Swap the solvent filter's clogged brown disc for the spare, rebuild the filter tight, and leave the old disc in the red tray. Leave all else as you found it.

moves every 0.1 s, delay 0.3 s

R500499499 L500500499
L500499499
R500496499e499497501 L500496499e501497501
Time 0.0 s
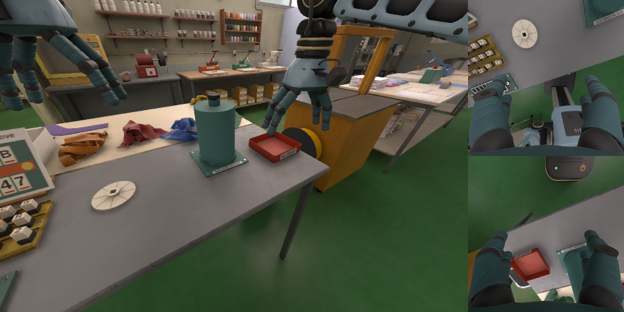C535 R535539338500600500402500482112t519434631i519566631m481566631r481434631e580505280 L433518317500600500598500518112t519566631i519434631m481434631r481566631e419500252 E490535

R500492499e499492501 L500491498e500492501
R500487499e499487501 L500487498e500487501
R500482498e500482501 L500482498e500483501
R500477498e500478501 L500478499e500478501
R500473499e499474501 L500473499e501474502
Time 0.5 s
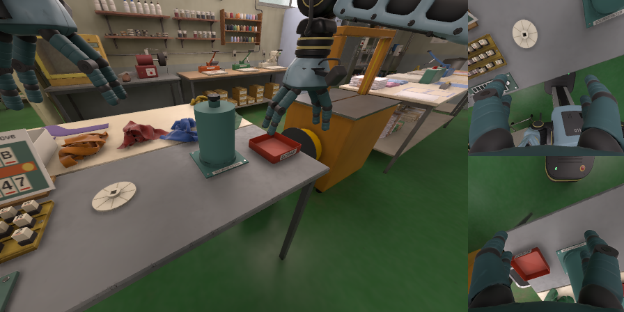C535 R535539338500600500402500482112t519434631i519566631m481566631r481434631e580506280 L433518317500600500598500518112t519566631i519434631m481434631r481566631e419501252 E490535

R500469499e498472501 L500469499e502473503
R500465499e496471501 L500465499e507471503
R500467499e497471501 L500467499e505472503
R500468499e498472501 L500468499e504471502
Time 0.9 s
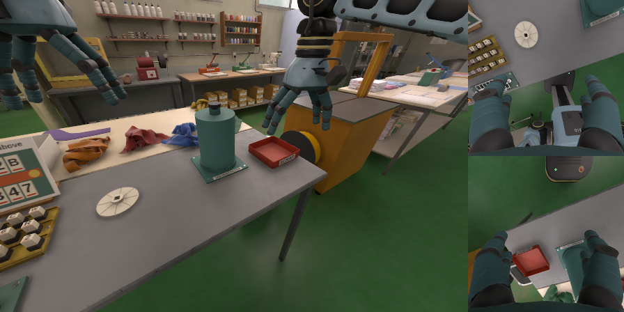C535 R535538338500600500402500482112t519434631i519566631m481566631r481434631e580506280 L433517317500600500598500518112t519566631i519434631m481434631r481566631e419501252 E490535

R500471499e499472501 L500471498e501472501
R500471499e499472501 L500471498e501472501
R500471499e499472501 L500471498e501472501
R500470498e499472501 L500471499e502472501
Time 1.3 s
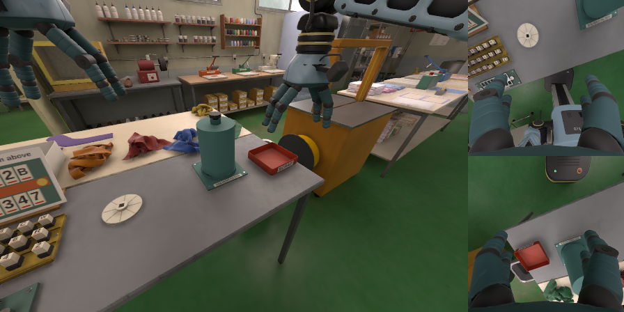C535 R535537338500600500402500482112t519434631i519566631m481566631r481434631e579506280 L433516317500600500598500518112t519566631i519434631m481434631r481566631e420501253 E490535

R500472498e499472501 L500472499e500473502
R500471499e499472501 L500471499e501472502
R500472499e500472501 L500472499e498473502
R500471499e499472501 L500471499e500472501
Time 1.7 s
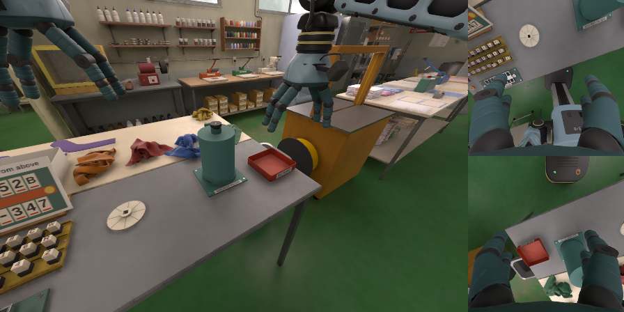C535 R535537338500600500402500482112t519434631i519566631m481566631r481434631e579506280 L433516317500600500598500518112t519566631i519434631m481434631r481566631e421501252 E490535

R500472498e500472501 L500472498e499473502
R500471499e499472501 L500471498e502472501
R500471499e499472501 L500471498e501472501
R500470499e498472501 L500470499e502472501
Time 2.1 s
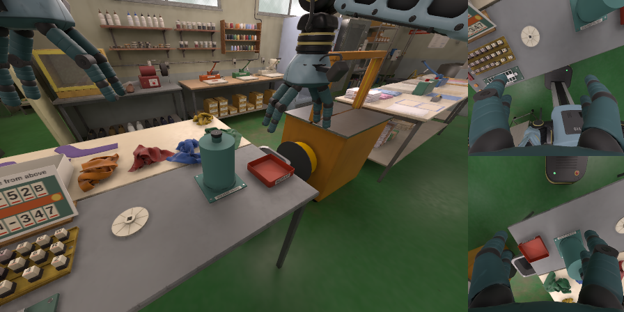C535 R535537338500600500402500482112t519434631i519566631m481566631r481434631e579506280 L433516317500600500598500518112t519566631i519434631m481434631r481566631e420501252 E490535

R500471498e499472501 L500472499e500472502
R500471498e499472501 L500471499e501472502
R500472498e500472501 L500472498e499473502
R500471499e499472501 L500471498e500473502
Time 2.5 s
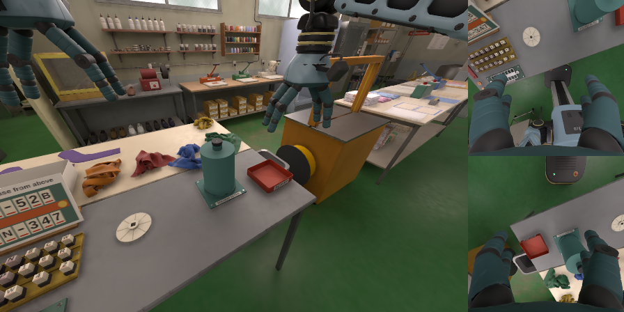C535 R535537338500600500402500482112t519434631i519566631m481566631r481434631e579506280 L433516317500600500598500518112t519566631i519434631m481434631r481566631e421501252 E490535

R500471499e499472501 L500471498e500472502
R500471499e499472501 L500471498e500472502
R500471499e499472501 L500472499e500473502
R500472499e499472501 L500472499e499473502
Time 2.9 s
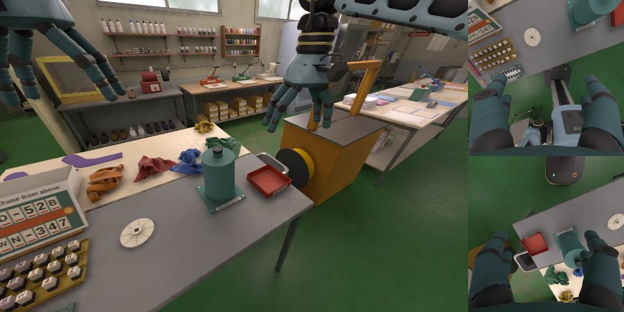C535 R535537338500600500402500482112t519434631i519566631m481566631r481434631e580506280 L434516317500600500598500518112t519566631i519434631m481434631r481566631e421501252 E490535

R500471498e499472501 L500472499e499473502
R500470498e499472501 L500470498e502471501
R500471498e499472501 L500471498e501472501
R500471499e499472501 L500471498e501472501
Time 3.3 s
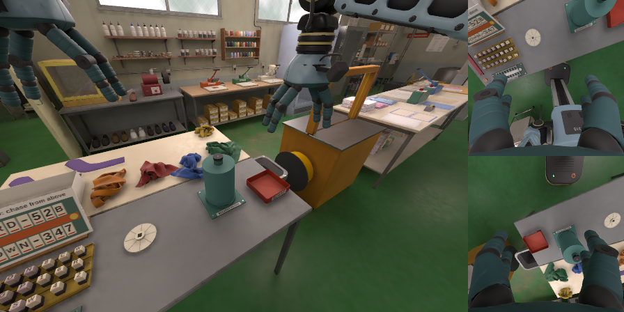C535 R535537338500600500402500482112t519434631i519566631m481566631r481434631e579506280 L433516317500600500598500518112t519566631i519434631m481434631r481566631e420501252 E490535

R500471499e499472501 L500471498e501472502
R500471499e499472501 L500472499e500473502
R500474498e500473501 L500474499e497474502
R500477498e501473501 L500478498e495474500
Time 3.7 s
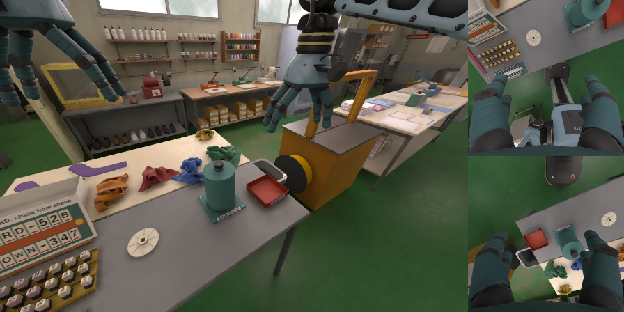C535 R535537338500600500402500482112t519434631i519566631m481566631r481434631e580506280 L434516317500600500598500518112t519566631i519434631m481434631r481566631e420501252 E490535

R500482498e501478501 L500482498e496478500
R500487499e500485501 L500486498e498484500
R500492499
hold
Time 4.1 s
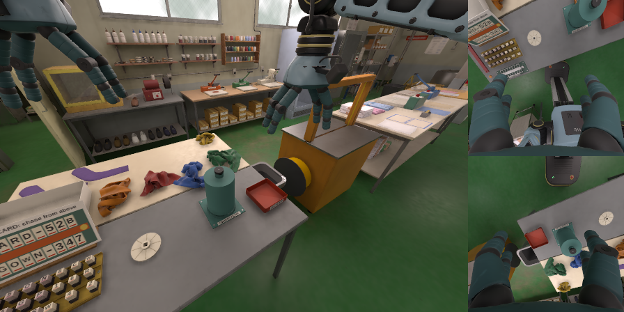C535 R535538338500600500402500482112t519434631i519566631m481566631r481434631e580506280 L434517317500600500598500518112t519566631i519434631m481434631r481566631e420501252 E490535

hold
hold
hold
hold
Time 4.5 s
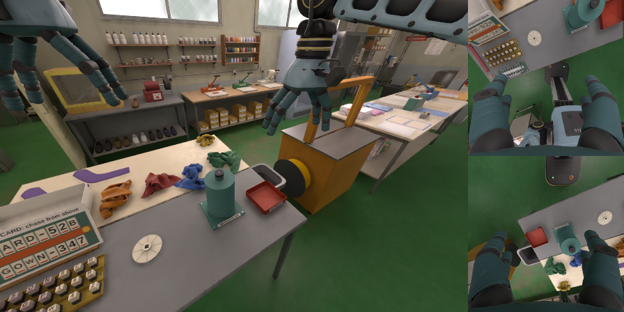C535 R535539338500600500402500482112t519434631i519566631m481566631r481434631e580505280 L434518317500600500598500518112t519566631i519434631m481434631r481566631e419500252 E490535

B502497502
R500499498 B507491506
B513482512
B519474518
B525467524
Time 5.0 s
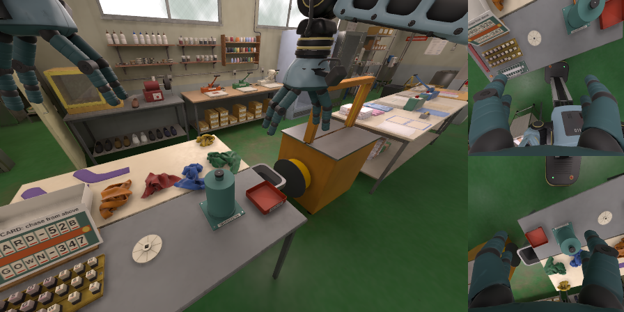C535 R535538338500600500402500482112t519434631i519566631m481566631r481434631e580505280 L434518317500600500598500518112t519566631i519434631m481434631r481566631e419500252 E490535

B530461528
B534455531
B537451534
B539449537
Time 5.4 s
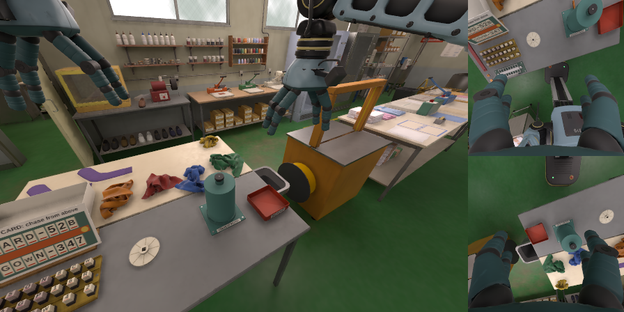C535 R535538339500600500402500482112t519434631i519566631m481566631r481434631e581505281 L434518318500600500598500518112t519566631i519434631m481434631r481566631e420500254 E490535

B540447538
B541447538
B540448537
B538450536
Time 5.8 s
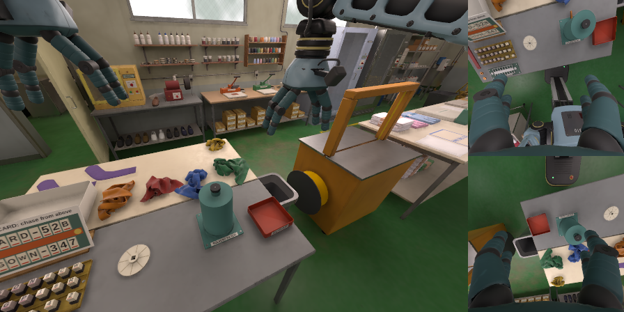C535 R535539338500600500402500482112t519434631i519566631m481566631r481434631e580505280 L433518318500600500598500518112t519566631i519434631m481434631r481566631e419500252 E490535

B535453533
B532458529
B527465525
B521471521
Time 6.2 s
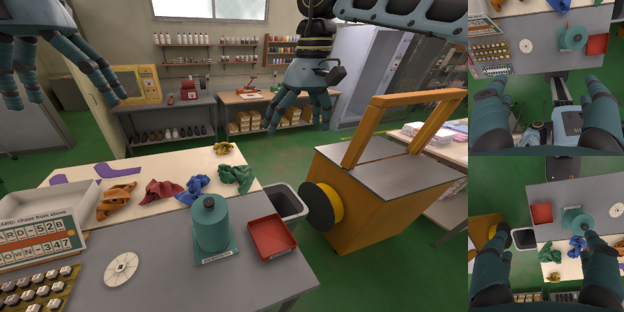C535 R535539338500600500402500482112t519434631i519566631m481566631r481434631e579505279 L433518317500600500598500518112t519566631i519434631m481434631r481566631e418500251 E490535

B516478516
B510486510
hold
hold
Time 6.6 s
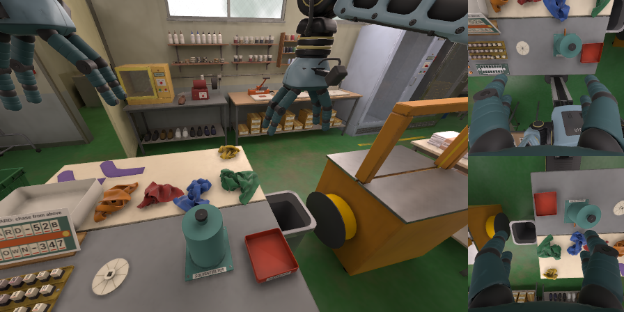C535 R535539338500600500402500482112t519434631i519566631m481566631r481434631e579505279 L433518317500600500598500518112t519566631i519434631m481434631r481566631e418500250 E490535

hold
hold
hold
hold
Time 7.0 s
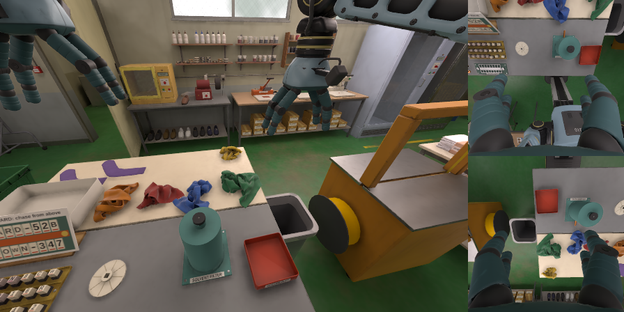C535 R535539337500600500402500482112t519434631i519566631m481566631r481434631e580505279 L433517317500600500598500518112t519566631i519434631m481434631r481566631e418500250 E490535

hold
hold
hold
hold
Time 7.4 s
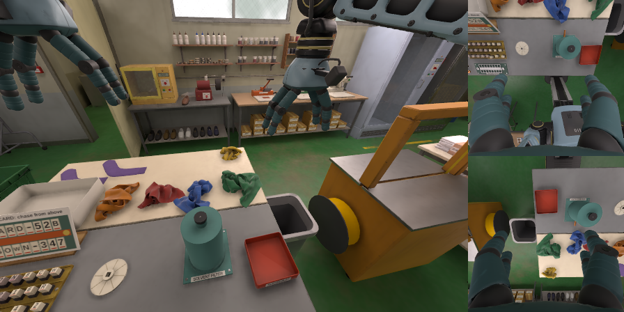C535 R535539338500600500402500482112t519434631i519566631m481566631r481434631e580505280 L434518317500600500598500518112t519566631i519434631m481434631r481566631e419500252 E490535

hold
hold
hold
E507509
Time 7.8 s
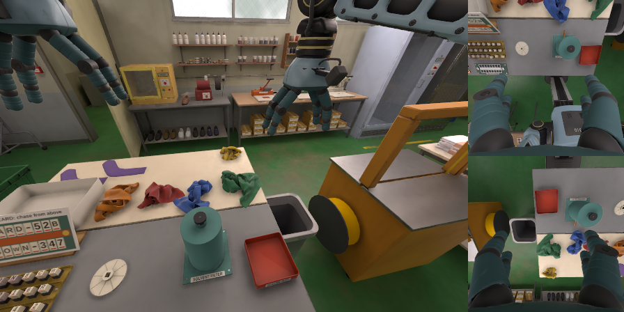C535 R535538338500600500402500482112t519434631i519566631m481566631r481434631e580505280 L434518317500600500598500518112t519566631i519434631m481434631r481566631e419500252 E490535

E527532
E552560
E568579
E566577
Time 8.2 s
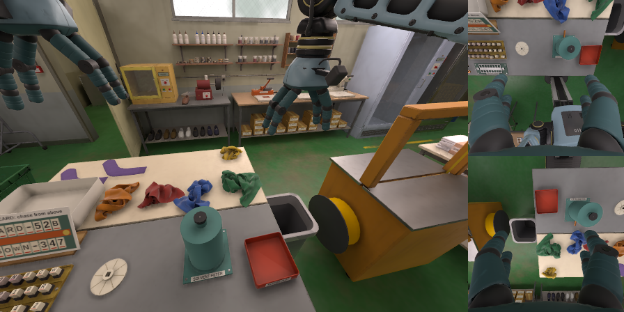C535 R536538338500600500401500483112t519434631i519566631m481566631r481434631e580505279 L434517318500600500599500517112t519566631i519434631m481434631r481566631e419500252 E490535

E546554
hold
hold
hold
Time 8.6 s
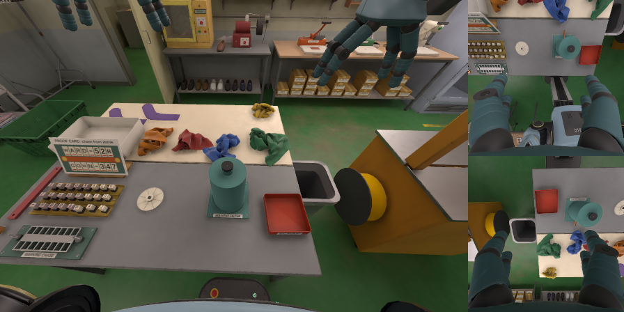C551 R561533329500600500400500507112t519434631i519566631m481566631r481434631e590499261 L457512334500600500600500493112t519566631i519434631m481434631r481566631e427494274 E504551

hold
hold
hold
hold
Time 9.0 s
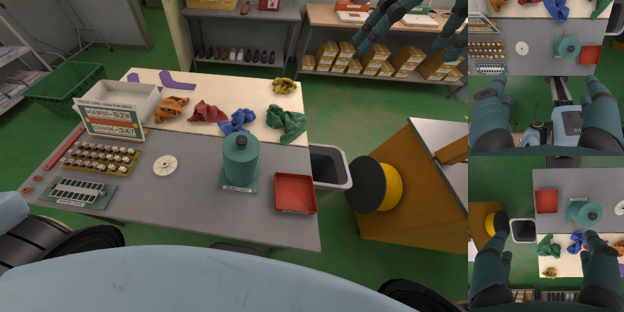C557 R569531325500600500401500515112t519434631i519566631m481566631r481434631e592497255 L466510338500600500599500485112t519566631i519434631m481434631r481566631e431492281 E509557

L502502500500499498500
L509508503499497493500
L520516507497493485500
L534524512493486476500
L548529514486478466500
L561527515477469457500
L568519516466460449500
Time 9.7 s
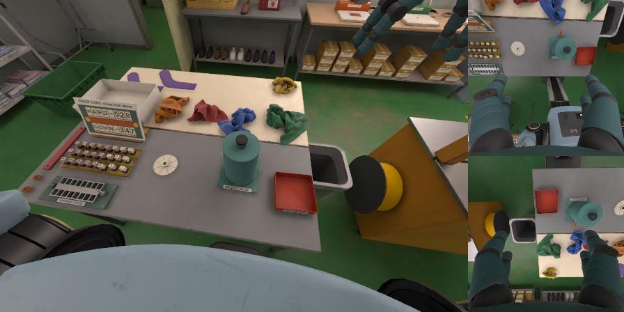C557 R569531325500600500401500515112t519434631i519566631m481566631r481434631e592497255 L469512339506600499599494488112t519566631i519434631m481434631r481566631e430493282 E509557

L569505519451450444500
L559491528433442441500
L540480543414438441500
L514478563396438441500
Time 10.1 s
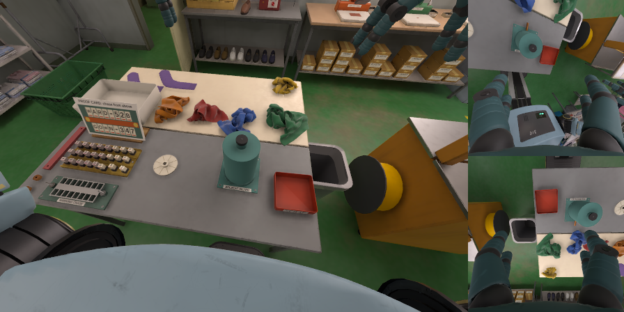C557 R569531325500600500401500515112t519434631i519566631m481566631r481434631e592497255 L488521344549587488586455522112t519566631i519434631m481434631r481566631e424500289 E509557

L484491583382442441500
L456517596372448441500e459558506
L434552597368454440500e459559499
L422587584369458439500
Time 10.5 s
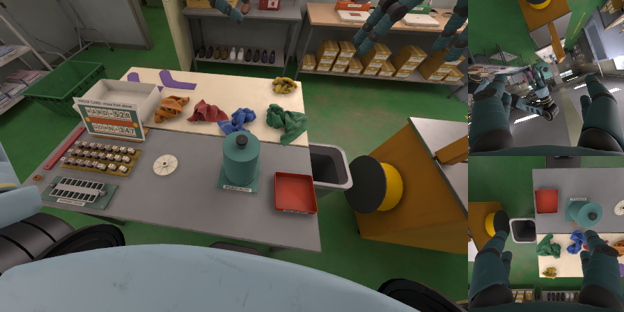C557 R569531325500600500401500515112t519434631i519566631m481566631r481434631e593497255 L506515356597524491515474595112t519566631i519434631m481434631r481566631e412514296 E509557

L420615561375461440500
L426632531384463444500
L437634503396465450500e473537481
L449624480409468458500e477529480
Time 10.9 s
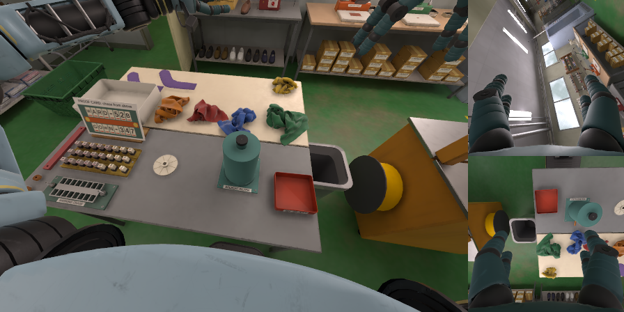C557 R569531325500600500401500515112t519434631i519566631m481566631r481434631e593497255 L489525388586485549496593536112t519566631i519434631m481434631r481566631e400531296 E509557

L462605467424472466500e482522482
L474581463440477475500
L485556467457484483500
L492533477474490490500
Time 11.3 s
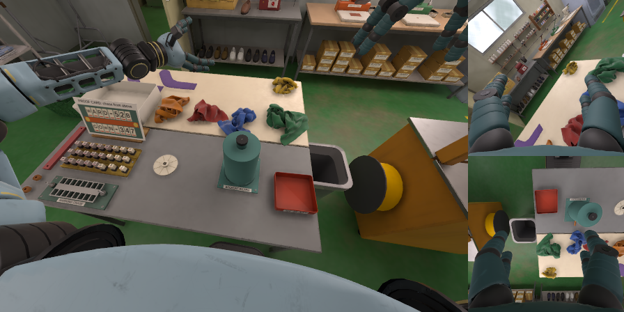C557 R569531325500600500401500515112t519434631i519566631m481566631r481434631e593497255 L467567395560523577556557439112t519566631i519434631m481434631r481566631e390544290 E509557

hold
hold
L500501498498500500500
hold
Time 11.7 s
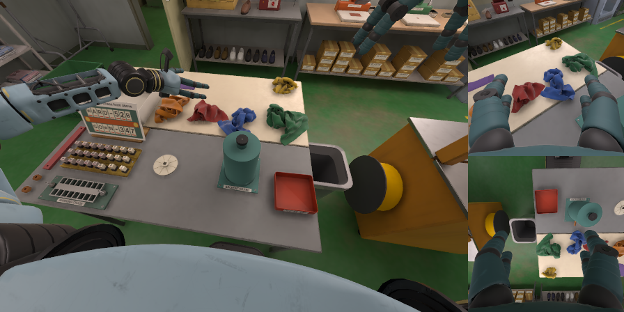C557 R569531325500600500401500515112t519434631i519566631m481566631r481434631e593497255 L459589385554551568577504436112t519566631i519434631m481434631r481566631e386548286 E509557

hold
hold
Re500500502 Le500508501
Re500500501 L502499498e500517500
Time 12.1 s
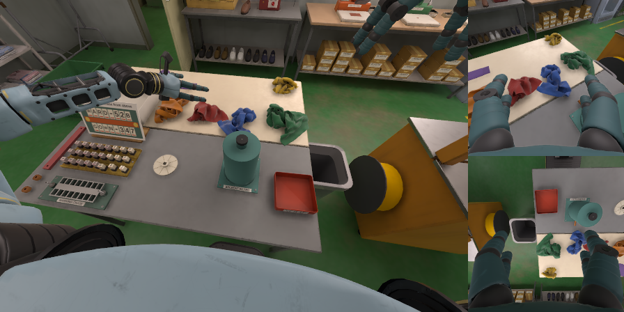C557 R569531325500600500401500515112t519434631i519566631m481566631r481434631e593497255 L459591384553553566578499437112t519566631i519434631m481434631r481566631e386548286 E509557

L501499498e500525498
Le500526498
Le502528499
Le503528499
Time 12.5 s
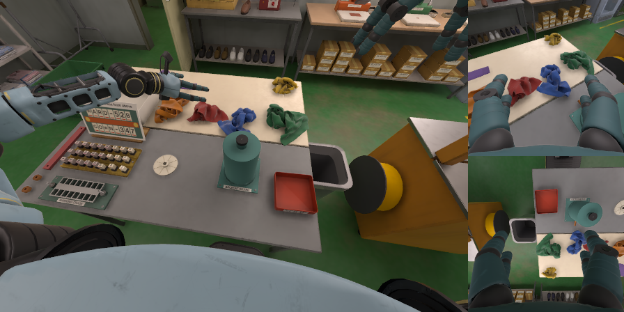C557 R569531325500600500401500515112t519434631i519566631m481566631r481434631e593498255 L459591384553553566578500437112t519566631i519434631m481434631r481566631e386550286 E509557

L500499499e504531498
Le506533498
Le509537498
Le512538499
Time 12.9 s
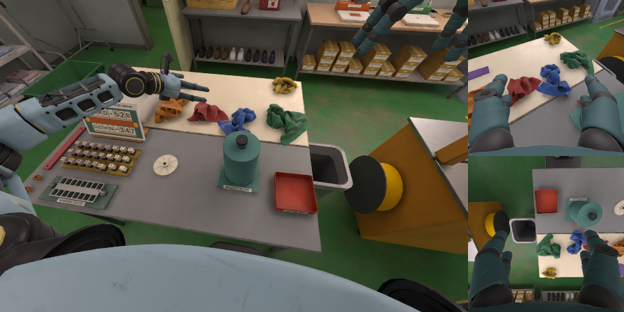C557 R569531325500600500401500515112t519434631i519566631m481566631r481434631e593497255 L459591384553553566578500437112t519566631i519434631m481434631r481566631e386559285 E509557

Le515541498
Le521546498
Le527549498
Le535551499
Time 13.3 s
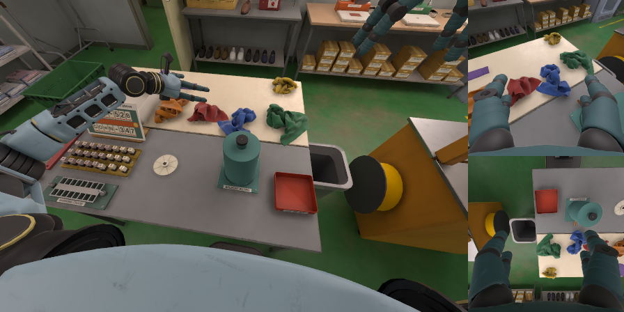C557 R569531325500600500401500515112t519434631i519566631m481566631r481434631e593497255 L460591384554553565577500437112t519566631i519434631m481434631r481566631e388570284 E509557

Le542551500
Le550549501
Le557545502
Le551534503
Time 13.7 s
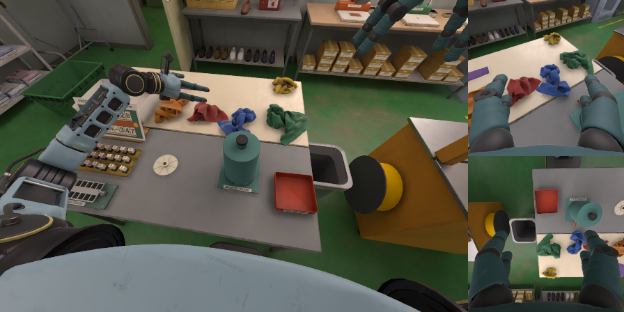C557 R569531325500600500401500515112t519434631i519566631m481566631r481434631e593497255 L460591384554553565577500437112t519566631i519434631m481434631r481566631e395585283 E509557

hold
hold
hold
L500498499
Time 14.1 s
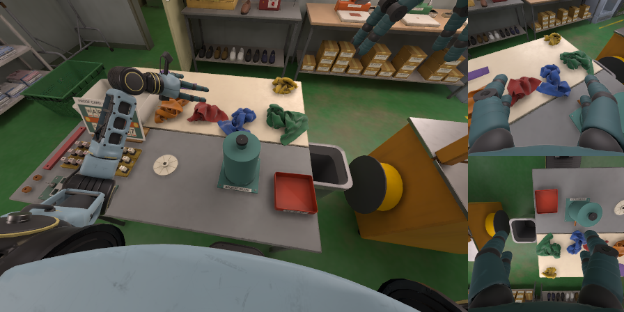C557 R569531325500600500401500515112t519434631i519566631m481566631r481434631e593497255 L459591384554553566578499437112t519566631i519434631m481434631r481566631e411599283 E509557

hold
hold
R495505500t500512500i500488500m500488500r500512500e502503505
R489511501e503506508
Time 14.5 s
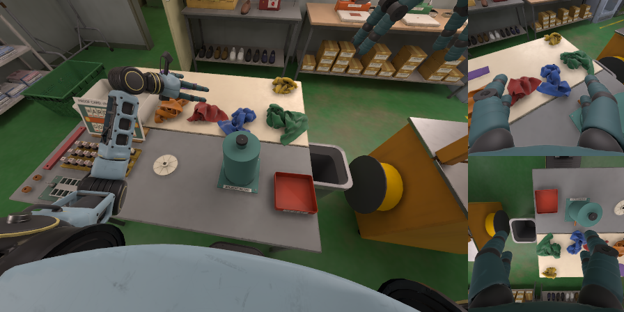C557 R569531325500600500401500515112t519434631i519566631m481566631r481434631e593497255 L459591384553553566578500437112t519566631i519434631m481434631r481566631e415601283 E509557

R478521504t500511500i500489500m500489500r500511500e501507512
R470529506500501500500t500510499i500490499m500490499r500510499e496505514
R463535508t500511500i500490500m500490500r500510500
R460538508t500511500i500489500m500489500r500511500
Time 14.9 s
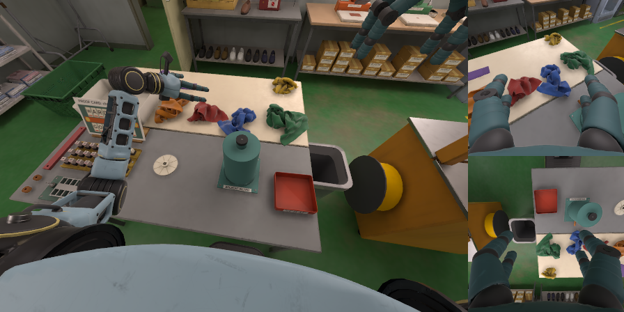C557 R567533325500600500401500515095t519445632i519556632m481556632r481444632e593498256 L459591384553553566578500437112t519566631i519434631m481434631r481566631e415601284 E509557

R459539508t500512500i500489500m500489500r500511500
R459539508501501501500t500511500i500489500m500489500r500511500
R459539508t500506500i500489500m500489500r500511500
R459540508500501501500t500505500i500496500m500496500r500504500
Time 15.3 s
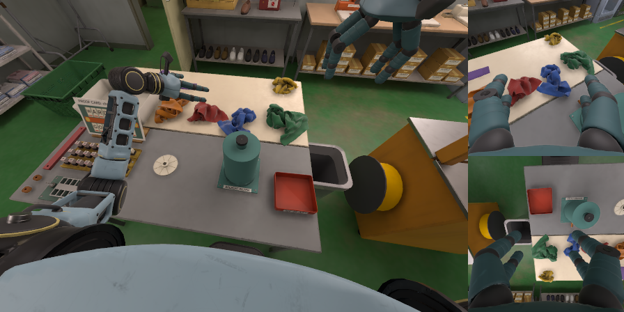C557 R555544328501600500401501516072t519457631i519545631m481545631r481455631e591500260 L459591384553553566578500437112t519566631i519434631m481434631r481566631e415601283 E509557

R459540509500501501500t500503500i500495500m500495500r500505500
R458540509t500504499i500496499m500496499r500504499
R458539509501501501500t500509499i500486498m500486498r500514498
R459539509t500503499i500496499m500496499r500504499
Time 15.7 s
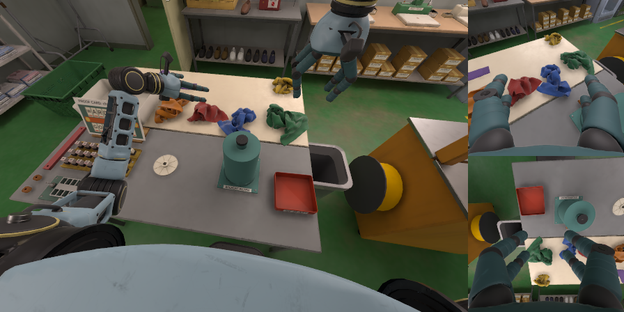C557 R542557331501600500402501517054t519466631i519535632m481535632r481465631e586501267 L459591384553553566578500437112t519566631i519434631m481434631r481566631e415601283 E509557

R459539509501501501500t500498500i500501500m500501500r500499500
R459540509
R459540509501501501500t500497501
R460540509
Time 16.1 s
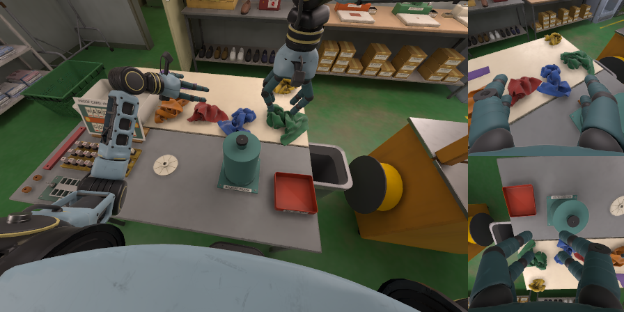C557 R528570335500600500402500518039t519472630i519527630m481527630r481473630e578504274 L459591384553553566578500437112t519566631i519434631m481434631r481566631e415601283 E509557

R463541508501502500500
R468542506
R475544504
R484545503501501501500
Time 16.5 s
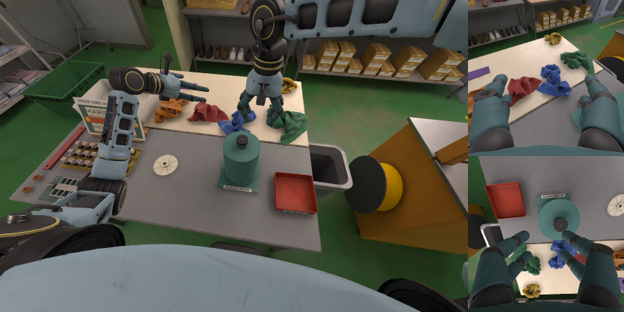C557 R515583338500600500402500519048t519468631i519532631m481532631r481468631e567510282 L459591384553553566578500437112t519566631i519434631m481434631r481566631e415601283 E509557

R491544502
R497542500e489519510
R499535499
R501528499
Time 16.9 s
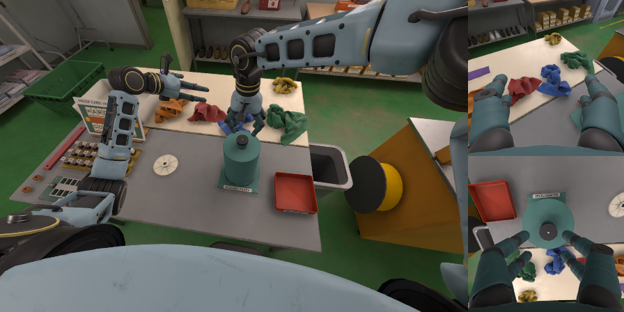C557 R507598340501600500402501521048t519468631i519532631m481532631r481468631e559517287 L459591384553553566578500437112t519566631i519434631m481434631r481566631e415601283 E509557

R501520499
R501516498500501500500
R501510498
hold
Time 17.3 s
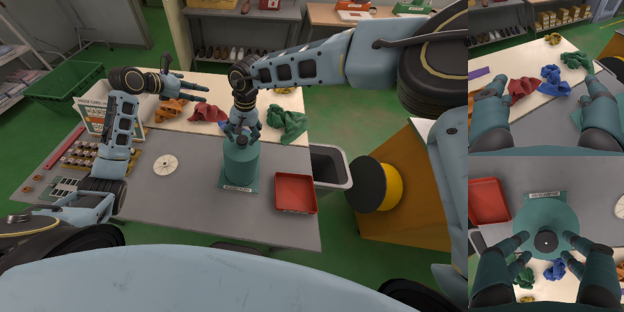C557 R506609340500600500402500521048t519468631i519532631m481532631r481468631e556522290 L459591384553553566578500437112t519566631i519434631m481434631r481566631e415601283 E509557

hold
hold
hold
hold
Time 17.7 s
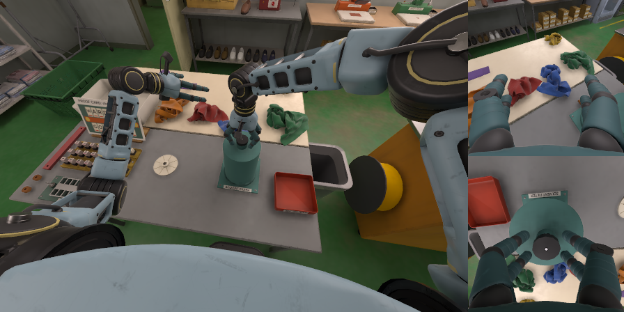C557 R506612340500600500402500522048t519468631i519532631m481532631r481468631e556524291 L459591384553553566578500437112t519566631i519434631m481434631r481566631e415601283 E509557

hold
R502499498
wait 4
R501499499500499500500t500512500i500488500m500488500r500512500
hold
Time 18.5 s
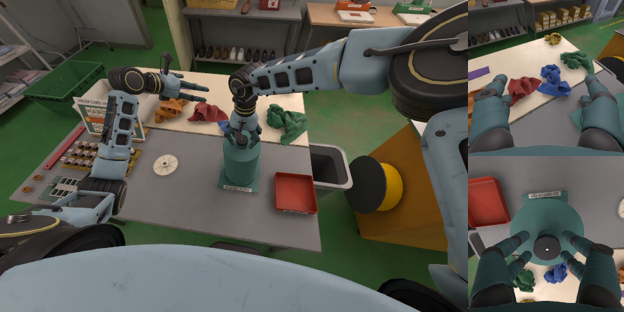C557 R507612340500600500402500522048t519468631i519532631m481532631r481468631e556524291 L459591384553553566578500437112t519566631i519434631m481434631r481566631e415601283 E509557

R500500500500498500500t500513500i500488500m500488500r500512500
Rt500502499i500498499m500497499r500502499
R501500500t500508496i500487495m500485494r500513495
R501500500500495500500t500515492i500476488m500473488r500525488
R501500500500475500500t500516493i500475489m500473488r500527488
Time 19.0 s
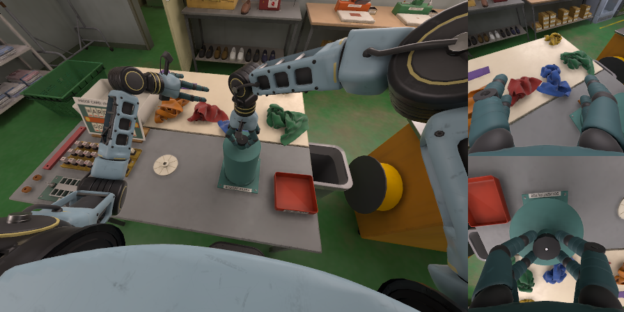C557 R506612340500600500402500521025t519480631i519521631m481523631r481478631e556524291 L459591384553553566578500437112t519566631i519434631m481434631r481566631e415601283 E509557

R501499500501452500500t500516493i500473487m500470486r500529486
R501499500501435501500t500517492i500471484m500467483r500533483
R501499500500427501500t499519491i500468482m500464480r500536480
R501499500500424500500
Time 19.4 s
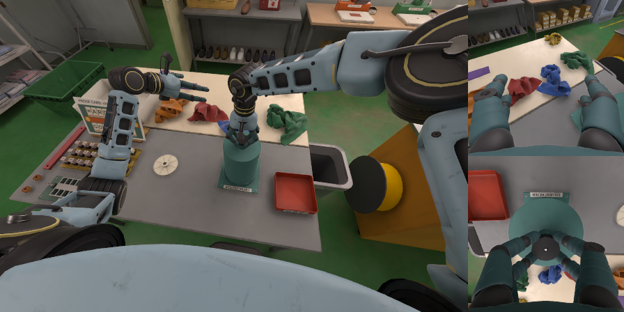C557 R506613340500600500400500507017t519484628i519517629m481521630r481479630e556525291 L459591384553553566578500437112t519566631i519434631m481434631r481566631e415601284 E509557

R500499500500423500500
R500499500500422500500
R500499500500422500500
R499499500500422500500
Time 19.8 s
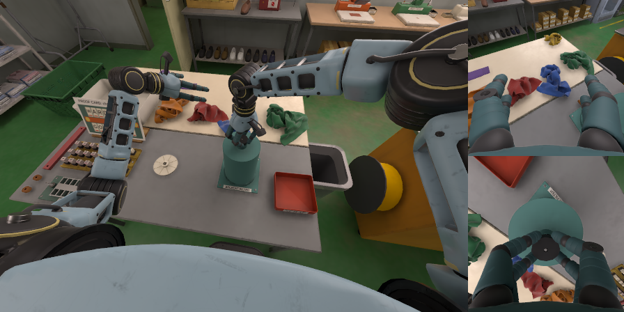C557 R506613340500600500425500434013t519486628i519515629m481520630r481479630e559528293 L459591384553553566578500437112t519566631i519434631m481434631r481566631e415601284 E509557

R499498499500422500500
R499499499500422500500e502509502
R499498498500422500500
R499498498501422500500
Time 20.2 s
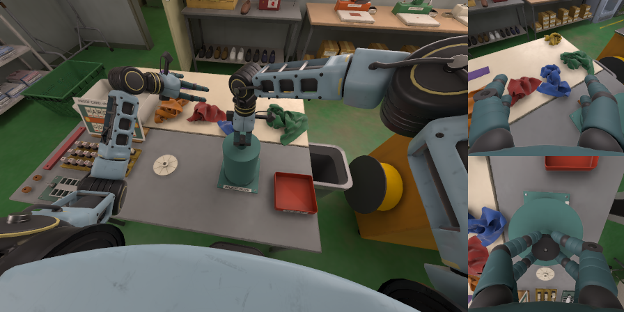C557 R506613340500600500502500400012t519487628i519515629m481520630r481479630e562533294 L459591384553553566578500437112t519566631i519434631m481434631r481566631e415601283 E509557

R499498497501422500500
R499498497500423500500
R499498496500423500500
R499498496500422500500
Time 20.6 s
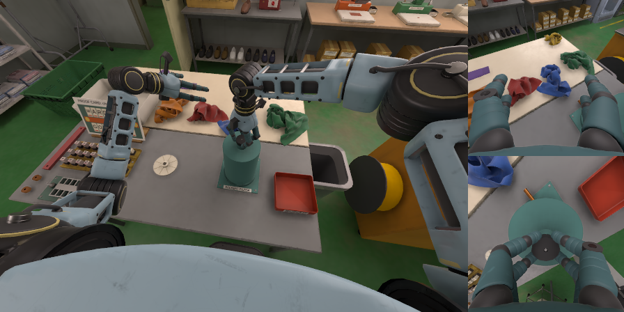C557 R507612340500600500577500436012t519487628i519515629m481520630r481479630e564535294 L459591383553553566578500437112t519566631i519434631m481434631r481566631e415601283 E509557

R500499496500422500500
R500498496500422501500
R501498496500422501500e503506500
R502498496500422501500
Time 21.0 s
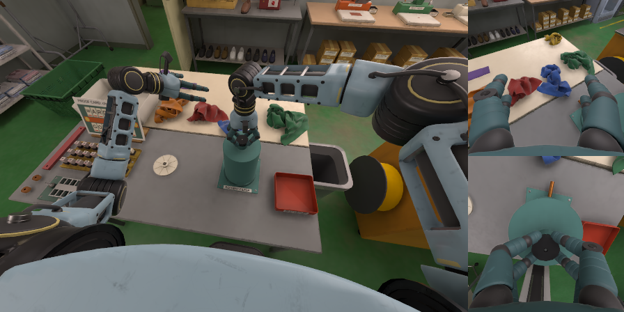C557 R506612340500600500599500516012t519487628i519515629m481520630r481479630e565538294 L459591383553553566578500437112t519566631i519434631m481434631r481566631e415601282 E509557

R502498496501422500500
R502498496501422500500
R503498497500422500500
R503498497500423501500
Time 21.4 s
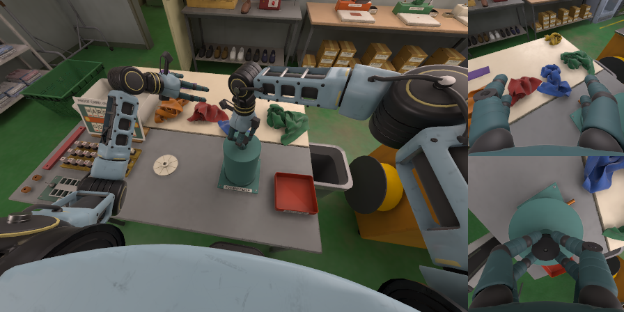C557 R506612340500600500552500586012t519487628i519515629m481520630r481479630e567541294 L459591383553553566578500437112t519566631i519434631m481434631r481566631e416601282 E509557

R503498498500427501500
R503498498500446501500
R503498499500469500500
hold
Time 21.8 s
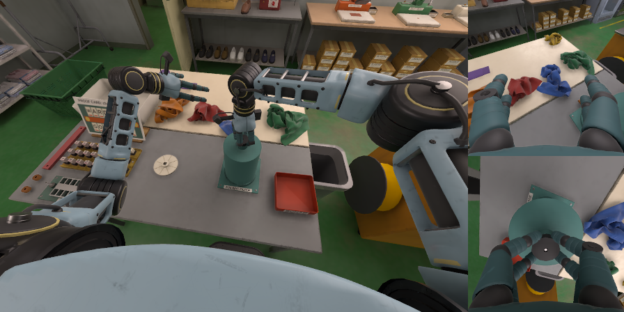C557 R506612340500600500469500595012t519487628i519515629m481520630r481479630e568543295 L460591383553553566578500437112t519566631i519434631m481434631r481566631e416601283 E509557

hold
hold
hold
Rt499514493i500473485m500467483r500533483
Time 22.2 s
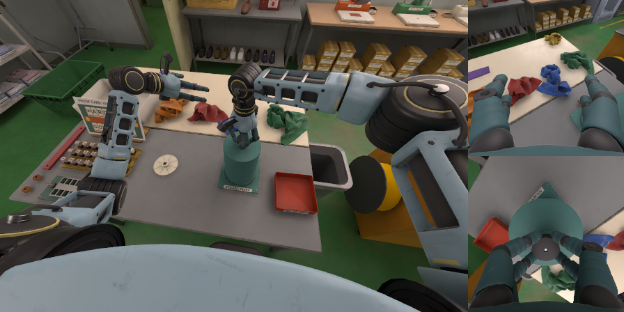C557 R506612340500600500437500578012t519487628i519515629m481520630r481479630e568544295 L459591384553553566578500437112t519566631i519434631m481434631r481566631e416601283 E509557

R503498499500501500500t499503499i500488495m500482493r500518493
Rt499490503i500506501m500501500r500499500
R503498499500506500500t499485503i500513502m500508501r500492501
R503498499500526500500t499485503i500514502m500509501r500492501e499496499
R503499499500548501500t500488502i500513502m500508501r500492501
R501499499500566501500t500497501i500506501m500504501r500496501
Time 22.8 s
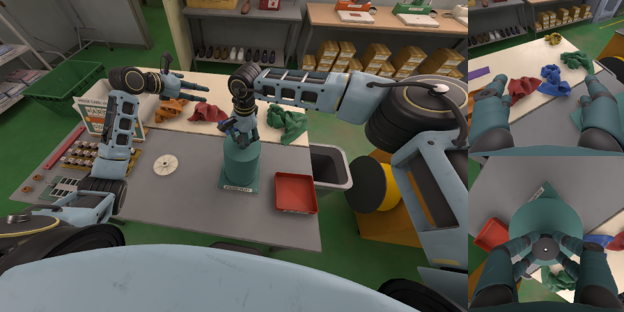C557 R506612340500600500437500578019t519482629i519518629m481522630r481478630e568544295 L459591384553553566578500437112t519566631i519434631m481434631r481566631e416601283 E509557

R500499499500574500500t500501500i500501500m500501500r500499500
R500499499500577500500i500498500m500499500
R500499498500578500500r500501500e496493500
R501499498500578500500
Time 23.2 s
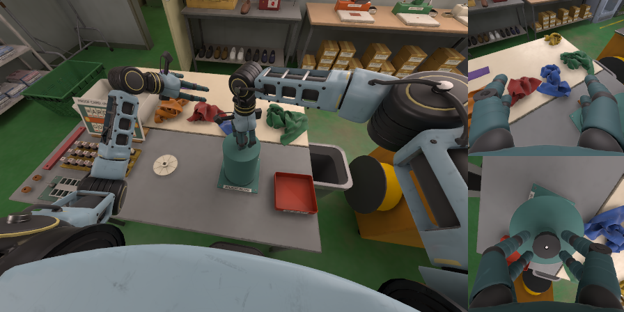C557 R506612340500600500485500599045t519469632i519531631m481530631r481470631e567543295 L459591384553553566578500437112t519566631i519434631m481434631r481566631e415601283 E509557

R501499498500578500500
R501499498500578500500
R501499499501578500500
R501500499500578499500e495491498
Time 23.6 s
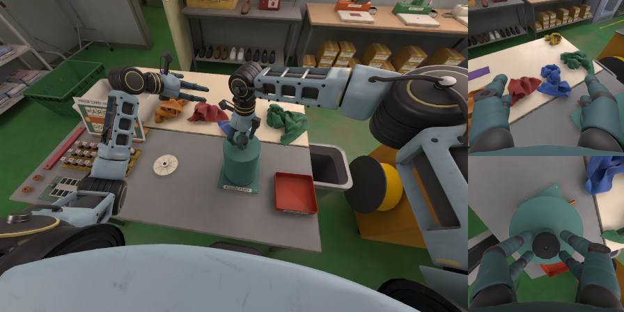C557 R506612340500600499566500576042t518471631i519529631m481529631r481471631e566541295 L459591384553553566578500437112t519566631i519434631m481434631r481566631e415601283 E509557

R501500499500578500500
R501499499500579500500
R501499498500579500500
R501499498500578500500
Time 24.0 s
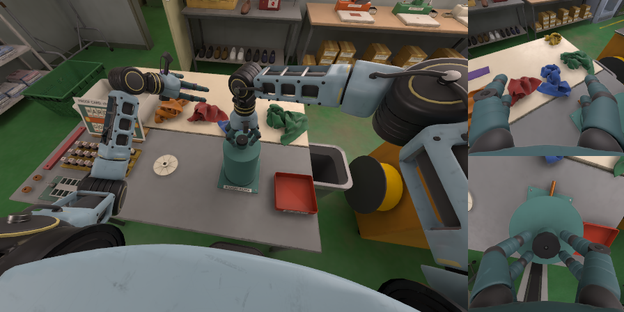C557 R506612340500600500600500498041t518471631i519529631m481529631r481471631e566539295 L459591384553553566578500437112t519566631i519434631m481434631r481566631e415601283 E509557

R501499498500578500500
R501499499500578500500
R501499499500578500500e492490498
R501499499500578500500
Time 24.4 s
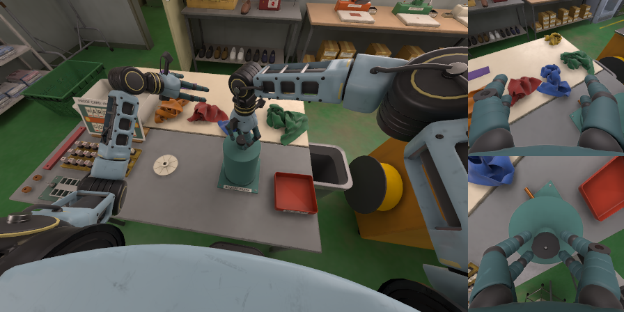C557 R506612340500600500563500422041t518471631i519529631m481529631r481471631e564535294 L459591384553553566578500437112t519566631i519434631m481434631r481566631e415601283 E509557

R501499499500579500500
R501500498500579500500
R501499499500578500500
R501499498500578500500
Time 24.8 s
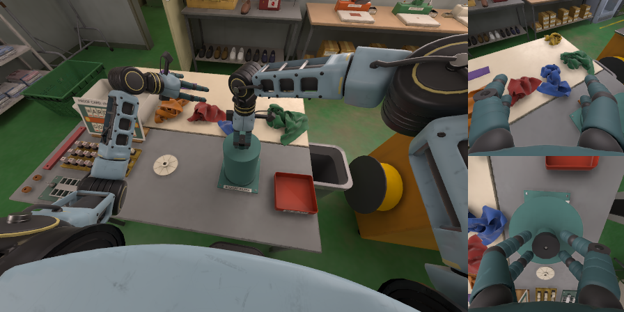C557 R506612340500600500481500402041t518471631i519529631m481529631r481471631e563532293 L459591384553553566578500437112t519566631i519434631m481434631r481566631e415601283 E509557

R501499499500578500500e487489496
R501499499500578500500
R501499499500574500500
R501499499500554500500
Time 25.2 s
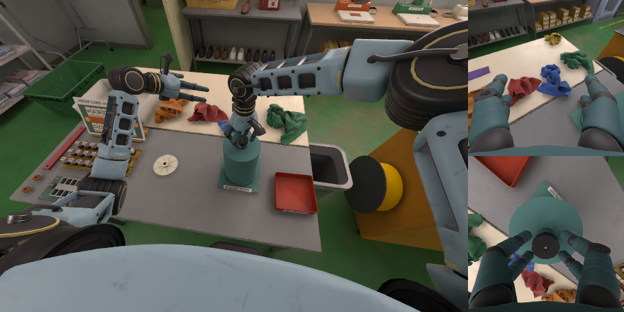C557 R506612340500600500412500452041t518471631i519529631m481529631r481471631e560528293 L459591384553553566578500437112t519566631i519434631m481434631r481566631e415601283 E509557

R501500498500531500500
hold
hold
hold
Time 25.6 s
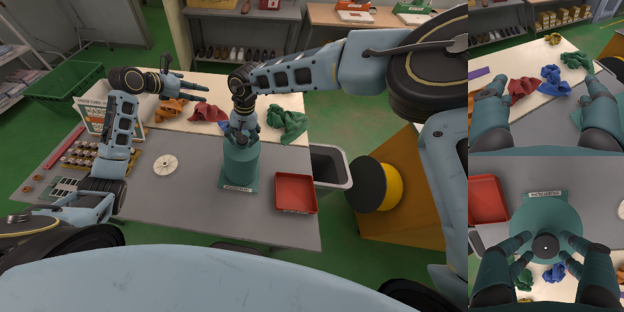C557 R506612340500600500403500524041t518471631i519529631m481529631r481471631e556525291 L459591384553553566578500437112t519566631i519434631m481434631r481566631e415601283 E509557

hold
hold
Rt500513500i500488500m500488500r500512500
R501499499500499500500
Rt500509500i500491500m500491500r500509500
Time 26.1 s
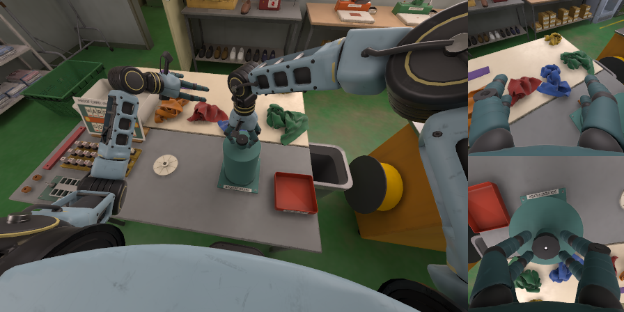C557 R506612340500600500405500531041t518471631i519529631m481529631r481471631e555524291 L459591384553553566578500437112t519566631i519434631m481434631r481566631e415601283 E509557

R501500499500498501500t500508497i500487496m500487496r500513496
R501500499t500517492i500475488m500473488r500526488
R501500499500494500500t500521489i500468483m500467482r500532483
R501499499500474500500t500518491i500472485m500471485r500529485
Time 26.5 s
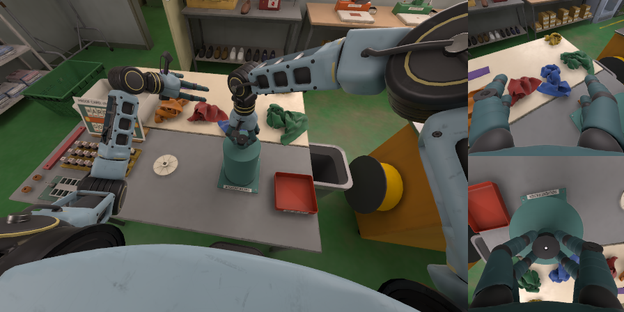C557 R506612340500600500405501530023t519480632i519520632m481521632r481480632e555524291 L459591384553553566578500437112t519566631i519434631m481434631r481566631e415601283 E509557

R501499499500452500500t499516492i500473486m500473486r500527486
R501498499500434500500t499517492i500471485m500472485r500529485
R501498499500426500500t499519491i500470483m500470483r500531483
R501498499500423500500i500469483m500469483r500532482
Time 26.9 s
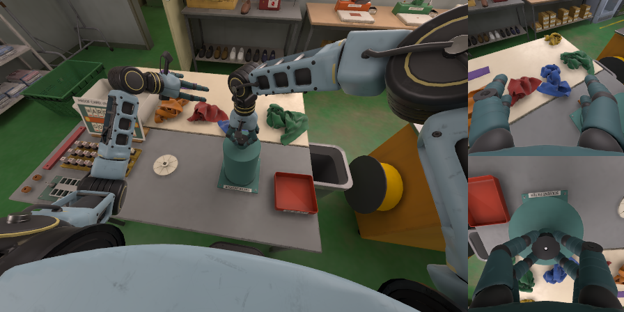C557 R506612340500600500401500515018t519483630i519517630m481518630r481482630e556525291 L459591384553553566578500437112t519566631i519434631m481434631r481566631e415601283 E509557

R501498499500422500500t499520491i500468482
R501498499500422500500
R501498499500422500500
R501498498500422500500e506509502
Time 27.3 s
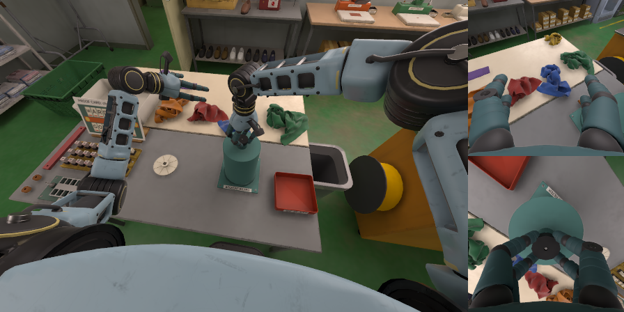C557 R506612340500600500421500439018t519483630i519517630m481518630r481482630e559529293 L459591384553553566578500437112t519566631i519434631m481434631r481566631e415601283 E509557

R501498498500422501500
R501498498500422501500
R501498498500422500500
R501498498501422500500
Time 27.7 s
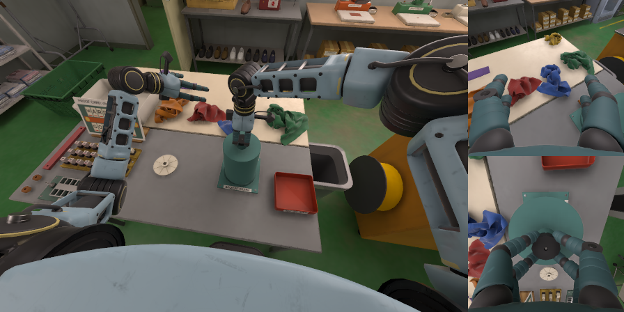C557 R506612340500600500496500400018t519484630i519517630m481518630r481482630e562533294 L459591384553553566578500437112t519566631i519434631m481434631r481566631e415601283 E509557

R501498498501422500500
R501498498500422500500
R501498498500422500500e502507501
R501498498500422501500
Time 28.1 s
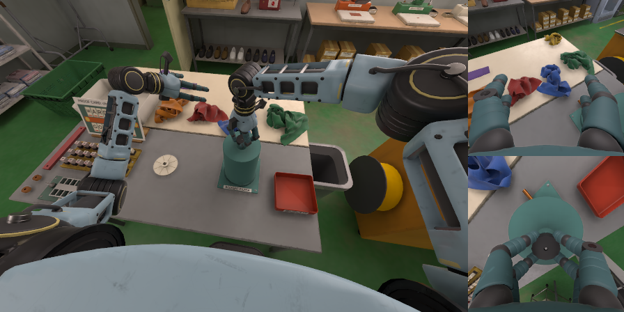C557 R506612340500600500574500433018t519483630i519517630m481518630r481482630e564536294 L459591384553553566578500437112t519566631i519434631m481434631r481566631e415601283 E509557

R501498498500422501500
R501498498500422501500
R501498498500422500500
R501498498500422500500
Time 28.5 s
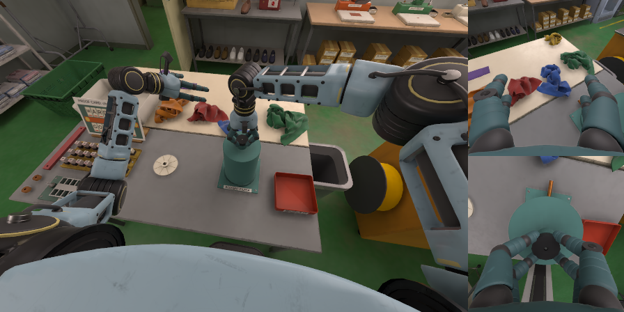C557 R506612340500600500599500513018t519483630i519517630m481518630r481482630e565538294 L459591384553553566578500437112t519566631i519434631m481434631r481566631e415601283 E509557

R501498498500422500500
R501498498500421501500
R501498498500421500500e500503500
R501498498500422500500
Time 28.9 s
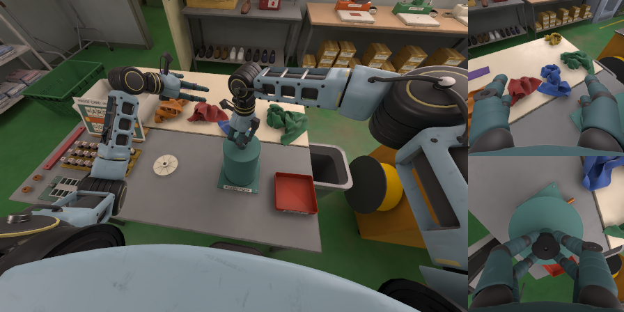C557 R506612340500600500554500584018t519483630i519517630m481518630r481482630e566541295 L459591384553553566578500437112t519566631i519434631m481434631r481566631e415601283 E509557

R501498498500426500500t499519492i501468482m501468482r501532482
R501498498500446500500
hold
R501498499500487500500
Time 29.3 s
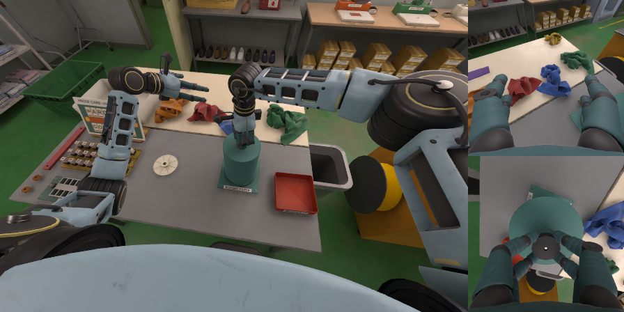C557 R506612340500600500470500595018t519484630i519517630m481518630r481482630e567543295 L459591384553553566578500437112t519566631i519434631m481434631r481566631e415601283 E509557

hold
hold
hold
Ri501469482m501469483r501532482
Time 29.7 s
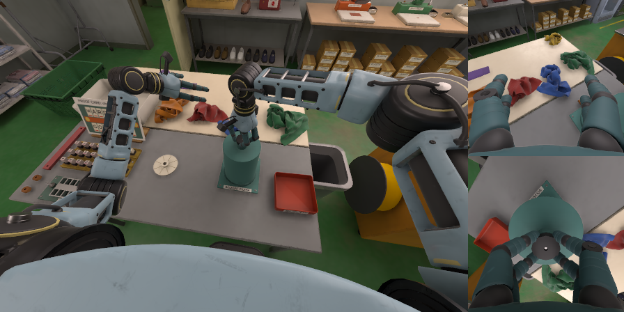C557 R506612340500600500437500578018t519483630i519517630m481517630r481482630e567543295 L459591384553553566578500437112t519566631i519434631m481434631r481566631e415601283 E509557

Rt500510496i500483493m500483493r500517493
R501498498500501500500t500501500i500500501m500501500r500501500
Rt500498500i500502500m500502500r500498500
R501498498500502500500t500496500i500504500m500504500r500496500
R501498499500515500500t500492500i500509500m500507500r500492500
R501499499500537500500t499490500i500510500m500509500r500491500
R501499498500558500500t499492501i500508500r500493500
R501500498500571500500t499497501i500503500m500504500r500497500
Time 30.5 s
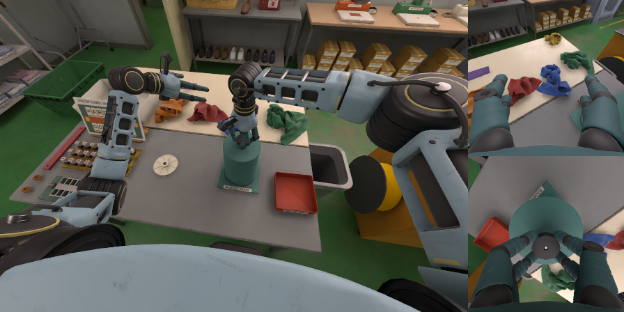C557 R506612340500600500438500578024t519480630i519520631m481521631r481479631e567543295 L459591384553553566578500437112t519566631i519434631m481434631r481566631e415601283 E509557

R501499498500576500500m500501500
R501499499500578500500e497493499
R501499499501578500500
R501499499501578500500
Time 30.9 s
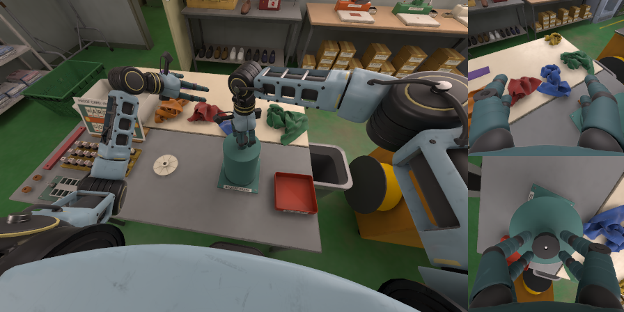C557 R506612340500600500485500599042t518471631i519529631m481529631r481471631e567543295 L459591384553553566578500437112t519566631i519434631m481434631r481566631e415601283 E509557

R501500498501578500500
R501499498500578500500
R501500498500579500500
R501499499500579500500e495492499
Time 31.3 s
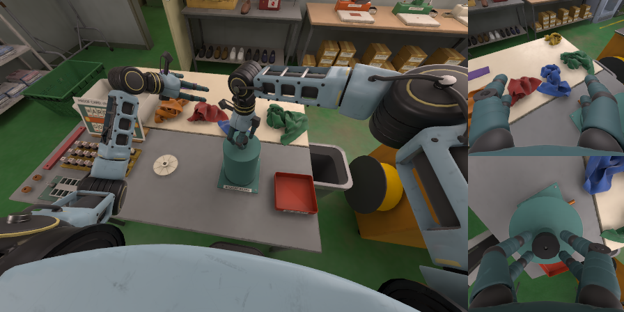C557 R506612340500600500566500575041t518472631i519529631m481529631r481471631e566540295 L459591384553553566578500437112t519566631i519434631m481434631r481566631e415601283 E509557

R501499499500579500500
R501499499501578500500
R501499498500578500500
R501499498500578500500
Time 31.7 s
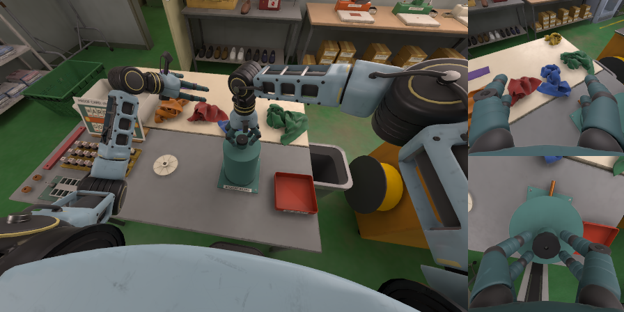C557 R506612340500600500600500497041t518472631i519529631m481529631r481471631e565538295 L459591384553553566578500437112t519566631i519434631m481434631r481566631e415601283 E509557

R501499498500578500500
R501499499500578500500e491489498
R501499499500579500500
R501499499500579500500
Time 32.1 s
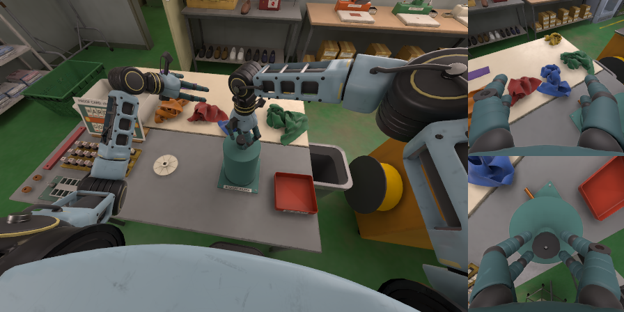C557 R506612340500600500562500421041t518472631i519529631m481529631r481471631e564535294 L459591384553553566578500437112t519566631i519434631m481434631r481566631e415601283 E509557

R501499498500578500500
R501499498500578500500
R502500499500578500500
R501499499500578500500
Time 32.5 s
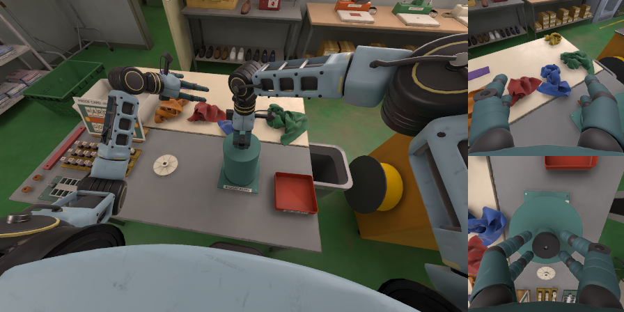C557 R506612340500600500479500402041t518472631i519529631m481529631r481471631e562531293 L459591384553553566578500437112t519566631i519434631m481434631r481566631e415601283 E509557

R501499499500579500500
R501499499500579500500
R501500498500565500500
R501499499500542500500
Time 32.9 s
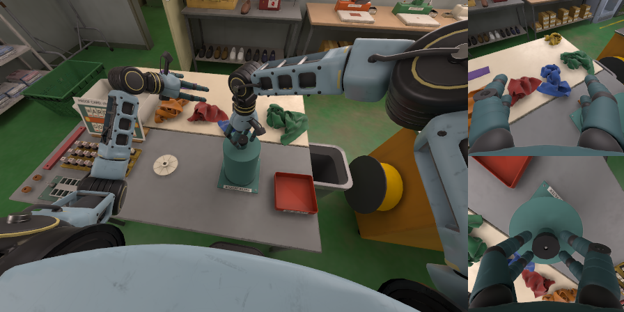C557 R506612340500600500412500453041t518472631i519529631m481529631r481471631e559528292 L459591384553553566578500437112t519566631i519434631m481434631r481566631e415601283 E509557

hold
hold
hold
hold
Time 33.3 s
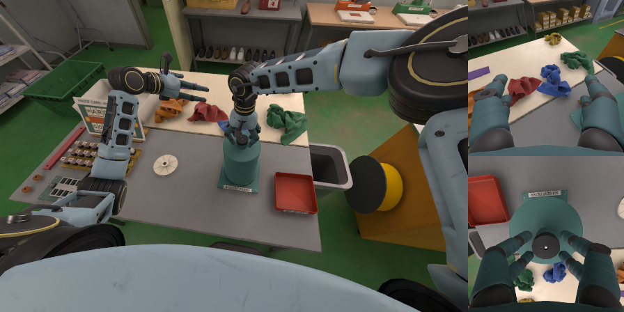C557 R506612340500600500403500526041t518472631i519529631m481529631r481471631e557525291 L459591384553553566578500437112t519566631i519434631m481434631r481566631e415601283 E509557

R501500498t500506500i500494500m500495500r500505500
R501500498500499500500t500512500i500488500m500489500r500512500
Rt500512500i500488500m500489500
R501500498500498500500t500506500i500495500m500490500r500506500
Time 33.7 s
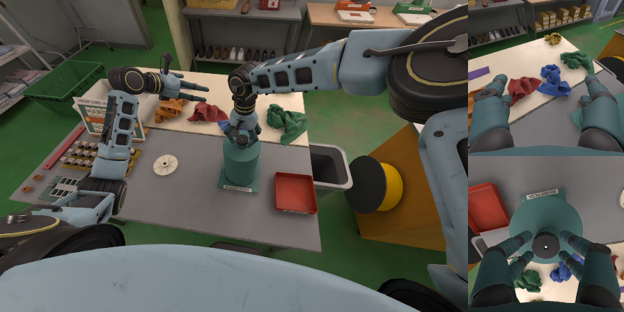C557 R506612340500600500405500532041t518472631i519528631m481529631r481472631e556525291 L459591384553553566578500437112t519566631i519434631m481434631r481566631e415601283 E509557

Rt500500499i500501500m500496500r500499500
R501500499500494500500t500511496i500485495m500487496r500514495
R501500499500475500500t500518493i500474489m500477490r500525490
R501500499500452500500r500524490
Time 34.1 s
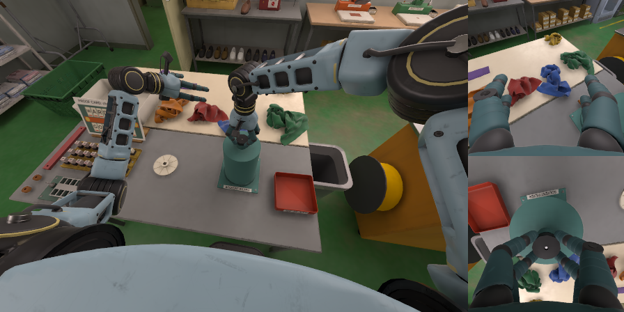C557 R506612340500600500405500530023t518481632i519520631m481520631r481480631e556525291 L459591384553553566578500437112t519566631i519434631m481434631r481566631e415601283 E509557

R501500499500434500500t500515494i500478490m500480491r500521491
R501499498500426500500
R501499498500423501500t500515493i500477489m500479490r500522490e508511504
R501499498500422500500t499516493i500475488m500477489r500523489
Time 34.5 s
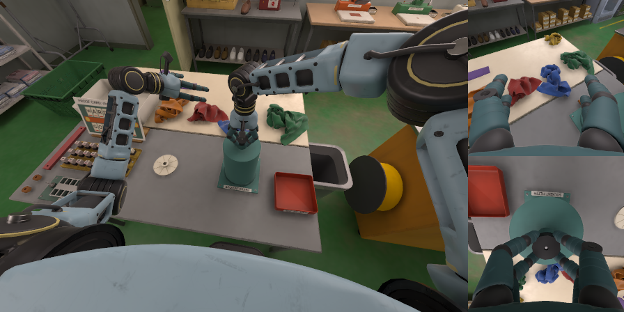C557 R506612340500600500400500499018t519483631i519518631m481518631r481483630e557526292 L459591384553553566578500437112t519566631i519434631m481434631r481566631e415601283 E509557

R501499498500422500500
R501499498500422500500
R501499498500422500500
R501499498500421501500
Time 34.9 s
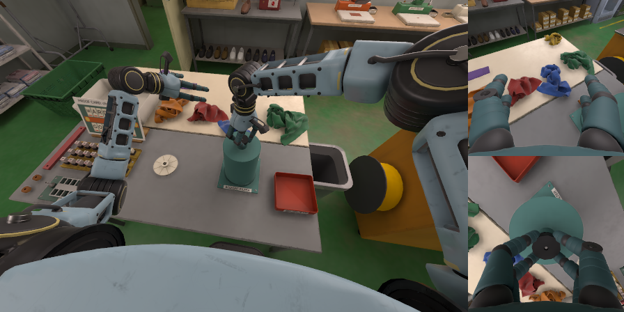C557 R506612340500600500435500424018t519484630i519518631m481518630r481483630e560529293 L459591384553553566578500437112t519566631i519434631m481434631r481566631e415601283 E509557

R501499498500421501500
R501499498500421500500
R501499498501422500500
R501499498501422500500i500475488m500476489r500524489e503509502
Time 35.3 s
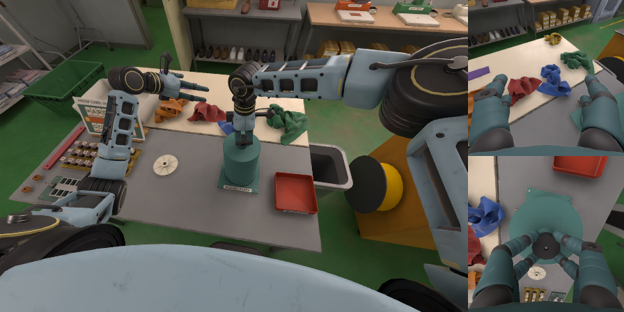C557 R506612340500600500517500401018t519484630i519518631m481518630r481483630e563533294 L459591384553553566578500437112t519566631i519434631m481434631r481566631e415601283 E509557

R501499498500422501500
R501499498500422500500
R501499498500422500500
R501499498500421500500
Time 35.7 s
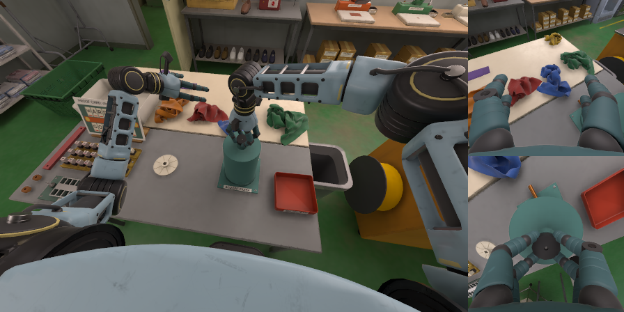C557 R506612340500600500587500450018t519484630i519518631m481518630r481483630e565537294 L459591384553553566578500437112t519566631i519434631m481434631r481566631e415601283 E509557

R501499499500421500500e501508501
R501499499500421500500
R501499499500422501500
R501499499500422501500
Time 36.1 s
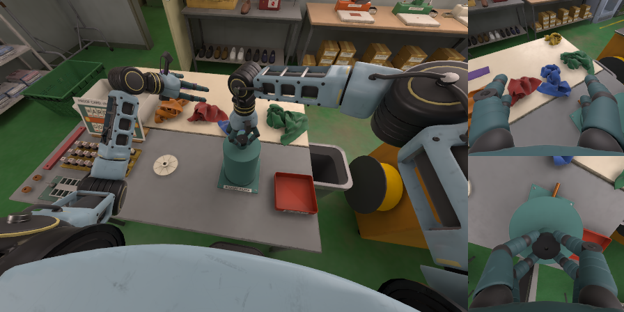C557 R506612340500600500594500534018t519484630i519518631m481518630r481483630e566539295 L459591384553553566578500437112t519566631i519434631m481434631r481566631e415601283 E509557

R501499499500422500500
R501499499500422500500
R501499499500421500500e499505501
R501499499500425500500
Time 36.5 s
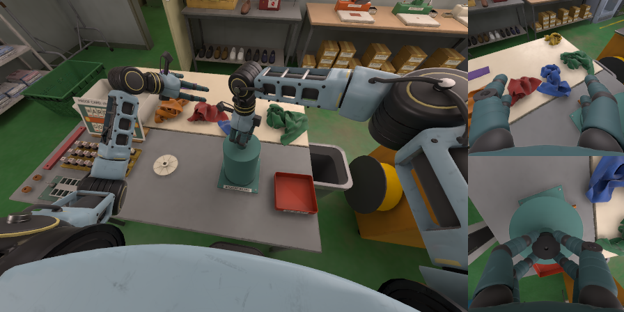C557 R506612340500600500534500594018t519484630i519518631m481518630r481483630e567542295 L459591384553553566578500437112t519566631i519434631m481434631r481566631e415601283 E509557

R501499499500446500500
R501499499500469500500
hold
Rt499511497i501482493m501484493r501516494
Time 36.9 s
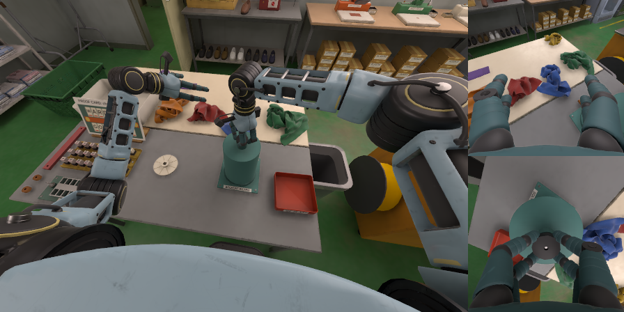C557 R506612340500600500451500587018t519484630i519518631m481518630r481483630e567543295 L459591384553553566578500437112t519566631i519434631m481434631r481566631e415601283 E509557

Ri501482493m501484493r501516494
Ri501482492m501484493r501516493
Ri501482493m501484493r501517493
Rt500506498i501491497m501492497r501509497
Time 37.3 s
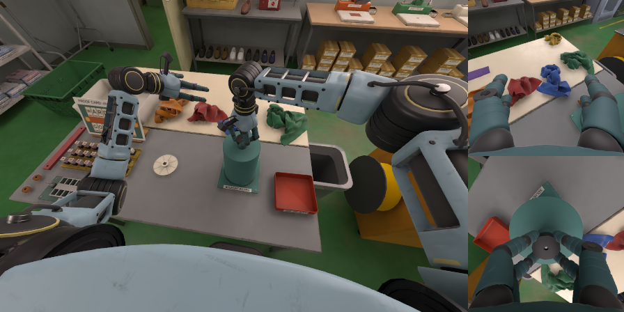C557 R506612340500600500437500577019t519483631i519518631m481518630r481483630e567544295 L459591384553553566578500437112t519566631i519434631m481434631r481566631e415601283 E509557

R501499499500501500500t500500499i500500501m500500501r500501500
Rt500498500i500502500m500502500r500498500
R501499499500502500500t500496500i500504500m500504500r500496500
R501499498500515500500t500490500i500510499m500510499r500490500
R501499498500537500500t499489500i500511500m500511500r500489500
R501499498500558500500i500508500m500507500r500492500
R501499498500571500500t500498500i500503500m500502500r500497500e497495500
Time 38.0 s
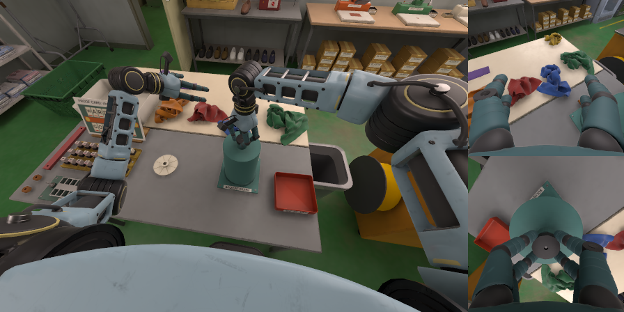C557 R506612340500600500437500578024t519480631i519520631m481520631r481480631e567544295 L459591384553553566578500437112t519566631i519434631m481434631r481566631e415601283 E509557

R501499498501576500500i500499500
R501500499501578500500t500501500i500499500r500501500
R501500499500578500500
R501499499500578500500
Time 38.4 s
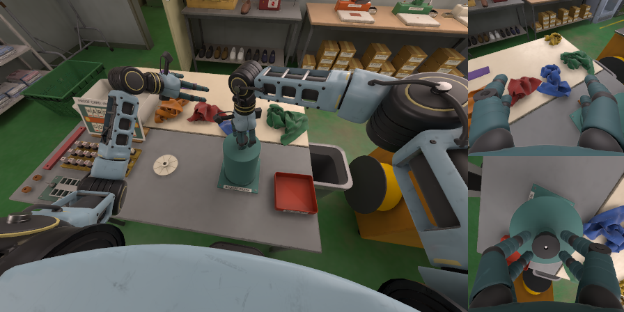C557 R506612340500600500485500599043t518470631i519530631m481529631r481471631e567543295 L459591384553553566578500437112t519566631i519434631m481434631r481566631e415601283 E509557

R501499498500578500500e496491499
R501499498500579500500
R501499498500579500500
R501500498500579500500
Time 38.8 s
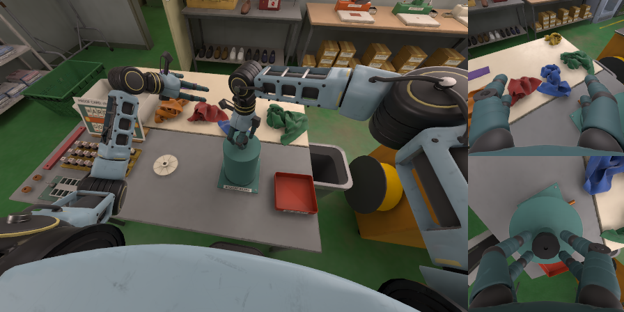C557 R506612340500600500566500575042t519471631i519529631m481529631r481471631e567541295 L459591384553553566578500437112t519566631i519434631m481434631r481566631e415601283 E509557

R501499499500578500500
R501499499500578500500
R501499499500578500500
R501499498500579499500e493490498
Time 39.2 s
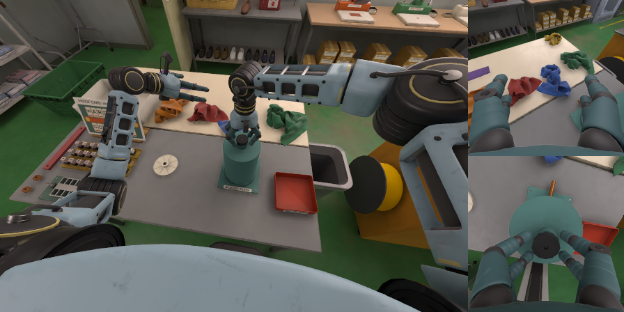C557 R506612340500600500600500497042t519471631i519529631m481529631r481471631e566538295 L459591384553553566578500437112t519566631i519434631m481434631r481566631e415601283 E509557

R501499498500579499500
R501500498500579500500
R501499499500578500500
R501499499500578500500
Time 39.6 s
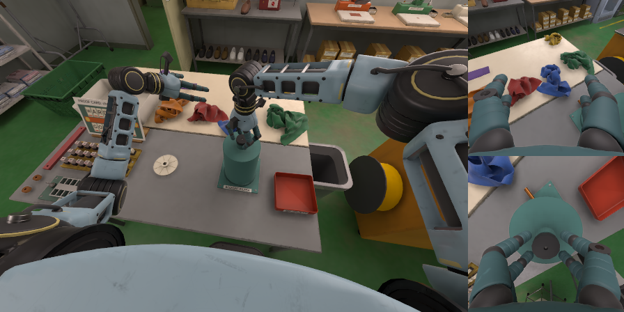C557 R506612340500600500562500422042t519471631i519529631m481529631r481471631e564536294 L459591384553553566578500437112t519566631i519434631m481434631r481566631e415601283 E509557

R501499499500578500500
R501500498500579500500e489488497
R501499498500579500500
R501499499500579500500
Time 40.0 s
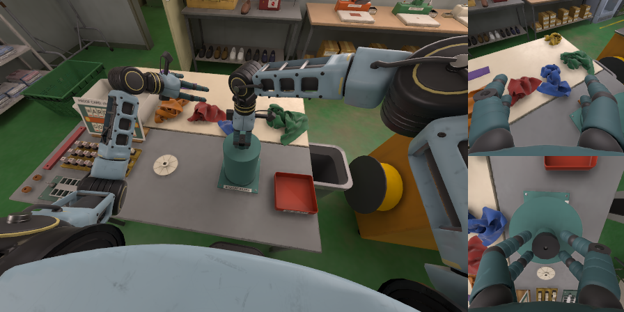C557 R506612340500600500479500402042t519471631i519529631m481529631r481471631e563532294 L459591384553553566578500437112t519566631i519434631m481434631r481566631e415601283 E509557

R501499499500578500500
R501499499500578500500
R501500499500565500500
R501499499500542500500
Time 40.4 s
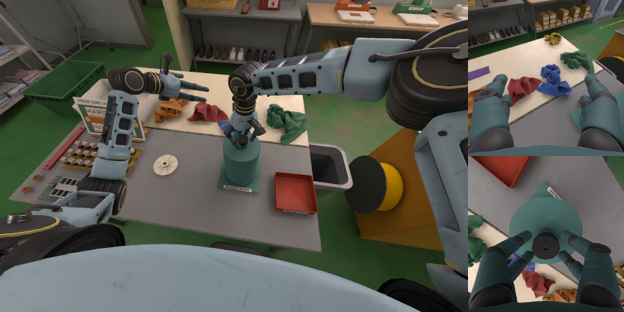C557 R506612340500600500411500454042t519471631i519529631m481529631r481471631e559528292 L459591384553553566578500437112t519566631i519434631m481434631r481566631e415601283 E509557

hold
hold
hold
hold
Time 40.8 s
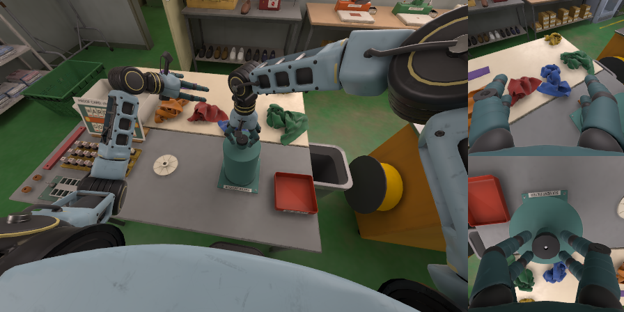C557 R506612340500600500403500526042t519471631i519529631m481529631r481471631e556525291 L459591384553553566578500437112t519566631i519434631m481434631r481566631e415601283 E509557

Rt500506500i500494500m500495500r500506500
R501500498500499500500t500512500i500488500m500489500r500512500
Rt500512500i500488500m500489500r500512500
R501500498500498500500t500503499i500496499m500496499r500504499
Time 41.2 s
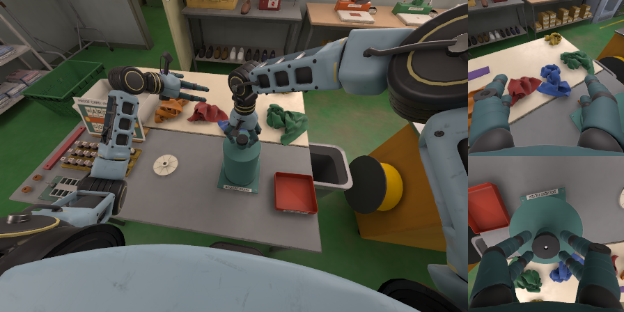C557 R506612340500600500405500532041t519471631i519529631m481529631r481471631e556524291 L459591384553553566578500437112t519566631i519434631m481434631r481566631e415601283 E509557

R501500499t500509496i500484494m500485495r500517494
R501500499500494500500t500519491i500469484m500471486r500530484
R501500499500475500500t500521490i500466482m500468483r500533482
R501499499500452500500t500516493i500474487m500475488r500526487
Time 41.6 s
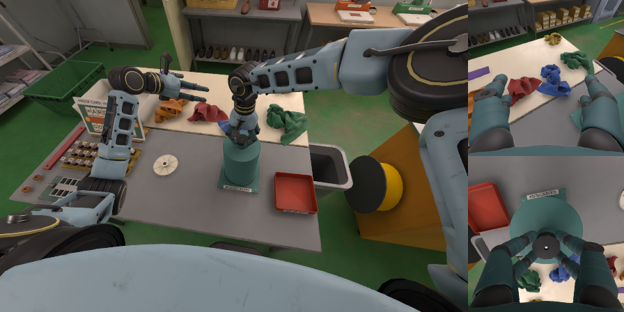C557 R506612340500600500405500530025t519480631i519521631m481521631r481479631e556525291 L459591384553553566578500437112t519566631i519434631m481434631r481566631e415601283 E509557

R501499498500435500500i500475488r500525488
R501499498500426500500t499518492i500471485m500473486r500528485
R501499498500423500500t499520491i500468482m500469483r500532482
R501499498500422500500t499522489i500464478m500466480r500535479
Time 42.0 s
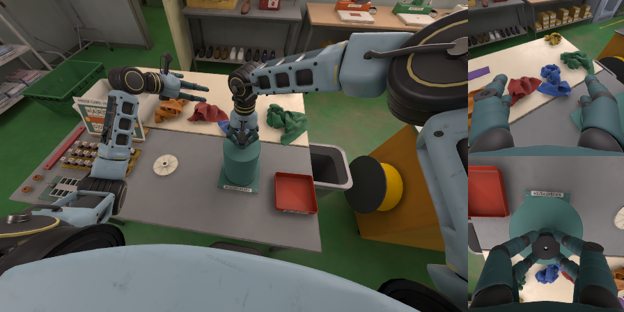C557 R506612340500600500400500499019t519483629i519518630m481518630r481482630e557526292 L459591384553553566578500437112t519566631i519434631m481434631r481566631e415601283 E509557

R501499498500422501500
R501499498500422501500
R501498498500422500500
R501498499501422500500
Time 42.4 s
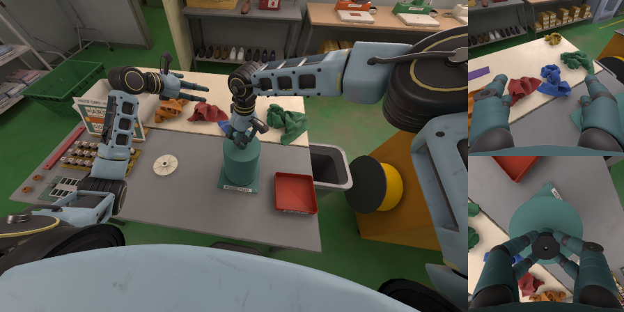C557 R506612340500600500435500424018t519483629i519517630m481517630r481483630e561530293 L459591384553553566578500437112t519566631i519434631m481434631r481566631e415601283 E509557

R501498499501421500500e504509502
R501498499500421500500
R501498499500422500500
R501498499500422500500
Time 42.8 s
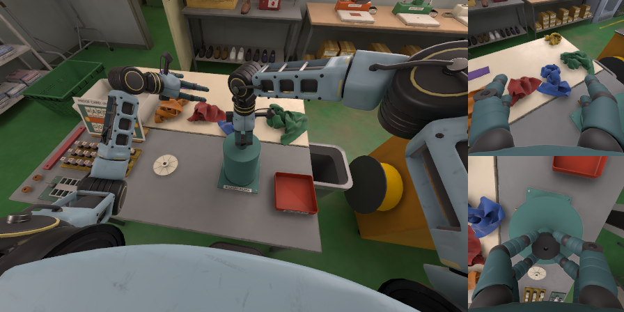C557 R506612340500600500516500401018t520483629i519517630m481517630r481483630e563534294 L459591384553553566578500437112t519566631i519434631m481434631r481566631e415601283 E509557

R501498499500422501500
R501498499500421501500
R501498499500421501500
R501498498500422501500e502506501
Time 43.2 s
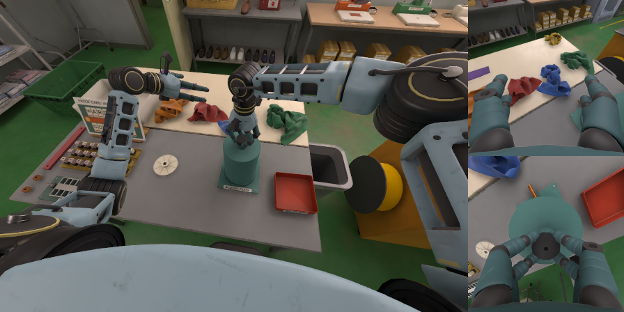C557 R506612340501600500586499450018t520483629i519517630m481517630r481483630e565537295 L459591384553553566578500437112t519566631i519434631m481434631r481566631e415601283 E509557

R501498498500422500500
R501498498500422500500
R501498498500422500500
R501498498500422501500
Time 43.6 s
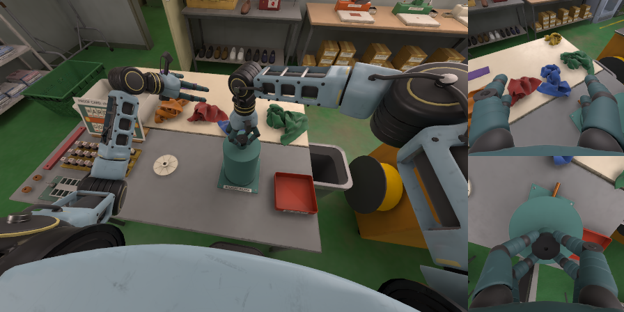C557 R506612340500600500594500534018t520483629i519517630m481517630r481483630e566540295 L459591384553553566578500437112t519566631i519434631m481434631r481566631e415601283 E509557

R501498498500421501500
R501498498500421501500
R501498498500421500500
R501498498500426500500
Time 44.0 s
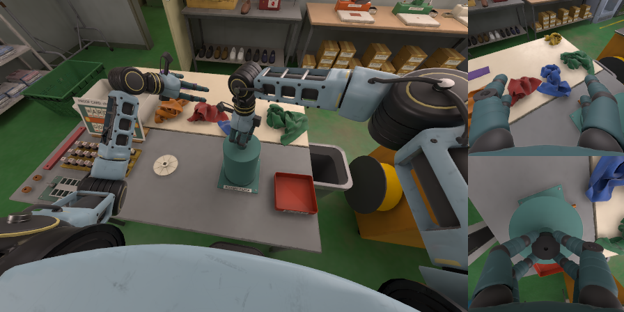C557 R506612340500600500534500594018t520483629i519517630m481517630r481483630e567542295 L459591384553553566578500437112t519566631i519434631m481434631r481566631e415601283 E509557

R501498498500446500500e499501500
hold
R501498498500487500500t498521490i501465478m501466479r501534479
hold
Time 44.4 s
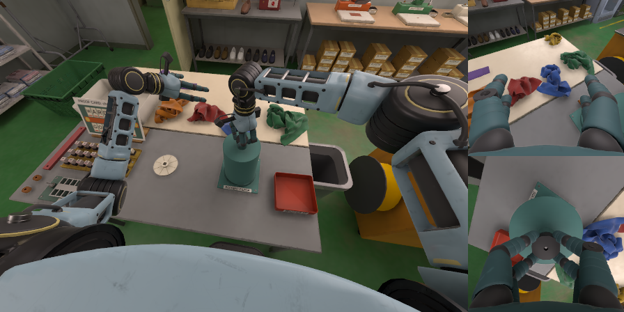C557 R506612340500600500452500588018t520483629i519517630m481517630r481483630e568544295 L459591383553553566578500437112t519566631i519434631m481434631r481566631e415601283 E509557

hold
hold
Rt499521490i501465478m501466479r501534479
Ri501465478m501466479r501534479
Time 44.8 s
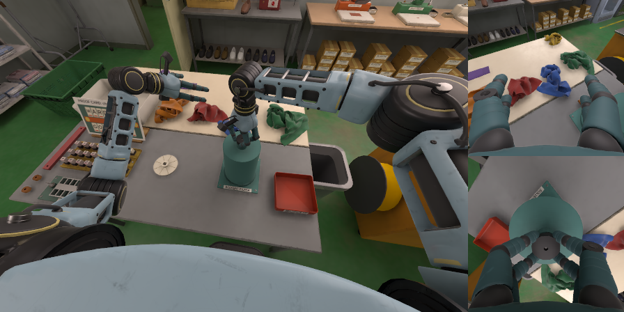C557 R506612340500600500437500578018t519483629i519517630m481517630r481483630e568544295 L459591384553553566578500437112t519566631i519434631m481434631r481566631e415601283 E509557

Ri501465478m501466479r501534479
R501497498i501465478m501466479r501534479
Ri501465478m501466479r501534479
Ri501465478m501466479r501534479
Ri501465478m501466479r501534479
Ri501465478m501466479r501534479
Ri501465478m501466479r501534479
Ri501465478m501466479r501534479
Rt499511496i501480492m501481492r501519492
R501497498500501500500t500501500i500499500m500499500r500499500
Rt500498500i500502500m500502500r500498500
R501497498500502500500t500496500i500504500m500504500r500497500
R501498498500515500500t500493500i500507500m500507500r500493500
R501498498500538500500t499491501i500509500m500509500r500491500
R501499498500559500500t499494501i500509500r500491500
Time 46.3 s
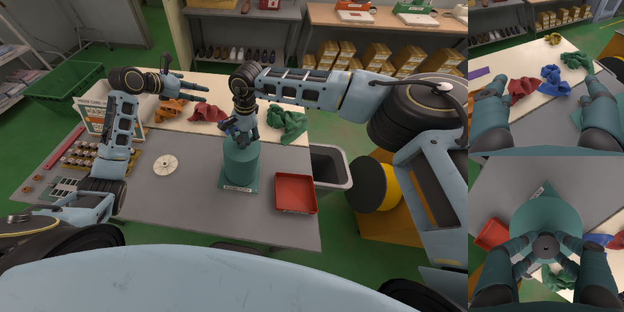C557 R506612340500600500438500578024t519481630i519520631m481520630r481480630e567543295 L459591384553553566578500437112t519566631i519434631m481434631r481566631e415601283 E509557

R501500498500572500500i500504500m500504501r500495501
R501500499500578500500r500499501
R501500499500580500500
R501499498500580500500e497492499
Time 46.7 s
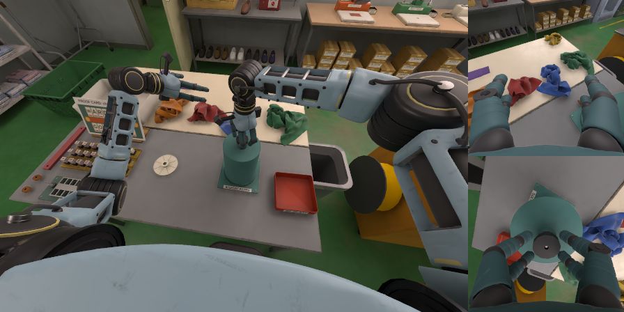C557 R506611340500600500476500597040t519472630i519529631m481528630r481471630e567543295 L459591384553553566578500437112t519566631i519434631m481434631r481566631e415601283 E509557

R501499498500580500500
R501499498501580500500
R501499499500580500500t500499501
R501499499500580500500
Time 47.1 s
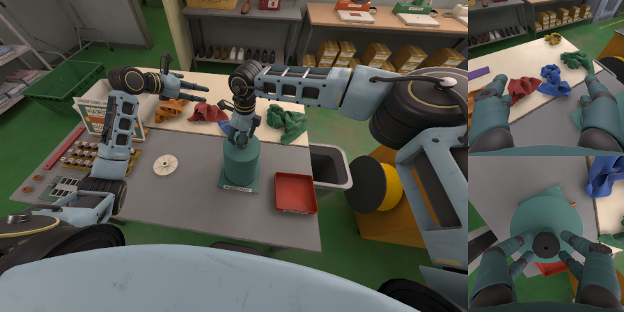C557 R506611340500600500560500580041t518472631i519529631m481529631r481471631e567541295 L459591384553553566578500437112t519566631i519434631m481434631r481566631e415601283 E509557

R501499499500580500500
R501499498500580500500
R501499498500580500500e494490499
R501499498500580500500
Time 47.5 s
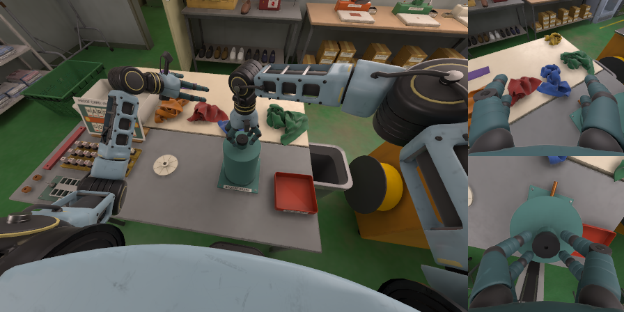C557 R506611340500600500600500503042t518471631i519529631m481529631r481471631e566539295 L459591384553553566578500437112t519566631i519434631m481434631r481566631e415601283 E509557

R501499499500580499500
R501500499500567500500
R501499499500543500500
hold
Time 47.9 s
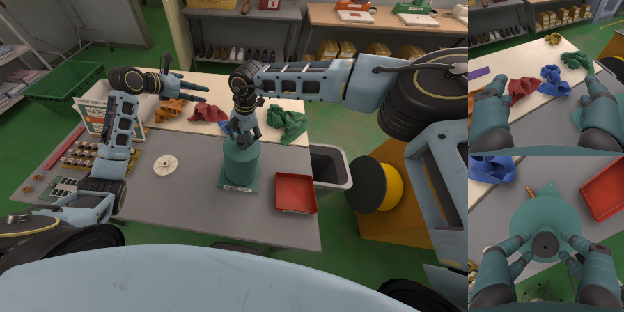C557 R506611340500600500565500424042t518471631i519529631m481529631r481471631e565536294 L459591384553553566578500437112t519566631i519434631m481434631r481566631e415601283 E509557

hold
hold
hold
Rt500507500i500495501m500494500r500506500
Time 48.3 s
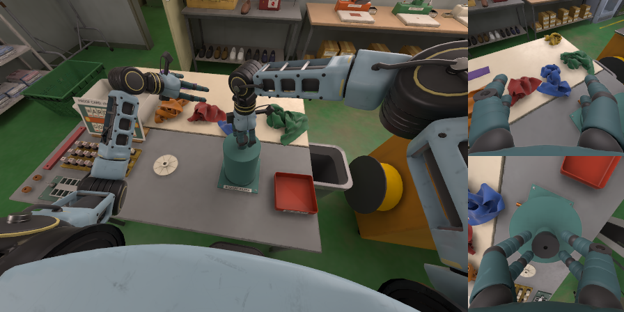C557 R506611340500600500523500403042t518471631i519529631m481529631r481471631e564534294 L459591384553553566578500437112t519566631i519434631m481434631r481566631e415601283 E509557

R501500499500499500500t500513500i500489501m500488500r500512500
Ri500488501m500488500r500512500
R501501498500498500500t500506500i500494500m500495500r500506500
Rt500499499i500494499m500500499r500500499
R501501498500494500500t500510496i500487495m500486495r500513495
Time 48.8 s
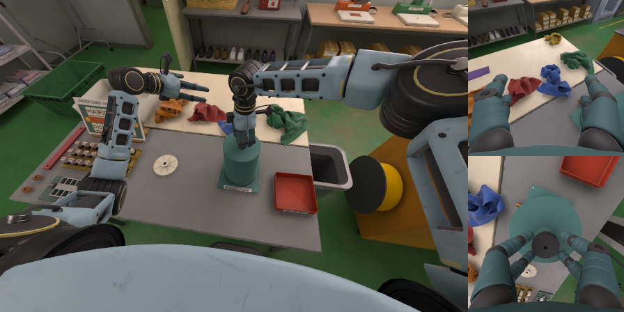C557 R506611340500600500522500402033t518477632i519526631m481524631r481476631e564534294 L459591384553553566578500437112t519566631i519434631m481434631r481566631e415601283 E509557

R501500498500474500500t500518493i500477490m500475490r500524490
R501500498500451500500t500524490i500471485m500469485r500532484
R501499498500433500500t500520492i500474488m500473488r500528487
R501498498500424500500t499520491i500472486m500472486r500529485
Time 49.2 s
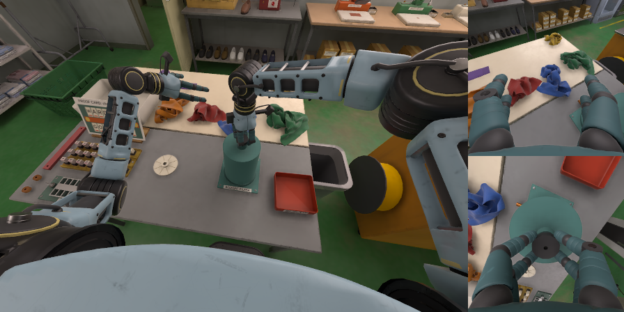C557 R506611340500600500525500403023t519480631i519519631m481520631r481480631e564534294 L459591384553553566578500437112t519566631i519434631m481434631r481566631e415601283 E509557

R501498498500421500500r500529486
R501498498500420501500t499518492i500473487m500473487r500528487e502507501
R501498498500420501500
R501497498500420501500t499517493i500474488m500474488r500526488
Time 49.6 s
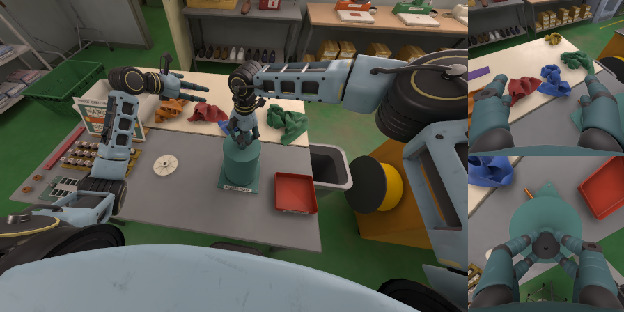C557 R506611340500600500577499436019t519483631i519518631m481518631r481482631e565537294 L459591384553553566578500437112t519566631i519434631m481434631r481566631e415601283 E509557

R501497498501419500500
R501497498501419500500
R501497498500420501500i500475488m500475488r500525488
R501497498500420501500
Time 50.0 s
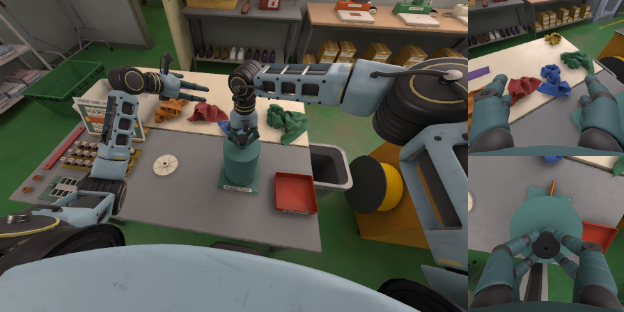C557 R506611340500600499598500520019t519483630i519518631m481518631r481482631e566539294 L459591384553553566578500437112t519566631i519434631m481434631r481566631e415601283 E509557

R501496498500420500500
R501496498500420500500t499516493m500476489e500503500
R501498498500420500500
R501499499500424500500
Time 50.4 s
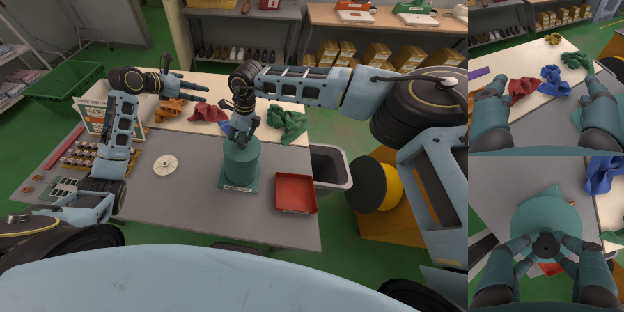C557 R506611340500600500545500589019t519483631i519518631m481518631r481482631e567541295 L459591383553553566578500437112t519566631i519434631m481434631r481566631e415601283 E509557

R501499499500444500500
hold
R501500498500487500500t499517493m501475488r501526488
hold
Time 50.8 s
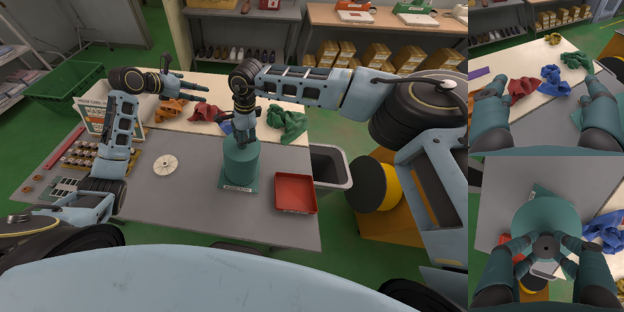C557 R506610340500600500460500591019t519483630i519518631m481518631r481482631e567543295 L459591384553553566578500437112t519566631i519434631m481434631r481566631e415601283 E509557

hold
R501499499
hold
R501495499
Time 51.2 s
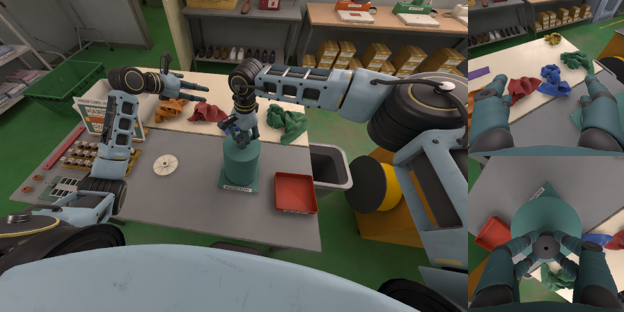C557 R506610340500600500436500577019t519483630i519518631m481518631r481482631e568543295 L459591384553553566578500437112t519566631i519434631m481434631r481566631e415601283 E509557

R501489498
R502481495
R503474489500501500500
R505475477500502500500
R508483461500503500500
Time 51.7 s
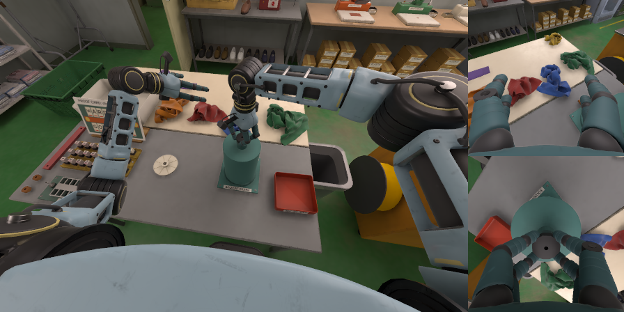C557 R506609340500600500436500577019t519483630i519518631m481518631r481482631e568543295 L459591384553553566578500437112t519566631i519434631m481434631r481566631e415601283 E509557

R511492448500504500500
R513498438499504500500
R514502433499505500500e533489487
R514507431499505500500
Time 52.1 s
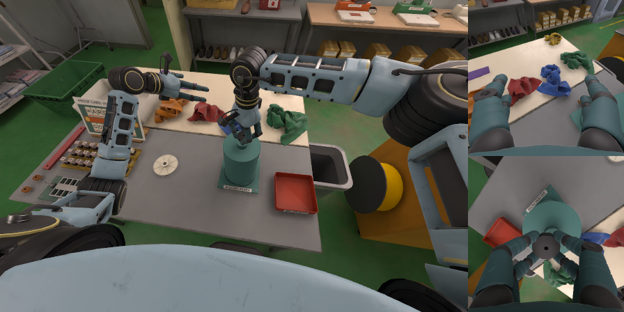C557 R507602334500600501437500578019t519483630i519518631m481518631r481482631e572538294 L459591384553553566578500437112t519566631i519434631m481434631r481566631e415601283 E509557

R514518435499506500500
R512532442499506500500
R510546454499506500500
R507556465498506500500
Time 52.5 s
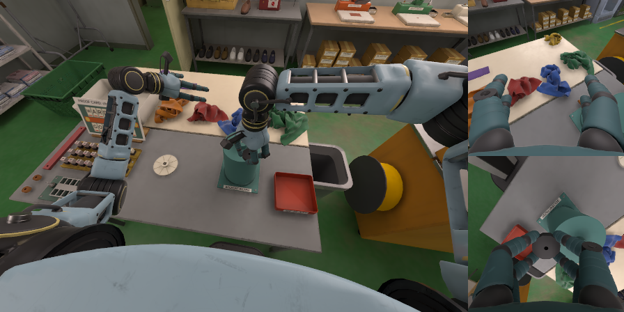C557 R511602315500600501441499581019t519483630i519518631m481518631r481482631e583535290 L459591384553553566578500437112t519566631i519434631m481434631r481566631e415601283 E509557

R505562474499506500500
R504565479499505500500t499516494i501475488m501475489r501526488
R504567482500505500500i501475488m501475488r501526487
R504567483500505500500e490535505
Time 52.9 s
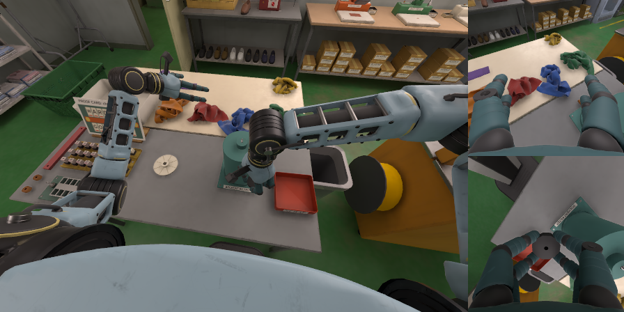C557 R514615299500600501447499585019t519483630i519518631m481518631r481482631e587539289 L459591384553553566578500437112t519566631i519434631m481434631r481566631e415601284 E509557

R503568486500505501500i501475488m501475488r501525488e488537504
R502568489500504501500e486537503
R502567492500504501500i501475488m501475488r501525488e485539501
R502565495501503500500i501475488m501475489r501525488e486541498
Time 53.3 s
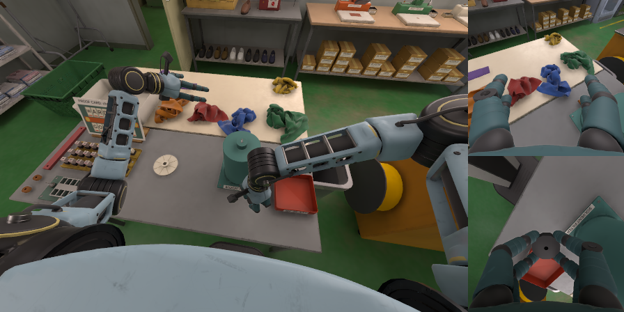C557 R516637293501600500452500588019t519483631i519518631m481518631r481482631e585550291 L459591384553553566578500437112t519566631i519434631m481434631r481566631e415601283 E509557

R501558497501502500500i501475488m501475489r501525488e487537497
R501547498501502500500i501475488m501475488r501525488
R501534499i501475488m501475488r501525488
R501522499i501475488m501475488r501525488
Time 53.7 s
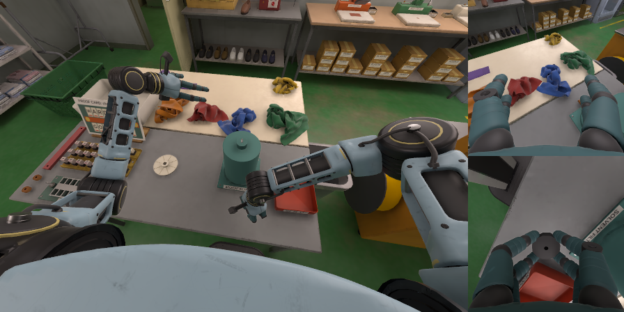C557 R516659291500600499457501590019t519483631i519518631m481518631r481482631e580562292 L459591384553553566578500437112t519566631i519434631m481434631r481566631e415601283 E509557

R501512499i501475488m501475488r501525488
Ri501475488m501475488r501525488
Ri501475488m501475488r501525488
Ri501475488m501475488r501525488
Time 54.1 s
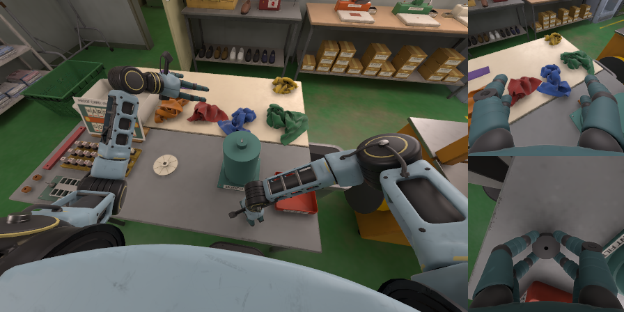C557 R516672290500600500458500591019t519483631i519518631m481518631r481482631e577571291 L459591384553553566578500437112t519566631i519434631m481434631r481566631e415601284 E509557

R500500499t499515494i501475488m501475488r501525488
Ri501475488m501475488r501525488
Rt499512496i501481492m501481492r501519492
Rt500504499i500493498m500493498r500507498
R501500499500499500500t500499500i500501500m500501500r500499500
Rt500497500i500503500m500503500r500497500
R501498499t500495500i500505500m500504500r500495500
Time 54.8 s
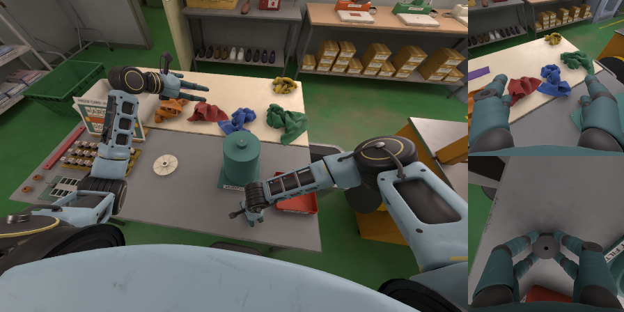C557 R516674291500600500458500591019t519483631i519518631m481518631r481482631e576572291 L459591384553553566578500437112t519566631i519434631m481434631r481566631e415601284 E509557

R501492499t500487500i500512500m500512500r500487500
R501484499500502500500t500486500i500512500m500514500r500487500
R500474499500510500500t500492500i500508500m500508500r500492500
R501464499500520500500t500498500i500503500
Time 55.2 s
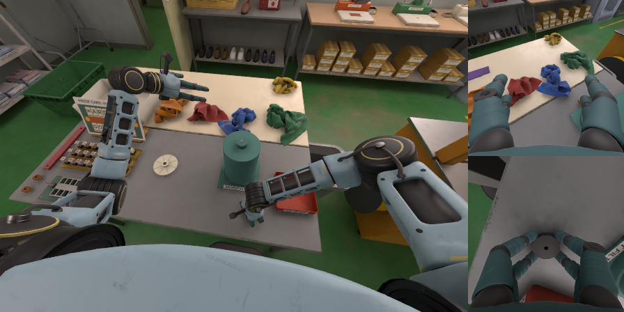C557 R516674291500600500457500590026t519479631i519521631m481522631r481479631e576571291 L459591384553553566578500437112t519566631i519434631m481434631r481566631e415601284 E509557

R501453499500538500500m500499500
R501443501500553500500
R500436502500565500500
R499434505500570500500
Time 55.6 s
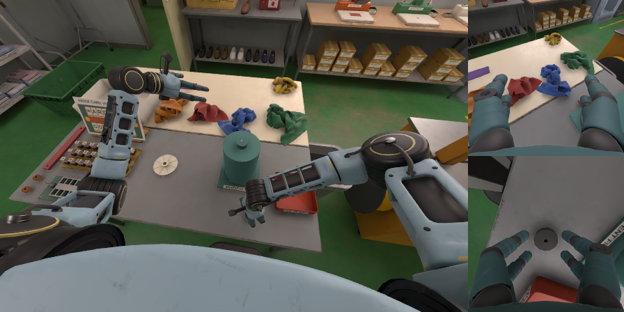C557 R516666290500600500466500594047t519468631i519531631m481532631r481469631e579568291 L459591384553553566578500437112t519566631i519434631m481434631r481566631e415601284 E509557

R499434508500572500500
R499435510500573500500
R498435512500573500500e509479498
R498436513500573499500e505476500
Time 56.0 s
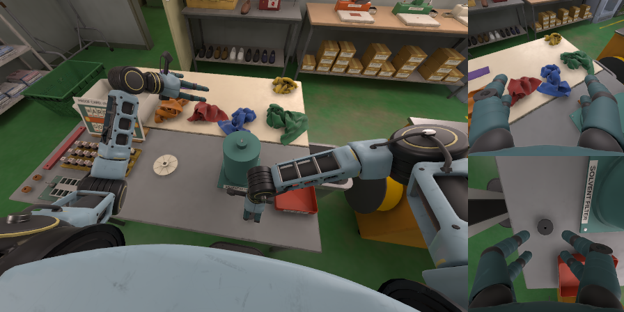C557 R516647292500600500529500596047t519468631i519531631m481531631r481469631e586562290 L459591384553553566578500437112t519566631i519434631m481434631r481566631e415601284 E509557

R497437515499573499500e502475501
R497439517499573500500e499475501 Le501499500
R496445524500573500500
R494454531500574500500
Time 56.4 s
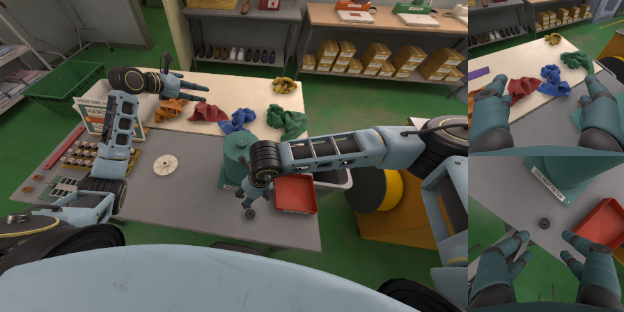C557 R515626295500600501589500545047t519468631i519531631m481531631r481469631e590555289 L459591384553553566578500437112t519566631i519434631m481434631r481566631e415601284 E509557

R491466543500573500500
R489477553500573500500
R488487562500572500500
R487493566500571500500
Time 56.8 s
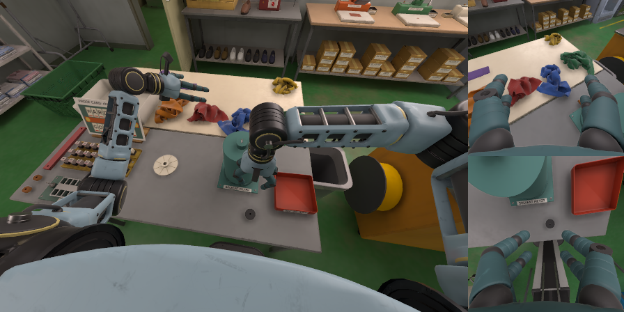C557 R514609303500600500594500465047t519468631i519531631m481531631r481469631e589548289 L459591384553553566578500437112t519566631i519434631m481434631r481566631e415601283 E509557

R487498566500567500500
R488502560501561500500
R492512546502546500500
R495523530502531500500
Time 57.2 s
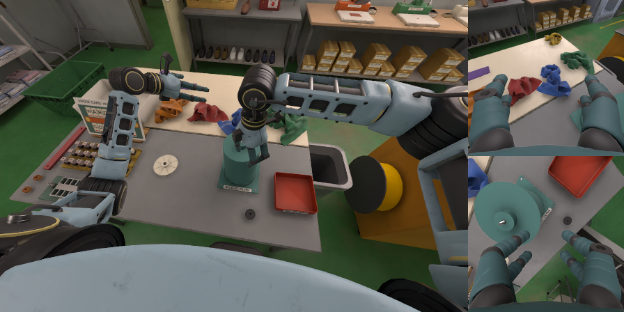C557 R510603322500600499540499408047t519468631i519531631m481531631r481469631e580546292 L459591384553553566578500437112t519566631i519434631m481434631r481566631e415601283 E509557

R498531516502517500500
R500533506
R501529501
R501522499
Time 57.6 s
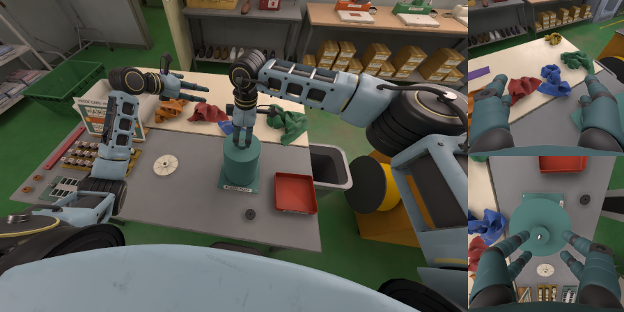C557 R506606338500600499484499401047t519468631i519531631m481531631r481469631e570548295 L459591384553553566578500437112t519566631i519434631m481434631r481566631e415601283 E509557

hold
R501506499
hold
hold
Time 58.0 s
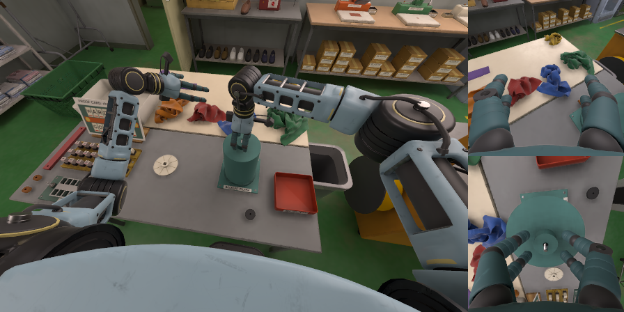C557 R506615340500600500477500403047t519468631i519531631m481531631r481469631e568552295 L459591384553553566578500437112t519566631i519434631m481434631r481566631e415601283 E509557

hold
hold
hold
R501500498
R501501499
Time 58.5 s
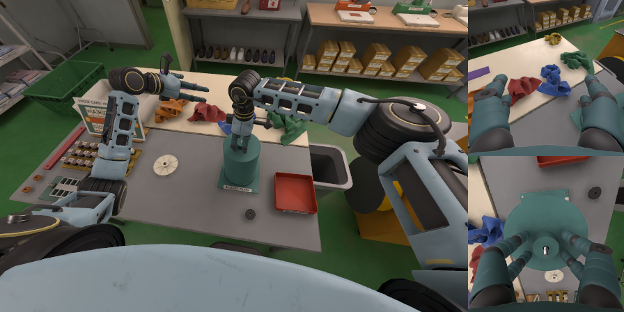C557 R506617340500600500477500403047t519468631i519531631m481531631r481469631e568553295 L459591384553553566578500437112t519566631i519434631m481434631r481566631e415601283 E509557

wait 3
R501499498500499500500t500506500i500494500m500494500r500506500
Rt500512500i500488500m500488500r500512500
Rt500512500i500488500m500488500r500512500
Rt500512500i500487500m500488500r500512500
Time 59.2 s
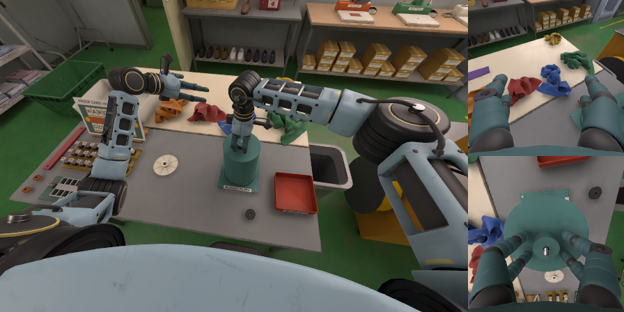C557 R506618340500600500477500403047t519468631i519531631m481531631r481469631e568553295 L459591384553553566578500437112t519566631i519434631m481434631r481566631e415601283 E509557

Rt500503499i500495499m500495499r500505499
Rt500511496i500484494m500484494r500516494
Rt499518492i500472486m500474487r500526487
Rt499519491i500470484m500472485r500529485
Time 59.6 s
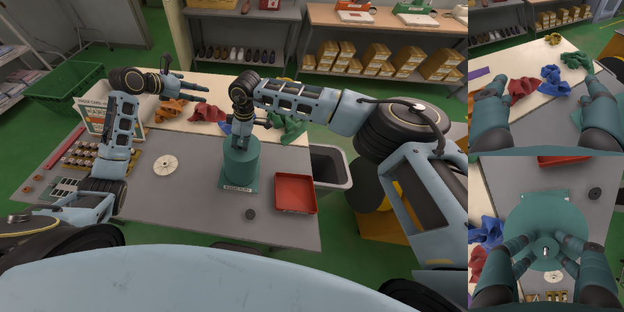C557 R506617340500600500478500402023t519480631i519520631m481520631r481480631e568553295 L459591384553553566578500437112t519566631i519434631m481434631r481566631e415601283 E509557

Rt499520490i500468482m500471483r500531483
Rt499522488i500465478m500469480r500533479
Rt499522488i500463477m500468479r500534478
hold
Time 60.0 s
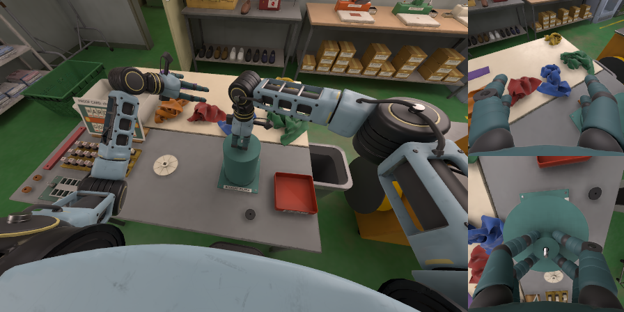C557 R506618340500600500478500403016t519485629i519517630m481513629r481485630e568553295 L459591384553553566578500437112t519566631i519434631m481434631r481566631e415601283 E509557

R501495498t499517492i500470483m500476486r500526485
R501490498t498514494i500474487m500480489r500522489
R501481498
R501470498t498517492i500470484m500476486r500526486
R501460498t498520490i500467480m500473483r500529482
R501448498t498522488i500464477m500470480r500532479
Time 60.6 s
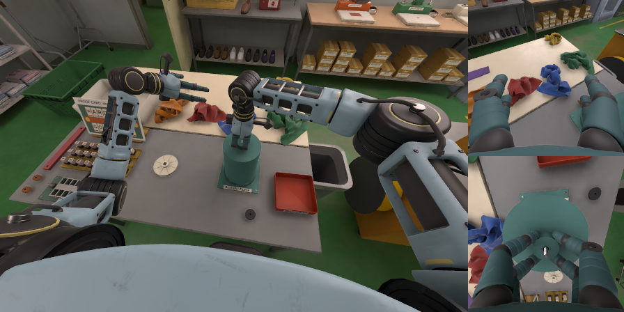C557 R506617340500600500478500402016t520485629i519517630m481512629r481486629e568553295 L459591383553553566578500437112t519566631i519434631m481434631r481566631e415601283 E509557

R501438498
R501430498
R501426498
R500424498
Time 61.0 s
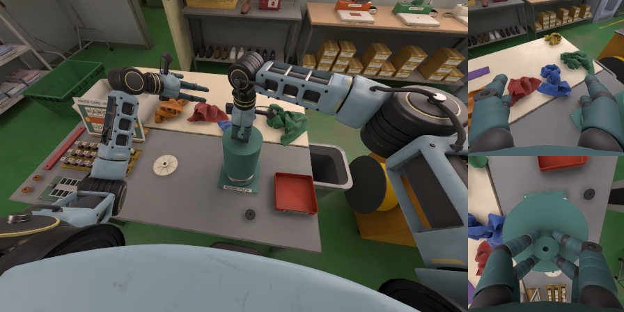C557 R506605340500600500478500402016t520485629i519517630m481511628r481487629e569548295 L459591383553553566578500437112t519566631i519434631m481434631r481566631e415601283 E509557

R501424498
R504425498
R513428501
R525434504e496468489
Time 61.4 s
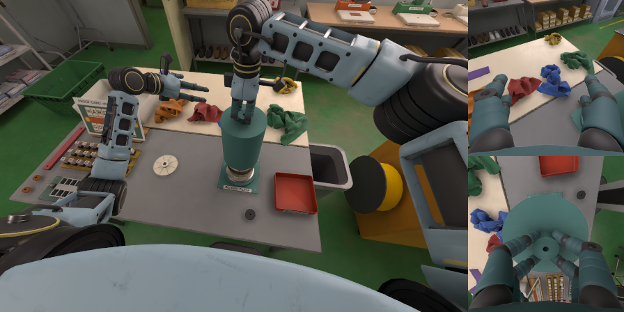C557 R506582340500600500478500402016t520485629i519517630m481511628r481487629e567538294 L459591383553553566578500437112t519566631i519434631m481434631r481566631e415601283 E509557

R541446509e507472487
R554460513e515481489
R563476515e523492492
R568489517e527499493
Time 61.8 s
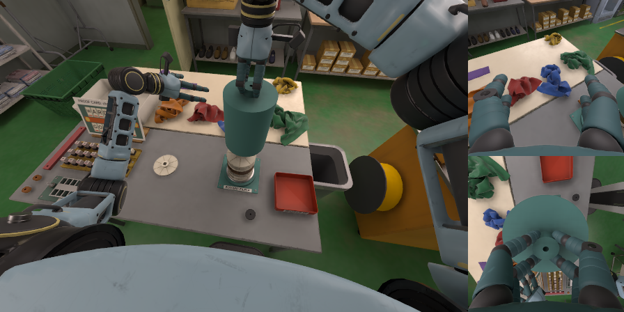C557 R511560342500600500478500402016t520485629i519517630m481511628r481487629e565528292 L459591383553553566578500437112t519566631i519434631m481434631r481566631e416601283 E509557

R568503517e529505495
R566514516e530510495
R560528514e531516496
R554539512e530521496
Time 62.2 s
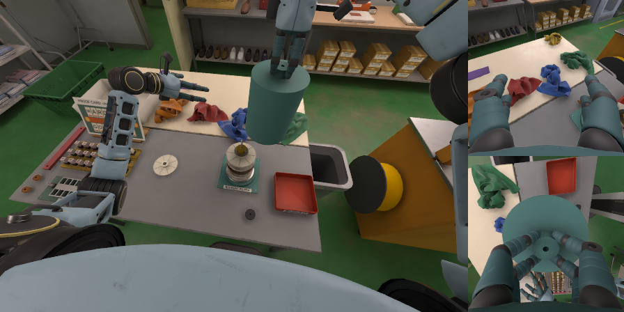C557 R533553348499600500478500402016t520485629i519517630m481511628r481487629e574523288 L459591383553553566578500437112t519566631i519434631m481434631r481566631e415601283 E509557

R545549510e527524497
R539556509e524528497
R534559508e520528498
R531561506e517528498
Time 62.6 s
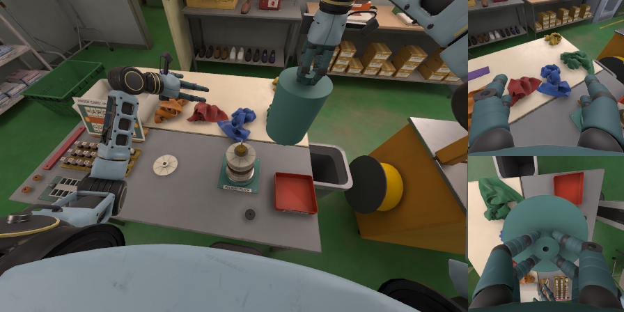C557 R549563353500600500478500402016t520485629i519517630m481511628r481487629e582527287 L459591383553553566578500437112t519566631i519434631m481434631r481566631e415601283 E509557

R529562505e514528498
R525563504
R519564503
R513565501
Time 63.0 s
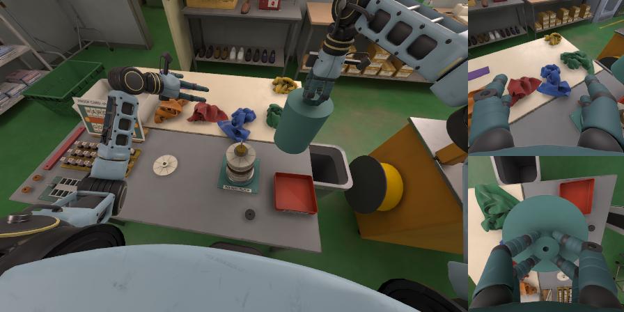C557 R560583356500600500478500402015t520485629i519517630m481511628r481487629e590536286 L459591383553553566578500437112t519566631i519434631m481434631r481566631e415601283 E509557

R507564500
R502559498
R500546498
R499531498
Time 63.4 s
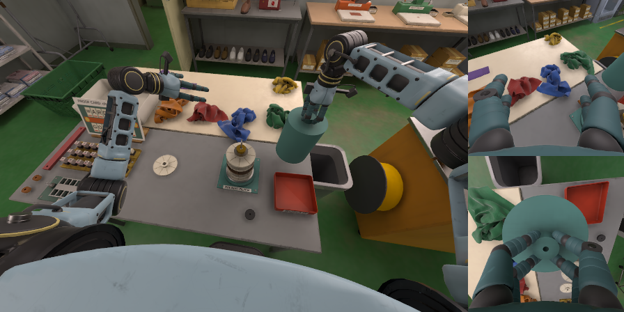C557 R567608358500600499478499402015t520485629i519517630m481511628r481487629e593548286 L459591383553553566578500437112t519566631i519434631m481434631r481566631e415601283 E509557

R499518498
R499511498
hold
hold
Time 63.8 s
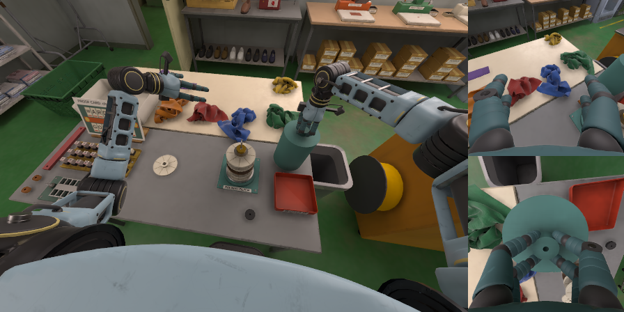C557 R567621358500600500478500402015t520485629i519517630m481511628r481487629e593554286 L459591383553553566578500437112t519566631i519434631m481434631r481566631e415601282 E509557

hold
hold
hold
R500500497500499500500t499519490i500467480m500474483r500528483
Rt499506497i500483492m500489494r500512494
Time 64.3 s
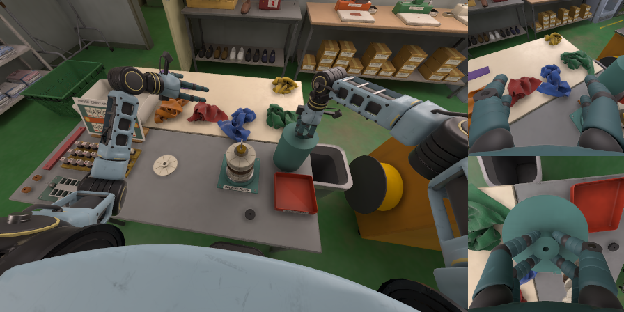C557 R567624358500600500478500402015t520485629i519517630m481511628r481487629e592555287 L459591383553553566578500437112t519566631i519434631m481434631r481566631e415601283 E509557

Rt499491501i500504499m500510501r500492501
R500498498t499486502i500512501m500518503r500485502
R500493499t499486502i500514501m500520503r500483502
R500487499500501500500t499488502r500484502
R500476499500506500500t499497501i500505501m500506501r500493501
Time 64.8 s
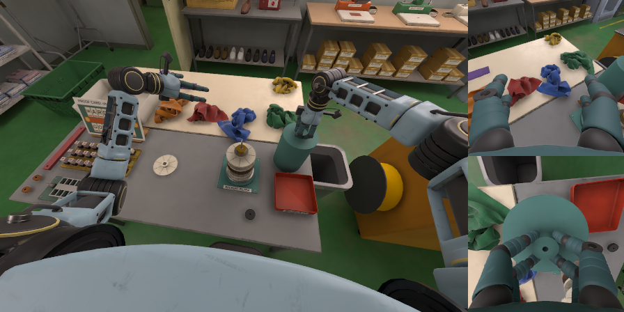C557 R567624358500600500479500402018t520483629i519517630m481512628r481485629e592556287 L459591383553553566578500437112t519566631i519434631m481434631r481566631e415601283 E509557

R497466497500511500500t499501500i500501500m500501500r500499500
R487458494500519500500m500499500r500502500
R475457490500526500500i500499500
R459465486500532500500m500499500r500502500
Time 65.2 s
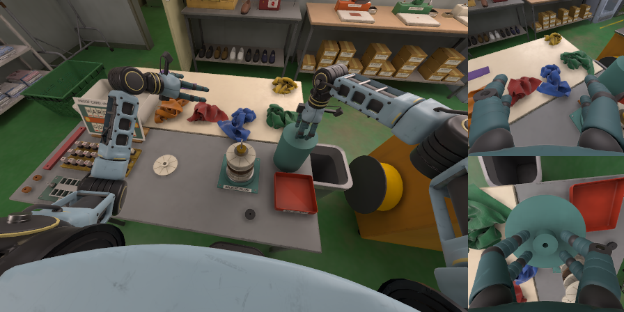C557 R567621359500600500477500403046t519468632i519530631m481530631r481468631e593554287 L459591384553553566578500437112t519566631i519434631m481434631r481566631e415601283 E509557

R446476483500535500500
R437486480500536500500
R433490479500537500500
R432492478500537501500
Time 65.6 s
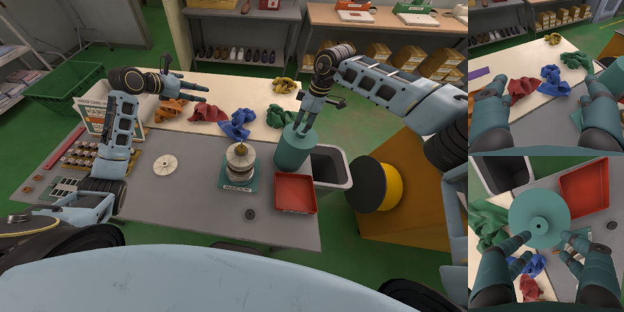C557 R560608357500600500453500412043t518471631i519529631m481530631r481470631e593548287 L459591384553553566578500437112t519566631i519434631m481434631r481566631e415601283 E509557

R433493478500537501500
R433493478500537501500
R433493478500537501500
R437496479500536501500
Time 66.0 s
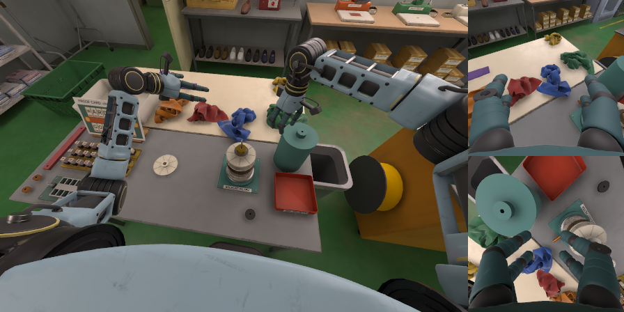C557 R539604350501600500422501438042t518471631i519529631m481530631r481471631e587546290 L459591384553553566578500437112t519566631i519434631m481434631r481566631e415601283 E509557

R444501481500534501500
R459516486500532501500
R474531490500529501500
R488543494500527501500
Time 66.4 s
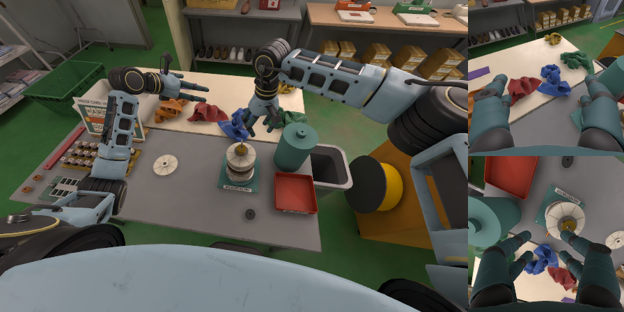C557 R518602344501600501403501474042t518471631i519529631m481530631r481471631e576545294 L459591384553553566578500437112t519566631i519434631m481434631r481566631e415601283 E509557

R496549497500525501500
R499545498500520501500
R500537498500515500500
R501527498
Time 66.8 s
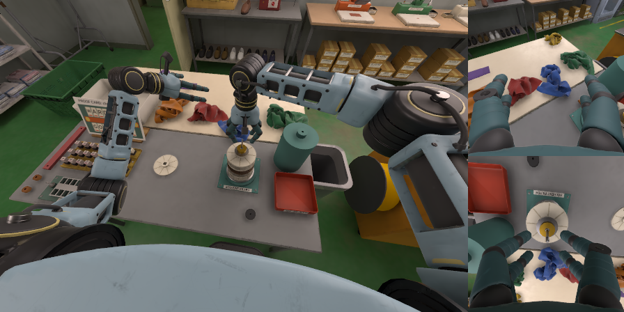C557 R507610340501600500400501508042t518471631i519529631m481530631r481471631e569548295 L459591384553553566578500437112t519566631i519434631m481434631r481566631e416601283 E509557

R501520498
hold
R501505499
hold
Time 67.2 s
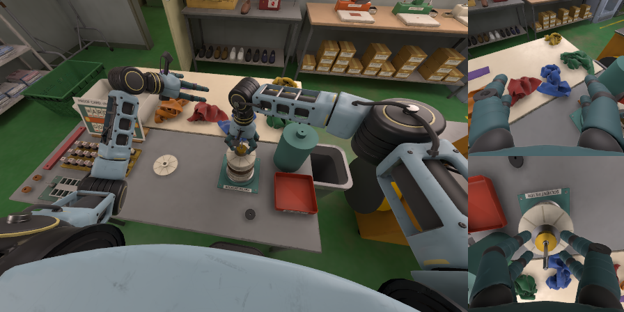C557 R506623340500600500404500527042t518471631i519529631m481530631r481471631e567554295 L459591384553553566578500437112t519566631i519434631m481434631r481566631e415601283 E509557

hold
hold
Rt500506500i500494500m500494500r500506500
R501500498t500512500i500488500m500488500r500512500
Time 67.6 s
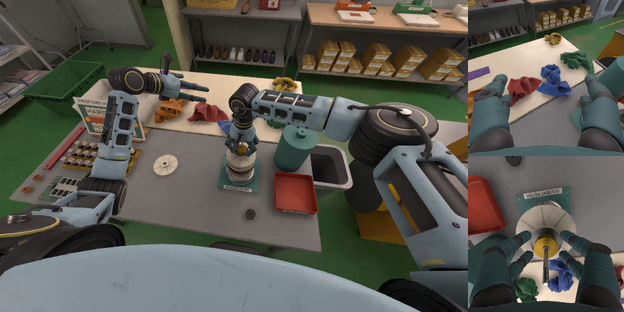C557 R506626340500600500404500528042t518471631i519529631m481530631r481471631e567556295 L459591384553553566578500437112t519566631i519434631m481434631r481566631e415601283 E509557

R501500498500499500500t500512500i500488500m500488500r500512500
Rt500511500i500488500m500488500r500512500
R501500499500498500500t500507498i500489497m500489497r500511497
R501500499500494500500t500515493i500476489m500475489r500524489
R501500499500474501500t500522488i500466479m500465479r500535479
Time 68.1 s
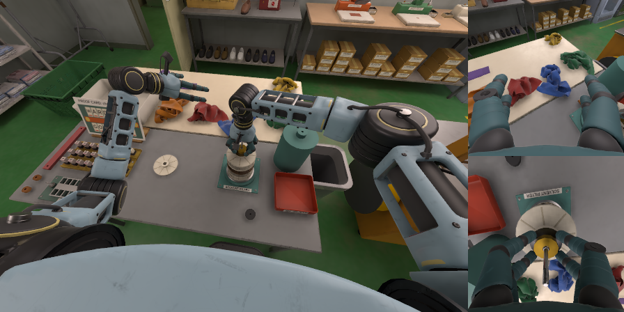C557 R506626340500600500404500528024t518480631i519520631m481521631r481479631e567556295 L459591384553553566578500437112t519566631i519434631m481434631r481566631e415601283 E509557

R501500499500450501500t500518491i500470483m500470483r500531482
R501499499500432501500t499517492i500470484r500531483
R501498498500424500500i500472485m500475485r500527485
R501498498501421500500t498514494i500473486m500476487r500526486
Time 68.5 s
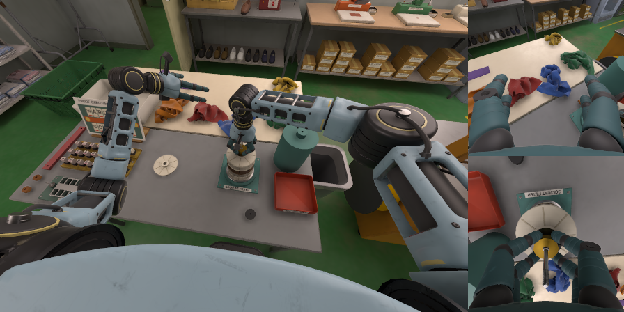C557 R506626340500600500402500519010t519488629i519514630m481514630r481484631e567556295 L459591384553553566578500437112t519566631i519434631m481434631r481566631e415601283 E509557

R501498498501420500500i500474486m500477487r500525487
R502498498500420500500t498513494i500475487m500478488r500524487
R502498499500420500500i500476488r500524488
R501498499500420500500m500479489r500523488
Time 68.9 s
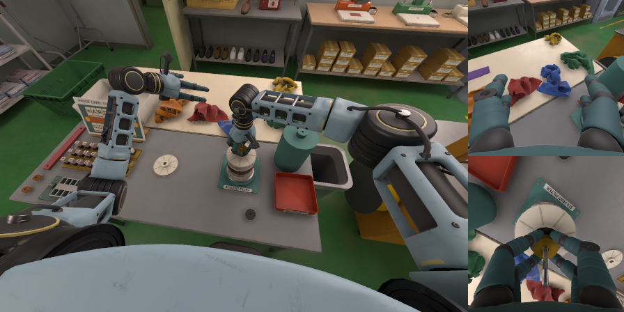C557 R506627340500600500417500444008t521489629i519513630m481511629r481488629e567556295 L459591384553553566578500437112t519566631i519434631m481434631r481566631e415601283 E509557

R501498499500419501500t498512495i500477489r500522489
R501499499500419501500m500480490
R501499499501420501500i500477489
R501499499501420500500
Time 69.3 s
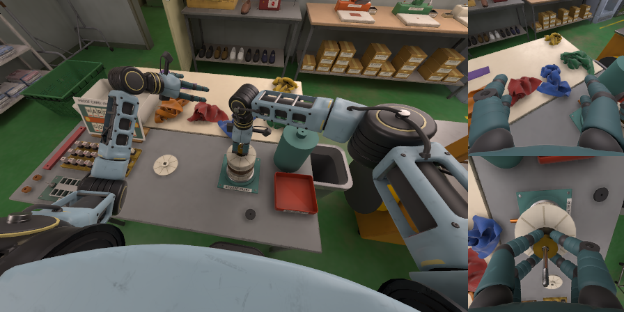C557 R506626340500600499491500400008t521489629i519514630m481511629r481488630e567556295 L459591384553553566578500437112t519566631i519434631m481434631r481566631e416601283 E509557

R501499499501420500500t498511495i500478489m500481490r500521490
R501499499500420500500t498511496i500479490r500520491
R501499499500420500500m500481491
R500499499500420501500t498510496m500482491
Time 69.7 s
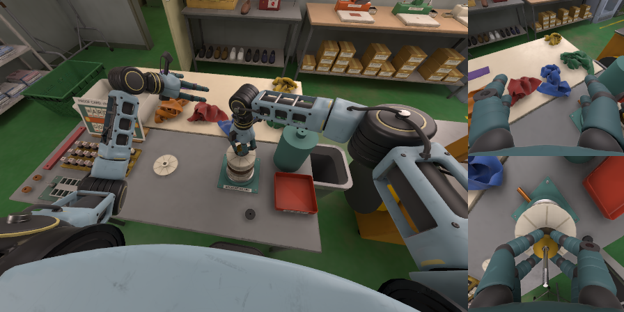C557 R506626340500600500572500431008t521489629i519514630m481512630r481488630e567556296 L459591384553553566578500437112t519566631i519434631m481434631r481566631e415601283 E509557

R500499499500420501500i500480491r500519491
R500499499500420500500i500481492m500483492r500518492
R500499499500419500500t498509496m500484492r500517492
R500499499500419500500t498508497i500482493m500485493r500517493
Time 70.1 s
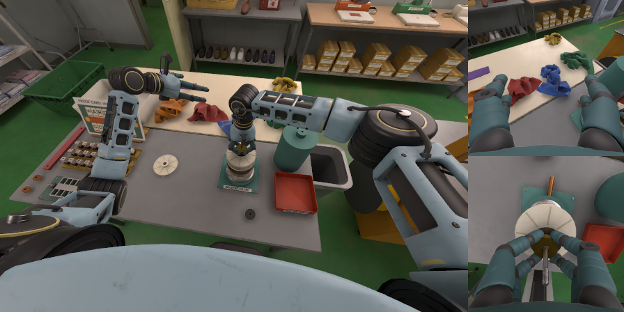C557 R506626340500600500599500513009t521489629i519514630m481512630r481487630e567556295 L459591384553553566578500437112t519566631i519434631m481434631r481566631e415601283 E509557

R500499499500420500500r500516493
R500499498500420500500i500483493
R500499498500420500500m500486494r500516493
R500499498500420499500t498508497i500484493r500515494
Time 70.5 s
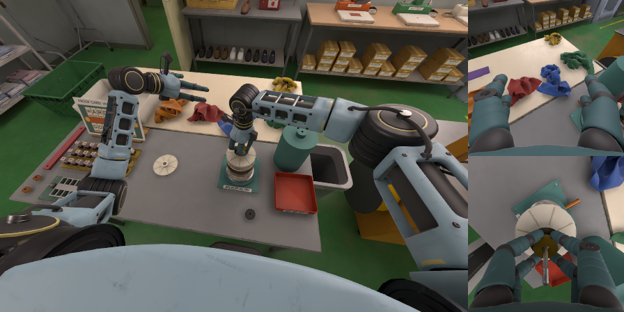C557 R506626340500600500551500586009t521489629i519514630m481512630r481487630e567556295 L459591384553553566578500437112t519566631i519434631m481434631r481566631e415601283 E509557

R500499498500424499500t498507497m500487494r500514494
R500499498500444499500i500485494
hold
R501499498500487500500t498507498m500488495
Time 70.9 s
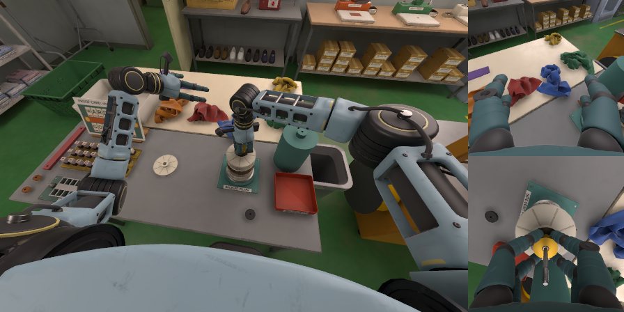C557 R506626340500600500465500594009t521489630i519514631m481512630r481487630e567556295 L459591384553553566578500437112t519566631i519434631m481434631r481566631e415601283 E509557

hold
hold
Rt498505498i500488496m500490496r500511496
Rt498506497i500487495m500489495r500512495
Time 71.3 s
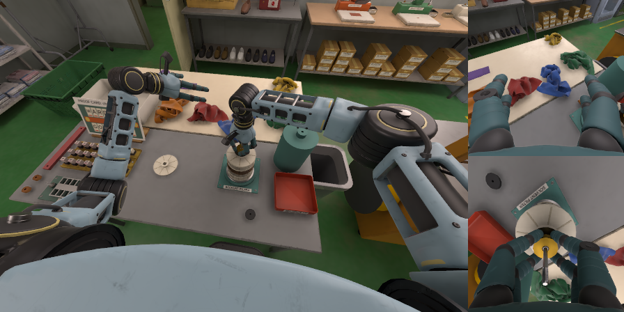C557 R506626340500600500426500567009t521489630i519514631m481512630r481487630e567556295 L459591384553553566578500437112t519566631i519434631m481434631r481566631e415601283 E509557

Rt499504498i500489496m500491496r500510496
Rt499497500i500498498m500500499r500501499
R501499498500501500500t499489501i500507500m500509500r500491500
Rt499487501i500511500m500513500r500488500
R501499498500514500500t499486502i500512501m500514501r500487501
R500499498500536500500t498492501m500512501r500490501
R500499498500556500500t499498500i500503500m500504500r500496500
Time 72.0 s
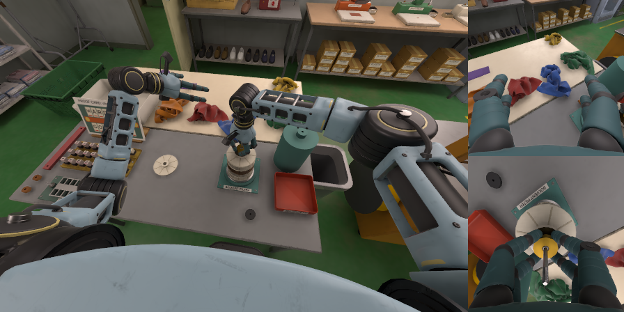C557 R506626340500600500425500567014t521486630i519516630m481514630r481485630e567556295 L459591384553553566578500437112t519566631i519434631m481434631r481566631e415601283 E509557

R501500499500568500500m500500501r500499500
R501500499501572500500i500499500m500498500r500501500
R501499499501574500500
R501499498500575500500r500501500
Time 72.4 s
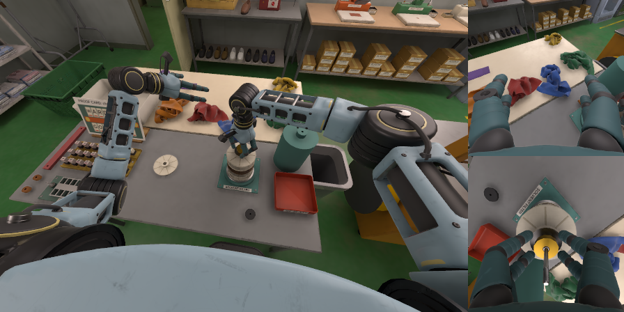C557 R506626340500600500449500586037t519473631i519527631m481528631r481473631e567556295 L459591384553553566578500437112t519566631i519434631m481434631r481566631e415601283 E509557

R501499498500575500500e499497500
R501499498500575500500
R501499499500575500500
R501499499500575500500
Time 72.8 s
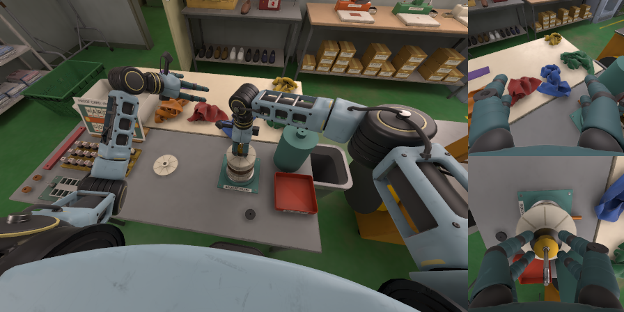C557 R506626340500600500528500596036t519474631i519526631m481526631r481474631e567557295 L459591384553553566578500437112t519566631i519434631m481434631r481566631e415601283 E509557

R501500499500575500500
R501500498500575500500
R501500498500575500500
R501499498500575500500
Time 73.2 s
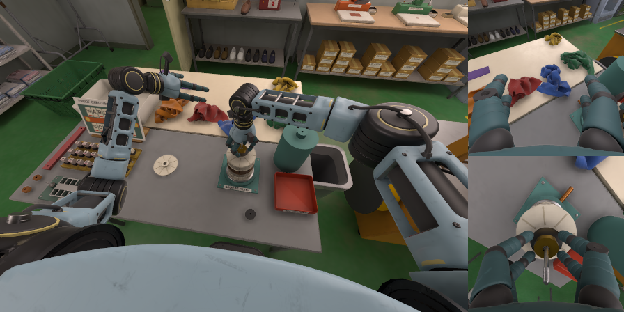C557 R506626340500600500590500543036t519474631i519526631m481526631r481474631e567556295 L459591384553553566578500437112t519566631i519434631m481434631r481566631e415601283 E509557

R501499499500574500500
R501499499500574500500
R501499499500575500500
R501499498500575500500
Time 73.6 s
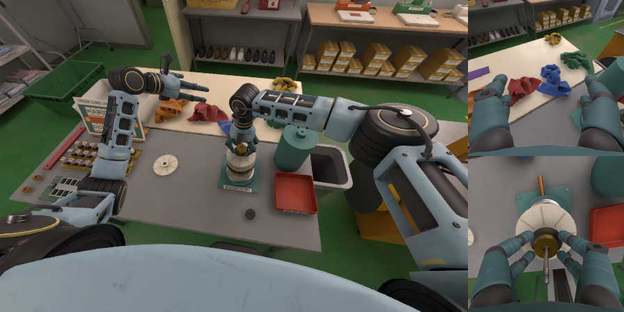C557 R506626340500600500592500462036t519474631i519526631m481526631r481474631e567556295 L459591384553553566578500437112t519566631i519434631m481434631r481566631e415601283 E509557

R501499498500575500500
R501500498500575500500
R501500499500575500500
R501500499500575500500
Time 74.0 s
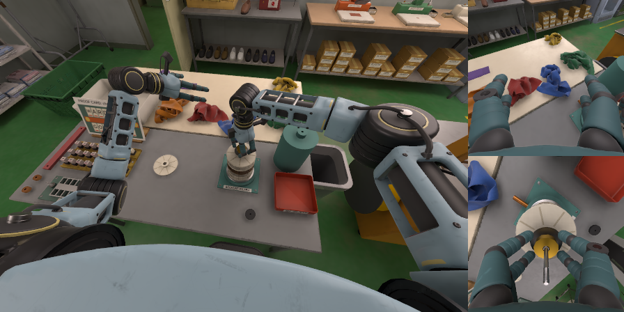C557 R506626340500600500534500406036t519474631i519526631m481526631r481474631e567556295 L459591384553553566578500437112t519566631i519434631m481434631r481566631e415601283 E509557

R501499499500575500500
R501499499500575500500
R501499498500575500500
R501499498500575500500e497498501
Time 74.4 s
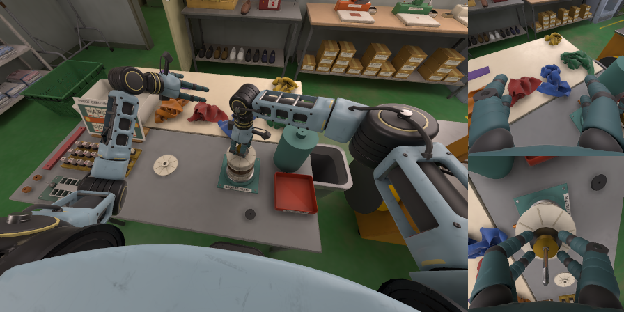C557 R506626340500600500453500412036t519474631i519526631m481526631r481474631e567556295 L459591384553553566578500437112t519566631i519434631m481434631r481566631e415601283 E509557

R501499498500575500500
R501499499500562500500
R500500499500540501500
hold
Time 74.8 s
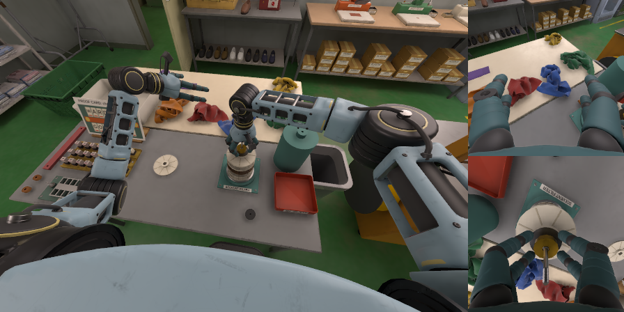C557 R506626340500600500403500476036t519474631i519526631m481526631r481474631e567556295 L459591384553553566578500437112t519566631i519434631m481434631r481566631e415601283 E509557

hold
R501499498500502500500
hold
hold
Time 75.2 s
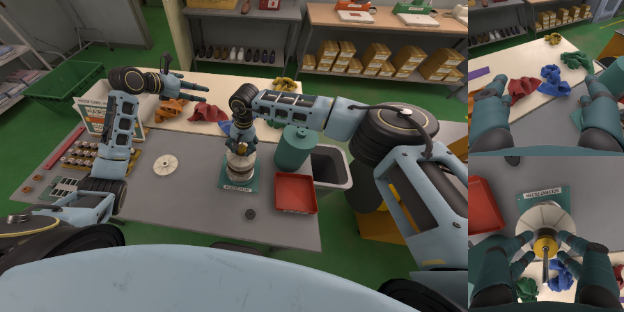C557 R506626340500600500405500530036t519474631i519526631m481526631r481474631e567556295 L459591384553553566578500437112t519566631i519434631m481434631r481566631e415601283 E509557

Rt500506500i500494500m500494500r500506500
R501500499500499500500t500512500i500488500m500488500r500512500
R501500499500498500500t500512500i500488500m500488500r500512500
Rt500503499i500493498m500494498r500506498
R501500498500498500500t500511495i500481492m500482492r500519492
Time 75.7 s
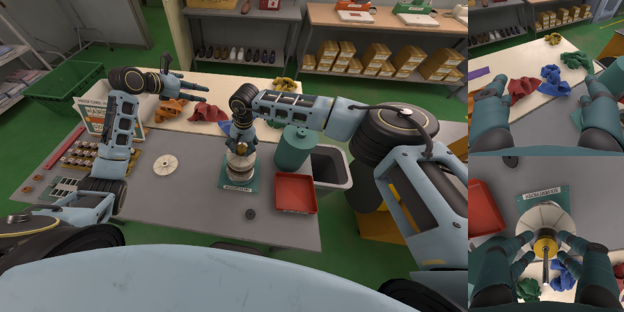C557 R506626340500600500405500532034t519475631i519525631m481525631r481475631e567556295 L459591384553553566578500437112t519566631i519434631m481434631r481566631e415601283 E509557

R501500498500495500500t500516492i500475487m500475487r500526487
R501499499500476500500t500516493i500475488
R501498498500454500500t500513495i500478489m500479490r500523489
R501498498500437500500t499512495
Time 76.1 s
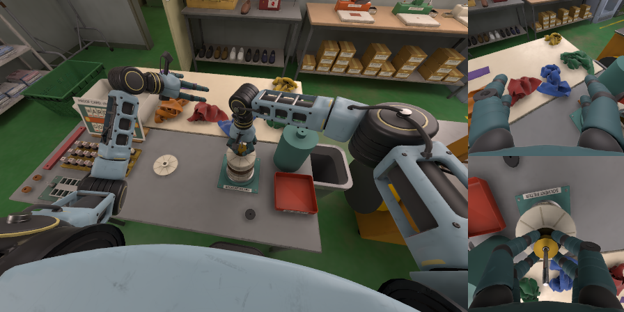C557 R506626340500600500405500530014t519485630i519515630m481515630r481484630e567556295 L459591384553553566578500437112t519566631i519434631m481434631r481566631e415601283 E509557

R501498498500429500500t499513494i500477488m500478489r500524488
R501498499500426500500t499515493i500474486m500476487r500527486
R501498499500425500500t499517492i500472484m500473485r500529484
R501498499500425500500i500471483m500472484r500530483
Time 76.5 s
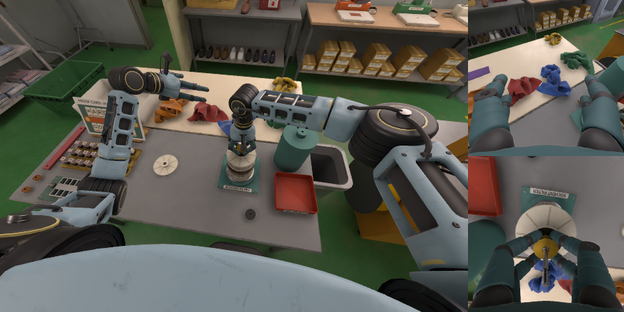C557 R506626340500600500400500491010t519487629i519513630m481513629r481486630e567556295 L459591384553553566578500437112t519566631i519434631m481434631r481566631e415601283 E509557

R501498499500425500500r500529483
R501498499500425500500m500473485r500529484
R501498498500425500500t499516492i500472484r500528484
R501498498500425500500
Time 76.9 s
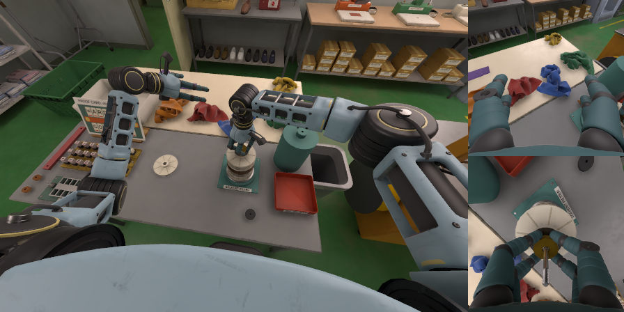C557 R506626340500600500440500420010t519488629i519513630m481513629r481486630e567556295 L459591384553553566578500437112t519566631i519434631m481434631r481566631e415601283 E509557

R500498498500425500500
R500498498500425500500t499515493m500474486
R500498498500425501500
R501498498500425501500
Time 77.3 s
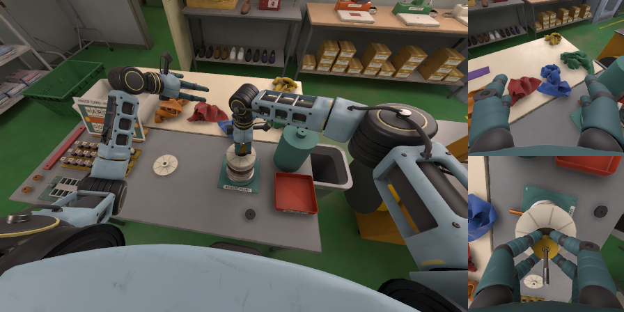C557 R506626340500600500519500402010t519488629i519513630m481513629r481486630e567556295 L459591384553553566578500437112t519566631i519434631m481434631r481566631e415601283 E509557

R501498498500425501500
R500498498500425500500
R500498498501425500500
R501498498501425500500
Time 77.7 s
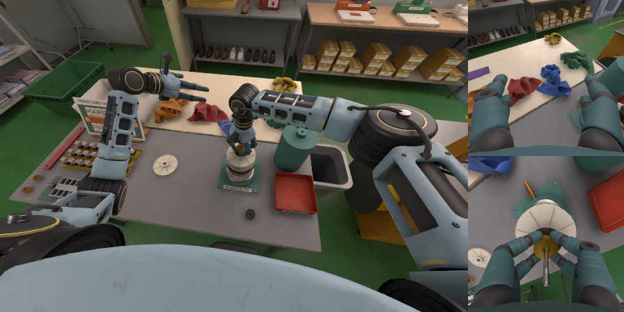C557 R506626340500600500585500448010t519488629i519513630m481513629r481486630e567556295 L459591384553553566578500437112t519566631i519434631m481434631r481566631e415601283 E509557

R501498498500425500500
R501498498500425500500
R501498498500425500500
R501498498500425501500
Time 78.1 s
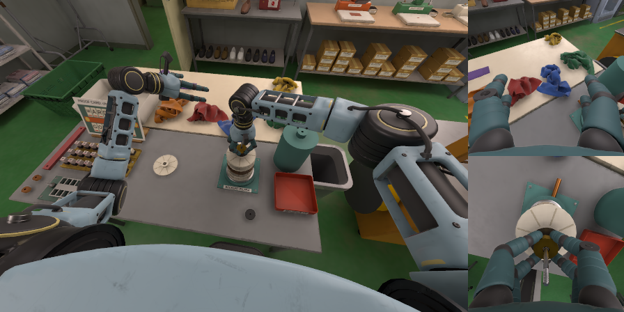C557 R506626340500600500596500529010t519488629i519513630m481513630r481486630e567556295 L459591383553553566578500437112t519566631i519434631m481434631r481566631e415601283 E509557

R501498498500425500500
R501498498500425500500
R501498498500425500500
R501498498500425500500
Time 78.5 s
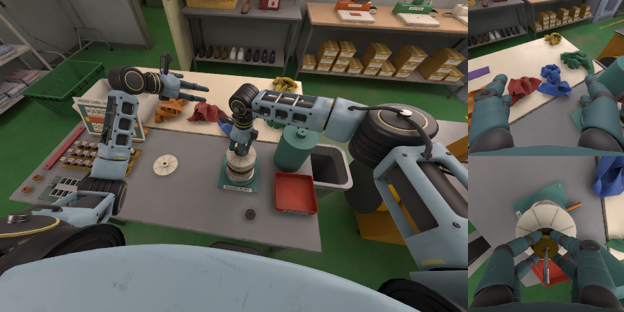C557 R506626340500600500543500590010t519488629i519513630m481513630r481486630e567556295 L459591383553553566578500437112t519566631i519434631m481434631r481566631e415601283 E509557

R501498498500429500500
R501498498500448500500
hold
R501498498500488500500
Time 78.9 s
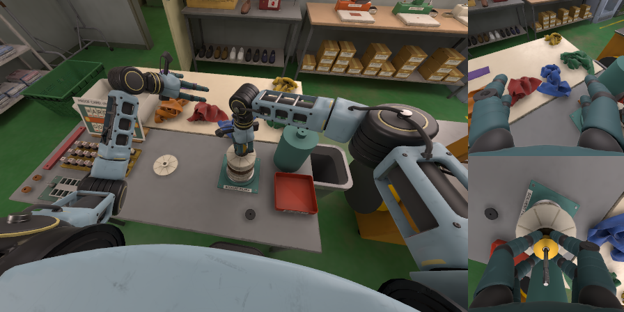C557 R506626340500600500462500592010t519488629i519513630m481513630r481486630e567556295 L459591384553553566578500437112t519566631i519434631m481434631r481566631e415601283 E509557

Rt499509497i500480491m500482492r500520491
Ri500481491
hold
Rm501482492r501519491
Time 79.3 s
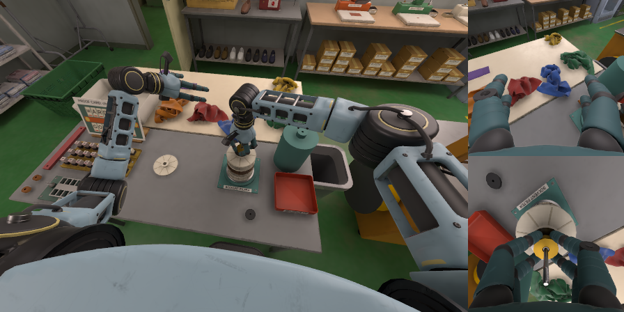C557 R506626340500600500425500567010t519488629i519513630m481513630r481486630e567556295 L459591384553553566578500437112t519566631i519434631m481434631r481566631e415601283 E509557

Rt500505498i500490496m500491496r500510496
Rt500500499i500499500m500499500r500501500
R501498498500501500500t500498500i500502500m500502500r500498500
Rt500496500i500504500m500504500r500496500
R501499499500514500500t500491501i500509500m500509500r500491500
R501499499500536500500t500489501i500511500m500510500r500490500
R501499499500556500500t500492501i500508500
R501500499500568500500i500504500r500496500
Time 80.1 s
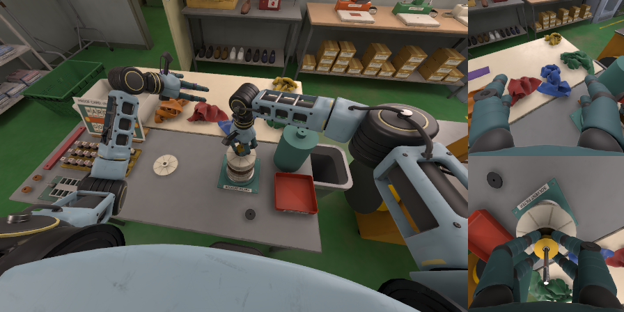C557 R506626340500600500425500566016t519485630i519516631m481516630r481483631e567556295 L459591384553553566578500437112t519566631i519434631m481434631r481566631e415601283 E509557

R501500499500572500500m500501500r500499500
R501500498500574500500
R501499498501575500500e500497500
R501499498501575500500
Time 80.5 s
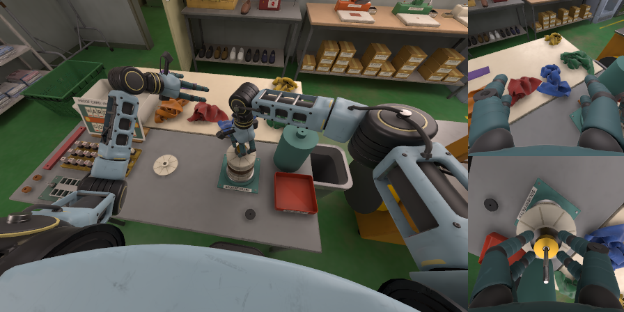C557 R506626340500600500466500594035t519475631i519526631m481526630r481474631e567556295 L459591384553553566578500437112t519566631i519434631m481434631r481566631e415601283 E509557

R501499499501575500500
R500499499500575500500
R501499499500575500500
R501499498500575500500
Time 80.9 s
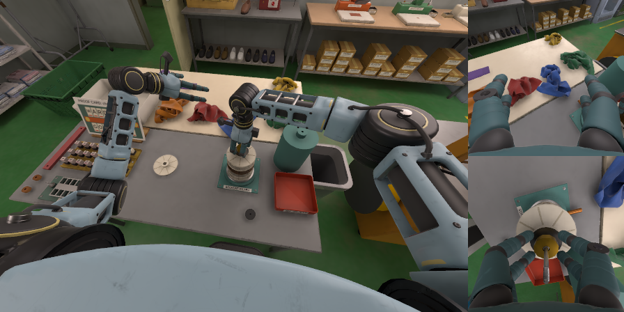C557 R506626340500600500547500588035t519474631i519526631m481526630r481474631e567556295 L459591384553553566578500437112t519566631i519434631m481434631r481566631e415601283 E509557

R501499498500575500500
R501499498500575500500
R501500498500574500500
R501500499500574500500
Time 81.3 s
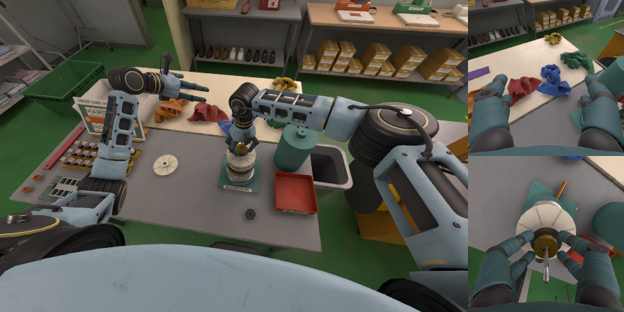C557 R506626340500600500597500524035t519474631i519526631m481526630r481474631e567556295 L459591384553553566578500437112t519566631i519434631m481434631r481566631e415601283 E509557

R501500499500575500500
R501499499500575500500
R501499498500575500500
R501499498500575500500
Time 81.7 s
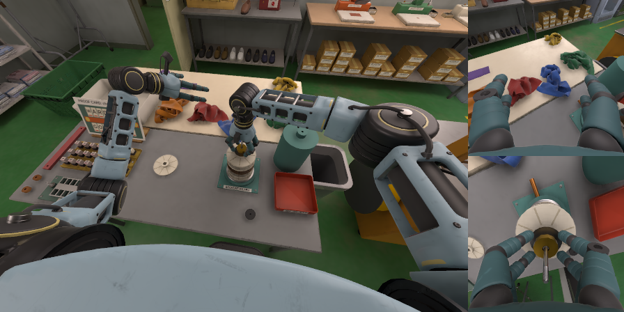C557 R506626340500600500583500445035t519474631i519526631m481526630r481474631e567556295 L459591384553553566578500437112t519566631i519434631m481434631r481566631e415601283 E509557

R501499498500575500500
R501499499500575499500
R501500499500575499500
R500500499500575500500e498497500
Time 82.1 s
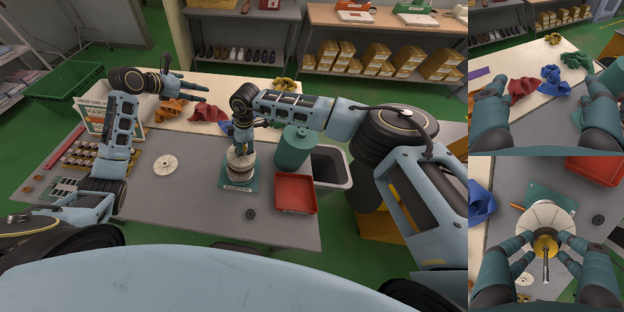C557 R506626340500600500514500401035t519474631i519526631m481526630r481474631e567556295 L459591384553553566578500437112t519566631i519434631m481434631r481566631e415601283 E509557

R500500499500575500500
R501499499500575500500
R501499498500575500500
R501499498500575500500
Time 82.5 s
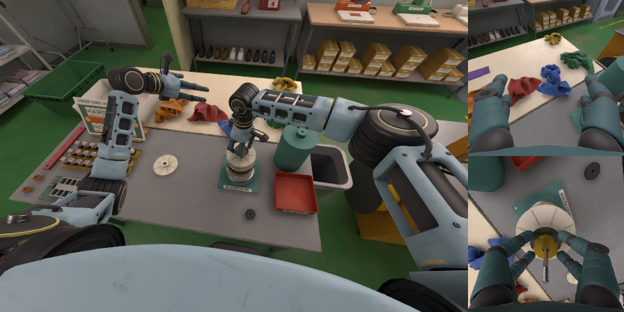C557 R506626340500600500436500423035t519474631i519526631m481526630r481474631e567556295 L459591384553553566578500437112t519566631i519434631m481434631r481566631e415601283 E509557

R501499498500562500500
R501499499500540500500
hold
hold
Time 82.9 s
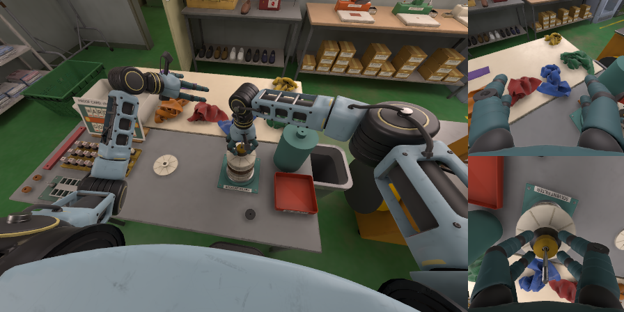C557 R506626340500600500400500496035t519474631i519526631m481526630r481474631e567555295 L459591384553553566578500437112t519566631i519434631m481434631r481566631e415601283 E509557

hold
hold
Rt499506500i500495500m500495500r500505500
R501500498500499500500t499512500i500489500m500489500r500511500
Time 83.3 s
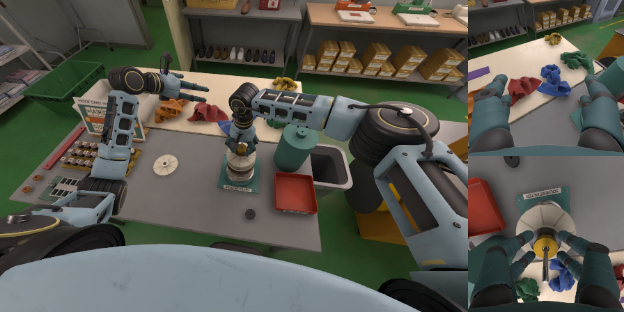C557 R506626340500600500405500531035t519474631i519526631m481526630r481474631e567555295 L459591384553553566578500437112t519566631i519434631m481434631r481566631e415601283 E509557

Ri500489500r500511500
R501500498500498500500t500502500i500497500m500497500r500503500
Rt500509495i500486494m500486494r500515494
R500500499501494500500t500518491i500474486m500472486r500528486
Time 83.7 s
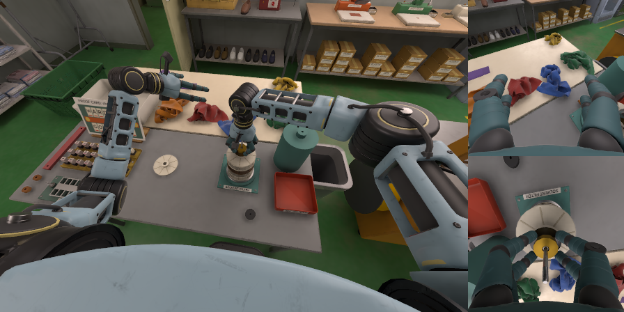C557 R506626340500600500405500531022t518482631i519520631m481520631r481480631e567555295 L459591384553553566578500437112t519566631i519434631m481434631r481566631e415601283 E509557

R501500499501476500500t500517492i500476488m500474487r500525487
R501499499500454500500t500517493i500478489m500474487r500524488
R501498499500437500500m500474487r500524488
R501498499500429500500t499517493i500475487m500473486r500526486
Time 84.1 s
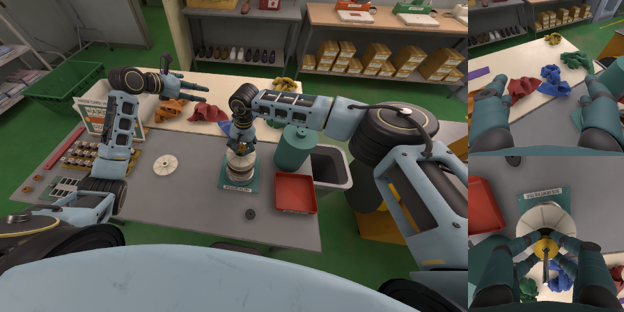C557 R506626340500600500403500526011t519486629i519513629m481515629r481486629e567555295 L459591384553553566578500437112t519566631i519434631m481434631r481566631e415601283 E509557

R501498499500427500500t499519491i500472484m500469483r500530483
R501498499500426500500t499521489i500469481m500466480r500533480
R501499499500425500500i500469480m500466479r500533479
R501498499500425500500t498518490i500471481m500468480r500532480
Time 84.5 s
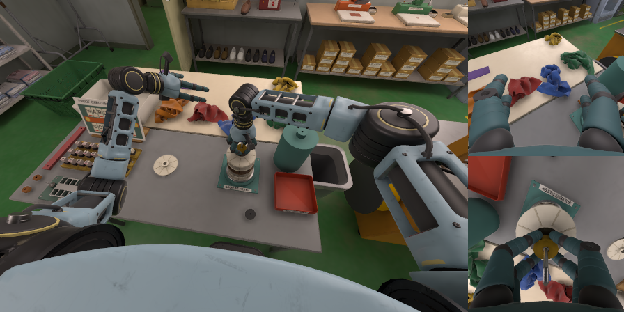C557 R506626340500600500408500460009t520487629i519512629m481515629r481486629e567556295 L459591384553553566578500437112t519566631i519434631m481434631r481566631e415601283 E509557

R501498499500425500500t498515492i500473483m500470482r500530482
R501498499500425500500i500474484m500471483r500529483
R500498499500425500500t498513493i500475485m500472484r500528484
R500498499500425500500i500475486
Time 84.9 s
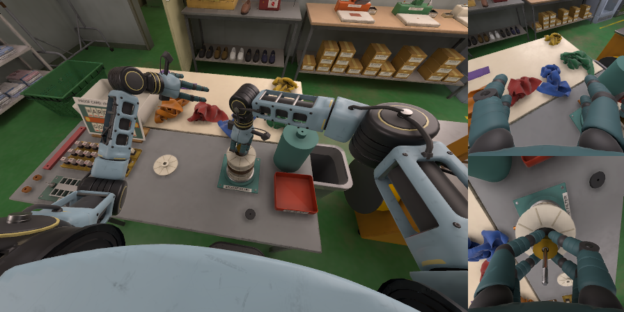C557 R506626340500600500468500405004t521491628i519511628m481514629r481486629e567556296 L459591384553553566578500437112t519566631i519434631m481434631r481566631e415601283 E509557

R500498499500426500500i500476486m500473485r500527485
R500498499500426500500
R500498499501425500500
R500498498501425500500
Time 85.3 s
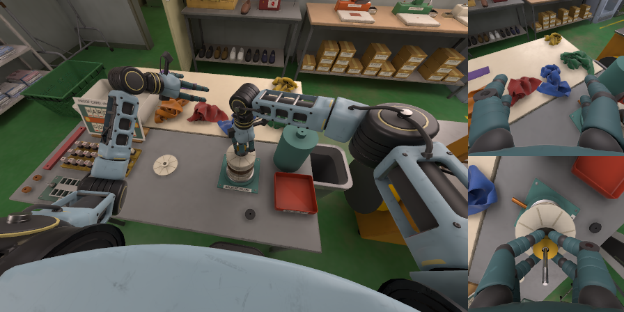C557 R506626340500600500548500412004t521491628i519511629m481514629r481486629e567556295 L459591384553553566578500437112t519566631i519434631m481434631r481566631e415601283 E509557

R500498498501425500500t498512494i500477487r500526486
R500498498500425500500m500474486
R500498498500425500500
R500498498500425500500
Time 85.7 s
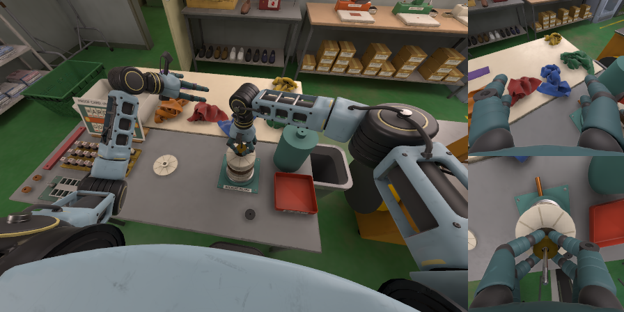C557 R506626340500600500597500477004t521491628i519511629m481514629r481486629e567556295 L459591384553553566578500437112t519566631i519434631m481434631r481566631e415601283 E509557

R500498498500425501500
R500498498500425501500
R500498498500425501500
R500498497500425501500
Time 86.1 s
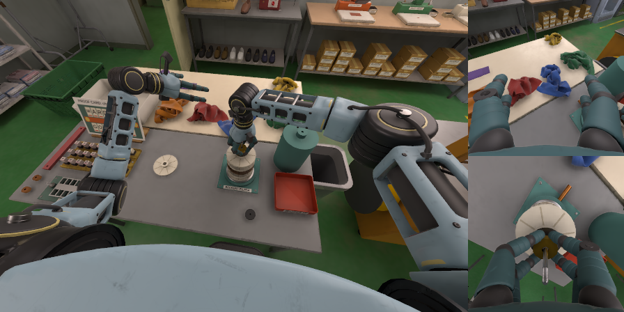C557 R506626340501600500582500557004t521491628i519511629m481514629r481486629e567556295 L459591383553553566578500437112t519566631i519434631m481434631r481566631e415601283 E509557

R501498497500426500500
R501498498500426500500
R501498498500425500500
R501498498500429501500
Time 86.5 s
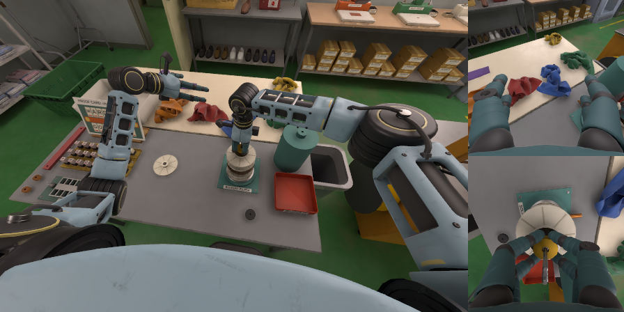C557 R506626340500600500513500599004t521491628i519511629m481514629r481486629e567556295 L459591383553553566578500437112t519566631i519434631m481434631r481566631e415601283 E509557

R501499498500448501500
hold
R501499498500488500500
Rt498507497i500485493m500482492r500518492
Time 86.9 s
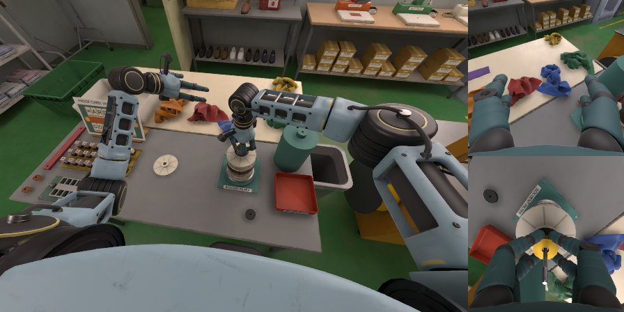C557 R506626340500600500438500578004t521491628i519511629m481514629r481486630e567556295 L459591383553553566578500437112t519566631i519434631m481434631r481566631e415601283 E509557

Rt498506497
hold
Rt499505498i500488494m500485493r500516493
R502499498t499497501i500498499m500495498r500506498
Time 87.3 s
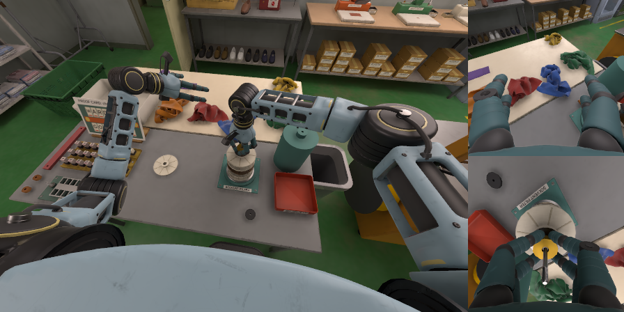C557 R506626340500600500425500566005t520490628i519511629m481514630r481486630e567556295 L459591384553553566578500437112t519566631i519434631m481434631r481566631e415601283 E509557

R502498498500501501500t499488503i500510502m500507501r500494501
Rt498485502i500513502m500510501r500489501
R502499498500514500500t499484502i500514502m500511501r500488501
R501499498500536500500t499491501i500510501r500489501
R501499499500556500500t499498500i500504500m500503500r500496500
R500499499500567500500r500499500
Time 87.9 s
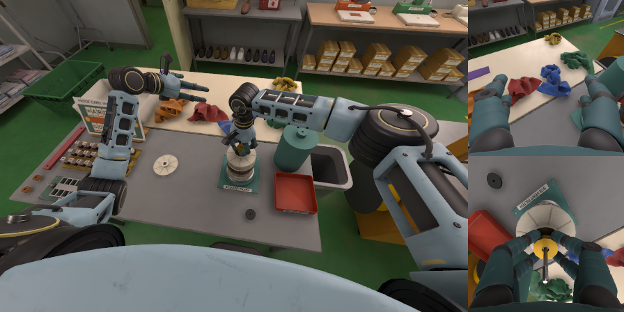C557 R506625340500600500426500567021t520481630i519518630m481519630r481482630e567556295 L459591384553553566578500437112t519566631i519434631m481434631r481566631e415601283 E509557

R501500499500572500500i500499500r500502500
R501500499500573500500t500501500
R501499499500574500500e499497500
R501499499501574500500
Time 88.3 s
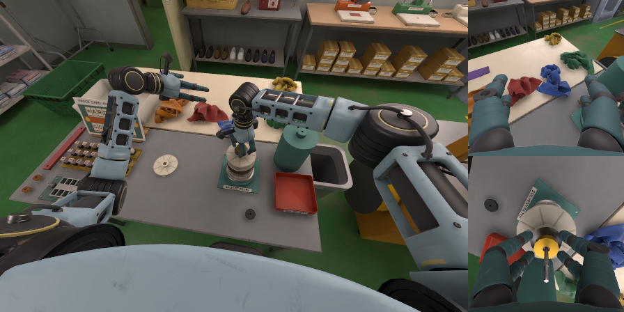C557 R506625340500600500467500594037t518473631i519526631m481526631r481473631e567556295 L459591384553553566578500437112t519566631i519434631m481434631r481566631e415601283 E509557

R501499498501575500500
R501499498500575500500
R501499498500574500500
R501499499500574500500
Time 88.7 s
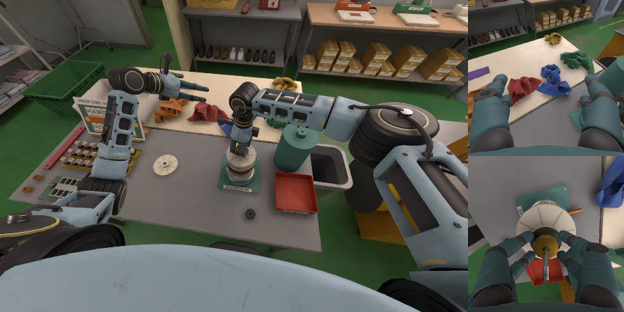C557 R506625340500600500546500589035t518474631i519526631m481526631r481474631e567555295 L459591384553553566578500437112t519566631i519434631m481434631r481566631e415601283 E509557

R501499499500562500500
R501499499500540500500
hold
hold
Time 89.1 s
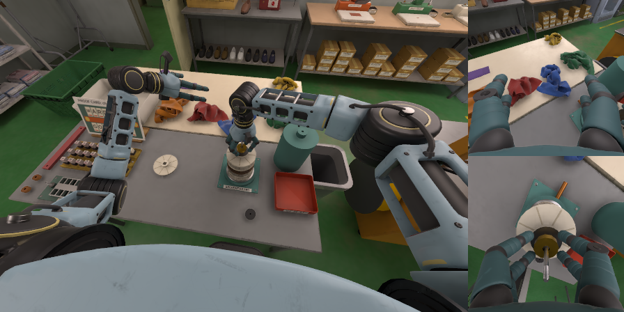C557 R506625340500600500597500525035t518474631i519526631m481526631r481475631e567555295 L459591384553553566578500437112t519566631i519434631m481434631r481566631e415601283 E509557

hold
R501500498
hold
Rt500506500i500494500m500495500r500506500
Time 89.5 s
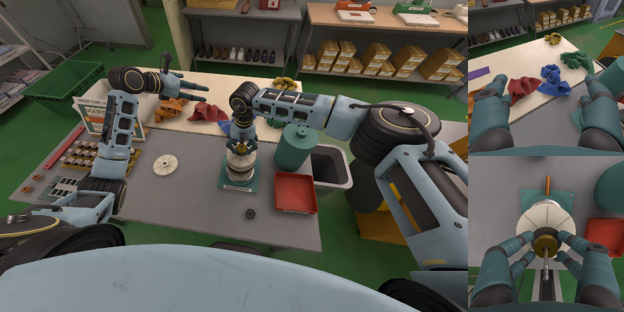C557 R506625340500600500600500491035t518474631i519526631m481526631r481475631e567555295 L459591384553553566578500437112t519566631i519434631m481434631r481566631e415601283 E509557

Rt500512500i500488500m500489500r500512500
R501499499500499500500t500512500m500489500
Rt500503499i500496499m500496499r500505499
R501500499500499500500t500510495i500484493m500486494r500515493
R501500498501499500500t500516491i500474486m500475487r500525486
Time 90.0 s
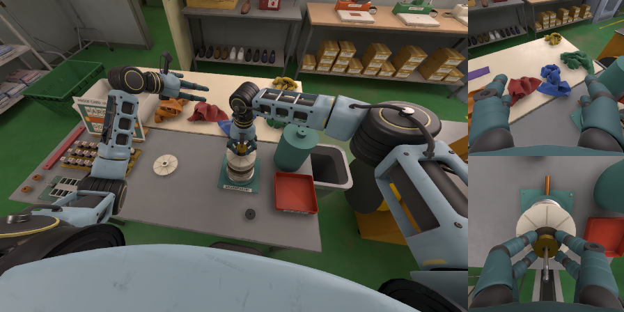C557 R506625340500600500600500491022t518481631i519519631m481520631r481481631e567555295 L459591384553553566578500437112t519566631i519434631m481434631r481566631e415601283 E509557

R501500498501495500500m500476488
R501498498500477500500t500517493i500474487m500475488r500526487
R501497498500457500500
R500497499500441500500m500476488
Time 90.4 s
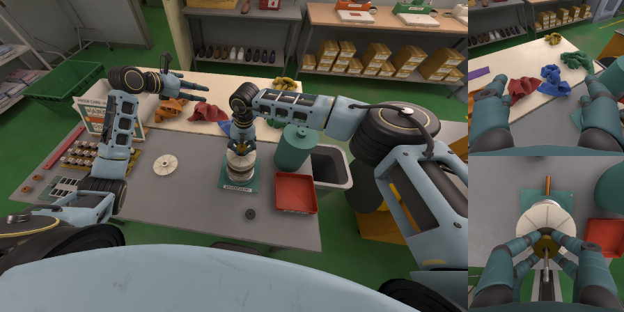C557 R506625340500600500600500492013t519486629i519515629m481515629r481486629e567555295 L459591384553553566578500437112t519566631i519434631m481434631r481566631e415601283 E509557

R500497499500434500500t499516492i500473485m500474486r500527485
R500497499500431501500t499518491i500469482m500471483r500530482
R500496499500430501500t499520489i500466479m500468480r500533479
R500496498500430501500t499521489i500465478m500467479r500534478
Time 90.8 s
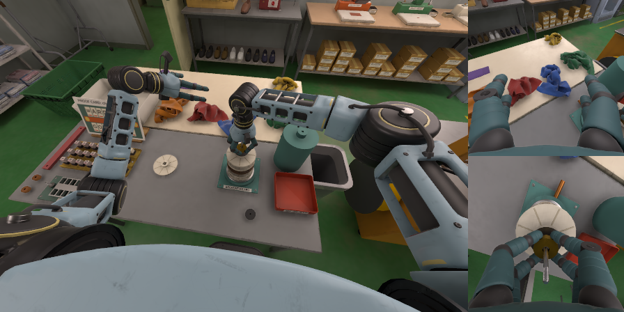C557 R506625340500600500593500537010t520488629i519514629m481514629r481487629e567555295 L459590384553553566578500437112t519566631i519434631m481434631r481566631e415601283 E509557

R500496498500430500500i500466479m500468480
R500495498500430500500i500467480m500469481r500533480
R500495498500430500500t498518491i500468481m500471482r500532481
R500495498500430500500t498517492i500470482m500472483r500530482
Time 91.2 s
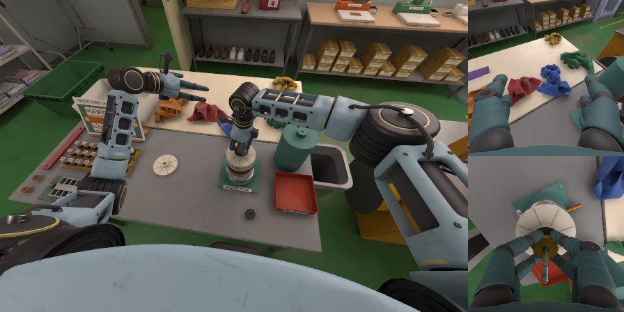C557 R506625340500600500540500592007t521490628i519513629m481512629r481487629e567555295 L459591384553553566578500437112t519566631i519434631m481434631r481566631e415601283 E509557

R501497498500434500500t498516492i500471483m500473484r500529483
R501499498500452500500t498515493i500472484m500474486r500528484
R501499498t498514493i500473485m500475486r500527485
R501499498500489500500t498514494i500474486m500476487r500526486
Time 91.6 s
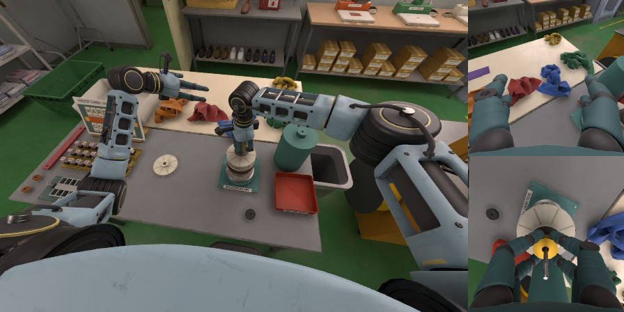C557 R506624340500600500464500593007t521490628i519513630m481512629r481488629e567555295 L459590384553553566578500437112t519566631i519434631m481434631r481566631e415601283 E509557

Rt498511495i500477489m500480490r500523489
Rt498508497i500483492m500485493r500517492
hold
Rt498508497i500483493m500485494r500517493
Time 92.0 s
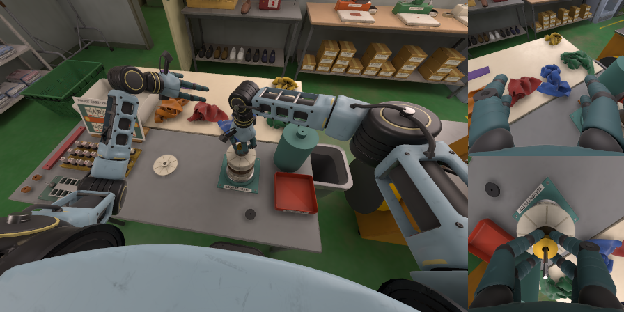C557 R506624340500600500436500577007t521490629i519513630m481512629r481487630e567555295 L459591384553553566578500437112t519566631i519434631m481434631r481566631e415601283 E509557

R501496498t498508497m500486494 L502501495500501500500t500488500i500512500m500512500r500488500
R501491498i500484493r500516493 L505504490500505500500
R501483498i500482493m500485494r500517493 L509508481500510500500t500489500i500511500m500511500r500489500
R501474498i500483493 L513513472500515500500t500489499i500510499m500510499r500490499
R501464498t498507498i500485494m500487495r500515494 L517517464500518500500t500489500i500511500m500511500r500489500
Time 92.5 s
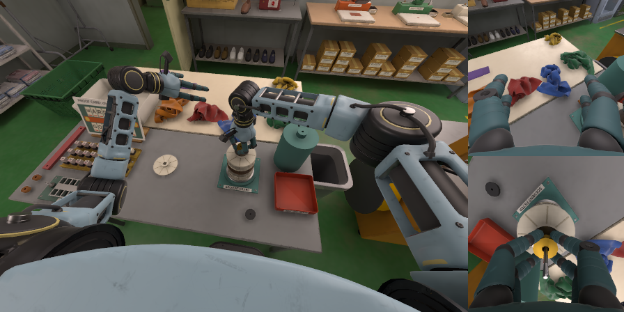C557 R506624340500600500436500576009t521489629i519514630m481513630r481487630e567555295 L459591383554553566578500437112t519564631i519436631m481436631r481564631e415601283 E509557

R501453499 L519520461500520500500t500489500i500511500m500511500r500489500
R505449500500501500500 L519521460500521500500t500497500i500505500m500505500r500495500
R512452503500503500500t498509497i500483493m500485494r500517493 L520521460500522500500t500487499i500520499m500520499r500480499
R526463506500507500500 L520521460500523500500t500497500i500504500m500504500r500496500
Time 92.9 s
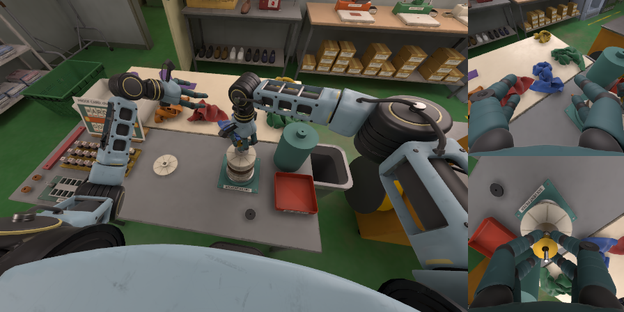C557 R506617340500600500436500577009t521489629i519514630m481513630r481487630e568552295 L463595376562553558568500427081t519548631i519450631m481450631r481550631e414603279 E509557

R544477511500512500500 L520521459500523500500t500486499i500519498m500519498r500481498
R558489515500516500500 L520521459500522500500t500504500i500495500m500495500r500505500
R567497518500518500500t498507497i500486494m500488495r500514494 L520521459500522500500i500494500m500494500r500506500
R570499519500519500500t498506498i500487495m500489496r500513495 L521520460500522500500
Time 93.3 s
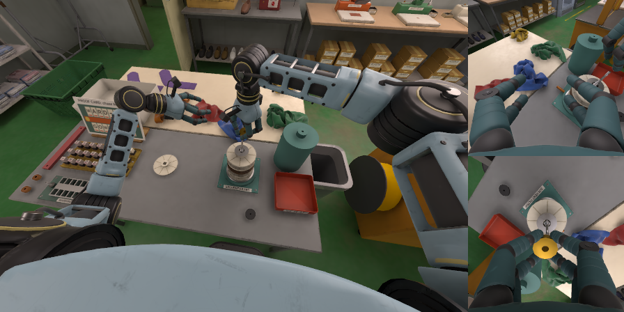C557 R509602341500600500438500578009t521489630i519514631m481513630r481487631e571545295 L469602363574553542550500413056t519537631i519464631m481464631r481536631e412606273 E509557

R571500519500519500500i500488496m500490497r500512496e531499488 L523519462500521500500
R571500519500519500500t498505498m500491497e527500489 L526518467499519500500
R572500519500519500500i500489496r500511496e523501490 L530516473499515500500
R570504519500519500500i500490496m500492497r500510496e519503490 L533514480500511500500
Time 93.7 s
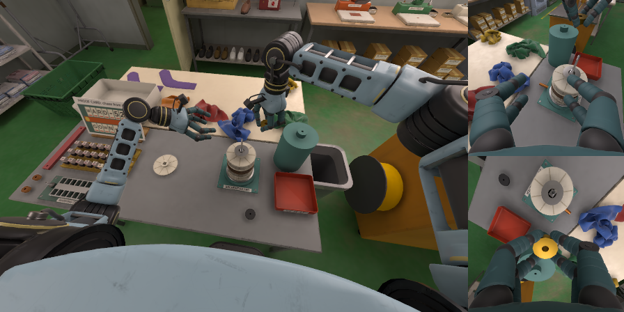C557 R529599347500600500454500589009t521489630i519514631m481513630r481486631e582544292 L475608350581553524527500404062t519540631i519461631m481461631r481539631e411608269 E509557

R566511518500519499500t498504499i500491497r500509497 L535511487500507500500
R555521514500518499500m500493498 L535507493500504500500
R540533510500515499500t498503499i500492497m500494498r500508497 L535505497
R525537506501512499500 L534504499500501500500
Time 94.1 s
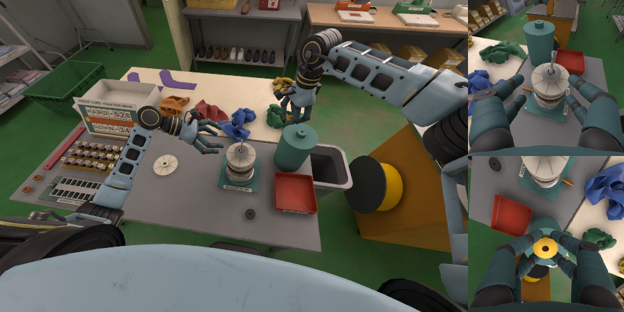C557 R551600354499600500474500596010t521488630i519514631m481513631r481486631e591545288 L485615341584553508510500400065t519541631i519459631m481459631r481541631e414609268 E509557

R512535502501508499500t498503499i500493498m500495498r500507498 L534504500
R505525500t498502499i500494498m500496498r500506498 L532503500
L529503500
R500505498500501500500 L522502500
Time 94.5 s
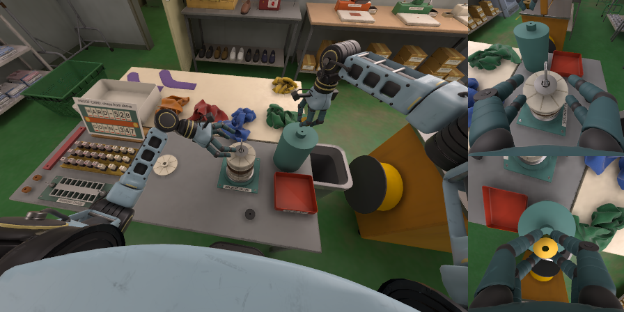C557 R566609359500600499491501600010t520488631i519514631m481514631r481486631e593549287 L496617340585553505506500400065t519541631i519459631m481459631r481541631e419610270 E509557

R499501498
Rt498503499i500492497m500494498r500508497
Rt498504499m500493498
Ri500491497
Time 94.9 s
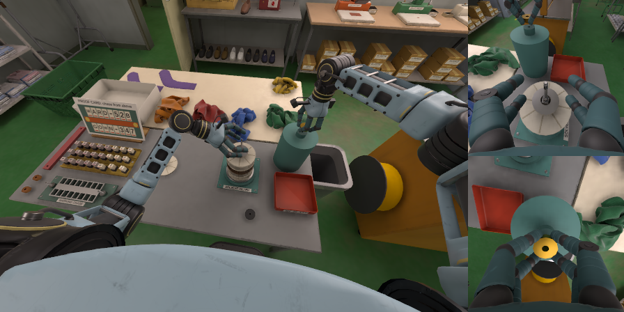C557 R568616359500600500495500600011t520488631i519515631m481514631r481486631e593552287 L506618340585553504505500400065t519541631i519459631m481459631r481541631e424611273 E509557

hold
Ri500492497m500494498
Rt498503499i500493498m500495498r500507498
Ri500494498r500506498 L500499498
R499499499t498502499m500496499
Ri500495498r500505498 L499499498
Rm500497499 L499499498
hold
Ri500494498m500495498r500506498
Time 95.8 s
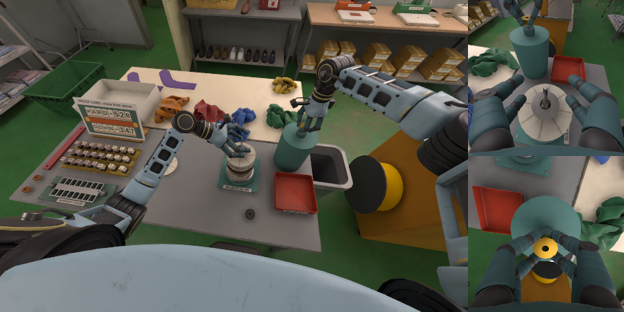C557 R567616359500600500496500600011t520488631i519515631m481514631r481486631e593552287 L507618340585553505506500400065t519541631i519459631m481459631r481541631e425611273 E509557

Rt498503499i500493498r500507498
Ri500492497m500494498 L500500499
Rr500508497 L500503499
L500508500
L499513500
Ri500493498r500507498 L499517500
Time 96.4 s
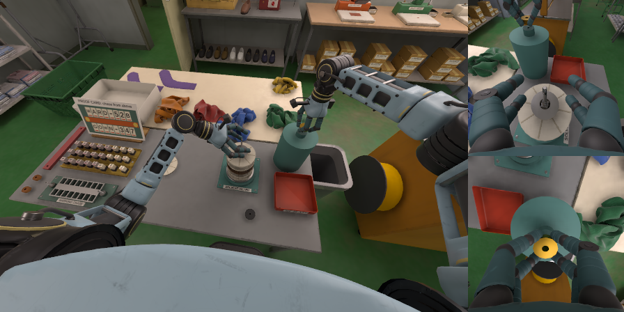C557 R567616359500600500496500600011t520488631i519514631m481514631r481486631e593552287 L507618340585553505506500400065t519541631i519459631m481459631r481541631e425611273 E509557

L499517499
L500515499
L500509499
Rm500495498 L500505499
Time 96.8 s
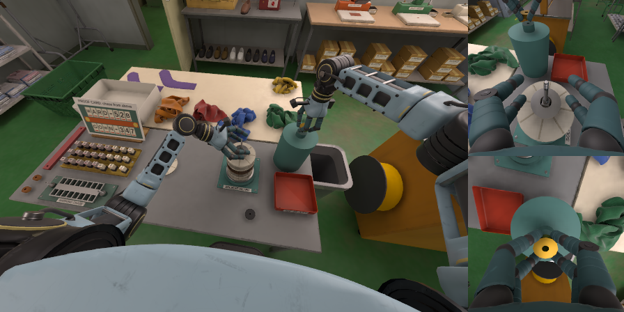C557 R567616359500600500496500600011t520488631i519514631m481514631r481486631e593552287 L507623340585553505506500400065t519541631i519459631m481459631r481541631e425612272 E509557

Ri500494498
Rr500506498
Rm500496499
hold
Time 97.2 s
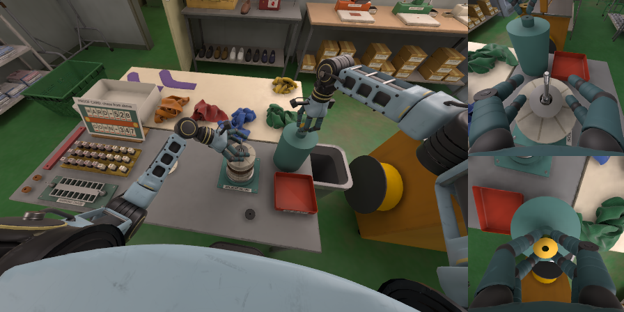C557 R567616359500600500496500600011t520488631i519514631m481514631r481486632e593552287 L507626340585553505506500400065t519541631i519459631m481459631r481541631e425612271 E509557

Lt500488500i500512500m500512500r500488500
L499499498500499500500
Rt498502499 Lt500488500i500512500m500512500r500488500
R499498498 Lt500488500i500512500m500508500r500492500
L500499499t500499500i500502499m500503499r500497499
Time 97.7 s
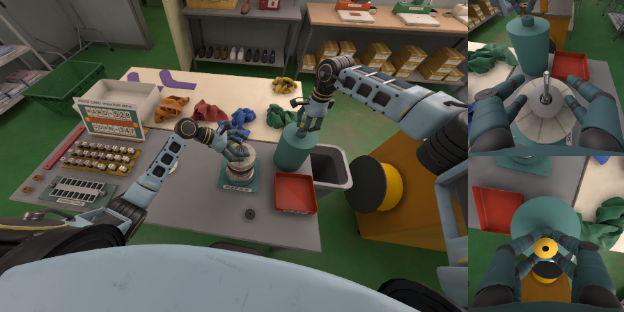C557 R567616359500600500496500600011t520488631i519515632m481514631r481486632e593552287 L507626340585553505506500400056t519535631i519463631m481463631r481537631e425612271 E509557

Lt500496498i500510497m500513497r500487497
Rt498503499m500495498 Lt500491496i500518493m500524493r500476493
Ri500493497m500494498r500507497 Lt500484494i500525490m500532489r500469489
Li500519492r500469490
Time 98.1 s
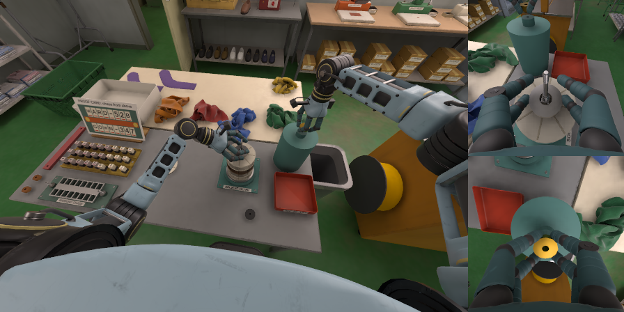C557 R567616359500600500496500600011t520488630i519515632m481514631r481486632e593552287 L507626340585553505507500400035t519525631i519474631m481467632r481533632e425612271 E509557

Lt500494498i500510496m500531490
Rt498504499i500492497r500508497 Lt500499500i500502500
Rm500493497 Lt500501501i500499501
Ri500491497r500509497
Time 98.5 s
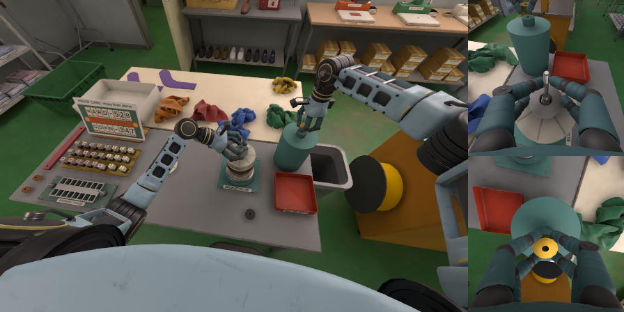C557 R567616359500600500496500600011t520488630i519514631m481514631r481486631e593552287 L507626340585553505507500400000t519511625i519496623m481468631r481531631e425612271 E509557

hold
Ri500492497m500494498r500508497
Lt500499500
Rt498503499i500493498r500507498 L499498499
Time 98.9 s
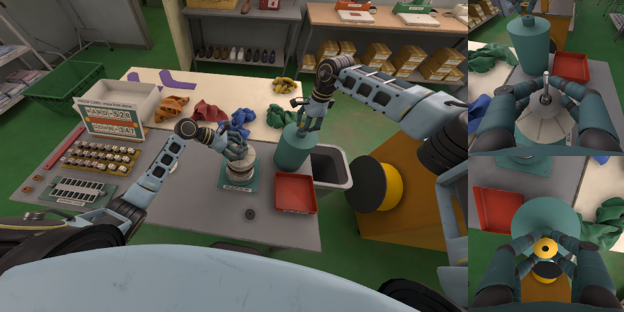C557 R567616359500600500496500600010t520488631i519514631m481514631r481486631e593552287 L507626340585553505507500400000t519512626i519496623m481468631r481531631e425612271 E509557

Rm500495498 L499496499
L499492499i500501500
Ri500494498 L500487499
Rm500496499r500506498 L500479499
Rt498502499 L500470498
L499460498
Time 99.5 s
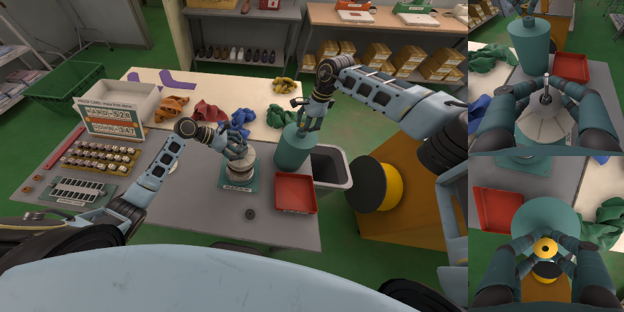C557 R567616359500600500496500600011t520488631i519514631m481514631r481486632e593552287 L507625340585553505507500400000t519511626i519496623m481468631r481531631e425612271 E509557

Ri500495498 L499452498e504493516
L500453499
Ri500494498m500495498 L500461499
Rt498503499r500507497 L500473499
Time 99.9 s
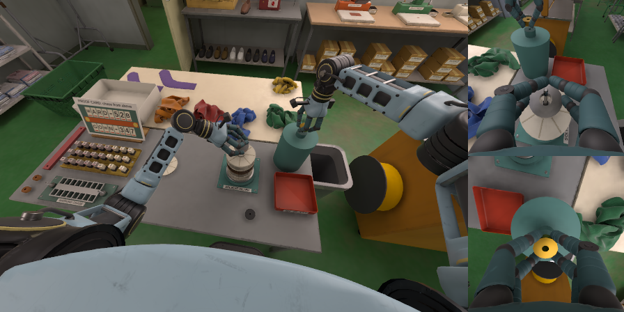C557 R567616359500600500496500600011t520488631i519514631m481514631r481486632e593552287 L507615340584553506507500400000t519511626i519496623m481468631r481531631e425611273 E509557

Ri500493497m500494498
hold
Ri500492497r500508497
Rt498504499m500493498
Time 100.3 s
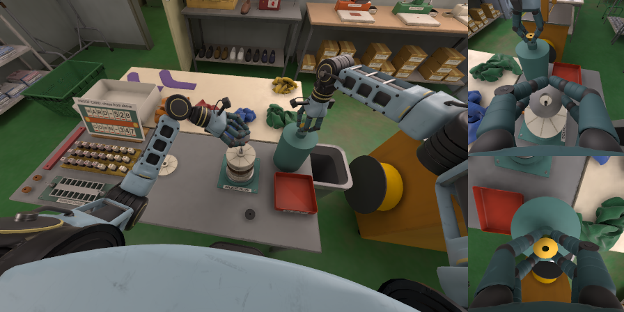C557 R567616359500600500496500600011t520488631i519515631m481514631r481486631e593552287 L507603340584553506507500400000t519511626i519496623m481468631r481531631e426609278 E509557

Ri500491497r500509497
hold
Ri500492497r500508497
Ri500493498m500494498
Rt498503499i500494498m500495498r500506498
Rt498502499m500496498 L495498501
Ri500495498r500505498 L489498504500498500500
L477497511500497500500
Ri500494498r500506498 L464496518500495500500
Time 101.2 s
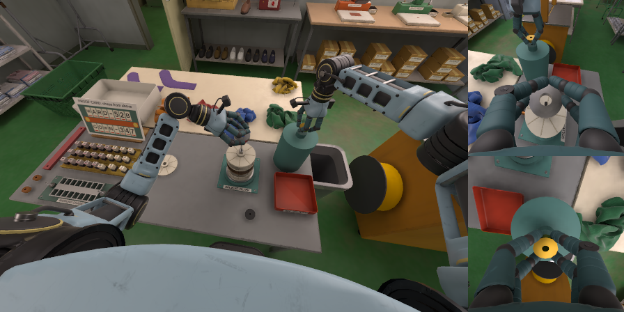C557 R567616359500600500496500600011t520488631i519515631m481514631r481486631e593552287 L507603340585553505507500400000t519511626i519496623m481468631r481531631e426609278 E509557

Rt498504499i500492497m500494498r500508497 L454499524500494500500
Ri500491497m500492498r500509497 L448506528501492500500
L451520526501491500500
Rm500493498 L458536522500491500500
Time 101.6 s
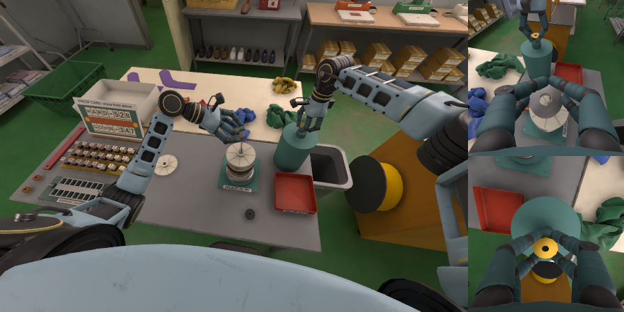C557 R567616359500600500496500600011t520488631i519515631m481514631r481486631e593552287 L501602344584553508509500400000t519511626i519496623m481468631r481531631e423608278 E509557

Ri500493498m500495498r500507498 L468550516500492500500
Rt498503499i500494498r500506498 L475559512500492501500
Rt498502499i500495498m500496498r500505498 L480563509500492501500
Rm500497499 L481565508500492501500
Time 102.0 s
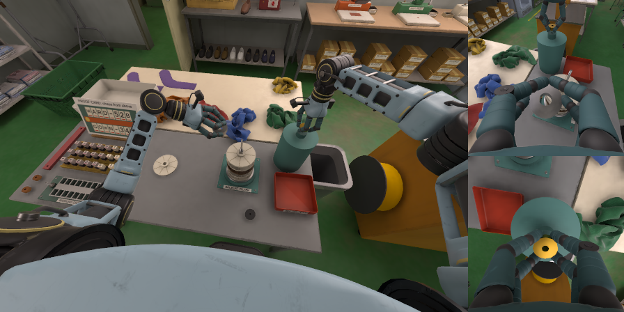C557 R567616359500600500496500600010t520488631i519514631m481514631r481486631e593552287 L486607352584553515518500402000t519511626i519496623m481468631r481531631e418607276 E509557

L482566508500492501500
Rm500496499 L482566508500492501500
Rt498503499i500493498m500494498r500507498 L483565507501492501500
Ri500492498r500508498 L485565506500493501500
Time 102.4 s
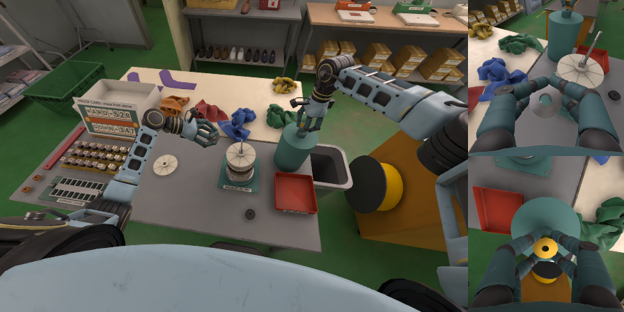C557 R567616359500600500496500600011t520488631i519515631m481514631r481486631e593552287 L478627357582553522526499404000t519511626i519496623m481468631r481531631e417610270 E509557

L488562505500494501500
L491558503500495501500
Ri500493497m500495498r500506497 L495549501500496501500
Ri500494498m500496499r500506498 L498540499500497501500
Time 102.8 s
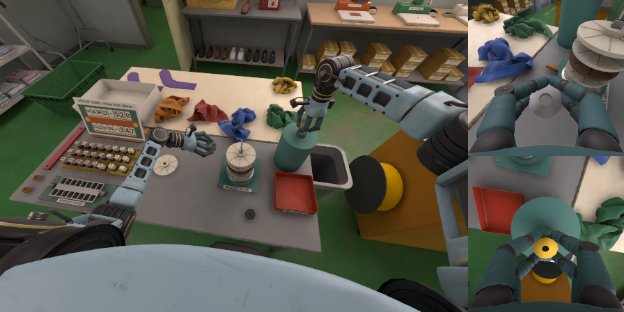C557 R567616359500600500496500600011t520488631i519515631m481514631r481486631e593552287 L472648360580553529534500406000t519511626i519496623m481468631r481531631e420612268 E509557

Rt498502500i500495498r500505498 L500528499
L500519498
L500510499
Rt498501499m500497499r500504498
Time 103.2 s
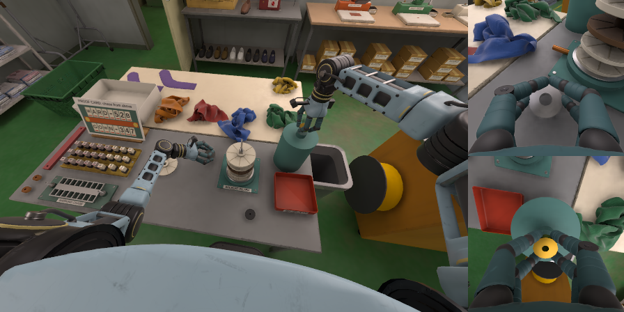C557 R567616359500600500496500600011t520488631i519514632m481514631r481486631e593552287 L470666361579553533538500408000t519511626i519496623m481468631r481531631e425612270 E509557

Ri500496499r500504499
Rm500498499r500503499
Rm500497499r500504499
Rt499503499i500494498m500495498r500506498
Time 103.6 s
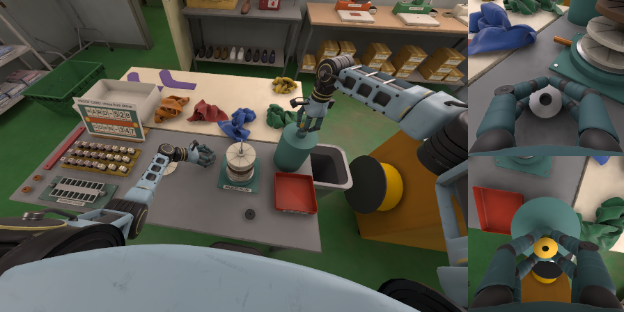C557 R567616359500600500496500600011t520488631i519515632m481514631r481486632e593552287 L470671362578553533539500408000t519511626i519496623m481468631r481531631e427612272 E509557

Ri500493497m500494498r500507497
hold
Rt498503499
Rt498504499i500492497m500494498r500508497 Lr500470490
Rm500493498 Lt500504501i500495502m500526493r500475493
L500499499500499500500t500516504i500480506m500510498r500491498
Rm500494498 Lt500526505i500467508m500495500r500506500
Rt498503499i500493498r500507498 Lt500525503i500467506m500491500r500510500
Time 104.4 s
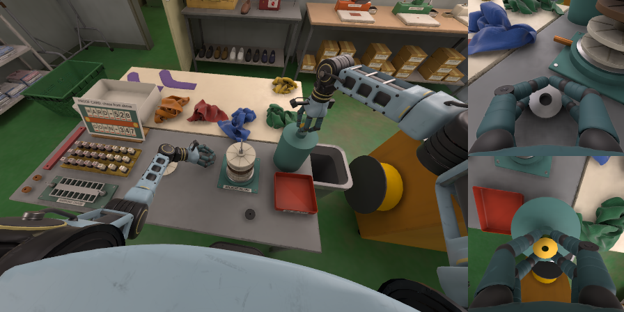C557 R567616359500600500496500600011t520488631i519514631m481514631r481486631e593552287 L470671362578553533539500408000t519511626i519496623m481468631r481531631e427612272 E509557

Rm500495498 Lm500490500r500511500
Ri500494498m500496498r500506498 Lr500508500
Rt498502499 L500495499m500497500r500503500
Ri500495498m500496499r500505498 L500490498
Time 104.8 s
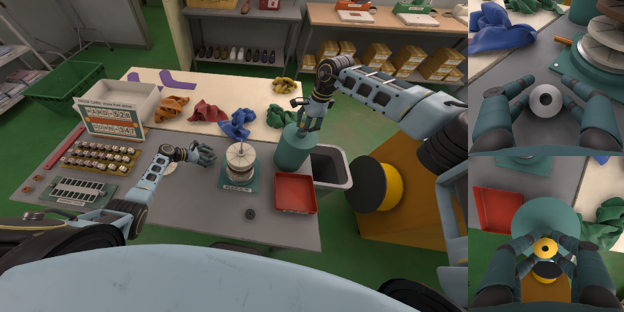C557 R567616359500600500496500600010t520488631i519514631m481514631r481486631e593552287 L470671362578553534540500408047t519534631i519471631m481465631r481535631e427612272 E509557

L500480498500501500500r500499500
Rt498503499i500494498m500495499r500507498 L500470498500502500500
Ri500492498m500494498r500508498 L502457498501504500500
L505445496501506499500
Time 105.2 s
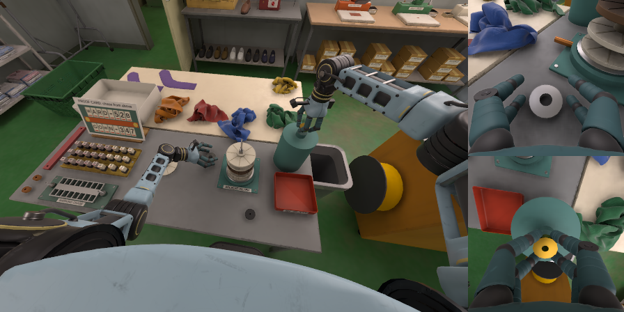C557 R567616359500600500496500600011t520487631i519514631m481514631r481485631e593552287 L470670362578553534540500408065t519541631i519459631m481458631r481542631e426612271 E509557

Ri500493498 L509436495500508499500
Rm500495498r500506497 L511432493500510499500
Rt498502500i500495498m500496499r500505498 L513432491500511500500
Rm500497499 L514432488500512500500
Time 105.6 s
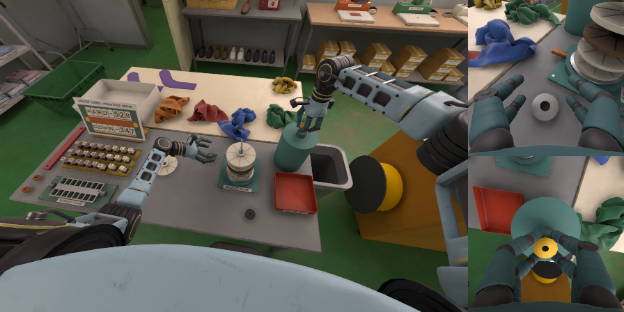C557 R567616359500600500496500600011t520487631i519514632m481514631r481486632e593552287 L470658361579553531537500407065t519541631i519459631m481458631r481541631e423612269 E509557

Ri500496498 L517439480500512500500
Rt498501499r500504499 L522450469500513499500
Ri500496499m500498499 L528467458500514499500
Ri500497499r500503499 L534482451500514499500
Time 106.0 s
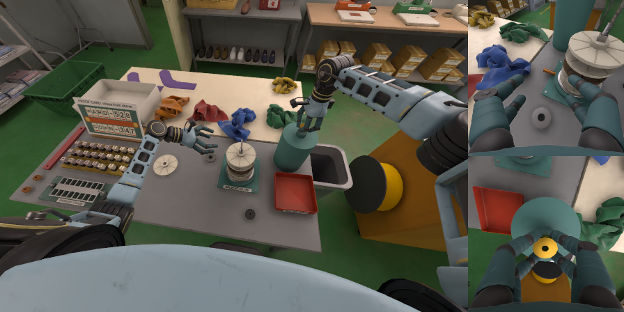C557 R567616359500600500496500600011t520487631i519514632m481514631r481485631e593552287 L474636359581554523527500404065t519541631i519459631m481458631r481541631e418610270 E509557

Ri500496499r500504499 L539493457500511499500
Rt499503499i500494498m500495498r500507498 L543499469500508499500
Rt499504499i500492497m500493498r500508497 L545502483500505499500
R500500499 L544504492
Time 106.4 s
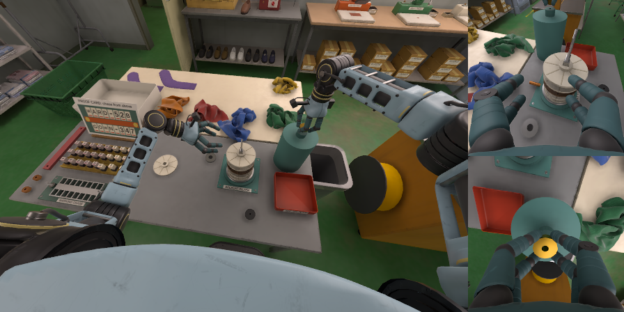C557 R567616359500600500496500600011t520487631i519514632m481514631r481485632e593552287 L482624347584554511513501401065t519541631i519459631m481458631r481541631e416610269 E509557

L541505497
Rt498503499i500493498m500495498r500507498 L537507499
Rt498502499i500494498m500496498r500506498 L527510500
Ri500495498r500505498 L516512499500500500500
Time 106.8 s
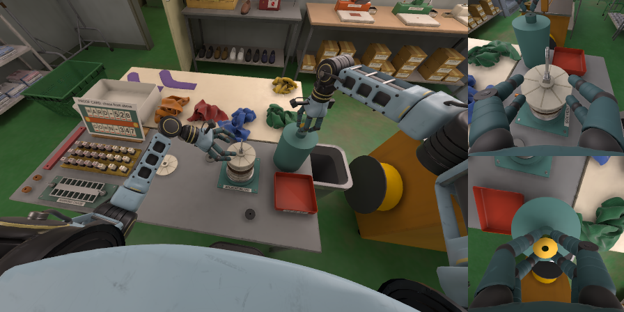C557 R567616359500600500496500600011t520488631i519514631m481514631r481486631e593552287 L496624340585553505506500400065t519541631i519459631m481458631r481541631e421612268 E509557

Rm500497499 L507510499
Rm500496499r500506498
Rt498503499i500493497m500494498r500507497 L500503499
Rt498504499i500492497m500493498r500508497
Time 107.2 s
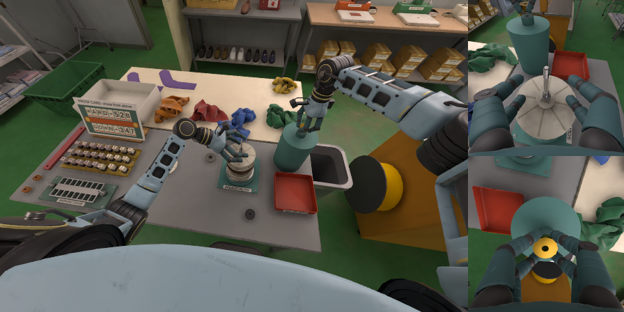C557 R567616359500600500496500600011t520487631i519514632m481514631r481486632e593552287 L506627340585553505505500400065t519541631i519459631m481458631r481541631e426613270 E509557

hold
Ri500492497
Rm500494498 Lt500491500i500508500m500508500r500491500
Rt498503499i500493498r500507498 L499499499500499500500t500487500i500512500m500512500r500488500
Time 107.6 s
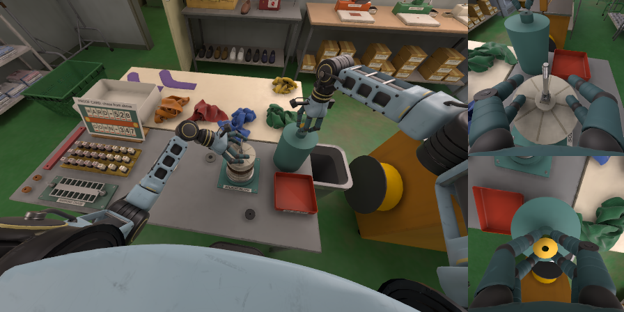C557 R567616359500600500496500600011t520488631i519514631m481514631r481486631e593552287 L507629340585553505506500400065t519541631i519459631m481458631r481541631e427613270 E509557

Rm500495498 Lt500488500m500512500r500488500
Ri500494498r500506498 Lt500488500i500512500m500512500r500488500
Rt498502499m500496498 Lt500488500i500513500m500512500r500488500
Ri500495498r500505498 Lt500489500i500513500m500512500r500488500
Lt500496500i500511500m500512500r500489500
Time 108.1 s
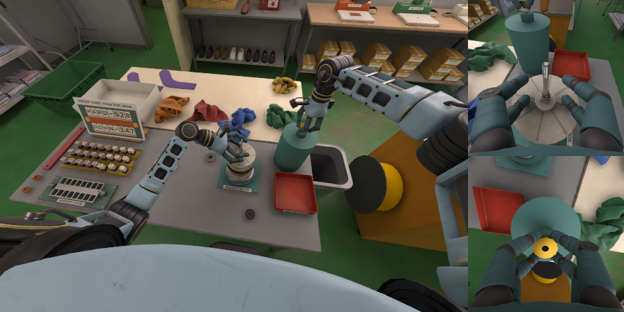C557 R567616359500600500496500600011t520488631i519514631m481514631r481486631e593552287 L507629340585553505506500400046t519530631i519468631m481467631r481532631e427613269 E509557

Ri500494498r500506498 Lt500496500i500506499m500500499r500501499
Rt498504499i500492497m500493498r500508497 Lt500498500i500504499m500506498r500494498
Rt498505499i500491497m500492498r500509497 Lt500492497i500511495m500516494r500485494
Lt500487494i500519490m500525490r500475490
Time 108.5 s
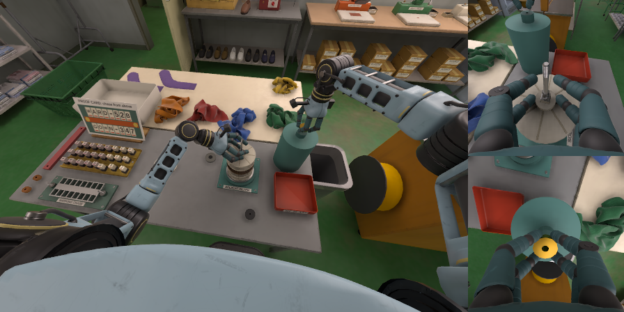C557 R567616359500600500496500600011t520487631i519514631m481514631r481485631e593552287 L507629340585553505506500400020t519518631i519481632m481476632r481523632e427613269 E509557

Rt498504499i500492497m500493498 Lt500485493i500523488m500530487r500470487
Rt498503499i500493498m500495498r500507498 Lt500490496i500516492
Rt498502499i500495498m500496498r500505498 Lt500497499i500506498m500524491r500476491
Rm500497499 Lt500504502i500495502m500514496r500486496
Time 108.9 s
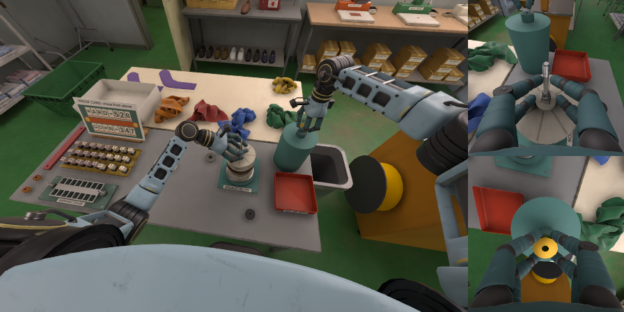C557 R567616359500600500496500600010t520488631i519514631m481514631r481486631e593552287 L507629340585553505506500400003t519511628i519492628m481477631r481523631e427613269 E509557

Rt498501500i500496499r500504499 Lt500509503i500488504m500506499r500494499
Rm500498500
Rm500497499 Lt500501500i500498500m500513496r500487496
Rm500498499r500504499 L500499499t500491496i500513494m500524491r500476491
Ri500497499 L500497499t500485493i500521490m500530487r500470487
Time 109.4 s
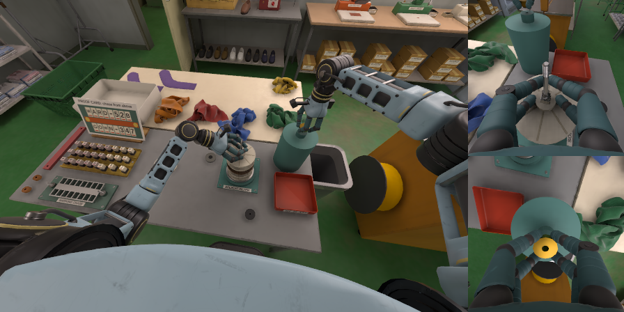C557 R567616359500600500496500600011t520487631i519515631m481514631r481486631e593552287 L507629340585553505506500400002t519511629i519493627m481477631r481523631e427613269 E509557

Rt498501499r500503499 L500493499t500488495
L499486499t500494497i500509495m500528488r500472488
L499478499t500501501i500499501m500519494r500481494
L499466499t500507503i500490504m500509498r500492498
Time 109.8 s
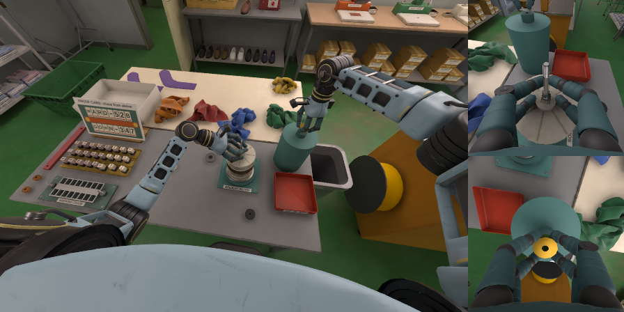C557 R567616359500600500496500600011t520487631i519515632m481514631r481485632e593552287 L507629340585553505506500400000t519508627i519496625m481477631r481523631e427613269 E509557

Ri500496498m500497499r500504498 L500455499t500509503i500488504m500506498r500494498
Rt499502499i500495498m500496499r500505498 L500445499t500506502i500491503m500508498r500492498
Ri500494498m500495499r500506498 L500443498t500496498i500505498m500519494r500481494
Rt498503499i500493498m500494498r500507498 L500451498t500487494i500518491m500528488r500472488
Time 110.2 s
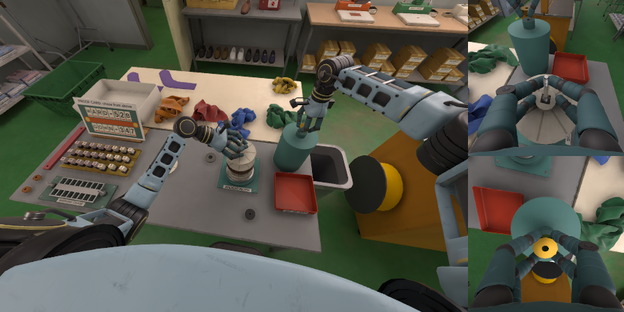C557 R567616359500600500496500600011t520487631i519515632m481515631r481485632e593552287 L507623340585553506507500400000t519510628i519495626m481477631r481523631e426612271 E509557

Rt498504499i500492497m500493498r500508497 L500464499t500486494i500520490m500530487r500470487e506493515
L500479499t500491496i500514493
Rm500494498 Lt500498499i500504498m500524491r500476491
Rt498503499i500493498m500495498r500507498 Lt500504502i500495502m500514496r500486496
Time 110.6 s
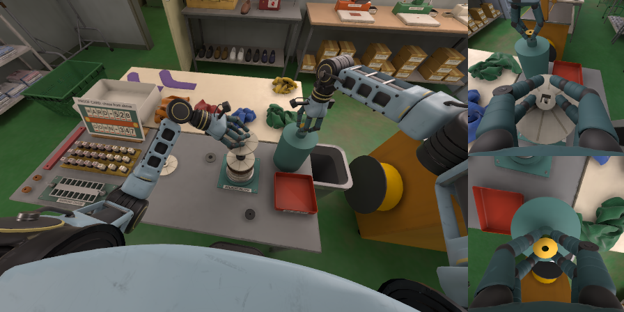C557 R567616359500600500496500600011t520487631i519514631m481514631r481485631e593552287 L507606340584553506507500400001t519510628i519493627m481477631r481523631e426610277 E509557

Ri500494498r500506498 Lt500509504i500488505m500506499r500494499
Rt498502499i500495498m500496498
Rr500505498 Lt500501500i500498501m500513496r500487496
Rm500496499 Lt500491496i500512494m500524491r500476491
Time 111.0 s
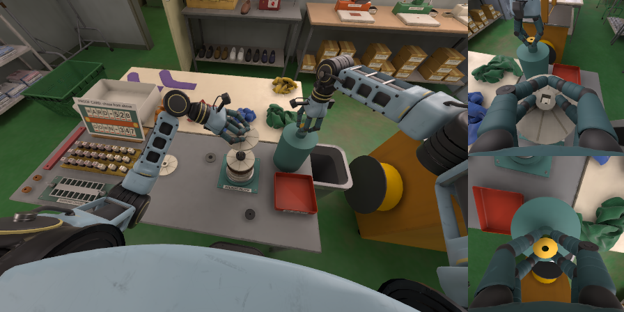C557 R567616359500600500496500600011t520488631i519514631m481514631r481486631e593552287 L507601340585553505507500400000t519509627i519496625m481477631r481523631e427609279 E509557

Ri500494498m500495498r500507498 Lt500486493i500521489m500530487r500470487
Rt498504499i500492497m500493498r500508497 Lt500489495i500517491
Rr500509497 L496499498t500495498i500508496m500527489r500474489
L490498497t500502501i500498501m500517494r500483494
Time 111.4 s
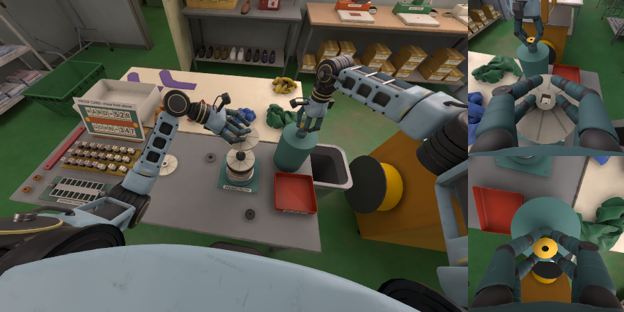C557 R567616359500600500496500600011t520487631i519514631m481514631r481485631e593552287 L507601340585553505506500400006t519512629i519490628m481477631r481523631e427609279 E509557

L478497496t500509504i500488505m500506499r500494499
Ri500493498m500494498r500507498 L463495494
Rt498503499i500494498m500495498r500506498 L450498493t500504501i500493502m500510497r500490497
Rt498502499 L442504491t500493497i500509496m500521493r500479493
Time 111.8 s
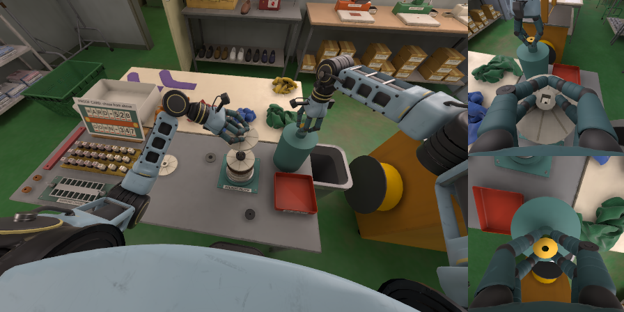C557 R567616359500600500496500600011t520488631i519514631m481514631r481486631e593552287 L506601340585553505506500400000t519509627i519496625m481477631r481523631e427609278 E509557

Ri500495498m500496498r500505498 L442516491t500485494i500520490m500530487r500470487
Rm500496499 L449532492
L458547493i500512494
Rt498503499i500493498m500494498r500507498 L467557494t500499500i500503499m500522492r500478492
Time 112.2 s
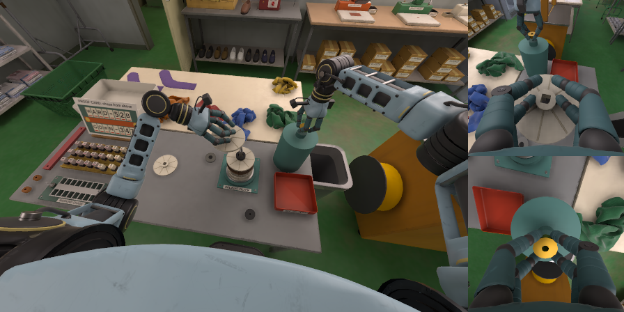C557 R567616359500600500496500600011t520487631i519514631m481514631r481486632e593552287 L490601338585553506507500400004t519512628i519491627m481477631r481523631e416609271 E509557

Rt498504499i500492498m500493498r500508498 L473563495t500506502i500493503m500512497r500488497e498507474
L477565496t500509503i500488504m500506498r500494498
Rm500494498 L478565495
Rt498503499i500494497m500495498r500506497 L478565495t500499499i500501499m500515495r500485495
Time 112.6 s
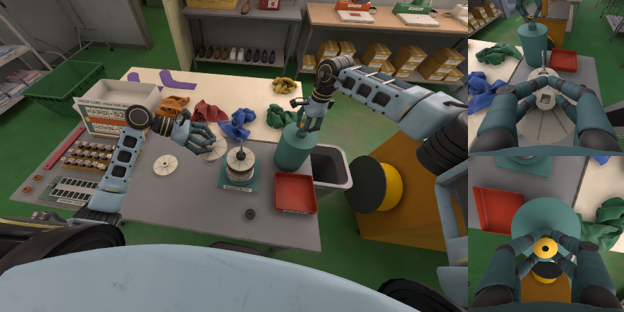C557 R567616359500600500496500600011t520487631i519514631m481514631r481486631e593552287 L478613336585552505506500400000t519508627i519496625m481477631r481523631e412610263 E509557

Rt498502499i500495498m500496499r500505498 L478565495t500489495i500515493m500526490r500474490
Ri500496498m500497499r500504498 L479564496t500486494i500521490m500530487r500470487
Rt498501500i500496499 L483562496500500501500i500516493
L487559496t500496498i500507496m500526489r500474489
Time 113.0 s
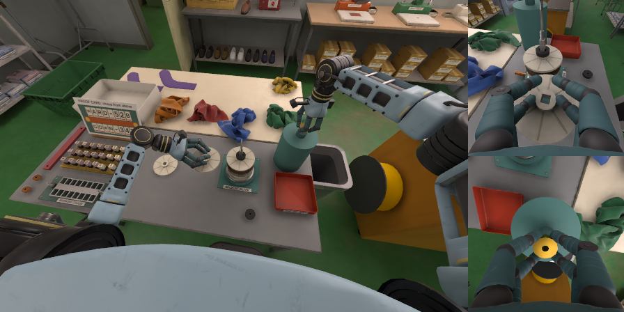C557 R567616359500600500496500600011t520488631i519514632m481514631r481486632e593552287 L470634336585552505506500400012t519515630i519487629m481476631r481523631e413612257 E509557

Rt498502499i500495498r500505498 L492553497t500502501i500497501m500517494r500483494
L495543498t500509504i500488505m500506499r500494499
Ri500496499m500497499r500504499 L498532498
Ri500495499m500496499r500505499 L500521498t500504502i500494503m500510498r500490498
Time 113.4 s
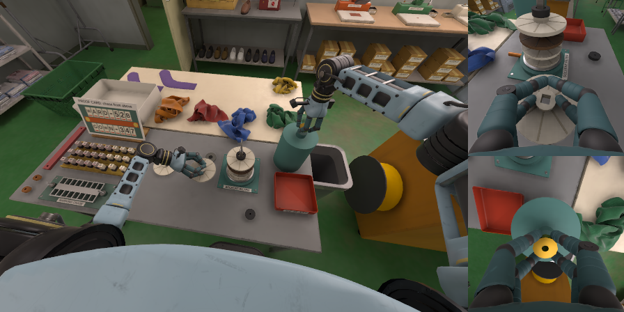C557 R567616359500600500496500600011t520487631i519515632m481514631r481485631e593552287 L464655335585552505506500400000t519508627i519497625m481477631r481523631e415613256 E509557

Rt499503499i500493498m500494498r500507498 L500512499t500493497i500509496m500521493r500479493
L500506499t500485493i500520489m500530487r500470487
Li500519490
Rm500495498 Lt500492497i500512494
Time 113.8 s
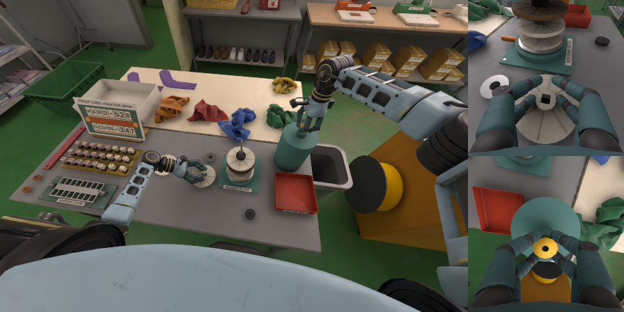C557 R567616359500600500496500600011t520487631i519515632m481514631r481485632e593552287 L463667334585552505506500400013t519516630i519487629m481476631r481524632e417613259 E509557

Ri500494498r500506498 Lt500499500i500503499m500522492r500478492
Rm500496499 Lt500506503i500493503m500512497r500488497
Rt498502500i500495498 Lt500509503i500488504m500506498r500494498
hold
Rr500505498 Lt500498499i500502499m500516495r500484495
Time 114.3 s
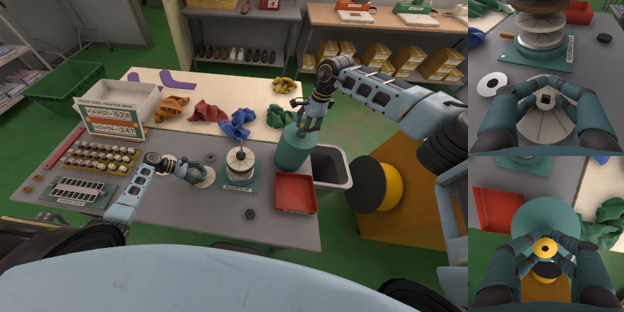C557 R567616359500600500496500600011t520487631i519514632m481514631r481485632e593552287 L463669334585553505506500400000t519508627i519496625m481477631r481523631e418613259 E509557

Ri500496498m500497498 Lt500488495i500516493m500527490r500474490
Rt498501500i500496499m500497499r500504499 Lt500491496i500514494m500523491r500477491
Rm500498499 L500499499t500506501i500495501m500510497r500490497
Ri500497499r500503499 L500498499t500522504i500475505m500494499r500505499
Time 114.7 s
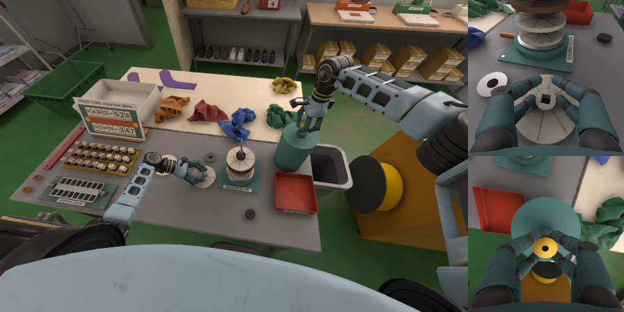C557 R567616359500600500496500600011t520487631i519514632m481514631r481485632e593552287 L463669334585553505506500400012t519515630i519487629m481476631r481523631e418613259 E509557

Lt500524504i500471506m500489500r500511500
L500497499t500518502m500488500r500512500
Li500487501m500491500r500509500
Rt498501499 L500496499m500496500r500504500
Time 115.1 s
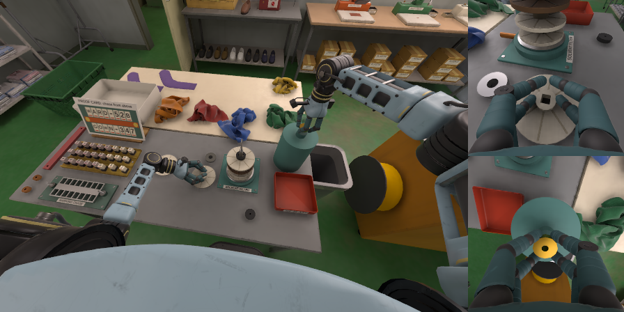C557 R567616359500600500496500600011t520487631i519515632m481514631r481485632e593552287 L463669334585553505506500400011t519516629i519489628m481476631r481524631e418613259 E509557

L500493499m500499500r500501500
Rm500498500 L501484499m500501500
L501473499
Ri500496499m500497499r500504499 L504459500
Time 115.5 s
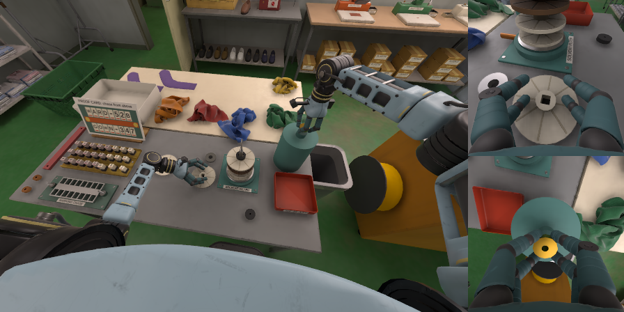C557 R567616359500600500496500600011t520487631i519515632m481514631r481485632e593552287 L463668334585553505506500400051t519534631i519467631m481465631r481535631e417613259 E509557

Rt499502499r500505498 L509446500
L514437500
L518433501
Ri500495498m500496498r500505498 L523435502500501499500
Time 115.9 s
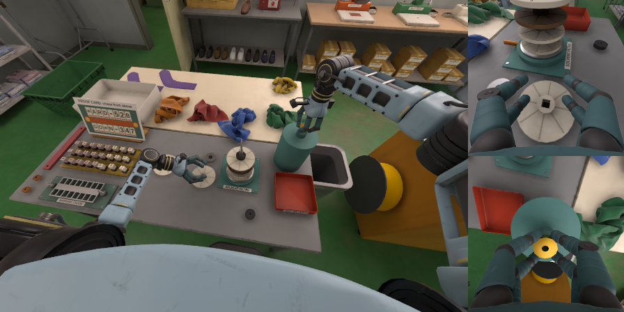C557 R567616359500600500496500600011t520487631i519515632m481515632r481485632e593552287 L463661335584553505506500400052t519534631i519466631m481466631r481535631e415613257 E509557

Rt498503499i500494497m500495498r500506498 L530440504
Ri500493497m500494498r500507498 L540453506
Rt498504499i500492497m500493498r500508497 L550470509
Ri500491497m500492497r500509497 L556485509
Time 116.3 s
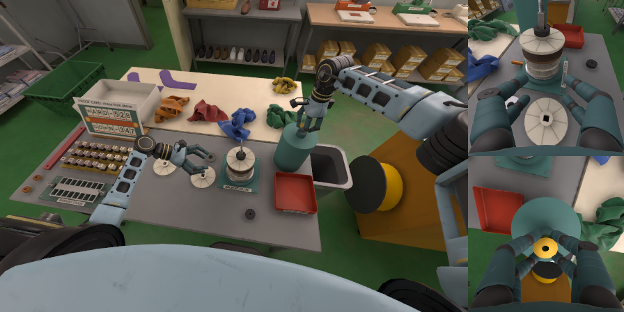C557 R567616359500600500496500600011t520487631i519515632m481514631r481485631e593552287 L468640335584554505506500400052t519534631i519466631m481466631r481535631e413612256 E509557

L555495507
L551501504
Ri500492498m500494498 L547503502
Rt498503499i500493498r500507498 L543505501
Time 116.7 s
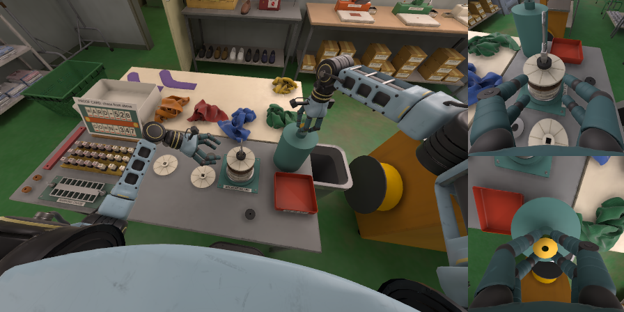C557 R567616359500600500496500600011t520488631i519514631m481514631r481486631e593552287 L483629338585553504505500400052t519534631i519466631m481466631r481535631e417612262 E509557

Rm500495498 L540507501
Ri500494498r500506498 L531510500
Rt498502499i500495498m500496499 L519512500
Rr500505498 L509511499
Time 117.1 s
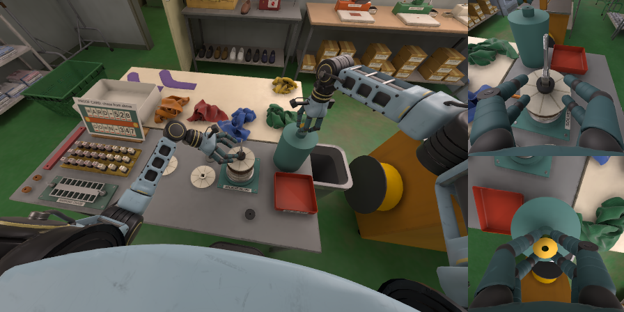C557 R567616359500600500496500600011t520487631i519514632m481514631r481486631e593552287 L499629340585553504505500400052t519534631i519466631m481466631r481535631e425614267 E509557

Rm500497499
hold
Rt498503499i500494498m500495498r500507498 L500501499
Ri500493498m500494498
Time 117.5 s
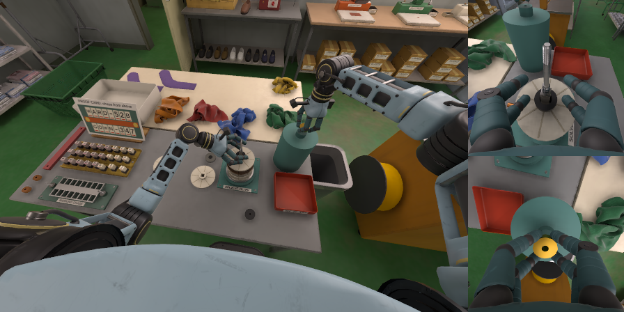C557 R567616359500600500496500600011t520487631i519514632m481514631r481485632e592552287 L506633340585553504505500400052t519534631i519466631m481466631r481535631e429614268 E509557

Rt498504499r500508497
Lt500494500i500506500m500506500r500494500
L499499499500499500500t500488500i500512500m500512500r500488500
Rt498503499r500507498 Lt500488500i500512500m500512500r500488500
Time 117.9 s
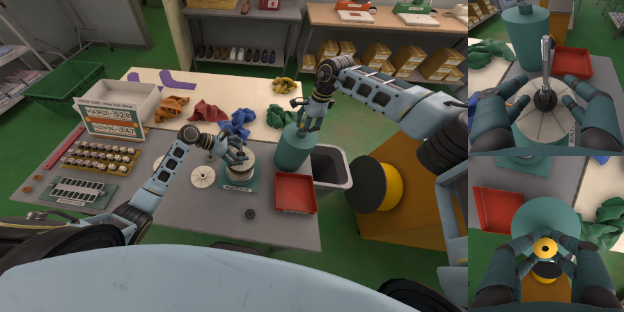C557 R567616359500600500496500600011t520487631i519514632m481514631r481485632e593552287 L507634340585553505505500400052t519534631i519466631m481466631r481535631e430614268 E509557

Rt498502499i500494497m500495498r500506498 Lt500488500i500512500m500512500r500488500
Ri500495498m500496499r500505499 Lt500499500i500502500m500502500r500498500
Rt498501500m500497499r500504499 Lt500497498i500507497m500510497r500490497
Rt498502500m500496499r500505499 L500500499t500493496i500515494m500519493r500481493
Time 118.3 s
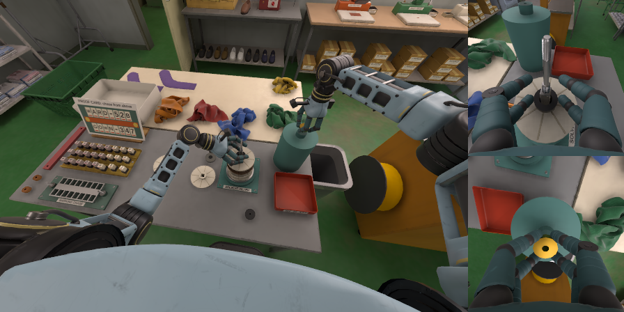C557 R567616359500600500496500600011t520488631i519514632m481514631r481486631e593552287 L507634340585553505506500400034t519524631i519474631m481474631r481526631e429614268 E509557

Ri500494498r500506498 Lt500487494i500522490m500526489r500474489
Ri500495498 Lt500489496i500517493r500475490
Ri500496499m500497499r500505498 Lt500494498i500509496m500525490
Rt498501499r500504498 Lt500499500i500503499
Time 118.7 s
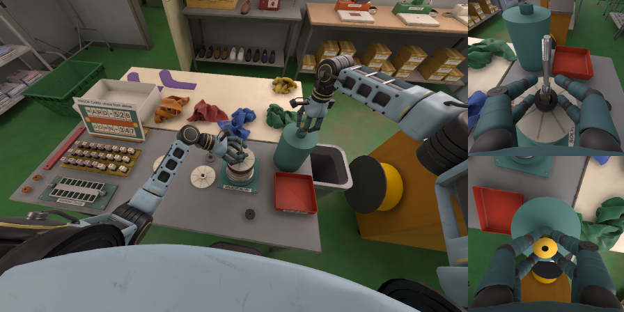C557 R567616359500600500496500600011t520487631i519514631m481514631r481485632e593552287 L507634340585553505506500400019t519518629i519483629m481476631r481524631e429614267 E509557

Ri500497499m500498499 Lt500502501i500499501m500521492r500479493
Lt500508503i500490504m500511497r500489497
Rr500504499 L499498499t500509503i500488504m500509497r500492497
Rt499503499i500494498m500495498r500506498 L499495499t500501501i500499501m500519494r500482494
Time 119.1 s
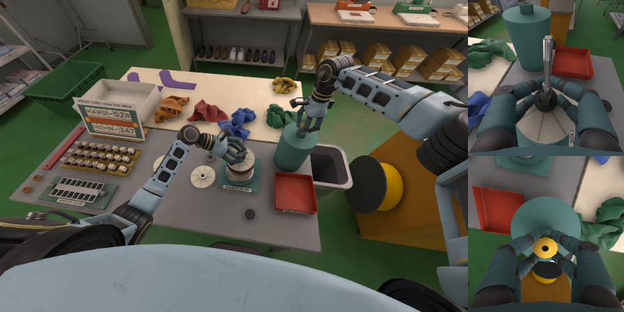C557 R567616359500600500496500600011t520487631i519515632m481514631r481485632e593552287 L507634340585553505506500400000t519509626i519495624m481476631r481524631e429614267 E509557

Rt499504499i500492498m500493498r500508498 L500490499t500493497i500510495m500526490r500475490
Ri500492497r500508497 L500485499
L500478499i500508496m500525490
Rt498503499i500493497m500495498r500507497 L500470499i500503499r500476491e502498507
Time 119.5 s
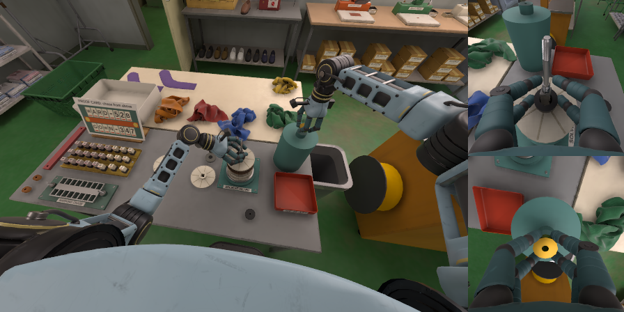C557 R567616359500600500496500600011t520487631i519515632m481514631r481485631e593552287 L507634340585553505506500400013t519516629i519487628m481476631r481524631e429614268 E509557

Rt498502499i500495498m500496498r500506498 L499458499t500501501i500498501m500521492r500480493e502496511
Rm500497499r500505499 L500449499t500508503i500489505m500511497r500490497
Rt498501500i500496499 L500445498t500512504i500482506m500503499r500498499
Rt498502499i500495498m500496499r500506498 L500447499500500500500t500505502i500492503m500512496r500488497
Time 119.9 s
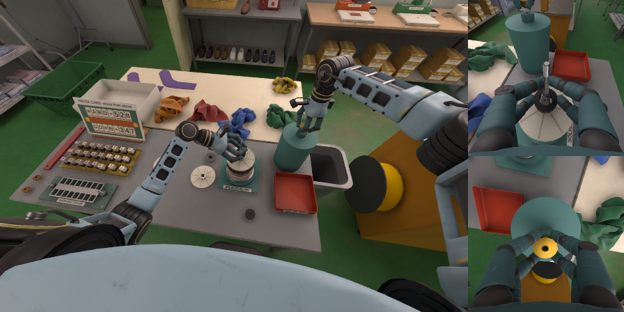C557 R567616359500600500496500600011t520488631i519514632m481514631r481486631e593552287 L507628340585553505507500400000t519510626i519496624m481476631r481524630e429614269 E509557

Ri500494498m500495499 L499457498t500494498i500508497m500522492r500478493
Ri500495498m500496499 L499468499t500489496i500516493m500525490r500474491
Rr500505498 L499481499r500475491
Ri500494498m500495498r500506498 Li500507497
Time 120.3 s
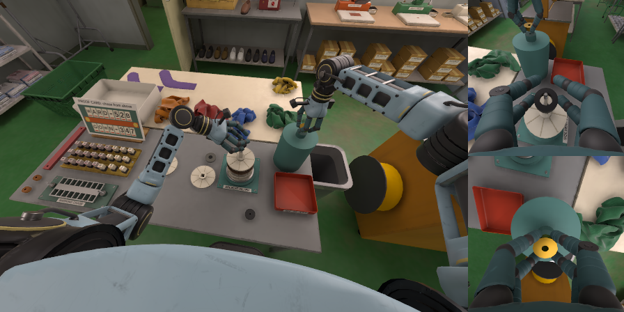C557 R567616359500600500496500600011t520487631i519514632m481514631r481485632e593552287 L507611340585553506507500400019t519519629i519484629m481475631r481525630e429612274 E509557

Rt498503500r500507498 Lt500499500i500502500
Rt498503499i500493497m500494497r500507497 Lt500505502i500493503m500516495r500485495
Rm500494498 Lt500511504i500484506m500506499r500495499
Ri500494498m500495499r500506498 Lt500509503i500486504m500507498r500494498
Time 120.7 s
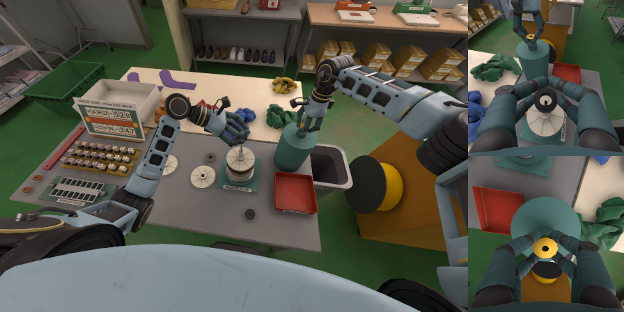C557 R567616359500600500496500600011t520487631i519514631m481514631r481485632e593552287 L507603340584553506507500400000t519510626i519496624m481476631r481523630e430610277 E509557

Rm500496499 Lt500499500i500500499m500517495r500483495
Ri500493498m500494498r500507498 Lt500490495i500514493m500526490r500475490
Lt500490496r500475491
L498499498i500510496
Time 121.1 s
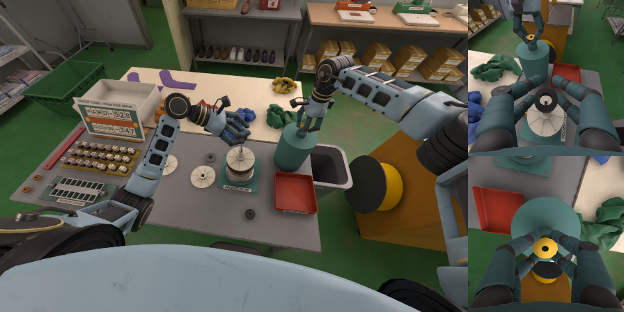C557 R567616359500600500496500600011t520487631i519514631m481514631r481485631e593552287 L507603340585553506507500400016t519518629i519486629m481475631r481525631e430610277 E509557

L492499497t500499500i500503499
L481498496t500502501i500497502m500520493r500481493
L465496494t500508503i500488505m500510497r500491498
Ri500494498m500495498 L450497492t500512504i500482506m500503499r500498500
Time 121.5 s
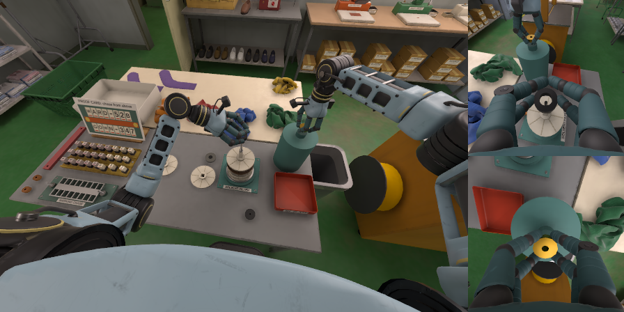C557 R567616359500600500496500600011t520487631i519514631m481514631r481485632e593552287 L507603340585553505507500400000t519510626i519496623m481476631r481524630e430610277 E509557

L440505491t500504502i500494503m500513496r500488497
L438517491t500493497i500509496m500523492r500477492e472501474
L445535492t500489495i500516493m500526490r500475490e478503470
L455550493t500492496i500513494e485505469
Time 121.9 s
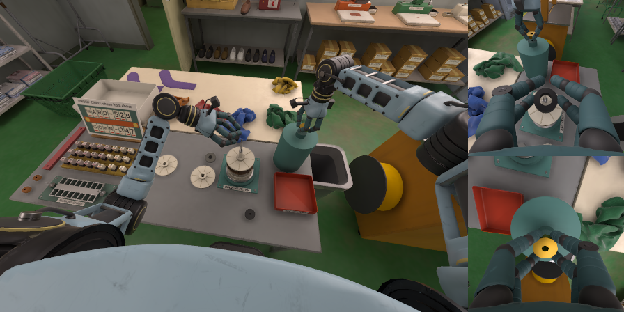C557 R567616359500600500496500600011t520487631i519514631m481514631r481485632e592552287 L497602339585553506507500400012t519516629i519488627m481475631r481524631e424611274 E509557

L465561494t500497499i500506497
L471566494i500502500r500476491
L473568495500501501500t500505503i500493504m500515496r500486496
L474569495t500511504i500483506m500505499r500496499
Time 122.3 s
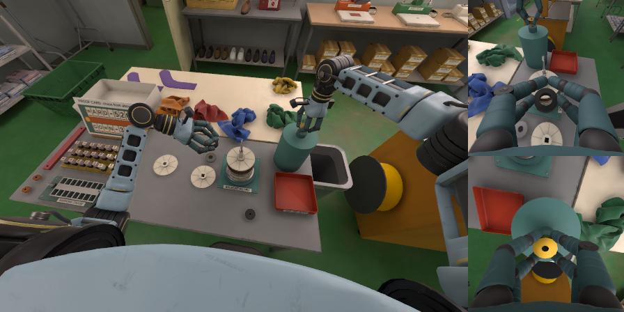C557 R567616359500600500496500600011t520487631i519514631m481514631r481485632e593552287 L480611337585553506507500400000t519510626i519496624m481476631r481524630e417612265 E509557

L475568495t500509503i500487504m500508498r500493498
L477567495t500499499i500501499m500518494r500482494
L481564496t500490496i500515493m500526490r500475490
L487560496m500525490
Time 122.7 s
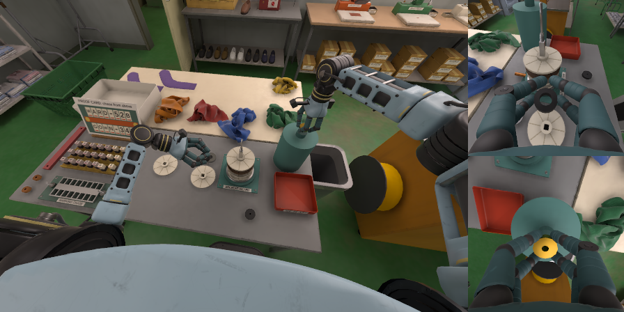C557 R567616359500600500496500600011t520487631i519514631m481514631r481485632e593552287 L470633336585552505506500400007t519514628i519491627m481475631r481524631e415613257 E509557

L492551497i500509496r500476491
L496541498i500502499
L499528498t500502501i500497502m500520493r500481494
L500518498t500508503i500488505m500510497r500491498
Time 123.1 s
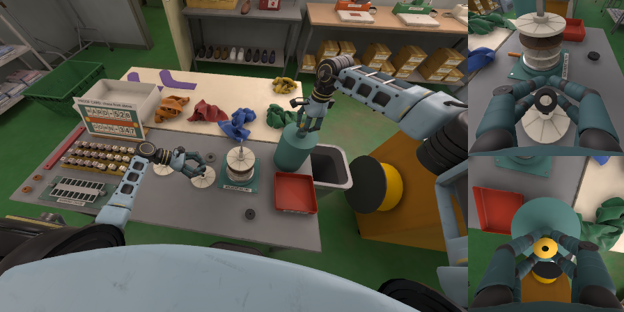C557 R567616359500600500496500600011t520487631i519514631m481514631r481485632e593552287 L464654335585552504505500400000t519510626i519496624m481476631r481523630e416613256 E509557

Lt500512504i500482506m500503499r500498500
L500503499t500504501i500494502m500513496r500487496
Lt500493498i500509496m500523492r500477492
Lt500489496i500516493m500525490r500475490
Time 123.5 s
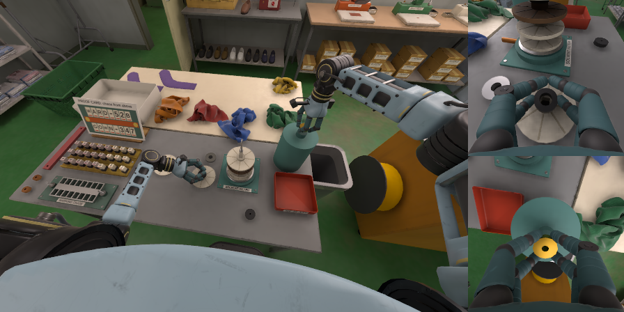C557 R567616359500600500496500600011t520487631i519514631m481514631r481485632e593552287 L463666334585553505506500400002t519512627i519494625m481476631r481524630e418614258 E509557

Lm500525491
Lt500497499i500506498r500476491
Lt500499500i500501500m500524491r500477491
Lt500506502i500492504m500514496r500487496
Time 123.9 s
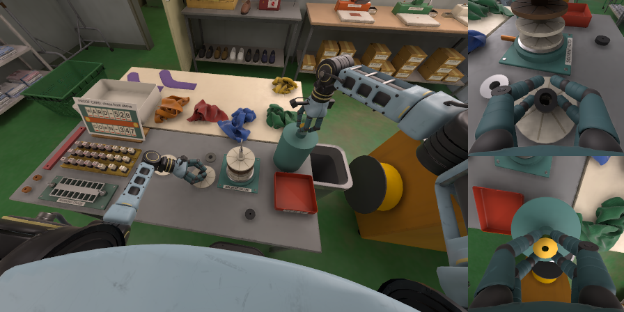C557 R567616359500600500496500600011t520487631i519514631m481514631r481485632e593552287 L463666334585553505506500400003t519512627i519493625m481476630r481524630e418614259 E509557

Lt500512504i500482506m500504500r500497500
Lt500512504i500482506m500502500r500498500
L500500499500499500500t500512503i500483504m500499500r500502500
Lt500512501i500485502m500494500r500507500
Lt500512500i500487501m500491500r500509500
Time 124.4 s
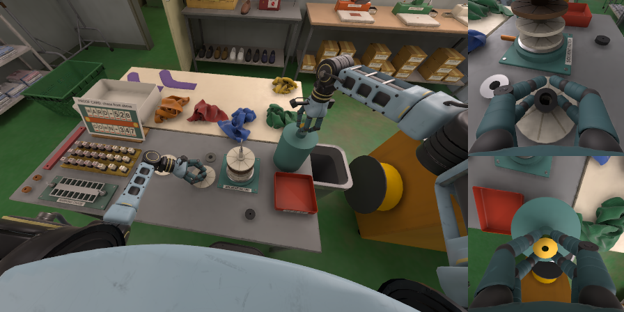C557 R567616359500600500496500600011t520487631i519514631m481514631r481485632e593552287 L463666334585553505506500400008t519515628i519491627m481476631r481524630e418614258 E509557

hold
Lt500504500i500494500
L500497499i500497500m500498500
L501493499
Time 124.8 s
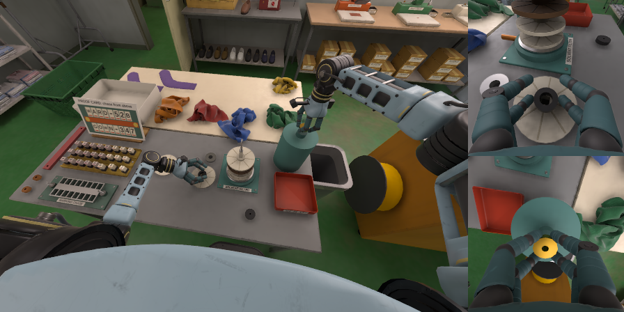C557 R567616359500600500496500600011t520487631i519514631m481514631r481485632e593552287 L463667334584553505507500400042t519530631i519472631m481471631r481530631e418614258 E509557

L501485499500501500500
L501475499
L503464499
L508452500
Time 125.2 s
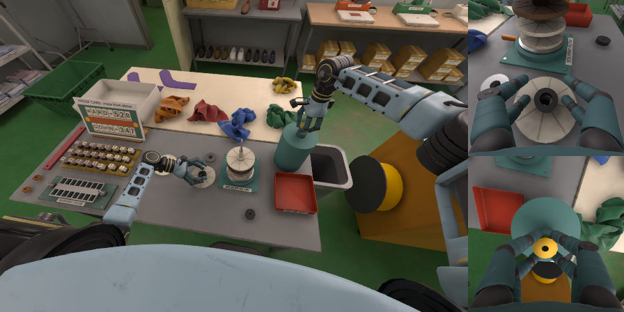C557 R567616359500600500496500600011t520487631i519514631m481514631r481485632e593552287 L463666334584553505507500400051t519534631i519466631m481466631r481534631e418614258 E509557

L514443501
L519437501
L525439502
L534446504
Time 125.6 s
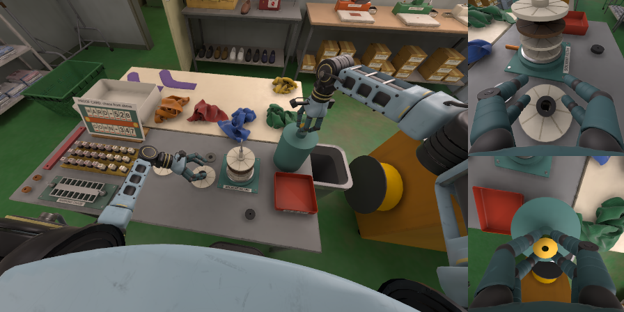C557 R567616359500600500496500600011t520487631i519514631m481514631r481485632e593552287 L464656335584554505506500400051t519534631i519466631m481466631r481534631e416613256 E509557

L543459507
L551475509e524504520
L555488509
L553496507
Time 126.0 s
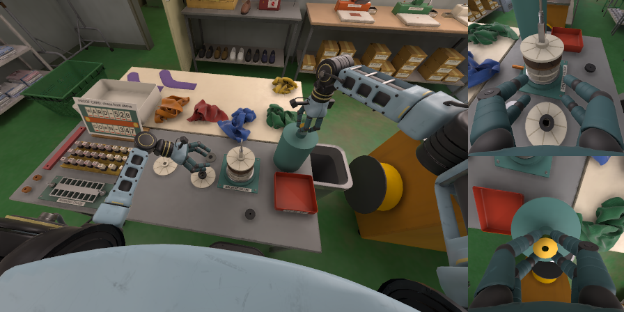C557 R567616359500600500496500600011t520487631i519514631m481514631r481485632e593552287 L471637336584554505506500400051t519534631i519466631m481466631r481534631e415613257 E509557

L549501504
L545503502
L542505501
L538507500
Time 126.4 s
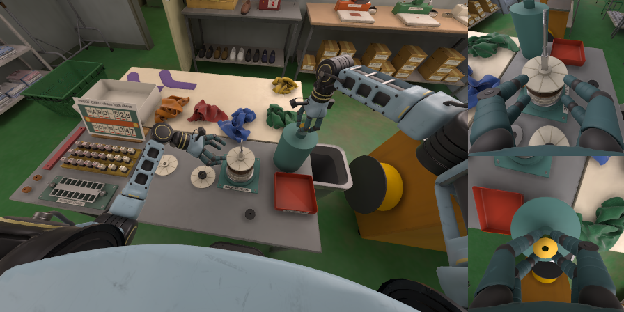C557 R567616359500600500496500600011t520487631i519514631m481514631r481485632e593552287 L488631339584553504506499400051t519534631i519466631m481466631r481534631e423614263 E509557

L530509500
L519511500
L510511500
L503508499
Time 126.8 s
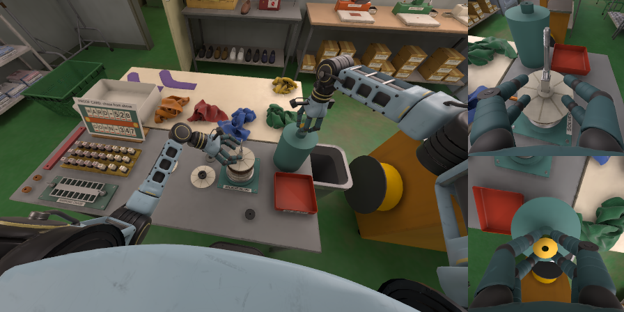C557 R567616359500600500496500600011t520487631i519514631m481514631r481485632e593552287 L502633340585553504506499400052t519534631i519466631m481466631r481534631e430615266 E509557

hold
hold
hold
hold
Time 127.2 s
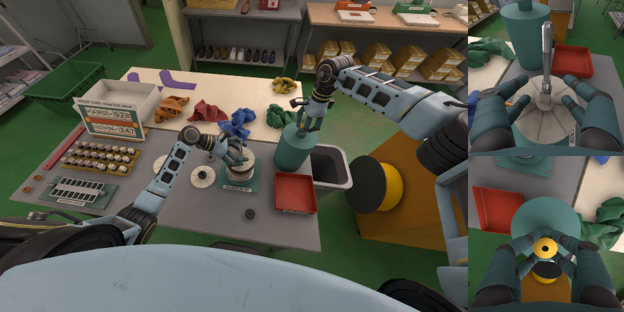C557 R567616359500600500496500600011t520487631i519514631m481514631r481485632e593552287 L507636340585553504506499400052t519534631i519466631m481466631r481534631e433615266 E509557

Lt500491500i500509500m500509500r500491500
L499499499501499500500t500488500i500512500m500512500r500488500
Lt500488500i500512500m500512500r500488500
Lt500488500i500512500m500512500r500488500
Lt500499500i500502500m500502500r500498500
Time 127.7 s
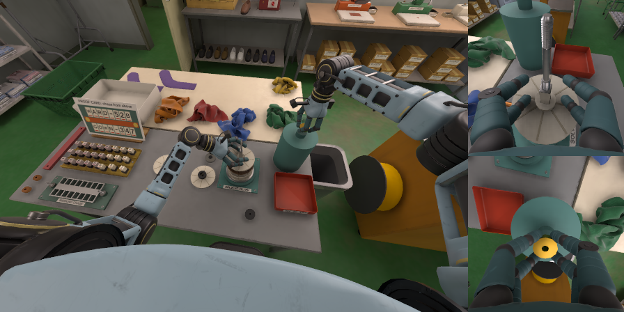C557 R567616359500600500496500600011t520487631i519514631m481514631r481485632e593552287 L507637340585553505506500400044t519530631i519469631m481469631r481531631e433615266 E509557

L500500499t500497498i500508497m500510497r500490497
Lt500492496i500515493m500520492r500480492
Lt500486494i500523489m500528488r500473488
Li500518491m500527488
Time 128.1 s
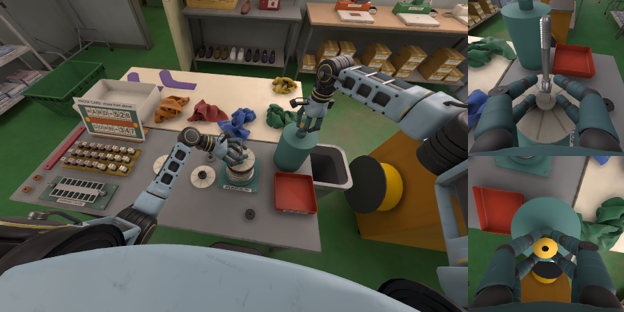C557 R567616359500600500496500600011t520487631i519514631m481514631r481485632e593552287 L507637340584553506507500400023t519519631i519480631m481476632r481524632e432616266 E509557

Li500510496r500474489
Lt500499500i500507497
hold
hold
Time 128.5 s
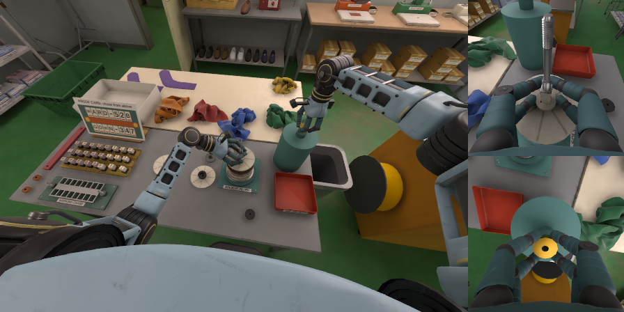C557 R567616359500600500496500600011t520487631i519514631m481514631r481485632e592552287 L507637340584553506507500400000t519508626i519494625m481478631r481523631e432615266 E509557

L499499498
L499497498t500498499
L499494498
L499489498
L499482498
L499472498t500499499
L499462498m500526489
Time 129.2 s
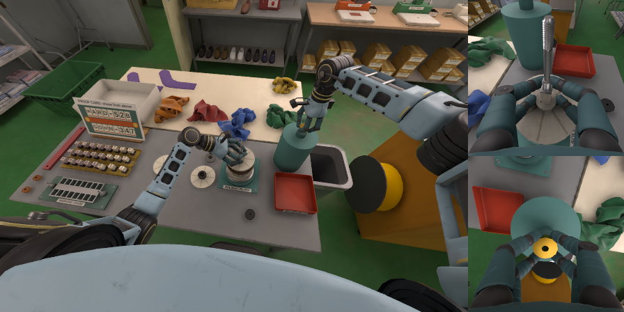C557 R567616359500600500496500600011t520487631i519514631m481514631r481485632e593552287 L507636340584553506507500400000t519508626i519494625m481478631r481523631e432615266 E509557

L499450499
L500441499
L500437499
L500440498
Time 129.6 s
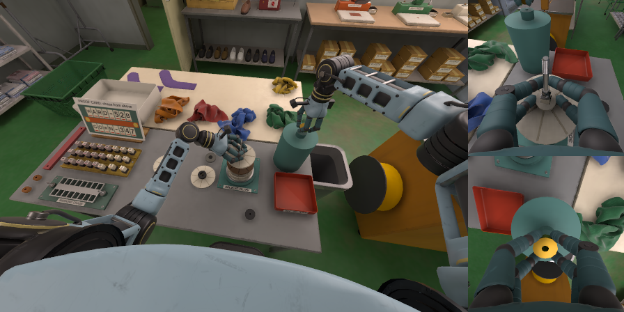C557 R567616359500600500496500600011t520487631i519514631m481514631r481485632e593552287 L507629340584553506507500400000t519509626i519496625m481478631r481523631e432615267 E509557

L499451499
L499464499t500503502i500496502m500517494r500482494
L499479499t500510504i500487505m500507498r500493498
Lt500512504i500484505m500503499r500497499
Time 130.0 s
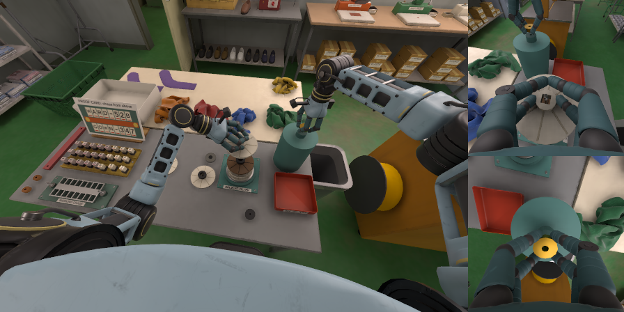C557 R567616359500600500496500600011t520487631i519514631m481514631r481485632e593552287 L507608340584553506507500400000t519509626i519496625m481478631r481523631e432612275 E509557

Lt500503501i500495501m500513496r500487496
L500498498t500492496i500511494m500523491r500477491
Lt500487495i500518492m500527489r500473489
hold
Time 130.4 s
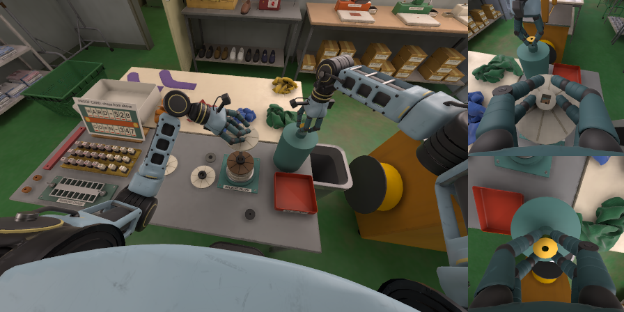C557 R567616359500600500496500600011t520487631i519514631m481514631r481485632e593552287 L507601340584553506507500400013t519517629i519487628m481477631r481524631e432611277 E509557

Lt500496498i500507497
Lt500501501i500499501m500521492r500479492
Lt500507503i500490505m500512497r500489497
L498499498t500512504i500483506m500503499r500497499
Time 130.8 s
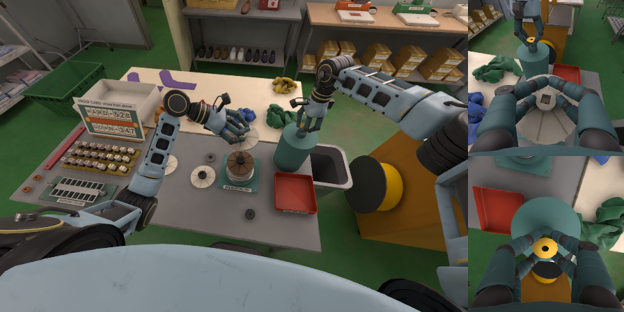C557 R567616359500600500496500600011t520487631i519514631m481514631r481485632e593552287 L507601340584553506507500400000t519509626i519497624m481477631r481523630e432611277 E509557

L493499493t500507503i500489504m500508498r500492498e500502496
L486498486t500496499i500505498m500519494r500481494
L474496475t500487495i500518492m500527489r500473489
L464497465i500517492
L456503458t500494497i500510495
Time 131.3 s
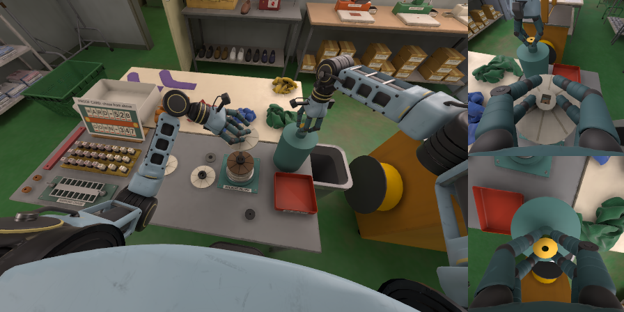C557 R567616359500600500496500600011t520487631i519514631m481514631r481485632e593552287 L506601340584553506507500400018t519518630i519485629m481476631r481524631e432611277 E509557

L453513455t500501500i500499500m500521492r500479492
L457529458499501500500t500507503i500490504m500512496r500489497
L462543463t500512504i500483506m500503499r500497499e481504439
L468553468t500507503i500490504m500508498r500492498e488501440
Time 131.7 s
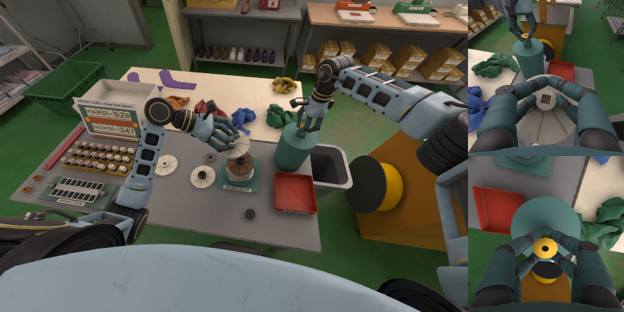C557 R567616359500600500496500600011t520487631i519514631m481514631r481485632e593552287 L496600331585553507507501400000t519509626i519497624m481477631r481523630e426613268 E509557

L471559471t500496498i500505498m500519493r500481493e492498444
L473562473t500487495i500518492m500527489r500473489
L473563473500501501500t500489495
L473563474i500510495
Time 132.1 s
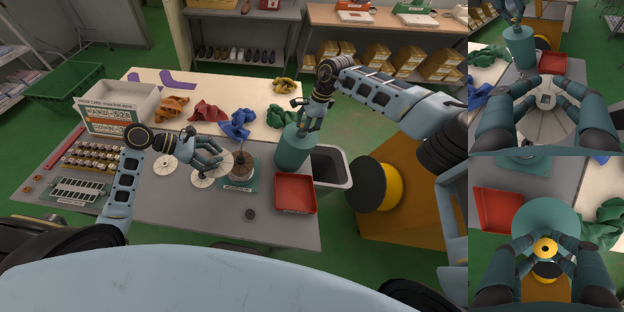C557 R567616359500600500496500600011t520487631i519514631m481514631r481485632e593552287 L484612319585553506507500400017t519518630i519485629m481476631r481524631e419615248 E509557

L473563474t500501500i500499500m500521492r500479492
L474563475t500507503i500490504m500511497r500489497
L477562476t500512504i500483506m500503499r500497499
L481560481t500507503i500489504m500508498r500492498
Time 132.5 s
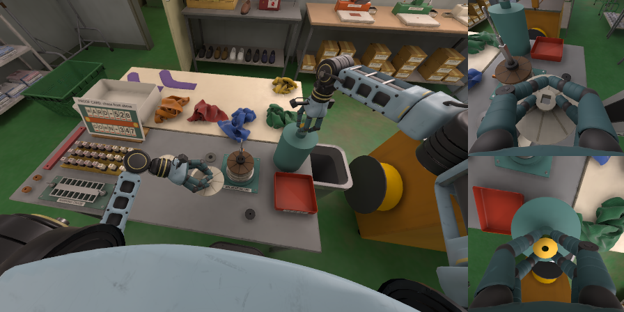C557 R567616359500600500496500600011t520487631i519514631m481514631r481485632e593552287 L475632311585552505506500400000t519509626i519497624m481477631r481523630e417613232 E509557

L487557486t500496499i500505498m500519493r500481494
L492549491t500487495i500518492m500527489r500473489
L497539495i500517492e509505507
L499527498t500494497i500510495
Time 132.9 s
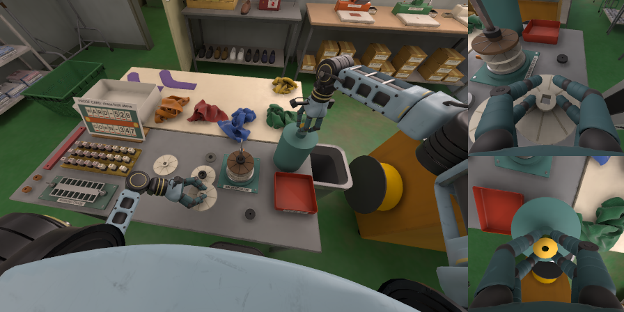C557 R567616359500600500496500600011t520487631i519514631m481514631r481485632e593552287 L468652303585552505506500400018t519518629i519485629m481476631r481524630e417611225 E509557

L500517499t500501500i500500501m500521492r500479492
Lt500507503i500490504m500512497r500489497
Lt500512504i500483506m500503499r500497499
L500501499t500507503i500489504m500508498r500492498
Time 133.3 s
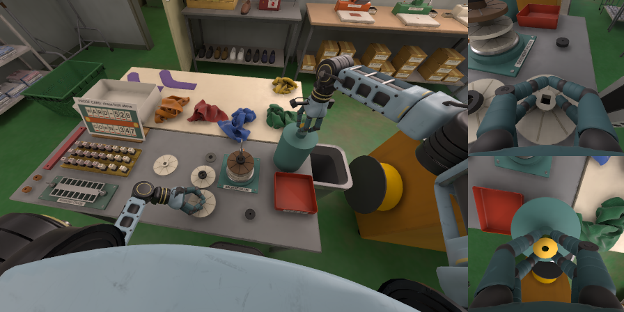C557 R567616359500600500496500600011t520487631i519514631m481514631r481485632e593552287 L466666302585552505506500400000t519509626i519497624m481477630r481523630e419612226 E509557

L500500499t500496499i500505498m500519494r500481494
Lt500487495i500518492m500527489r500473489
Lt500489495i500517492
Lt500494497i500510495
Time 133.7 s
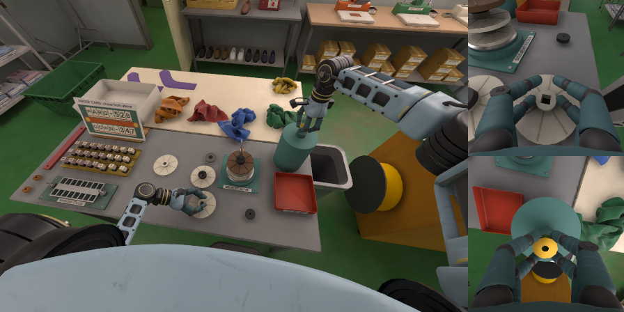C557 R567616359500600500496500600011t520487631i519514631m481514631r481485632e593552287 L466669301585553505506500400017t519518629i519485629m481476631r481524630e420613227 E509557

Lt500498499i500504498r500474490
Lt500502501i500498501m500520493r500481493
Lt500505502i500494503m500516495r500485495
Lt500511504i500487505m500508498r500492498
L500499499500499500500t500518504i500478506m500496500r500504500
L500498499t500520503i500475505m500489500r500510501
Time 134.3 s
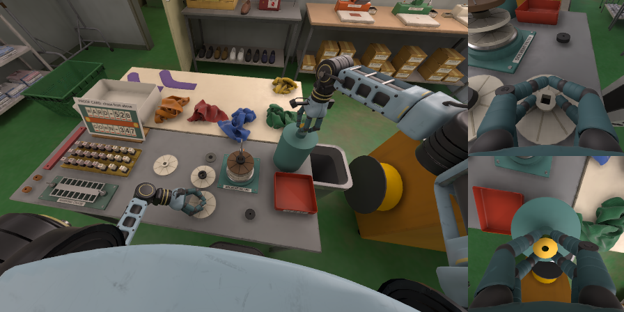C557 R567616359500600500496500600011t520487631i519514631m481514631r481485632e593552287 L466669301585553505506500400000t519509626i519496624m481477631r481523630e420613227 E509557

Li500480502m500488500r500511500
L500498499i500488501m500491500
L500497499m500496500r500504500
L500493499500501500500
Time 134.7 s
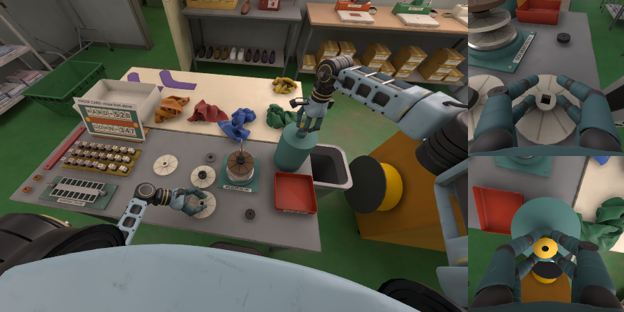C557 R567616359500600500496500600011t520487631i519514631m481514631r481485632e593552287 L466669301585553505507500400032t519526631i519478630m481474631r481526631e420613226 E509557

L500487499
L502474501
L506462505
L515452513
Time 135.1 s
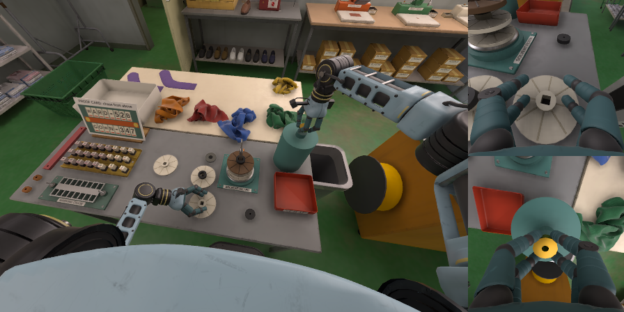C557 R567616359500600500496500600011t520487631i519514631m481514631r481485632e593552287 L466668301584553505507500400051t519534631i519467631m481466631r481534631e420612226 E509557

L525447522
L533446530
L536449537
L535457546
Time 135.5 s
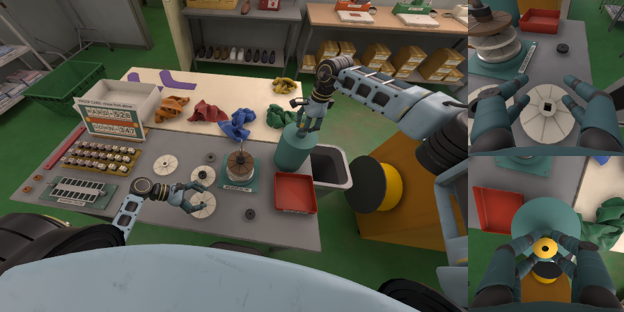C557 R567616359500600500496500600011t520487631i519514631m481514631r481485632e593552287 L467658303584554505506500400051t519534631i519466631m481466631r481534631e418612226 E509557

L531466554e516511560
L526479561e519507566
L525489561e522503565
L530497552
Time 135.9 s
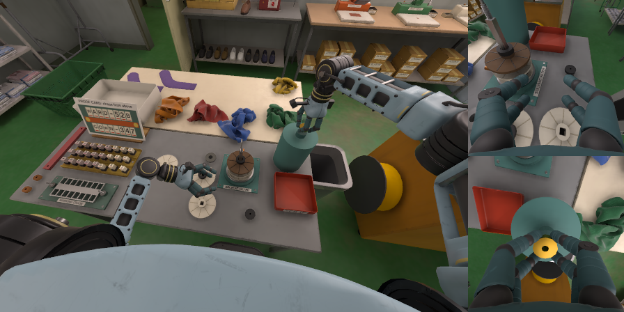C557 R567616359500600500496500600011t520487631i519514631m481514631r481485632e592552287 L478641315584554505506500400051t519534631i519466631m481466631r481534631e419615237 E509557

L537501538
L542503522
L544504510
L542507504
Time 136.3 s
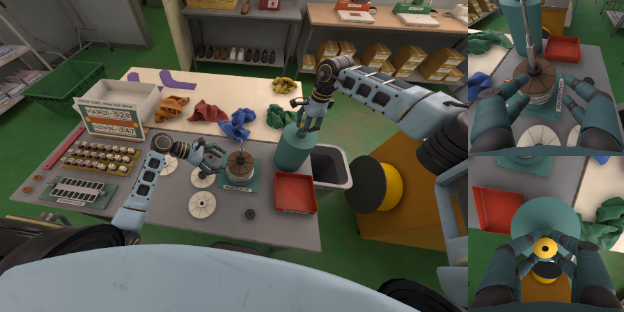C557 R567616359500600500496500600011t520487631i519514631m481514631r481485632e593552287 L488636335585553504505499400051t519534631i519466631m481466631r481534631e427616260 E509557

L536509501
L525513500
L513513499
L505510499
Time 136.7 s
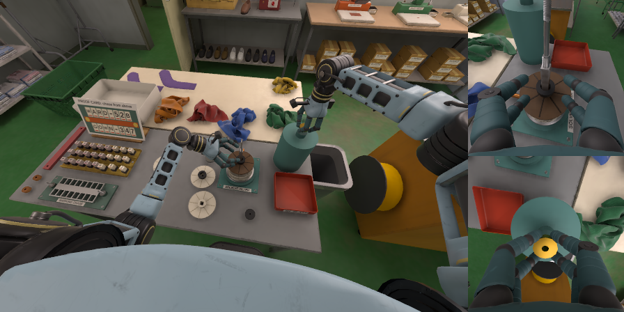C557 R567616359500600500496500600011t520487631i519514631m481514631r481485632e593552287 L500637340585553504506499400051t519534631i519466631m481466631r481534631e433616264 E509557

hold
hold
hold
hold
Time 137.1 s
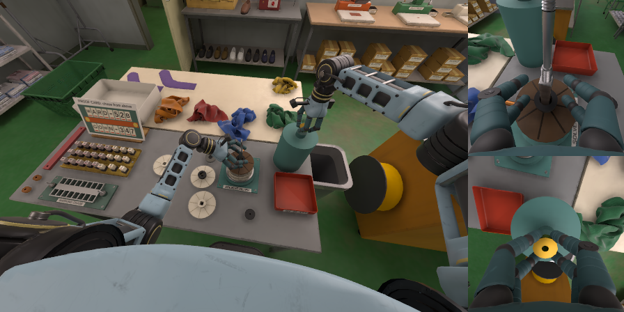C557 R567616359500600500496500600011t520487631i519514631m481514631r481485632e592552287 L507641340585553505506500400051t519534631i519466631m481466631r481534631e436616265 E509557

Lt500492500i500508500m500508500r500492500
L500499499500499500500t500488500i500512500m500512500r500488500
Lt500488500i500512500m500512500r500488500
Lt500488500i500513500m500512500r500488500
Lt500499499i500502499m500502499r500498499
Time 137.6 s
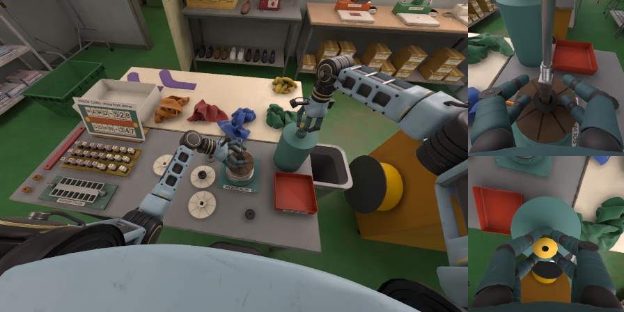C557 R567616359500600500496500600011t520487631i519514631m481514631r481485632e593552287 L507642340584553505506500400045t519530631i519469631m481469631r481531631e436616265 E509557

Lt500497498i500508497m500510497r500490497
Lt500493496i500515493m500520493r500480493
Lt500487495i500521491m500526490r500475490
Lt500490496i500516493r500475490
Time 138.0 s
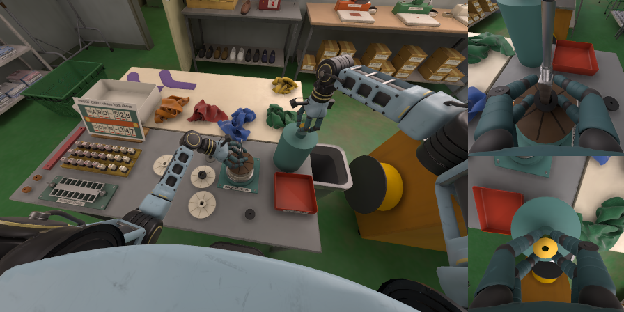C557 R567616359500600500496500600011t520487631i519514631m481514631r481485632e593552287 L507642340584553505507500400023t519520631i519480631m481475632r481525632e437616264 E509557

Lt500495498i500508496
L499499498t500499500
hold
L499497498
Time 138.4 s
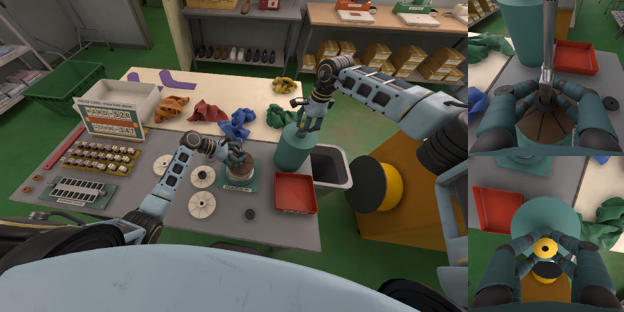C557 R567616359500600500496500600011t520487631i519514631m481514631r481485632e592552287 L507642340584553506507500400000t519509626i519494625m481476631r481523631e437616264 E509557

L499494498i500505498
L499488498
L498481498
L498469498
L498458498i500505497
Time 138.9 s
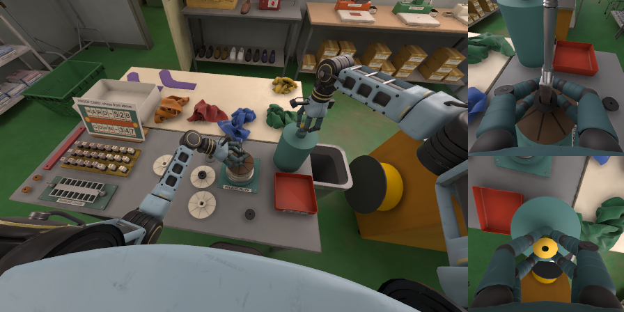C557 R567616359500600500496500600011t520487631i519514631m481514631r481485632e593552287 L507641340584553505507499400000t519509626i519494625m481476631r481523631e436616264 E509557

L499445499
L499437499
L500434499i500503498
L500436499t500505502i500495502m500516495r500485495
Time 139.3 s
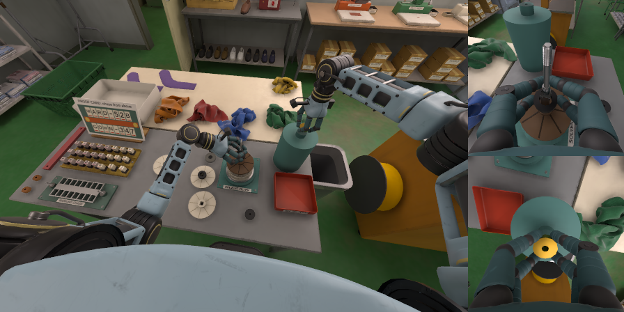C557 R567616359500600500496500600011t520487631i519514631m481514631r481485632e593552287 L507631340584554506507500400000t519509626i519496625m481476631r481523631e436616265 E509557

R500499499 L500448499t500511504i500486505m500506499r500495499
L500462498t500512503i500484505m500503499r500498499
L500477498t500503501i500495502m500512497r500488497
Lt500492497i500511496m500522492r500478493
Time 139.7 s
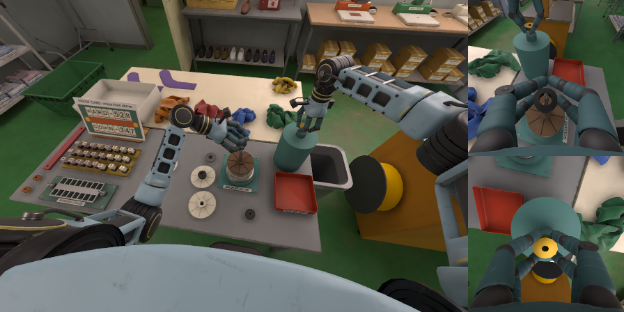C557 R567616359500600500496500600011t520487631i519514631m481514631r481485632e593552287 L507611340584554506507500400001t519511627i519494625m481475631r481524631e436614271 E509557

Lt500488495i500517492m500526490r500475490
Lt500491496i500514493m500525490
Li500506497r500476491
Lt500501501i500498501m500521492r500480493
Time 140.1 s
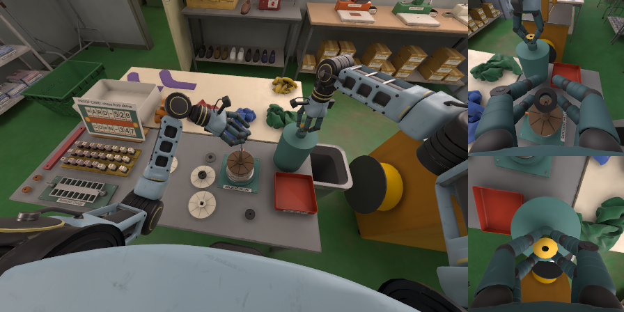C557 R567616359500600500496500600011t520487631i519514631m481514631r481485632e593552287 L507603340584554506507500400008t519514628i519490627m481475631r481523631e436612275 E509557

Lt500507503i500489505m500511497r500490497
Lt500512504i500483506m500503499r500498499
Lt500504502i500494503m500513496r500488497
L498499497t500494497i500509496m500523491r500478492
L493499493t500489496i500516493m500526490r500475491e500502495
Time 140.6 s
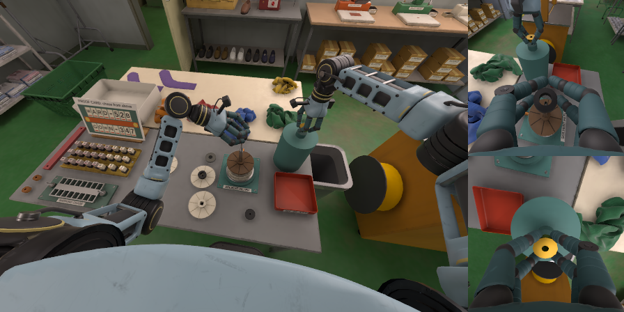C557 R567616359500600500496500600011t520487631i519514631m481514631r481485632e593552287 L507603340584553505507500400001t519511627i519494625m481475631r481523630e436612275 E509557

L485498486i500513494r500476491
L474496475t500497499i500505497
L464497466t500499500i500501500m500524492r500477492
L456502459t500506502i500492503m500514496r500487496
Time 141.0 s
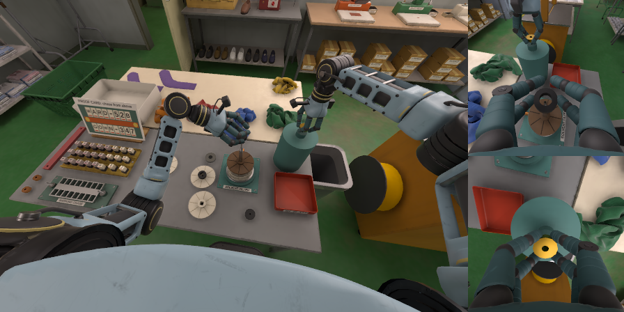C557 R567616359500600500496500600011t520487631i519514631m481514631r481485632e593552287 L506603340584553506507500400001t519511627i519494625m481476630r481524630e436612275 E509557

L453512456500501500500t500512504i500483506m500503499r500497499
L456526458m500504499
L461539462t500501500i500498501m500514496r500486496e481504442
L467550467t500489496i500514494m500524492r500477492e487501442
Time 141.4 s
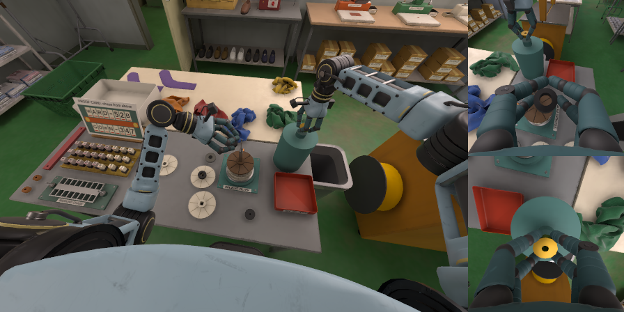C557 R567616359500600500496500600011t520487631i519514631m481514631r481485632e593552287 L497602331585553506507500400000t519511627i519495625m481476631r481524630e430615266 E509557

L470556470t500487496i500518493m500525491r500475491e491497445
L472559472t500492497i500513494r500476491e493494450
L472560473i500505498e494492456
L472560473t500503501i500497501m500519494r500482494e495492462
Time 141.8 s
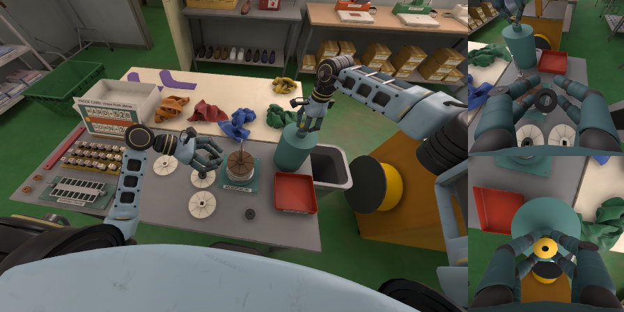C557 R567616359500600500496500600011t520487631i519514631m481514631r481485632e593552287 L484613319585553506507500400013t519516628i519487628m481476631r481524630e424617247 E509557

L472560473t500509503i500488505m500509498r500492498e496492468
L474560474500501501500t500511504i500484506m500504500r500497500e498492474
L476559477t500503501i500495502m500514496r500487496
L482557482t500492497i500510495m500524491r500477492
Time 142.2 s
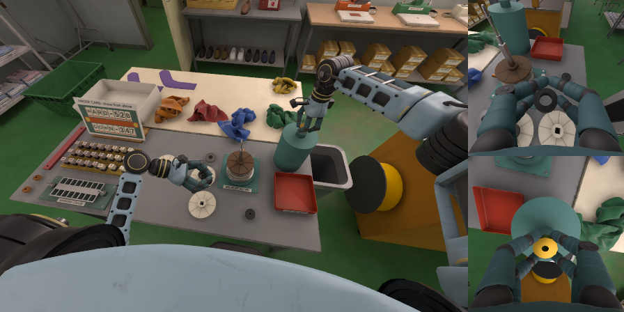C557 R567616359500600500496500600011t520487631i519514631m481514631r481485632e593552287 L475632310585552505506500400000t519510626i519496624m481476631r481523630e422615232 E509557

L488553487t500489496i500516493m500525490r500475491
L493545492i500512495r500476491
L497536496t500497499i500505498
L499525498t500502501i500497502m500518494r500482494
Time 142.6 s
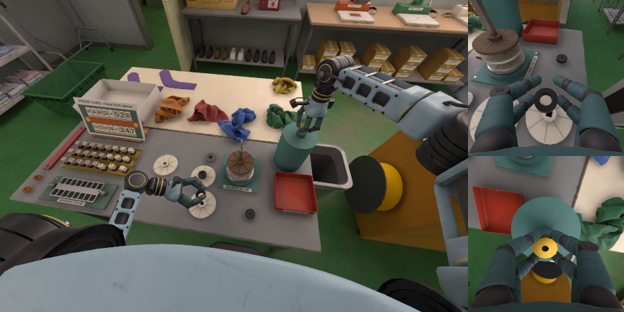C557 R567616359500600500496500600011t520487631i519514631m481514631r481485632e593552287 L467652303585552505506500400011t519516628i519488628m481476631r481524631e421613224 E509557

L500516498t500509503i500488505m500508498r500492498
Lt500512504i500483506m500502500r500498500
L500503499t500506502i500491503m500509498r500492498
Lt500495498i500506497m500519494r500481494
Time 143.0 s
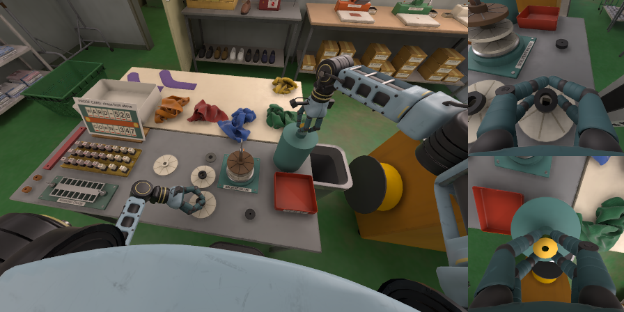C557 R567616359500600500496500600011t520487631i519514631m481514631r481485632e593552287 L465665301585553505505500400000t519510627i519496624m481476631r481524631e422613226 E509557

Lt500488495i500517492m500526490r500475490
Li500515493m500525490
Lt500495498i500508496
Lt500500501i500501500m500522492r500478492
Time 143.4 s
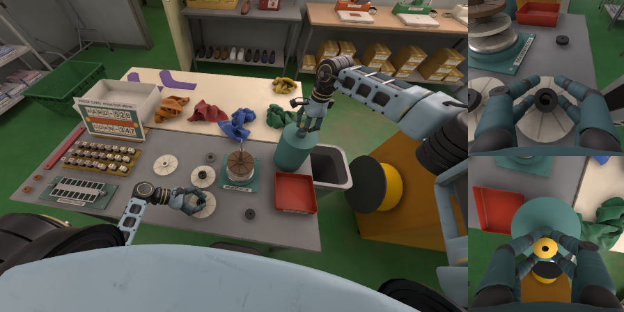C557 R567616359500600500496500600011t520487631i519514631m481514631r481485632e593552287 L465667301585553505506500400016t519518629i519485629m481476631r481524631e422613226 E509557

Lt500506503i500491504m500513496r500488497
Lt500512504i500482506m500502499r500498499
Li500483506r500499500
L500500499500499500500t500512502i500484504m500498500r500502500
Lt500512501i500485502m500494500r500506500
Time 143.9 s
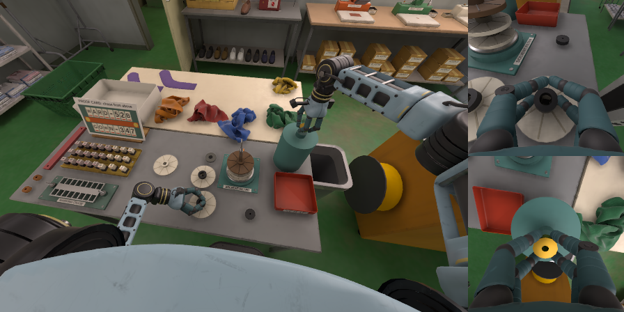C557 R567616359500600500496500600011t520487631i519514631m481514631r481485632e593552287 L465667301585553505506500400000t519511627i519495625m481476631r481524630e422613226 E509557

Lt500512501i500486501m500492500r500509500
Lm500492500
L500499499m500495500
L500497499
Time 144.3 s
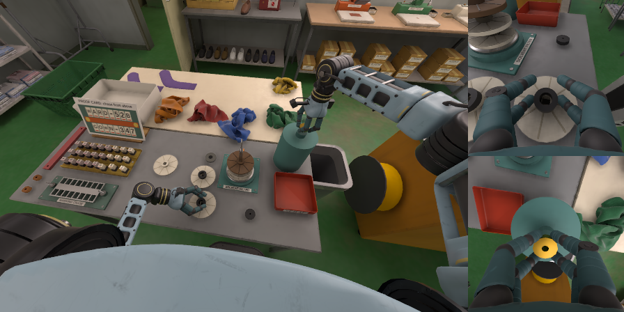C557 R567616359500600500496500600011t520487631i519514631m481514631r481485632e593552287 L465667301584553505506500400033t519526630i519476631m481473631r481527631e423613226 E509557

L500492499
L500484499500501500500
L501473501
L507463505
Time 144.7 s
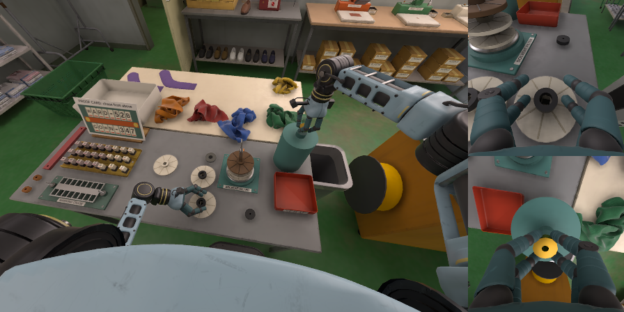C557 R567616359500600500496500600011t520487631i519514631m481514631r481485632e593552287 L465667301584553505506500400051t519534631i519467631m481466631r481534631e423613226 E509557

L517455515
L527452525
L535453534e510512532
L537458541
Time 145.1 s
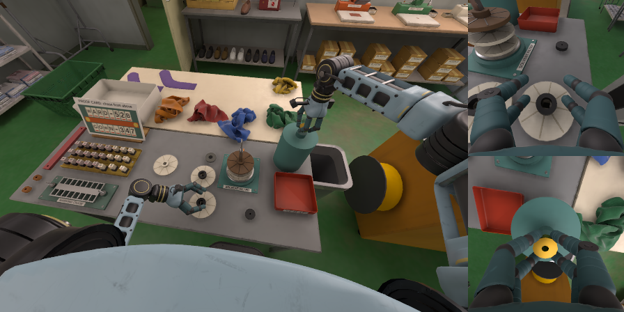C557 R567616359500600500496500600011t520487631i519514631m481514631r481485632e593552287 L466659302584554505506500400051t519534631i519467631m481466631r481534631e421613225 E509557

L536466550
L531474556
L526485562
L525493560
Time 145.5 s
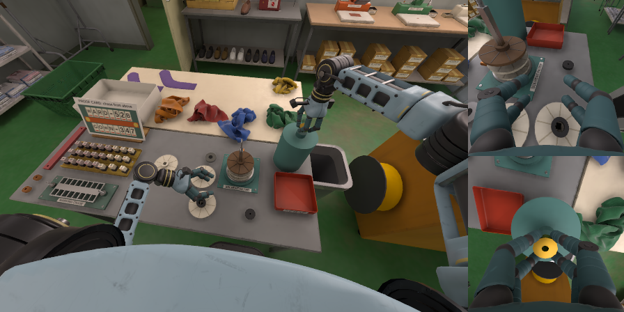C557 R567616359500600500496500600011t520487631i519514631m481514631r481485632e592552287 L476645312584554504505500400051t519534631i519466631m481466631r481534631e423615233 E509557

L531499549
L537502533
L542504518
L543505508
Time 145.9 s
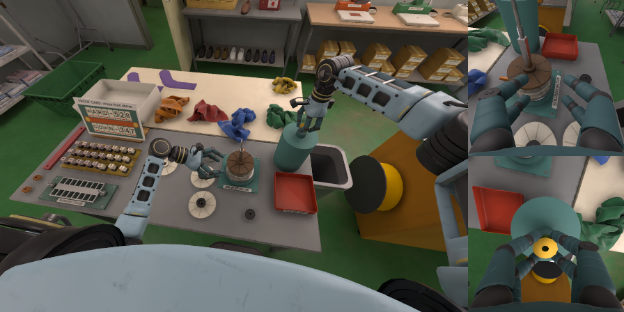C557 R567616359500600500496500600011t520487631i519514631m481514631r481485632e593552287 L485639331585553504505499400051t519534631i519466631m481466631r481534631e428617253 E509557

L541507503
L534509501
L522512500
L511513499
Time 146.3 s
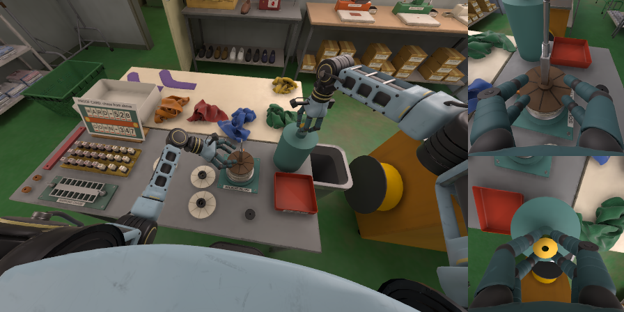C557 R567616359500600500496500600011t520487631i519514631m481514631r481485632e593552287 L497640340585553504505499400051t519534631i519466631m481466631r481534631e434617263 E509557

hold
hold
hold
hold
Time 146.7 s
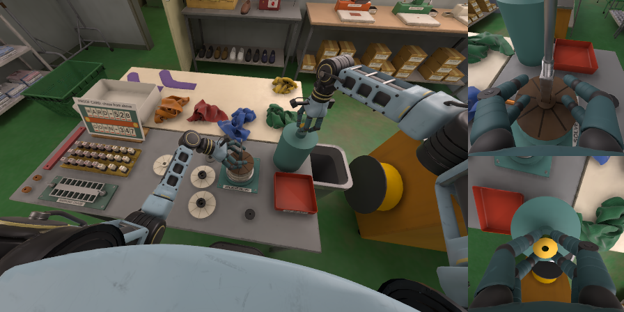C557 R567616359500600500496500600011t520487631i519514631m481514631r481485632e592552287 L506643341585553504505500400051t519534631i519466631m481466631r481534631e439617264 E509557

L500500499t500496500i500503500m500503500r500497500
L500500499500499500500t500495500i500505500m500505500r500495500
Lt500495500
L500499499t500495500i500505500m500505500r500495500
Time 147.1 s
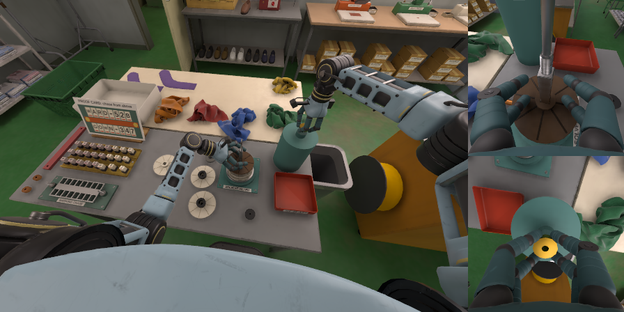C557 R567616359500600500496500600011t520487631i519514631m481514631r481485632e593552287 L507644340585553505506500400051t519534631i519466631m481466631r481534631e439617264 E509557

Lt500495500i500505500m500504500r500495500
Lt500495500i500505500m500504500
Lt500495500i500505500m500504500r500496500
Lt500495500i500505500m500504500r500496500
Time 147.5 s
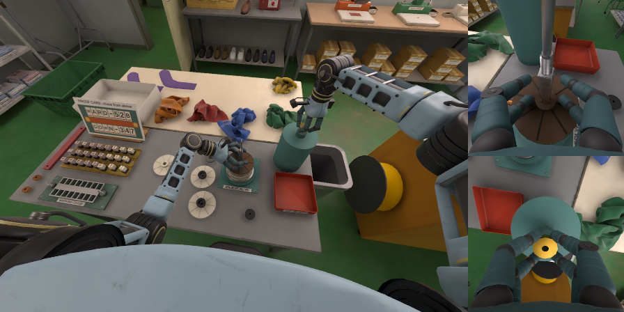C557 R567616359500600500496500600011t520487631i519514631m481514631r481485632e593552287 L507644340584553505506500400040t519528631i519471631m481471631r481529631e439617263 E509557

Lt500495500i500505500m500504500r500496500
Lt500495500i500505500m500504500r500496500
Lt500495500i500505500m500499500r500501500
Lt500495500i500505500r500501500
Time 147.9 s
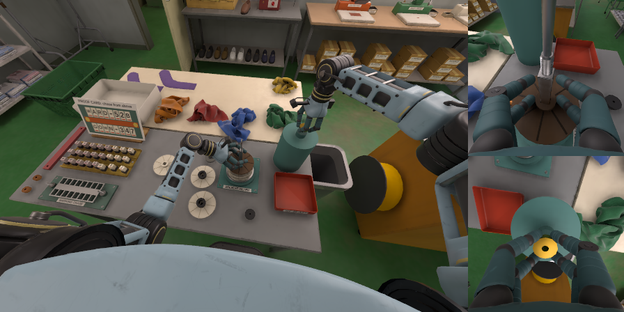C557 R567616359500600500496500600011t520487631i519514631m481514631r481485632e593552287 L507644340584553505506500400028t519522631i519477631m481475631r481525631e439617263 E509557

Lt500495500i500505500
Lt500495500i500505500
Lt500495500i500505500
Li500505500
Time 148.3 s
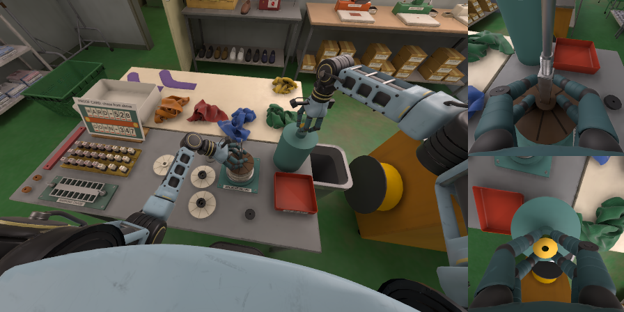C557 R567616359500600500496500600011t520487631i519514631m481514631r481485632e593552287 L507644340584553505506500400017t519516631i519483631m481474631r481525631e439617263 E509557

Lt500499500i500501500m500502500r500498500
Lt500493497i500511496m500513497r500486497
Lt500499500i500502500m500504500r500495500
Lt500495498i500507497m500507498r500492498
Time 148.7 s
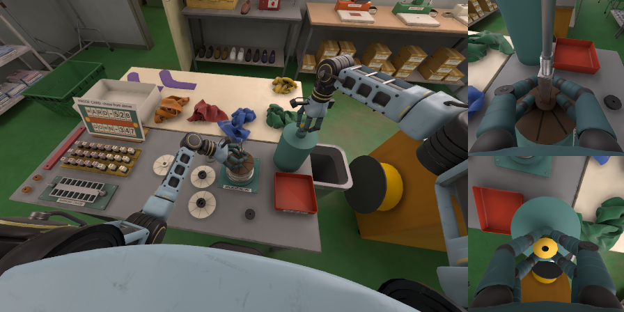C557 R567616359500600500496500600011t520487631i519514631m481514631r481485632e593552287 L507644340584553505506500400006t519510631i519488631m481474631r481525631e439617263 E509557

Lt500488494i500518490m500523492r500477491
Lt500479486i500531478m500537481r500463480
Lt500479486i500531477m500539479r500461478
Lr500461478
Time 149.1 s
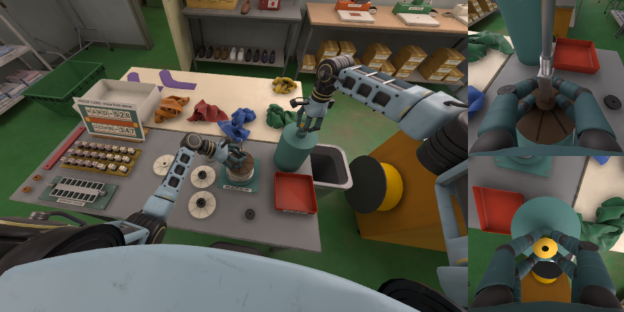C557 R567616359500600500496500600011t520487631i519514631m481514631r481485632e593552287 L507644340584553505506500400000t519507630i519493629m481476631r481523631e439617263 E509557

L499497499t500480487i500531477m500539478
L499496499
L498492499
L498488499
L498482499
L498477499e503499503
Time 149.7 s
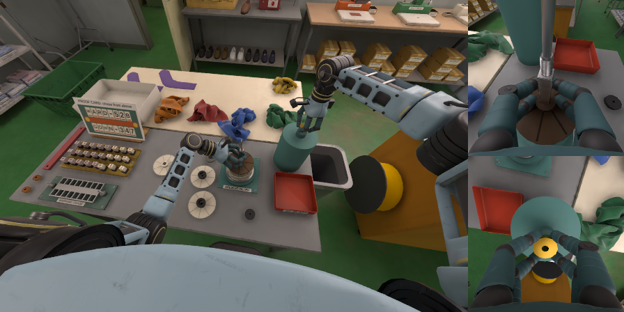C557 R567616359500600500496500600011t520487631i519514631m481514631r481485632e592552287 L507644340584554505506500400000t519504628i519495628m481477631r481522631e439617263 E509557

L498472499
L498465499
L498463499
L498462499
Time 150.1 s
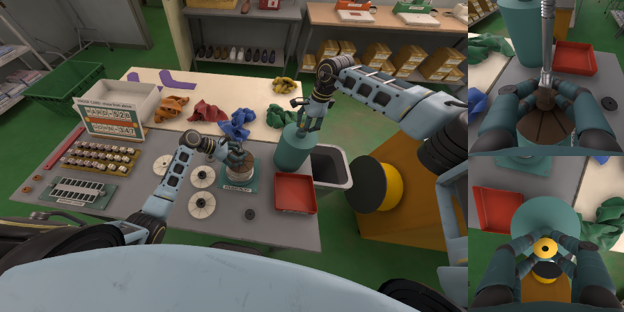C557 R567616359500600500496500600011t520487631i519514631m481514631r481485632e592552287 L507640340584554505507500400000t519504628i519495628m481477631r481522631e439617263 E509557

L499466499
L499466499
L499462499
L499457499
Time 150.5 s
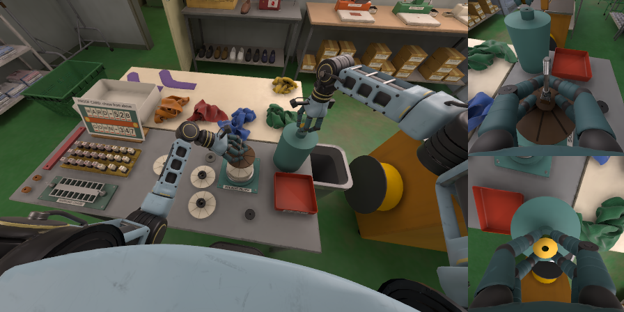C557 R567616359500600500496500600011t520487631i519514631m481514631r481485632e593552287 L507629340584553505507500400000t519504628i519495628m481477631r481522631e440616264 E509557

L499449499
L499443499
L499449498t500485491i500524483m500532484r500467484
L499463498t500491495i500516490m500523491r500476490
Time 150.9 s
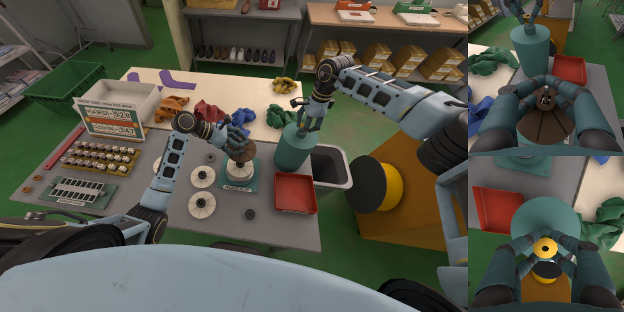C557 R567616359500600500496500600011t520487631i519514631m481514631r481485632e593552287 L507617340584553505507500400000t519504628i519495628m481478631r481522631e440615268 E509557

L499478499t500498499i500507496m500514496r500486496
Lt500504501i500496501m500504499r500496499
Lt500504501i500495501m500503499r500497499
hold
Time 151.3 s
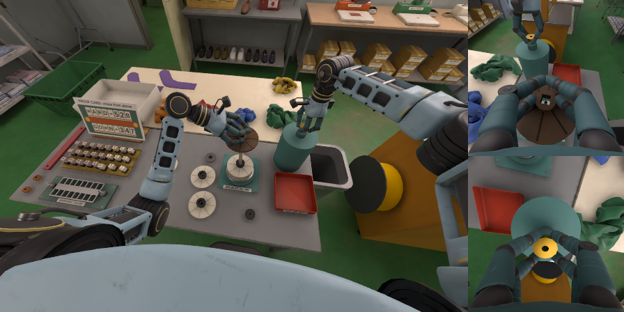C557 R567616359500600500496500600011t520487631i519514631m481514631r481485632e593552287 L507602340584553505507500400000t519505628i519495628m481477631r481522631e440613274 E509557

Lt500497499i500505498m500511497r500489497
Lt500486493i500521488m500527489r500473489
Lt500477486i500532476m500540479r500460478
Lt500482489i500526481m500536482r500464481
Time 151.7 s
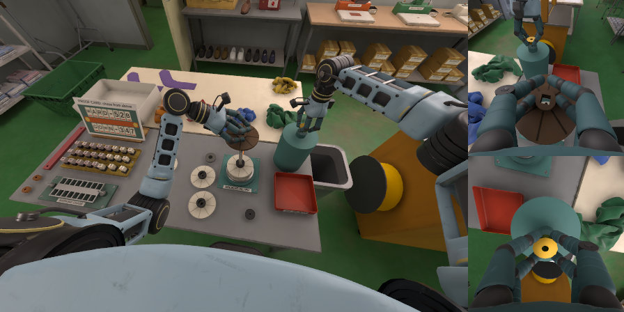C557 R567616359500600500496500600011t520487631i519514631m481514631r481485632e593552287 L507601340584553505506500400002t519509629i519491629m481476631r481524631e441612276 E509557

Lt500489494i500517489m500527489r500472488
Lt500496498i500508496m500518494r500482494
Lt500502501i500498500m500508498r500492498
Lt500505502i500494502m500503499r500497499
Li500494502
Lt500502501i500497501m500505499r500494499
Lt500490495i500515492m500522492r500477492
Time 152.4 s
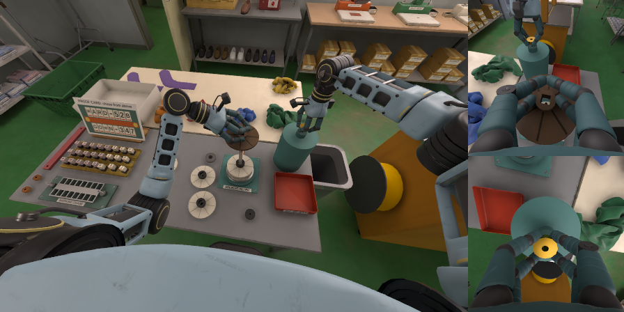C557 R567616359500600500496500600011t520487631i519514631m481514631r481485632e593552287 L507601340584553505506500400000t519507629i519494627m481476631r481523631e441612276 E509557

Lt500479487i500529480m500536482r500464481
Lt500478486i500531477m500540478r500460477
Lt500485491i500522485m500535483r500466483
L503499497t500491495i500514492m500526489r500475489
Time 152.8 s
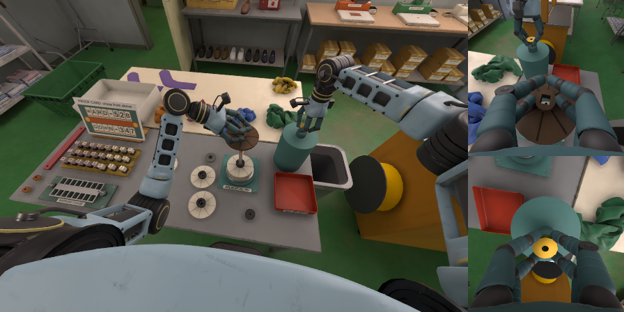C557 R567616359500600500496500600011t520487631i519514631m481514631r481485632e593552287 L507601340584553505506500400000t519506628i519495627m481476631r481522631e441612276 E509557

L509498494t500498499i500505498m500517495r500484495
L521497488t500504502i500496502m500506499r500494499
L535495482t500506502i500492503m500503499r500497499
L548496475m500504499e525502492
L557498471t500499500i500499500m500508498r500493498
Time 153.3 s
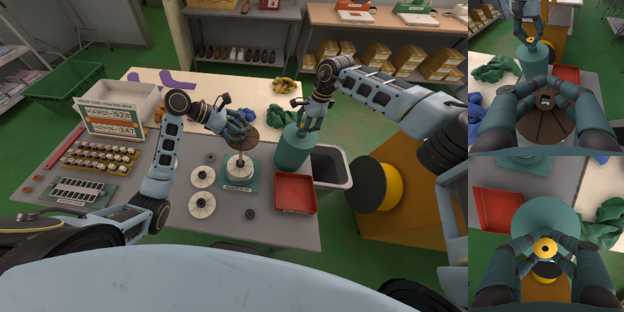C557 R567616359500600500496500600011t520487631i519514631m481514631r481485632e593552287 L508601340584553505506500400000t519506627i519495626m481476631r481522631e441612275 E509557

L559507469t500491496i500513494m500519494r500482494
L557520471t500484493i500522488m500528489r500473489
L552534473i500519490m500526489
L546545476t500494498i500509496m500518494r500482494
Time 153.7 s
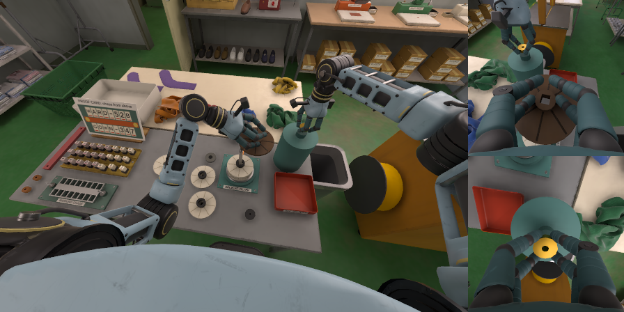C557 R567616359500600500496500600011t520487631i519514631m481514631r481485632e593552287 L521600334584554505506500400006t519511629i519489629m481475631r481523631e448613273 E509557

L542552477t500501501i500499501m500508498r500492498
L540555478t500504502i500495503m500503499r500497499
L540557478t500504502i500495502e504503487
L539557479t500501500i500499500m500507498r500493498e503501493
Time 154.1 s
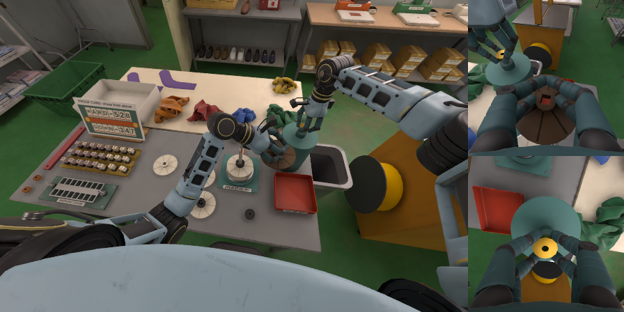C557 R567616359500600500496500600011t520487631i519514631m481514631r481485632e592552287 L539609326584553505506500400000t519506628i519495626m481477631r481523631e454615267 E509557

L538558479t500493497i500511495m500517495r500482495e501499502
L536558480t500486493i500520489m500526490r500474490e502497508
L531558482e504496511
L524558486501501500500t500494497i500509496m500518494r500483494e505495513
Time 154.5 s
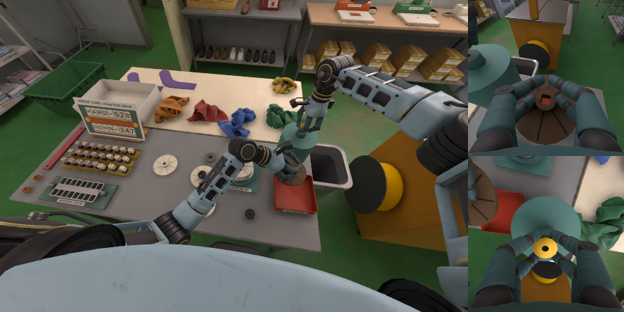C557 R567616359500600500496500600011t520487631i519514631m481514631r481485632e592552287 L553627319584553505506500400003t519510630i519491629m481476631r481524631e456616261 E509557

L515557491t500501501i500499501m500507498r500493498e504495515
L507555495500500500500t500504502i500495502m500503499r500497499e503494518
L501550498i500495502e502493519
L497542500t500500499i500499500m500507499r500493498e502492518
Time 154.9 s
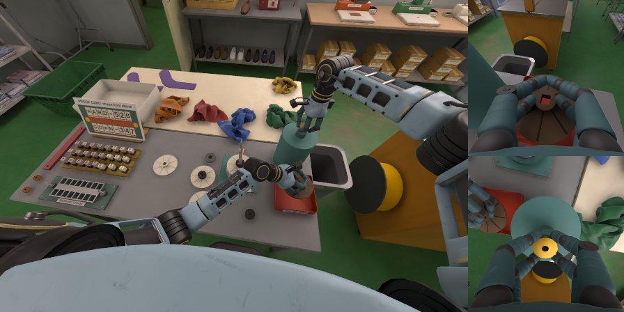C557 R567616359500600500496500600011t520487631i519514631m481514631r481485632e592552287 L565645313585553505506500400000t519506628i519495627m481477631r481522631e457615264 E509557

L496533501t500492496i500511495m500517495r500483494e503493515
L496522501t500486493i500520489m500526490r500474490
L497513501
L498506500t500495498i500509496m500517495r500483495
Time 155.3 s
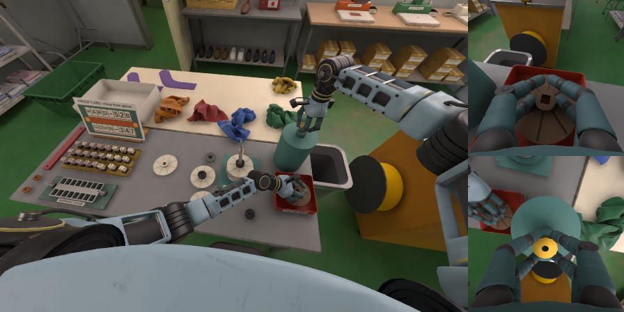C557 R567616359500600500496500600011t520487631i519514631m481514631r481485632e592552287 L567662312585553504505500400002t519509630i519491629m481476631r481523631e458613269 E509557

Lt500501501i500499500m500507498r500493498
Lt500504502i500495502m500503499r500497499
hold
Lt500501500i500500499m500507498r500493498
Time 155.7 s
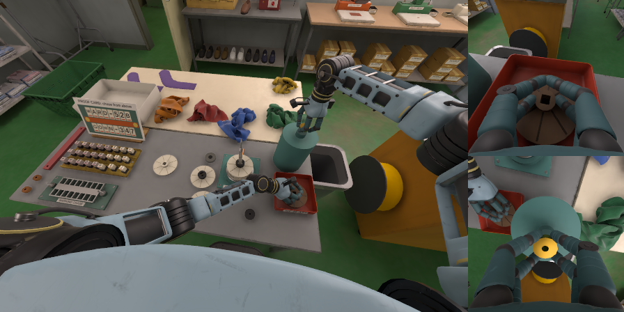C557 R567616359500600500496500600011t520487631i519514631m481514631r481485632e592552287 L567668312585553505506500400000t519506628i519495627m481477631r481522630e459612271 E509557

Lt500493497i500511495m500517495r500483495
Lt500486493i500520489m500526490r500474490
hold
Lt500495498i500508497m500517495r500484495
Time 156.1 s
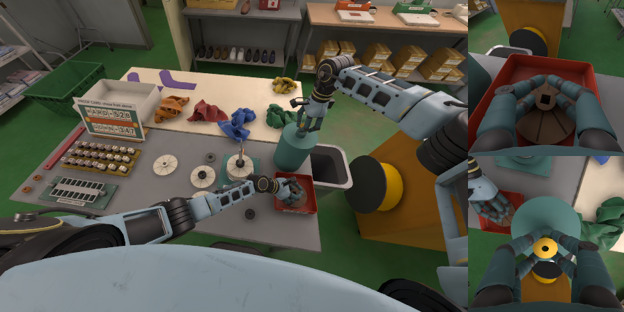C557 R567616359500600500496500600011t520487631i519514631m481514631r481485632e592552287 L567668312585553505506500400001t519509629i519492628m481476631r481523631e459612271 E509557

Lt500502501i500498501m500506499r500494499
Lt500504501i500495502m500503499r500497499
Lt500503501m500504499
Lt500499500i500501500m500508498r500492498
Lt500491496i500512494m500518494r500482494
Lt500486493i500520489m500526490r500474490
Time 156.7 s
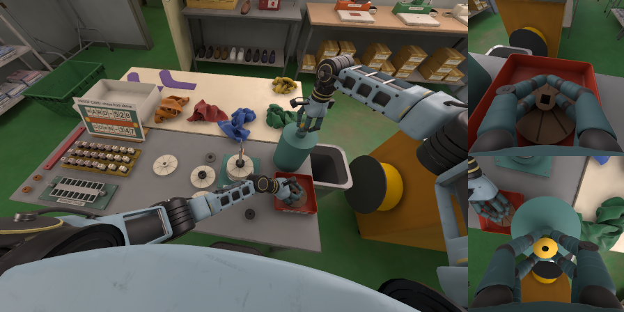C557 R567616359500600500496500600011t520487631i519514631m481514631r481485632e592552287 L567668312585553505506500400000t519509629i519492628m481475631r481523631e459612271 E509557

Li500517490
Lt500495498i500508496m500517495r500484495
Lt500502501i500498501m500506499r500494499
Lt500504502i500495502m500503500r500497500
Lr500497499
Lt500499500i500501500m500508498r500492498
Lt500492496i500512494m500519494r500482494
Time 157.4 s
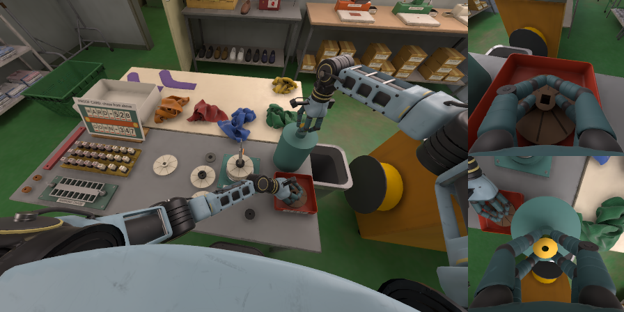C557 R567616359500600500496500600011t520487631i519514631m481514631r481485632e592552287 L567668312585553505506500400000t519507629i519494628m481476631r481523631e459612271 E509557

Lt500486493i500520489m500526490r500474490
Li500517490
Lt500495497i500508496m500516494r500484494
Lt500502501i500498501m500506498r500494498
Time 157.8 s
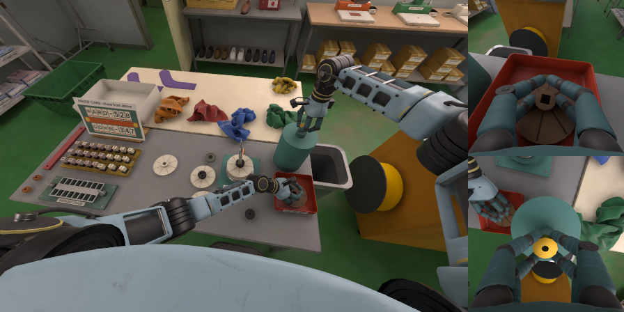C557 R567616359500600500496500600011t520487631i519514631m481514631r481485632e592552287 L567668312585553505506500400000t519507629i519494628m481476631r481523631e459612271 E509557

Lt500504502i500495502m500503499r500497499
Li500495502
Lt500499499i500500499m500508498r500492498
Lt500492496i500512494m500518495r500482494
Lt500486493i500520489m500526490r500474490
Lt500489494i500517491m500525490r500476490
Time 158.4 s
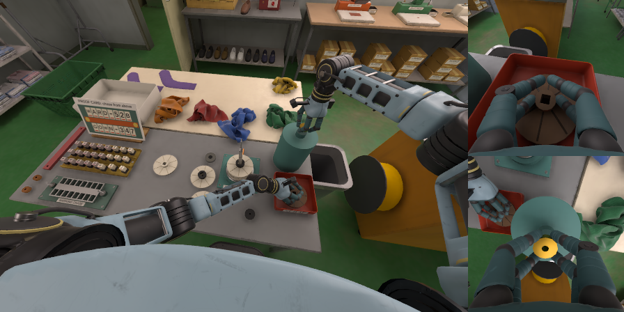C557 R567616359500600500496500600011t520487631i519514631m481514631r481485632e592552287 L567668312585553505506500400002t519509630i519491629m481475631r481523631e459612271 E509557

Lt500496499i500506498m500514496r500486496
Lt500499500i500501499m500510497r500489497
Lt500509502i500492502m500505499r500495499
L499499499500499500500t500522502i500478503m500496500r500504500
Lt500526502i500472503m500492500r500509500
Lt500521501m500491500r500510500
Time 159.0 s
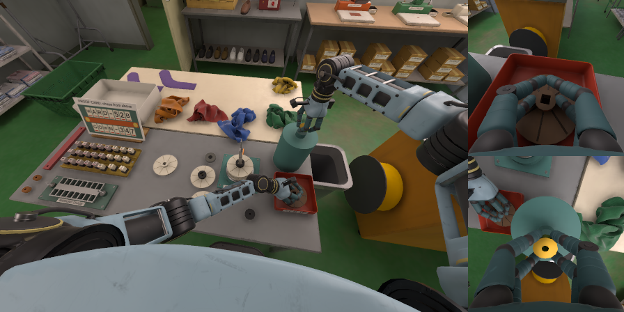C557 R567616359500600500496500600011t520487631i519514631m481514631r481485632e592552287 L567668312585553505506500400000t519507629i519494628m481476631r481523631e459612271 E509557

L499498499t500510500
Li500495500m500497500r500504500
L498497499r500501500
L498496499t500499500
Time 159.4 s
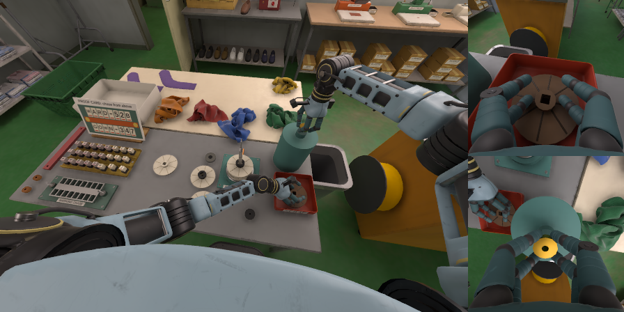C557 R567616359500600500496500600011t520487631i519514631m481514631r481485632e592552287 L567668312584553505507500400048t519533631i519469631m481469631r481531631e459612271 E509557

L499493499
L499487499i500501500
L499476499500500501500
L496464499500499502500t500499500
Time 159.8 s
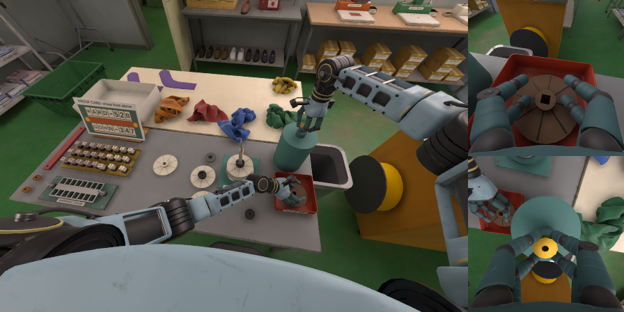C557 R567616359500600500496500600011t520487631i519514631m481514631r481485632e592552287 L567667312584553505507500400051t519534631i519466631m481467631r481533631e459612271 E509557

L488452499500497504500
L476446500500495505500
L463445501500494506500
L454447502500493506500
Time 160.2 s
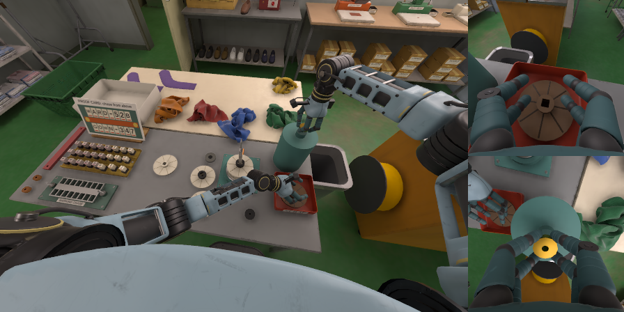C557 R567616359500600500496500600011t520487631i519514631m481514631r481485632e592552287 L566659312584555506507500400050t519533631i519467631m481467631r481533631e456613271 E509557

L449450502499493506500
L446452502499493506500
L444455502499494506500
L441459503499494506500
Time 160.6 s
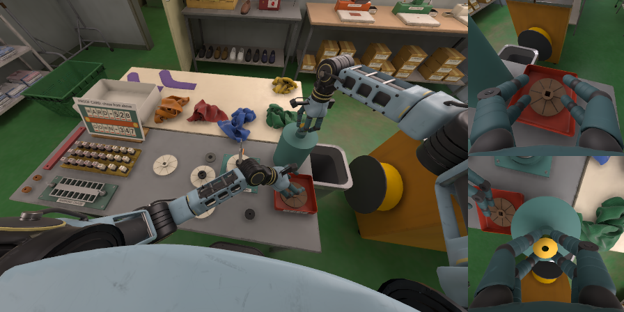C557 R567616359500600500496500600011t520487631i519514631m481514631r481485632e592552287 L555642313579560511514500401050t519533631i519467631m481467631r481533631e446615269 E509557

L438466505499494506500
L435473507499493505500
L432482509499493504500
L431489510499493503500
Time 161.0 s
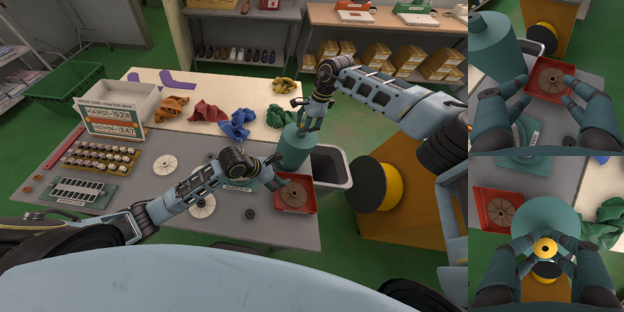C557 R567616359500600500496500600011t520487631i519514631m481514631r481485632e592552287 L537628314574565516521500402050t519533631i519467631m481467631r481533631e434615268 E509557

L430495511499493503500e446483487
L430498511499493502500
L430500512500493501500
L429501512500493500500
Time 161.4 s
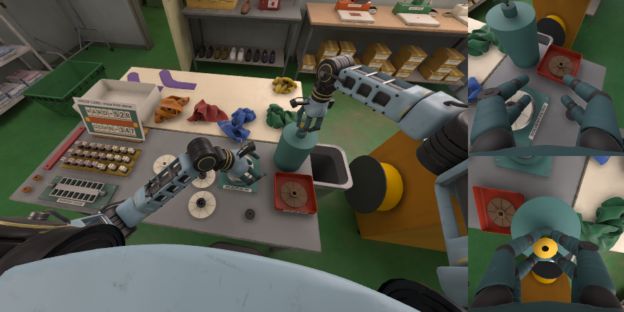C557 R567616359500600500496500600011t520487631i519514631m481514631r481485632e593552287 L515622318570568521529500404050t519533631i519467631m481467631r481533631e420613266 E509557

L430504514500493499500
L431508515501493498500
L432513518502494498500
L434518520502494498500e475476472
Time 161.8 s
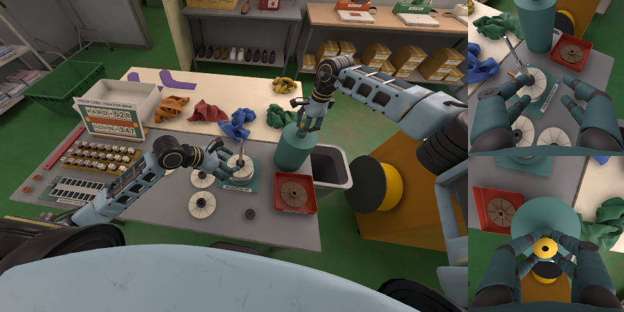C557 R567616359500600500496500600011t520487631i519514631m481514631r481485632e593552287 L492622322567569527537500407050t519533631i519467631m481467631r481533631e402605259 E509557

L435523522502494497500
L437527523502493497500
L438529524502493496500
L438531524503494496500
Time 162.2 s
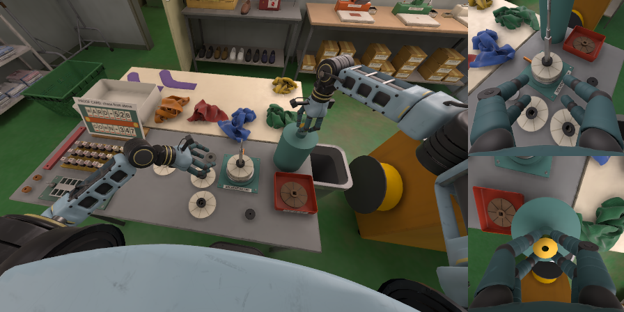C557 R567616359500600500496500600011t520487631i519514631m481514631r481485632e593552287 L471627328567567532543500410050t519533631i519467631m481467631r481533631e390595249 E509557

L439531524503494496500
L439532524503494496500
L440532524503494496500
L440532524503494496500
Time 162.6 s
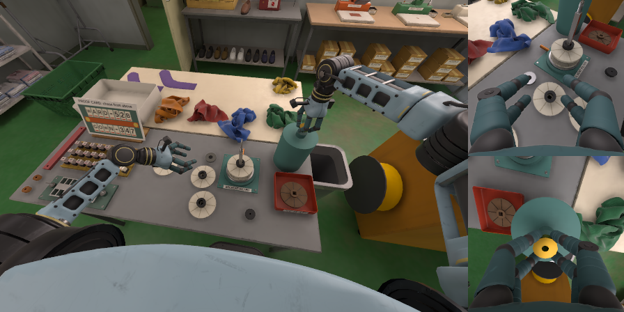C557 R567616359500600500496500600011t520487631i519514631m481514631r481485632e593552287 L451636335568563537548499412050t519533631i519467631m481467631r481533631e388593243 E509557

L441532524504494496500
L443532523504494496500
L448533521503494496500
L458533517503495497500
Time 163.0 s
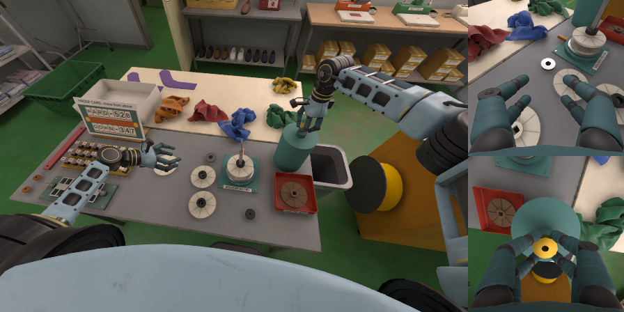C557 R567616359500600500496500600011t520487631i519514631m481514631r481485632e593552287 L432646344569558543553499415050t519533631i519467631m481467631r481533631e391597244 E509557

L473530511
L487525505
L496516501
hold
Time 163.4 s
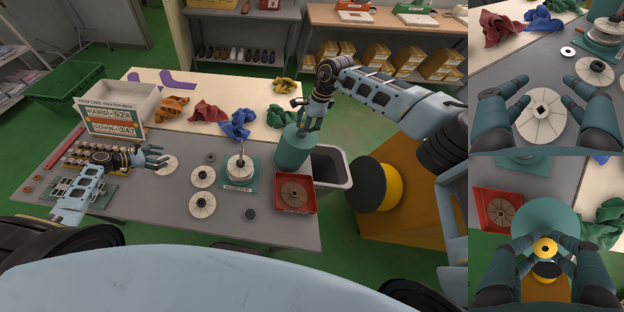C557 R567616359500600500496500600011t520487631i519514631m481514631r481485632e593552287 L415657350569553549558499418050t519533631i519467631m481467631r481533631e396601253 E509557

hold
hold
hold
hold
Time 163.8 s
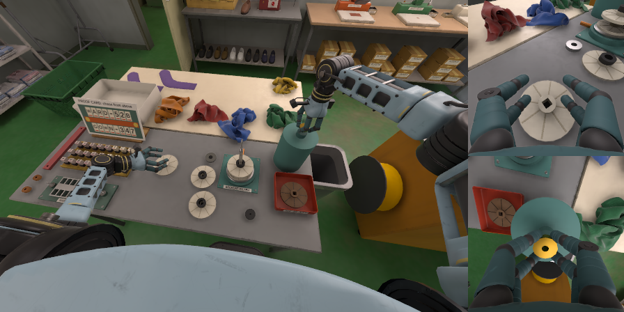C557 R567616359500600500496500600011t520487631i519514631m481514631r481485632e593552287 L413662351569553550559500419050t519533631i519467631m481467631r481533631e399603257 E509557

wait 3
L502506498
L503513497
L503517497
L502516498
L501511498
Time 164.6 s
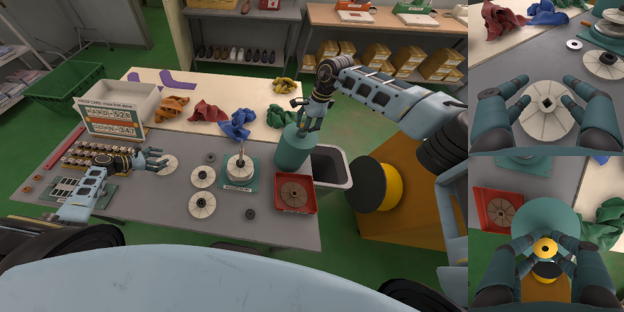C557 R567616359500600500496500600011t520487631i519514631m481514631r481485632e593552287 L413663351569553550559500419050t519533631i519467631m481467631r481533631e399603257 E509557

L501506499
hold
hold
hold
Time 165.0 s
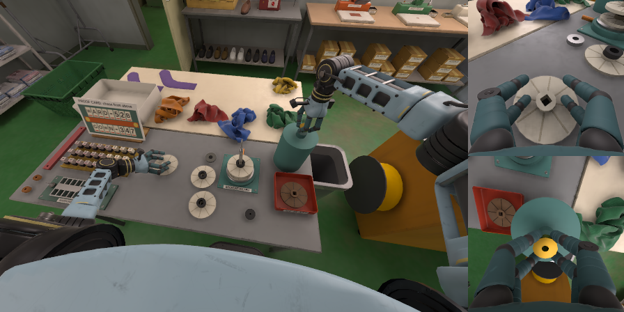C557 R567616359500600500496500600011t520487631i519514631m481514631r481485632e593552287 L414668351569553550559500419050t519533631i519467631m481467631r481533631e402604260 E509557

L500498499500499500500t500494500i500506500m500506500r500494500
Lt500488500i500512500m500512500r500488500
Lt500488500i500512500r500488500
L501499499500499500500t500488500i500512500m500511500r500488500
Lt500495500i500510500m500501500r500499500
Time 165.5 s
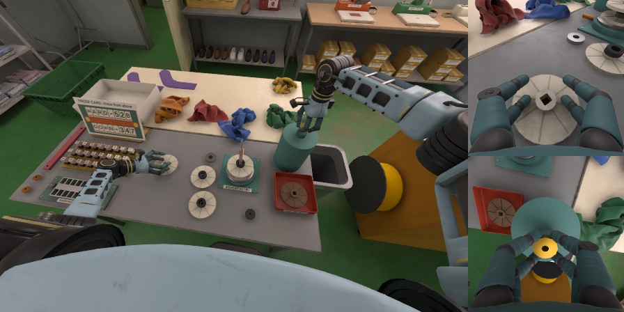C557 R567616359500600500496500600011t520487631i519514631m481514631r481485632e593552287 L414669351569553550559500419048t519532631i519468631m481468631r481532631e402605260 E509557

Lt500495500i500504500m500499500r500501500
Lt500499500i500502500m500502499r500497499
Lt500495498i500505498m500510497r500489497
Lt500490496i500514494m500520494r500479493
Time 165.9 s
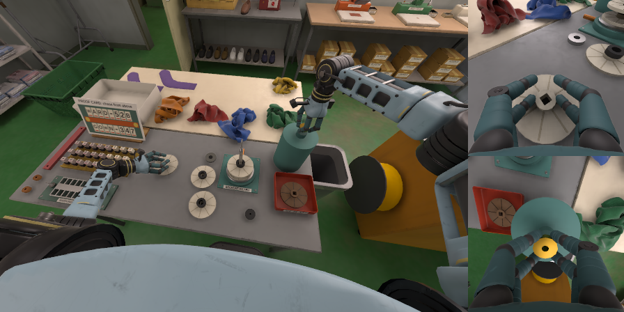C557 R567616359500600500496500600011t520487631i519514631m481514631r481485632e593552287 L414669351568553551560500420020t519518631i519481631m481476632r481524632e402605260 E509557

Lt500485493i500523489m500528489r500471488
Lt500487494i500521489m500529488r500470487
Li500513493m500529488
L500497498t500498499i500503498m500521493r500479492
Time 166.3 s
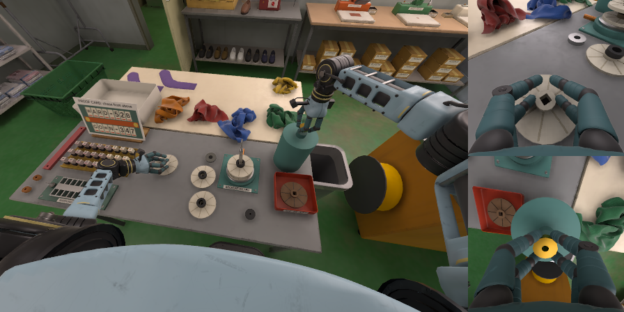C557 R567616359500600500496500600011t520487631i519514631m481514631r481485632e593552287 L414669351568553551560500420004t519510629i519491628m481476631r481523631e402605260 E509557

L500493498t500505502i500493502m500510497r500489497
L501486499t500508503i500489504m500506499r500494499
L502478499
L505464498t500498499i500503499m500516495r500484495
L511453497500499500500t500489495i500516492m500527490r500474489
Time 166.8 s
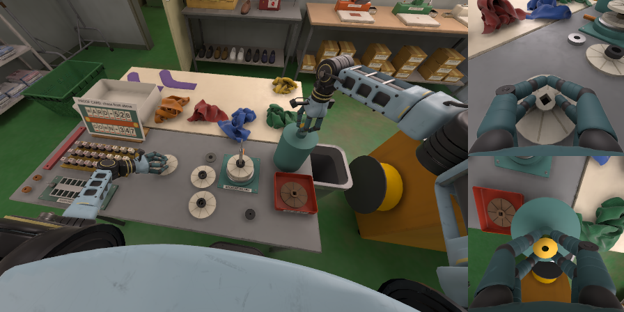C557 R567616359500600500496500600011t520487631i519514631m481514631r481485632e593552287 L414668351568553551560500420000t519508627i519494626m481476631r481522631e402605259 E509557

L525446496500498500500t500486494i500521490m500530488r500470487e480487472
L540445494i500515493e482486473
L552447493501498499500t500496498i500507496m500525490r500475489e485487477
L558450492501498499500t500502501i500497501m500516495r500484495
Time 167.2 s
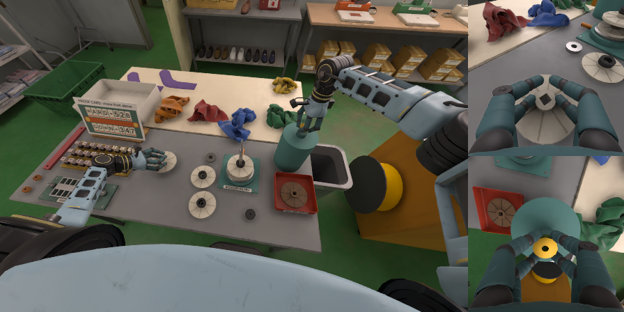C557 R567616359500600500496500600011t520487631i519514631m481514631r481485632e593552287 L415659351567553551560500420001t519509628i519492627m481476631r481522631e398603253 E509557

L560451492501498499500t500509503i500488504m500506498r500494498
L560452491501498499500t500508503m500506499
L560452491t500503501i500496502m500511497r500489497
L560452491500498499500t500492497i500510495m500521493r500478492
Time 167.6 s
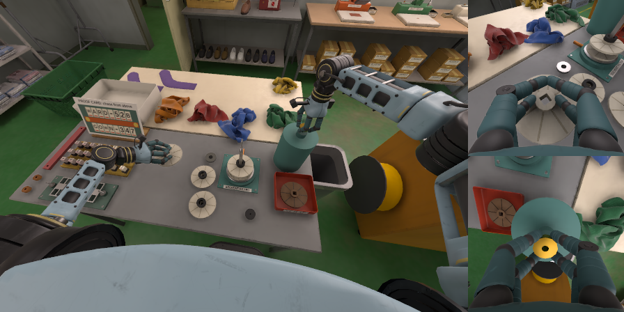C557 R567616359500600500496500600011t520487631i519514631m481514631r481485632e593552287 L429642350565554553563500422000t519508627i519495626m481477631r481522631e392598245 E509557

L560451492500498499500t500485493i500521489m500530487r500470487
L560452491500498499500t500488494i500518490
L559452492501498499500t500493497i500511495
L559452492501498499500t500499500i500502500m500521493r500480493
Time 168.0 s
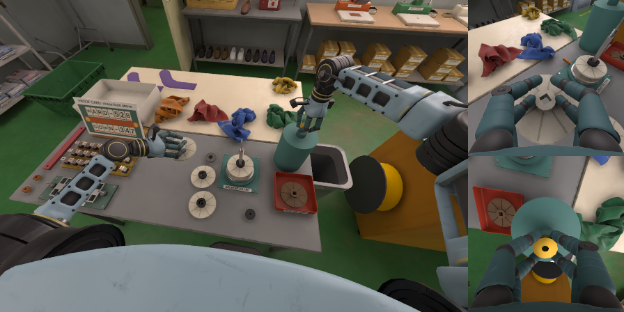C557 R567616359500600500496500600011t520487631i519514631m481514631r481485632e593552287 L448627348564554555565500424007t519512629i519489628m481476631r481522631e389594245 E509557

L560454492501497499500t500506503i500493504m500511498r500490497
L561458491500497499500t500509503i500488504m500506498r500494498
L562466491500497499500m500506499
L563476491500497499500t500498499i500502499m500517495r500484495
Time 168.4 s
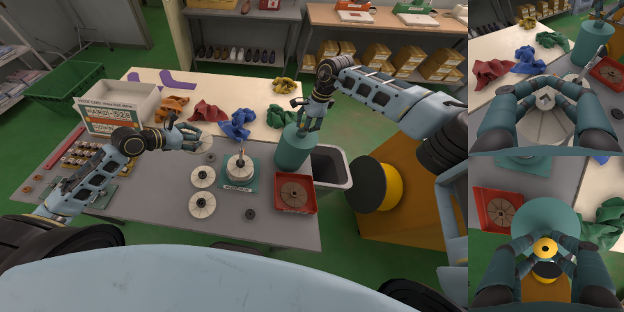C557 R567616359500600500496500600011t520487631i519514631m481514631r481485632e593552287 L467612346563554556566500425000t519507627i519495625m481477631r481522631e390596252 E509557

L563487491501497499500t500488495i500516492m500527490r500474490
L560495491501497499500t500485494i500521490m500530488r500470488
L550500492501497500500t500490495r500471487
L538502494500498500500t500496498i500507497m500526490r500475490
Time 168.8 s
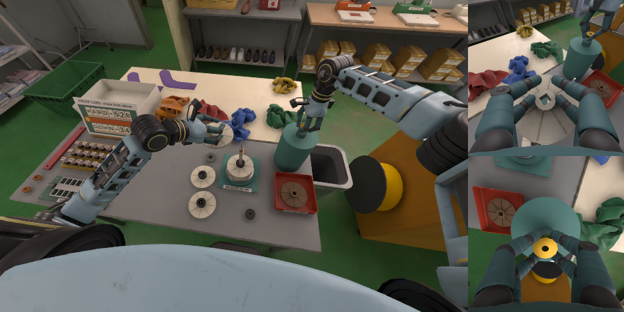C557 R567616359500600500496500600011t520487631i519514631m481514631r481485632e593552287 L487601343561554558569500428012t519515630i519486629m481476631r481523631e402603264 E509557

L523502495t500503501i500497501m500516495r500485495
L511501497t500509504i500488505m500506499r500494499
L503500498t500508503i500489504
Lt500503501i500495502m500511497r500489497
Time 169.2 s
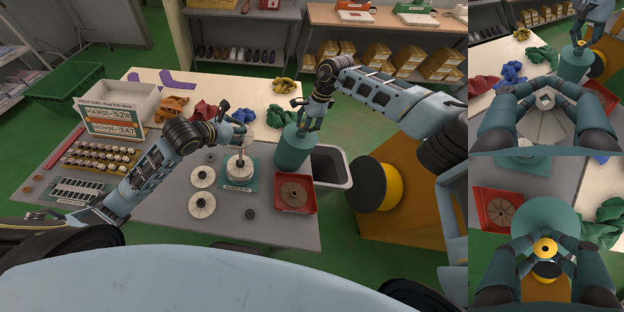C557 R567616359500600500496500600011t520487631i519514631m481514631r481485632e592552287 L504600342559553561572500430000t519507627i519496625m481476631r481522631e417610271 E509557

Lt500492496i500510495m500522492r500478492
Lt500486494i500521490m500530487r500470487
hold
Li500511494
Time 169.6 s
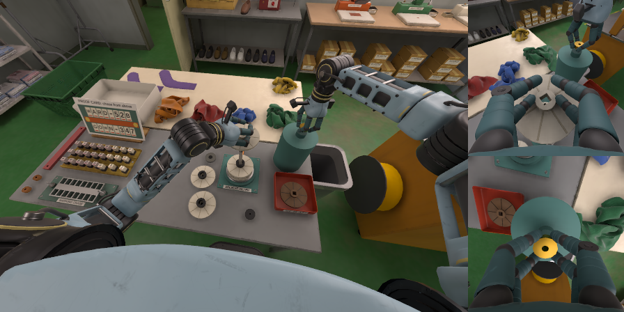C557 R567616359500600500496500600011t520487631i519514631m481514631r481485632e593552287 L507600341559553561572500430012t519515630i519486629m481476632r481523632e420610271 E509557

L498500499t500499500i500502499m500521493r500479492
Lt500506503i500492503m500510497r500489497
Lt500509503i500488504m500506498r500494498
Lt500507503
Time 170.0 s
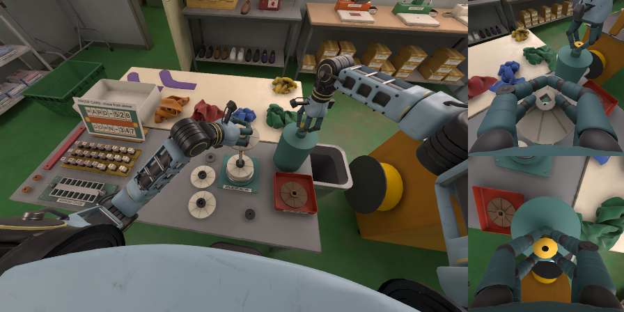C557 R567616359500600500496500600011t520487631i519514631m481514631r481485632e593552287 L507600341559553561572500430000t519507627i519496625m481477631r481522631e420610271 E509557

Lt500498499i500503499m500517495r500484495
Lt500488495i500516493m500527490r500474490
Lt500486493i500521490m500530488r500470487
Lt500490495i500515492
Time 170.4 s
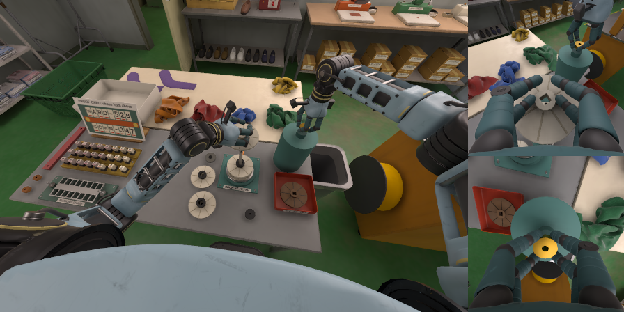C557 R567616359500600500496500600011t520487631i519514631m481514631r481485632e593552287 L507601341559553561572500430013t519515630i519486629m481476631r481523631e419610271 E509557

Lt500497499i500506497m500524491r500475490
Lt500503502i500496502m500515496r500485496
L500501498t500509504i500488505m500506499r500494499
L500506498500499500500t500508503
L501514498500498500500t500502500i500497501m500512496r500488496
L500524498t500491496i500512494m500522492r500477491
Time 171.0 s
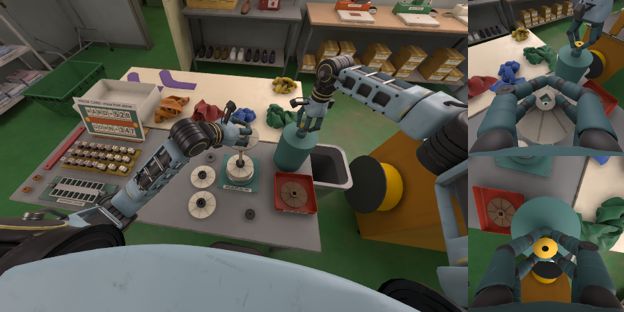C557 R567616359500600500496500600011t520487631i519514631m481514631r481485632e593552287 L507601341559553561572500430000t519508627i519495626m481477631r481522631e419610271 E509557

L500533498t500485493i500521489m500530487r500470486
L499541498t500488495i500517491r500470487
L500543498t500494497i500510495
L499537498t500500501i500501500m500520493r500481493e495502486
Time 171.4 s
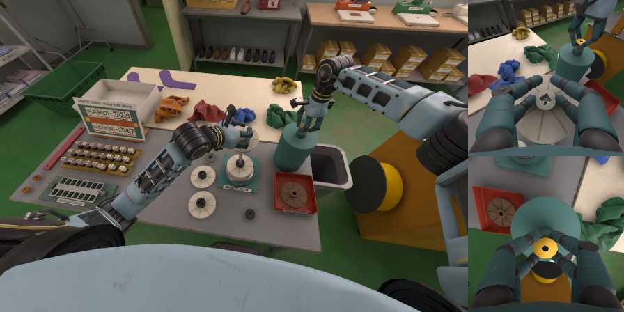C557 R567616359500600500496500600011t520487631i519514631m481514631r481485632e593552287 L507604341558553562573500431006t519512629i519489628m481476631r481523631e419611269 E509557

L499528498t500507503i500491504m500510498r500491498e496501491
L499519498t500509503i500488504m500506498r500494498e497500495
L500517498t500507502e499501495
L500522499t500497498i500504498m500517494r500483494e500501494
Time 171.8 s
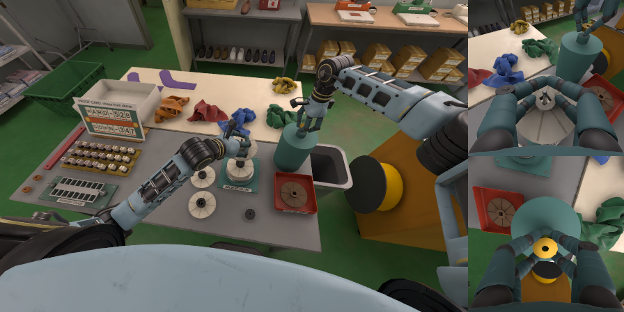C557 R567616359500600500496500600011t520487631i519514631m481514631r481485632e593552287 L507617341558553562573500432000t519507627i519496625m481476631r481522631e418613262 E509557

L500530499t500487494i500518491m500528489r500473489e500502492
L499538499t500486494i500521490m500530488r500471488e501502490
L499543498i500515493e502503490
L499541498t500497499i500506498m500525491r500476491e502503492
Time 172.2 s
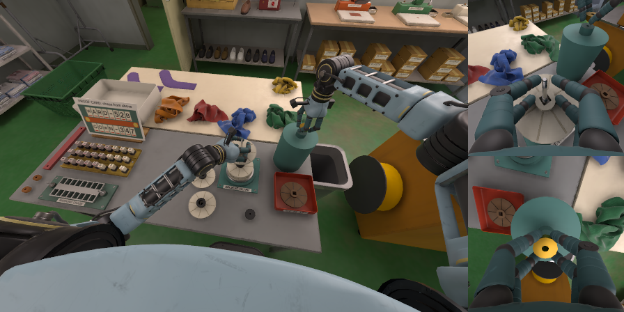C557 R567616359500600500496500600011t520487631i519514631m481514631r481485632e593552287 L507624341558553562573500432012t519514629i519486629m481476631r481522631e417613260 E509557

L499535498t500503502i500496502m500515496r500485496e503502494
L500525498t500509504i500489504m500506499r500494499e503502496
L500516498t500508503e503501498
L500508498t500502501i500497501m500512497r500488497e502501500
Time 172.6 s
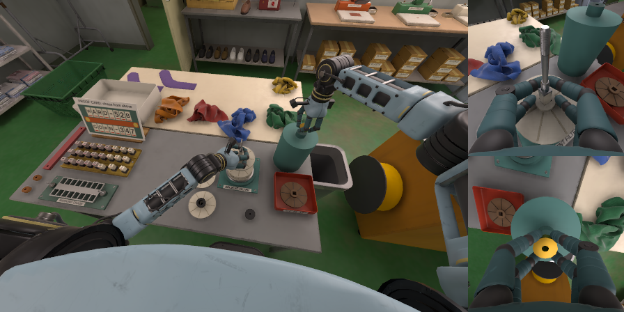C557 R567616359500600500496500600011t520487631i519514631m481514631r481485632e593552287 L507637341558553562573500432000t519507627i519495626m481477631r481522631e417614257 E509557

Lt500491496i500511495m500523492r500478492e501500501
Lt500485493i500520490m500530487r500470487
Lt500488494r500471487
Lt500494497i500512494
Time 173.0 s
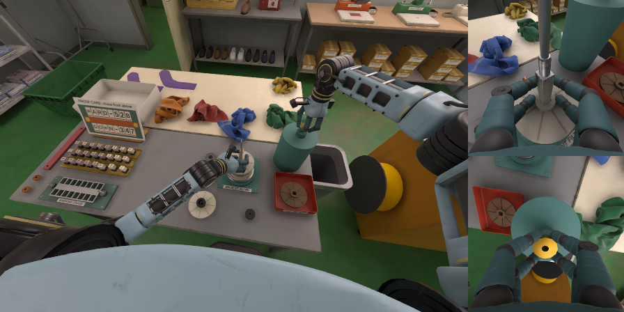C557 R567616359500600500496500600011t520487631i519514631m481514631r481485632e593552287 L507644341558553562573500432012t519515630i519487629m481476631r481523632e418614256 E509557

Lt500500501i500504498m500521493r500479492
L500500498500499500500t500503501i500501500m500517494r500483494
Lt500513504i500489504m500506498r500495498
L500499499t500523504i500476505m500493500r500508500
L499499499501499500500t500524503i500473504m500490500r500512500
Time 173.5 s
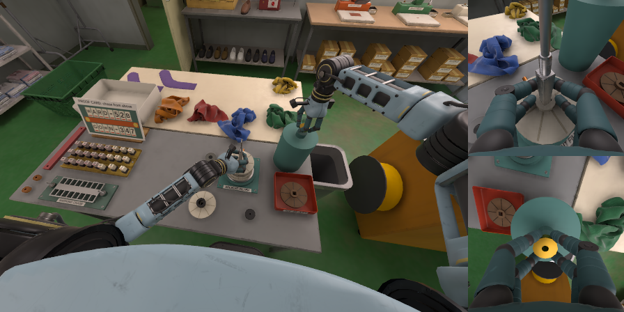C557 R567616359500600500496500600011t520487631i519514631m481514631r481485632e593552287 L507644341558553562573500432000t519506627i519494626m481477631r481522631e418614256 E509557

L499498499m500489500r500513500
L500497499m500493500r500508500
L499494498500500500500m500497500r500503500
L498491497500501500500
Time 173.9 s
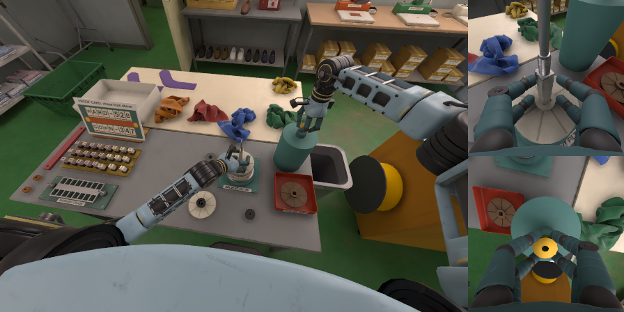C557 R567616359500600500496500600011t520487631i519514631m481514631r481485632e593552287 L507644341557553562574500432034t519527631i519477631m481472631r481527631e418614255 E509557

L490489489
L480489479
L469490468499503501500
L461491460498507502500e446471485
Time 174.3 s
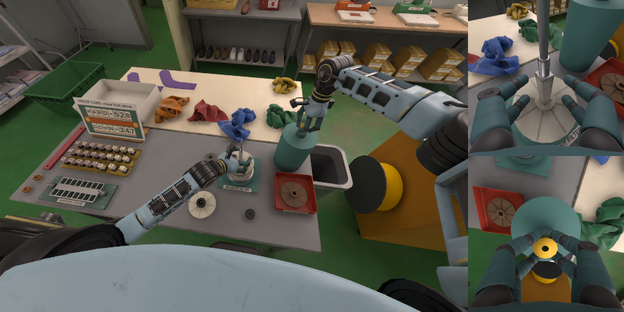C557 R567616359500600500496500600011t520487631i519514631m481514631r481485632e592552287 L507643341557553563574500432052t519534631i519466631m481465631r481534631e418614255 E509557

L463492461497515503500e437458504
L469495468495522505500e438447528
L476497477494528508500
L480499484494531509500
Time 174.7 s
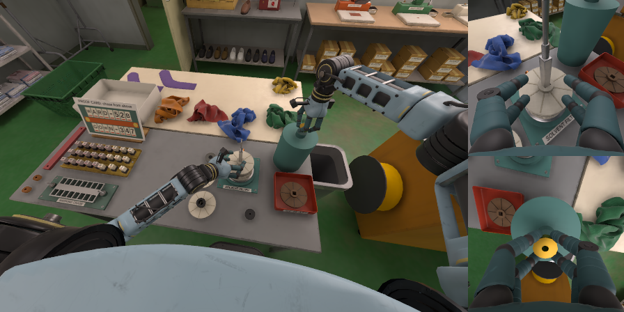C557 R567616359500600500496500600011t520487631i519514631m481514631r481485632e592552287 L498640332559554560572500430052t519534631i519466631m481465631r481534631e407610249 E509557

L481500487495532510500
L479501487496532509500
L475505482497532507500
L469510475498532504500
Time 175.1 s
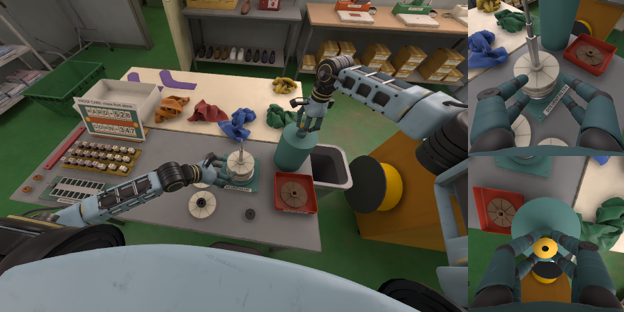C557 R567616359500600500496500600011t520487631i519514631m481514631r481485632e593552287 L491639323568561540550501413052t519534631i519466631m481465631r481534631e390593260 E509557

L463518468499527498500
L458526463500518491500
L457534463501508486500
L458540466501500484500
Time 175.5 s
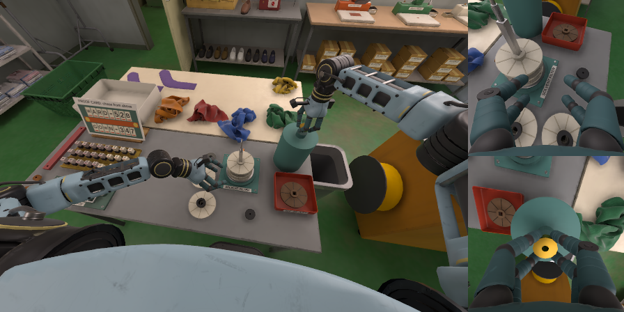C557 R567616359500600500496500600011t520487631i519514631m481514631r481485632e593552287 L483641317571569512517500401052t519534631i519466631m481465631r481534631e384580267 E509557

L467539474502496487500
L479534484501496492500
L490524492501497496500
hold
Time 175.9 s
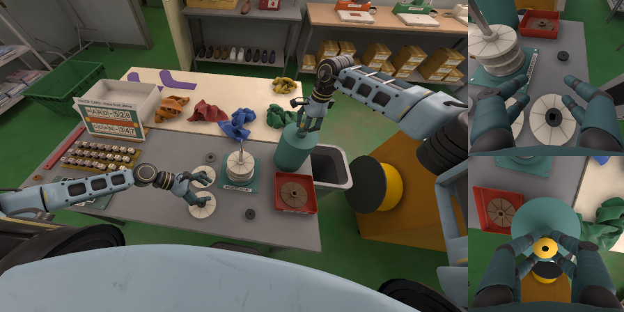C557 R567616359500600500496500600011t520487631i519514631m481514631r481485632e593552287 L470650305581559501502499400052t519534631i519466631m481465631r481534631e380575260 E509557

L499506498
hold
hold
hold
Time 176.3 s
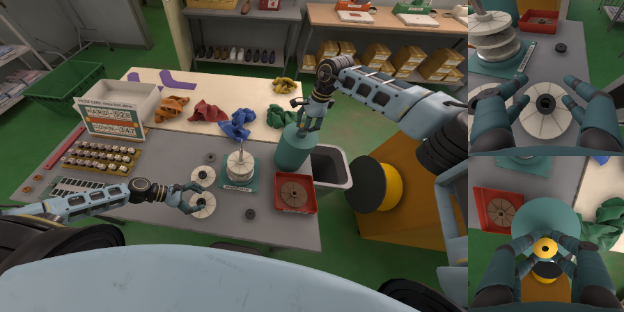C557 R567616359500600500496500600011t520487631i519514631m481514631r481485632e593552287 L465659301585553505506500400052t519534631i519466631m481465631r481534631e381580255 E509557

L501506499
L502513499
L502517499
L501517499
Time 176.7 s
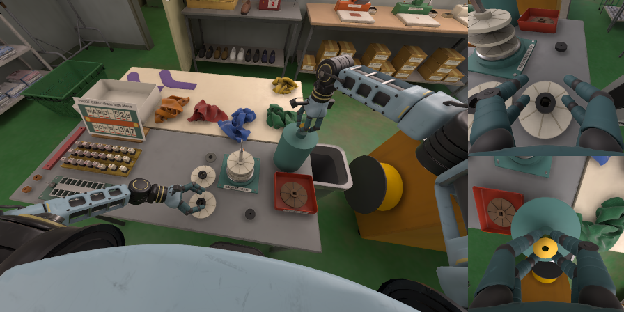C557 R567616359500600500496500600011t520487631i519514631m481514631r481485632e593552287 L465660301585553505506500400052t519534631i519466631m481465631r481534631e381580255 E509557

L501512499
hold
hold
hold
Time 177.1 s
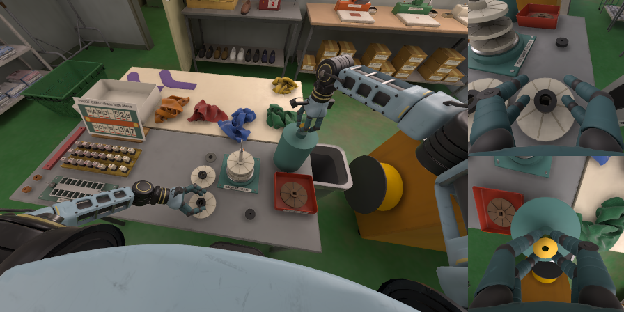C557 R567616359500600500496500600011t520487631i519514631m481514631r481485632e593552287 L465665301585553505506500400052t519534631i519466631m481465631r481534631e383584255 E509557

hold
Lt500494500i500506500m500506500r500494500
L500499499500499500500t500488500i500512500m500512500r500488500
Lt500488500i500512500m500512500r500488500
Lt500488500i500512500m500512500r500487500
Lt500499499i500502499m500502499r500497499
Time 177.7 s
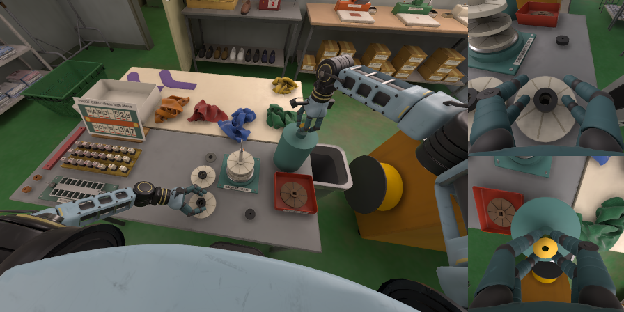C557 R567616359500600500496500600011t520487631i519514631m481514631r481485632e593552287 L465667301585553505506500400051t519533631i519466631m481466631r481534631e383585254 E509557

Lt500496498i500507497m500510497r500490496
Lt500492496i500515494m500519493r500481492
Lt500486495i500522491m500526490r500474489
Lt500490496i500517493m500526490r500475490
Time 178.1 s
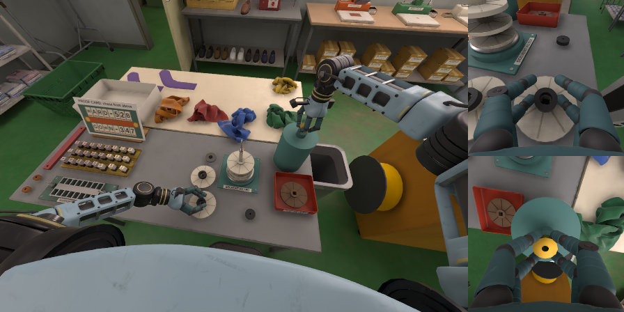C557 R567616359500600500496500600011t520487631i519514631m481514631r481485632e593552287 L465666301585553505507500400025t519520631i519479631m481475632r481525632e383585254 E509557

Lt500495498i500509496
Li500502499
Lt500504502i500494503m500517495r500484495
L500497499t500511504i500484506m500506498r500495499
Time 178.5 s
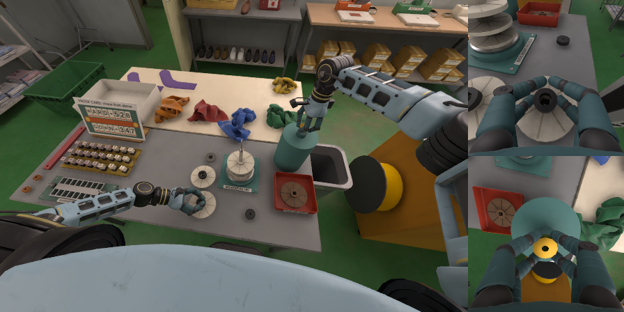C557 R567616359500600500496500600011t520487631i519514631m481514631r481485632e593552287 L465666301585553505507500400000t519510626i519496624m481475631r481523630e383585254 E509557

L500494499t500512504i500483506m500504499r500497500
L500488499t500503501i500495502m500513496r500488496
L501481499t500492497i500511495m500523492r500478492
L502469500t500487495i500518492m500526490r500474490
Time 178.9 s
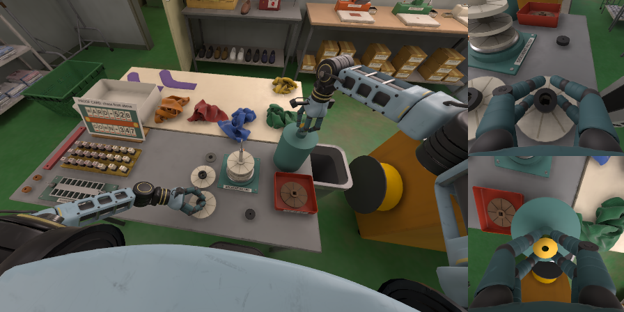C557 R567616359500600500496500600011t520487631i519514631m481514631r481485632e593552287 L465666301585553505507500400011t519516629i519488627m481475631r481524631e383585254 E509557

L505457502t500491496i500514494
L511447509t500496498i500506497
L518442515t500502501i500498502m500522493r500479493
L525441521t500508503i500489505m500512497r500489497
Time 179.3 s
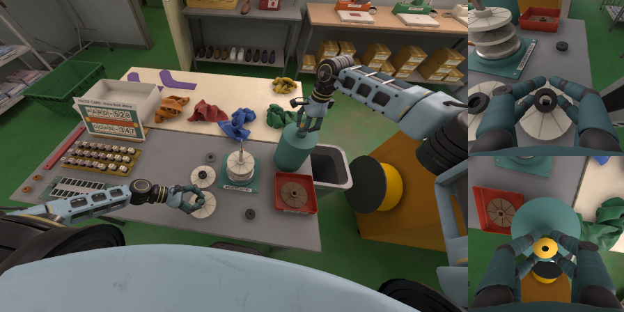C557 R567616359500600500496500600011t520487631i519514631m481514631r481485632e593552287 L465659301584553506507500400000t519510626i519495624m481476631r481523631e381581255 E509557

L529441525t500512504i500482506m500503499r500497499
L531441527t500505502i500493503m500513497r500488497
L532441527t500494498i500508496m500523492r500478492
L532442527t500489496i500516493m500526490r500474490
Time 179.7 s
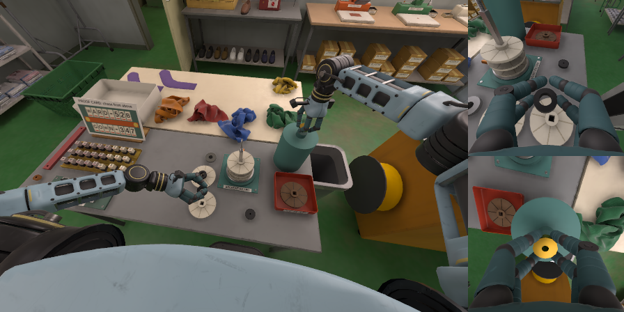C557 R567616359500600500496500600011t520487631i519514631m481514631r481485632e593552287 L471641307584553505507500400006t519514628i519492626m481475631r481523631e378571259 E509557

L532442528r500475490
L532443528i500506497
L533445529i500502499
L536453532501500500500t500504502i500494503m500516495r500484495
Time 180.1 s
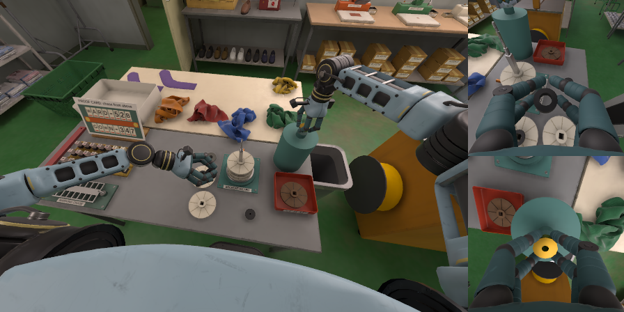C557 R567616359500600500496500600011t520487631i519514631m481514631r481485632e593552287 L481622316584553505506500400000t519510627i519495624m481476631r481523631e379570264 E509557

L539462535t500511504i500484506m500506499r500494499
L541476537t500512504i500483506m500503499r500497499e541523544
L542488536500500499500t500503501i500495502m500513496r500488496e543519541
L535497530t500491497i500511496m500523492r500478492
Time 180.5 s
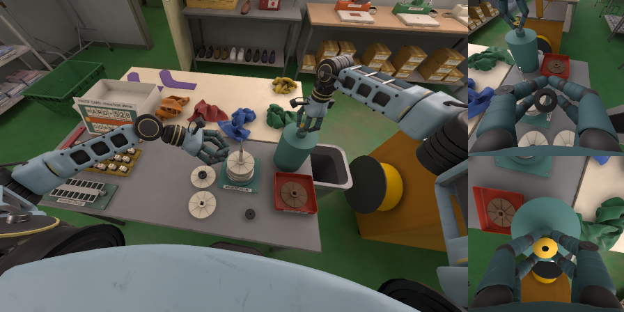C557 R567616359500600500496500600011t520487631i519514631m481514631r481485632e593552287 L492606326584553505506500400001t519511627i519494625m481476631r481523631e385576274 E509557

L527501521t500487495i500518492m500526490r500474490
L515502512501500500500t500491496i500514493r500475490
L507501505t500497498i500506496
Lt500502501i500499501m500521493r500479493
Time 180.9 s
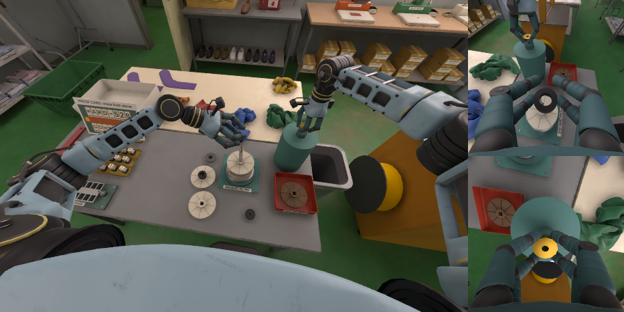C557 R567616359500600500496500600011t520487631i519514631m481514631r481485632e593552287 L504602338585553504505499400008t519514628i519489627m481476631r481523631e397583286 E509557

Lt500508503i500489505m500511497r500489497
Lt500512504i500482506m500503499r500497499
Lt500505502i500492503m500513497r500488497
Lt500494498i500508497m500523492r500478492
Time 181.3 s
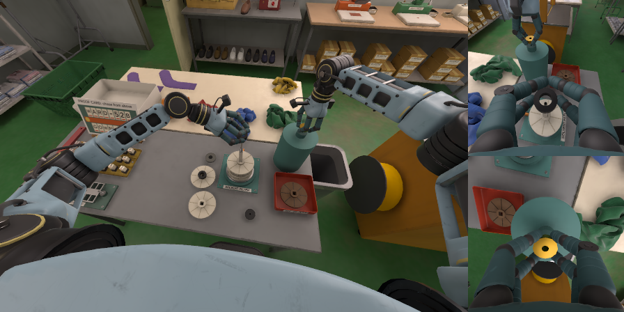C557 R567616359500600500496500600011t520487631i519514631m481514631r481485632e593552287 L507602340585553505505500400000t519510626i519496624m481476631r481523631e401584290 E509557

Lt500489496i500516493m500526490r500474490
Li500514494
L500501498i500506497r500475490
L500505498
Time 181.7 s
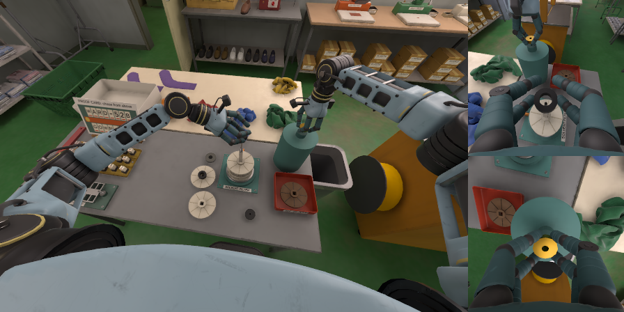C557 R567616359500600500496500600011t520487631i519514631m481514631r481485632e593552287 L507602340585553505506500400009t519514628i519489627m481476631r481524631e402584290 E509557

L500511498t500505502i500493503m500515495r500485495
L500518499t500511504i500484506m500505499r500495499
L500526499t500512504i500483506m500503499r500497499
L500536499t500502500i500496501m500514496r500486496
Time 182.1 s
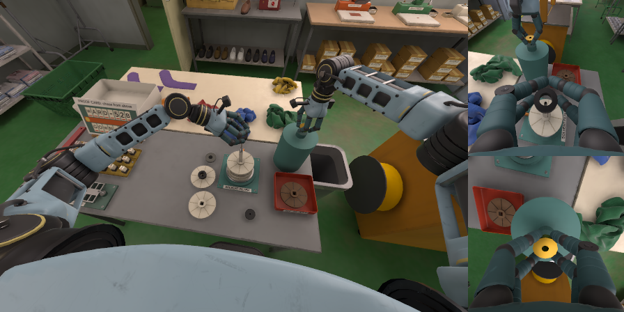C557 R567616359500600500496500600011t520487631i519514631m481514631r481485632e593552287 L507603340585553505506500400000t519510626i519496624m481476631r481523631e401585290 E509557

L500542499t500491497i500512495m500524492r500476492
L500541498t500488495i500518492m500526490r500474490
L500535498t500491497i500513494
L500526498t500497499i500506498
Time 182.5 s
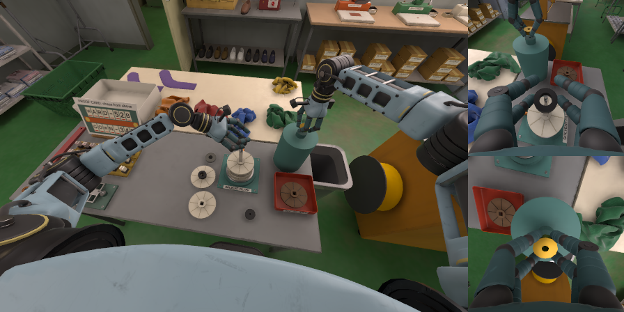C557 R567616359500600500496500600011t520487631i519514631m481514631r481485632e593552287 L507612340585553505505500400018t519518629i519484629m481475631r481524631e402587288 E509557

L500519498i500502500
L500517499t500505502i500493503m500515495r500485495
L500520499t500511504i500484506m500505499r500495499
L500528499t500511504i500483506m500503500r500497500
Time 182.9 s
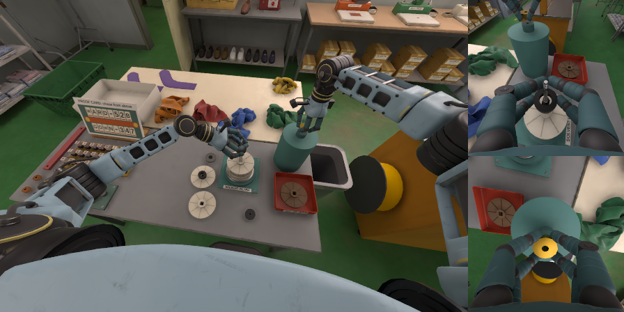C557 R567616359500600500496500600011t520487631i519514631m481514631r481485632e593552287 L507623340585553505505500400000t519510626i519496624m481476631r481523631e404592286 E509557

L500536498t500502500i500497501m500514496r500487496
L499537499t500491496i500512494m500524491r500477491
L499532499t500488495i500518492m500526490r500474490
L499523499i500513494r500475490
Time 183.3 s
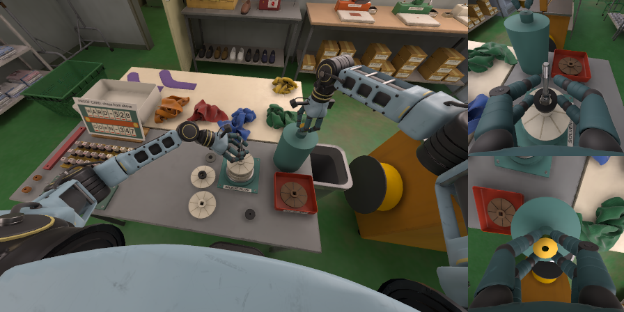C557 R567616359500600500496500600011t520487631i519514631m481514631r481485632e593552287 L507631340585553505505500400020t519519630i519483629m481475631r481524631e405594285 E509557

L500515498t500497499i500506497
L499509498i500504498
hold
hold
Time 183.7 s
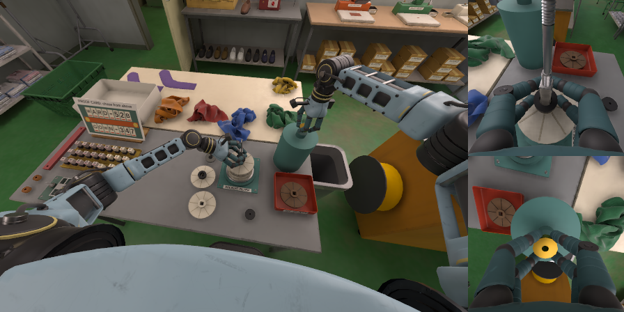C557 R567616359500600500496500600011t520487631i519514631m481514631r481485632e593552287 L507641340585553505505500400000t519509625i519494625m481476631r481523631e409598282 E509557

hold
L499500498
hold
hold
hold
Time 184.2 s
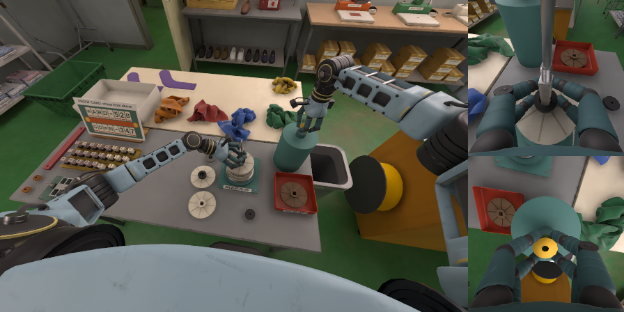C557 R567616359500600500496500600011t520487631i519514631m481514631r481485632e593552287 L507642340585553505506500400000t519509626i519494625m481476631r481523631e409598282 E509557

L499500498500499500500t500503502i500500501m500520493r500480493
Lt500513504i500487504m500507498r500494498
Lt500522505i500475506m500494500r500507500
Lt500522503i500474505m500490500r500511500
L499499499i500481503m500489501r500512501
L499493499m500493500r500508500
L495488499500501500500m500497500r500503500
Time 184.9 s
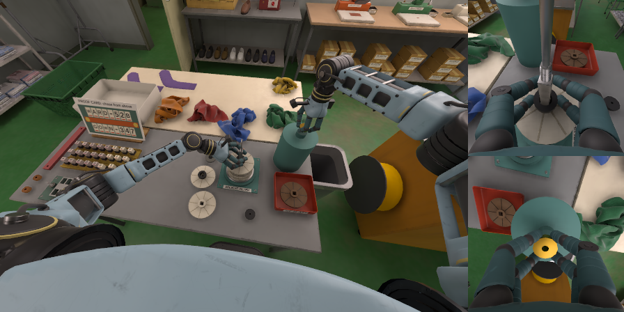C557 R567616359500600500496500600011t520487631i519514631m481514631r481485632e593552287 L507642340585553506506500400019t519520630i519485628m481475631r481525631e409598282 E509557

L484486498
L470488497m500501500r500499500e479488495
L456490494
L448491490
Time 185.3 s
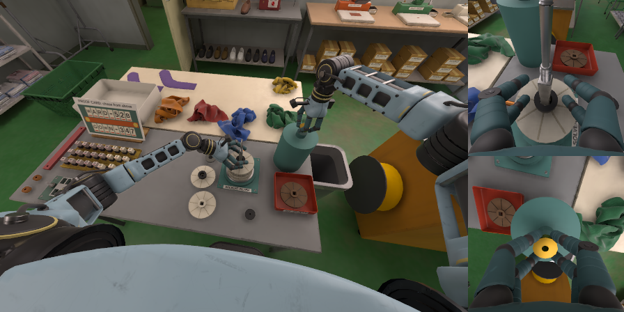C557 R567616359500600500496500600011t520487631i519514631m481514631r481485632e593552287 L507641340585553505506500400051t519534631i519467631m481465631r481535631e408598282 E509557

L451493477
L460495462
L469500448
L474505441
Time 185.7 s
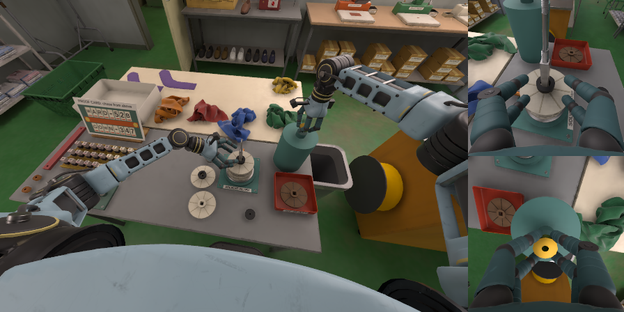C557 R567616359500600500496500600011t520487631i519514631m481514631r481485632e593552287 L495637339585553505506500400052t519534631i519466631m481466631r481534631e399593278 E509557

L474515440
L472525444
L468534451
L466541458
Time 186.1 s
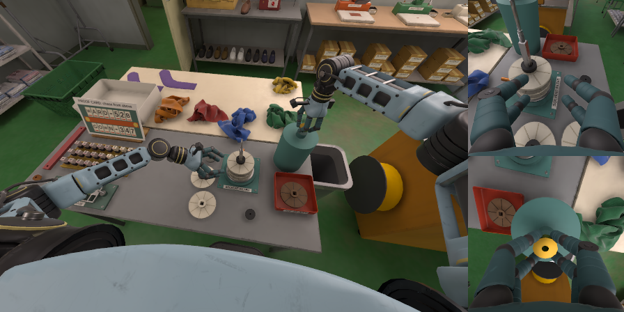C557 R567616359500600500496500600011t520487631i519514631m481514631r481485632e593552287 L483637325584553506506500400052t519534631i519466631m481466631r481534631e387586268 E509557

L467545465
L471545470e501507482
L480539479e505513488
L489530488e506514493
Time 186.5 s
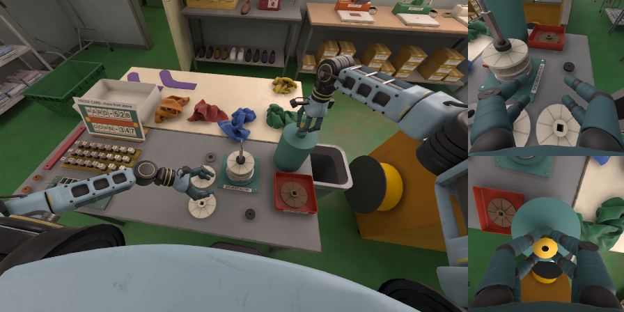C557 R567616359500600500496500600011t520487631i519514631m481514631r481485632e593552287 L473647309585553505506500400052t519534631i519466631m481466631r481534631e381579258 E509557

L496519494
hold
hold
hold
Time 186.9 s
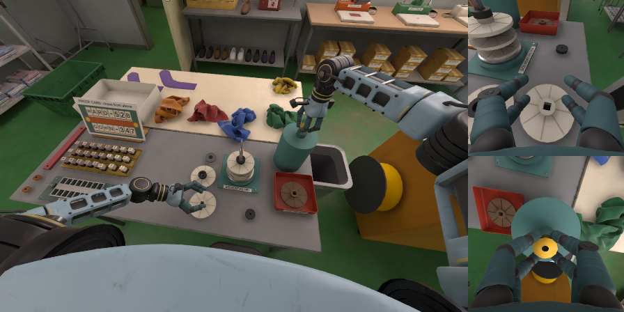C557 R567616359500600500496500600011t520487631i519514631m481514631r481485632e593552287 L466660302585552505506500400052t519534631i519466631m481466631r481534631e382583253 E509557

hold
hold
L501507499
L501514499
L501518499
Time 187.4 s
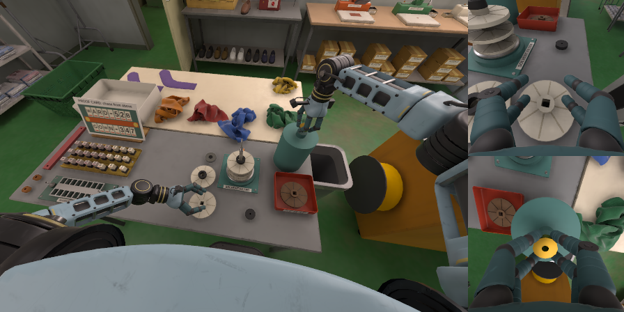C557 R567616359500600500496500600011t520487631i519514631m481514631r481485632e593552287 L466662301585553505506500400052t519534631i519466631m481466631r481534631e382584253 E509557

L501517498
hold
L500505499
L500502499
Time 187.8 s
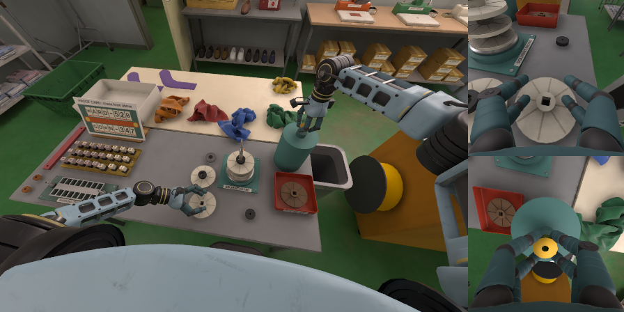C557 R567616359500600500496500600011t520487631i519514631m481514631r481485632e593552287 L466666301585553505506500400052t519534631i519466631m481466631r481534631e384587252 E509557

hold
hold
hold
hold
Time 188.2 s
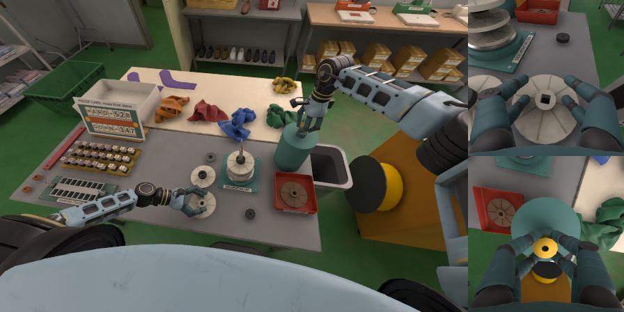C557 R567616359500600500496500600011t520487631i519514631m481514631r481485632e593552287 L466669301585553505506500400052t519534631i519466631m481466631r481534631e385589252 E509557

Lt500494500i500506500m500506500r500494500
L500499500500499500500t500488500i500512500m500512500r500488500
Li500512500m500512500r500488500
Lt500489500i500512500m500512500r500488500
Lt500492501i500508500m500509500r500491500
Lt500498499i500505498m500506498r500493498
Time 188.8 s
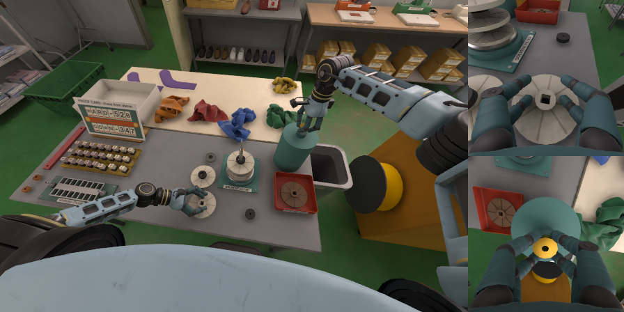C557 R567616359500600500496500600011t520487631i519514631m481514631r481485632e593552287 L466669301585553505506500400038t519527631i519473631m481472631r481528631e385589252 E509557

Lt500495497i500512495m500516494r500484494
Lt500489494i500520490m500525489r500475489
Lt500488495i500519490m500527488r500473488
Lt500492497i500512494r500474489
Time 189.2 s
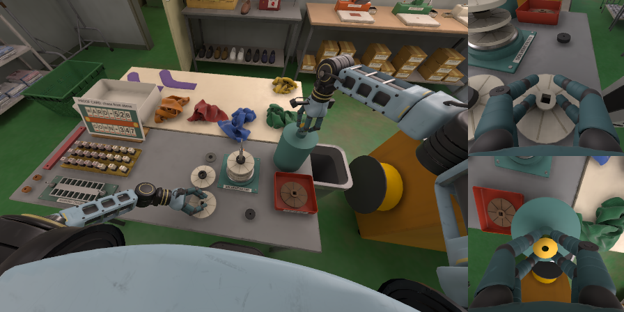C557 R567616359500600500496500600011t520487631i519514631m481514631r481485632e593552287 L466669301585553505507500400020t519519631i519482630m481476632r481524632e385589252 E509557

Lt500498499i500504498m500526489
Lt500504502i500496503m500517494r500483494
Lt500510504i500487506m500507498r500493498
Lt500512504i500483506m500503499r500497499
L500497499t500503501i500495502m500513496r500487496
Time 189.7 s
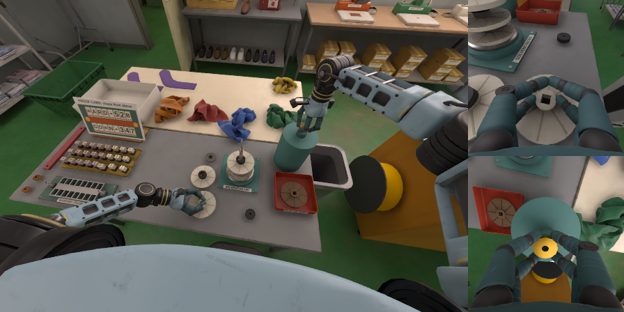C557 R567616359500600500496500600011t520487631i519514631m481514631r481485632e593552287 L466669301585553505507500400000t519510626i519497624m481477631r481523631e385589252 E509557

L500494499t500492497i500511495m500523491r500477491
L500487498t500487495i500518492m500527489r500473489
L500479499
L502465500t500496498i500507496
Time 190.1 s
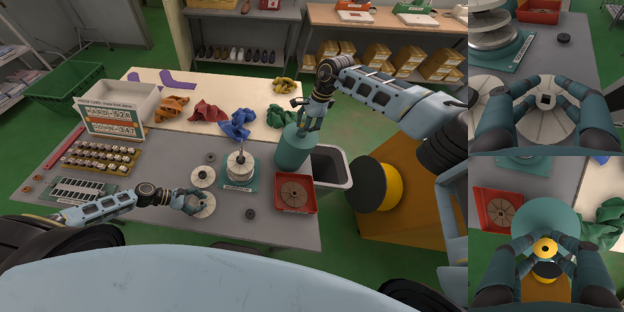C557 R567616359500600500496500600011t520487631i519514631m481514631r481485632e593552287 L466668301585553505507500400017t519519630i519486629m481477631r481523631e385589252 E509557

L505453503t500501500i500499500m500522491r500478491
L512442509t500507502i500491504m500512496r500488496
L519437515t500512504i500483506m500503499r500497499
L524435520t500508503i500488505m500507498r500493498
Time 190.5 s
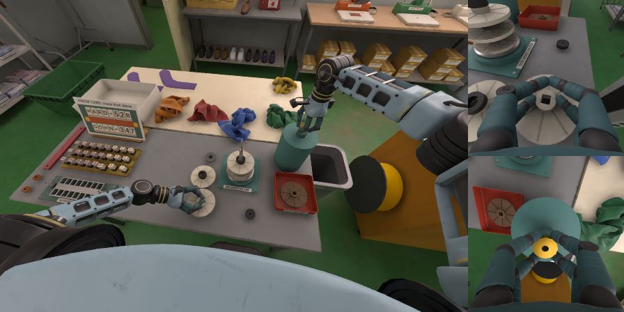C557 R567616359500600500496500600011t520487631i519514631m481514631r481485632e593552287 L466661302584553506507500400000t519510626i519498624m481477631r481523631e382584252 E509557

L527435523t500497499i500503499m500518494r500482494
L529436524t500487495i500517492m500527489r500473489
L529436525
L529436525t500494497i500511494
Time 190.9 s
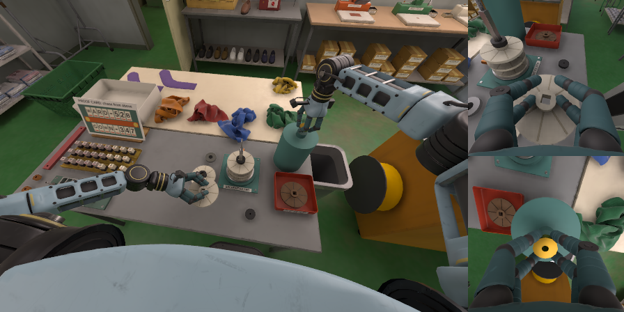C557 R567616359500600500496500600011t520487631i519514631m481514631r481485632e593552287 L472641307584554505507500400019t519520630i519485629m481476631r481524631e378573257 E509557

L529436526t500498499i500504498e510508523
L530438527t500504502i500496502m500517494r500483494e515514527
L532441529500501499500t500510504i500487505m500507498r500493498e521521533
L537452532t500512504i500483506m500503499r500497499
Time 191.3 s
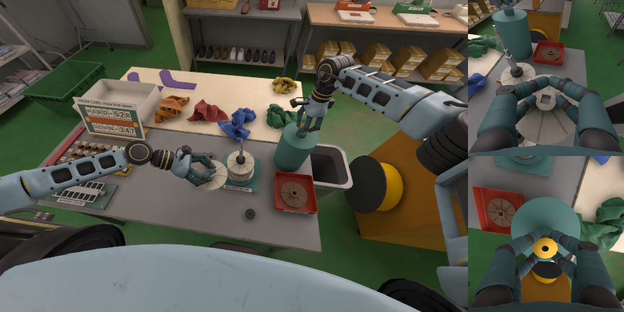C557 R567616359500600500496500600011t520487631i519514631m481514631r481485632e593552287 L481620316584553505506500400000t519510626i519498624m481477630r481523630e378570263 E509557

L541465536t500503501i500495502m500513496r500487496
L543480538t500491497i500510496m500523492r500477492
L543492538t500487495i500518492m500527489r500473489
L537499531
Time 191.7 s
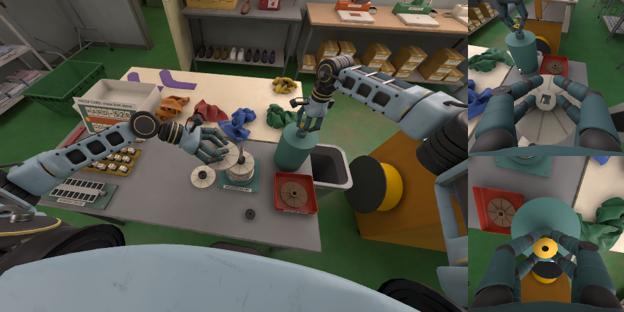C557 R567616359500600500496500600011t520487631i519514631m481514631r481485632e593552287 L491603326585553504505499400018t519520630i519486628m481476630r481524631e384576273 E509557

L528502523t500496498i500507496
L516502513t500501500i500500501m500522492r500478492
Lt500507503i500491504m500512497r500488497
L502501501t500512504i500483506m500502499r500497499
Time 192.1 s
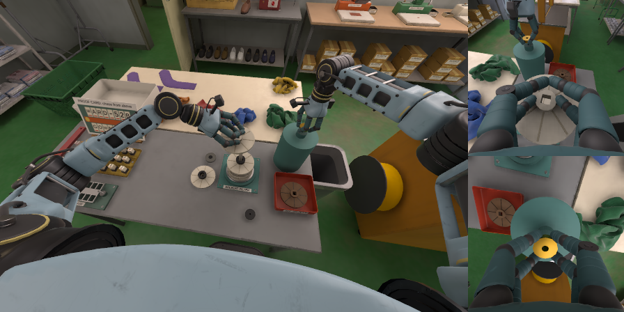C557 R567616359500600500496500600011t520487631i519514631m481514631r481485632e593552287 L504600337585553504505499400000t519510626i519498624m481477630r481523630e398585286 E509557

Lt500508503i500488504m500507498r500493498
Lt500497499i500503499m500518494r500482494
Lt500487495i500517492m500527489r500473489
hold
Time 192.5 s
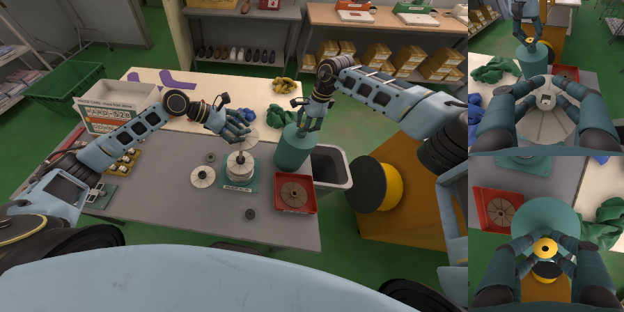C557 R567616359500600500496500600011t520487631i519514631m481514631r481485632e593552287 L507600340585553504505500400014t519518629i519488628m481476631r481524631e403586289 E509557

Lt500494497i500511494
Lt500498499i500504498
L500500498t500504502i500495503m500516495r500484495
L500506499t500510504i500486506m500506499r500494499
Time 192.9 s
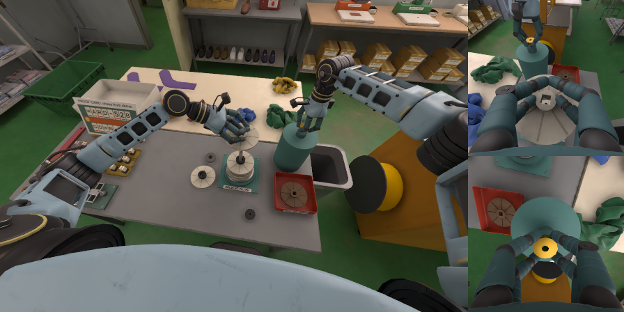C557 R567616359500600500496500600011t520487631i519514631m481514631r481485632e593552287 L507600340585553504505500400000t519510626i519497624m481477630r481523630e403586289 E509557

L501513499t500512504i500483506m500503499r500497499
L501524499t500502501i500496501m500514496r500486496
L500533498t500491496i500512494m500524491r500476491
L500540499t500487495i500518491m500527489r500473489
L499543498i500514493
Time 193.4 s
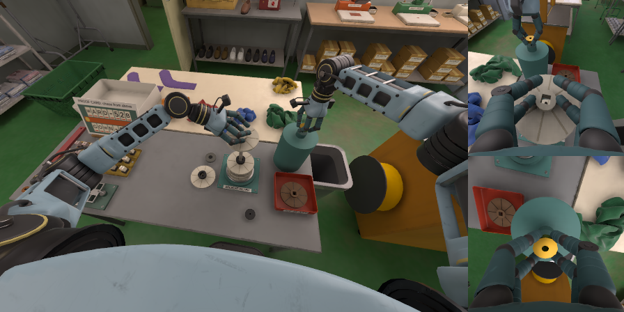C557 R567616359500600500496500600011t520487631i519514631m481514631r481485632e593552287 L507604340585553504505499400019t519520630i519485629m481476631r481524631e403588289 E509557

L500537499t500497499i500506497
L500528498t500501501i500499501m500521492r500479492
L500520498t500507503i500490505m500511497r500489497
L500517498t500512504i500483506m500503499r500497499
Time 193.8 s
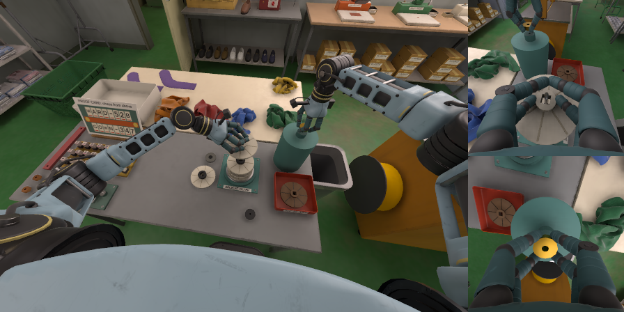C557 R567616359500600500496500600011t520487631i519514631m481514631r481485632e593552287 L507616340585552504505499400000t519510626i519497623m481477631r481523631e404591286 E509557

L499523499t500508502i500489504m500508498r500492498
L499529499t500497499i500505498m500519494r500481494
L500532499t500487495i500518492m500527489r500473489
L500531498i500517492
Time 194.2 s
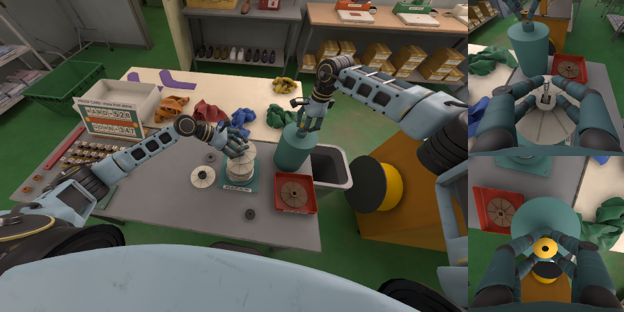C557 R567616359500600500496500600011t520487631i519514631m481514631r481485632e593552287 L507623340585553504505499400014t519518629i519487628m481476631r481524631e405594285 E509557

L500524499t500494497i500510495
L500516498t500498499i500503498
L500509499t500504502i500495503m500516495r500484495
L499507498500499501500t500510504i500485506m500506499r500494499
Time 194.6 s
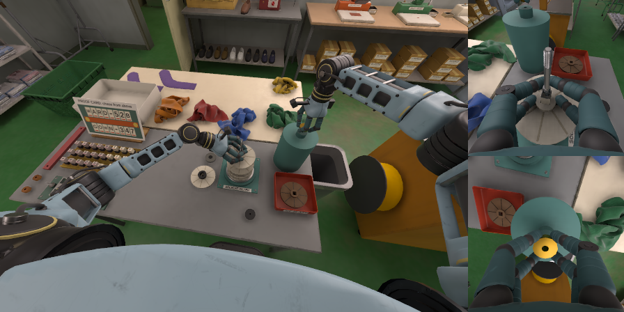C557 R567616359500600500496500600011t520487631i519514631m481514631r481485632e593552287 L507633340585553504505500400000t519510626i519498624m481477631r481523631e407597283 E509557

Lt500512504i500483506m500503499r500497499
Lt500502501i500498501m500514496r500486496
Lt500491496i500513494m500524491r500476491
Lt500487495i500519492m500527489r500473489
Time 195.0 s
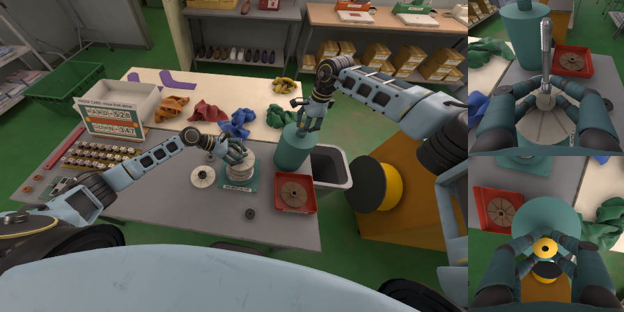C557 R567616359500600500496500600011t520487631i519514631m481514631r481485632e593552287 L507637341585553505506500400010t519516629i519489627m481477631r481523631e408598283 E509557

Lt500491496i500514493m500526489
Lt500497499i500508496
hold
Li500506497m500525490r500475490
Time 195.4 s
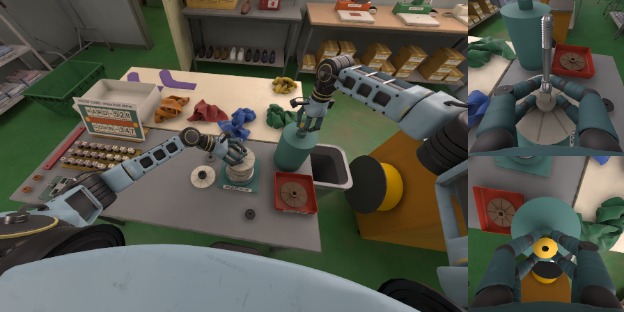C557 R567616359500600500496500600011t520487631i519514631m481514631r481485632e593552287 L507637341585553505506500400000t519509626i519494625m481477631r481523631e408598282 E509557

Lt500506502i500497501m500516494r500484494
Lt500517505i500482505m500500499r500500499
L499498498500499500500t500524505i500473506m500489501r500510501
Li500475504m500488500r500511500
L500497499m500488501r500511501
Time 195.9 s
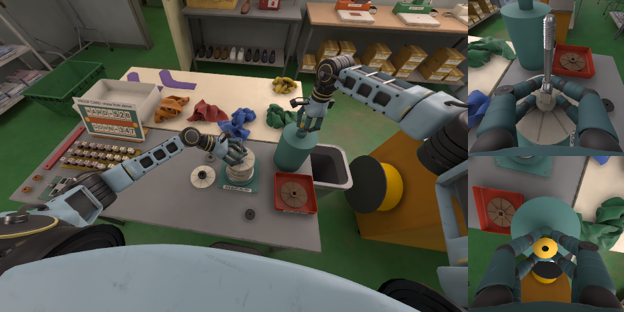C557 R567616359500600500496500600011t520487631i519514631m481514631r481485632e593552287 L507637340585553505506500400002t519512627i519493626m481477631r481523631e408598282 E509557

L500497500i500492500m500494500r500505500
L499493499501501500500m500499500
L495490499e495494503
L483489498e488491499
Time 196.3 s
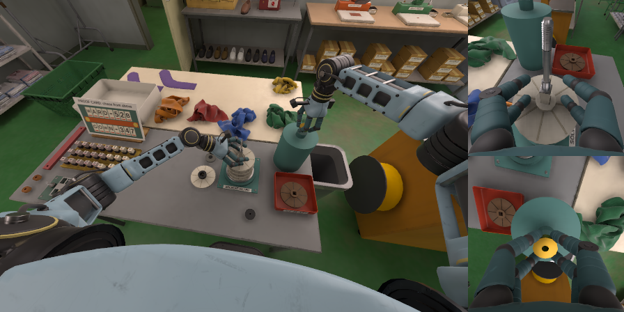C557 R567616359500600500496500600011t520487631i519514631m481514631r481485632e593552287 L507636340585553506507499400049t519533631i519468631m481466631r481534631e408598282 E509557

L470490497e480488493
L454491496
L443491495
L436494492
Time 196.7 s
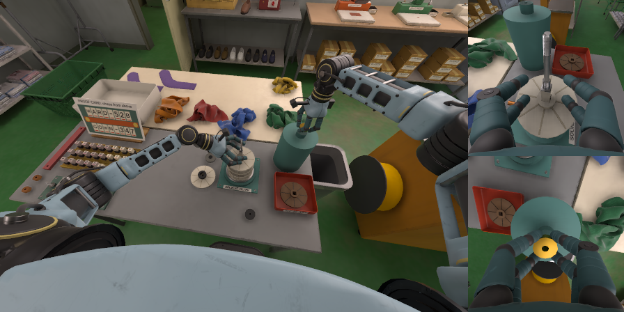C557 R567616359500600500496500600011t520487631i519514631m481514631r481485632e593552287 L504634340585553505506500400051t519534631i519466631m481466631r481534631e406596282 E509557

L435499489
L439511488
L446525488
L456541490
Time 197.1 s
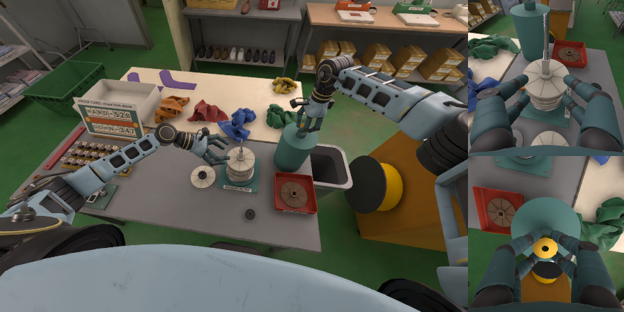C557 R567616359500600500496500600011t520487631i519514631m481514631r481485632e593552287 L486632339585553506506500400051t519534631i519466631m481466631r481534631e396591276 E509557

L465552492
L473557494
L480555495
L488545496
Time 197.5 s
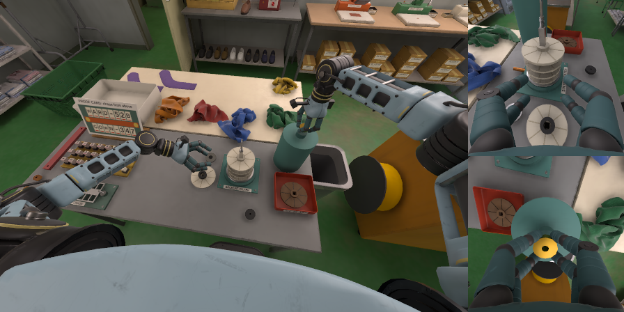C557 R567616359500600500496500600011t520487631i519514631m481514631r481485632e593552287 L469640336585553505506500400051t519534631i519466631m481466631r481534631e389588268 E509557

L494532497
L498518498500500501500
hold
hold
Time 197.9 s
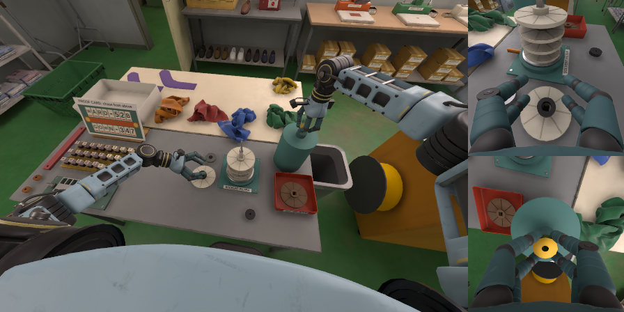C557 R567616359500600500496500600011t520487631i519514631m481514631r481485632e593552287 L463657334585552505506500400051t519534631i519466631m481466631r481534631e393594266 E509557

hold
hold
hold
hold
hold
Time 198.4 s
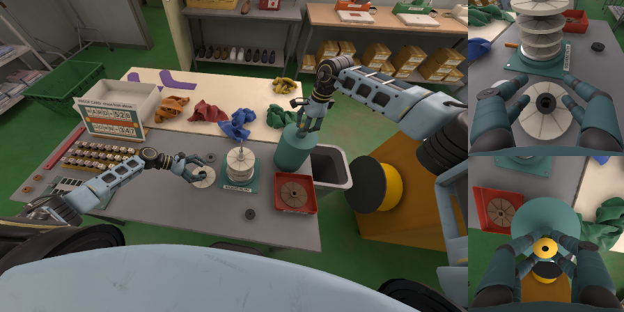C557 R567616359500600500496500600011t520487631i519514631m481514631r481485632e593552287 L463660334585553505506500400051t519534631i519466631m481466631r481534631e395596266 E509557

L501499499
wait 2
L501506499e503502505
L501513498
L501518498
L501517498
L501512499
hold
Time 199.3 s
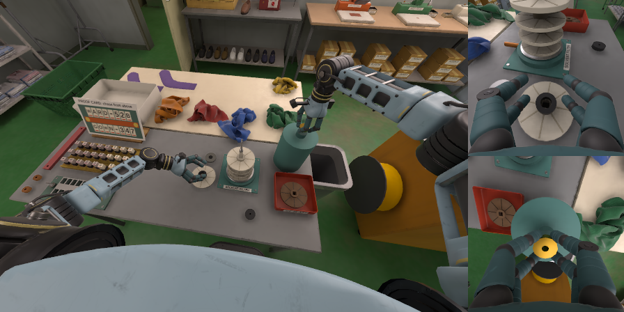C557 R567616359500600500496500600011t520487631i519514631m481514631r481485632e593552287 L463662334585553505506500400051t519534631i519466631m481466631r481534631e395596267 E509557

hold
hold
hold
Lt500494500i500506500m500506500r500494500
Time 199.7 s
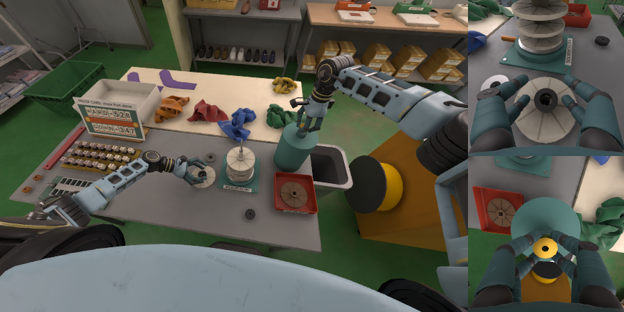C557 R567616359500600500496500600011t520487631i519514631m481514631r481485632e593552287 L463666334585553505506500400051t519534631i519466631m481466631r481534631e398598268 E509557

L500499499500499500500t500488500i500512500m500512500r500488500
Lt500488500m500512500r500488500
Lt500488500i500512500m500512500r500488500
Lt500495500i500507500m500504500r500496500
Lt500495500m500499500r500500499
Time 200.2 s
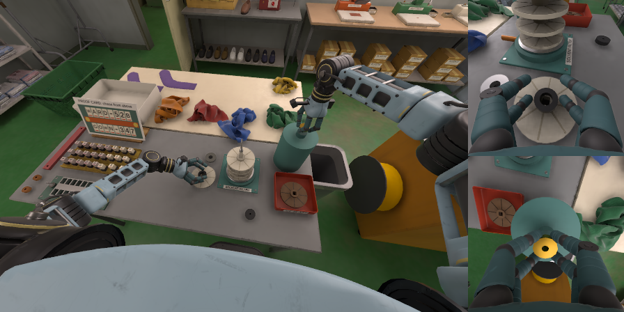C557 R567616359500600500496500600011t520487631i519514631m481514631r481485632e593552287 L463666334585553505506500400037t519526631i519472631m481472631r481528631e398599268 E509557

Li500504500r500500499
Lt500496498i500505498m500510497r500490497
Lt500491496i500514495m500520494r500481495
Lt500486493i500521490m500528489r500473490
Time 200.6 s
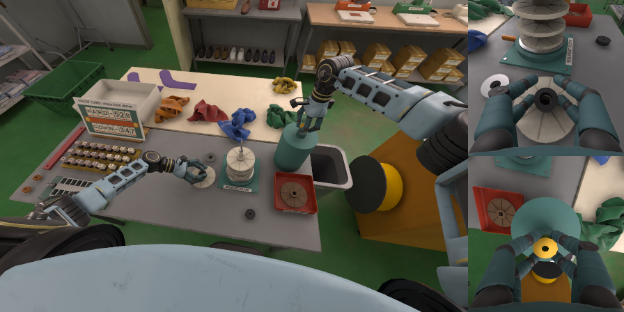C557 R567616359500600500496500600011t520487631i519514631m481514631r481485632e593552287 L463666334585553506507500400020t519518631i519481631m481474632r481526632e398598267 E509557

Lt500487495i500519491m500529489r500472489
Lt500493497i500512494r500472489
L501497499t500497499i500505498m500524491r500476491
L501494499t500504502i500495502m500514496r500486496
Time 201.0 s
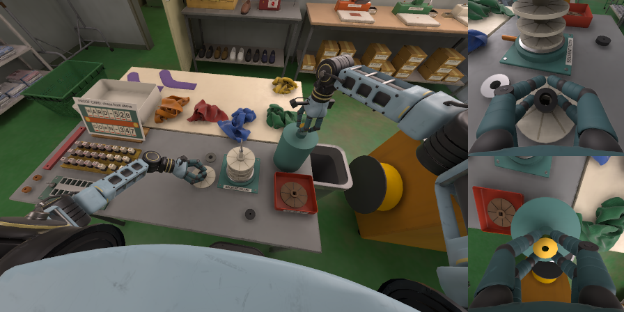C557 R567616359500600500496500600011t520487631i519514631m481514631r481485632e593552287 L463666334585553506507500400000t519507627i519495626m481476631r481523631e398598267 E509557

L500487498t500509503i500488504m500506498r500494498
L500479498t500508503r500494499
L502465499t500501500i500499500m500515496r500486496
L505453499t500491497i500512495m500524492r500476492
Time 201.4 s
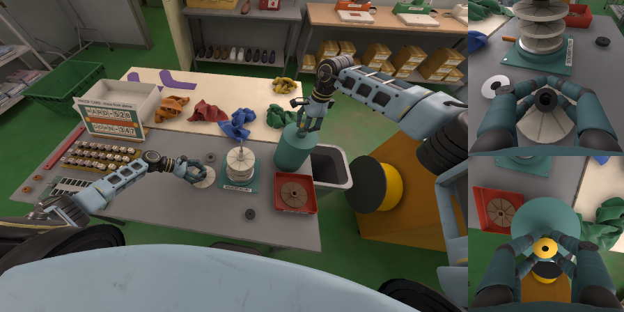C557 R567616359500600500496500600011t520487631i519514631m481514631r481485632e593552287 L463665334585553506507500400000t519509628i519493626m481476631r481524631e397598267 E509557

L513442501t500487494i500519491m500529489r500472489
L520436502i500515493r500472489
L527433502t500495497i500508496m500527489
L531433502t500502501i500499501m500518494r500481494e491479513
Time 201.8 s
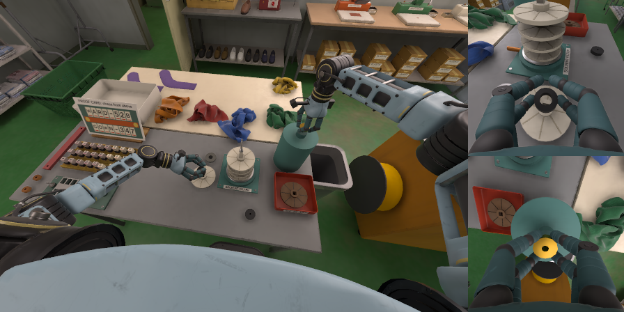C557 R567616359500600500496500600011t520487631i519514631m481514631r481485632e593552287 L464654334584553506507500400000t519509628i519492627m481476631r481524631e393594266 E509557

L533433502t500508503i500489504m500508498r500492498e495481516
L534433502500501499500t500509504i500488505m500506499r500493499
L534433503t500504502i500493503m500510498r500490498
L535435503t500495498i500507497m500520494r500480494
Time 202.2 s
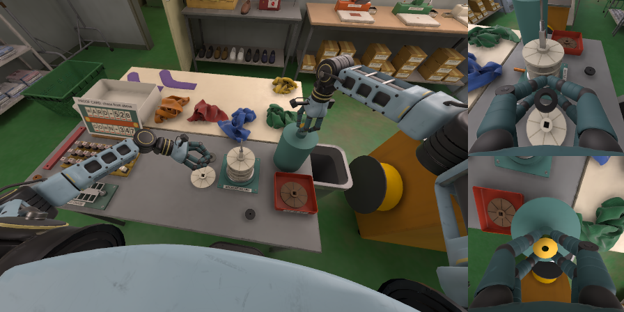C557 R567616359500600500496500600011t520487631i519514631m481514631r481485632e593552287 L472633336584554506507500400000t519508627i519495626m481476631r481524631e387586268 E509557

L540442504t500487494i500519491m500529489r500471489
L547451504t500488494m500529488r500472488
L553467505t500493497i500510495m500528489r500473489
L555482505t500501501i500499501m500519494r500481494
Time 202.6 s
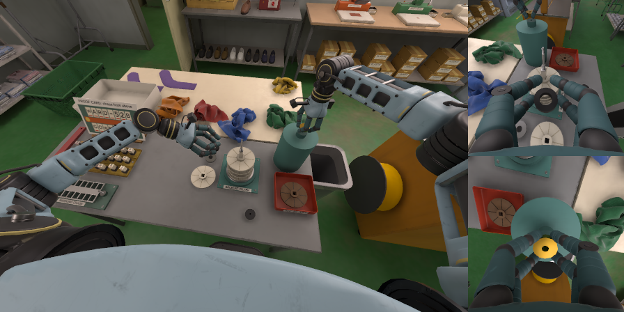C557 R567616359500600500496500600011t520487631i519514631m481514631r481485632e593552287 L483612337584553505506500400005t519511629i519490628m481476631r481524631e388582274 E509557

L548493505t500508503i500489504m500508498r500492498
L537499503t500509503i500488504m500507498r500494498
L522501501t500505501i500493502m500510497r500490497
Lt500496498i500506497m500519494r500482494
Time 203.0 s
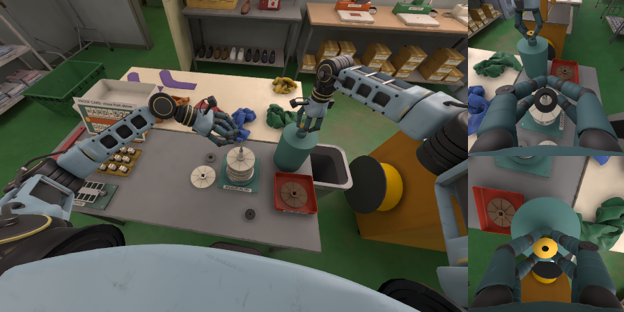C557 R567616359500600500496500600011t520487631i519514631m481514631r481485632e593552287 L502602340585553505506500400000t519509628i519493627m481476632r481524632e399585286 E509557

Lt500488495i500517492m500527489r500473489
L500500499500500500500t500488495i500518492m500528488r500472488
Lt500492497i500512495
Lt500497499i500504498m500524491r500476491
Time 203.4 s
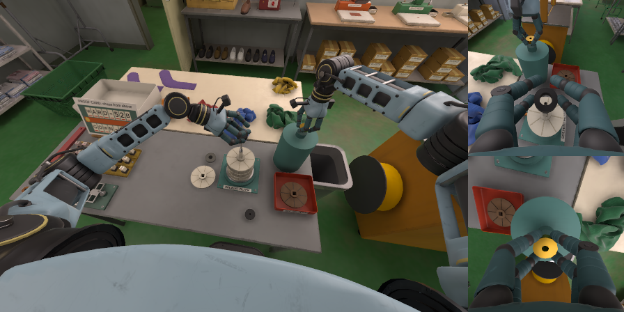C557 R567616359500600500496500600011t520487631i519514631m481514631r481485632e593552287 L507602340585553505506500400006t519512628i519489628m481476631r481524631e402587289 E509557

L500503499t500504502i500494502m500514496r500486496
L500507499t500509504i500487505m500506499r500494499
L500514499t500508503i500488504
L500521499t500500499i500499501m500515496r500485496
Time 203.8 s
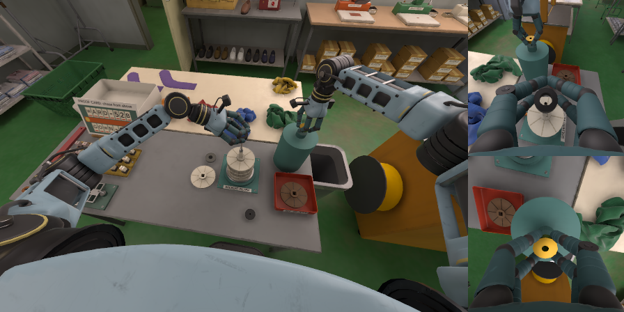C557 R567616359500600500496500600011t520487631i519514631m481514631r481485632e593552287 L507602340585553505506500400000t519508627i519495626m481476631r481524631e403587289 E509557

L500530499t500490496i500513494m500525491r500476491
L500539499t500487494i500519491m500529488r500471488
L500542499t500490496
L500539498t500498499i500505498m500524491r500476491
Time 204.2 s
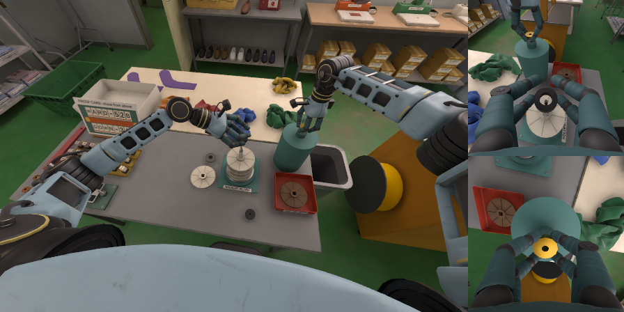C557 R567616359500600500496500600011t520487631i519514631m481514631r481485632e593552287 L507609340585553505506500400006t519511628i519489628m481476632r481524631e403589288 E509557

L500531498t500504502i500495502m500514496r500486496e504508496
L500522498t500509503i500488504m500506498r500494498
L499518499t500508503
L500518499t500501501i500499501m500515496r500485496
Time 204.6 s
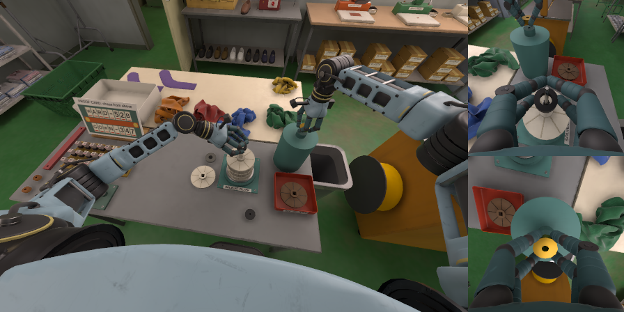C557 R567616359500600500496500600011t520487631i519514631m481514631r481485632e593552287 L507620340585553505506500400000t519507627i519495626m481476631r481524631e405592285 E509557

L500521499t500491497i500512495m500524492r500476492
L500524498t500487495i500518492m500529489r500472489
L500522498i500515492
L500518498t500496497i500507496m500527489
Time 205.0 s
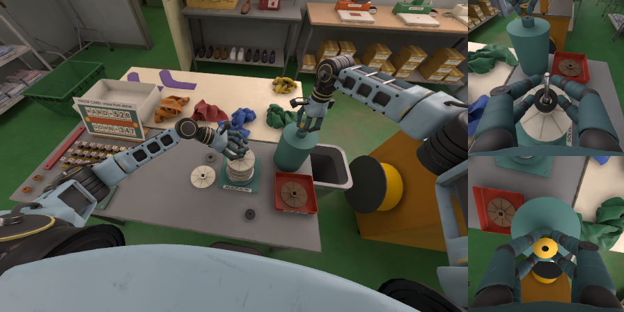C557 R567616359500600500496500600011t520487631i519514631m481514631r481485632e593552287 L507627341585553505506500400010t519514629i519487629m481476631r481524631e405594284 E509557

L499511499t500502500i500498501m500518494r500482494
Lt500508503i500489504m500508498r500492498
Lt500508504i500488505m500506499r500494499
Lt500504502i500494503m500511498r500490498
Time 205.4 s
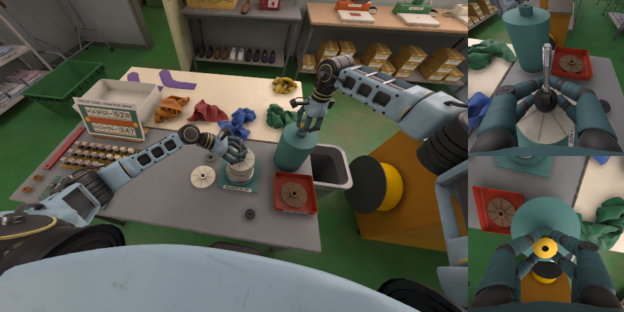C557 R567616359500600500496500600011t520487631i519514631m481514631r481485632e593552287 L507634340585553505506500400000t519507627i519495625m481476631r481523631e407596283 E509557

Lt500494497i500508496m500520493r500480493
Lt500487494i500519491m500529488r500471488
hold
Li500511495m500528489r500472489
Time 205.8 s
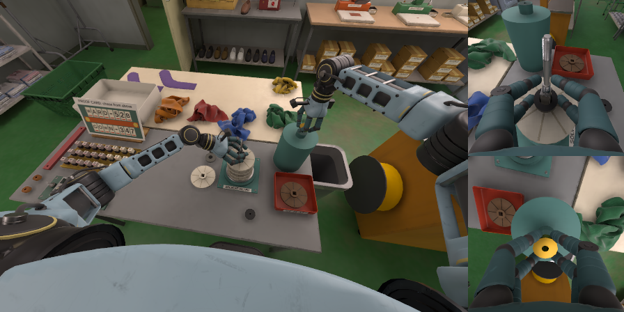C557 R567616359500600500496500600011t520487631i519514631m481514631r481485632e593552287 L507634340585553505506500400012t519514630i519486629m481476632r481524631e407597283 E509557

Lt500503500i500500499m500519493r500481493
L500500499500499500500t500517503i500483504m500503498r500497498
Lt500526505i500471506m500491500r500509500
Lt500524504i500471505m500489500r500511500
Li500481502m500489500r500511500
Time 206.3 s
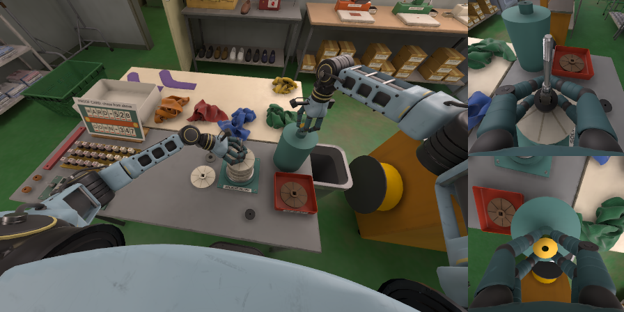C557 R567616359500600500496500600011t520487631i519514631m481514631r481485632e593552287 L507634340585553505506500400000t519507627i519495626m481476631r481524631e407597283 E509557

L500498499t500505500i500492500m500494500r500506500
L498493498i500498500m500498500r500502500
L494488498500501500500
L482486498
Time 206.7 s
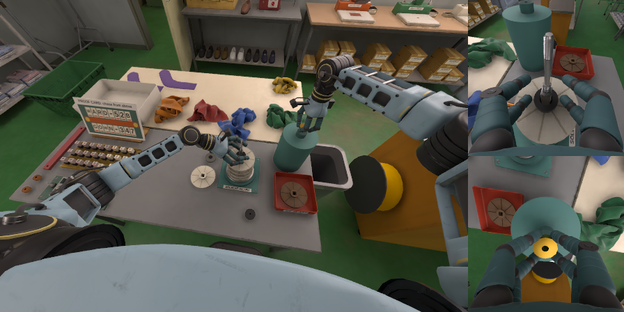C557 R567616359500600500496500600011t520487631i519514631m481514631r481485632e593552287 L507635341585553506507500400049t519533631i519468631m481467631r481533631e407597283 E509557

L468488497m500501500r500499500
L452490496
L440491494
L433495491
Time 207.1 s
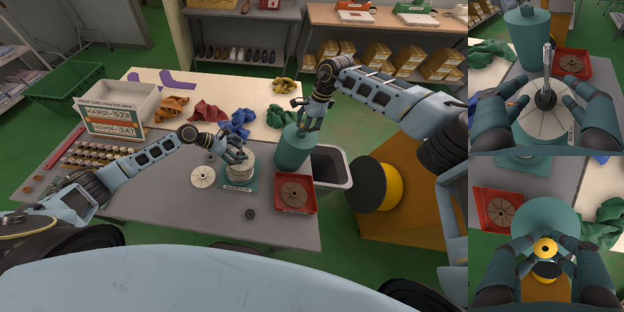C557 R567616359500600500496500600011t520487631i519514631m481514631r481485632e593552287 L505632340585553505506500400052t519534631i519466631m481465631r481535631e405596283 E509557

L432501488
L440516487e474482476
L450532489
L461548492
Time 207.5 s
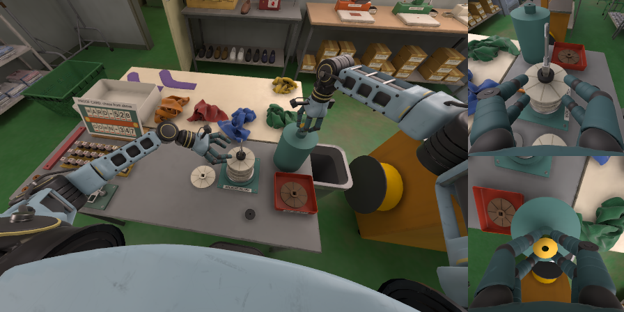C557 R567616359500600500496500600011t520487631i519514631m481514631r481485632e593552287 L488629339585553505506500400052t519534631i519466631m481466631r481534631e394590276 E509557

L469559494
L476563495
L482561496
L488550496
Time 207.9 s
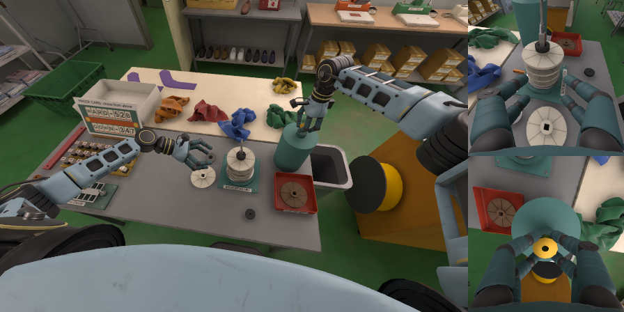C557 R567616359500600500496500600011t520487631i519514631m481514631r481485632e593552287 L471638336585553505506500400052t519534631i519466631m481466631r481534631e388587269 E509557

L494537497
L498521498
L500510498
hold
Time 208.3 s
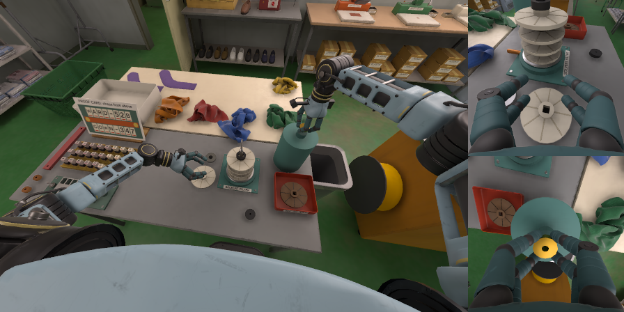C557 R567616359500600500496500600011t520487631i519514631m481514631r481485632e593552287 L464657335585552504506499400052t519534631i519466631m481466631r481534631e394595267 E509557

hold
hold
hold
L500506499
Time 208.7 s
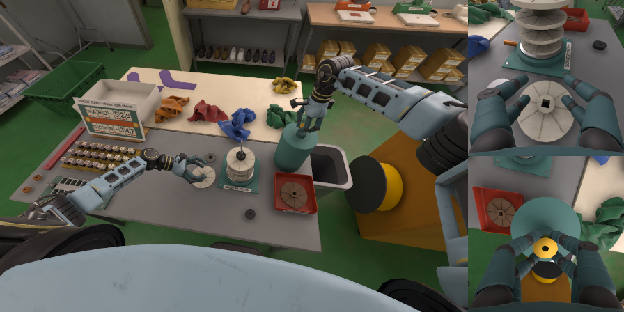C557 R567616359500600500496500600011t520487631i519514631m481514631r481485632e593552287 L463663334585553505506499400052t519534631i519466631m481466631r481534631e396597267 E509557

L500513499
L500517499
L501516499
L501511499
hold
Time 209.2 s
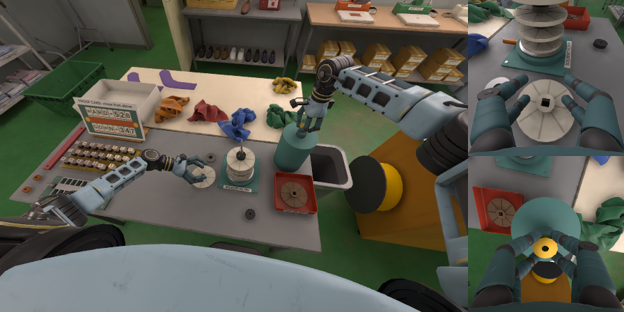C557 R567616359500600500496500600011t520487631i519514631m481514631r481485632e593552287 L463664334585553505506500400052t519534631i519466631m481466631r481534631e397598267 E509557

hold
hold
hold
Lt500488500i500512500m500512500r500488500
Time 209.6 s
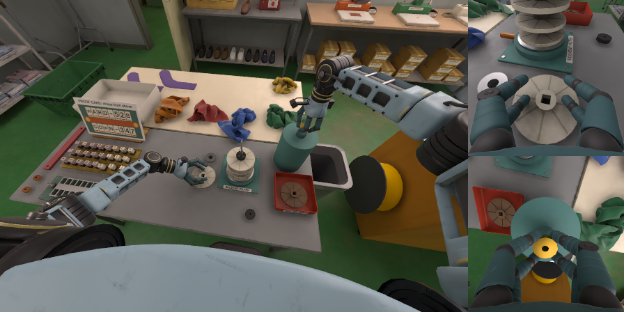C557 R567616359500600500496500600011t520487631i519514631m481514631r481485632e593552287 L463669334585553505506499400052t519534631i519466631m481466631r481534631e400600268 E509557

L500499499501499500500
Lt500488500i500512500m500512500r500488500
Lt500488500i500512500m500512500r500488500
Lt500498499i500503499m500504499r500496499
Lt500495498i500509497m500512496r500488496
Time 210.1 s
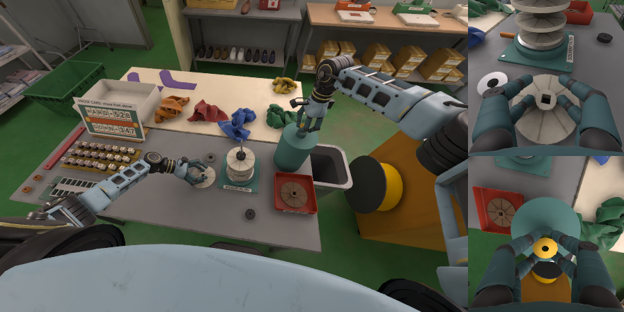C557 R567616359500600500496500600011t520487631i519514631m481514631r481485632e593552287 L463669334585553505506500400034t519524631i519475631m481475631r481525631e400600268 E509557

Lt500491495i500517492m500522491r500478491
Lt500487494i500521490m500527488r500473488
Li500516492
Lt500496498i500507497
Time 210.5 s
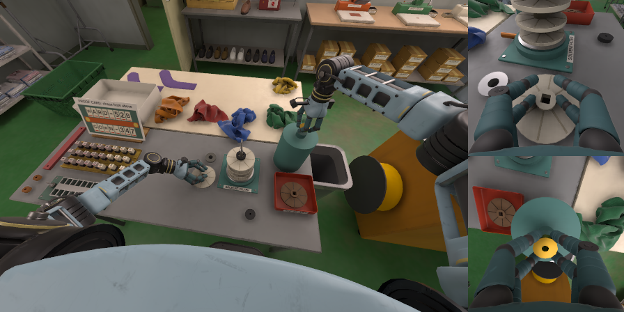C557 R567616359500600500496500600011t520487631i519514631m481514631r481485632e593552287 L463669335585553506507500400018t519517630i519483630m481477631r481523631e399600268 E509557

Lt500500501i500501500m500523491r500478491
Lt500506503i500492504m500513496r500488496
Lt500512504i500483506m500503499r500497499
Lt500508502i500488504m500507498r500493498
L500497499t500497499i500503499m500518494r500481494
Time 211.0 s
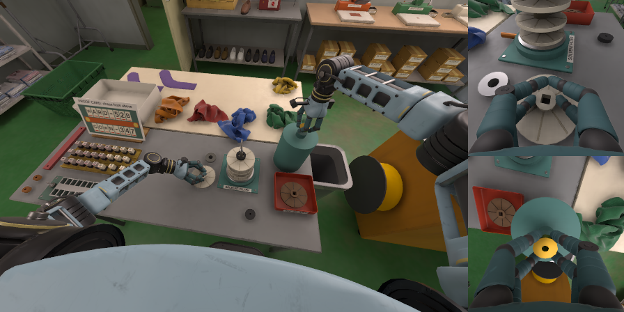C557 R567616359500600500496500600011t520487631i519514631m481514631r481485632e593552287 L463669335585553506507500400000t519510627i519496624m481477631r481523631e400600268 E509557

L500494499t500487495i500517492m500527489r500473489
L500488499t500488495r500473489
L501481499t500494497
L502469499t500501500i500501500m500523491r500478491e483484500
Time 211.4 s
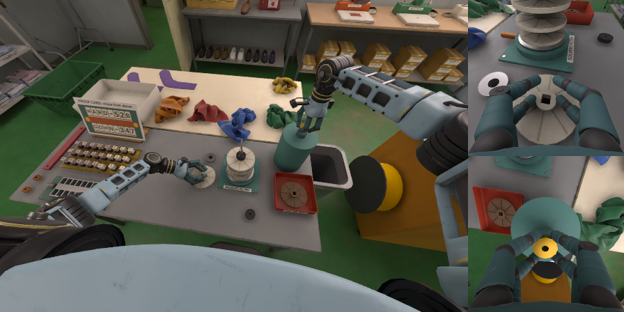C557 R567616359500600500496500600011t520487631i519514631m481514631r481485632e593552287 L463669335585553506507500400011t519515629i519487628m481477631r481523631e399600268 E509557

L503457499t500506503i500492504m500513496r500487496
L508446499t500512504i500483506m500503499r500497499
L514438500t500508503i500488504m500508498r500493498
L520434501t500497499i500503499m500518494r500482494
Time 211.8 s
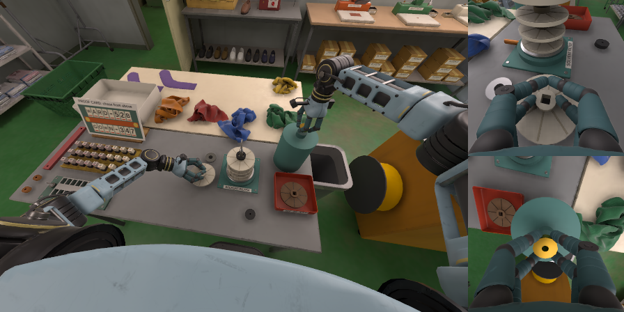C557 R567616359500600500496500600011t520487631i519514631m481514631r481485632e593552287 L463662335584553506507500400000t519510626i519496624m481477631r481523631e396597267 E509557

L524433501500501499500t500487495i500517492m500527489r500473489
L526433502t500488495
L526433502t500494497i500511495
L526433502500501500500t500501500i500501500m500523491r500478492
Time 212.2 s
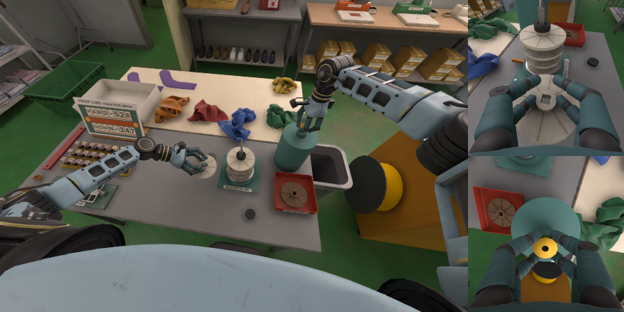C557 R567616359500600500496500600011t520487631i519514631m481514631r481485632e593552287 L468642335584554506507500400011t519515629i519487628m481477631r481523631e389589267 E509557

L527434501t500506503i500492504m500513496r500487496
L529436502t500512504i500483506m500503499r500497499
L533440502500501499500t500508503i500488504m500507498r500493498e511495525
L541451504500501499500t500497499i500503498m500518494r500482494e519502530
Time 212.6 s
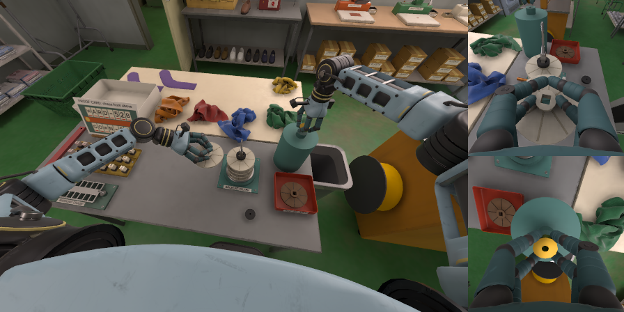C557 R567616359500600500496500600011t520487631i519514631m481514631r481485632e593552287 L476621336584554505506500400000t519510626i519496625m481477631r481523631e386582270 E509557

L549464505t500487495i500517492m500527489r500473489
L554480505500501499500t500488495
L554492505t500494497i500511495
L546499504t500501500i500501500m500523491r500478492
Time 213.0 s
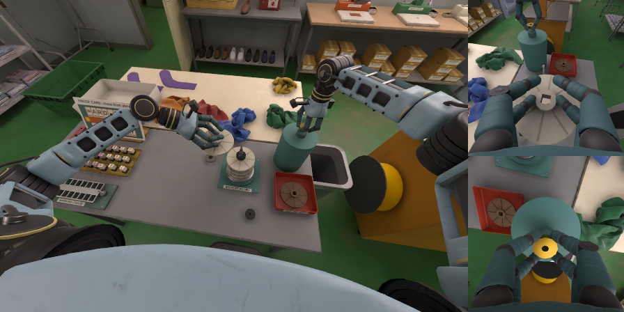C557 R567616359500600500496500600011t520487631i519514631m481514631r481485632e593552287 L487603338584553504505500400011t519515629i519487628m481477631r481523630e388580277 E509557

L535502503t500506503i500492504m500513496r500488497
L520502501t500512504i500483506m500503499r500497499
Lt500508503i500488504m500507498r500493498
Lt500497499i500503499m500518494r500482494
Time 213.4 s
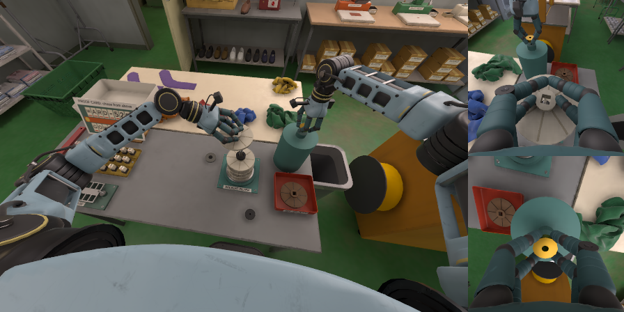C557 R567616359500600500496500600011t520487631i519514631m481514631r481485632e593552287 L503600340585553503504500400000t519510626i519496624m481477631r481523630e399584287 E509557

Lt500487495i500517492m500527489r500473489
Lt500488495
Lt500494497i500511495
Lt500498499i500504498
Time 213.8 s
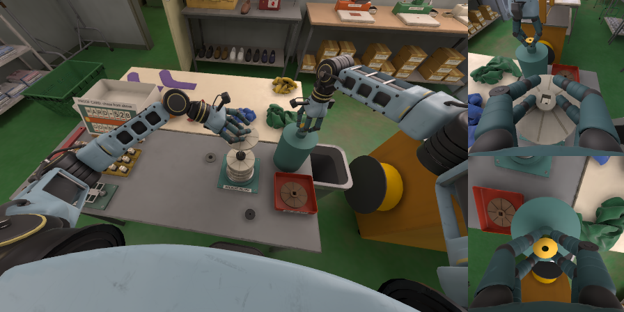C557 R567616359500600500496500600011t520487631i519514631m481514631r481485632e593552287 L507600340585553504504500400011t519515629i519487628m481477631r481523631e403586290 E509557

Lt500504502i500495503m500517495r500483495
L500499498t500510504i500486506m500506499r500494499
L500500498t500511504i500484506m500503500r500497500
L501505498t500503501i500496501m500513496r500487496
L501512498t500491496i500512494m500524491r500476491
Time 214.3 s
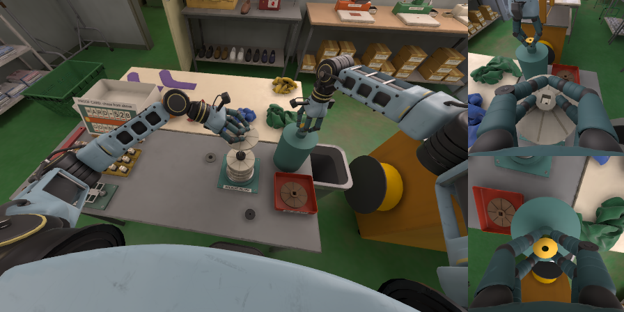C557 R567616359500600500496500600011t520487631i519514631m481514631r481485632e593552287 L507600340585553504504500400000t519510627i519495625m481477631r481523631e403586290 E509557

L501522498t500487495i500519491m500527489r500473489
L501531498i500514493
L501540498t500496498i500506497m500526489
L500544498t500503501i500496502m500518494r500482494
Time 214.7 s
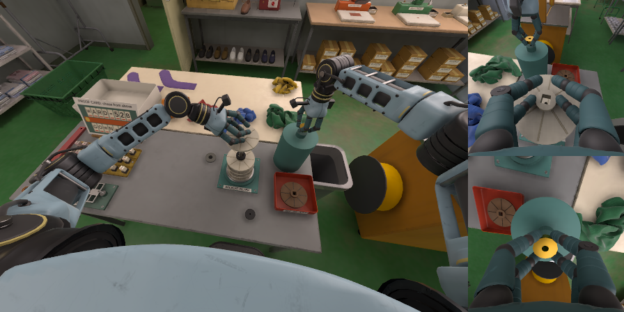C557 R567616359500600500496500600011t520487631i519514631m481514631r481485632e593552287 L507603340585553504504500400005t519512628i519491626m481477631r481523631e403586289 E509557

L500539498t500509503i500487505m500507498r500493498
L499530498t500512504i500483506m500503499r500497499
L500521499t500503501i500495502m500513496r500487496
L500516499t500492497i500511495m500523491r500477491
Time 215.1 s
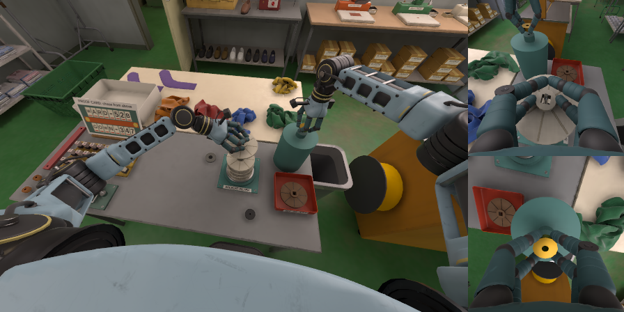C557 R567616359500600500496500600011t520487631i519514631m481514631r481485632e593552287 L507615340585553503504500400000t519510627i519495625m481477631r481523631e404590287 E509557

L500517499t500487495i500518492m500527489r500473489
L500519499t500491496
L500517499i500507497
L500513499t500500501i500501500m500522491r500478492
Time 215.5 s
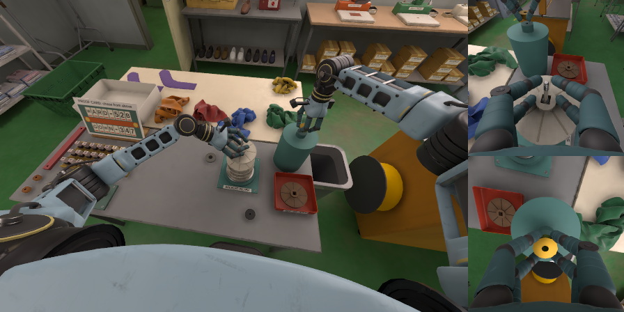C557 R567616359500600500496500600011t520487631i519514631m481514631r481485632e593552287 L507623340585553504504500400006t519512627i519491627m481477631r481523630e405593285 E509557

Lt500506503i500492504m500513497r500488497
L500504498t500512505i500483506m500503500r500497500
L500501498t500508502i500488504m500507498r500493498
Lt500497499i500503499m500518494r500482494
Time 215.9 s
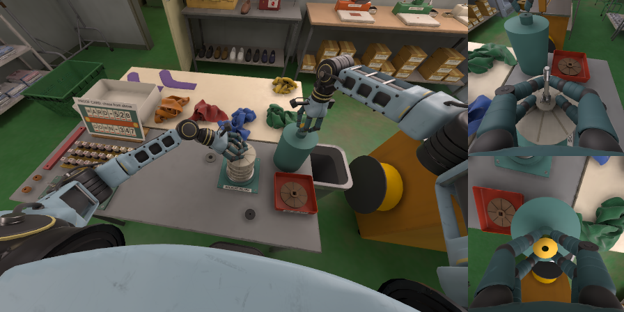C557 R567616359500600500496500600011t520487631i519514631m481514631r481485632e593552287 L507628340585553504504500400000t519510627i519496625m481477631r481523630e406595284 E509557

Lt500487495i500517492m500527489r500473489
Lt500488495m500527489
Lt500494497
Li500504498
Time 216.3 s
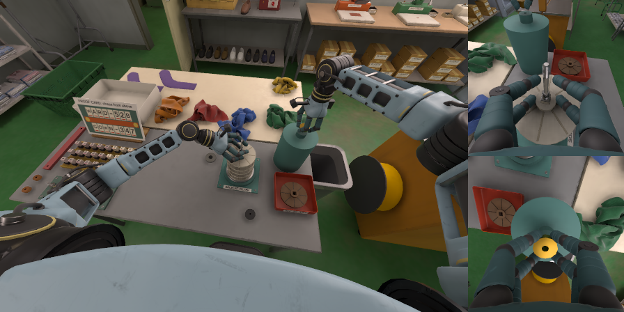C557 R567616359500600500496500600011t520487631i519514631m481514631r481485632e593552287 L507629340585553504504500400011t519515629i519487628m481477631r481523631e406595284 E509557

Lt500504501i500495502m500517494r500484494
Lt500507503i500491504m500512497r500488497
L500499499t500513504i500484506m500504499r500496499
L500499499500499500500t500522504i500474505m500491500r500509500
L500498499t500525502i500471503m500483500r500517500
Lt500519501i500477502m500482500r500518500
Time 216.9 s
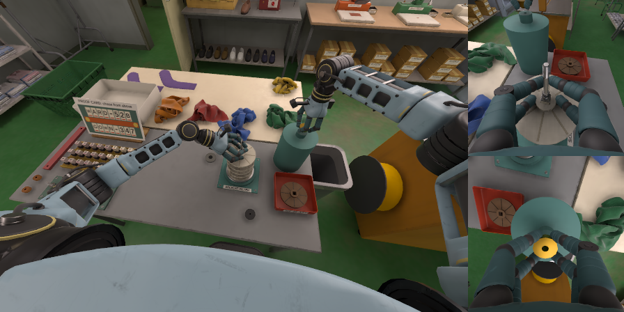C557 R567616359500600500496500600011t520487631i519514631m481514631r481485632e593552287 L507629340585553504504500400002t519512627i519493625m481477631r481523631e406595284 E509557

L500498499m500487500r500512500
L500497499t500504500m500494500
L498493499500501500500i500497500
L494490498
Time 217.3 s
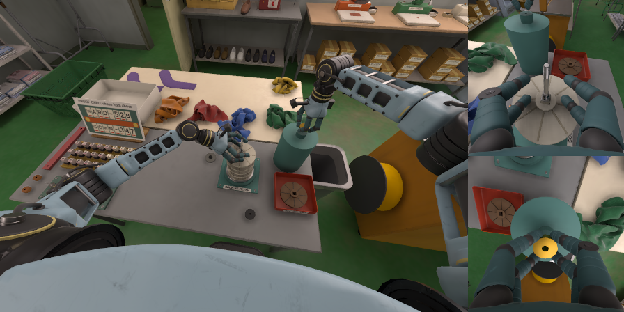C557 R567616359500600500496500600011t520487631i519514631m481514631r481485632e593552287 L507629340585553504505500400055t519537631i519466631m481464631r481536631e406595284 E509557

L482489498e487490498
L468489498
L452490500
L443491505500498500500
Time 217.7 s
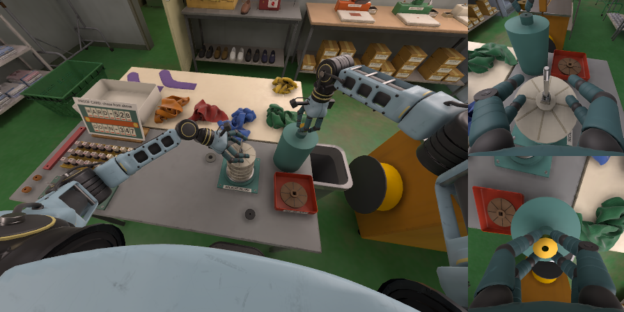C557 R567616359500600500496500600011t520487631i519514631m481514631r481485632e593552287 L507627340585553504505500400065t519541631i519459631m481459631r481541631e406595284 E509557

L444493519500494500500
L450499533500489500500
L458510542500486500500
L465523543500484500500
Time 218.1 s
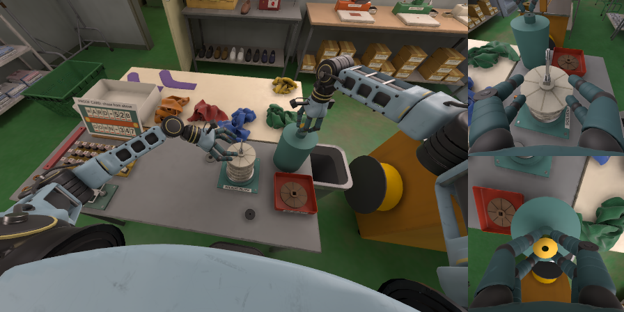C557 R567616359500600500496500600011t520487631i519514631m481514631r481485632e593552287 L494624341585553504505500400066t519541631i519459631m481459631r481541631e397590280 E509557

L472540534500485500500
L477553524501486501500
L482563514501487501500
L485567509501488501500
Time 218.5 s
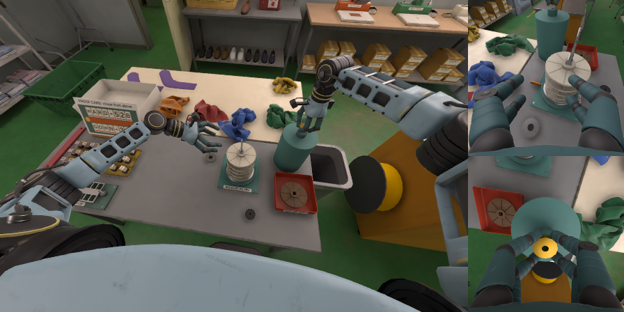C557 R567616359500600500496500600011t520487631i519514631m481514631r481485632e593552287 L479626353584553515518499402066t519541631i519459631m481459631r481541631e395588278 E509557

L488567506500490501500e523524497
L491563503500492501500e525522499
L495550501500494501500
L497536500
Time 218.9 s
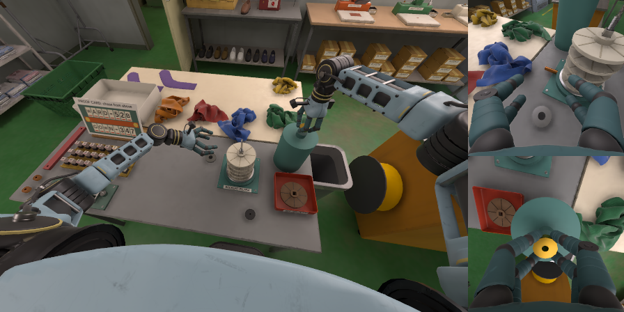C557 R567616359500600500496500600011t520487631i519514631m481514631r481485632e593552287 L472644360581552527532500405066t519541631i519459631m481459631r481541631e400595276 E509557

L499521499
hold
hold
hold
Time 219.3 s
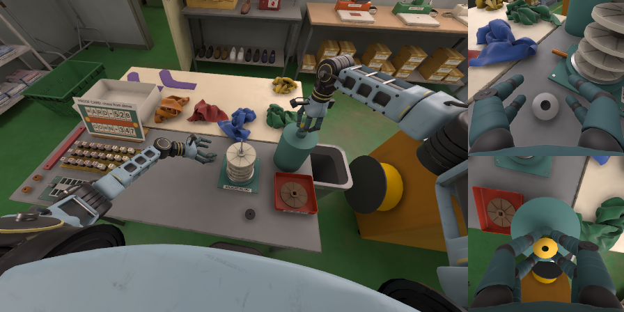C557 R567616359500600500496500600011t520487631i519514631m481514631r481485632e593552287 L469662361578553533539500408066t519541631i519459631m481459631r481541631e406601276 E509557

hold
L500500499
L501506499
L501512499
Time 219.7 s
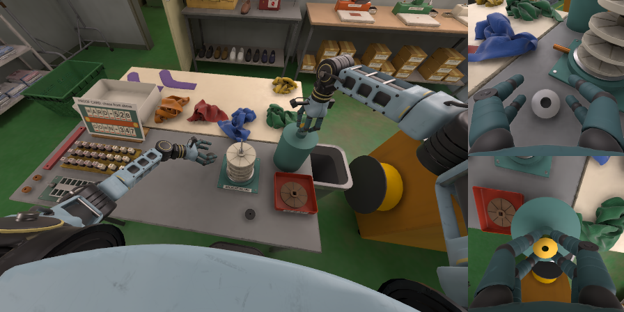C557 R567616359500600500496500600011t520487631i519514631m481514631r481485632e593552287 L469665361578553534540500408066t519541631i519459631m481459631r481541631e408602276 E509557

L501516499
L501516499
L501511499
L501506498
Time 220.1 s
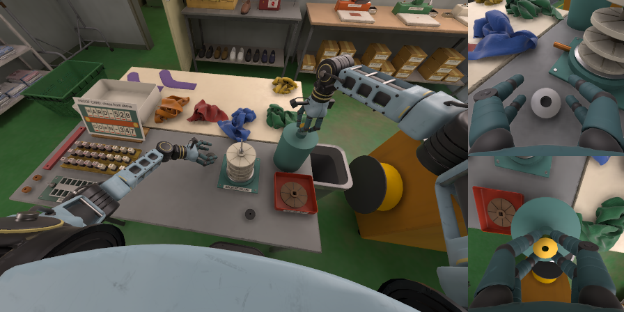C557 R567616359500600500496500600011t520487631i519514631m481514631r481485632e593552287 L469667362578553533539500408066t519541631i519459631m481459631r481541631e409603276 E509557

hold
hold
L500499499
hold
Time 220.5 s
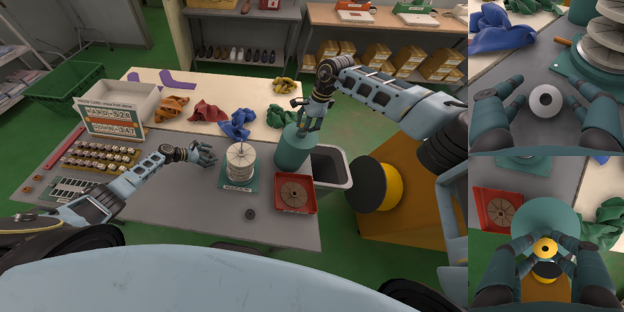C557 R567616359500600500496500600011t520487631i519514631m481514631r481485632e593552287 L470671361578553533540500408066t519541631i519459631m481459631r481541631e413604277 E509557

Lt500488500i500512500m500512500r500488500
L500499499500499500500
Lt500488500i500512500m500512500r500488500
Lt500488500i500512500m500512500r500488500
Lt500497500i500503500m500502500r500498500
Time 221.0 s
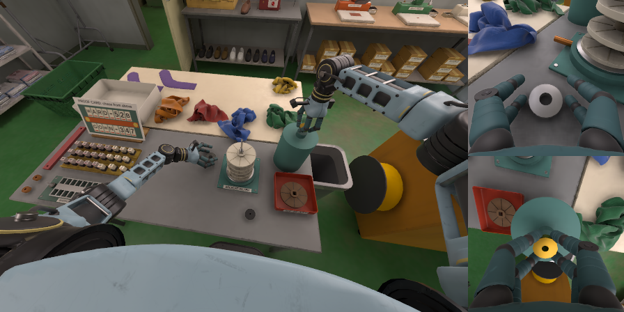C557 R567616359500600500496500600011t520487631i519514631m481514631r481485632e593552287 L470671361578553534540500408056t519536631i519463631m481463631r481537631e413604277 E509557

Lt500497499i500507498m500510498r500491498
Lt500493497i500514495m500520495r500480495
Lt500485494i500525490m500531490r500470490
Lm500531489r500469490
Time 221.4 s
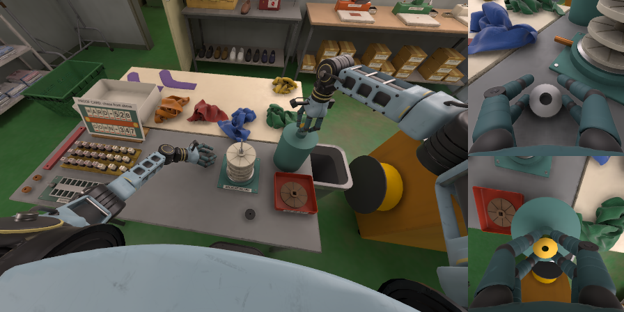C557 R567616359500600500496500600011t520487631i519514631m481514631r481485632e593552287 L470671362578553534540500409034t519525631i519474631m481467632r481533632e412604277 E509557

Lt500492497i500513494
Lt500498500i500504499
Li500500501
hold
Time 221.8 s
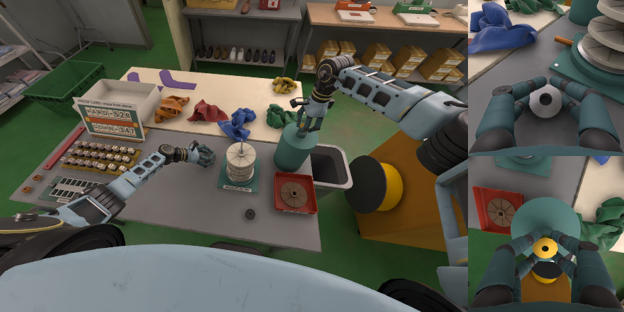C557 R567616359500600500496500600011t520487631i519514631m481514631r481485632e593552287 L470671362578553534540500409000t519511626i519496623m481469631r481531631e413604277 E509557

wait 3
L500498499
L500496499
L500491499
L500485498
L500476498
L502465498500501500500
L504454496500503500500
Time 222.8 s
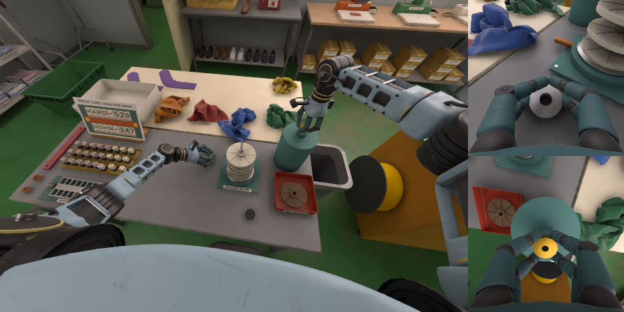C557 R567616359500600500496500600011t520487631i519514631m481514631r481485632e593552287 L470669361578553534540500409000t519511626i519496624m481469631r481531631e412604277 E509557

L509444494500505500500e473478502
L515438491500506500500e473475504
L520435488500507499500e477474506
L522435485500508499500
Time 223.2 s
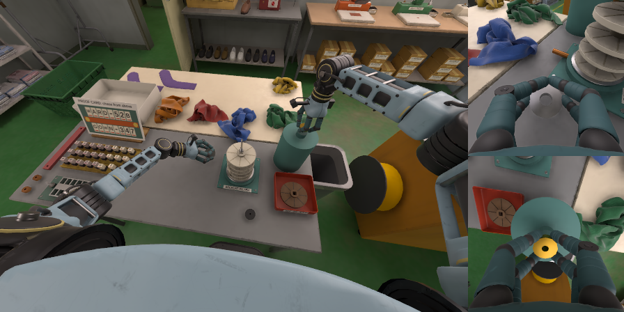C557 R567616359500600500496500600011t520487631i519514631m481514631r481485632e593552287 L470658361578553533539500408000t519511626i519496624m481469631r481531631e406601275 E509557

L524435485500508499500
L524435485500508499500
L525435485500508500500
L525436485501508500500
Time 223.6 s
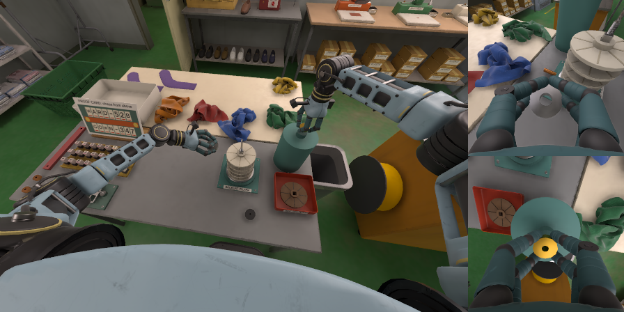C557 R567616359500600500496500600011t520487631i519514631m481514631r481485632e593552287 L476638358580553527532500405000t519511626i519496624m481469631r481531631e397593276 E509557

L525437485501508500500
L529442482500509499500
L535451479500510499500
L541464476500510499500
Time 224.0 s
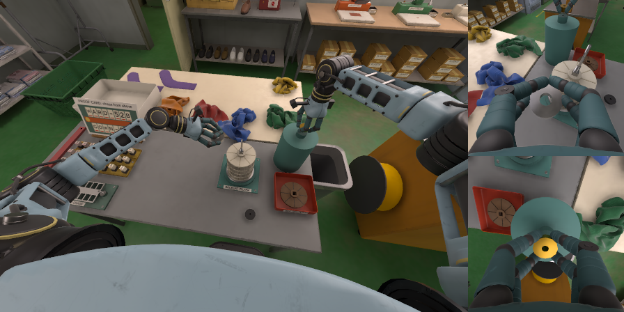C557 R567616359500600500496500600011t520487631i519514631m481514631r481485632e593552287 L484618353582553521524500403000t519511626i519496624m481469631r481531631e394586279 E509557

L545479474500510500500
L542491475500509500500
L534498479500507500500
L523500485500505499500
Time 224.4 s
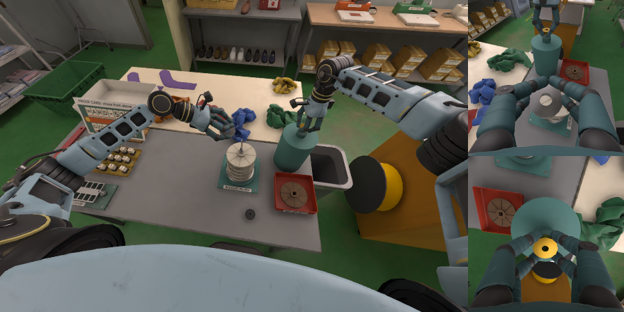C557 R567616359500600500496500600011t520487631i519514631m481514631r481485632e593552287 L496603347584553512514500401000t519511626i519496624m481469631r481531631e396583285 E509557

hold
hold
hold
hold
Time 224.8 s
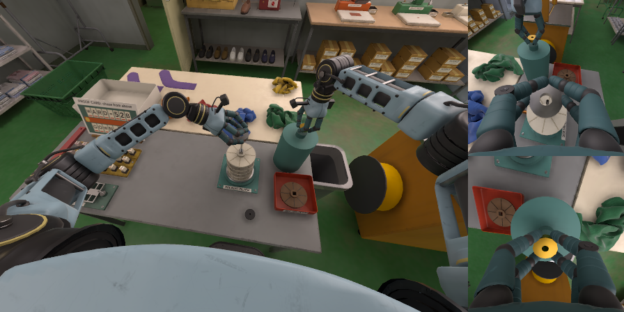C557 R567616359500600500496500600011t520487631i519514631m481514631r481485632e593552287 L506602341585553505506500400000t519511626i519496624m481469631r481531631e401586289 E509557

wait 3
L500500499
L500505499
L500511498e500501500
L500519498
L500527498
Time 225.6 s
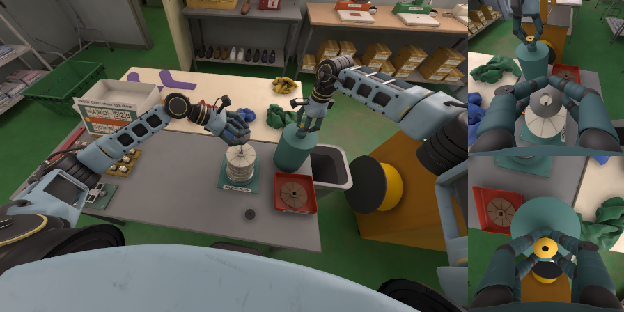C557 R567616359500600500496500600011t520487631i519514631m481514631r481485632e593552287 L507602340585553505506500400000t519511626i519496624m481469631r481531631e402586289 E509557

L500536499
L500542499
L500539498
L500532498
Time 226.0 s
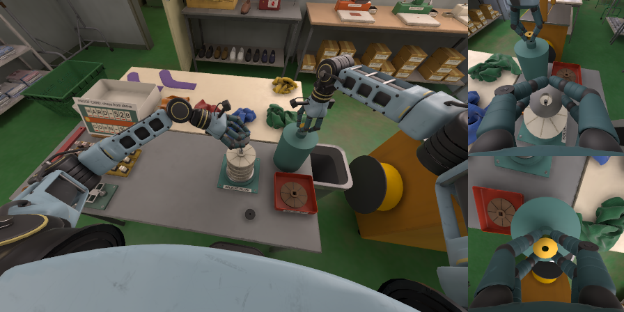C557 R567616359500600500496500600011t520487631i519514631m481514631r481485632e593552287 L507608340585553505506500400000t519511626i519496624m481469631r481531631e402587288 E509557

L499523498
L499517498
L499512499
L500509499
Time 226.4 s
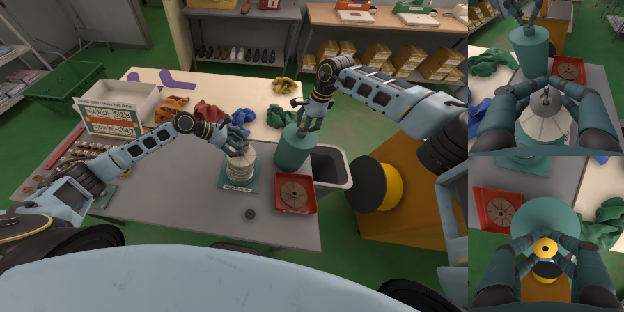C557 R567616359500600500496500600011t520487631i519514631m481514631r481485632e593552287 L507620340585552504505500400000t519511626i519496624m481469631r481531631e404591286 E509557

L500506499
hold
hold
hold
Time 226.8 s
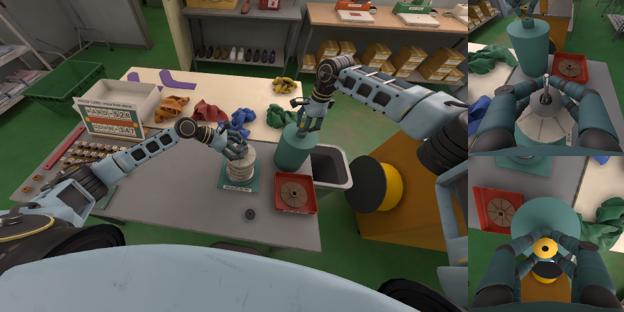C557 R567616359500600500496500600011t520487631i519514631m481514631r481485632e593552287 L507625340585552505506500400000t519511626i519496624m481469631r481531631e405593285 E509557

hold
hold
hold
L499500499m500530490
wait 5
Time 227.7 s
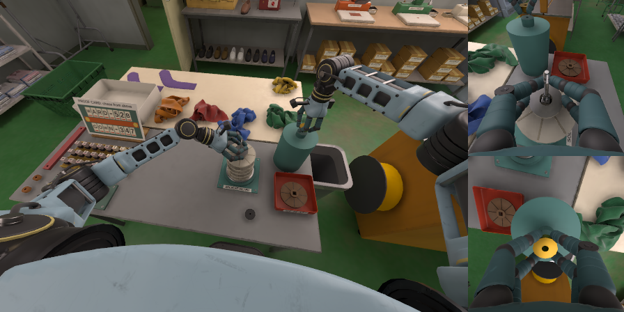C557 R567616359500600500496500600011t520487631i519514631m481514631r481485632e593552287 L507626340585553505506500400000t519511626i519496624m481469631r481531631e405593285 E509557

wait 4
Lt500502501i500497501m500527492r500473492
L500500499500499500500t500513503i500484505m500513497r500487497
Lt500525504i500469507m500496500r500504500
R500498499 Lt500527504i500466506m500491500r500510500
R500491499500499500500 Lm500490500r500511500
R498482498500497500500 Lm500491500
R492469496500493500500 L499494498m500496500r500503500
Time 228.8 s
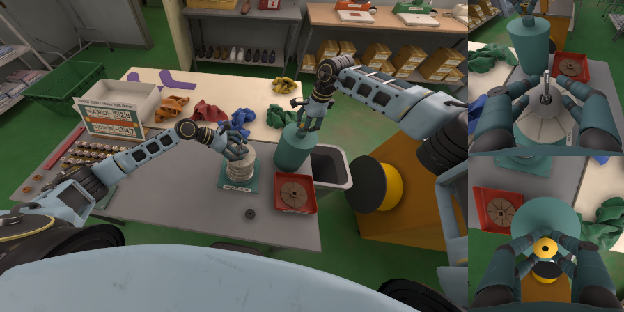C557 R567616359500600500496500600011t520487631i519514631m481514631r481485632e593552287 L507626341585553505506500400033t519528630i519478629m481467631r481533631e405593285 E509557

R483460493500489500500 L496489498501501500500m500499500
R468463489500485500500 L487487498
R454472484500482500500 L475488497
R444484481500481500500 L460490497
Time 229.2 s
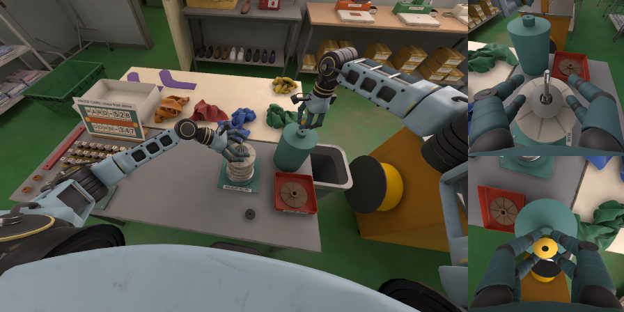C557 R566610359500600500491500600011t520487631i519514631m481514631r481485632e593550287 L507626340585553505507500400065t519541632i519460631m481458631r481542631e404593284 E509557

R439492480500481500500 L448491497
R437497480500481500500 L441491497
R437499480500481500500 L438491499
R437499480500481501500 L437491501e472474481
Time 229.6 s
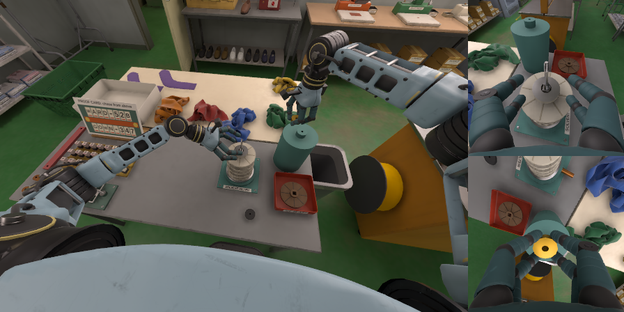C557 R552601354500600500472500596011t520487631i519514631m481514631r481485632e591545288 L498622340585553505506500400065t519541632i519459631m481458631r481542631e399591282 E509557

R437499479500481501500 L437491503
R438499479500481501500 L439492504
R439500479500481501500 L445492504
R445503482500482500500 L456494503
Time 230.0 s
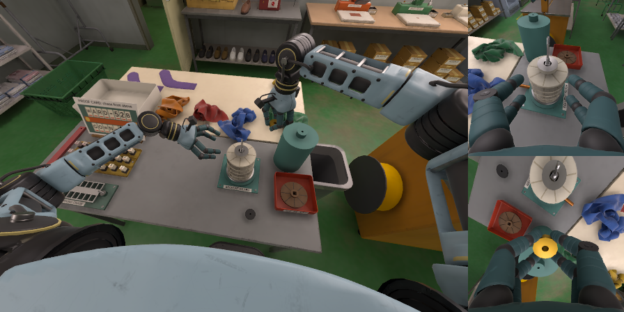C557 R531601348501600500452500588011t520487631i519514631m481514631r481485632e584545291 L478620340585553505506500400065t519541632i519459631m481458631r481542631e389584275 E509557

R454506484500484500500 L469495502
R470512489500489501500 L483497500
R484516493500493501500
R495513496
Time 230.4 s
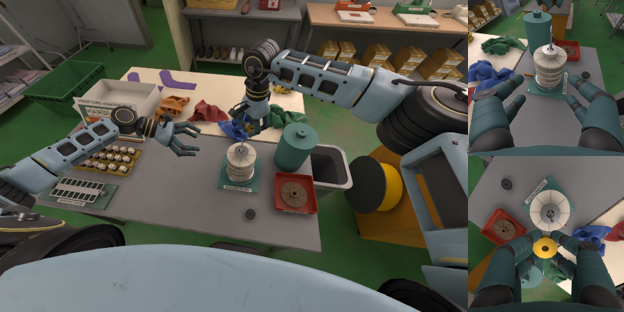C557 R512602342501600500435500576011t520487631i519514631m481514631r481485632e574545294 L461618341585553505506500400066t519541632i519459631m481458631r481542631e383576270 E509557

L500499499
hold
L500499498
R500500499
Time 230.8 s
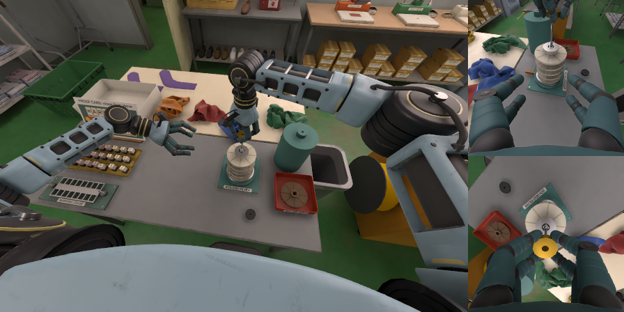C557 R506606340500600500429500571011t520487631i519514631m481514631r481485632e569547295 L458617342585553505506500400066t519541632i519459631m481458631r481542631e382575269 E509557

hold
hold
hold
R502499498
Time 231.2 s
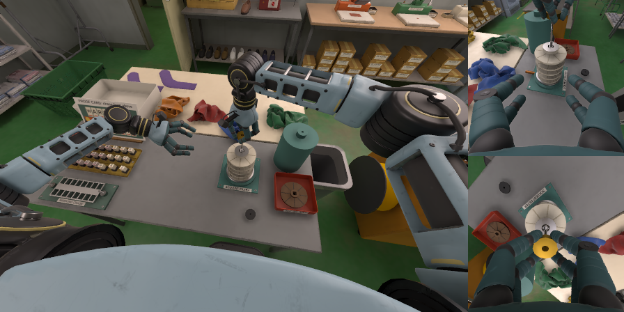C557 R506607340500600500429500570011t520487631i519514631m481514631r481485632e569548295 L458617342585553505506500400066t519541632i519459631m481458631r481542631e382575269 E509557

R503499498 L502499498
hold
hold
hold
hold
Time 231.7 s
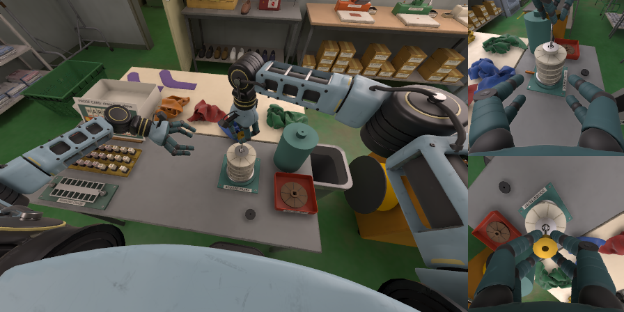C557 R506607340500600500429500570011t520487631i519514631m481514631r481485632e569548295 L458617342585553505506500400066t519541632i519459631m481458631r481542631e382575269 E509557

R501502499
R501505500
R501509500
R501513499
R501520498
R501526498
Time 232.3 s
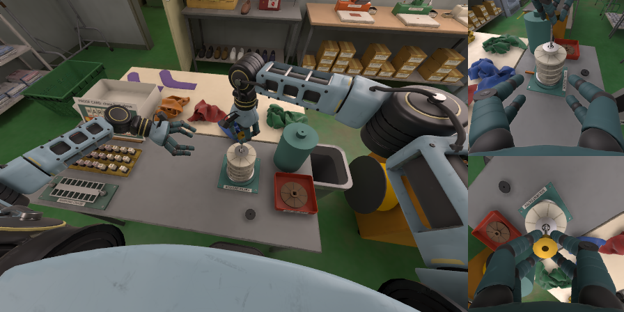C557 R506608340500600500429500570011t520487631i519514631m481514631r481485632e569548295 L458617342585553505506500400066t519541632i519459631m481458631r481542631e382575269 E509557

R501529499
R501527498
R501521499
R501515498
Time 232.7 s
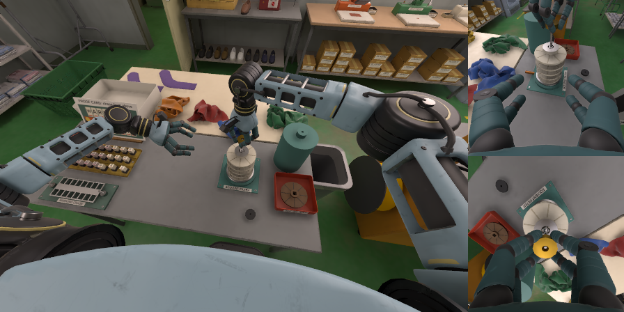C557 R506614341500600500429500570011t520487631i519514631m481514631r481485632e568551296 L458617342585553505506500400066t519541632i519459631m481458631r481542631e382575269 E509557

R501511499
R501508499
hold
R501502498
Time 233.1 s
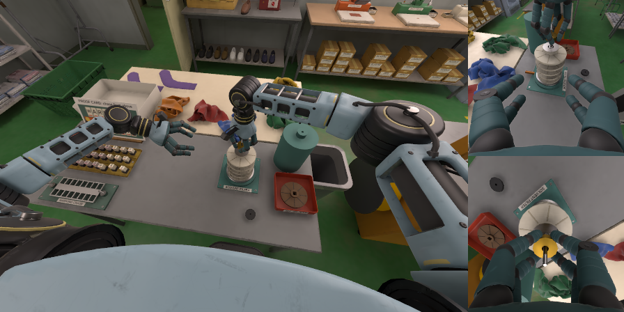C557 R506622341500600500429500570011t520487631i519514631m481514631r481485632e568555295 L458617342585553505506500400066t519541632i519459631m481458631r481542631e382575269 E509557

hold
hold
hold
R501501499
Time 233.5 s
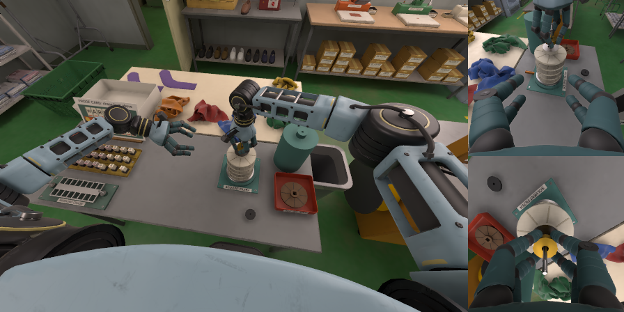C557 R506624341500600500429500570011t520487631i519514631m481514631r481485632e567556295 L458617342585553505506500400066t519541632i519459631m481458631r481542631e382575269 E509557

R501503499
R501505498
R501505498
hold
R501502498500504500500
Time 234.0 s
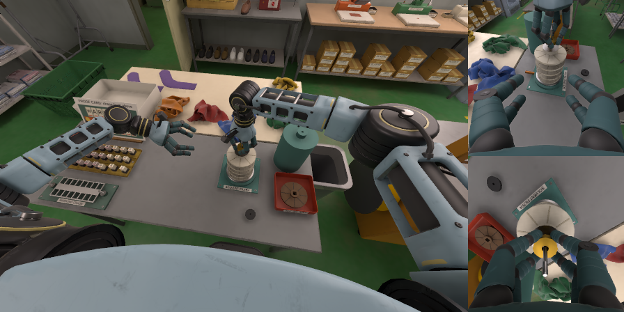C557 R506624341500600500429500570011t520487631i519514631m481514631r481485632e567556295 L458617342585553505506500400066t519541632i519459631m481458631r481542631e382575269 E509557

R501502499500524500500e496498501 L501499499
R501502499500548500500i500493497m500494498
R501501499500567500500t499503499i500492497m500493498r500507497
R501501498500576500500r500508497
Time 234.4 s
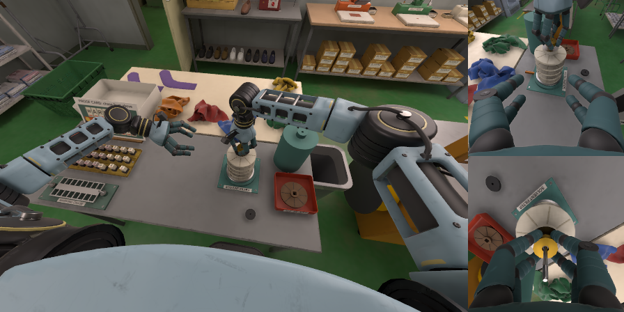C557 R506625341500600500430500571011t520488631i519514632m481514631r481486631e567557296 L458617342585553505506500400066t519541632i519459631m481458631r481542631e382575269 E509557

R501501498500580500500t499504499
R501501498500581500500i500491497m500492497r500509497
R501501498500581500500
R501501498500581500500t498504499
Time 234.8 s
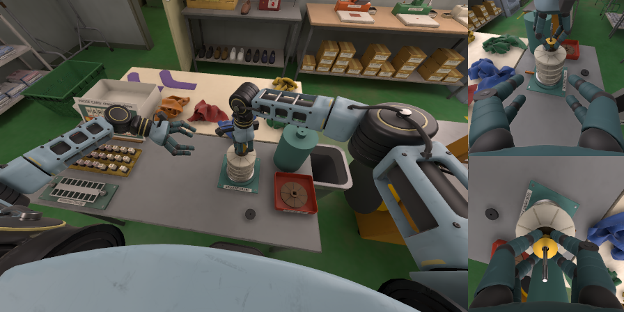C557 R506625341500600500483500599011t520488630i519514631m481514631r481486631e567556296 L458617342585553505506500400066t519541632i519459631m481458631r481542631e382575269 E509557

R501501498501581500500i500492497m500493498r500508497
R501501498501581500500t498503499m500494498
R501501498500581500500i500493498r500507498
R500502498500581500500m500495498
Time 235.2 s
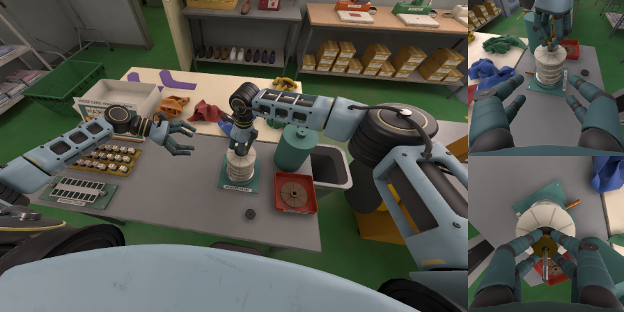C557 R507625341500600500566500575010t520488631i519514631m481514631r481486631e567556296 L458617342585553505506500400066t519541632i519459631m481458631r481542631e382575269 E509557

R500502498500581500500i500494498r500506498
R500501498500581500500t498502499
R500501498500581500500
R500501499500581500500i500493498
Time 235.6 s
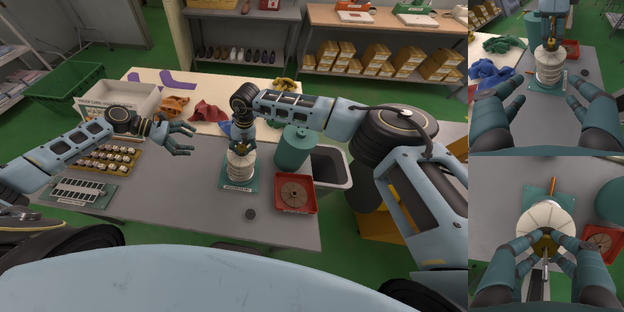C557 R507626341500600500600500495011t520488631i519514631m481514631r481486631e567556296 L458617342585553505506500400066t519541632i519459631m481458631r481542631e382575269 E509557

R500501499500581500500t499503499i500492497m500493498r500507497
R500501499500581500500t499504499i500491497m500492497r500509497
R500501499500581500500i500490497m500491497
R501501499500581500500e497498501
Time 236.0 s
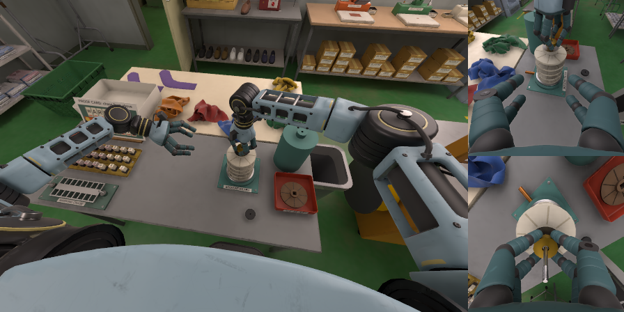C557 R506626340500600500558500419011t520488630i519515631m481514631r481486631e567557296 L458617342585553505506500400066t519541632i519459631m481458631r481542631e382575269 E509557

R501501499500581500500
R501501499500581500500i500491497m500493498r500508497
R501501499500581500500t498503499i500492497m500494498
R501501499500581500500i500493497r500507498
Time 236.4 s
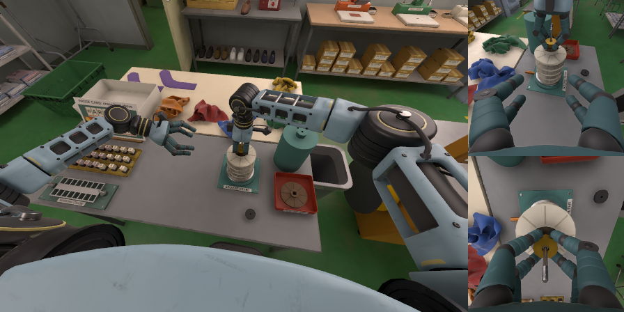C557 R506626340500600500473500404010t520488631i519514631m481514631r481486631e567557296 L458617342585553505506500400066t519541632i519459631m481458631r481542631e382575269 E509557

R501501499500581500500i500493498m500495498r500506498
R501501499500577500500t498502499i500494498
R501501499500556500500
R501501499500532500500
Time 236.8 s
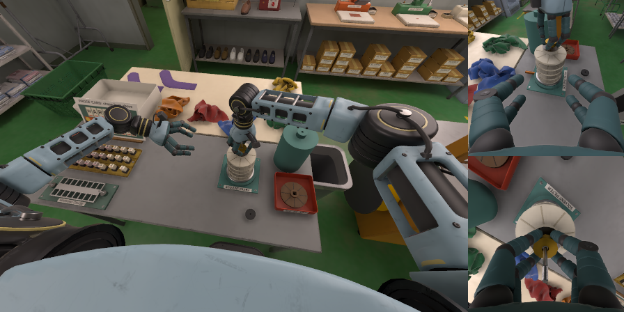C557 R506626341500600500408500461010t520488631i519514631m481514631r481486631e567556296 L458617342585553505506500400066t519541632i519459631m481458631r481542631e382575269 E509557

Rt498504499i500492497m500493498r500508497
Ri500491497m500492498r500509497
Rt499505498i500490496m500491497
Ri500491497
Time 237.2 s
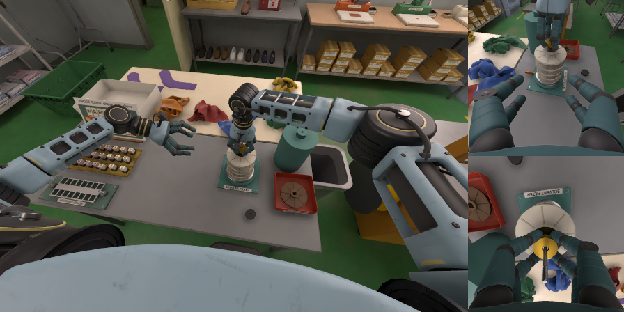C557 R506626341500600500404500527011t520487630i519514631m481514631r481486631e567556296 L458617342585553505506500400066t519541632i519459631m481458631r481542631e382575269 E509557

Rt499503499i500493497m500494498r500507497
Rt499496500i500500499m500501499r500500499
R502500498500499500500t499489501i500508500m500509500r500492500
R502499498t499487501i500511500m500512500r500489500
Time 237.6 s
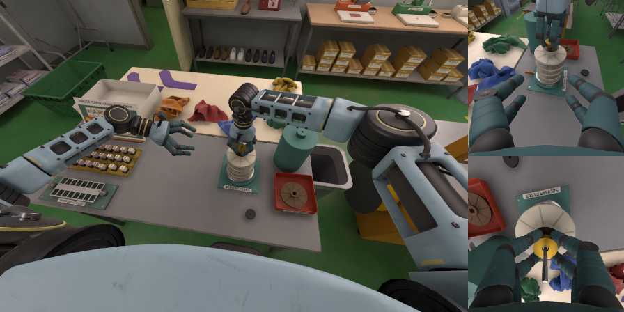C557 R506626341500600500405500531010t520488630i519514631m481514631r481486631e567556296 L458617342585553505506500400066t519541632i519459631m481458631r481542631e382575269 E509557

R502498498500486500500t499487501i500512500m500512501r500488500
R501498498500465501500t499493500m500507500
R501498498500444501500t499498500i500503500m500502500r500497500
R501499498500432500500t499501500
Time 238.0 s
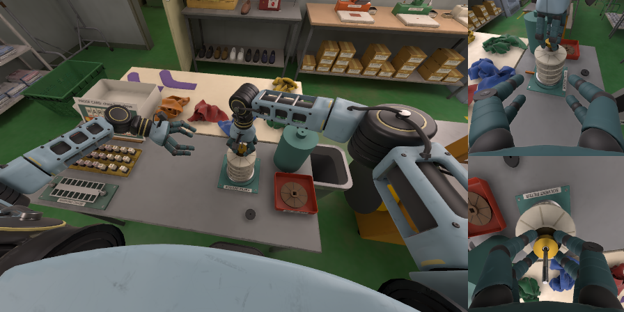C557 R506626340500600500405500530028t520477631i519521631m481522631r481479631e567556295 L458617342585553505506500400066t519541632i519459631m481458631r481542631e382575269 E509557

R501499499500428500500r500501500
R501500499500426500500
R501500499500426500500
R501500498500426500500
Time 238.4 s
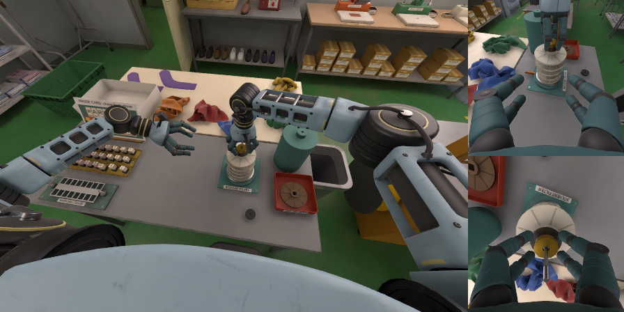C557 R506626340500600500404500472036t519474631i519526631m481526631r481474631e567556295 L458617342585553505506500400066t519541632i519459631m481458631r481542631e382575269 E509557

R501499498500426500500
R501499498500425500500
R500499499500425500500
R501499499500425501500
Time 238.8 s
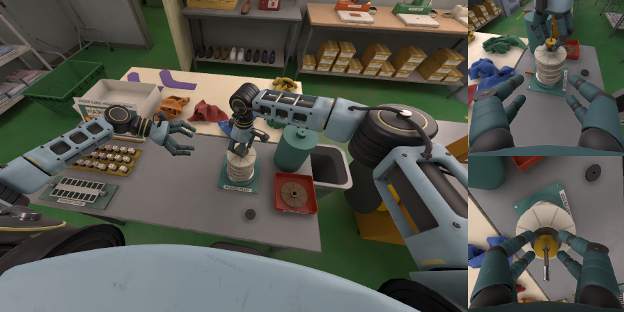C557 R507626340500600500456500410036t518474631i519526631m481526631r481474631e567556295 L458617342585553505506500400066t519541632i519459631m481458631r481542631e382575269 E509557

R501500499500425501500
R501500499501426501500
R501500499501426500500
R501499499501426500500
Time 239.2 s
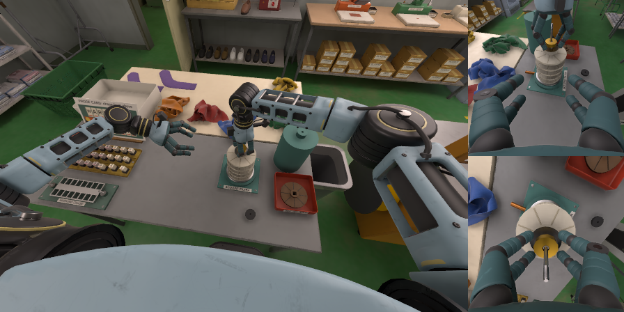C557 R506626340500600499537499407036t518474631i519526631m481526631r481474631e567556295 L458617342585553505506500400066t519541632i519459631m481458631r481542631e382575269 E509557

R501499498500425500500
R501499498500425500500
R501499498500425500500
R501499499500426500500
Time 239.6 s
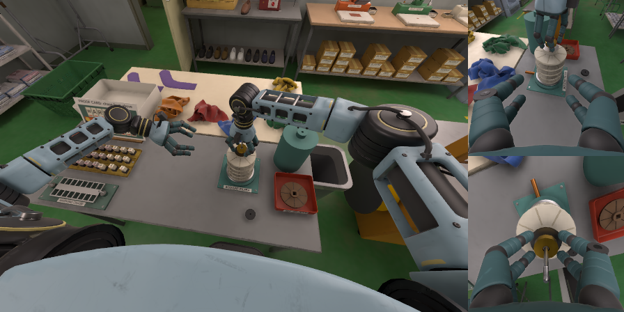C557 R506626340500600500594500465036t518474631i519526631m481526631r481474631e567556295 L458617342585553505506500400066t519541632i519459631m481458631r481542631e382575269 E509557

R501499499500426500500
R501500499500426500500
R501500499500425501500
R501500499500425501500
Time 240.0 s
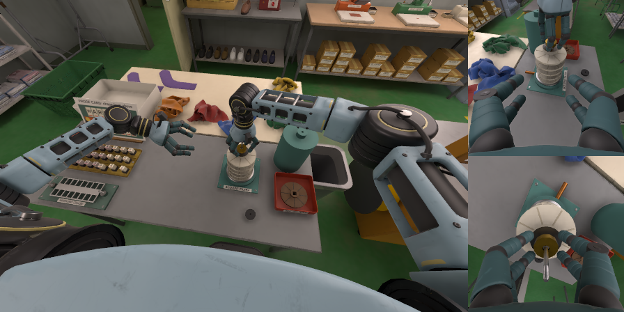C557 R506626340500600500589500546036t518474631i519526631m481526631r481474631e567556295 L458617342585553505506500400066t519541632i519459631m481458631r481542631e382575269 E509557

R501499498500425500500
R501499498500425500500
R501499498500426500500
R501499499500426500500
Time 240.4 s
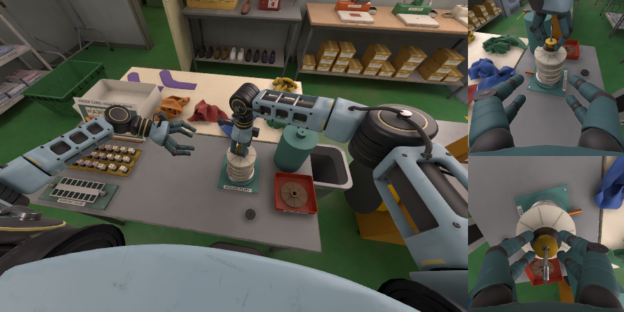C557 R506626340500600500526500597036t518474631i519526631m481526631r481474631e567556295 L458617342585553505506500400066t519541632i519459631m481458631r481542631e382575269 E509557

R501500499500438500500
R501500499500460500500
hold
R501499499500493500500
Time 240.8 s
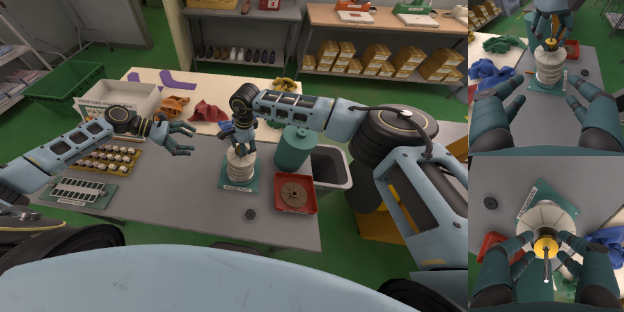C557 R506626340500600500446500584036t518474631i519526631m481526631r481474631e567556295 L458617342585553505506500400066t519541632i519459631m481458631r481542631e382575269 E509557

hold
hold
hold
Rt500506500i500494500m500494500r500506500
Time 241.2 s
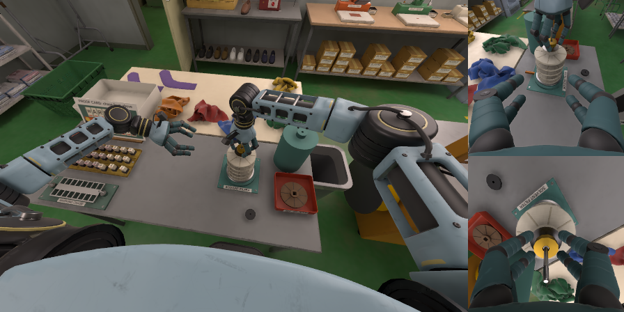C557 R506626340500600500427500568036t518474631i519526631m481526631r481474631e567556295 L458617342585553505506500400066t519541632i519459631m481458631r481542631e382575269 E509557

R501500498500501500500t500512500i500488500m500488500r500512500
Rt500512500i500488500m500488500r500512500
R501500498500502500500t500507498i500489497m500489497r500511497
Rt500515493i500477489m500477489r500523489
R500500499500506500500t500511495i500482492m500482492r500517492
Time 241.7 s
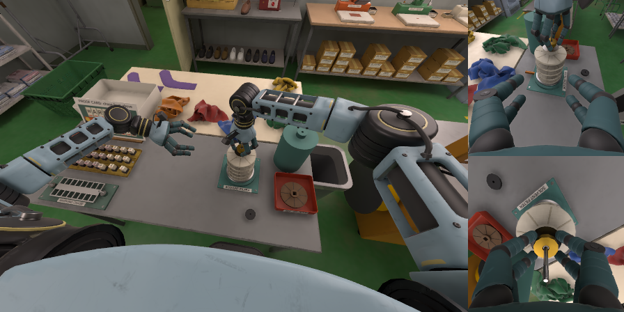C557 R506626340500600500427500568022t518482631i519519631m481519631r481481631e567556295 L458617342585553505506500400066t519541632i519459631m481458631r481542631e382575269 E509557

R500500498500524500500t500509496i500486494m500486494r500513494
R501499498500546500500t500510496i500484493m500484493r500516493
R501499498500563500500t500511495i500483492m500483492r500517492
R501499498500571500500t500512495i500480491m500481491r500519491
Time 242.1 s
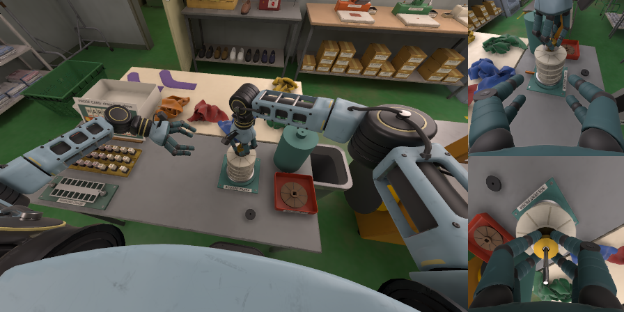C557 R506626340500600500430500572012t519486630i519514630m481514630r481486630e567557295 L458617342585553505506500400066t519541632i519459631m481458631r481542631e382575269 E509557

R501499498501573500500t500514494i500478489m500478489r500522489
R501499498501574500500t499516493i500474487m500475487r500525487
R501499498501575500500t499516492i500473485m500474485r500526485
R501499499500575500500i500474486m500474486r500526486
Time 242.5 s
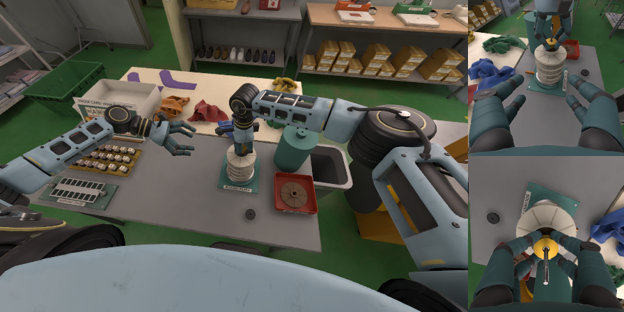C557 R506626340500600499490501599011t519487630i519514630m481514630r481486630e567557295 L458617342585553505506500400066t519541632i519459631m481458631r481542631e382575269 E509557

R501499499500575500500m500475486r500525486e498498500
R501499499500575500500t499515493
R501499498500575500500
R501499498500575500500
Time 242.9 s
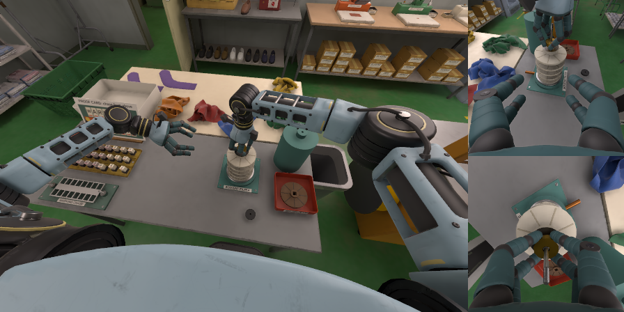C557 R506626340500600500567500574010t519487629i519514630m481513630r481487630e567557295 L458617342585553505506500400066t519541632i519459631m481458631r481542631e382575269 E509557

R501499498501575500500
R501499498501575500500
R501499498500575500500
R501499498500575500500
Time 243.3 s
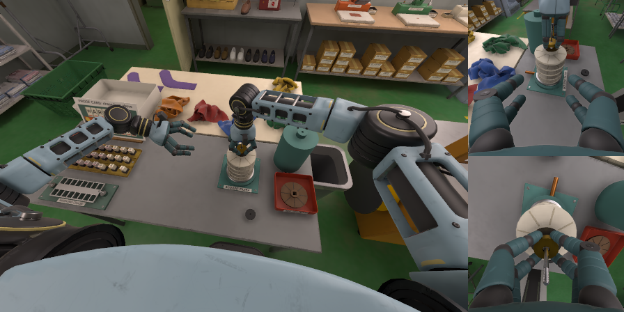C557 R506626340500600500600500500010t519487629i519514630m481513630r481487630e567557295 L458617342585553505506500400066t519541632i519459631m481458631r481542631e382575269 E509557

R501499498500575500500
R501499498500575500500
R501499498500575500500
R501499498500574500500
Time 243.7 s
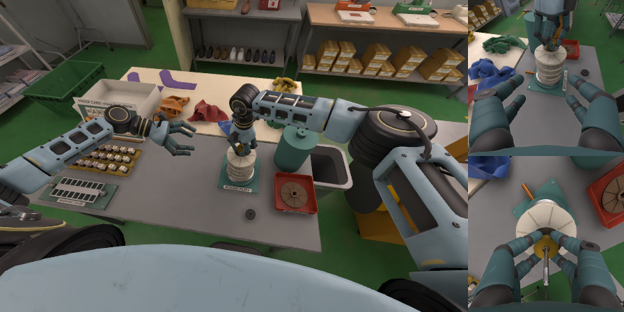C557 R506626340500600500567500426010t519487629i519514630m481513630r481487630e567557295 L458617342585553505506500400066t519541632i519459631m481458631r481542631e382575269 E509557

R501499498500574500500
R501499498500575500500
R501499498500575500500
R501499498500575500500e497497501
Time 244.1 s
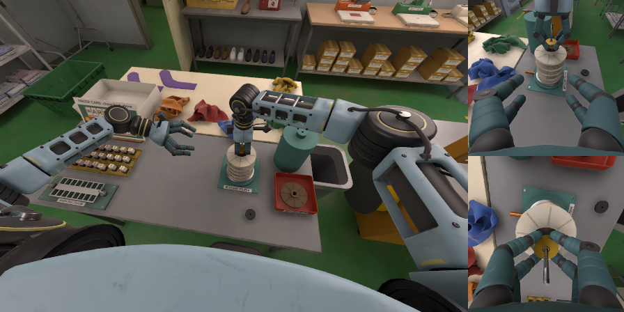C557 R506626340500600500490500400010t519487629i519514630m481513630r481487630e567557295 L458617341585553505506500400066t519541632i519459631m481458631r481542631e382575269 E509557

R501499498500575500500
R501499498500575500500
R501499498500575500500
R501499498500571500500
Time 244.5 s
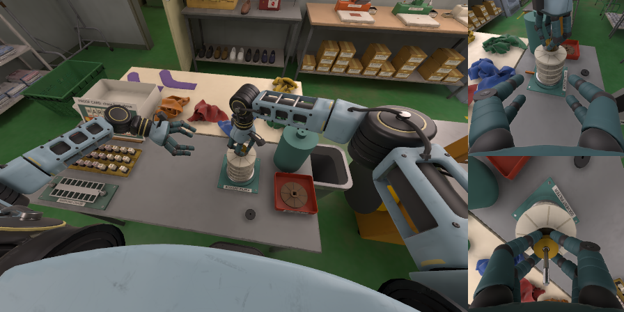C557 R506626340500600500420500440010t519487629i519514630m481513630r481487630e567557295 L458617342585553505506500400066t519541632i519459631m481458631r481542631e382575269 E509557

R501499498500552500500
hold
hold
Rt499509497i501482492m501482492r501518492
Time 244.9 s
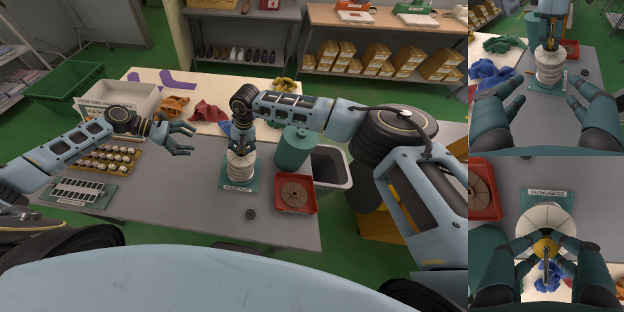C557 R506626340500600500401500517010t519487629i519514630m481513630r481487630e567556295 L458617342585553505506500400066t519541632i519459631m481458631r481542631e382575269 E509557

Ri501482492m501483492r501517492
Ri501482492m501483492r501517492
Rt500505498i500491496m500491496r500509496
R501498498t500501500i500499500m500499500r500501500
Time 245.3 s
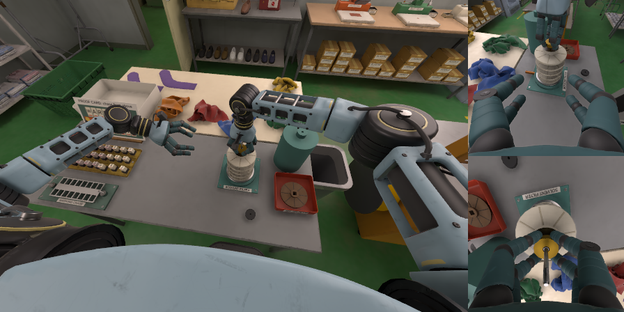C557 R506626340500600500406500533011t519487630i519514630m481514630r481486630e567556295 L458617342585553505506500400066t519541632i519459631m481458631r481542631e382575269 E509557

R501498498500499500500t500498500i500502500m500502500r500498500
Rt500496500i500504500m500504500r500496500
R500498499500486500500t500491500i500509500m500508500r500491500
R500498499500464500500t500489500i500510500m500510500r500489500
R501499499500444500500t500492501r500492501
R501499499500432500500i500504501m500504501r500496501
R501500499500428500500
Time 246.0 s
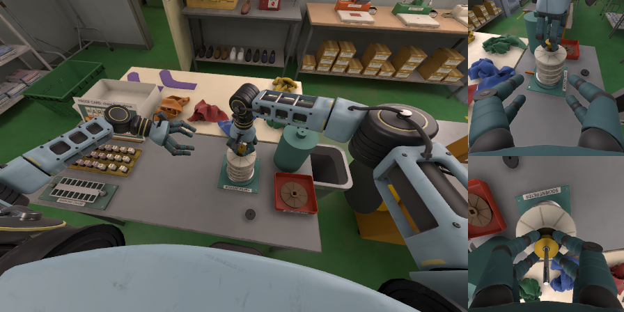C557 R506626340500600500405500530020t519482630i519519630m481518630r481482630e567556295 L458617342585553505506500400066t519541632i519459631m481458631r481542631e382575269 E509557

R501500499500426500500
R501500498500425501500
R501499498500425501500i500499500
R501499498500425500500
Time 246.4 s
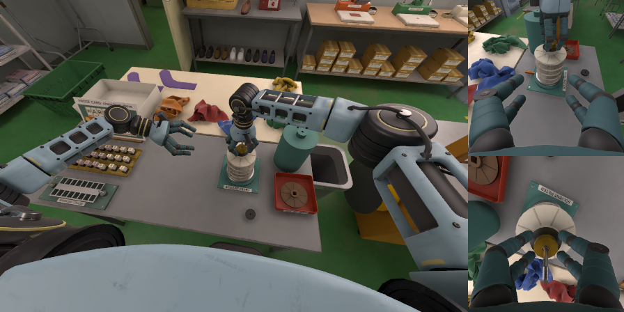C557 R506626340500600500407500464036t519474631i519526631m481526631r481474631e567556295 L458617342585553505506500400066t519541632i519459631m481458631r481542631e382575269 E509557

R501499499501425500500
R501499499501425500500
R501499499500425500500
R501499498500425500500
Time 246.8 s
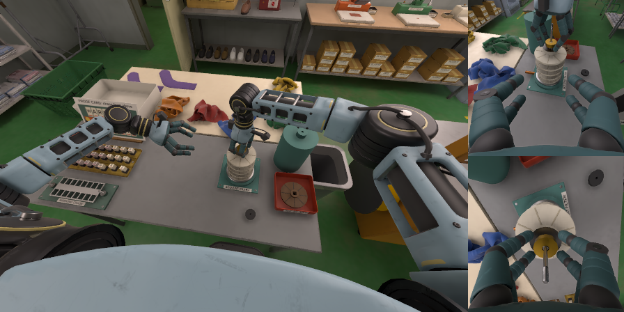C557 R506626340500600500465500406036t519474631i519526631m481526631r481474631e567556295 L458617342585553505506500400066t519541632i519459631m481458631r481542631e382575269 E509557

R501500498500425500500
R501500498500425500500
R501500499500425500500
R501499499500425500500
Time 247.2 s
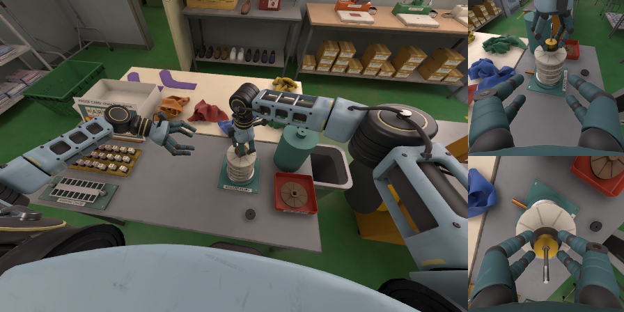C557 R506626340500600500546500411035t519474631i519526631m481526631r481474631e567556295 L458617342585553505506500400066t519541632i519459631m481458631r481542631e382575269 E509557

R501499499500426501500
R501499499500426501500
R501499499500425501500
R501499498500425500500
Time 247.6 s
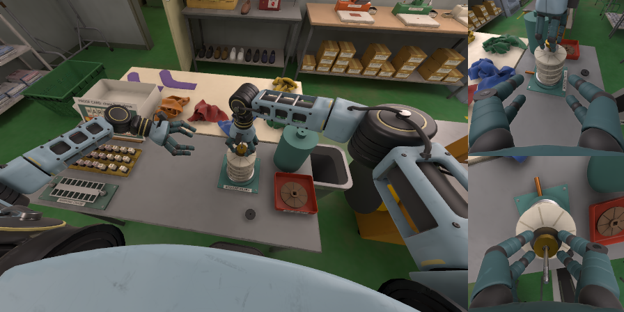C557 R506626340501600500597499475035t519474631i519526631m481526631r481474631e567556295 L458617342585553505506500400066t519541632i519459631m481458631r481542631e382575269 E509557

R501499498500425500500
R501500499500425500500
R501500499500425500500
R501500499500425501500
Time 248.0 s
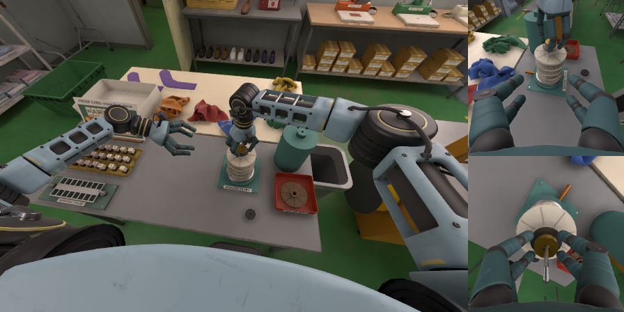C557 R506626340500600500584500555035t519474631i519526631m481526631r481474631e567556295 L458617342585553505506500400066t519541632i519459631m481458631r481542631e382575269 E509557

R501499499500425501500
R501499499500425500500
R501499498500425500500
R501499498500438500500
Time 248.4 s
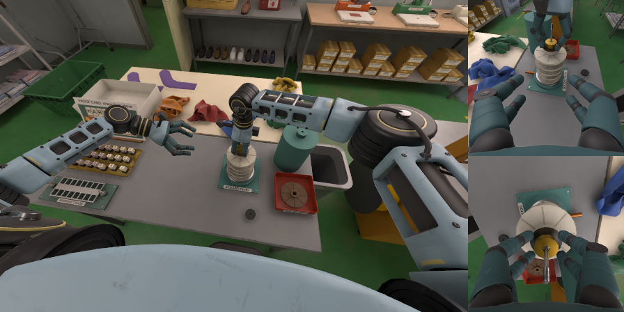C557 R506626340500600500515500599035t519474631i519526631m481526631r481474631e567556295 L458617342585553505506500400066t519541632i519459631m481458631r481542631e382575269 E509557

R501499498500460500500
hold
hold
R501500499
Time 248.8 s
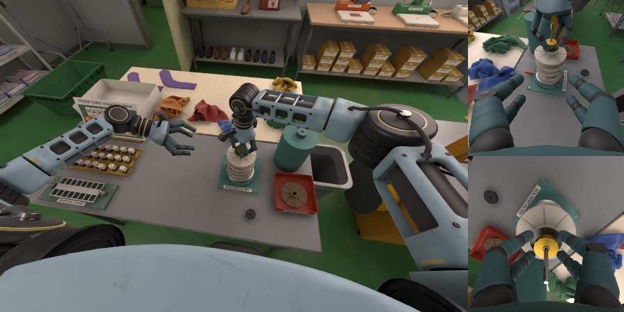C557 R506626340500600500439500579035t519474631i519526631m481526631r481474631e567556295 L458617342585553505506500400066t519541632i519459631m481458631r481542631e382575269 E509557

hold
hold
Rt500506500i500493500m500494500r500506500
R501500499500501500500t500512500i500488500m500488500r500512500
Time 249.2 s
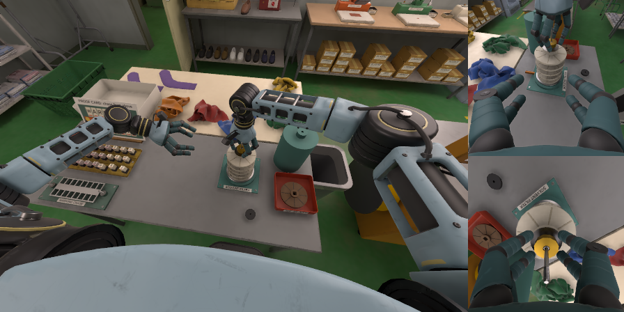C557 R506626340500600500426500568035t519474631i519526631m481526631r481474631e567556295 L458617342585553505506500400066t519541632i519459631m481458631r481542631e382575269 E509557

Rt500512500m500488500r500512500
R501500498500502500500t500507497i500488496m500488496r500512496
Rt500514493i500476489m500477489r500523489
R501500499500505500500t500516492i500473486m500473486r500526487
R501499498500524500500t499513495i500477489m500477489r500523489
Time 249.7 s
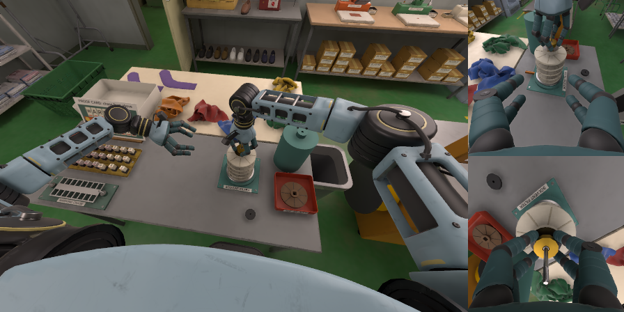C557 R506626340500600500427500568019t519483631i519518632m481518632r481482632e567557295 L458617342585553505506500400066t519541632i519459631m481458631r481542631e382575269 E509557

R501499498501546500500t499513495i500477488m500476488r500524488
R501499498501563500500
R501499498500571500500t499514494i500474486m500474486r500527486
R501499498500574501500t499516493i500471484m500471484r500529484
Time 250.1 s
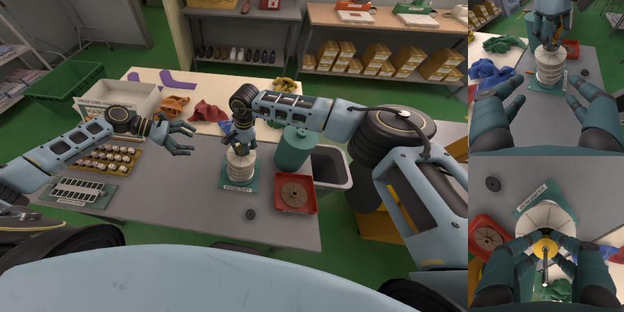C557 R506626340500600500433501574010t520487629i519514630m481514630r481485630e567557295 L458617342585553505506500400066t519541632i519459631m481458631r481542631e382575269 E509557

R501499498500575501500t499518492i500469482m500469482r500531482
R501498498501575500500i500470482
R501498498500575500500t499516492i500471483m500471483r500530483
R500498498500575500500t499515493i500472485m500472485r500528485e497497501
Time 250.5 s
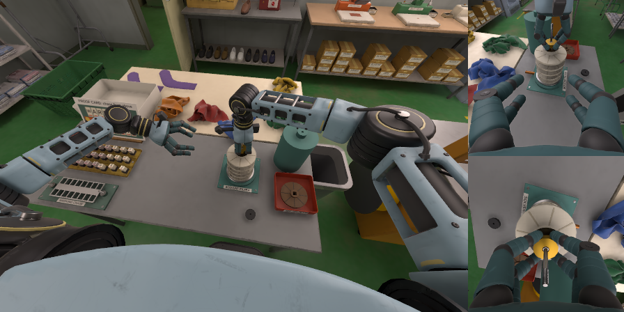C557 R506626340500600500500500600009t520488629i519513630m481514630r481486630e567557295 L458617342585553505506500400066t519541632i519459631m481458631r481542631e382575269 E509557

R500498498500575500500i500473486m500474486r500527486
R500498498500575500500t498513494i500474487m500475487r500526487
R500499498500575500500i500475487r500525487
R500499498500575500500m500476488r500524488
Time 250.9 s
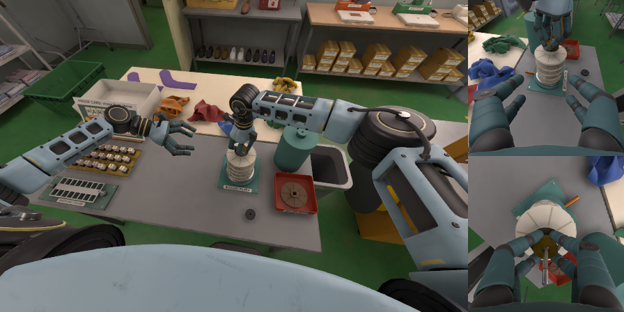C557 R506626340500600500574500567008t520489629i519513630m481513630r481486630e567557295 L458617341585553505506500400066t519541632i519459631m481458631r481542631e382575269 E509557

R500499498500575500500t499512495i500476488m500476488
R500499498500575500500m500477488r500523488
R500499499500574500500i500477489m500477489r500523489
R500499499500574500500t498511495m500478489r500522489
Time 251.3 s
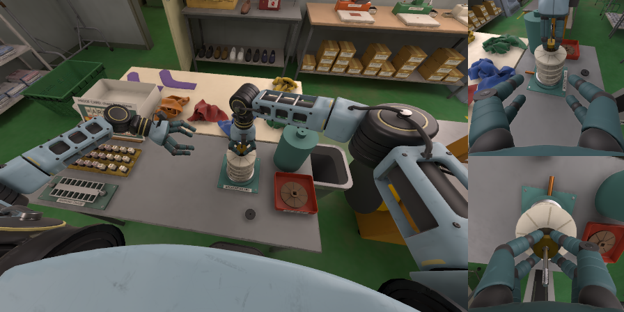C557 R506626340500600500600500490009t520489629i519513630m481513630r481486630e567556295 L458617342585553505506500400066t519541632i519459631m481458631r481542631e382574269 E509557

R501499499500575500500
R501499499500575500500
R501499499500575500500
R501499499500575500500
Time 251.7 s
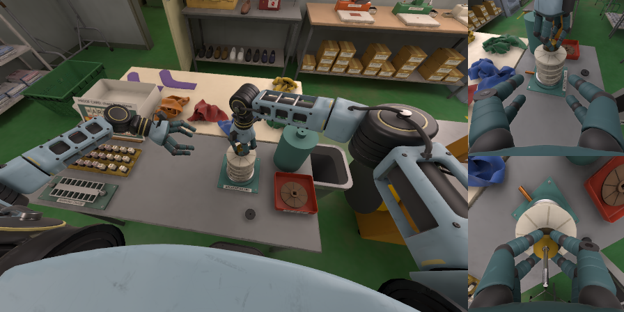C557 R506626340500600500560500420009t520489629i519514631m481513630r481486630e567556295 L458617342585553505506500400066t519541632i519459631m481458631r481542631e382575269 E509557

R501499499500575500500
R501499499500575500500
R501499499500575500500
R501499499500575500500
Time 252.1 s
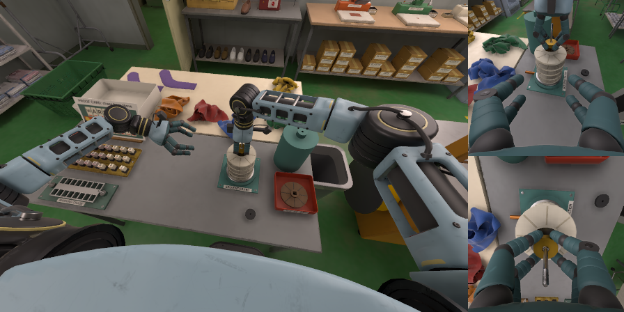C557 R506626340500600500480500402009t520488629i519514630m481513630r481486630e567556295 L458617342585553505506500400066t519541632i519459631m481458631r481542631e382575269 E509557

R501499499500575500500
R501499498500575500500
R501499498500571500500
R501499498500552500500
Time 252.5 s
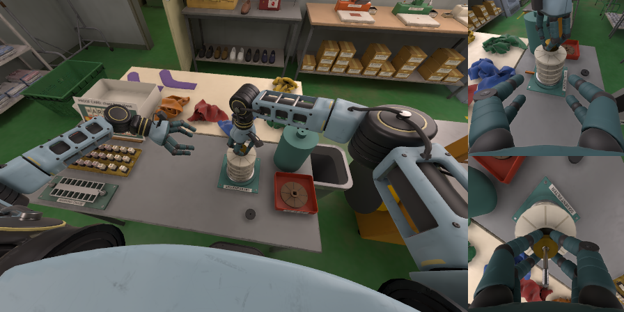C557 R506626340500600500414500449009t520488629i519514630m481513630r481486630e567557295 L458617342585553505506500400066t519541632i519459631m481458631r481542631e382575269 E509557

hold
hold
R501499498500504500500t499507498i500485494m500485494r500515494
hold
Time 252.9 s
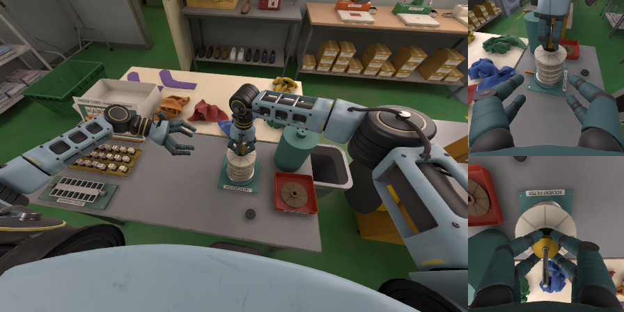C557 R506626340500600500403500523009t520488629i519513630m481513630r481486630e567557295 L458617342585553505506500400066t519541632i519459631m481458631r481542631e382575269 E509557

Rt499508497i500482492m500483492r500517492
Rt499510496i500480491m500480491r500520491
R501499498t499508496i500483492m500483492r500517492
R501499498500499500500t499500499i500494497m500494497r500506497
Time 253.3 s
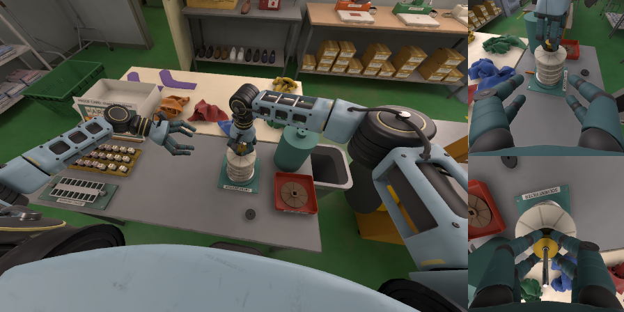C557 R506626340500600500406500533010t520488630i519514631m481514631r481486631e567557295 L458617342585553505506500400066t519541632i519459631m481458631r481542631e382574269 E509557

R501498498t499490501i500507500m500507500r500493500
R501498498500499500500t499487502i500511501m500512501r500489501
R501498498500485500500t499486502i500512501m500512501r500489501
R501498498500462500500t499491501i500511500m500510500r500489500
R501499499500440501500t499497500i500504500m500504500r500496500
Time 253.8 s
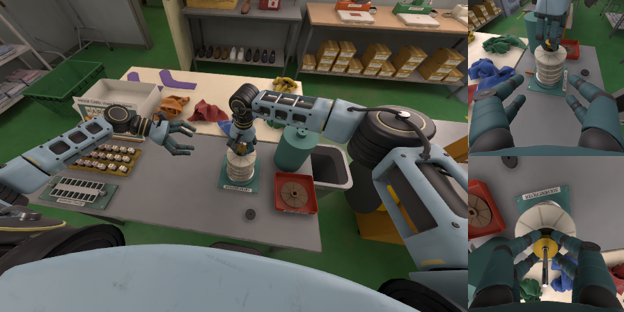C557 R506626340500600500406500533016t520484630i519516631m481516630r481483630e567557295 L458617341585553505506500400066t519541632i519459631m481458631r481542631e382574269 E509557

R501499499500428501500t500501500m500501500r500499500
R501499499500423500500t500502500m500499500r500502500
R501499499501421500500i500499500
R501499499501420500500m500499500r500501500
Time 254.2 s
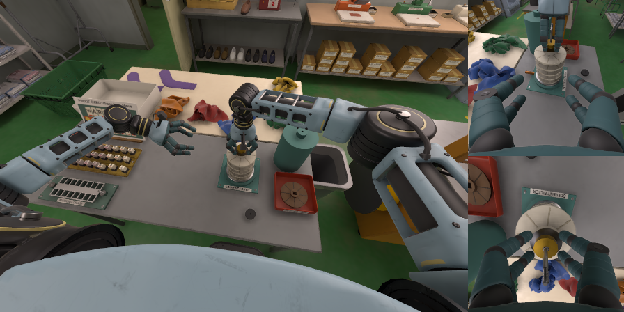C557 R506626340500600500400500490038t518473631i519527631m481527631r481473631e567557296 L458617342585553505506500400066t519541632i519459631m481458631r481542631e382575269 E509557

R501499499500420500500
R501500498500420500500
R501500498500420500500
R501500498500420500500
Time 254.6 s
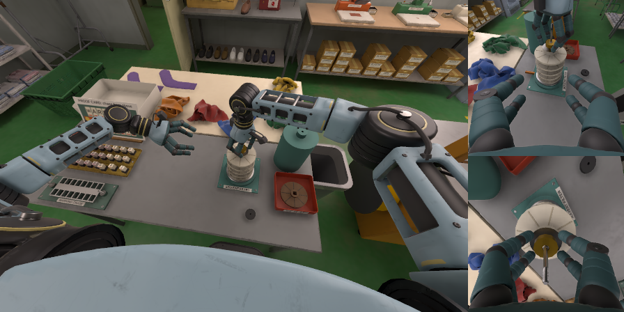C557 R506626340500600500444500417036t519474631i519526631m481526631r481474631e567557295 L458617342585553505506500400066t519541632i519459631m481458631r481542631e382575269 E509557

R501499499500420500500
R501499499500433500500
R501499499500457500500
hold
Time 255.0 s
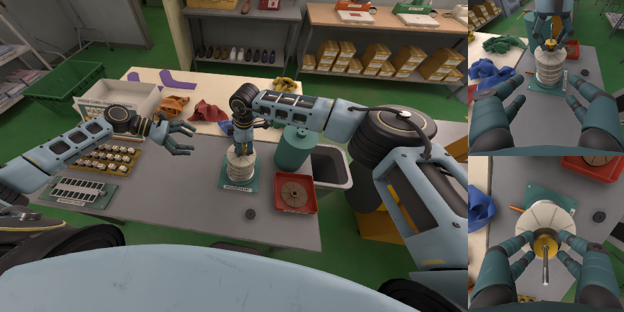C557 R506626340500600500529500404035t519474631i519526631m481526631r481474631e567557295 L458617342585553505506500400066t519541632i519459631m481458631r481542631e382575269 E509557

hold
hold
hold
Rt500506500i500494500m500494500r500506500
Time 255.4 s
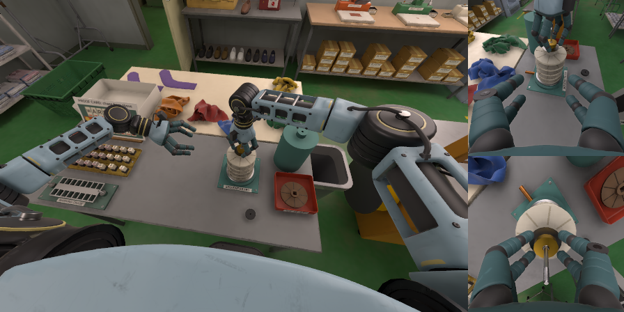C557 R506626340500600500570499429035t519474631i519526631m481526631r481474631e567557295 L458617342585553505506500400066t519541632i519459631m481458631r481542631e382575269 E509557

Rt500512500i500488500m500488500r500512500
R501500498500501501500i500488500m500488500r500512500
R501500498500502501500t500507498i500489497m500489497r500511497
R501501498t500515493i500477489m500477489r500523489
R501501499500505500500t500512494i500483492m500483492r500517492
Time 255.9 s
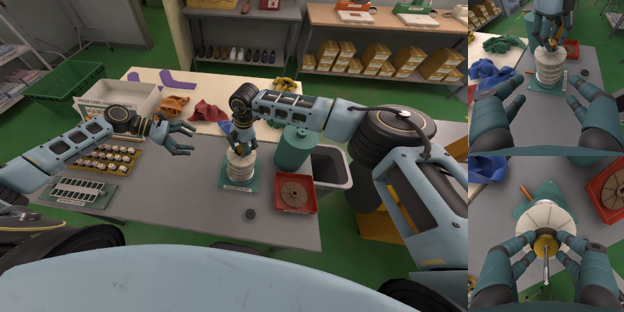C557 R506626340500600500571499429026t519480631i519522631m481522631r481479631e567557295 L458617342585553505506500400066t519541632i519459631m481458631r481542631e382575269 E509557

R501500499501523500500t500510496i500486494m500487494r500514494
R501499499501543500500t500511496i500483493m500484493r500516493
R501499499500559500500t500512495i500481492m500482492r500518492
R501499499500566500500t499513494i500480490m500480490r500520490e498497500
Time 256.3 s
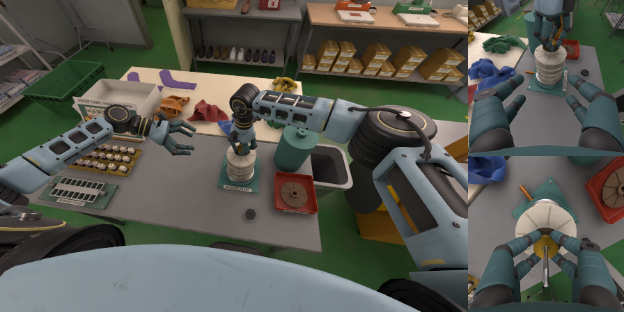C557 R506626340500600500569500428012t519486630i519514630m481513630r481486630e567557295 L458617342585553505506500400066t519541632i519459631m481458631r481542631e382575269 E509557

R501499499500569500500t499515493i500477488m500478489r500522489
R501499498500570500500t499517492i500474486m500475487r500525487
R501499498500570500500i500473485m500474486r500526486
R501499498500570500500t500512495i500481491m500481491r500518492
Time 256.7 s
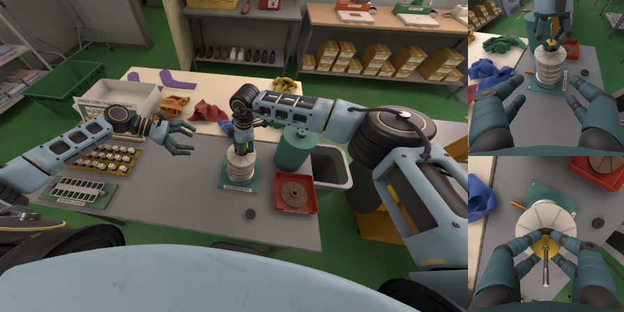C557 R506626340500600500521500402012t519486630i519514630m481513630r481487630e567557295 L458617342585553505506500400066t519541632i519459631m481458631r481542631e382575269 E509557

R501499498500570500500t500514494i500480490m500479490r500519491
R501499498500567500500t500516493i500478489m500476488r500521489
R501499498500550500500t499520491i500477487m500471484r500523487
R501499499500531500500i500476486r500524486
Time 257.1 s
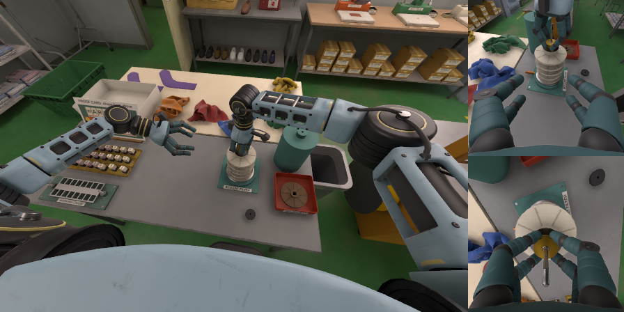C557 R506627340500600500447500415011t519486630i519513630m481514630r481488630e567557295 L458617342585553505506500400066t519541632i519459631m481458631r481542631e382575269 E509557

Rt499517492i500479488m500475486r500523487
Rt499516493i500481490m500477488r500521489
Rt499515494i500482491m500478489r500520490
Rt499514494i500483491m500479489r500519490
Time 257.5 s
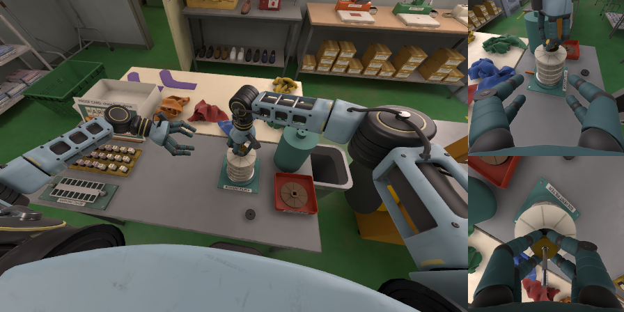C557 R506627340500600501414500449005t519487629i519509628m481512629r481490629e567557295 L458617341585553505506500400066t519541632i519459631m481458631r481542631e382575269 E509557

Rt500507498i500491496m500489496r500510496
Rt500500499i500500499m500499500r500500499
Rt500498500i500502500m500502500r500498500
R502499499499519500500t500496500i500504500m500504500r500496500
R502496499t499490500i500514501m500511500r500487501
R502490499500520500500t499481500i500524501m500520500r500476501
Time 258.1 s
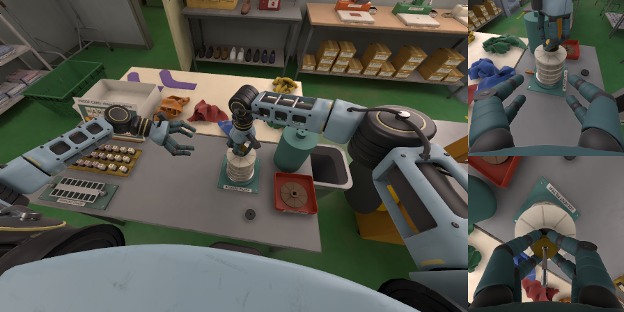C557 R506627340500600501415500447008t520486630i519510629m481513630r481489629e567557295 L458617341585553505506500400066t519541632i519459631m481458631r481542631e382575269 E509557

R505481497500512500500t499480500i500523500m500516501r500472501
R504471497501505501500t499487501i500513501m500510501r500475501 L503498497500500501500
R502460498500498500500t499498501i500503501r500493501
R499449500500493500500t499504501r500502501
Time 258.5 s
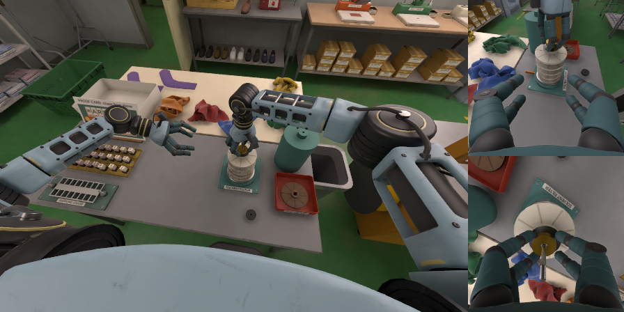C557 R507625340500600500409500458037t519472630i519525630m481525630r481477630e568557295 L459617341585552505506500400066t519541632i519459631m481458631r481542631e383575268 E509557

R503447501500488500500
R512453503500484500500r500504500
R527467506500479500500
R543482510500473500500
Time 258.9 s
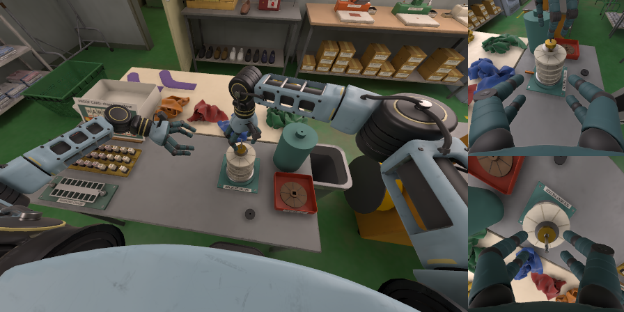C557 R506612341500600500410500456050t518466631i519533631m481532631r481465631e568551296 L458617342585553505506500400066t519541632i519459631m481458631r481542631e382575269 E509557

R555495514500468500500r500501500
R562502517500464500500
R565505518500463500500
R566506518500462499500
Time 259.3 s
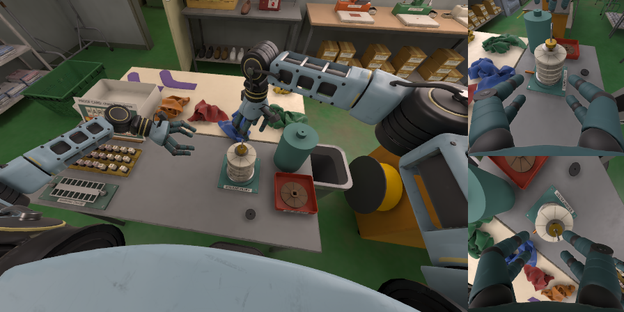C557 R515602343500600500424500435048t518468631i519532631m481532631r481467631e574546295 L458617342585553505506500400066t519541632i519459631m481458631r481542631e383575269 E509557

R567506517500462499500
R568506517500462499500 L501499498
R568506518500462500500
R567507518501462500500
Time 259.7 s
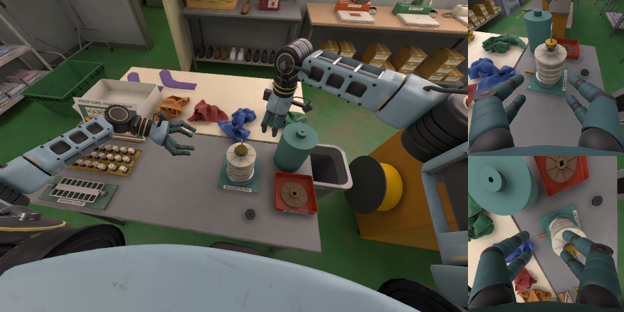C557 R536604349499600500456500410048t518468631i519532631m481532631r481468631e585547291 L458617342585553505506500400066t519541632i519459631m481458631r481542631e382575269 E509557

R560513516501462500500
R548523512501464499500
R533528508501470499500
R518528504501477499500
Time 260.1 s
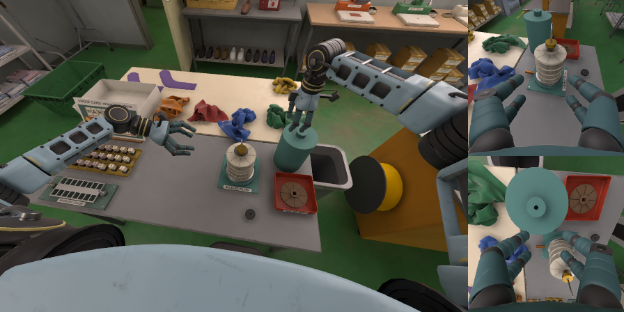C557 R557606356499600500497500400048t518468631i519532631m481532631r481468631e592549288 L458617342585553505506500400066t519541632i519459631m481458631r481542631e382575269 E509557

R508521501501485499500
R503513499
R501506498500497500500
hold
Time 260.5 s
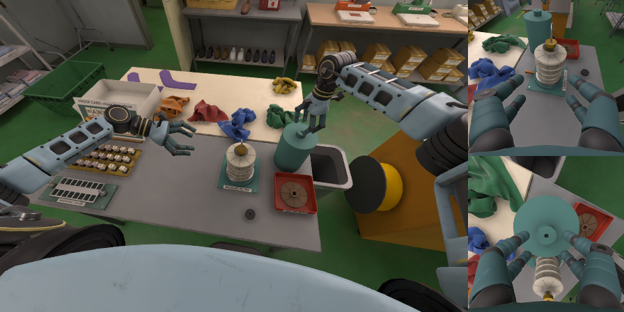C557 R567614359500600500529500404048t518468631i519532631m481532631r481468631e593552287 L458617342585553505506500400066t519541632i519459631m481458631r481542631e382575269 E509557

hold
hold
hold
hold
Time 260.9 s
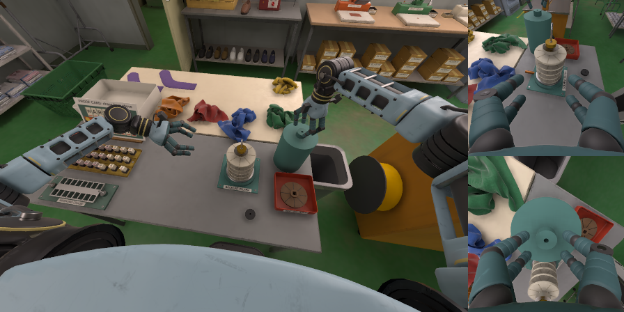C557 R568617359500600500533500406048t518468631i519532631m481532631r481468631e593554287 L458617342585553505506500400066t519541632i519459631m481458631r481542631e382575269 E509557

hold
R500499499
hold
hold
R500499498
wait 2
R501503498
R501508498
R501513498
R500517498
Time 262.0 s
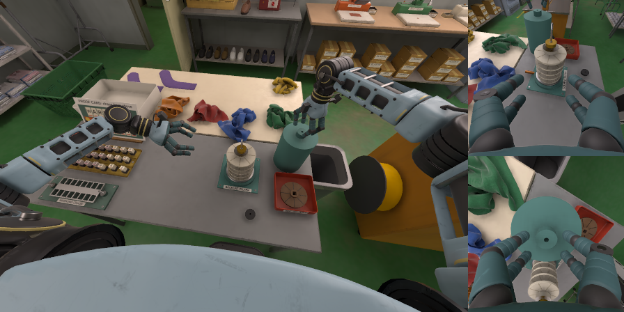C557 R567617359500600500533500406048t518468631i519532631m481532631r481468631e593554287 L458617342585553505506500400066t519541632i519459631m481458631r481542631e382575269 E509557

R500516498
R500513498
hold
hold
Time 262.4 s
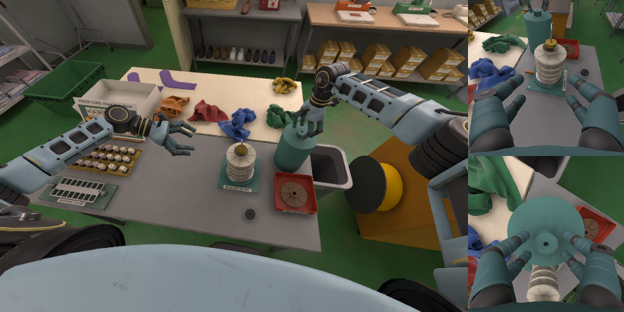C557 R567621359500600500533500406048t518468631i519532631m481532631r481468631e593555287 L458617342585553505506500400066t519541632i519459631m481458631r481542631e382575269 E509557

R501501498
hold
hold
hold
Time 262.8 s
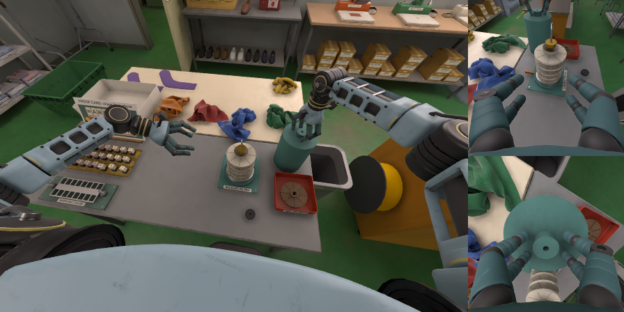C557 R567624359500600500533500406048t518468631i519532631m481532631r481468631e593557287 L458617342585553505506500400066t519541632i519459631m481458631r481542631e382575269 E509557

Rt500512500i500488500m500488500r500512500
R500499499500499500500
Rt500512500i500488500m500488500r500512500
Rt500511500i500488500m500488500r500512500
Rt500507498i500490497m500489497r500510497
Rt500515493i500477490m500477490r500522490
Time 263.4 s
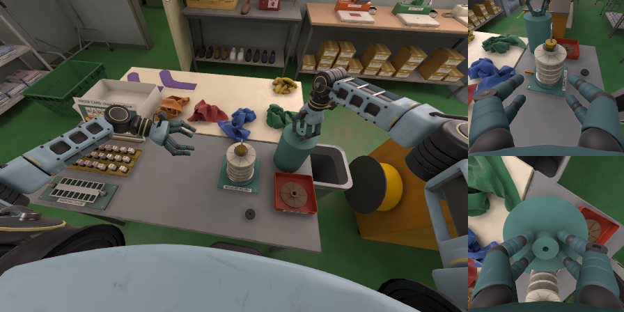C557 R567624359500600500534500406029t518478631i519523631m481523631r481477631e593557287 L458617342585553505506500400066t519541632i519459631m481458631r481542631e382575269 E509557

Rt500516491i500475487m500477487r500522488
Rt500514494i500478489m500480490r500520491
Rt500517492i500472485m500475486r500525487
Rt500520490i500468481m500470482r500530483
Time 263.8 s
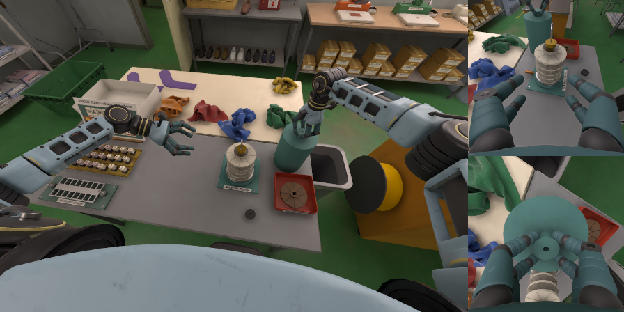C557 R567624359500600500534500406016t518484630i519516630m481515630r481485630e592557287 L458617342585553505506500400066t519541632i519459631m481458631r481542631e382575269 E509557

Rt500523488i500465477m500467479r500533479
Ri500465477
R501495498t499519491i500468481m500470482r500530482
R501490498t498513494i500475487m500478488r500523488
R501480498t498514493i500473485m500476486r500525486
R500467498t499517492i500470482m500472483r500529483
R499451498t499520490i500467479m500469480r500532480
R498435497t499521489i500465477m500467478r500533478
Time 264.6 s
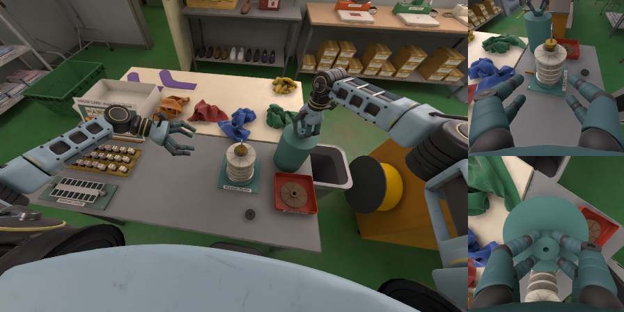C557 R567624358500600499534499406013t520486629i519515630m481513630r481486629e593557286 L458617341585553505506500400066t519541632i519459631m481458631r481542631e382575269 E509557

R495427496
R491425495
R484426493
R477428491
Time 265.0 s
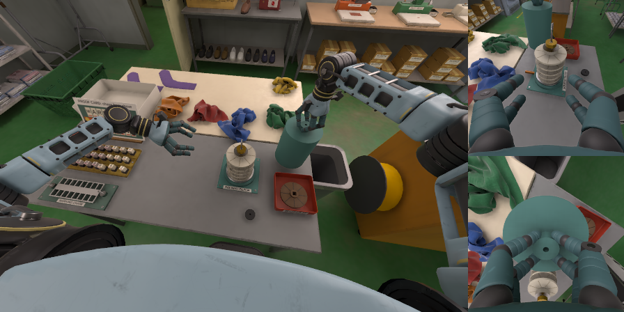C557 R567611358500600500534500406013t519486629i519515630m481513629r481486629e594552286 L458617341585553505506500400066t519541632i519459631m481458631r481542631e382574268 E509557

R472430489
R469431488
R467433488
R464435487
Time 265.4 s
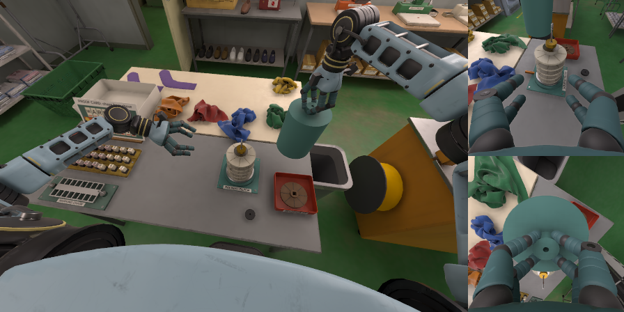C557 R563589357500600500534500406013t519486629i519515630m481513629r481486629e592542286 L458617341585553505506500400066t519541632i519459631m481458631r481542631e382575268 E509557

R459441485e469470502
R452448483e466468500
R444460480e465472500
R438471479e464480501
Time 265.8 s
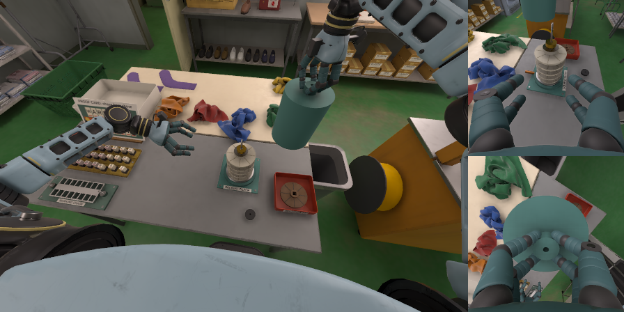C557 R553568354500600500534500406013t519486629i519515630m481513629r481486629e586533287 L458617341585553505506500400066t519541632i519459631m481458631r481542631e382574269 E509557

R435484478e464488503
R435494478e465494504
R438507479t498520490i501465477m501467479r501533479e469500504
R444517480i501465477m501467479r501533479
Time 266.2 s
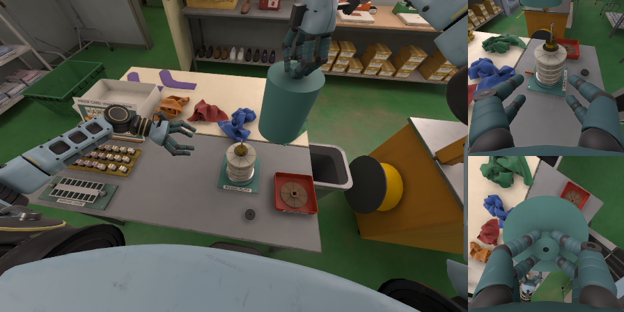C557 R536554349500600500534500406013t519486629i519515630m481513629r481486629e576523288 L458617341585553505506500400066t519541632i519459631m481458631r481542631e382574269 E509557

R456530483i501465477m501467478r501533478
R468539487i501465477m501467478r501533478
R482546492i501465477m501467478r501533478
R491548495i501465477m501467478r501533479
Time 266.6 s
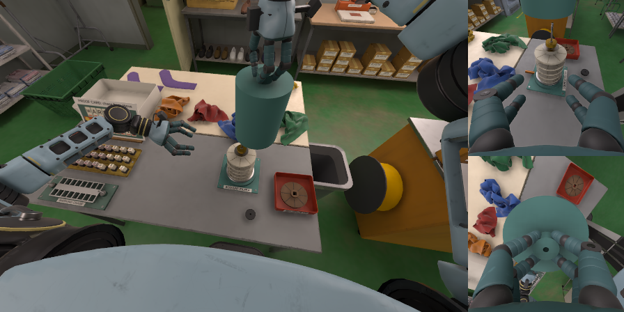C557 R515555343500600500534500406013t519486629i519515630m481513630r481486629e566522289 L458617341585553505506500400066t519541632i519459631m481458631r481542631e382574269 E509557

R498548497i501465477m501467478r501533479
R500548497i501465477m501467478r501533478
R501549497i501465477m501467478r501533478
R501551497i501465476m502467478r502533478
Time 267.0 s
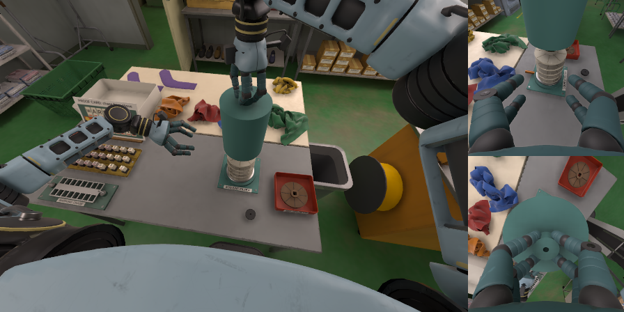C557 R507570340500600500534499406013t519486629i519515630m481513629r481486629e565528292 L459617341585553505506500400066t519541632i519459631m481458631r481542631e382574269 E509557

R501552497i502465476m502467478r502533478
R502551498i502465476m502467478r502533478
R501542498i502465476m502467478r502533478
R501531497i502465476m502467478r502533478
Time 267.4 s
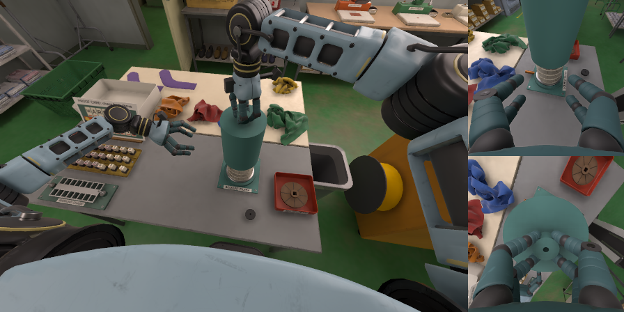C557 R506587340500600499534499406013t519486629i519515630m481513629r481486629e567535294 L458617341585553505506500400066t519541632i519459631m481458631r481542631e382574269 E509557

R501517497i502465476m502467478r502533478
Ri502465476m502467478r502533478
Ri502465476m502467478r502533478
Ri502465476m502467478r502533478
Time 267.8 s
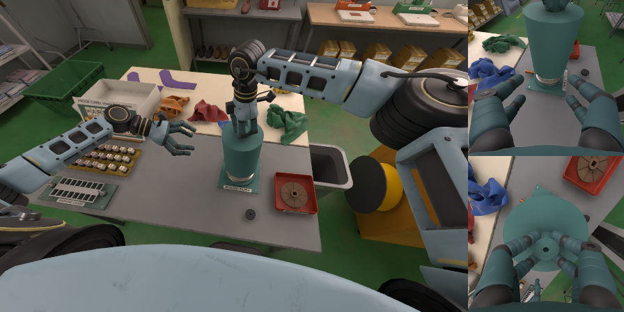C557 R506602340500600499534499406013t519486629i519515630m481513629r481486629e568542295 L458617341585553505506500400066t519541632i519459631m481458631r481542631e382574268 E509557

Ri502465476m502467478r502533478
Ri502465476m502467478r502533478
Ri502465476m502467478r502533478
Ri502465476m502467478r502533478
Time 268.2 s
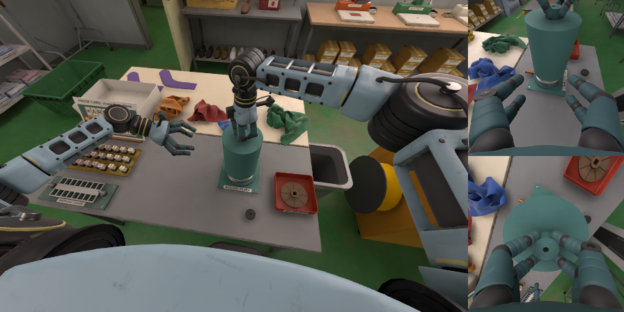C557 R506605340500600500534500406013t519486629i519515630m481513629r481486629e569543295 L458617341585553505506500400066t519541632i519459631m481458631r481542631e382574269 E509557

R501495498i502465476m502467478r502533478
Ri502465476m502467478r502533478
Ri502465476m502467478r502533478
Rt499520491i502465476m502467478r502533478
Ri502465476m502467478r502533478
Ri502465476m502467478r502533478
Ri502465476m502467478r502533478
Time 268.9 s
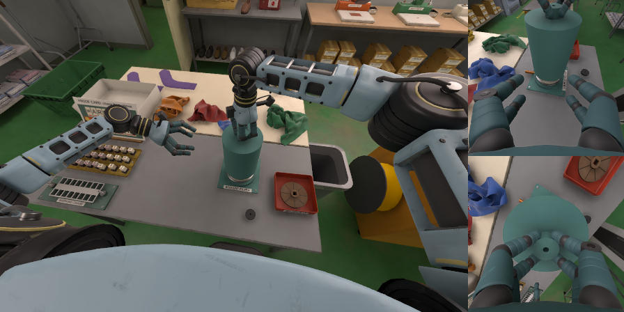C557 R506605340500600500534500406013t519486629i519515630m481513629r481486629e569543295 L458617341585553505506500400066t519541632i519459631m481458631r481542631e382574269 E509557

R501498497i502465476m502467478r502533478
R501500497i502465476m502467478r502533478
R501502497i502465476m502467478r502533478
R501504498i502465476m502467478r502533478
R501505498i502465476m502467478r502533478
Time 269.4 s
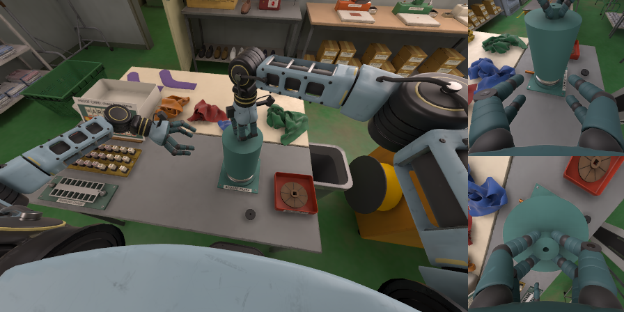C557 R506605340500600500534500406013t519486629i519515630m481513629r481486629e569543295 L458617341585553505506500400066t519541632i519459631m481458631r481542631e382574269 E509557

R501506498i502465476m502467478r502533478
R501509498i502465476m502467478r502533478
R501512498i502465476m502467478r502533478
R501514498i502465476m502467478r502533478
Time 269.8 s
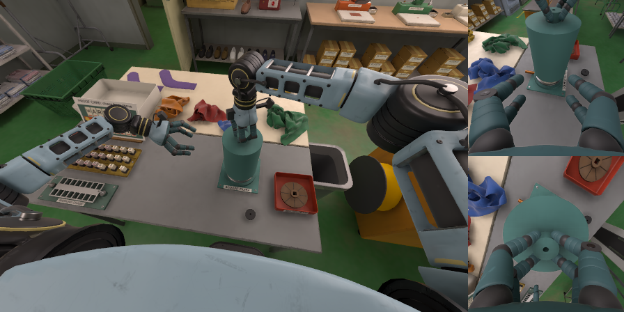C557 R506607340500600499534500406013t519486629i519515630m481513629r481486629e569544295 L458617341585553505506500400066t519541632i519459631m481458631r481542631e382574269 E509557

R501512498i502465476m503467478r503533478
R501510498i503465476m503467478r503533478
R501507498i503465476m503467478r503533478
R501504498i503465476m503467478r503533478
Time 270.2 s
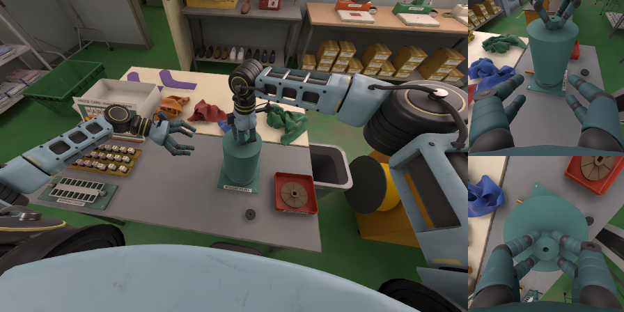C557 R506612340500600499534500406013t519486629i519515630m481513629r481486629e568546295 L458617341585553505506500400066t519541632i519459631m481458631r481542631e382574269 E509557

R501501498i503465476m503467478r503533478
Ri503465476m503467478r503533478
Ri503465476m503467478r503533478
Ri503465476m503467478r503533478
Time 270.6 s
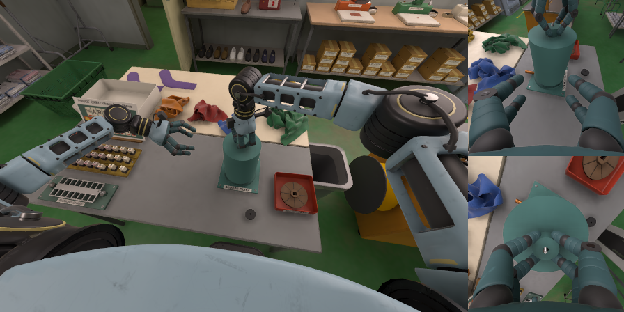C557 R506615340500600499534500406013t519486629i519515630m481513629r481486629e568548295 L458617341585553505506500400066t519541632i519459631m481458631r481542631e382574269 E509557

Rt498520491i503465476m503467478r503533478
Ri503465476m503467478r503533478
R501498498i503465476m503467478r503533478
R501500498i503465476m503468478r503533478
R501501498i503465477m503468479r503533479
R501501498t498519491i503466477m503468479r503533479
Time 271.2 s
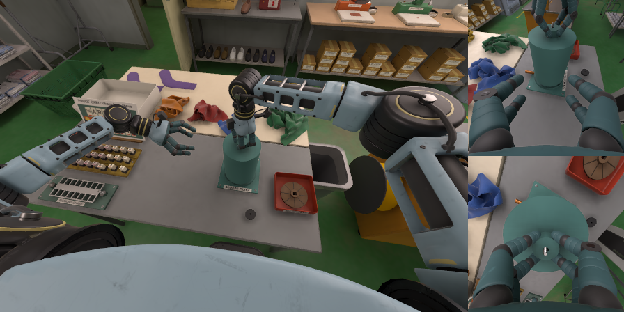C557 R506616340500600500534500406013t519486629i519515630m481513629r481486629e568549295 L458617341585553505506500400066t519541632i519459631m481458631r481542631e382574269 E509557

Ri503466477m503468479r503533479
Ri503466477m503468479r503533479
R501498498i503466477m503468479r503533479
Ri503466477m503468479r503533479
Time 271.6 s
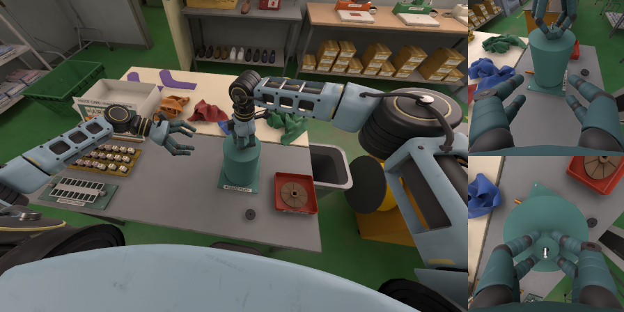C557 R506617340500600500534500406013t519486629i519515630m481513629r481486629e568549295 L458617341585553505506500400066t519541632i519459631m481458631r481542631e382574269 E509557

Ri503466477m503468479r503533479
Ri503466477m503468479r503533479
R501501499t499510496i502481490m502482491r502518491
R501501499500499500500t500499500i500500501m500499500r500499500
Rt500498500i500502500m500502500r500498500
R501500499500499500500t500496500i500504500m500504500r500496500
R501498499t500489501i500511500m500512501r500490501
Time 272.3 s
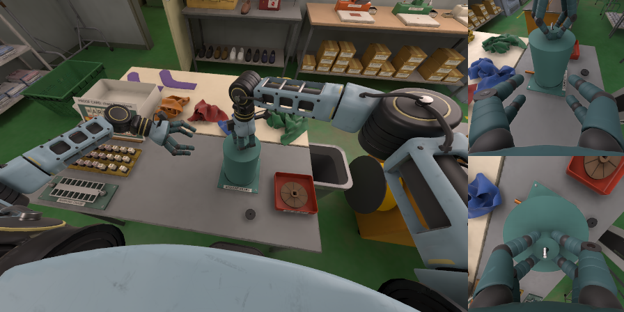C557 R506617340500600500534500406014t519485629i519515630m481514630r481486629e568549296 L458617342585553505506500400066t519541632i519459631m481458631r481542631e382575269 E509557

R501491499t499482501i500518500m500519501r500482501
R501481498500501500500m500518500r500485501
R501469498t500492500i500508500m500510500r500491500
R502462494m500503500r500497500
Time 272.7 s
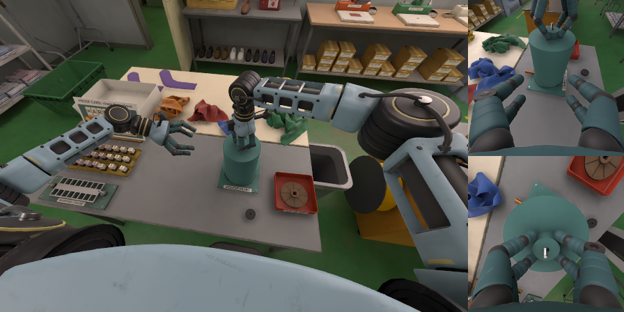C557 R506617340500600500535500406028t519478630i519522630m481521630r481479630e568549296 L458617342585553505506500400066t519541632i519459631m481458631r481542631e382575269 E509557

R504462487i500500501
R507470473
R510482457
R513492442
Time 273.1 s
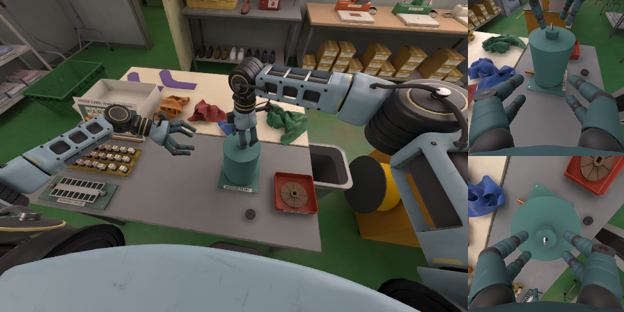C557 R506608339500600500534500406051t519466631i519533630m481534631r481467631e569546295 L458617342585553505506500400066t519541632i519459631m481458631r481542631e382575269 E509557

R514498433e535490488
R515505429e534493487
R515513429e529497488
R514526435
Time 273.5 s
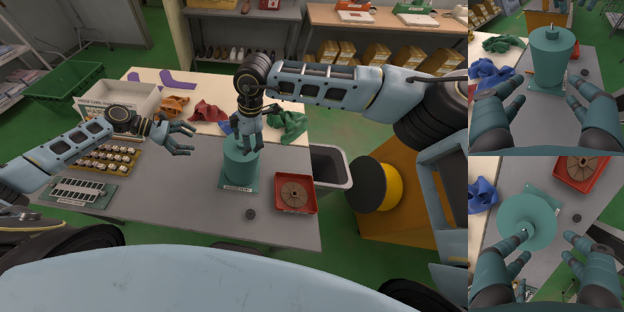C557 R509602326500600501534501406051t519466631i519533631m481534631r481467631e577541293 L458617342585553505506500400066t519541632i519459631m481458631r481542631e382575269 E509557

R511542446
R509556458
R507564469
R505568475
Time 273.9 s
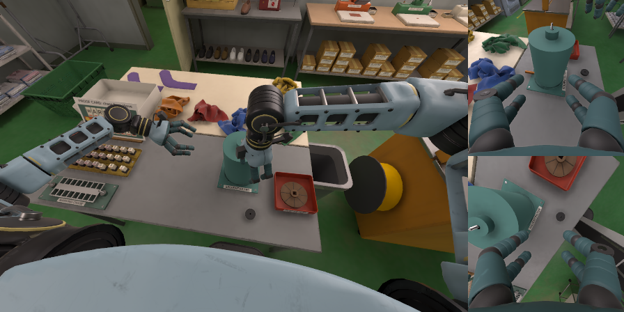C557 R514607305500600501534501406051t519466631i519533631m481534631r481467631e587539290 L458617342585553505506500400066t519541632i519459631m481458631r481542631e382575269 E509557

R504569479
R504570481
R504571484e489536502
R503570488
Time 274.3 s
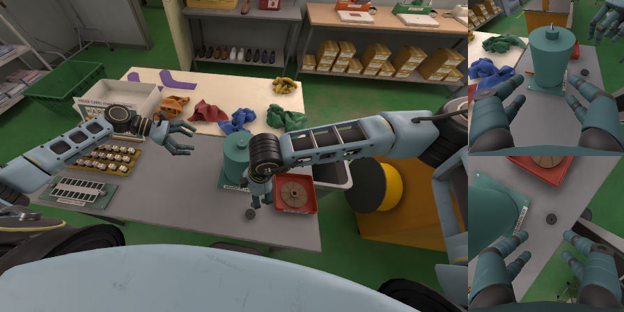C557 R515628295500600500534500406051t519466631i519533631m481533631r481467631e588548290 L458617342585553505506500400066t519541632i519459631m481458631r481542631e382575269 E509557

R502568493
R502559496
R501546497
R501530498
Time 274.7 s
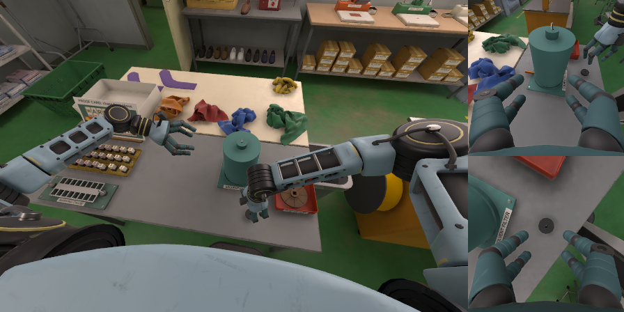C557 R516651291500600499534499406051t519466631i519533631m481533631r481467631e585560291 L458617342585553505506500400066t519541632i519459631m481458631r481542631e382575269 E509557

R501516499
hold
hold
hold
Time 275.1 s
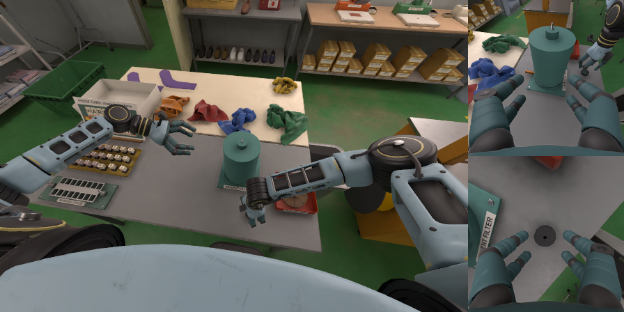C557 R516666290500600499534499406051t519466631i519533631m481533631r481467631e581570290 L458617342585553505506500400066t519541632i519459631m481458631r481542631e382575269 E509557

hold
hold
hold
R500500499
hold
hold
R501500500
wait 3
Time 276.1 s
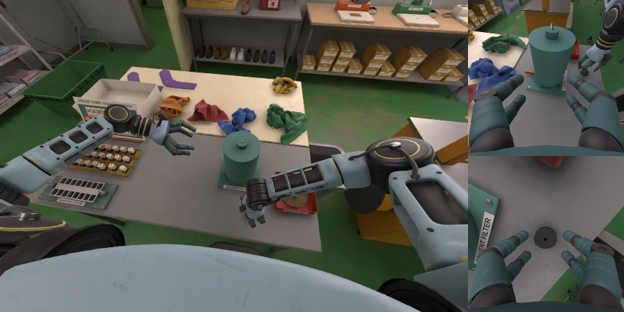C557 R516667291500600500534500406051t519466631i519533631m481533631r481467631e581571289 L458617342585553505506500400066t519541632i519459631m481458631r481542631e382575269 E509557

R500507499
R500515499
R500519499
R501518499
R501512498
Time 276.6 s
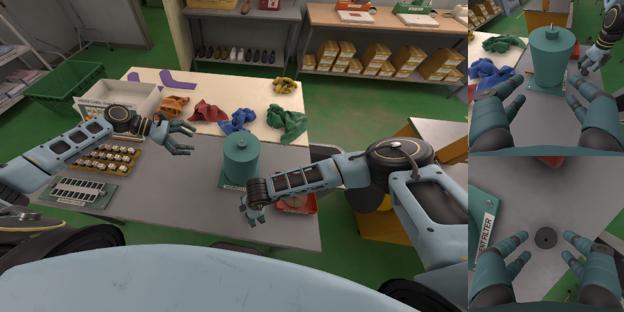C557 R516667291500600500534500406051t519466631i519533631m481533631r481467631e581571289 L458617342585553505506500400066t519541632i519459631m481458631r481542631e382575269 E509557

hold
hold
hold
hold
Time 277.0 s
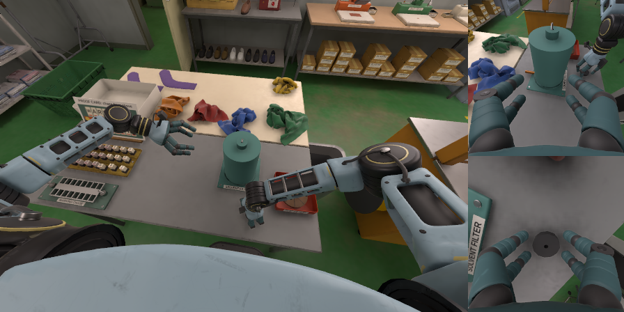C557 R516673291500600499534499406051t519466631i519533631m481533631r481467631e579575289 L458617342585553505506500400066t519541632i519459631m481458631r481542631e382575269 E509557

R501500499501499500500t500511501i500488500m500488501r500512501
hold
Rt500512500i500488500m500488500r500512500
Rt500504499i500494499m500494499r500506499
Rt500513496i500481493m500481493r500519493
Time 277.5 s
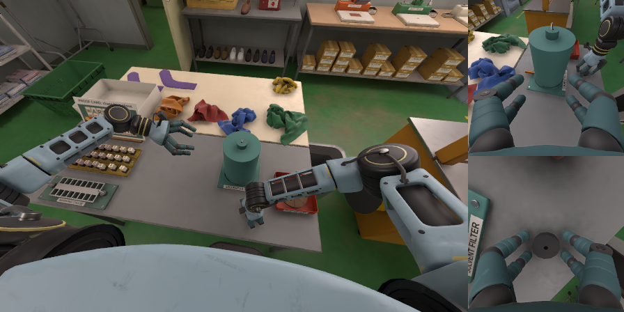C557 R516674291500600500535500406042t519471631i519529631m481529631r481471631e579575289 L458617342585553505506500400066t519541632i519459631m481458631r481542631e382575269 E509557

Rt500504499i500493498m500493498r500507498
Rt500510497i500484494m500484494r500516494
Rt500514495i500478491m500478491r500524490
Rt500509497i500485495m500485495r500516494
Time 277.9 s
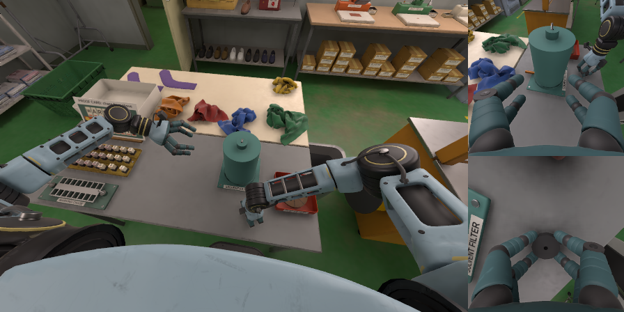C557 R516674291500600500535500406021t519481630i519518630m481518630r481481630e579575289 L458617342585553505506500400066t519541632i519459631m481458631r481542631e382575269 E509557

R500499499t499507498i500487496m500488496r500514495
R500496499500498500500t499506498i500489496m500489496r500512496
R500490499500495500500t499505498i500489496m500489496r500511496
R501479499500486500500t500505499i500490497m500490497r500510497e502481506
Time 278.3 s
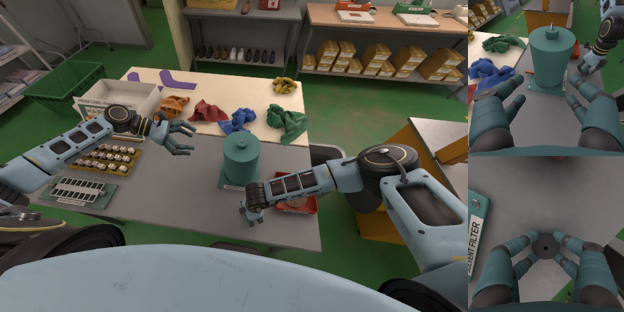C557 R516674291500600500535500406019t519482630i519518630m481518630r481482630e579575289 L458617342585553505506500400066t519541632i519459631m481458631r481542631e382575269 E509557

R501466500500476500500t500505499m500491497
R501451500500463500500
R501439500500452500500m500490497
R500431502500443500500i500489496r500512496
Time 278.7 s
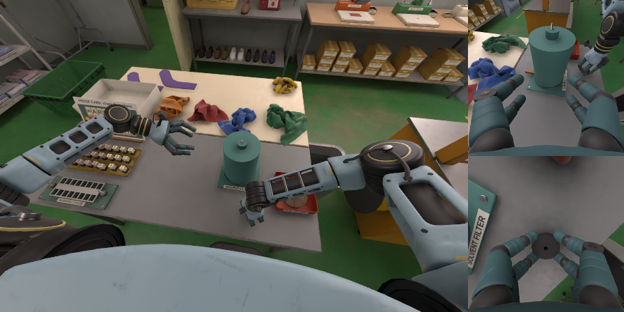C557 R516670291500600500543500410020t519482630i519518630m481518630r481482630e579573289 L458617342585553505506500400066t519541632i519459631m481458631r481542631e382575269 E509557

R500428504499438500500t499506498m500489496
R499429508499433499500
R498430511499430499500
R498431513500428500500
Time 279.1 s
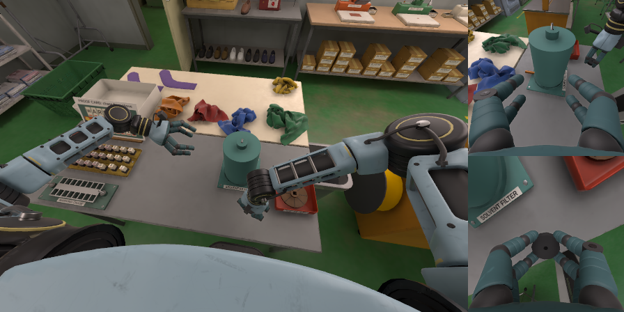C557 R516650291500600501583501444020t519482630i519518630m481518630r481482631e582558292 L458617342585553505506500400066t519541632i519459631m481458631r481542631e382575269 E509557

R498431514500428500500
R497433517500428500500e508466490
R497437520499428500500
R494446529499427500500
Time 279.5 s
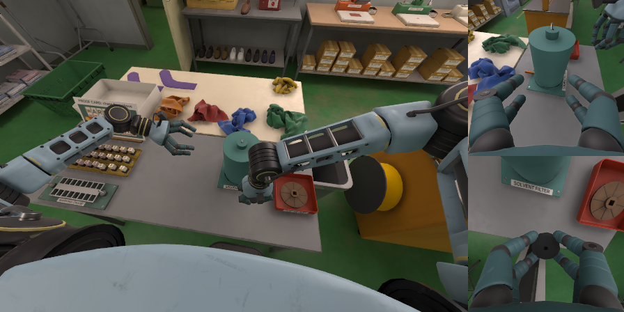C557 R515628295500600501598500518020t519482630i519518630m481518630r481482631e584542291 L458617342585553505506500400066t519541632i519459631m481458631r481542631e382575269 E509557

R492456539499428500500
R490470552500429500500
R489483561500432500500i500490497m500490497r500511496
R488492567501434500500
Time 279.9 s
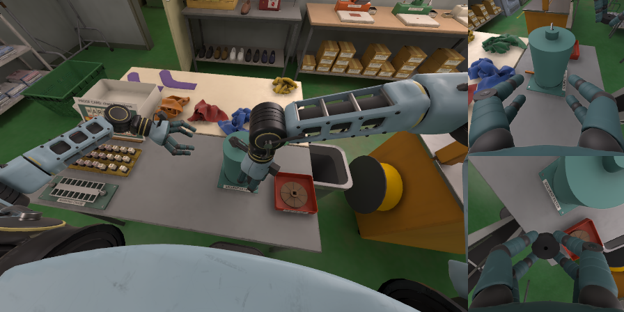C557 R514609303500600500555500583020t519482630i519518630m481518630r481482631e586533288 L458617342585553505506500400066t519541632i519459631m481458631r481542631e382575270 E509557

R488497568501437500500e465514514
R488501562501443500500
R490504552501451500500
R494510536501463501500
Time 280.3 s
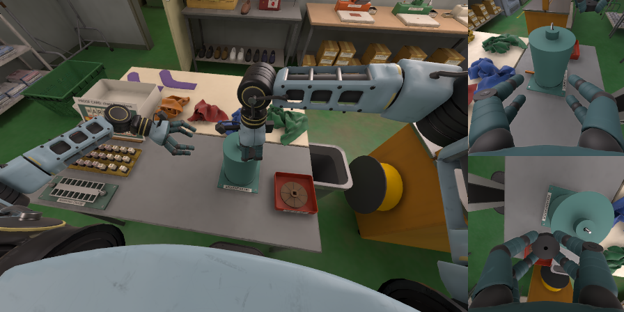C557 R510603323500600499482501598020t519482630i519518630m481518631r481482630e580536291 L458617342585553505506500400066t519541632i519459631m481458631r481542631e382575269 E509557

R497514520501474501500
R500512509
R501507503501493500500
Rt500503499i500494498m500494498r500507498
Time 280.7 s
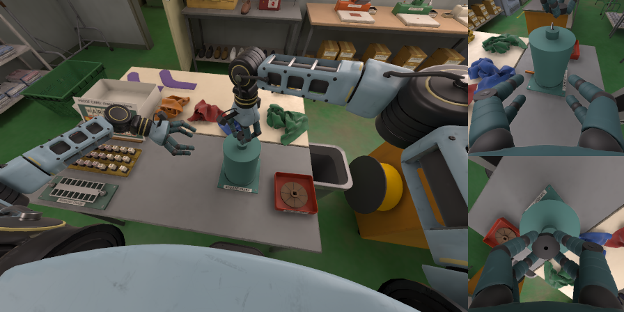C557 R507604339500600499435501576020t519482630i519518630m481518631r481482630e570540295 L458617342585553505506500400066t519541632i519459631m481458631r481542631e383575269 E509557

R501501499501499500500
hold
Ri500493498m500493498
Rt500504499i500492498m500492498r500508498
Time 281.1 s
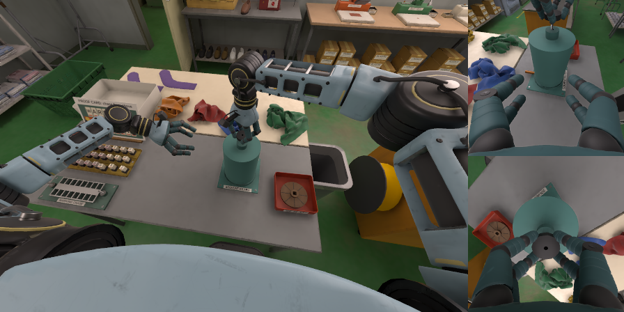C557 R506607340500600499429500570021t519481630i519518631m481518631r481482630e568543295 L458617342585553505506500400066t519541632i519459631m481458631r481542631e382575269 E509557

Rr500509497
hold
R501501498
R501502498
R501504498i500493498m500493498r500508498
R501505499
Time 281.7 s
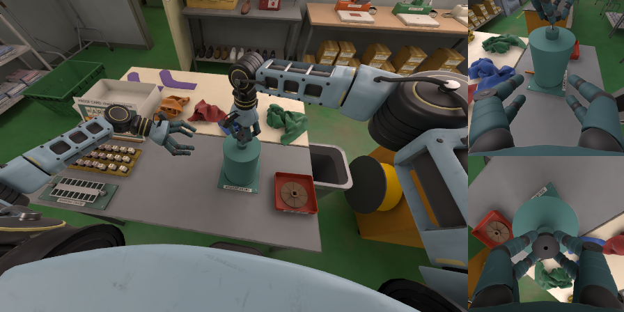C557 R506607340500600500429500570021t519481630i519518631m481518631r481481631e568543295 L458617342585553505506500400066t519541632i519459631m481458631r481542631e382575269 E509557

R501505499t500503499i500494498m500494498r500507498
R501504499
R501503498
hold
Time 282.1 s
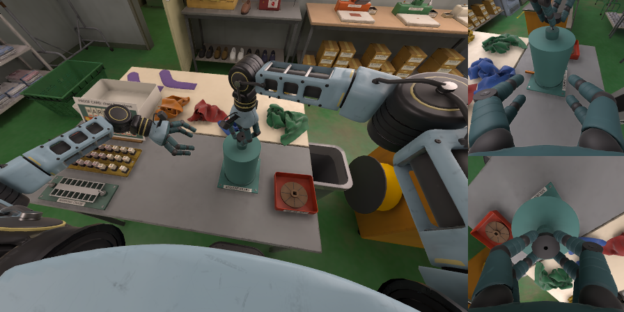C557 R506609340500600500429500570021t519481630i519518631m481518631r481481631e568543295 L458617342585553505506500400066t519541632i519459631m481458631r481542631e382575269 E509557

hold
hold
hold
hold
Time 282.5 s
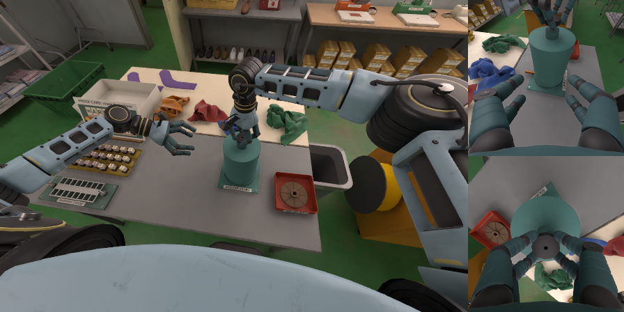C557 R506610340500600500429500570021t519481630i519519631m481518631r481481631e568544295 L458617342585553505506500400066t519541632i519459631m481458631r481542631e382575269 E509557

R501501499t499507497i500487495m500487495r500514494
R501503499t499513495i500478491m500479491r500522490
R501505498t499515494i500476489m500476489r500525488
R501506498i500475488m500475488r500525488
Rt500515494r500525488
R501502498500504500500
R501501498500525500500t499516494i500474487m500474487r500527487
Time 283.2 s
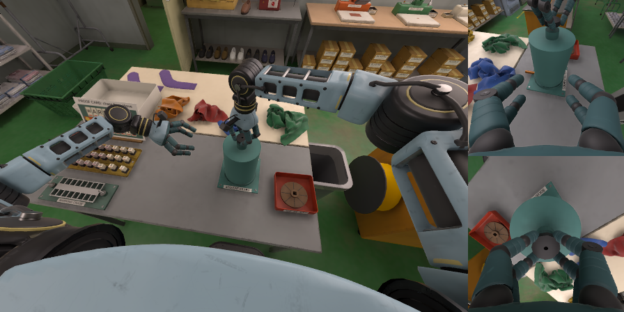C557 R506611340500600500429500570019t519483630i519517630m481517630r481483630e568544295 L458617342585553505506500400066t519541632i519459631m481458631r481542631e382575269 E509557

R501501498500549500500t499518492i500471484m500471484r500530484
R501500498500567500500t499520491i500468482m500468482r500533481
R501500498500576500500t499521490i500466480m500466480r500534480
R501500498500579500500e496493500
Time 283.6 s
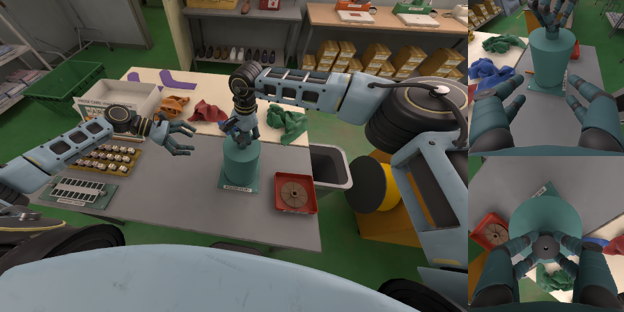C557 R506612340500600500434500575018t519483629i519517630m481517630r481483630e568545295 L458617342585553505506500400066t519541632i519459631m481458631r481542631e382575269 E509557

R501500498500580500500
R501500498500580500500
R501500498500581500500
R501500498500581500500
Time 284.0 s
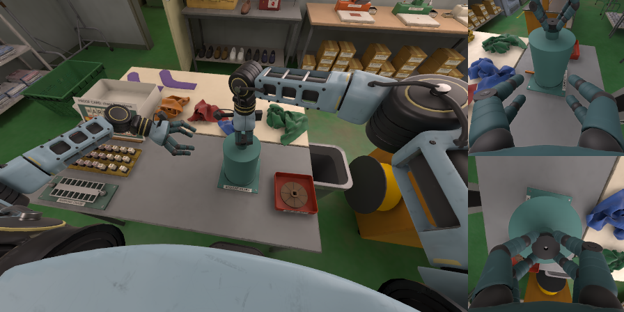C557 R506612340500600500506500600017t519483629i519517630m481517630r481483630e568544295 L458617342585553505506500400066t519541632i519459631m481458631r481542631e382575269 E509557

R501501498500580500500
R501501498500580500500
R501500498500580500500
R501500498500580500500e495491499
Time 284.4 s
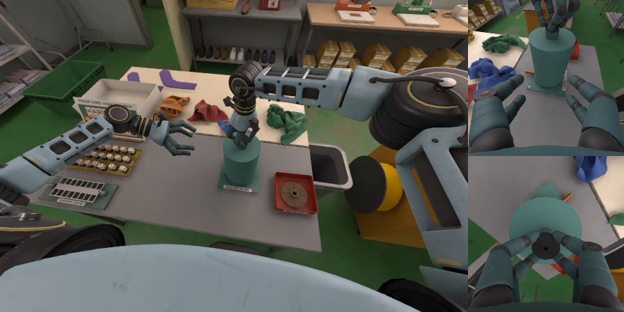C557 R506612340500600500582500558017t519484629i519517630m481517630r481483630e567541295 L458617342585553505506500400066t519541632i519459631m481458631r481542631e382575269 E509557

R501501498500580500500
R501500498500581500500
R501500498500581500500
R501501498500580500500
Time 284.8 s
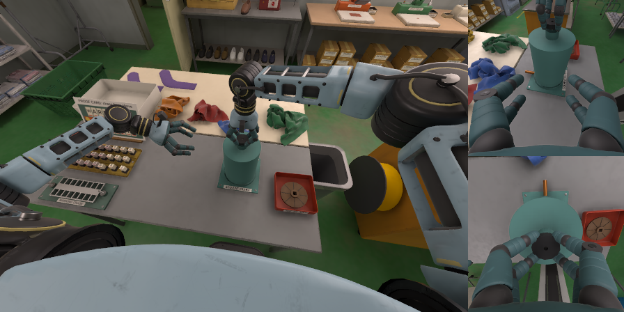C557 R506612340500600500596500472017t519483629i519517630m481517630r481483630e566539295 L458617342585553505506500400066t519541632i519459631m481458631r481542631e382575269 E509557

R501501498500580500500
R501501498500580500500
R501500498500581500500
R501500499500580500500e490489498
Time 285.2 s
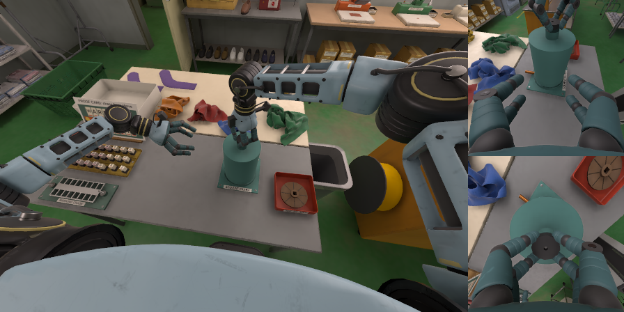C557 R506612340500600500538500408017t519483629i519517630m481516630r481483630e565536294 L458617342585553505506500400066t519541632i519459631m481458631r481542631e382575269 E509557

R501501498500580500500
R501501498500580500500
R501501498500581500500
R501501498500581500500
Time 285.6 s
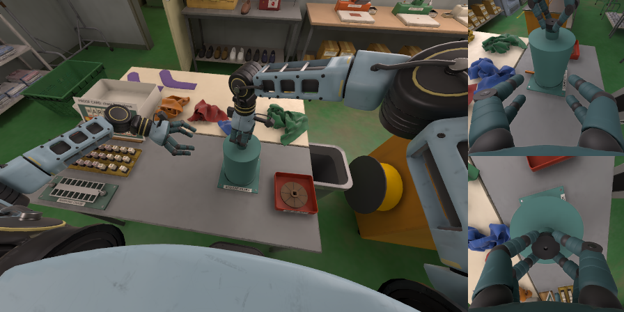C557 R506612340500600500452500412017t519483629i519517630m481516630r481483630e564533294 L458617342585553505506500400066t519541632i519459631m481458631r481542631e382575269 E509557

R501500498500576500500
R501500498500555500500
R501500498500531500500
R501501498500513500500
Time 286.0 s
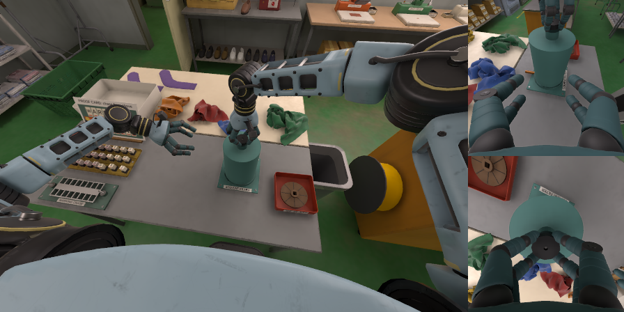C557 R506612340500600500401500483017t519483629i519517630m481517630r481483630e561529293 L458617342585553505506500400066t519541632i519459631m481458631r481542631e382575269 E509557

hold
hold
hold
hold
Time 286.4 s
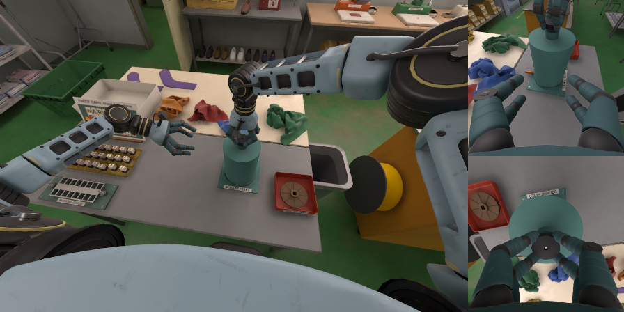C557 R506612340500600500405500530017t519483629i519517630m481517630r481483630e559527292 L458617342585553505506500400066t519541632i519459631m481458631r481542631e382575269 E509557

R501500498t499510496i500482492m500482492r500518492
R501499498500499500500t500501500i500501500m500501500r500501500
R501499498500498500500t500498500i500502500m500502500r500498500
R501498498500494500500t500496500i500504500m500504500r500496500
R501499498500474500500t500491500i500508500m500508500r500491500
R501499498500451500500t499489501i500510500m500510500r500490500
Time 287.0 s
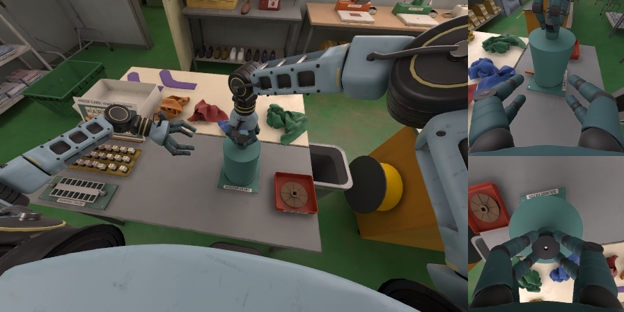C557 R506612340500600500405500531020t519482629i519519630m481518630r481482630e559527292 L458617342585553505506500400066t519541632i519459631m481458631r481542631e382575269 E509557

R501499498500434500500t499492501m500510500r500491500
R501499499500426500500t499497501i500504500m500504500r500496500
R501499499500423500500t500500501i500501501r500499501
R501499499500421500500
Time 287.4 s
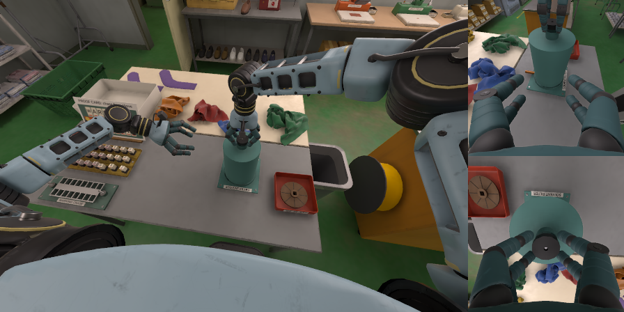C557 R506612340500600500400500499038t519473630i519527630m481526631r481474630e560528292 L458617342585553505506500400066t519541632i519459631m481458631r481542631e382575269 E509557

R501500499500421500500m500499501
R501500499500421500500
R501500499500421500500e502509502
R501499499500421500500
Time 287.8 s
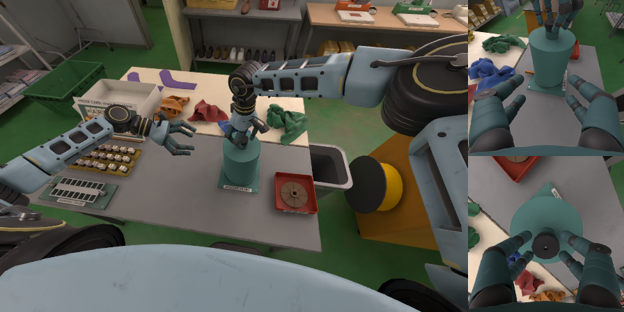C557 R506611340500600500435500424041t519472631i519529631m481529630r481471631e563532294 L458617342585553505506500400066t519541632i519459631m481458631r481542631e382575269 E509557

R501499498500421500500
R501499498500422501500
R501500498500422501500
R501500499500421500500
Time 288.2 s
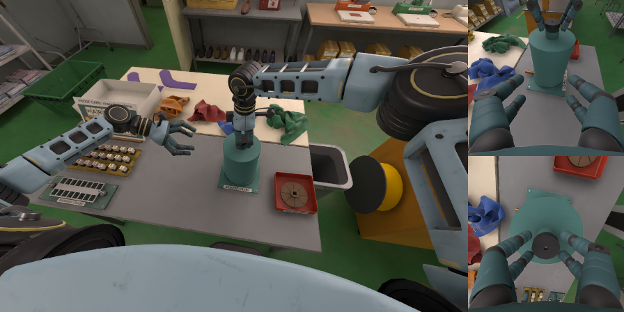C557 R506612340500600500518500402041t519472631i519529631m481528631r481471631e564535294 L458617342585553505506500400066t519541632i519459631m481458631r481542631e382575269 E509557

R501500499501421500500
R501499499500421500500
R501499498500421500500
R501500498500421500500
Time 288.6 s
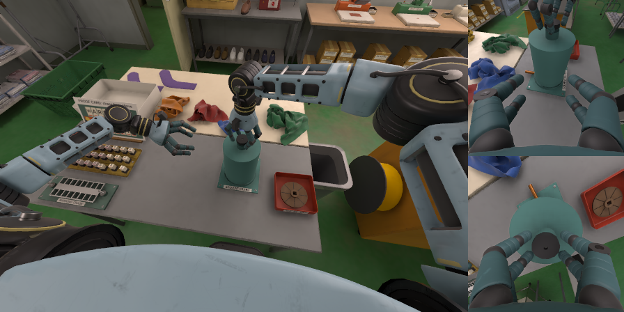C557 R506612340500600500587500451041t519472631i519529631m481528631r481471631e566538295 L458617342585553505506500400066t519541632i519459631m481458631r481542631e382575269 E509557

R501500498500421501500e501506501
R501500499500421501500
R501499499500422500500
R501499499500422500500
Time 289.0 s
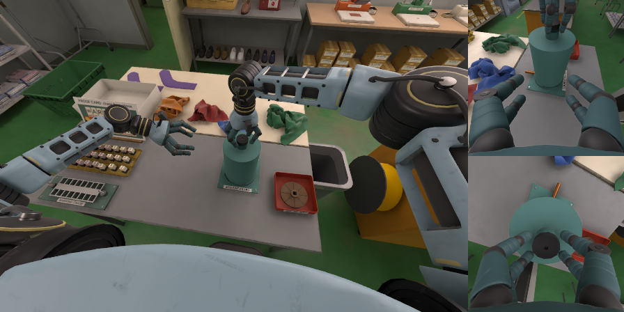C557 R506612340500600500593500536041t519472631i519529631m481528631r481471631e567541295 L458617342585553505506500400066t519541632i519459631m481458631r481542631e382575269 E509557

R501499499500421500500
R501500498500421500500
R501500498500421500500
R501499499500425500500
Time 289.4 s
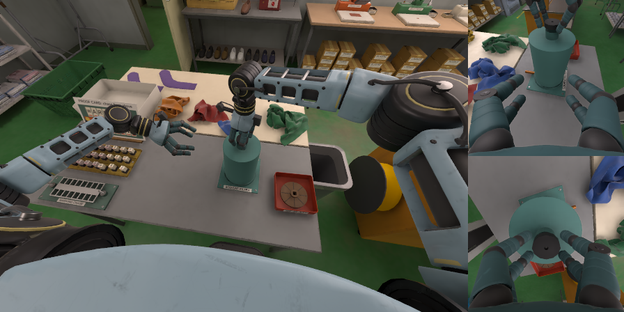C557 R506612340500600500532500595041t519472631i519529631m481528631r481471631e567543295 L458617342585553505506500400066t519541632i519459631m481458631r481542631e382575269 E509557

R501499499500446500500
R501499499500469500500
hold
hold
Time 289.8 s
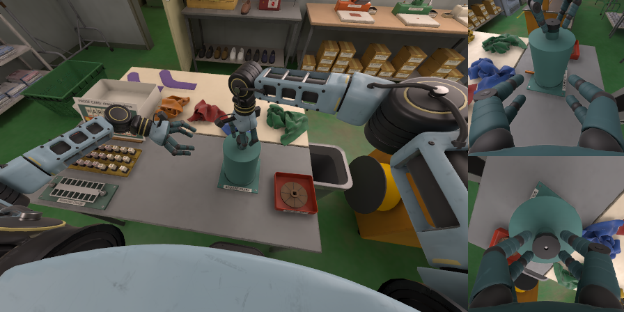C557 R506612340500600500449500586041t519472631i519529631m481528631r481471631e568545295 L458617342585553505506500400066t519541632i519459631m481458631r481542631e382575269 E509557

hold
hold
hold
R501500498500501500500t500512500i500488500m500487500r500512500
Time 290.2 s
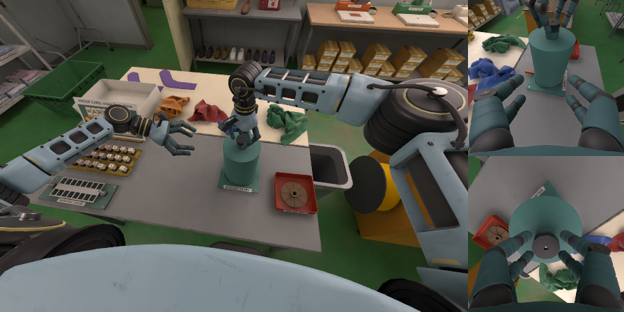C557 R506612340500600500434500575041t519472631i519529631m481528631r481471631e568545295 L458617342585553505506500400066t519541632i519459631m481458631r481542631e382575269 E509557

hold
R501500498500502500500t500509500i500491500m500491500r500509500
Rt500506497i500488496m500487495r500512496
R501501499t500516492i500475488m500473486r500525488
R501501499500505500500t500521489i500468482m500465480r500532482
R501500498500526500500t500519491i500471484m500469483r500530484e497497500
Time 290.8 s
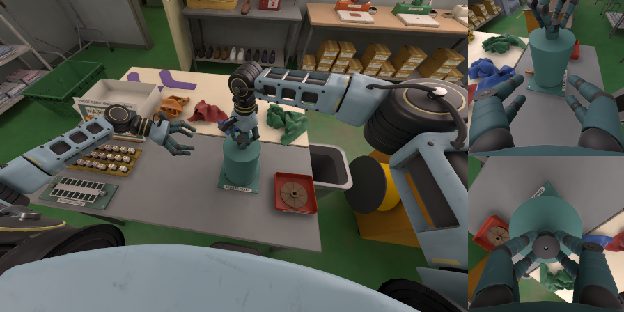C557 R506612340500600500435500576024t519480632i519520632m481521632r481480632e568546295 L458617342585553505506500400066t519541632i519459631m481458631r481542631e382575269 E509557

R501499498500549501500t499519491i500469483m500467482r500532482
R501499498500567501500t499520491i500467481m500466480r500534480
R501499498500575500500t499520490i500466480m500465479r500535479
R501499498500577500500
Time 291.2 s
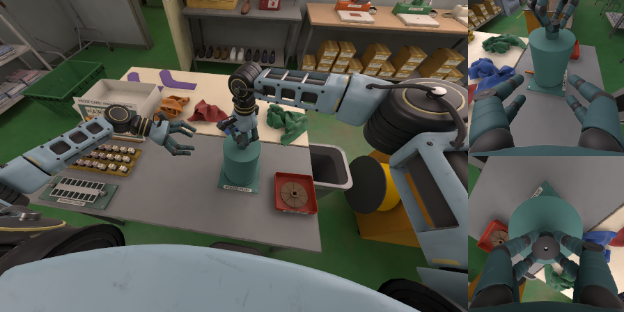C557 R506612340501600500447500585018t520484629i519518630m481518630r481482630e568545295 L458617342585553505506500400066t519541632i519459631m481458631r481542631e382575269 E509557

R501499498500578500500
R501499498500579500500e497492499
R501499498500579500500
R501499498501579500500
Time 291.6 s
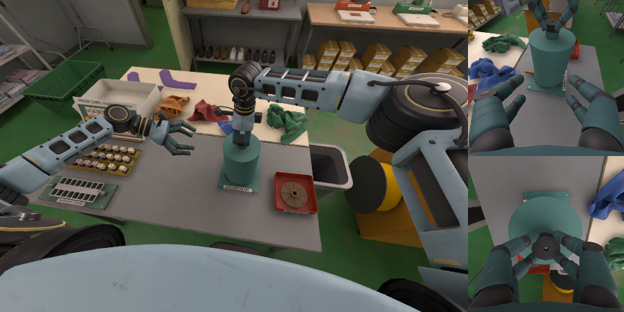C557 R506612340500600500526500597017t519484629i519517630m481518630r481482630e567544295 L458617342585553505506500400066t519541632i519459631m481458631r481542631e382574269 E509557

R501499498501579500500
R501499498501579500500
R501499498500579500500
R501499498500579500500
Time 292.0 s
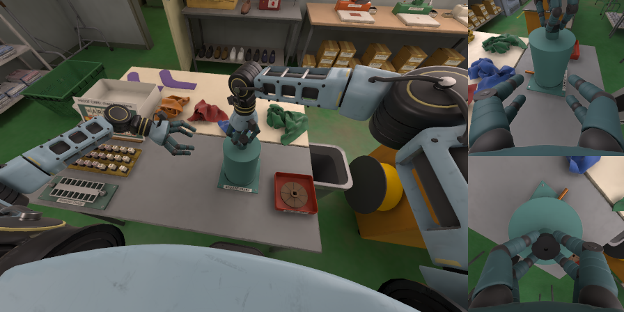C557 R506612340500600500591500541017t519484629i519517630m481518630r481482630e567541295 L458617342585553505506500400066t519541632i519459631m481458631r481542631e382574269 E509557

R501499498500579500500
R501499498500579500500
R501499498501579500500i500466479m500464478r500535478e495491499
R501499498501579500500
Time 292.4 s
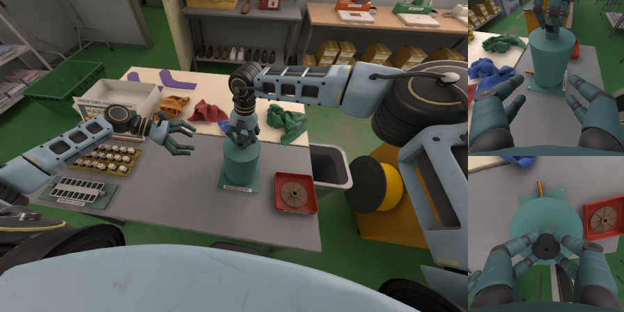C557 R506612340500600500590500456017t519484629i519517630m481518630r481482630e566539295 L458617342585553505506500400066t519541632i519459631m481458631r481542631e382574269 E509557

R501499498500579500500
R501499498500579500500
R501499498500579500500
R501499498500579499500e490489498
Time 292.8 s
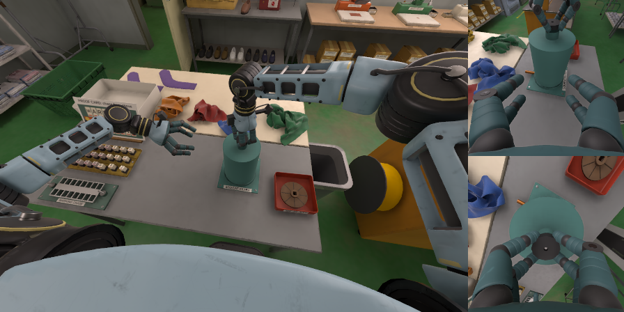C557 R506612340500600500523500403017t519484629i519517630m481517630r481482630e565537294 L458617342585553505506500400066t519541632i519459631m481458631r481542631e382574269 E509557

R501499498500579500500
R501499499500580500500
R501499498500580500500
R501499499500579500500
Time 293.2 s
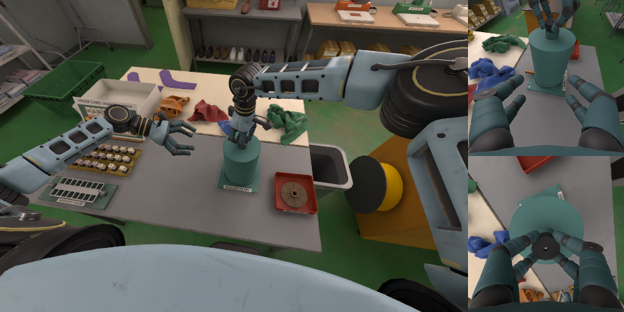C557 R506612340500600500440500420017t519484629i519517630m481517630r481482630e564534294 L458617342585553505506500400066t519541632i519459631m481458631r481542631e382575269 E509557

R501499499500575500500
R501499499500554500500
R501499498500531500500
Rt499520491i501465479m501464478r501536478
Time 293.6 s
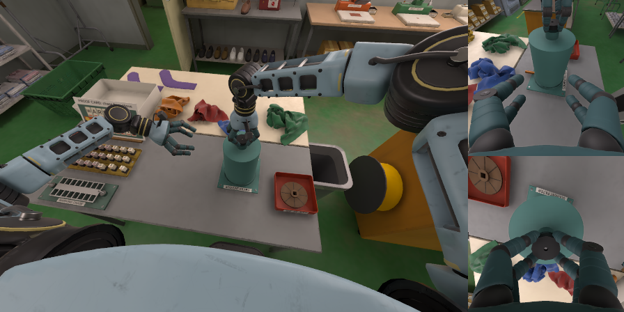C557 R506612340500600500400500496017t519484629i519517630m481517630r481482630e561530293 L458617342585553505506500400066t519541632i519459631m481458631r481542631e382575269 E509557

hold
hold
hold
hold
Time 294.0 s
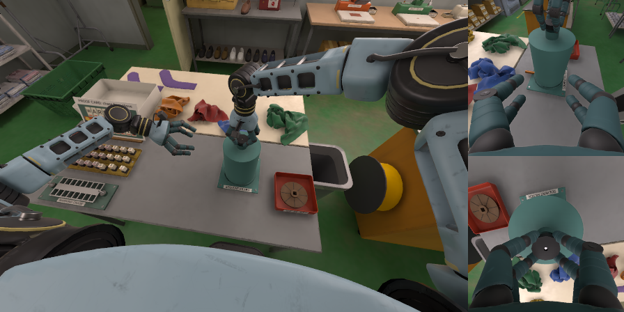C557 R506612340500600500406500533017t519484629i519517630m481517630r481482630e559528292 L458617342585553505506500400066t519541632i519459631m481458631r481542631e382575269 E509557

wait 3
R502499497t499519491i501466479m501465478r501535477
Ri501466479m501465478r501535477
Ri501466479m501465478r501535477
Ri501465479m501464478r501536478
hold
Rt499520491i501465478m501464477r501536477
Rt499510496i501481491m501480491r501520491
R501498497t500499500i500501500m500501500r500499500
R501498497500499500500t500498500i500502500m500502500r500498500
Rt500496500i500504500m500503500r500496500
R501498498500485500500t500492501i500507500m500507500r500492500
R501498498500462500500t499490501i500509500m500508500r500491500
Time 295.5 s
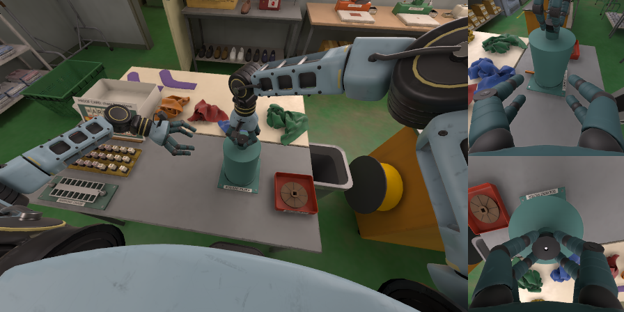C557 R507612340500600500406500533022t519482629i519520630m481520631r481481630e560527292 L459617341585553505506500400066t519541632i519459631m481458631r481542631e382574269 E509557

R501499498500441500500i500507501m500508501r500493501
R501499499500429500500t499496501i500504501m500505500r500497501
R501500499500423500500t500499501m500501500
R501499499500422500500
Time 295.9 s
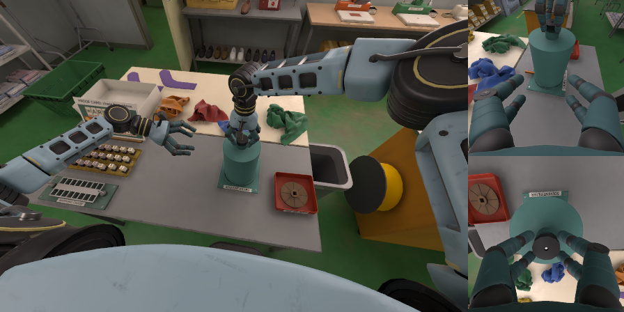C557 R506612340500600500401500510036t519474630i519526630m481527631r481473630e560528292 L458617342585553505506500400066t519541632i519459631m481458631r481542631e382575269 E509557

R501500499500421500500
R501500498500421500500e503511503
R501500498500421500500
R501499498500421500500
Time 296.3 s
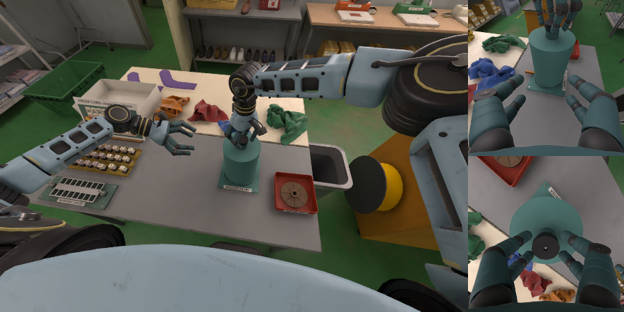C557 R506612340500600500426500432041t519472631i519529631m481529631r481472631e563532294 L458617342585553505506500400066t519541632i519459631m481458631r481542631e382575269 E509557

R501499499500421500500
R501499499500421500500
R501500499500421500500
R501499498500421500500
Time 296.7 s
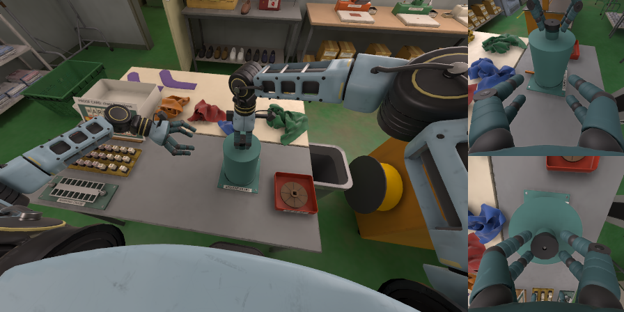C557 R506612340500600500506500400041t519472631i519529631m481529631r481472631e565535294 L458617342585553505506500400066t519541632i519459631m481458631r481542631e382575269 E509557

R501500498500421501500
R501499498500421501500e501506501
R501500499500421501500
R501500499501420501500
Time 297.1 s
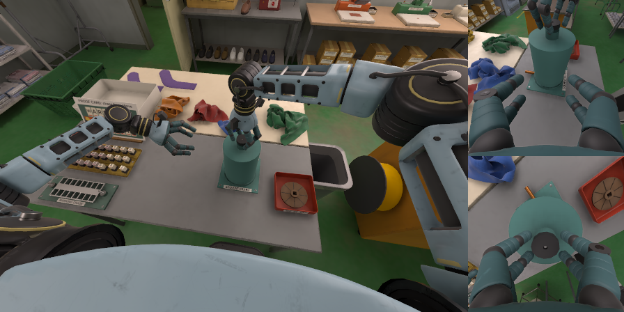C557 R506612340500600499581499441041t519472631i519529631m481529631r481472631e566539295 L458617342585553505506500400066t519541632i519459631m481458631r481542631e382575269 E509557

R501500499501420500500
R501499498501421500500
R501499498500421500500
R501499498500421500500
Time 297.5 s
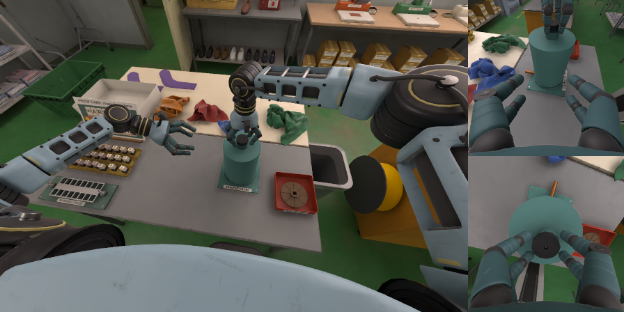C557 R506612340500600500597500526041t519472631i519529631m481529631r481472631e567541295 L458617342585553505506500400066t519541632i519459631m481458631r481542631e382575269 E509557

R501499499500421500500
R501500499500421500500
R501500499500421500500e500504500
R501500499500421500500
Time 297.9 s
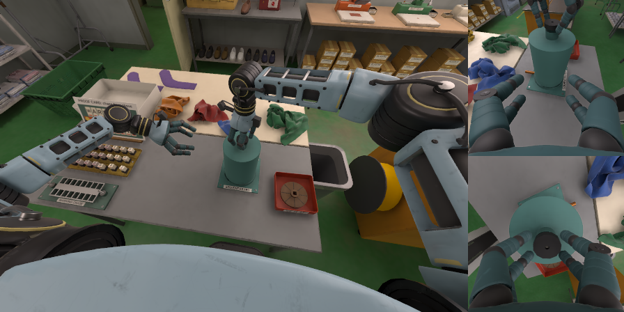C557 R506612340500600500531500595041t519472631i519529631m481529631r481472631e568543295 L458617342585553505506500400066t519541632i519459631m481458631r481542631e382575269 E509557

R501499499500434500500
R501499498500457500500
hold
hold
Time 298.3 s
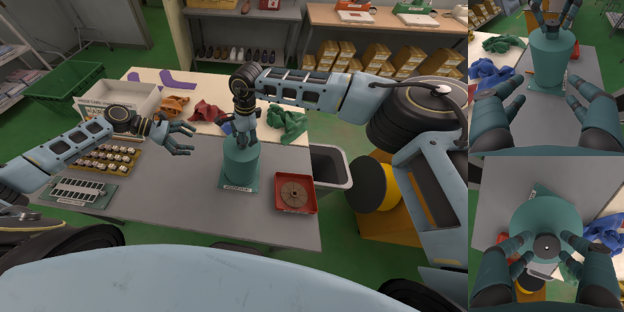C557 R506612340500600500456500590041t519472631i519529631m481529631r481472631e568544295 L458617342585553505506500400066t519541632i519459631m481458631r481542631e382575269 E509557

hold
hold
R501500499t500506500i500494500m500494500r500506500
R501500499500501500500t500512500i500488500m500488500r500512500
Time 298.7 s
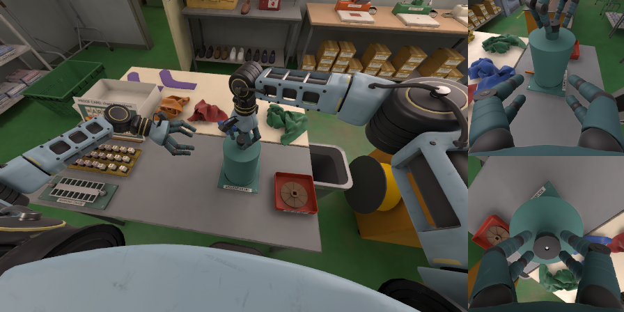C557 R506612340500600500434500575041t519472631i519529631m481529631r481472631e568545295 L458617342585553505506500400066t519541632i519459631m481458631r481542631e382575269 E509557

R501500499500502500500t500512500i500488500r500512500
R501500499t500503499i500495499m500496499r500505499
R501500499500502500500t500509496i500483493m500483494r500516493
R501500499500506500500t500518491i500470484m500469485r500530484
R501500499500526500500t500524488i500463479m500462479r500537478
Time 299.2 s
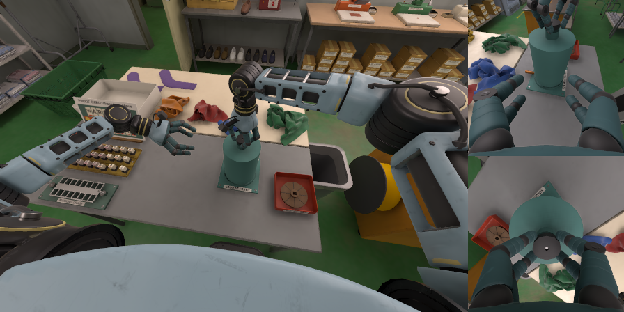C557 R506612340500600500434500575025t519480631i519522632m481523631r481479632e568545295 L458617342585553505506500400066t519541632i519459631m481458631r481542631e382575269 E509557

R502499499500549500500i500464478m500462478r500537477
R502499499500566500500
R502499499500575500500i500465479e498494499
R502499498500578501500
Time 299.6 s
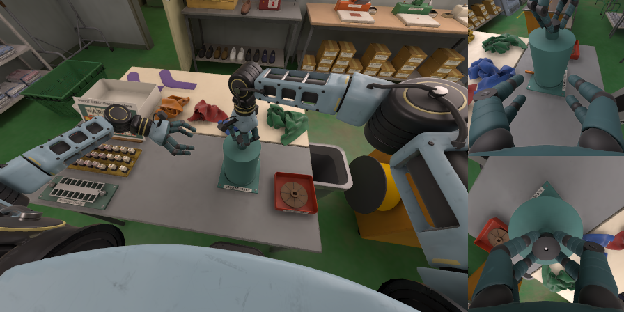C557 R506612340500600500447500585017t520485628i519518630m481520630r481481631e568545295 L458617342585553505506500400066t519541632i519459631m481458631r481542631e383575269 E509557

R503499498501579501500
R503499498501579501500
R503499497500579500500
R502499497500579500500
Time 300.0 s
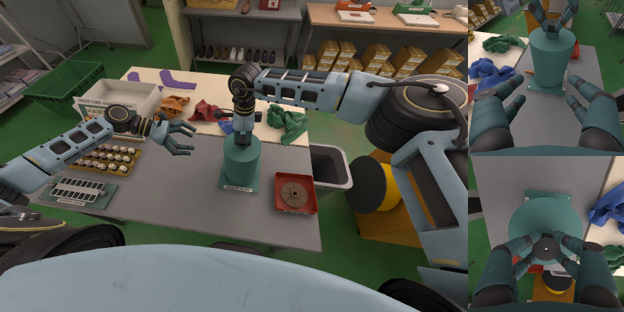C557 R506612340501600500514500599015t520486628i519517629m481520630r481480630e568544295 L459617342585553505506500400066t519541632i519459631m481458631r481542631e383575269 E509557

R502499497500580500500
R502499496501580500500e497492499
R502499496501579500500e497492499
R501499496501579500500e496491499
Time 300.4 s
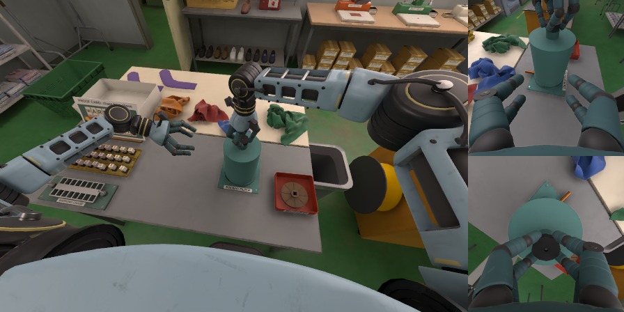C557 R507612340501600500585500552015t520486628i519517629m481520630r481480630e567542295 L459617341585553505506500400066t519541632i519459631m481458631r481542631e383574269 E509557

R501499496501579500500e496492499
R501499496500579500500e495492499
R500499497500579500500
R500499497500580500500
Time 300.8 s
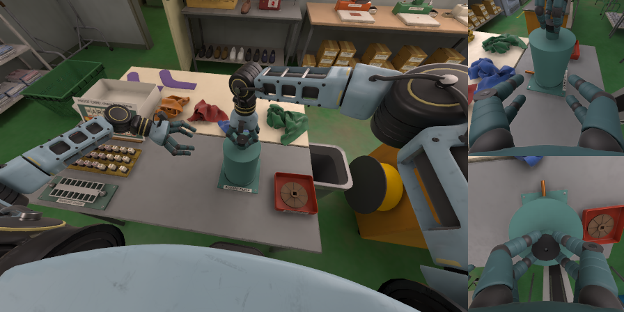C557 R507612340500600500594500467015t520486628i519517629m481520630r481480630e567540294 L459617341585553505506500400066t519541632i519459631m481458631r481542631e382574268 E509557

R500499497500580499500
R500499497500579499500
R500499498500579499500
R500499498500579499500
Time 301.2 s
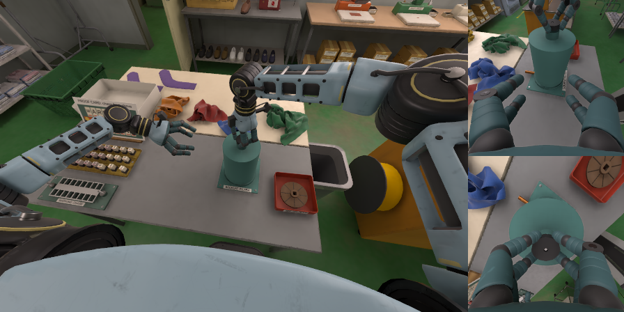C557 R507612340499600500535500406014t520486628i519517629m481520630r481480630e565537294 L458617341585553505506500400066t519541632i519459631m481458631r481542631e382574269 E509557

R500499498500579500500
R500499499500579500500e490489498
R500499499500579500500
R500499499500579500500
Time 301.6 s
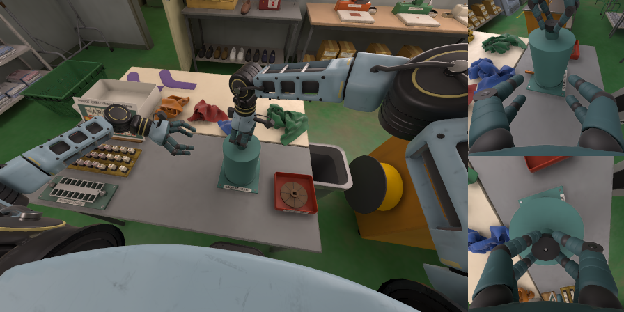C557 R506612340500600500449500414014t520486628i519517629m481520630r481480630e564534294 L458617342585553505506500400066t519541632i519459631m481458631r481542631e382574269 E509557

R501499499499575500500
R501499499499555500500
hold
R502499499500513500500
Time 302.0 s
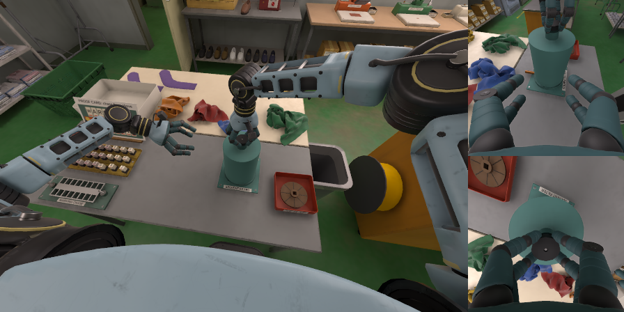C557 R506613340500600501401500484014t520486628i519517629m481520630r481480630e561530293 L458617342585553505506500400066t519541632i519459631m481458631r481542631e382575269 E509557

Rt499513494i500473486m500470485r500531484
Rt499512495i500475488m500472487r500530486
Rt499515493i500471484m500468483r500533482
Rt499517491i500468481m500465480r500537479
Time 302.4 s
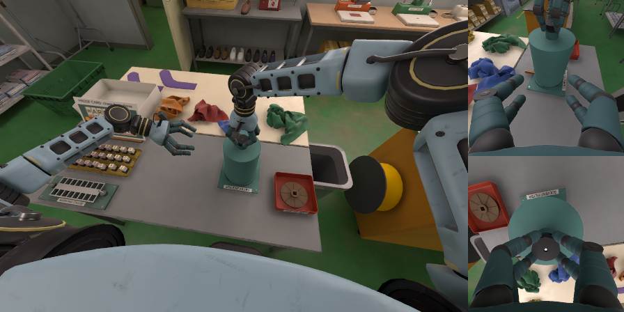C557 R506613340500600500405500531014t520486628i519517629m481520630r481480630e560528293 L458617342585553505506500400066t519541632i519459631m481458631r481542631e383575269 E509557

Rt499515493i500471484m500468483r500533482
Rt499504498i500486493m500483493r500518492
R502498499500499500500t499490502i500504500m500501499r500499499
R502498499499498500500t499486503i500511502m500508501r500492501
R502498499499485500500t499485503i500512502m500509501r500491501
R502498499500462500500t499488502i500511501m500509501r500491501
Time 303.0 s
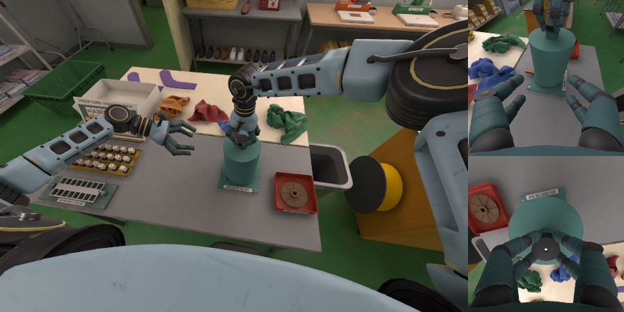C557 R506613340500600500405500532015t520486628i519517630m481520630r481480630e560528293 L459617342585553505506500400066t519541632i519459631m481458631r481542631e383575269 E509557

R501499498500441501500t499496500i500505500m500504500r500496500
R500500498500428500500t500501500i500501500m500501500r500499500
R500500498500423500500i500499500m500499500r500501500
R501500499500421500500t500502500
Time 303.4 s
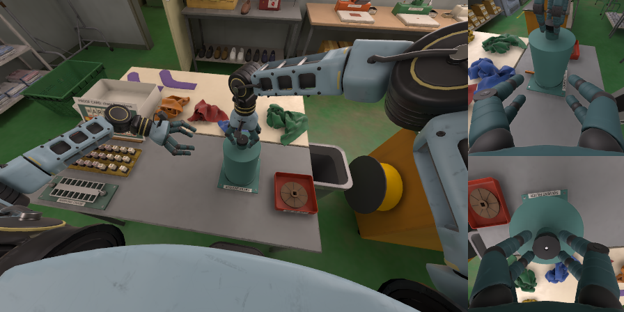C557 R507612340500600500402500518042t519470631i519528631m481528631r481472631e560529293 L459617342585553505506500400066t519541632i519459631m481458631r481542631e382575269 E509557

R501499499500421500500i500499500
R501499499500421500500
R501499499500421500500
R501499498500421500500e502509502
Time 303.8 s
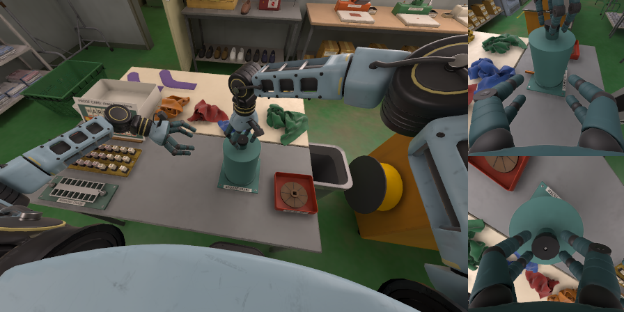C557 R506612340500600500420500440042t519471631i519529631m481529631r481471631e563533294 L458617342585553505506500400066t519541632i519459631m481458631r481542631e382575269 E509557

R501500498500421500500
R501500498500421501500
R501499499500421501500
R501499499500421501500
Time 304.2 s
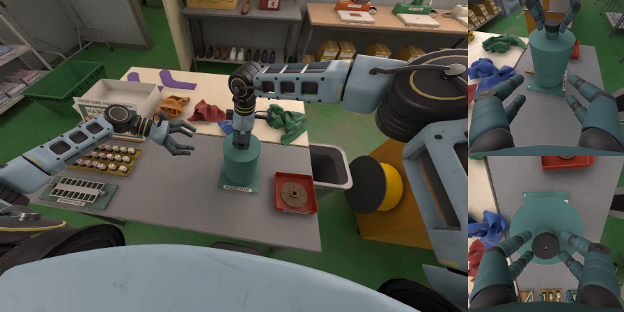C557 R506612340500600500496500400042t519471631i519529631m481529631r481471631e565536294 L458617342585553505506500400066t519541632i519459631m481458631r481542631e382575269 E509557

R501499499501421500500
R501500498501421500500
R501500498500421500500e501505500
R501500498500421500500
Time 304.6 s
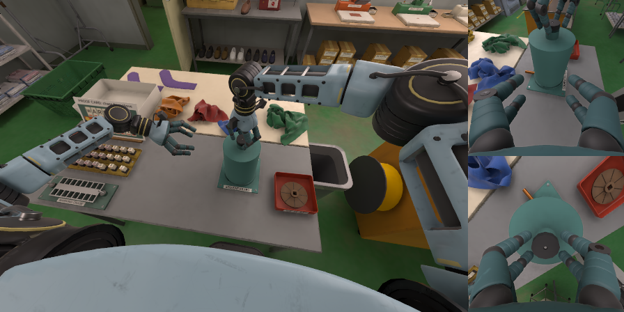C557 R506612340500600499575500433042t519471631i519529631m481529631r481471631e566539295 L458617342585553505506500400066t519541632i519459631m481458631r481542631e382575269 E509557

R501499499500421500500
R501499499500420500500
R501500499500420500500
R501500499500421501500
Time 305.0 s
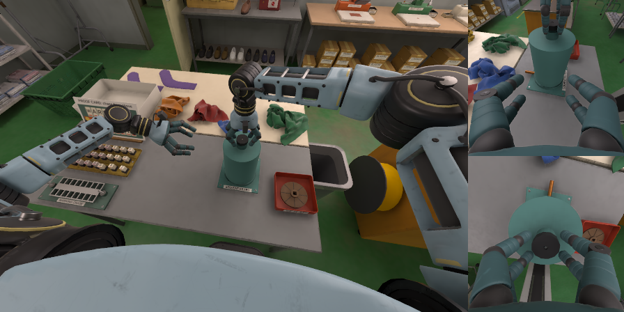C557 R506612340500600500599500515042t519471631i519529631m481529631r481471631e567541295 L458617342585553505506500400066t519541632i519459631m481458631r481542631e382575269 E509557

R501499499500421501500
R501499498500421500500
R501499498500421500500
R501500499500421500500
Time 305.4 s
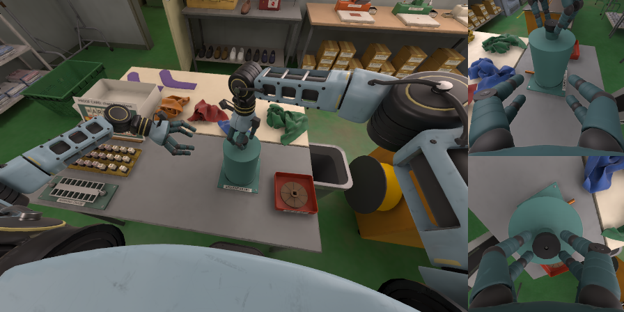C557 R506612340500600500550500587042t519471631i519529631m481529631r481471631e567543295 L458617342585553505506500400066t519541632i519459631m481458631r481542631e382575269 E509557

R501500499500434500500e499502500
R501500499500457500500
hold
R501499498
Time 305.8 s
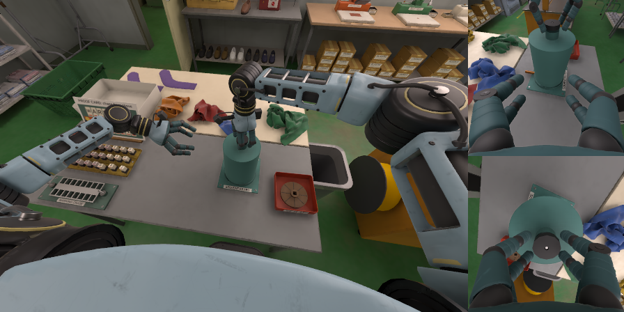C557 R506612340500600500465500594042t519471631i519529631m481529631r481471631e568545295 L458617342585553505506500400066t519541632i519459631m481458631r481542631e382575269 E509557

hold
hold
R501500499500501500500t500506500i500494500m500494500r500506500
Rt500512500i500488500m500488500r500512500
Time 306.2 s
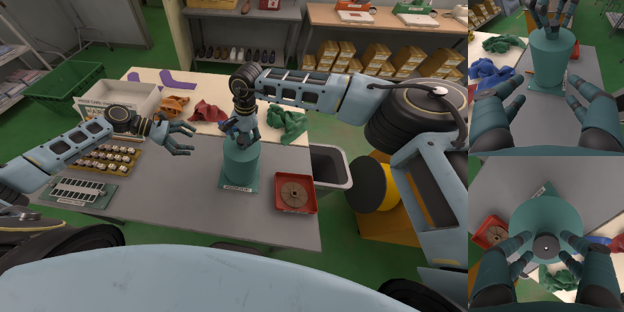C557 R506612340500600500433500574042t519471631i519529631m481529631r481471631e568545295 L458617342585553505506500400066t519541632i519459631m481458631r481542631e382575269 E509557

R501500499500502500500t500512500i500488500r500512500
Rt500503499i500494499m500495499r500505499
R501500498t500511495i500482493m500483493r500517493
R501500498500505500500t500520490i500469483m500469484r500531484
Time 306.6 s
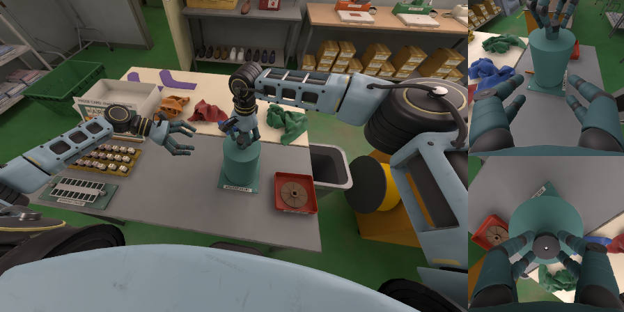C557 R506612340500600500433500575028t519479631i519522631m481522631r481478631e568545295 L458617342585553505506500400066t519541632i519459631m481458631r481542631e382575269 E509557

R501500498500526500500t500524488i500464479m500465480r500535480
R501499498500549500500t500523489i500464479m500464479r500536479
R501499498500567500500t499523489i500464479
R501499498500575500500i500464478m500464478
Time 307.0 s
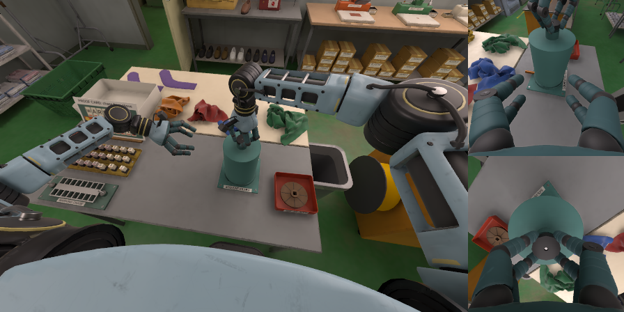C557 R506613340500600500437500577019t519483629i519518630m481518630r481483630e568545295 L458617342585553505506500400066t519541632i519459631m481458631r481542631e382575269 E509557

R501499498501578500500r500535478
R501499498501579500500
R501499498501579500500e496492500
R501499498500579500500
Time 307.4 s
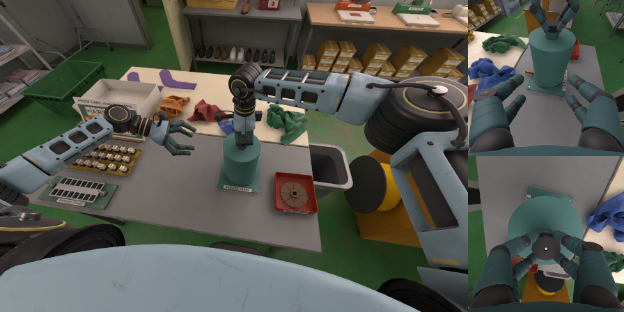C557 R506613340500600500503500600018t519483629i519517630m481517630r481483630e568545295 L458617342585553505506500400066t519541632i519459631m481458631r481542631e382574269 E509557

R501499498500579500500
R501499498500579500500
R501499498501580500500
R501499498501580500500
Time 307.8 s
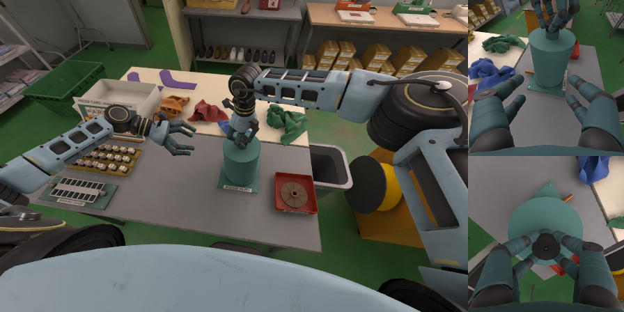C557 R506613340500600500579500561018t519483629i519517630m481517630r481483630e567543295 L458617342585553505506500400066t519541632i519459631m481458631r481542631e382575269 E509557

R501499498501579500500
R501499498500579500500
R501499498500579500500e494491499
R501499498500580500500
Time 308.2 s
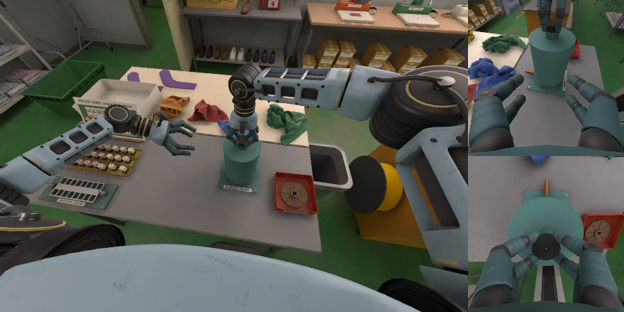C557 R506613340500600500597500477018t519483629i519517630m481517630r481483630e567541295 L458617341585553505506500400066t519541632i519459631m481458631r481542631e382575269 E509557

R501499498500580500500
R501499498500579500500
R501499498500579500500
R501499498500579500500
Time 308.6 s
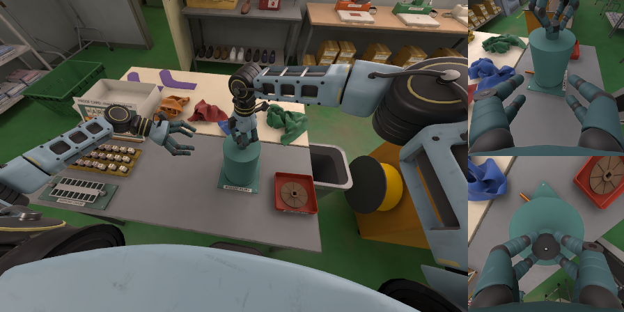C557 R506613340500600500544500410018t519483629i519517630m481517630r481483630e565538295 L458617341585553505506500400066t519541632i519459631m481458631r481542631e382575269 E509557

R501499498500579500500
R501499498500579500500
R501499498500579500500
R501499498500580500500e489488498
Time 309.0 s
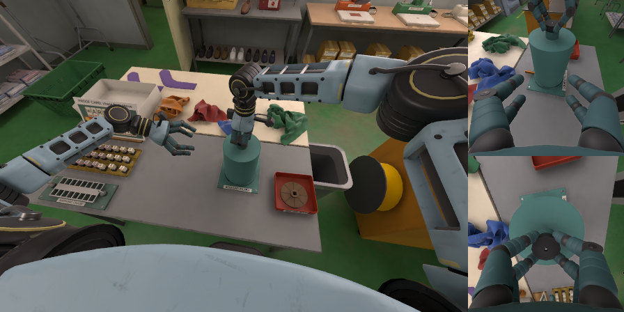C557 R506613340500600500459500409018t519483629i519517630m481517630r481483630e564536294 L458617341585553505506500400066t519541632i519459631m481458631r481542631e382575269 E509557

R501499498500580500500
R501499498500576500500
R501499498500555500500
hold
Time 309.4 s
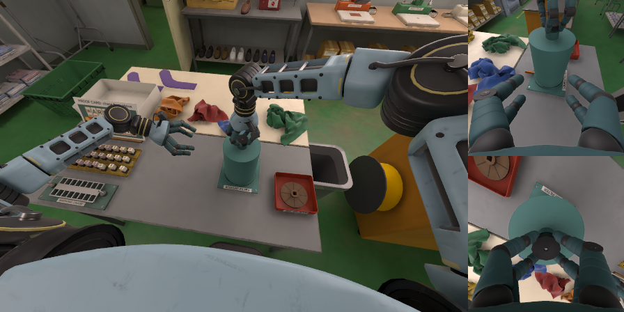C557 R506613340500600500403500474018t519483629i519517630m481517630r481483630e563532293 L458617342585553505506500400066t519541632i519459631m481458631r481542631e382575269 E509557

hold
R501499498500504500500
hold
hold
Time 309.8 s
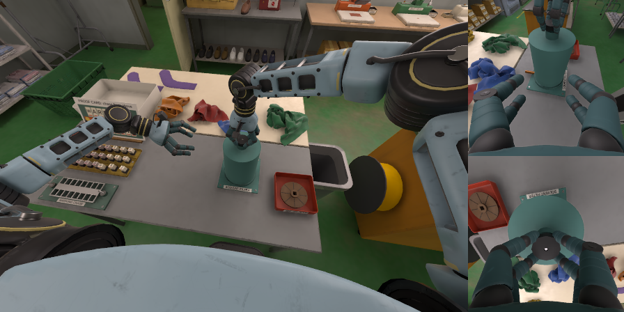C557 R506613340500600500405500531018t519483629i519517630m481517630r481483630e560529293 L458617342585553505506500400066t519541632i519459631m481458631r481542631e382575269 E509557

hold
R501498498t499512495i500480491m500480491r500519491
R501498498500499500500t500499500i500499500m500499500r500499500
Rt500498500i500502500m500502500r500498500
R501498498500494500500t500496500i500504500m500504500r500497500
R501498498500474500500t500493500i500508500m500508500r500493500
R501498498500451500500t499490501i500509500m500509500r500491500
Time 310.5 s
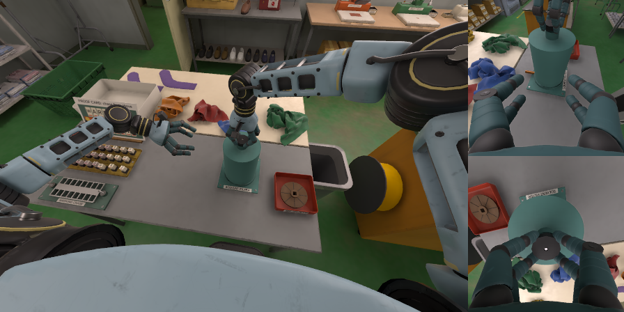C557 R506613340500600500406500533019t519482629i519518630m481518630r481482630e560529292 L458617342585553505506500400066t519541632i519459631m481458631r481542631e382575269 E509557

R501499498500434500500t499493502m500508501r500491501
R501499499500426500500m500504501r500496501
R501500499500424500500i500501501
R501500499500423500500
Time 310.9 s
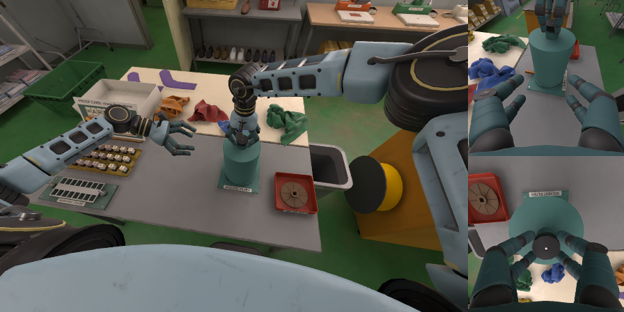C557 R506613340500600500401500510034t519475630i519525630m481525630r481475630e561530293 L458617342585553505506500400066t519541632i519459631m481458631r481542631e382575269 E509557

R501500498500422500500
R501499499500421500500
R501499499500421500500
R501499499500422500500
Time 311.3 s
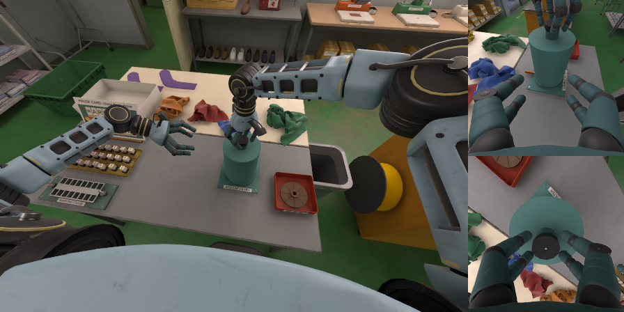C557 R506613340500600500426500433041t518471631i519529631m481529631r481471631e563534294 L458617342585553505506500400066t519541632i519459631m481458631r481542631e382575269 E509557

R501500498500422500500
R501500498500422500500
R501500498500422500500e502506500
R501499499500422501500
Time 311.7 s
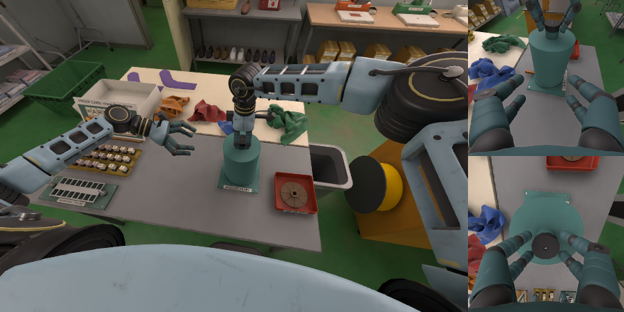C557 R506612340500600500504500400041t518471631i519528631m481529631r481471631e565537295 L458617342585553505506500400066t519541632i519459631m481458631r481542631e382575269 E509557

R501499499500421501500
R501499499500421501500
R501500498500421500500
R501500498501422500500
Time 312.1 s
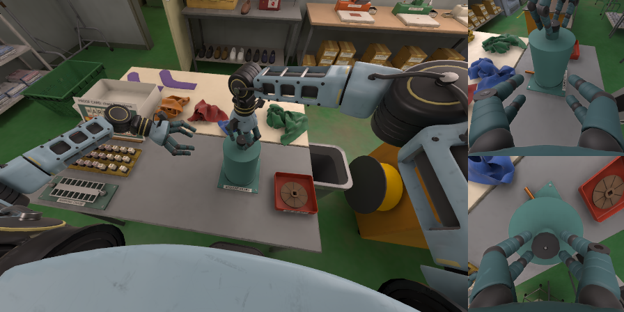C557 R506612340500600500579500439041t518471631i519528631m481529631r481471631e566539295 L458617342585553505506500400066t519541632i519459631m481458631r481542631e382575269 E509557

R501500498500422500500
R501499499500422500500
R501499499500422501500
R501499499500422501500e501504500
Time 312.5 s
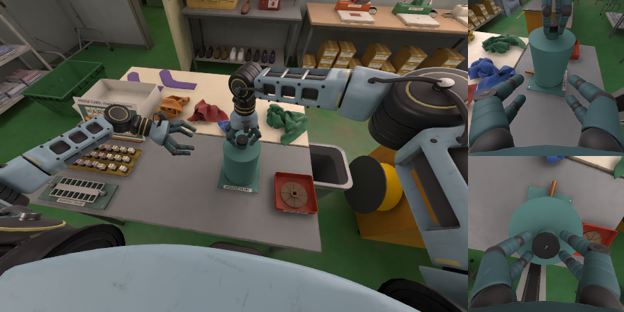C557 R506612340500600500597500522041t518471631i519528631m481529631r481471631e567542295 L458617342585553505506500400066t519541632i519459631m481458631r481542631e382575269 E509557

R501500498500422500500
R501499499500421500500
R501499499500421500500
R501499499500426500500
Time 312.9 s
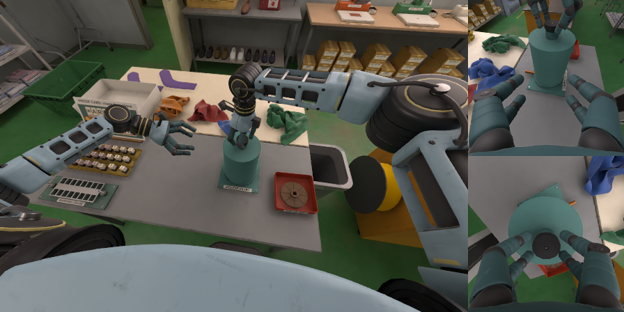C557 R506612340500600500546500589041t518471631i519528631m481529631r481471631e568544295 L458617342585553505506500400066t519541632i519459631m481458631r481542631e382575269 E509557

R501500498500446500500
R501500498
R501500498500487500500
hold
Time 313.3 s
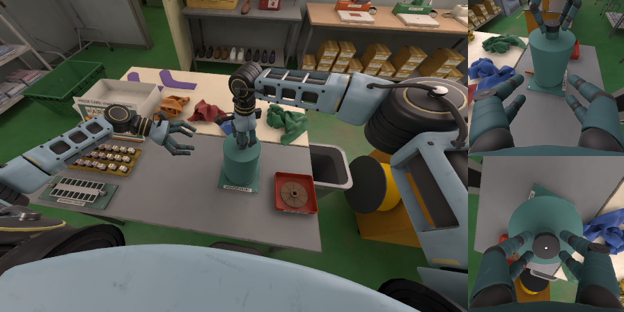C557 R506612340500600500461500592041t518471631i519528631m481529631r481471631e568545295 L458617342585553505506500400066t519541632i519459631m481458631r481542631e382575269 E509557

R501499499
hold
hold
R501500499500501500500t500512500i500487500m500488500r500512500
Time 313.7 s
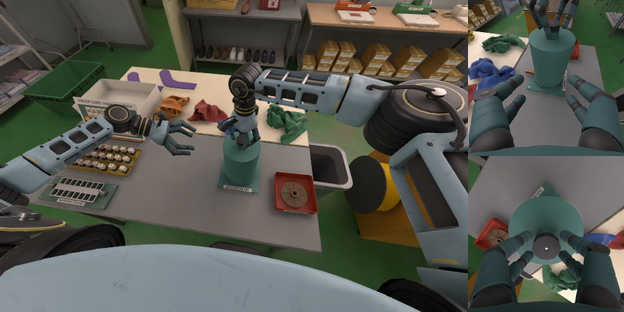C557 R506612340500600500438500579041t518471631i519528631m481529631r481471631e568546295 L458617342585553505506500400066t519541632i519459631m481458631r481542631e382575269 E509557

hold
R501500498500502500500t500511500m500488500r500512500
Rt500507497i500489496m500490496r500510496
Rt500513494i500479490m500479491r500520491
R501500499500505500500m500480491
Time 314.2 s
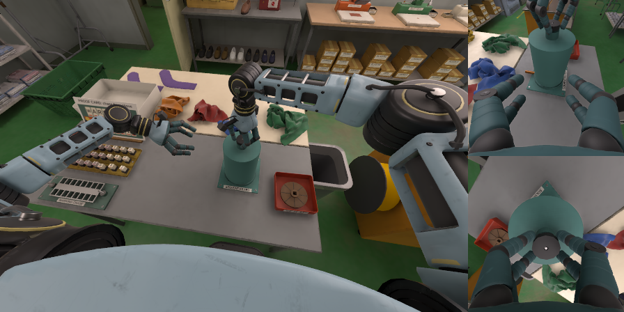C557 R506612340500600500438500579025t518479632i519521632m481522631r481478631e568546296 L458617342585553505506500400066t519541632i519459631m481458631r481542631e382575269 E509557

R501499499500525500500t500510496i500483492m500483493r500516493
R501499499500547500500t500511495i500480491m500481492r500518492
R501499499501564500500t500513495i500479490m500480491r500520491e497495500
R501499498501571500500t500516493i500474487m500475488r500524488
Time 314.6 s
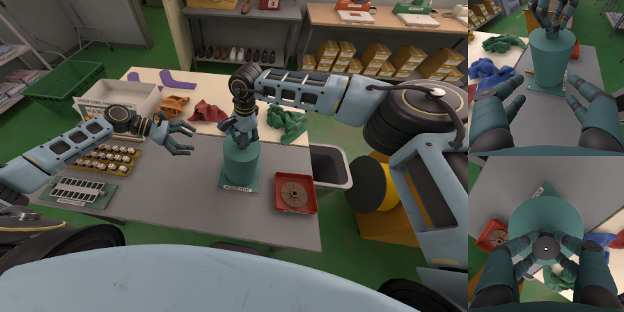C557 R506613340500600500440500580019t519483630i519518631m481518630r481482630e568546295 L458617342585553505506500400066t519541632i519459631m481458631r481542631e382575269 E509557

R501498498501574500500t500518492i500470484m500471485r500529485
R501498498500575501500t500521490i500467481m500468482r500532482
R501498498500576501500
R501498498500576500500
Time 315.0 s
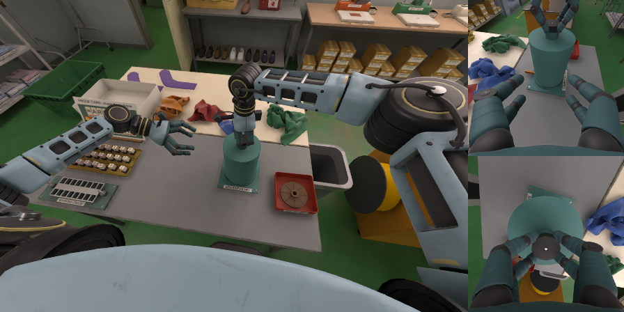C557 R506613340501600500496500600018t519483630i519517630m481518630r481482630e567545295 L458617342585553505506500400066t519541632i519459631m481458631r481542631e382574269 E509557

R501498498500576500500
R501498498500576500500m500469483e496493500
R501498498501576500500
R501498498501576500500
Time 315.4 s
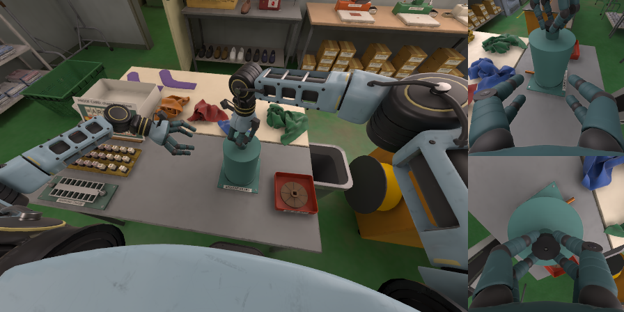C557 R506613340500600500572500570017t520484629i519517630m481517630r481483630e567543295 L458617341585553505506500400066t519541632i519459631m481458631r481542631e382574269 E509557

R501498498500576500500
R501498498500576500500
R501498498500576500500t499519491
R501498498500575499500t499517493i501470484m501472486r501529485e494491499
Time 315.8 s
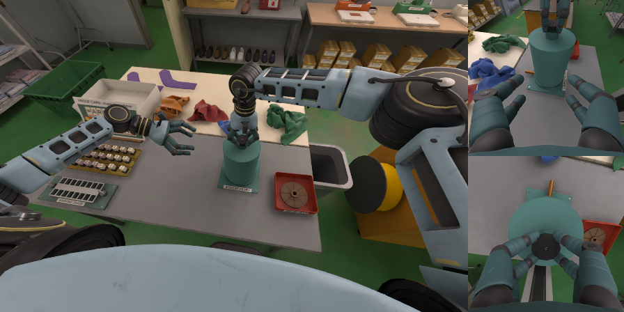C557 R506613340500600500600500492017t520484629i519517630m481517630r481483630e567541295 L458617341585553505506500400066t519541632i519459631m481458631r481542631e382574269 E509557

R501498498500576500500t499516494i501472486m501474487r501527486
R501498498500576500500t499514494i501476488m501477489r501524488
R501498498500576500500t499516493i501472486m501474487r501527486
R501498498500576499500t499519491i501470483m501470484r501530483
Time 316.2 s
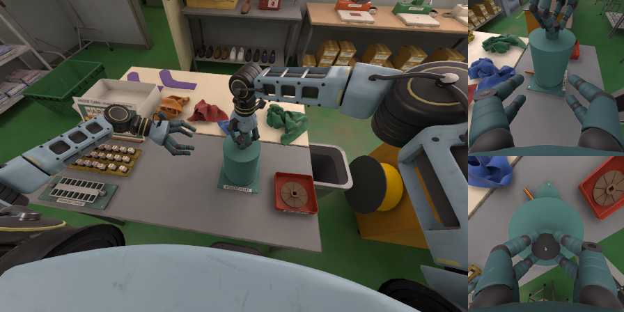C557 R506613340500600500561500420017t519484629i519517630m481517630r481483630e566539295 L458617341585553505506500400066t519541632i519459631m481458631r481542631e382574269 E509557

R501498498500576500500t499520491i501468482m501469483r501532482
R501498499500577500500i501469482m501469483r501532482
R501498498500577500500i501469482r501531483
R501498498500574500500e491489498
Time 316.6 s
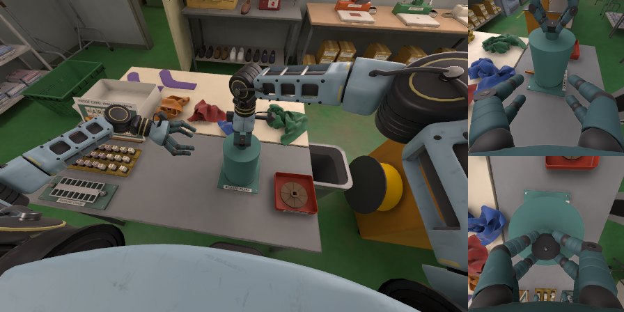C557 R506613340500600500482500402017t519483630i519516630m481517630r481483630e565537294 L458617341585553505506500400066t519541632i519459631m481458631r481542631e382575269 E509557

R501498498500555500500
R501498498500533500500
hold
Ri501469482m501468482r501530483
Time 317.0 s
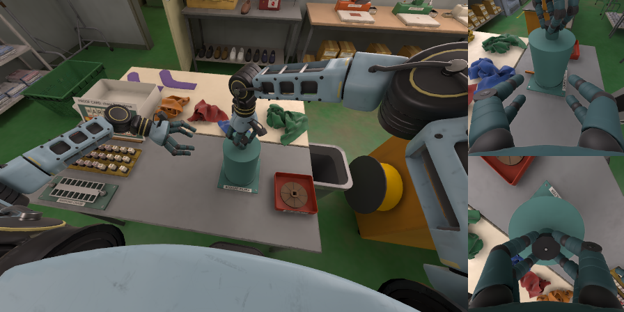C557 R506613340500600500416500446017t518483630i519516630m481518630r481484630e563534294 L458617341585553505506500400066t519541632i519459631m481458631r481542631e382575269 E509557

hold
hold
R501498499500504500500t500511496i500483493m500483493r500516493
Rt500501500i500501500m500501500r500501500
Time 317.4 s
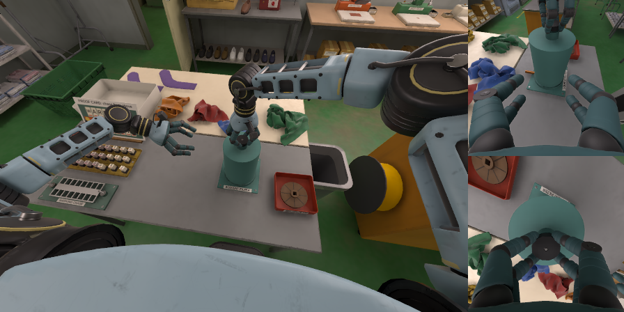C557 R506613340500600500405500469017t518482630i519516630m481518630r481484630e562532293 L458617341585553505506500400066t519541632i519459631m481458631r481542631e382575269 E509557

Rt500498500i500502500m500502500r500498500
R501497498t500496500i500504500m500504500r500496500
R501493498t500489500i500512500m500509500r500488500
R501487498t500478500i500524500m500521500r500476500
R501478498t500483500i500525499m500517500r500475499
R502471498t500491500i500514500m500511500r500486500
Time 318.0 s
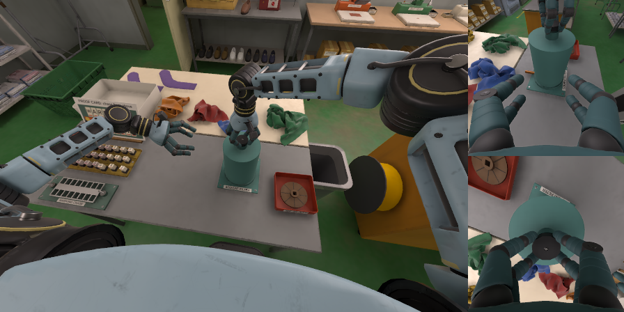C557 R506613340500600500405500470023t518479630i519518630m481521630r481482630e562532294 L458617342585553505506500400066t519541632i519459631m481458631r481542631e382575269 E509557

R509464494500501500500i500503500r500496500
R519461489r500502501
R534465481
R547473474
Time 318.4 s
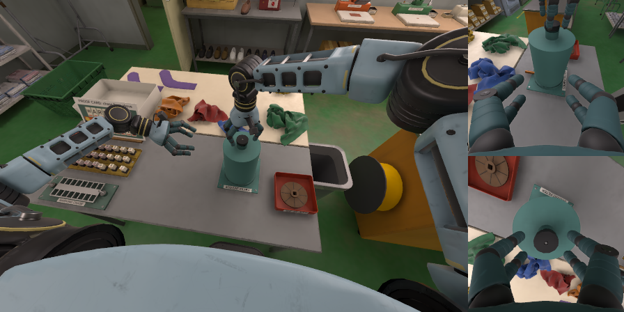C557 R507607340500600500404500472064t518461630i519541630m481538631r481459630e563529293 L458617342585553505506500400066t519541632i519459631m481458631r481542631e382575269 E509557

R554480470
R554485469
R544489474
R532492480
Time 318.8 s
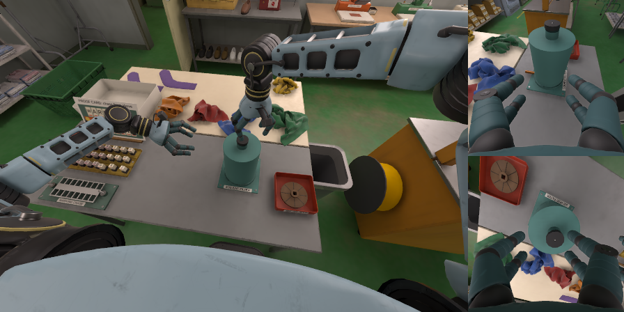C557 R515596336500600501404500473062t518461630i519540631m481539631r481461631e573521288 L459617342585553505506500400066t519541632i519459631m481458631r481542631e383575269 E509557

R519495488
hold
hold
R502500498
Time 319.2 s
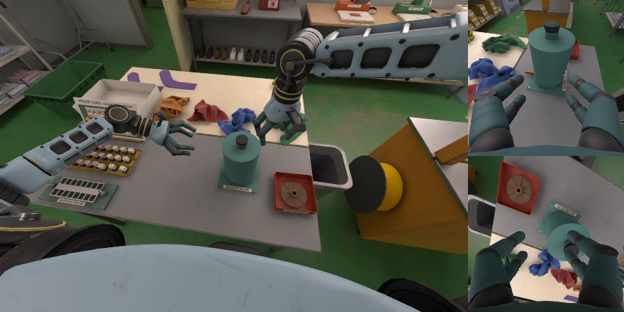C557 R529592328500600501404500473062t518461630i519539631m481539631r481461631e587517281 L458617342585553505506500400066t519541632i519459631m481458631r481542631e382575269 E509557

hold
hold
hold
hold
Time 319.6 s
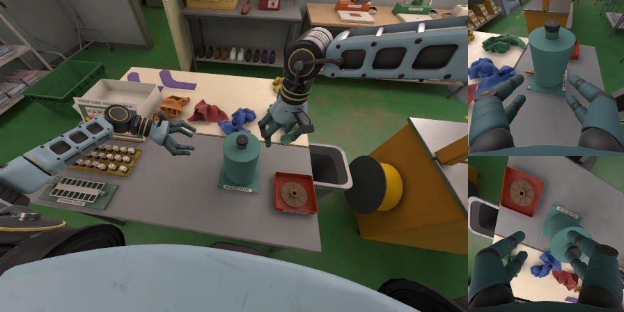C557 R532591327500600500404500473062t518461630i519539631m481539631r481461631e589517279 L458617342585553505506500400066t519541632i519459631m481458631r481542631e382575269 E509557

R501500499
hold
hold
hold
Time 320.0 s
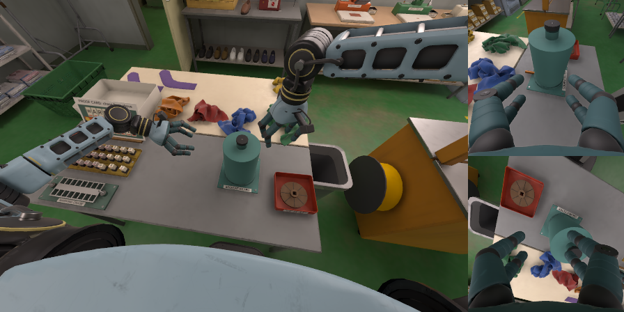C557 R532591327500600500404500473062t518461630i519539631m481539631r481461631e589517279 L458617342585553505506500400066t519541632i519459631m481458631r481542631e382575269 E509557

hold
hold
hold
hold
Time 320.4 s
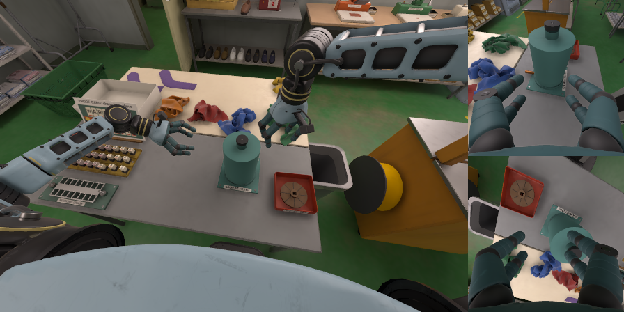C557 R532591327500600500404500473062t518461630i519539631m481539631r481461631e589517279 L458617342585553505506500400066t519541632i519459631m481458631r481542631e382575269 E509557

done
